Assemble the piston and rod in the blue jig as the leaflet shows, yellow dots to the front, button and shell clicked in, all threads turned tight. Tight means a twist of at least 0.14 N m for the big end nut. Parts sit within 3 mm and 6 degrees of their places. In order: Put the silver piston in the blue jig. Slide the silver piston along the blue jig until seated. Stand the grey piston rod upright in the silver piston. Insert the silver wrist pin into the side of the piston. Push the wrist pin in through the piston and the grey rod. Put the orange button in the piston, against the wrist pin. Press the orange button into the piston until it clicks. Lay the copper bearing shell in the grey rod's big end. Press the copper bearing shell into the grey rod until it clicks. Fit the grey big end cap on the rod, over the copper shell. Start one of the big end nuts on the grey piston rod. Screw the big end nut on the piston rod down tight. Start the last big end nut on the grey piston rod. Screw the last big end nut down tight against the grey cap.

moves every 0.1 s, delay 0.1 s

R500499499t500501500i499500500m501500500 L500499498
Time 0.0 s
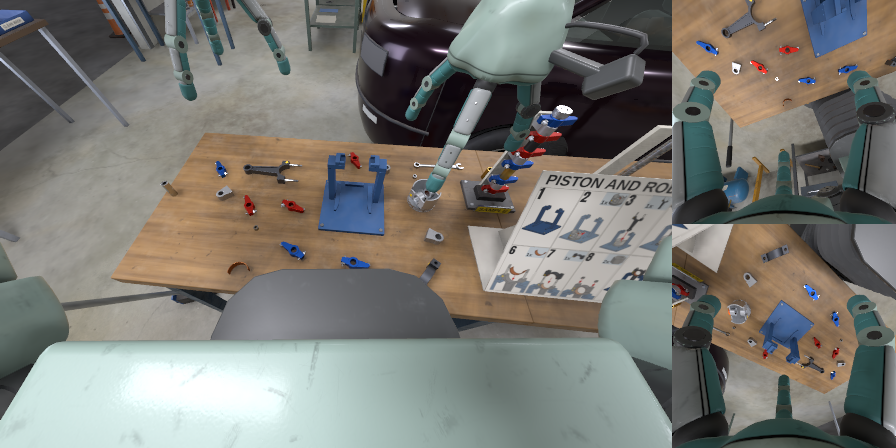C558 R539550313500600500400500500142t500418647i571541647m429541647e604516306 L459541348500600500600500501142t500582647i571459647m429459647e407501304 E500558

Rt500509500i492496500m508496500 L496499495
Rt500512500i490494500m510494500 L490499489
Rt500511500i491494500m509494500 L479499479
Rt500508499i491495499m509495499 L468498469
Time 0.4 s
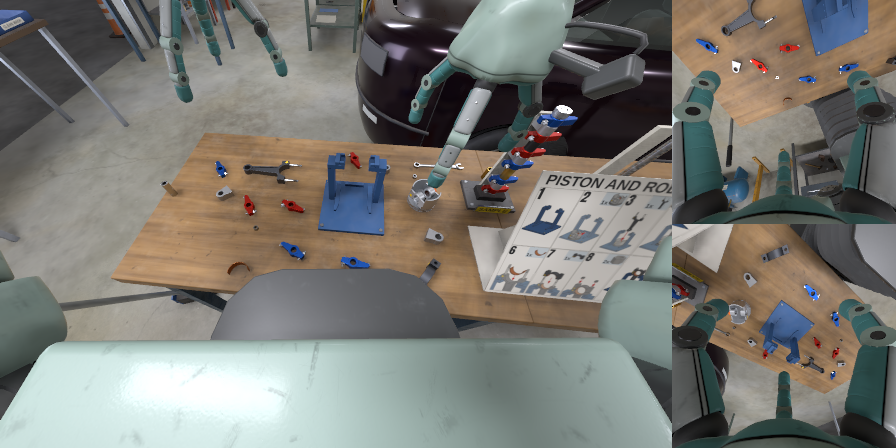C558 R539550314500600500400500500124t500430647i561535647m439535647e603516305 L456541345500600500600500500142t500582647i571459647m429459647e403501302 E500558

Rt500506500i492495500m508495500 L459499460
Rt500505500i497498500m503498500 L453499454
Rt500502500i499500500m501500500 L450499451
Rt500506501i484491500m516491500 L450499450
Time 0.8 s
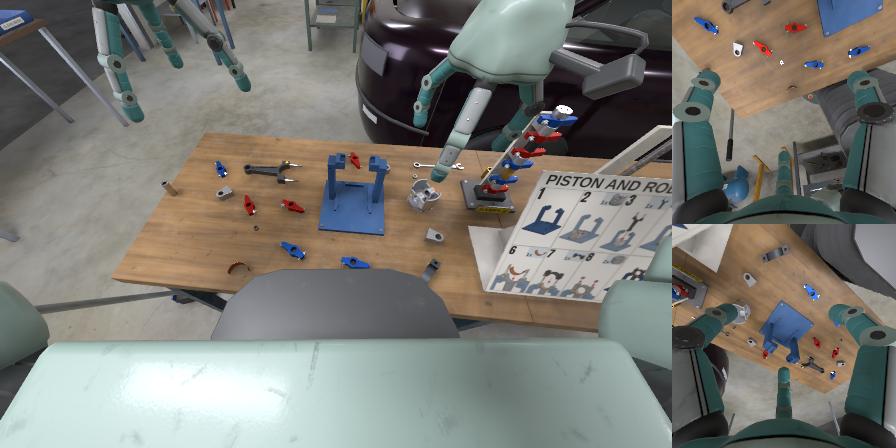C558 R539550314500600500400500500110t500437647i555532647m445532647e604516306 L441541332500600500600500501142t500582647i571459647m429459647e388503291 E500558

Rt500499500i498499500m502499500 L450499451
Rt500507500i491495500m509495500 L450499451
Rt500500499i506504499m494504499 L450499451
L450499450
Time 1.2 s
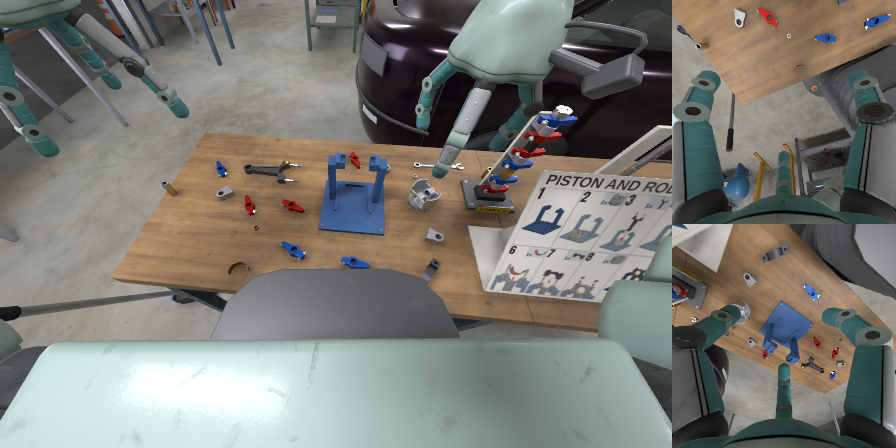C558 R539550314500600500400500500095t500441647i547527647m453527647e604516306 L424541316500600500600500501142t500582647i571459647m429459647e373508274 E500558

L453499452
Ri503501500m497501500 L456499455
L464499464
L474498473
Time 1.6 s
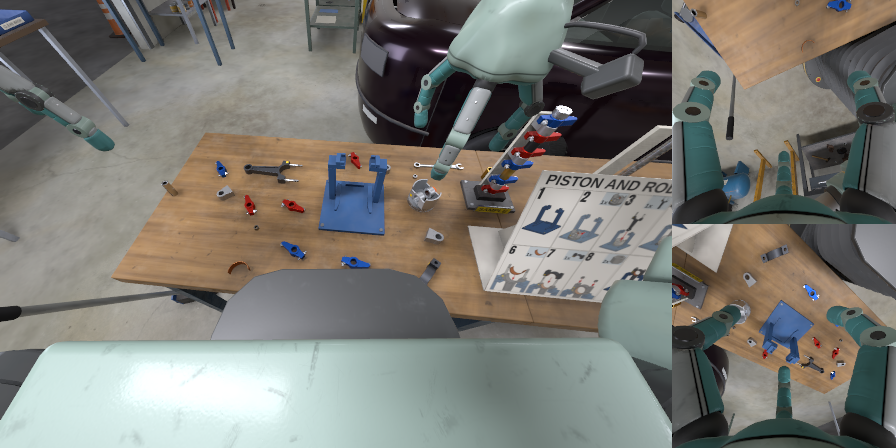C558 R539550314500600500400500500106t500439646i553530647m447530647e604516306 L409541301501600500600499501142t500582647i571459647m429459647e363514257 E500558

R501499499 L485498483
L493498491
hold
hold
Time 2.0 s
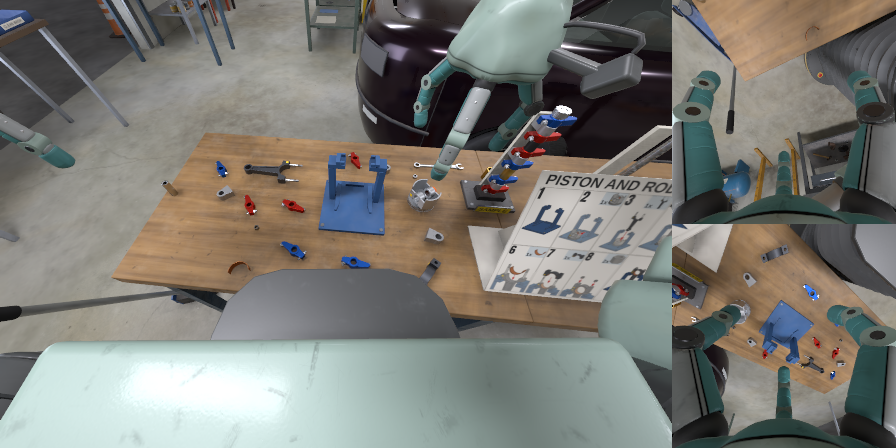C558 R539550314500600500400500500106t500439646i553530647m447530647e604516306 L404541297500600500600500501142t500582647i571459647m429459647e361516253 E500558

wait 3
R501499498 L502498498
R502498497 L502497498
hold
L501497498
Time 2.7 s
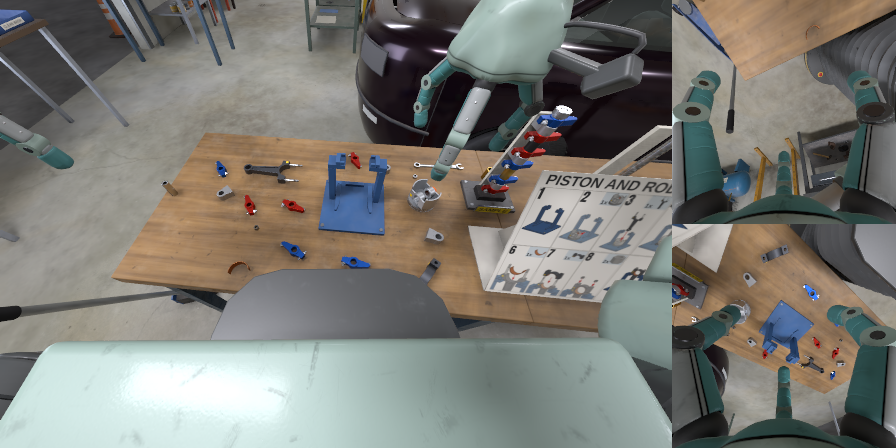C558 R539549314500600500400500500106t500439646i553530647m447530647e604516306 L404541297500600500600500501142t500582647i571459647m429459647e362516253 E500558

hold
hold
hold
B500502500
B500508501
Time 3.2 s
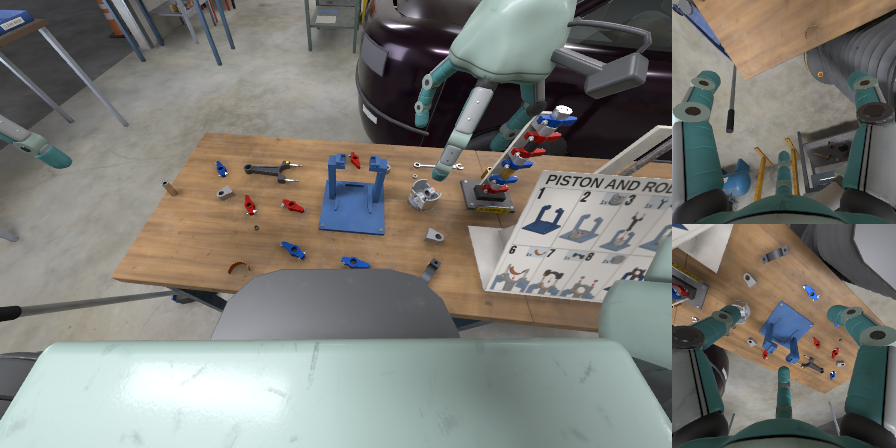C558 R539549313500600500400500500106t500439646i553530647m447530647e604516306 L404541296500600500600500501142t500582647i571459647m429459647e361516252 E500558

B501517502
B502526503
B502535503
B502544504
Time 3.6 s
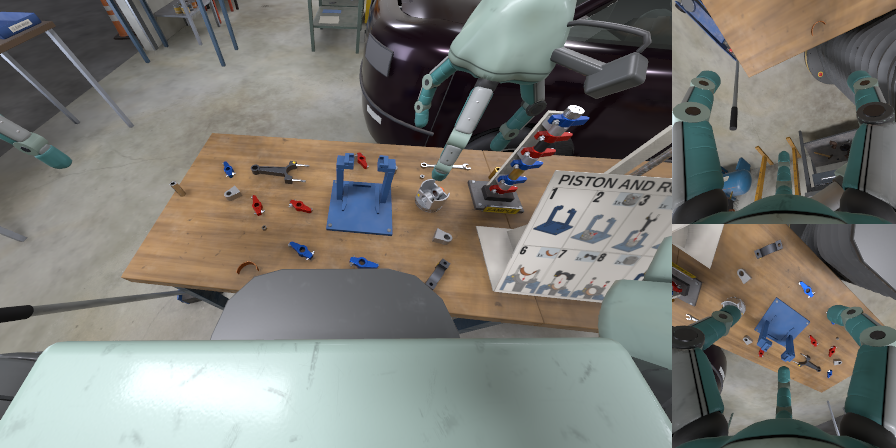C558 R538549313499600500400499500106t500439646i553530647m447530647e602516306 L404540296500600500600500500142t500582647i571459647m429459647e360516252 E500558

B503551505
B503556506
B503560507
B503563507
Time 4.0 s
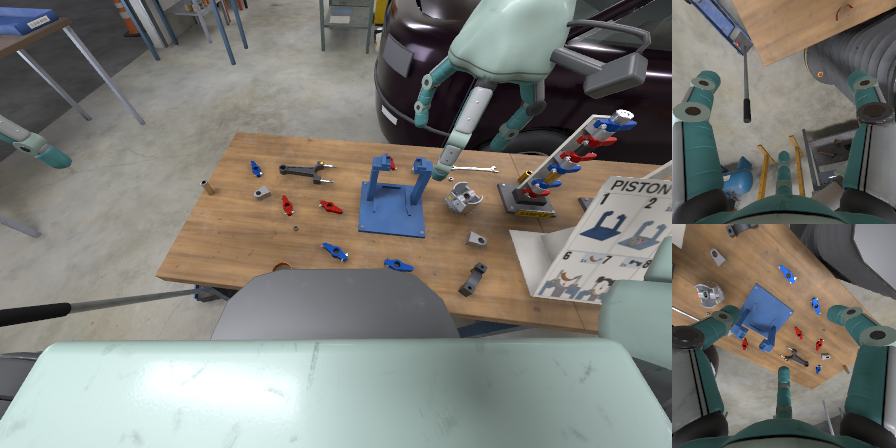C558 R539549313500600500400500500106t500439646i553530647m447530647e604516306 L404541296500600500600500501142t500582647i571459647m429459647e361516252 E500558

B503565507
B503565506
B503564506
B503561506
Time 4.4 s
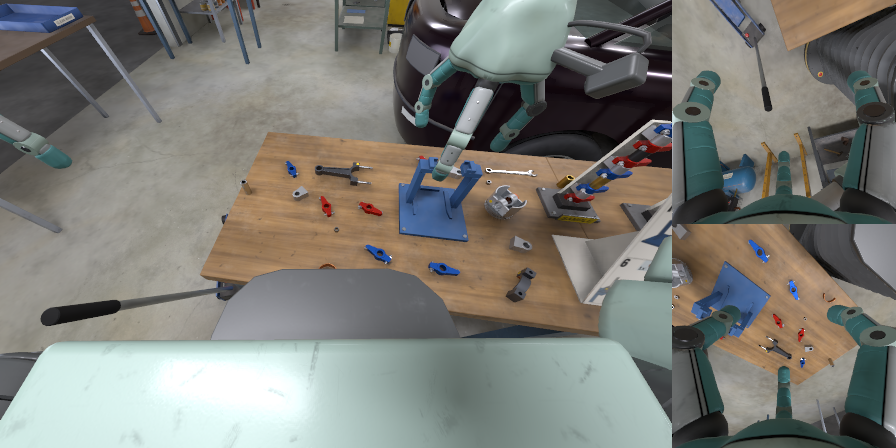C558 R539549313500600500400500500106t500439646i553530647m447530647e604516306 L404541296500600500600500501142t500582647i571459647m429459647e362516252 E500558

B503556506
B503550506
B503544505
B502536504
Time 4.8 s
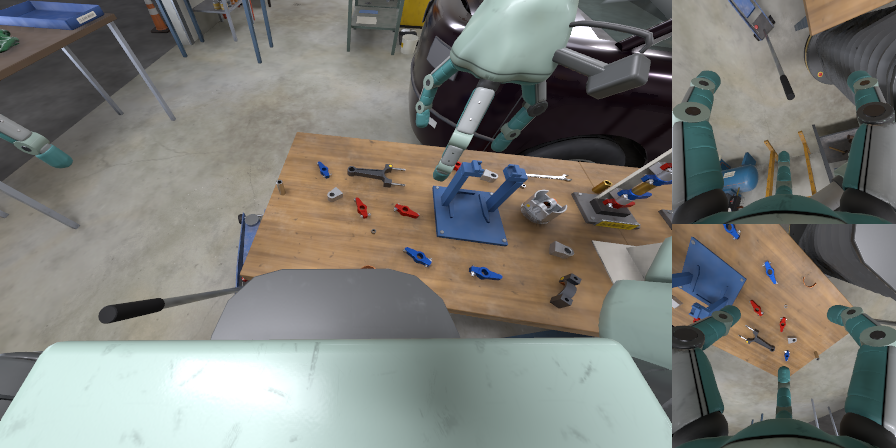C558 R540549313500600500400500500106t500439646i553530647m447530647e606516305 L405541296500600500600500501142t500582647i571459647m429459647e363516253 E500558

B501527503
B501518502
hold
hold
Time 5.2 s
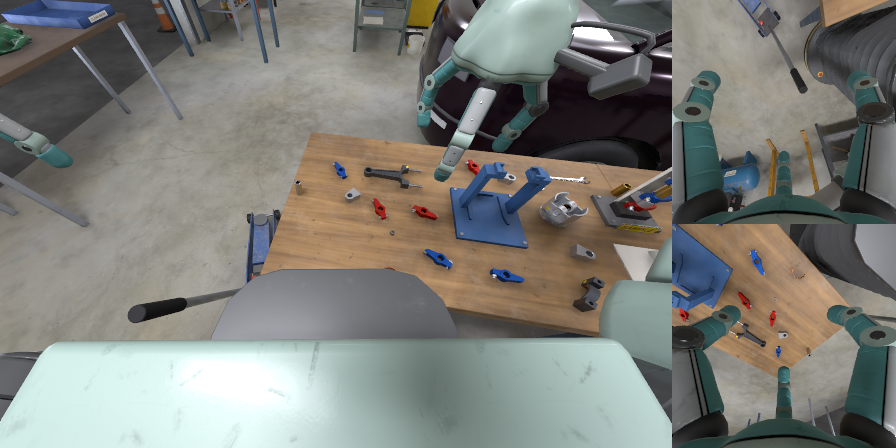C558 R540549313500600500400500500106t500439646i553530647m447530647e606516305 L405541296500600500600500501142t500582647i571459647m429459647e363515253 E500558

hold
hold
hold
hold
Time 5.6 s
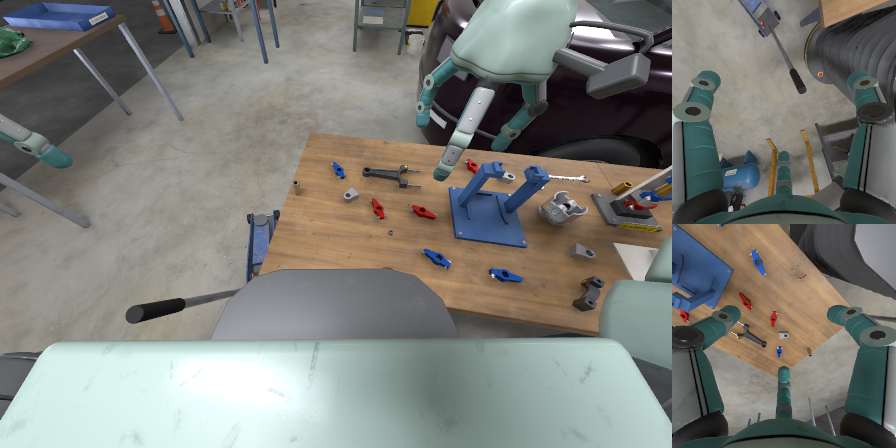C558 R539549313500600500400500500106t500439646i553530647m447530647e603516306 L404540296500600500600500500142t500582647i571459647m429459647e361516252 E500558

hold
hold
hold
hold
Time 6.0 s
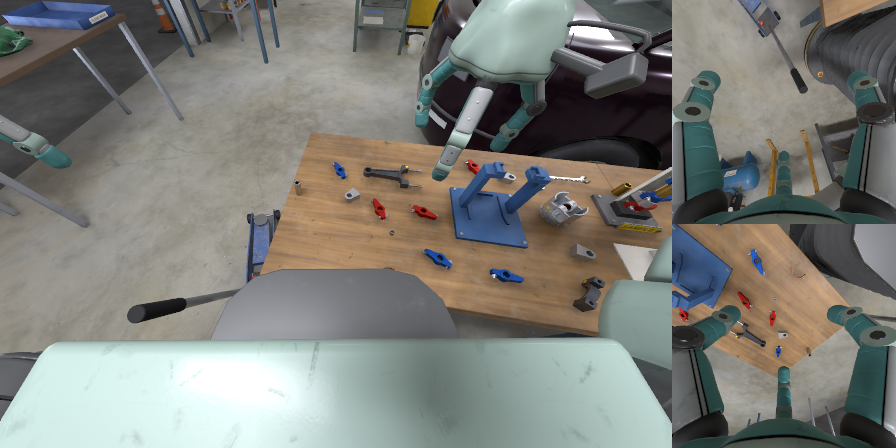C558 R539549313500600500400500500106t500439646i553530647m447530647e604516306 L404541296500600500600500501142t500582647i571459647m429459647e362516252 E500558

hold
hold
hold
E495500
E473500
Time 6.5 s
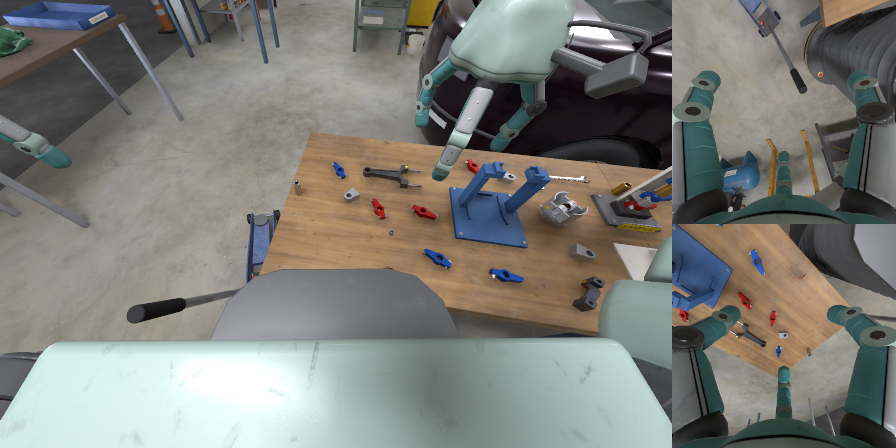C558 R539549313500600500400500500106t500439646i553530647m447530647e604516306 L404541296500600500600500501142t500582647i571459647m429459647e362516252 E500558

E442501
E412501
E397501
E402501
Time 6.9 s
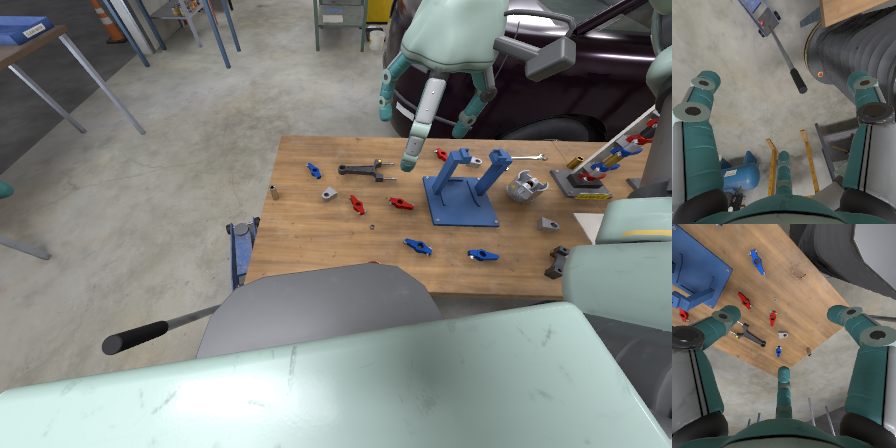C558 R518549321500600500403500476106t500439646i553530647m447530647e583516329 L392541272500600500597500525142t500582647i571459647m429459647e361516219 E486558

E428501
hold
hold
hold
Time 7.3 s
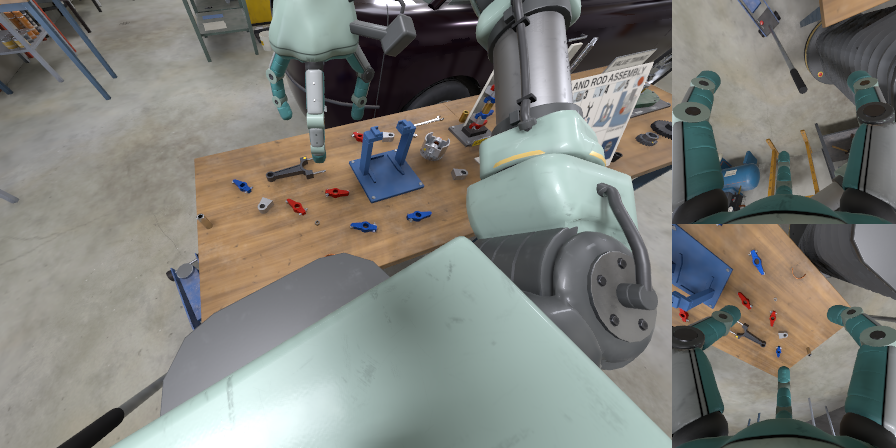C558 R492549322500600500415500448106t500439646i553530647m447530647e551516349 L385541238500600500585500552142t500582647i571459647m429459647e371516179 E469558

hold
hold
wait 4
R502500498499499500500
R502501497497498501500
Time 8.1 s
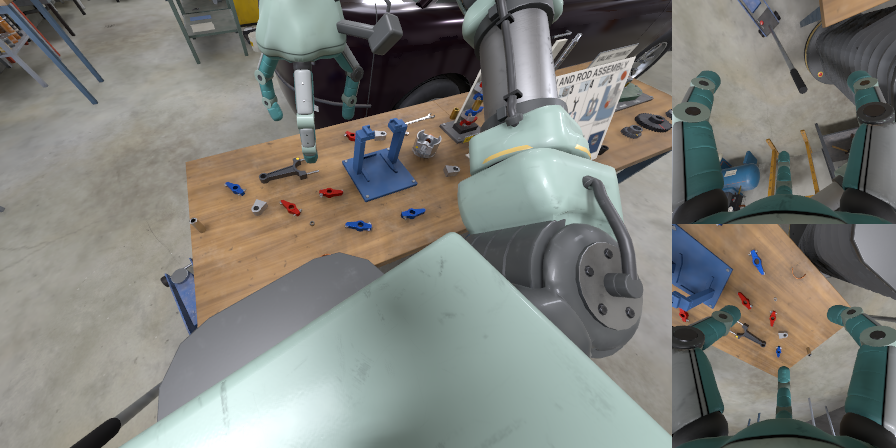C558 R491549322500600499415500447106t500439646i553530647m447530647e550516350 L385541237500600500585500553142t500582647i571459647m429459647e372516177 E468558

R503502496496496501500e503504501
R503502495494495501500e505504501
R503503494493495502500e507505501
R503503493492494502500e507507502
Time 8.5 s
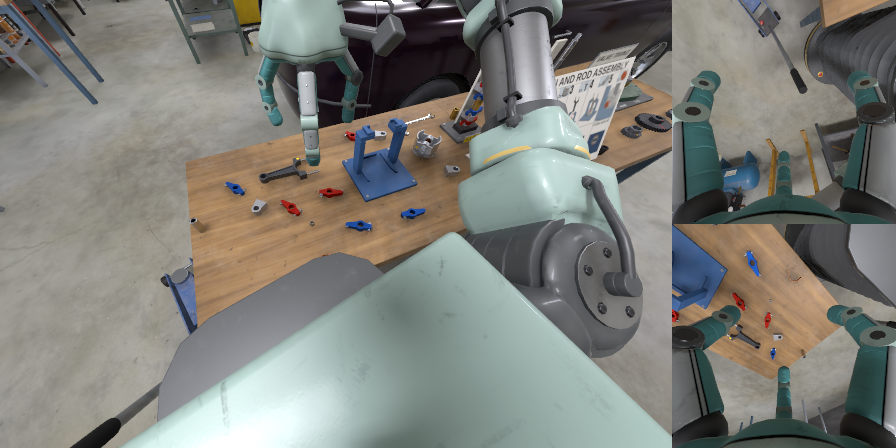C558 R491550321499600493418496443106t500439646i553530647m447530647e552517350 L385541237500600500585500553142t500582647i571459647m429459647e372516177 E468558

R503504491490494503500e508510503
R503503489489492504500e509511503
R503503488487492505500e509513503
R504502486486491506500e511512502
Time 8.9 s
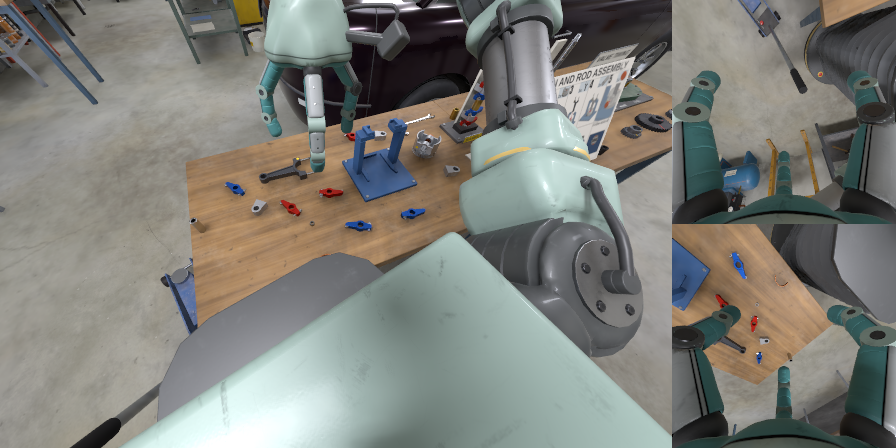C558 R492552317496598481423485437106t500439646i553530647m447530647e555520351 L385541237500600500585500553142t500582647i571459647m429459647e372516177 E468558

R503501485485492506500e512512502
R503500483483492507500e514514502
R502498482482492509500e514516502
R502495481480492510500e516517502
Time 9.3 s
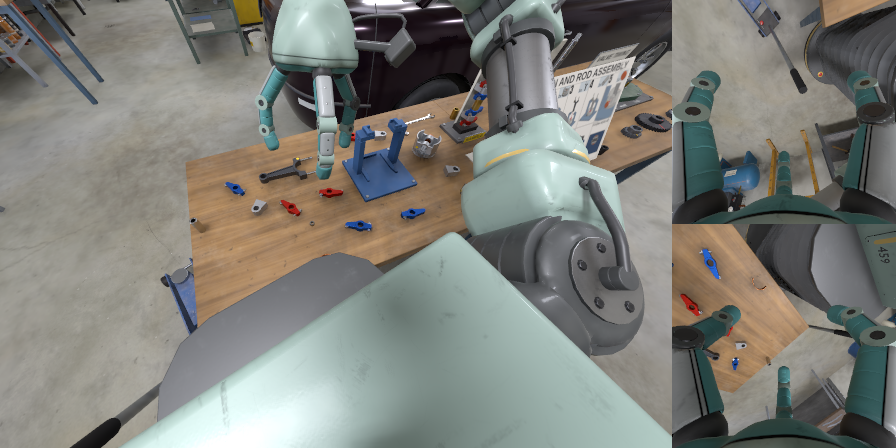C558 R492552311491592462432467435106t500439646i553530647m447530647e559525352 L385540237500600500585500553142t500582647i571459647m429459647e372516177 E468558

R502492481479493512500e517518501
R501489480478494513500e518517500
R500486480476495514500e519517499
R499481481475497516500e520517498
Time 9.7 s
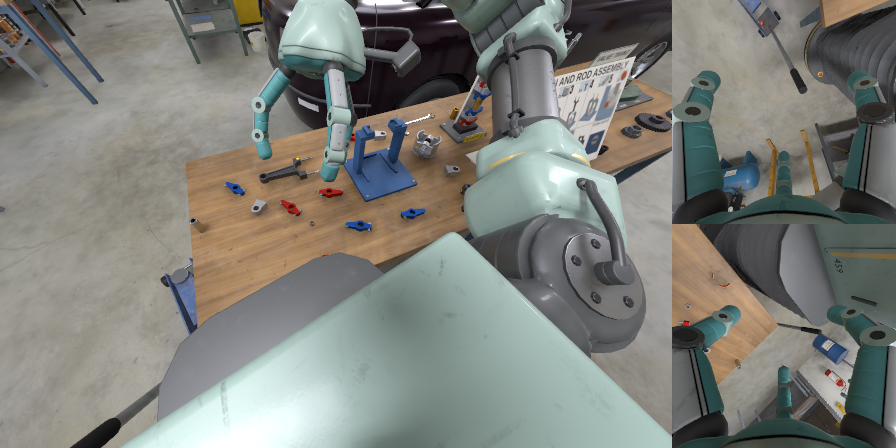C558 R492548304483578440443442441106t500439646i553530647m447530647e565530352 L385540237500600500585500553142t500582647i571459647m429459647e372516177 E468558

R498477484474499517500e521520498
R497472487473502518500e521520497
R496468491472504518500e522520496
R495464497472507519500e524519494
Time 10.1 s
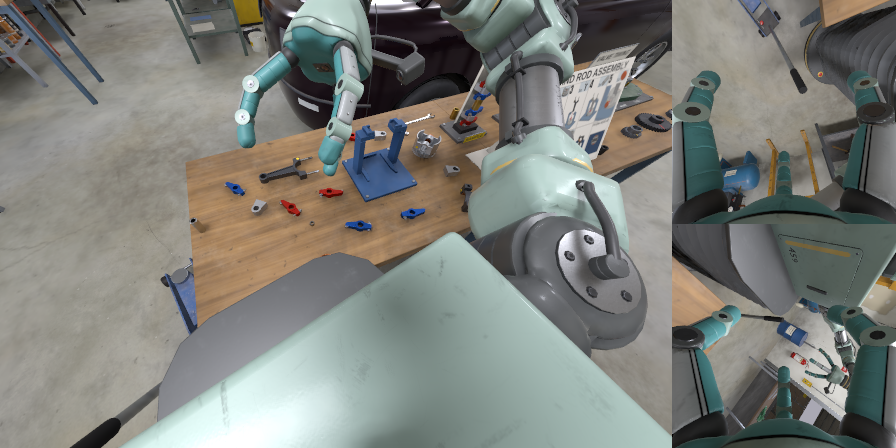C558 R490539299469551420457417464106t500439646i553530647m447530647e573537351 L385541237500600500585500553142t500582647i571459647m429459647e372516177 E468558

R494461503471509519500e523517493
R493458511471513519500e524519492
R492457519470516518500e524518491
R493457528470519516500e524518490
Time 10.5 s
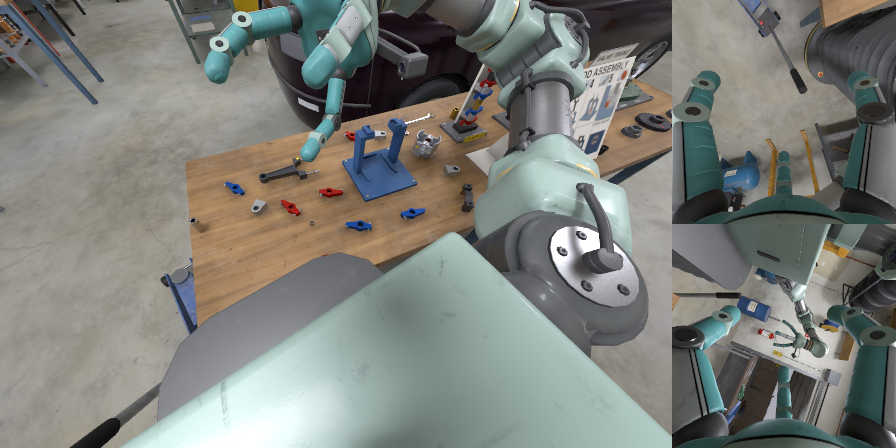C558 R487525302451514414475403499106t500439646i553530647m447530647e581542348 L385540237500600500585500553142t500582647i571459647m429459647e372516177 E468558

R493460538470521515500e526516488
R494464548470524513500e526515487
R496470557470527511500e527514484
R498476565470529508500e527512485
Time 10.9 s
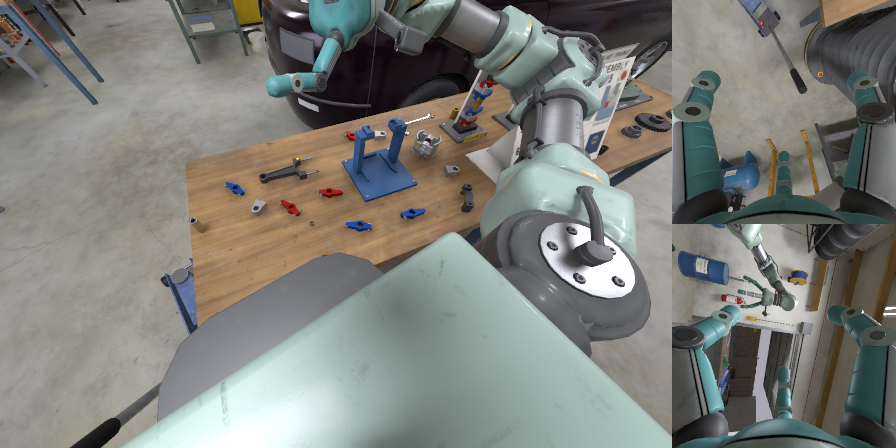C558 R483511317431477432495407536106t500439646i553530647m447530647e590547344 L385541237500600500585500553142t500582647i571459647m429459647e372516177 E468558

R502485572470531505500e526510483
R505495577471532501500
R509507581471532498500
R514518582471532494500
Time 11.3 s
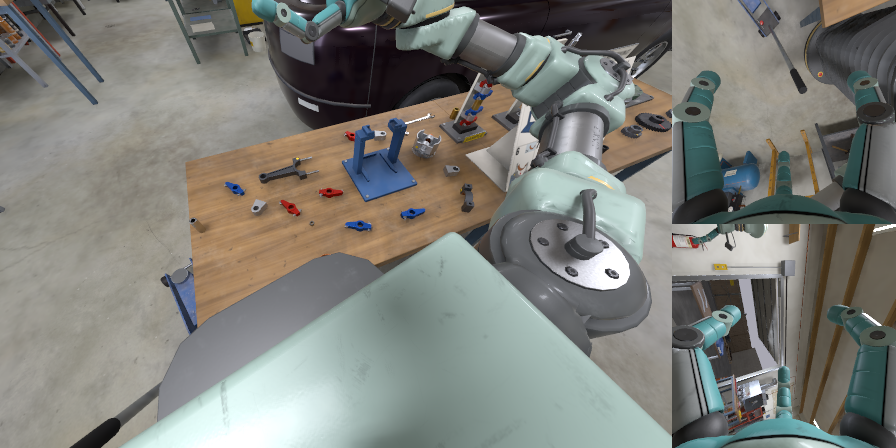C558 R484508344414458472516424563106t500439646i553530647m447530647e599550338 L385540237500600500585500553142t500582647i571459647m429459647e371516177 E468558

R519530581470532491500
R525540579470532488500
R532549579470532485500
R539554582471532482500
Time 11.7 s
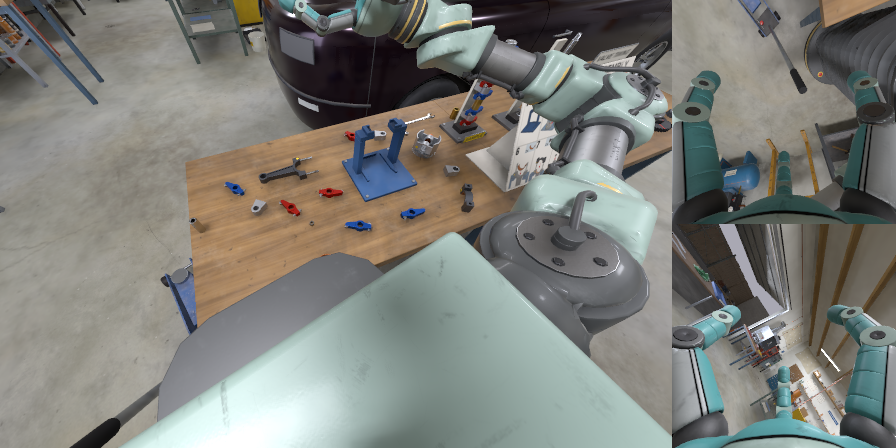C558 R491521373407468519535446577106t500439646i553530647m447530647e607552330 L385540237500600500585500553142t500582647i571459647m429459647e371516177 E468558

R545555587474532480500
R550554591478532479500
R552552590481531477500e495497504
R554551586483528475500
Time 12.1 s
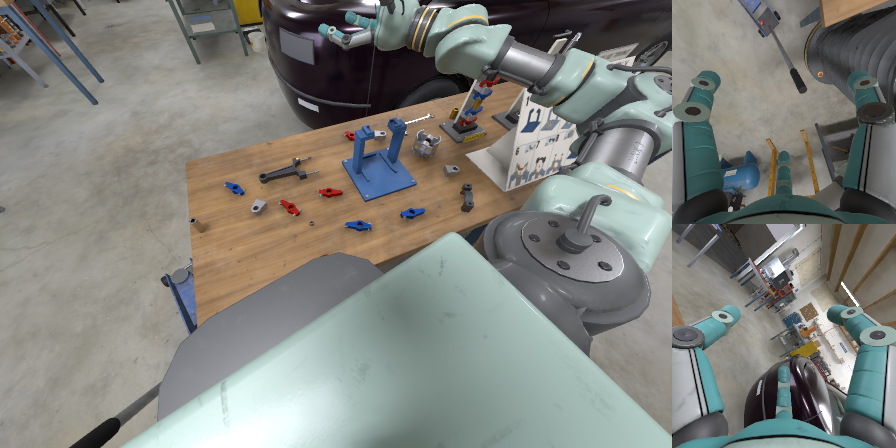C558 R506540404418499557552457574106t500439646i553530647m447530647e610550328 L385540237500600500585500553142t500582647i571459647m429459647e371516178 E468558

R554550576483524473500
R554548564482519473500
R554546551481515474500
R552542538481511475500e480493517
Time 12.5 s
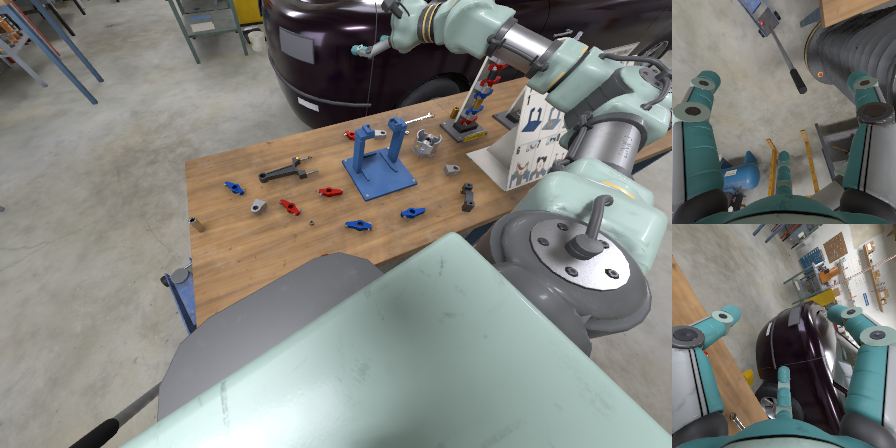C558 R525558428439535571556455570106t500439646i553530647m447530647e605549332 L385540237500600500585500553142t500582647i571459647m429459647e372515177 E468558

R550538526480508476500e482490516 Le499499501
R547532516480504478500e481487515
R545528508480501480500e481488515
R542520501481499482500e483488512
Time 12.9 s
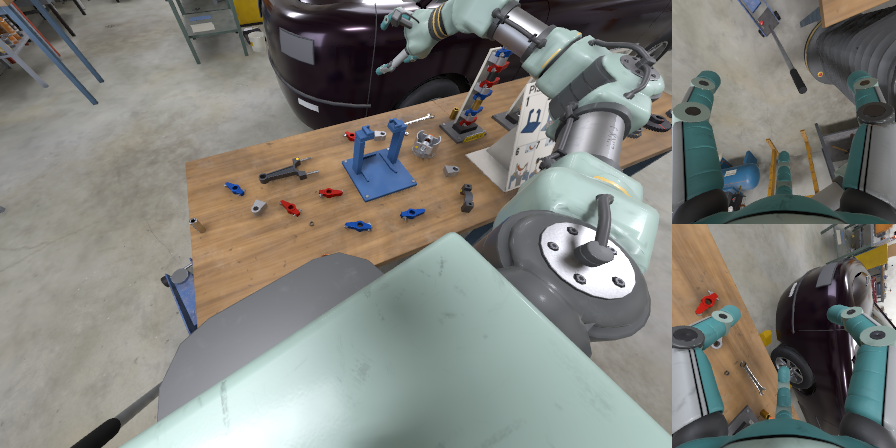C558 R542572436457565563549458577106t500439646i553530647m447530647e600546337 L385541237500600500585500553142t500582647i571459647m429459647e371516177 E468558

R538514494482496485500e483487513
R535509489482494487500e484487510
R532504486483492489500e483486511
R529499484485491490500e484485510
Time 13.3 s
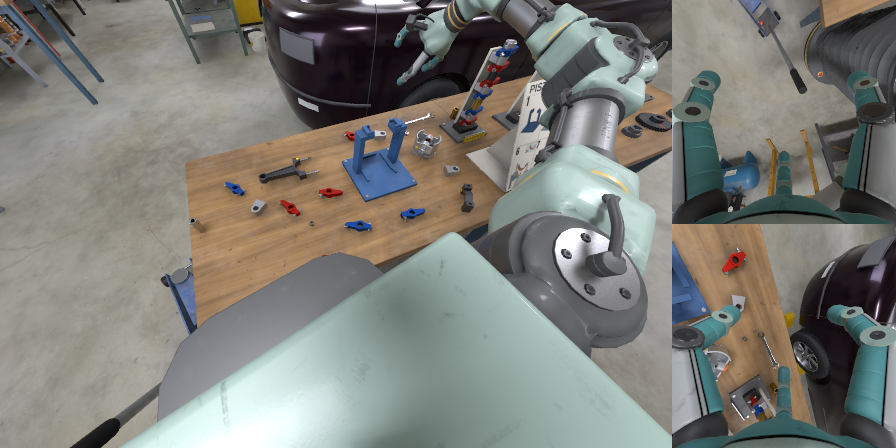C558 R555577433465582545538469587106t500439646i553530647m447530647e595542340 L385540237500600500585500553142t500582647i571459647m429459647e371516177 E468558

R527495483486490492500e483485510
R525491481488490494500e486485509
R523488481489489495500e485485507
R521487481491487495500e486486505
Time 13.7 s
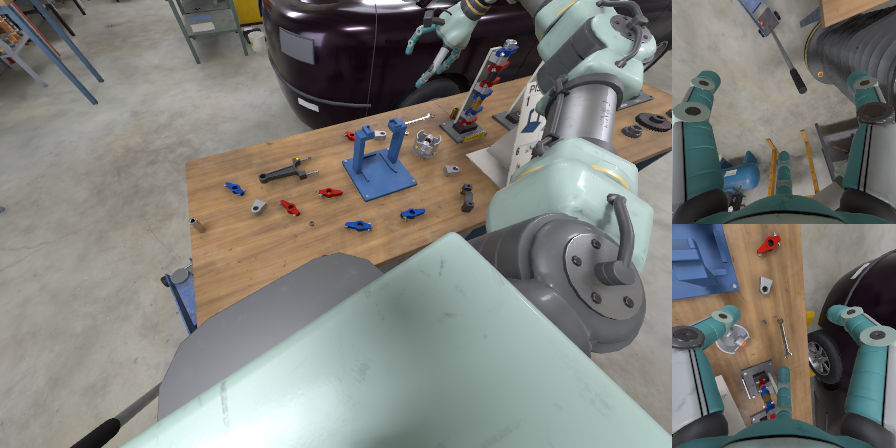C558 R564576427468590528525480595106t500439646i553530647m447530647e591537342 L385540237500600500585500553142t500582647i571459647m429459647e371516177 E468558

R520487482493486494500e485486508
R519489484494484492500e483487506
R518491486496482490500
R517493487496479487500
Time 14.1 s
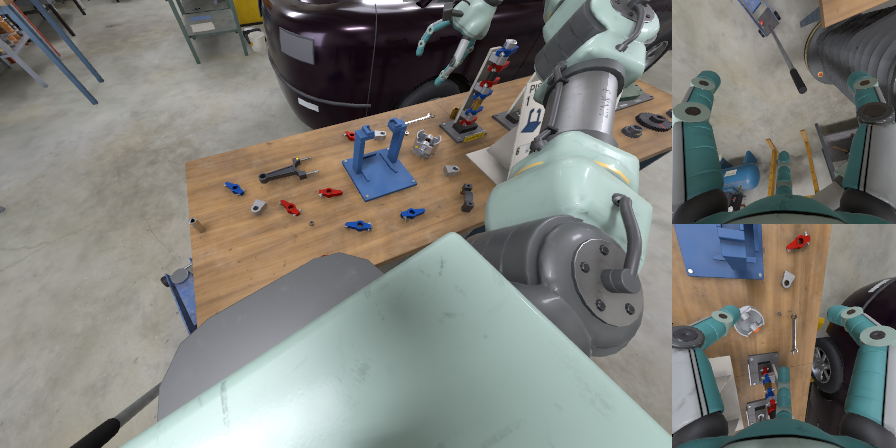C558 R571572421472595515505486599106t500439646i553530647m447530647e587533343 L385540237500600500585500553142t500582647i571459647m429459647e371516177 E468558

R515495489497478486500
R513496491497479486500
R512497493497481486500
R510498494497483488500
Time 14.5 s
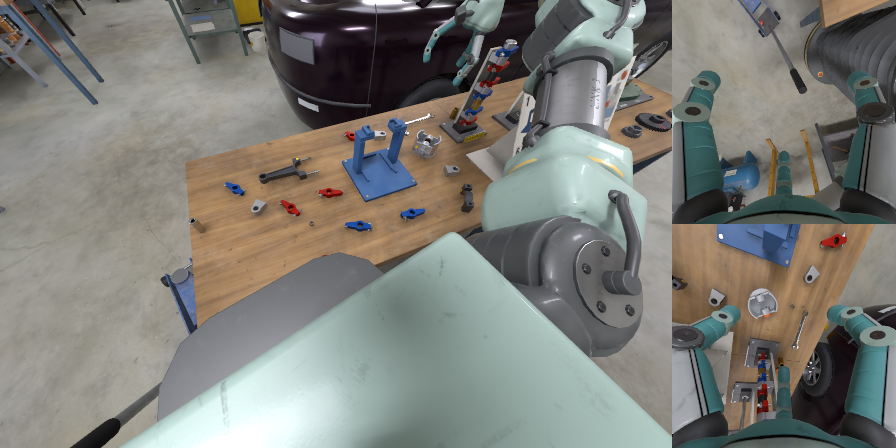C558 R576572418484599506479490597106t500439646i553530647m447530647e581530346 L385540237500600500585500553142t500582647i571459647m429459647e371516177 E468558

R509498494498485489500
R507498494498487491500
R506498495498489492500
R505498496498491493500
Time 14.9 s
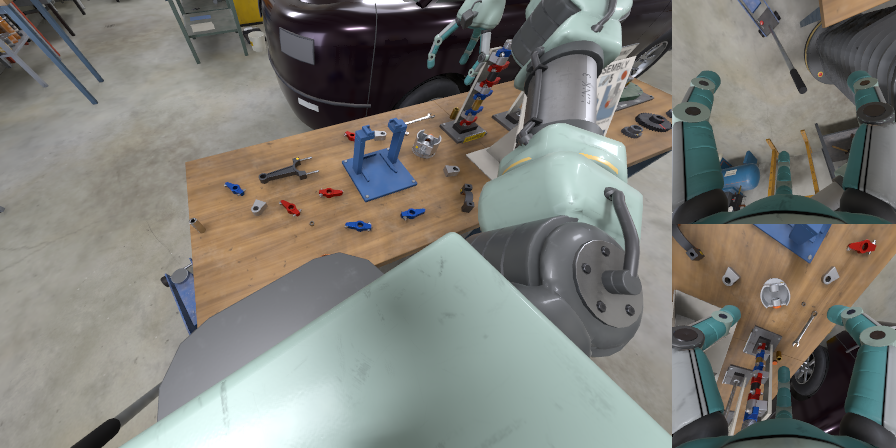C558 R579571417495600502462496593106t500439646i553530647m447530647e578529347 L385540237500600500585500553142t500582647i571459647m429459647e371516177 E468558

R503499496498493495500
R502499497499495497500
hold
R501498498500499499500
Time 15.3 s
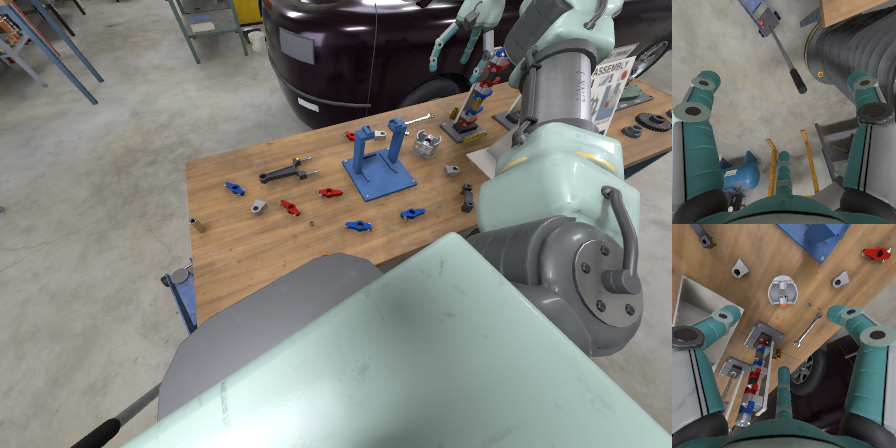C558 R580571417499600500456500590106t500439646i553530647m447530647e576529348 L385540237500600500585500553142t500582647i571459647m429459647e371516177 E468558

hold
hold
hold
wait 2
R498498496
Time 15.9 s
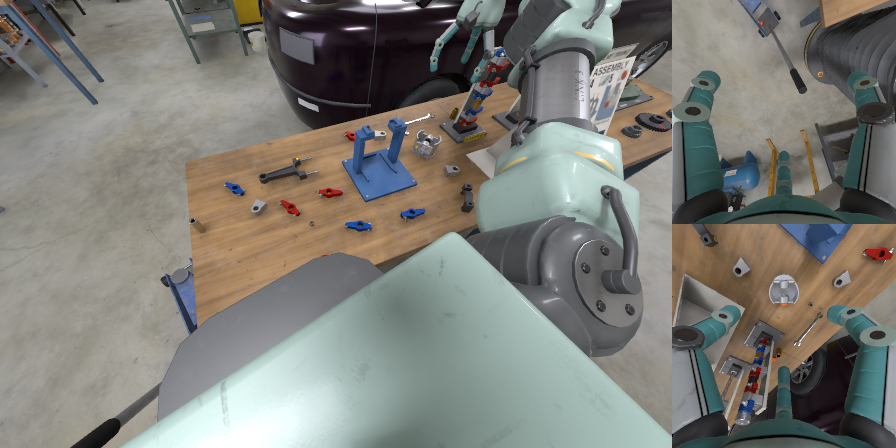C558 R580571417500600500456500590106t500439646i553530647m447530647e575529348 L385540237500600500585500553142t500582647i571459647m429459647e371516177 E468558

hold
hold
hold
hold
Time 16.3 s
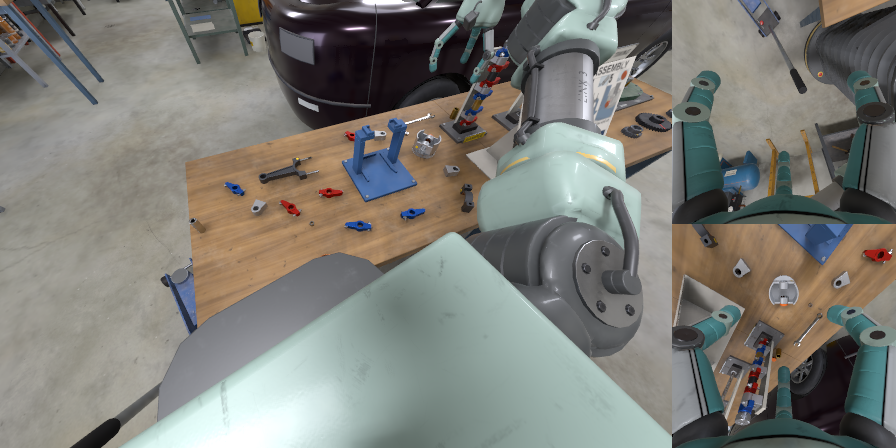C558 R580571416500600500456500590106t500439646i553530647m447530647e577529348 L385540237500600500585500553142t500582647i571459647m429459647e371516177 E468558

R500506498
R500515498
R500529498
R500540498
R500553498
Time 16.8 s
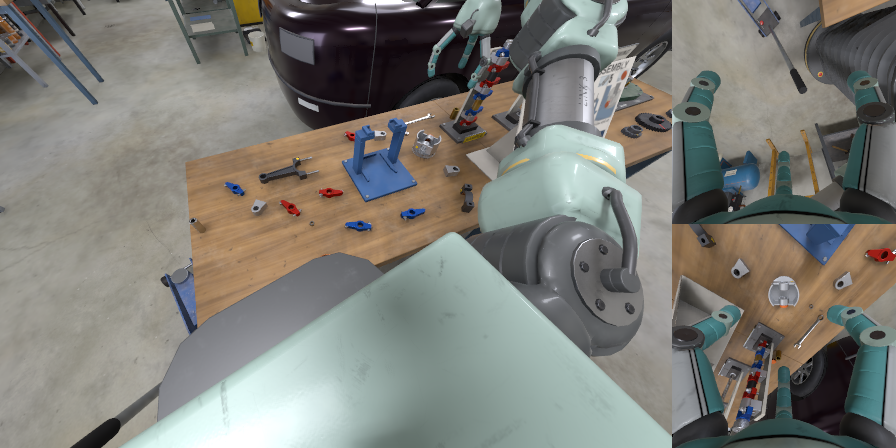C558 R580577416500600500456500590106t500439646i553530647m447530647e581534347 L385540237500600500585500553142t500582647i571459647m429459647e372516177 E468558

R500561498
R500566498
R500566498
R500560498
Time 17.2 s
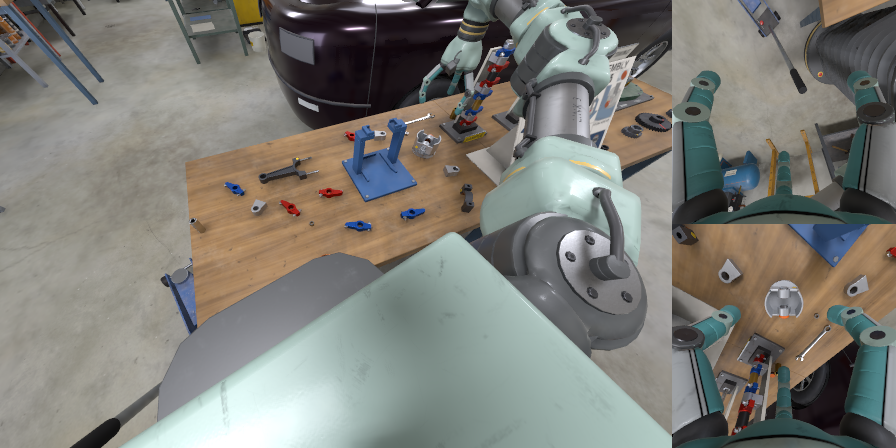C558 R579598416500600500456500590106t500439646i553530647m447530647e586544346 L385540237500600500585500553142t500582647i571459647m429459647e371516177 E468558

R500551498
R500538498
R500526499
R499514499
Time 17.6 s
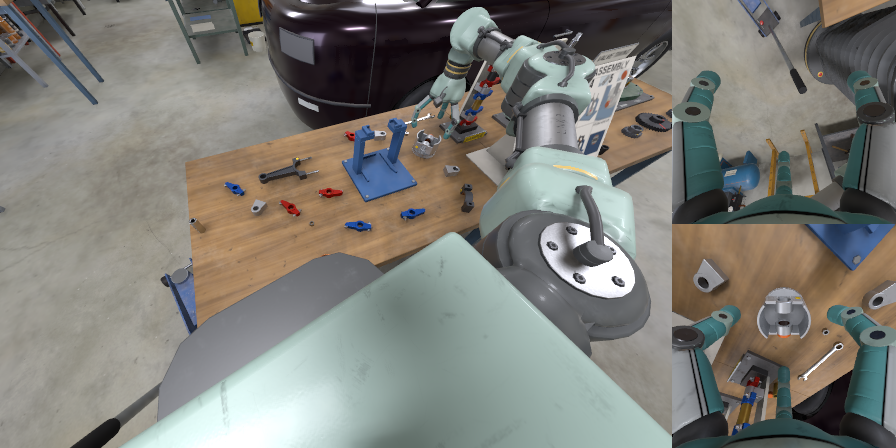C558 R580616416500600500456500590106t500439646i553530647m447530647e586551346 L385540237500600500585500553142t500582647i571459647m429459647e371516177 E468558

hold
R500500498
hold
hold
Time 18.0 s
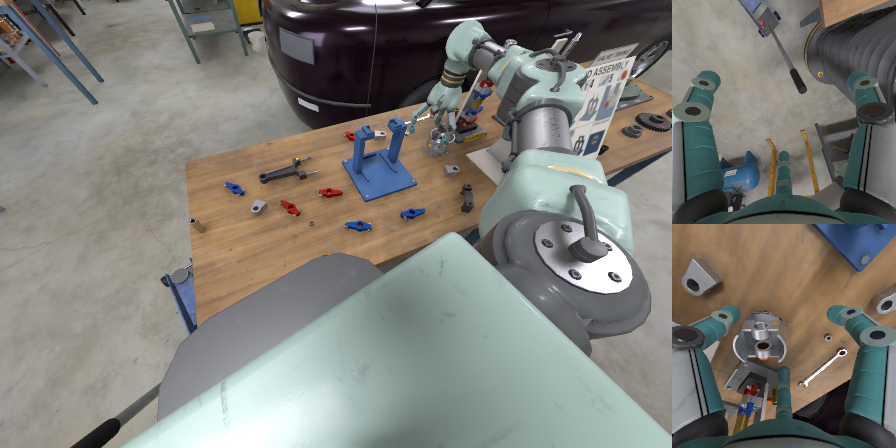C558 R580619416500600500456500590106t500439646i553530647m447530647e586552346 L385540237500600500585500553142t500582647i571459647m429459647e371516177 E468558

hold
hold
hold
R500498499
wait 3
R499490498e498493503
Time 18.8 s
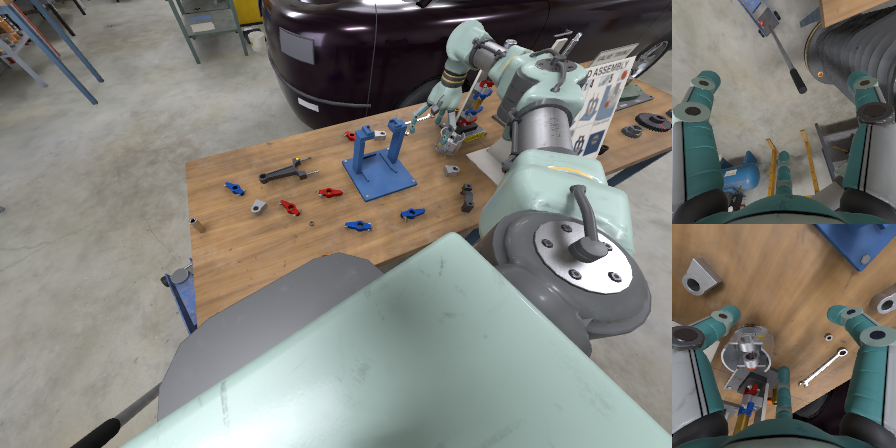C558 R580618416500600500456500590106t500439646i553530647m447530647e586552346 L385540237500600500585500553142t500582647i571459647m429459647e371516177 E468558

R497480498
R495465497
R494453495
R492440494
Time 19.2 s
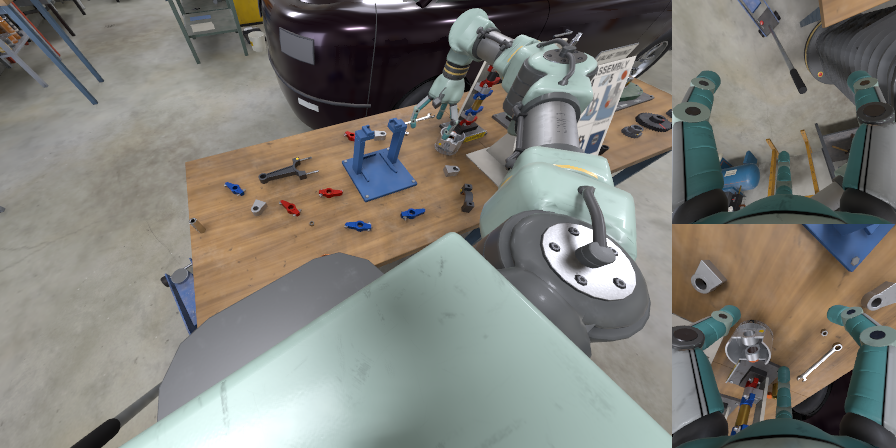C558 R578609416500600500456500590106t500439646i553530647m447530647e587547345 L385540237500600500585500553142t500582647i571459647m429459647e371516177 E468558

R491432493
R491428493
R490426493
R490426493
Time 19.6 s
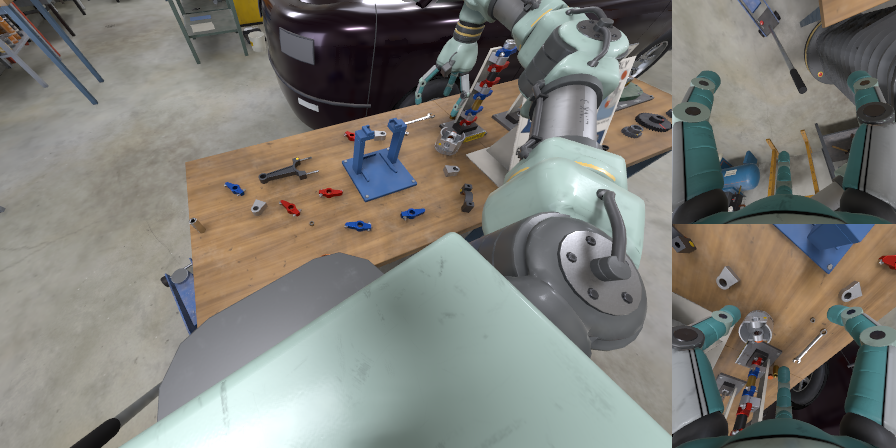C558 R575586414500600500456500590106t500439646i553530647m447530647e587538345 L385540237500600500585500553142t500582647i571459647m429459647e371516177 E468558

R490427493
R491433493
R492441494
R494455495
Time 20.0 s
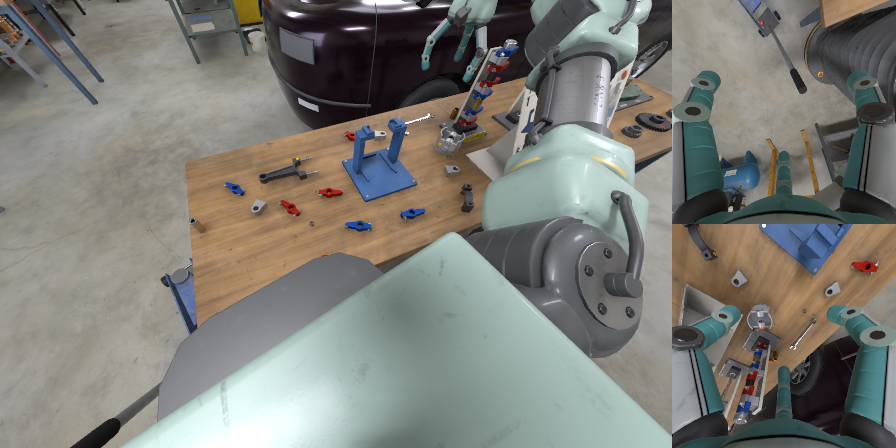C558 R572564412500600500456500590106t500439646i553530647m447530647e581527345 L385540237500600500585500553142t500582647i571459647m429459647e371516177 E468558

R496468496
R498482497
hold
hold
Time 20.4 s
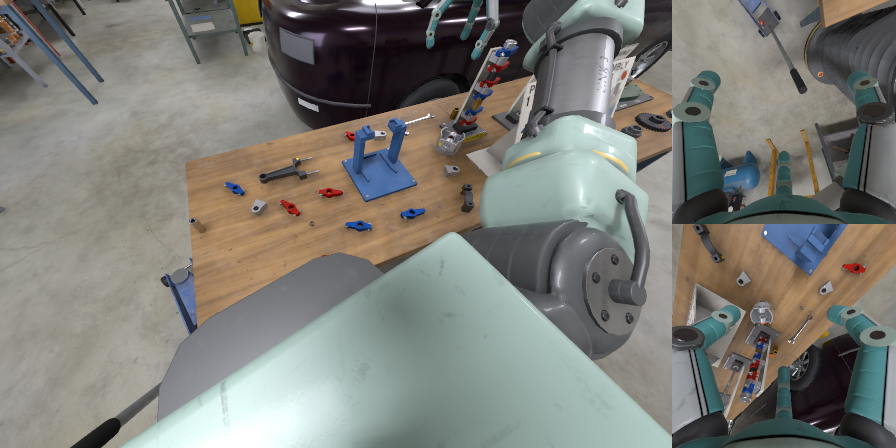C558 R571556412500600500456500590106t500439646i553530647m447530647e576522346 L385540237500600500585500553142t500582647i571459647m429459647e372516177 E468558

hold
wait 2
R500497498 L500498498
R500492498e497491500 L500493499e500493502
R500485498e497484500 L500485499e499486502
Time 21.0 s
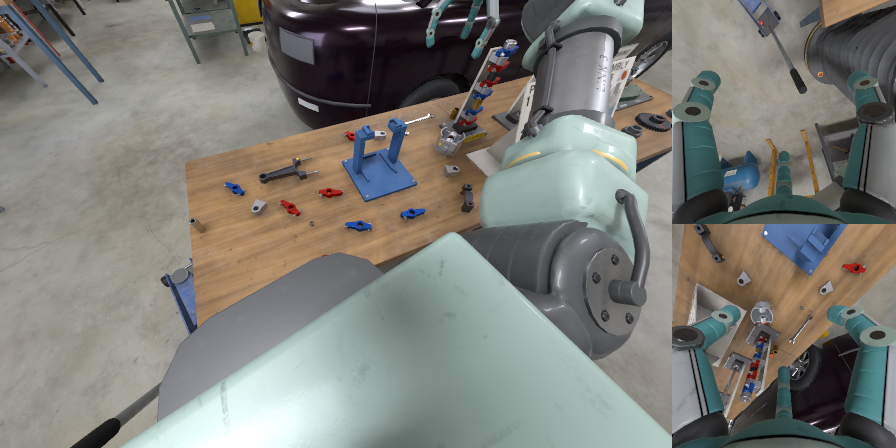C558 R571555412500600500456500590106t500439646i553530647m447530647e576521346 L385540237500600500585500553142t500582647i571459647m429459647e372516177 E468558

R500476498e497476501 L500477499e500477502
R501470498e495472502 L500470498e500472502
R501466498e492469502 L500466498e501468502
R500468498e493470502 L500468498e501469502
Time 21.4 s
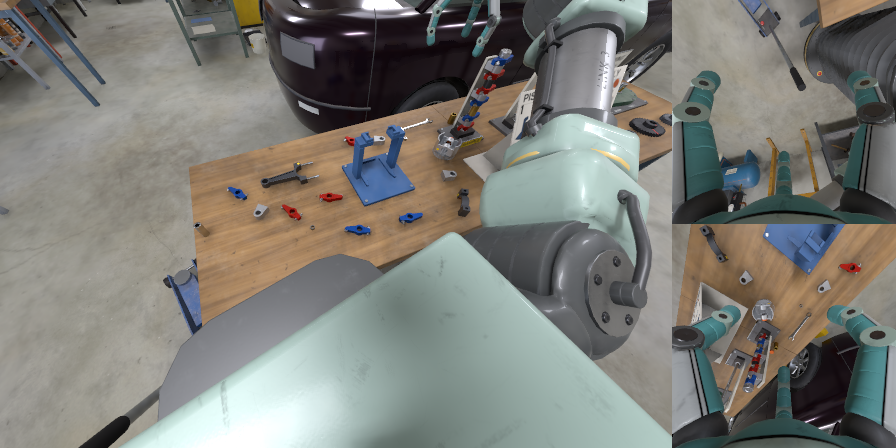C558 R571554412500600500456500590106t500439646i553530647m447530647e575520346 L385539237500600500585500553142t500582647i571459647m429459647e372515177 E468558

R500470498e494472502 L500471498e500471502
R500472498e496474502 L500473498e500473501
R500472498e497474501 L500473499e500473502
R500474498e498475501 L501474499e499474502
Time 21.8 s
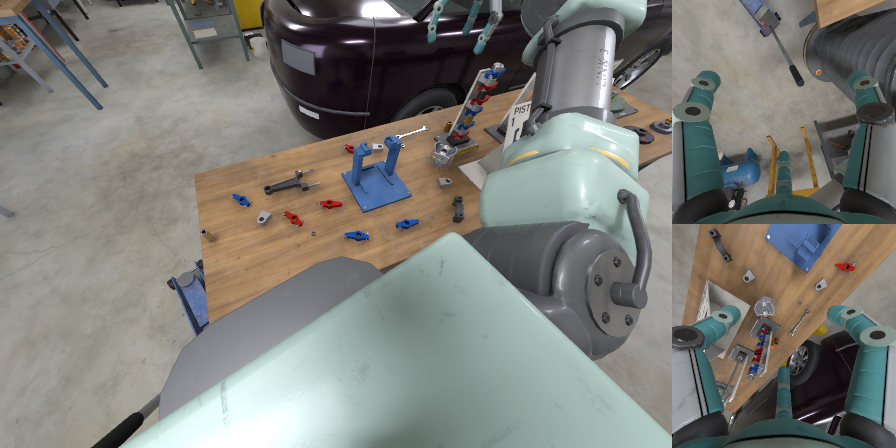C558 R571554412500600500456500590106t500439646i553530647m447530647e574520346 L385538237500600500585500553142t500582647i571459647m429459647e372514177 E468558

R500473498e497474501 L501473499e499473502
R500473498e498474501 L500474498e499474502
R500472497e497473501 L500473498e499473501
R500474497e498475501 L500474498e499475501
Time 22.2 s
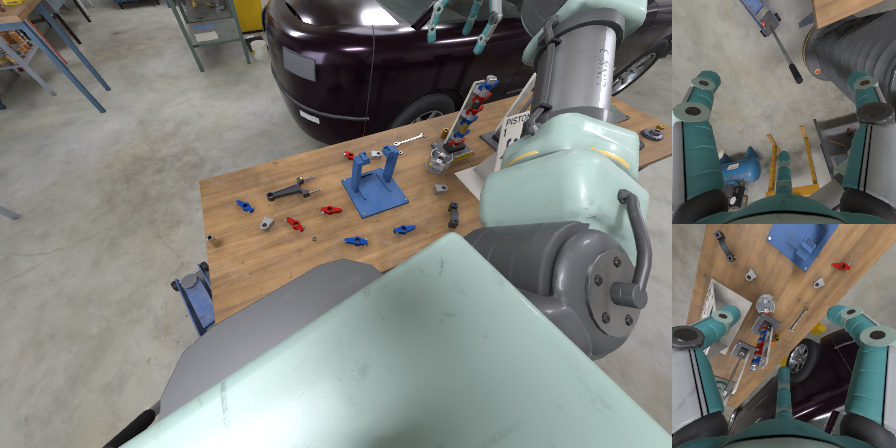C558 R571554412500600500456500590106t500439646i553530647m447530647e575520345 L385539237500600500585500553142t500582647i571459647m429459647e372514177 E468558

R500475497e497476501 L500475498e499476502
R500478498e498479502 L500478498e499478502
R500482498e502482501 L500483498e497481501
hold
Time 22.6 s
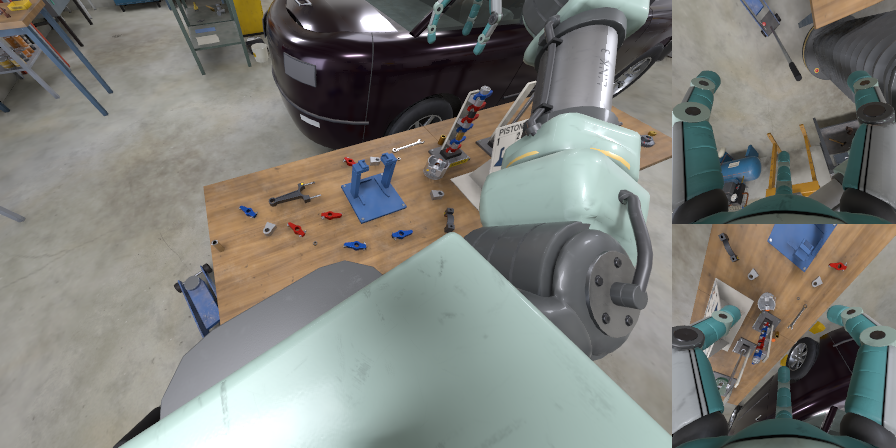C558 R571554412500600500456500590106t500439646i553530647m447530647e575520345 L385539237500600500585500553142t500582647i571459647m429459647e372515177 E468558

hold
hold
hold
hold
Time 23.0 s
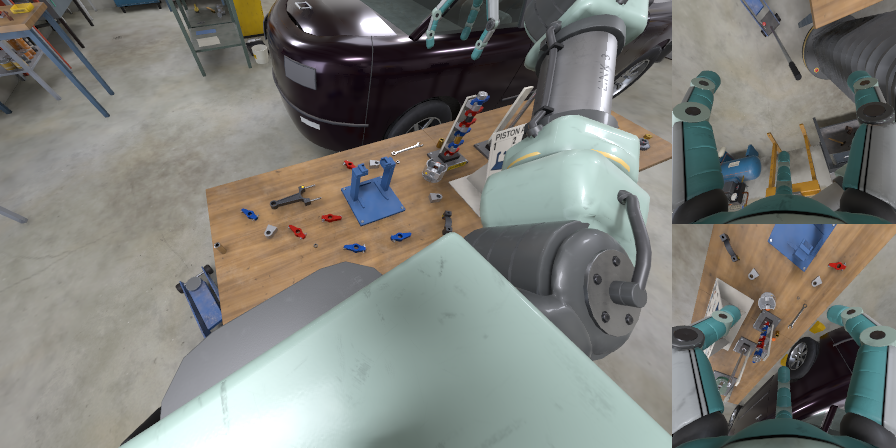C558 R571556412500600500456500590106t500439646i553530647m447530647e576521345 L385541237500600500585500553142t500582647i571459647m429459647e371516177 E468558

hold
hold
B499497500
B497487500
B493473501
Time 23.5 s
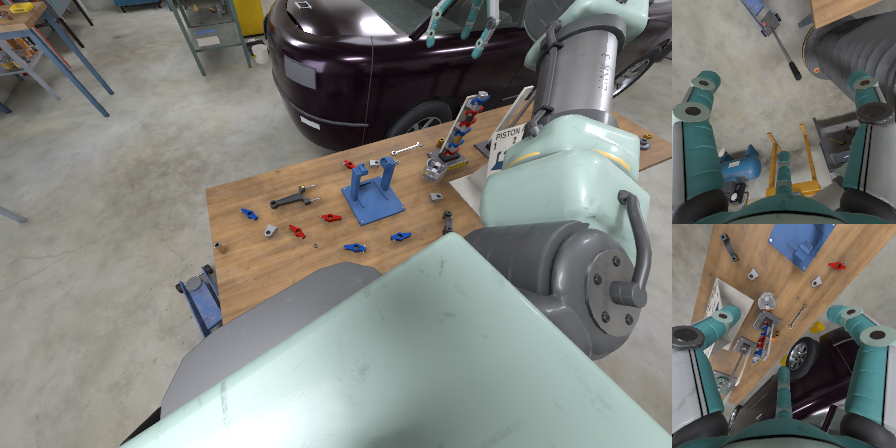C558 R571555412500600500456500590106t500439646i553530647m447530647e578521346 L385541237500600500585500553142t500582647i571459647m429459647e373516177 E468558

L507496501 B490460502
B487451502
B486446501
B485446501
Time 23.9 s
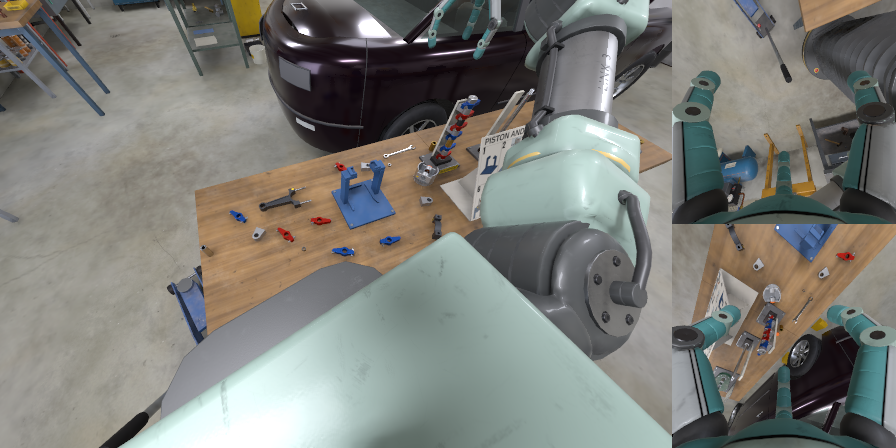C558 R573556412500600500456500590106t500439646i553530647m447530647e581521347 L386540237500600500585500553142t500582647i571459647m429459647e376515179 E468558

B487450502
B489458502
B492469501
B495483500
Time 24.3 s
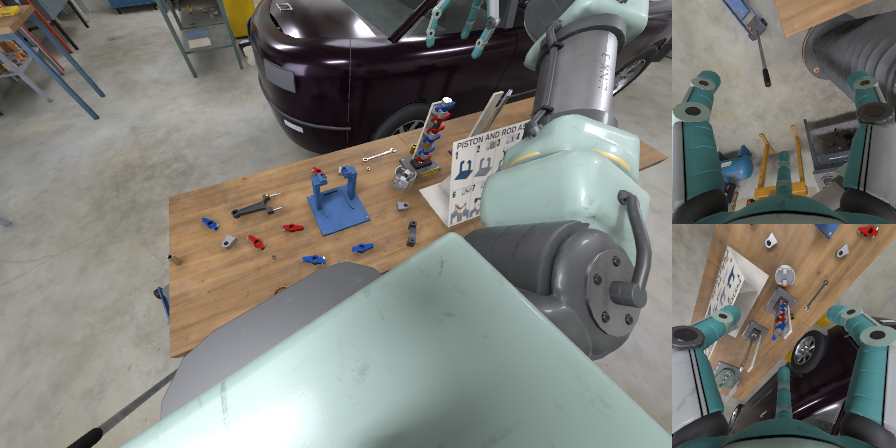C558 R570556411499600500456500590106t500439646i553530647m447530647e575521345 L384540237499600500585501553142t500582647i571459647m429459647e370516176 E468558

hold
hold
hold
hold
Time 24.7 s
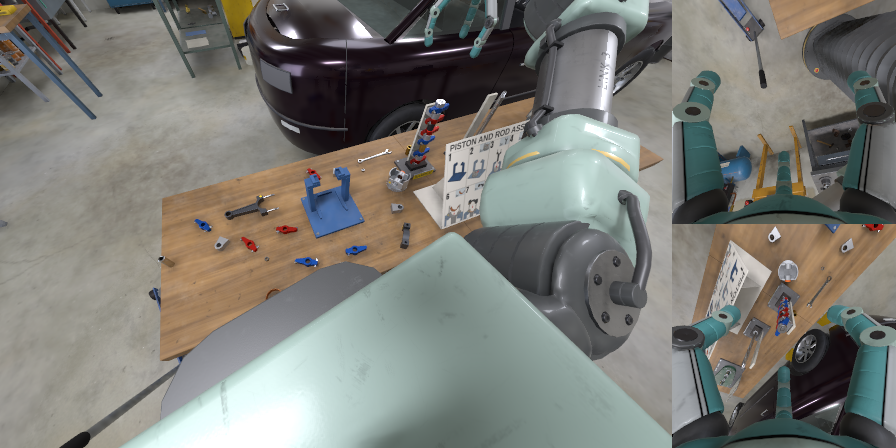C558 R570555411500600500456500590106t500439646i553530647m447530647e576521345 L384541237500600500585500553142t500582647i571459647m429459647e371516176 E468558

hold
hold
hold
hold
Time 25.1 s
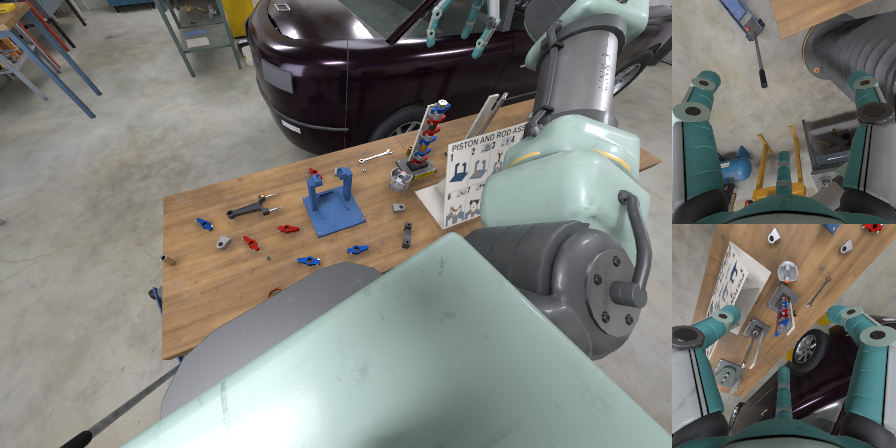C558 R571556411500600500456500590106t500439646i553530647m447530647e576521345 L385540237500600500585500553142t500582647i571459647m429459647e371516177 E468558

hold
hold
R497507496
R496519495
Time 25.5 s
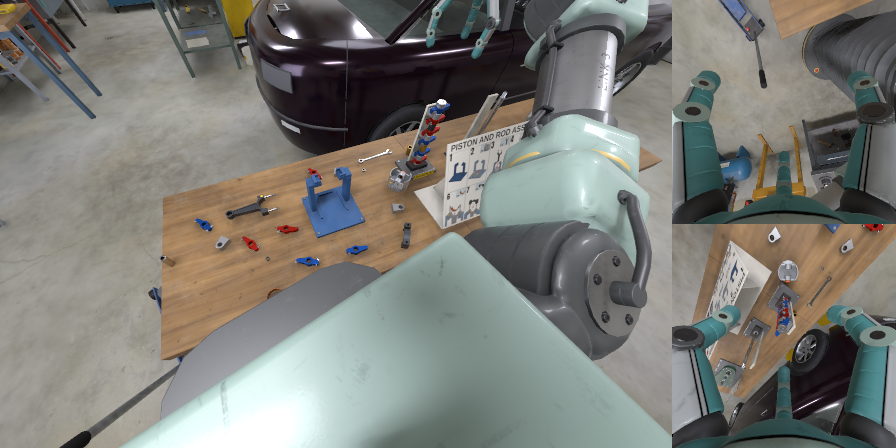C558 R571556412500600500456500590106t500439646i553530647m447530647e577521345 L385540237500600500585500553142t500582647i571459647m429459647e372516177 E468558

R494537493
R491552491
R487565489
R484572488
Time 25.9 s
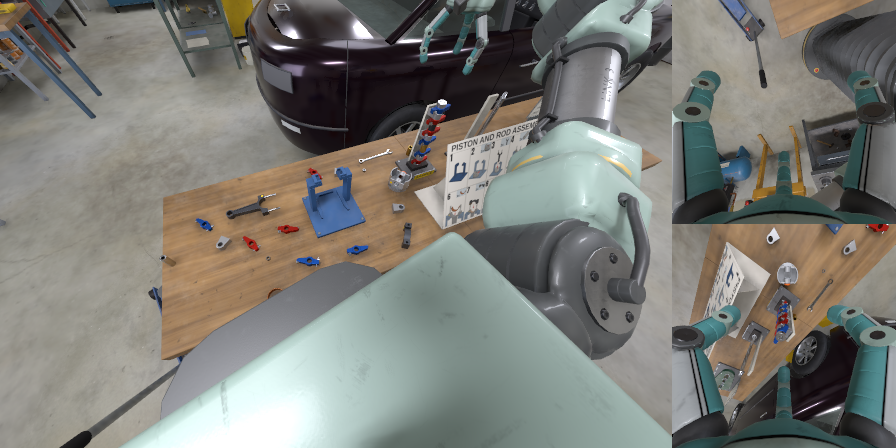C558 R569569410500600500456500590106t500439646i553530647m447530647e586531343 L385540237500600500585500553142t500582647i571459647m429459647e371516177 E468558

R483575488
R483576488
R483577488
R485577488
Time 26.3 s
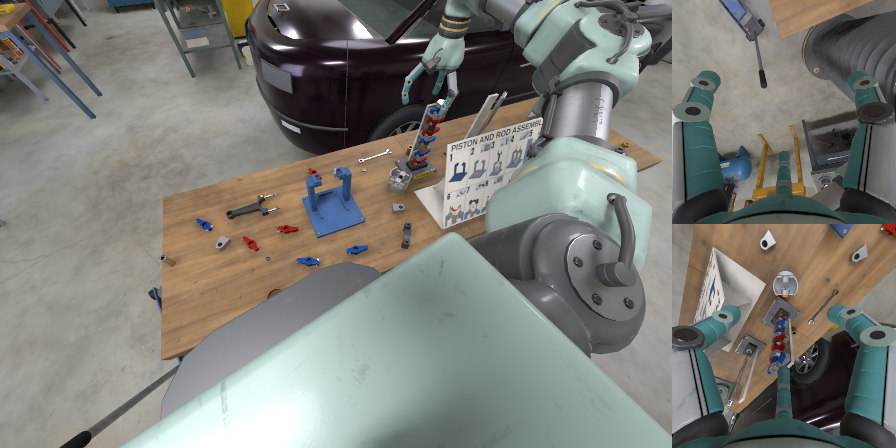C558 R563595406500600500456500590106t500439646i553530647m447530647e592542342 L385540237500600500585500553142t500582647i571459647m429459647e371516177 E468558

R488578490
R493578493e494525505
R498579497e489526506
R503578501
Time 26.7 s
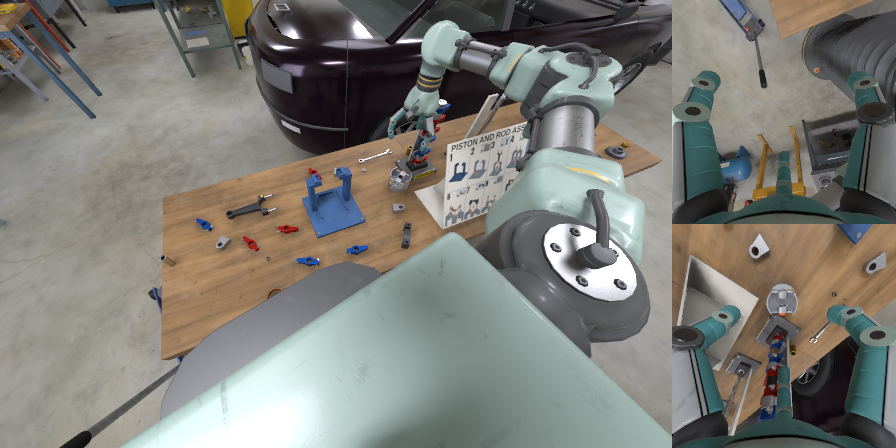C558 R559622404500600500456501590106t500439646i553530647m447530647e591551343 L385540237500600500585500553142t500582647i571459647m429459647e371516177 E468558

R506573503
R508566504501501500500
R507551503
R505535501
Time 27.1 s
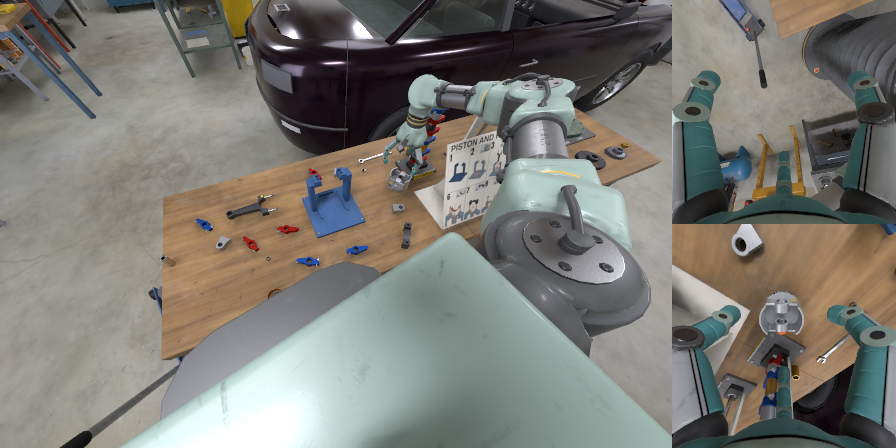C558 R561647405500600500456501590106t500439646i553530647m447530647e586562345 L385541237500600500585500553142t500582647i571459647m429459647e371516177 E468558

R503518500
R501507499
hold
hold
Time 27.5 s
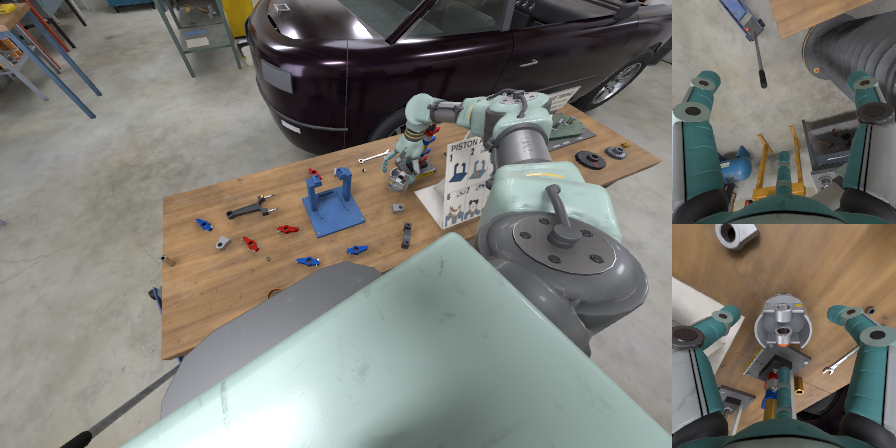C558 R562654406500600500457500590106t500439646i553530647m447530647e584565345 L385541237500600500585500553142t500582647i571459647m429459647e371516177 E468558

hold
R502503501
R503509503
R504515503
R503519503
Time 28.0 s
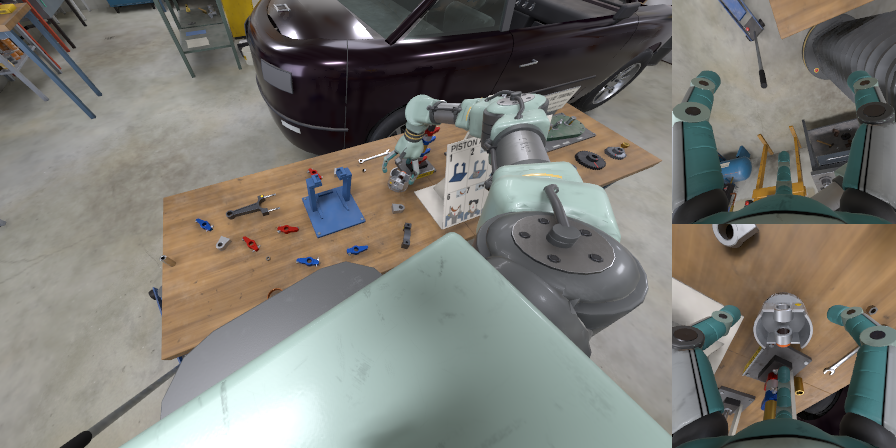C558 R562656406500600500457500590106t500439646i553530647m447530647e582567346 L385541237500600500585500553142t500582647i571459647m429459647e371516177 E468558

R502521501
R501521500
R500518499
R500514499
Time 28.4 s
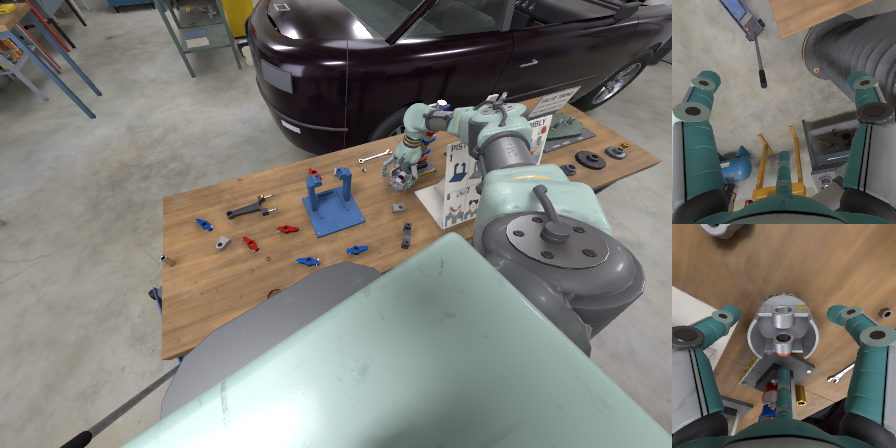C558 R563664407500600500457500590106t500439646i553530647m447530647e578572346 L385541237500600500585500553142t500582647i571459647m429459647e371516177 E468558

R500509498
hold
hold
Rt500506500i496498500m504498500
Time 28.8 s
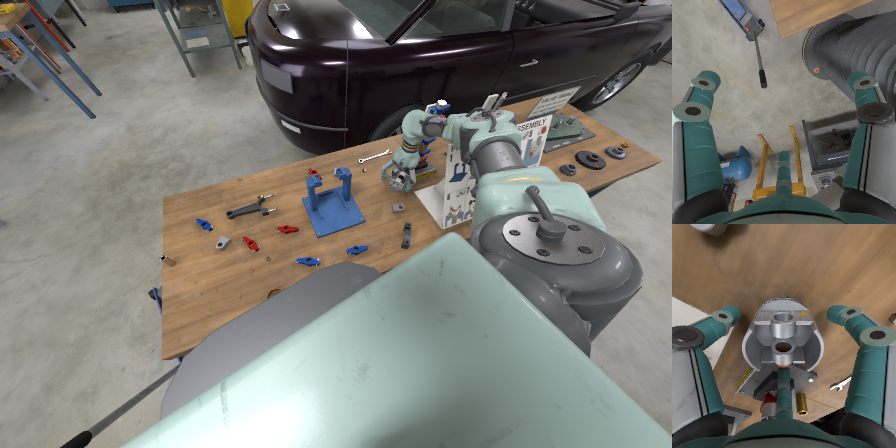C558 R563667407500600500457500590106t500439646i553530647m447530647e577574346 L385541237500600500585500553142t500582647i571459647m429459647e371516177 E468558

R500498499t500507500
Ri496498500m504498500
Rt500502500i496498500m504498500
Ri496497500m504497500
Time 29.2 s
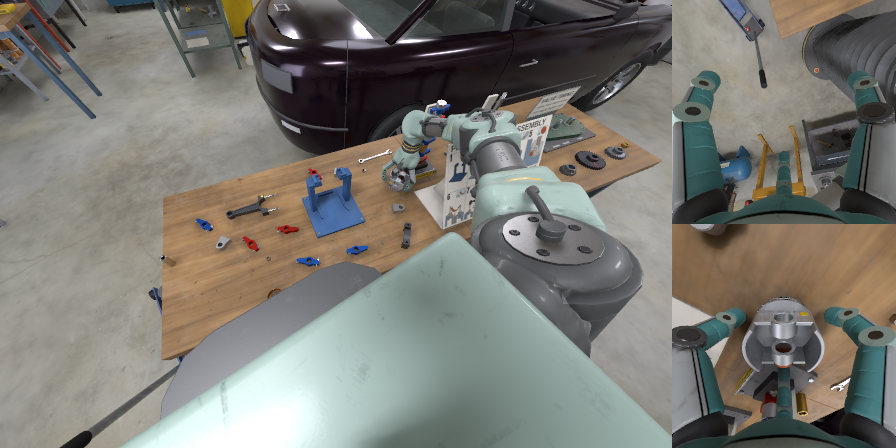C558 R563667407500600500457500590096t500445646i549528647m451528647e577574346 L385541237500600500585500553142t500582647i571459647m429459647e371516177 E468558

Rt500501500i496497500m504497500
Rt500502500i496497500m504497500
Rt500503500i495498500m505498500
Rt500504500i495498500m505498500
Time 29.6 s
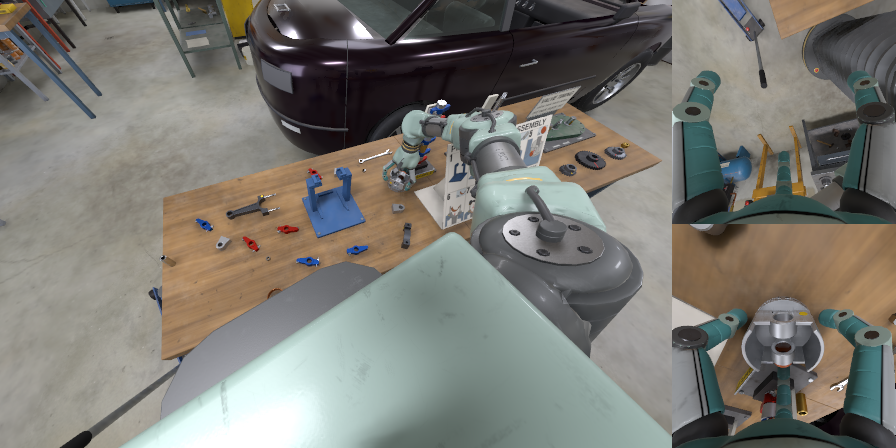C558 R563667407500600500457500590086t500447646i544525647m456525647e577574346 L385541237500600500585500553142t500582647i571459647m429459647e371516177 E468558

Rt500505500i495498500m505498500
Rt500505500i496497500m504497500
Rt500505500i496497500m500499500
Rt500505500i500499500
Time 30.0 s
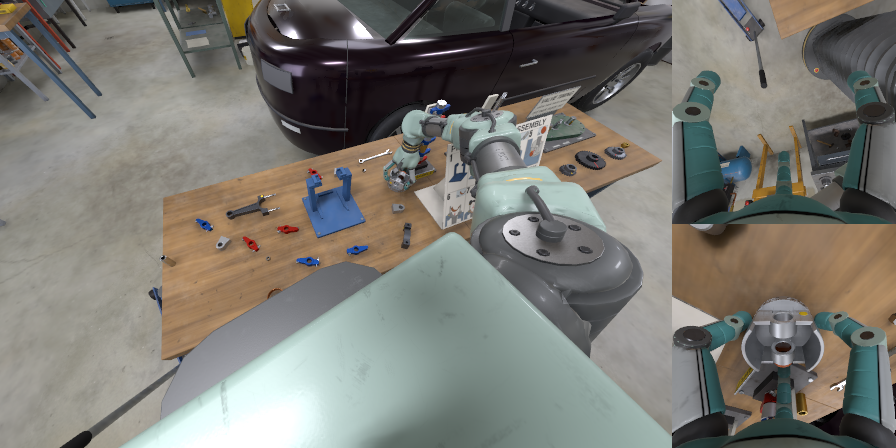C558 R563667407500600500457500590077t500453647i540523647m459523647e577574346 L385541237500600500585500553142t500582647i571459647m429459647e371516177 E468558

Rt500506500i493496499m508496499
Rt500516497i479488494m523487494
Rt500526493i466481487m534480487
Rt500528492i464480486m536479486
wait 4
R501498499
hold
hold
hold
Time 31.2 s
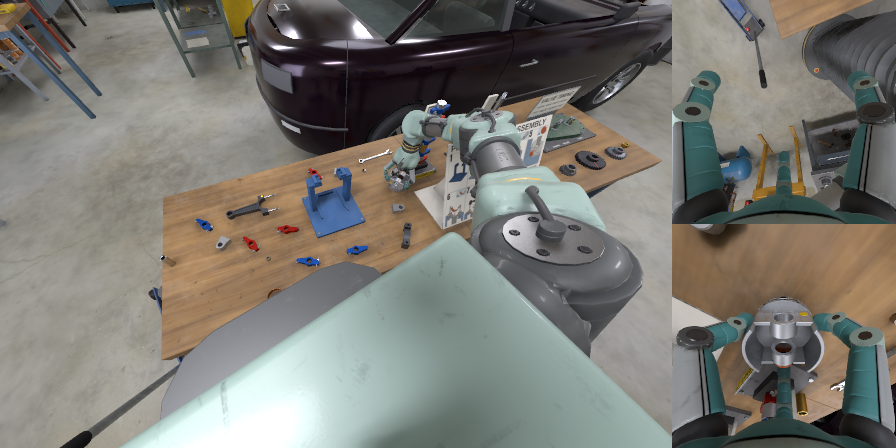C558 R563667407500600500457500590073t500455646i538522646m461523646e577574346 L385541237500600500585500553142t500582647i571459647m429459647e372516177 E468558

R501489498
R499480497
R494471491500498501500
R486468481500495501500
R474472466500490500500e526474494
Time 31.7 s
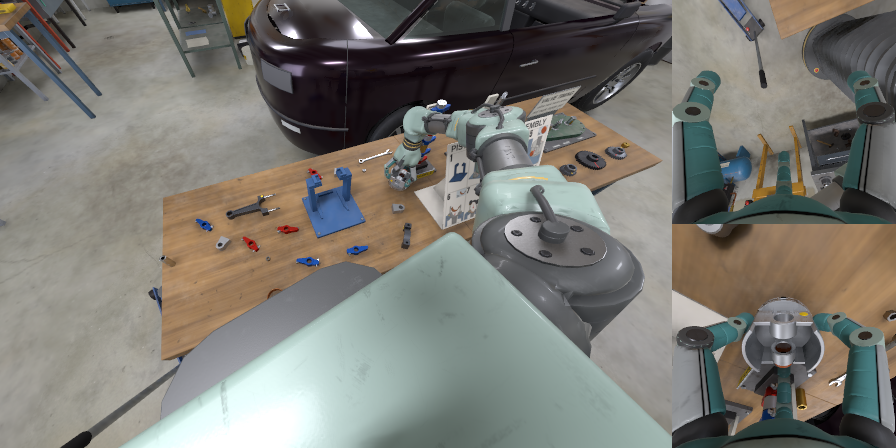C558 R562662406500600500456500590073t500455646i538522646m461523646e582569345 L385541237500600500585500553142t500582647i571459647m429459647e371516176 E468558

R463478452500485500500e525477492
R456483443500480500500e520483492
R453485439500476501500e513488495
R452485439500473500500e507492497
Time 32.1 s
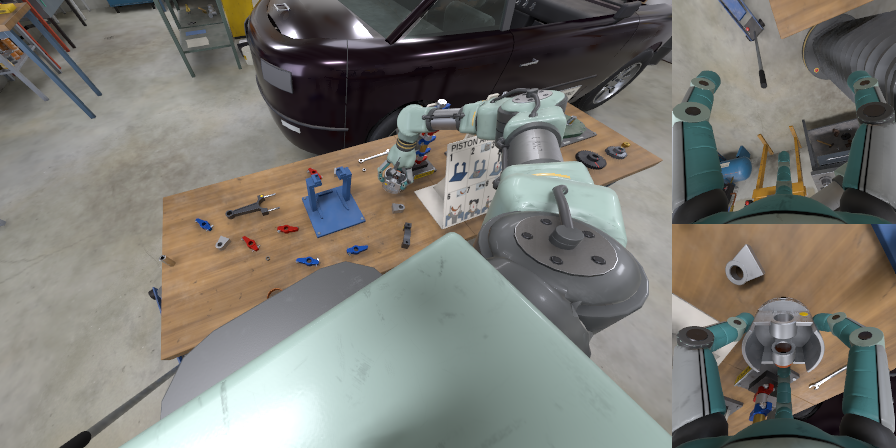C558 R550655391500600501440500580073t500455646i538522646m461523646e591562342 L385540237500600500585500553142t500582647i571459647m429459647e371515177 E468558

R452486438499472500500e500495501
R452486438499471500500
R452486439499471501500
R449487442500471501500i465481486m536481486
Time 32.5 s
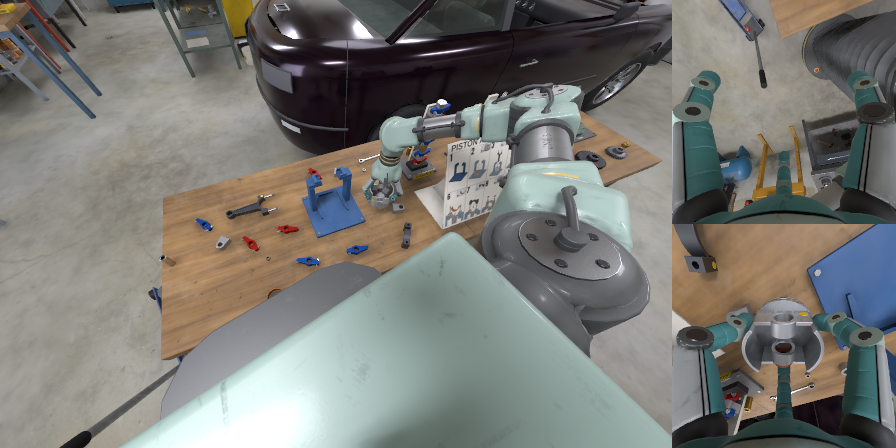C558 R534651371500600500418500557073t500455646i538522646m461523646e590560342 L385540237500600500585500553142t500582647i571459647m429459647e372516177 E468558

R447490449500473500500
R441499469500475500500
R438509492500478500500
R444519509499483500500
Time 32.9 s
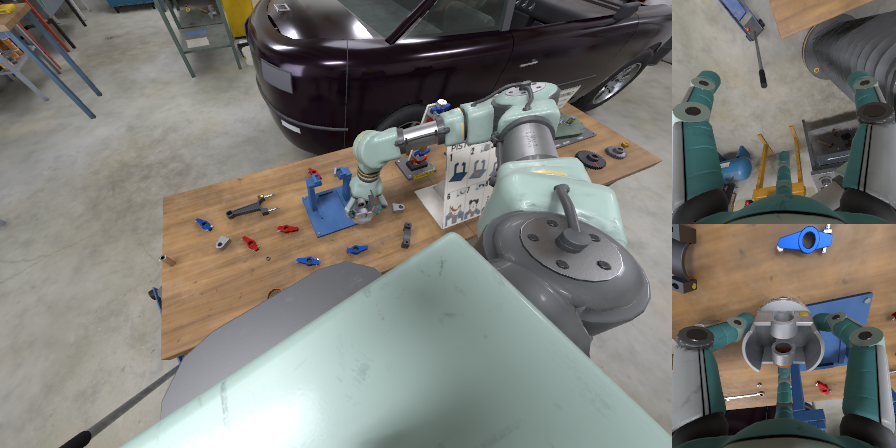C558 R516649356500600501404500529073t500455646i538522646m461523646e577563349 L385540237500600500585500553142t500582647i571459647m429459647e371516177 E468558

R456524516500487500500
R473526516
R487526512
R496521507500499501500
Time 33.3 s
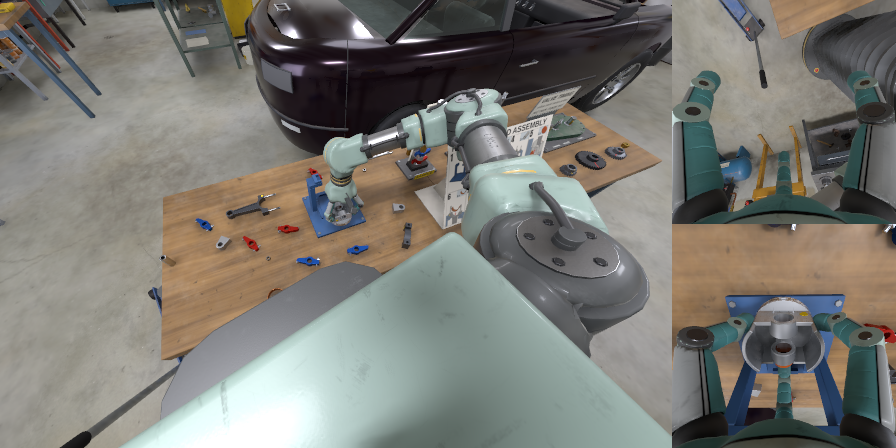C558 R502658361500600500401500514073t500455646i538522646m461523646e565569351 L385540237500600500585500553142t500582647i571459647m429459647e372516177 E468558

R500517503t500521495i472486491m528485491
R500510501t500507499i490495499m510495499
R501505500t500499500i501500500m499500500
Rt500498500i502501500m498501500
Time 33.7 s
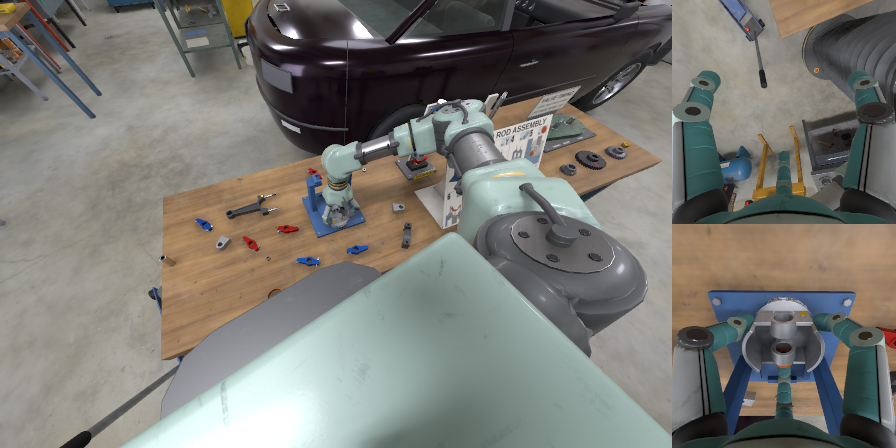C558 R501664362500600500401500514075t500454646i539523647m460523646e563573351 L385540237500600500585500553142t500582647i571459647m429459647e372516177 E468558

R501497499t500497500i502501500m498501500
R501492499t500497500i503502500m497502500
R501486499t500495500i505503500m495503500
R502478498m497502500
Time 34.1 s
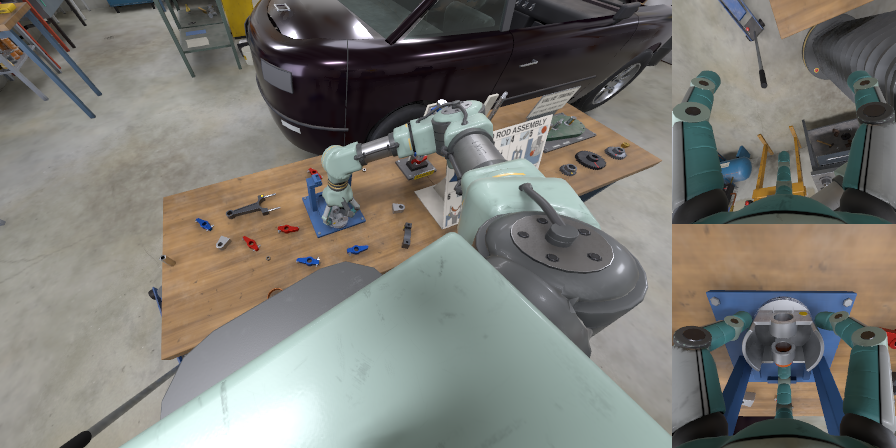C558 R501663362500600500401500514082t500450646i542524647m457525646e564571351 L385540237500600500585500553142t500582647i571459647m429459647e372516177 E468558

R502473498t500498500m498501500
R501475498e502483503
R501480498
R501488499
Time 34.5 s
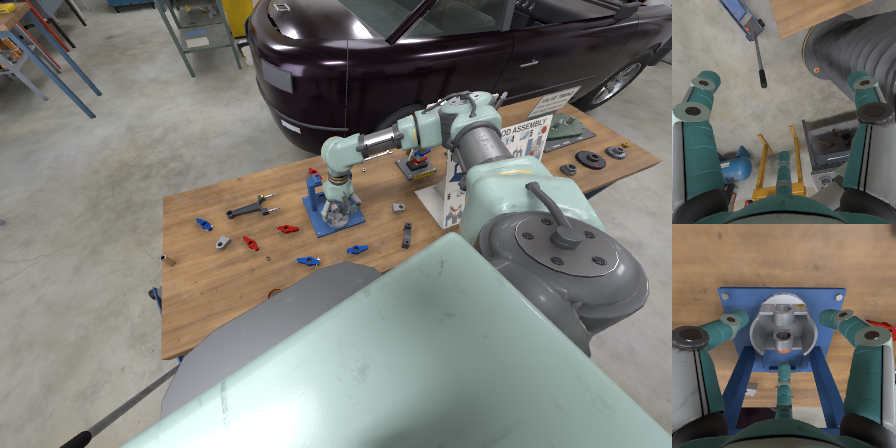C558 R501655362500600500401500514088t500448646i545526647m455526646e565566352 L385540237500600500585500553142t500582647i571459647m429459647e372516177 E468558

R501493499
hold
hold
hold
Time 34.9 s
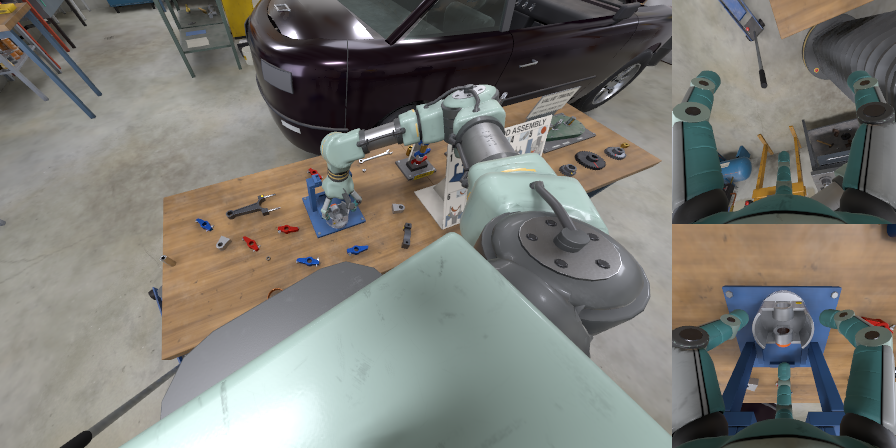C558 R501653362500600500401500514088t500448646i545526647m455526646e565565352 L385541237500600500585500553142t500582647i571459647m429459647e372516177 E468558

hold
hold
R502499500
hold
R502500500
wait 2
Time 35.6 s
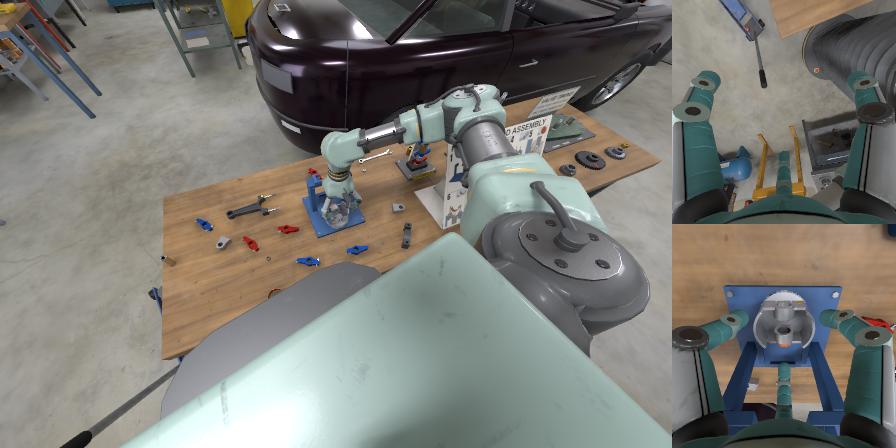C558 R501653362500600500401500514088t500448646i545526647m455526646e566566352 L385541237500600500585500553142t500582647i571459647m429459647e372516177 E468558

hold
R504498492505500502500t500505500i496498500m504497500
R507498484510500504500t500512500i490494500m510494500
R509497478515500506500t500512500i490494500m510494500
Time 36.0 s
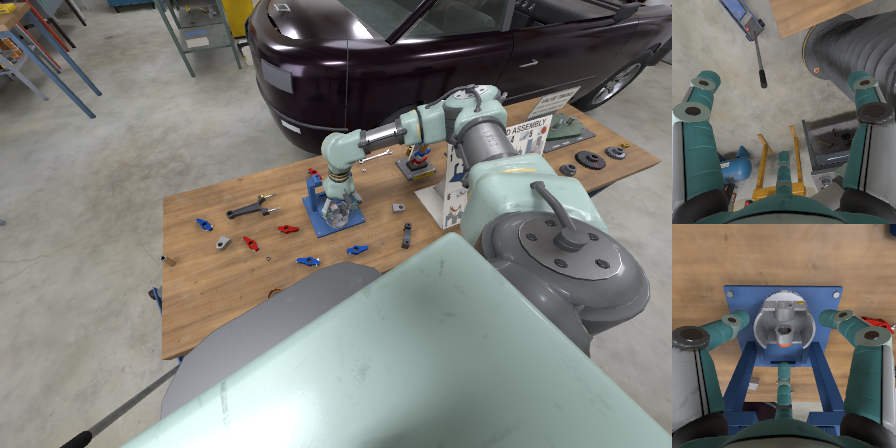C558 R502653361498600505401498514080t500453646i542524647m458524647e568566351 L385541237500600500585500553142t500582647i571459647m429459647e372516177 E468558

R509497476519500507500t500512500i490494500m510494500
R509497477520500508500t500511500i490494500m510494500
R508498478521500508500t500511500i490494500m510494500
R508501480521500509500t500504500i495497499m505497499
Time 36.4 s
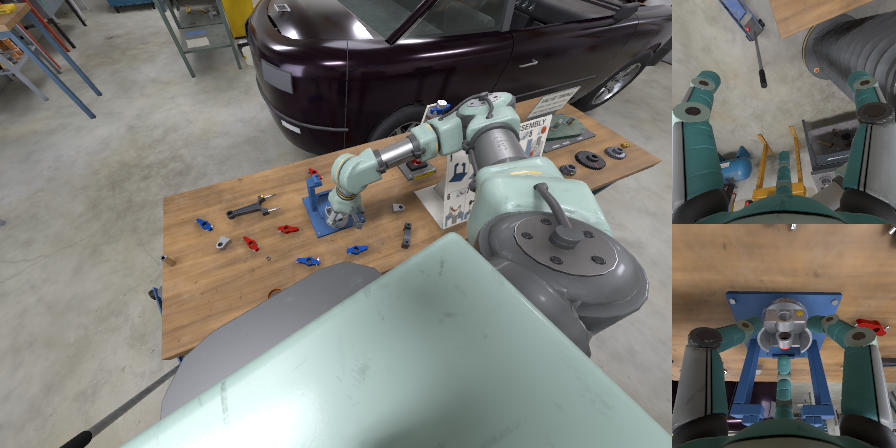C558 R505652354490596527402486512051t500468646i529517647m471517647e575569349 L385541237500600500585500553142t500582647i571459647m429459647e372516177 E468558

R507505482521501509500t500516495i480488492m520488492
R504511489521501509500t500502499i496498499m503498499
R501516496520500509500t500515494i482490492m518490492
R498519503518500508500t500495503i506504504m494504504
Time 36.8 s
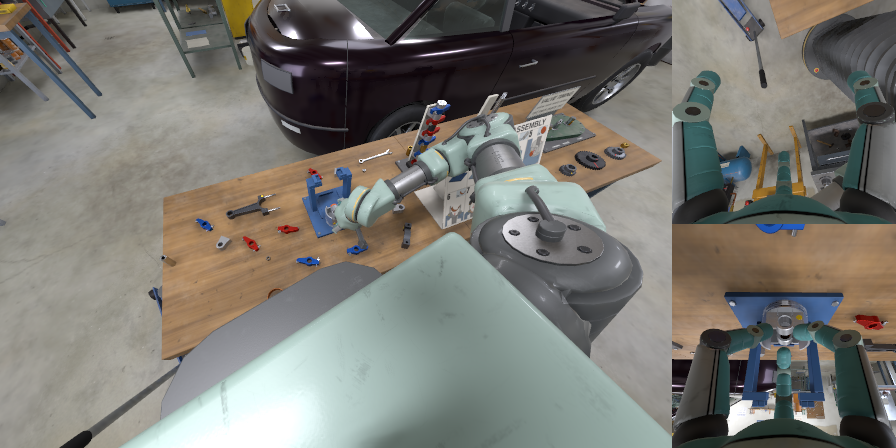C558 R506656350481585549404474508026t500477644i517510643m482510643e578578345 L385541237500600500585500553142t500582647i571459647m429459647e372516177 E468558

R497520508515500506500
R495514513510500504500i510506505e493513498
R494508516
R492502521
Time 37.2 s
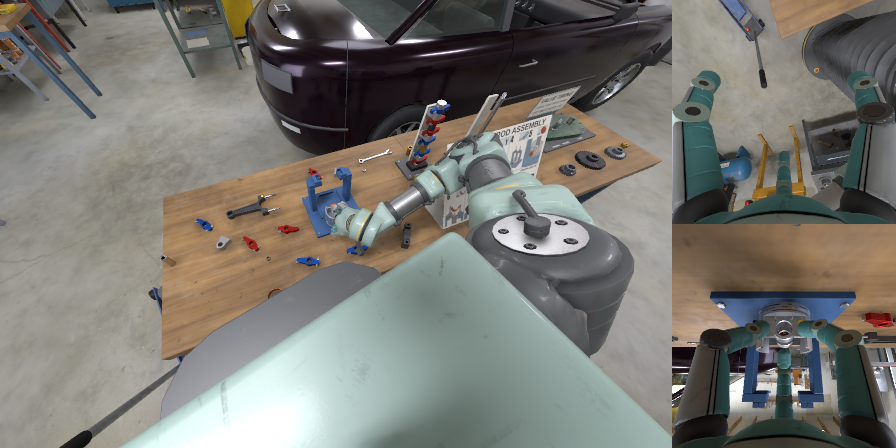C558 R504661355477577560405468504038t500473647i523514647m477514647e576584343 L385541237500600500585500553142t500582647i571459647m429459647e372516177 E468558

R491499525
R490498529
R490498531
R489499532
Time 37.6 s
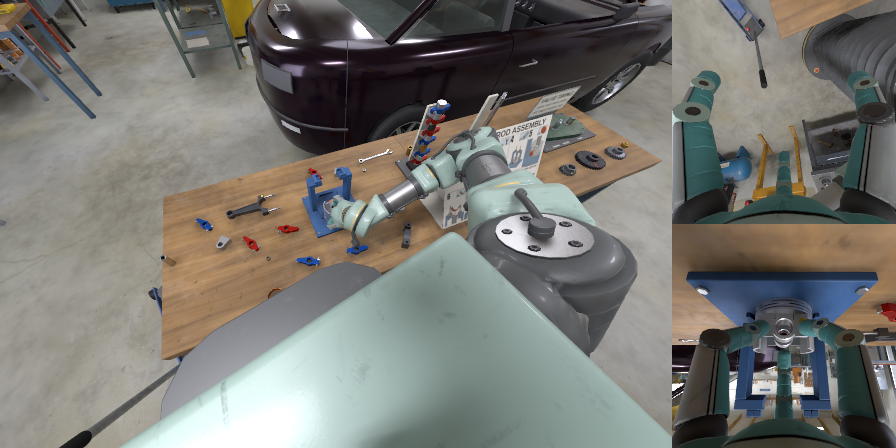C558 R501661364477577560405468504039t500472647i524514647m476514647e574582345 L385540237500600500585500553142t500582647i571459647m429459647e372516177 E468558

R490499530e488491508
R491499525
R494498518
R496498513
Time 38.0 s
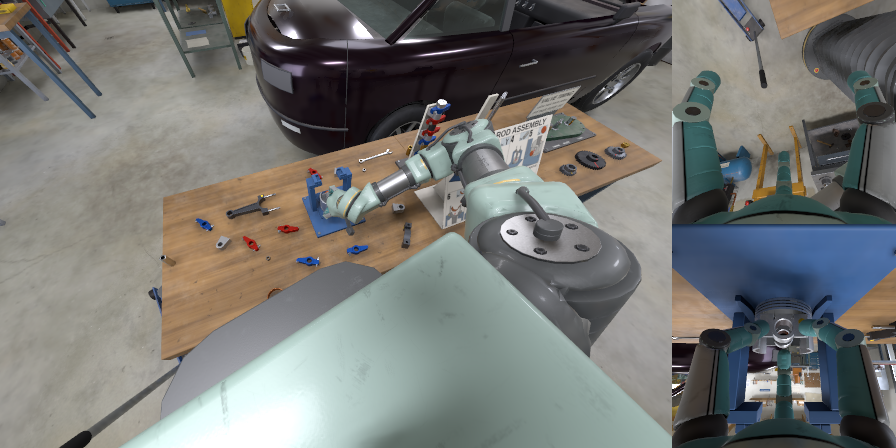C558 R497661373477577560405468504039t500472647i524514647m476514647e571579347 L385540237500600500585500553142t500582647i571459647m429459647e372516177 E468558

R497499510
R498499507
hold
hold
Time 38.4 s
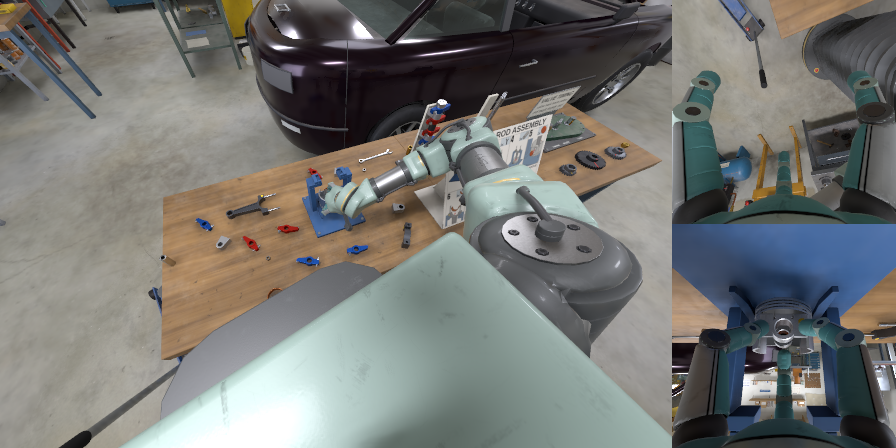C558 R497661375477577560405468504040t500472647i525513647m476514647e570579348 L385540237500600500585500553142t500582647i571459647m429459647e372516177 E468558

hold
R502496496i499501499
R505492489t500496499i502503499m496502500
R510488477t500486499i511508499m489506500
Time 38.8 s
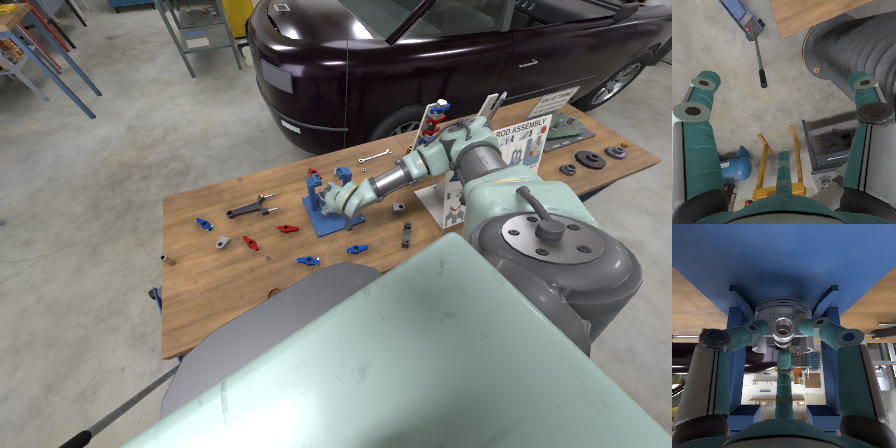C558 R497660374477577560405468504041t500471647i524514646m476514647e571579347 L385540237500600500585500553142t500582647i571459647m429459647e372515177 E468558

R514484466t500480500i518511500m482510500
R514480459497499498500t500476501i522512501m478513500e511494498
R512477455493498496500t500475500i523513500m476514499
R508475456491498494500t500482500i518510500m482510500
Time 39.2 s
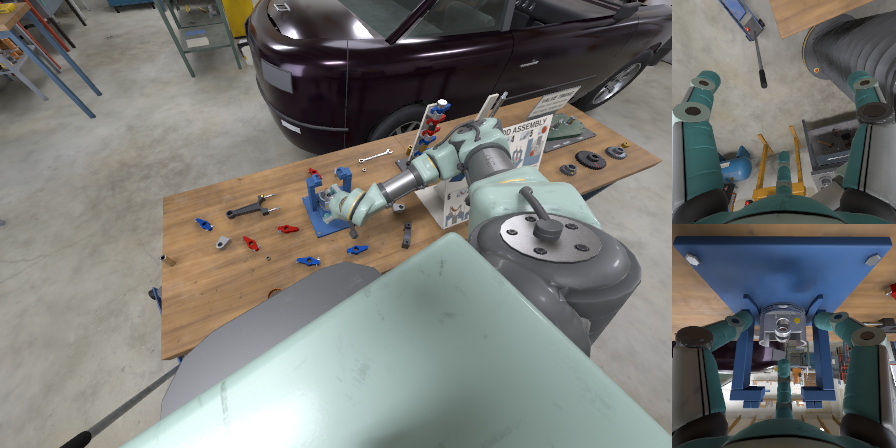C558 R501654362477579557405470504094t500444647i547528647m453527647e575577346 L385540237500600500585500553142t500582647i571459647m429459647e372516177 E468558

R504475459490498494500
R502479468492498495500m496502500
R501485476
R501492486497499498500
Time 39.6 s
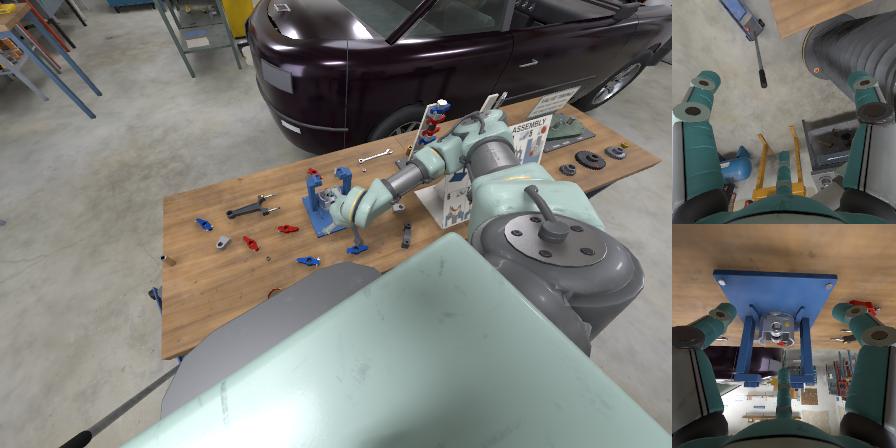C558 R502648350481585549403476504116t500434647i558534647m443533647e574574347 L385541237500600500585500553142t500582647i571459647m429459647e372516177 E468558

R501496493
hold
hold
hold
B500502504
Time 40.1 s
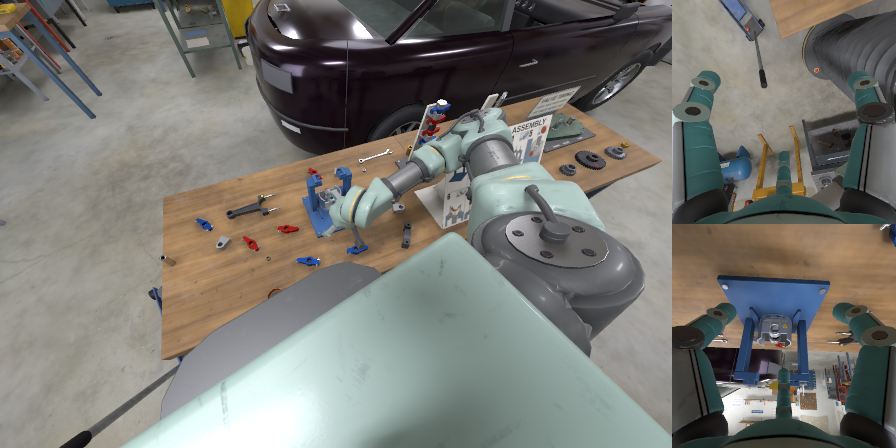C558 R502647348482586548403477504116t500434647i558534647m443533647e574574348 L385540237500600500585500553142t500582647i571459647m429459647e372516177 E468558

B502507516
B505514534
B506521550
B507526561
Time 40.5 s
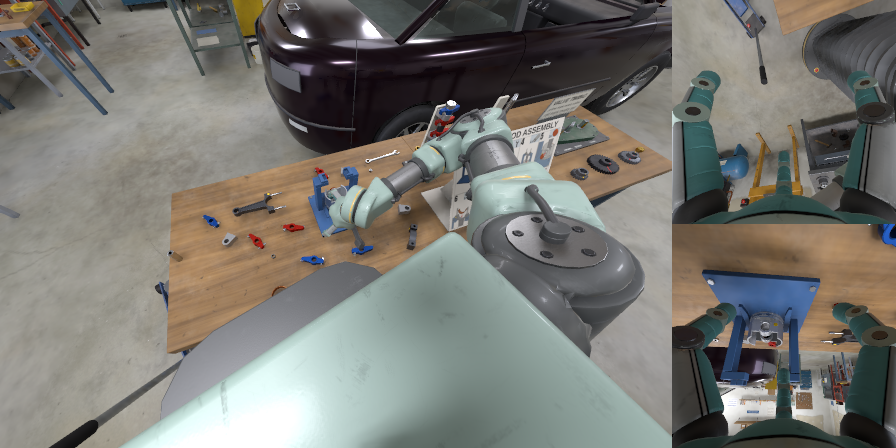C558 R501647348481586548403476504116t500434647i558534647m443533647e567574348 L385540237499600500585501553142t500582647i571459647m429459647e369516173 E468558

B508528566
B508528566
B507525560
B506520549
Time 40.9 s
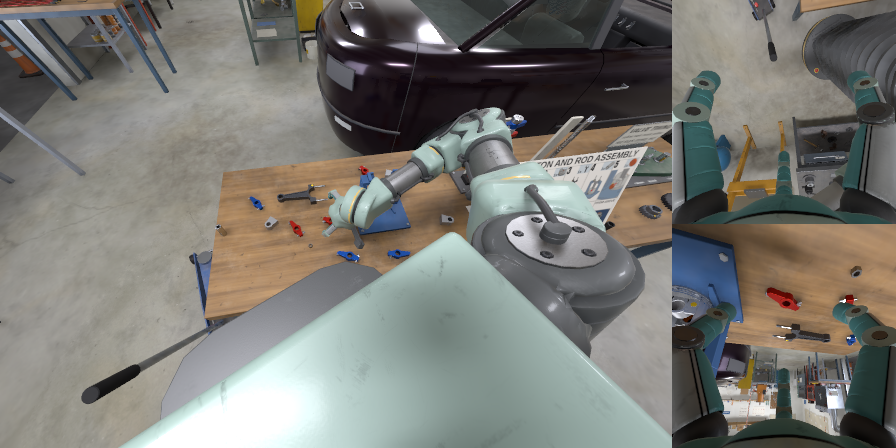C558 R503647348482586548403477504116t500434647i558534647m443533647e571574349 L385541237501600500585500553142t500582647i571459647m429459647e373516174 E468558

B504514533
B501507515
hold
hold
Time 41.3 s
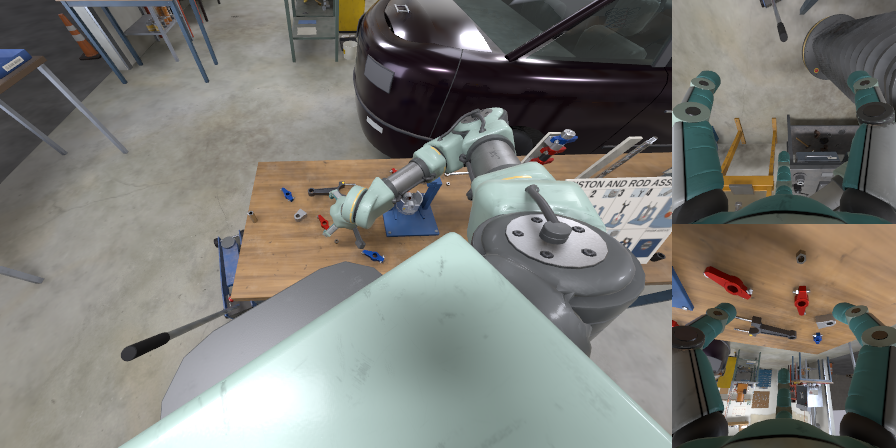C558 R503647348482586548403477504116t500434647i558534647m443533647e576574348 L386541237500600500585500553142t500582647i571459647m429459647e373515178 E468558

hold
hold
hold
hold
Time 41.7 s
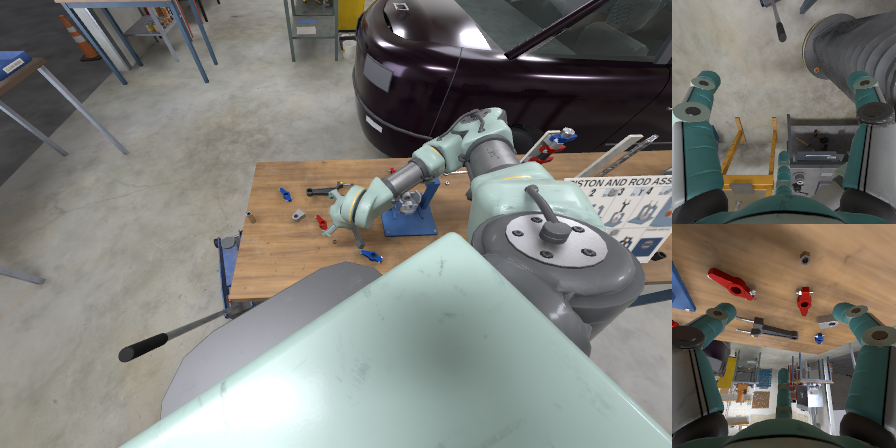C558 R502647348481586548403477504116t500434647i558534647m443533647e573574347 L385540237500600500585500553142t500582647i571459647m429459647e371516177 E468558

hold
hold
hold
R499501508499500500500
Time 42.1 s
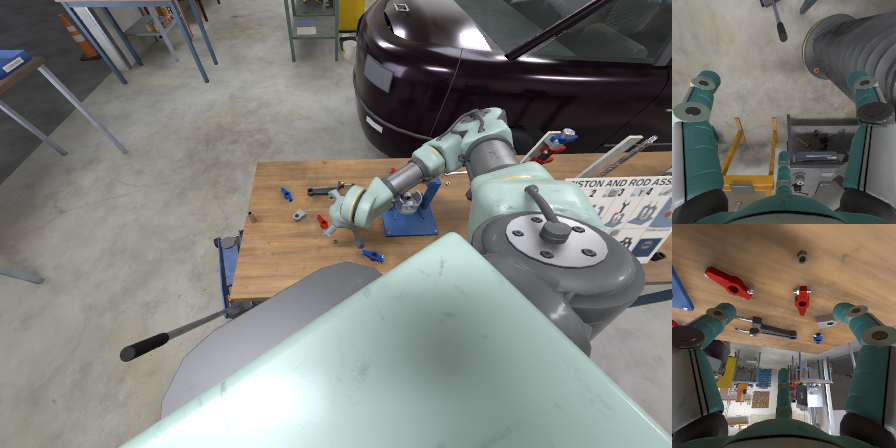C558 R502647348482586548403477504116t500434647i558534647m443533647e574574348 L385541237500600500585500553142t500582647i571459647m429459647e372516177 E468558

R496504517497499498500
R492508532493498496500
R488512544489497494500
R485515556484496492500
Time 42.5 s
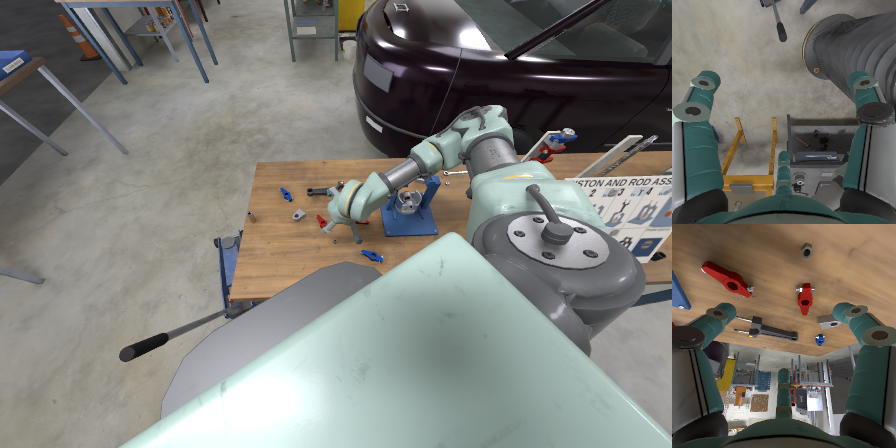C558 R500649355484589543402480504117t500434647i558534647m443533647e572571349 L385540237500600500585500553142t500582647i571459647m429459647e372516177 E468558

R484516563480495491500
R484515563479495491500
R484513559481495492500
R485512554483495493500
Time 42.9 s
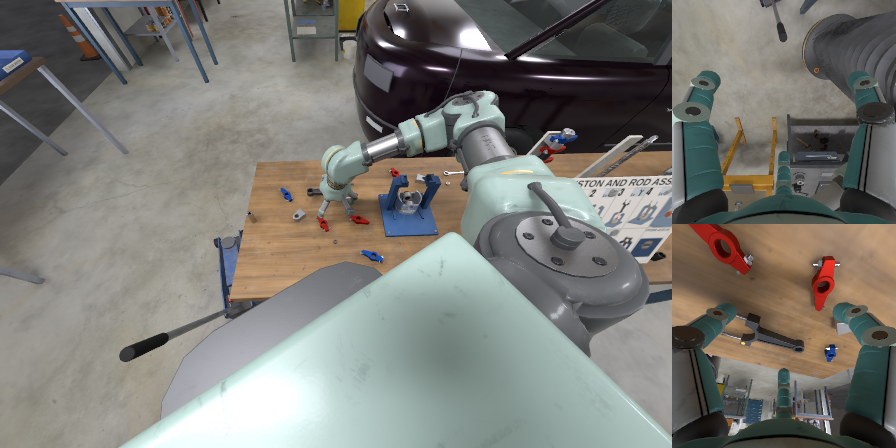C558 R495656374492597522400492502117t500434647i558534647m443533647e561567353 L385540237500600500585500553142t500582647i571459647m429459647e372516177 E468558

R487511549485495495500
R488511545487496496500
R491510537490497497500
R493507528494498498500
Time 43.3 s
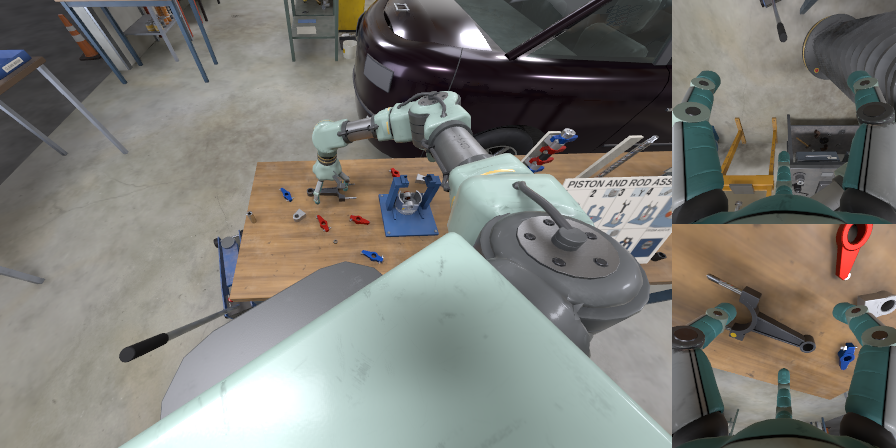C558 R490660391498600504400498498117t500434647i558534647m443533647e544572353 L385540237500600500585500553142t500582647i571459647m429459647e372516177 E468558

R497504517497499499500
hold
hold
hold
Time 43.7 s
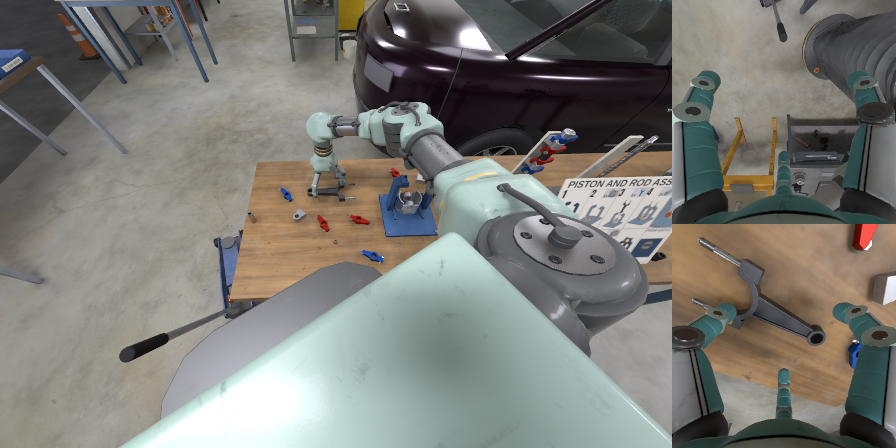C558 R489662396499600499400499497117t500434647i558534647m443533647e538574352 L385541237500600500585500553142t500582647i571459647m429459647e372516177 E468558

hold
hold
R501503498500500499500
R500508497
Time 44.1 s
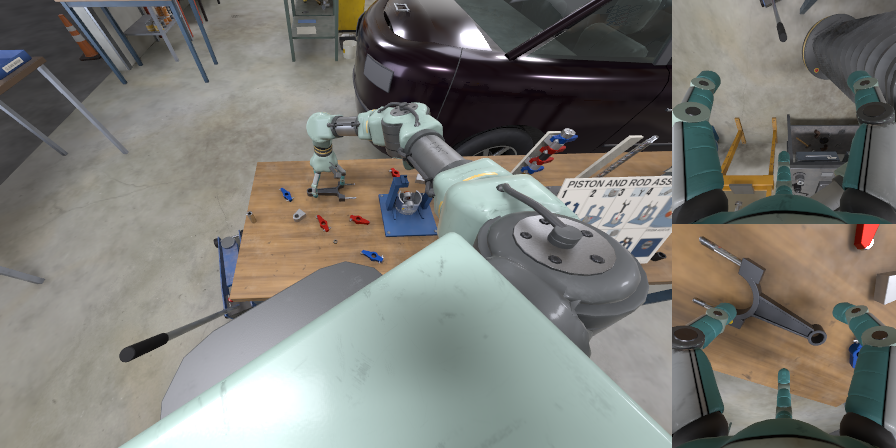C558 R489662397499600500400499497117t500434647i558534647m443533647e537574353 L385540237500600500585500553142t500582647i571459647m429459647e372516177 E468558

R500514496501499499500
R500517496
R500518497
R501518498
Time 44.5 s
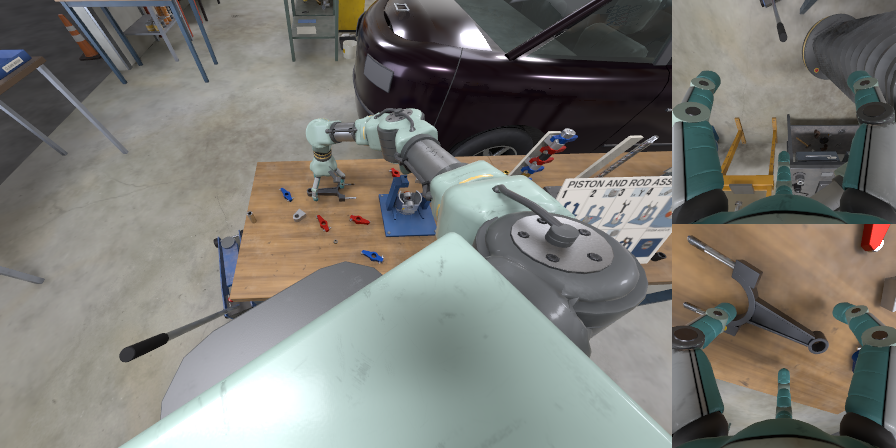C558 R489668396500600500400500496117t500434647i558534647m443533647e535578351 L385540237500600500585500553142t500582647i571459647m429459647e372516177 E468558

R501516499
R501513499
hold
hold
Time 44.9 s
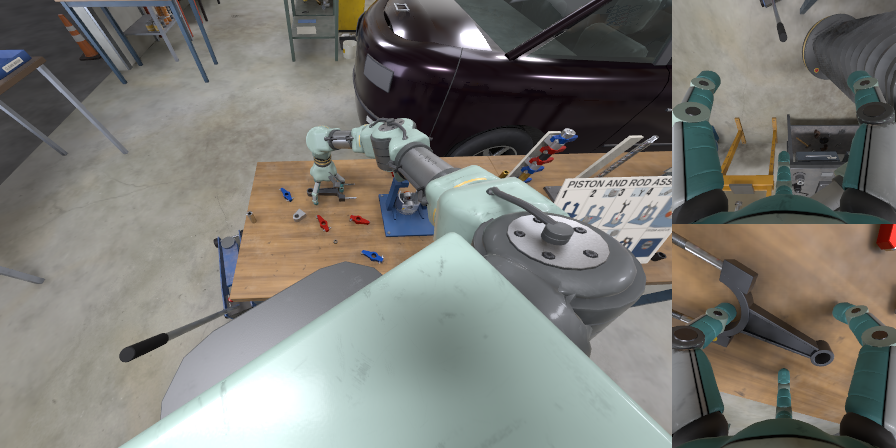C558 R489673396500600500400500496117t500434647i558534647m443533647e532582350 L385540237500600500585500553142t500582647i571459647m429459647e372516177 E468558

hold
Rt500505500i497498500m503499500
Ri496497500m503498500
Ri496497500m503498500
Ri496497500m503498500
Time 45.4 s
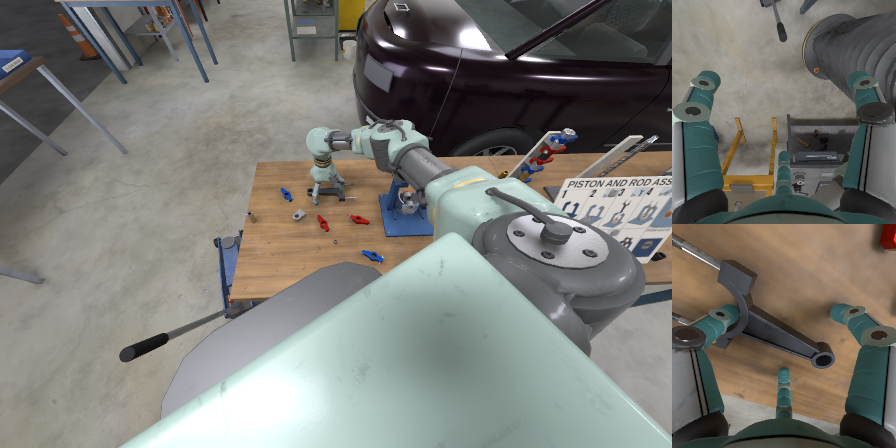C558 R489673396500600500400500496107t500439647i554531647m446531647e532582350 L385540237500600500585500553142t500582647i571459647m429459647e372516177 E468558

Rt500501500i496498500m504498500
Rt500501500i496498500
Rt500503500i495498500m504498500
Rt500503500i495498500m504498500
Rt500503500i496497500m504498500
Rt500503500i496497500m504498500
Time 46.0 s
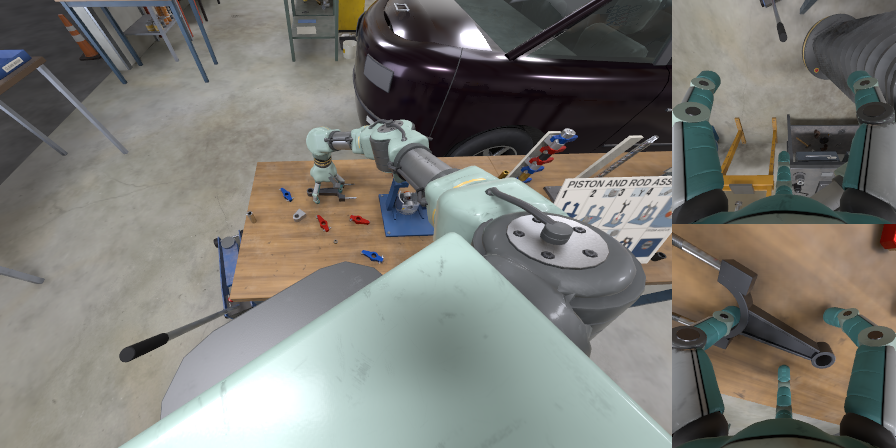C558 R489673396500600500400500496098t500441647i548528647m451528647e532582350 L385540237500600500585500553142t500582647i571459647m429459647e372516177 E468558

Rt500498500i496497500m504498500
R501499498t500498500i496498500m504498500
Ri496498500m504498500
Ri496498500m504497500
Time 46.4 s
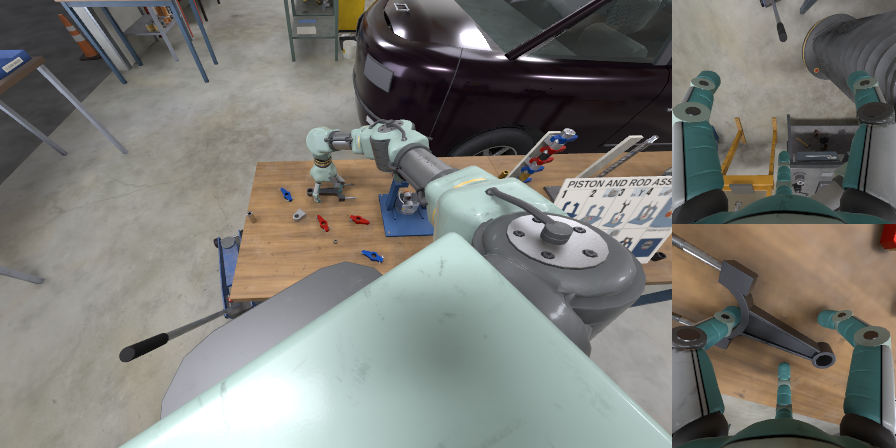C558 R488673396500600500400500496091t500440647i543525647m456526647e532582350 L385540237500600500585500553142t500582647i571459647m429459647e372516177 E468558

Ri496498500m504497500
Ri496498500m504497500
Ri496497500m504498500
Ri496497500m504498500
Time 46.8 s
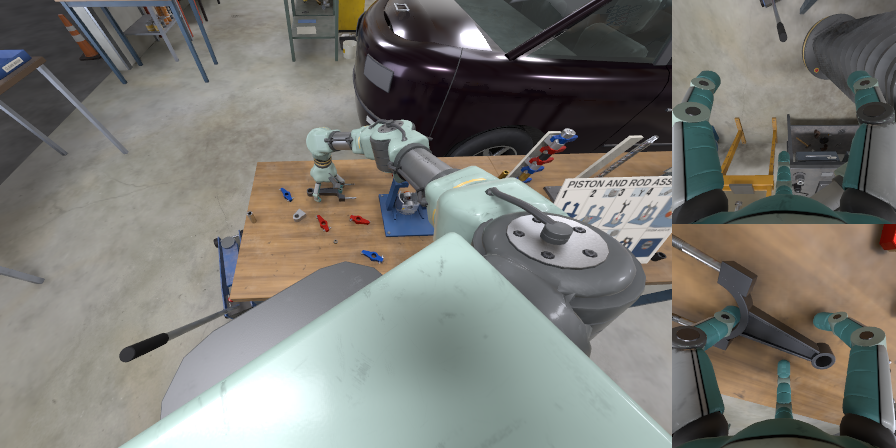C558 R489673396500600500400500496084t500440647i538522647m460523647e532582350 L385540237500600500585500553142t500582647i571459647m429459647e372516177 E468558

Ri496497500m505498500
Ri496498500m505497500
Ri495498500m505497500
Ri495498500m505497500
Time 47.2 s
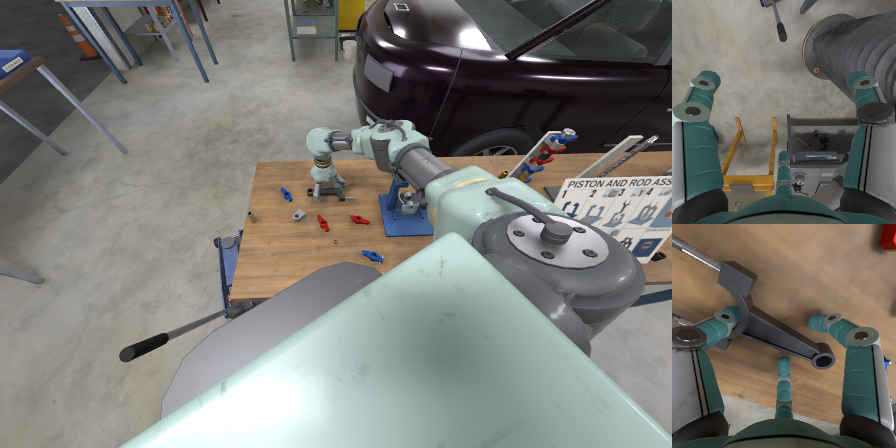C558 R489673396500600500400500496076t500440647i534519647m466520647e532582350 L385540237500600500585500553142t500582647i571459647m429459647e372516177 E468558

Ri496498500m505497500
Ri496497500m505497500
Ri496497500m505497500
Ri496497500m505497500
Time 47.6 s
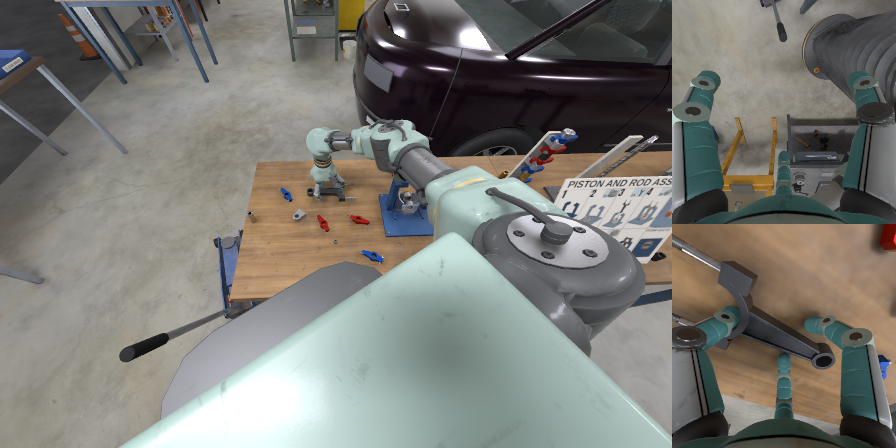C558 R489673396500600500400500496068t500440647i529516647m471517647e532582350 L385540237500600500585500553142t500582647i571459647m429459647e372516177 E468558

Ri496498500m505497500
Ri496498500m505497500
Ri496498500m505497500
Ri496498500m505497500
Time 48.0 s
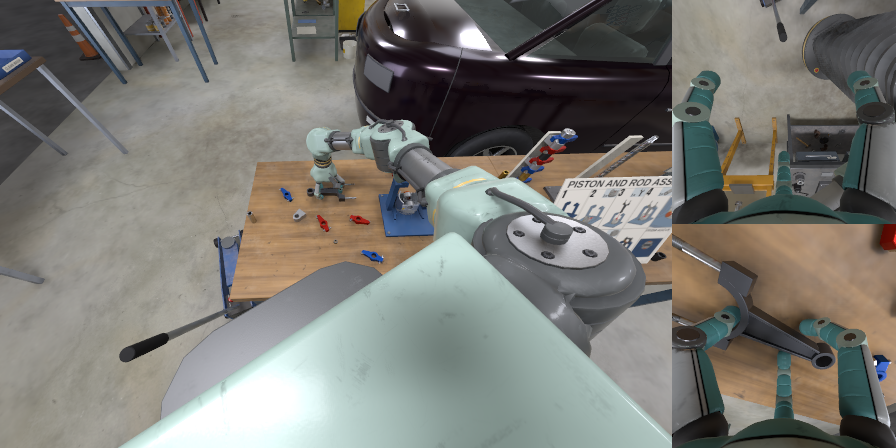C558 R489673396500600500400500496060t500440647i524514647m477513647e532582350 L385540237500600500585500553142t500582647i571459647m429459647e372516177 E468558

Ri496498500m505497500
Ri496498500m505497500
Ri496498500m505497500
Ri496497500m501499500
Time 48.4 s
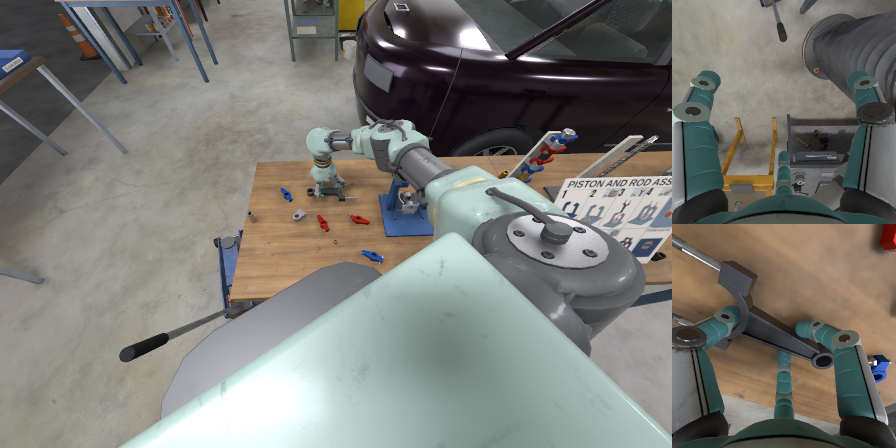C558 R489673396500600500400500496053t500440647i520511647m482511647e532582350 L385540237500600500585500553142t500582647i571459647m429459647e372516177 E468558

Ri495497500
Rt500512500i491495496m511494495
Rt500524498i478488487m525486485
Rt500535493i467482474m536480472
Rt500537492i464480470m538479468
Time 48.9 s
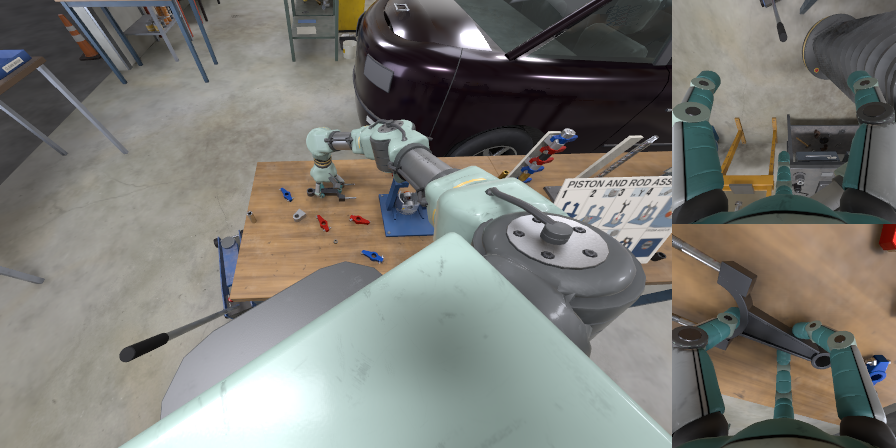C558 R489673396500600500400500496047t500445647i517510646m483509647e532582350 L385540237500600500585500553142t500582647i571459647m429459647e372516177 E468558

hold
Rt500534493
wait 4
R501497499
R500496499
hold
hold
R501488499
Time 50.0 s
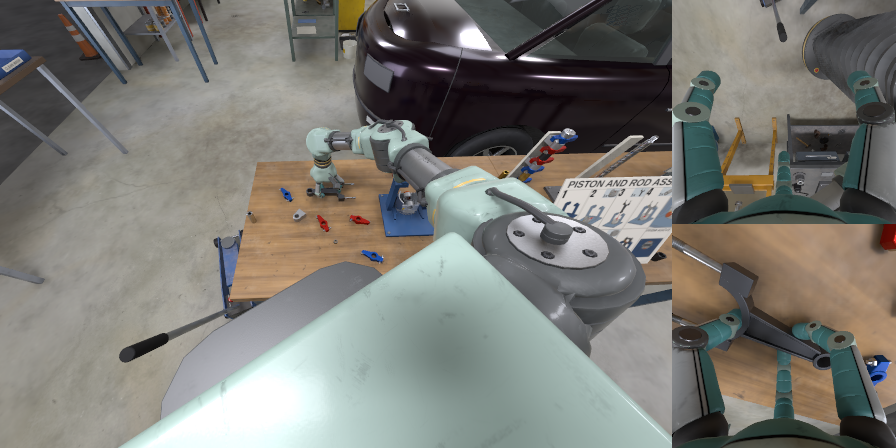C558 R488673395500600500400500496045t500446646i517510646m484509646e532582349 L385540237500600500585500553142t500582647i571459647m429459647e372516177 E468558

R502478498501499500500
R506469494504496499500i464481471m537480469e523475510
R511465489508492499500e535469512
R516466483514486498500
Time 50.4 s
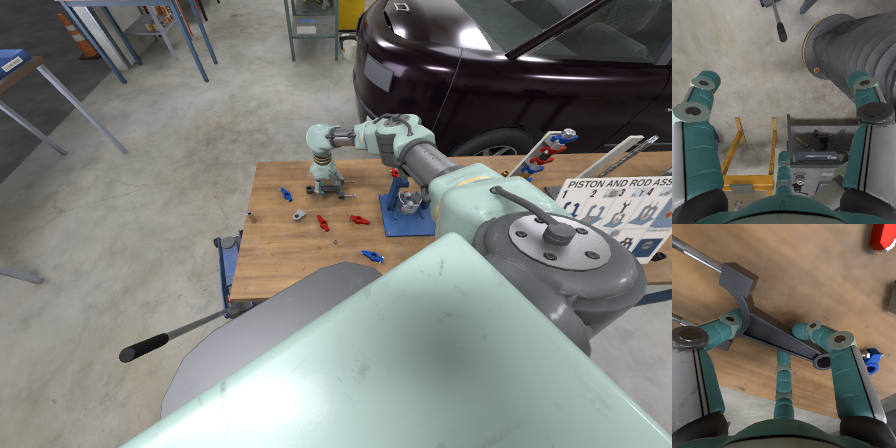C558 R489667395500600503400501493045t500446646i517510646m484510647e540575352 L385540237500600500585500553142t500582647i571459647m429459647e372516176 E468558

R520470478519481497500
R522475473523477496500
R523477471527473494500
R523477470530471491500
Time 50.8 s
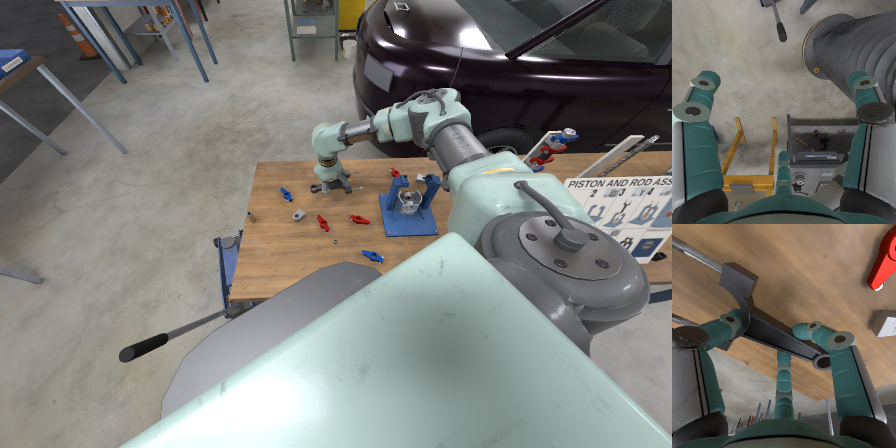C558 R495657389501597526404508473045t500446646i517510646m484510647e556566354 L385540237500600500585500553142t500582647i571459647m429459647e372516176 E468558

R522477470532470487500
R521477471533471484500
R521479473534472481500
R522480474534474479500i464482471m538480469
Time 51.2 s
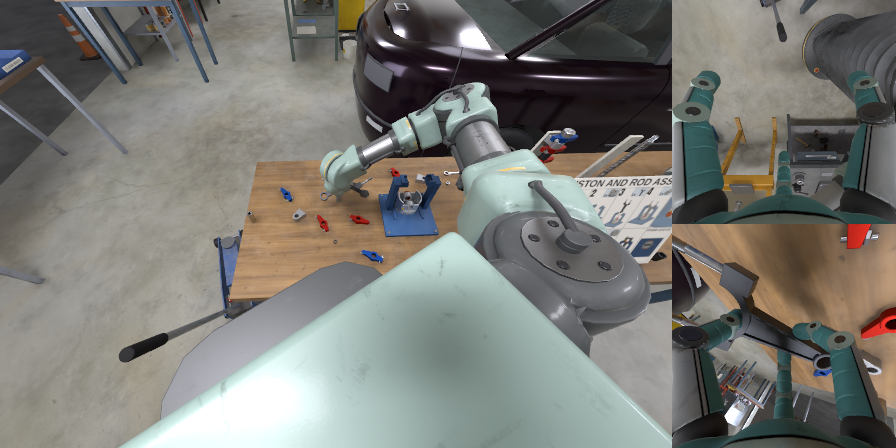C558 R503650380500581559421536450045t500447646i517510646m484510647e564567352 L385540237500600500585500553142t500582647i571459647m429459647e372515177 E468558

R523481475534477476500
R524482476535479475500e502536489
R528484477535482472500e509546482
R531485477535485471500e520551475
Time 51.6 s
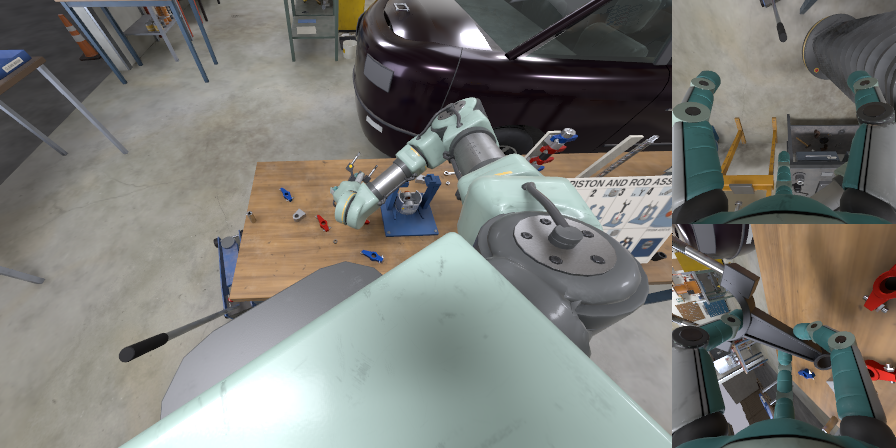C558 R511644373498552585450574454045t500448646i517511646m484511647e565578349 L385540237500600500585500553142t500582647i571459647m429459647e372515177 E468558

R537486477536489469500e530554466
R543488477535491469500e539549460
R554491477530495473500i462481470m538478468e550536457
R564493477523497479500e557519458
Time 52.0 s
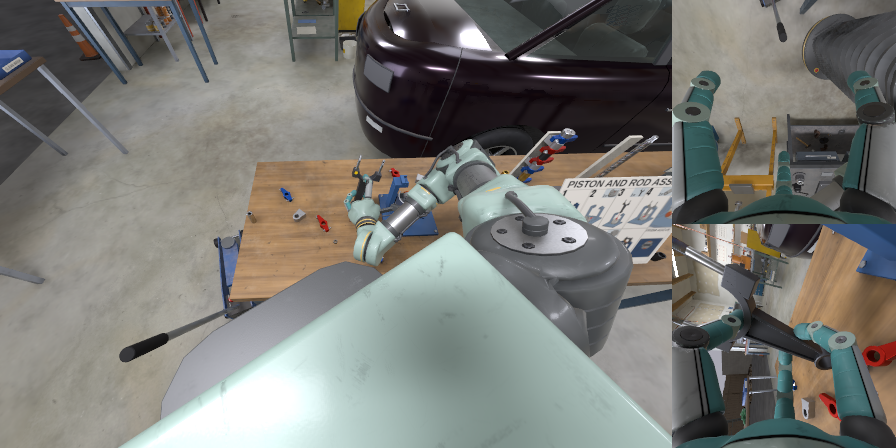C558 R523640366497516599485598484045t500448646i517512646m484511647e578594337 L385541237500600500585500553142t500582647i571459647m429459647e372516177 E468558

R572496479514499487500e560501462
R575499481t500531493i463481471m537479469e559488465
R576501483e554478470
R572502487
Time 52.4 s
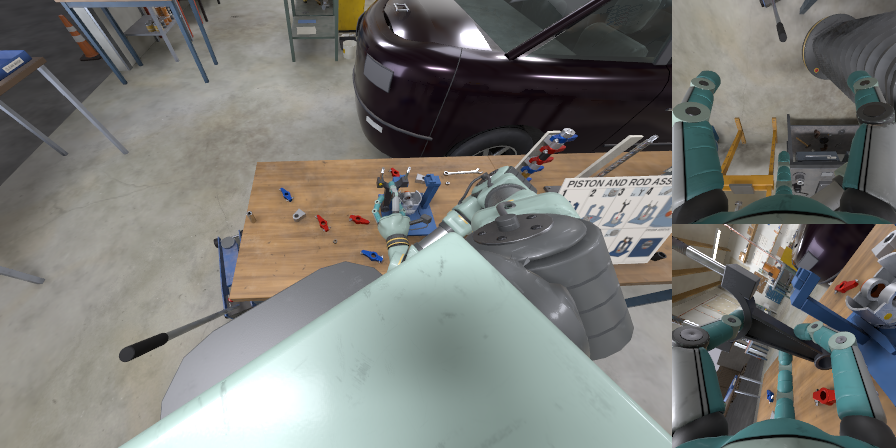C558 R547639360497500600501600500045t500449646i517512646m484512647e598592324 L385540237500600500585500553142t500582647i571459647m429459647e371516177 E468558

R558502501
R540502517
R521501529
R508500534
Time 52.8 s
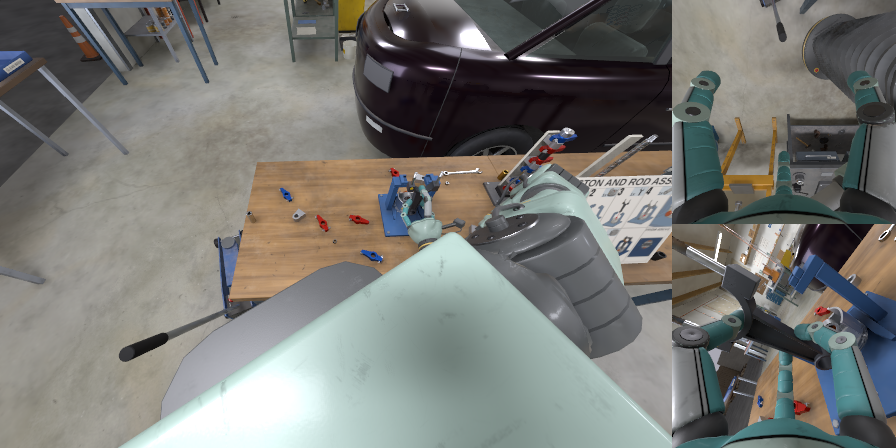C558 R565641361497500600500600500045t500449646i517512646m484512647e605584322 L385540237500600500585500553142t500582647i571459647m429459647e371516178 E468558

R502499532
R500499529
R499498523m538479468
R499498519
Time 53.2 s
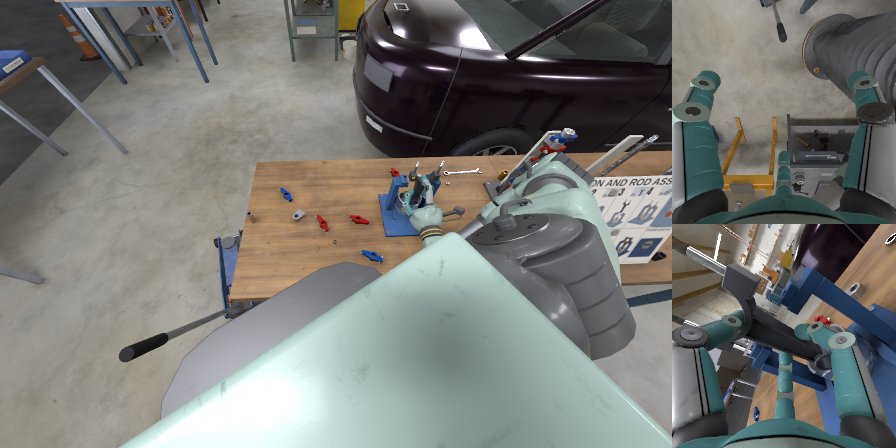C558 R567641372497500600500600500045t500449646i517512646m484512647e604582325 L385540237500600500585500553142t500582647i571459647m429459647e371515177 E468558

R499497513
Ri463482471
R500498502
R500498500501500500500
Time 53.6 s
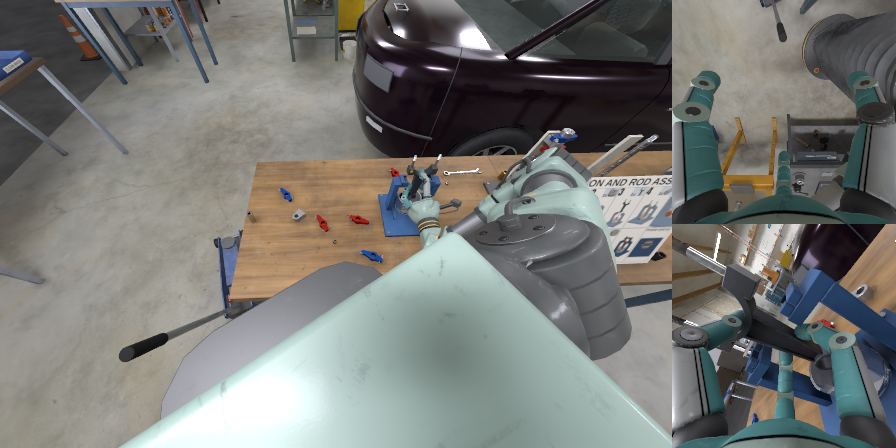C558 R566641376497500600500600500045t500449646i517513646m484512647e603581326 L385540237500600500585500553142t500582647i571459647m429459647e371516177 E468558

hold
hold
hold
hold
hold
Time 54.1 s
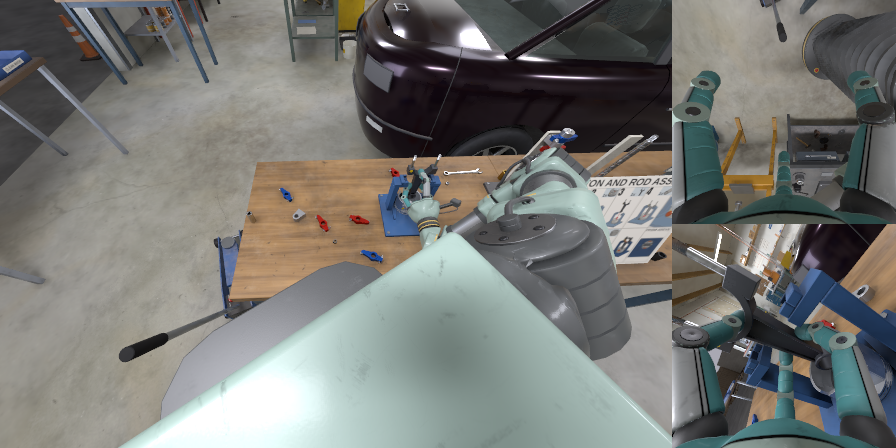C558 R566641377497499600500600501045t500449646i517513646m484513647e603581326 L385540237500600500585500553142t500582647i571459647m429459647e371516177 E468558

hold
R499498498
hold
hold
Rt500529494i462482471m538479469
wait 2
R500499499500500501500
R500500498499501502500
R499501498
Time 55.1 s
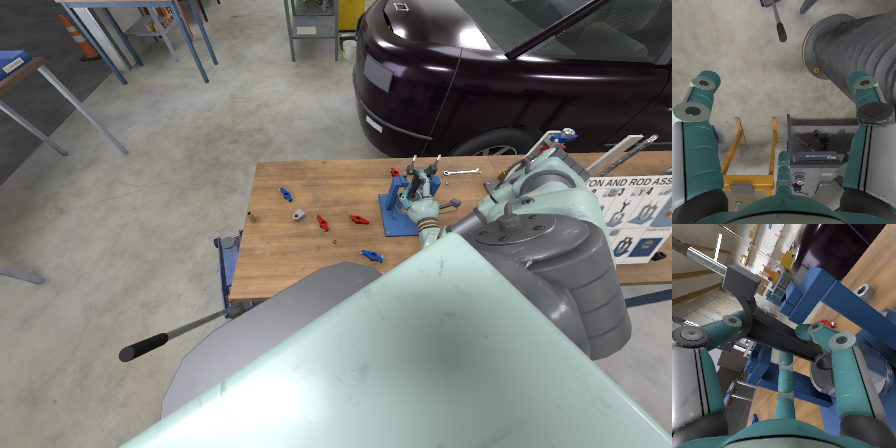C558 R566642377497500600500600500046t500449646i517513646m484513647e603582326 L385540237500600500585500553142t500582647i571459647m429459647e371516177 E468558

R499503498
R499504499
R500505499e494505503
R500504499
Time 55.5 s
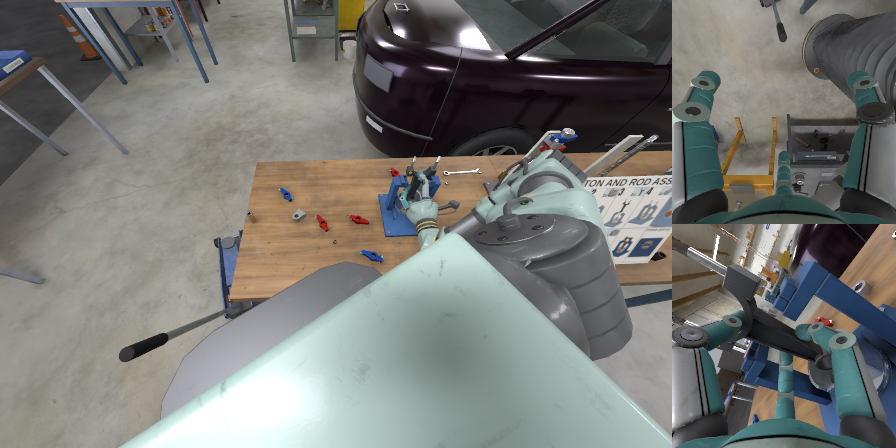C558 R566643376498500600499600500046t500449646i517513646m484513647e602583326 L385540237500600500585500553142t500582647i571459647m429459647e371516177 E468558

R500504499
R500505499500499500500
R501505498500498500500t500528494i462483471
R501505498
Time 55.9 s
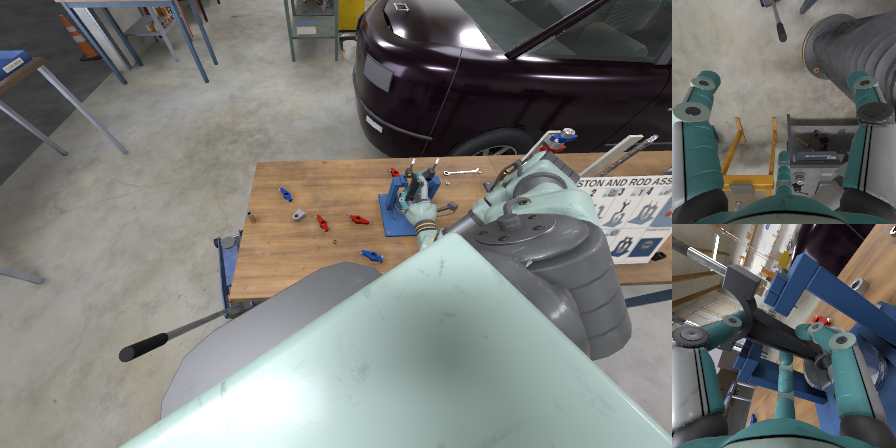C558 R566646376497500600499600500046t500449646i517513646m484513647e601584327 L385540237500600500585500553142t500582647i571459647m429459647e371516177 E468558

R501505499
R500505499
R500504499i462483472m539479468
R499506499m539479466
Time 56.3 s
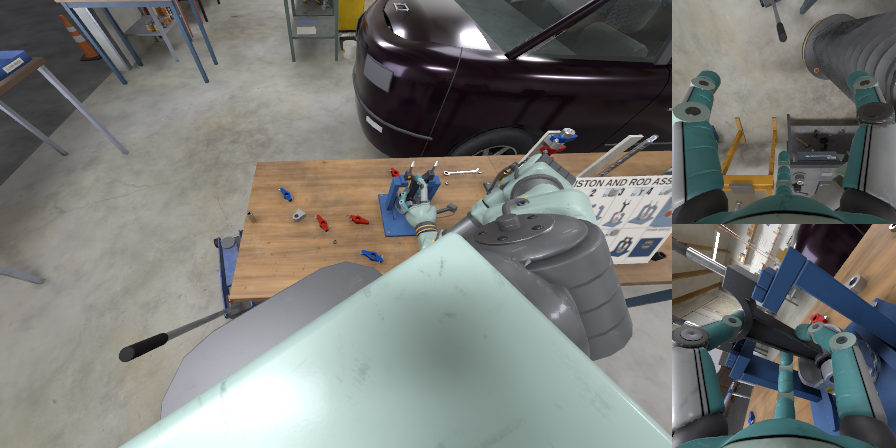C558 R566648377496500600499600500046t500449646i518513646m485513647e600586327 L385540237500600500585500553142t500582647i571459647m429459647e371516177 E468558

R499507499
R500495500m538479469
R501491499501500500500
R501490499
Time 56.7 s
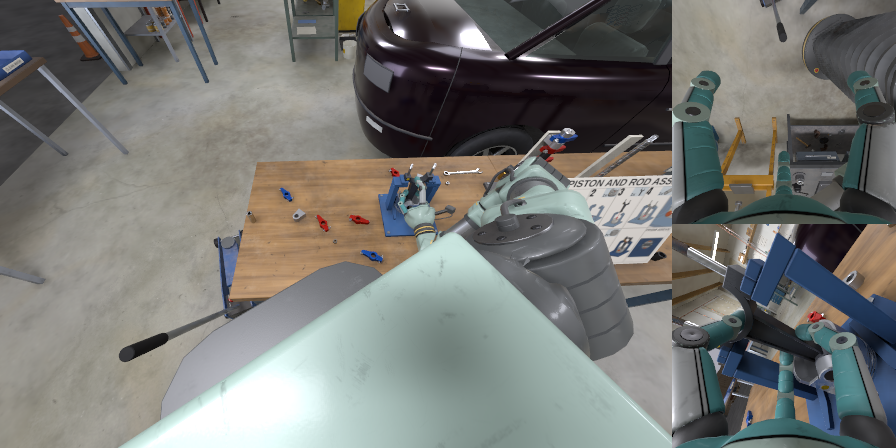C558 R566649376496501600499600499046t500450646i517514646m484513647e600586326 L385540237500600500585500553142t500582647i571459647m429459647e371515177 E468558

hold
hold
Rt501527495i462483472m539479468
R500499499500499500500
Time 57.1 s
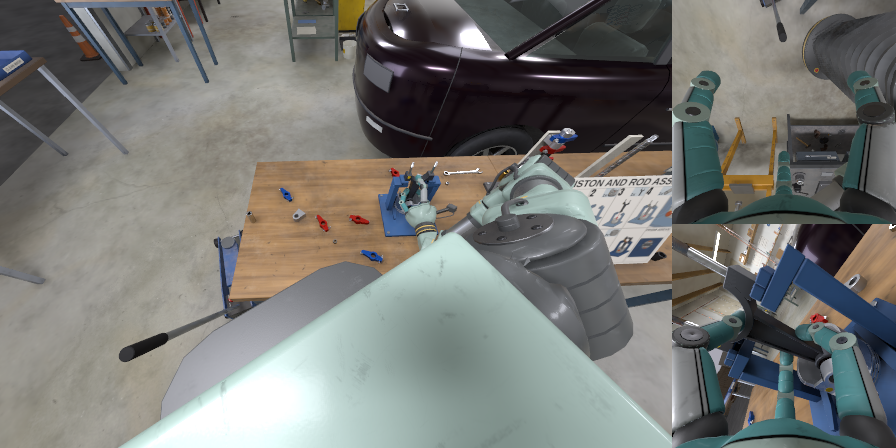C558 R566648377496500600499600500046t500450646i517514646m484513647e600586326 L385540237500600500585500553142t500582647i571459647m429459647e371516177 E468558

R500501499
R500503499
R500504499500499500500
R500503499
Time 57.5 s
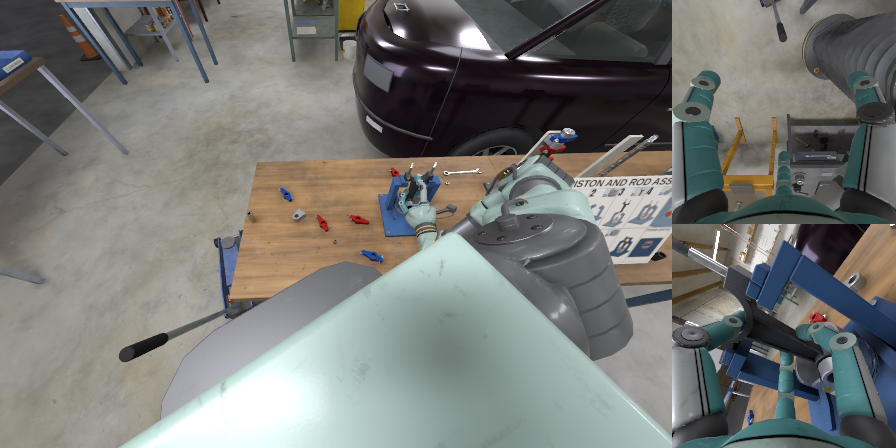C558 R566649376495500600499600500046t500450646i517514646m484513647e600587326 L385540237500600500585500553142t500582647i571459647m429459647e371516177 E468558

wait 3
R501499499t500513498i478490489m522488487
R501498499t500501500i499500500m501500500
R501495499t500499500i501501500m499501500
R500492499t500498500i502501500m499501500
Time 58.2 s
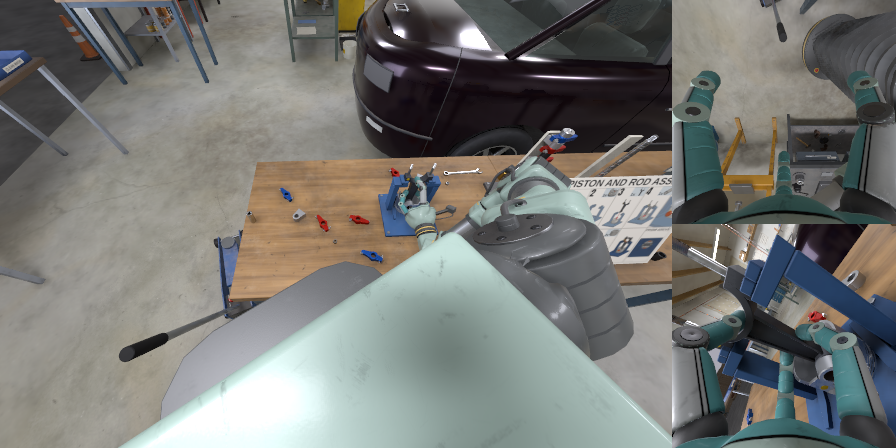C558 R566650377495500600499600499049t500449646i519515647m483514647e600587326 L385540237500600500585500553142t500582647i571459647m429459647e371516177 E468558

R500490499t500496500i502501499m498501499
R500489499t500496500i508503499m493502499
Rt500499500i517507499m484506498
Rt500503501m483506500
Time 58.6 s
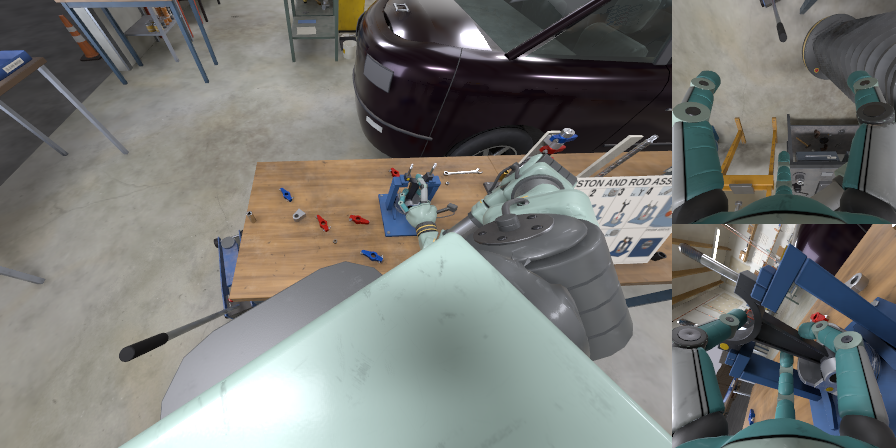C558 R566647377495500600499600500058t500445646i524517646m478516647e601584326 L385540237500600500585500553142t500582647i571459647m429459647e371516177 E468558

Rt500505500i509503500m489504500
Rt500507500
Rt500507500
Rt500507500
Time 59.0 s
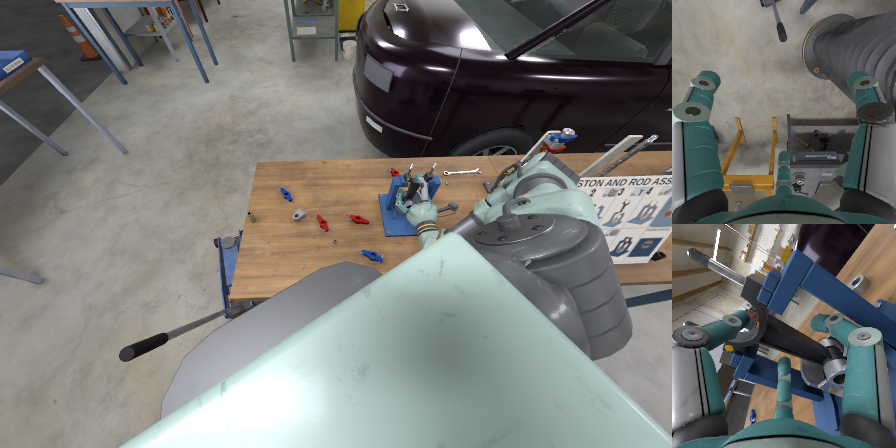C558 R566646377495500600499600500072t500451646i536521646m465521647e601584326 L385540237500600500585500553142t500582647i571459647m429459647e371516177 E468558

Rt500506500
hold
R501499499
hold
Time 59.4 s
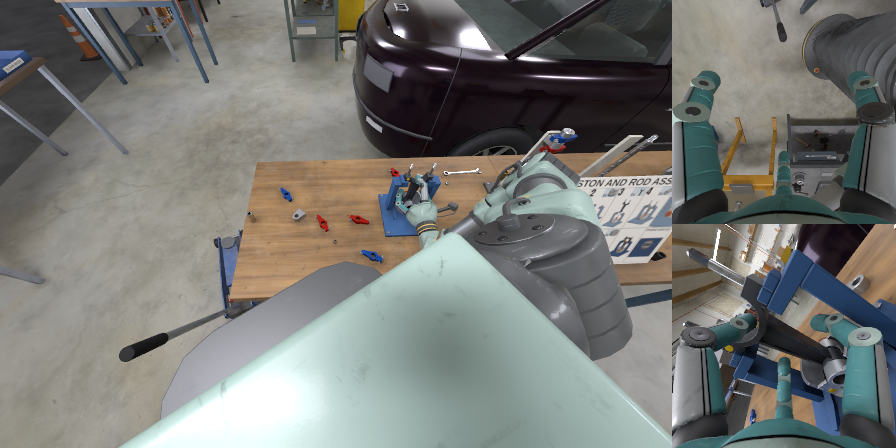C558 R566646377495500600499600500067t500458646i536521646m464521647e601584326 L385540237500600500585500553142t500582647i571459647m429459647e371516177 E468558

hold
R501498491
R501497480t500504500i497498500m503497500
R501496466t500512500i490494500m510494500
R497495457499500501500t500512500m510494500
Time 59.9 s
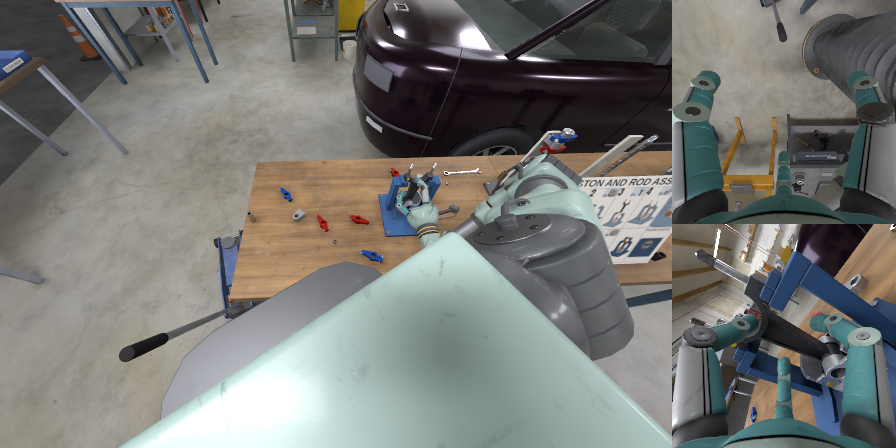C558 R566646371495501600499600499059t500463647i533519646m467519647e603585325 L385540237500600500585500553142t500582647i571459647m429459647e371516177 E468558

R480496459496498506500t500503499i496497499m505497499
R461497468491497512500t500513496i483490494m518490493e492510502
R442499482486496518500t500502500i498499500m503498500e482509512
R431500493482495522500t500513496i486492494m515492494e476506519
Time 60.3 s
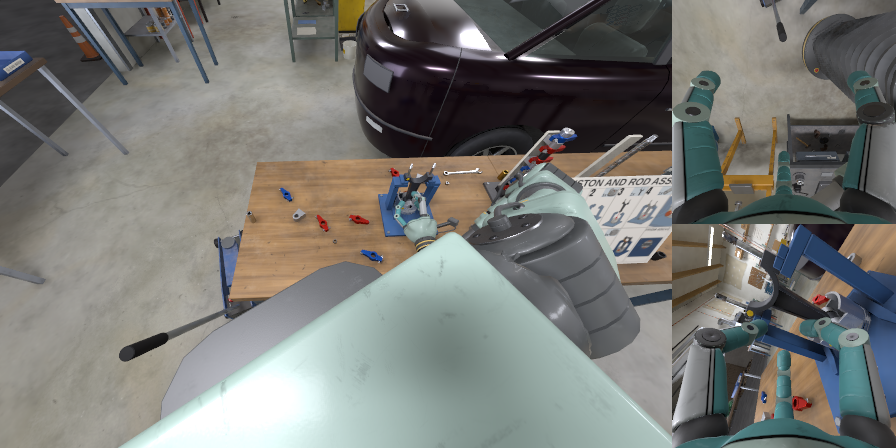C558 R556646360492509599488599490030t500475644i520512644m482511643e601588324 L385540237500600500585500553142t500582647i571459647m429459647e371515178 E468558

R424500499478495525500t500496502i505503503m493504503e474503521
R423501501475496527500e472501522
R423500501472498529500e471499522
R424501501469500530500e469497523
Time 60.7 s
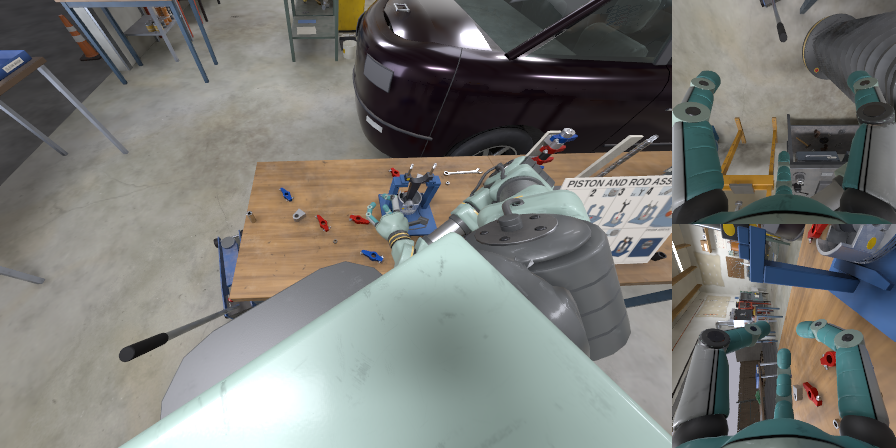C558 R530647360482531593460584464039t500472646i524514646m476514646e593589331 L385540237500600500585500553142t500582647i571459647m429459647e372515177 E468558

R424500501467503531500e468495524
R424500502465505530500e465494524
R423500502463508529500e462493524
R423501503461510527500e460492523
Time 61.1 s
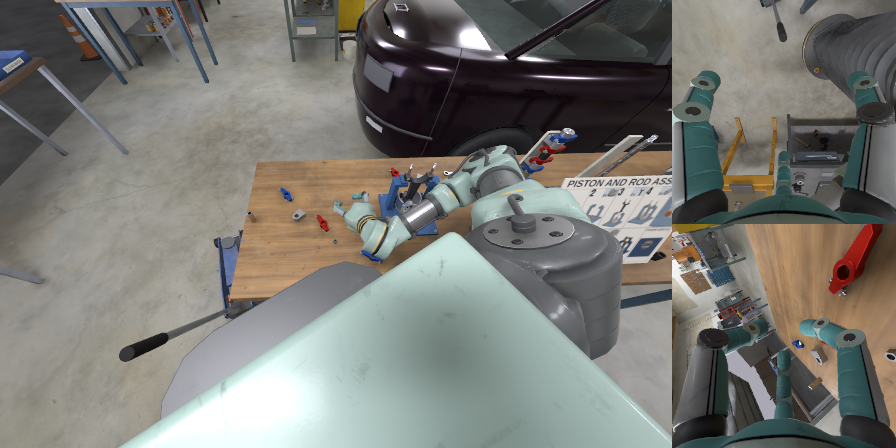C558 R504649361471557577434546441041t500471646i525514647m475515646e581588339 L385540237500600500585500553142t500582647i571459647m429459647e372515177 E468558

R423501503460513525500e456492523
R424501503459515522500e452492521
R424501503459516519500e447493519
R423501503460517516500e443494516
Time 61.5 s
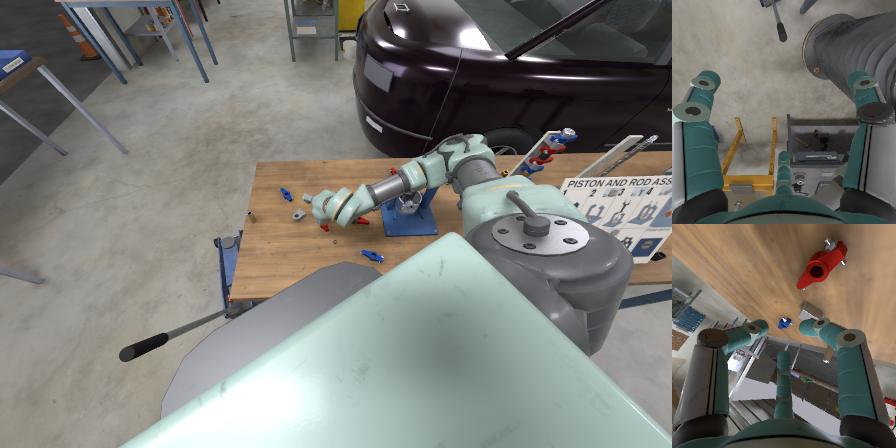C558 R477651361463578550418497443041t500471646i525514647m475515646e566586346 L385540237500600500585500553142t500582647i571459647m429459647e372516177 E468558

R423501502462518513500e438495513
R423501502463518510500
R423501502466517508500
R424501503468516506500
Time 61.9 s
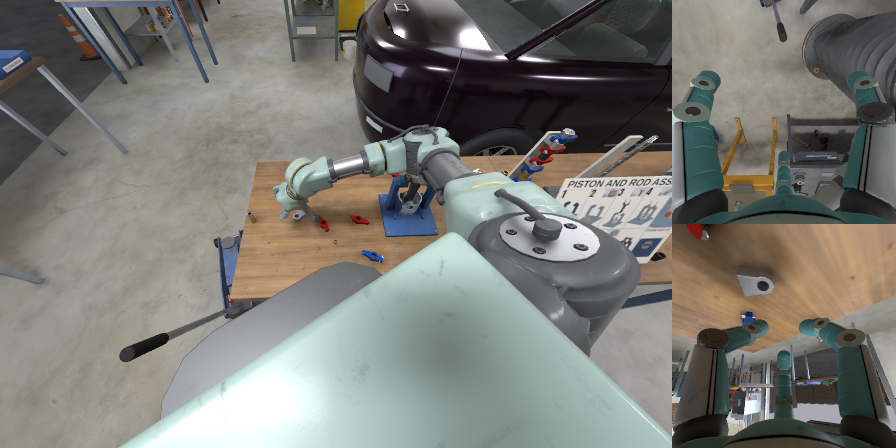C558 R451652362460589521411467470041t500471646i525514647m475515646e544584349 L385541237500600500585500553142t500582647i571459647m429459647e372516177 E468558

R430502502473513503500
R438501502478511502500
R453501501485508501500
R468500500491506500500
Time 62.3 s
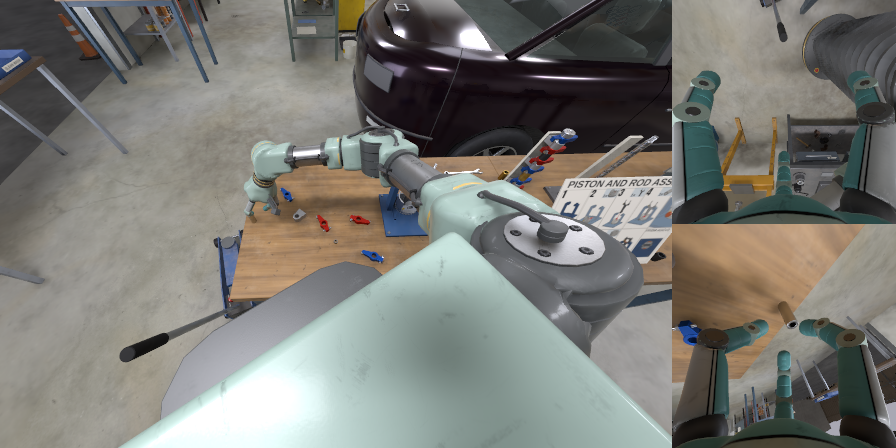C558 R429653362459591502409459493041t500471646i525514647m475515646e521585346 L385541237500600500585500553142t500582647i571459647m429459647e372516177 E468558

R484500500496503500500
R494499500
hold
hold
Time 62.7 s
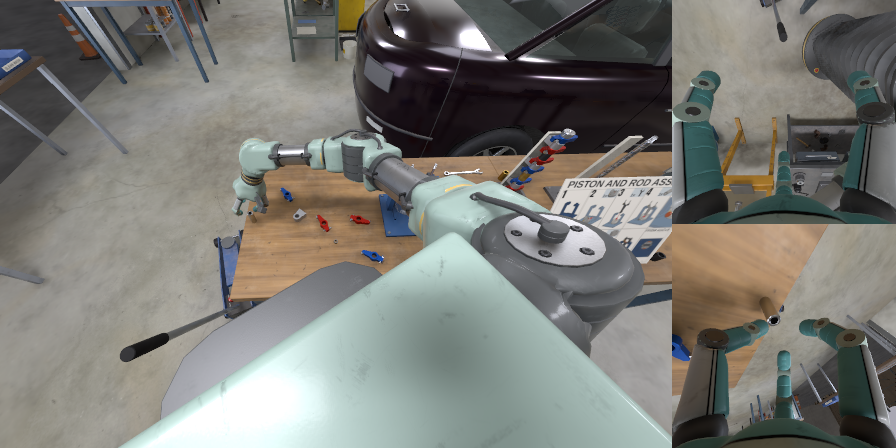C558 R424653362459591499409459497041t500471646i525514647m475515646e516585345 L386540237500600500585500553142t500582647i571459647m429459647e372516177 E468558

hold
hold
hold
hold
R503498499
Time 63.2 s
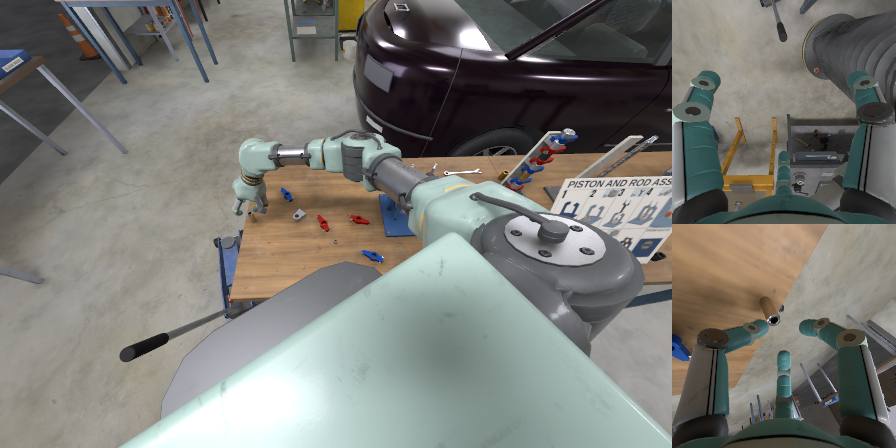C558 R424653362459591499409459497041t500471646i525514647m475515646e516585344 L385541237500600500585500553142t500582647i571459647m429459647e372516177 E468558

hold
hold
hold
hold
R501503501499500500500
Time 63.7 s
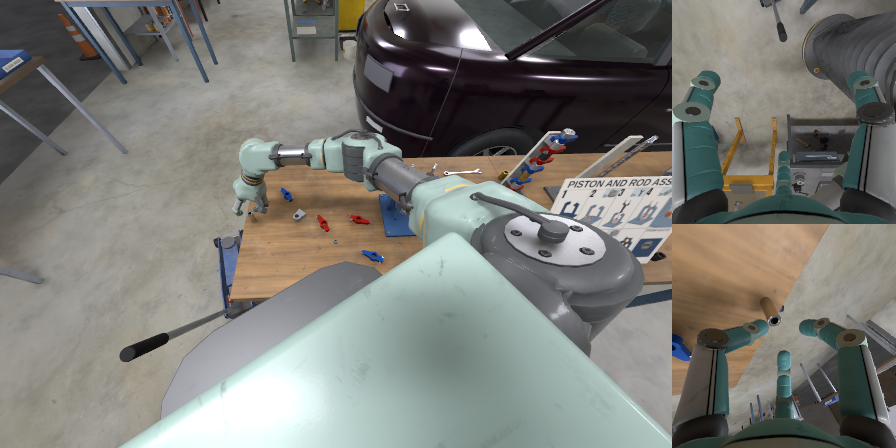C558 R424653362459591499409459497041t500471646i525514647m475515646e516585345 L385540237500600500585500553142t500582647i571459647m429459647e372516177 E468558

R501509501
R501515501
R501518500500501499500
R501519500
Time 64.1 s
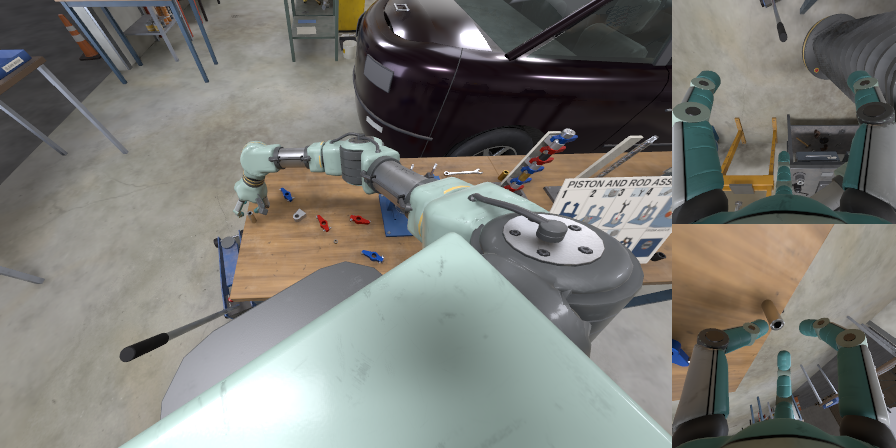C558 R424658362459591499409459497041t500471646i525514647m475515646e514587343 L385541237500600500585500553142t500582647i571459647m429459647e372516177 E468558

R501518500
R501516500500500500500
R502512499
R502507499
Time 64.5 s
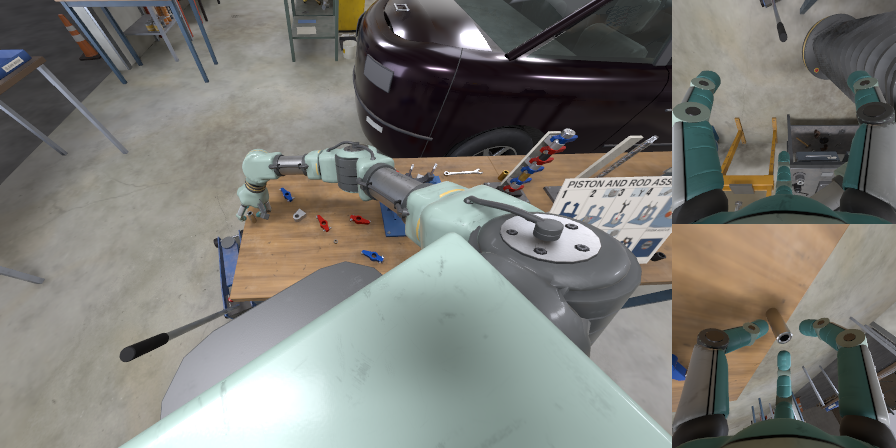C558 R424664362460592499409460498041t500471646i525514647m475515646e512590340 L385541237500600500585500553142t500582647i571459647m429459647e372516177 E468558

hold
hold
Rt500504500i497498500m503498500
Ri496498500m504498500
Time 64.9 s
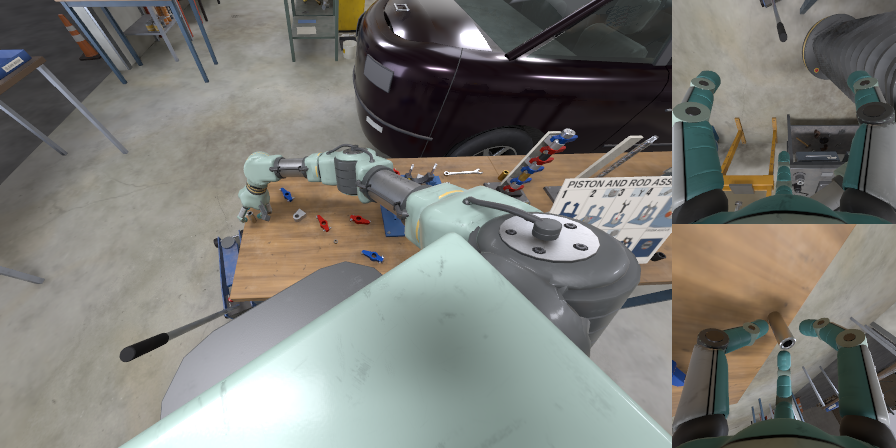C558 R424665362460591499409460498040t500472646i524514647m475514646e512591340 L385540237500600500585500553142t500582647i571459647m429459647e372516177 E468558

Rt500505500i496497500m504498500
Rt500505500i496497500m504498500
Rt500504500i496498500m504498500
Rt500505500i496498500m504498500
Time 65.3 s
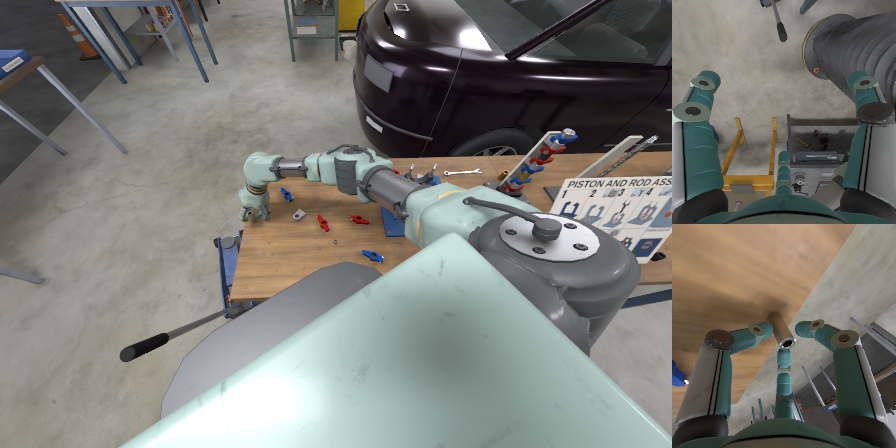C558 R424665362460591499409460498029t500478646i519511647m480512646e512591340 L385541237500600500585500553142t500582647i571459647m429459647e372516177 E468558

Rt500505500i496498500m504497500
Rt500505500i496498500m504497500
Rt500505500i496497500m504497500
Rt500505500i495497500m504498500
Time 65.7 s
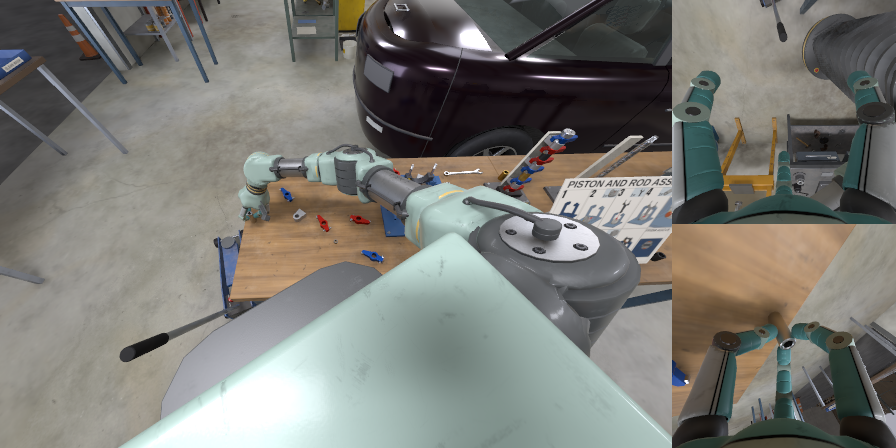C558 R424665362460591499409460498019t500484647i516509647m484509647e512591340 L385541237500600500585500553142t500582647i571459647m429459647e372516177 E468558

Rt500501500i499499500m501500500
Rt500506497i491495495m508495496
Rt500512494i484490490m516491491
Rt500516491i479488486m521488487
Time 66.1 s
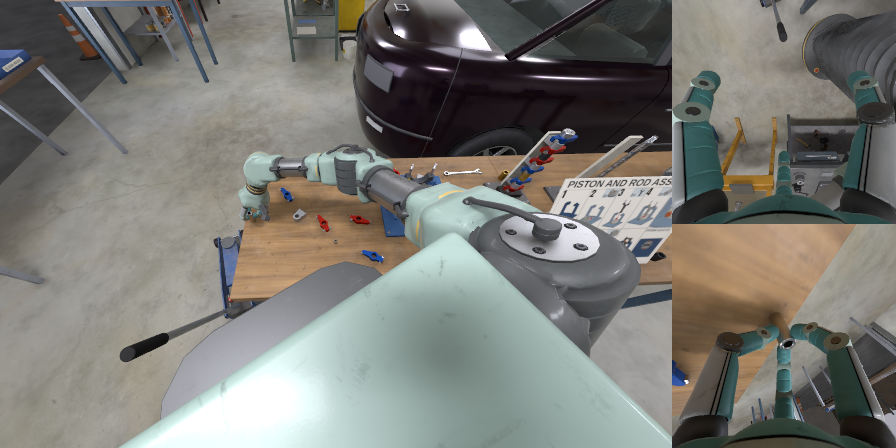C558 R424665363460591499409460498016t500485647i514508647m486508646e512591340 L385541237500600500585500553142t500582647i571459647m429459647e372516177 E468558

Ri480489487
Rt500510494i486493492m513493492
Rt500510495
hold
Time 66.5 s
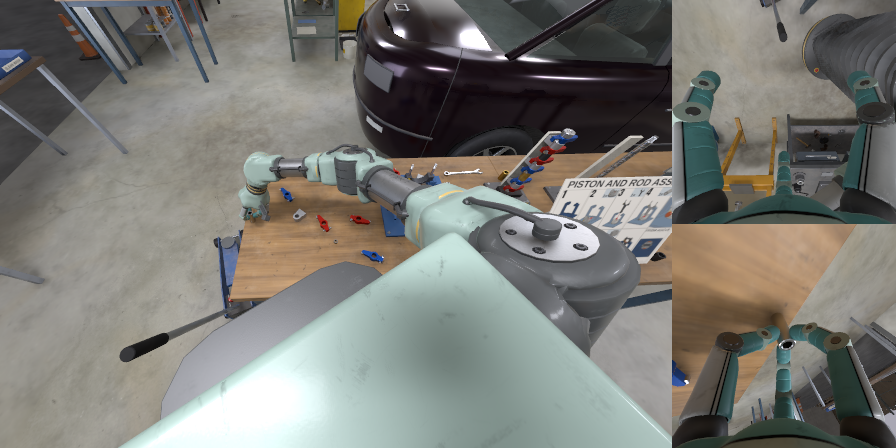C558 R424665362460591499409460498015t500485646i514508646m486507646e512591340 L385541237500600500585500553142t500582647i571459647m429459647e372516177 E468558

hold
R502489499
R502479499501499500500
R504471499508496499500
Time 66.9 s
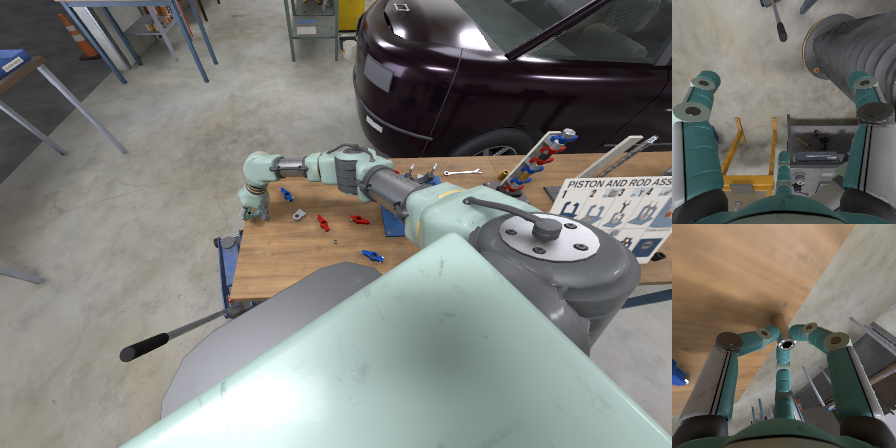C558 R424663362460592499409460498015t500485646i514508646m486507646e513589341 L385541237500600500585500553142t500582647i571459647m429459647e372516177 E468558

R508470497516491497500
R513475494527485492500t500512494i485491491m516493491
R517479493535480488500t500513493i483490490m518492490
R518482492539477484500t500515492i481489488m520491488
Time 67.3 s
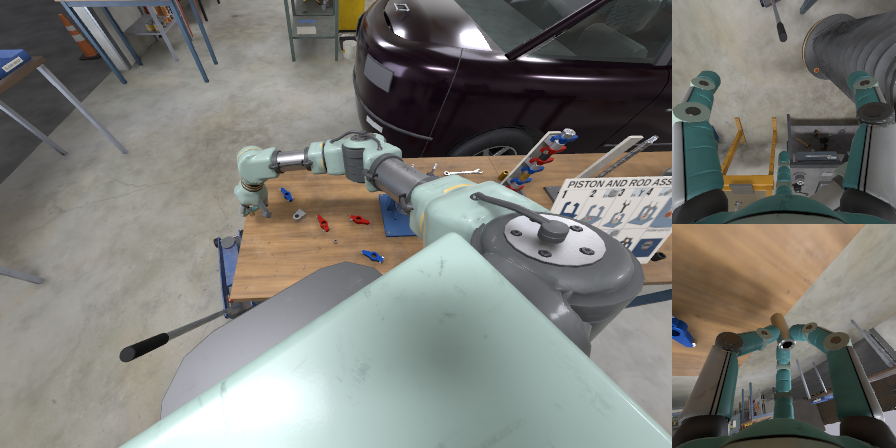C558 R427654361465592517408470475015t500485646i514507646m486507646e517583345 L385540237500600500585500553142t500582647i571459647m429459647e372516177 E468558

R519484492539476481500m519490489
R518485492537478479500
R518486493533481478500i480490488e480488497
R516487494525486482500e482489497
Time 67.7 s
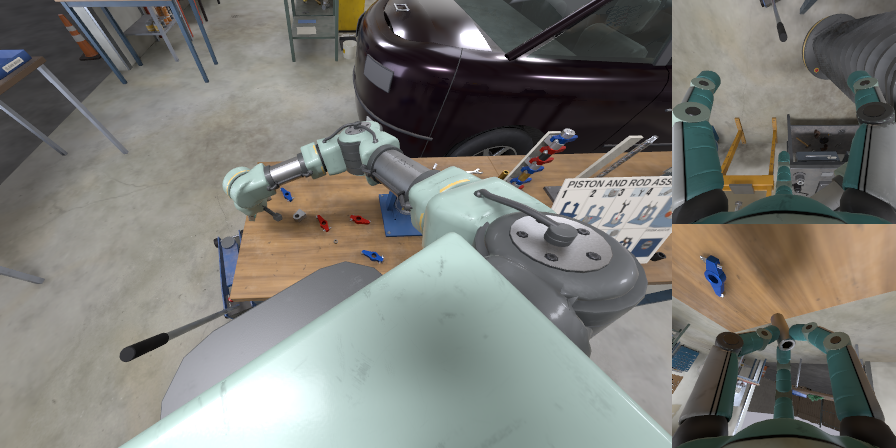C558 R434649360477584549416509446014t500486646i514507646m486507646e513579346 L385541237500600500585500553142t500582647i571459647m429459647e372516177 E468558

R513489496517491486500
R509493497509495492500
hold
hold
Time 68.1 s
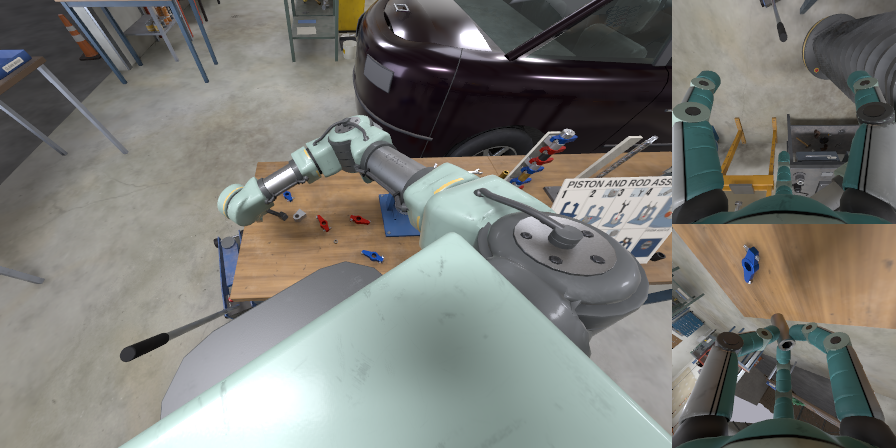C558 R437647359483578560424528442014t500486646i514508646m486507646e510577346 L386541237500600500585500553142t500582647i571459647m429459647e372516177 E468558

hold
hold
B499499500
B496494501
B492488503
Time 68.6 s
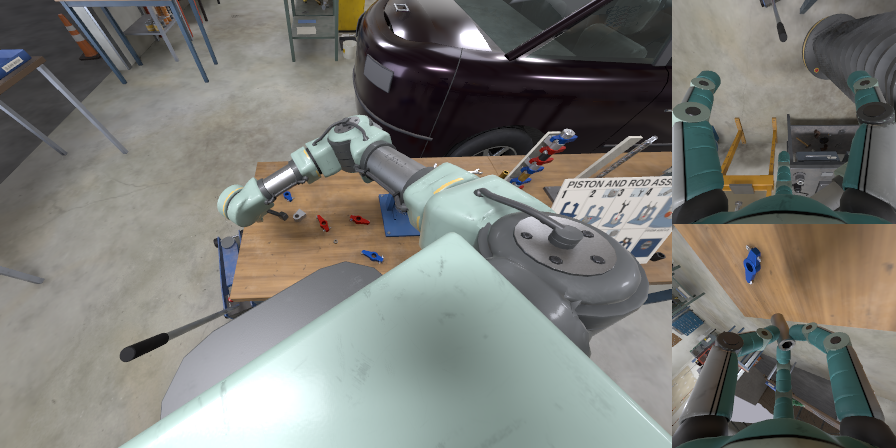C558 R438647359483578560424528442014t500486646i514508646m486507646e511577345 L386541237500600500585500553142t500582647i571459647m429459647e373516177 E468558

B487481505
B482474506
B478468507
B474463508
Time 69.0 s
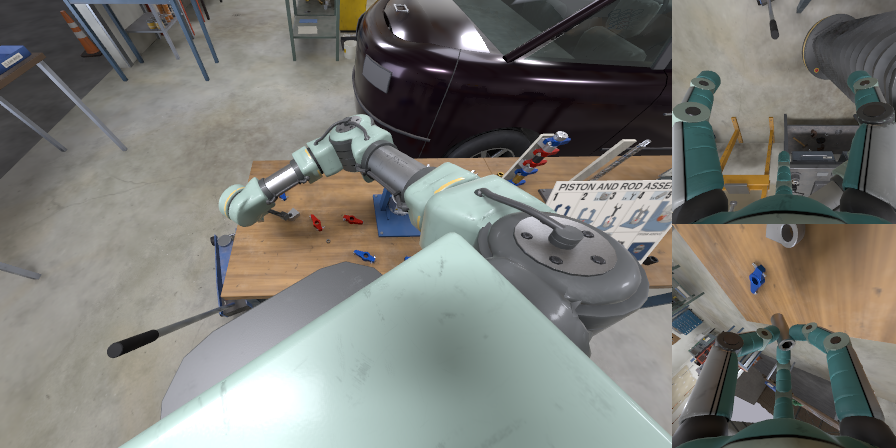C558 R438647359483578560424528442014t500486646i514508646m486507646e512577346 L387541237500600500585500553142t500582647i571459647m429459647e374515177 E468558

B471458509
B468453511
B465449512
B463445512
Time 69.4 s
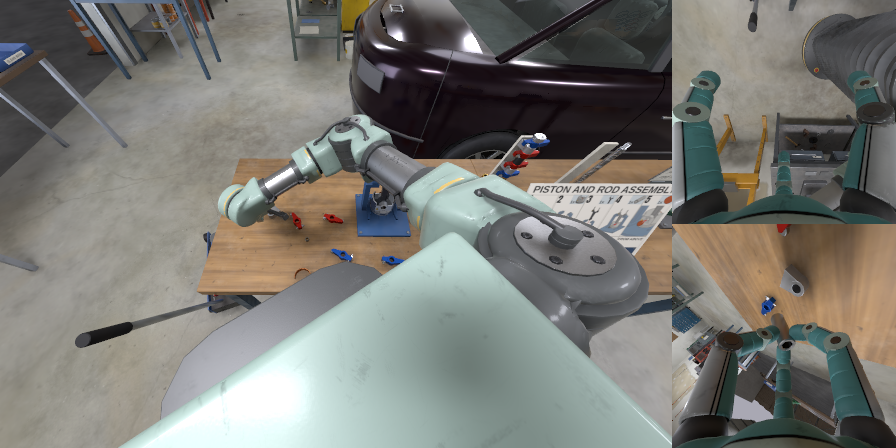C558 R438647359483578560424528442014t500486646i514508646m486507646e512577346 L386541237500600500585500553142t500582647i571459647m429459647e373516177 E468558

B461443513
R503498500 B460441513
B459440514
R501498500501500500500 B458439514
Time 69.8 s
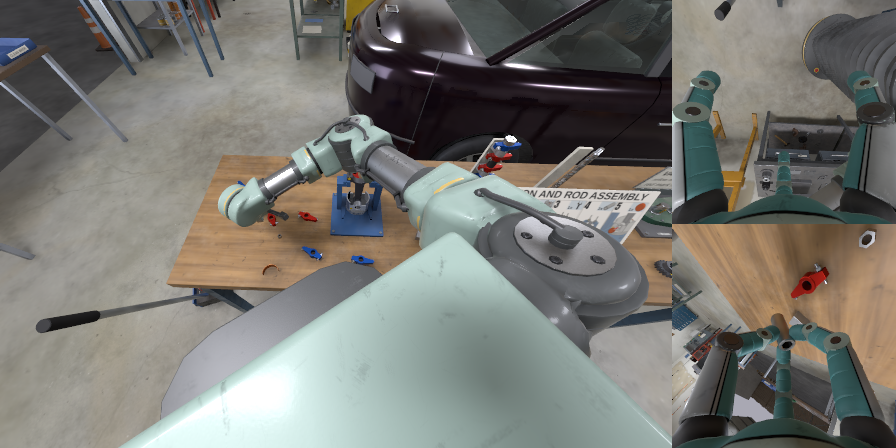C558 R437647360483578560424528442014t500486646i514508646m486507646e511577346 L386541237500600500585500553142t500582647i571459647m429459647e372516177 E468558

B458439514
B460440513
B461443513
Ri480490488m519491489 B462445512
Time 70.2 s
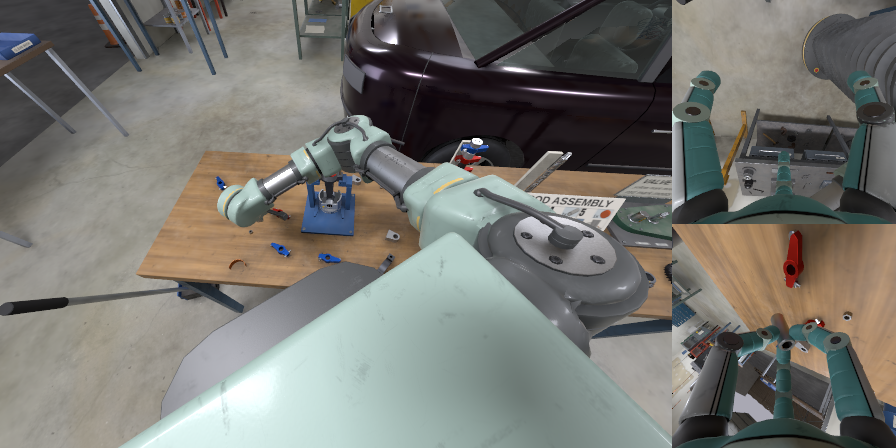C558 R437647360483578560424528442014t500486646i514508646m486507646e509577346 L385540237500600500585500553142t500582647i571459647m429459647e372516177 E468558

R500499499 B464448512
B468452511
B471457510
B474462508
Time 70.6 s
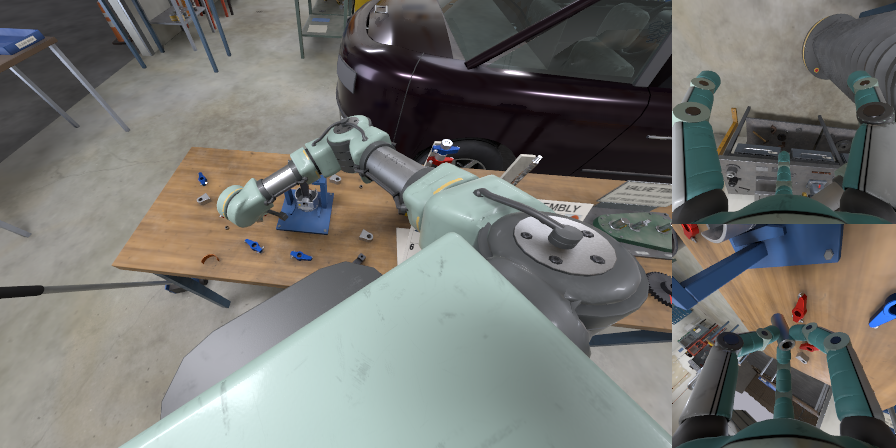C558 R436647360483578560424528442014t500486646i514508646m486507646e509577346 L385540237500600500585500553142t500582647i571459647m429459647e371516177 E468558

B477467507
B481473506
B485479505
B490486504
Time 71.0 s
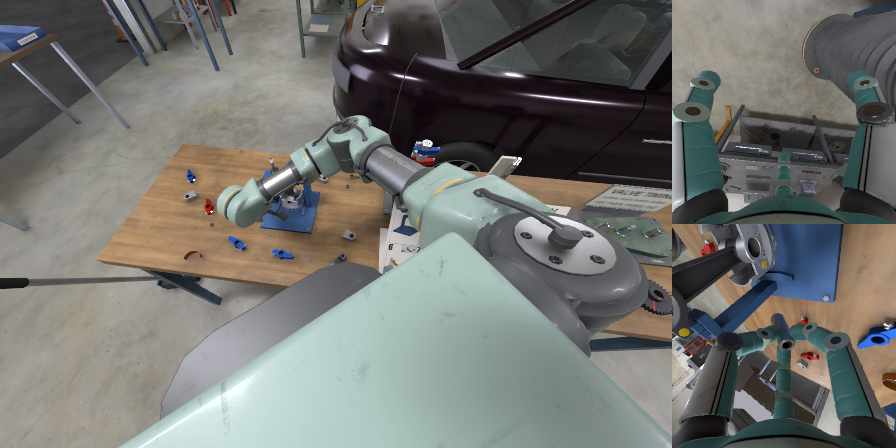C558 R436647360483578560424528442014t500486646i514508646m486507646e509577345 L385540237500600500585500553142t500582647i571459647m429459647e371516177 E468558

B495492502
hold
hold
hold
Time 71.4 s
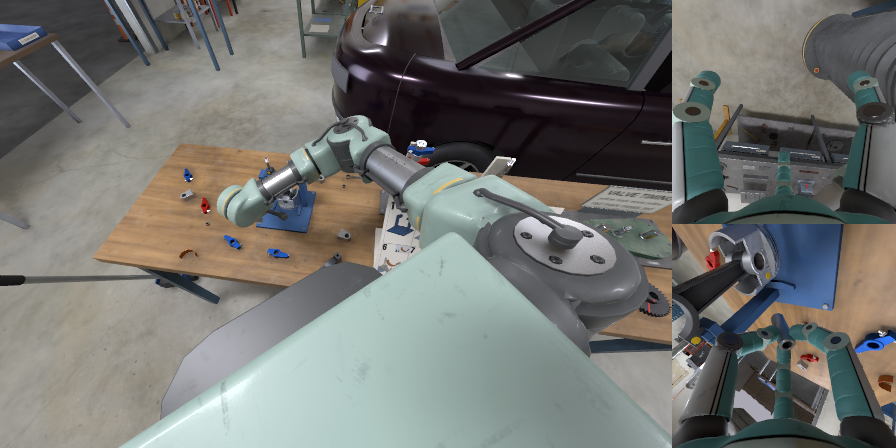C558 R437647360483578560424528442014t500486646i514508646m486507646e510577345 L385541237500600500585500553142t500582647i571459647m429459647e372516177 E468558

hold
hold
hold
hold
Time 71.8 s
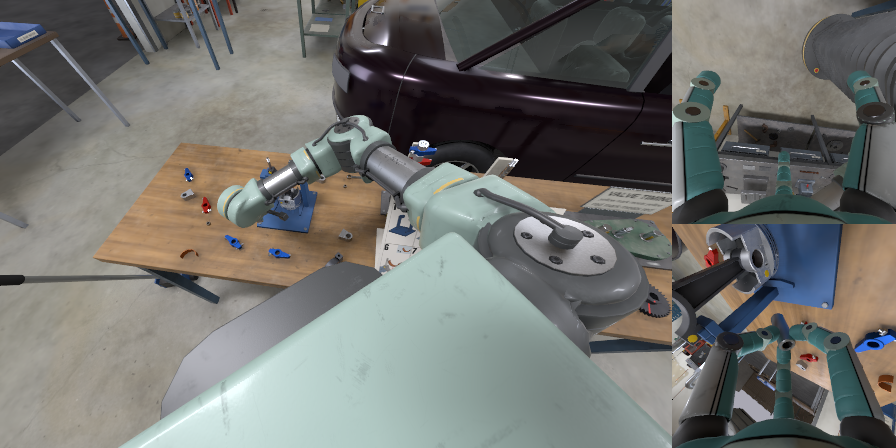C558 R437647359483578560424528442014t500486646i514508646m486508646e510577346 L386541237500600500585500553142t500582647i571459647m429459647e372516177 E468558

R501499500
hold
hold
hold
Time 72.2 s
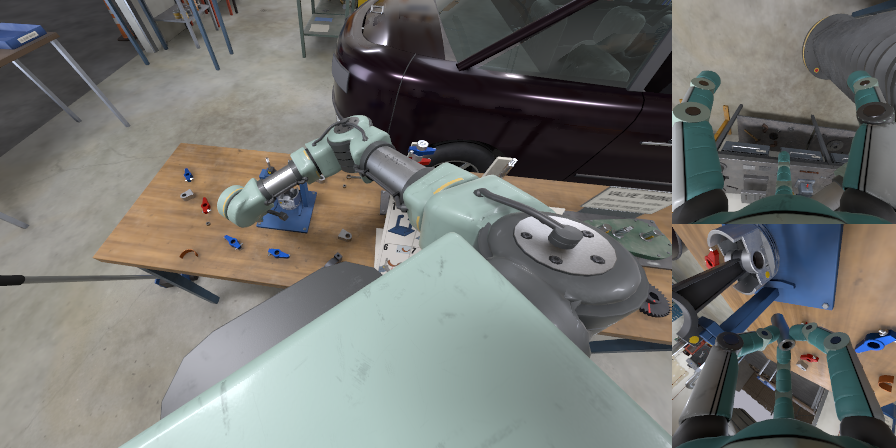C558 R437647359483578560424528442014t500486646i514508646m486508646e510577345 L385541237500600500585500553142t500582647i571459647m429459647e372516177 E468558

hold
R506501498504498497500
R510504497508496492500
R514509495515493484500
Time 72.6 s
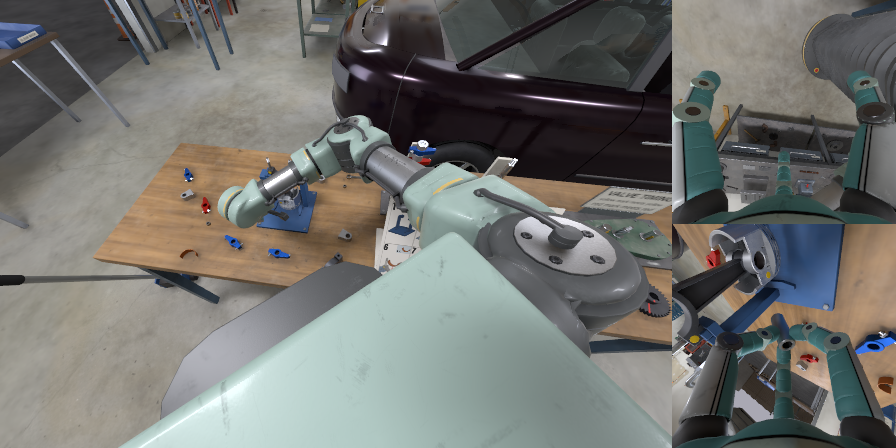C558 R438648359484576563426533442014t500486646i514508646m486508646e509578345 L386541237500600500585500553142t500582647i571459647m429459647e372516177 E468558

R516511494521490477500
R517513492525489470500
R518513492527489465500
R519514493526491462500
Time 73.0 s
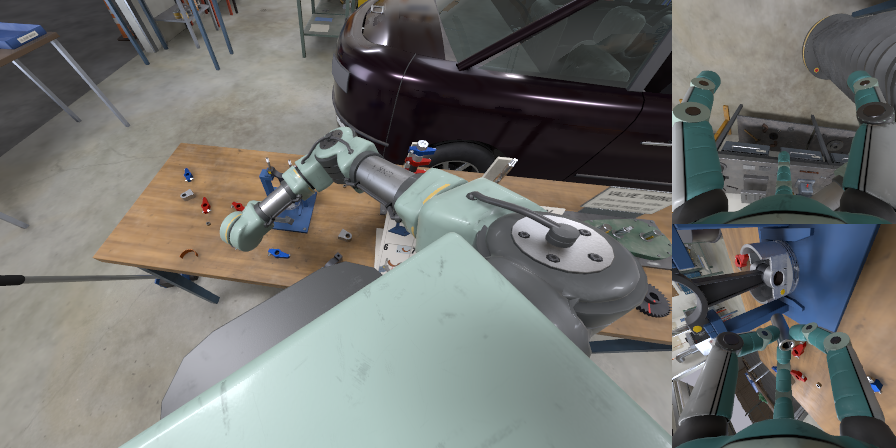C558 R444652358497560580448568447014t500486646i514508646m486508646e501583339 L385541237500600500585500553142t500582647i571459647m429459647e372516177 E468558

R518514494524493462500e469527465
R516514496520496466500e474526466
R513514498516498472500
R510517503511499480500
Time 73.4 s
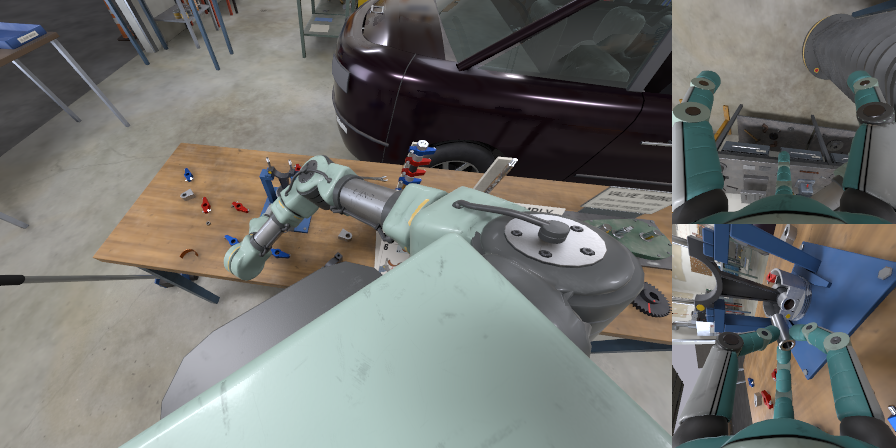C558 R450657357512537592485593465014t500486646i514508646m486508646e492591328 L386541237500600500585500553142t500582647i571459647m429459647e372515177 E468558

R508519507507499488500e496523479
R506519510504500494500i480491488m520492489e502522484
R505517509e506520488
R503512506e506515491
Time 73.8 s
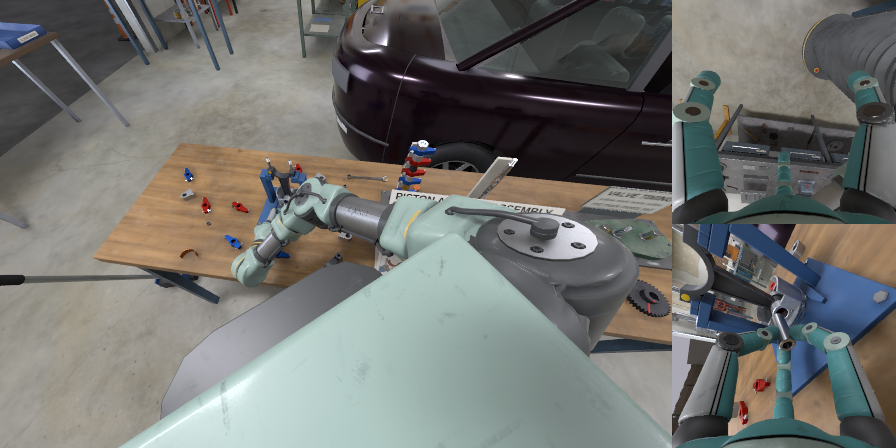C558 R451663360516529594496596471014t500486646i514508646m486508646e492599322 L386541237500600500585500553142t500582647i571459647m429459647e372515177 E468558

R503506503e505510495
R502501502
hold
hold
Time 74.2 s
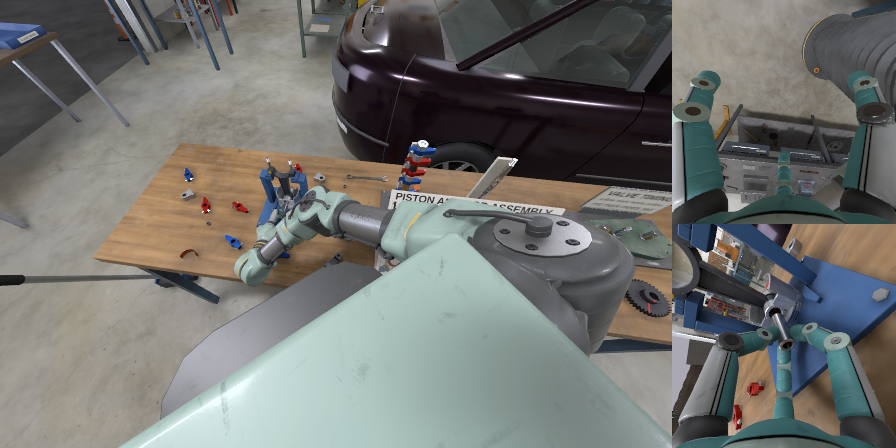C558 R452665361516529594496596471014t500486646i514508646m486508646e494602321 L386541237500600500585500553142t500582647i571459647m429459647e372516177 E468558

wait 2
R502498501499499500500
R503498503
R503497506499499501500
R503497506499499501500
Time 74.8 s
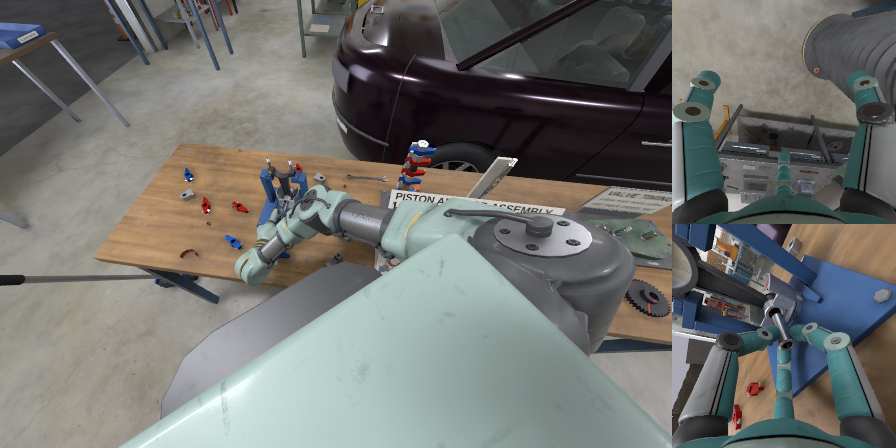C558 R452665362515530594496595471014t500486646i514508646m486508646e494601322 L386541237500600500585500553142t500582647i571459647m429459647e372516177 E468558

R503497507
R503498506
R503498507
R503498506
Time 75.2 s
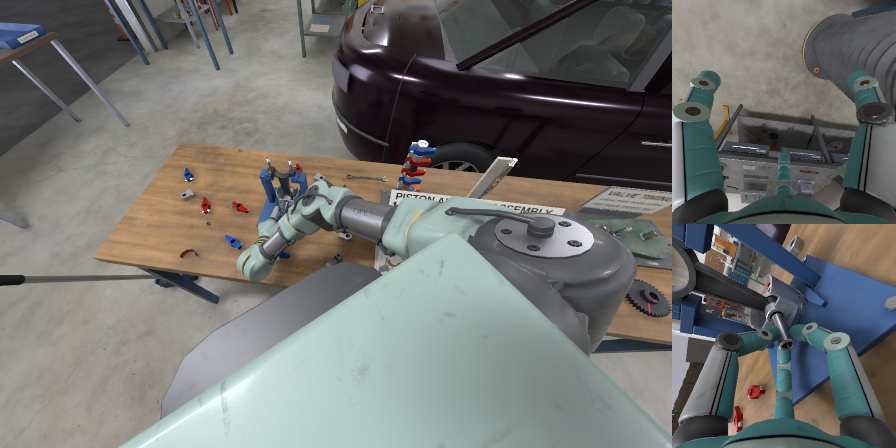C558 R452665364514531594496595470014t500486646i514508646m486508646e495600324 L386541237500600500585500553142t500582647i571459647m429459647e372516177 E468558

R503498507
R502499506
R502498507
R502498506
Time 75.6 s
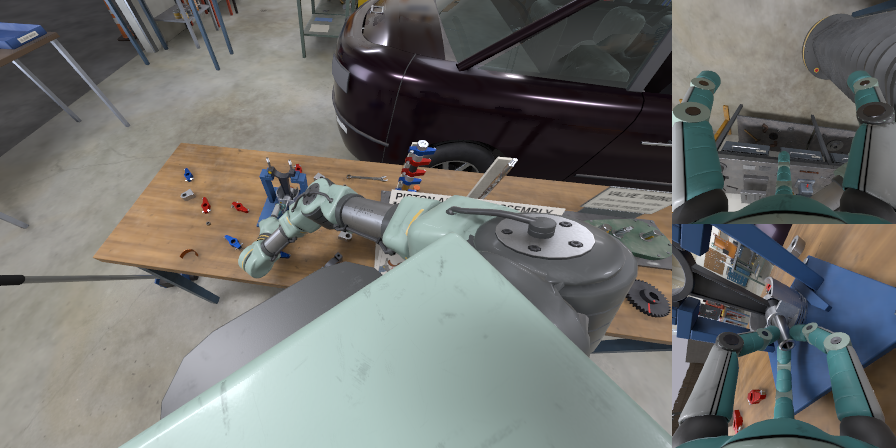C558 R453665367514531594496595470014t500486646i514508646m486508646e495599324 L386541237500600500585500553142t500582647i571459647m429459647e372516177 E468558

R503498507
R503499506
R503498506
R502498506
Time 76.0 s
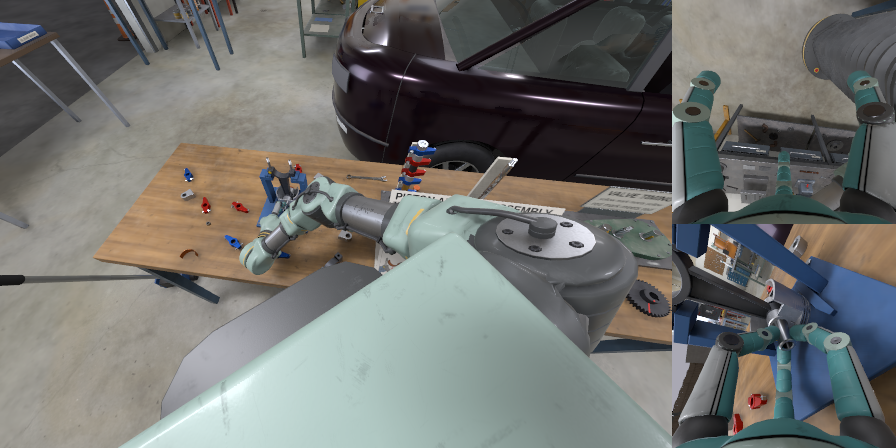C558 R453665369514531594496595470014t500486646i514508646m486508646e496599325 L386541237500600500585500553142t500582647i571459647m429459647e372516177 E468558

R502498506
R502498506
hold
hold
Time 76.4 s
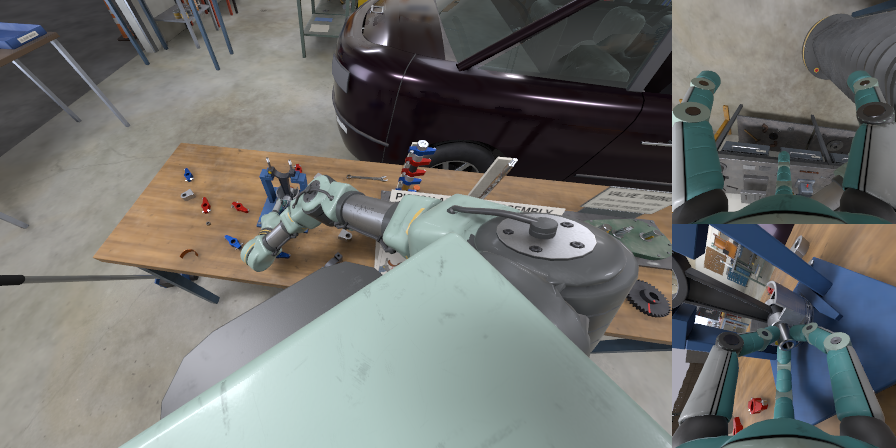C558 R453665371514531594496595470014t500486646i514508646m486508646e496598326 L386541237500600500585500553142t500582647i571459647m429459647e372516177 E468558

R502499500
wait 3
Rt500507497i489495495m510495495
R502498498t500501500i499500500m501500500
Rt500499500i501501500m499501500
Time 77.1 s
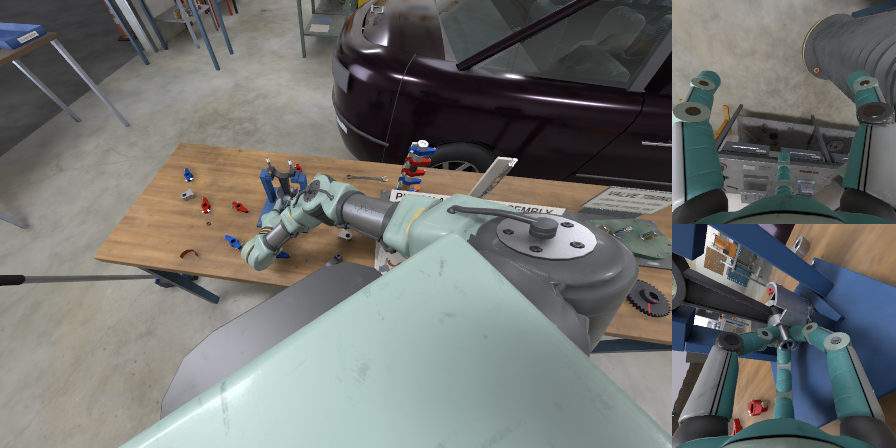C558 R453665372514530594496595470015t500486646i514508646m486508646e496598326 L386541237500600500585500553142t500582647i571459647m429459647e372516177 E468558

Rt500497500i502501500m498501500
R500498494t500496499i503501499m497502499
R499497488t500493500i505503500m495503500
R494496484i504502500m495503500
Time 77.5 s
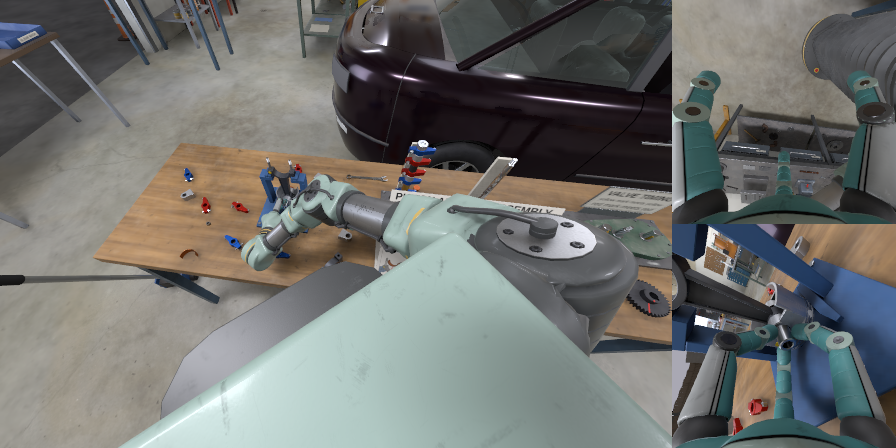C558 R453665371514531594496595470022t500482646i517510646m483510646e496599325 L386541237500600500585500553142t500582647i571459647m429459647e372516177 E468558

R490494486t500496501m497501501
R487493494500499500500t500498500
R488493503
R493494511t500499500i501500500
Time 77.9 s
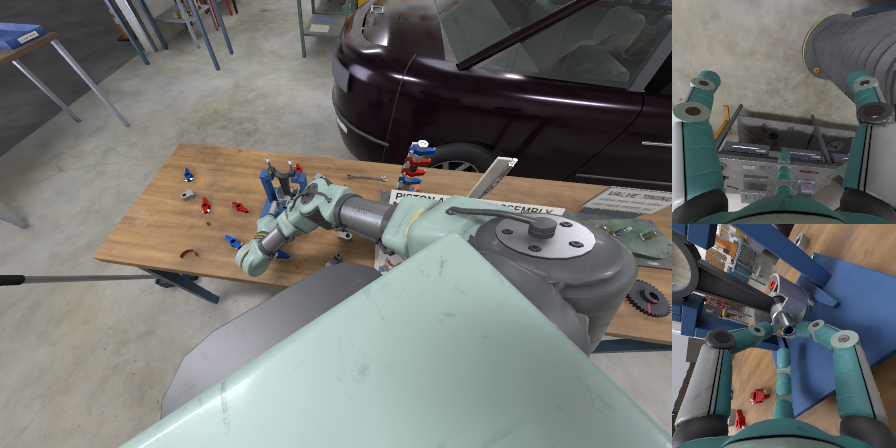C558 R450663367513531594496595470031t500477646i520512647m479512647e493599323 L385541237500600500585500553142t500582647i571459647m429459647e372516177 E468558

R498496515
R502497516
R504498517
R504498516
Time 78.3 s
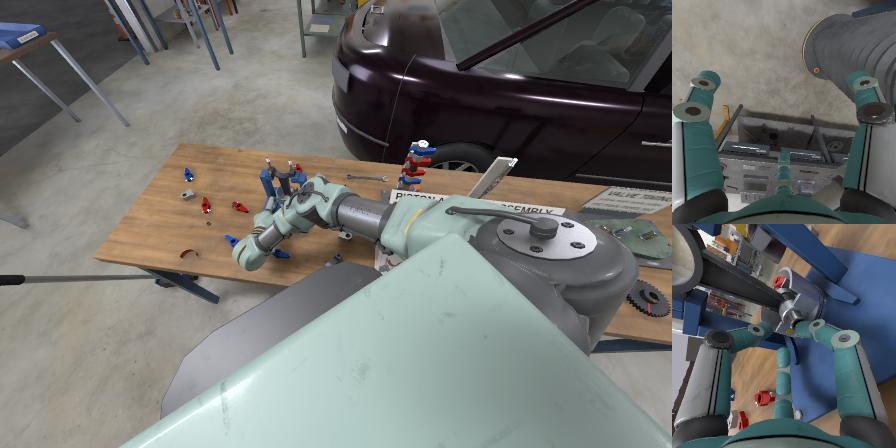C558 R448663372513531594496595470031t500476646i521512646m479512647e493597324 L386541237500600500585500553142t500582647i571459647m429459647e372516177 E468558

R504498514
R503498509
hold
hold
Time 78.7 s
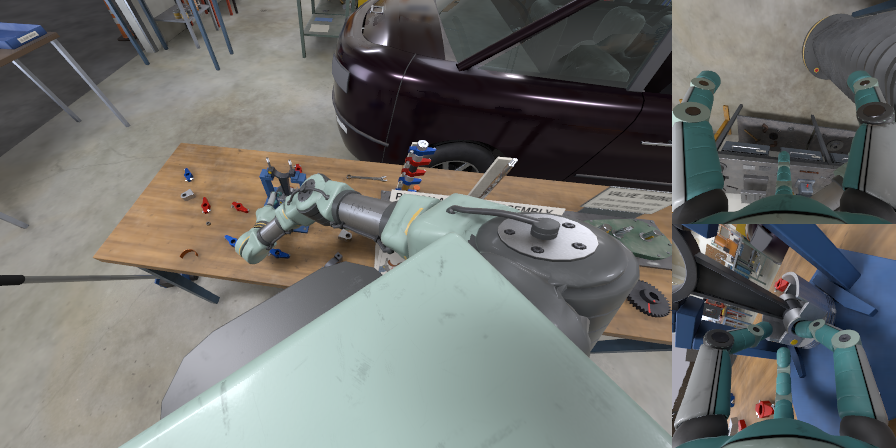C558 R449663376513531594496595469031t500476646i520512646m479512647e493597325 L386541237500600500585500553142t500582647i571459647m429459647e372516177 E468558

hold
hold
hold
Ri501500501
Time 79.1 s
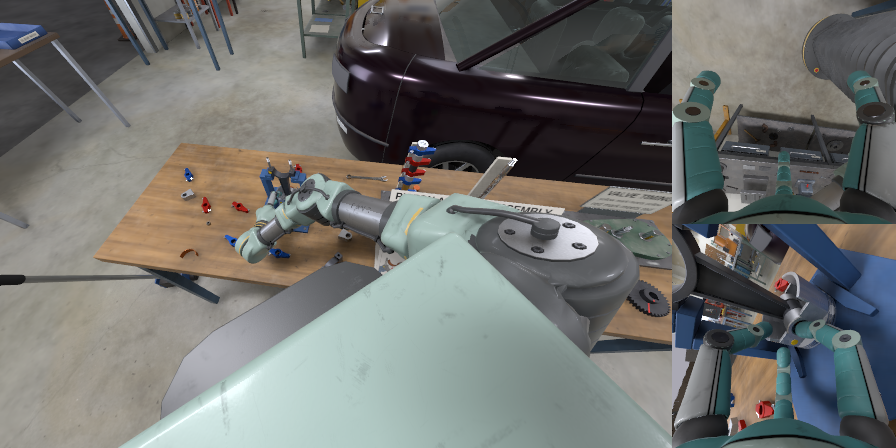C558 R449663376513531594496595469031t500476646i520512646m479512647e493597325 L386541237500600500585500553142t500582647i571459647m429459647e372516178 E468558

hold
hold
Ri501500502
hold
hold
Ri502499501
Ri502499501
hold
hold
Ri503499501
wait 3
R501497494
R500494484t500496500i506501501m497502500
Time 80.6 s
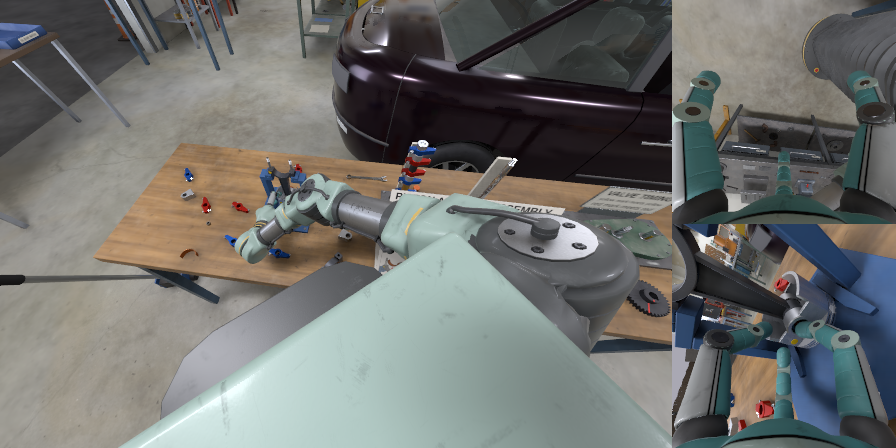C558 R449663376513531594496595469031t500476646i520512647m479512647e493597325 L386541237500600500585500553142t500582647i571459647m429459647e372515178 E468558

R500484474i507501501
R502471470499500501500i502502500
R515457479498501505500i499501499
R531448490497502509500
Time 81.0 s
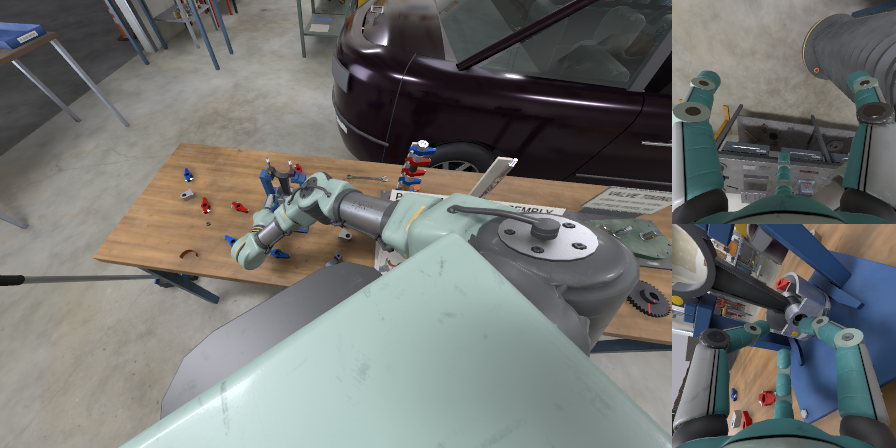C558 R449657368513532594495595469040t500472646i526513648m476513647e497595329 L386541237500600500585500553142t500582647i571459647m429459647e372516177 E468558

R547442501496503513500e558480546
R556440507495505516500e565475545
R559439510494506518500e560456545
R560439510493507520500e552434543
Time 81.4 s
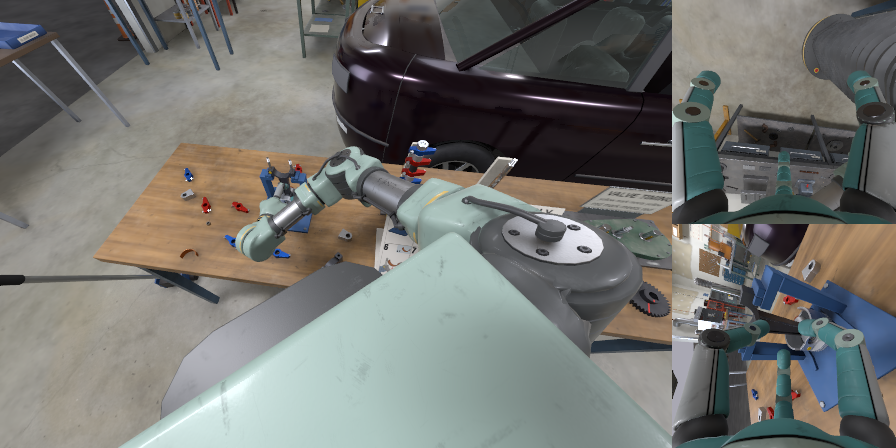C558 R463639368511539592480591464039t500472646i524513647m476513647e517586344 L386541237500600500585500553142t500582647i571459647m429459647e372516177 E468558

R561439509492508521500e554428537
R563440508490510522500e566436528
R565442509489511523500e580451517
R567446511489512523500e592465507
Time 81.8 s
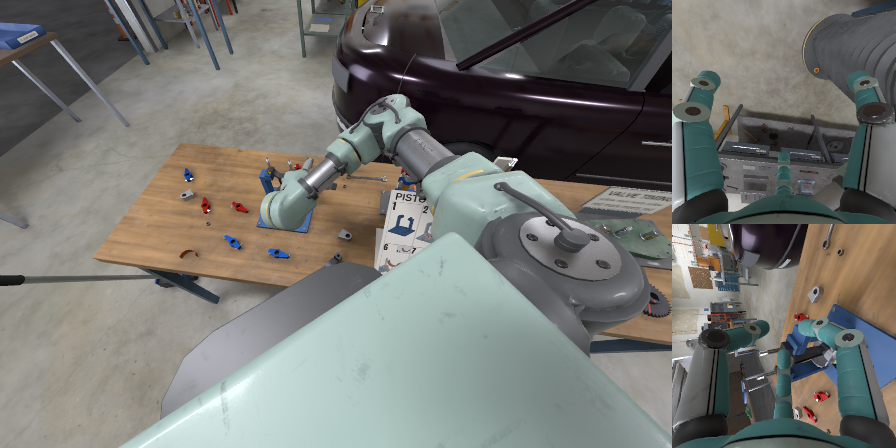C558 R483619371507550586456579458039t500472646i524513647m476513647e539564355 L385541237500600500585500553142t500582647i571459647m429459647e372516177 E468558

R570452515488513524500e600473495
R573459518488514524500e605479483
R575467521487516524500
R576474523487517524500
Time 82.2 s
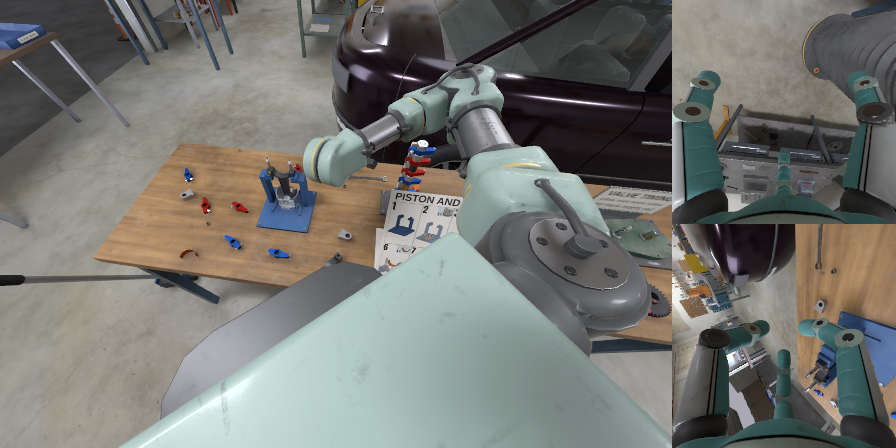C558 R505604376504563577430557457039t500472646i524513647m476513647e573556351 L385540237500600500585500553142t500582647i571459647m429459647e372516177 E468558

R577481526487518523500
R578487527487518523500
R579490528486519522500
R579490528485520522500
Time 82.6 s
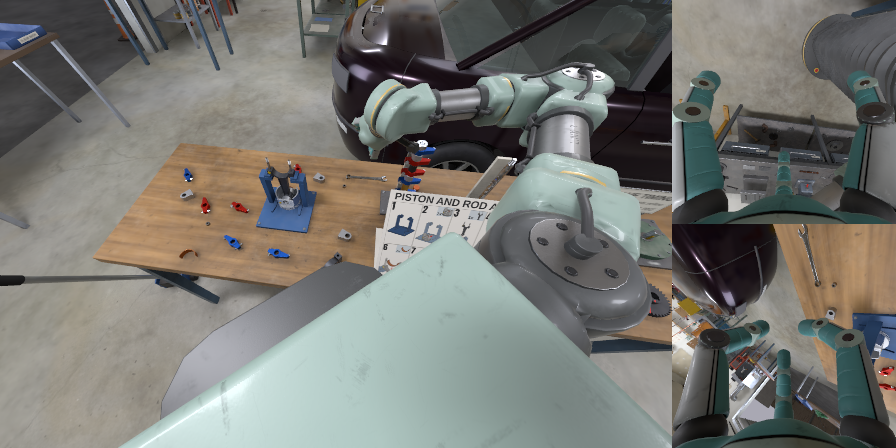C558 R531599384500576565410529467039t500472646i524513647m476513647e603552334 L385540237500600500585500553142t500582647i571459647m429459647e371516177 E468558

R579490528485521521500
R578491528485521519500
R578493528485522518500
R577498527485522516500
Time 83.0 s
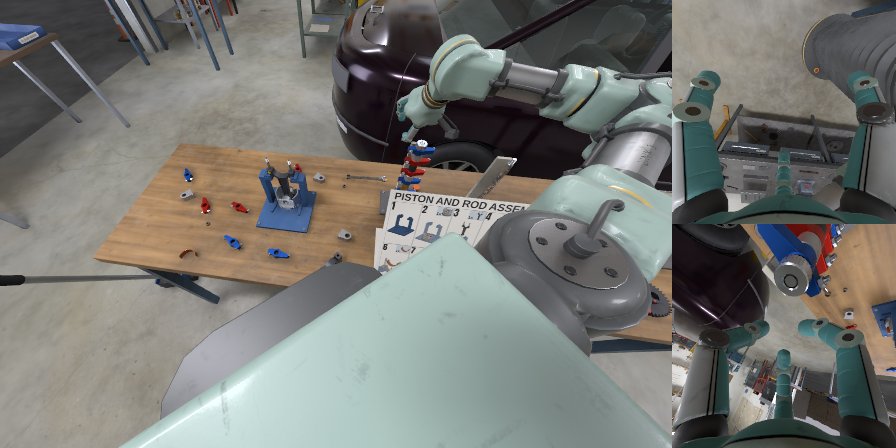C558 R557596394496586551401502488039t500472646i524513647m476513647e616549320 L385540237500600500585500553142t500582647i571459647m429459647e371516177 E468558

R572513525485522515500
R563532522485522513500
R544553515485521512500
R526567509485521510500
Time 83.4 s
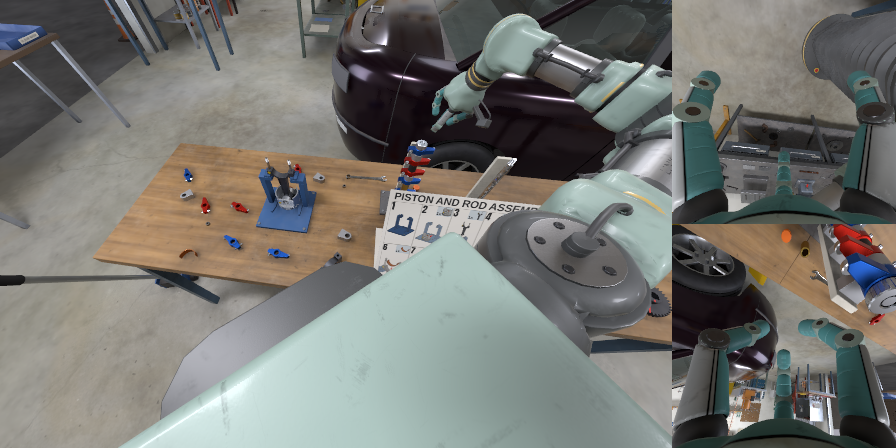C558 R580603402491593537402485515039t500472646i524513647m476513647e617549318 L385540237500600500585500553142t500582647i571459647m429459647e371516177 E468558

R510576503486520509500
R501580499487520507500
R497581497488518506500e476519526
R496580496489517505500e471523529
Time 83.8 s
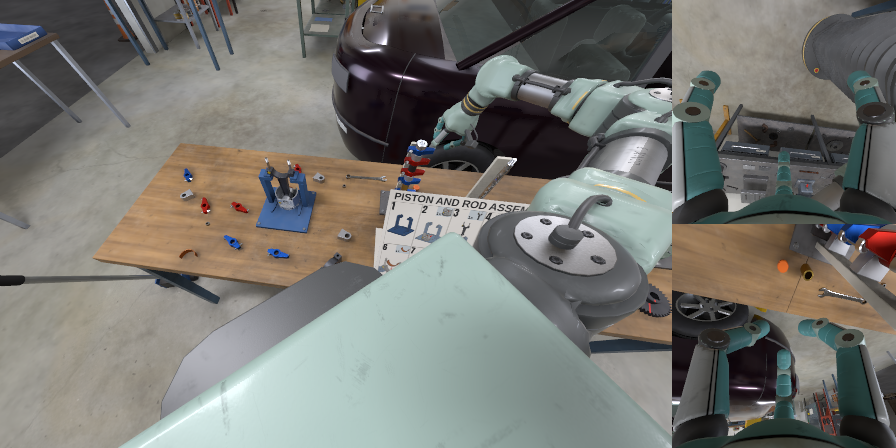C558 R584629403488597523411479540039t500472646i524513647m476513647e611554326 L385540237500600500585500553142t500582647i571459647m429459647e371516177 E468558

R496574497490515504500
R496567497492512503500
R497552498494509502500
R498537498496506501500
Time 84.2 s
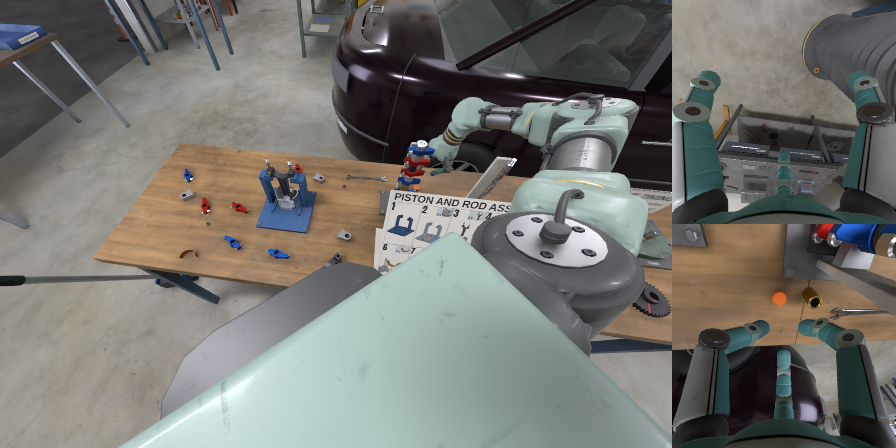C558 R583654402486598514420481556039t500472646i524513647m476513647e601564334 L385541237500600500585500553142t500582647i571459647m429459647e371516177 E468558

R499519498
hold
hold
hold
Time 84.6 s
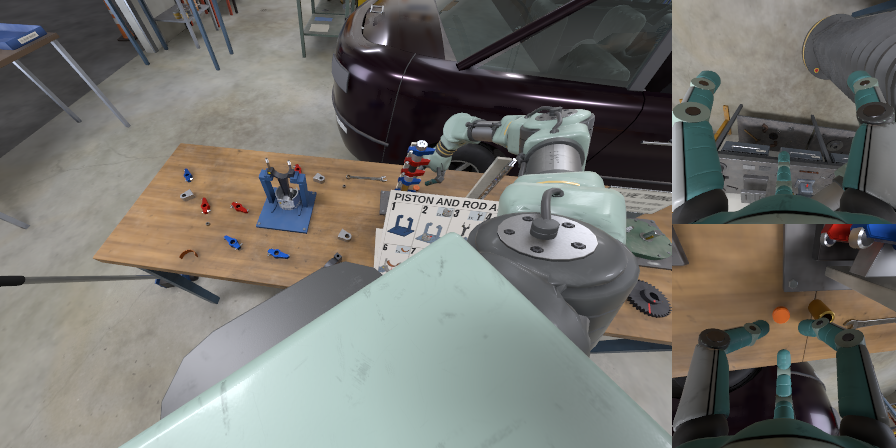C558 R582662402486598511422482560039t500472646i524513647m476513647e599567335 L385541237500600500585500553142t500582647i571459647m429459647e371516177 E468558

hold
hold
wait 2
R498498499
hold
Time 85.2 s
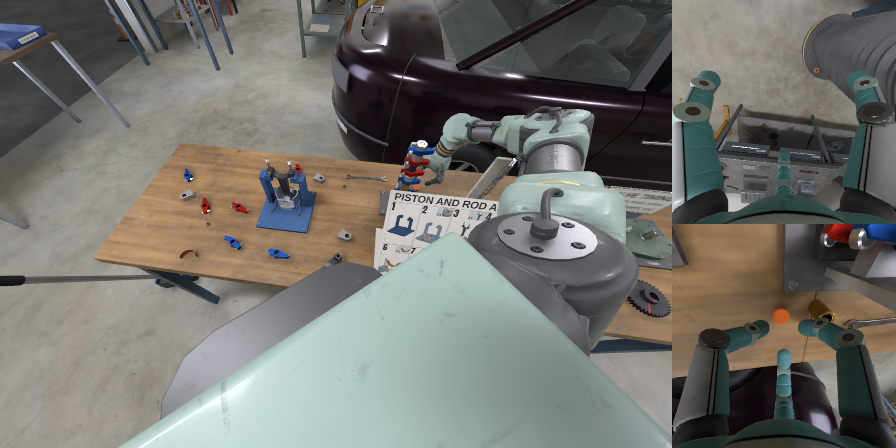C558 R582662402486598511422482560039t500472646i524513647m476513647e599567335 L385541237500600500585500553142t500582647i571459647m429459647e371516177 E468558

hold
hold
R498503498
R498508497
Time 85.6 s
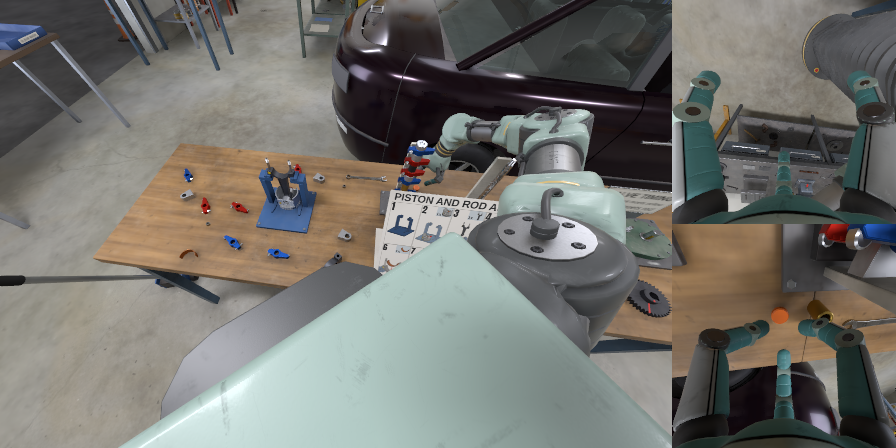C558 R582662402486598512422482560039t500472646i524513647m476513647e598567335 L385541237500600500585500553142t500582647i571459647m429459647e371516177 E468558

R497513496499501500500
R498516497
R499518498
R499518498
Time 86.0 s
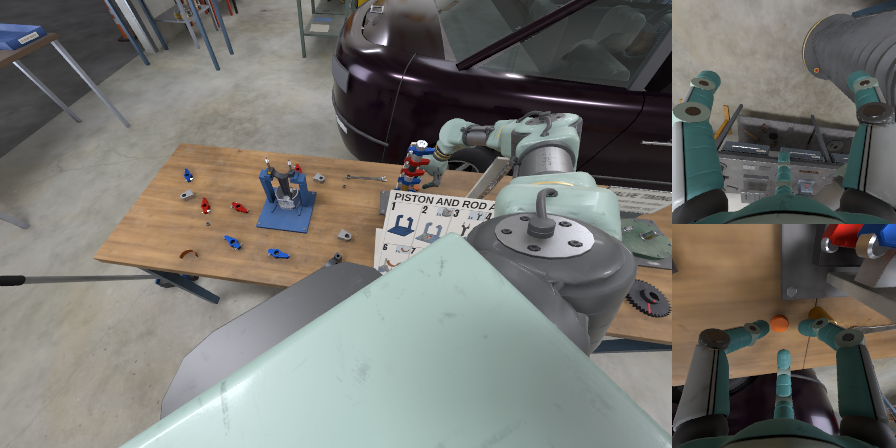C558 R581668401486598511423482561039t500472646i524513647m476513647e596570336 L385541237500600500585500553142t500582647i571459647m429459647e371516177 E468558

R500516498
R500512499
R500507499
R500502499
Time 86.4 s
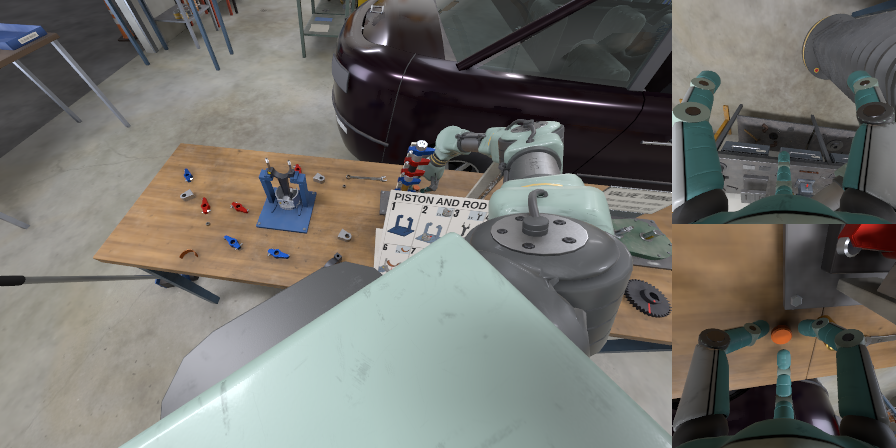C558 R581673401486598511423482561039t500473646i524513647m476513647e593574337 L385541237500600500585500553142t500582647i571459647m429459647e371516177 E468558

hold
Rt500503501i496498500m504498500
Rt500504501i495498500m505497500
Ri495498500
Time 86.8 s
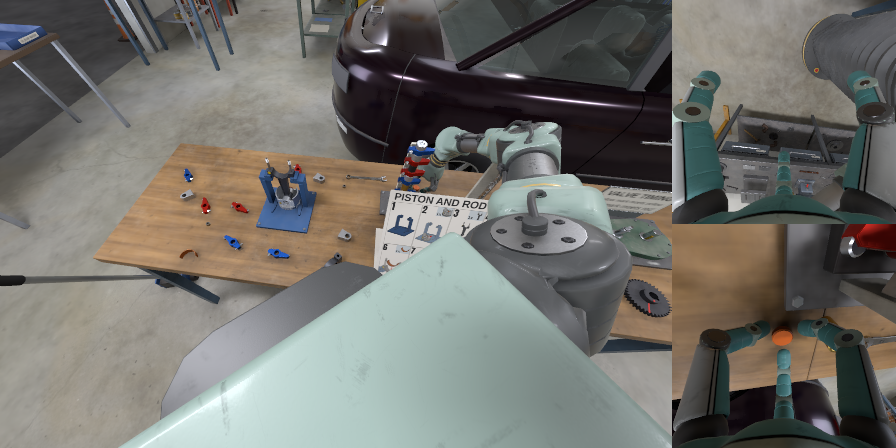C558 R581673401486598511423483561033t500475647i521512647m479512647e593574337 L385541237500600500585500553142t500582647i571459647m429459647e371516177 E468558

Rt500505500i495497500m505497500
Rt500505500i496497500m505497500
Rt500505500i496497500m505497500
Rt500501500i499499500m502499500
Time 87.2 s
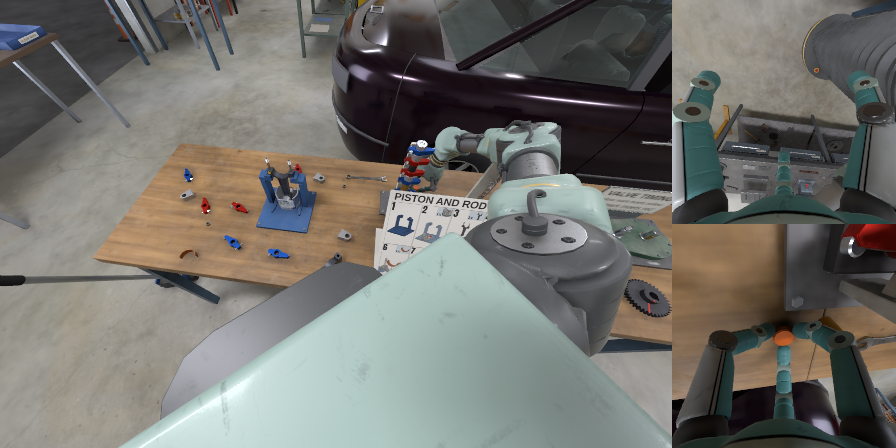C558 R581673401486598511423483561024t500480647i517510647m483510647e593574337 L385541237500600500585500553142t500582647i571459647m429459647e371516177 E468558

Rt500505497i493496496m507496496
Rt500510495i487493493m513492492
Rt500513494i483491491m517490490
hold
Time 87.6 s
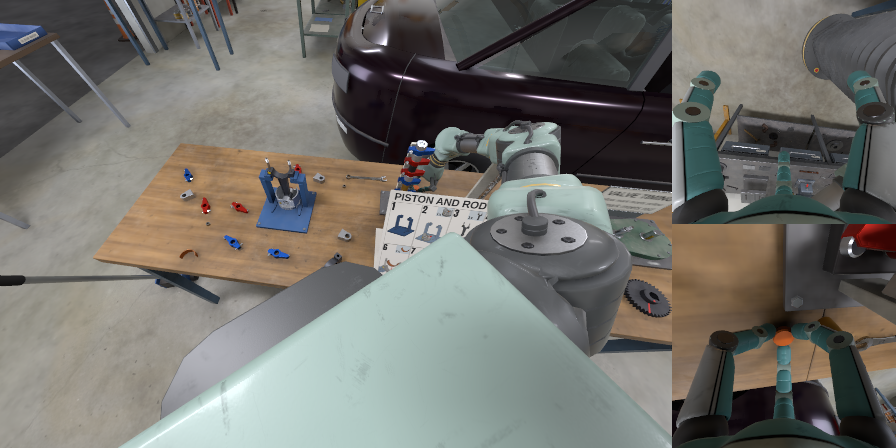C558 R581673401486598511423482561021t500481646i516509646m485509646e593574337 L385541237500600500585500553142t500582647i571459647m429459647e371516177 E468558

hold
R500490499
R500480499
R500467500
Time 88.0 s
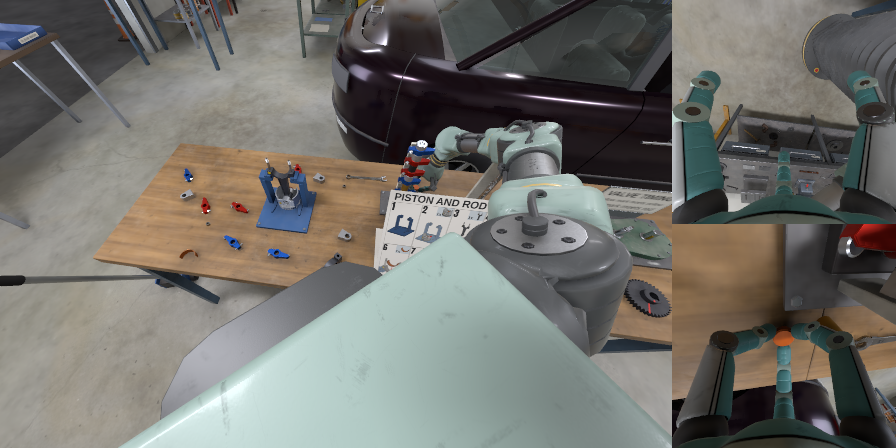C558 R581671401486598511423482561020t500481646i516509646m485509646e594573337 L385541237500600500585500553142t500582647i571459647m429459647e371516177 E468558

R501456500
R502444502
R502434504
R502427506e516468492
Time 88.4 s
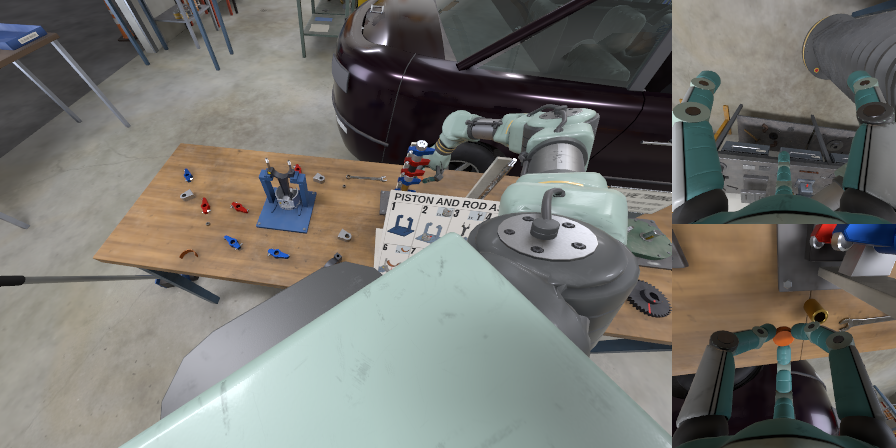C558 R581654402486598511423482561020t500481646i516509646m485509646e601563334 L385541237500600500585500553142t500582647i571459647m429459647e371516177 E468558

R502424506e513470494
R503423506
R502423504
R498423500
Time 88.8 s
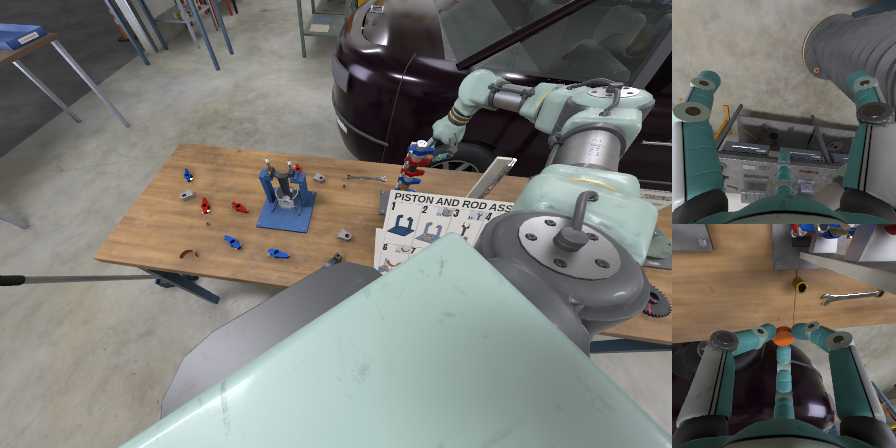C558 R582629405486598511423482561020t500481646i516509646m485509646e606554331 L385541237500600500585500553142t500582647i571459647m429459647e371516177 E468558

R491424494
R483427485
R474433476
R466441467
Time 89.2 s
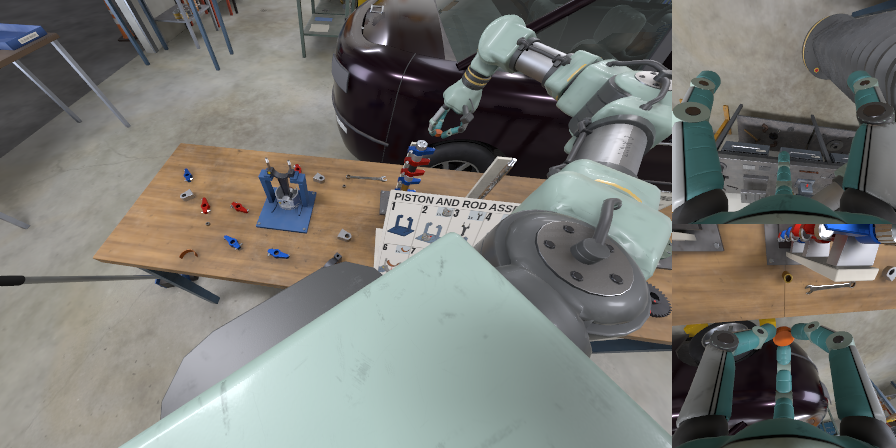C558 R577604401486598511423482561020t500481646i516509646m485509646e609549328 L385541237500600500585500553142t500582647i571459647m429459647e371516177 E468558

R460449460
R456456455
R454461453
R456466455m515490491
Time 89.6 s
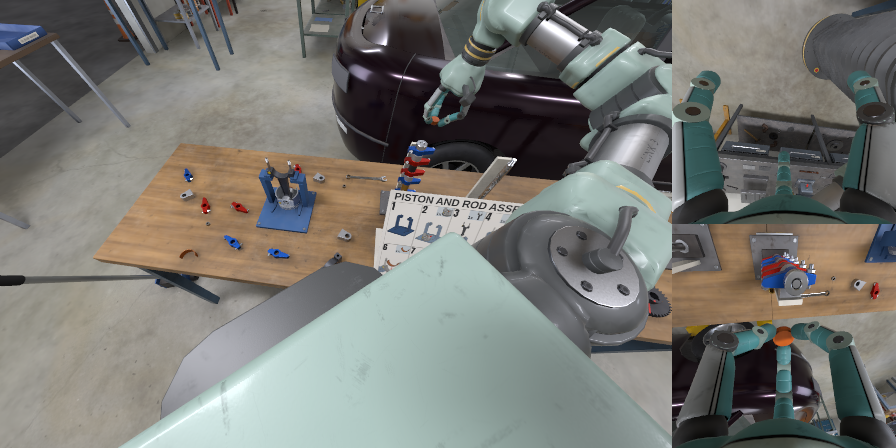C558 R563588388486598512423482561020t500481646i516509646m485509646e612546325 L385541237500600500585500553142t500582647i571459647m429459647e371516177 E468558

R460470460
R469477469
R478483478
R488490487
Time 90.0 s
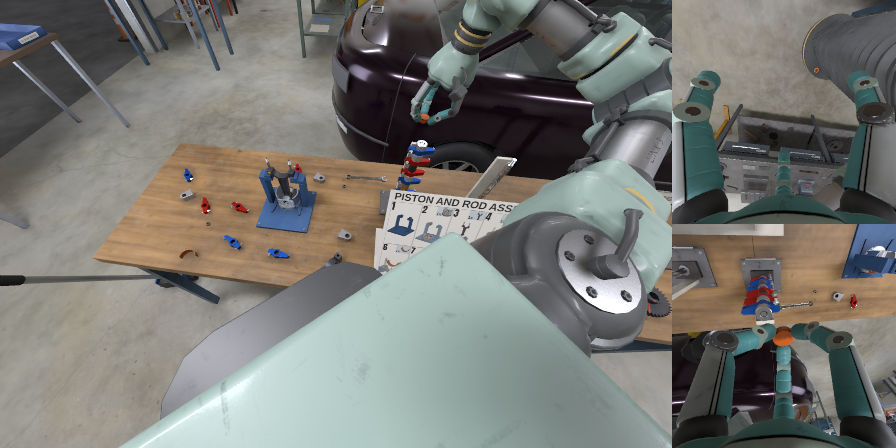C558 R552580377486598511423482561020t500481646i516509646m484508646e611545326 L385541237500600500585500553142t500582647i571459647m429459647e371516177 E468558

hold
hold
hold
hold
hold
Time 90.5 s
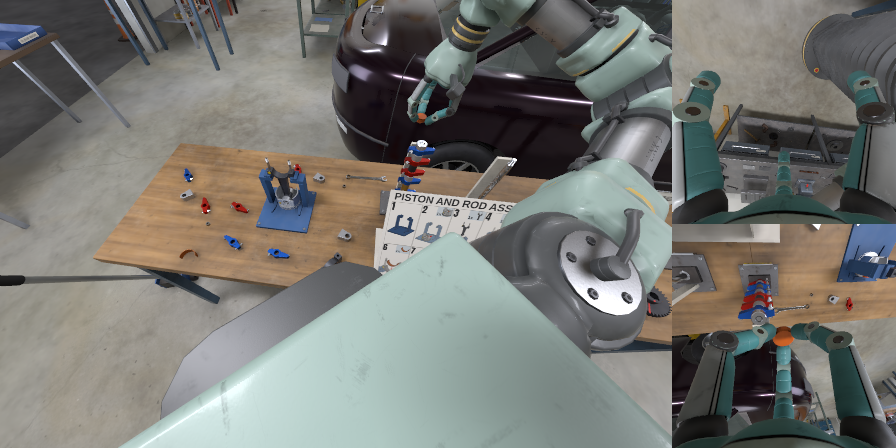C558 R551579375486598511423482561020t500481646i516509646m484508646e610544327 L385541237500600500585500553142t500582647i571459647m429459647e371516177 E468558

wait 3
B500502499
B502509497
R500499498 B503519495
B505529492
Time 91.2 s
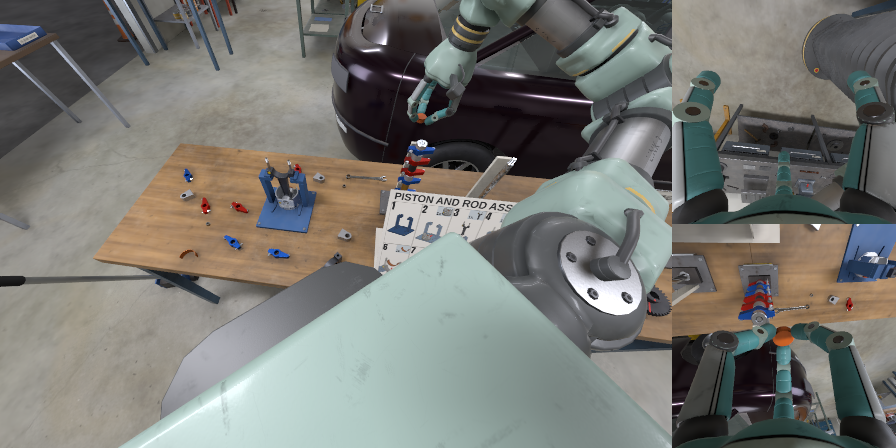C558 R550580375485598510423482561020t500481646i516509646m484508646e608544325 L385540237500600500585501553142t500582647i571459647m429459647e368516176 E468558

B507538489
B509547486
B510554485
B511558483
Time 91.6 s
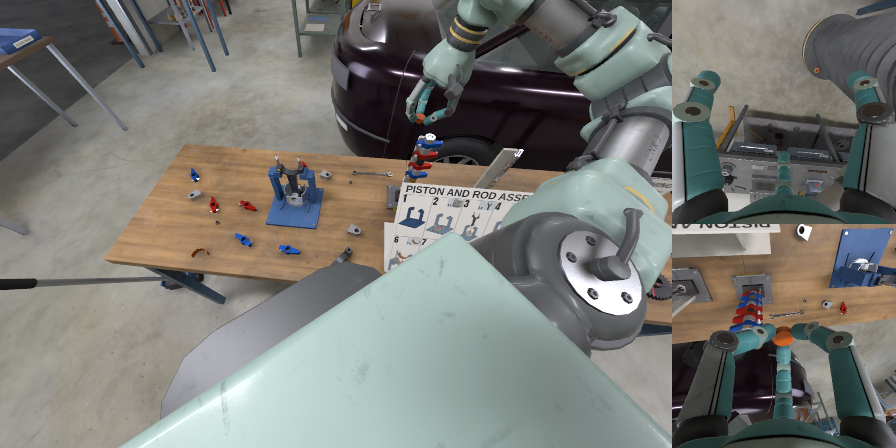C558 R550579375486598511423482561020t500481646i516509646m484508646e607544325 L384541237500600500585500553142t500582647i571459647m429459647e367516176 E468558

Rm514491492 B512562482
B512564481
B513565481
B513565481
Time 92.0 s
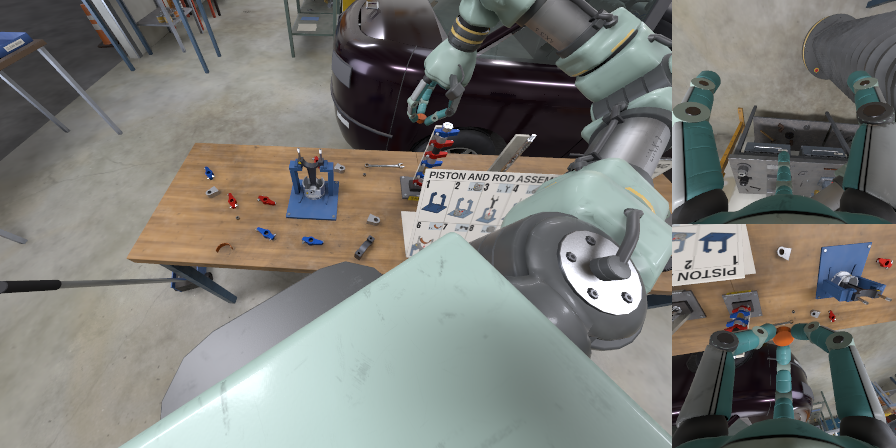C558 R551579375486598511423482561020t500481646i516509646m484508646e608544325 L385541237500600500585500553142t500582647i571459647m429459647e367516177 E468558

B512563482
B511558483
B510552485
B508546487
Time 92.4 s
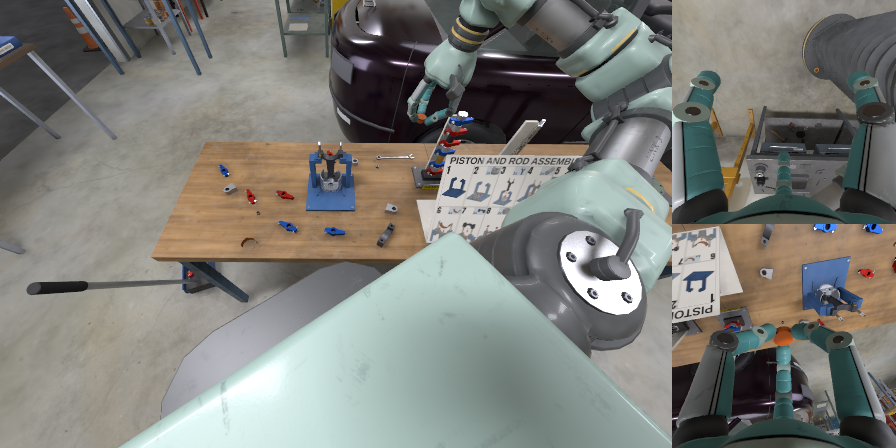C558 R551579376486598511423483561020t500481646i516509646m484508646e610544326 L385541237500600500585500553142t500582647i571459647m429459647e370516178 E468558

B506538489
B505528491
B504518494
B502509498
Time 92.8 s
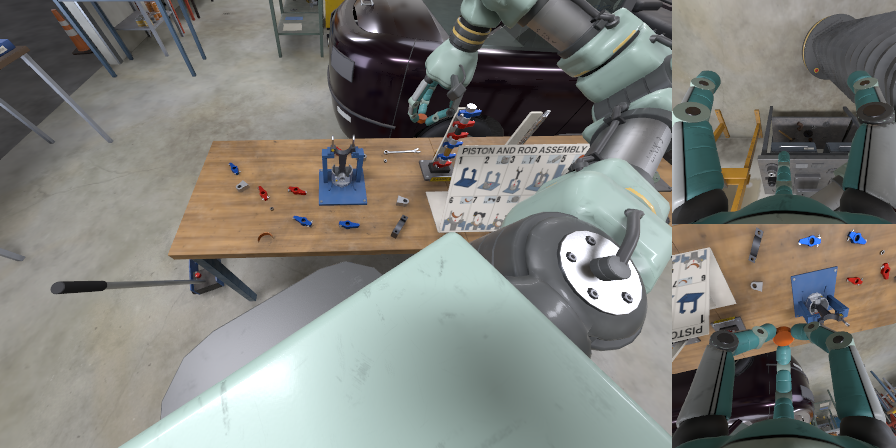C558 R552579376486598511423482561020t500481646i516509646m484508646e612545327 L386541237500600500585500553142t500582647i571459647m429459647e372516178 E468558

hold
hold
hold
hold
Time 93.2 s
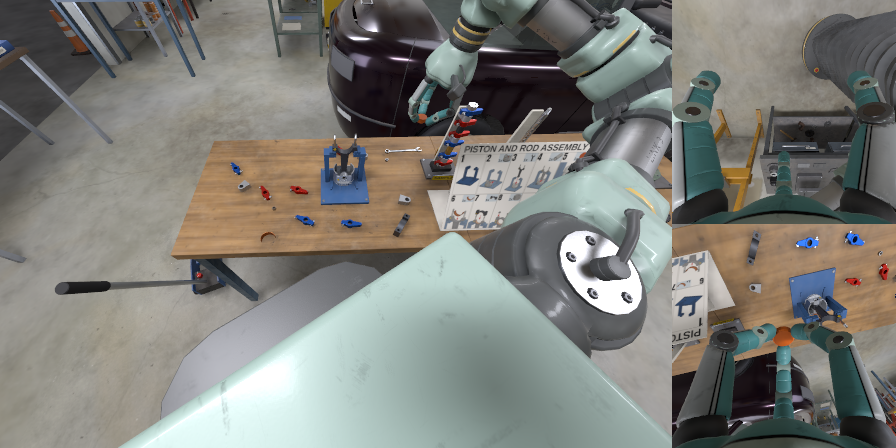C558 R551579375486598511423482561020t500481646i516509646m484508646e610544326 L385540237500600500585500553142t500582647i571459647m429459647e371516177 E468558

hold
hold
hold
hold
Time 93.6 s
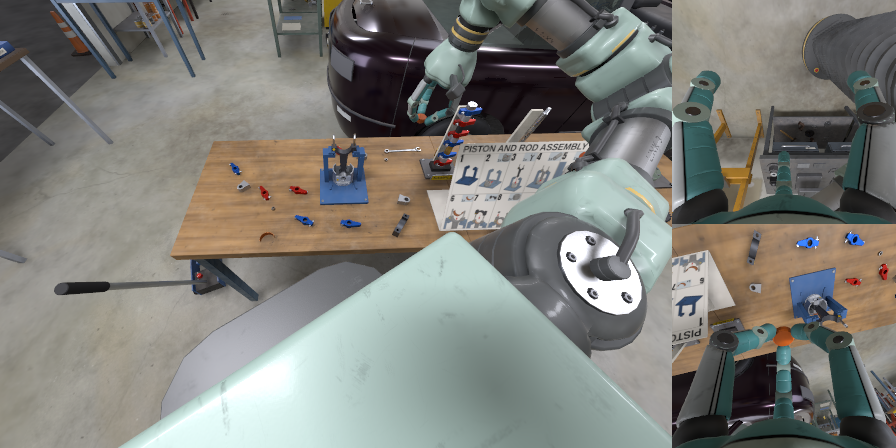C558 R551579375486598511423482561020t500481646i516509646m484508646e611544327 L385541237500600500585500553142t500582647i571459647m429459647e371516177 E468558

hold
R497506500502497500500
R492515502506492499500
R483529505512483497500
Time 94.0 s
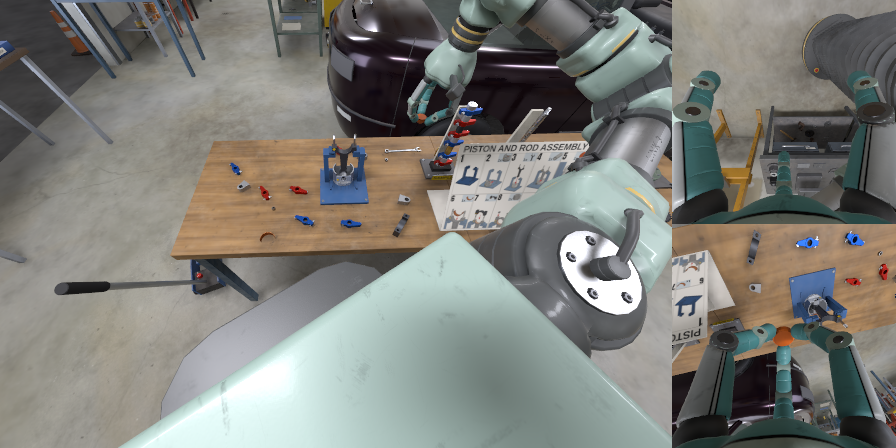C558 R550580376486598511422482559020t500481646i516509646m484508646e610545327 L385541237500600500585500553142t500582647i571459647m429459647e371516177 E468558

R477541507518475494500
R472549508523468491500
R470552509527463488500
R471551509529460484500
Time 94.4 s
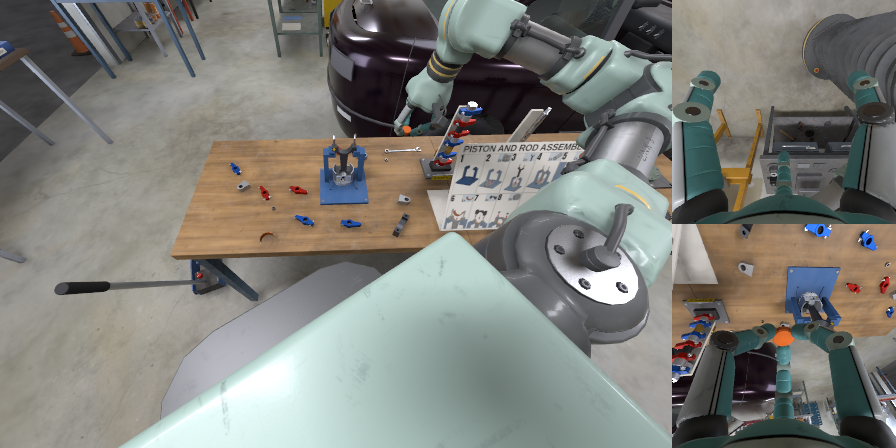C558 R543594379488595528407479531020t500481646i516509646m484508646e610548327 L385541237500600500585500553142t500582647i571459647m429459647e371516177 E468558

R472549508530459481500
R473547507530460477500
R473546506530462475500
R474545506530464472500
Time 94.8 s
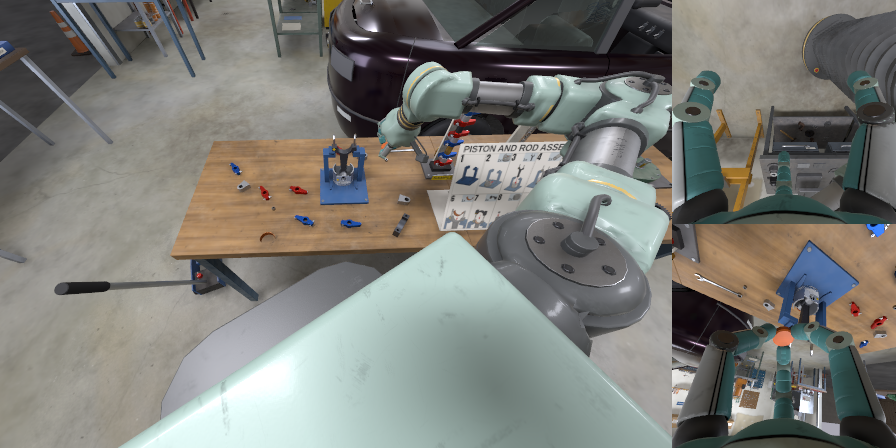C558 R533611383490584553402500481020t500481646i516509646m484508646e605554332 L385541237500600500585500553142t500582647i571459647m429459647e371516177 E468558

R474544507529467469500e467530524
R474544508529469466500
R474545508529472464500
R474547508528475462500
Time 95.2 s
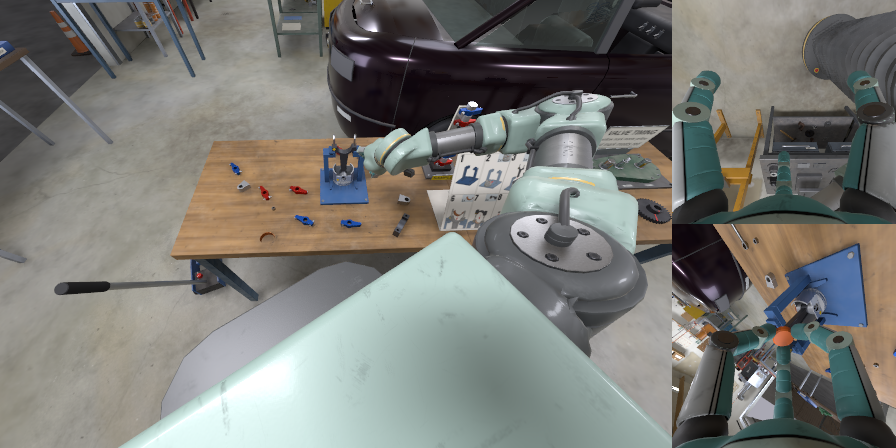C558 R525626387492566575424545453020t500481646i516509646m484508646e594565340 L385541237500600500585500553142t500582647i571459647m429459647e371516177 E468558

R473549509528477460500
R470553510527481459500e435552514
R469555510526484459500e430553508
R471552510522488464500t500513494i485491492e433548502
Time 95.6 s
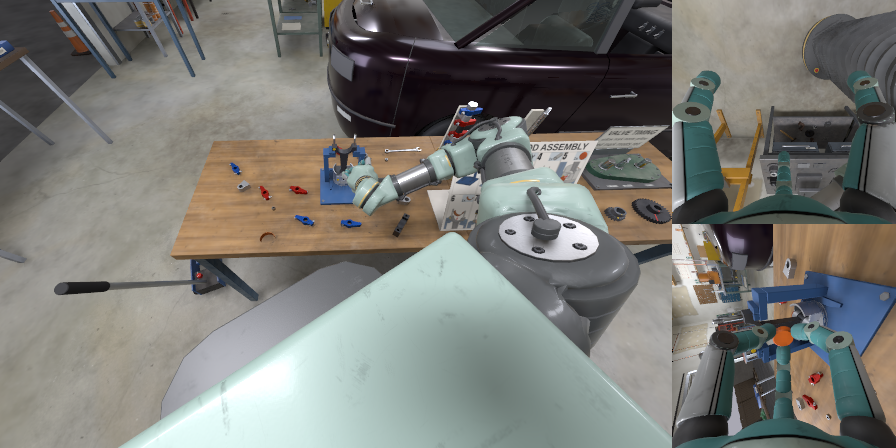C558 R516643391496542591467585459020t500481646i516509646m484508646e574583345 L385540237500600500585500553142t500582647i571459647m429459647e371516177 E468558

R477546510517492472500e443540497
R485538511511496482500
R493531512506498491500
R498524512
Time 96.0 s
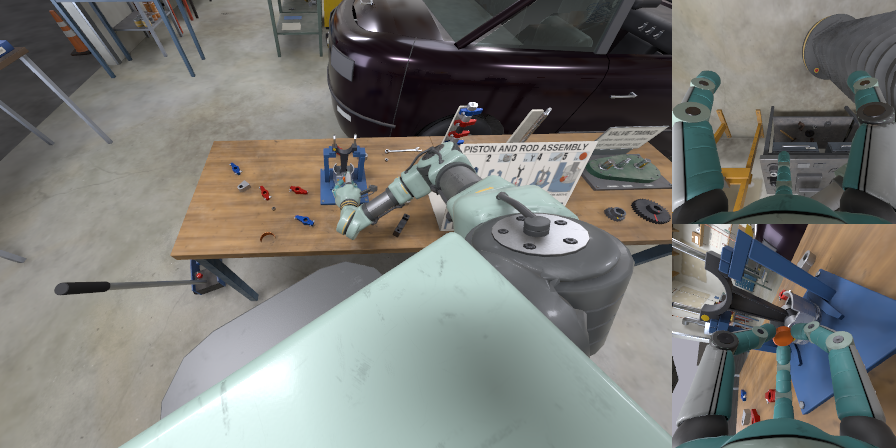C558 R508659395498524597500597476020t500481646i516509646m484508646e558595343 L385541237500600500585500553142t500582647i571459647m429459647e372516177 E468558

R501518510
R501512506
R501507504499500500500
hold
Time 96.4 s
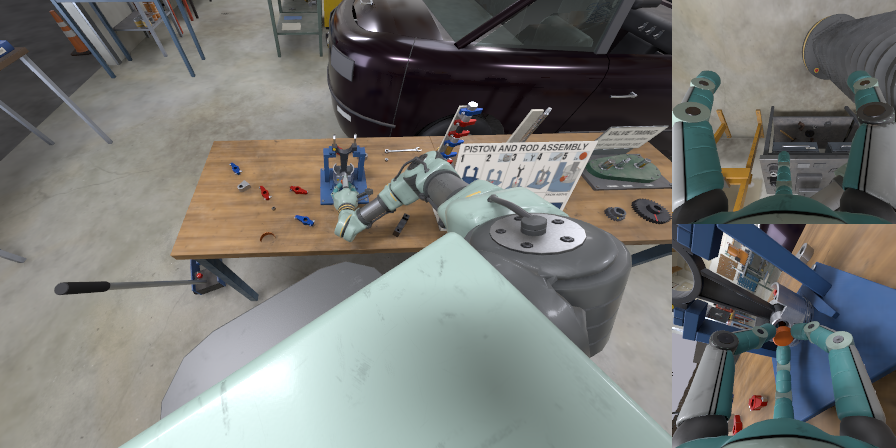C558 R508665398498523597502597477020t500481646i516509646m484508646e554597342 L385541237500600500585500553142t500582647i571459647m429459647e372516177 E468558

hold
hold
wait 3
R502499500
hold
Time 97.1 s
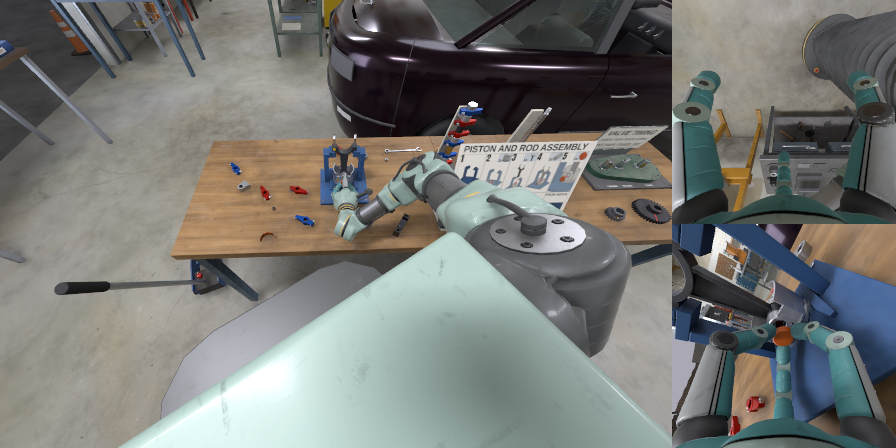C558 R508666399497524597502597476020t500481646i516509646m484508646e554597342 L385541237500600500585500553142t500582647i571459647m429459647e372516177 E468558

hold
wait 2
R501498501500501500500
R500497503499502501500
R500497505
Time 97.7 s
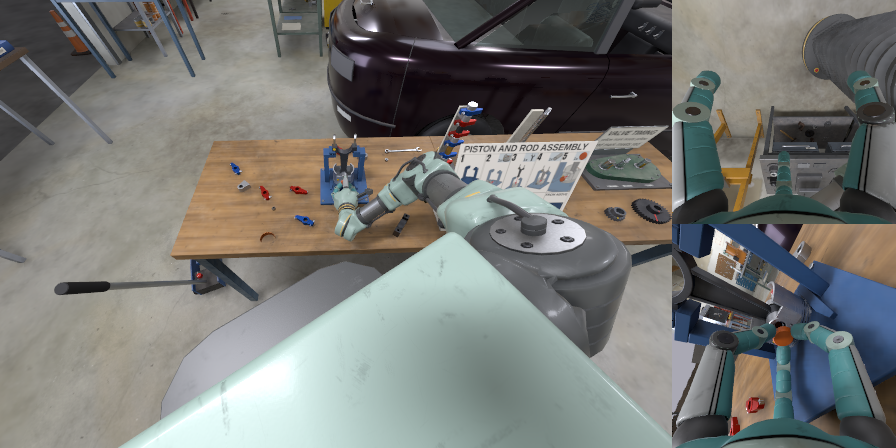C558 R508666399498524597501597476020t500481646i516509646m484508646e554597342 L385541237500600500585500553142t500582647i571459647m429459647e372516177 E468558

R500497506499502501500
R500499506
R500499506
R501499505
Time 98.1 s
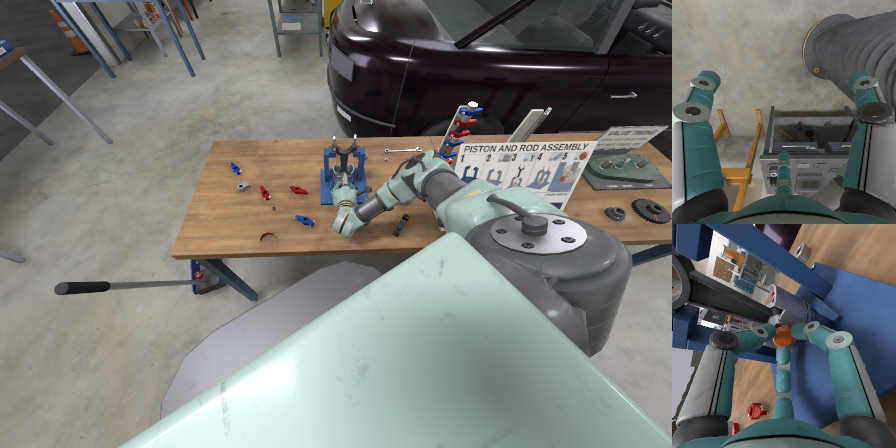C558 R508665401500525597500597475020t500481646i516509646m484508646e553596343 L385541237500600500585500553142t500582647i571459647m429459647e372516177 E468558

R501498505
R501499499
R501499499
R501499499
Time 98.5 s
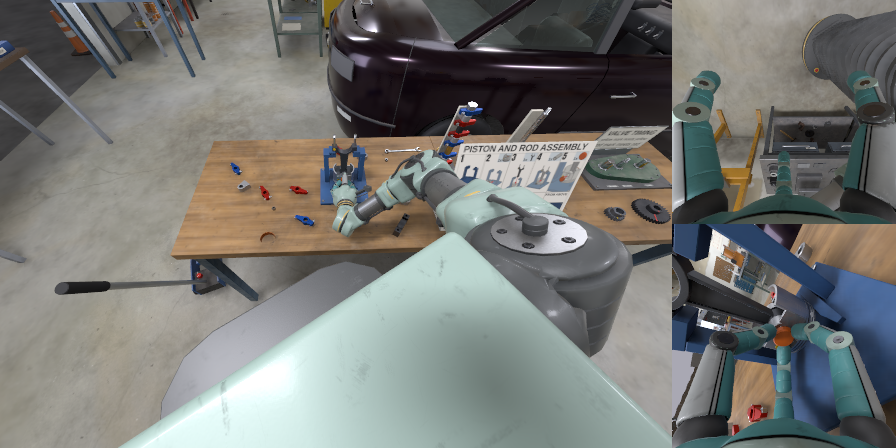C558 R508665402500525597500597475020t500481646i516509646m484509646e553597343 L385541237500600500585500553142t500582647i571459647m429459647e372516177 E468558

hold
hold
hold
hold
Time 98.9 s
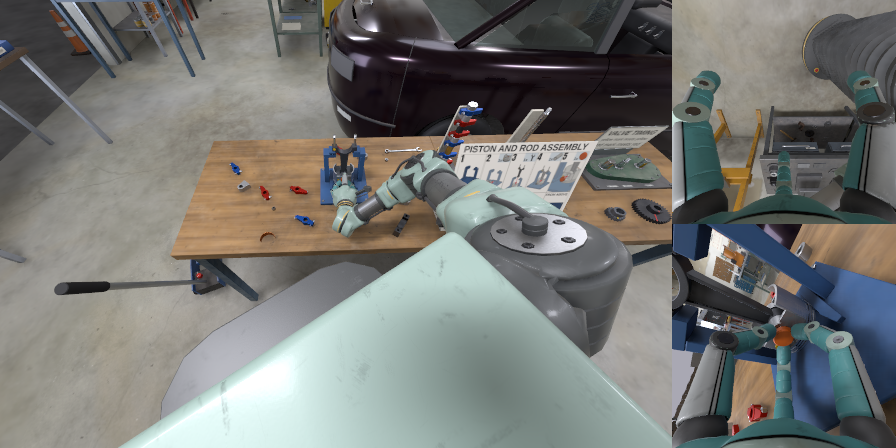C558 R508665402500525597500597475020t500481646i516509646m484509646e553596343 L385541237500600500585500553142t500582647i571459647m429459647e372516177 E468558

Rt500511495i486492492m512492494
Rt500505498i493496497m506496498
Rt500499500i501500500m499500500
Rt500498500i502501500m499501500
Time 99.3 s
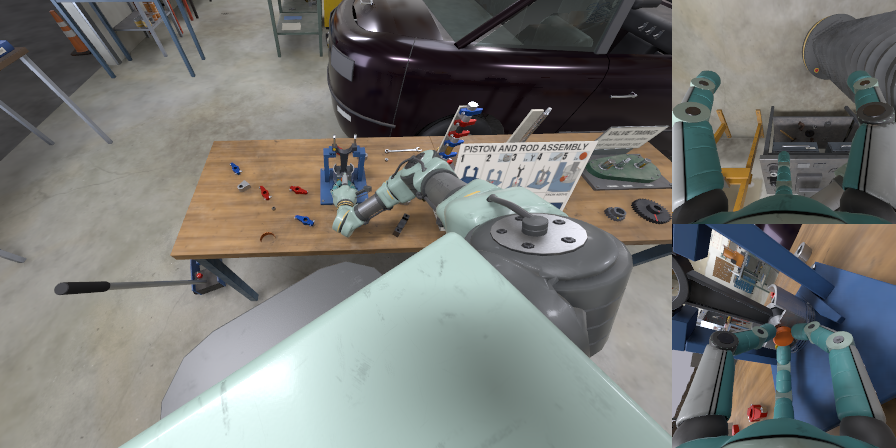C558 R508665402500525597500597475022t500481646i517510646m483509647e553596343 L385541237500600500585500553142t500582647i571459647m429459647e372516177 E468558

Rt500497500i502501500m498501499
Rt500496500i503501500m497502500
Rt500497500m497501500
Ri503502500m497502500
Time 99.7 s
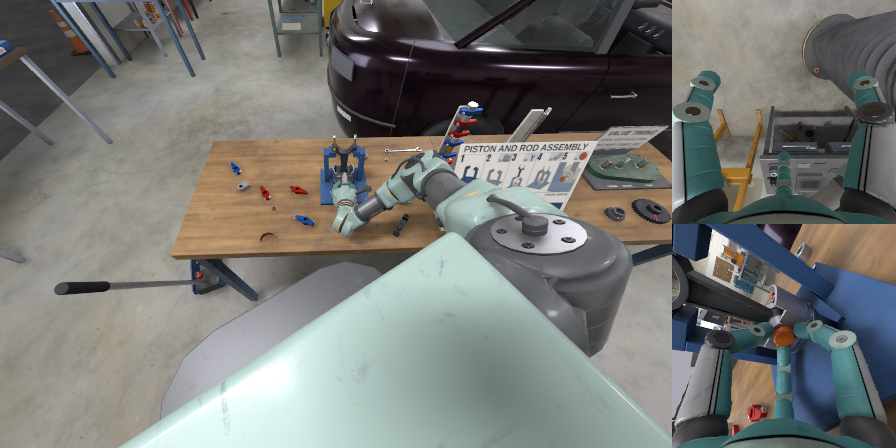C558 R508665402500525597500597475029t500476646i520511647m481511647e553596343 L385541237500600500585500553142t500582647i571459647m429459647e372516177 E468558

hold
R501498496t500499500
R501497491
R500495487
R497494486500499500500
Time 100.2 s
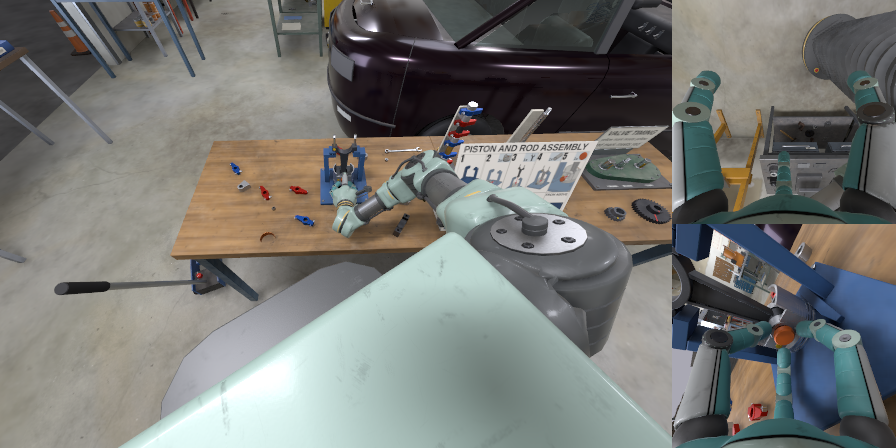C558 R508665400500525597500597475033t500475646i521512647m479512646e554597342 L385541237500600500585500553142t500582647i571459647m429459647e372516177 E468558

R492493489501498500500
R487493495
R487494502502498500500
R489495507
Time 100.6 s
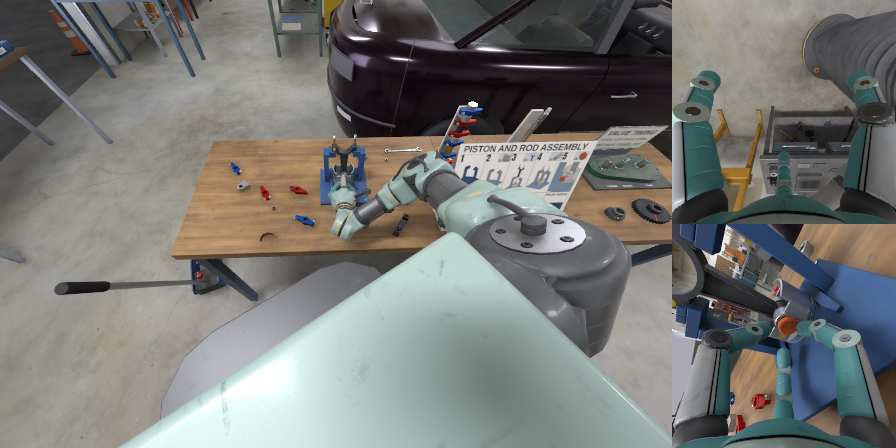C558 R504663397498524597501597476033t500475646i522512647m479512646e553597342 L385541237500600500585500553142t500582647i571459647m429459647e372516177 E468558

R495497510501498500500
R498498509
R500499508
R500499508
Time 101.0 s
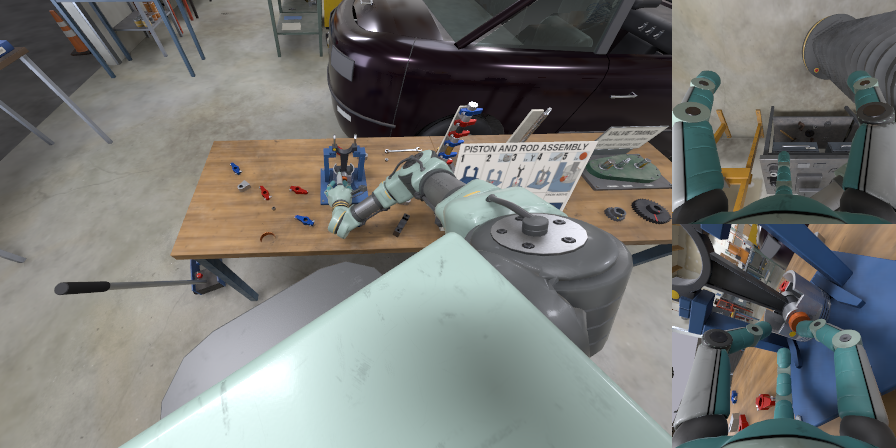C558 R502663400497523597501597477033t500475646i521512646m479512646e552596343 L385541237500600500585500553142t500582647i571459647m429459647e372516177 E468558

R500499511
R500499513
R500499515i503502502
R500499516i503503504
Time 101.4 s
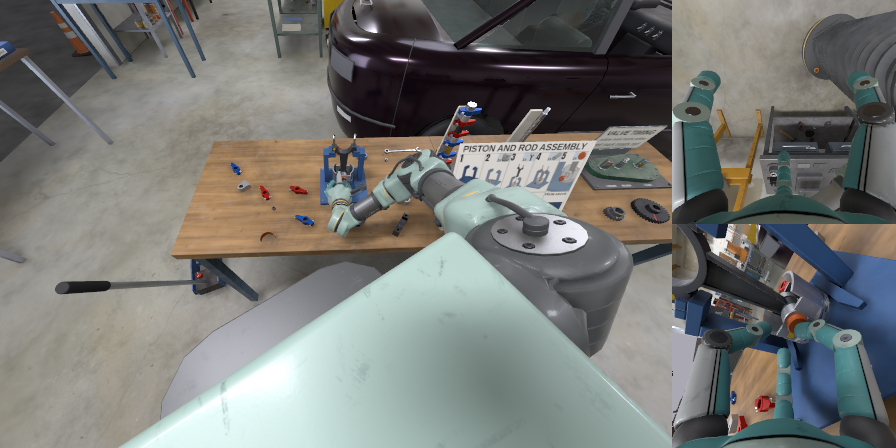C558 R502663402497524597501597476032t500475646i519511644m479512646e550596344 L385541237500600500585500553142t500582647i571459647m429459647e371516179 E468558

R500498516i504504505
Ri504505506
Ri505506507
Ri506507507
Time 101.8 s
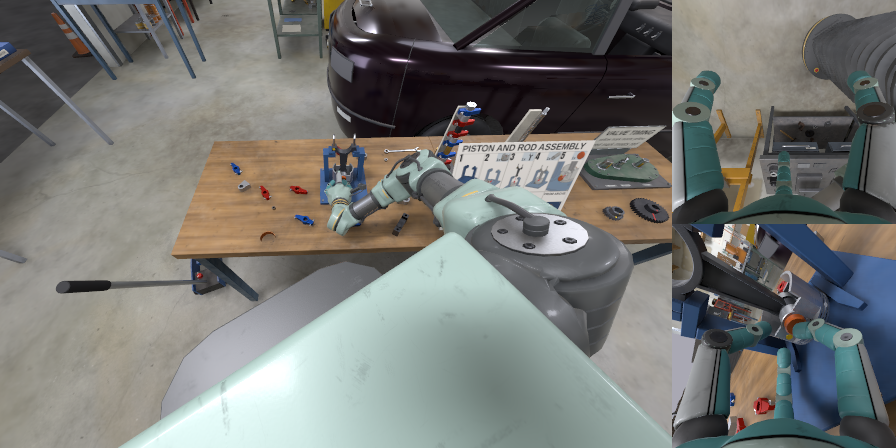C558 R502663403498524597501597476031t500475646i519509643m479512646e550596345 L385541238500600500585500553142t500582647i571459647m429459647e371516180 E468558

Ri507508508
Ri507509508
R500497512i508510509
R500496505i508511509
R501492496i509511508e505496502
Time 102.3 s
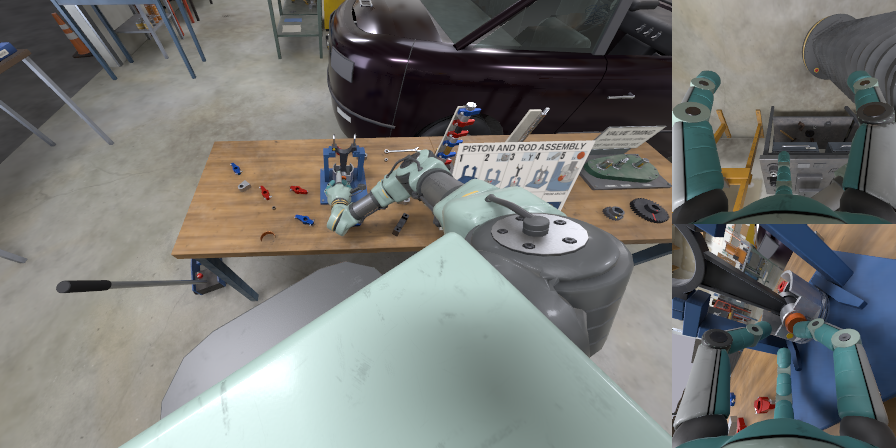C558 R502663402498524597501597476032t500475646i520510646m479512646e550597345 L385541238500600500585500553142t500582647i571459647m429459647e371516180 E468558

R502485483501499501500i509511506e512495502
R503475473
R503464467i502501500
R504457469i495494496
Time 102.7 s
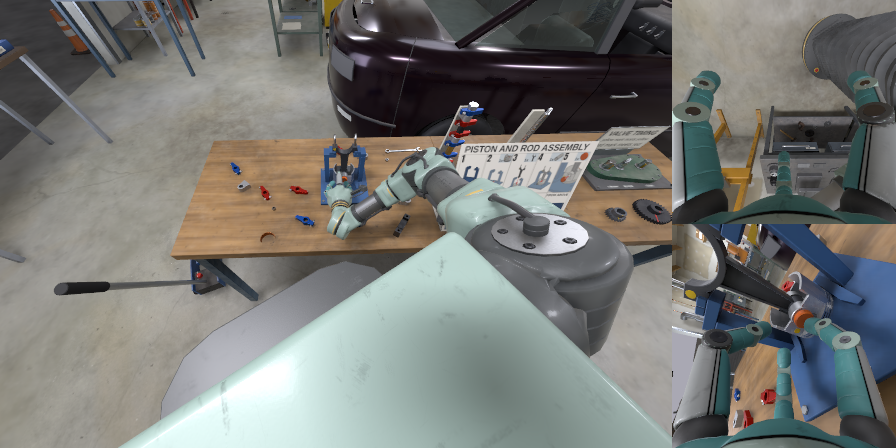C558 R502656393497524597501597476040t500475646i528520652m479512646e556594342 L385541237500600499585500553142t500582647i571459647m429459647e372516176 E468558

R503460477i494493495
R502471485
R500484493i498498498
hold
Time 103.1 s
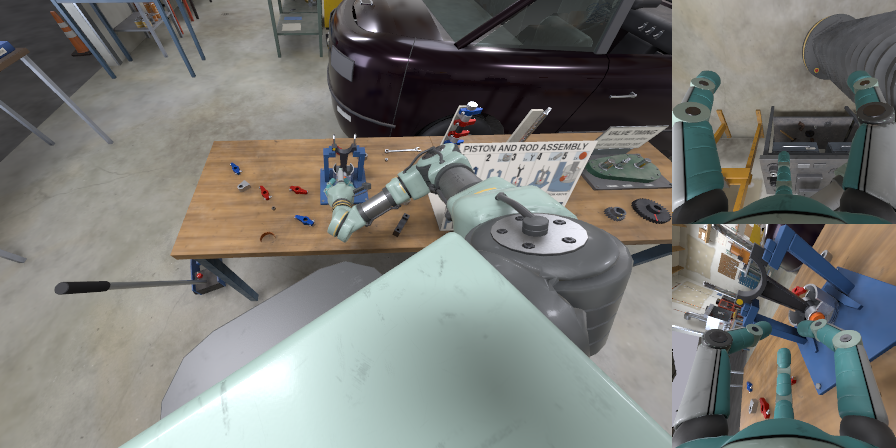C558 R503645388497524597501597477034t500475646i522513647m479512646e561592344 L385540237500600500585500553142t500582647i571459647m429459647e372516178 E468558

hold
hold
hold
hold
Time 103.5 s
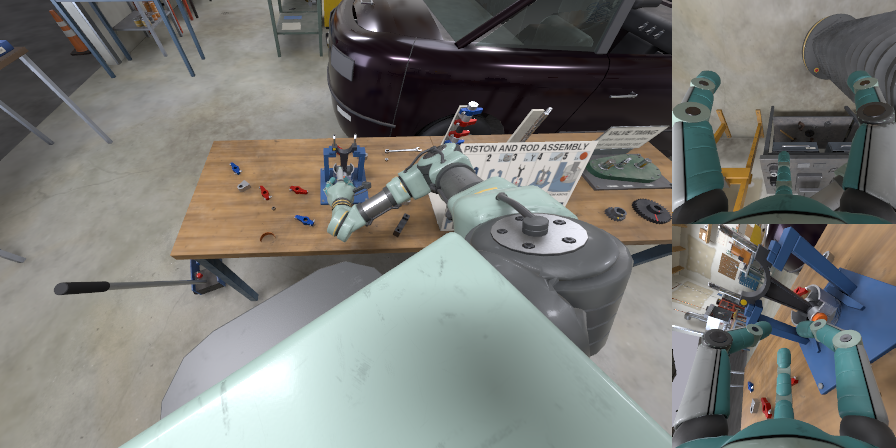C558 R503645388497523597501597477034t500475646i521513647m479512646e562592343 L385540237500600500585500553142t500582647i571459647m429459647e372516177 E468558

hold
Rt500499501i501500501m499501501
Rt500489504i510505503m490506503
Rt500472505i527515505m473515505
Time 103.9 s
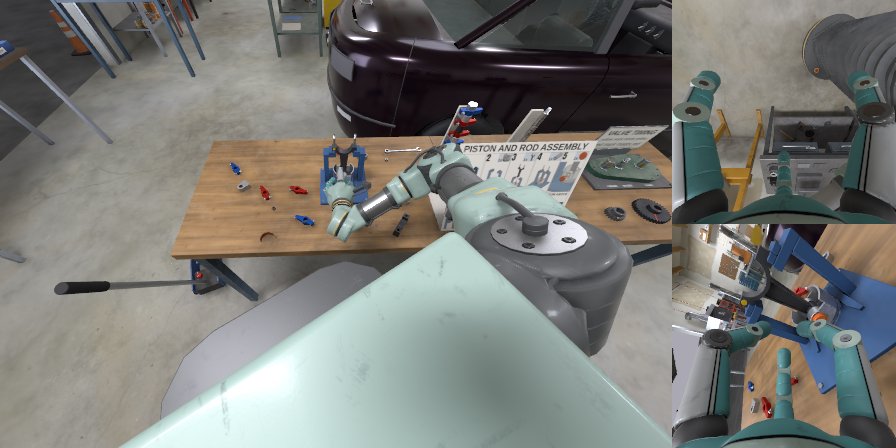C558 R503645388497523597501597477039t500472648i524514648m476514648e562592344 L385540237500600500585500553142t500582647i571459647m429459647e372516177 E468558

Rt500456502i540523501m459523501
Rt500459498i539523497m461523497
Rt500469495i526515495m474515495
hold
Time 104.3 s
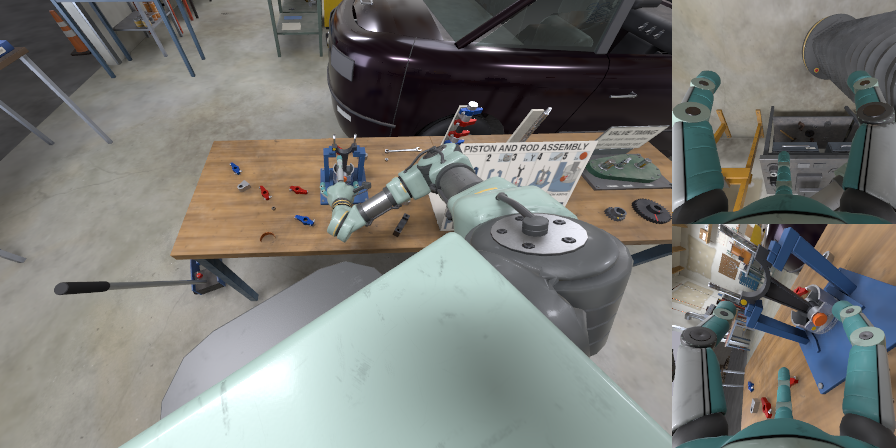C558 R503645388497523597501597477138t500424649i567539649m433539648e562592344 L385540237500600500585500553142t500582647i571459647m429459647e372516177 E468558

hold
hold
Rt500507500i495497500m505497500
Rt500513500i490494500m510494500
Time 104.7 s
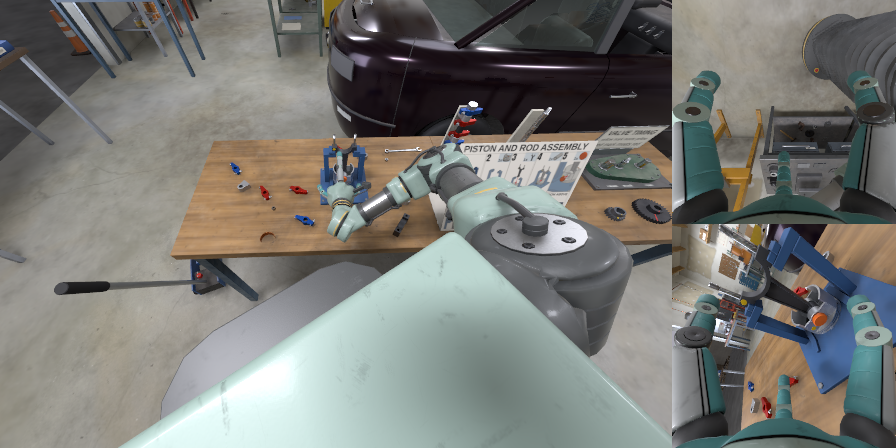C558 R503645388497523597501597477142t500419647i570540647m431540647e562592344 L385540237500600500585500553142t500582647i571459647m429459647e372516177 E468558

Ri491495499
Rt500509499i492495499m508495499
Rt500506499i491495499m508495499
Rt500505500i490494500m509495500
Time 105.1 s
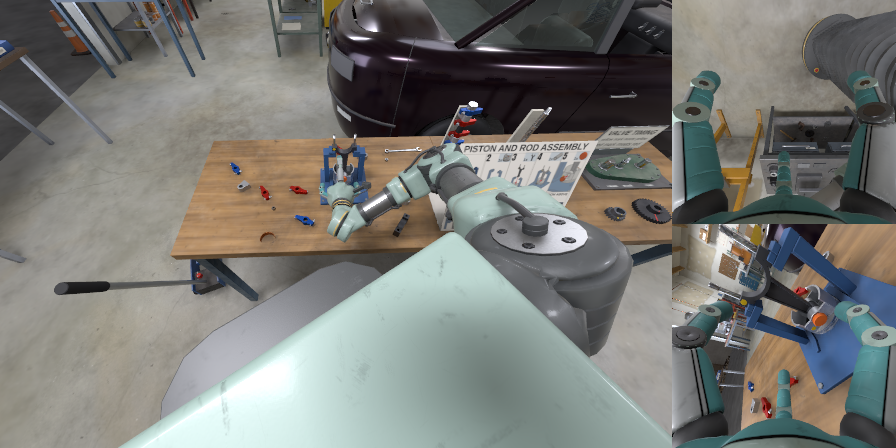C558 R503645388497523597501597477116t500433647i557533647m443533647e562592344 L385540237500600500585500553142t500582647i571459647m429459647e372516177 E468558

Rt500506500i490494500m510495500
Rt500507500i489494500m510494500
Rt500508500i490494500m510494500
Rt500508500i490494499m510494500
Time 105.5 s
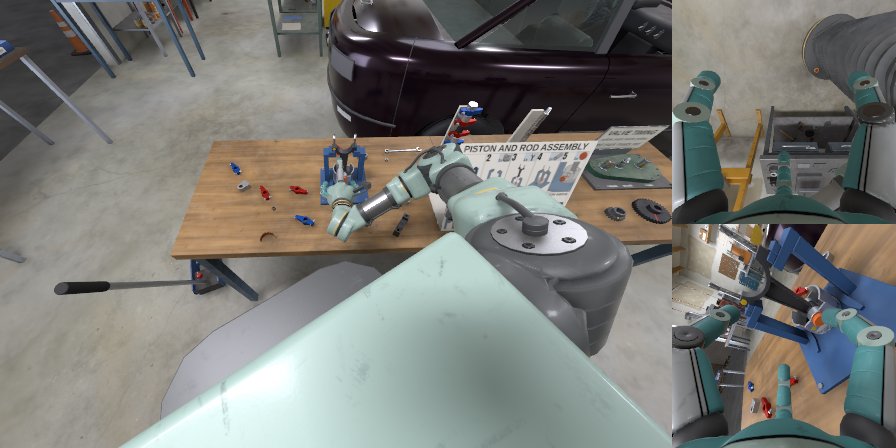C558 R503645388497523597501597477092t500441647i544526647m455526647e562592344 L385540237500600500585500553142t500582647i571459647m429459647e372516177 E468558

Rt500508500i490494495m510494496
Rt500508500i490494491m510494492
Rt500508500i488493488m511494488
Rt500511496i490494491m510494490
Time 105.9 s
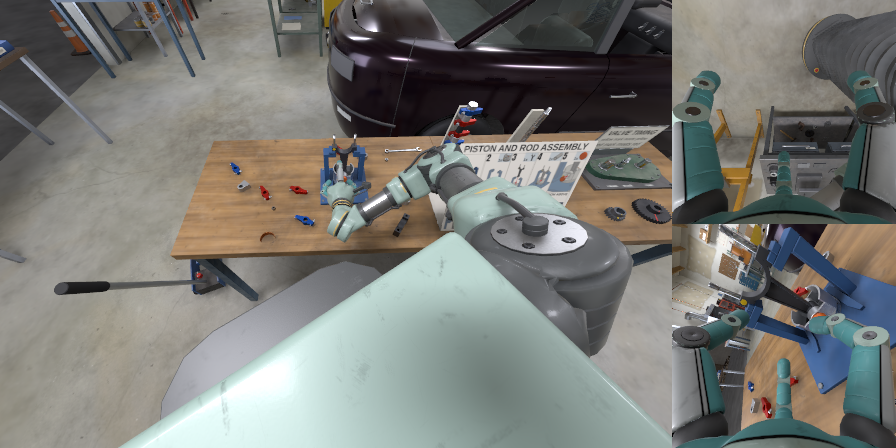C558 R503645388497523597501597477065t500451647i531518638m468518639e562592344 L385540237500600500585500553142t500582647i571459647m429459647e372516177 E468558

Rt500512492i491495494m510495493
Rt500512489i492495498m509495497
Rt500512490i495497499m506497499
Rt500510494i496498500m505497500
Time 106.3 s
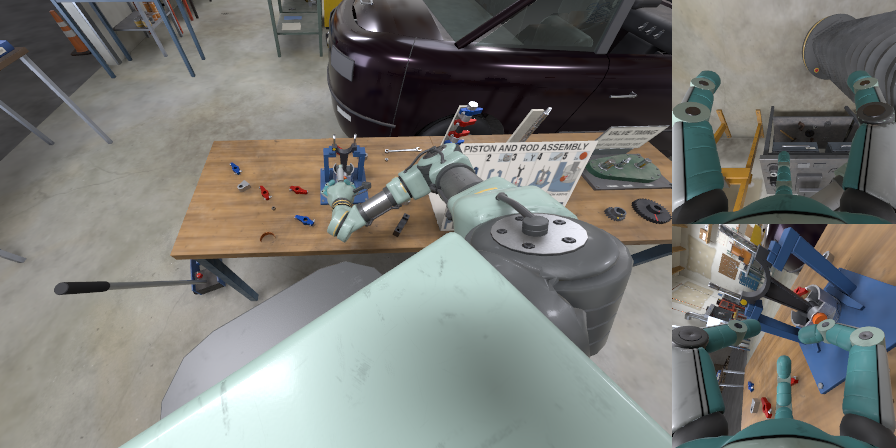C558 R503645388497523597501597477038t500467636i521512633m479512633e562592344 L385540237500600500585500553142t500582647i571459647m429459647e372516177 E468558

Rt500507497i497498500m504498500
Rt500505499m503498500
Rt500505500i498499500
Rt500505500
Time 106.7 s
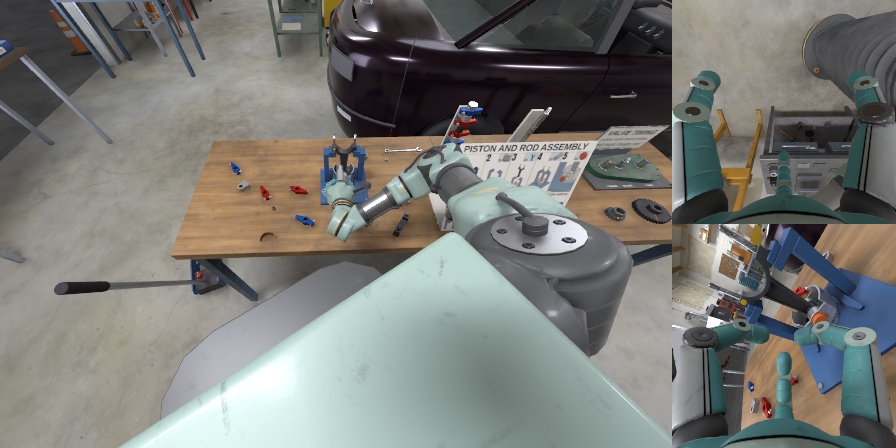C558 R503645388497523597501597477028t500475633i518510633m483510633e562592344 L385540237500600500585500553142t500582647i571459647m429459647e372516177 E468558

R501498499499500502500t500504499i498499499m502498499
R501496499497502507500t500501500i499500500m500500499
R501492500493504514500t500502499i496498498m503498498e506491503
R502488500487508524500t500501500i501500500m499501500e511487504
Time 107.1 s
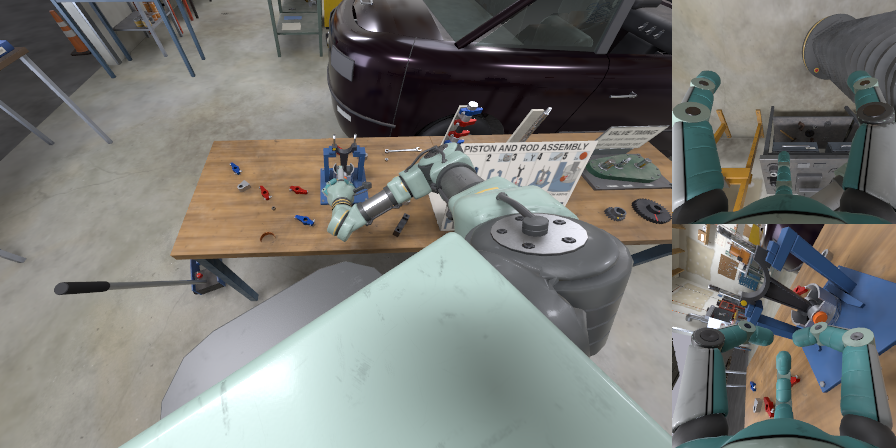C558 R503645388497526596494596474023t500479632i516509632m484509632e563591344 L385540237500600500585500553142t500582647i571459647m429459647e372516177 E468558

R502485500483512533500m499501501e516483504
R501484500479516539500i502501501
R499484499476520542500
R496487498475524543500
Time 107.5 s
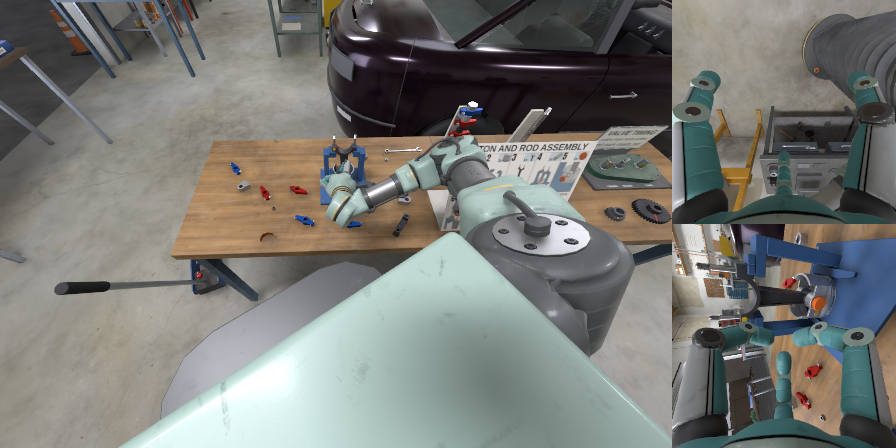C558 R503641388497546589451577459024t500480632i517510632m483510632e569586345 L385541237500600500585500553142t500582647i571459647m429459647e372516177 E468558

R494490496475527542500
R493495496476531540500e502495502
R492497495476534538500
R491499496475536535500
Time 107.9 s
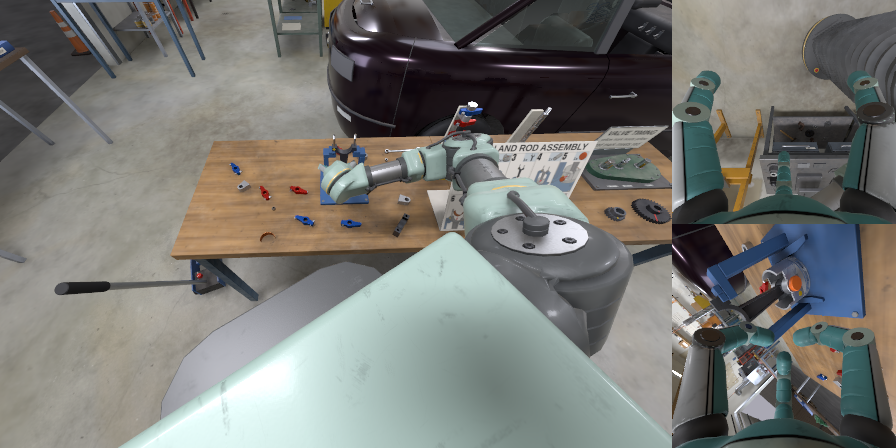C558 R500639386498569573411532467024t500480632i517510632m483510632e571584345 L385541237500600500585500553142t500582647i571459647m429459647e372516177 E468558

R491500495475538533500
R491500496475540530500
R492501496476543527500
R492501496476545524500
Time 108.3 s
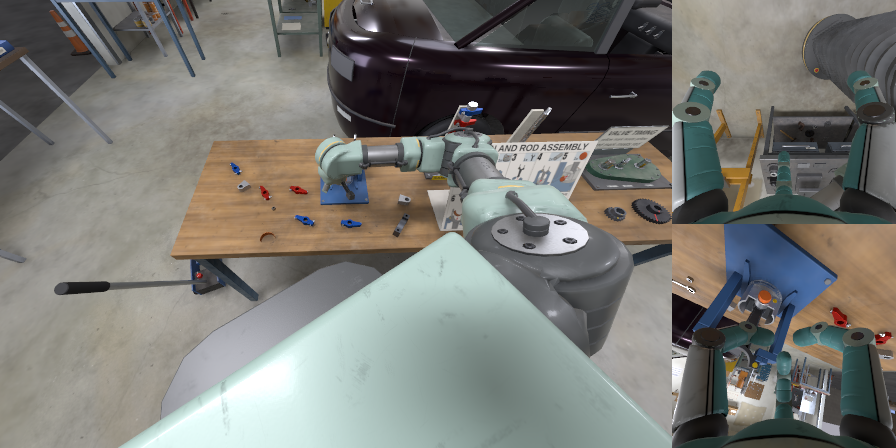C558 R497640384498586551401492509024t500480632i517510632m483510632e568584346 L385541237500600500585500553142t500582647i571459647m429459647e372516177 E468558

R492501495476546521500
R491502495476547518500
R490502495476549514500
R489503495476550511500
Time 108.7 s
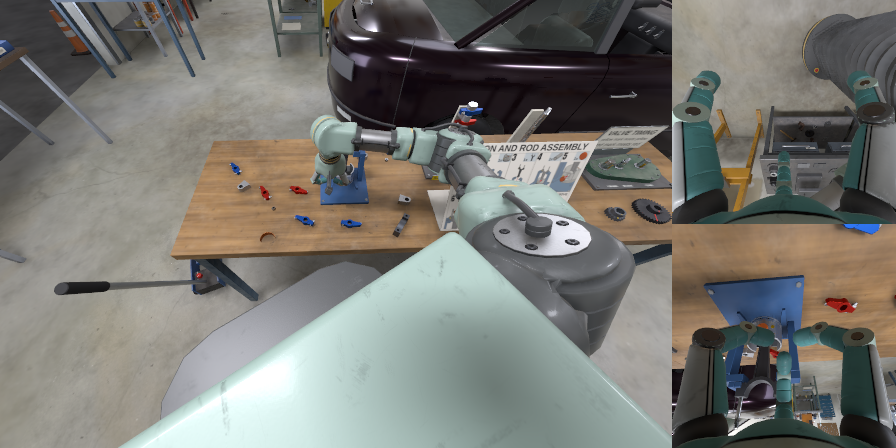C558 R494642382498597525424482563024t500480632i517510632m483510632e563583348 L385541237500600500585500553142t500582647i571459647m429459647e372516177 E468558

R485504492477547507500
R473509484482537504500
R459515475488526502500
R447520467494514501500
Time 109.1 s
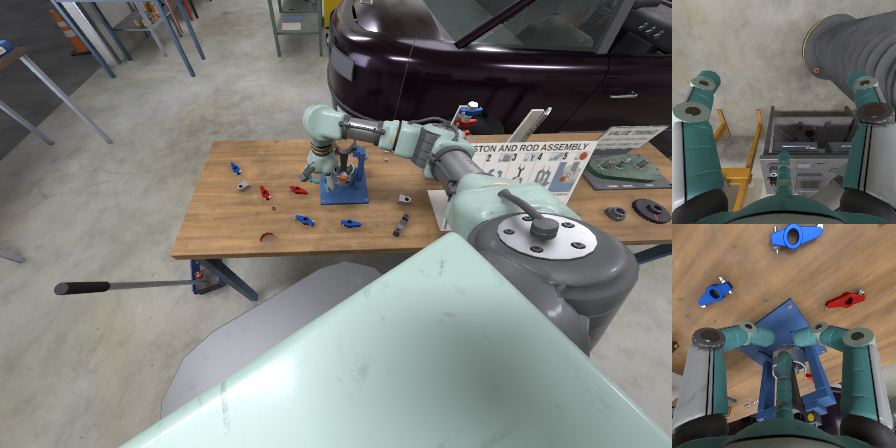C558 R485645377499600503463497593024t500480632i517510632m483510632e552583349 L385541237500600500585500553142t500582647i571459647m429459647e372516177 E468558

R441523462
R438524460
R437524460
R437524460
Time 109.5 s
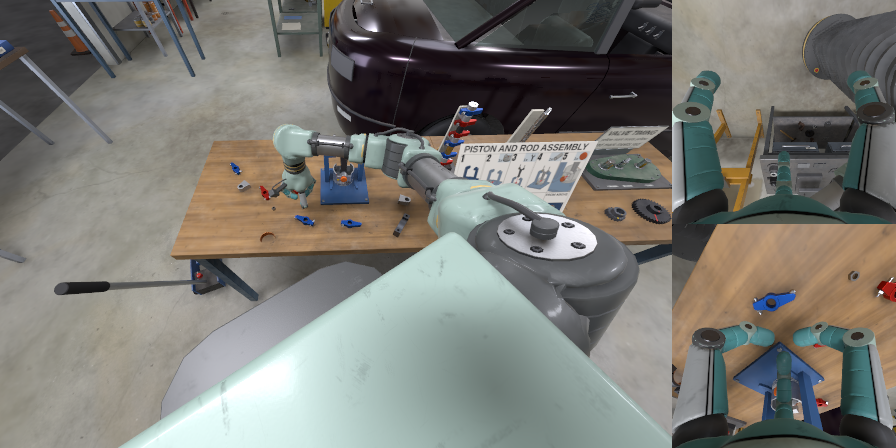C558 R465653365499600501468499595024t500480632i517510632m483510632e534589347 L385541237500600500585500553142t500582647i571459647m429459647e372516177 E468558

R439524460
R444522463
R452519468
R464513476
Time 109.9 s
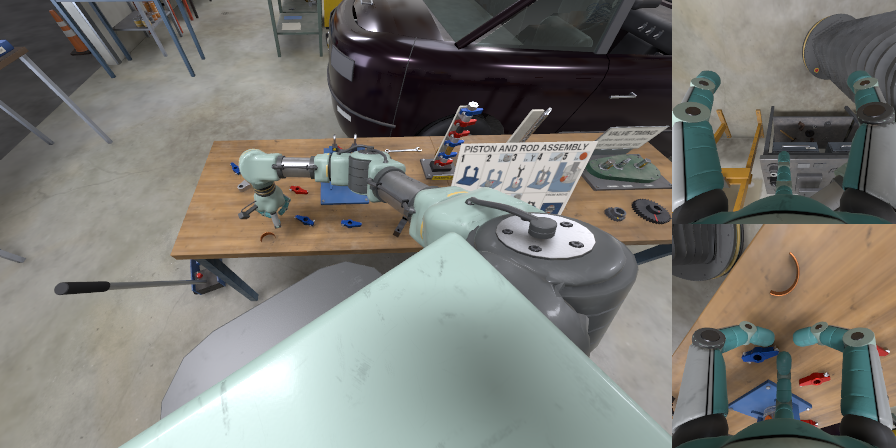C558 R445661352499600501468499595024t500480632i517510632m483510632e515594340 L385541237500600500585500553142t500582647i571459647m429459647e372516177 E468558

R477508484
R488504492
R495501496
hold
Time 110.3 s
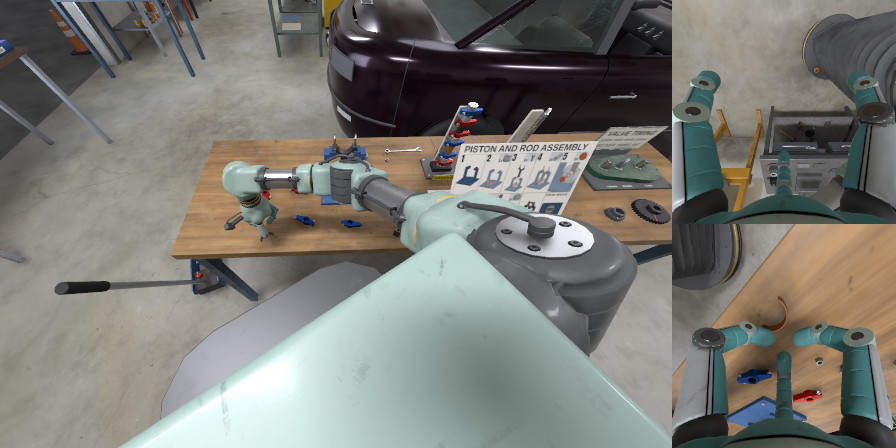C558 R439664348499600501468499595024t500480632i517510632m483510632e509595336 L386541237500600500585500553142t500582647i571459647m429459647e372516177 E468558

hold
hold
R500505500499500500500
R499511500499500499500
R499518500
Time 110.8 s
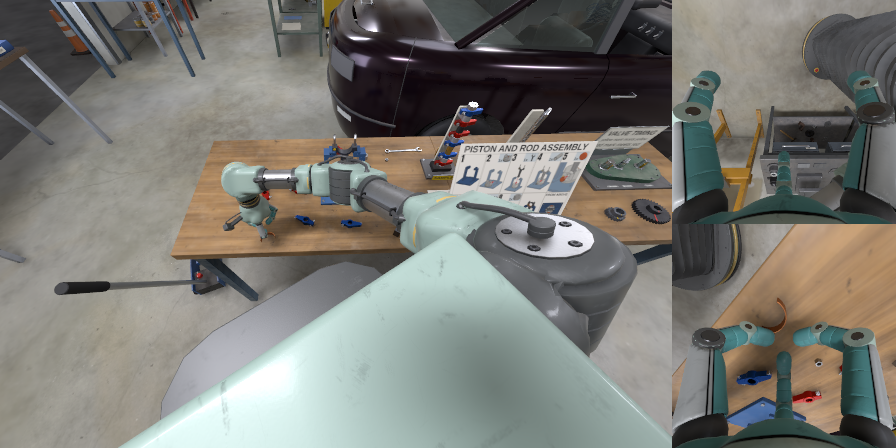C558 R438665348499600501468499595024t500480632i517510632m483510632e508595335 L385541237500600500585500553142t500582647i571459647m429459647e372516177 E468558

R500520500
R501519500
R501516499500501500500
R501509499
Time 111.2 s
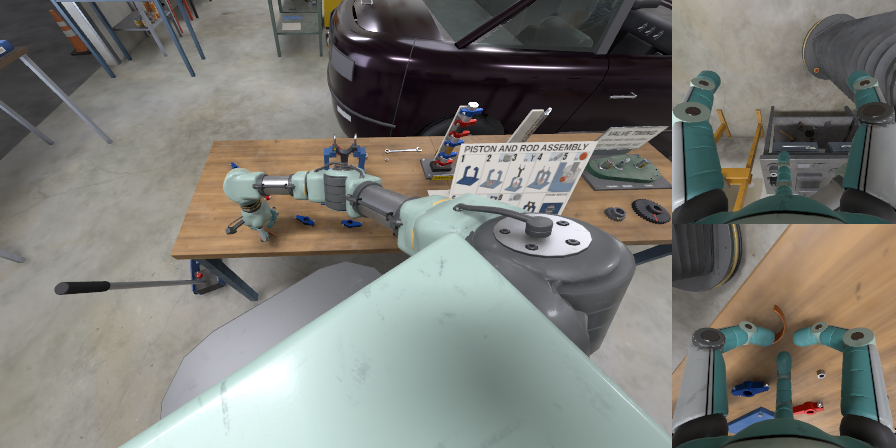C558 R438672348500600500468500595024t500480632i517510632m483510632e505598332 L385541237500600500585500553142t500582647i571459647m429459647e372516177 E468558

hold
hold
Rt500504500i497498500m503498500
Rt500505500i496498500m504498500
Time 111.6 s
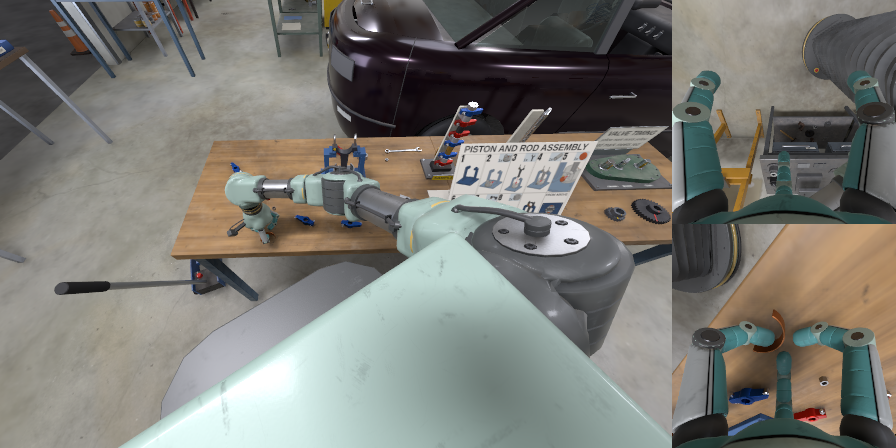C558 R438674348500600500468500595024t500480632i517510632m483510632e505598332 L386541237500600500585500553142t500582647i571459647m429459647e372516177 E468558

Rt500505500i496498500m504498500
Rt500504500i496498500m504498500
Rt500504500i496498500m504497500
Rt500504500i496498500m504497500
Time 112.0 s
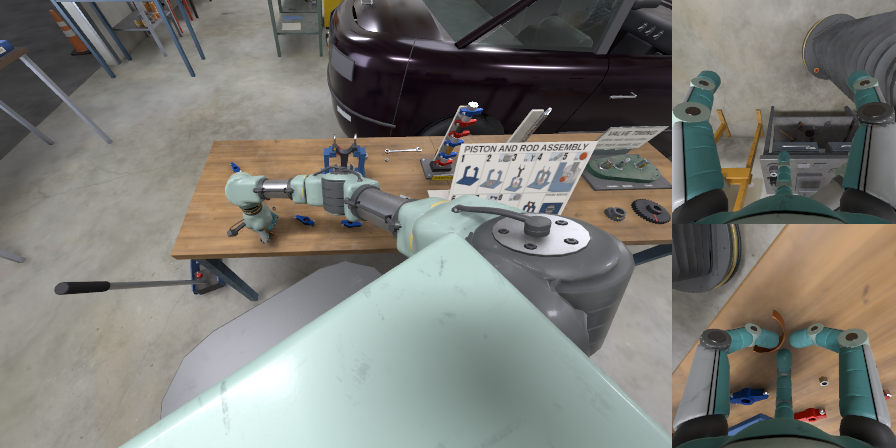C558 R438674348500600500468500595013t500486632i513507632m488507633e505598331 L386541237500600500585500553142t500582647i571459647m429459647e372516177 E468558

Rt500504500i496498500m504497500
Rt500504500i496497500m505498500
Rt500504500i496497500m505498500
Rt500504500i496497500m502499500
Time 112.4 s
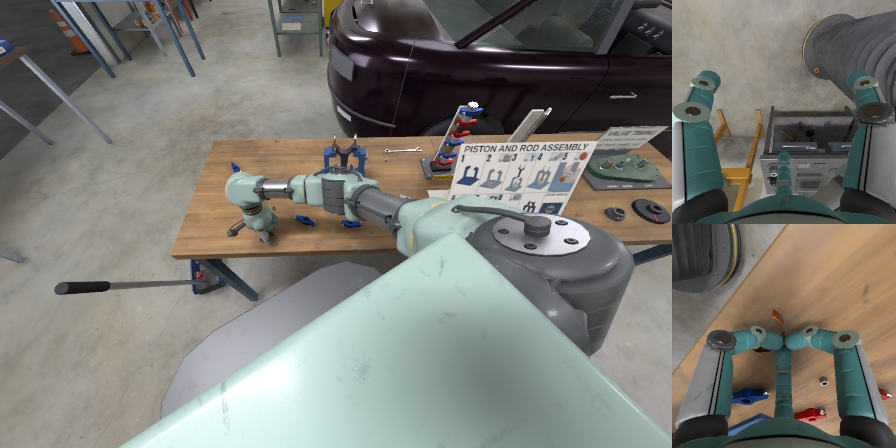C558 R438674348500600500468500595002t500491632i508505633m492505633e505598332 L386541237500600500585500553142t500582647i571459647m429459647e372516177 E468558

Rt500501499i498499498m502499498
Rt500502497i496497495m504497495
Rt500504496i493496493m507495493
hold
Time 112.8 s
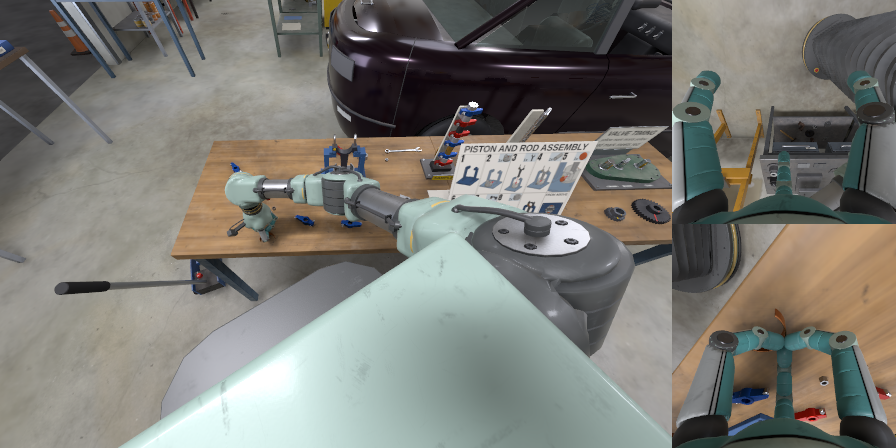C558 R438674348500600500468500595001t500491632i507504632m493504632e505598332 L385541237500600500585500553142t500582647i571459647m429459647e372516177 E468558

Rt500505497i494496495m507495495
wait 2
R502489499
R503479501
R511470506
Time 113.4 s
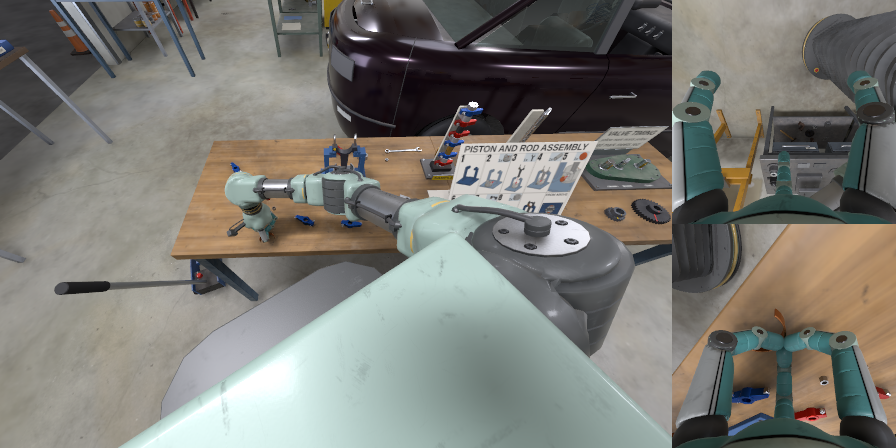C558 R438671348500600500468500595001t500491632i507504632m493504633e506598333 L386541237500600500585500553142t500582647i571459647m429459647e372516177 E468558

R522466513
R538467524
R552469532500499500500
R560471538501496500500
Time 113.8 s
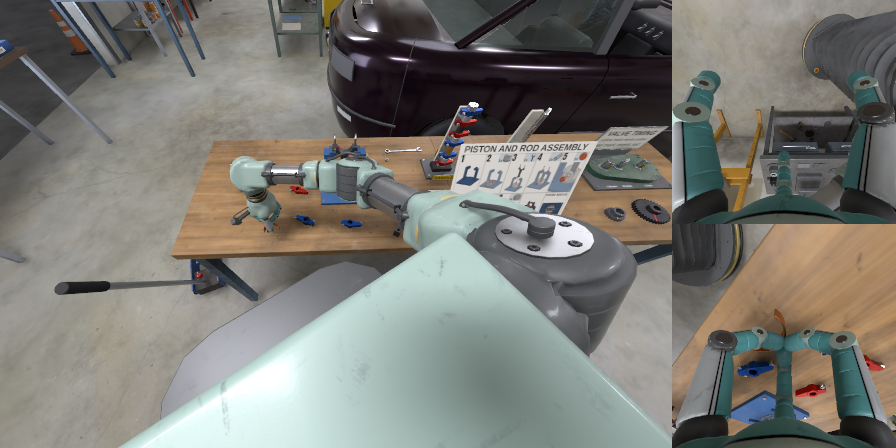C558 R448661355500600500468499595001t500491632i507504632m493504633e517593341 L386541237500600500585500553142t500582647i571459647m429459647e372516177 E468558

R561472538504491500500
R555476533511479498500
R546480526519466496500
R537484520524456493500
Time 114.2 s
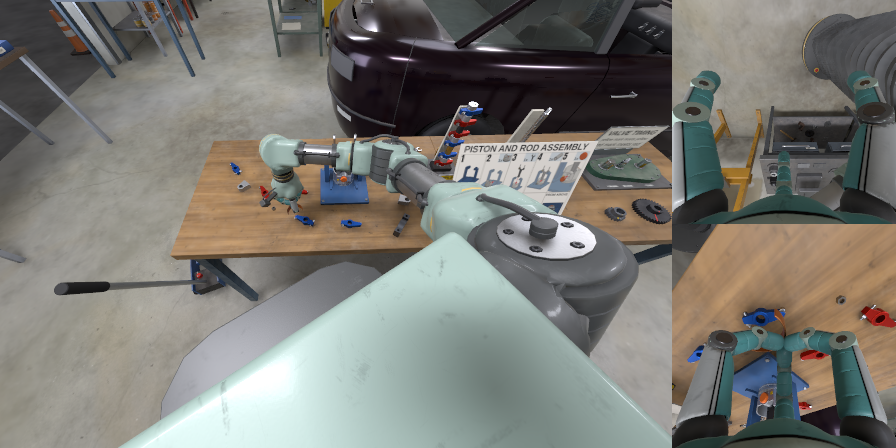C558 R466653367500599511450490586001t500491632i507504632m493504633e535589347 L385541237500600500585500553142t500582647i571459647m429459647e372516177 E468558

R532486516526453490500i495495496m506495495
R529488515526453486500
R527489514526455483500
R526490513527457479500
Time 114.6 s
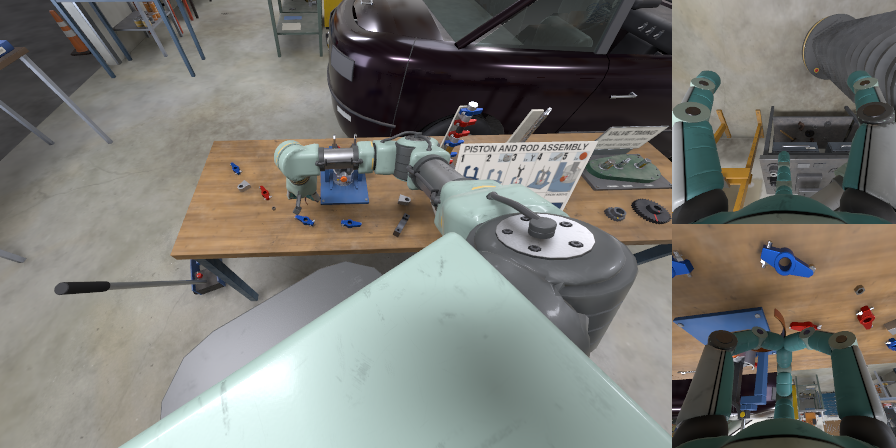C558 R476649374499591541411481541001t500491632i506504632m493504633e547588348 L385541237500600500585500553142t500582647i571459647m429459647e372516177 E468558

R525490512527458476500
R524490512527460472500
R524490512527462469500
R523491512527465467500
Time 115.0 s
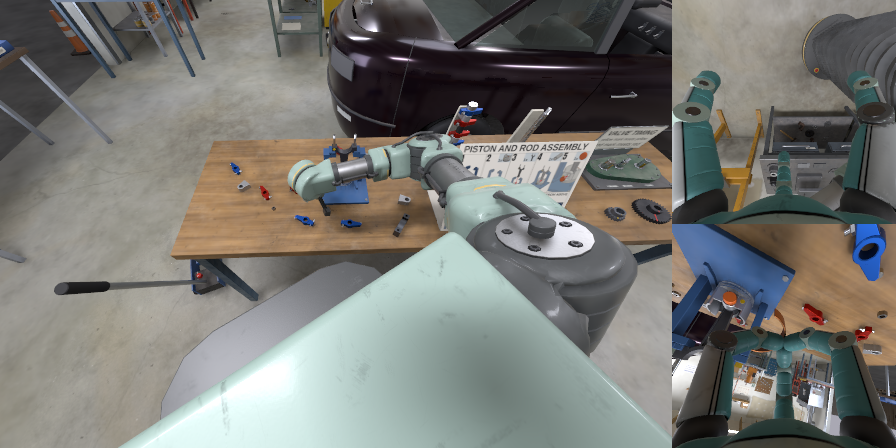C558 R484645379498574567400505492000t500491632i506504632m493504633e554587348 L385541237500600500585500553142t500582647i571459647m429459647e372516177 E468558

R523491512527468464500e508495501
R524491513527471462500e504494502
R525491513527474460500e502494502
R525491514527478458500e501496502
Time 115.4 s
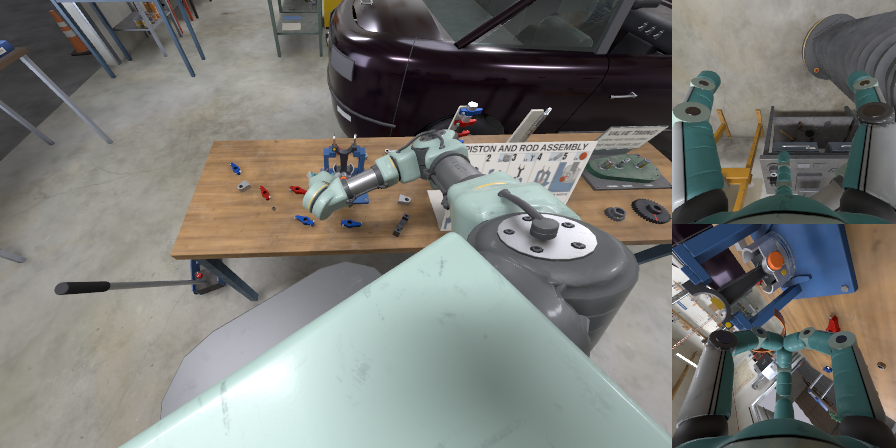C558 R492642384498550586421552468000t500491632i506504632m493504633e557585348 L385541237500600500585500553142t500582647i571459647m429459647e372516177 E468558

R526491515528481456500e499498501
R528490516528485455500t500506496i496495496m505494495e498498501
R529489517527488455500e498498501
R528490519524492459500e498496502
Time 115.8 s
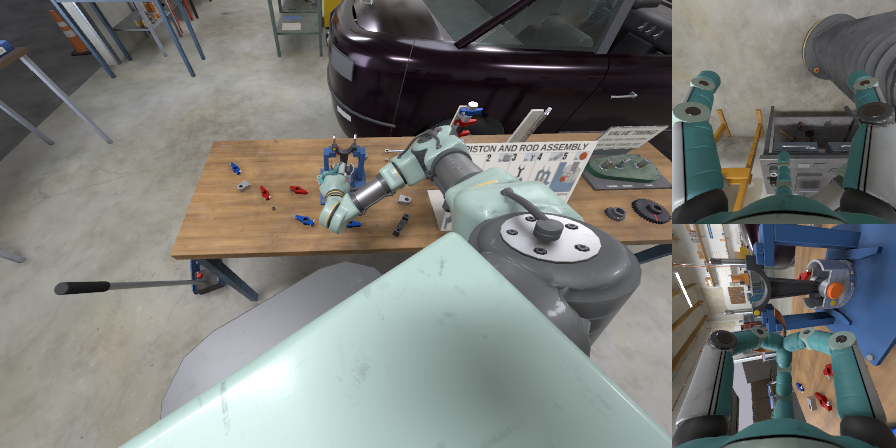C558 R501638390498521598465592480000t500491632i506504632m493504633e557584348 L385541237500600500585500553142t500582647i571459647m429459647e372516177 E468558

R525492521521495465500e497497502
R518495525515498476500
R511498527509499485500
R505501526e495499501
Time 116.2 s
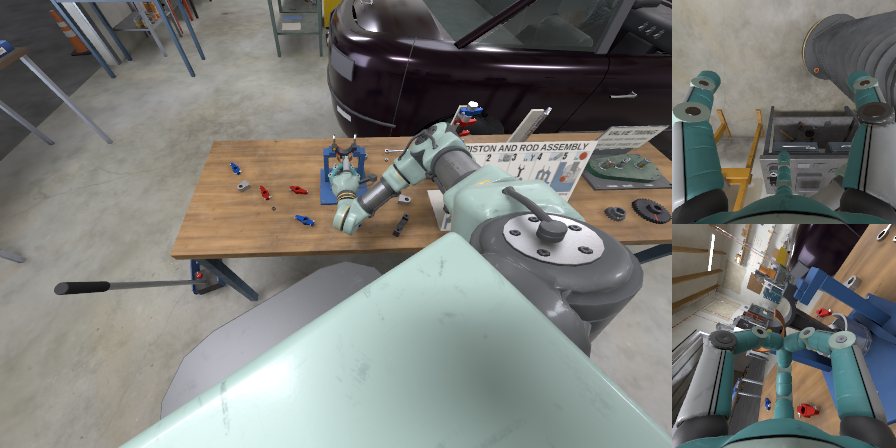C558 R507636398497502600499600498000t500491632i506504632m493504633e556583349 L385540237500600500585500553142t500582647i571459647m429459647e372516177 E468558

R502502522
R501502514
R501501508
hold
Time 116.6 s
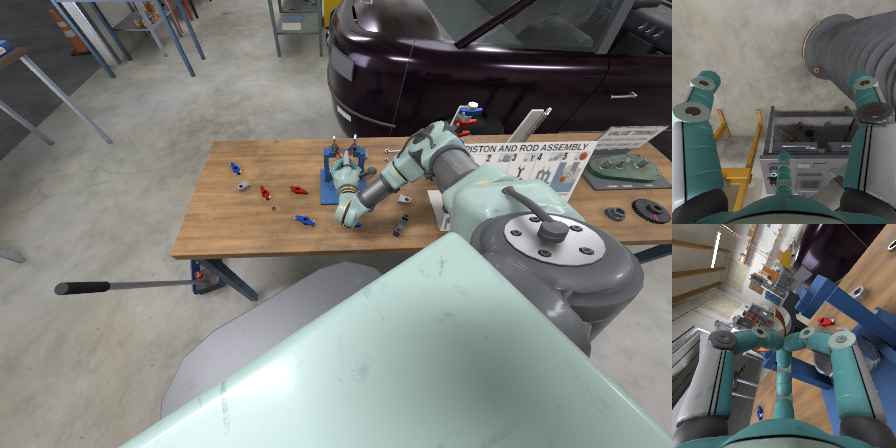C558 R508637404497501600501600499000t500491632i506504632m493504633e555583349 L385541237500600500585500553142t500582647i571459647m429459647e372516177 E468558

hold
Ri497494497
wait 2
R501498502498501499500
R501498504496501498500
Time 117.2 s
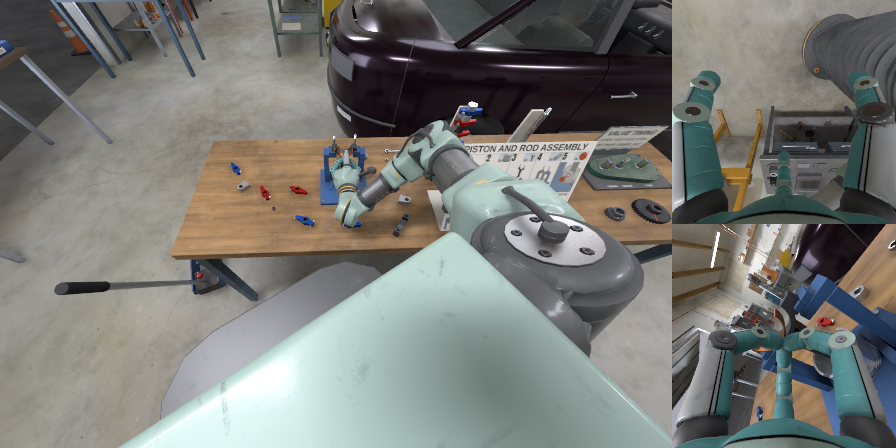C558 R508637404497501600501600499000t500491632i506504632m493504633e555583349 L385541237500600500585500553142t500582647i571459647m429459647e372516177 E468558

R501498508495501497500e501494502
R501499511496501497500e501495502
R501499513497501498500e500498501
R500501512e494497502
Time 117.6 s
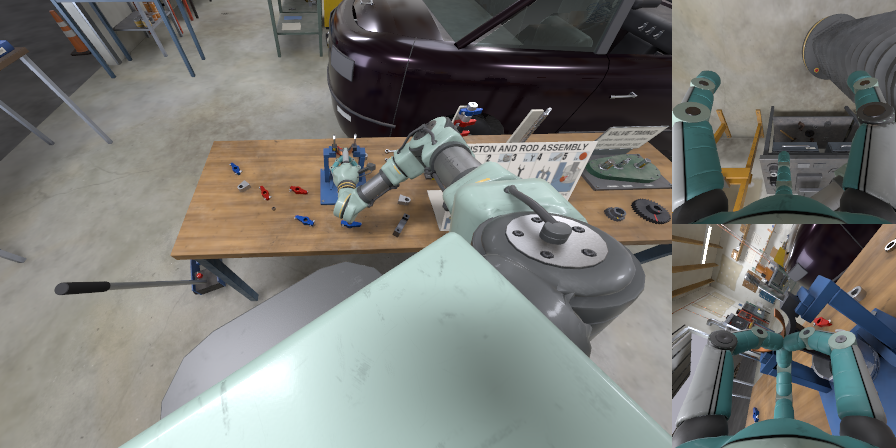C558 R508637408499506600504600494000t500491632i506504632m493504633e555581350 L385541237500600500585500553142t500582647i571459647m429459647e372516177 E468558

R500502508e494500501
R500504504
R501504501
hold
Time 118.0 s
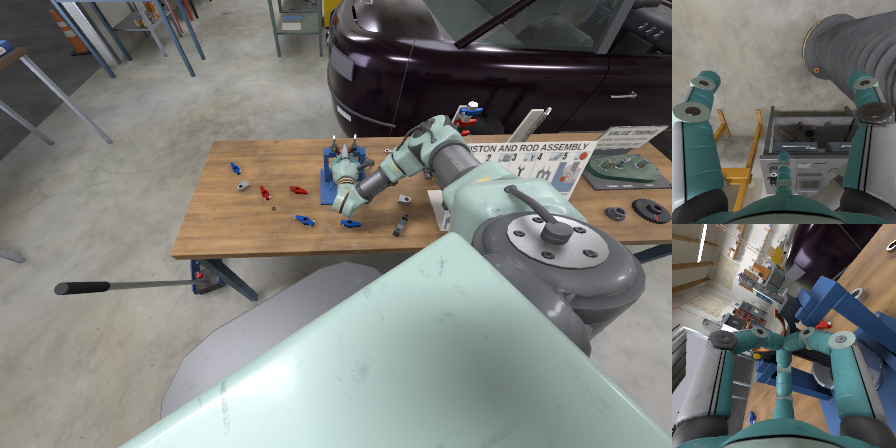C558 R507638410499507600505600493000t500491632i506504632m493504633e554581350 L385541237500600500585500553142t500582647i571459647m429459647e372516177 E468558

hold
hold
Rt500505497i498496498m503495497
Rt500502499i499499499m501498499
Rt500499500i501500500m499500500
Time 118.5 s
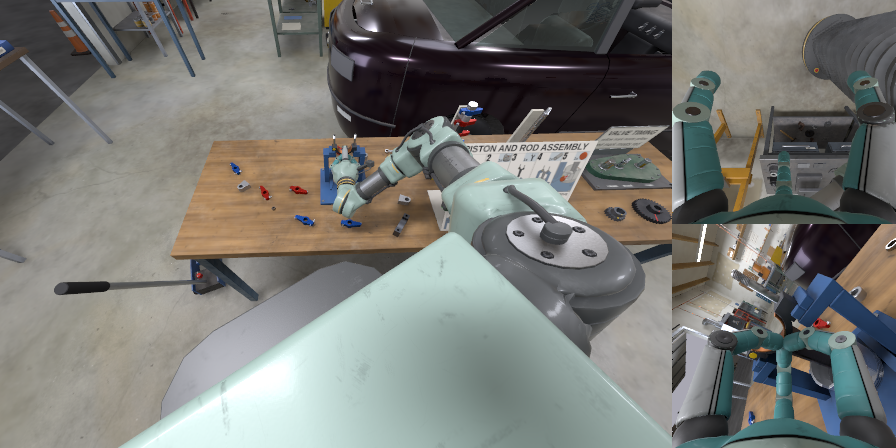C558 R507639410499507600505600493001t500491633i506504632m493504633e554581350 L385540237500600500585500553142t500582647i571459647m429459647e372516177 E468558

Rt500498500i502501500m498501500
Rt500496500i503502500m497502500
Rt500494500i506504500m494504500
Rt500486500i513507500m487507500
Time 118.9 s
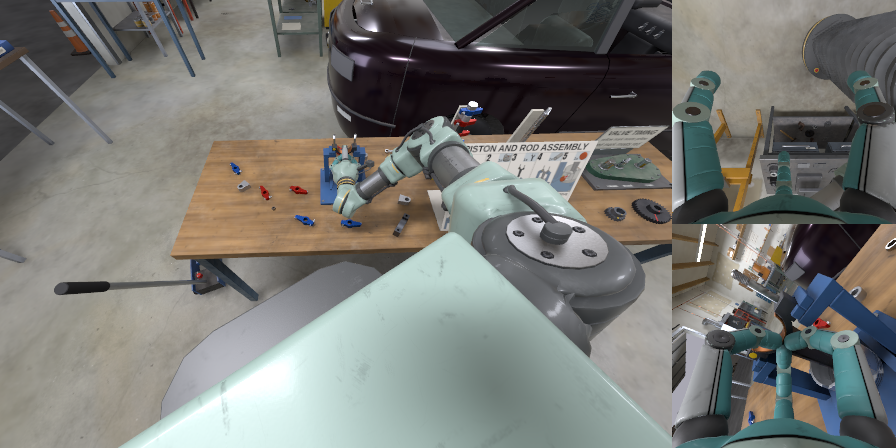C558 R507639410499507600505600493008t500487633i510506632m490506633e554581350 L385540237500600500585500553142t500582647i571459647m429459647e372516177 E468558

Rt500483500i517509500m483509500
hold
Ri509505501
Ri507503501m497502500
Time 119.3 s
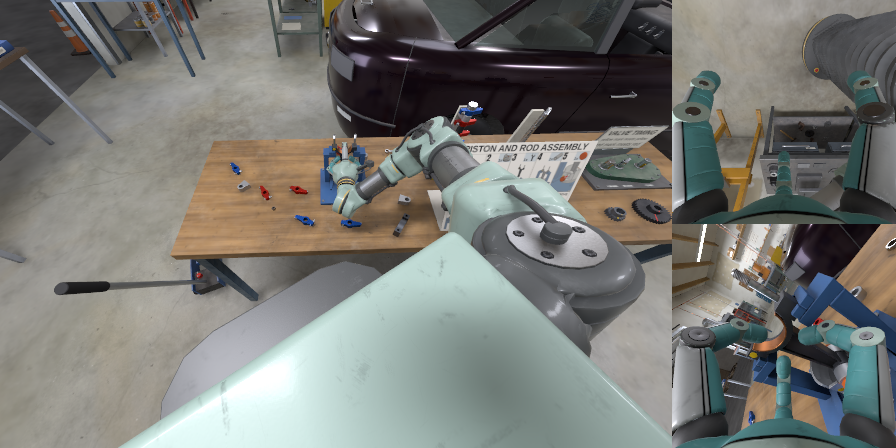C558 R507639410499507600505600493042t500470633i524515632m475514633e554581350 L385541237500600500585500553142t500582647i571459647m429459647e372516177 E468558

R502502501498499502500
R501506501496499503500i505501501
R501509502495499503500e502501499
R500510501495499503500i499500500e502504498
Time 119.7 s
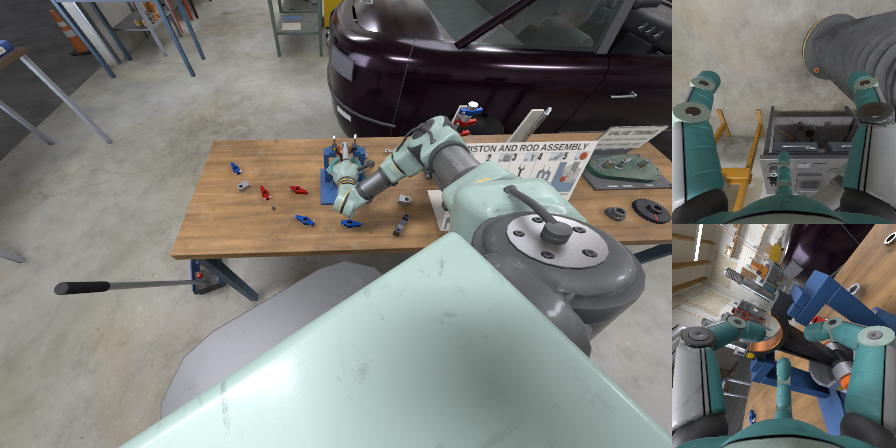C558 R507641411498511599502599489046t500470633i529516633m474515633e554581350 L385540237500600500585500553142t500582647i571459647m429459647e372516177 E468558

R501509501i498499500e502506497
R501508500498499501500
R501507500
R500505500i499500500
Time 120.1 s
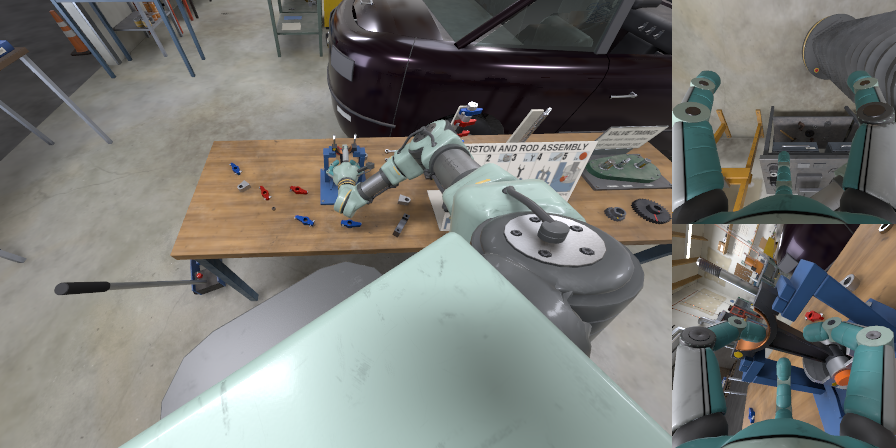C558 R507644411497514599501599486045t500470633i527515633m474515633e555583349 L385541237500600500585500553142t500582647i571459647m429459647e372516177 E468558

R501503501
R501502502
R501501504
R501502505
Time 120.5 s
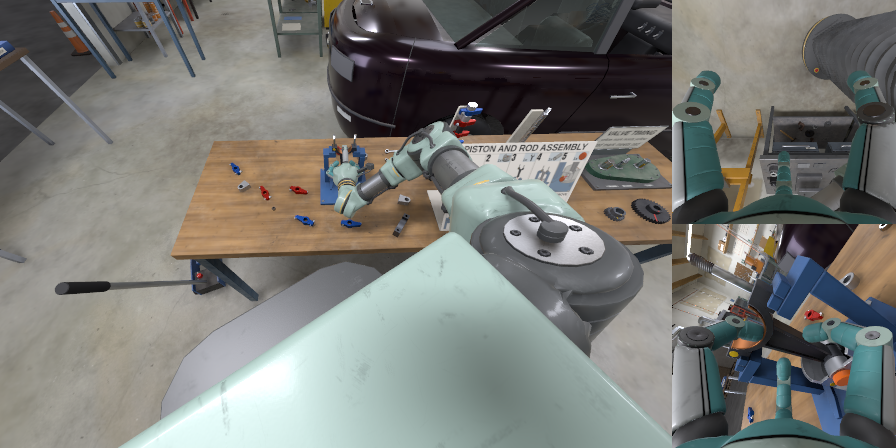C558 R507645412497513599501599487046t500468633i527516633m474515633e554583349 L385541237500600500585500553142t500582647i571459647m429459647e372516177 E468558

R501504504t500503499
R501507502
R501509500t500504499
R501511499t500506499
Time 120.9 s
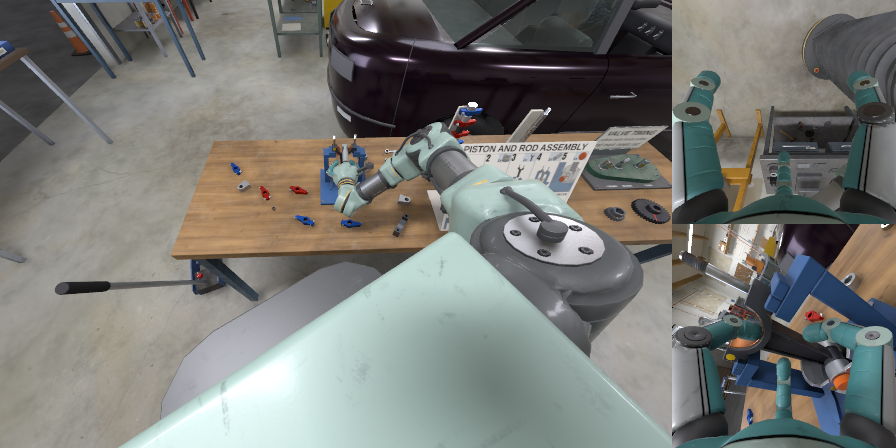C558 R507646414497513599501599487048t500465633i527516633m474515633e553584350 L385541237500600500585500553142t500582647i571459647m429459647e372516178 E468558

R501512500
R501514500t500510498
Rt500512497
Rt500515496
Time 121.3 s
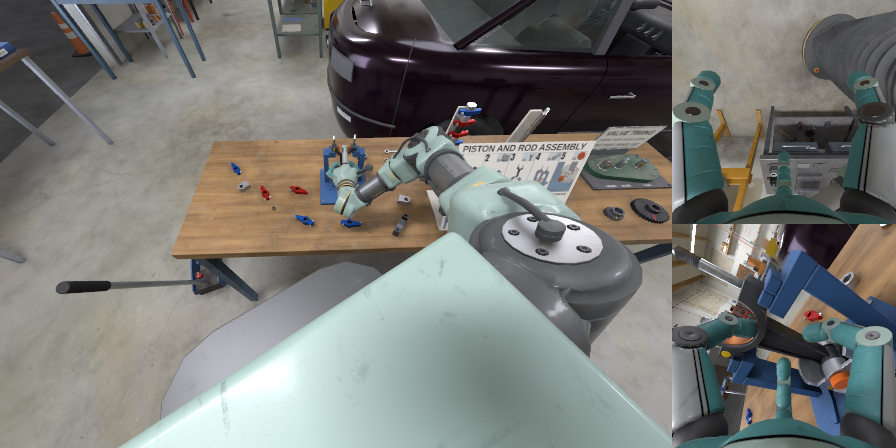C558 R507647414497511599500599489051t500460635i527516633m474515633e552586350 L385541238500600500585500553142t500582647i571459647m429459647e371516179 E468558

Rt500517495
Rt500519495
Rt500520494
Rt500521493
R501507501t500523492
R501501501t500524491
R501495500
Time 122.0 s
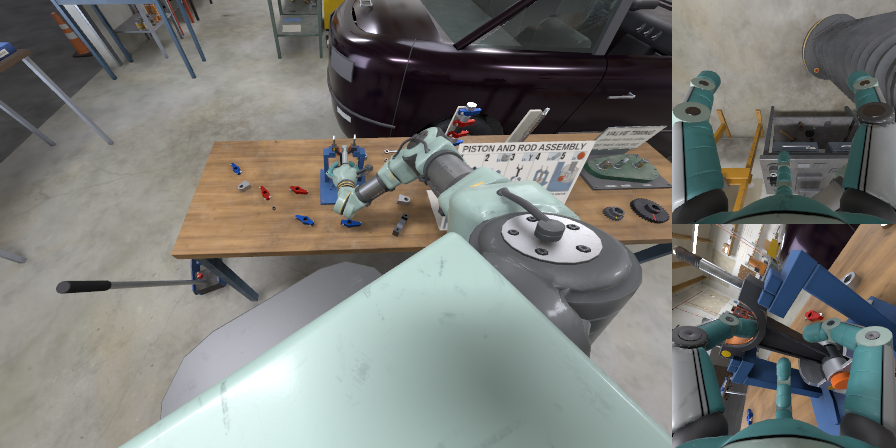C558 R507647415497511599500599489049t500463635i527516633m474515633e553585350 L385541238500600500585500553142t500582647i571459647m429459647e371516179 E468558

R501489498t500520492
R502488489497500500500t500517493
R502488476t500513495e511494501
R502488463t500508496
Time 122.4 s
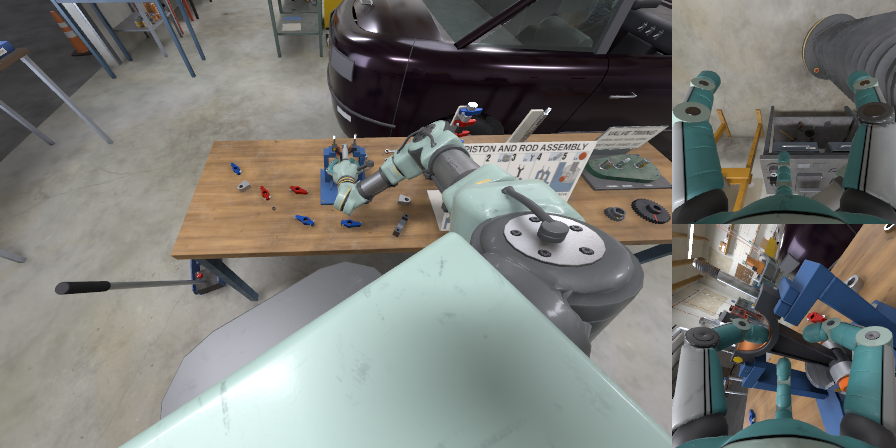C558 R507643412497514599500599486040t500477632i527516633m474515633e557582349 L385541237500600500585500553142t500582647i571459647m429459647e372516177 E468558

R503487453t500504497
R503483453t500490503
R502480457t500487504
R502479466
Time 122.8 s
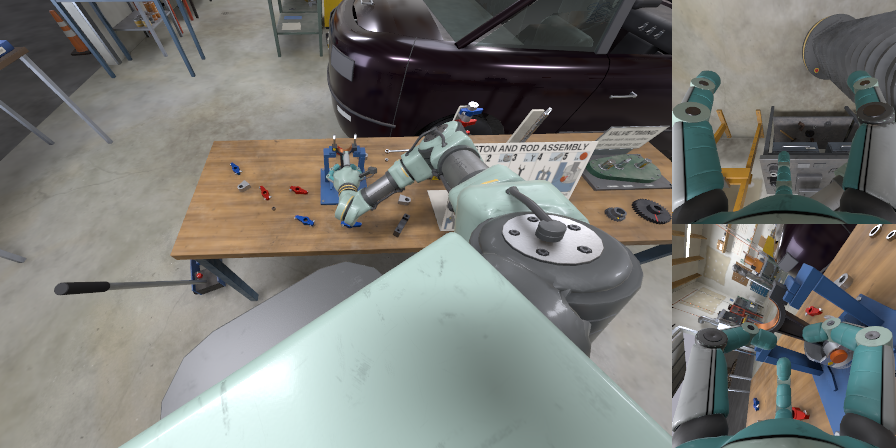C558 R508638398497515599500599485039t500478630i527516633m474515633e563584348 L385541237500600500585500553142t500582647i571459647m429459647e372516177 E468558

R501483476
R502488485
R501493492t500499500
hold
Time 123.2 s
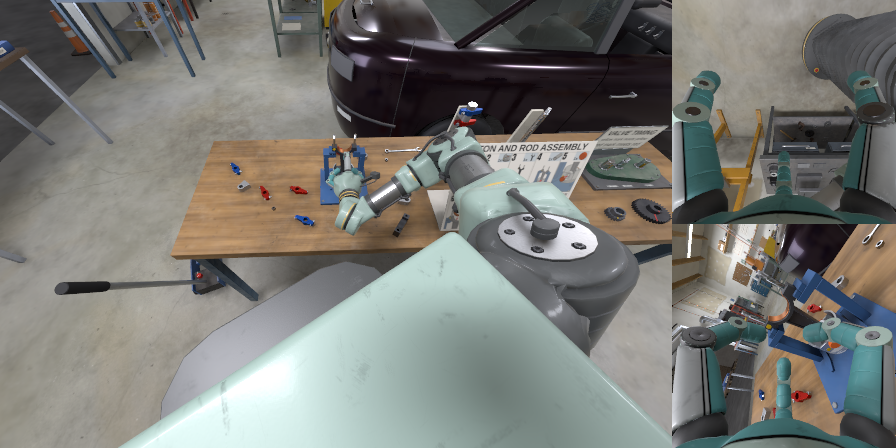C558 R508633390497514599500599486044t500470632i527516633m474515633e566585346 L385541237500600500585500553142t500582647i571459647m429459647e372516177 E468558

R501498498
hold
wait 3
Rt500494505i505503505m495503505
Rt500478514i519511514m481511514
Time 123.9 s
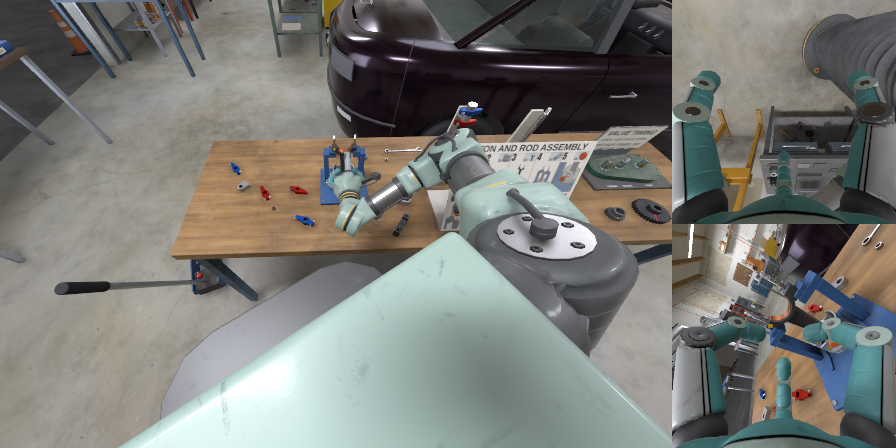C558 R508633389497514599500599486045t500470633i527516633m474515633e566585346 L385541237500600500585500553142t500582647i571459647m429459647e372516177 E468558

Rt500464515i530517515m470518515
Rt500458508i534519508m466520508
Rt500470501i526515501m474515501
Rt500484498i516509498m484509498
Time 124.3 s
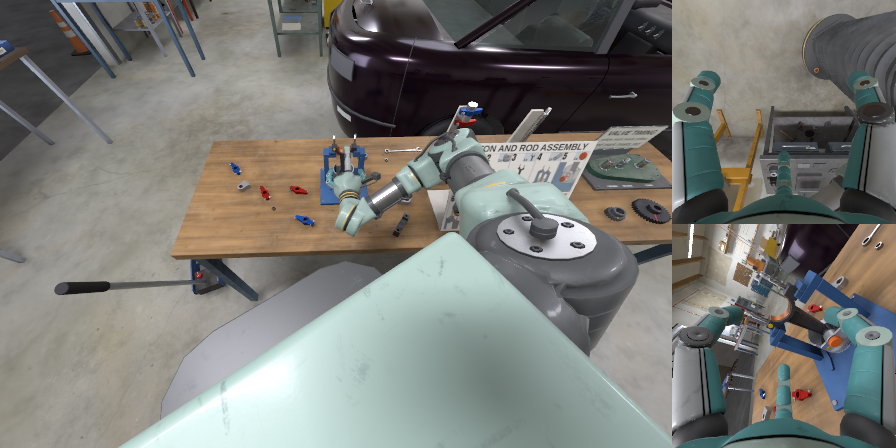C558 R508633389497514599500599486124t500428649i560535648m440535648e566585346 L385541237500600500585500553142t500582647i571459647m429459647e372516177 E468558

hold
hold
R506501496498501507500t500505500i497498500m503498500e503498500
R512503492494503514500t500514500i490494500m510494500
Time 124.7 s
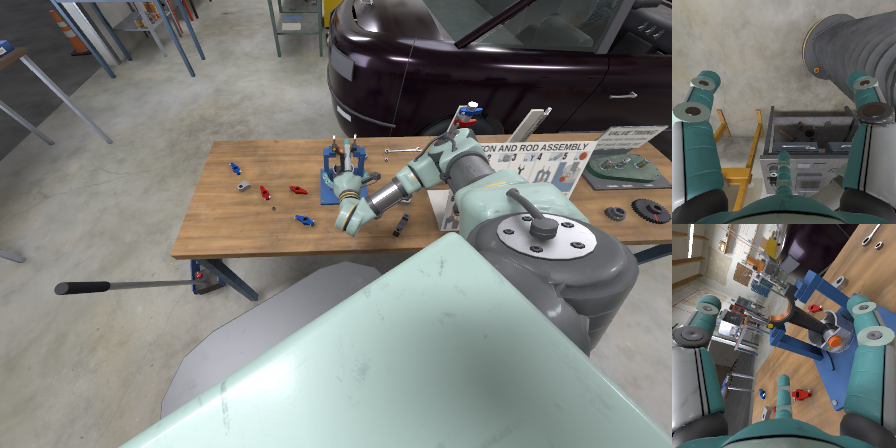C558 R508633389497514599500599486142t500418647i571541647m430541647e566585346 L385541237500600500585500553142t500582647i571459647m429459647e372516177 E468558

R520507487489506526500i490494500m510494500
R526509484485509536500t500509499i491495499m509495499
R529511482481512545500t500505499i491495499m509495499e537494488
R529510482479516550500t500504500i490494500m510494500e538490488
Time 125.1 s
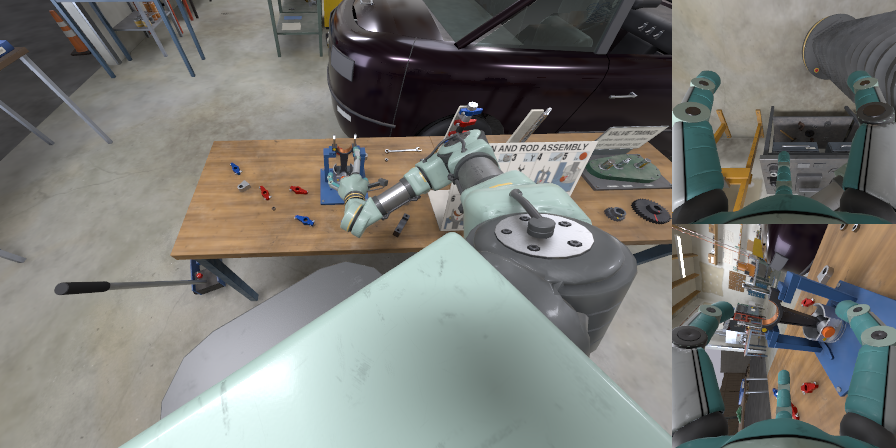C558 R514636385498526597469591475118t500433647i558534647m442534647e576584343 L385541237500600500585500553142t500582647i571459647m429459647e372516177 E468558

R527509482478520551500t500505500i495497500m504497500e537489487
R526509483478524550500t500506500i495497500m504498500e535489486
R524508485478527549500t500502500i495497500m505497500e532486487
R523508486478530547500t500512501i477487498m523487498
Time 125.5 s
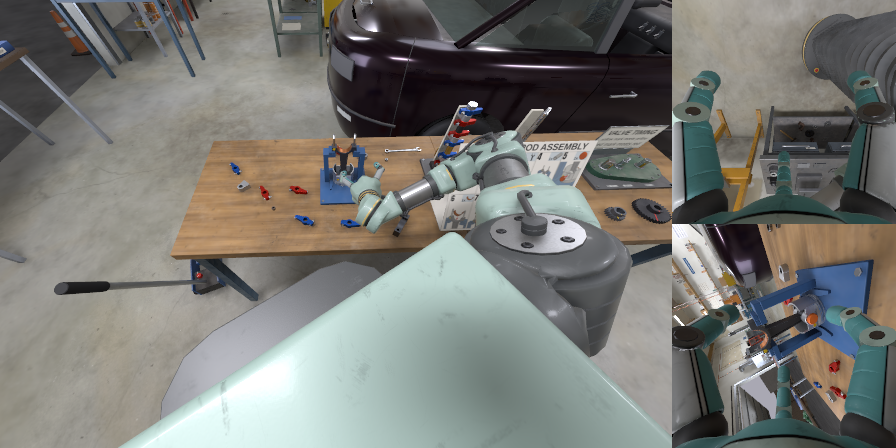C558 R523640379498549587418550470102t500440647i551529646m449529647e588580338 L385540237500600500585500553142t500582647i571459647m429459647e371516177 E468558

R523508486478533545500t500502500i499500500m501500500
R522508486478536543500t500501500i505503500m495503500
R522507486479539541500
R522507486479541539500
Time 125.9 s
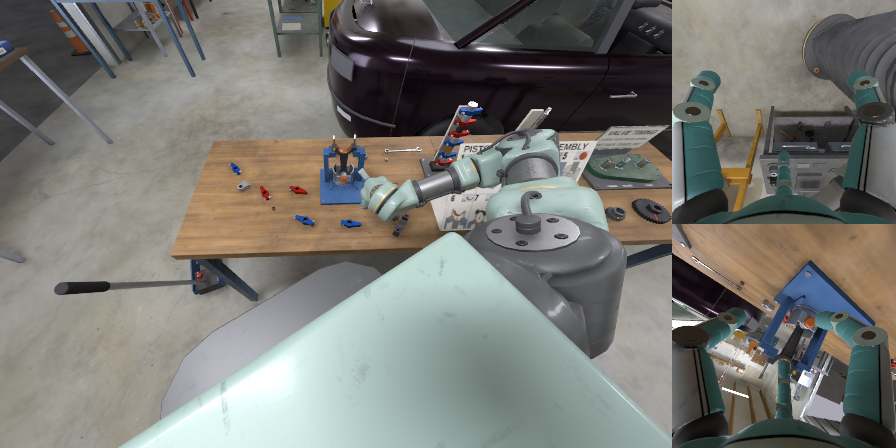C558 R531644374498568573400496501093t500443647i546527647m454527647e597575334 L385541237500600500585500553142t500582647i571459647m429459647e371516177 E468558

R522508486479543536500
R522508487478545533500
R522508487478547530500
R522508487479549527500
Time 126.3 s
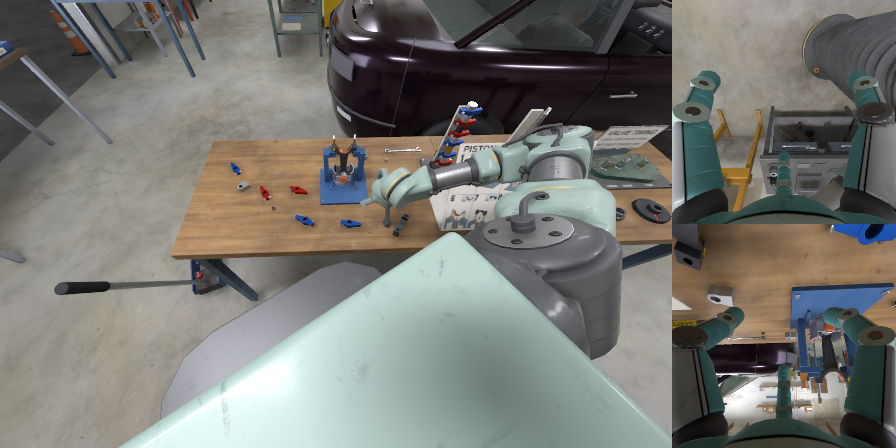C558 R538648369499584554424464554098t500443647i549528646m451528647e604570330 L385541237500600500585500553142t500582647i571459647m429459647e371516177 E468558

R523508486479551524500
R524509485479553521500
R526510485479554517500
R527511484479554514500
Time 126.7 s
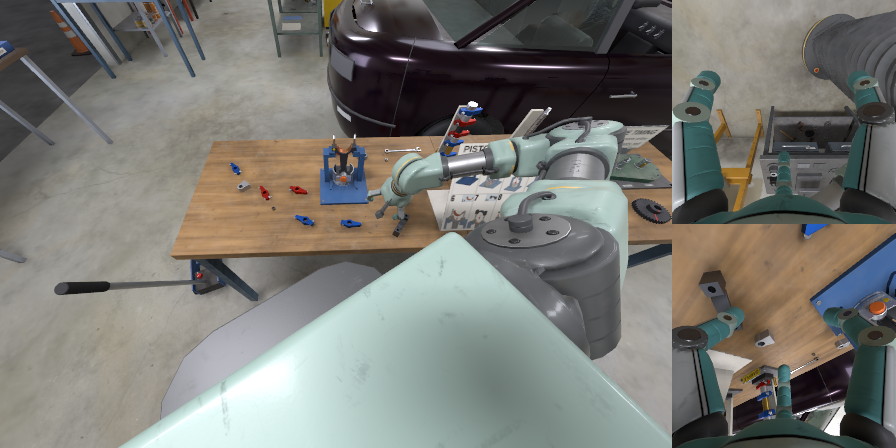C558 R546651364499595532480468593098t500443647i549528646m451528647e608566327 L385541237500600500585500553142t500582647i571459647m429459647e371516177 E468558

R528512483481551510500
R527511483483547507500
R524510485487537504500
R518507488490526502500
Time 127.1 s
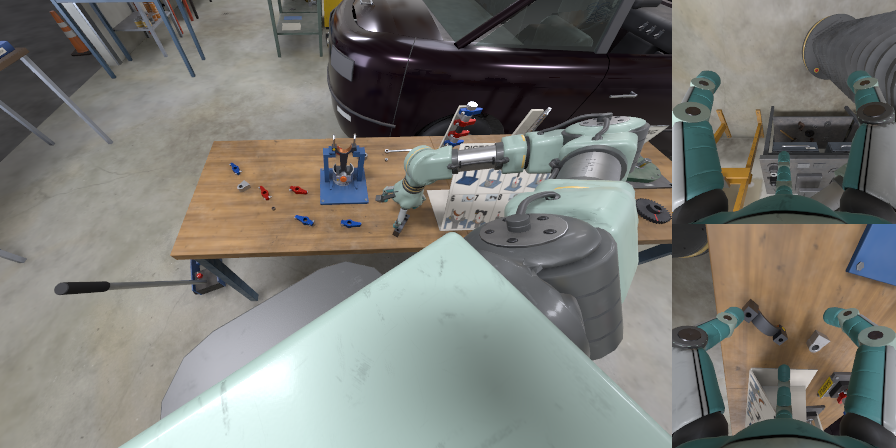C558 R555656358501599510539490592098t500443647i549528646m451528647e611563325 L385541237500600500585500553142t500582647i571459647m429459647e371516177 E468558

R512504492494515501500
hold
hold
hold
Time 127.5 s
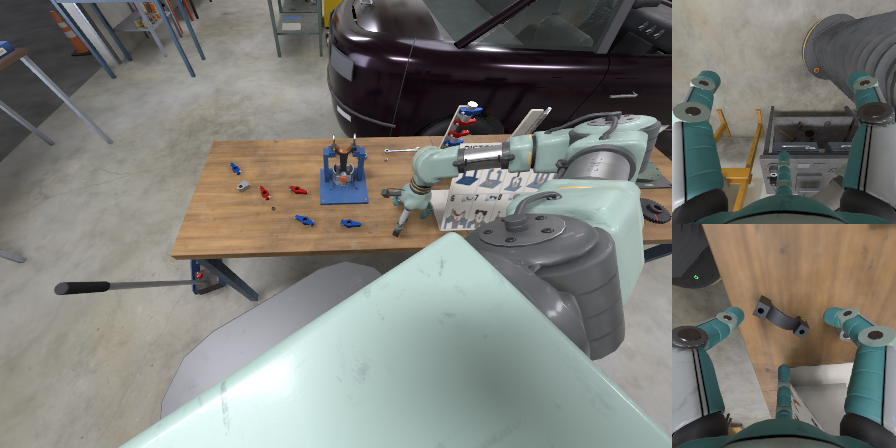C558 R558657356500600503555497584098t500443647i549528646m451528647e611562324 L385540237500600500585500553142t500582647i571459647m429459647e371516177 E468558

hold
hold
hold
R499499499
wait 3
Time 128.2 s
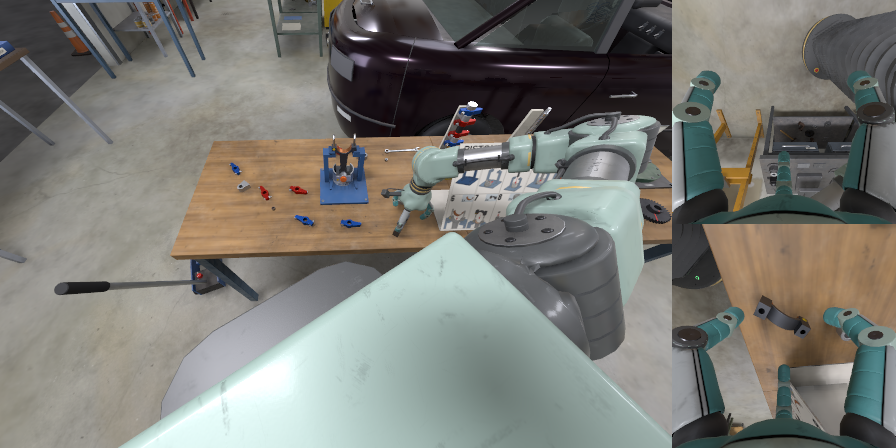C558 R558657356500600503555497584098t500443647i549528646m451528647e611563324 L385541237500600500585500553142t500582647i571459647m429459647e371516177 E468558

R500503499
R499509499500500499500e495504505
R500514499
R500517500
R500518500
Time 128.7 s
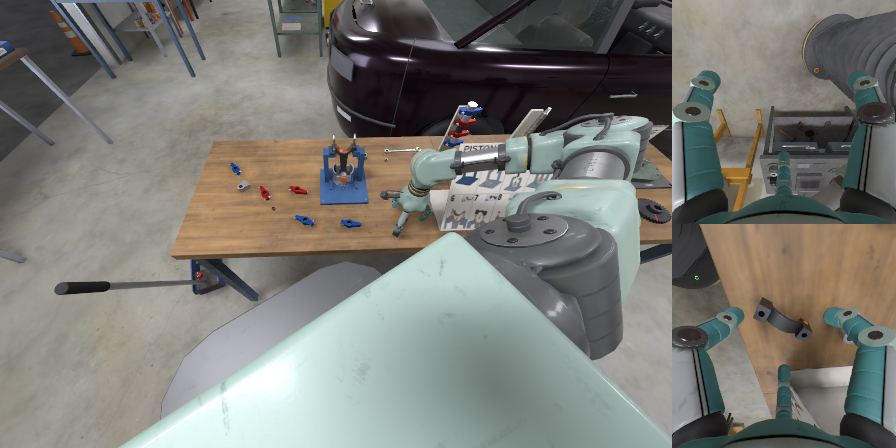C558 R558661356501600503555497584098t500443647i549528646m451528647e610564326 L385541237500600500585500553142t500582647i571459647m429459647e371516177 E468558

R500519499
R501516499
R500513498
R500507499500500500500
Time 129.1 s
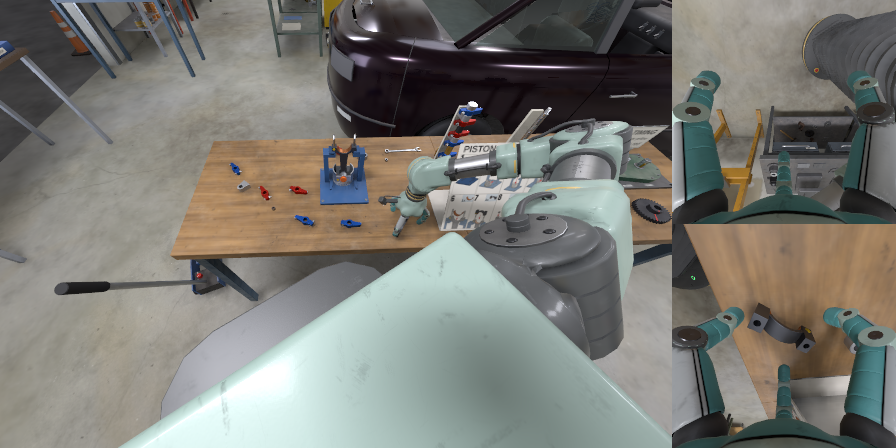C558 R558667356501600503555497584098t500443647i549528646m451528647e608568327 L385541237500600500585500553142t500582647i571459647m429459647e371516177 E468558

hold
hold
Rt500505500i496498500m504498500
Rt500506500i495497500
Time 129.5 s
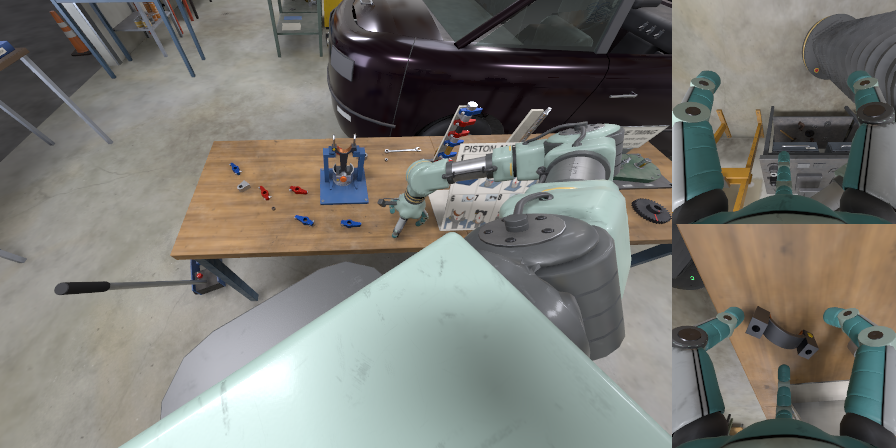C558 R558669356501600503555497584096t500444647i549528646m451528647e608568327 L385541237500600500585500553142t500582647i571459647m429459647e371516177 E468558

Rm504497500
Ri496497500m504497500
Rt500502500i496497500m504497500
Rt500503500i496497500m505498500
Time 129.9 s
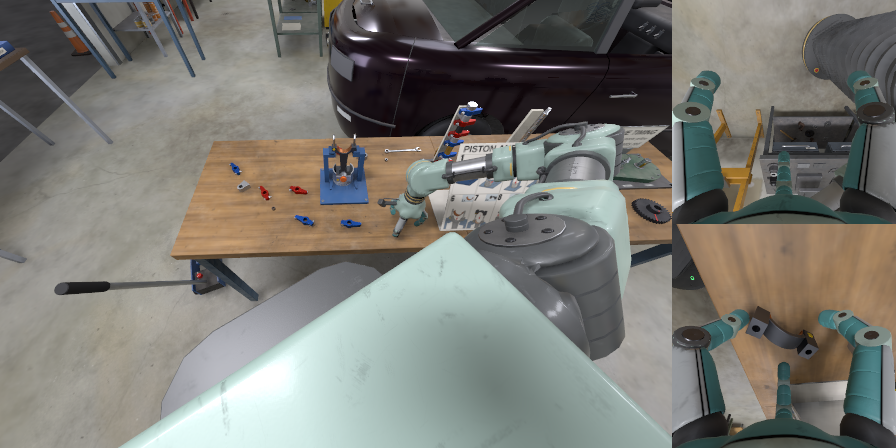C558 R558669356501600503555497584085t500449647i543525646m456525646e607568327 L385541237500600500585500553142t500582647i571459647m429459647e371516177 E468558

Rt500504500i496498500m505498500
Rt500505500i495498500m504498500
Rt500499500i496498500m504497500
Rt500498500i496498500m504497500
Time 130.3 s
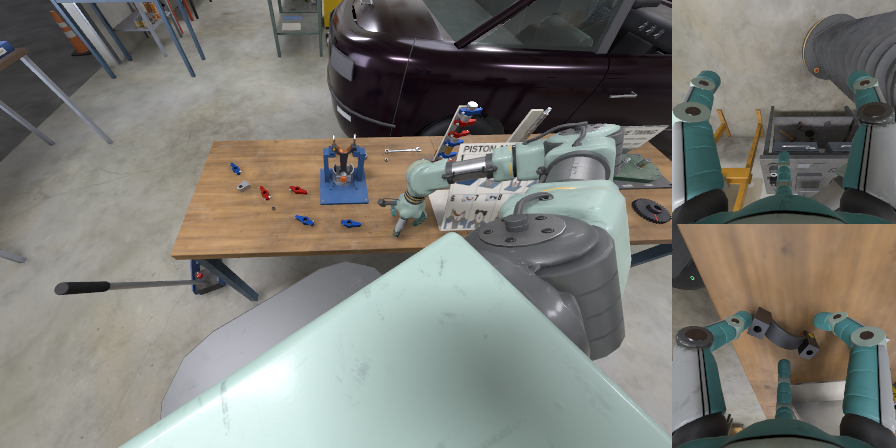C558 R558669356501600503555497584075t500452647i538522647m461522647e608568327 L385541237500600500585500553142t500582647i571459647m429459647e371516177 E468558

Ri496497500m504497500
Ri496497500m504498500
Ri496498500m504498500
Ri496498500m504498500
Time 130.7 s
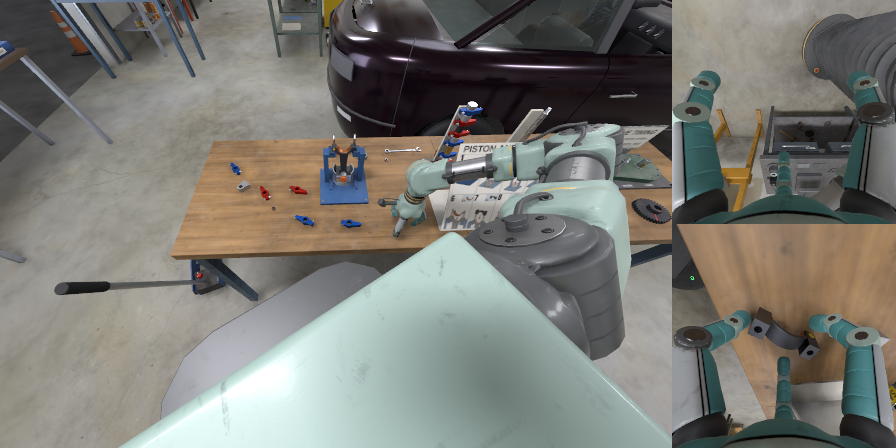C558 R558669356501600503555497584069t500450647i534519647m466520647e607568327 L385541237500600500585500553142t500582647i571459647m429459647e371516177 E468558

Ri496498500m504498500
Ri496498500m504498500
Ri496498500m504498500
Ri496498500m504498500
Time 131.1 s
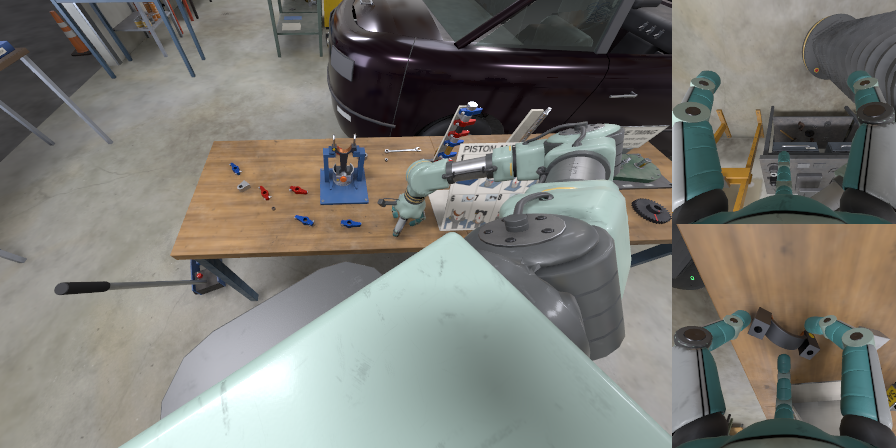C558 R558669356501600503555497584063t500450647i529517647m470517647e608568327 L385541237500600500585500553142t500582647i571459647m429459647e371516177 E468558

Ri496498500m504498500
Ri496497500m504497500
Ri496497500m504497500
Ri496497500m504497500
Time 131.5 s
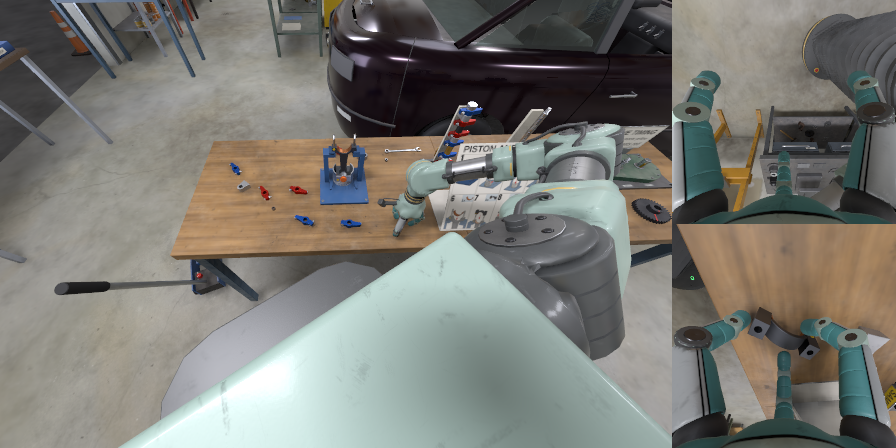C558 R558669356501600503555497584055t500450647i525514647m475514647e608568327 L385541237500600500585500553142t500582647i571459647m429459647e371516177 E468558

Ri496498500m504498500
Ri496498500m504498500
Ri496498500m504498500
Ri496498500m504498500
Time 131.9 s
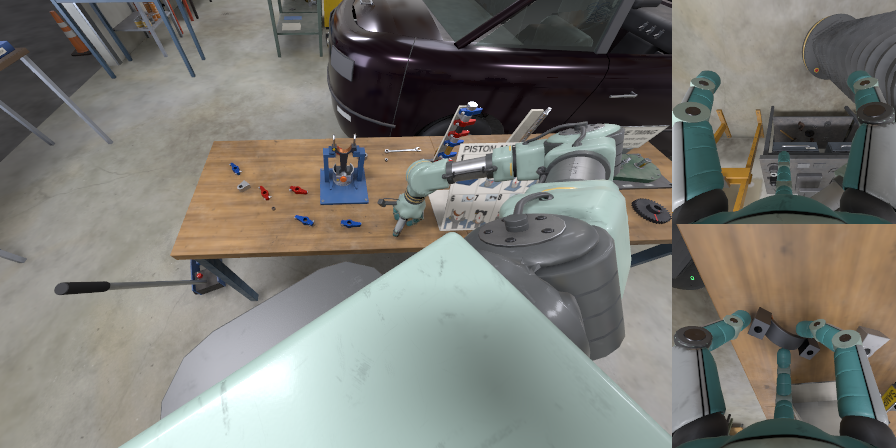C558 R558669356501600503555497584049t500450647i520511647m479512647e608568327 L385541237500600500585500553142t500582647i571459647m429459647e371516177 E468558

Ri496498500m504498500
Ri496498500m505498500
Ri496498500m501500500
Rt500501499i499499499m502499499
Rt500506499i493496496m507496496
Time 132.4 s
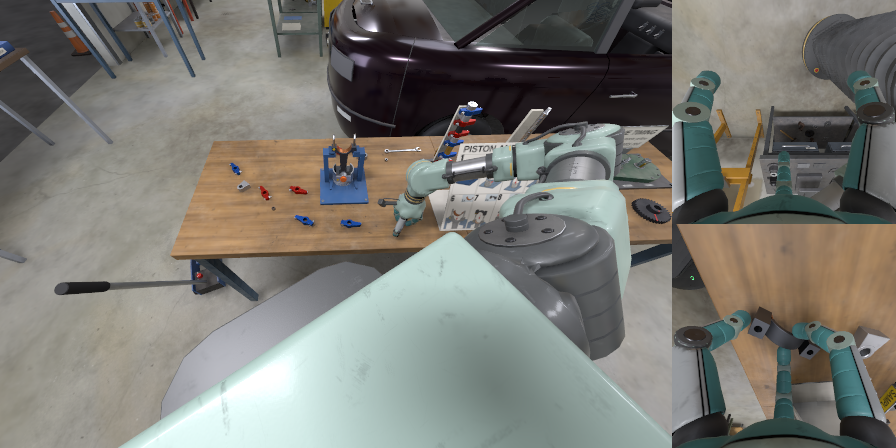C558 R558669356501600503555497584042t500452646i517509646m482510647e608568327 L385541237500600500585500553142t500582647i571459647m429459647e371516177 E468558

Rt500512499i487493493m515492493
Rt500517497i480489488m521489488
hold
Ri480491488
Rt500511498i479493489m520492489
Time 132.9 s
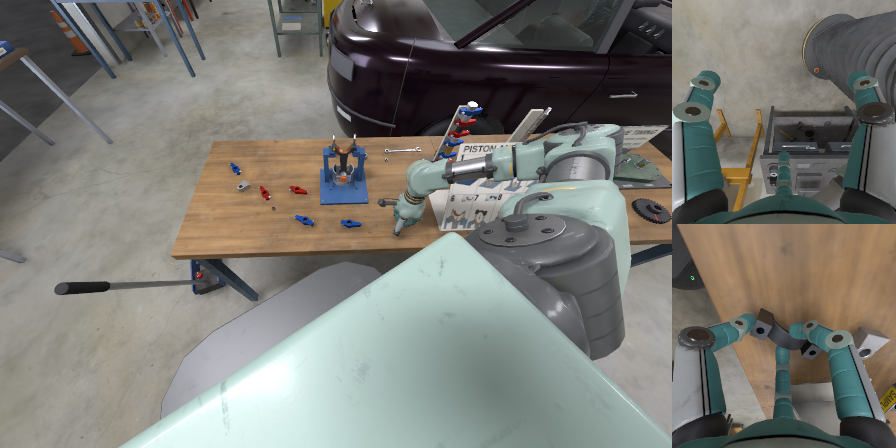C558 R558669356501600503555497584036t500457646i516506645m484507645e607568327 L385541237500600500585500553142t500582647i571459647m429459647e371516177 E468558

hold
Rm520493489
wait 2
R500489499
R500480500i479494489m521494489
R496468505500495500500
R490460511500487500500
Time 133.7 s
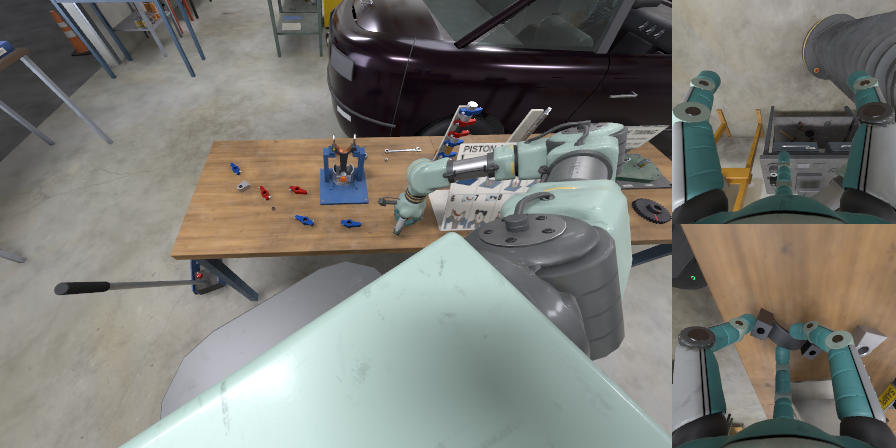C558 R558665356501600503554497584035t500457646i516507645m484507645e609566326 L385541237500600500585500553142t500582647i571459647m429459647e371516177 E468558

R479454522499472500500
R470451533499458500500
R465451539499447500500i478494488m522494489
R464452540499441500500
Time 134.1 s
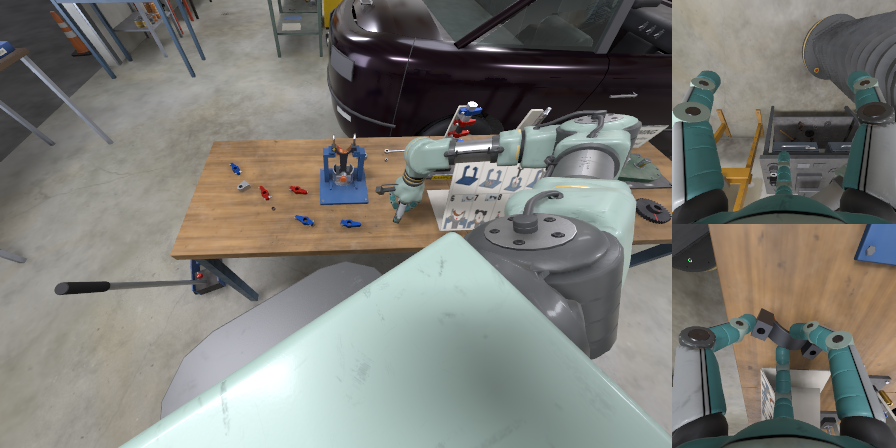C558 R551651364500600502523498597035t500458646i516507646m484508646e605564330 L385541237500600500585500553142t500582647i571459647m429459647e371516177 E468558

R466454538499438500500
R467456536500437501500
R468457535500436501500
R468456535500436501500i478494489m523494488
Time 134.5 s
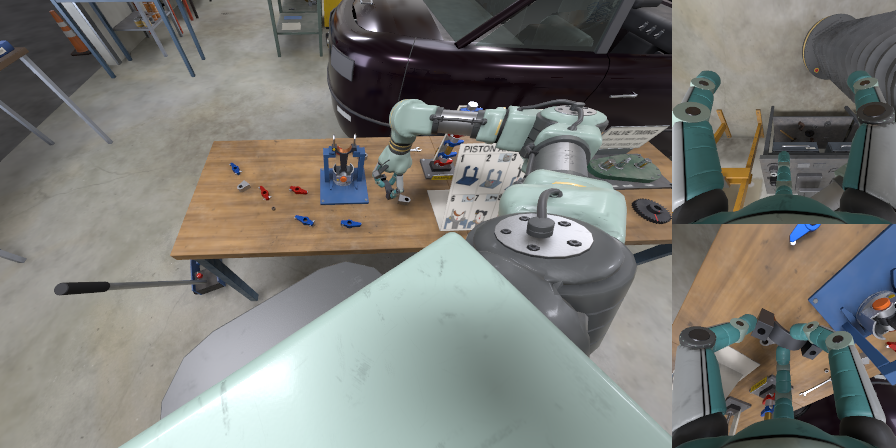C558 R539636377499600501454499589035t500458646i515508646m484508646e596565338 L385541237500600500585500553142t500582647i571459647m429459647e371516177 E468558

R466454537500437501500
R464453539501438501500
R462452542501443501500t500509498i477494488m523494488
R460453544501450501500t500508498
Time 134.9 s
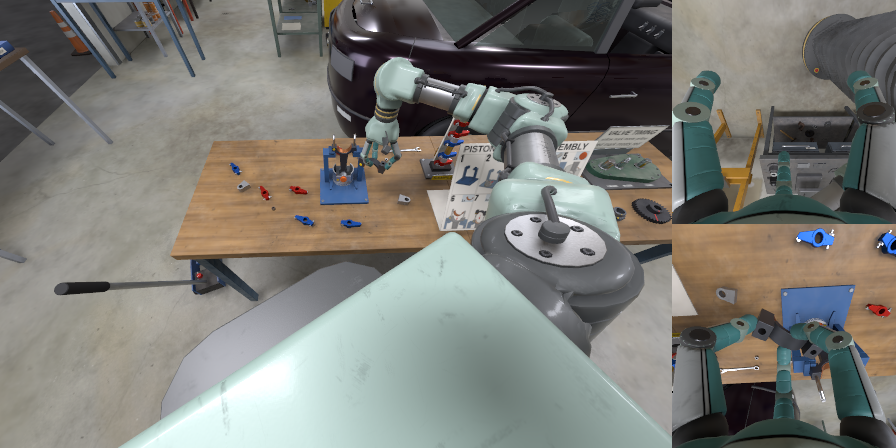C558 R528621390497600499406498535035t500459646i516508646m484509646e581564347 L385541237500600500585500553142t500582647i571459647m429459647e371516177 E468558

R459456545501467501500m522494488
R459462545501482501500i478495488m522495488
R465474538m522495489
R474488530
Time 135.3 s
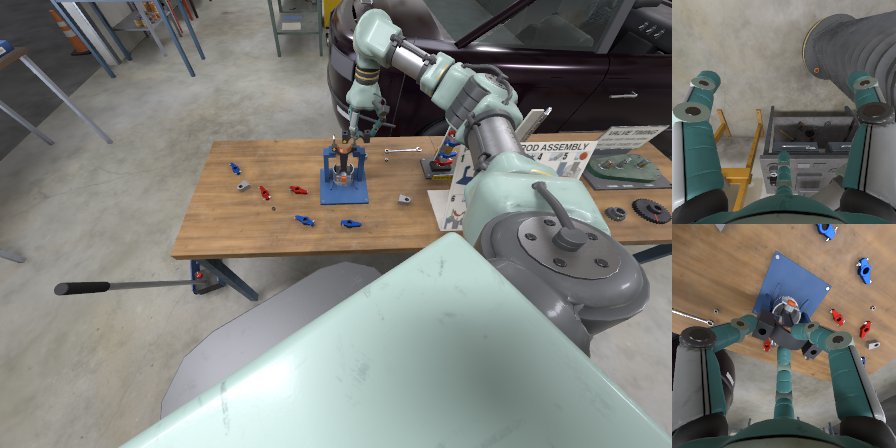C558 R514607406496600498400496498036t500459646i516509646m484509646e559559354 L385541237500600500585500553142t500582647i571459647m429459647e372516177 E468558

R486502518t500507499i477494488
R495510510
R500510504
R501507501t500506499m523495488
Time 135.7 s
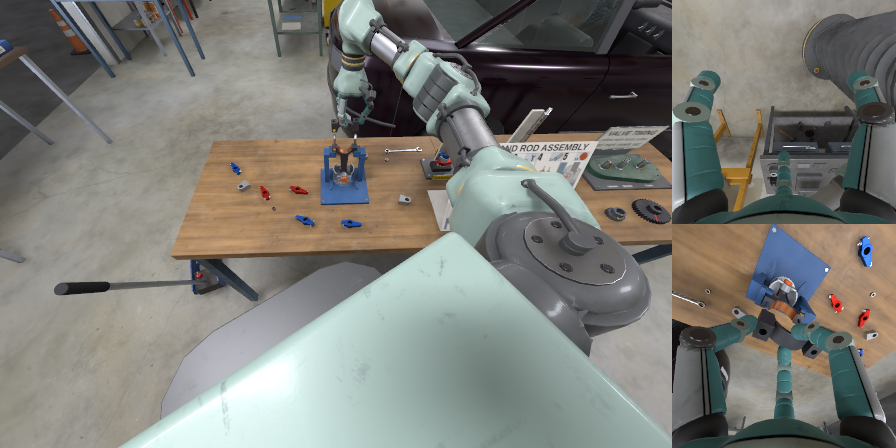C558 R509608412496600498400496497036t500459646i516509646m484510646e551559355 L385541237500600500585500553142t500582647i571459647m429459647e372516177 E468558

hold
Ri477495488
hold
hold
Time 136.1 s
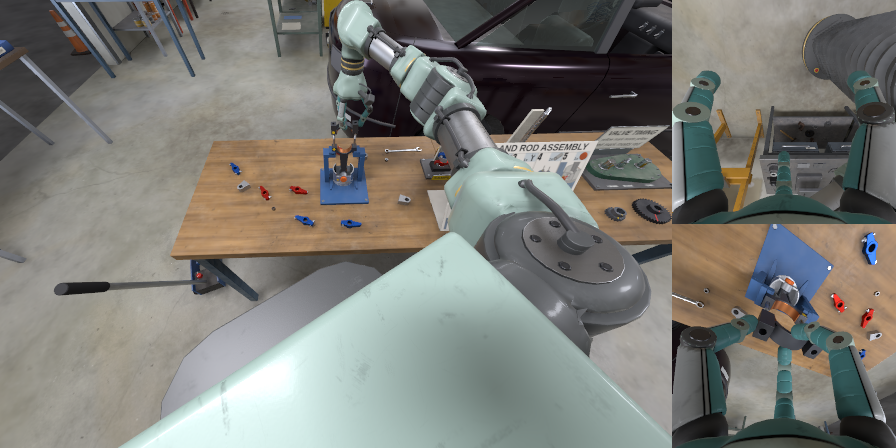C558 R508610413496600499400496498036t500459646i516509646m484510646e550559355 L385541237500600500585500553142t500582647i571459647m429459647e372516177 E468558

hold
Rt500505499
R502498498
Rm523496489
Ri477496488
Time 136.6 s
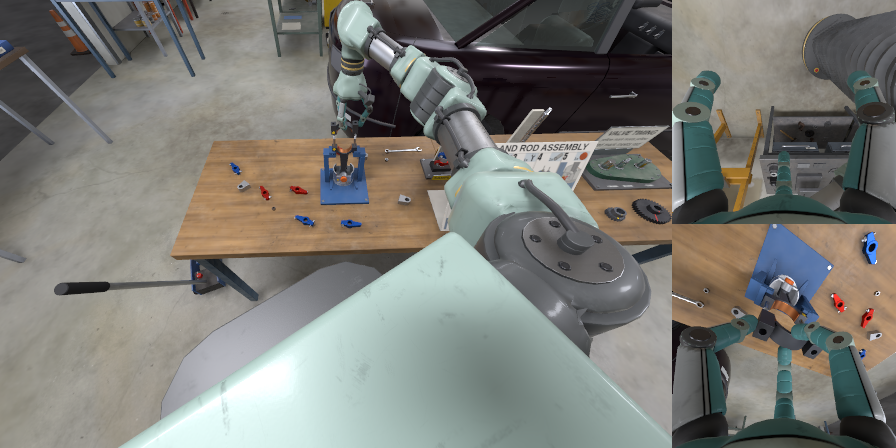C558 R509610413496600499400496498036t500459646i516509646m484510646e551560355 L385541237500600500585500553142t500582647i571459647m429459647e372516177 E468558

R501497498
Rm523495488
Ri477496488
R501498498
R502499498500500501500
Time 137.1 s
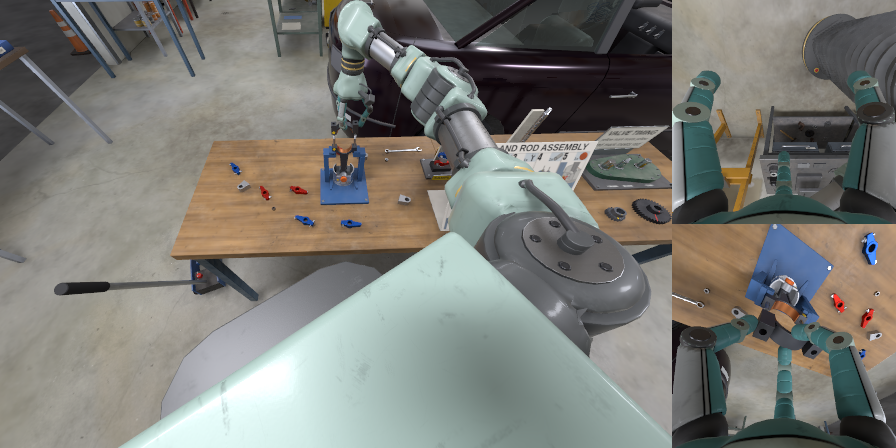C558 R509610413496600499400496498036t500459646i515510646m484510646e551559355 L385541237500600500585500553142t500582647i571459647m429459647e372516177 E468558

R503501498501501502500
R504503499501501503500
R503505499501501503500
R502505499
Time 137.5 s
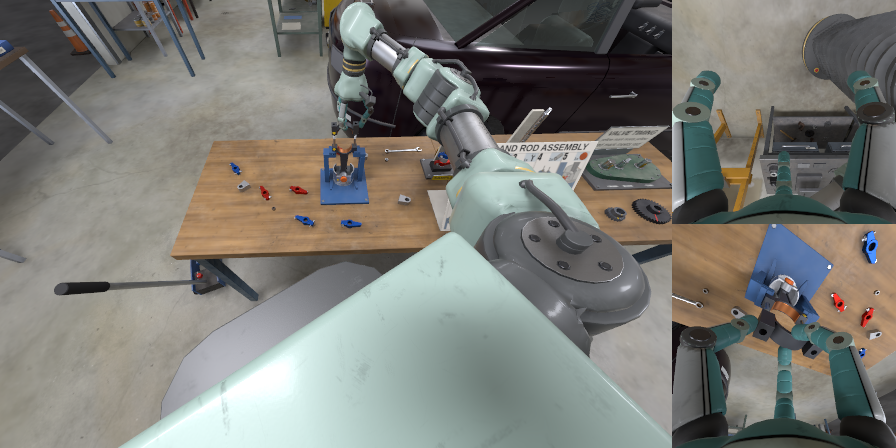C558 R509611413494600500400494498036t500459646i515510646m484510647e553561355 L385541237500600500585500553142t500582647i571459647m429459647e372516177 E468558

R501505498
R501505498
R500505498
R501505499
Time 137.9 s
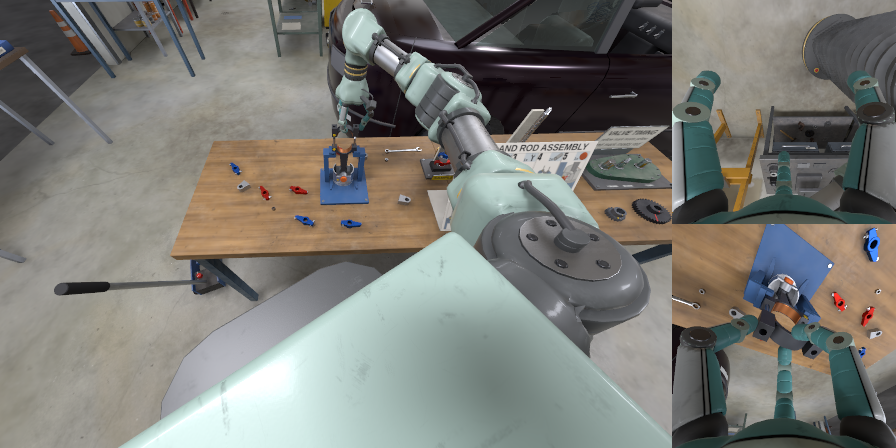C558 R509613413493600500400493499036t500459646i515510646m484510646e554562355 L385541237500600500585500553142t500582647i571459647m429459647e372516177 E468558

R501505499
R501505499t500504499
R501505498
R501505498
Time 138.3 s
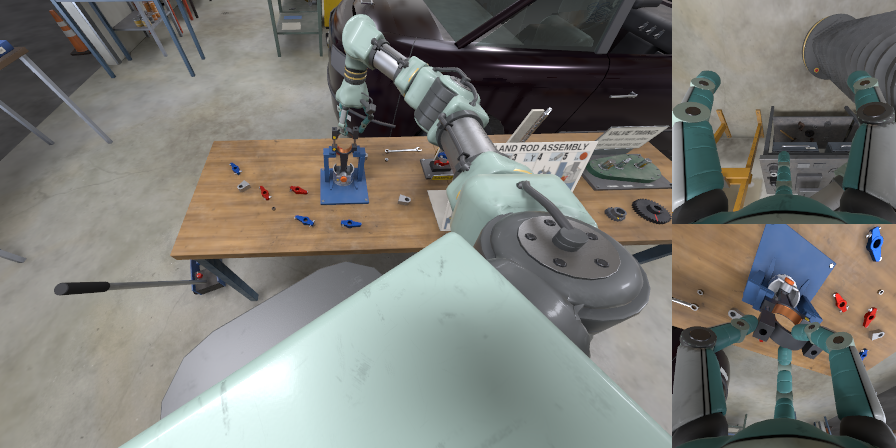C558 R509615413493600500400493499036t500459646i515510646m484510646e554563354 L385541237500600500585500553142t500582647i571459647m429459647e372516177 E468558

R501505498
R501505499
R501505499
R501505498
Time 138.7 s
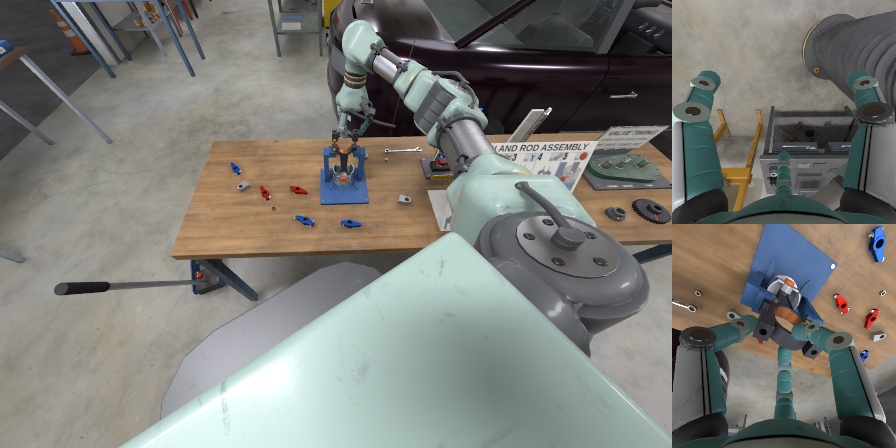C558 R509618413493600500400493499036t500459646i515510646m484510646e553565354 L385541237500600500585500553142t500582647i571459647m429459647e372516177 E468558

R501505498
R500505498
R501505499
R501505499
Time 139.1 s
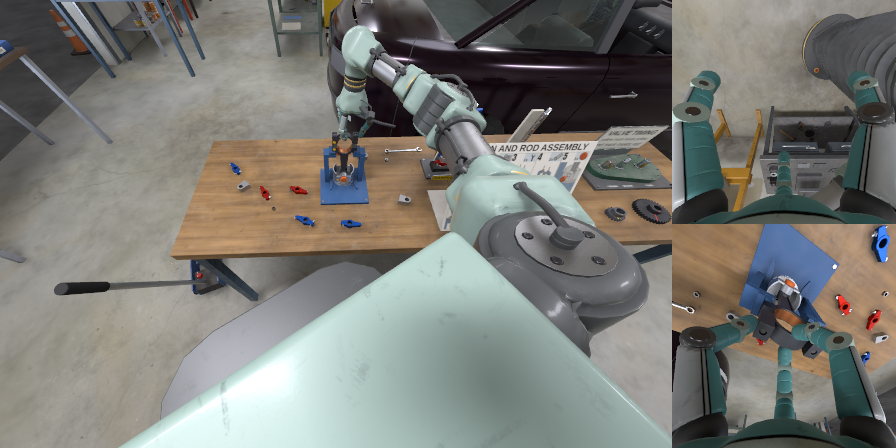C558 R509620413493600500400493499036t500459646i515510646m484510646e553566354 L385541237500600500585500553142t500582647i571459647m429459647e372516177 E468558

R501505499
R500505498
R500505498
R501503498
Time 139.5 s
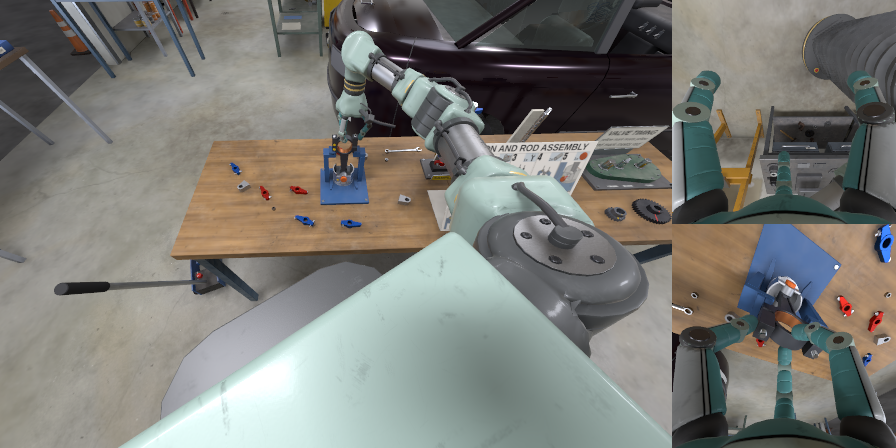C558 R509623413493600500400493499036t500459646i515510646m484510647e553567354 L385541237500600500585500553142t500582647i571459647m429459647e372516177 E468558

hold
hold
R501500499t500504500i479495490m521494490
Rt500498502i486499495m514499495
Rt500483505i511510505m489510505
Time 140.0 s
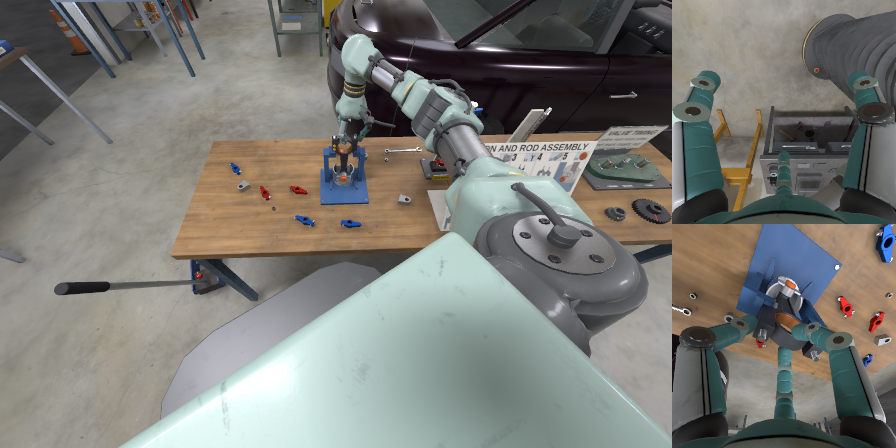C558 R509623413493600500400493499036t500459646i516510646m484510647e553567354 L385541237500600500585500553142t500582647i571459647m429459647e372516177 E468558

Rt500469503i539524505m465522505
Rt500465499i547526502m449528500
Rt500478497i542521496
Rt500489498i525512494m474512494
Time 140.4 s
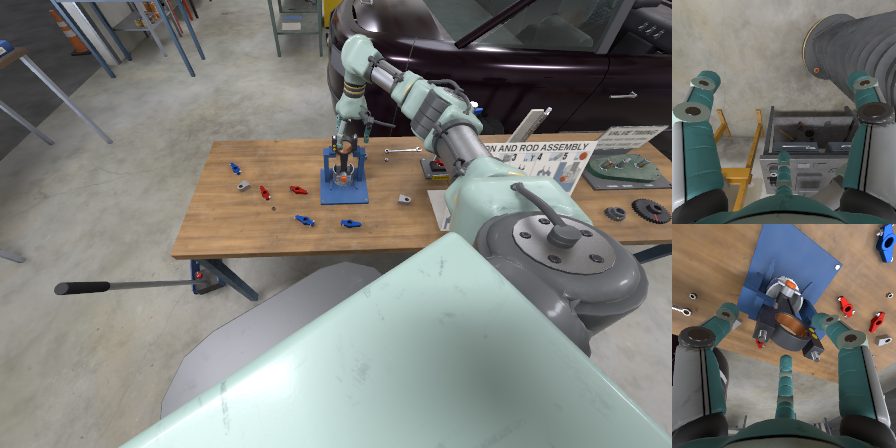C558 R509624413493600500400493499117t500425649i553532652m446533652e553568354 L385541237500600500585500553142t500582647i571459647m429459647e372516177 E468558

Rt500495498
R501498498t500496499
Ri502501499
R501497498
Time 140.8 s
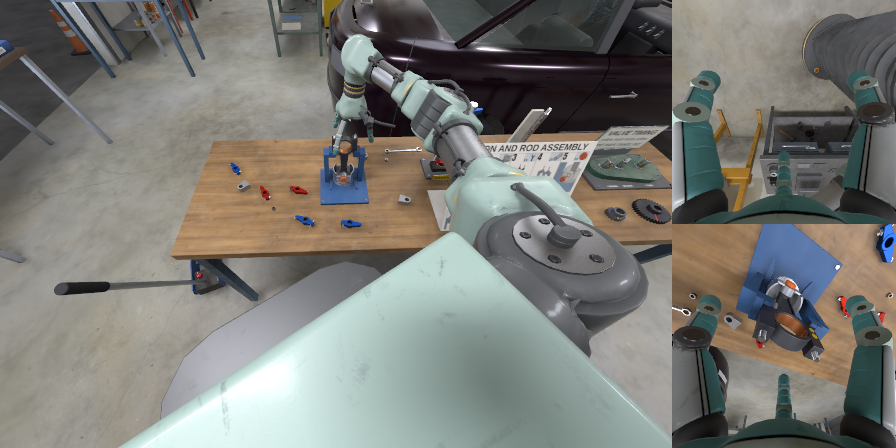C558 R509624413493600500400493499142t500417647i570541647m429541647e553568354 L385541237500600500585500553142t500582647i571459647m429459647e372516177 E468558

R501489499t500501500
R499479497500498500500t500506500i497498500m503498500
R491468490500490500500t500513500i490494500m510494500
R482461480501480499500t500512500i490494500
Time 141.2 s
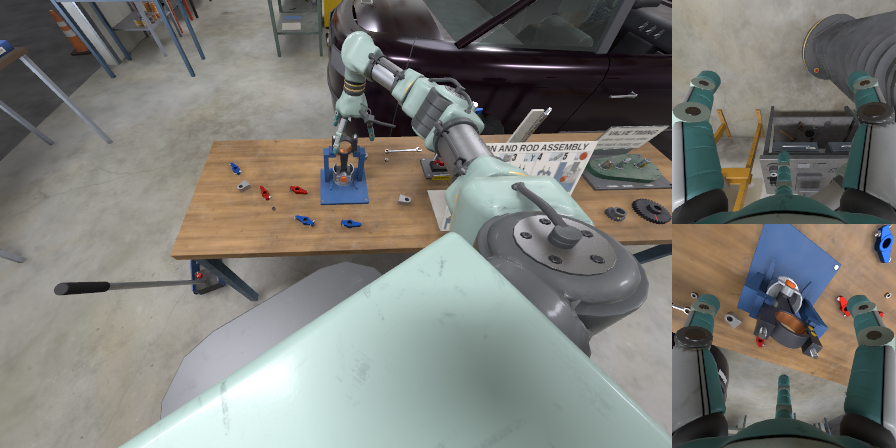C558 R509620412493600500400493497142t500421647i568540647m431539647e553565354 L385541237500600500585500553142t500582647i571459647m429459647e372516177 E468558

R471461470502467499500t500510499i491495499m509495499
R466464465503461499500t500506499i491495499m509495499
R469473468502466499500t500505500i491495500m509495500
R477480476501476499500t500505500i490494500m510494500
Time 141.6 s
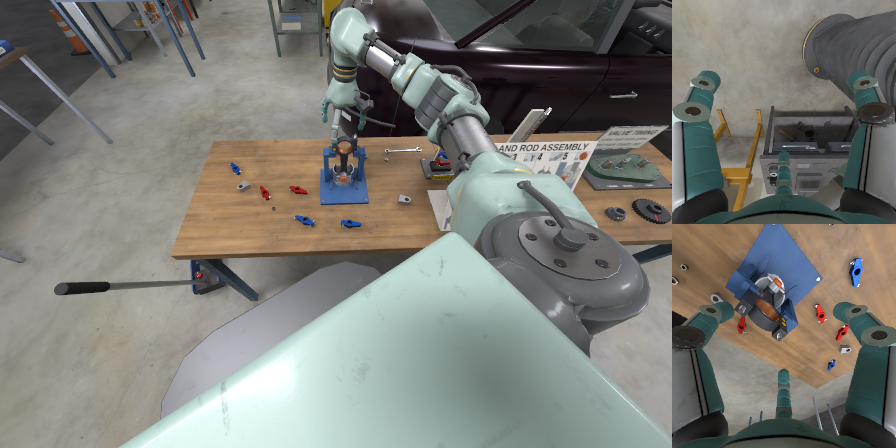C558 R500608403494600500408495462114t500434646i555532647m444532647e553561355 L385541237500600500585500553142t500582647i571459647m429459647e372516177 E468558

R488489486t500507500i489494500m511494500
Rt500508500i490494500m510494500
Rt500508500i490494499m510494499
Rt500508500i490494495m510494495
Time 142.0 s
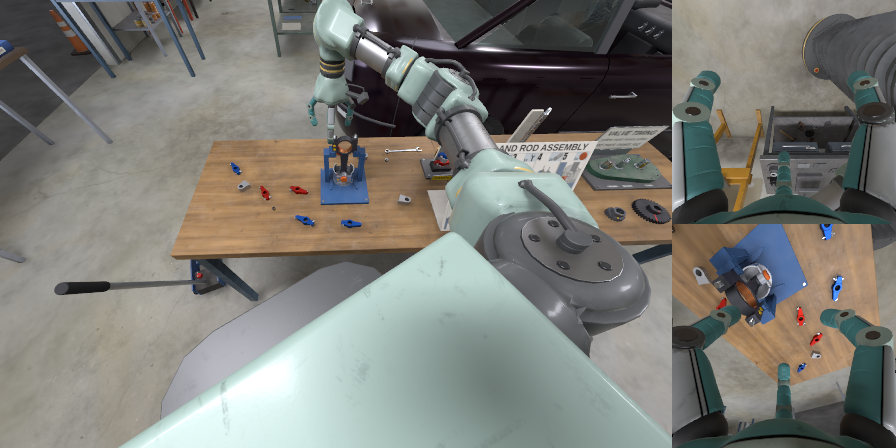C558 R495604399495600500414496448090t500442646i543525647m456525647e552560355 L385541237500600500585500553142t500582647i571459647m429459647e372516177 E468558

R501498499t500508500i490494491m511494491
Rt500509500i488493487m512493487
Rt500512496i490494491m510494491
R500499499500499500500t500512493i490494495m510495495
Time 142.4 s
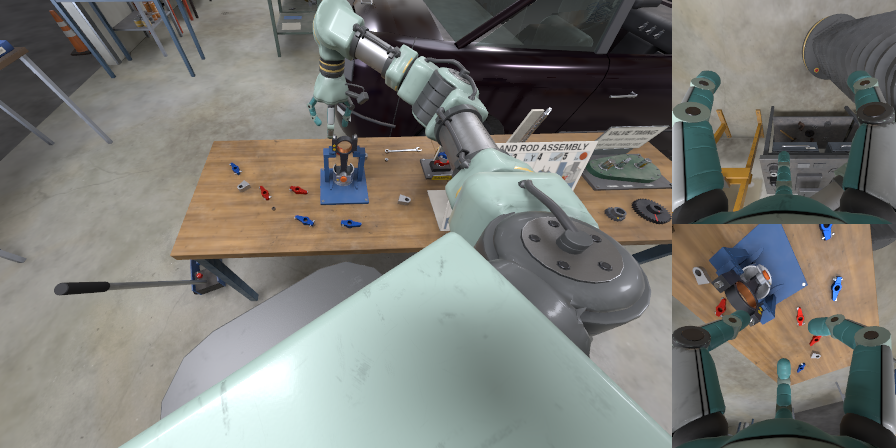C558 R495604399495600500414496448060t500453646i529517636m471516636e552560355 L385541237500600500585500553142t500582647i571459647m429459647e372516177 E468558

Rt500511489i491495498m509495498
Rt500512490i495497499m505497499
Rt500510493i495497500m505497500
Rt500508497
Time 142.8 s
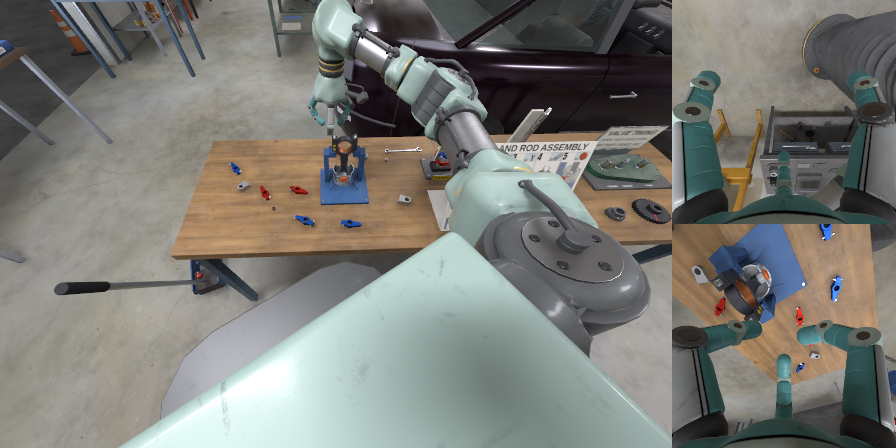C558 R495604399495600500415496448036t500469634i520512632m480512633e551560355 L385541237500600500585500553142t500582647i571459647m429459647e372516177 E468558

Rt500505499
Rt500505500
Rt500505500
Rt500504499i497499498m503499498 B502497503
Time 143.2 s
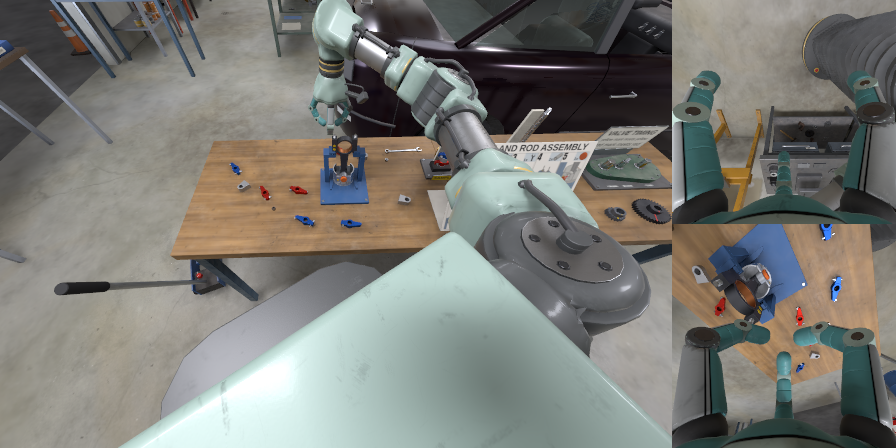C558 R495604399495600500415496448026t500476633i517510633m482510633e551560355 L385541237500600500585500553142t500582647i571459647m429459647e372516177 E468558

Rt500505498i493496496m507496496 B509487513
Rt500501500i501500500m499500500 B519474526
Rt500500501m498501501 B527463538
Ri504502502 B531457543
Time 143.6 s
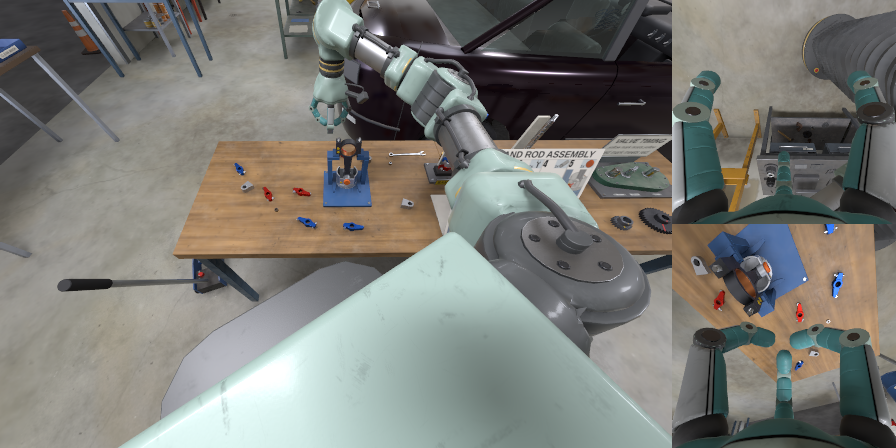C558 R495603401495600500415496448019t500480632i515508631m485508631e551561362 L386541238501600501585499553142t500582647i571459647m429459647e375515182 E468558

B531457542
B527463536
B518474526
R496492490501500500500 B508488513
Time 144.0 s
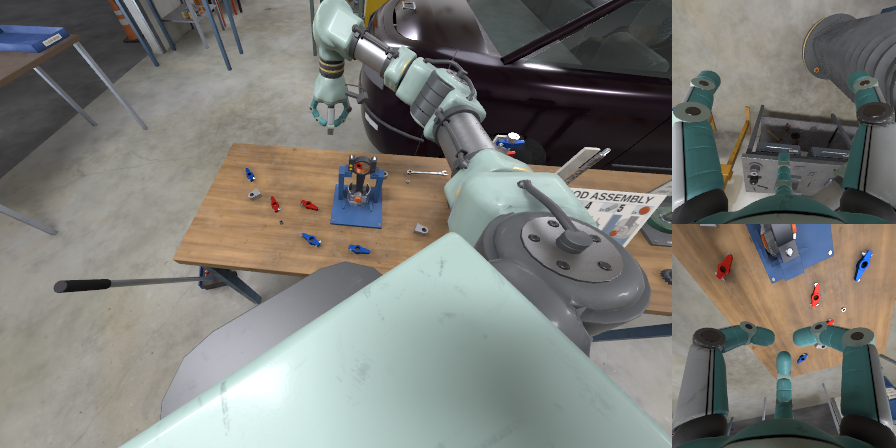C559 R494606398495600499415495448023t500480633i517510632m483510632e549560353 L385540237500600499585501553142t500582647i571459647m429459647e371516173 E468558

hold
hold
R500497497
hold
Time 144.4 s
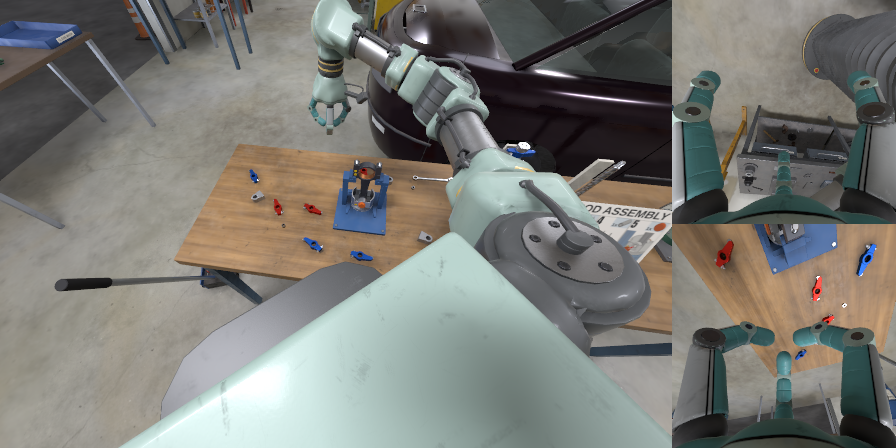C558 R495603398495600500415496448023t500480633i517510632m483510632e552560356 L385541236500600501585499553142t500582647i571459647m429459647e372516177 E468558

hold
hold
hold
hold
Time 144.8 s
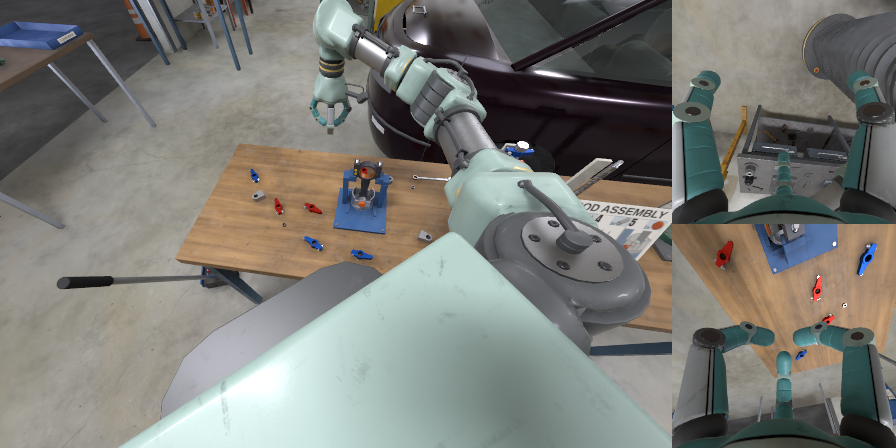C558 R495605399495600499415495448023t500480633i517510632m483510632e551560354 L385541237500600499585500553142t500582647i571459647m429459647e372516176 E468558

hold
hold
hold
hold
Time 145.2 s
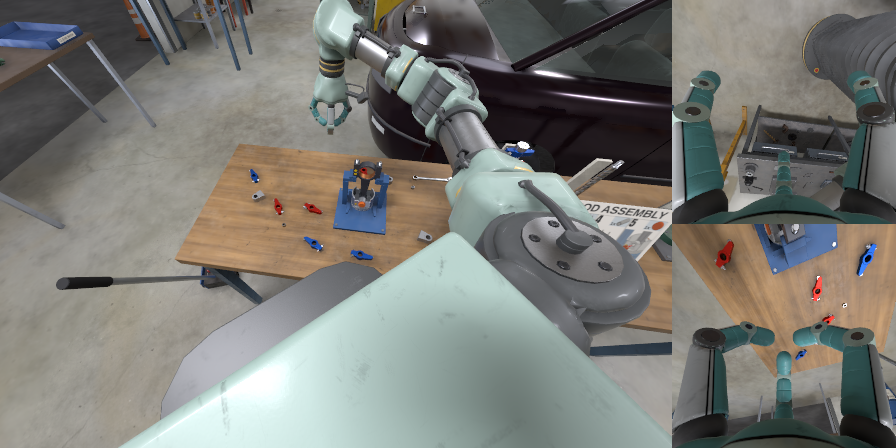C558 R495604399495600500415495448023t500480633i517510632m483510632e552560356 L385541237500600500585500553142t500582647i571459647m429459647e372516177 E468558

R497505496
R492512490
R482522481
R474531473
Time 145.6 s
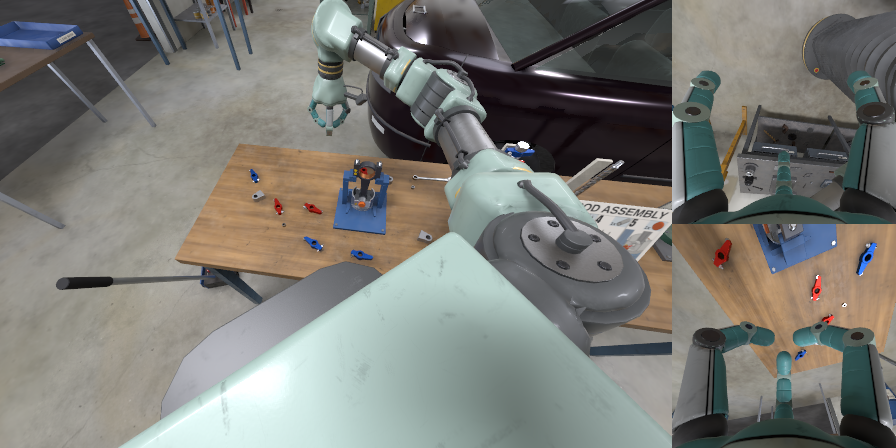C558 R493607397495600499415495448023t500480633i517510632m483510632e551562355 L385541237500600500585500553142t500582647i571459647m429459647e372516177 E468558

R467540467
R463546463
R460549461
R460550461500498500500
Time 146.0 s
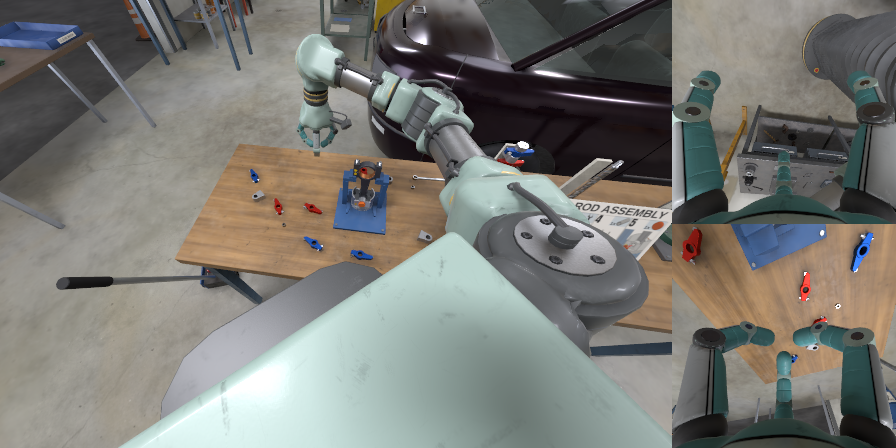C558 R482620387495600500415496448023t500480633i517510632m483510632e546572354 L385541237500600500585500553142t500582647i571459647m429459647e372516177 E468558

R461548462501489500500
R464545464501477500500
R469539469502461500500
R476534474502449499500
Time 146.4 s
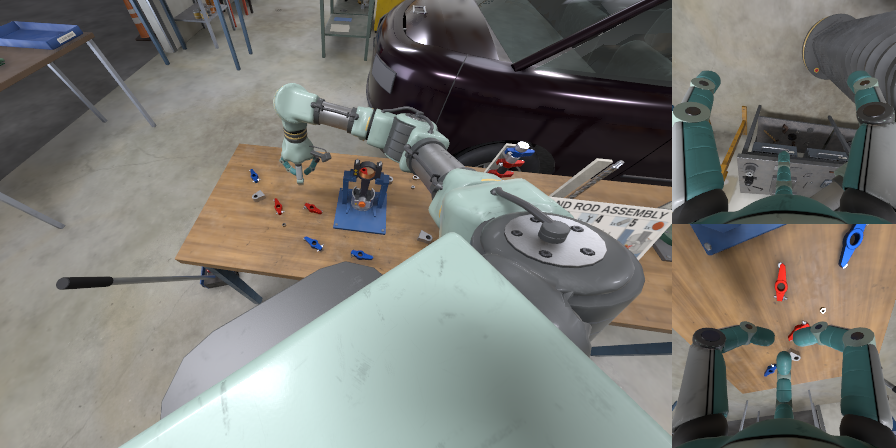C558 R469637374496600499424496435023t500480633i517510632m483510632e536583350 L385541237500600500585500553142t500582647i571459647m429459647e372516177 E468558

R481529479502442499500
R484526481502439499500
R485525483502438499500
R486525484502438499500e480522485
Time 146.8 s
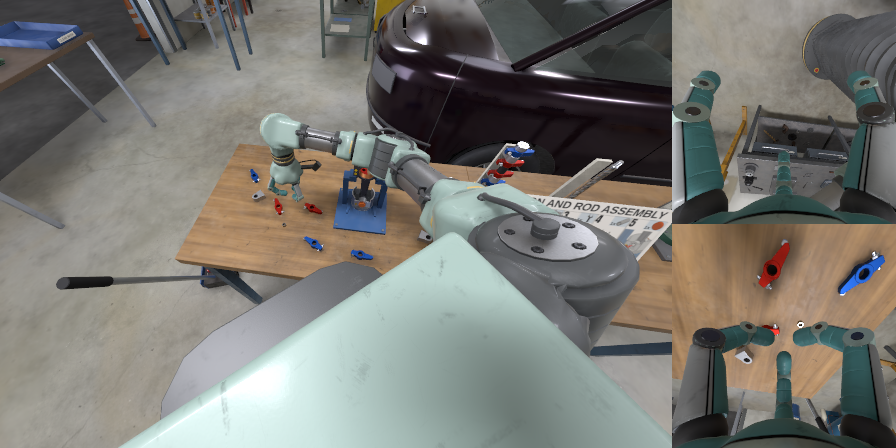C558 R462647367498600499480499402023t500480633i517510632m483510632e530590346 L385541237500600500585500553142t500582647i571459647m429459647e372516177 E468558

R487526484502438498500
R487527483502439498500
R487527483501443499500
R488526484501450499500
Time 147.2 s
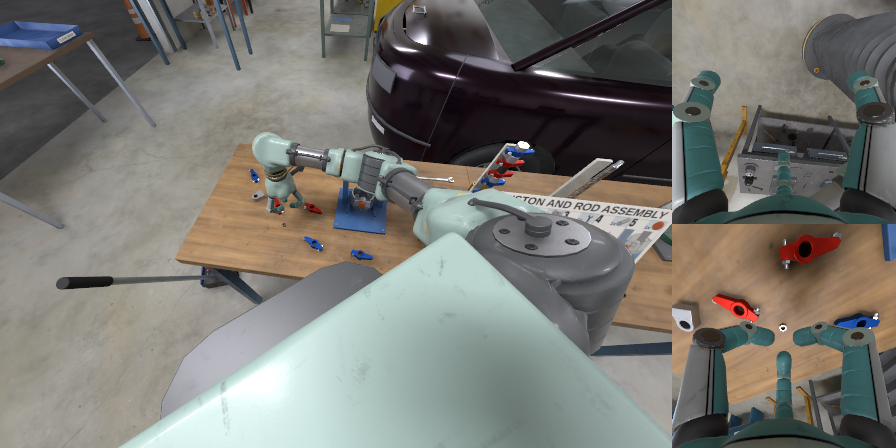C558 R456657362500600500549500413023t500480633i517510632m483510632e524596341 L385541237500600500585500553142t500582647i571459647m429459647e372516177 E468558

R490522486500462499500
R493516490500474500500
R496510493500485500500
R498505496500492500500
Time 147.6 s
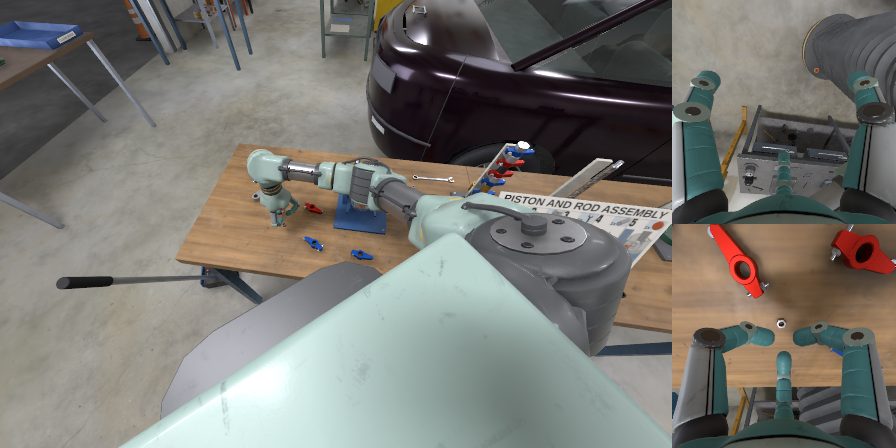C558 R453664358501600500581500442023t500480633i517510632m483510632e520600338 L385541237500600500585500553142t500582647i571459647m429459647e372516177 E468558

hold
hold
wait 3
R502499500
R503499500
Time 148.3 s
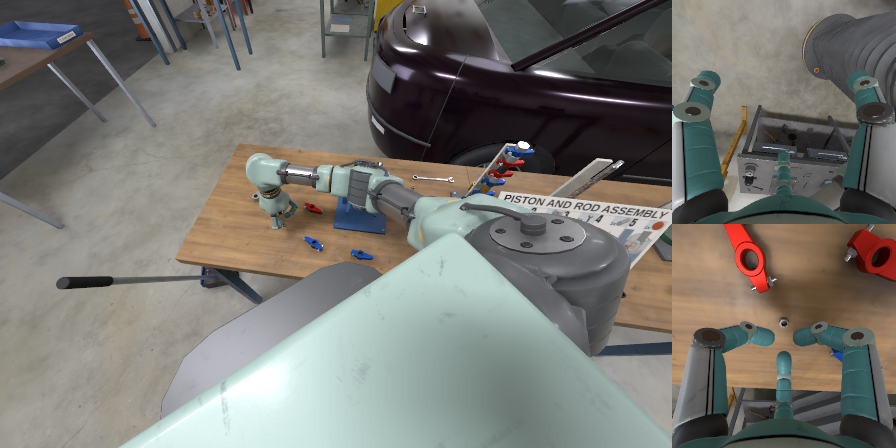C558 R452665357501600501584500446023t500480633i517510632m483510632e520600337 L385541237500600500585500553142t500582647i571459647m429459647e372516177 E468558

hold
hold
hold
R501503500
R502509500500499501500
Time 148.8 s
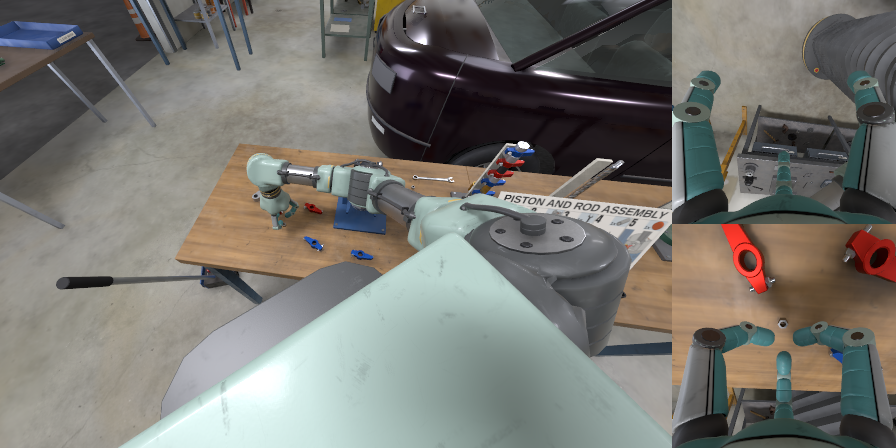C558 R452665357501600501584500445023t500480633i517510632m483510632e520600337 L385541237500600500585500553142t500582647i571459647m429459647e372516177 E468558

R502515500
R502518500
R501519500500499501500
R502519500
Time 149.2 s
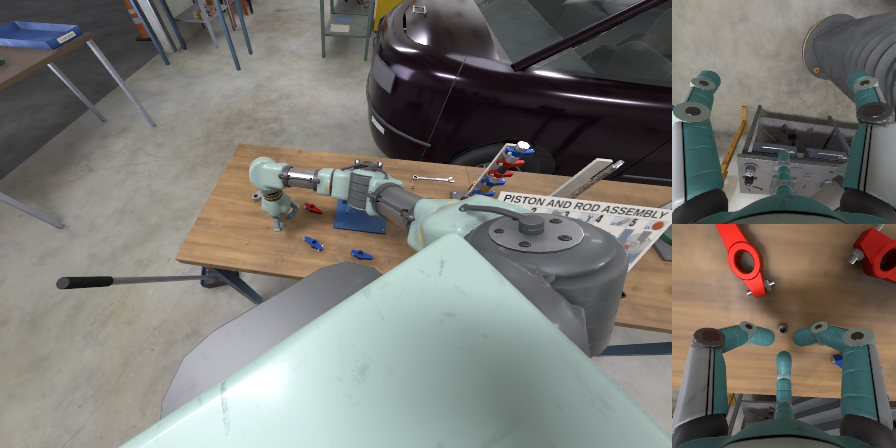C558 R453671358500600500584500446023t500480633i517510632m483510632e519602335 L385541237500600500585500553142t500582647i571459647m429459647e372516177 E468558

R501516500
R501513499
hold
R502503499
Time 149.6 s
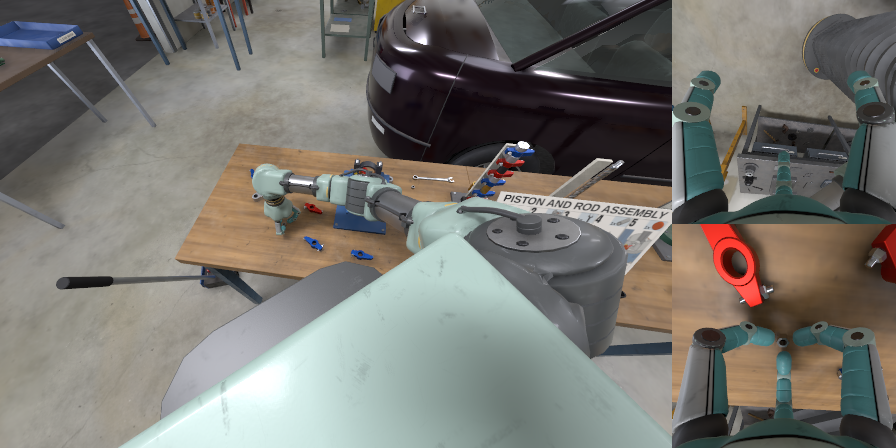C558 R452676358500600500585500447023t500480633i517510632m483510632e518604333 L385541237500600500585500553142t500582647i571459647m429459647e372516177 E468558

hold
Rt500505500i496498500m503498500
Rt500506500m504498500
Ri496498500
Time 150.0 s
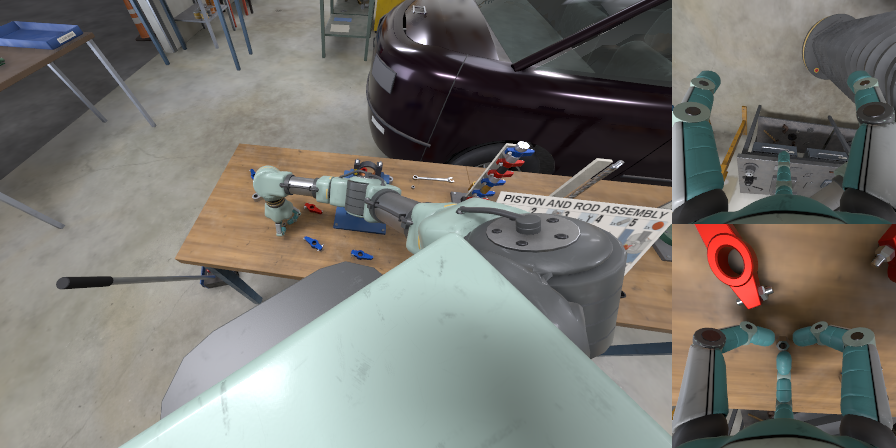C558 R453677358500600500585501447020t500482633i516509633m484509632e518604333 L385541237500600500585500553142t500582647i571459647m429459647e372516177 E468558

Rt500504500i496498500m504498500
Rt500504500i496498500m504498500
Rt500504500i496498500m504498500
Rt500500499i499500499m500499499
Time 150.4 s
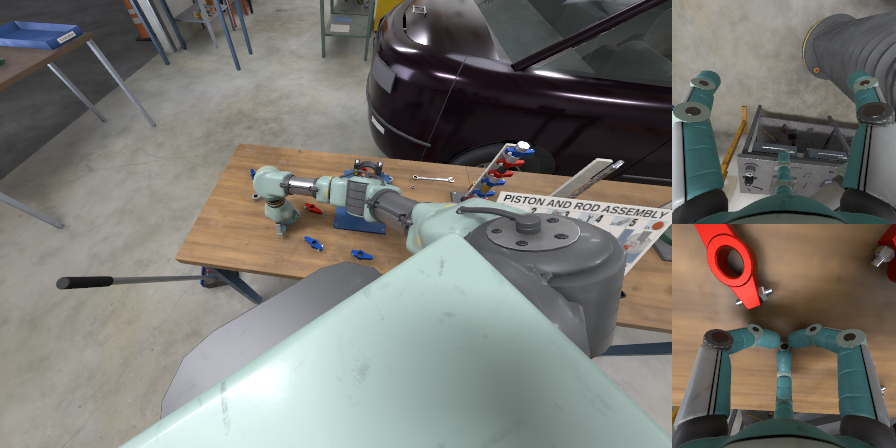C558 R453677358500600500585501447010t500487633i512507633m488507633e518604333 L385541237500600500585500553142t500582647i571459647m429459647e372516177 E468558

Rt500502498i496498497m503498497
Rt500504496i493496495m506496495
Rt500506496i492495494m508496494
Ri493496495m507496495
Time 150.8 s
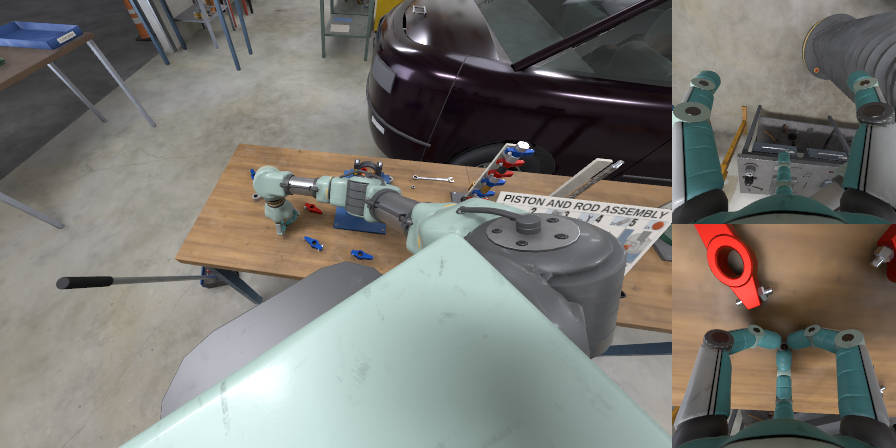C558 R453677358500600500585501447009t500488632i511506632m489506632e518604333 L385541237500600500585500553142t500582647i571459647m429459647e372516177 E468558

Rt500505497m507496496
hold
hold
R501490499
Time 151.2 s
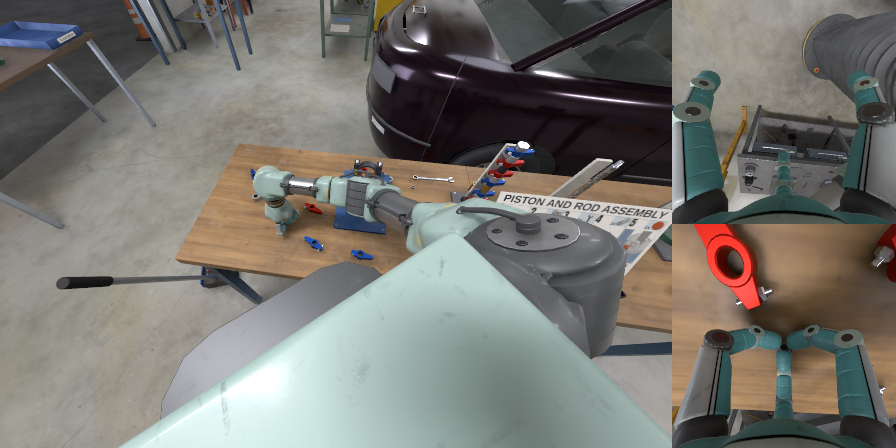C558 R453677358500600500585501447008t500488632i510506632m489506632e518604333 L385541237500600500585500553142t500582647i571459647m429459647e372516177 E468558

R502480500
R508467502
R516459504500499500500
R529451507500497500500
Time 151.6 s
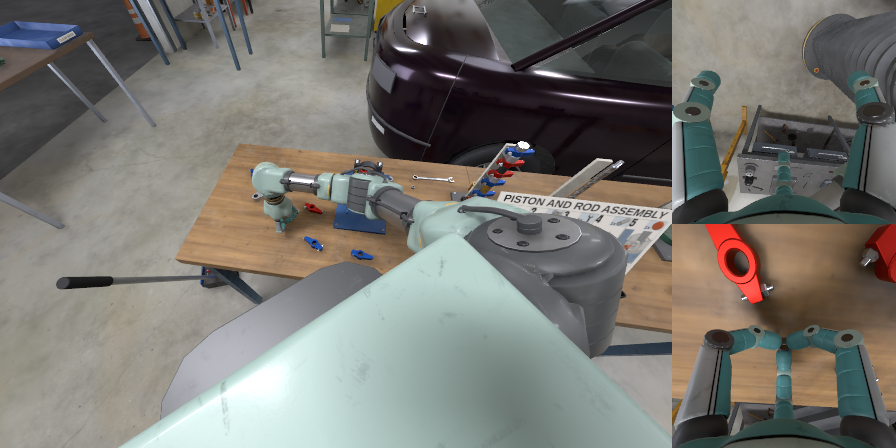C558 R454670358499600501585501447008t500488632i510506632m489506632e522602337 L385541237500600500585500553142t500582647i571459647m429459647e372516177 E468558

R541446511500496500500
R550443513499495500500
R554442514499494500500
R555442514499493500500
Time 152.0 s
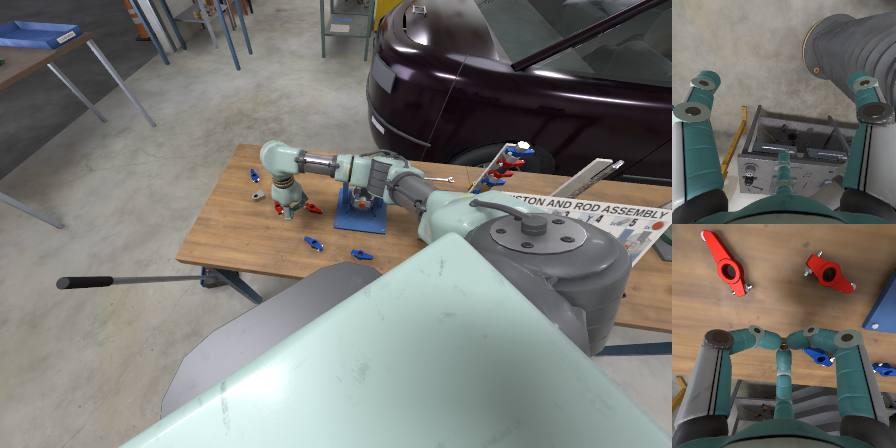C558 R467653362499600501587501451008t500488632i510506632m489506632e538593345 L385541237500600500585500553142t500582647i571459647m429459647e372516177 E468558

R554441514500492500500
R554441514500492499500
R554441514499492499500
R554441514499492499500
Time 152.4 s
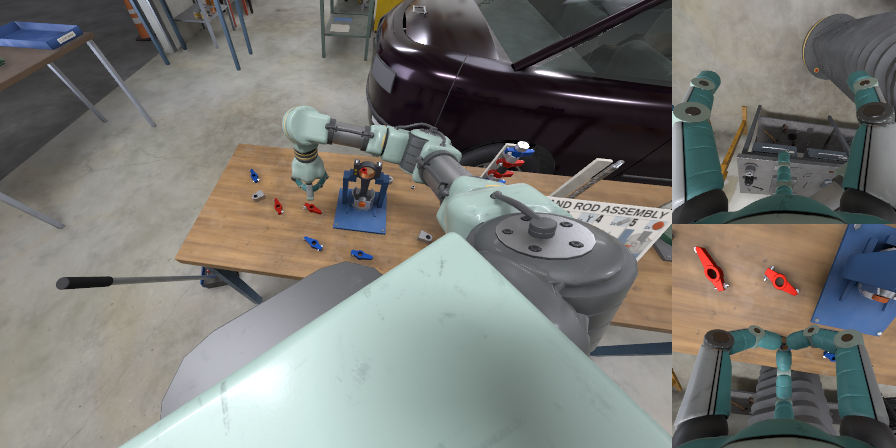C558 R484634366499600501591501459008t500488632i510506632m489506632e555580350 L385541237500600500585500553142t500582647i571459647m429459647e372516177 E468558

R554442514499492500500
R555442514500492500500
R556446515500492500500
R562459516500493500500
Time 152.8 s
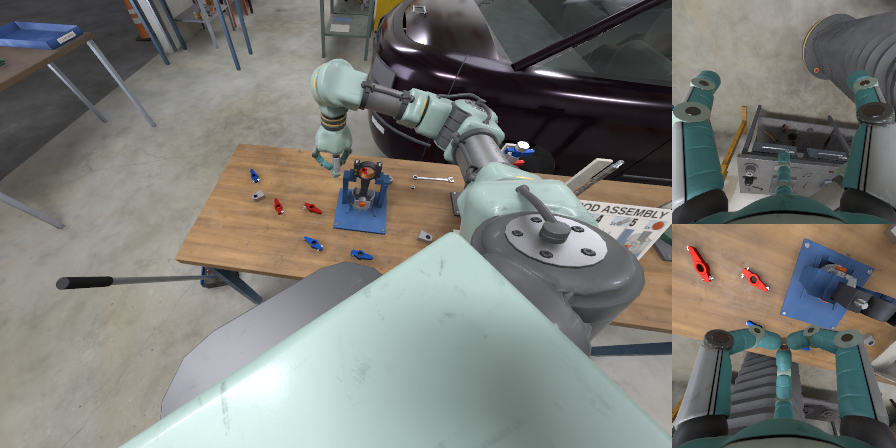C558 R502614372499600501595501467008t500488632i510506632m489506632e571567350 L385541237500600500585500553142t500582647i571459647m429459647e372516177 E468558

R566476518500493500500
R567495517499494500500
R561510516
R545521512500497499500
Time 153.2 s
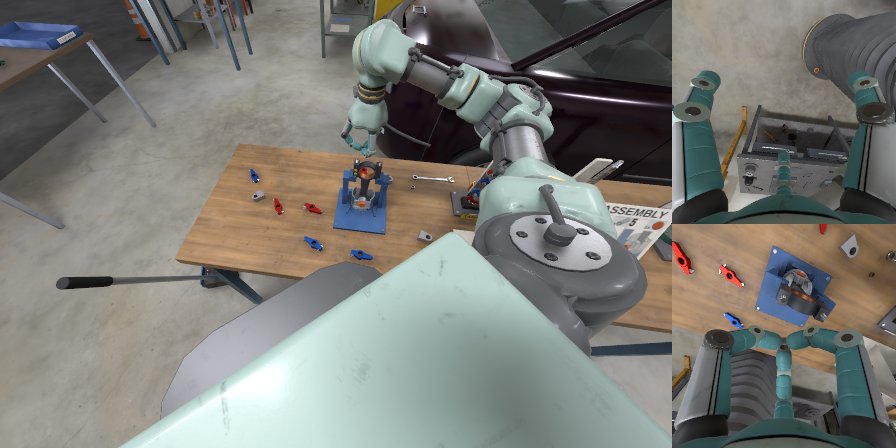C558 R524607378499600500597502475008t500488632i510506632m489506632e587563344 L385540237500600500585500553142t500582647i571459647m429459647e372516177 E468558

R528526507e515515488
R513525503e505517493
R505521500
R501514499
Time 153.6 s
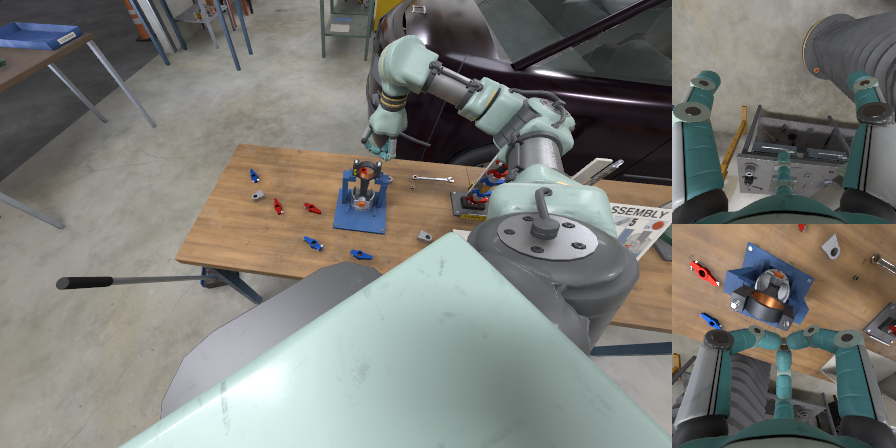C558 R533615380499600500597501477008t500488632i510506632m489506632e591568340 L385541237500600500585500553142t500582647i571459647m429459647e371516177 E468558

R500508498
hold
hold
hold
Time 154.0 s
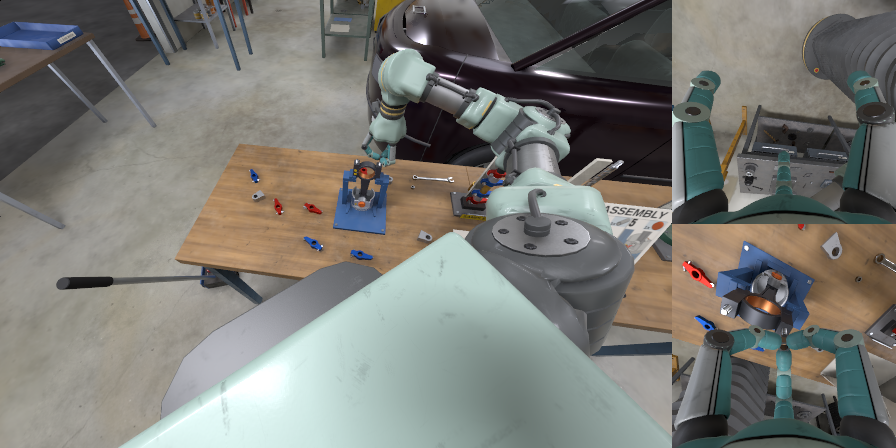C558 R533619380499600501597501477008t500488632i510506632m489506632e591569340 L385541237500600500585500553142t500582647i571459647m429459647e371516177 E468558

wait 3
R500499499
hold
hold
R500500499
R500502499
R500504499499500500500
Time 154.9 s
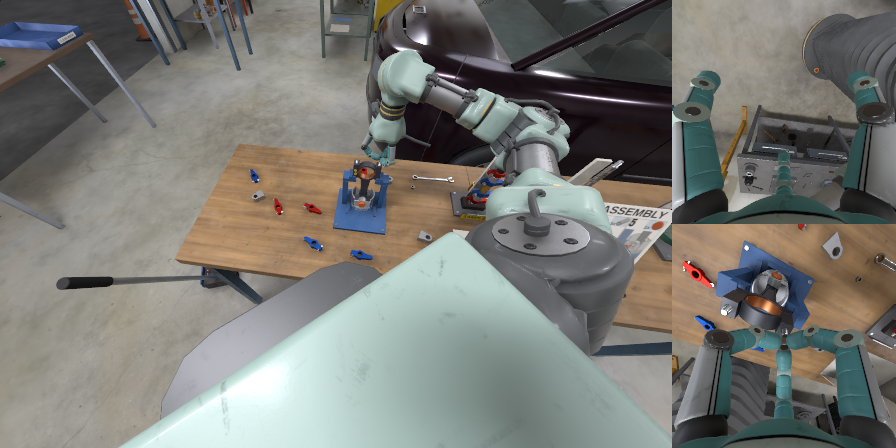C558 R533619380499600501597501477008t500488632i510506632m489506632e591569340 L385541237500600500585500553142t500582647i571459647m429459647e371516177 E468558

R500505500
R500505500
R501505499
R501505499
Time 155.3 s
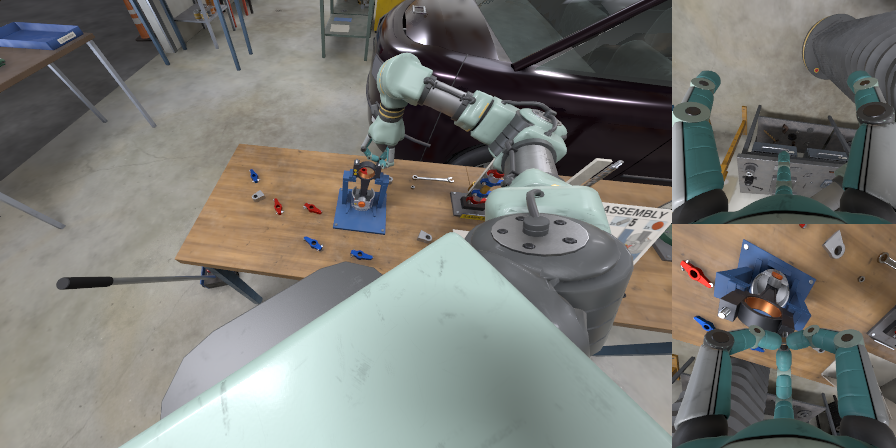C558 R533621380500600500597500477008t500488632i510506632m489506632e591571340 L385541237500600500585500553142t500582647i571459647m429459647e371516177 E468558

R501506499i494496496m507496495
R501498499
hold
hold
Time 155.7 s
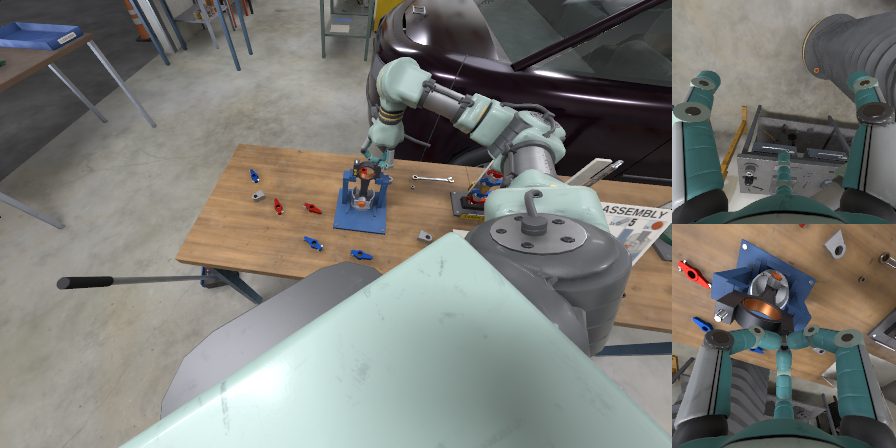C558 R533622381500600500597500477008t500488632i511506632m489506631e591571340 L385541237500600500585500553142t500582647i571459647m429459647e371516177 E468558

hold
hold
hold
R500499499
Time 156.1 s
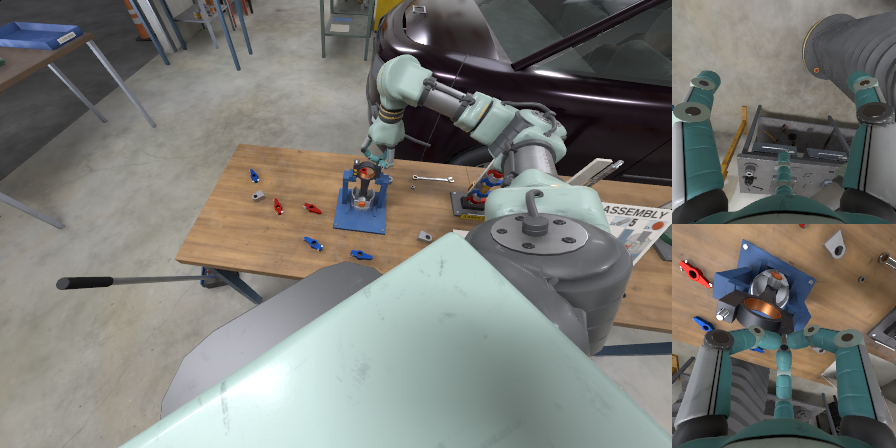C558 R533621380500600500597500477008t500488632i511506632m489506631e591570340 L385541237500600500585500553142t500582647i571459647m429459647e371516177 E468558

R500501499
R500503498499500500500
R500504498
R500504498
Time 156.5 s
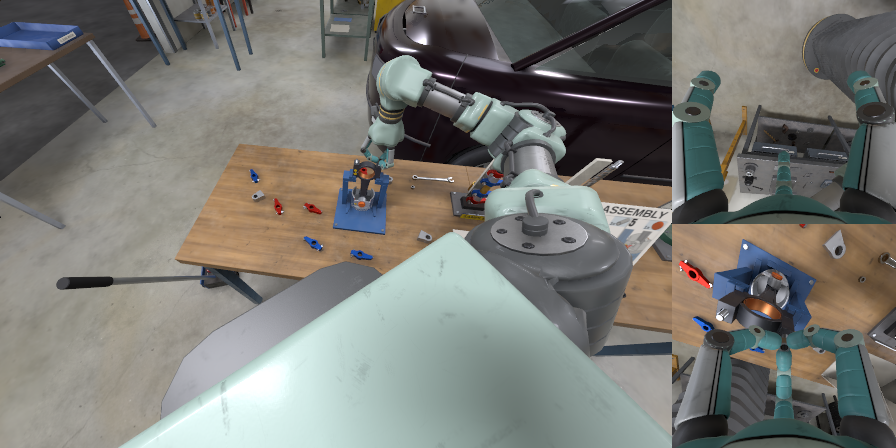C558 R533622380500600499597500477008t500488632i511506632m489506631e590571340 L385541237500600500585500553142t500582647i571459647m429459647e371516177 E468558

R500503498
hold
hold
Ri492495494m508495495
R500500498501503500500t500506497i491494494m509495494
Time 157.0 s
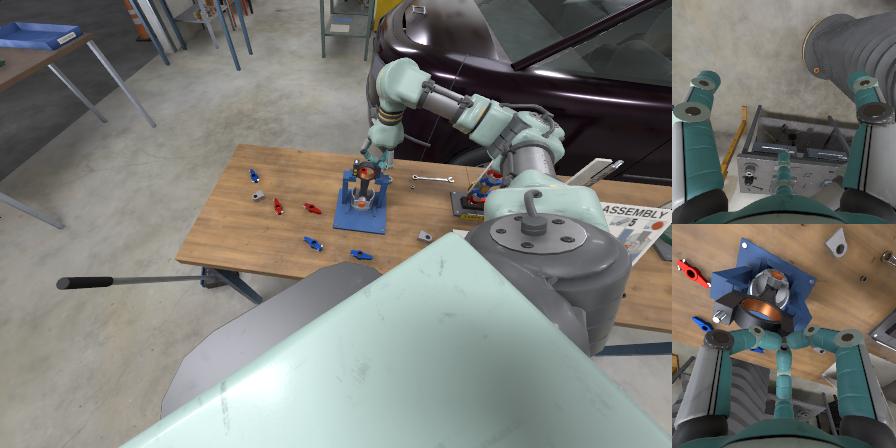C558 R533623380500600499597500477008t500488632i511506632m490506631e590571340 L385541237500600500585500553142t500582647i571459647m429459647e371516177 E468558

R500500498501522500500
R500500498501544500500
R500500499500560500500i490495493
R500500499499567499500
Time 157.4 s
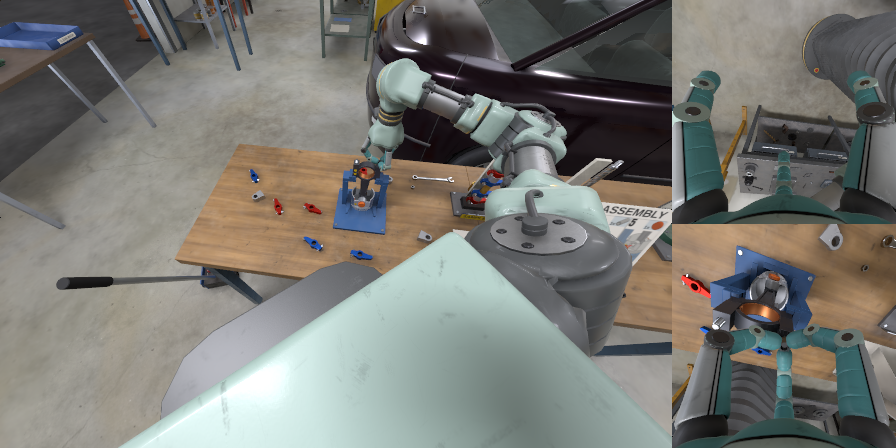C558 R533623380499600500586500450008t500488632i512505632m490506631e591570340 L385541237500600500585500553142t500582647i571459647m429459647e371516177 E468558

R500500499499569499500
R500500499499570499500
R500500498500569500500
R500500498500569500500
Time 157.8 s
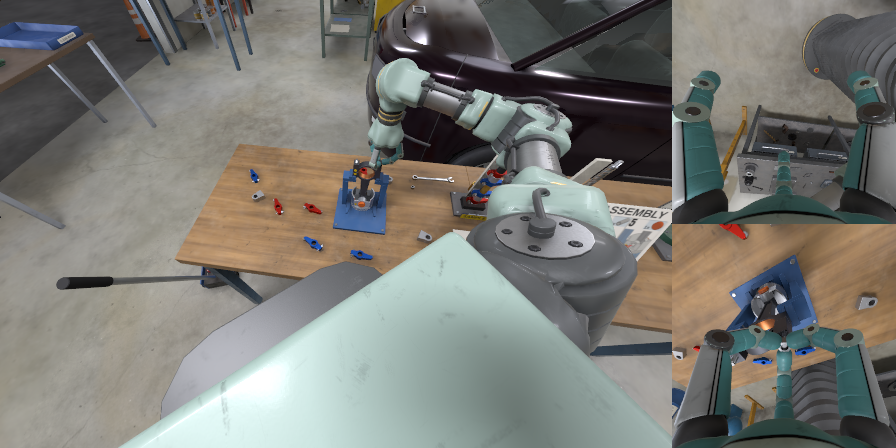C558 R533623380500600499525499403008t500488632i511505631m490506631e591567341 L385541237500600500585500553142t500582647i571459647m429459647e371516177 E468558

R500500498500569500500
R500500498499570500500
R500500498499570500500
R500500498499569499500
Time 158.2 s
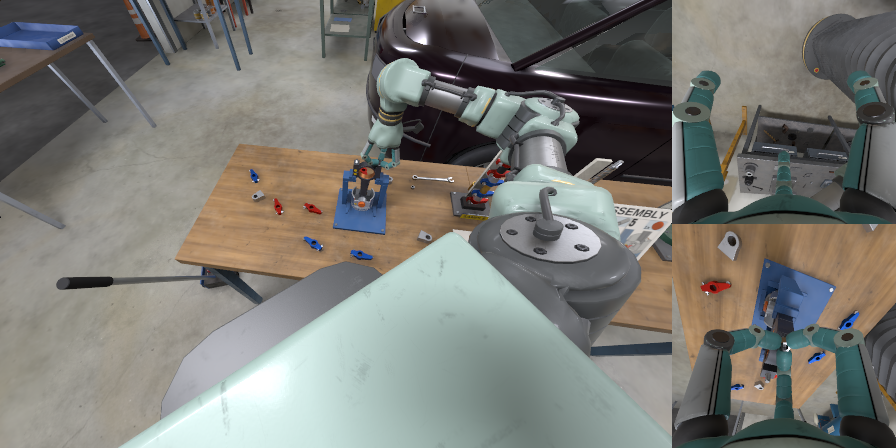C558 R533623380499600499448499415008t500488632i511505631m490506631e592564341 L385541237500600500585500553142t500582647i571459647m429459647e371516177 E468558

R500500498499569499500
R500500498499569499500
R500500498499570500500
R500500498500570500500
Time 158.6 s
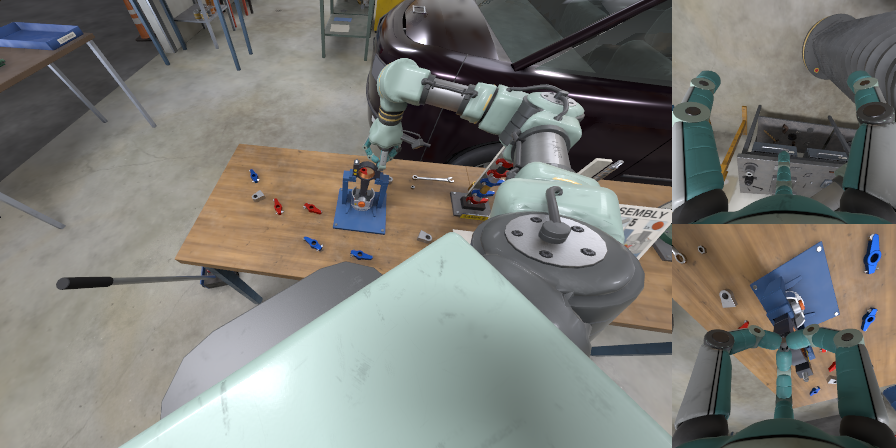C558 R533623380499600499403499478008t500488632i511505631m490506631e592562341 L385541237500600500585500553142t500582647i571459647m429459647e371516177 E468558

R500500498500569500500
R500500497499569500500
R500499498499569500500
R500499498499569500500
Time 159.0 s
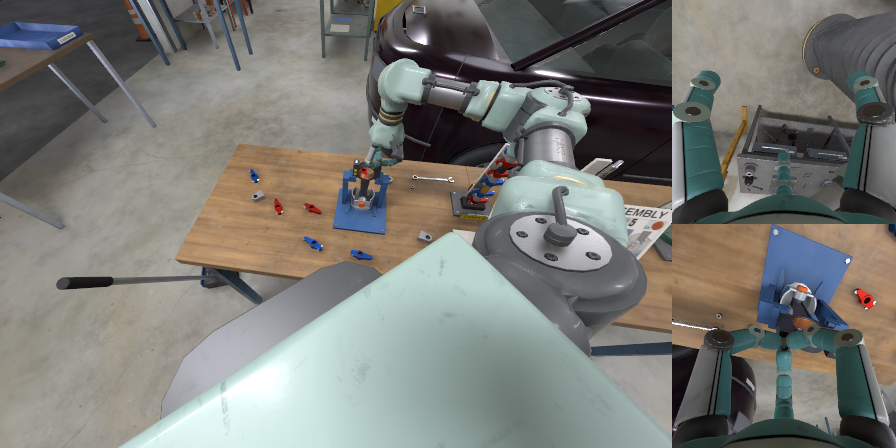C558 R533623380499600499416499555008t500488632i511505631m490506631e592560341 L385541237500600500585500553142t500582647i571459647m429459647e371516177 E468558

R500499498499569500500
R499499498500569500500
R499499498500569500500
R499499498500569500500
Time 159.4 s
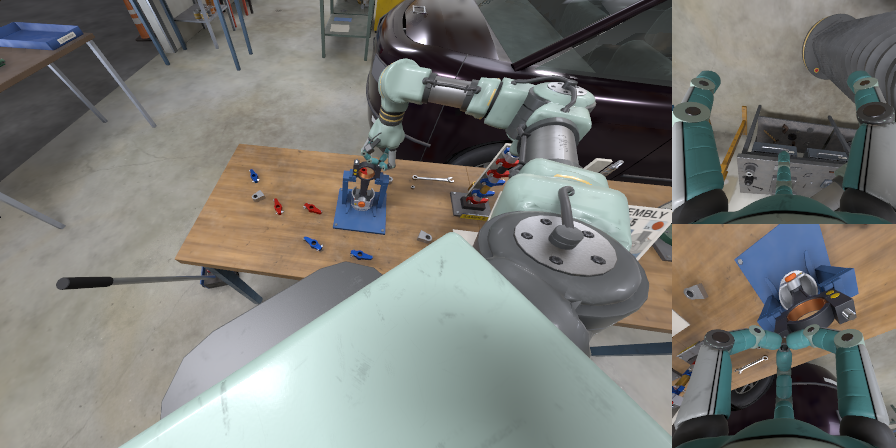C558 R533623380499600500481500598008t500488632i511506631m490506631e593558341 L385541237500600500585500553142t500582647i571459647m429459647e371516177 E468558

R500499498499569500500
R500499498499569500500
R500499498499569500500
R500499499500566500500t500506496i490495493m508494494
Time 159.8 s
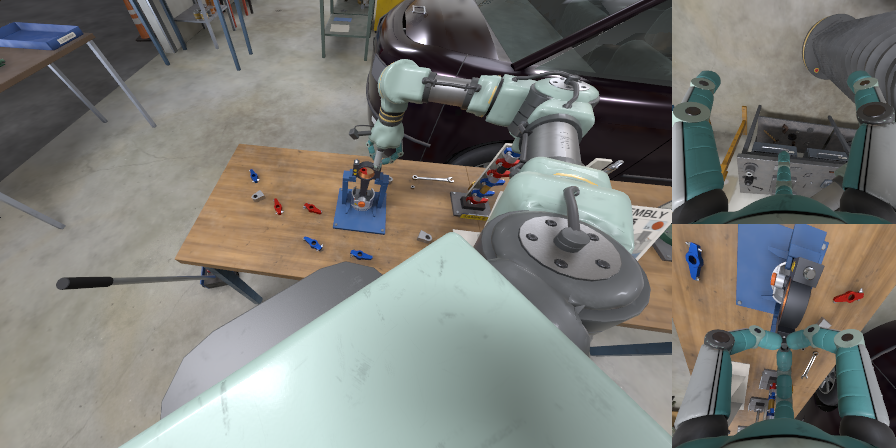C558 R533623380499600500557501582008t500489632i511506632m490506631e592557342 L385541237500600500585500553142t500582647i571459647m429459647e371516177 E468558

R500499499500550500500
R500499499500532500500
R500499498500518500500
R500499498500513500500
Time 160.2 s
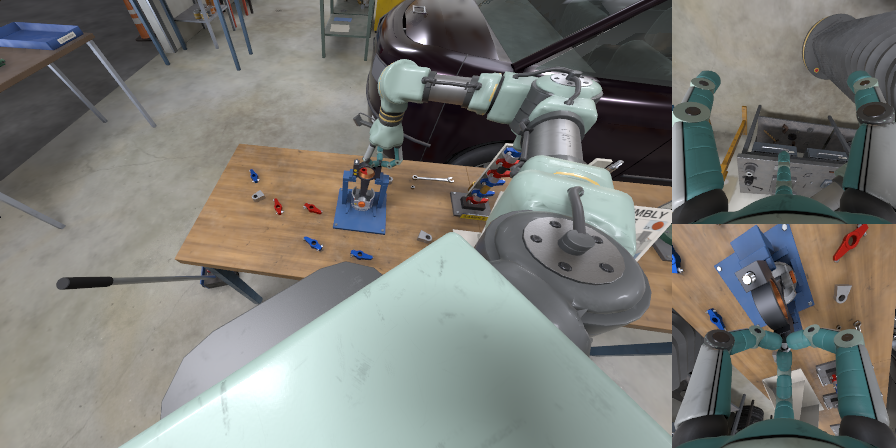C558 R533623380499600500592501540008t500489632i511506632m490506631e592556342 L385541237500600500585500553142t500582647i571459647m429459647e371516177 E468558

R500499498500511500500
R500499499500510500500
R500499499500510500500
R500499499500510500500e498492502
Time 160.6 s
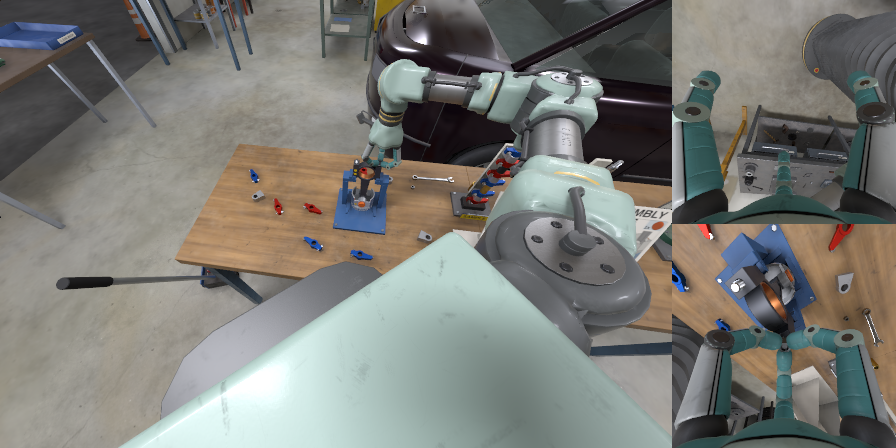C558 R533623380499600500596501527008t500489632i511506631m490506631e592555342 L385541237500600500585500553142t500582647i571459647m429459647e371516177 E468558

R499500498500510500500e496483504
R498500498500510500500e492472506 Le499500502
R498500498500510500500e490464506 Le499500503
R498500497500510500500e487460506
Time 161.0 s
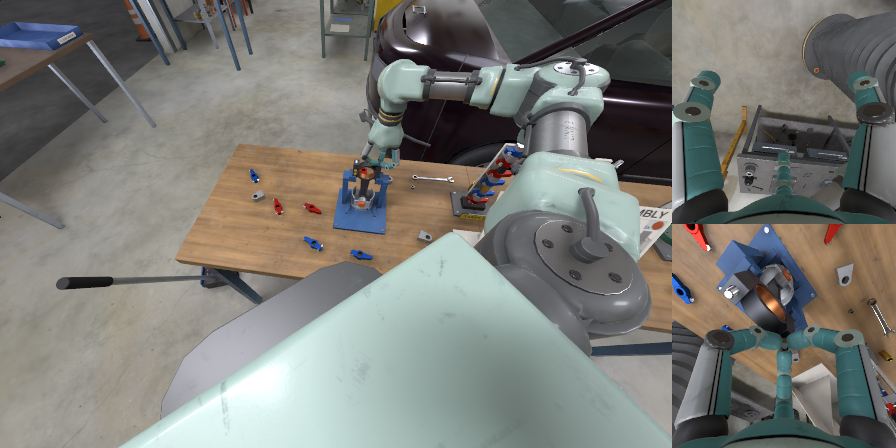C558 R533623380499600500599501516008t500489631i511506631m490506631e591548343 L385541237500600500585500553142t500582647i571459647m429459647e371516177 E468558

R500499498500510500500t500504497i492496495m506495496e485458505
R501498499500508500500t500501499i497498499m502498499
R501498499500501500500t500499500i501500500m499500500
R500498498501479500500t500498500i502501500m498501500e501504500
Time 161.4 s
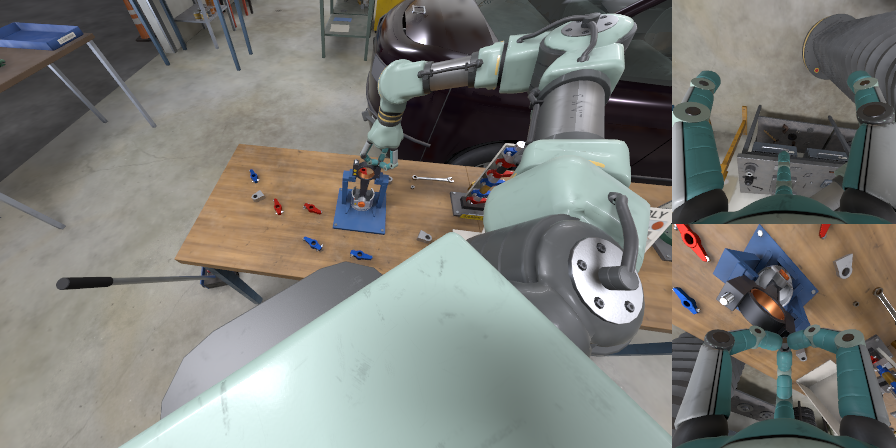C558 R533623380499600500600501505009t500488631i511506632m489507631e588537344 L385541237500600500585500553142t500582647i571459647m429459647e371516177 E468558

R500498498501455500500t500497500i502502500m497502500
R501499499501438500500t500497500
R501499499501431500500i501500499m499501500
R501499499501429500500
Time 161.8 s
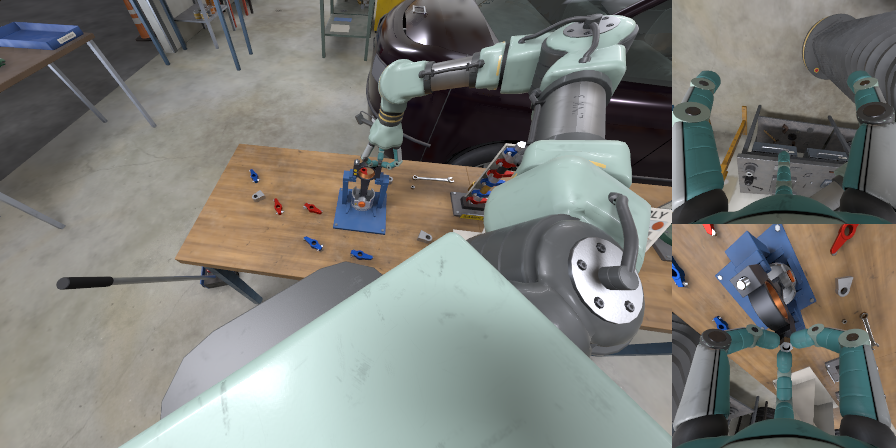C558 R533623380499600500585501552015t500485632i514509632m487508631e589541343 L385541237500600500585500553142t500582647i571459647m429459647e371516177 E468558

R501498499501428500500
R500498499500428500500t500499500
R500499499500429500500t500498501i500500501m499500501
R501499499500429501500i501500501
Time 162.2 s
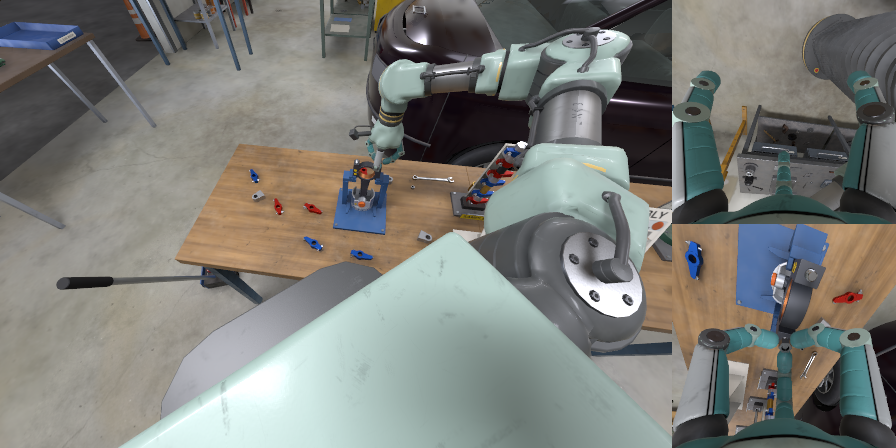C558 R533623380499600500519500598016t500484631i514508631m487509631e590544343 L385541237500600500585500553142t500582647i571459647m429459647e371516177 E468558

R501499499500429501500m499500501e499506501
R501499499501428501500
R500498500501428500500
R500499499501428500500
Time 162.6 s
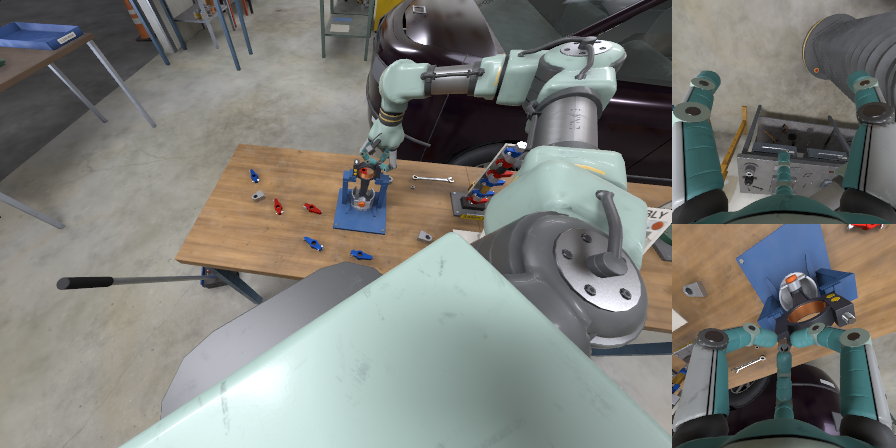C558 R533623380498600499440500580018t500483632i515508632m485509632e591546343 L385541237500600500585500553142t500582647i571459647m429459647e371516177 E468558

R500498499501429500500
R500499499500429500500
R501499499500429501500e498505500
R501499499500428501500
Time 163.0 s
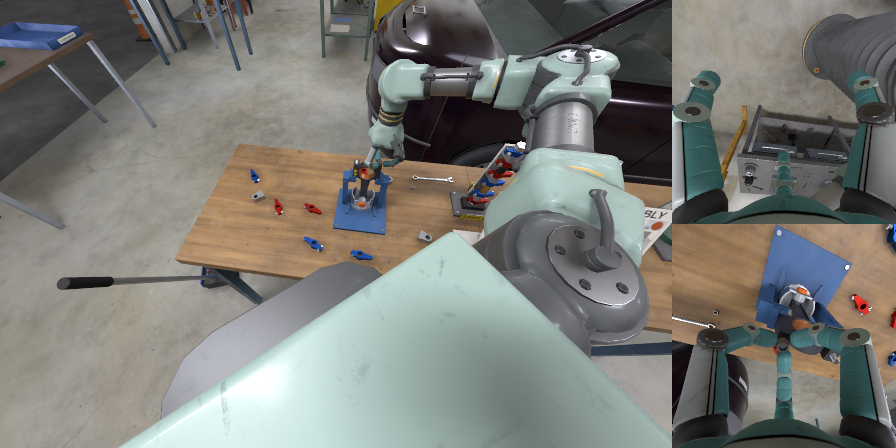C558 R533623380499600499401499510018t500483632i515508632m485509632e591549343 L385541237500600500585500553142t500582647i571459647m429459647e371516177 E468558

R500499499501428501500
R500498499501428500500
R500498499501429500500
R500499499501429500500e497504502
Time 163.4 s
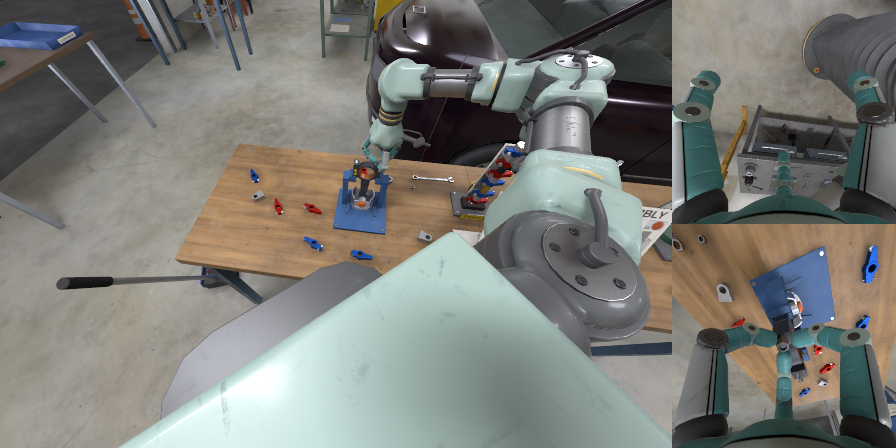C558 R533623380499600499426499433018t500483632i515508632m485509632e591550343 L385541237500600500585500553142t500582647i571459647m429459647e371516177 E468558

R501499499501429501500
R500499499501428501500
R501498499501428501500
R501499498501428500500
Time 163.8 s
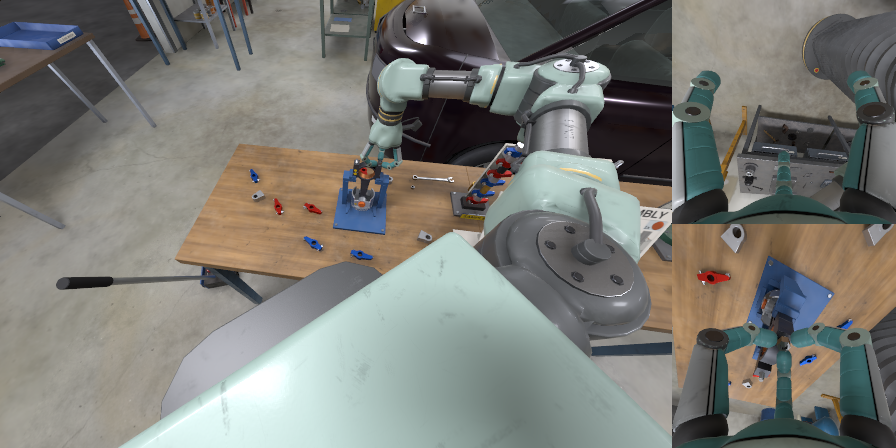C558 R533623380500600499499499400018t500483632i515508632m485509632e592552342 L385541237500600500585500553142t500582647i571459647m429459647e371516177 E468558

R501498499501429500500
R500499498500429500500
R500499499500432500500e498503501
R500499499500447500500
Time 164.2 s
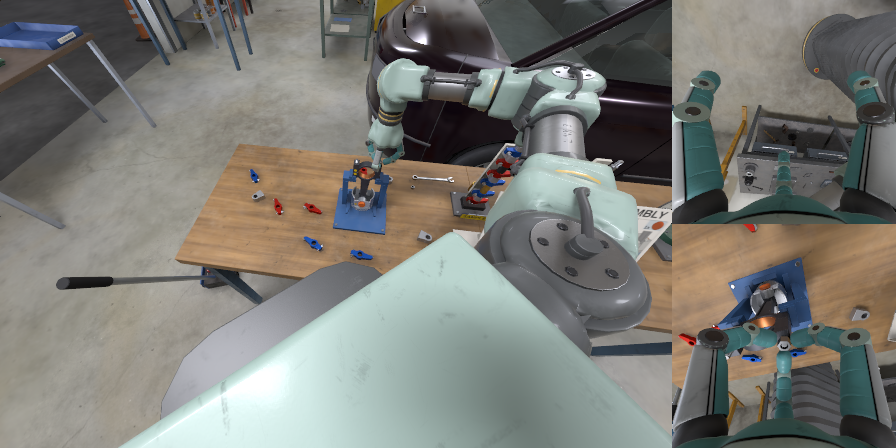C558 R533623380500600499573500432018t500483632i515508632m485509632e592554342 L385541237500600500585500553142t500582647i571459647m429459647e371516177 E468558

R501498499501465501500
R501499499501479501500
R501499499500485500500
R501499499500486500500
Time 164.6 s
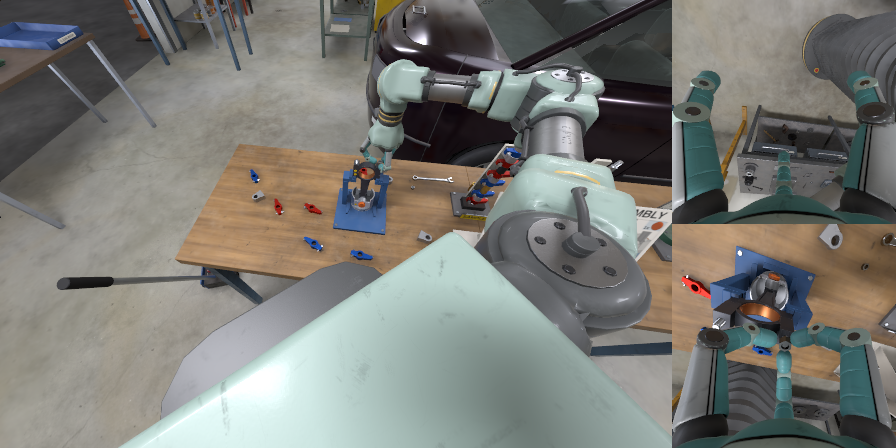C558 R533623380499600500595501468018t500483632i515508632m485509632e592555342 L385541237500600500585500553142t500582647i571459647m429459647e371516177 E468558

R500498499500486500500
R500498499500486500500
R500499499500486500500
R499499499500486500500e499508500
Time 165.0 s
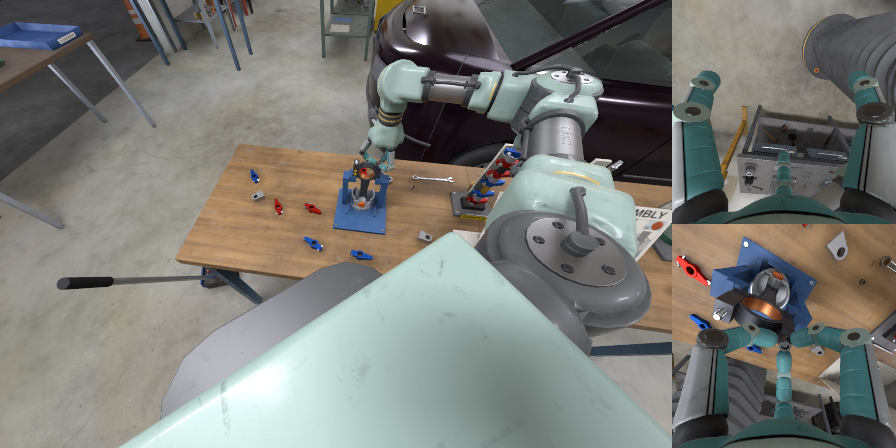C558 R533623380500600500599500484018t500483632i515508632m485509632e592555342 L385541237500600500585500553142t500582647i571459647m429459647e371516177 E468558

R500499499500487500500e498521499
R501499499500490500500e499523498
hold
hold
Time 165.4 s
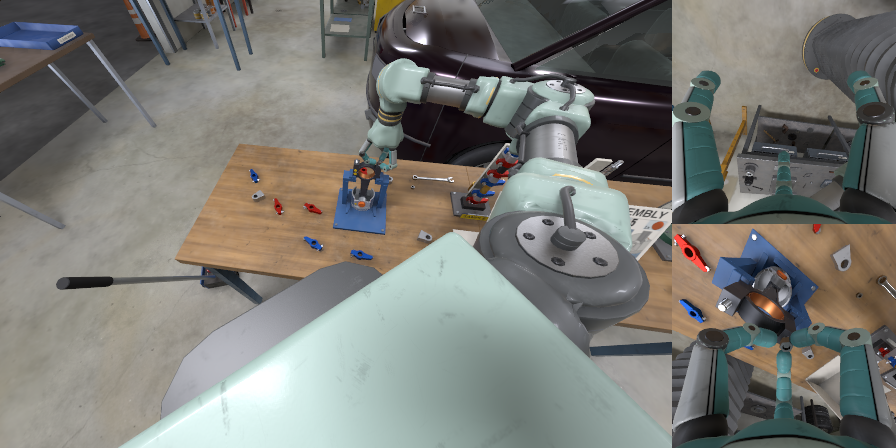C558 R533623380500600500600500498018t500483632i515508632m485509632e592561341 L385541237500600500585500553142t500582647i571459647m429459647e371516177 E468558

hold
hold
R501499499t500502500i499500500m501499500
R501500499500504500500t500505500i496498500m504497500
R501500499500523500500
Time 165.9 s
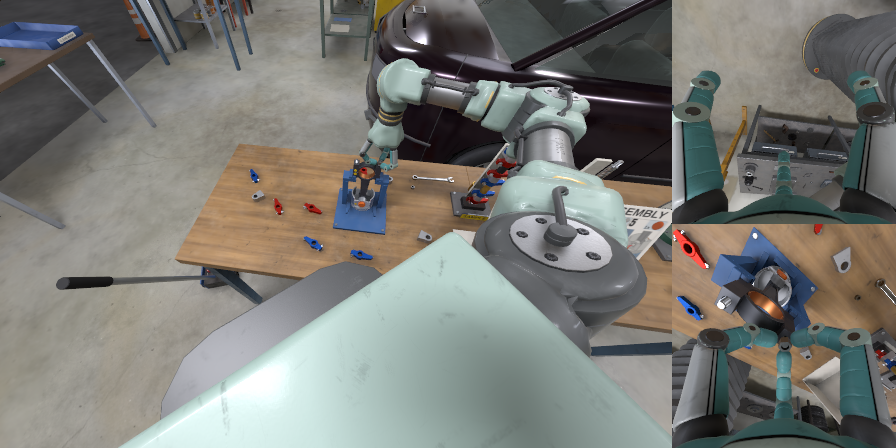C558 R533623380500600500600500498015t500485632i514508632m486508633e592561341 L385541237500600500585500553142t500582647i571459647m429459647e371516177 E468558

R501500499500545500500t500504500i496498500m504498500
R501499499500562500500t500499500i500501500m505498500
R501499499500569500500t500502498i496499498m504498497
R501499499500571499500t500505496i492496495m507496494
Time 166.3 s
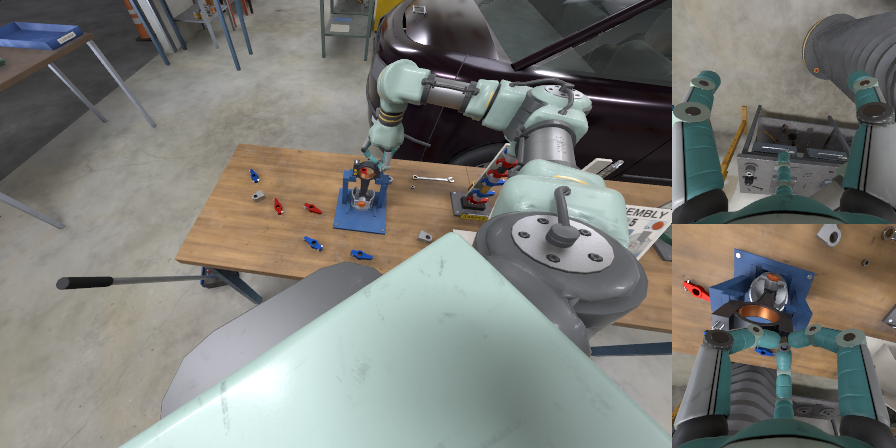C558 R533623380499600500582500442011t500486632i513507632m490506633e592560341 L385541237500600500585500553142t500582647i571459647m429459647e371516177 E468558

R501499500500572499500t500508494i489494492m509494491
R501498500499572500500t500508495m509495493
R501498499500572500500t500507496i491495494
R501498499500572500500
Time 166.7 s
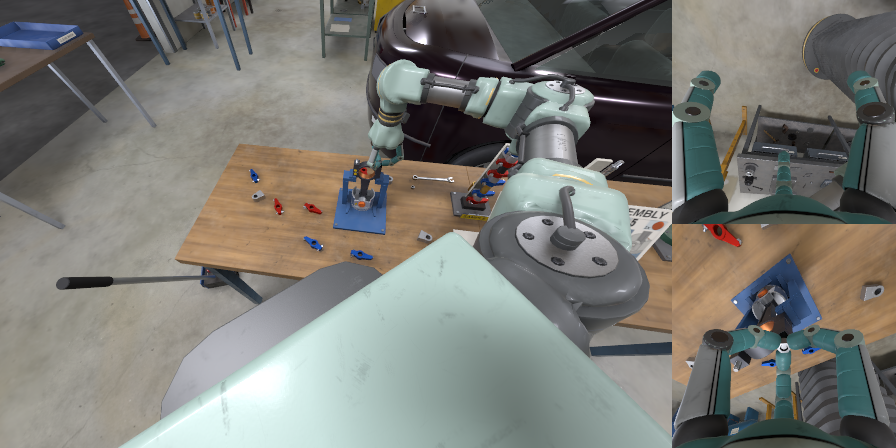C558 R533623380500600499512499401008t500488631i511506631m490505632e592558342 L385541237500600500585500553142t500582647i571459647m429459647e371516177 E468558

R501498499500572499500
R501498499499572500500
R501498499499572500500
R501498498499571500500
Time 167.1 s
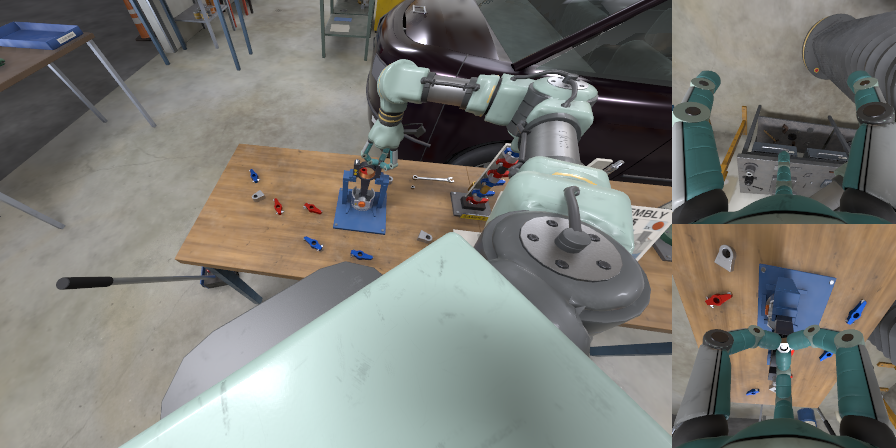C558 R533623380499600499434499425008t500488632i511506632m490505632e592557342 L385541237500600500585500553142t500582647i571459647m429459647e371516177 E468558

R501498498500571500500
R501498498500571500500
R501498498500572500500
R500498498499572500500
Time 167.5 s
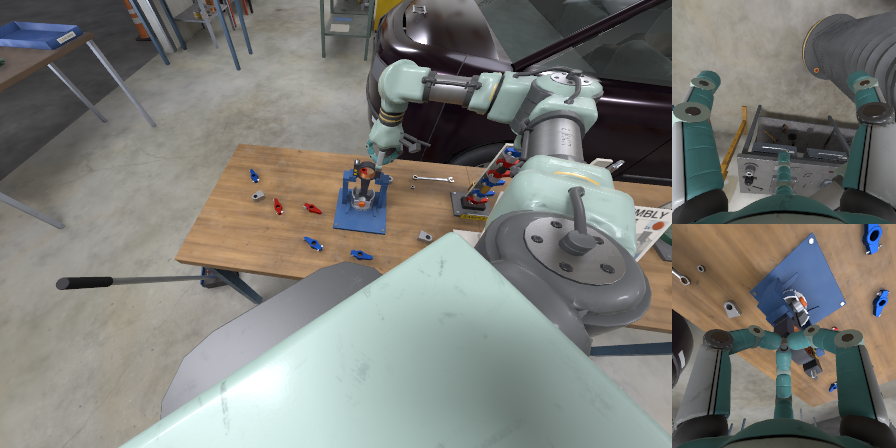C558 R533623380499600499400499497008t500488631i511506632m490505632e593555341 L385541237500600500585500553142t500582647i571459647m429459647e371516177 E468558

R500498498499572500500
R500498498499572500500
R500498498499572500500e498491502
R500498498500572499500i492494493
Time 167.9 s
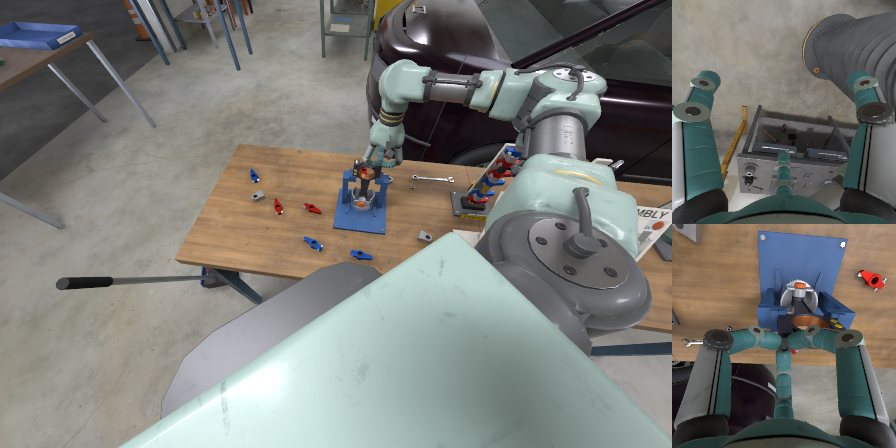C558 R533624380498600499431500572008t500488631i511506632m490505632e592553342 L385541237500600500585500553142t500582647i571459647m429459647e371516177 E468558

R500497499500572499500
R500498499500571499500
R500498499500571500500
R500498498500572500500
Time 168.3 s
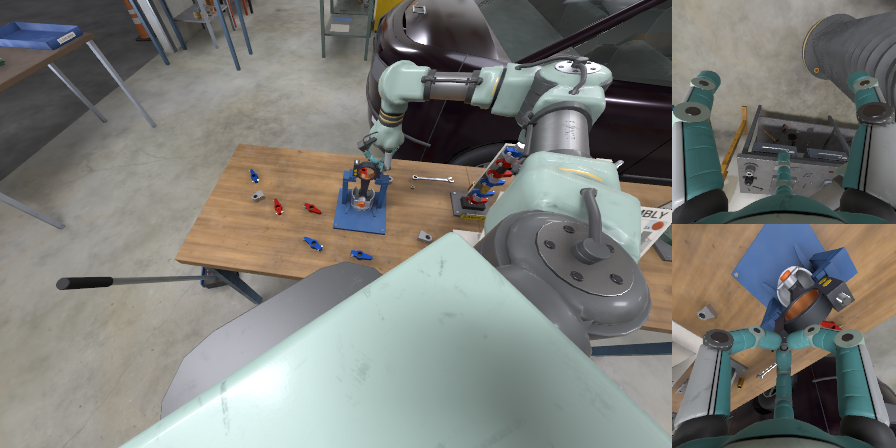C558 R533624380499600500507500600008t500488632i511506632m490505632e592551342 L385541237500600500585500553142t500582647i571459647m429459647e371516177 E468558

R500497498500572500500
R500497499500572500500
R500497499500568500500
R500497499500553500500
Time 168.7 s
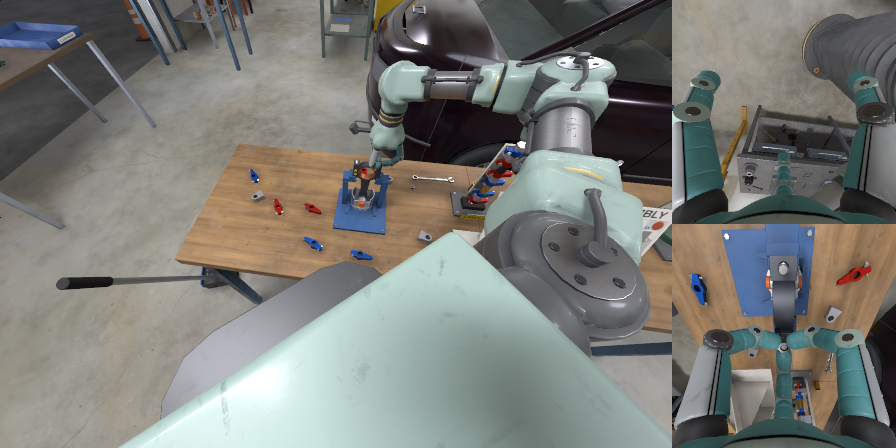C558 R533624380499600500578501562008t500488632i511506632m490506632e592550342 L385541237500600500585500553142t500582647i571459647m429459647e371516177 E468558

R500497499500535500500
R500498499500521500500
R500498499500515500500t500504498i495496496m505496496
R500497499500513500500
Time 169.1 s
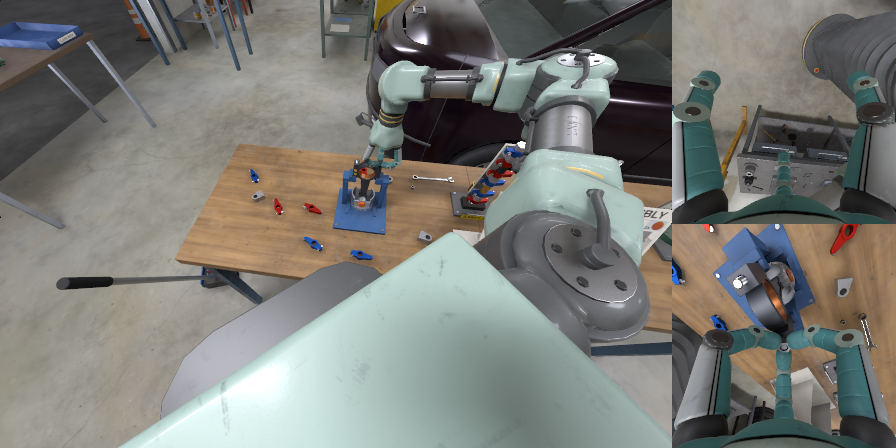C558 R533624380499600500595501532008t500488632i511506632m490505632e592549342 L385541237500600500585500553142t500582647i571459647m429459647e371516177 E468558

R500497499500513500500
R499498499500513500500
R499498498500513500500e494488503 Le500499501
R498498498500513500500e490477505
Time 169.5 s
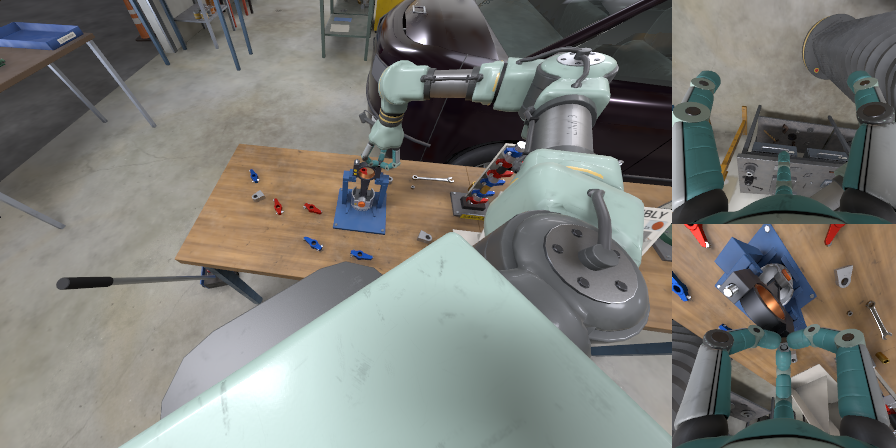C558 R533624380499600500598501517009t500488632i511506632m490505632e591548343 L385541237500600500585500553142t500582647i571459647m429459647e371516177 E468558

R498499497500513500500e485463506
R500498498500512500500t500503498i496497497m504498497e484460505
R501497499t500500499i499499500m501499500
R501496499500497500500t500498500i501500500m499500500
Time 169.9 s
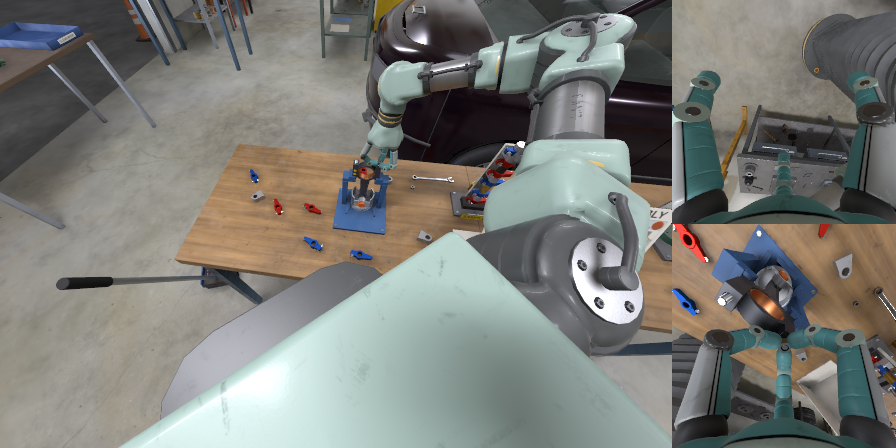C558 R533624380499600500600501504009t500487632i512506632m490506632e587536344 L385541237500600500585500553142t500582647i571459647m429459647e371516177 E468558

R501497499500474500500t500497500i502501500m498501500e503511500
R501497499500452500500t500496500i503501499m497501499
R502499499501437500500t500497500
R502499499501432500500
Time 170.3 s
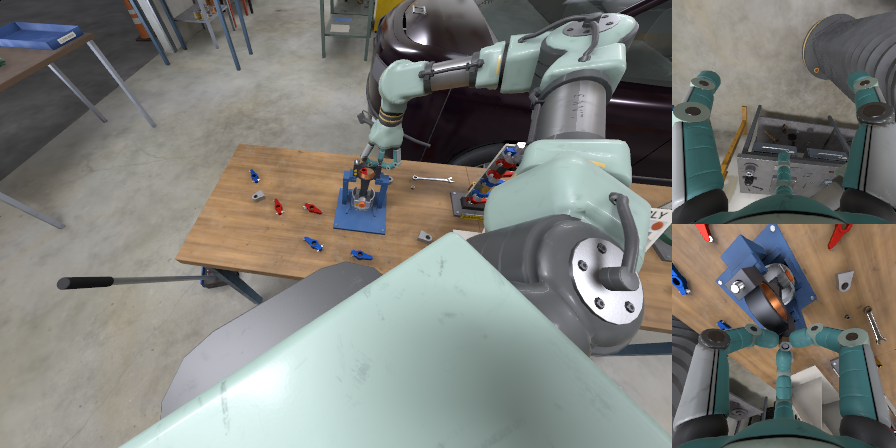C558 R533623380499600500589501545016t500483632i515508632m487507632e589540343 L385541237500600500585500553142t500582647i571459647m429459647e371516177 E468558

R501499499501431500500i500501500m498501500
R500499499500430500500i500501501
R500498499500430501500
R501499499500430501500
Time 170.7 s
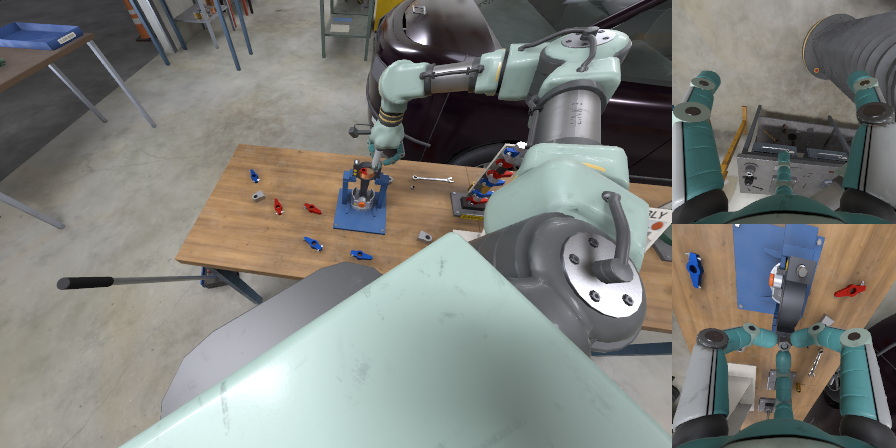C558 R533623380499600500529501596018t500483632i515509632m485508632e590543343 L385541237500600500585500553142t500582647i571459647m429459647e371516177 E468558

R501499499501430501500
R501499499501429500500
R501499499501429500500
R501499499501430500500
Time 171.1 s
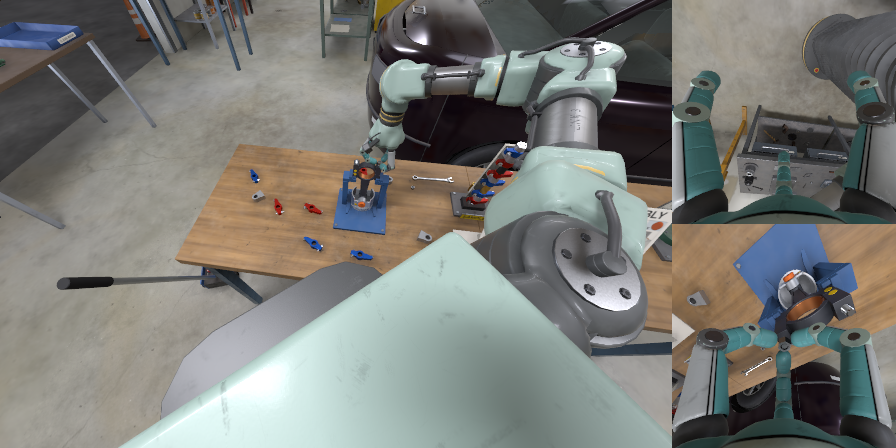C558 R533623380499600500450500586018t500483632i515509633m485508632e591546343 L385541237500600500585500553142t500582647i571459647m429459647e371516177 E468558

R500499499500430500500
R500498499500430500500e499503500
R500498499500430500500
R500498499501430501500
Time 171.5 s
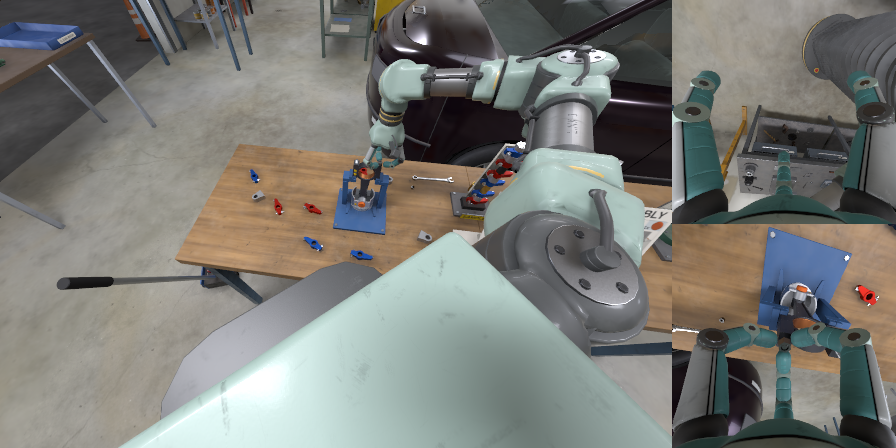C558 R533623380499600499403499523018t500483632i515509633m485508632e591548343 L385541237500600500585500553142t500582647i571459647m429459647e371516177 E468558

R500499499501429501500
R501499498501429501500
R501499499501429500500
R501499499501430500500e497504502
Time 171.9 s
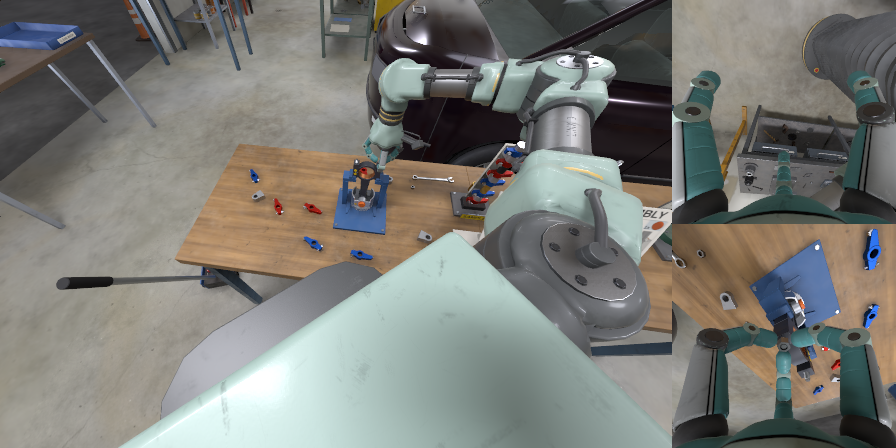C558 R533623380499600499417499444018t500483632i515509633m485508632e592550342 L385541237500600500585500553142t500582647i571459647m429459647e371516177 E468558

R500499499501430500500
R500498499500430500500
R500498499500430500500
R500499499500430500500
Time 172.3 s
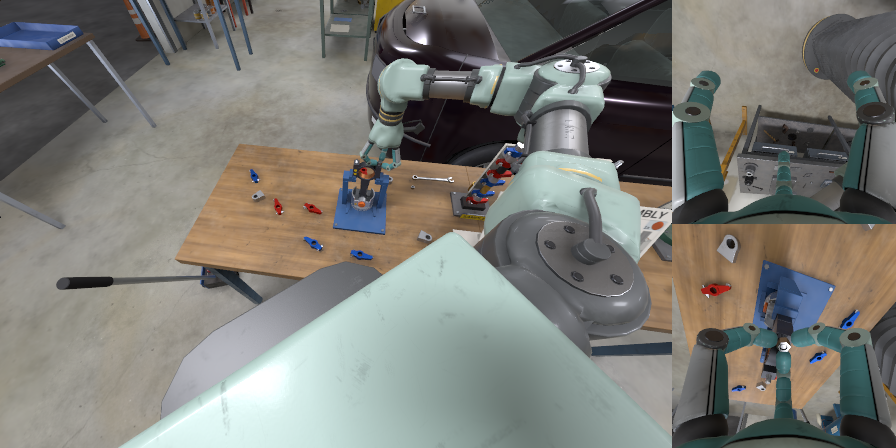C558 R533623380500600499484499401018t500483632i515509633m485508632e592552343 L385541237500600500585500553142t500582647i571459647m429459647e371516177 E468558

R500499499501430501500
R500499498501430501500
R501498499501430501500e500503500
R501498499501429500500
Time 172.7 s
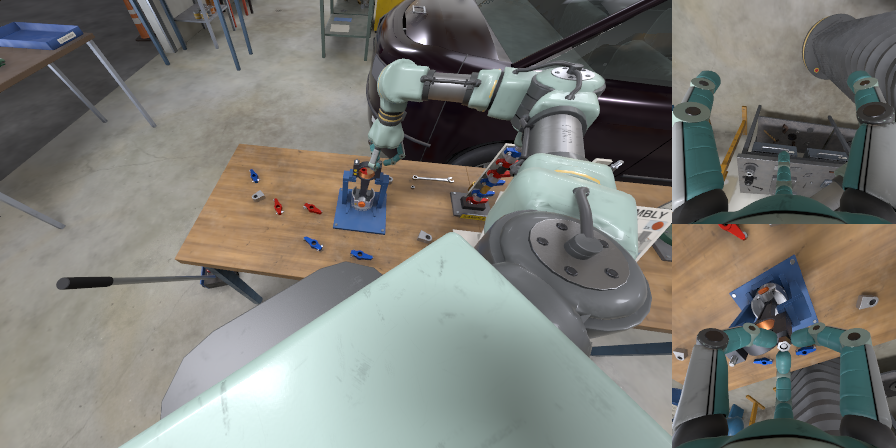C558 R533623380500600500561500420018t500483632i515509633m485508632e592554342 L385541237500600500585500553142t500582647i571459647m429459647e371516177 E468558

R501499499501429500500
R501499499500436500500
R501499499500457500500
hold
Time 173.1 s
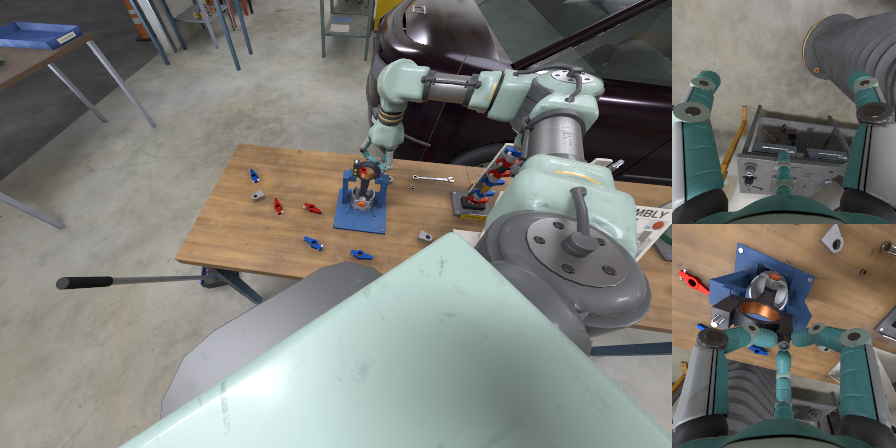C558 R533623380500600500598500481018t500483632i515509633m485508632e592555342 L385540237500600500585500553142t500582647i571459647m429459647e371516177 E468558

hold
hold
hold
R500499499t500505501i496498500m504498501
R500500498500504500500
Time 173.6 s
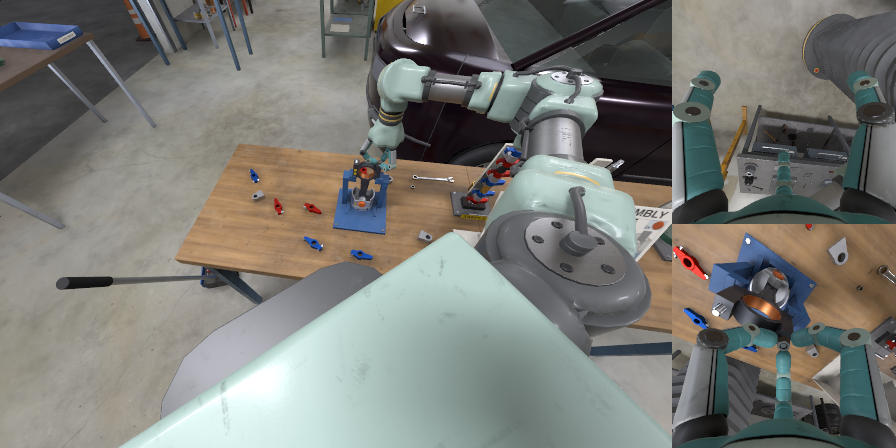C558 R533623380500600500599500487017t500484632i515508633m485508632e592555342 L385540237500600500585500553142t500582647i571459647m429459647e371516177 E468558

R500500499500523500500i496498500m504498500
R500500499500545500500t500499500i499500500m505498500
R501499499500562500500t500502498i497499498m502499498
R501499499500569500500t500505496i493496495m506496495
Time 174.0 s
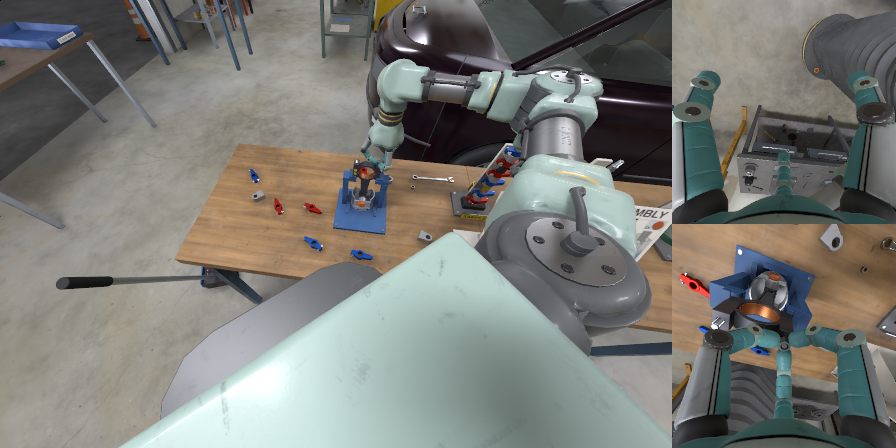C558 R533623380500600500586500449012t500486633i513507633m489507633e592555342 L385540237500600500585500553142t500582647i571459647m429459647e371516177 E468558

R501499499500571500500t500508495i490494492m509494492e498491502
R500499499499572500500t500509494i489494492m510494492
R500498499499572500500t500508495m510495493
R500498499499572500500i491494494
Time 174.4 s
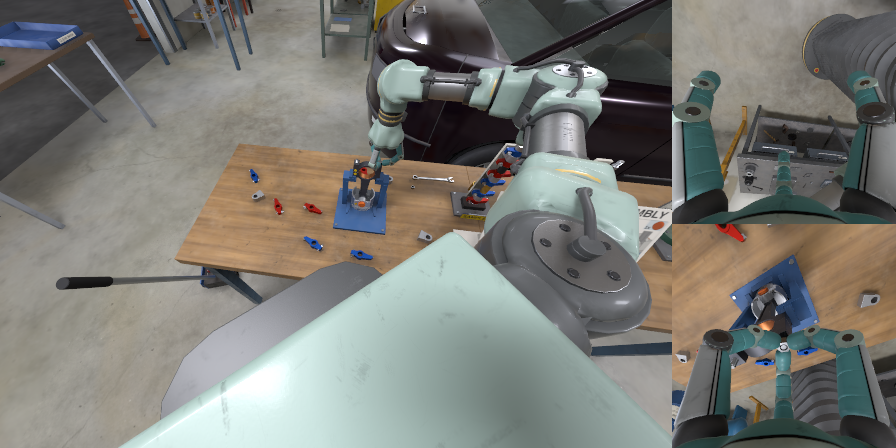C558 R533623380500600499521499402008t500488632i510507631m489505632e592552342 L385540237500600500585500553142t500582647i571459647m429459647e371516177 E468558

R501498498500572500500t500507496
R501498498500572499500
R501498498500571499500
R500498498499571500500
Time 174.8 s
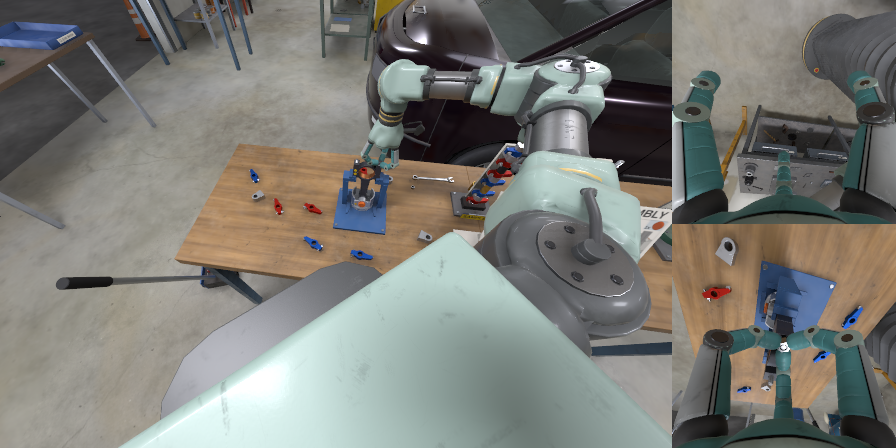C558 R533623380500600499441499419008t500488632i510506632m489505632e592551342 L385540237500600500585500553142t500582647i571459647m429459647e371516177 E468558

R500498499499571500500
R501498498499572500500e498492502
R501498498499572500500
R501498498500572500500
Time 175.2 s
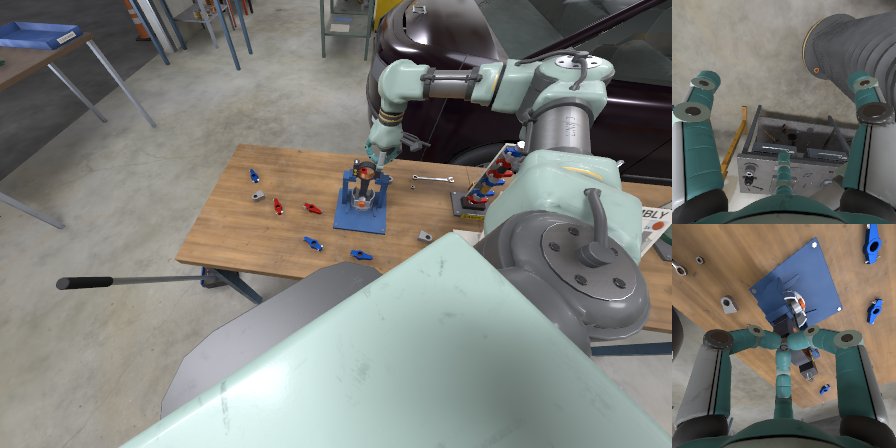C558 R533624380499600498401499489008t500488632i510507632m489505632e591549342 L385541237500600500585500553142t500582647i571459647m429459647e371516177 E468558

R500498499500572499500
R500498498500572499500
R500498498499572500500
R500498498500572500500i492493493e497492501
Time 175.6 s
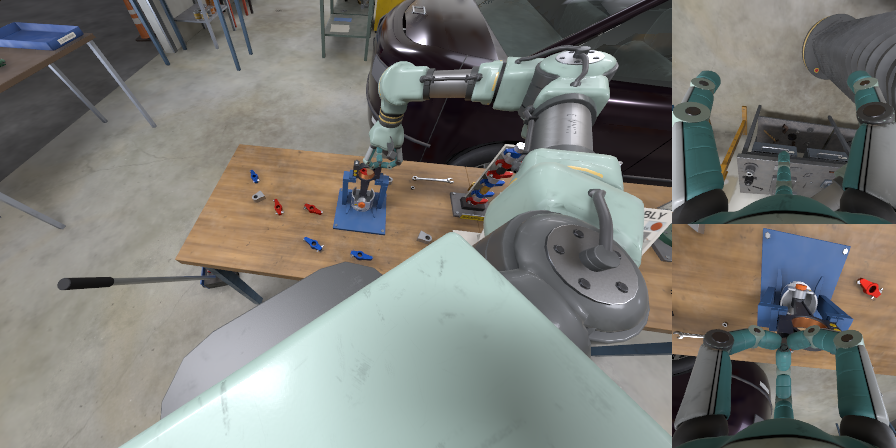C558 R533624380499600499425500566008t500488632i510507632m489506632e591548343 L385541237500600500585500553142t500582647i571459647m429459647e371517177 E468558

R500498498500571500500
R500498498500571500500
R500498498499572500500
R500498498499572500500
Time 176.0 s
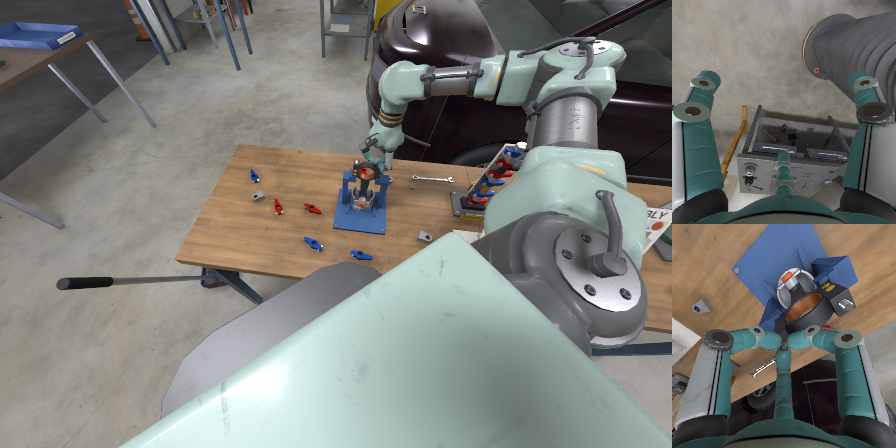C558 R533624380499600500498500600008t500488632i510506632m489506632e591545343 L385541237500600500585500553142t500582647i571459647m429459647e371516177 E468558

R500498499499572500500e495489502
R500498499500572500500
R500497499500572499500
R500497498500569499500
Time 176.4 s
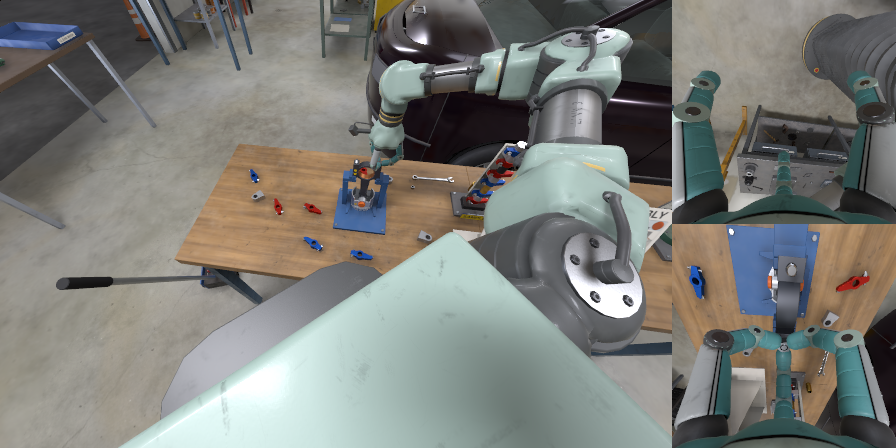C558 R533623380499600500573501568008t500488632i511506632m490506632e590541343 L385541237500600500585500553142t500582647i571459647m429459647e371516177 E468558

R500498498500554500500
R500498498500537500500
R500497499500524500500
R500497499500518500500
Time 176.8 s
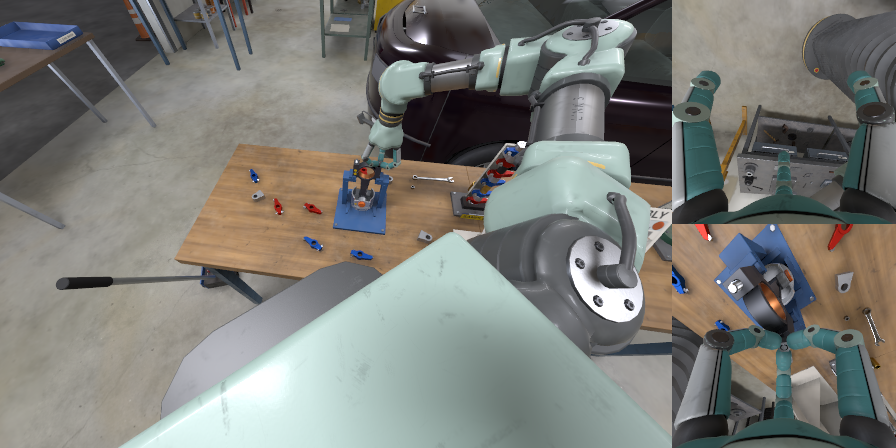C558 R533623380499600500597501523008t500488632i511506632m490506632e589540343 L385540237500600500585500553142t500582647i571459647m429459647e371516177 E468558

R500498499500516500500e495493502
R499498498500516500500e490482503
R499498498500516500500e481468505
R500498499500514500500e481467504
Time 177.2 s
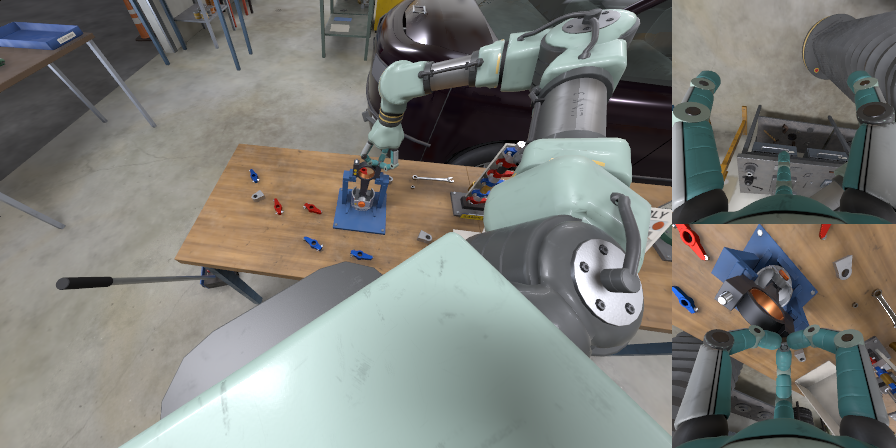C558 R533624380499600500600501504008t500488632i511506632m490506632e587535344 L385540237500600500585500553142t500582647i571459647m429459647e371516177 E468558

R501497500499510500500t500504498i495496497m505497497
R501497501499506500500t500501500i499499500m501499500
R501497500500493500500t500499500i501501500m499500500
R500498498501471500500t500497499i502501499m498501499e509518499
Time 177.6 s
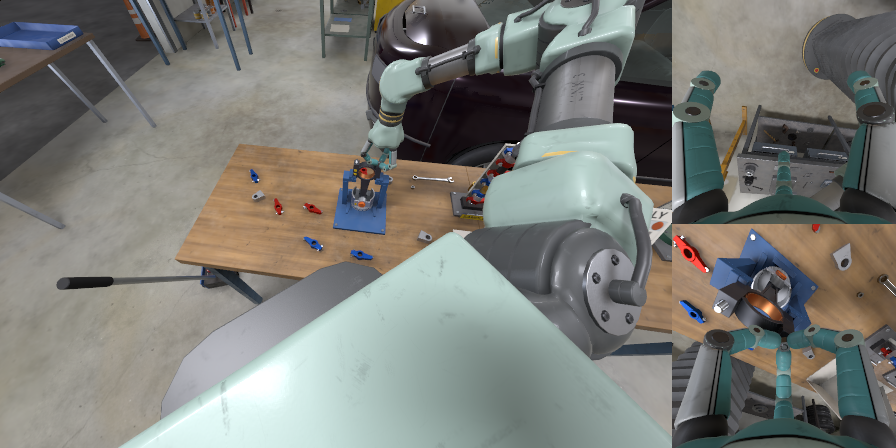C558 R533623381499600499600501496011t500487633i512507633m488506633e584530345 L385541237500600500585500553142t500582647i571459647m429459647e371516177 E468558

R500498497501451500500t500496499i503501499m498501499e517533497
R501498497501438500500
R502498499501432500500i502501500m499501500
R502498500501430501500
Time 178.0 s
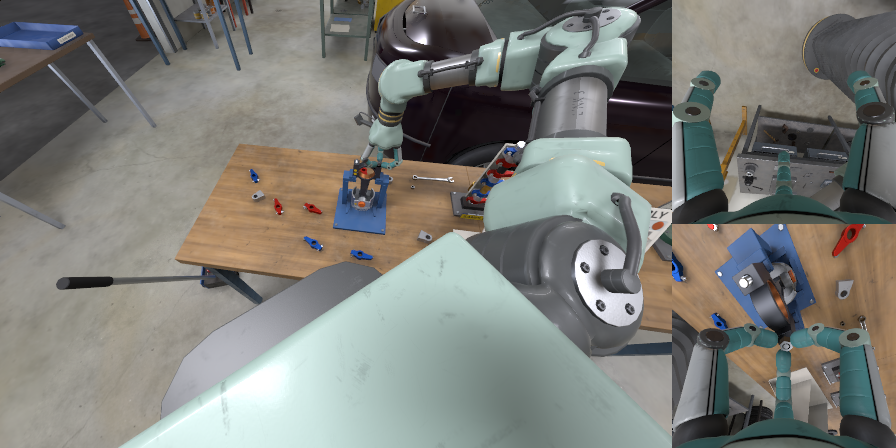C558 R533623380499600500583501556017t500483632i515508632m486507632e589539343 L385541237500600500585500553142t500582647i571459647m429459647e371516177 E468558

R501499499501429501500m499501500
R501499499501429501500
R500499499501429500500
R500499499501429500500
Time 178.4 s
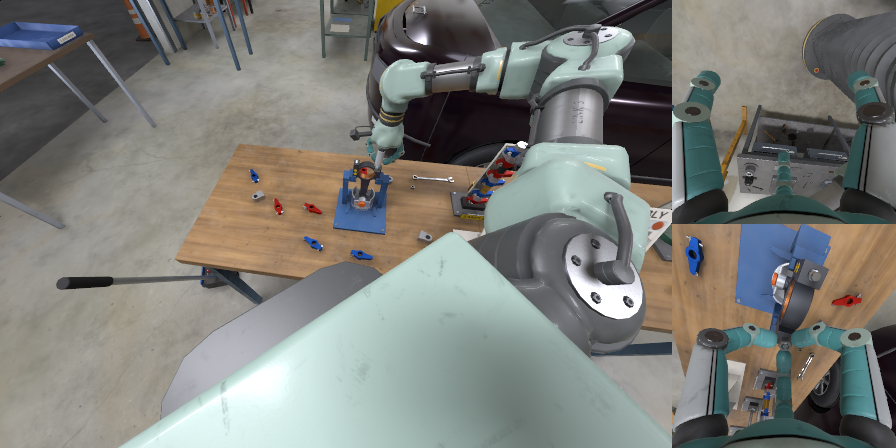C558 R533623380498600500515500599018t500483632i515509632m485508632e591543343 L385541237500600500585500553142t500582647i571459647m429459647e371516177 E468558

R501499499500429500500
R501499499500429500500
R501498499500429500500
R500498499501429501500
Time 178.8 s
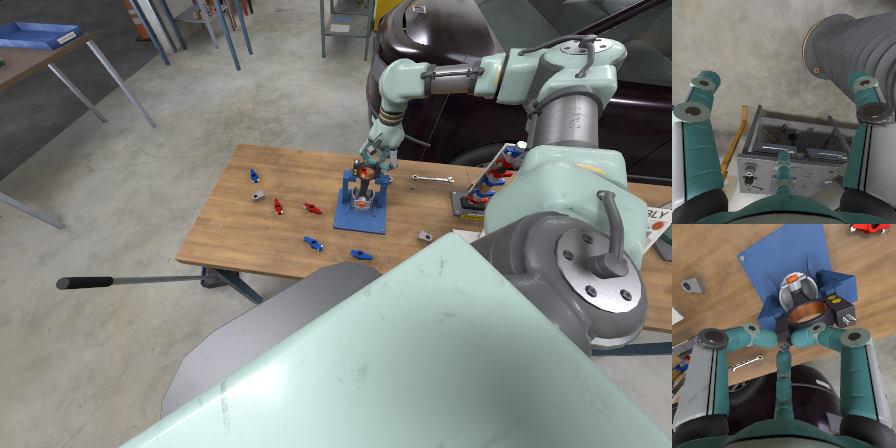C558 R533623380499600499437500578018t500483632i515509632m485508632e591546343 L385541237500600500585500553142t500582647i571459647m429459647e371516177 E468558

R500499499501428501500
R500499499501428501500
R501499499501429500500e498504501
R501499499501429500500
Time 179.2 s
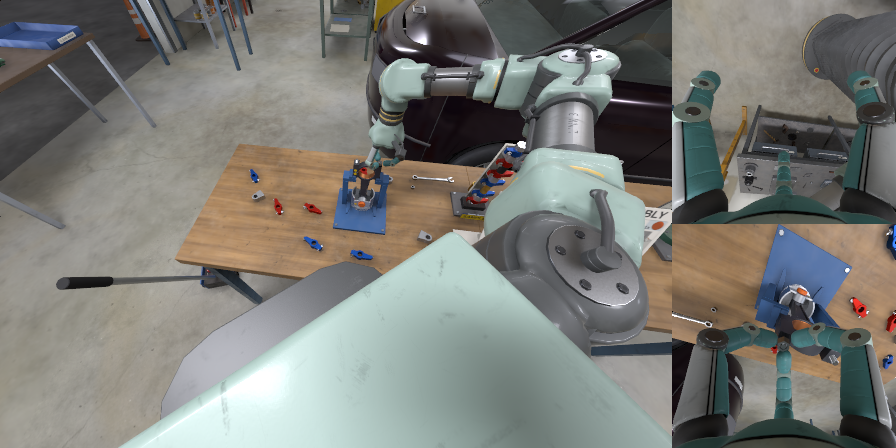C558 R533623380499600499400499506018t500483632i515509632m485508632e591548343 L385541237500600500585500553142t500582647i571459647m429459647e371516177 E468558

R500498499501429500500
R500499498500429500500
R500499499500429500500
R500499499501429500500
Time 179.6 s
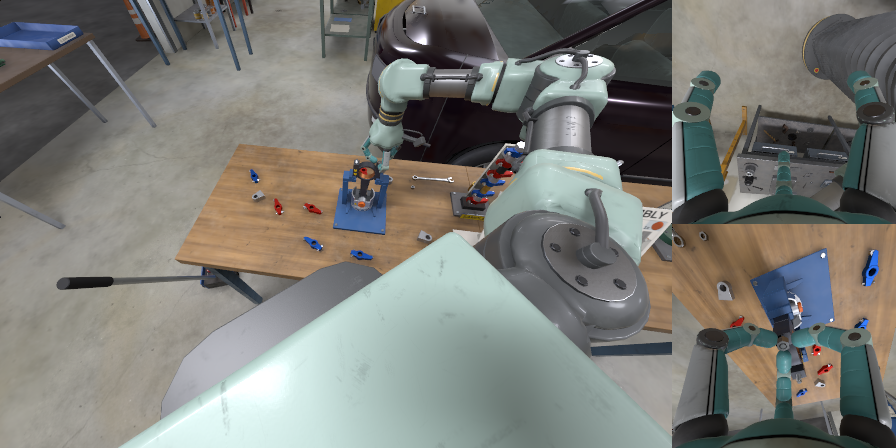C558 R533623380500600498428499431018t500483632i515509632m485508632e591550343 L385541237500600500585500553142t500582647i571459647m429459647e371516177 E468558

R500498499501428501500
R501498498501428501500e500504500
R501499498500429501500
R501499499501429500500
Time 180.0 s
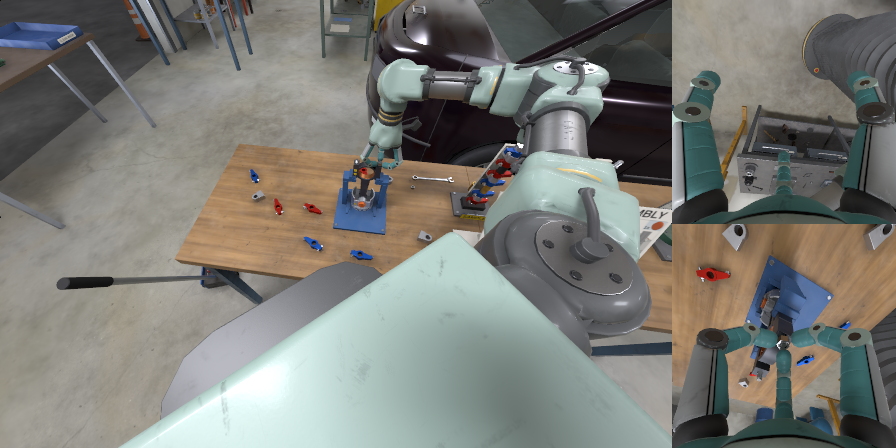C558 R533623380500600499503499400018t500483632i515509632m485508632e592552342 L385541237500600500585500553142t500582647i571459647m429459647e371516177 E468558

R501499499501429500500
R500498499501429500500
R500498499501429501500
R501499499500429500500
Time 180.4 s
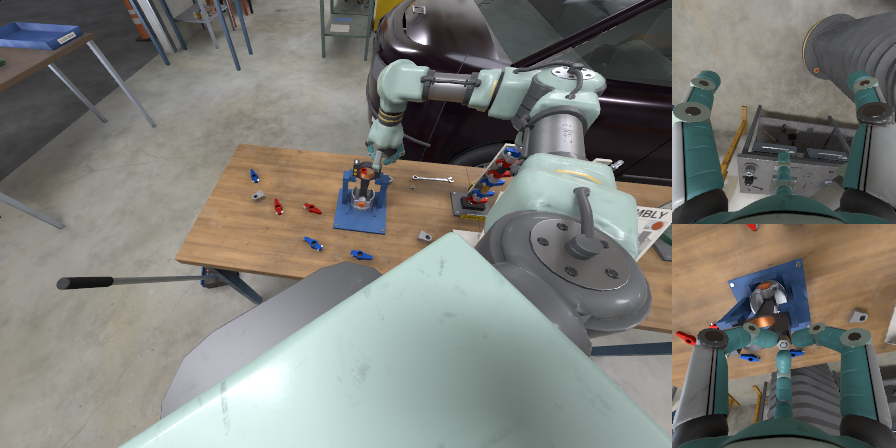C558 R533623380500600500575500434018t500483632i515509632m485508632e592554342 L385541237500600500585500553142t500582647i571459647m429459647e371516177 E468558

R501499499500439500500e500502500
R501499499500461500500
hold
hold
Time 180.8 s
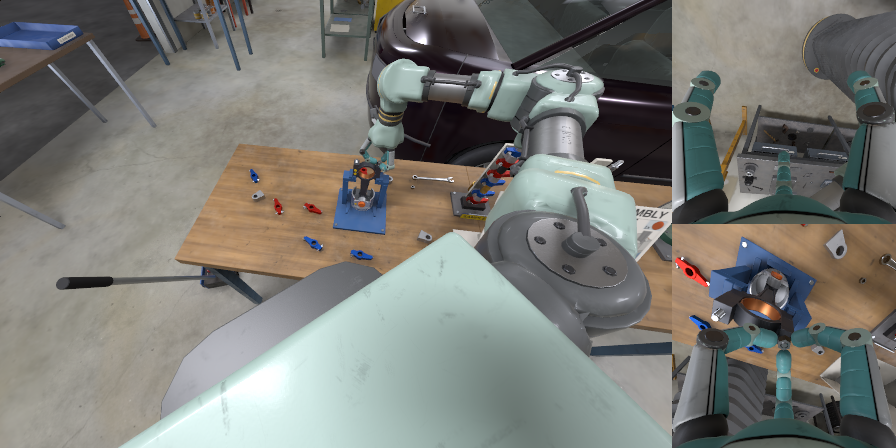C558 R533623380500600500598500482018t500483632i515509632m485508632e592554342 L385540237500600500585500553142t500582647i571459647m429459647e371516177 E468558

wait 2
R500499499t500503500i497499500m503499500
R500500499500503500500t500504500i496498500m504498500
R500500499500522500500t500504500
R500500499500543500500t500504500i499499500m504498500
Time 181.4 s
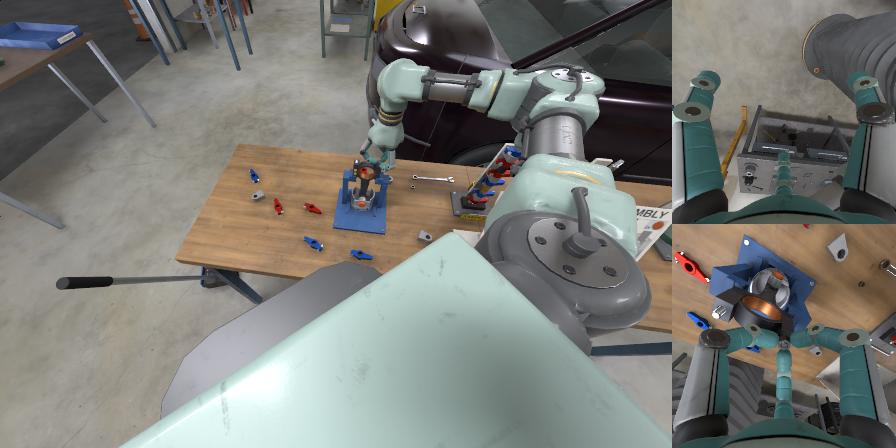C558 R533623380500600500598500481013t500486632i513508632m488507632e592554342 L385540237500600500585500553142t500582647i571459647m429459647e371516177 E468558

R500499499500560500500t500499500m500499500
R501499499500567500500t500502498i495497497m504497497
R501499499500569500500t500505496i491495494m507495494
R501499499500569500500t500508495i489494492m510494492
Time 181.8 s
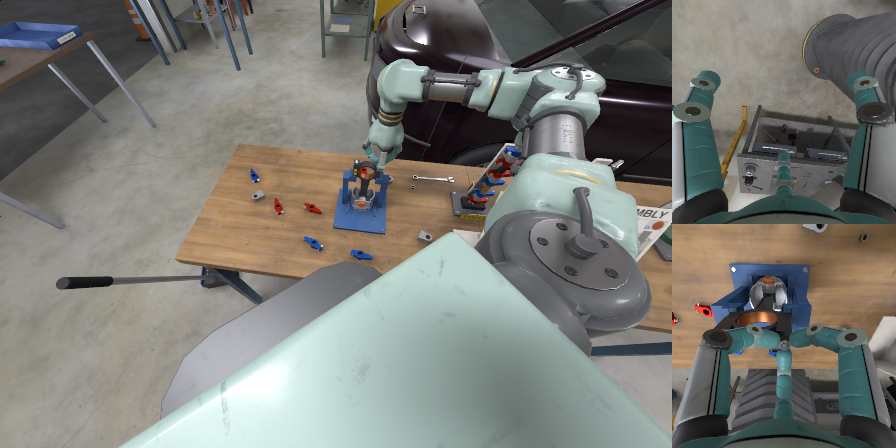C558 R533623380500600500565500424011t500486632i513507632m489506632e592553342 L385540237500600500585500553142t500582647i571459647m429459647e371516177 E468558

R501499499499569499500t500507496m509495493e496493503
R500498499499569500500i492495494
R500498499499569500500
R500498499500569500500
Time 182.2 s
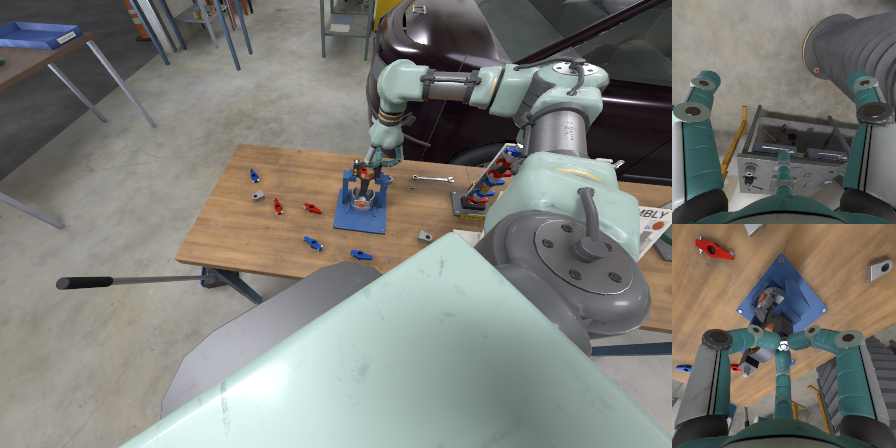C558 R533623380500600499491499400009t500487632i511507631m489505631e592551342 L385541237500600500585500553142t500582647i571459647m429459647e371516177 E468558

R501498498499569499500
R501498498499569499500
R501498498499569500500e497493503
R501498498500569500500
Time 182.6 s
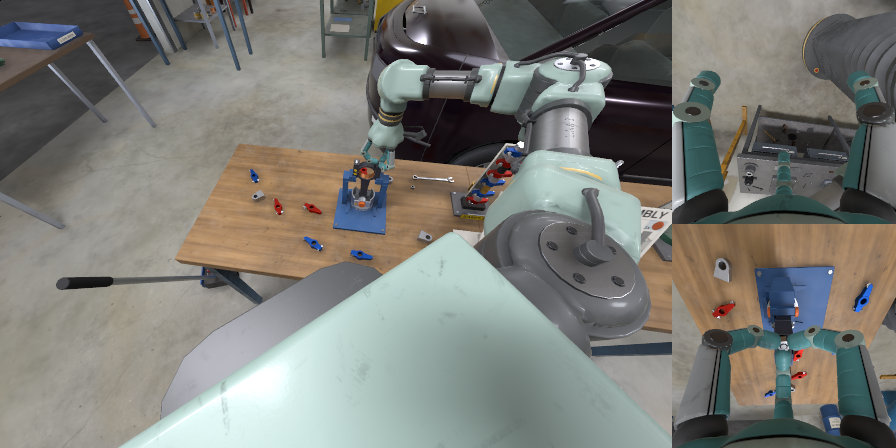C558 R533623380499600499422499437009t500487632i510507631m489505631e591550342 L385541237500600500585500553142t500582647i571459647m429459647e371516177 E468558

R501498498500569500500
R501498498500569500500
R500498498499569500500
R500498498499569500500i493493495m510497494e495492502
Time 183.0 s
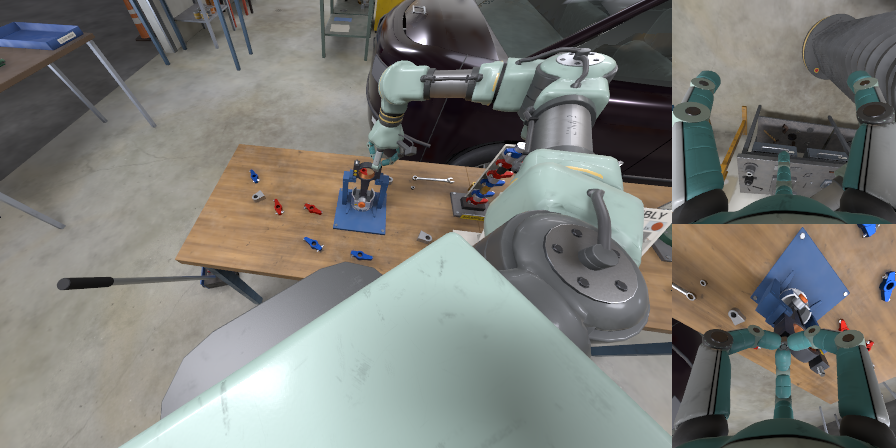C558 R533624380499600499401499512009t500487632i510507631m489505632e592548342 L385541237500600500585500553142t500582647i571459647m429459647e371517177 E468558

R500498498499569500500
R500498498499569500500
R500498498499569500500
R500498498499570500500
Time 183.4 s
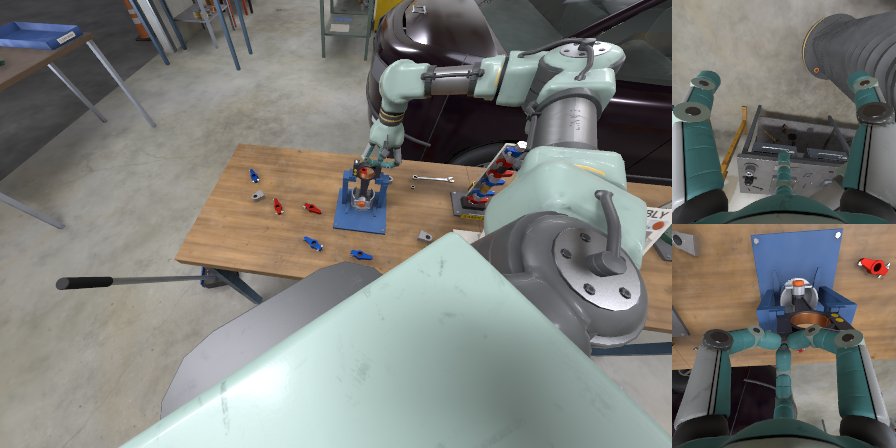C558 R533623380498600499440500580009t500488632i511507632m489506632e591545343 L385540237500600500585500553142t500582647i571459647m429459647e371516177 E468558

R500498498500570499500
R500498498500569499500
R500498498500569499500e494491503
R500498498500569500500
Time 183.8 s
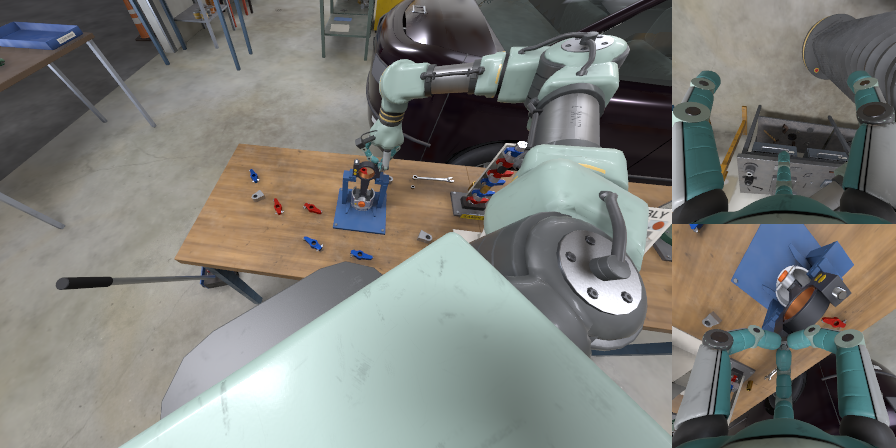C558 R533623380499600500516500599009t500488632i511507632m489506632e590543343 L385540237500600500585500553142t500582647i571459647m429459647e371516177 E468558

R500498499500569500500
R500498499500569500500
R500498499499569500500
R500498498499566500500t500505496i494495495m507497495
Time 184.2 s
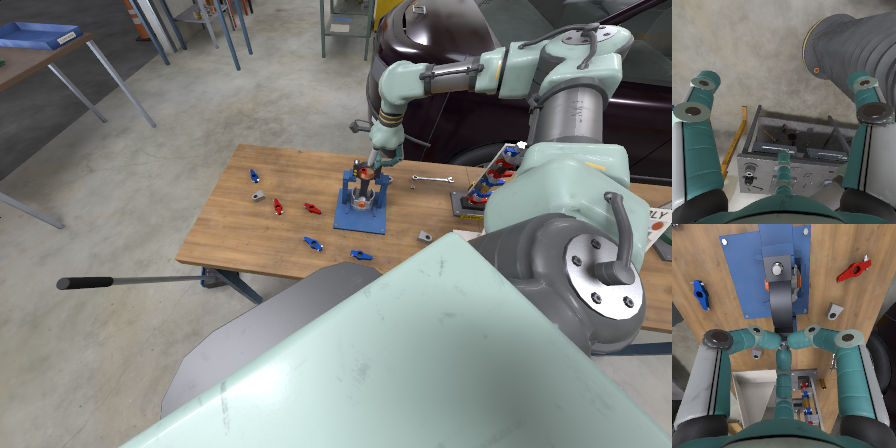C558 R533624380499600500582500557009t500488632i511507632m490506632e589541343 L385541237500600500585500553142t500582647i571459647m429459647e371516177 E468558

R500497498500547500500t500502499i498498499m503499499
R500497499500522500500t500499500i501500500m499500500
R500497499501487500500t500498500i502501500m498501500e496498502
R500498499501458500500t500496499i502501499m497501499
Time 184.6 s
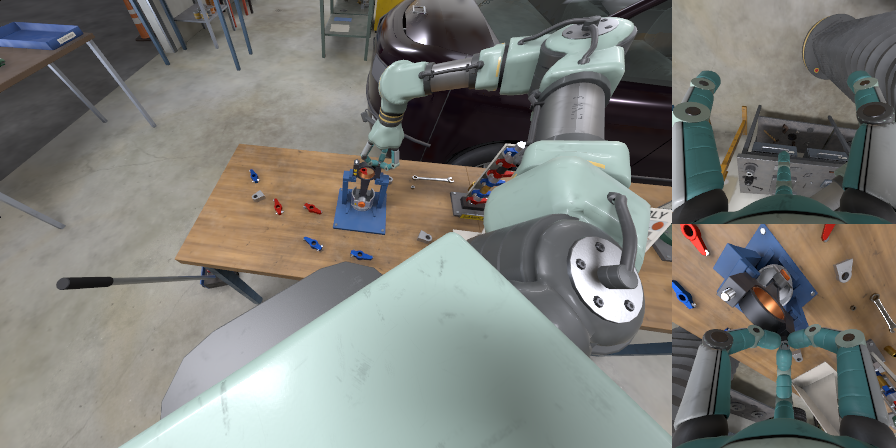C558 R533623380499600500599501512011t500486632i513507633m489507633e589540343 L385541237500600500585500553142t500582647i571459647m429459647e371516177 E468558

R500498499501440500500
R501498499500433500500t500498500i501501500m498501500
R501499499500432500500t500499501
R501499499500431501500
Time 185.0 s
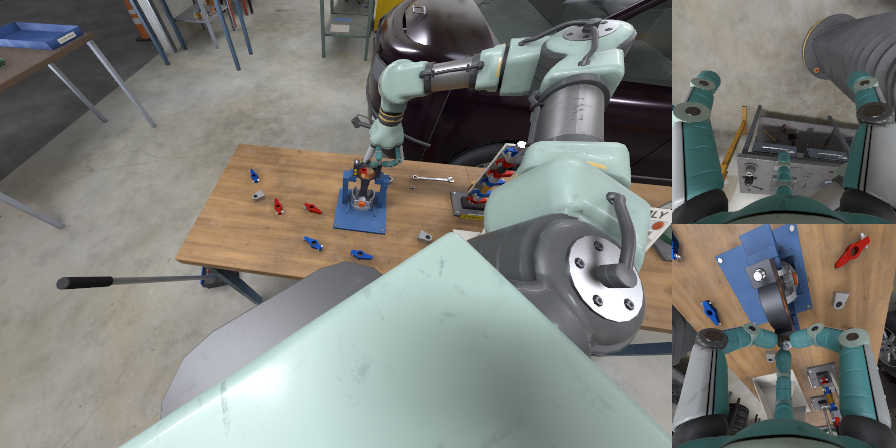C558 R533623380499600500571500570016t500483631i514508632m486508632e590541343 L385541237500600500585500553142t500582647i571459647m429459647e371516177 E468558

R501499499501431501500i501500501m499501501
R501499499501431501500
R501499499501431500500i501500500
R501499499501431500500e497504502
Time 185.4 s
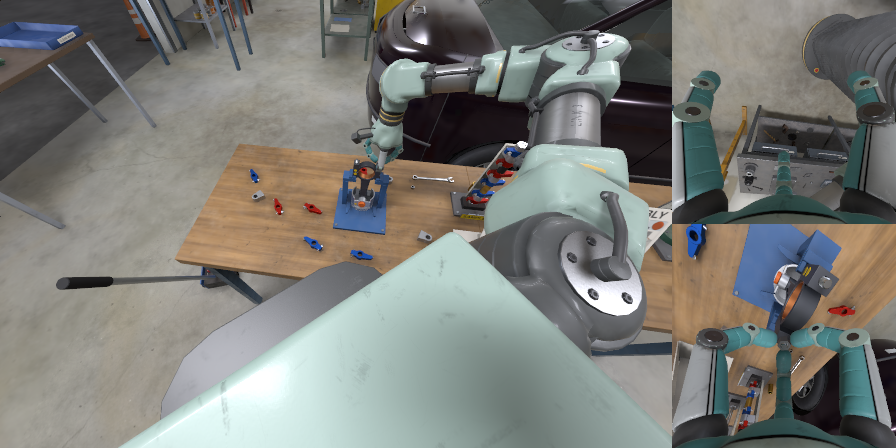C558 R533623380498600500499500600018t500483632i515508633m485508633e591545343 L385541237500600500585500553142t500582647i571459647m429459647e371516177 E468558

R500499499501431500500
R500498499500431500500
R500498499500431500500
R501499499500431500500
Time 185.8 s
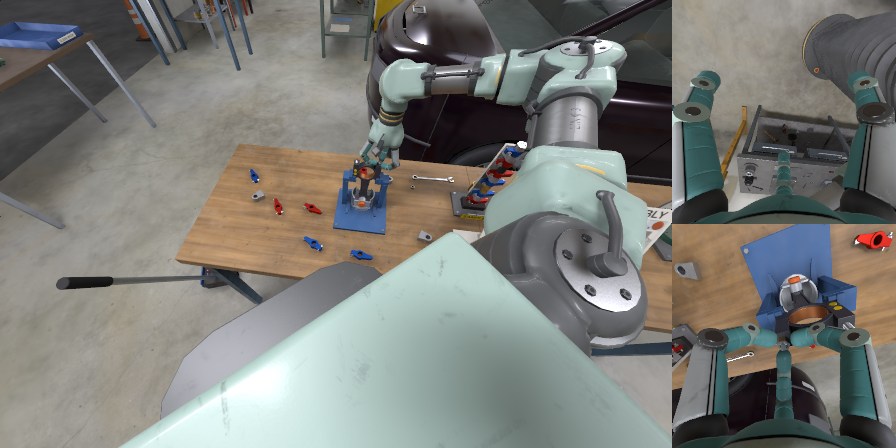C558 R533623380499600499427500569018t500483632i515508632m485508633e591546343 L385541237500600500585500553142t500582647i571459647m429459647e371516177 E468558

R501499499501431501500
R501499499501431501500
R500499499501431501500
R500498499501431500500e498504502
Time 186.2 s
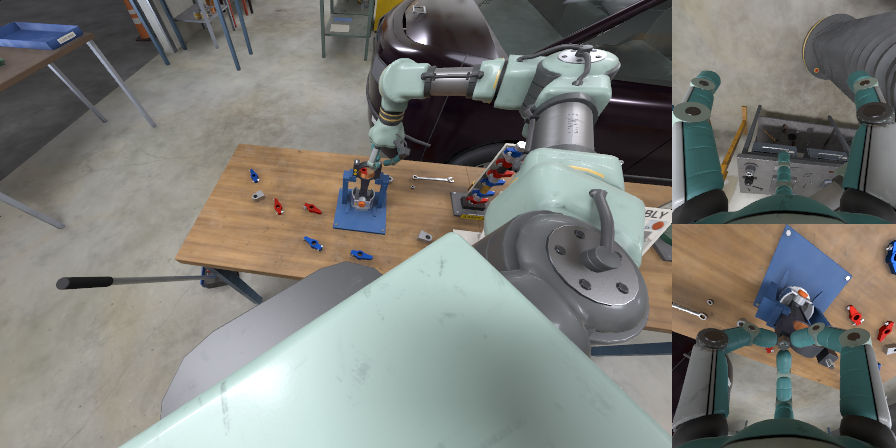C558 R533623380499600499400499496018t500483632i515508632m485508633e592549343 L385541237500600500585500553142t500582647i571459647m429459647e371516177 E468558

R500499499501431500500
R500498499501431500500
R500499498500431500500
R500499498500431500500
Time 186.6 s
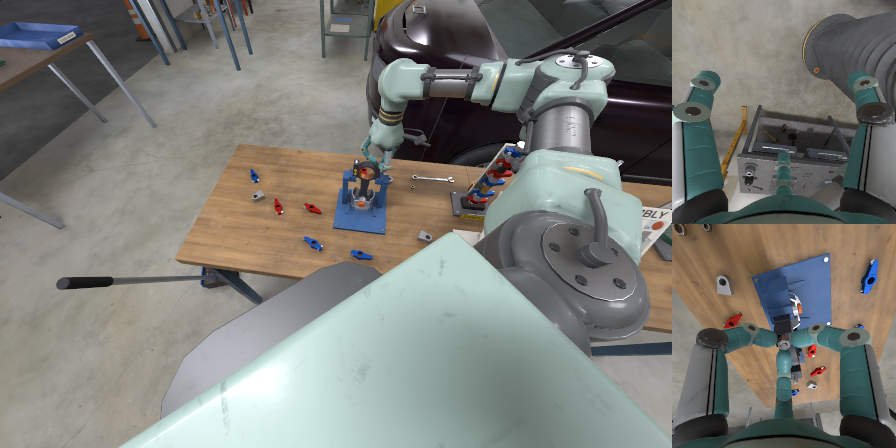C558 R533623380499600499434499425018t500483632i515508632m485508633e591550343 L385541237500600500585500553142t500582647i571459647m429459647e371516177 E468558

R501499498500431500500
R500498499501431501500e500503500
R501498499501431501500
R500498499501431501500
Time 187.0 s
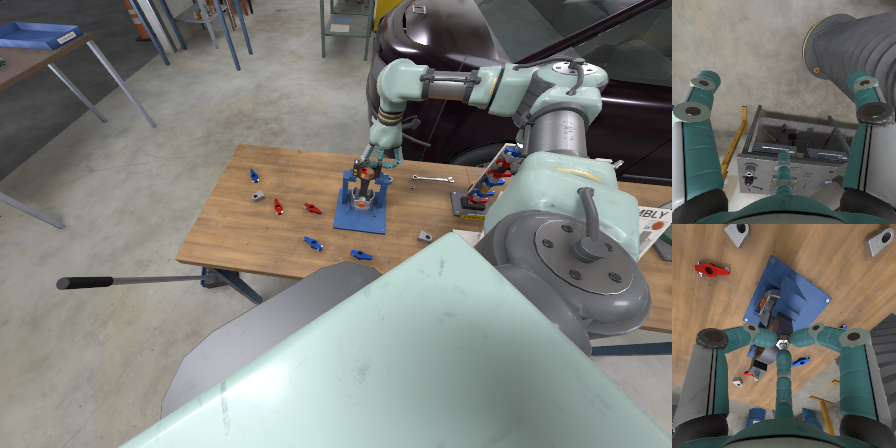C558 R533623380500600499508499400018t500483632i515508632m485508633e592552342 L385541237500600500585500553142t500582647i571459647m429459647e371516177 E468558

R501499499501431500500
R501499499501431500500
R501499499501431500500
R500499499500434500500
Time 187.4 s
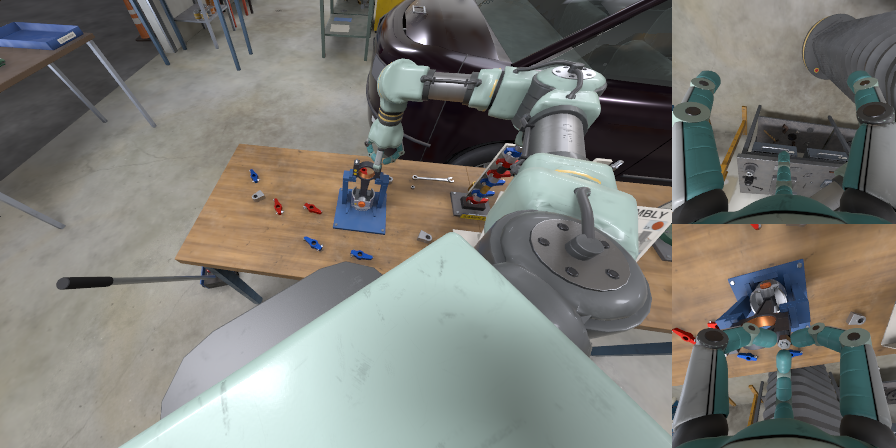C558 R533623380500600500577500436018t500483632i515508632m485508633e592554342 L385541237500600500585500553142t500582647i571459647m429459647e371516177 E468558

R500499499500453500500
hold
R501499499500491501500
hold
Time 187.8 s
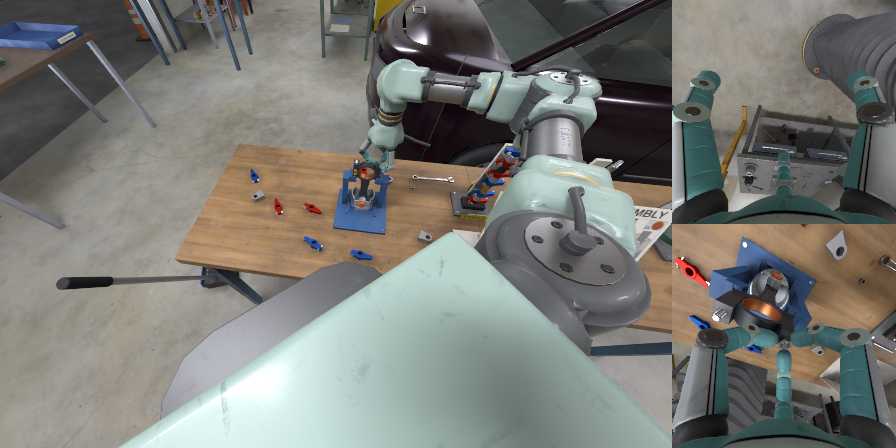C558 R533623380500600500598500482018t500483632i515508632m485508633e592555342 L385541237500600500585500553142t500582647i571459647m429459647e371516177 E468558

hold
hold
hold
Rt500505500i496498500m504498500
R501499499500504500500
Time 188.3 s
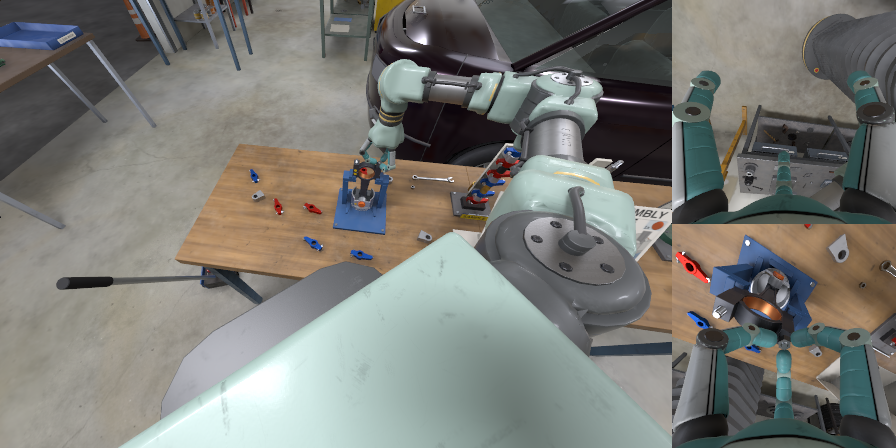C558 R533623380499600500599501483018t500483632i515508632m485508633e592556342 L385541237500600500585500553142t500582647i571459647m429459647e371516177 E468558

R501499499500522499500i496498500m505497500
R501499499500543499500t500499500i500501500m505497500e496495503
R501500499500558499500t500501499i497499498m502499498
R501500499500565500500t500505497i493496495m506497495
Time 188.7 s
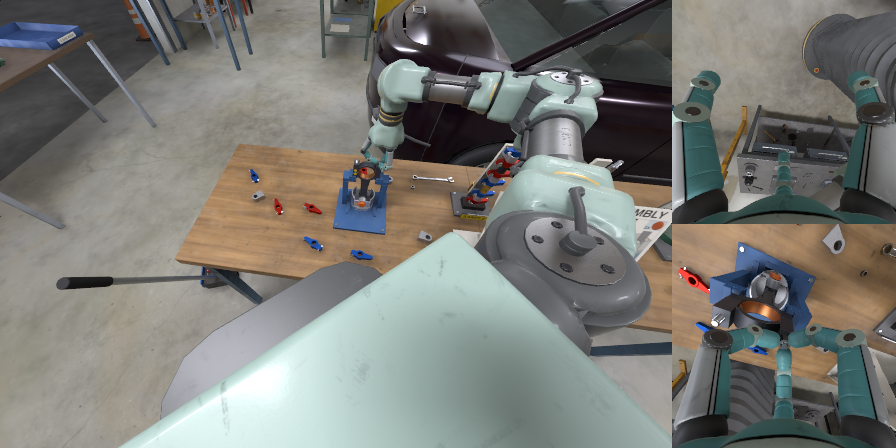C558 R533623380500600500589500455012t500485633i513508633m489506634e592554342 L385541237500600500585500553142t500582647i571459647m429459647e371516177 E468558

R500499499500567500500t500508495i490494493m508495492
R500499499499567500500t500508495m508494493
R500498499499567500500e498491502
R501498499499567500500
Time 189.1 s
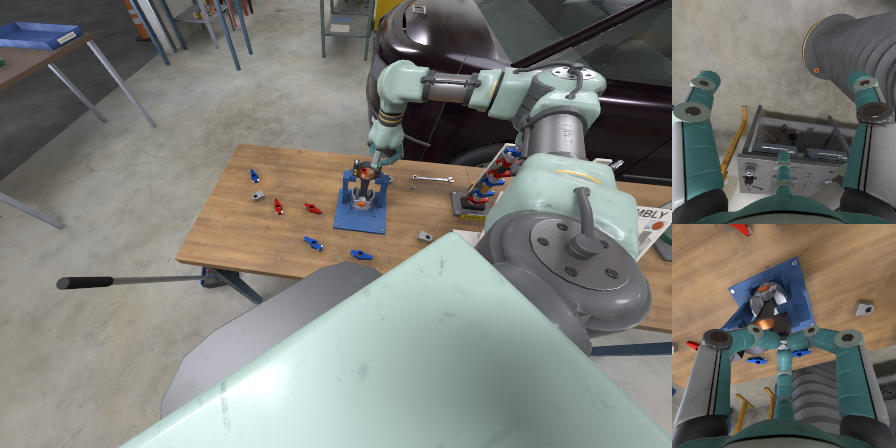C558 R533623380500600499533499406008t500487632i510506631m491506631e592553342 L385541237500600500585500553142t500582647i571459647m429459647e371516177 E468558

R501498499500567500500
R501498499500567499500
R501498499500567499500
R501498499499567500500
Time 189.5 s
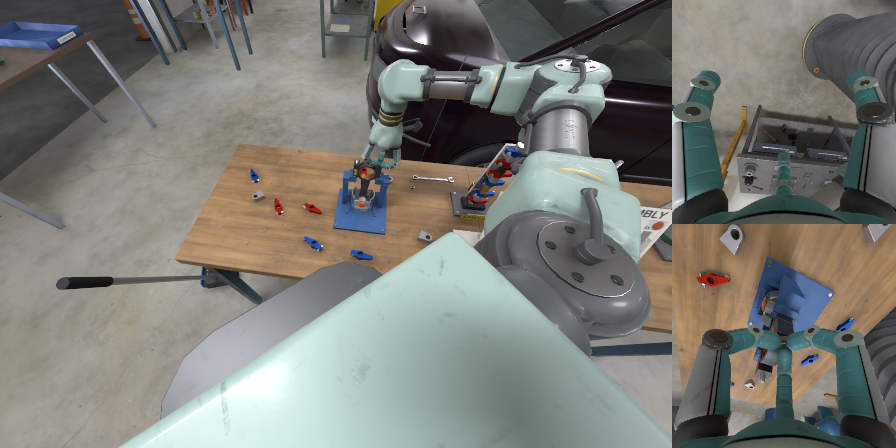C558 R533623380500600499457499410008t500487632i510506631m490506632e592550343 L385541237500600500585500553142t500582647i571459647m429459647e371516177 E468558

R501498498499568500500
R501498498499568500500
R501498498500568500500
R501498498500567500500e497492502 Le500499501
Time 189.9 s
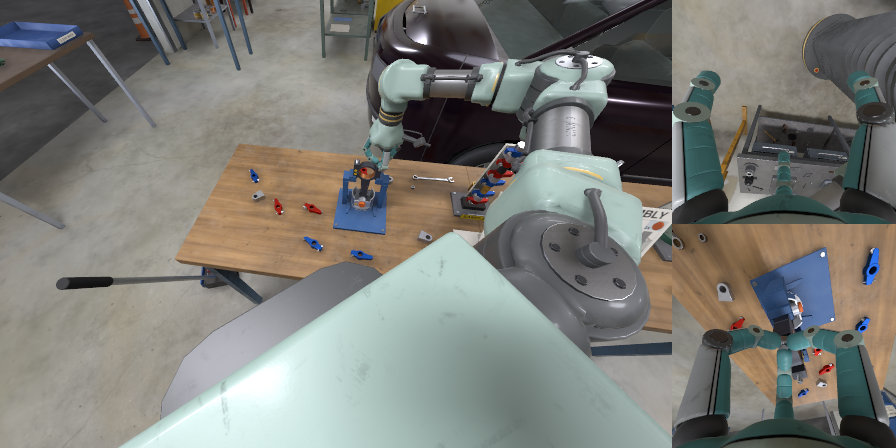C558 R533623380499600498406499466008t500487632i510506631m490506632e592549342 L385541237500600500585500553142t500582647i571459647m429459647e371516177 E468558

R501498498500567500500
R501498498499567500500i493494495m507493494
R501498498499567500500
R500499498499567500500
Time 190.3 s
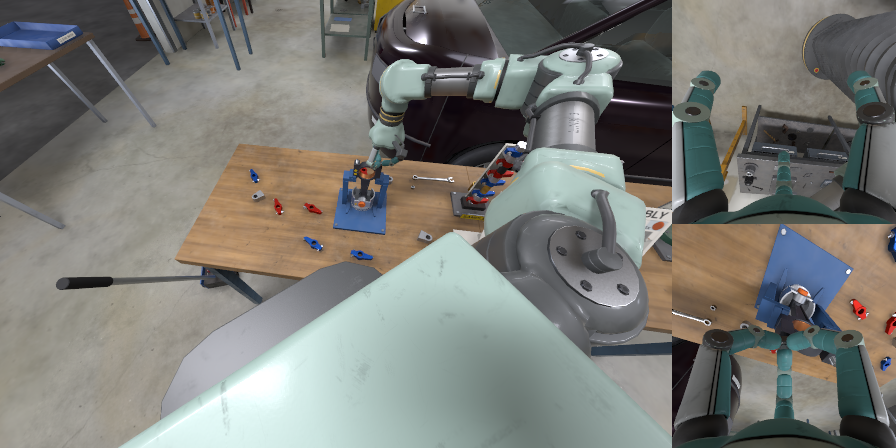C558 R533623380498600499409499542008t500488632i510506631m490506632e592547342 L385541237500600500585500553142t500582647i571459647m429459647e372516177 E468558

R500499498499567499500
R500498498499567499500
R500498498500567500500e496492502
R500498498500567500500
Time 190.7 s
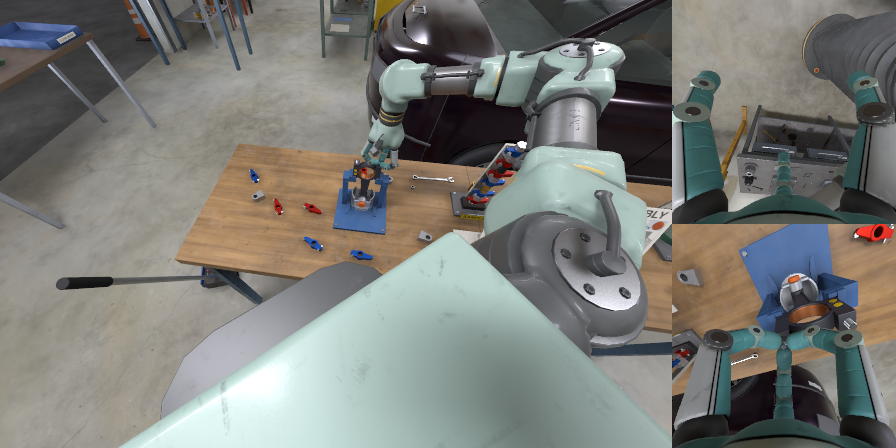C558 R533623380499600499465500594008t500488632i510506632m490506632e591545343 L385541237500600500585500553142t500582647i571459647m429459647e371516177 E468558

R500498498500567500500
R500498498499568500500
R500498498499568500500
R500498498500568500500
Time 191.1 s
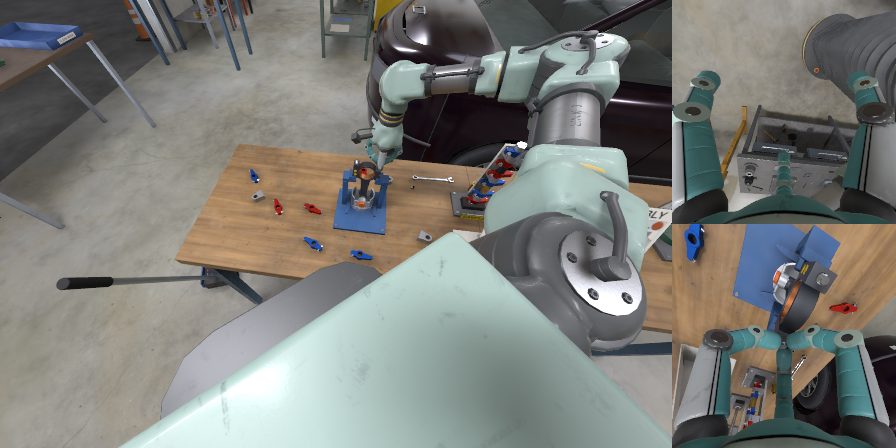C558 R533624380499600500541501591008t500488632i510506632m490506632e590543343 L385541237500600500585500553142t500582647i571459647m429459647e371516177 E468558

R500498498500567499500e493489503
R500498498500563499500t500505497i494495496m506494496
R499498498500545500500t500502499i498498499m502498499
R500497498500521500500t500499500i501500500m499500500
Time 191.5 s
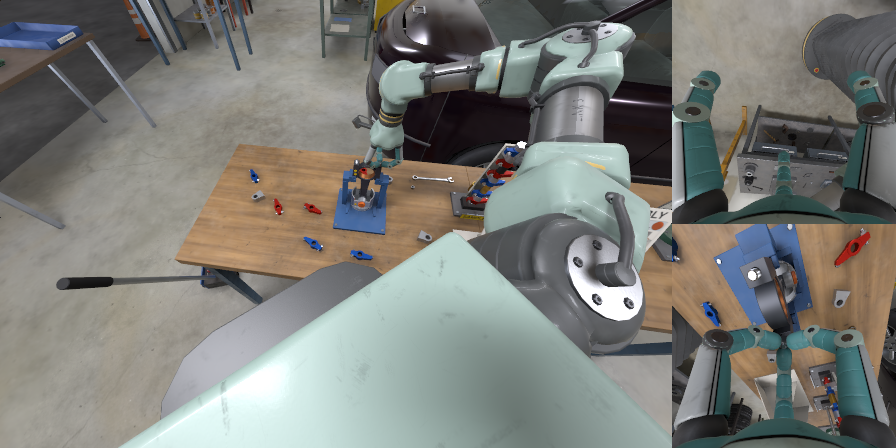C558 R533624380499600500593500538008t500488632i511506632m490506632e589540343 L385541237500600500585500553142t500582647i571459647m429459647e371516177 E468558

R500497498500486500500t500498500i502501500m498501500
R500498499500457500500t500497499i502501499m497501499
R500499499500438500500i502501499
R501499499501431500500t500498500
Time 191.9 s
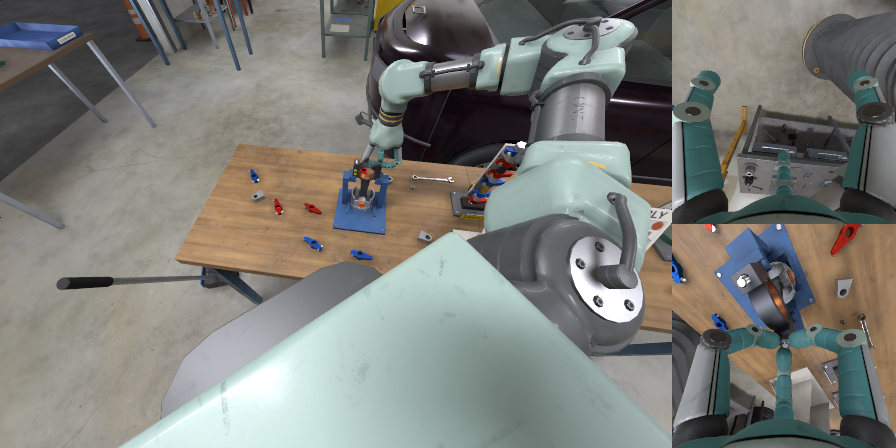C558 R533623380499600500585501553013t500485631i513508632m488507632e590541343 L385541237500600500585500553142t500582647i571459647m429459647e371516177 E468558

R501499499501429501500m499501500
R501498499501428501500
R500498499500428501500m499501500
R501499499501428500500t500499501i501500501m499501501e499506501
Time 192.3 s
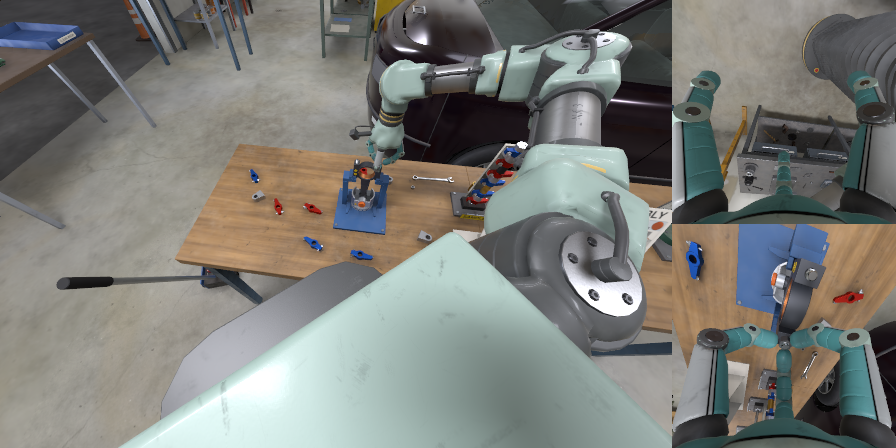C558 R533623380498600500519500598016t500484632i514508632m487508632e591544343 L385541237500600500585500553142t500582647i571459647m429459647e371516177 E468558

R500499499501428500500m499501501
R501499499501428500500
R500498499500429500500m499500500
R501499499500429500500
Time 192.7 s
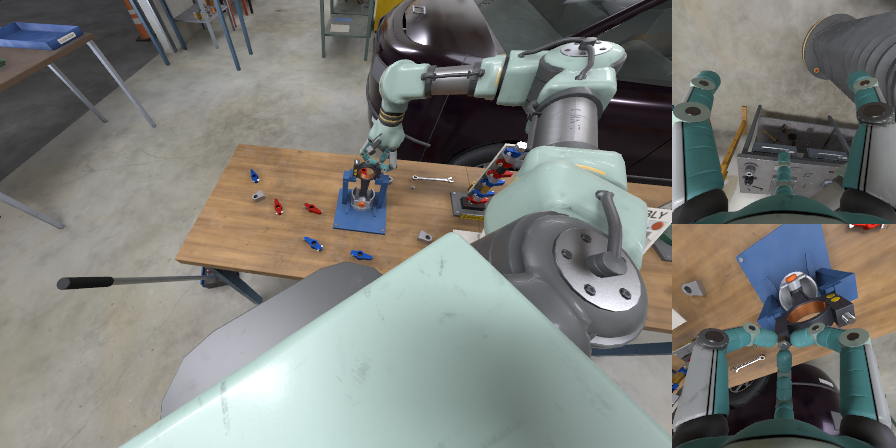C558 R533623380499600499440500580018t500483632i515508633m486509633e591546343 L385541237500600500585500553142t500582647i571459647m429459647e371516177 E468558

R500499499500429501500
R500499499501428501500e497504501
R500499499501428501500
R501498499501432500500
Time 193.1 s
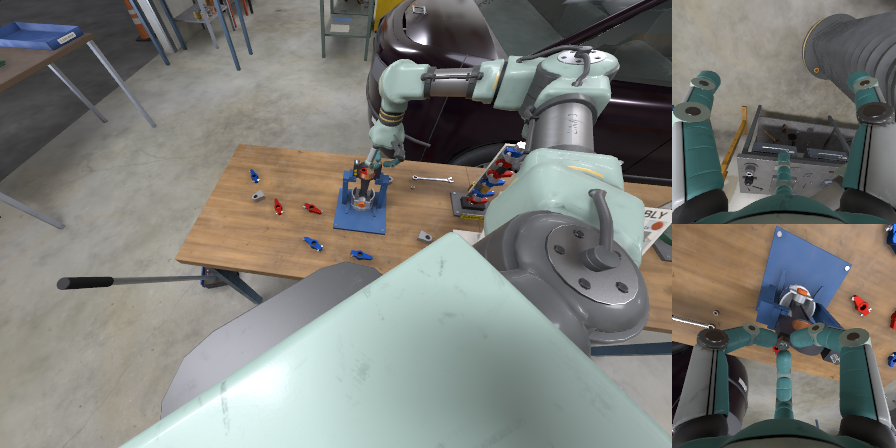C558 R533623380499600499400499510018t500483633i515508633m485509632e591548343 L385541237500600500585500553142t500582647i571459647m429459647e371516177 E468558

R501498499501451500500
hold
hold
R500499499500498500500
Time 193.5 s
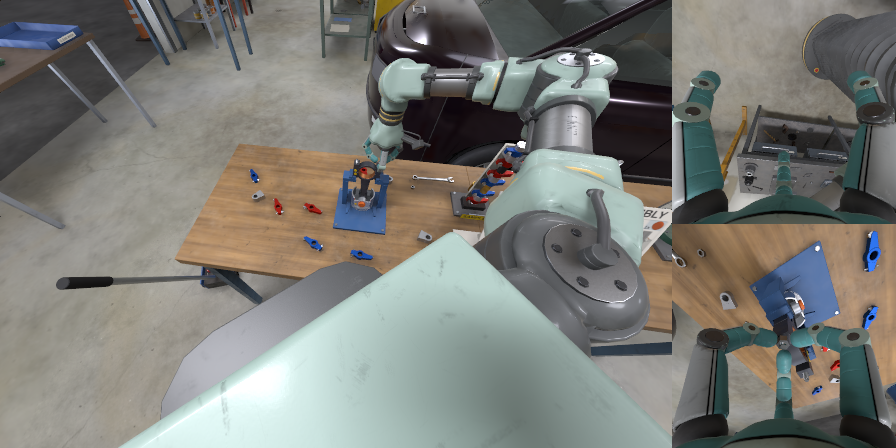C558 R533623380499600499409499458018t500483633i515508633m485509632e592549342 L385541237500600500585500553142t500582647i571459647m429459647e371516177 E468558

hold
hold
R500499499t500505500i496498500m504498500
R500500499500504500500
R500500500500523500500t500505500i495498500m504498500
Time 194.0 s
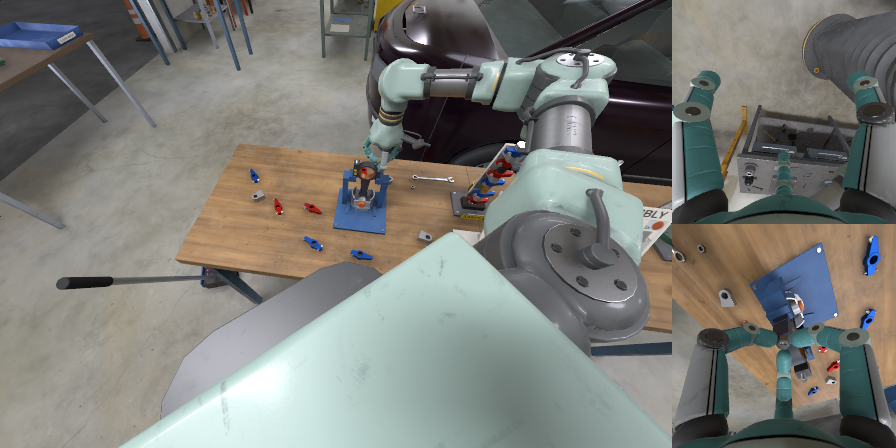C558 R533623380499600499409499458014t500485633i513507633m487508633e591549343 L385541237500600500585500553142t500582647i571459647m429459647e371516177 E468558

R500499499500545500500t500499500i495498500m504497500
R499499499500562500500t500500499i499500500m500499500
R499499499499568500500t500509494i489494491m511493491
R500499499499570500500t500518487i479489479m521488479e496493502
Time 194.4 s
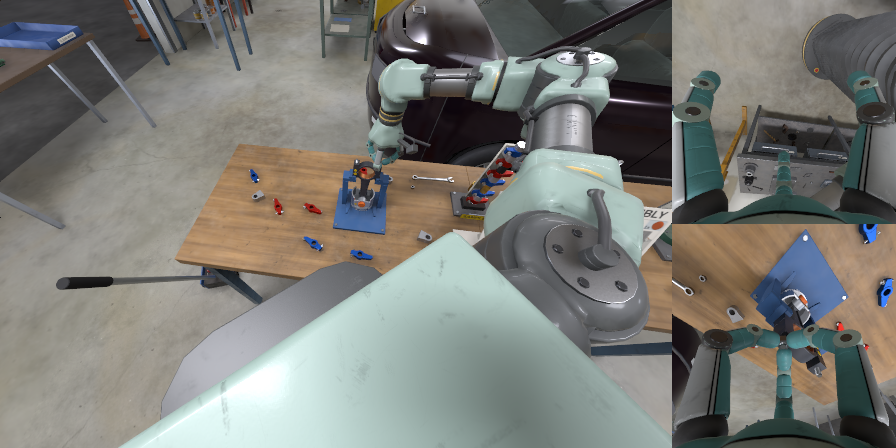C558 R533623380499600499400499507010t500486633i511506633m489506633e591548343 L385541237500600500585500553142t500582647i571459647m429459647e371516177 E468558

R500499499499571500500t500522482i474485471m526485471
R500498499500572499500i475485473
R500498499500572499500
R500498499500571500500
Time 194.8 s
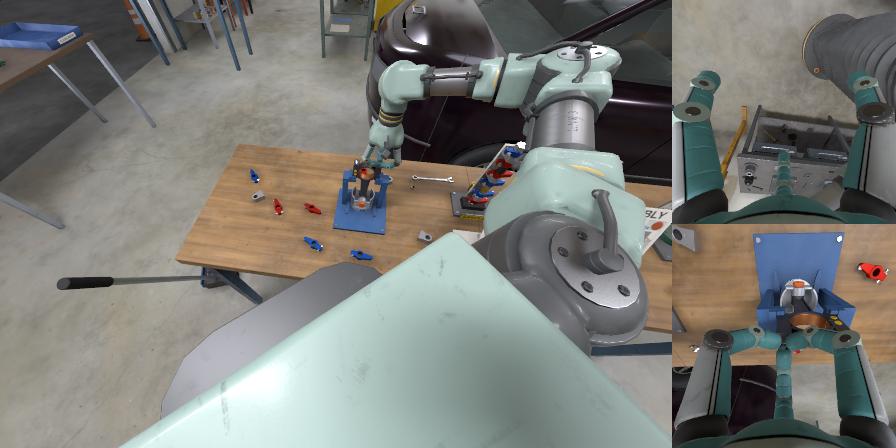C558 R533624380499600499437500578007t500488632i509506632m489506632e590546343 L385541237500600500585500553142t500582647i571459647m429459647e371516177 E468558

R500498498500571500500e497490501
R500498498499571500500
R500498498499571500500
R500498498499571500500
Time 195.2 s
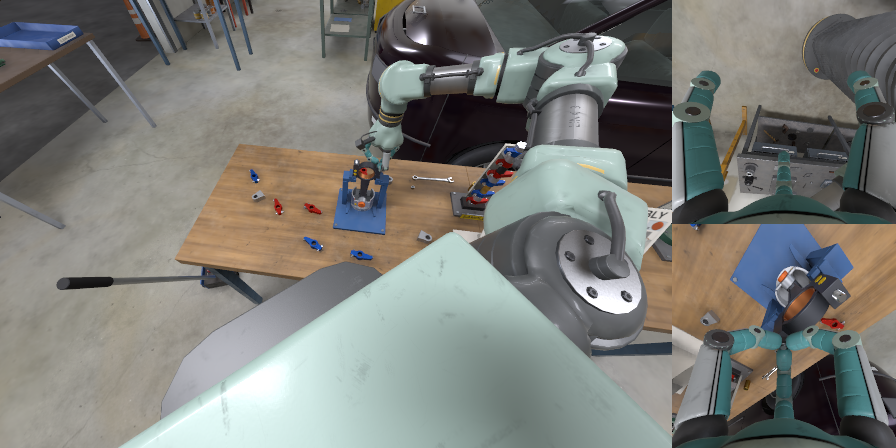C558 R533624380499600500514500599007t500488632i509506632m489506632e590543343 L385541237500600500585500553142t500582647i571459647m429459647e371516177 E468558

R500498498500572500500
R500498498500572500500
R500498498499568500500
R500498499500481500500
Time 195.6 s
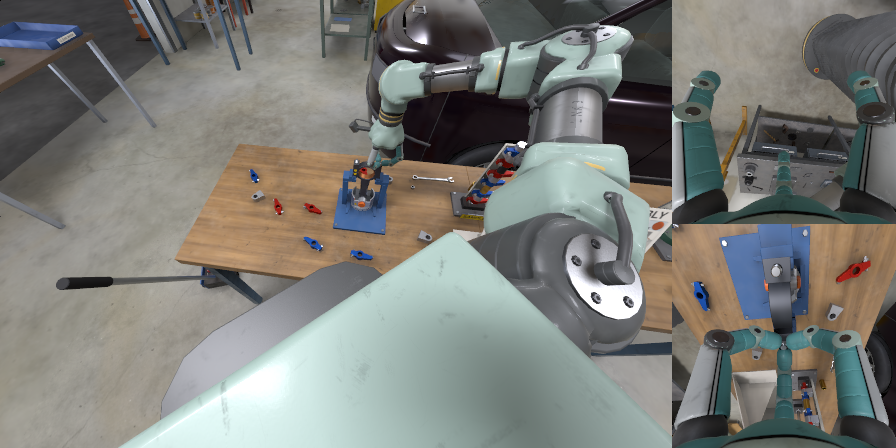C558 R533623380499600500582501557008t500488632i510506632m490507632e589541343 L385541237500600500585500553142t500582647i571459647m429459647e371516177 E468558

R500499499i473485471
hold
hold
hold
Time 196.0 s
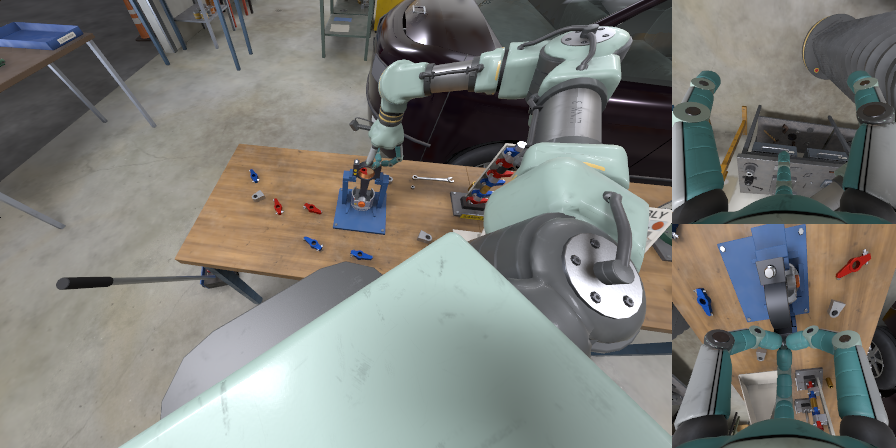C558 R533623381499600500567501574007t500488632i509506632m489506633e590542343 L385541237500600500585500553142t500582647i571459647m429459647e371516177 E468558

R500499498500499500500
R500499498500505500500
R500499498500511500500
R500499498500515500500
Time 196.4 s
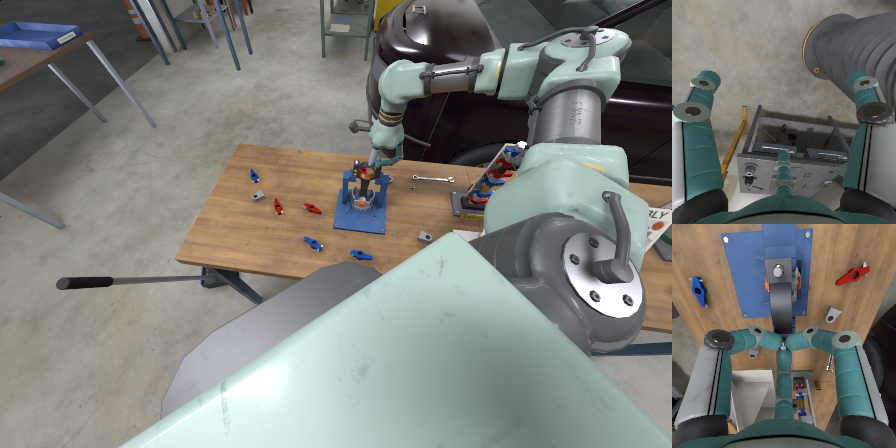C558 R533623381499600500567501574007t500489632i509506632m489506633e590542343 L385541237500600500585500553142t500582647i571459647m429459647e371516177 E468558

R500499498500516500500
R500499498500512500500
hold
Ri475484471m526483470
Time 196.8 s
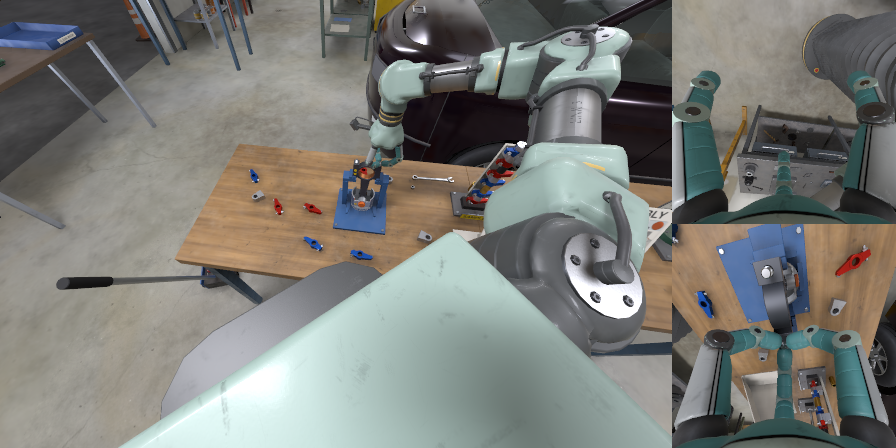C558 R533623380499600500578500563008t500488632i510506632m490507633e590542343 L385541237500600500585500553142t500582647i571459647m429459647e371516177 E468558

hold
hold
R500498499t500511492i485491487m515490487
R500496499t500501500i499500500m501500500
R500490499t500498500i501501500m499501500
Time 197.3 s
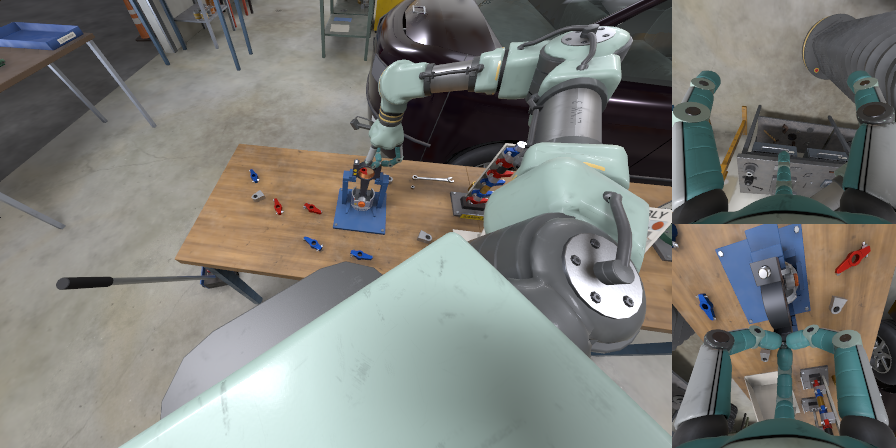C558 R533623380499600500579501562008t500488633i510506633m490507633e590542343 L385541237500600500585500553142t500582647i571459647m429459647e371516177 E468558

R502482499500500500500t500497500i502501500m497501500
R511476504500493500500t500496500i503502500m496502500
R522477510500484500500t500493500i506504500m494503500
R537493517500469500500m495502500
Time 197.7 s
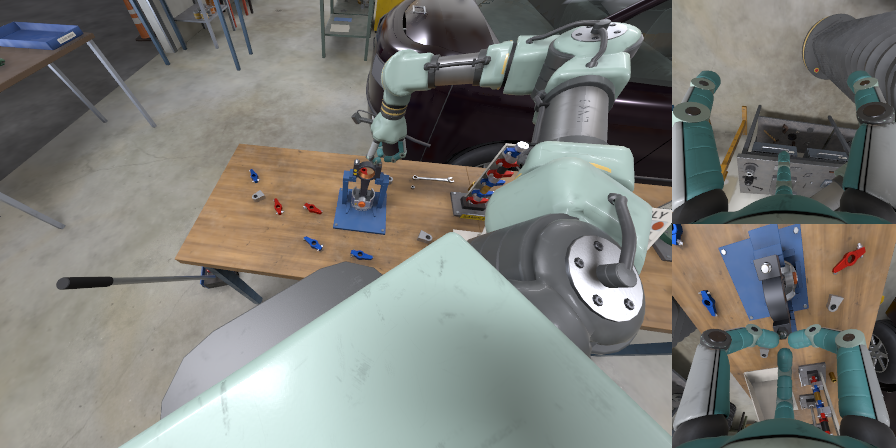C558 R536617382499600500574501567017t500483633i513508633m486509633e592540342 L385541237500600500585500553142t500582647i571459647m429459647e372516177 E468558

R546512521500455500500i504502500
R547531521500446500500t500499500
R542541519501441500500
R536545516501440500500
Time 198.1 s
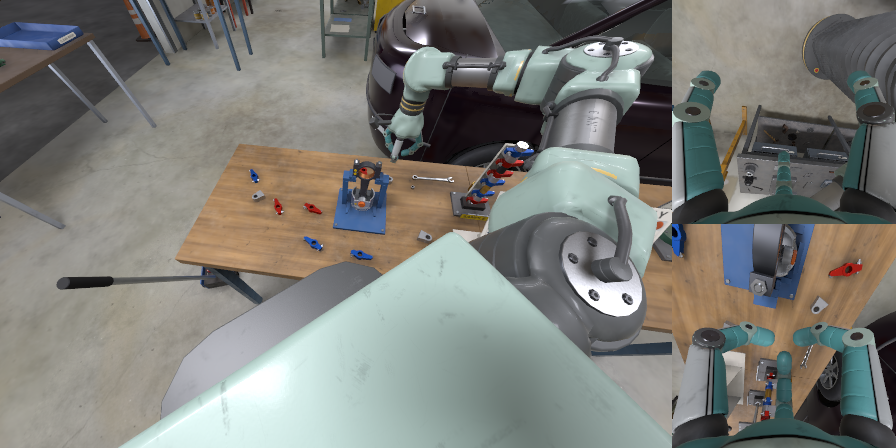C558 R550624389499600499527501596024t500480633i517510633m483510633e597546339 L385541237500600500585500553142t500582647i571459647m429459647e371516177 E468558

R532545514501439500500
R531545514501438500500e496528502
R531546514501437500500e495535501
R533548515501438500500e494542499
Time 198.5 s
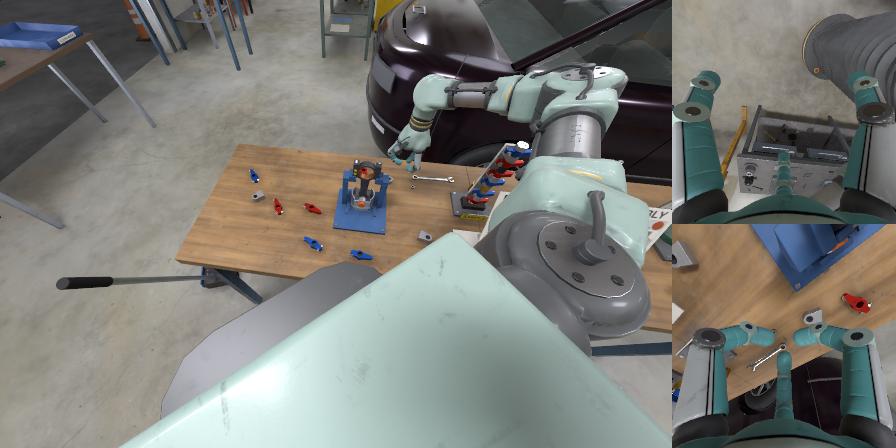C558 R561640394499600499458500591024t500480633i517510633m483510633e597555339 L385540237500600500585500553142t500582647i571459647m429459647e371516177 E468558

R534548515501440500500e491546499
R535549514501445500500e488544499
R534549513501451500500
R528541510501462500500
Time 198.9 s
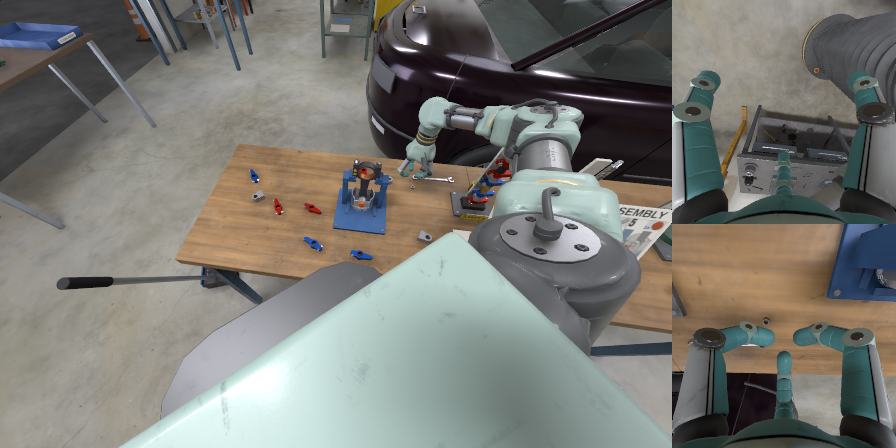C558 R572657400499600499411500546024t500480633i517510633m483510633e593570339 L385541237500600500585500553142t500582647i571459647m429459647e371516177 E468558

R520530508501474500500
R512517505501485500500
R506508502501492500500
R503503500
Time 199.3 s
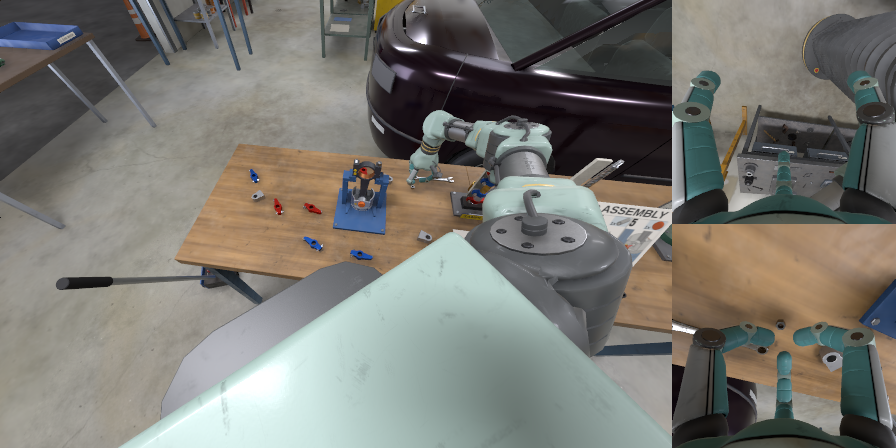C558 R578666402499600499403499524024t500480633i517510633m483510633e588576340 L385540237500600500585500553142t500582647i571459647m429459647e371516177 E468558

hold
hold
hold
R500503499500501499500
R500508500500503499500
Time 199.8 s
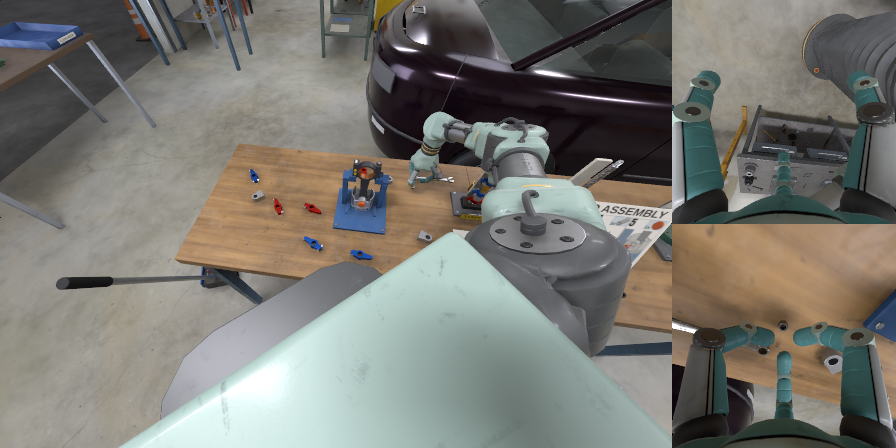C558 R578666402499600500403499523024t500480633i517510633m483510633e588576340 L385540237500600500585500553142t500582647i571459647m429459647e371516177 E468558

R500513500500504499500
R500516500501504499500
R500518500
R500518499
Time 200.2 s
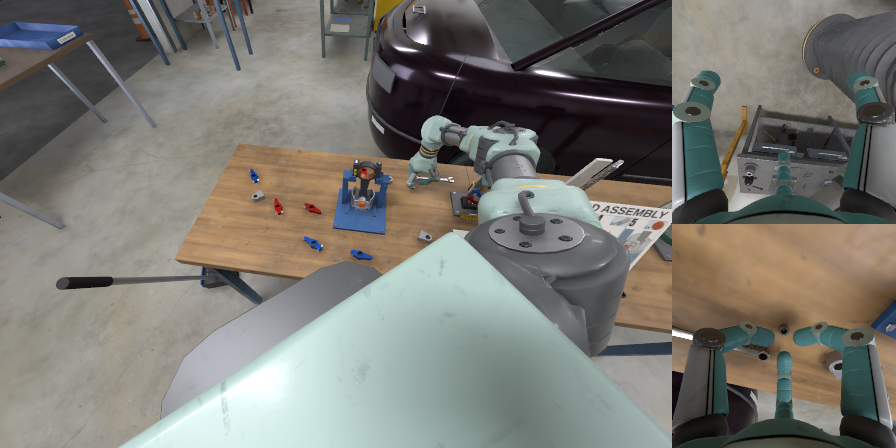C558 R578671403500600500404500527024t500480633i517510633m483510633e584580340 L385540237500600500585500553142t500582647i571459647m429459647e371516177 E468558

R500516499
R500512499
R500507499
hold
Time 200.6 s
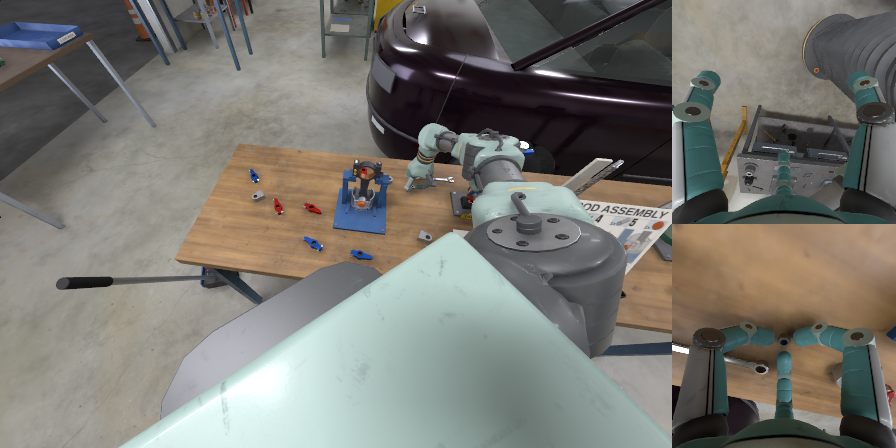C558 R578677403500600500404500527024t500480633i517510633m483510633e580584341 L385540237500600500585500553142t500582647i571459647m429459647e371516177 E468558

hold
Rt500505500i496498500m504497500
Ri495497500
Rt500505500m505497500
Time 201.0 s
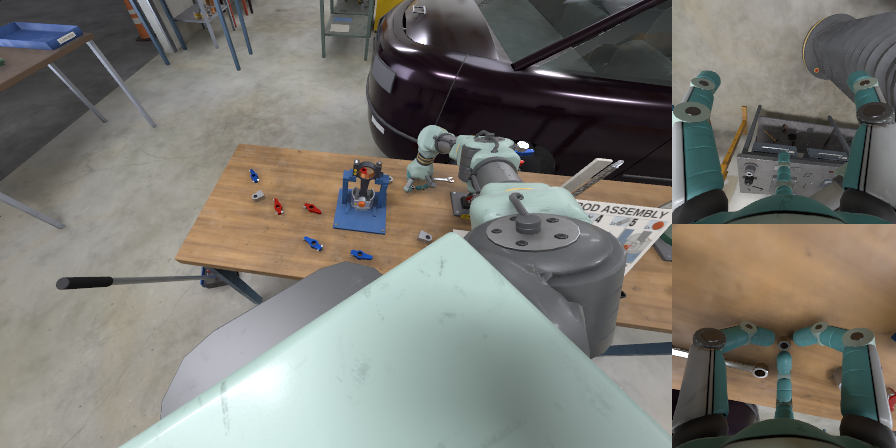C558 R578677403500600500404500527020t500482633i516509633m484509633e580584341 L385540237500600500585500553142t500582647i571459647m429459647e371516177 E468558

Rt500504500i495497500m505497500
Rt500504500i495497500m505497500
Rt500504500i495497500m505497500
Rt500500499i498499498m502499498
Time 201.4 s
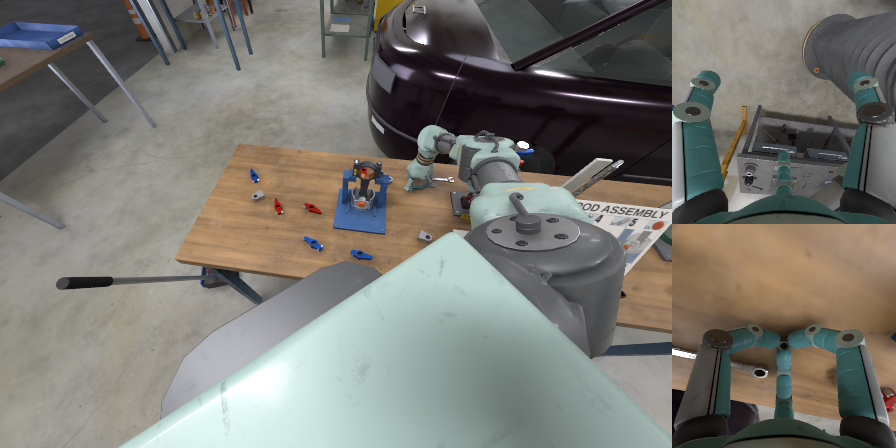C558 R578677403500600500404500527010t500487633i511506634m489506634e580584341 L385541237500600500585500553142t500582647i571459647m429459647e371516177 E468558

Rt500503497i495497495m505497495
Rt500505495i492495492m508495492
Ri492496494m508496494
Ri493496495
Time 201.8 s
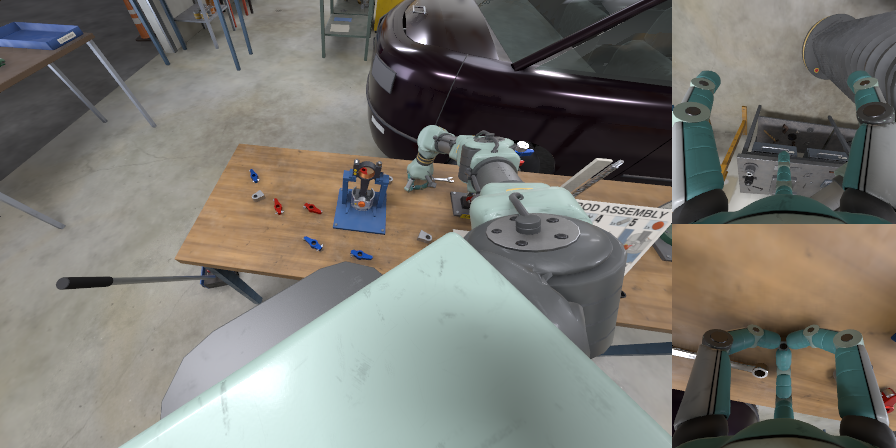C558 R578677403500600500404500527008t500487632i510506632m490505632e580584341 L385540237500600500585500553142t500582647i571459647m429459647e371516177 E468558

hold
hold
hold
R500490498
R499480498500499500500
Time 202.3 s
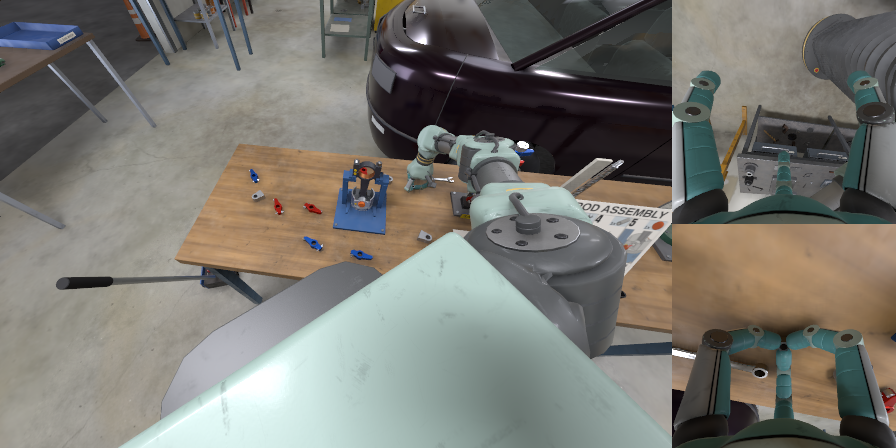C558 R578677403500600500404500527008t500487631i510506632m490506632e580584341 L385540237500600500585500553142t500582647i571459647m429459647e371516177 E468558

R497467497500494500500
R492458496500486500500
R483449493500472500500
R474443491500458500500
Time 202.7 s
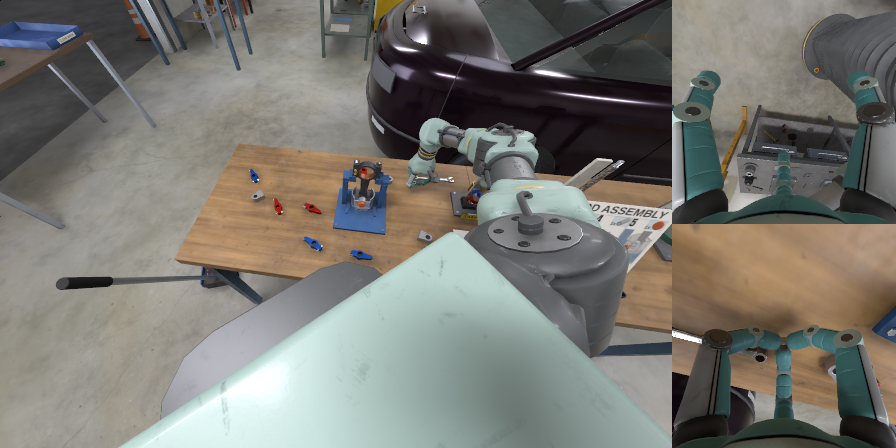C558 R576667402501600500402500518008t500487631i510506632m490506632e589576339 L385540237500600500585500553142t500582647i571459647m429459647e371516177 E468558

R469441489499447500500
R469442489499441500500e512475499
R471446489499439500500e508478500
R473449490499439501500e504481502
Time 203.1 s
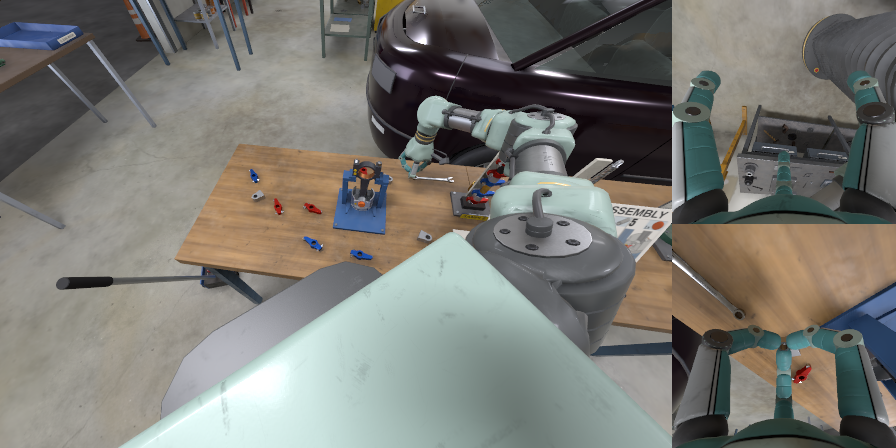C558 R567648400501600500409501459008t500487631i510506632m490506632e595566338 L385541237500600500585500553142t500582647i571459647m429459647e371516177 E468558

R474452490499439500500
R475453491500438500500
R475454491500438500500
R475455490499438500500
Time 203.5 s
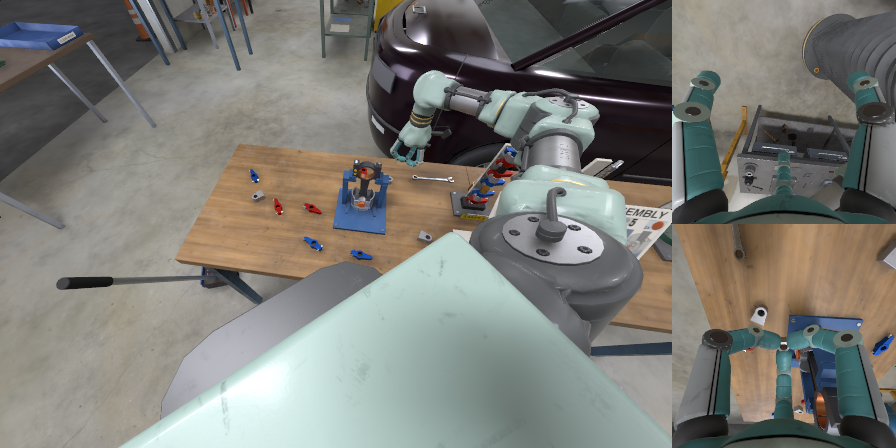C558 R558632397501600500459501409008t500487631i510506632m490506632e596562338 L385541237500600500585500553142t500582647i571459647m429459647e371516177 E468558

R471457489499439500500
R467460488499438500500
R461465487500438501500
R456471485500438500500
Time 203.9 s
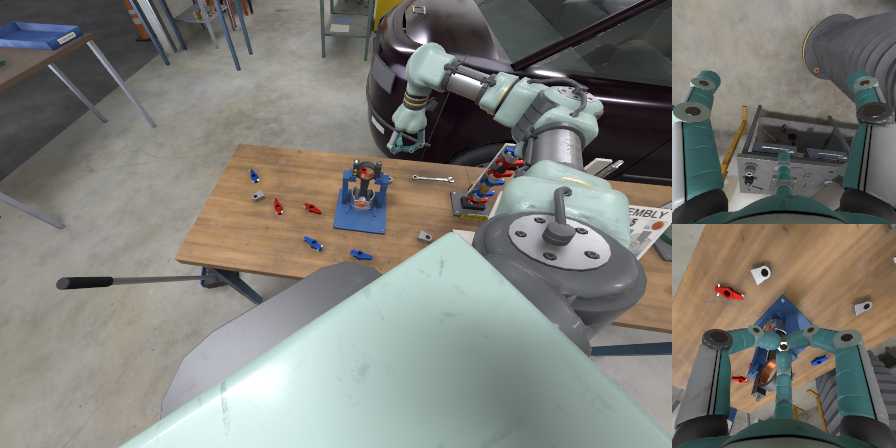C558 R548618393501600500529500404008t500487631i510506632m490506632e594559340 L385541237500600500585500553142t500582647i571459647m429459647e371516177 E468558

R449479482500439500500
R443486480500440500500
R441491480499445500500
R444496481499453500500
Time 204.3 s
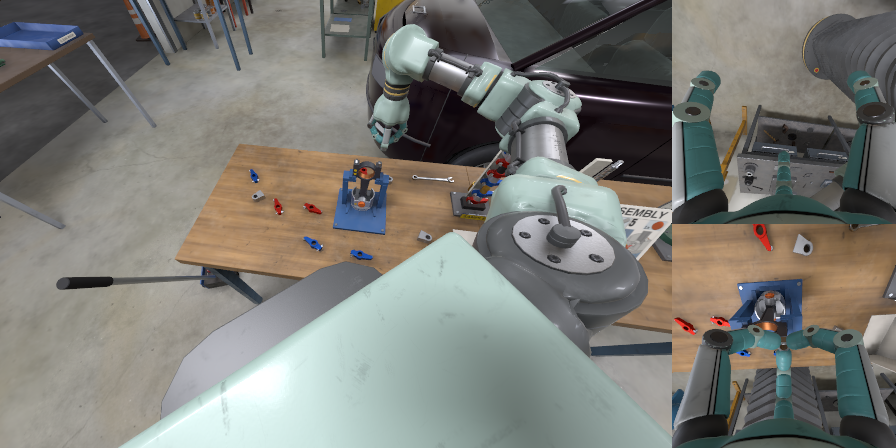C558 R530611388500600500585500447008t500487631i510506632m490506632e585561346 L385541237500600500585500553142t500582647i571459647m429459647e371516177 E468558

R457505485499467500500
R472515489500480501500
R487520494500490501500
R496519497
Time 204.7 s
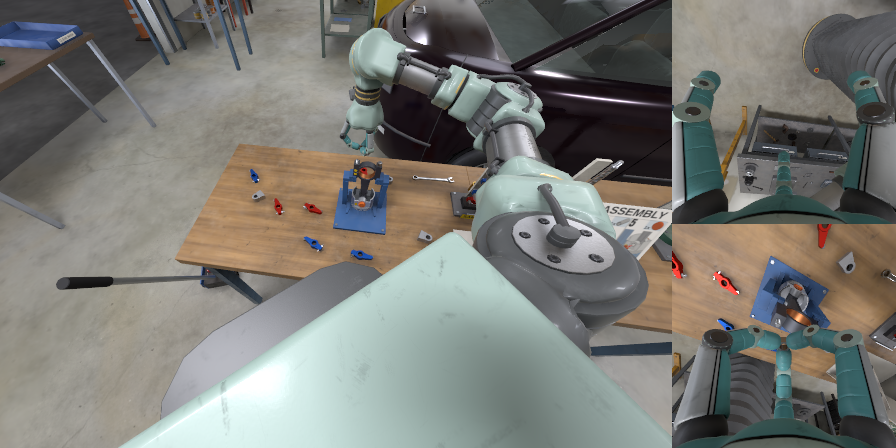C558 R517614383500600500598500483008t500487631i510506632m490506632e578565348 L385541237500600500585500553142t500582647i571459647m429459647e372516177 E468558

R500513499
R501507499
R501503499
hold
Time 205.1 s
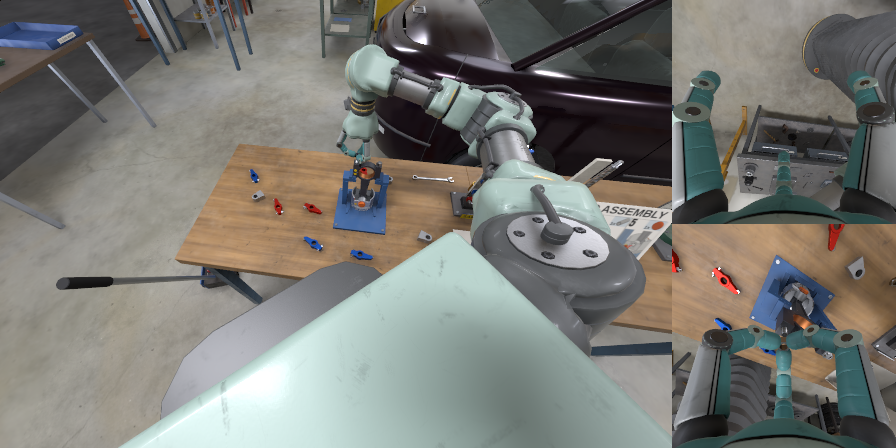C558 R516619383500600500599500485008t500487631i510506632m490506632e577567348 L385541237500600500585500553142t500582647i571459647m429459647e371516177 E468558

hold
hold
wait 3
Rm507495495
hold
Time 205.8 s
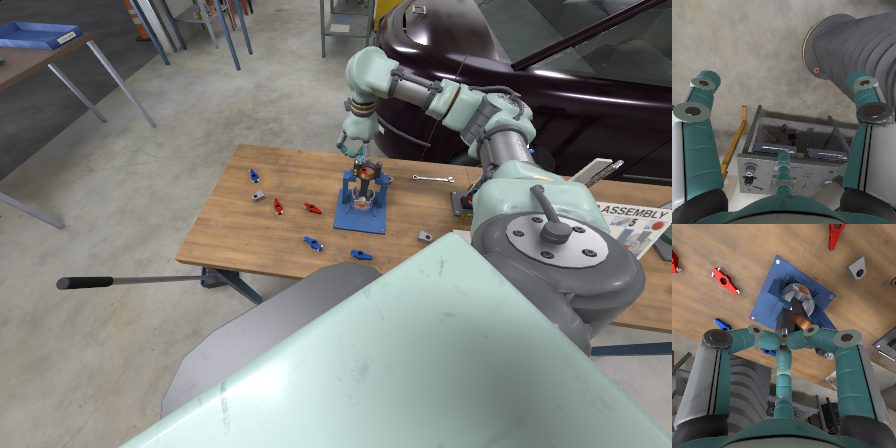C558 R516619383500600500599500485008t500487631i510506632m490506632e577567348 L385541237500600500585500553142t500582647i571459647m429459647e371516177 E468558

hold
R501499500
R501502500500501499500
R501504500
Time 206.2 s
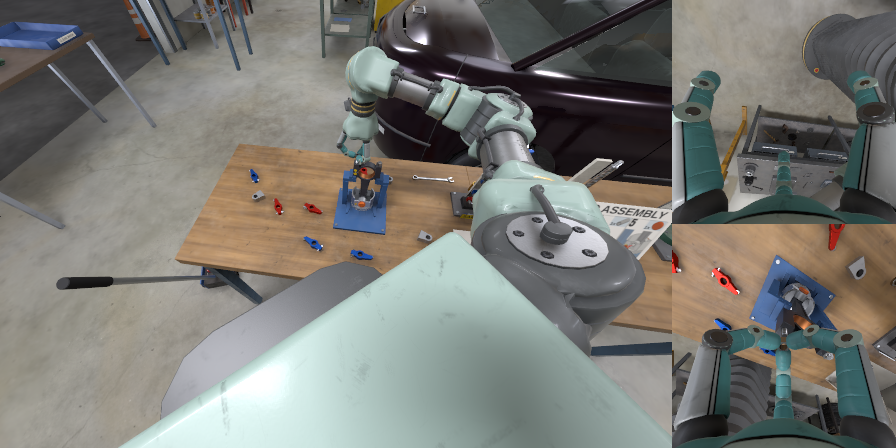C558 R516619383500600500599500485008t500487631i510506632m490505632e577567348 L385541237500600500585500553142t500582647i571459647m429459647e372516177 E468558

R501505499
R501505499
R501505499
R501505499e497501501
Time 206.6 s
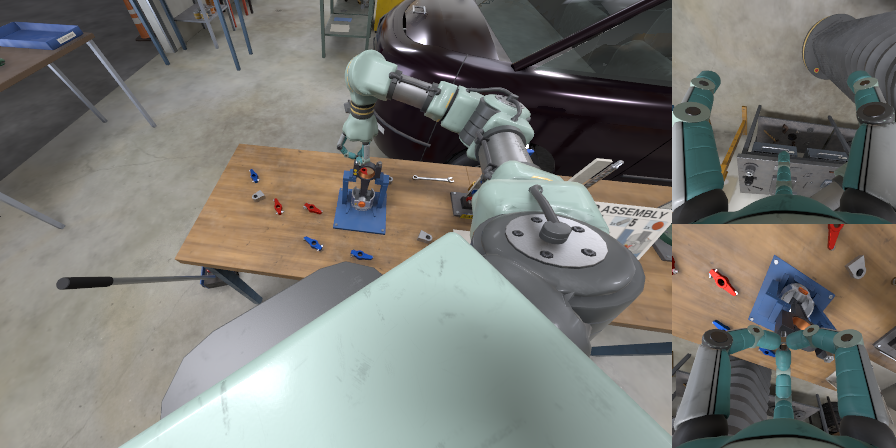C558 R516621383501600500599499484008t500487631i510506632m490505632e577568348 L385541237500600500585500553142t500582647i571459647m429459647e372516177 E468558

R501505499e497501501
R501504499e498500501
hold
hold
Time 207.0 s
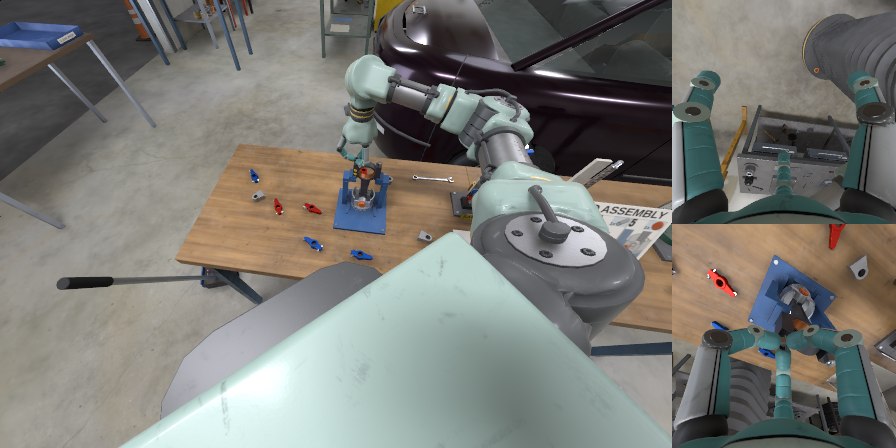C558 R516623383501600500599499484008t500487631i510506632m490505632e577568348 L385541237500600500585500553142t500582647i571459647m429459647e371516177 E468558

R501499499
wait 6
Rt500506497i492495495m508496495
R500499499501504500500i491494494m509495494
R500499499501523500500
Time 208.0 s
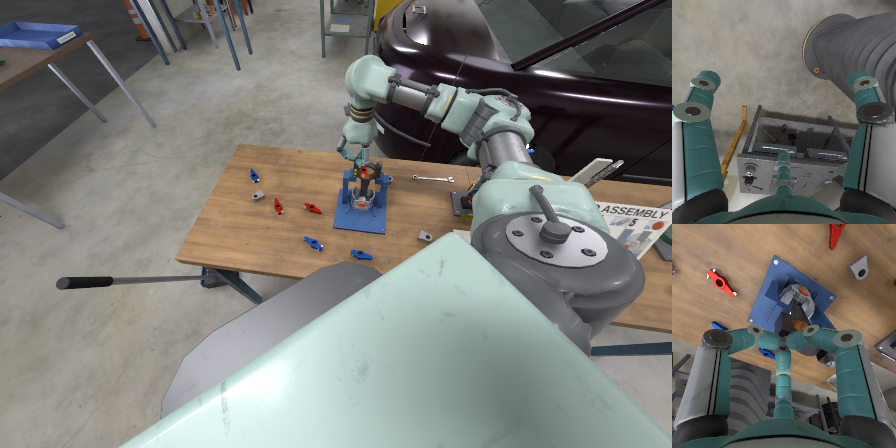C558 R516623383501600500599499483008t500487631i510506632m490505632e577568348 L385541237500600500585500553142t500582647i571459647m429459647e372516177 E468558

R500499499501544500500i491494493
R501499499501560501500t500507496
R501499499501566501500
R501499500500568500500
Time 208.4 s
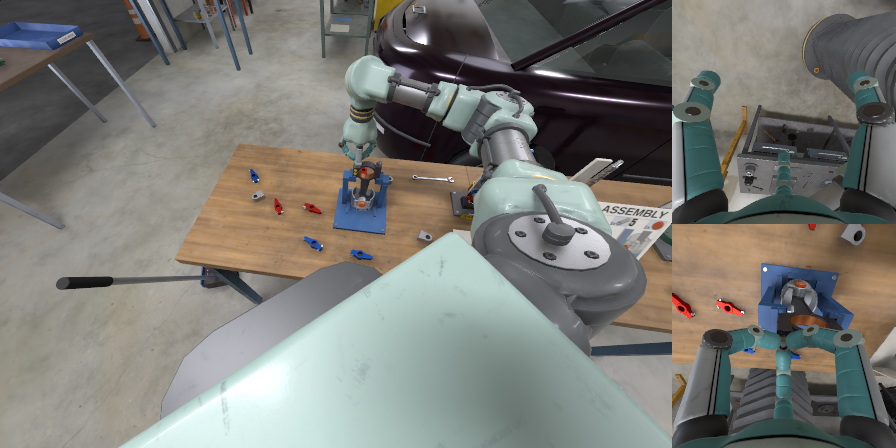C558 R516623383500600501573500431008t500487632i510505632m490505632e577565348 L385541237500600500585500553142t500582647i571459647m429459647e371516177 E468558

R501499500500569500500
R501499500500569500500
R501499500501569500500
R501499500501569500500
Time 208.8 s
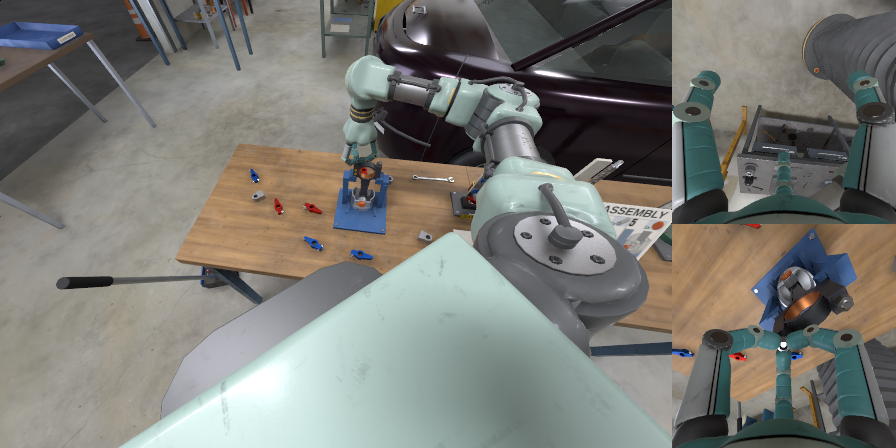C558 R516623383501600500502500400008t500488631i510505632m490505632e577562349 L385541237500600500585500553142t500582647i571459647m429459647e372516177 E468558

R501499499501570500500
R501499499501570501500
R501499499500569501500
R502499499500569501500
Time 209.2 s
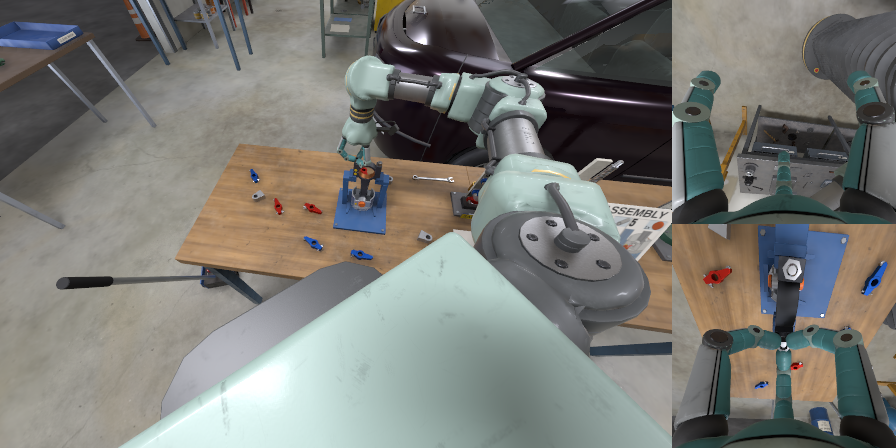C558 R516623383501600501429501430008t500487631i510505632m490505632e578559349 L385541237500600500585500553142t500582647i571459647m429459647e372516177 E468558

R502499499500569501500
R502499499500569500500
R501499499500569500500
R501499499500569500500
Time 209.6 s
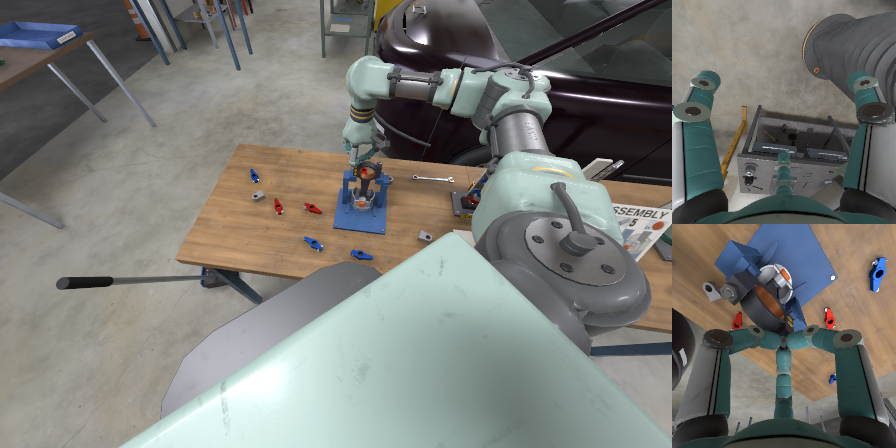C558 R516623383500600500400500502008t500488631i510506632m490506632e578556349 L385541237500600500585500553142t500582647i571459647m429459647e372516177 E468558

R501499499501569500500
R501499499501569500500
R501499499501569500500
R501499499500569501500
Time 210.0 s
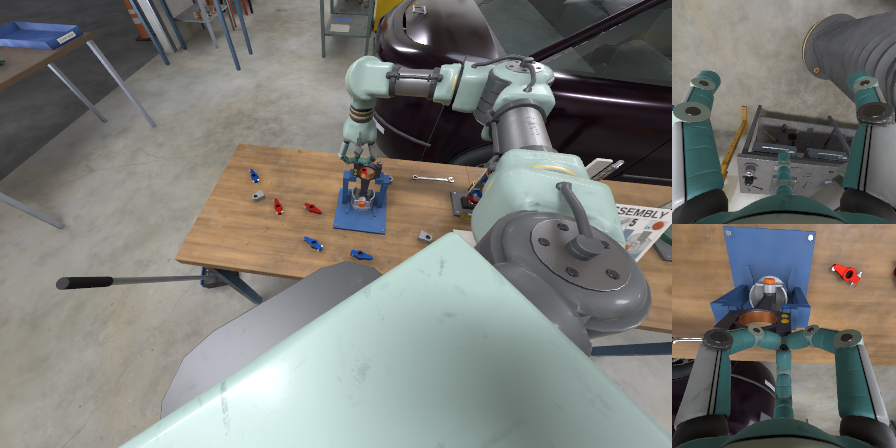C558 R516623383501600501432500573008t500488631i510506632m490506632e577554350 L385541237500600500585500553142t500582647i571459647m429459647e372516177 E468558

R501499499500569501500
R501499499500569501500
R501499499501569500500
R501498498501569500500
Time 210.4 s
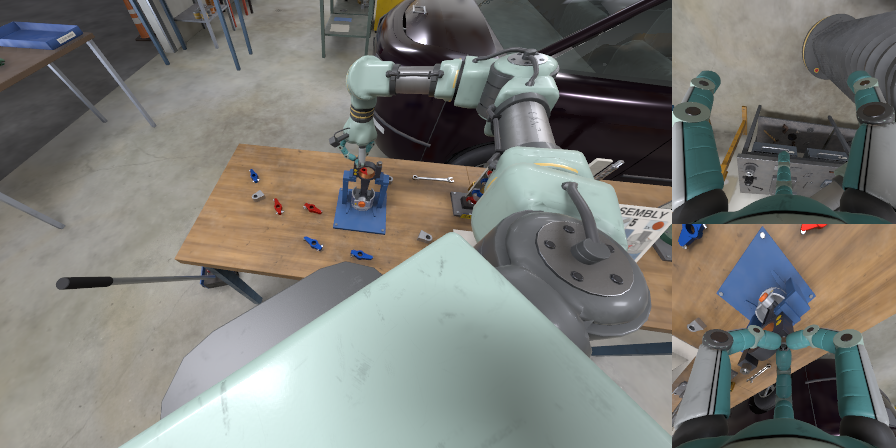C558 R516623383500600500506500600008t500488631i510506632m490506632e577551350 L385541237500600500585500553142t500582647i571459647m429459647e372516177 E468558

R501498498501569500500
R501499499501569501500e496488501
R501498499500567501500
R501498499500553500500
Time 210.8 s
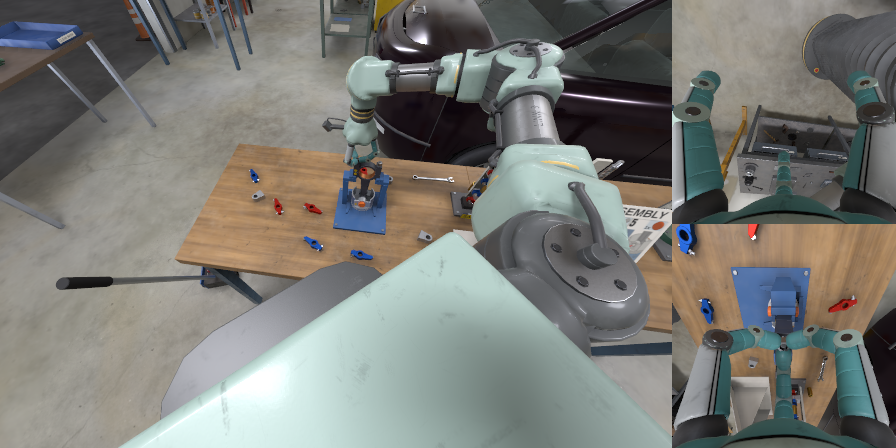C558 R516623383500600500575499566008t500488632i511505632m490505632e576547350 L385541237500600500585500553142t500582647i571459647m429459647e372516177 E468558

R501498499500537500500
R500499499501524500500
R500498499501519500500
R500498499500518500500
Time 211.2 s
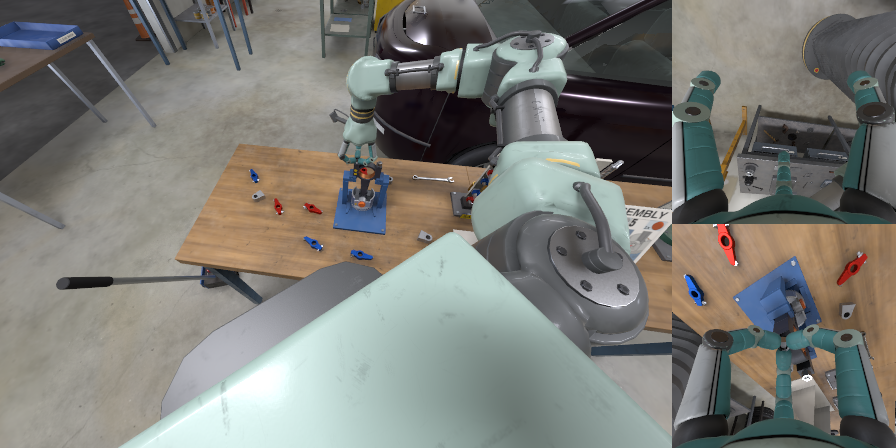C558 R516623383501600501594499533008t500487632i511505632m490505632e576546350 L385541237500600500585500553142t500582647i571459647m429459647e372516177 E468558

R500499499500518500500e492486502
R499499498500517500500e487470502
R500498499500515500500t500504498i494497496m506496496e482461502
R501497499500510500500t500501500i499499500m501499500
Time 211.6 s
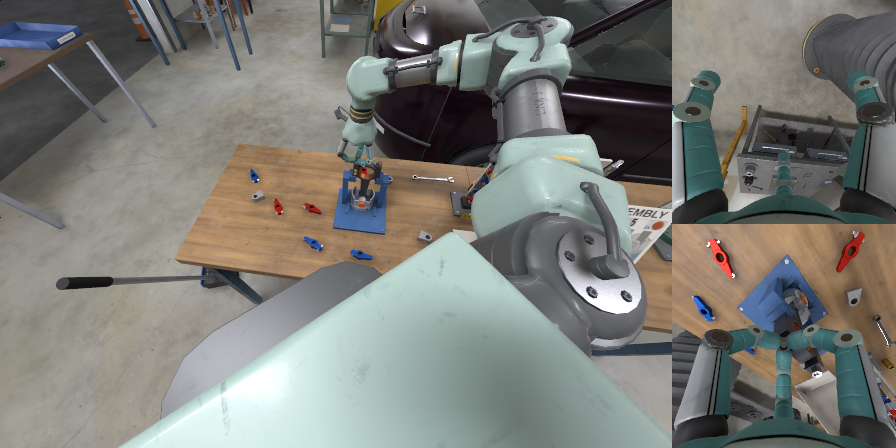C558 R516623383501600500599499514008t500488632i511506632m490506632e573538351 L385541237500600500585500553142t500582647i571459647m429459647e371516177 E468558

R501497500500497500500t500499500i501500500m499500500
R501498499500472500500t500497500i502501500m498501500
R501498499500449500500t500496499i503501499m497501499e500507501
R501499499500435500500i502501499m498501499
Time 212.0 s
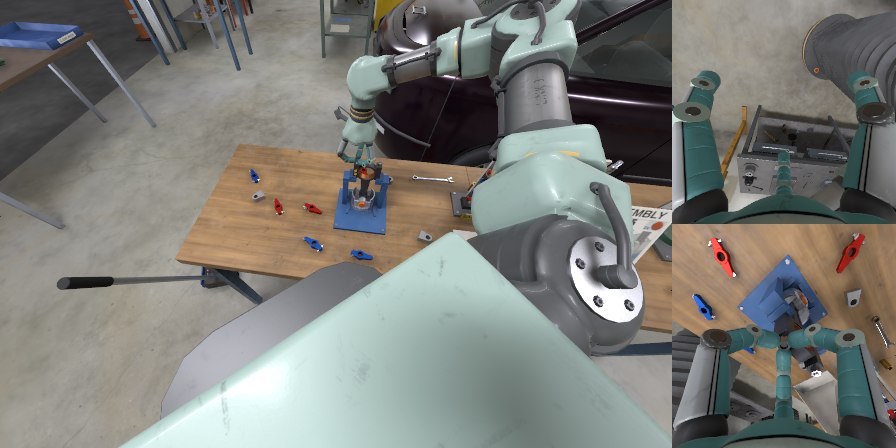C558 R516623383501600500593499536013t500485632i513507632m487507633e572536351 L385541237500600500585500553142t500582647i571459647m429459647e372516177 E468558

R501499499500430500500t500499500
R501499499500429500500i501501500m499501500
R501499499499429500500m499501500
R501498499500429500500t500500501i501501501
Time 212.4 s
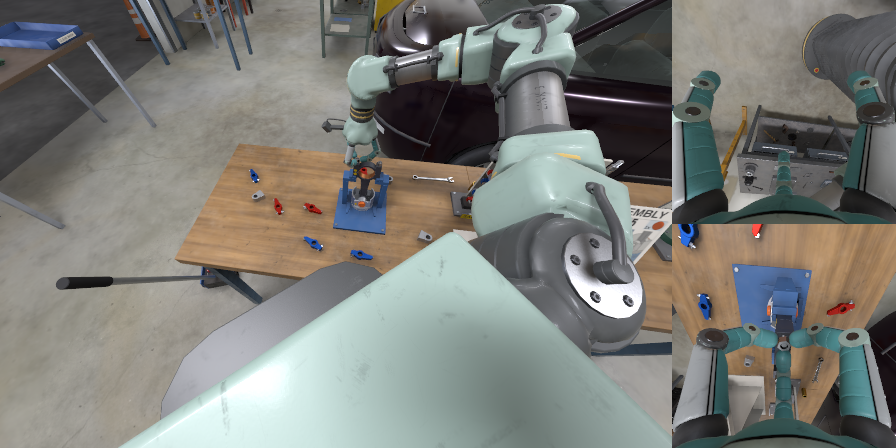C558 R516622383500600500538500592017t500483632i514508632m486508632e574540350 L385541237500600500585500553142t500582647i571459647m429459647e372516177 E468558

R501498500500429500500t500499501
R501499499500428500500
R501499499500428499500
R501499499500428499500
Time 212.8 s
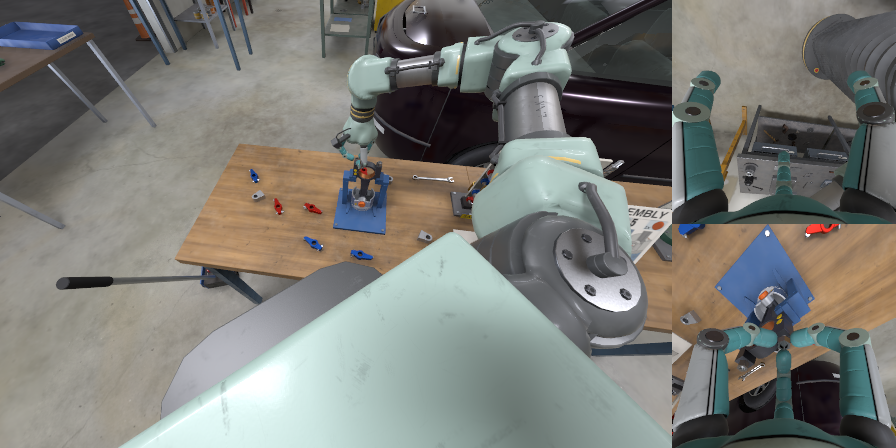C558 R516622383500600500457500590018t500483633i515508633m485508632e576544350 L385541237500600500585500553142t500582647i571459647m429459647e372516177 E468558

R501499499500429499500e499509501
R501499499499429500500
R500498499499429500500
R501499499499429500500
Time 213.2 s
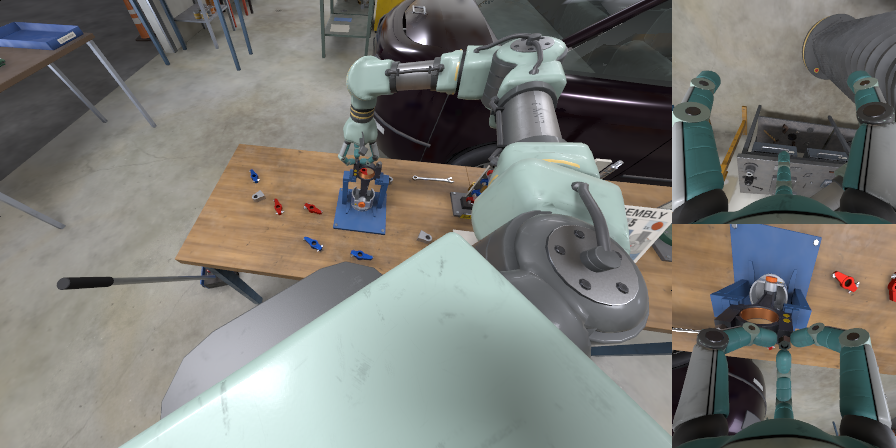C558 R516623383500600500404500530018t500483633i515508633m485508632e576548350 L385541237500600500585500553142t500582647i571459647m429459647e371516177 E468558

R501499499500428500500
R501499499500428500500
R500499499500428500500
R501499499500429500500e498506501
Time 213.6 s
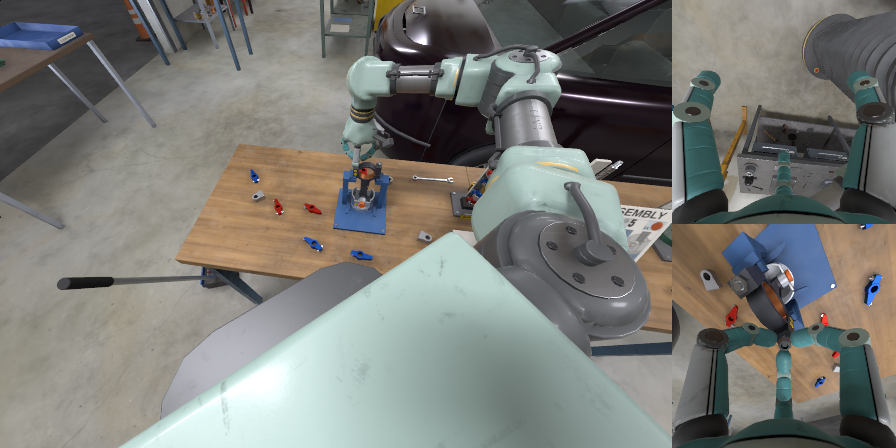C558 R516623383500600500414500449018t500483633i515508633m485508632e577551350 L385541237500600500585500553142t500582647i571459647m429459647e371516177 E468558

R501499499500429500500
R501499499500429500500
R500498499500428500500
R500498499500428500500
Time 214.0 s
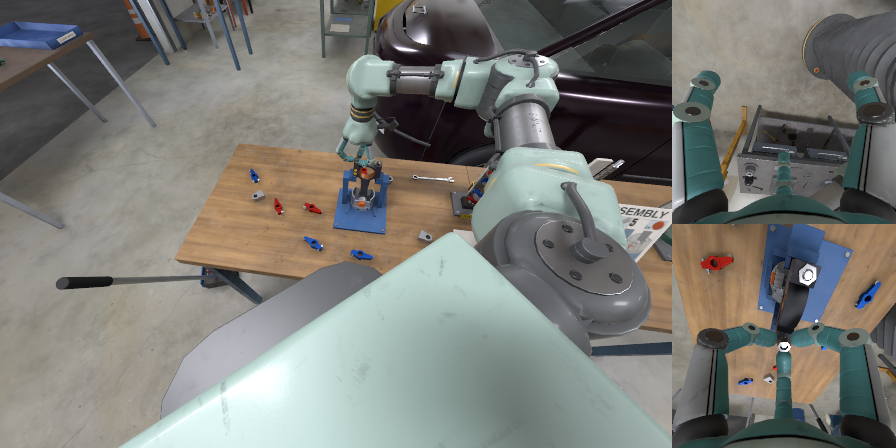C558 R516622383500600500479500402018t500483633i515508633m485508632e577553350 L385540237500600500585500553142t500582647i571459647m429459647e372516177 E468558

R501499499500429499500
R501499499500429499500
R501499499500429500500
R501499499500428500500
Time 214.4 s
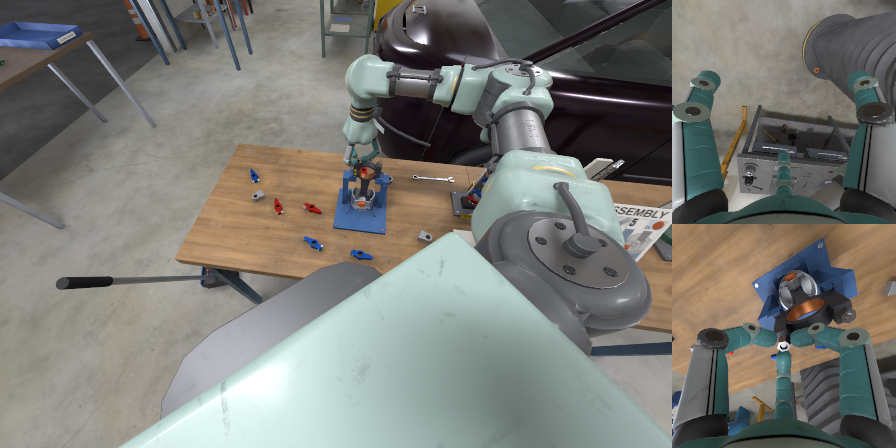C558 R516622383501600500558500419018t500483633i515508633m485508632e577557349 L385540237500600500585500553142t500582647i571459647m429459647e372516177 E468558

R501499499500428500500
R501499499500429500500
R501499499499437500500
R500498499500459500500e497502501
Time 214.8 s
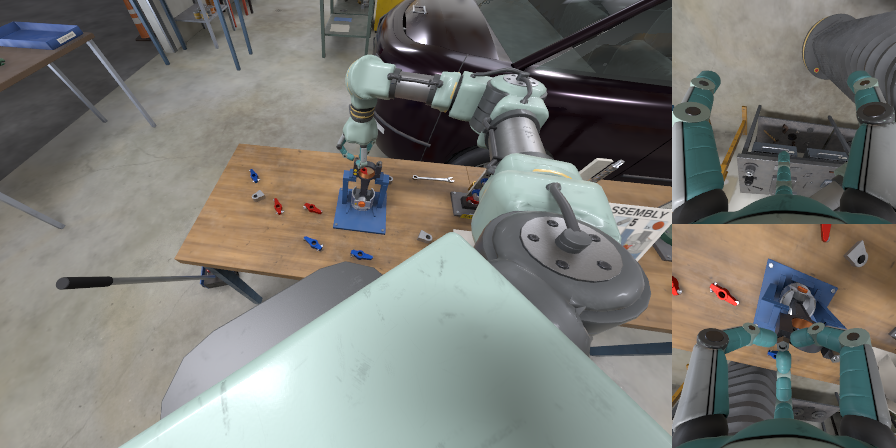C558 R516622383500600500599500486018t500483633i515508633m485508632e578560349 L385540237500600500585500553142t500582647i571459647m429459647e372516177 E468558

R500499499500480500500
R500498499
hold
hold
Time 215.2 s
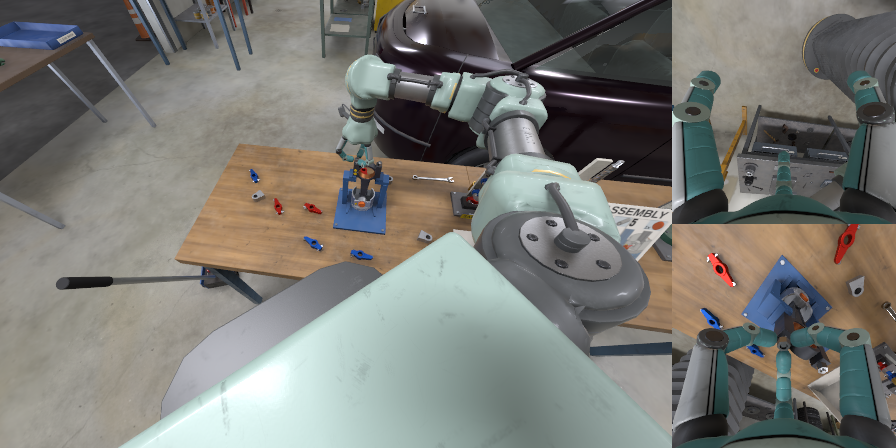C558 R516622383500600500600500504018t500483633i515508633m485508632e578560349 L385540237500600500585500553142t500582647i571459647m429459647e372516177 E468558

R501501499t500503500i498499500m502499500
R501502499500504500500t500505500i496498500m504498500
R501502499500523500500t500505500i495498500
R501501499500545500500t500505500i495498500m504498500
R501499499500562500500t500499500i498499500m500500501
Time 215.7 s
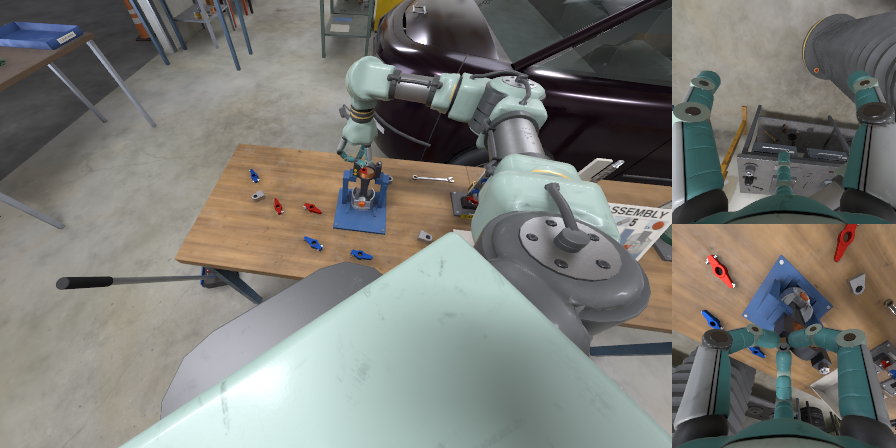C558 R516623383500600500600500491011t500487633i512507633m488507632e578560349 L385540237500600500585500553142t500582647i571459647m429459647e372516177 E468558

R502499499500569500500t500502498i496498497m504498498
R502500499501571500500t500506495i492495493m508495494
R501500499501572500500t500509494i489494491m510493491
R501499499501572500500t500508495i491495493
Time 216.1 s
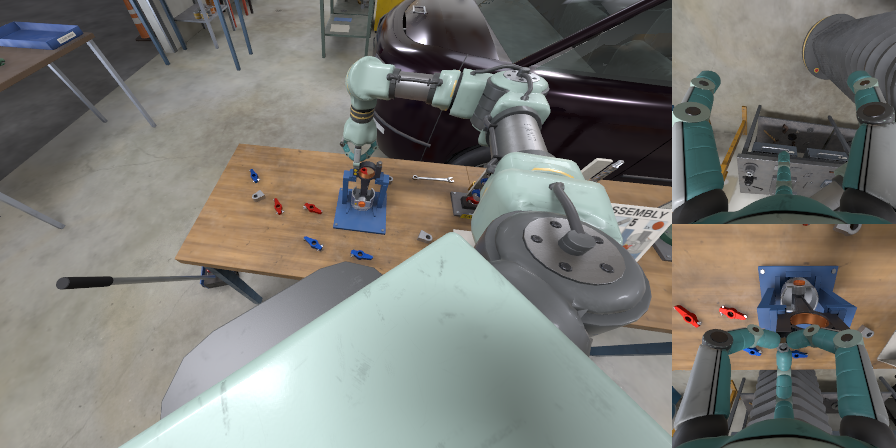C558 R516623383501600500564500423008t500487632i510506632m489506632e578557349 L385540237500600500585500553142t500582647i571459647m429459647e372516177 E468558

R501498499501572501500m509495493
R501498499501572501500
R501498499500572501500e497489502
R501498499500572500500
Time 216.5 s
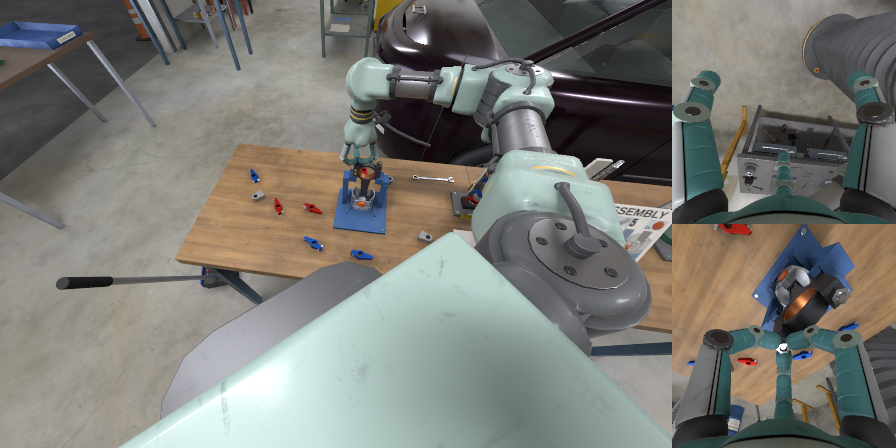C558 R516623383500600501486501401008t500488632i510506632m489506631e578554349 L385540237500600500585500553142t500582647i571459647m429459647e372516177 E468558

R501498499500571500500
R501498499500571500500
R501498499501571501500
R501498499501572501500
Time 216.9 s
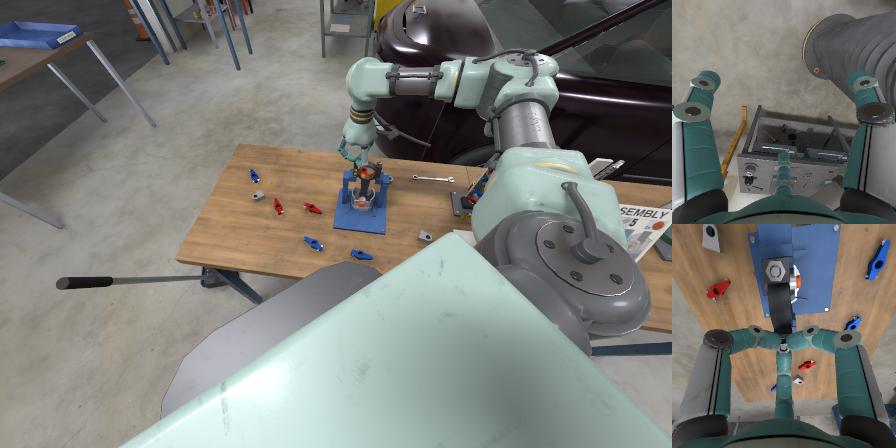C558 R516623383501600500417501444008t500488632i510506632m489506631e577551350 L385540237500600500585500553142t500582647i571459647m429459647e372516177 E468558

R501498499501572500500
R501498499500572500500e495487501
R501498499500572501500
R501498499500572501500
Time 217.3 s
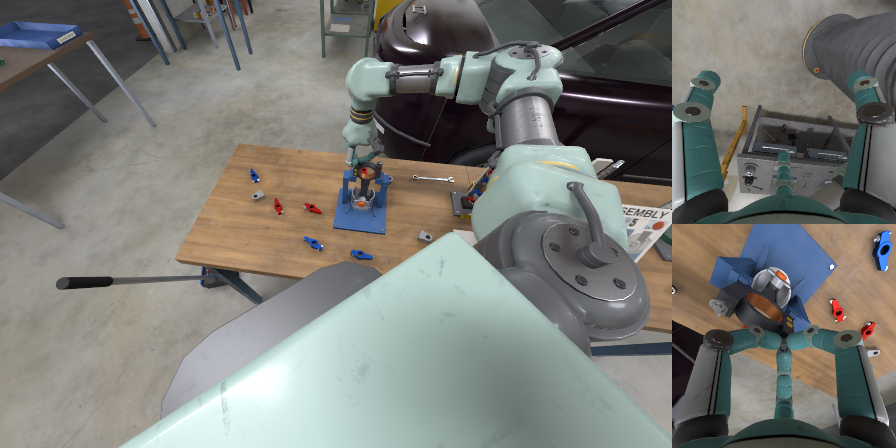C558 R516623383501600500403501524008t500488632i510506632m490506631e576547350 L385540237500600500585500553142t500582647i571459647m429459647e372516177 E468558

R501498499501572500500
R501498499501571500500
R501498499501571500500
R501498499500572501500
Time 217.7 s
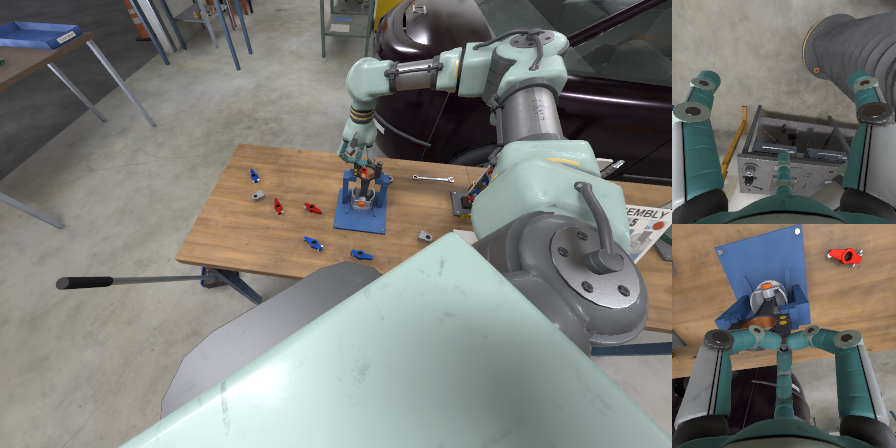C558 R516623383501600500452500588008t500488632i510506632m490506631e575544350 L385540237500600500585500553142t500582647i571459647m429459647e372516177 E468558

R501498499500572501500
R501498499500572501500
R501498499501572500500e493485501
R501498499501572500500
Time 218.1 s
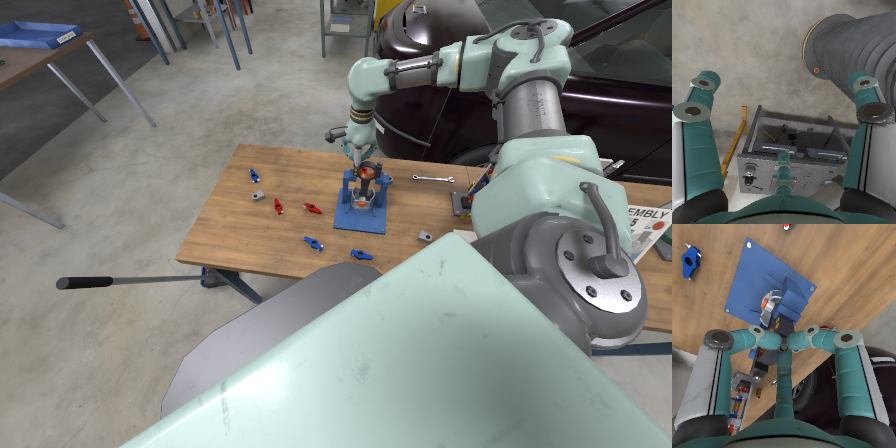C558 R516623383500600500533500594008t500488632i510506632m490506631e574541350 L385540237500600500585500553142t500582647i571459647m429459647e372516177 E468558

R501497499501571500500
R501498499500567500500
R501498498500562500500
R501497498500549500500t500503498i496497497m505496497e491484500
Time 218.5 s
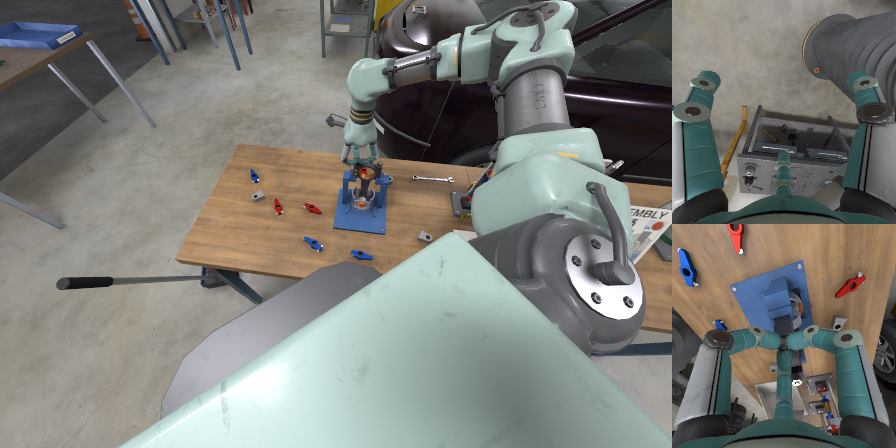C558 R516624383501600500591499541008t500488632i510506632m490506631e572536351 L385541237500600500585500553142t500582647i571459647m429459647e372516177 E468558

R501497498501530500500t500501500i499500500m501500500
R501496499501501500500t500499500i501501500m499501500
R501497499500470500500t500497499i502501499m498501499
R501498499500446500500t500497499i502501499m497501499e505515501
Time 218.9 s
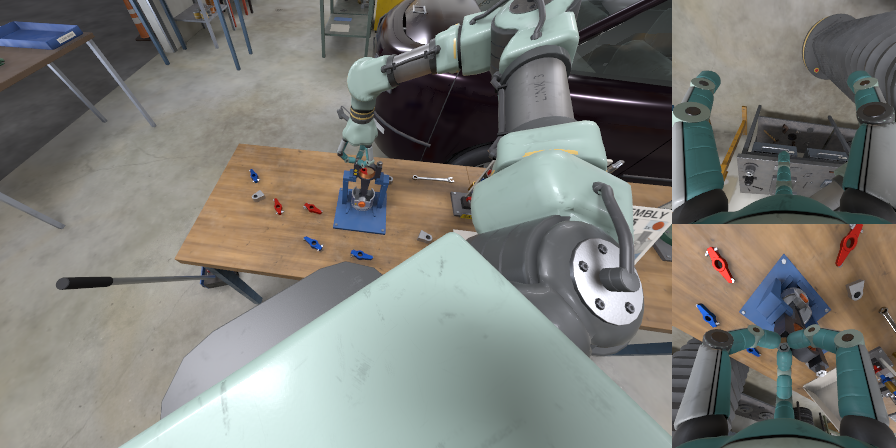C558 R516623383501600500599499514011t500486633i512507633m488507632e571533350 L385541237500600500585500553142t500582647i571459647m429459647e372516177 E468558

R501499499499434500500
R501499499500430500500i501501500m499501500
R501499500500430500500
R501499499500429500500
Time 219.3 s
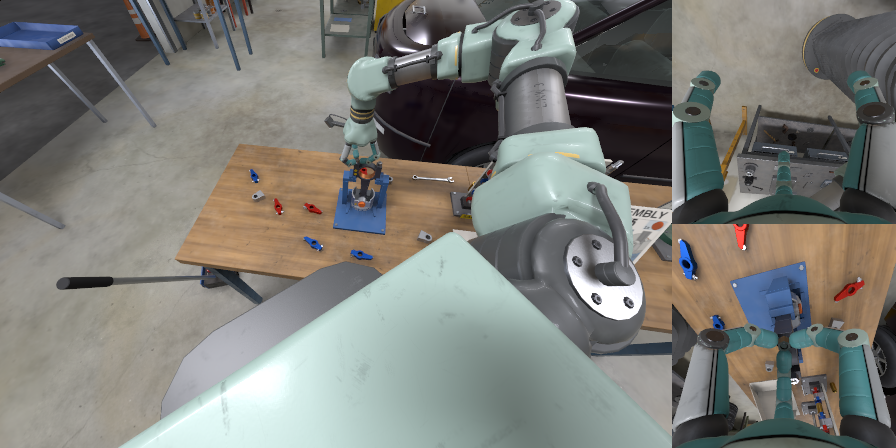C558 R516623383500600500563499577016t500484632i513508632m486508631e574539351 L385541237500600500585500553142t500582647i571459647m429459647e371516177 E468558

R501499499500429500500t500499500i501500500m499500500
R501498499499429499500t500499501m499500501
R501498499499430499500i501500501
R501499499499430500500
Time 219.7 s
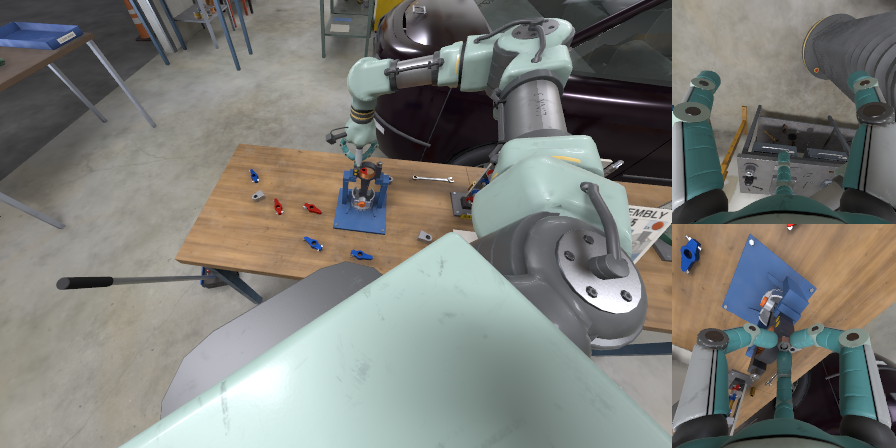C558 R516623383501600500486500599017t500483632i514508632m486508632e575543350 L385541237500600500585500553142t500582647i571459647m429459647e371516177 E468558

R500499499500430500500
R500499499500429500500m499500500
R500499499500429500500
R501499499500429500500
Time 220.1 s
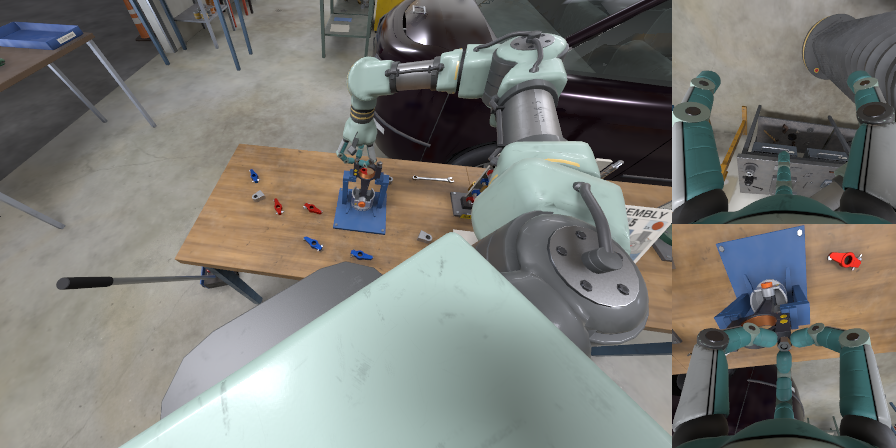C558 R516623383500600500418500558018t500483633i515508633m485508632e576547350 L385541237500600500585500553142t500582647i571459647m429459647e371516177 E468558

R501499499500429500500
R501498499500429500500
R501499499500429499500
R501498499500430499500
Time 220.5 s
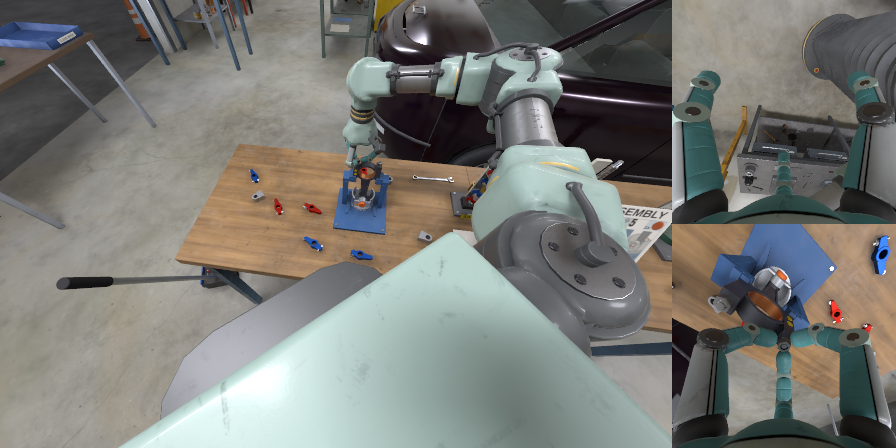C558 R516623383500600500402500479018t500483633i515508633m485509632e577551350 L385541237500600500585500553142t500582647i571459647m429459647e371516177 E468558

R501499499500430499500
R501499499499430500500e499507500
R500499499499429500500
R500498499499429500500
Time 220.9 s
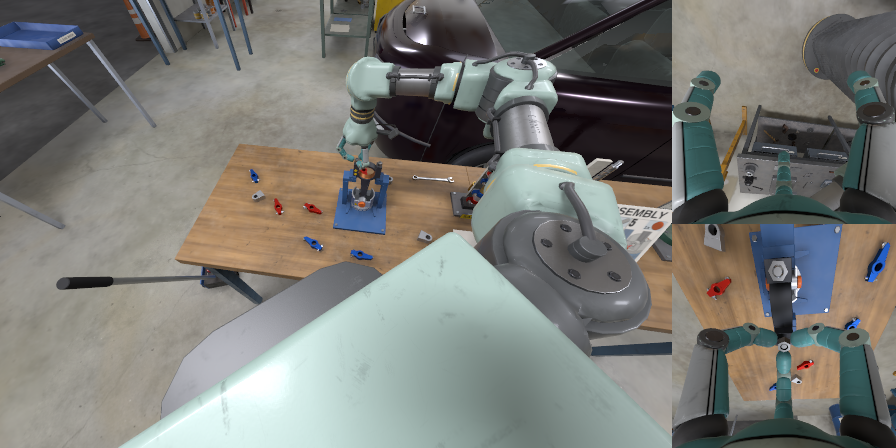C558 R516623383501600500448500414018t500483633i515508633m485509632e577554350 L385541237500600500585500553142t500582647i571459647m429459647e371516177 E468558

R500498499500429500500
R501499499500429500500
R501499499500429500500
R501499499500429500500
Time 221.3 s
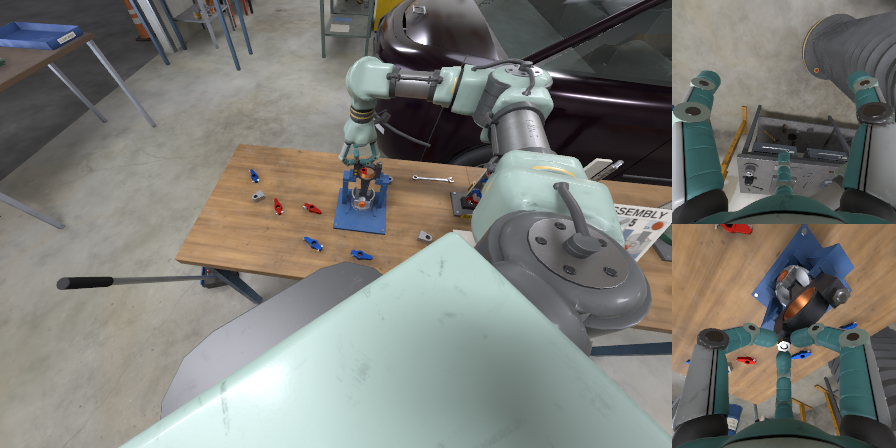C558 R516623383500600500528500404018t500483633i515508633m485509632e578557349 L385541237500600500585500553142t500582647i571459647m429459647e371516177 E468558

R500499499500430500500
R500499499500430500500
R501499499500430500500e498507500
R501499499500441500500
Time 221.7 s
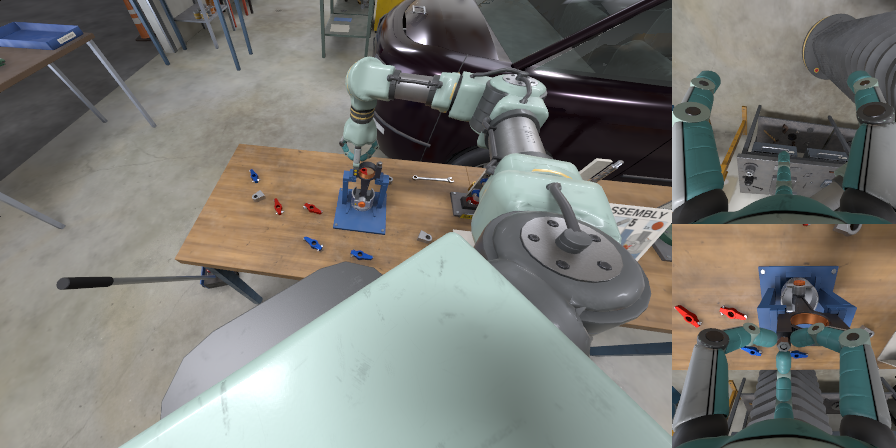C558 R516623383500600500589500455018t500483633i515508633m485509632e578560349 L385541237500600500585500553142t500582647i571459647m429459647e371516177 E468558

R501498499500463500500
hold
hold
hold
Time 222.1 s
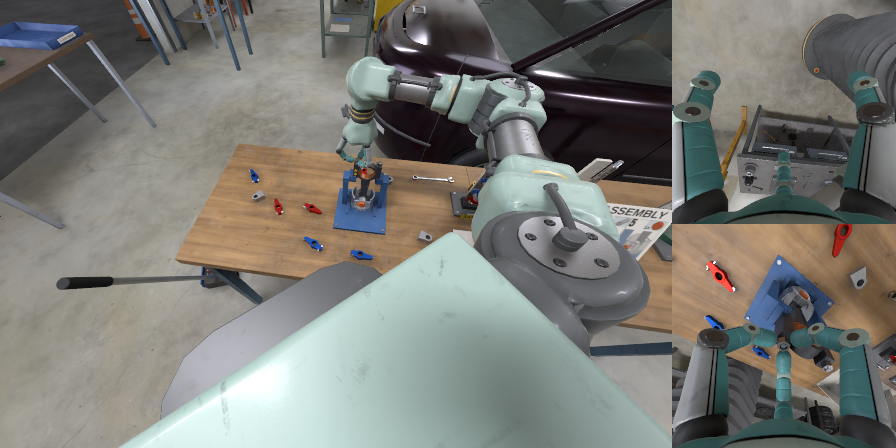C558 R516623383500600500600500496018t500483633i515508633m485509632e578561349 L385541237500600500585500553142t500582647i571459647m429459647e371516177 E468558

hold
R501500499t500504500i496498500m503498500
R501500499500504500500t500505500m504498500
R502500499500523500500t500505500i495497500m504498500
R502499499500545500500t500499500i499500500m504498500
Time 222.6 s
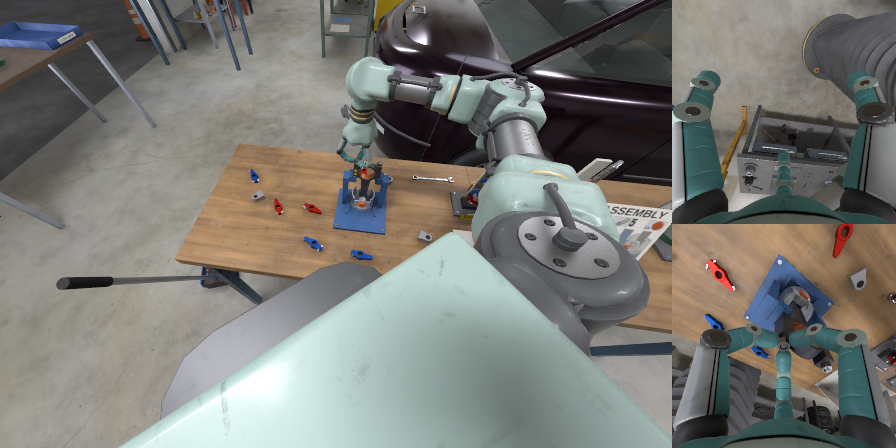C558 R516623383500600500600500493012t500486633i512507633m487507632e578561349 L385541237500600500585500553142t500582647i571459647m429459647e371516177 E468558

R502499499501562500500t500501499i498499499m501500500
R501499499501569500500t500504497i495497496m504498497
R501499499501571500500t500508495i491495493m508495494
R501499499500571501500t500509494i489494491m510494492
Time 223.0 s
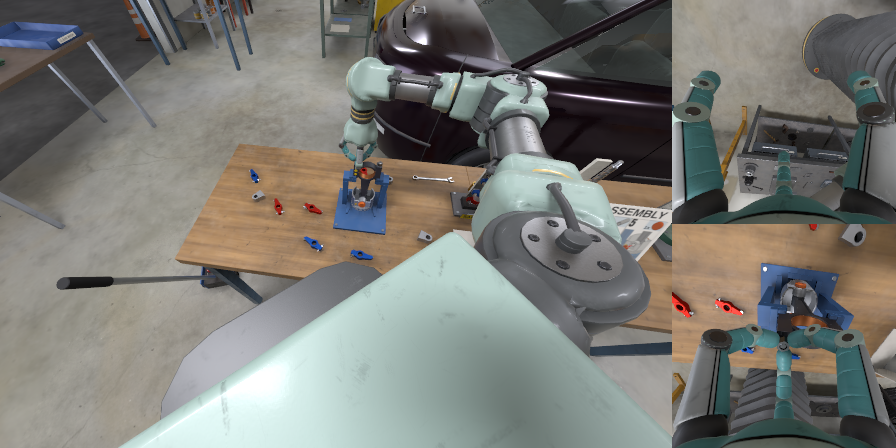C558 R516623383501600501573500432010t500486633i511506633m489506632e578558349 L385541237500600500585500553142t500582647i571459647m429459647e372516177 E468558

R501499499500572501500t500508495i490494493
R501498499500572501500e498488502
R501498499501572500500i492494494
R501498499501571500500
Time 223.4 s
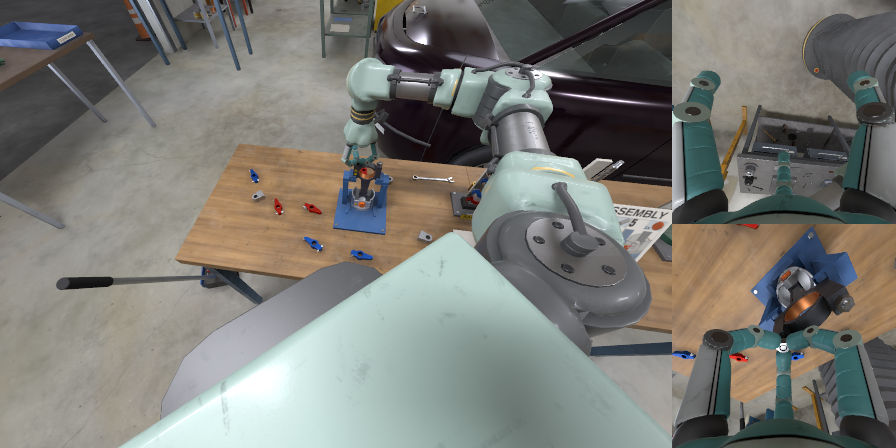C558 R516623383500600500499500400008t500487632i509506632m489506632e578555349 L385541237500600500585500553142t500582647i571459647m429459647e372516177 E468558

R501498499500571500500
R501498499500571501500
R501498499500572501500
R501498499501572500500
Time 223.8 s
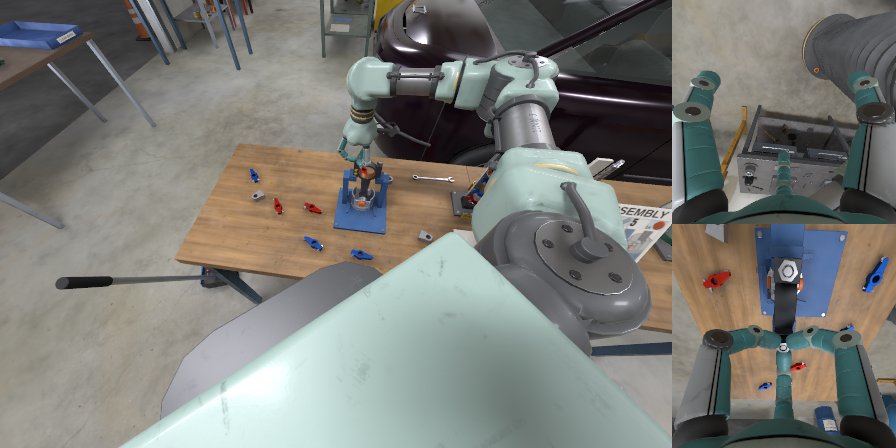C558 R516623383500600500425500433008t500488632i510506632m489506632e578552350 L385540237500600500585500553142t500582647i571459647m429459647e372516177 E468558

R501498499500572500500
R501498499500571500500
R501498499500571501500
R501498499501571500500e496487501
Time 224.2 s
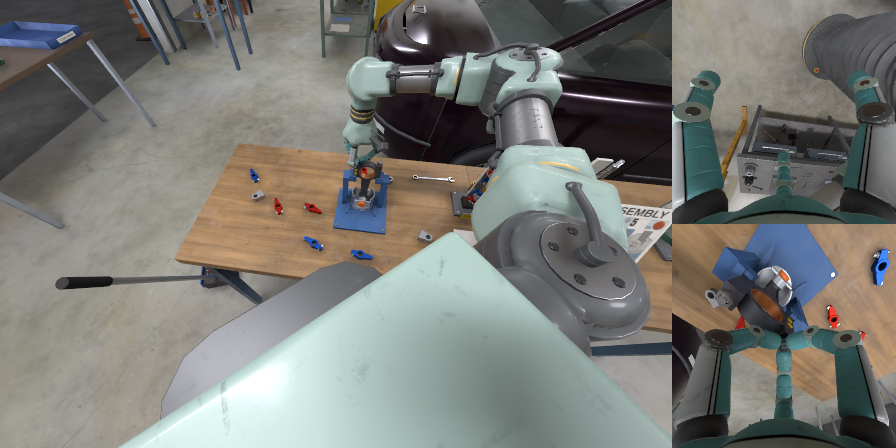C558 R516623383501600500401501510008t500488632i510506632m489506632e577549350 L385540237500600500585500553142t500582647i571459647m429459647e372516177 E468558

R502498499501571500500
R502498499501572500500
R501498499501572501500
R501498499501572501500
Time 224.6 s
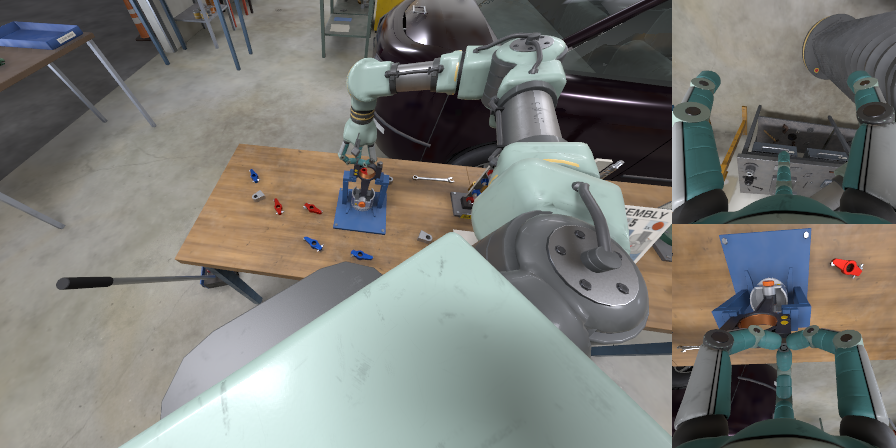C558 R516624383501600500440500580008t500488632i510506632m490506632e576545350 L385541237500600500585500553142t500582647i571459647m429459647e372516177 E468558

R501498499500571501500
R501498499500571500500
R501498499500571500500
R501498499501571500500
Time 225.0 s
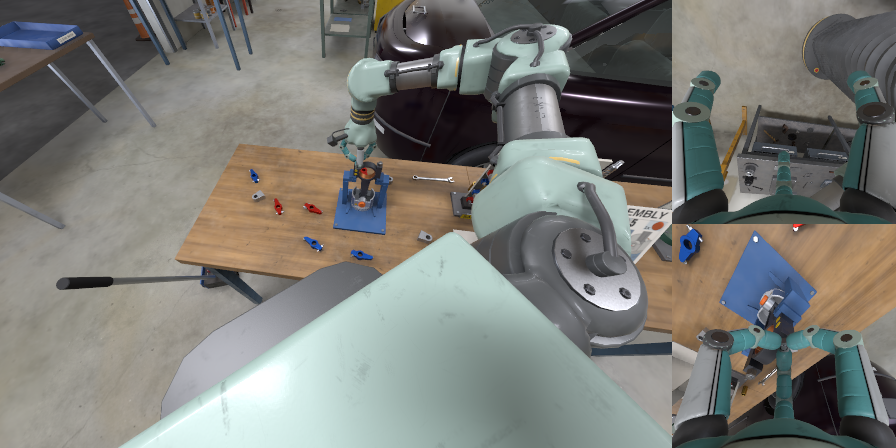C558 R516624383501600500519500598008t500488632i510506632m490506632e575542350 L385541237500600500585500553142t500582647i571459647m429459647e372516177 E468558

R501497499501572501500m508493493e493485501
R501497499501569501500
R501497499500556500500
R501498499500540500500
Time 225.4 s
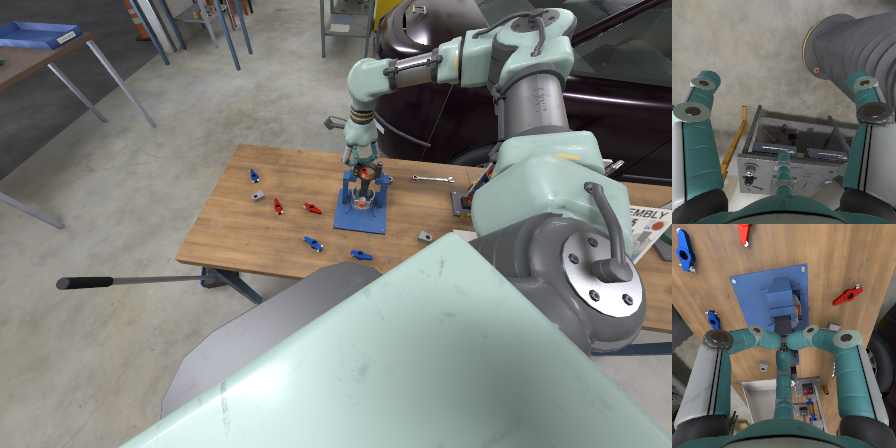C558 R516624383500600500584500554008t500488632i510506632m489506632e573538350 L385541237500600500585500553142t500582647i571459647m429459647e372516177 E468558

R501498499500529500500
R501498498501524500500t500504497i495495496m506496495
R501498498500523500500e492489501
R500498497500522500500t500504498i496496497e482474501
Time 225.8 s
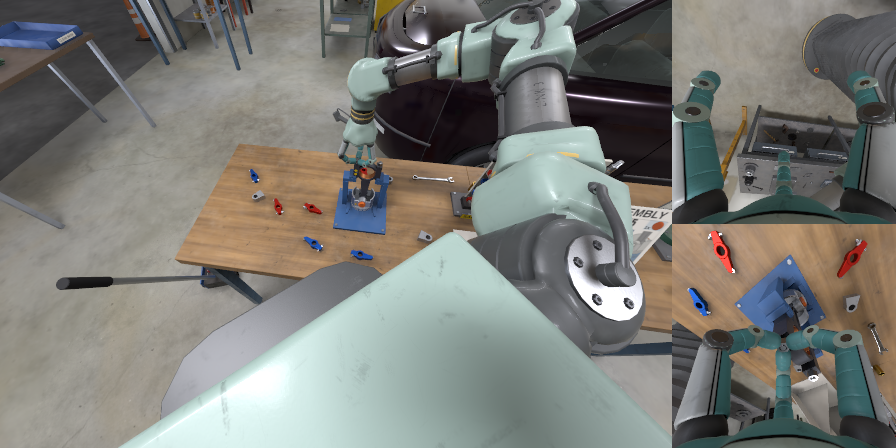C558 R516624383501600500598499520008t500487632i510506632m489505632e572536350 L385541237500600500585500553142t500582647i571459647m429459647e372516177 E468558

R501497499500517500500t500502499i498499499m503498498e480470500
R501496499t500501500i500501500m499500500
R500497499500487500500t500499500i501501500m498501500e501503500
R501497499500462500500t500497499i502501499m497501499e511521501
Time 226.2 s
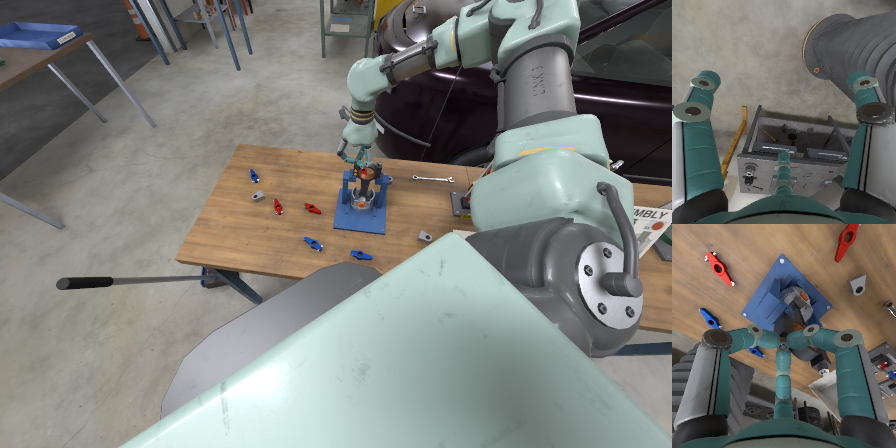C558 R516623383501600500600499503011t500486633i511506633m488506632e568529351 L385541237500600500585500553142t500582647i571459647m429459647e372516177 E468558

R501498499500442500500i502501499m498501499e517533501
R502499500500433500500
R502499500500430500500
R502499500500429500500
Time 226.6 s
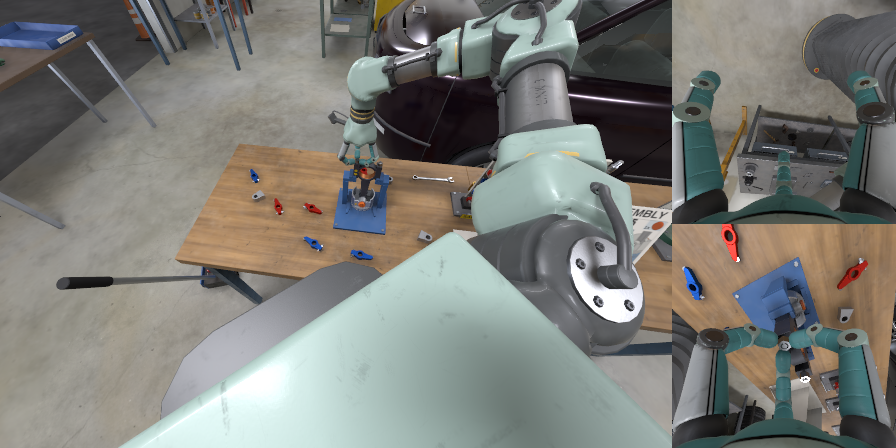C558 R516623383500600500579499562016t500483632i513508632m486507631e573538351 L385541237500600500585500553142t500582647i571459647m429459647e371516177 E468558

R501499499500428500500i501501501m499501501
R500499499500428500500t500499501
R500499499500429499500
R501498499500429499500i501500500
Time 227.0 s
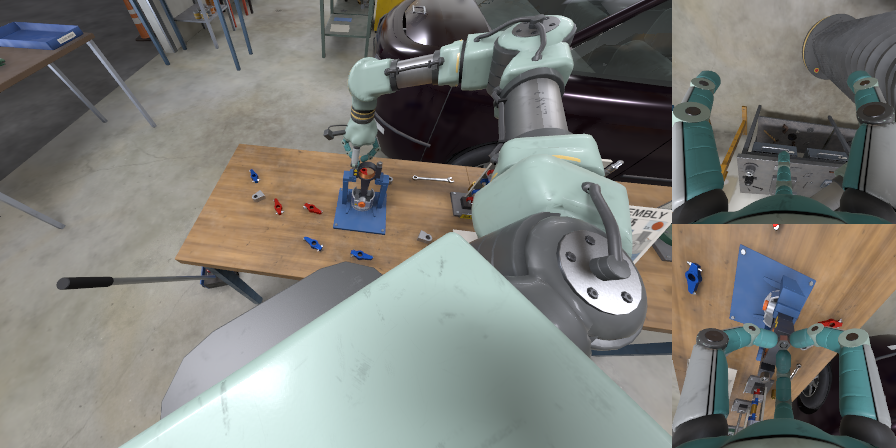C558 R516623383500600501507499600017t500483632i514508633m485508632e575543350 L385541237500600500585500553142t500582647i571459647m429459647e371516177 E468558

R501498499500429499500i501500500
R501499499499428500500
R501499499499428500500
R501499499499429500500
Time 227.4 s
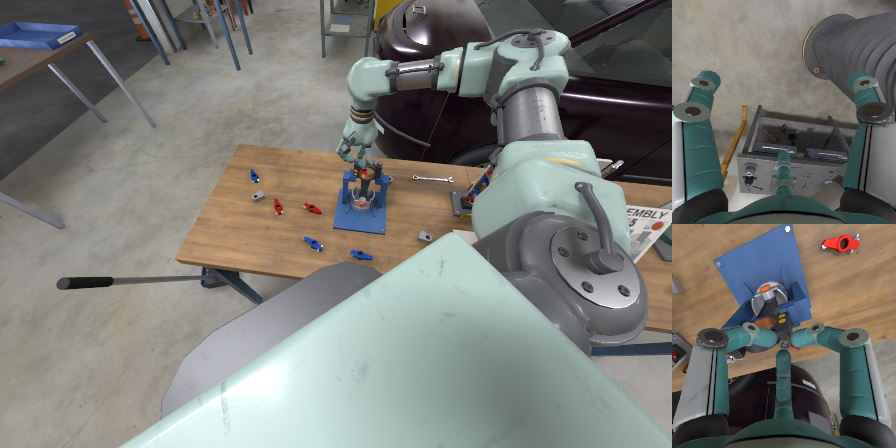C558 R516623383500600500431500573018t500482633i515508633m485508632e576547350 L385541237500600500585500553142t500582647i571459647m429459647e371516177 E468558

R500499499500429500500
R500499499500429500500
R501499499500428500500
R501499499500428499500e500506500
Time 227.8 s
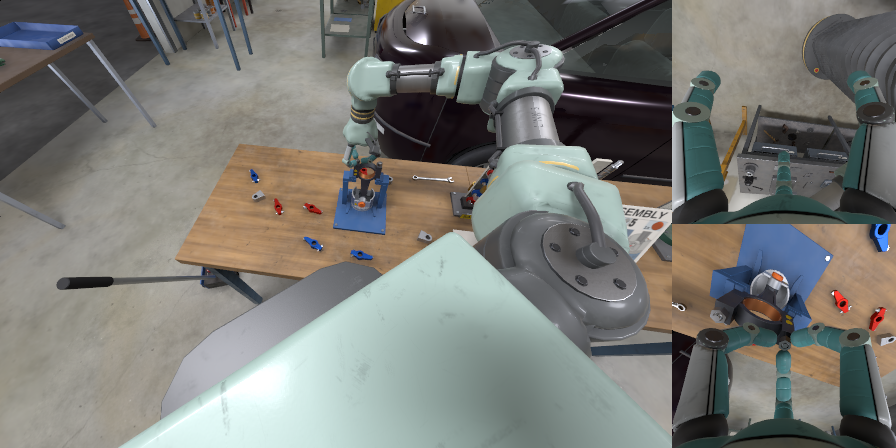C558 R516623383500600500400500498018t500482633i515508633m485508632e577550350 L385541237500600500585500553142t500582647i571459647m429459647e371516177 E468558

R501498499500429499500
R500498499500429500500
R500498499499429500500
R501499499500428500500
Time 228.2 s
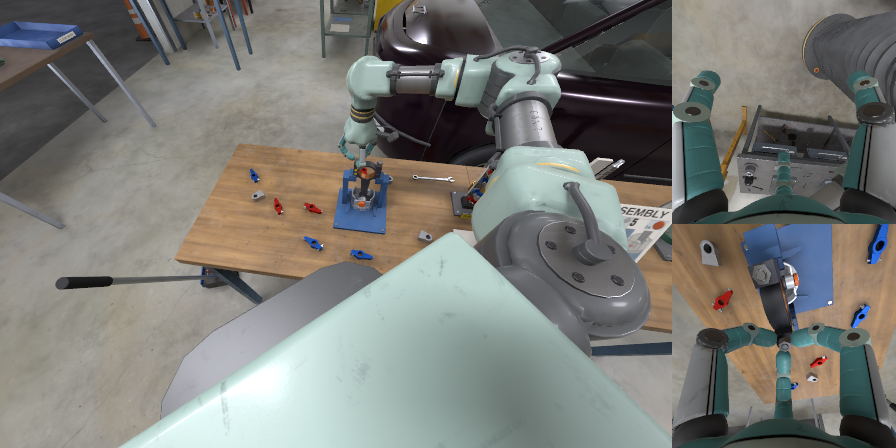C558 R516622383500600500434501425018t500482633i515508633m485508632e577552350 L385540237500600500585500553142t500582647i571459647m429459647e372516177 E468558

R501499499500428500500
R501499499500428500500
R501499499500429500500
R501499499500429499500
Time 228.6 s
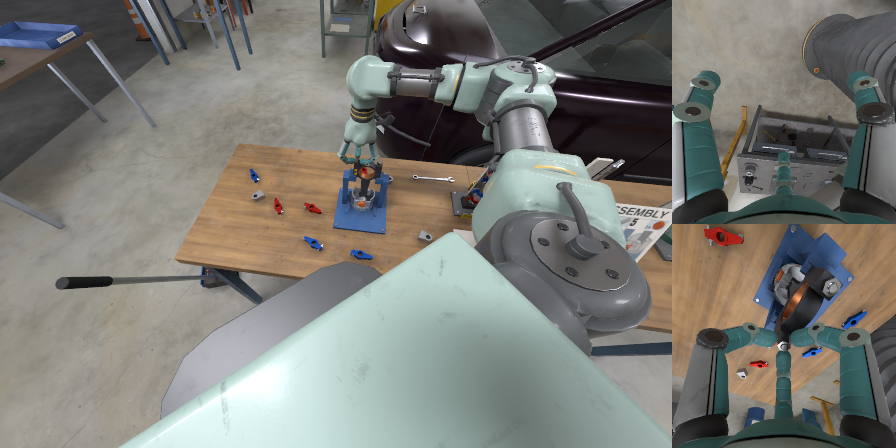C558 R516623383500600500511500401018t500482633i515508633m485508632e578556349 L385540237500600500585500553142t500582647i571459647m429459647e372516177 E468558

R501499499500429499500
R500498499500429500500e496506501
R501499499499428500500
R501499499499429500500
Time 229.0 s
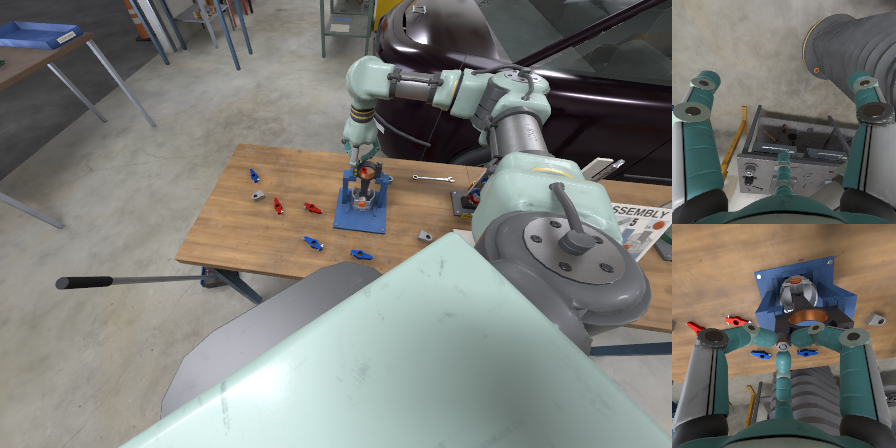C558 R516623383501600500581500441018t500482633i515508633m485508632e578558349 L385540237500600500585500553142t500582647i571459647m429459647e371516177 E468558

R501499499500445500500
R501499499500468500500
hold
hold
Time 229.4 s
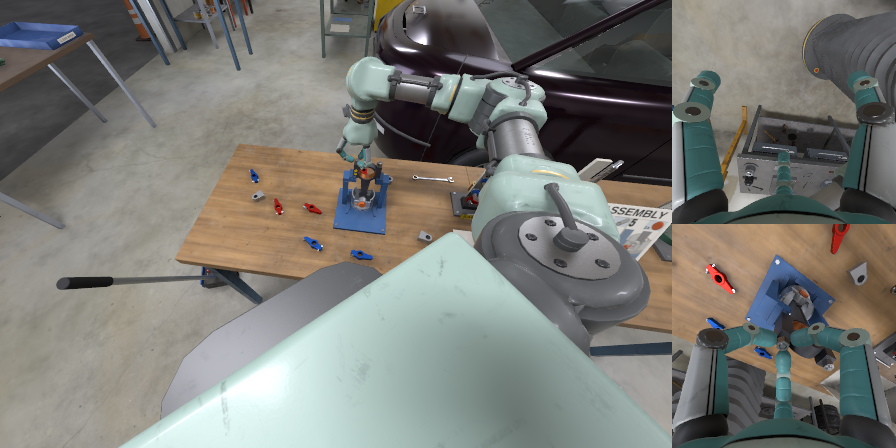C558 R516623383500600500600500495018t500482633i515508633m485508632e578561349 L385541237500600500585500553142t500582647i571459647m429459647e371516177 E468558

hold
hold
Rt500505500i495498500m504498501
R500500499500503500500
R501500498500523500500t500505500i495497500m505498500
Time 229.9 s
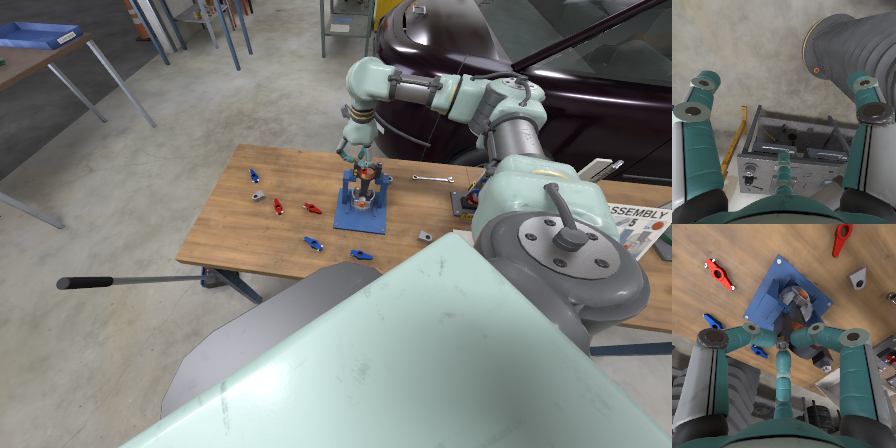C558 R516623383501600500600499496015t500485633i513508633m486507633e578561349 L385541237500600500585500553142t500582647i571459647m429459647e371516177 E468558

R501500499501545500500t500499500i495497500m505498500
R502499499501562500500t500502499i497498498m503498498
R501499499501569500500t500505496i494496494m506496494
R501499499500571501500t500509494i490495491m510494491
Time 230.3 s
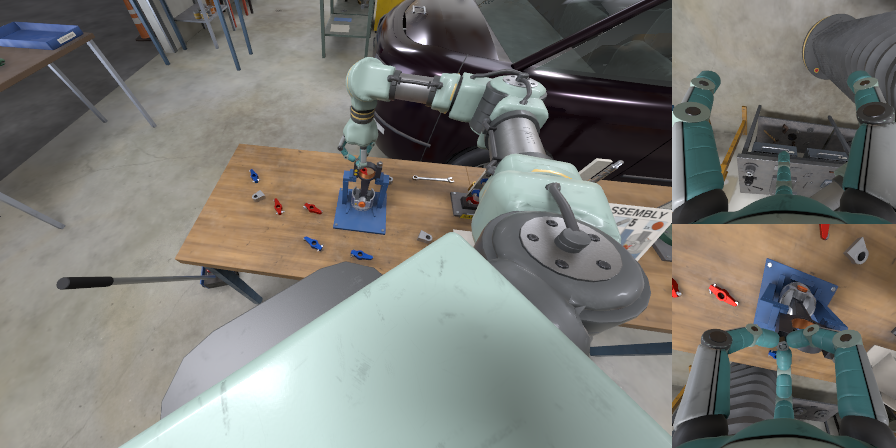C558 R516623383501600500586500448010t500485633i511506633m489506633e578559349 L385541237500600500585500553142t500582647i571459647m429459647e371516177 E468558

R500499499501572501500i490495492m510494492
R501498499501572501500
R501498499501571500500e497490502
R501498499500571500500
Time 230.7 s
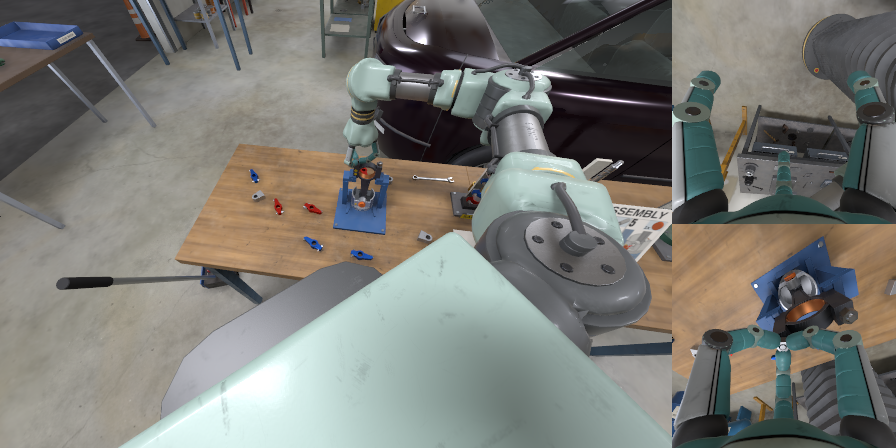C558 R516624383500600501519500402008t500487632i509506632m489505632e578556349 L385541237500600500585500553142t500582647i571459647m429459647e371516177 E468558

R501498499500571500500i492494494
R501498499500572500500
R501498499501572500500
R501498499501572500500e497488502
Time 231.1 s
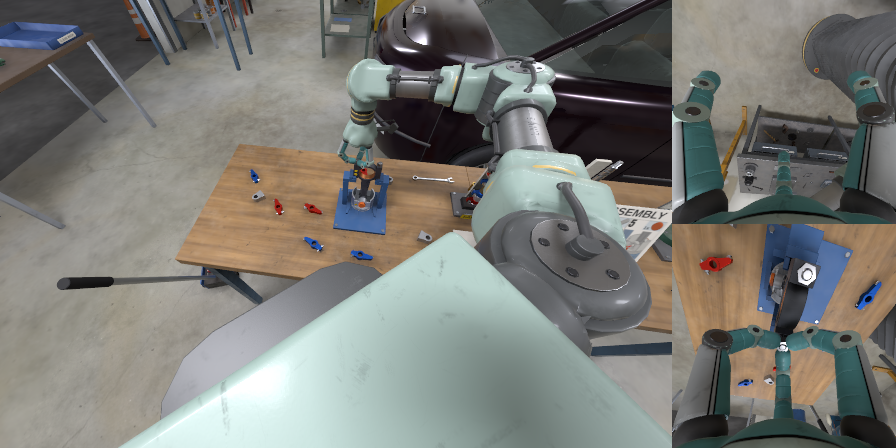C558 R516624383501600500441500419008t500487632i509506632m489505632e578553350 L385541237500600500585500553142t500582647i571459647m429459647e372516177 E468558

R502498499501571501500
R502498499500571501500
R502498499500571501500
R502498499500572500500
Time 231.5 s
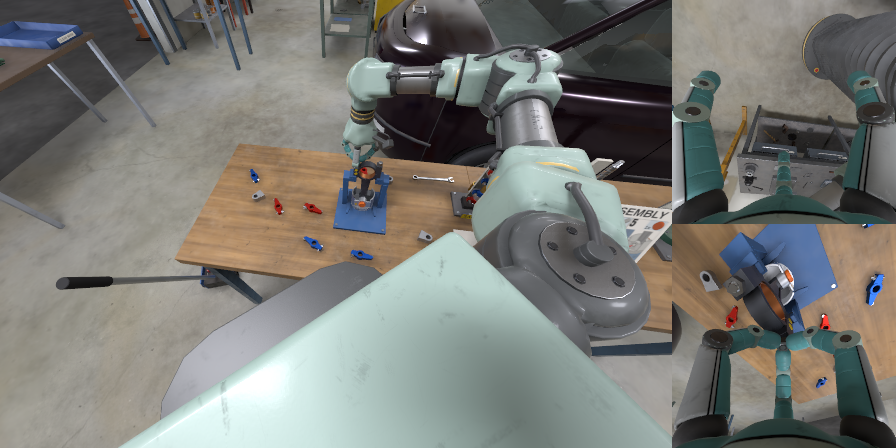C558 R516623383500600500401500489008t500487632i509506632m489506632e577549350 L385540237500600500585500553142t500582647i571459647m429459647e372516177 E468558

R502498499500572500500
R502498499500572500500
R502498499501571500500
R502498499501571500500e494489502
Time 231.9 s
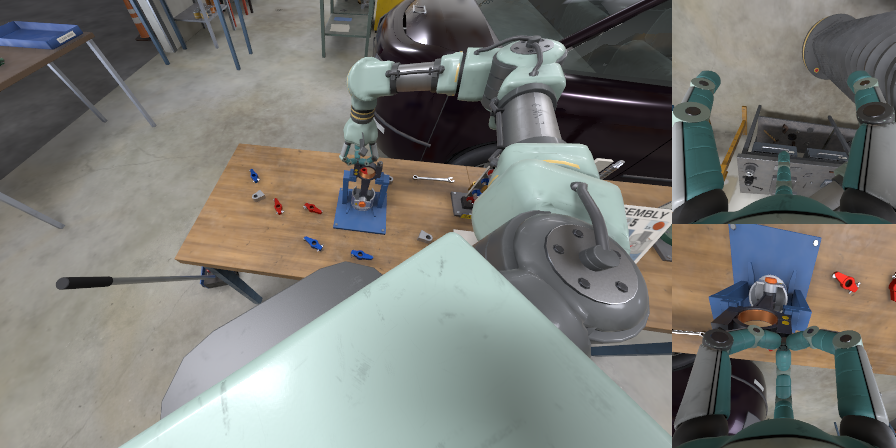C558 R516623383500600500425500566008t500487632i509507632m489506632e577546350 L385540237500600500585500553142t500582647i571459647m429459647e372516177 E468558

R502498499501571500500t500506496i492493493
R502498499500572501500
R502499499500572501500
R502499499500572501500
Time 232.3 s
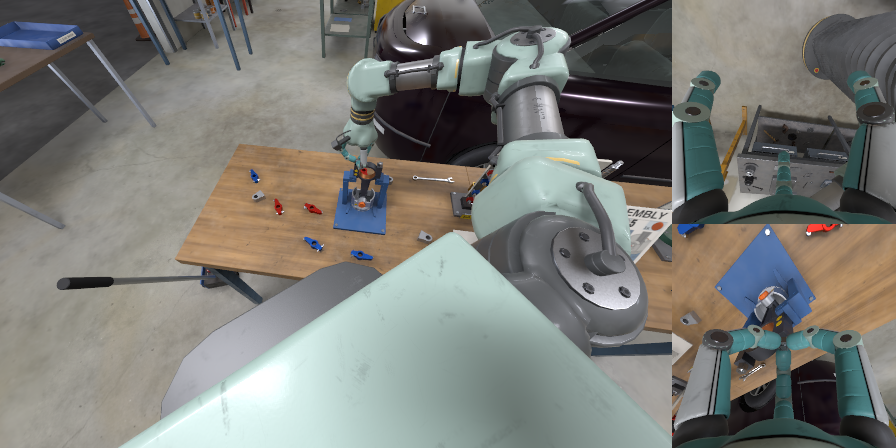C558 R516624383500600500498500600008t500487632i510506632m489506632e576543350 L385541237500600500585500553142t500582647i571459647m429459647e372516177 E468558

R502498498500571500500e493486501
R502498498500571500500
R501498498501569500500
R501498498501556500500
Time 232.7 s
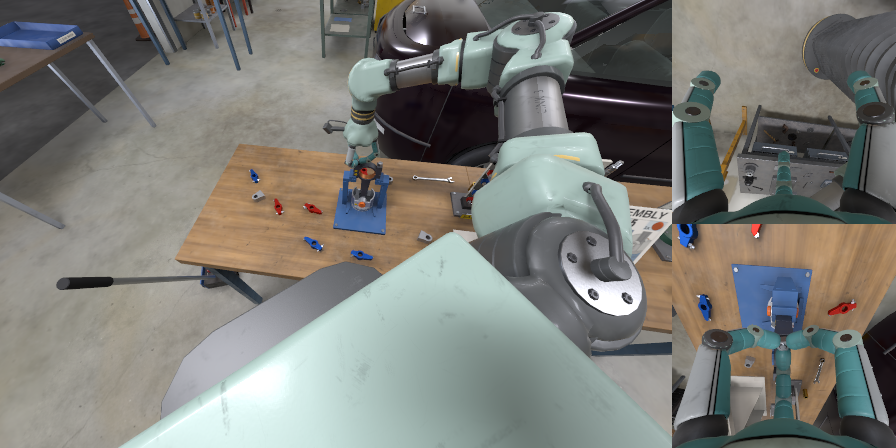C558 R516623383500600500573500569008t500487632i510506632m489505632e574538350 L385541237500600500585500553142t500582647i571459647m429459647e372516177 E468558

R501498499500541500500
R501498499500529500500
R501498499500524500500
R500498498500522500500e492489501
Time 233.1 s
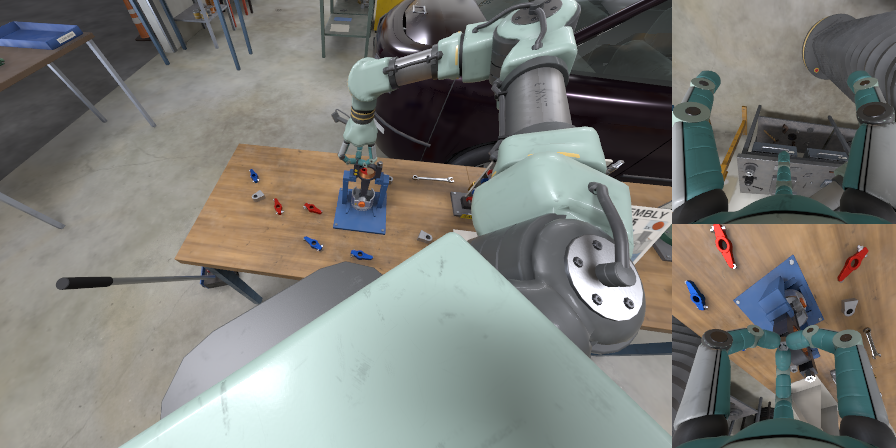C558 R516623383501600500596499526008t500487632i510506632m489505632e573536350 L385541237500600500585500553142t500582647i571459647m429459647e372516177 E468558

R500498498500522500500m509496494e482474501
R501497499500517500500t500503498i496497497m504498497e479469500
Rt500499500i500500501m499500500
R501497499501487500500t500498500i502501500m499501500e499503501
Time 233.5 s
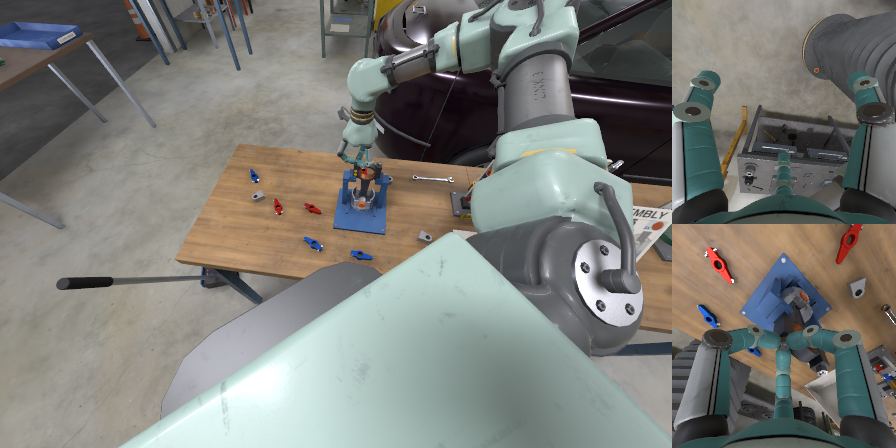C558 R516624383501600500600499503009t500486632i510506632m489505632e568528350 L385541237500600500585500553142t500582647i571459647m429459647e371516177 E468558

R500497498500462500500t500497500i503502500m498501500e512522501
R501498499500442500500t500497499m498501499e518534501
R502499500500433500500t500498500
R502499500500430500500i501500499
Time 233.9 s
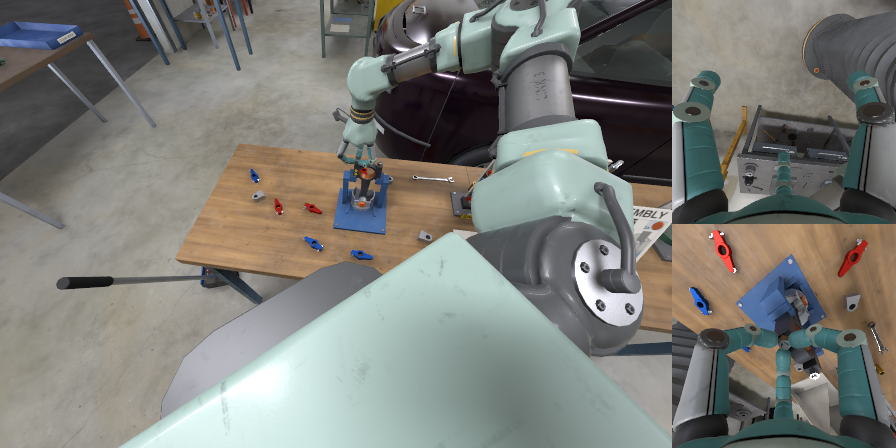C558 R516623383501600500589499545015t500483632i513508633m487507632e573537351 L385541237500600500585500553142t500582647i571459647m429459647e372516177 E468558

R501498500500429500500i502501499m498501500
R501498499500428500500i502501500
R501499499500428500500
R501499498499428499500m500501501
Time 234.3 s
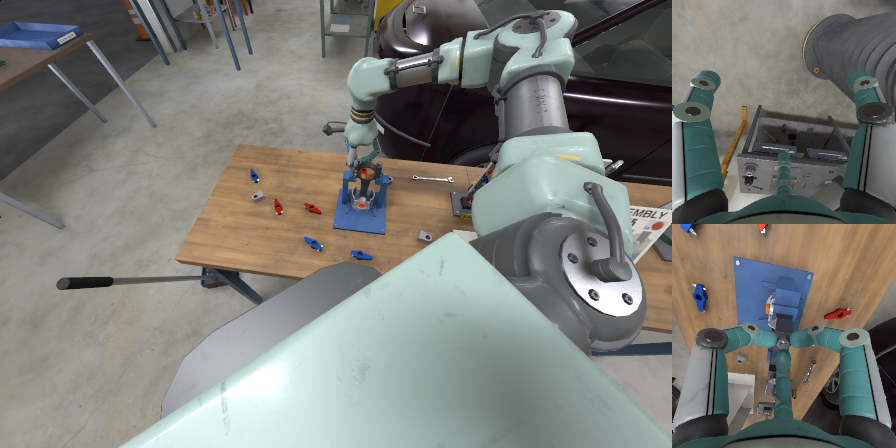C558 R516623383500600501528499596018t500482632i515508632m485508632e575542350 L385541237500600500585500553142t500582647i571459647m429459647e371516177 E468558

R501499499500429499500
R501499499500429500500
R501499499499429500500
R500499499499429500500
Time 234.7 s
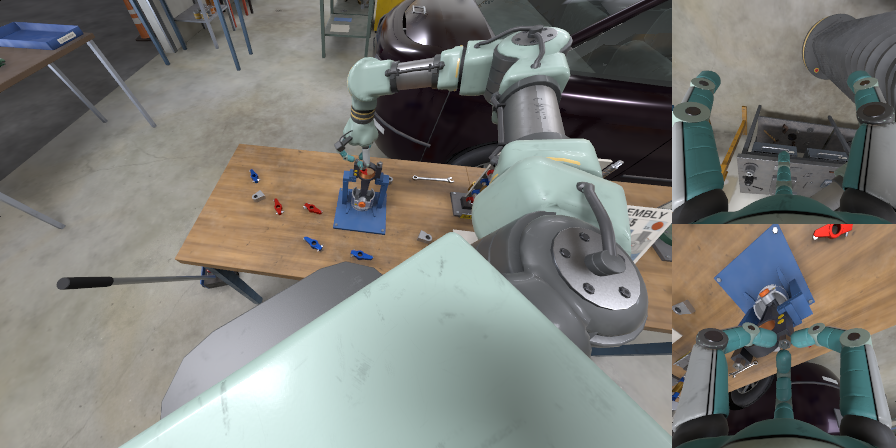C558 R516623383500600501448500585019t500482632i515509632m485508633e577546350 L385541237500600500585500553142t500582647i571459647m429459647e371516177 E468558

R500498499500429500500
R500499499500428500500
R501499499500428500500
R501499499500428499500e498507501
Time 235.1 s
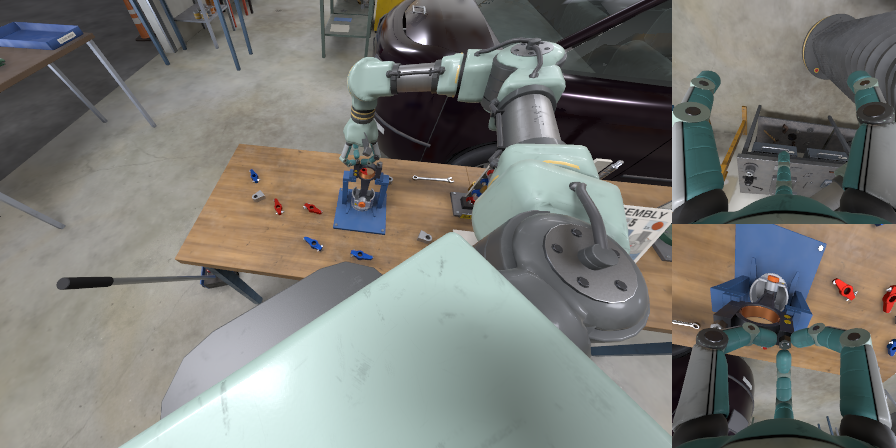C558 R516623383500600500402500519019t500482632i515509632m485509633e577550350 L385541237500600500585500553142t500582647i571459647m429459647e371516177 E468558

R501499499500429499500
R500498499500429500500
R500498499499429500500
R501498499499429500500
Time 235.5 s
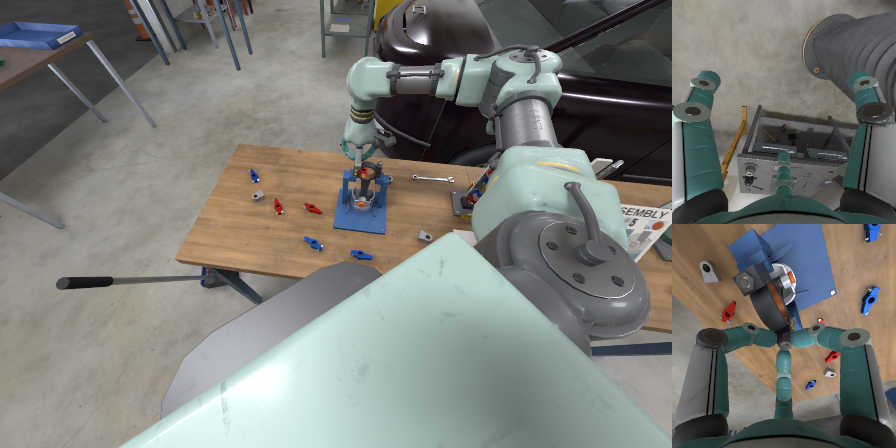C558 R516623383500600500420501440019t500482632i515509632m485509633e577552350 L385541237500600500585500553142t500582647i571459647m429459647e371516177 E468558

R501499499500428500500
R501499499500428500500
R501499499500428500500
R501499499500429500500
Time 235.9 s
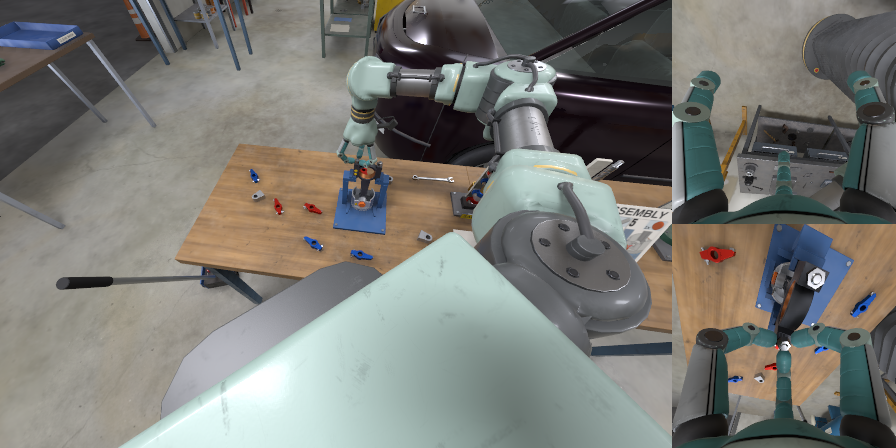C558 R516623383500600500490500400019t500482632i515509632m485509633e578555349 L385541237500600500585500553142t500582647i571459647m429459647e371516177 E468558

R500499499500429500500e498508500
R501499499500429500500
R500498499500429500500
R501499499500428500500
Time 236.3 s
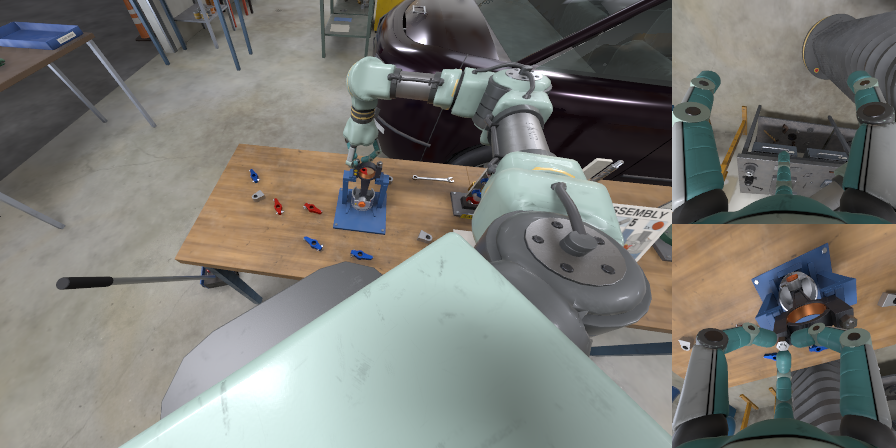C558 R516623383500600500567500425019t500482632i515509632m485509633e578558349 L385541237500600500585500553142t500582647i571459647m429459647e371516177 E468558

R500499499500429500500
R501499499500445500500
R501499499500468500500
R501498500500487500500
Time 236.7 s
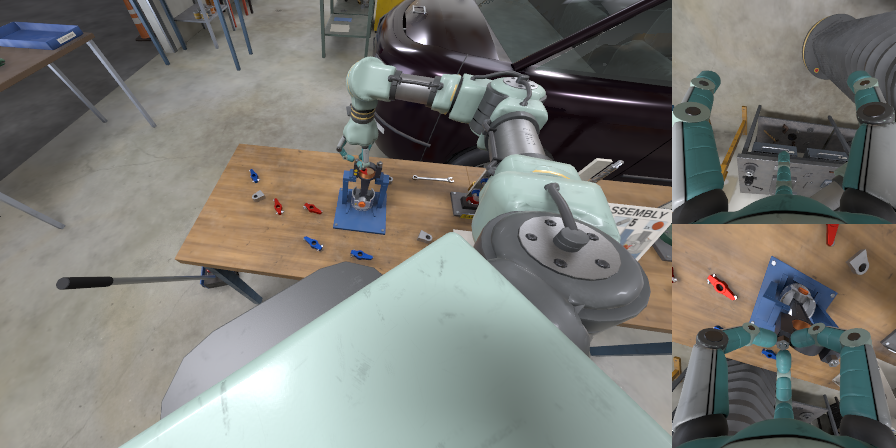C558 R516623383500600500599500490019t500482632i515509632m485509633e578561349 L385541237500600500585500553142t500582647i571459647m429459647e371516177 E468558

hold
hold
hold
R501499498t500505500i496498500m505497499
R501500498500504500500
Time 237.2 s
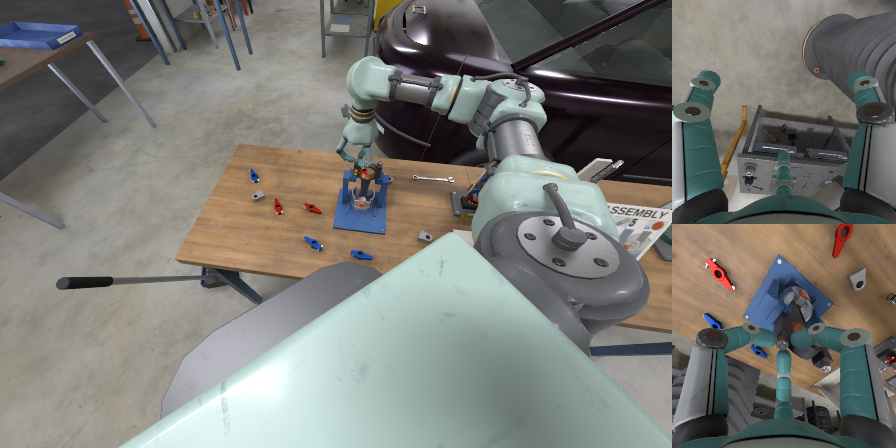C558 R516623383500600500600500496018t500483632i515509632m485508633e578561349 L385541237500600500585500553142t500582647i571459647m429459647e371516177 E468558

R501500498500522500500t500505500i496498500m505498500
R501500499500543500500t500499500i496498500m504498500
R501500499501560500500t500501499i499499499m501499499e498490502
R501500500501566500500t500504497i495497496m505496496
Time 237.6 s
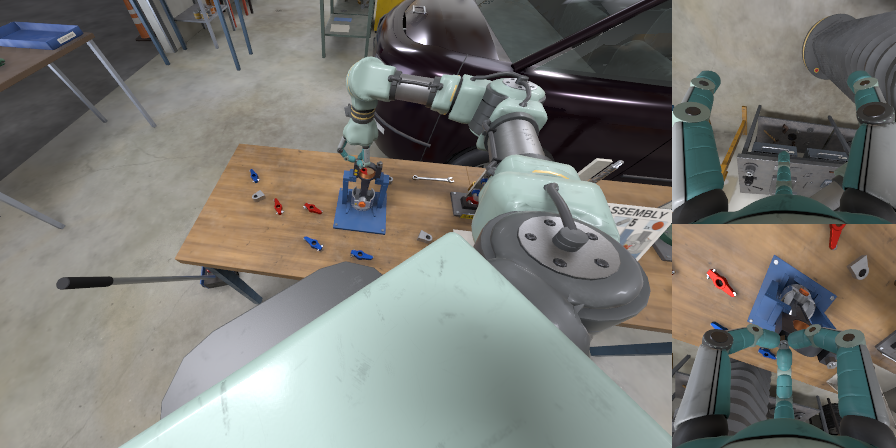C558 R516623383500600500595500468011t500485633i511507633m490507633e578560349 L385541237500600500585500553142t500582647i571459647m429459647e372516177 E468558

R501500500501568500500t500508496i491495493m508494493
R501499500500568500500t500508495i490495493m510494492
R501499500500569500500
R501499499500569501500i492495494
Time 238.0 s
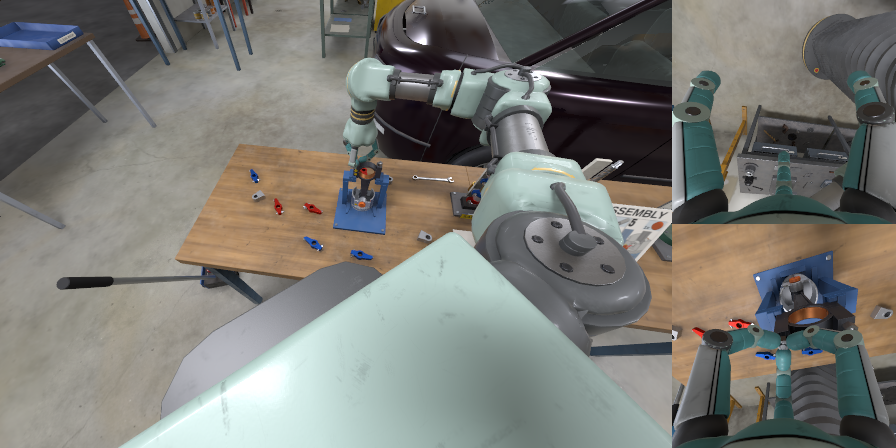C558 R516623383501600500544500410008t500487632i509506631m489505632e578557349 L385541237500600500585500553142t500582647i571459647m429459647e371516177 E468558

R501499499501569501500i493494494
R502499499501569500500t500506496
R502499499500569500500
R502499499500568500500e497488502
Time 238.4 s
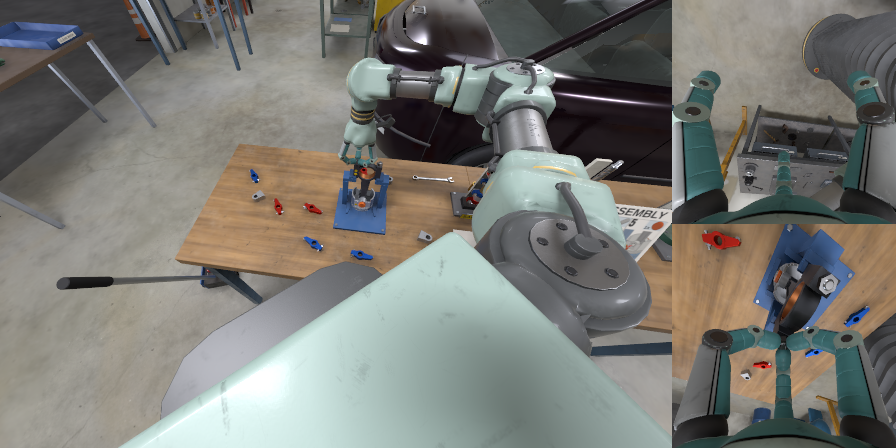C558 R516623383501600500466501406008t500487631i509507631m489505632e578554350 L385541237500600500585500553142t500582647i571459647m429459647e372516177 E468558

R502499499500568500500
R502499499501568500500
R502498499501569500500
R502498499501569501500
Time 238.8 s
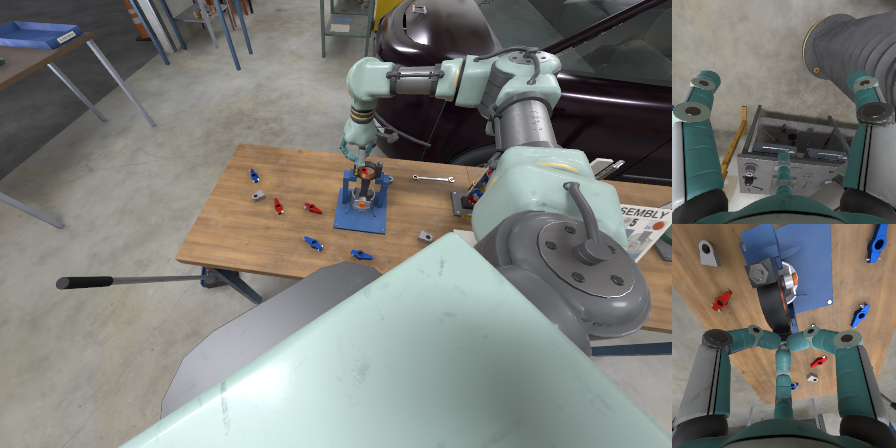C558 R516623383501600500409501458008t500487631i509507631m489505632e577550350 L385540237500600500585500553142t500582647i571459647m429459647e372516177 E468558

R502498499500569501500
R502499499500569501500
R502499499500569500500
R502499499500569500500
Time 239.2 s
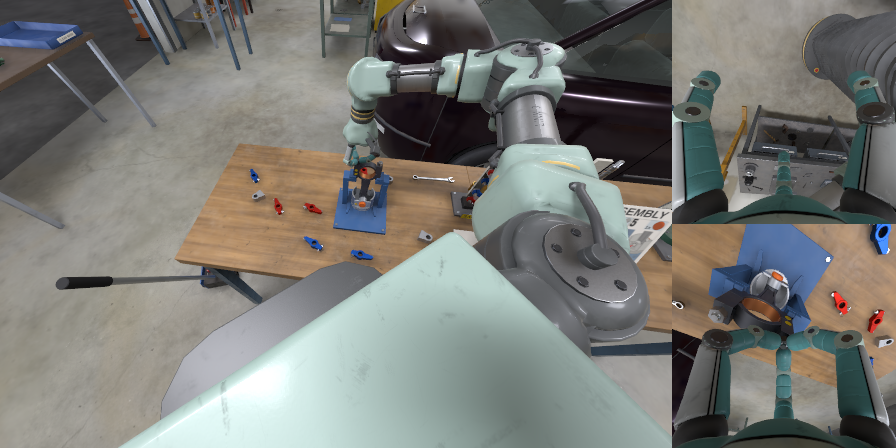C558 R516623383500600500407500536008t500488631i510507631m489506632e577547350 L385540237500600500585500553142t500582647i571459647m429459647e372516177 E468558

R502499499500568500500
R502498499501568500500e496490501
R502498499501568500500
R502498499501569500500
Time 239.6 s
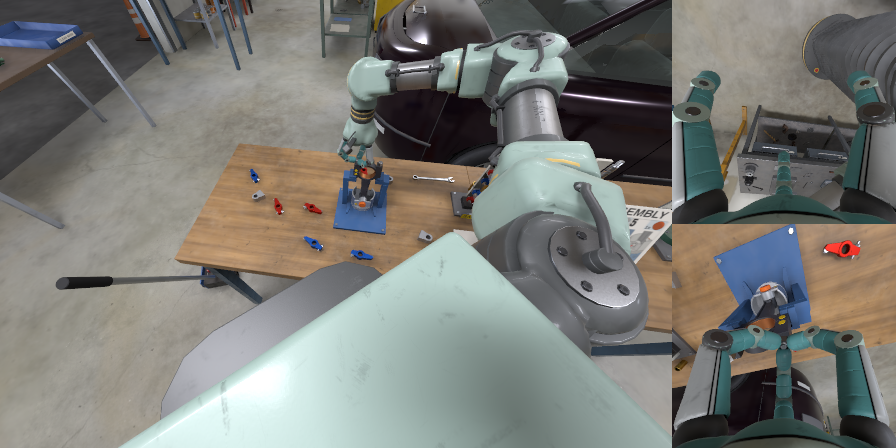C558 R516623383501600500461500592008t500488631i510507632m490506632e576544350 L385540237500600500585500553142t500582647i571459647m429459647e372516177 E468558

R502499499500569501500e495488501
R502499499500569501500
R502499499500568501500
R501498499501565500500t500504498i494495495m508496494
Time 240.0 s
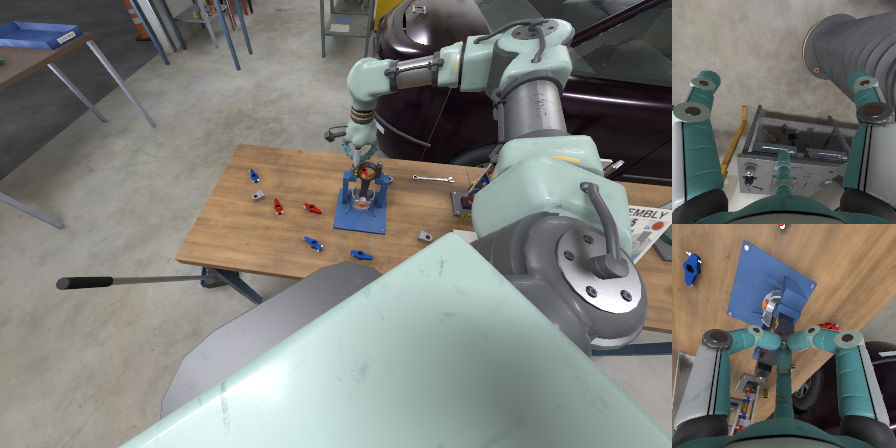C558 R516623383500600500539500592008t500487631i510507632m490505632e575541350 L385541237500600500585500553142t500582647i571459647m429459647e372516177 E468558

R501498499501546500500t500502499i498498498m503499498
R501497499500521500500t500499500i500501500m499501500
R501498499500486500500t500498500i502502500m498501500
R501498499500457500500t500497500i503502500m497501500
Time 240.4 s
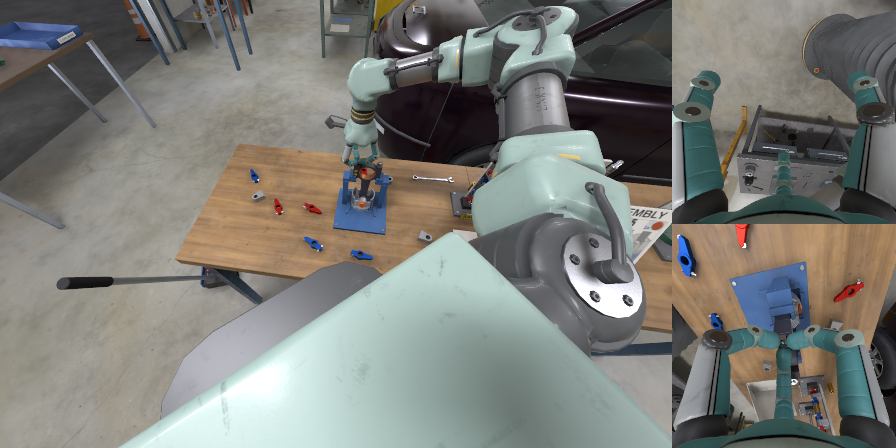C558 R516623383500600500577499564010t500486632i511507632m489506632e574539350 L385541237500600500585500553142t500582647i571459647m429459647e371516177 E468558

R501499499500438500500
R501498499500431500500m497502500
R501499499499429500500
R501499499500428499500i501500500
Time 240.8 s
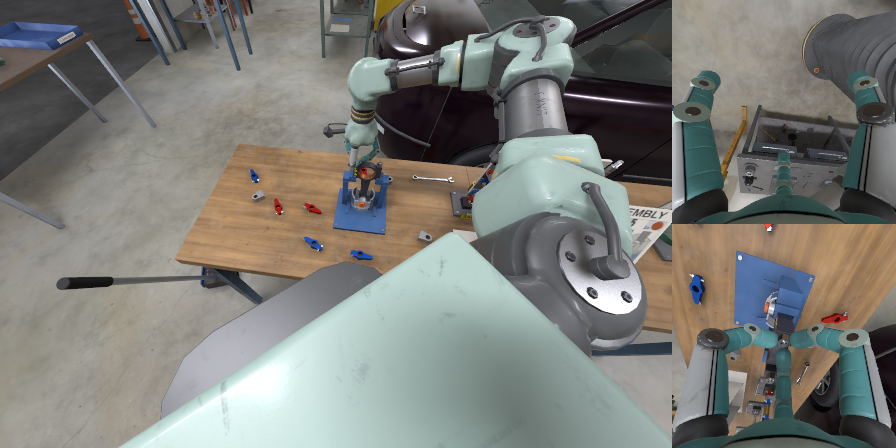C558 R516623383500600501519499598016t500484632i514508632m486508632e576543350 L385541237500600500585500553142t500582647i571459647m429459647e371516177 E468558

R500499499500428500500t500499501i501500501m499501501
R500499499500428500500e499509501
R501499499500428500500
R501498499500428499500
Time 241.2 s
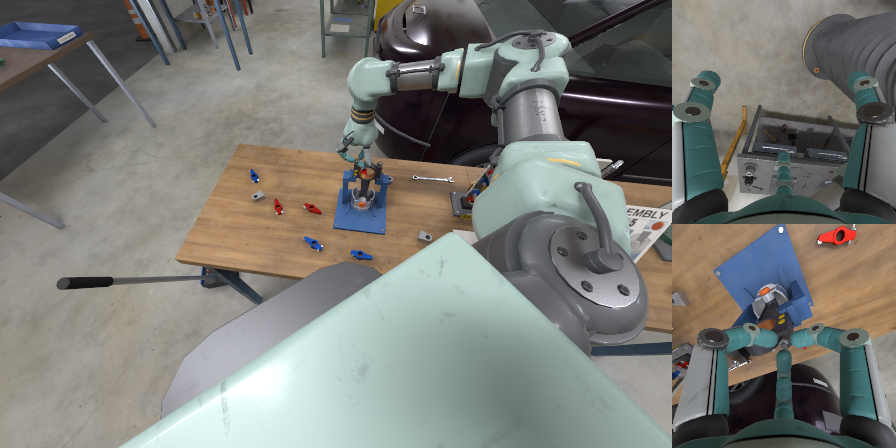C558 R516623383500600500440500580018t500483633i515509633m485509633e577546350 L385541237500600500585500553142t500582647i571459647m429459647e371516177 E468558

R501499499500429499500
R500499499499429499500
R501499499499429500500
R501499499499428500500
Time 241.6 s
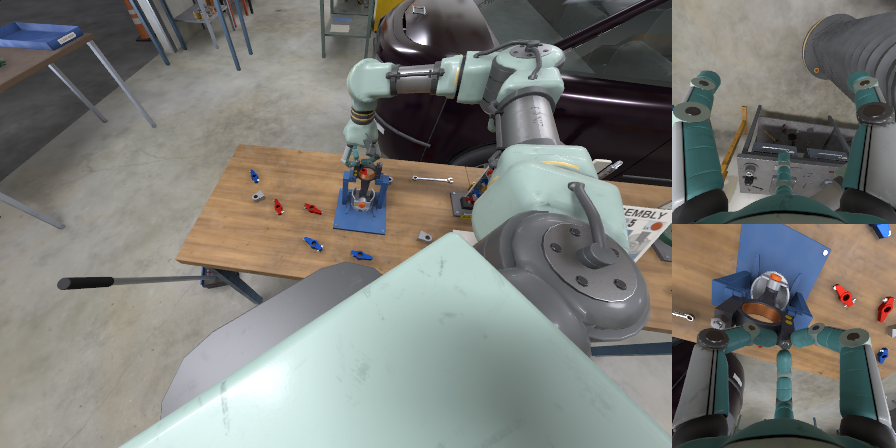C558 R516624383501600500400501510018t500483633i515509633m485509633e577550350 L385541237500600500585500553142t500582647i571459647m429459647e371517177 E468558

R501498499500428500500
R501498499500432500500
R501499499500451500500
hold
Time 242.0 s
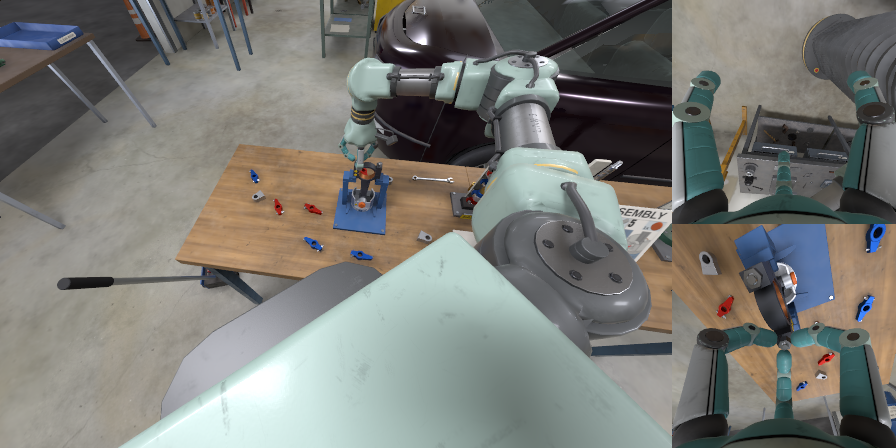C558 R516623383500600500424500434018t500483633i515509633m485509633e578553349 L385541237500600500585500553142t500582647i571459647m429459647e371517177 E468558

hold
R500498499
hold
hold
hold
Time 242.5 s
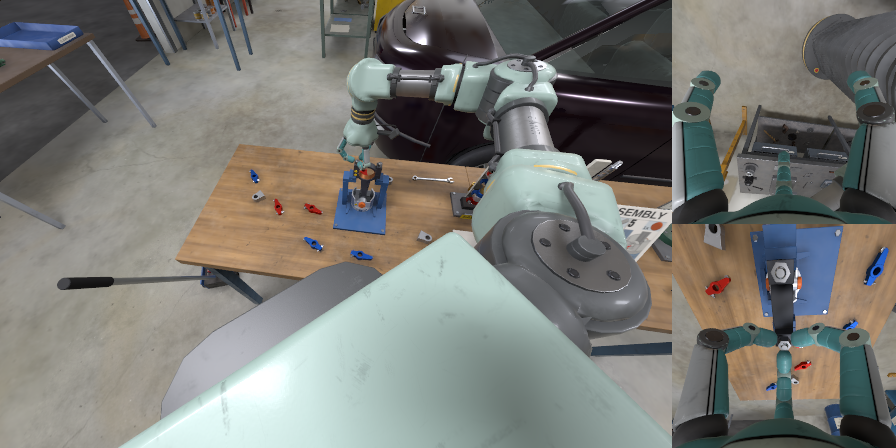C558 R516624383500600500434500425018t500483633i515509633m485509633e578554349 L385541237500600500585500553142t500582647i571459647m429459647e371517177 E468558

R500499499t500504500i496498500m504498500
R499500499500503500500t500505500i495497500m504497500e496496502
R499500499500522500500t500505500m505497500
R500499499500544500500t500505500i495497500m505497500
R500499499501560500500t500503497i494497496m505497496
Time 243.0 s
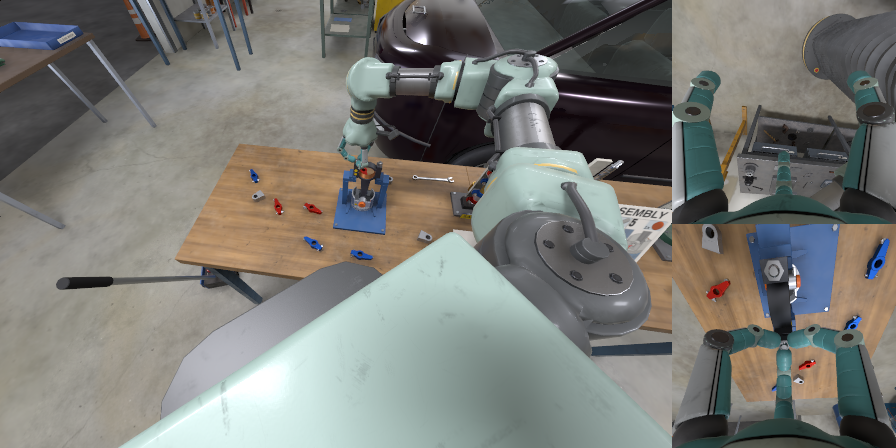C558 R516623383501600500420500440010t500487633i512506634m489507634e577551350 L385540237500600500585500553142t500582647i571459647m429459647e371516177 E468558

R501499499501567500500t500512490i483491485m516490485
R500500499501569500500t500519483i475486472m524486473
R501499499500569501500t500521482i473485470m526485471
R500499499500569501500t500520483i474485471
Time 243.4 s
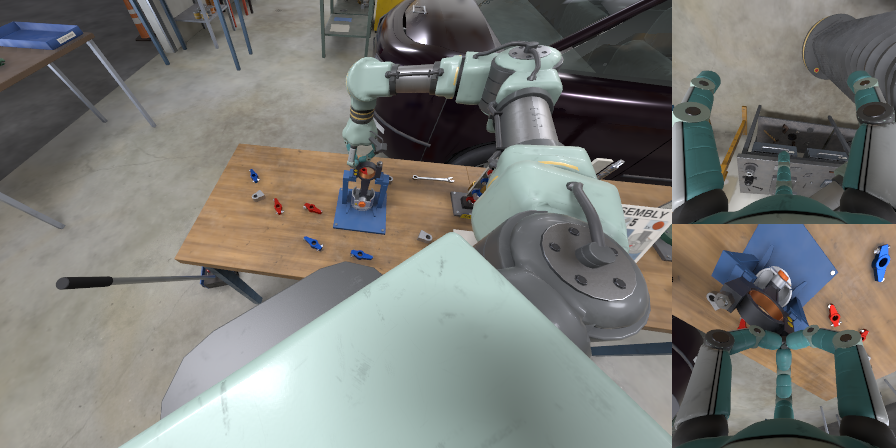C558 R516623383501600500401501514007t500488632i510506632m490506632e577549350 L385540237500600500585500553142t500582647i571459647m429459647e371516177 E468558

R500499499500569501500
R500498499501569500500
R500498499501569500500e494489502
R500498499501569500500t500519484i475485473m525486473
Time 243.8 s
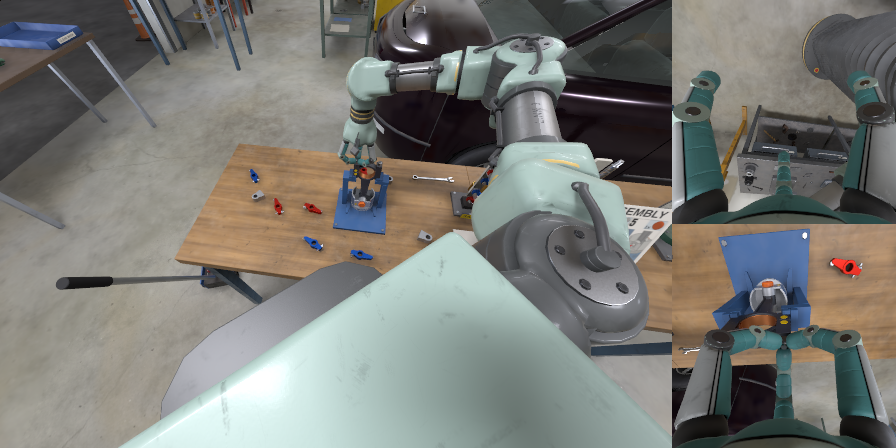C558 R516623383501600500441500580007t500489632i510506632m490506632e576546350 L385540237500600500585500553142t500582647i571459647m429459647e371516177 E468558

R500498499500569501500t500515488i478487479m521488479
R500498499501570501500t500516487i478487478m522487478
R501499498500482500500t500517486i476487475m523486476
Ri474488475
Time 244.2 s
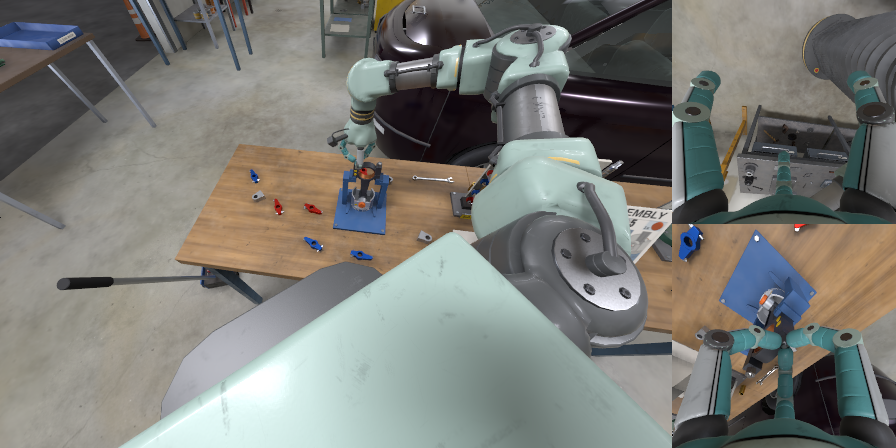C558 R516624383500600501504499600009t500488632i512505633m491508633e575543350 L385541237500600500585500553142t500582647i571459647m429459647e371516177 E468558

Ri473488474
hold
Ri477487476
R501499499500501500500t500520482i474485470m527485470
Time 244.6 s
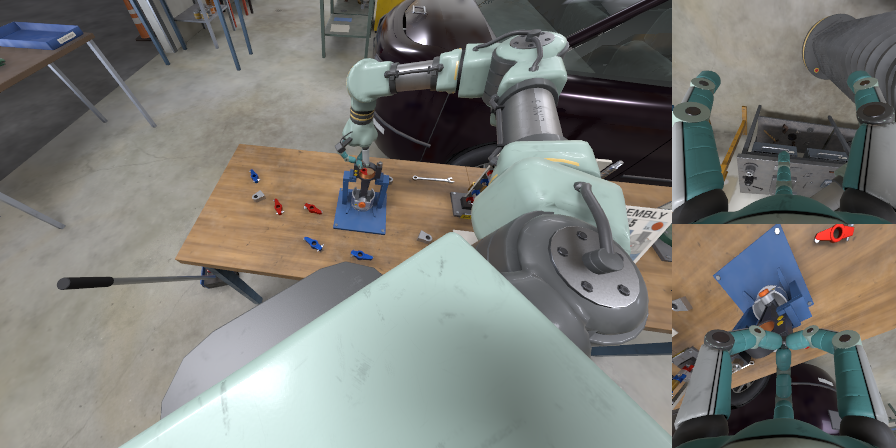C558 R516624383501600500462500592007t500489632i510506633m489506633e576545350 L385541237500600500585500553142t500582647i571459647m429459647e371516177 E468558

R501499499500508500500 L501498499
R501499499500513500500t500520483
R501499499500517500500t500519484i475485472m526485472
R501499499500515500500
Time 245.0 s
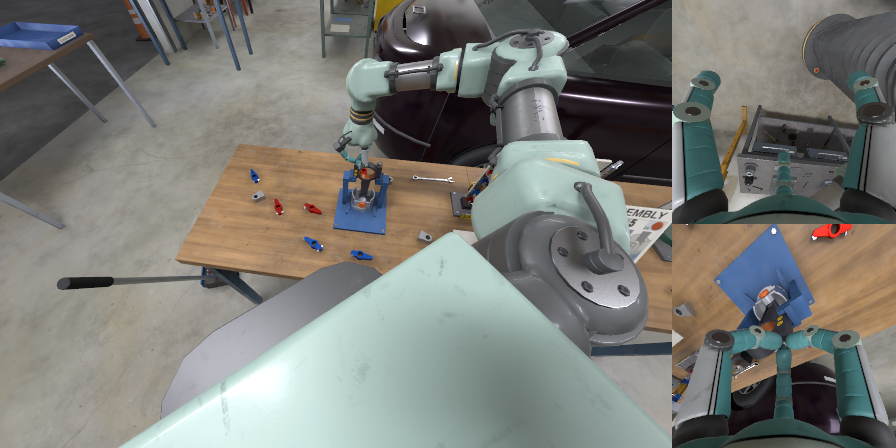C558 R516624383501600500473500596007t500489632i510506633m489506633e576545350 L385541237500600500585500553142t500582647i571459647m429459647e371516177 E468558

R501499499500510500500t500520483i474485470m526484470
Ri473485470
hold
hold
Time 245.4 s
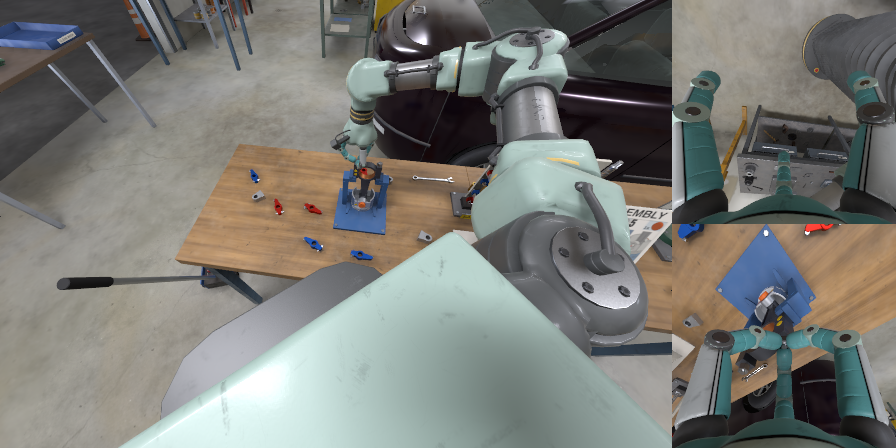C558 R516624383501600500480500598008t500489632i510506633m490506633e576545350 L385541237500600500585500553142t500582647i571459647m429459647e371516177 E468558

R501498498t500512491i483491485m517490485
R501496498t500501499i498499499m502499499
R501490498t500499500i501500500m499501500
R500481497i500501500m499500500
R500467493t500498500i501501500m498501500
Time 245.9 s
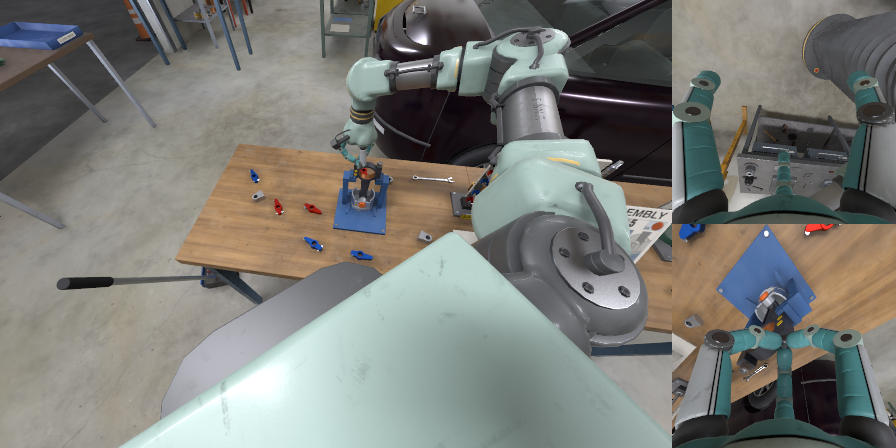C558 R516622383501600500481500598008t500488632i511506633m490507633e576544350 L385541237500600500585500553142t500582647i571459647m429459647e371516177 E468558

R499457486t500494500i505503500m495502500
R498455471t500486500i512507500m488506500
R496459455t500481502i518510503m482510503
R496464443t500482508i522513513m478513513
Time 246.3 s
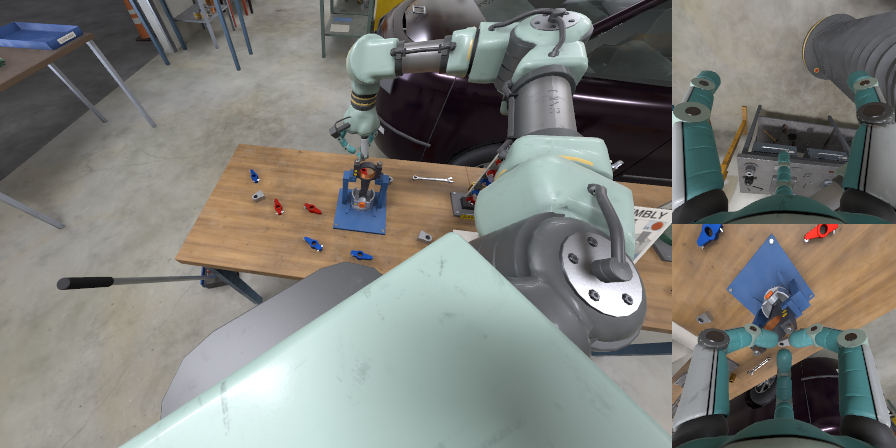C558 R515609377501600501481500598026t500478632i518510633m482510633e579537348 L385541237500600500585500553142t500582647i571459647m429459647e371516177 E468558

R495467439t500482513
R496470442m491505508
R496473448t500494505e501477494
R498479459
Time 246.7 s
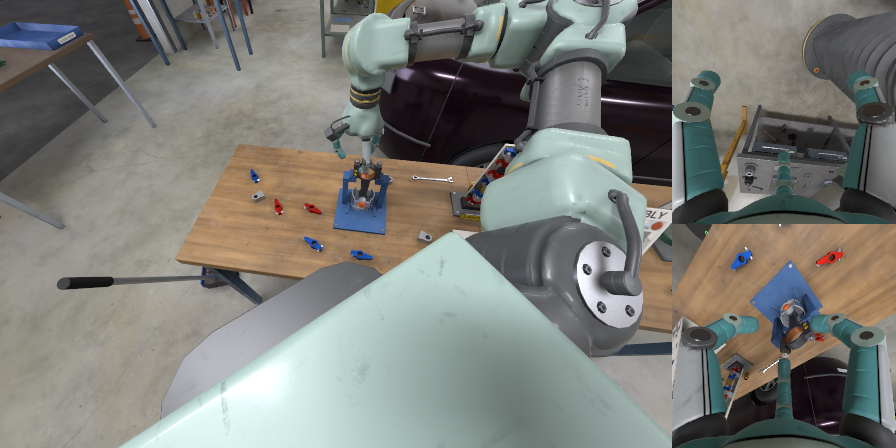C558 R514598358501600501481499598070t500457645i537522646m463522645e582529345 L385541237500600500585500553142t500582647i571459647m429459647e371516177 E468558

R498485470
R500491483
hold
hold
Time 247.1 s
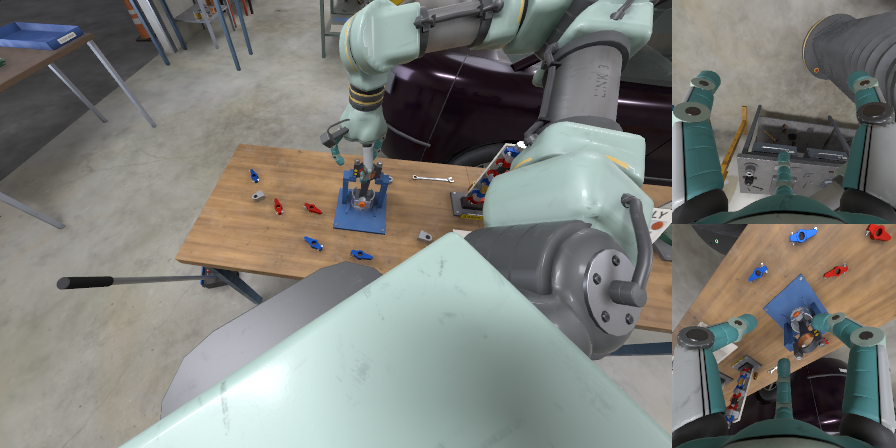C558 R513593348501600501481500598070t500457645i538522646m463521646e582525344 L385541237500600500585500553142t500582647i571459647m429459647e371516178 E468558

R501499499
hold
hold
hold
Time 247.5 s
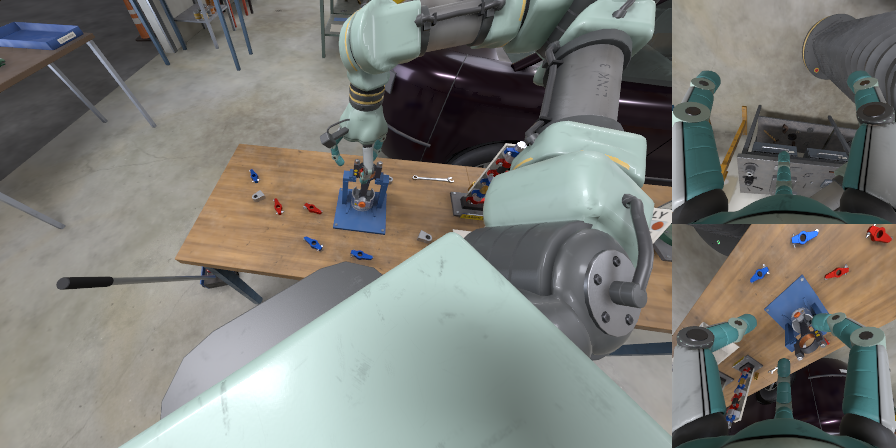C558 R513593348501600500481500598070t500457645i538522646m463521646e582525344 L385541237500600500585500553142t500582647i571459647m429459647e371516177 E468558

hold
hold
hold
hold
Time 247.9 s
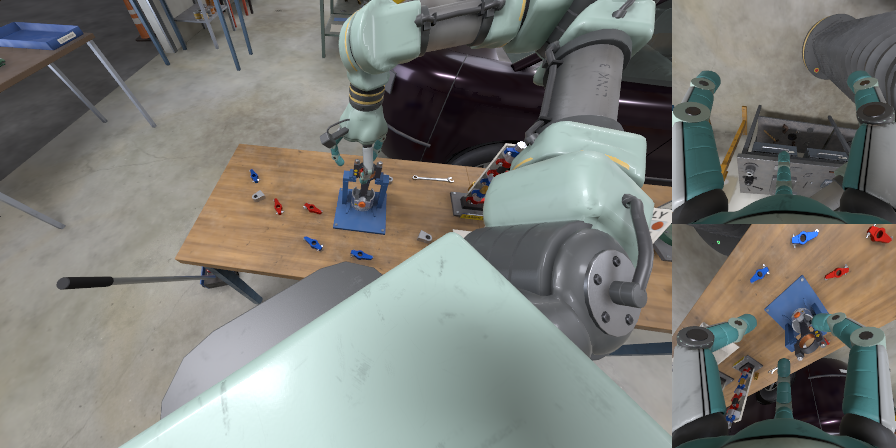C558 R513593348501600500481500598070t500457645i538522646m463521646e582525344 L385541237500600500585500553142t500582647i571459647m429459647e371516177 E468558

done
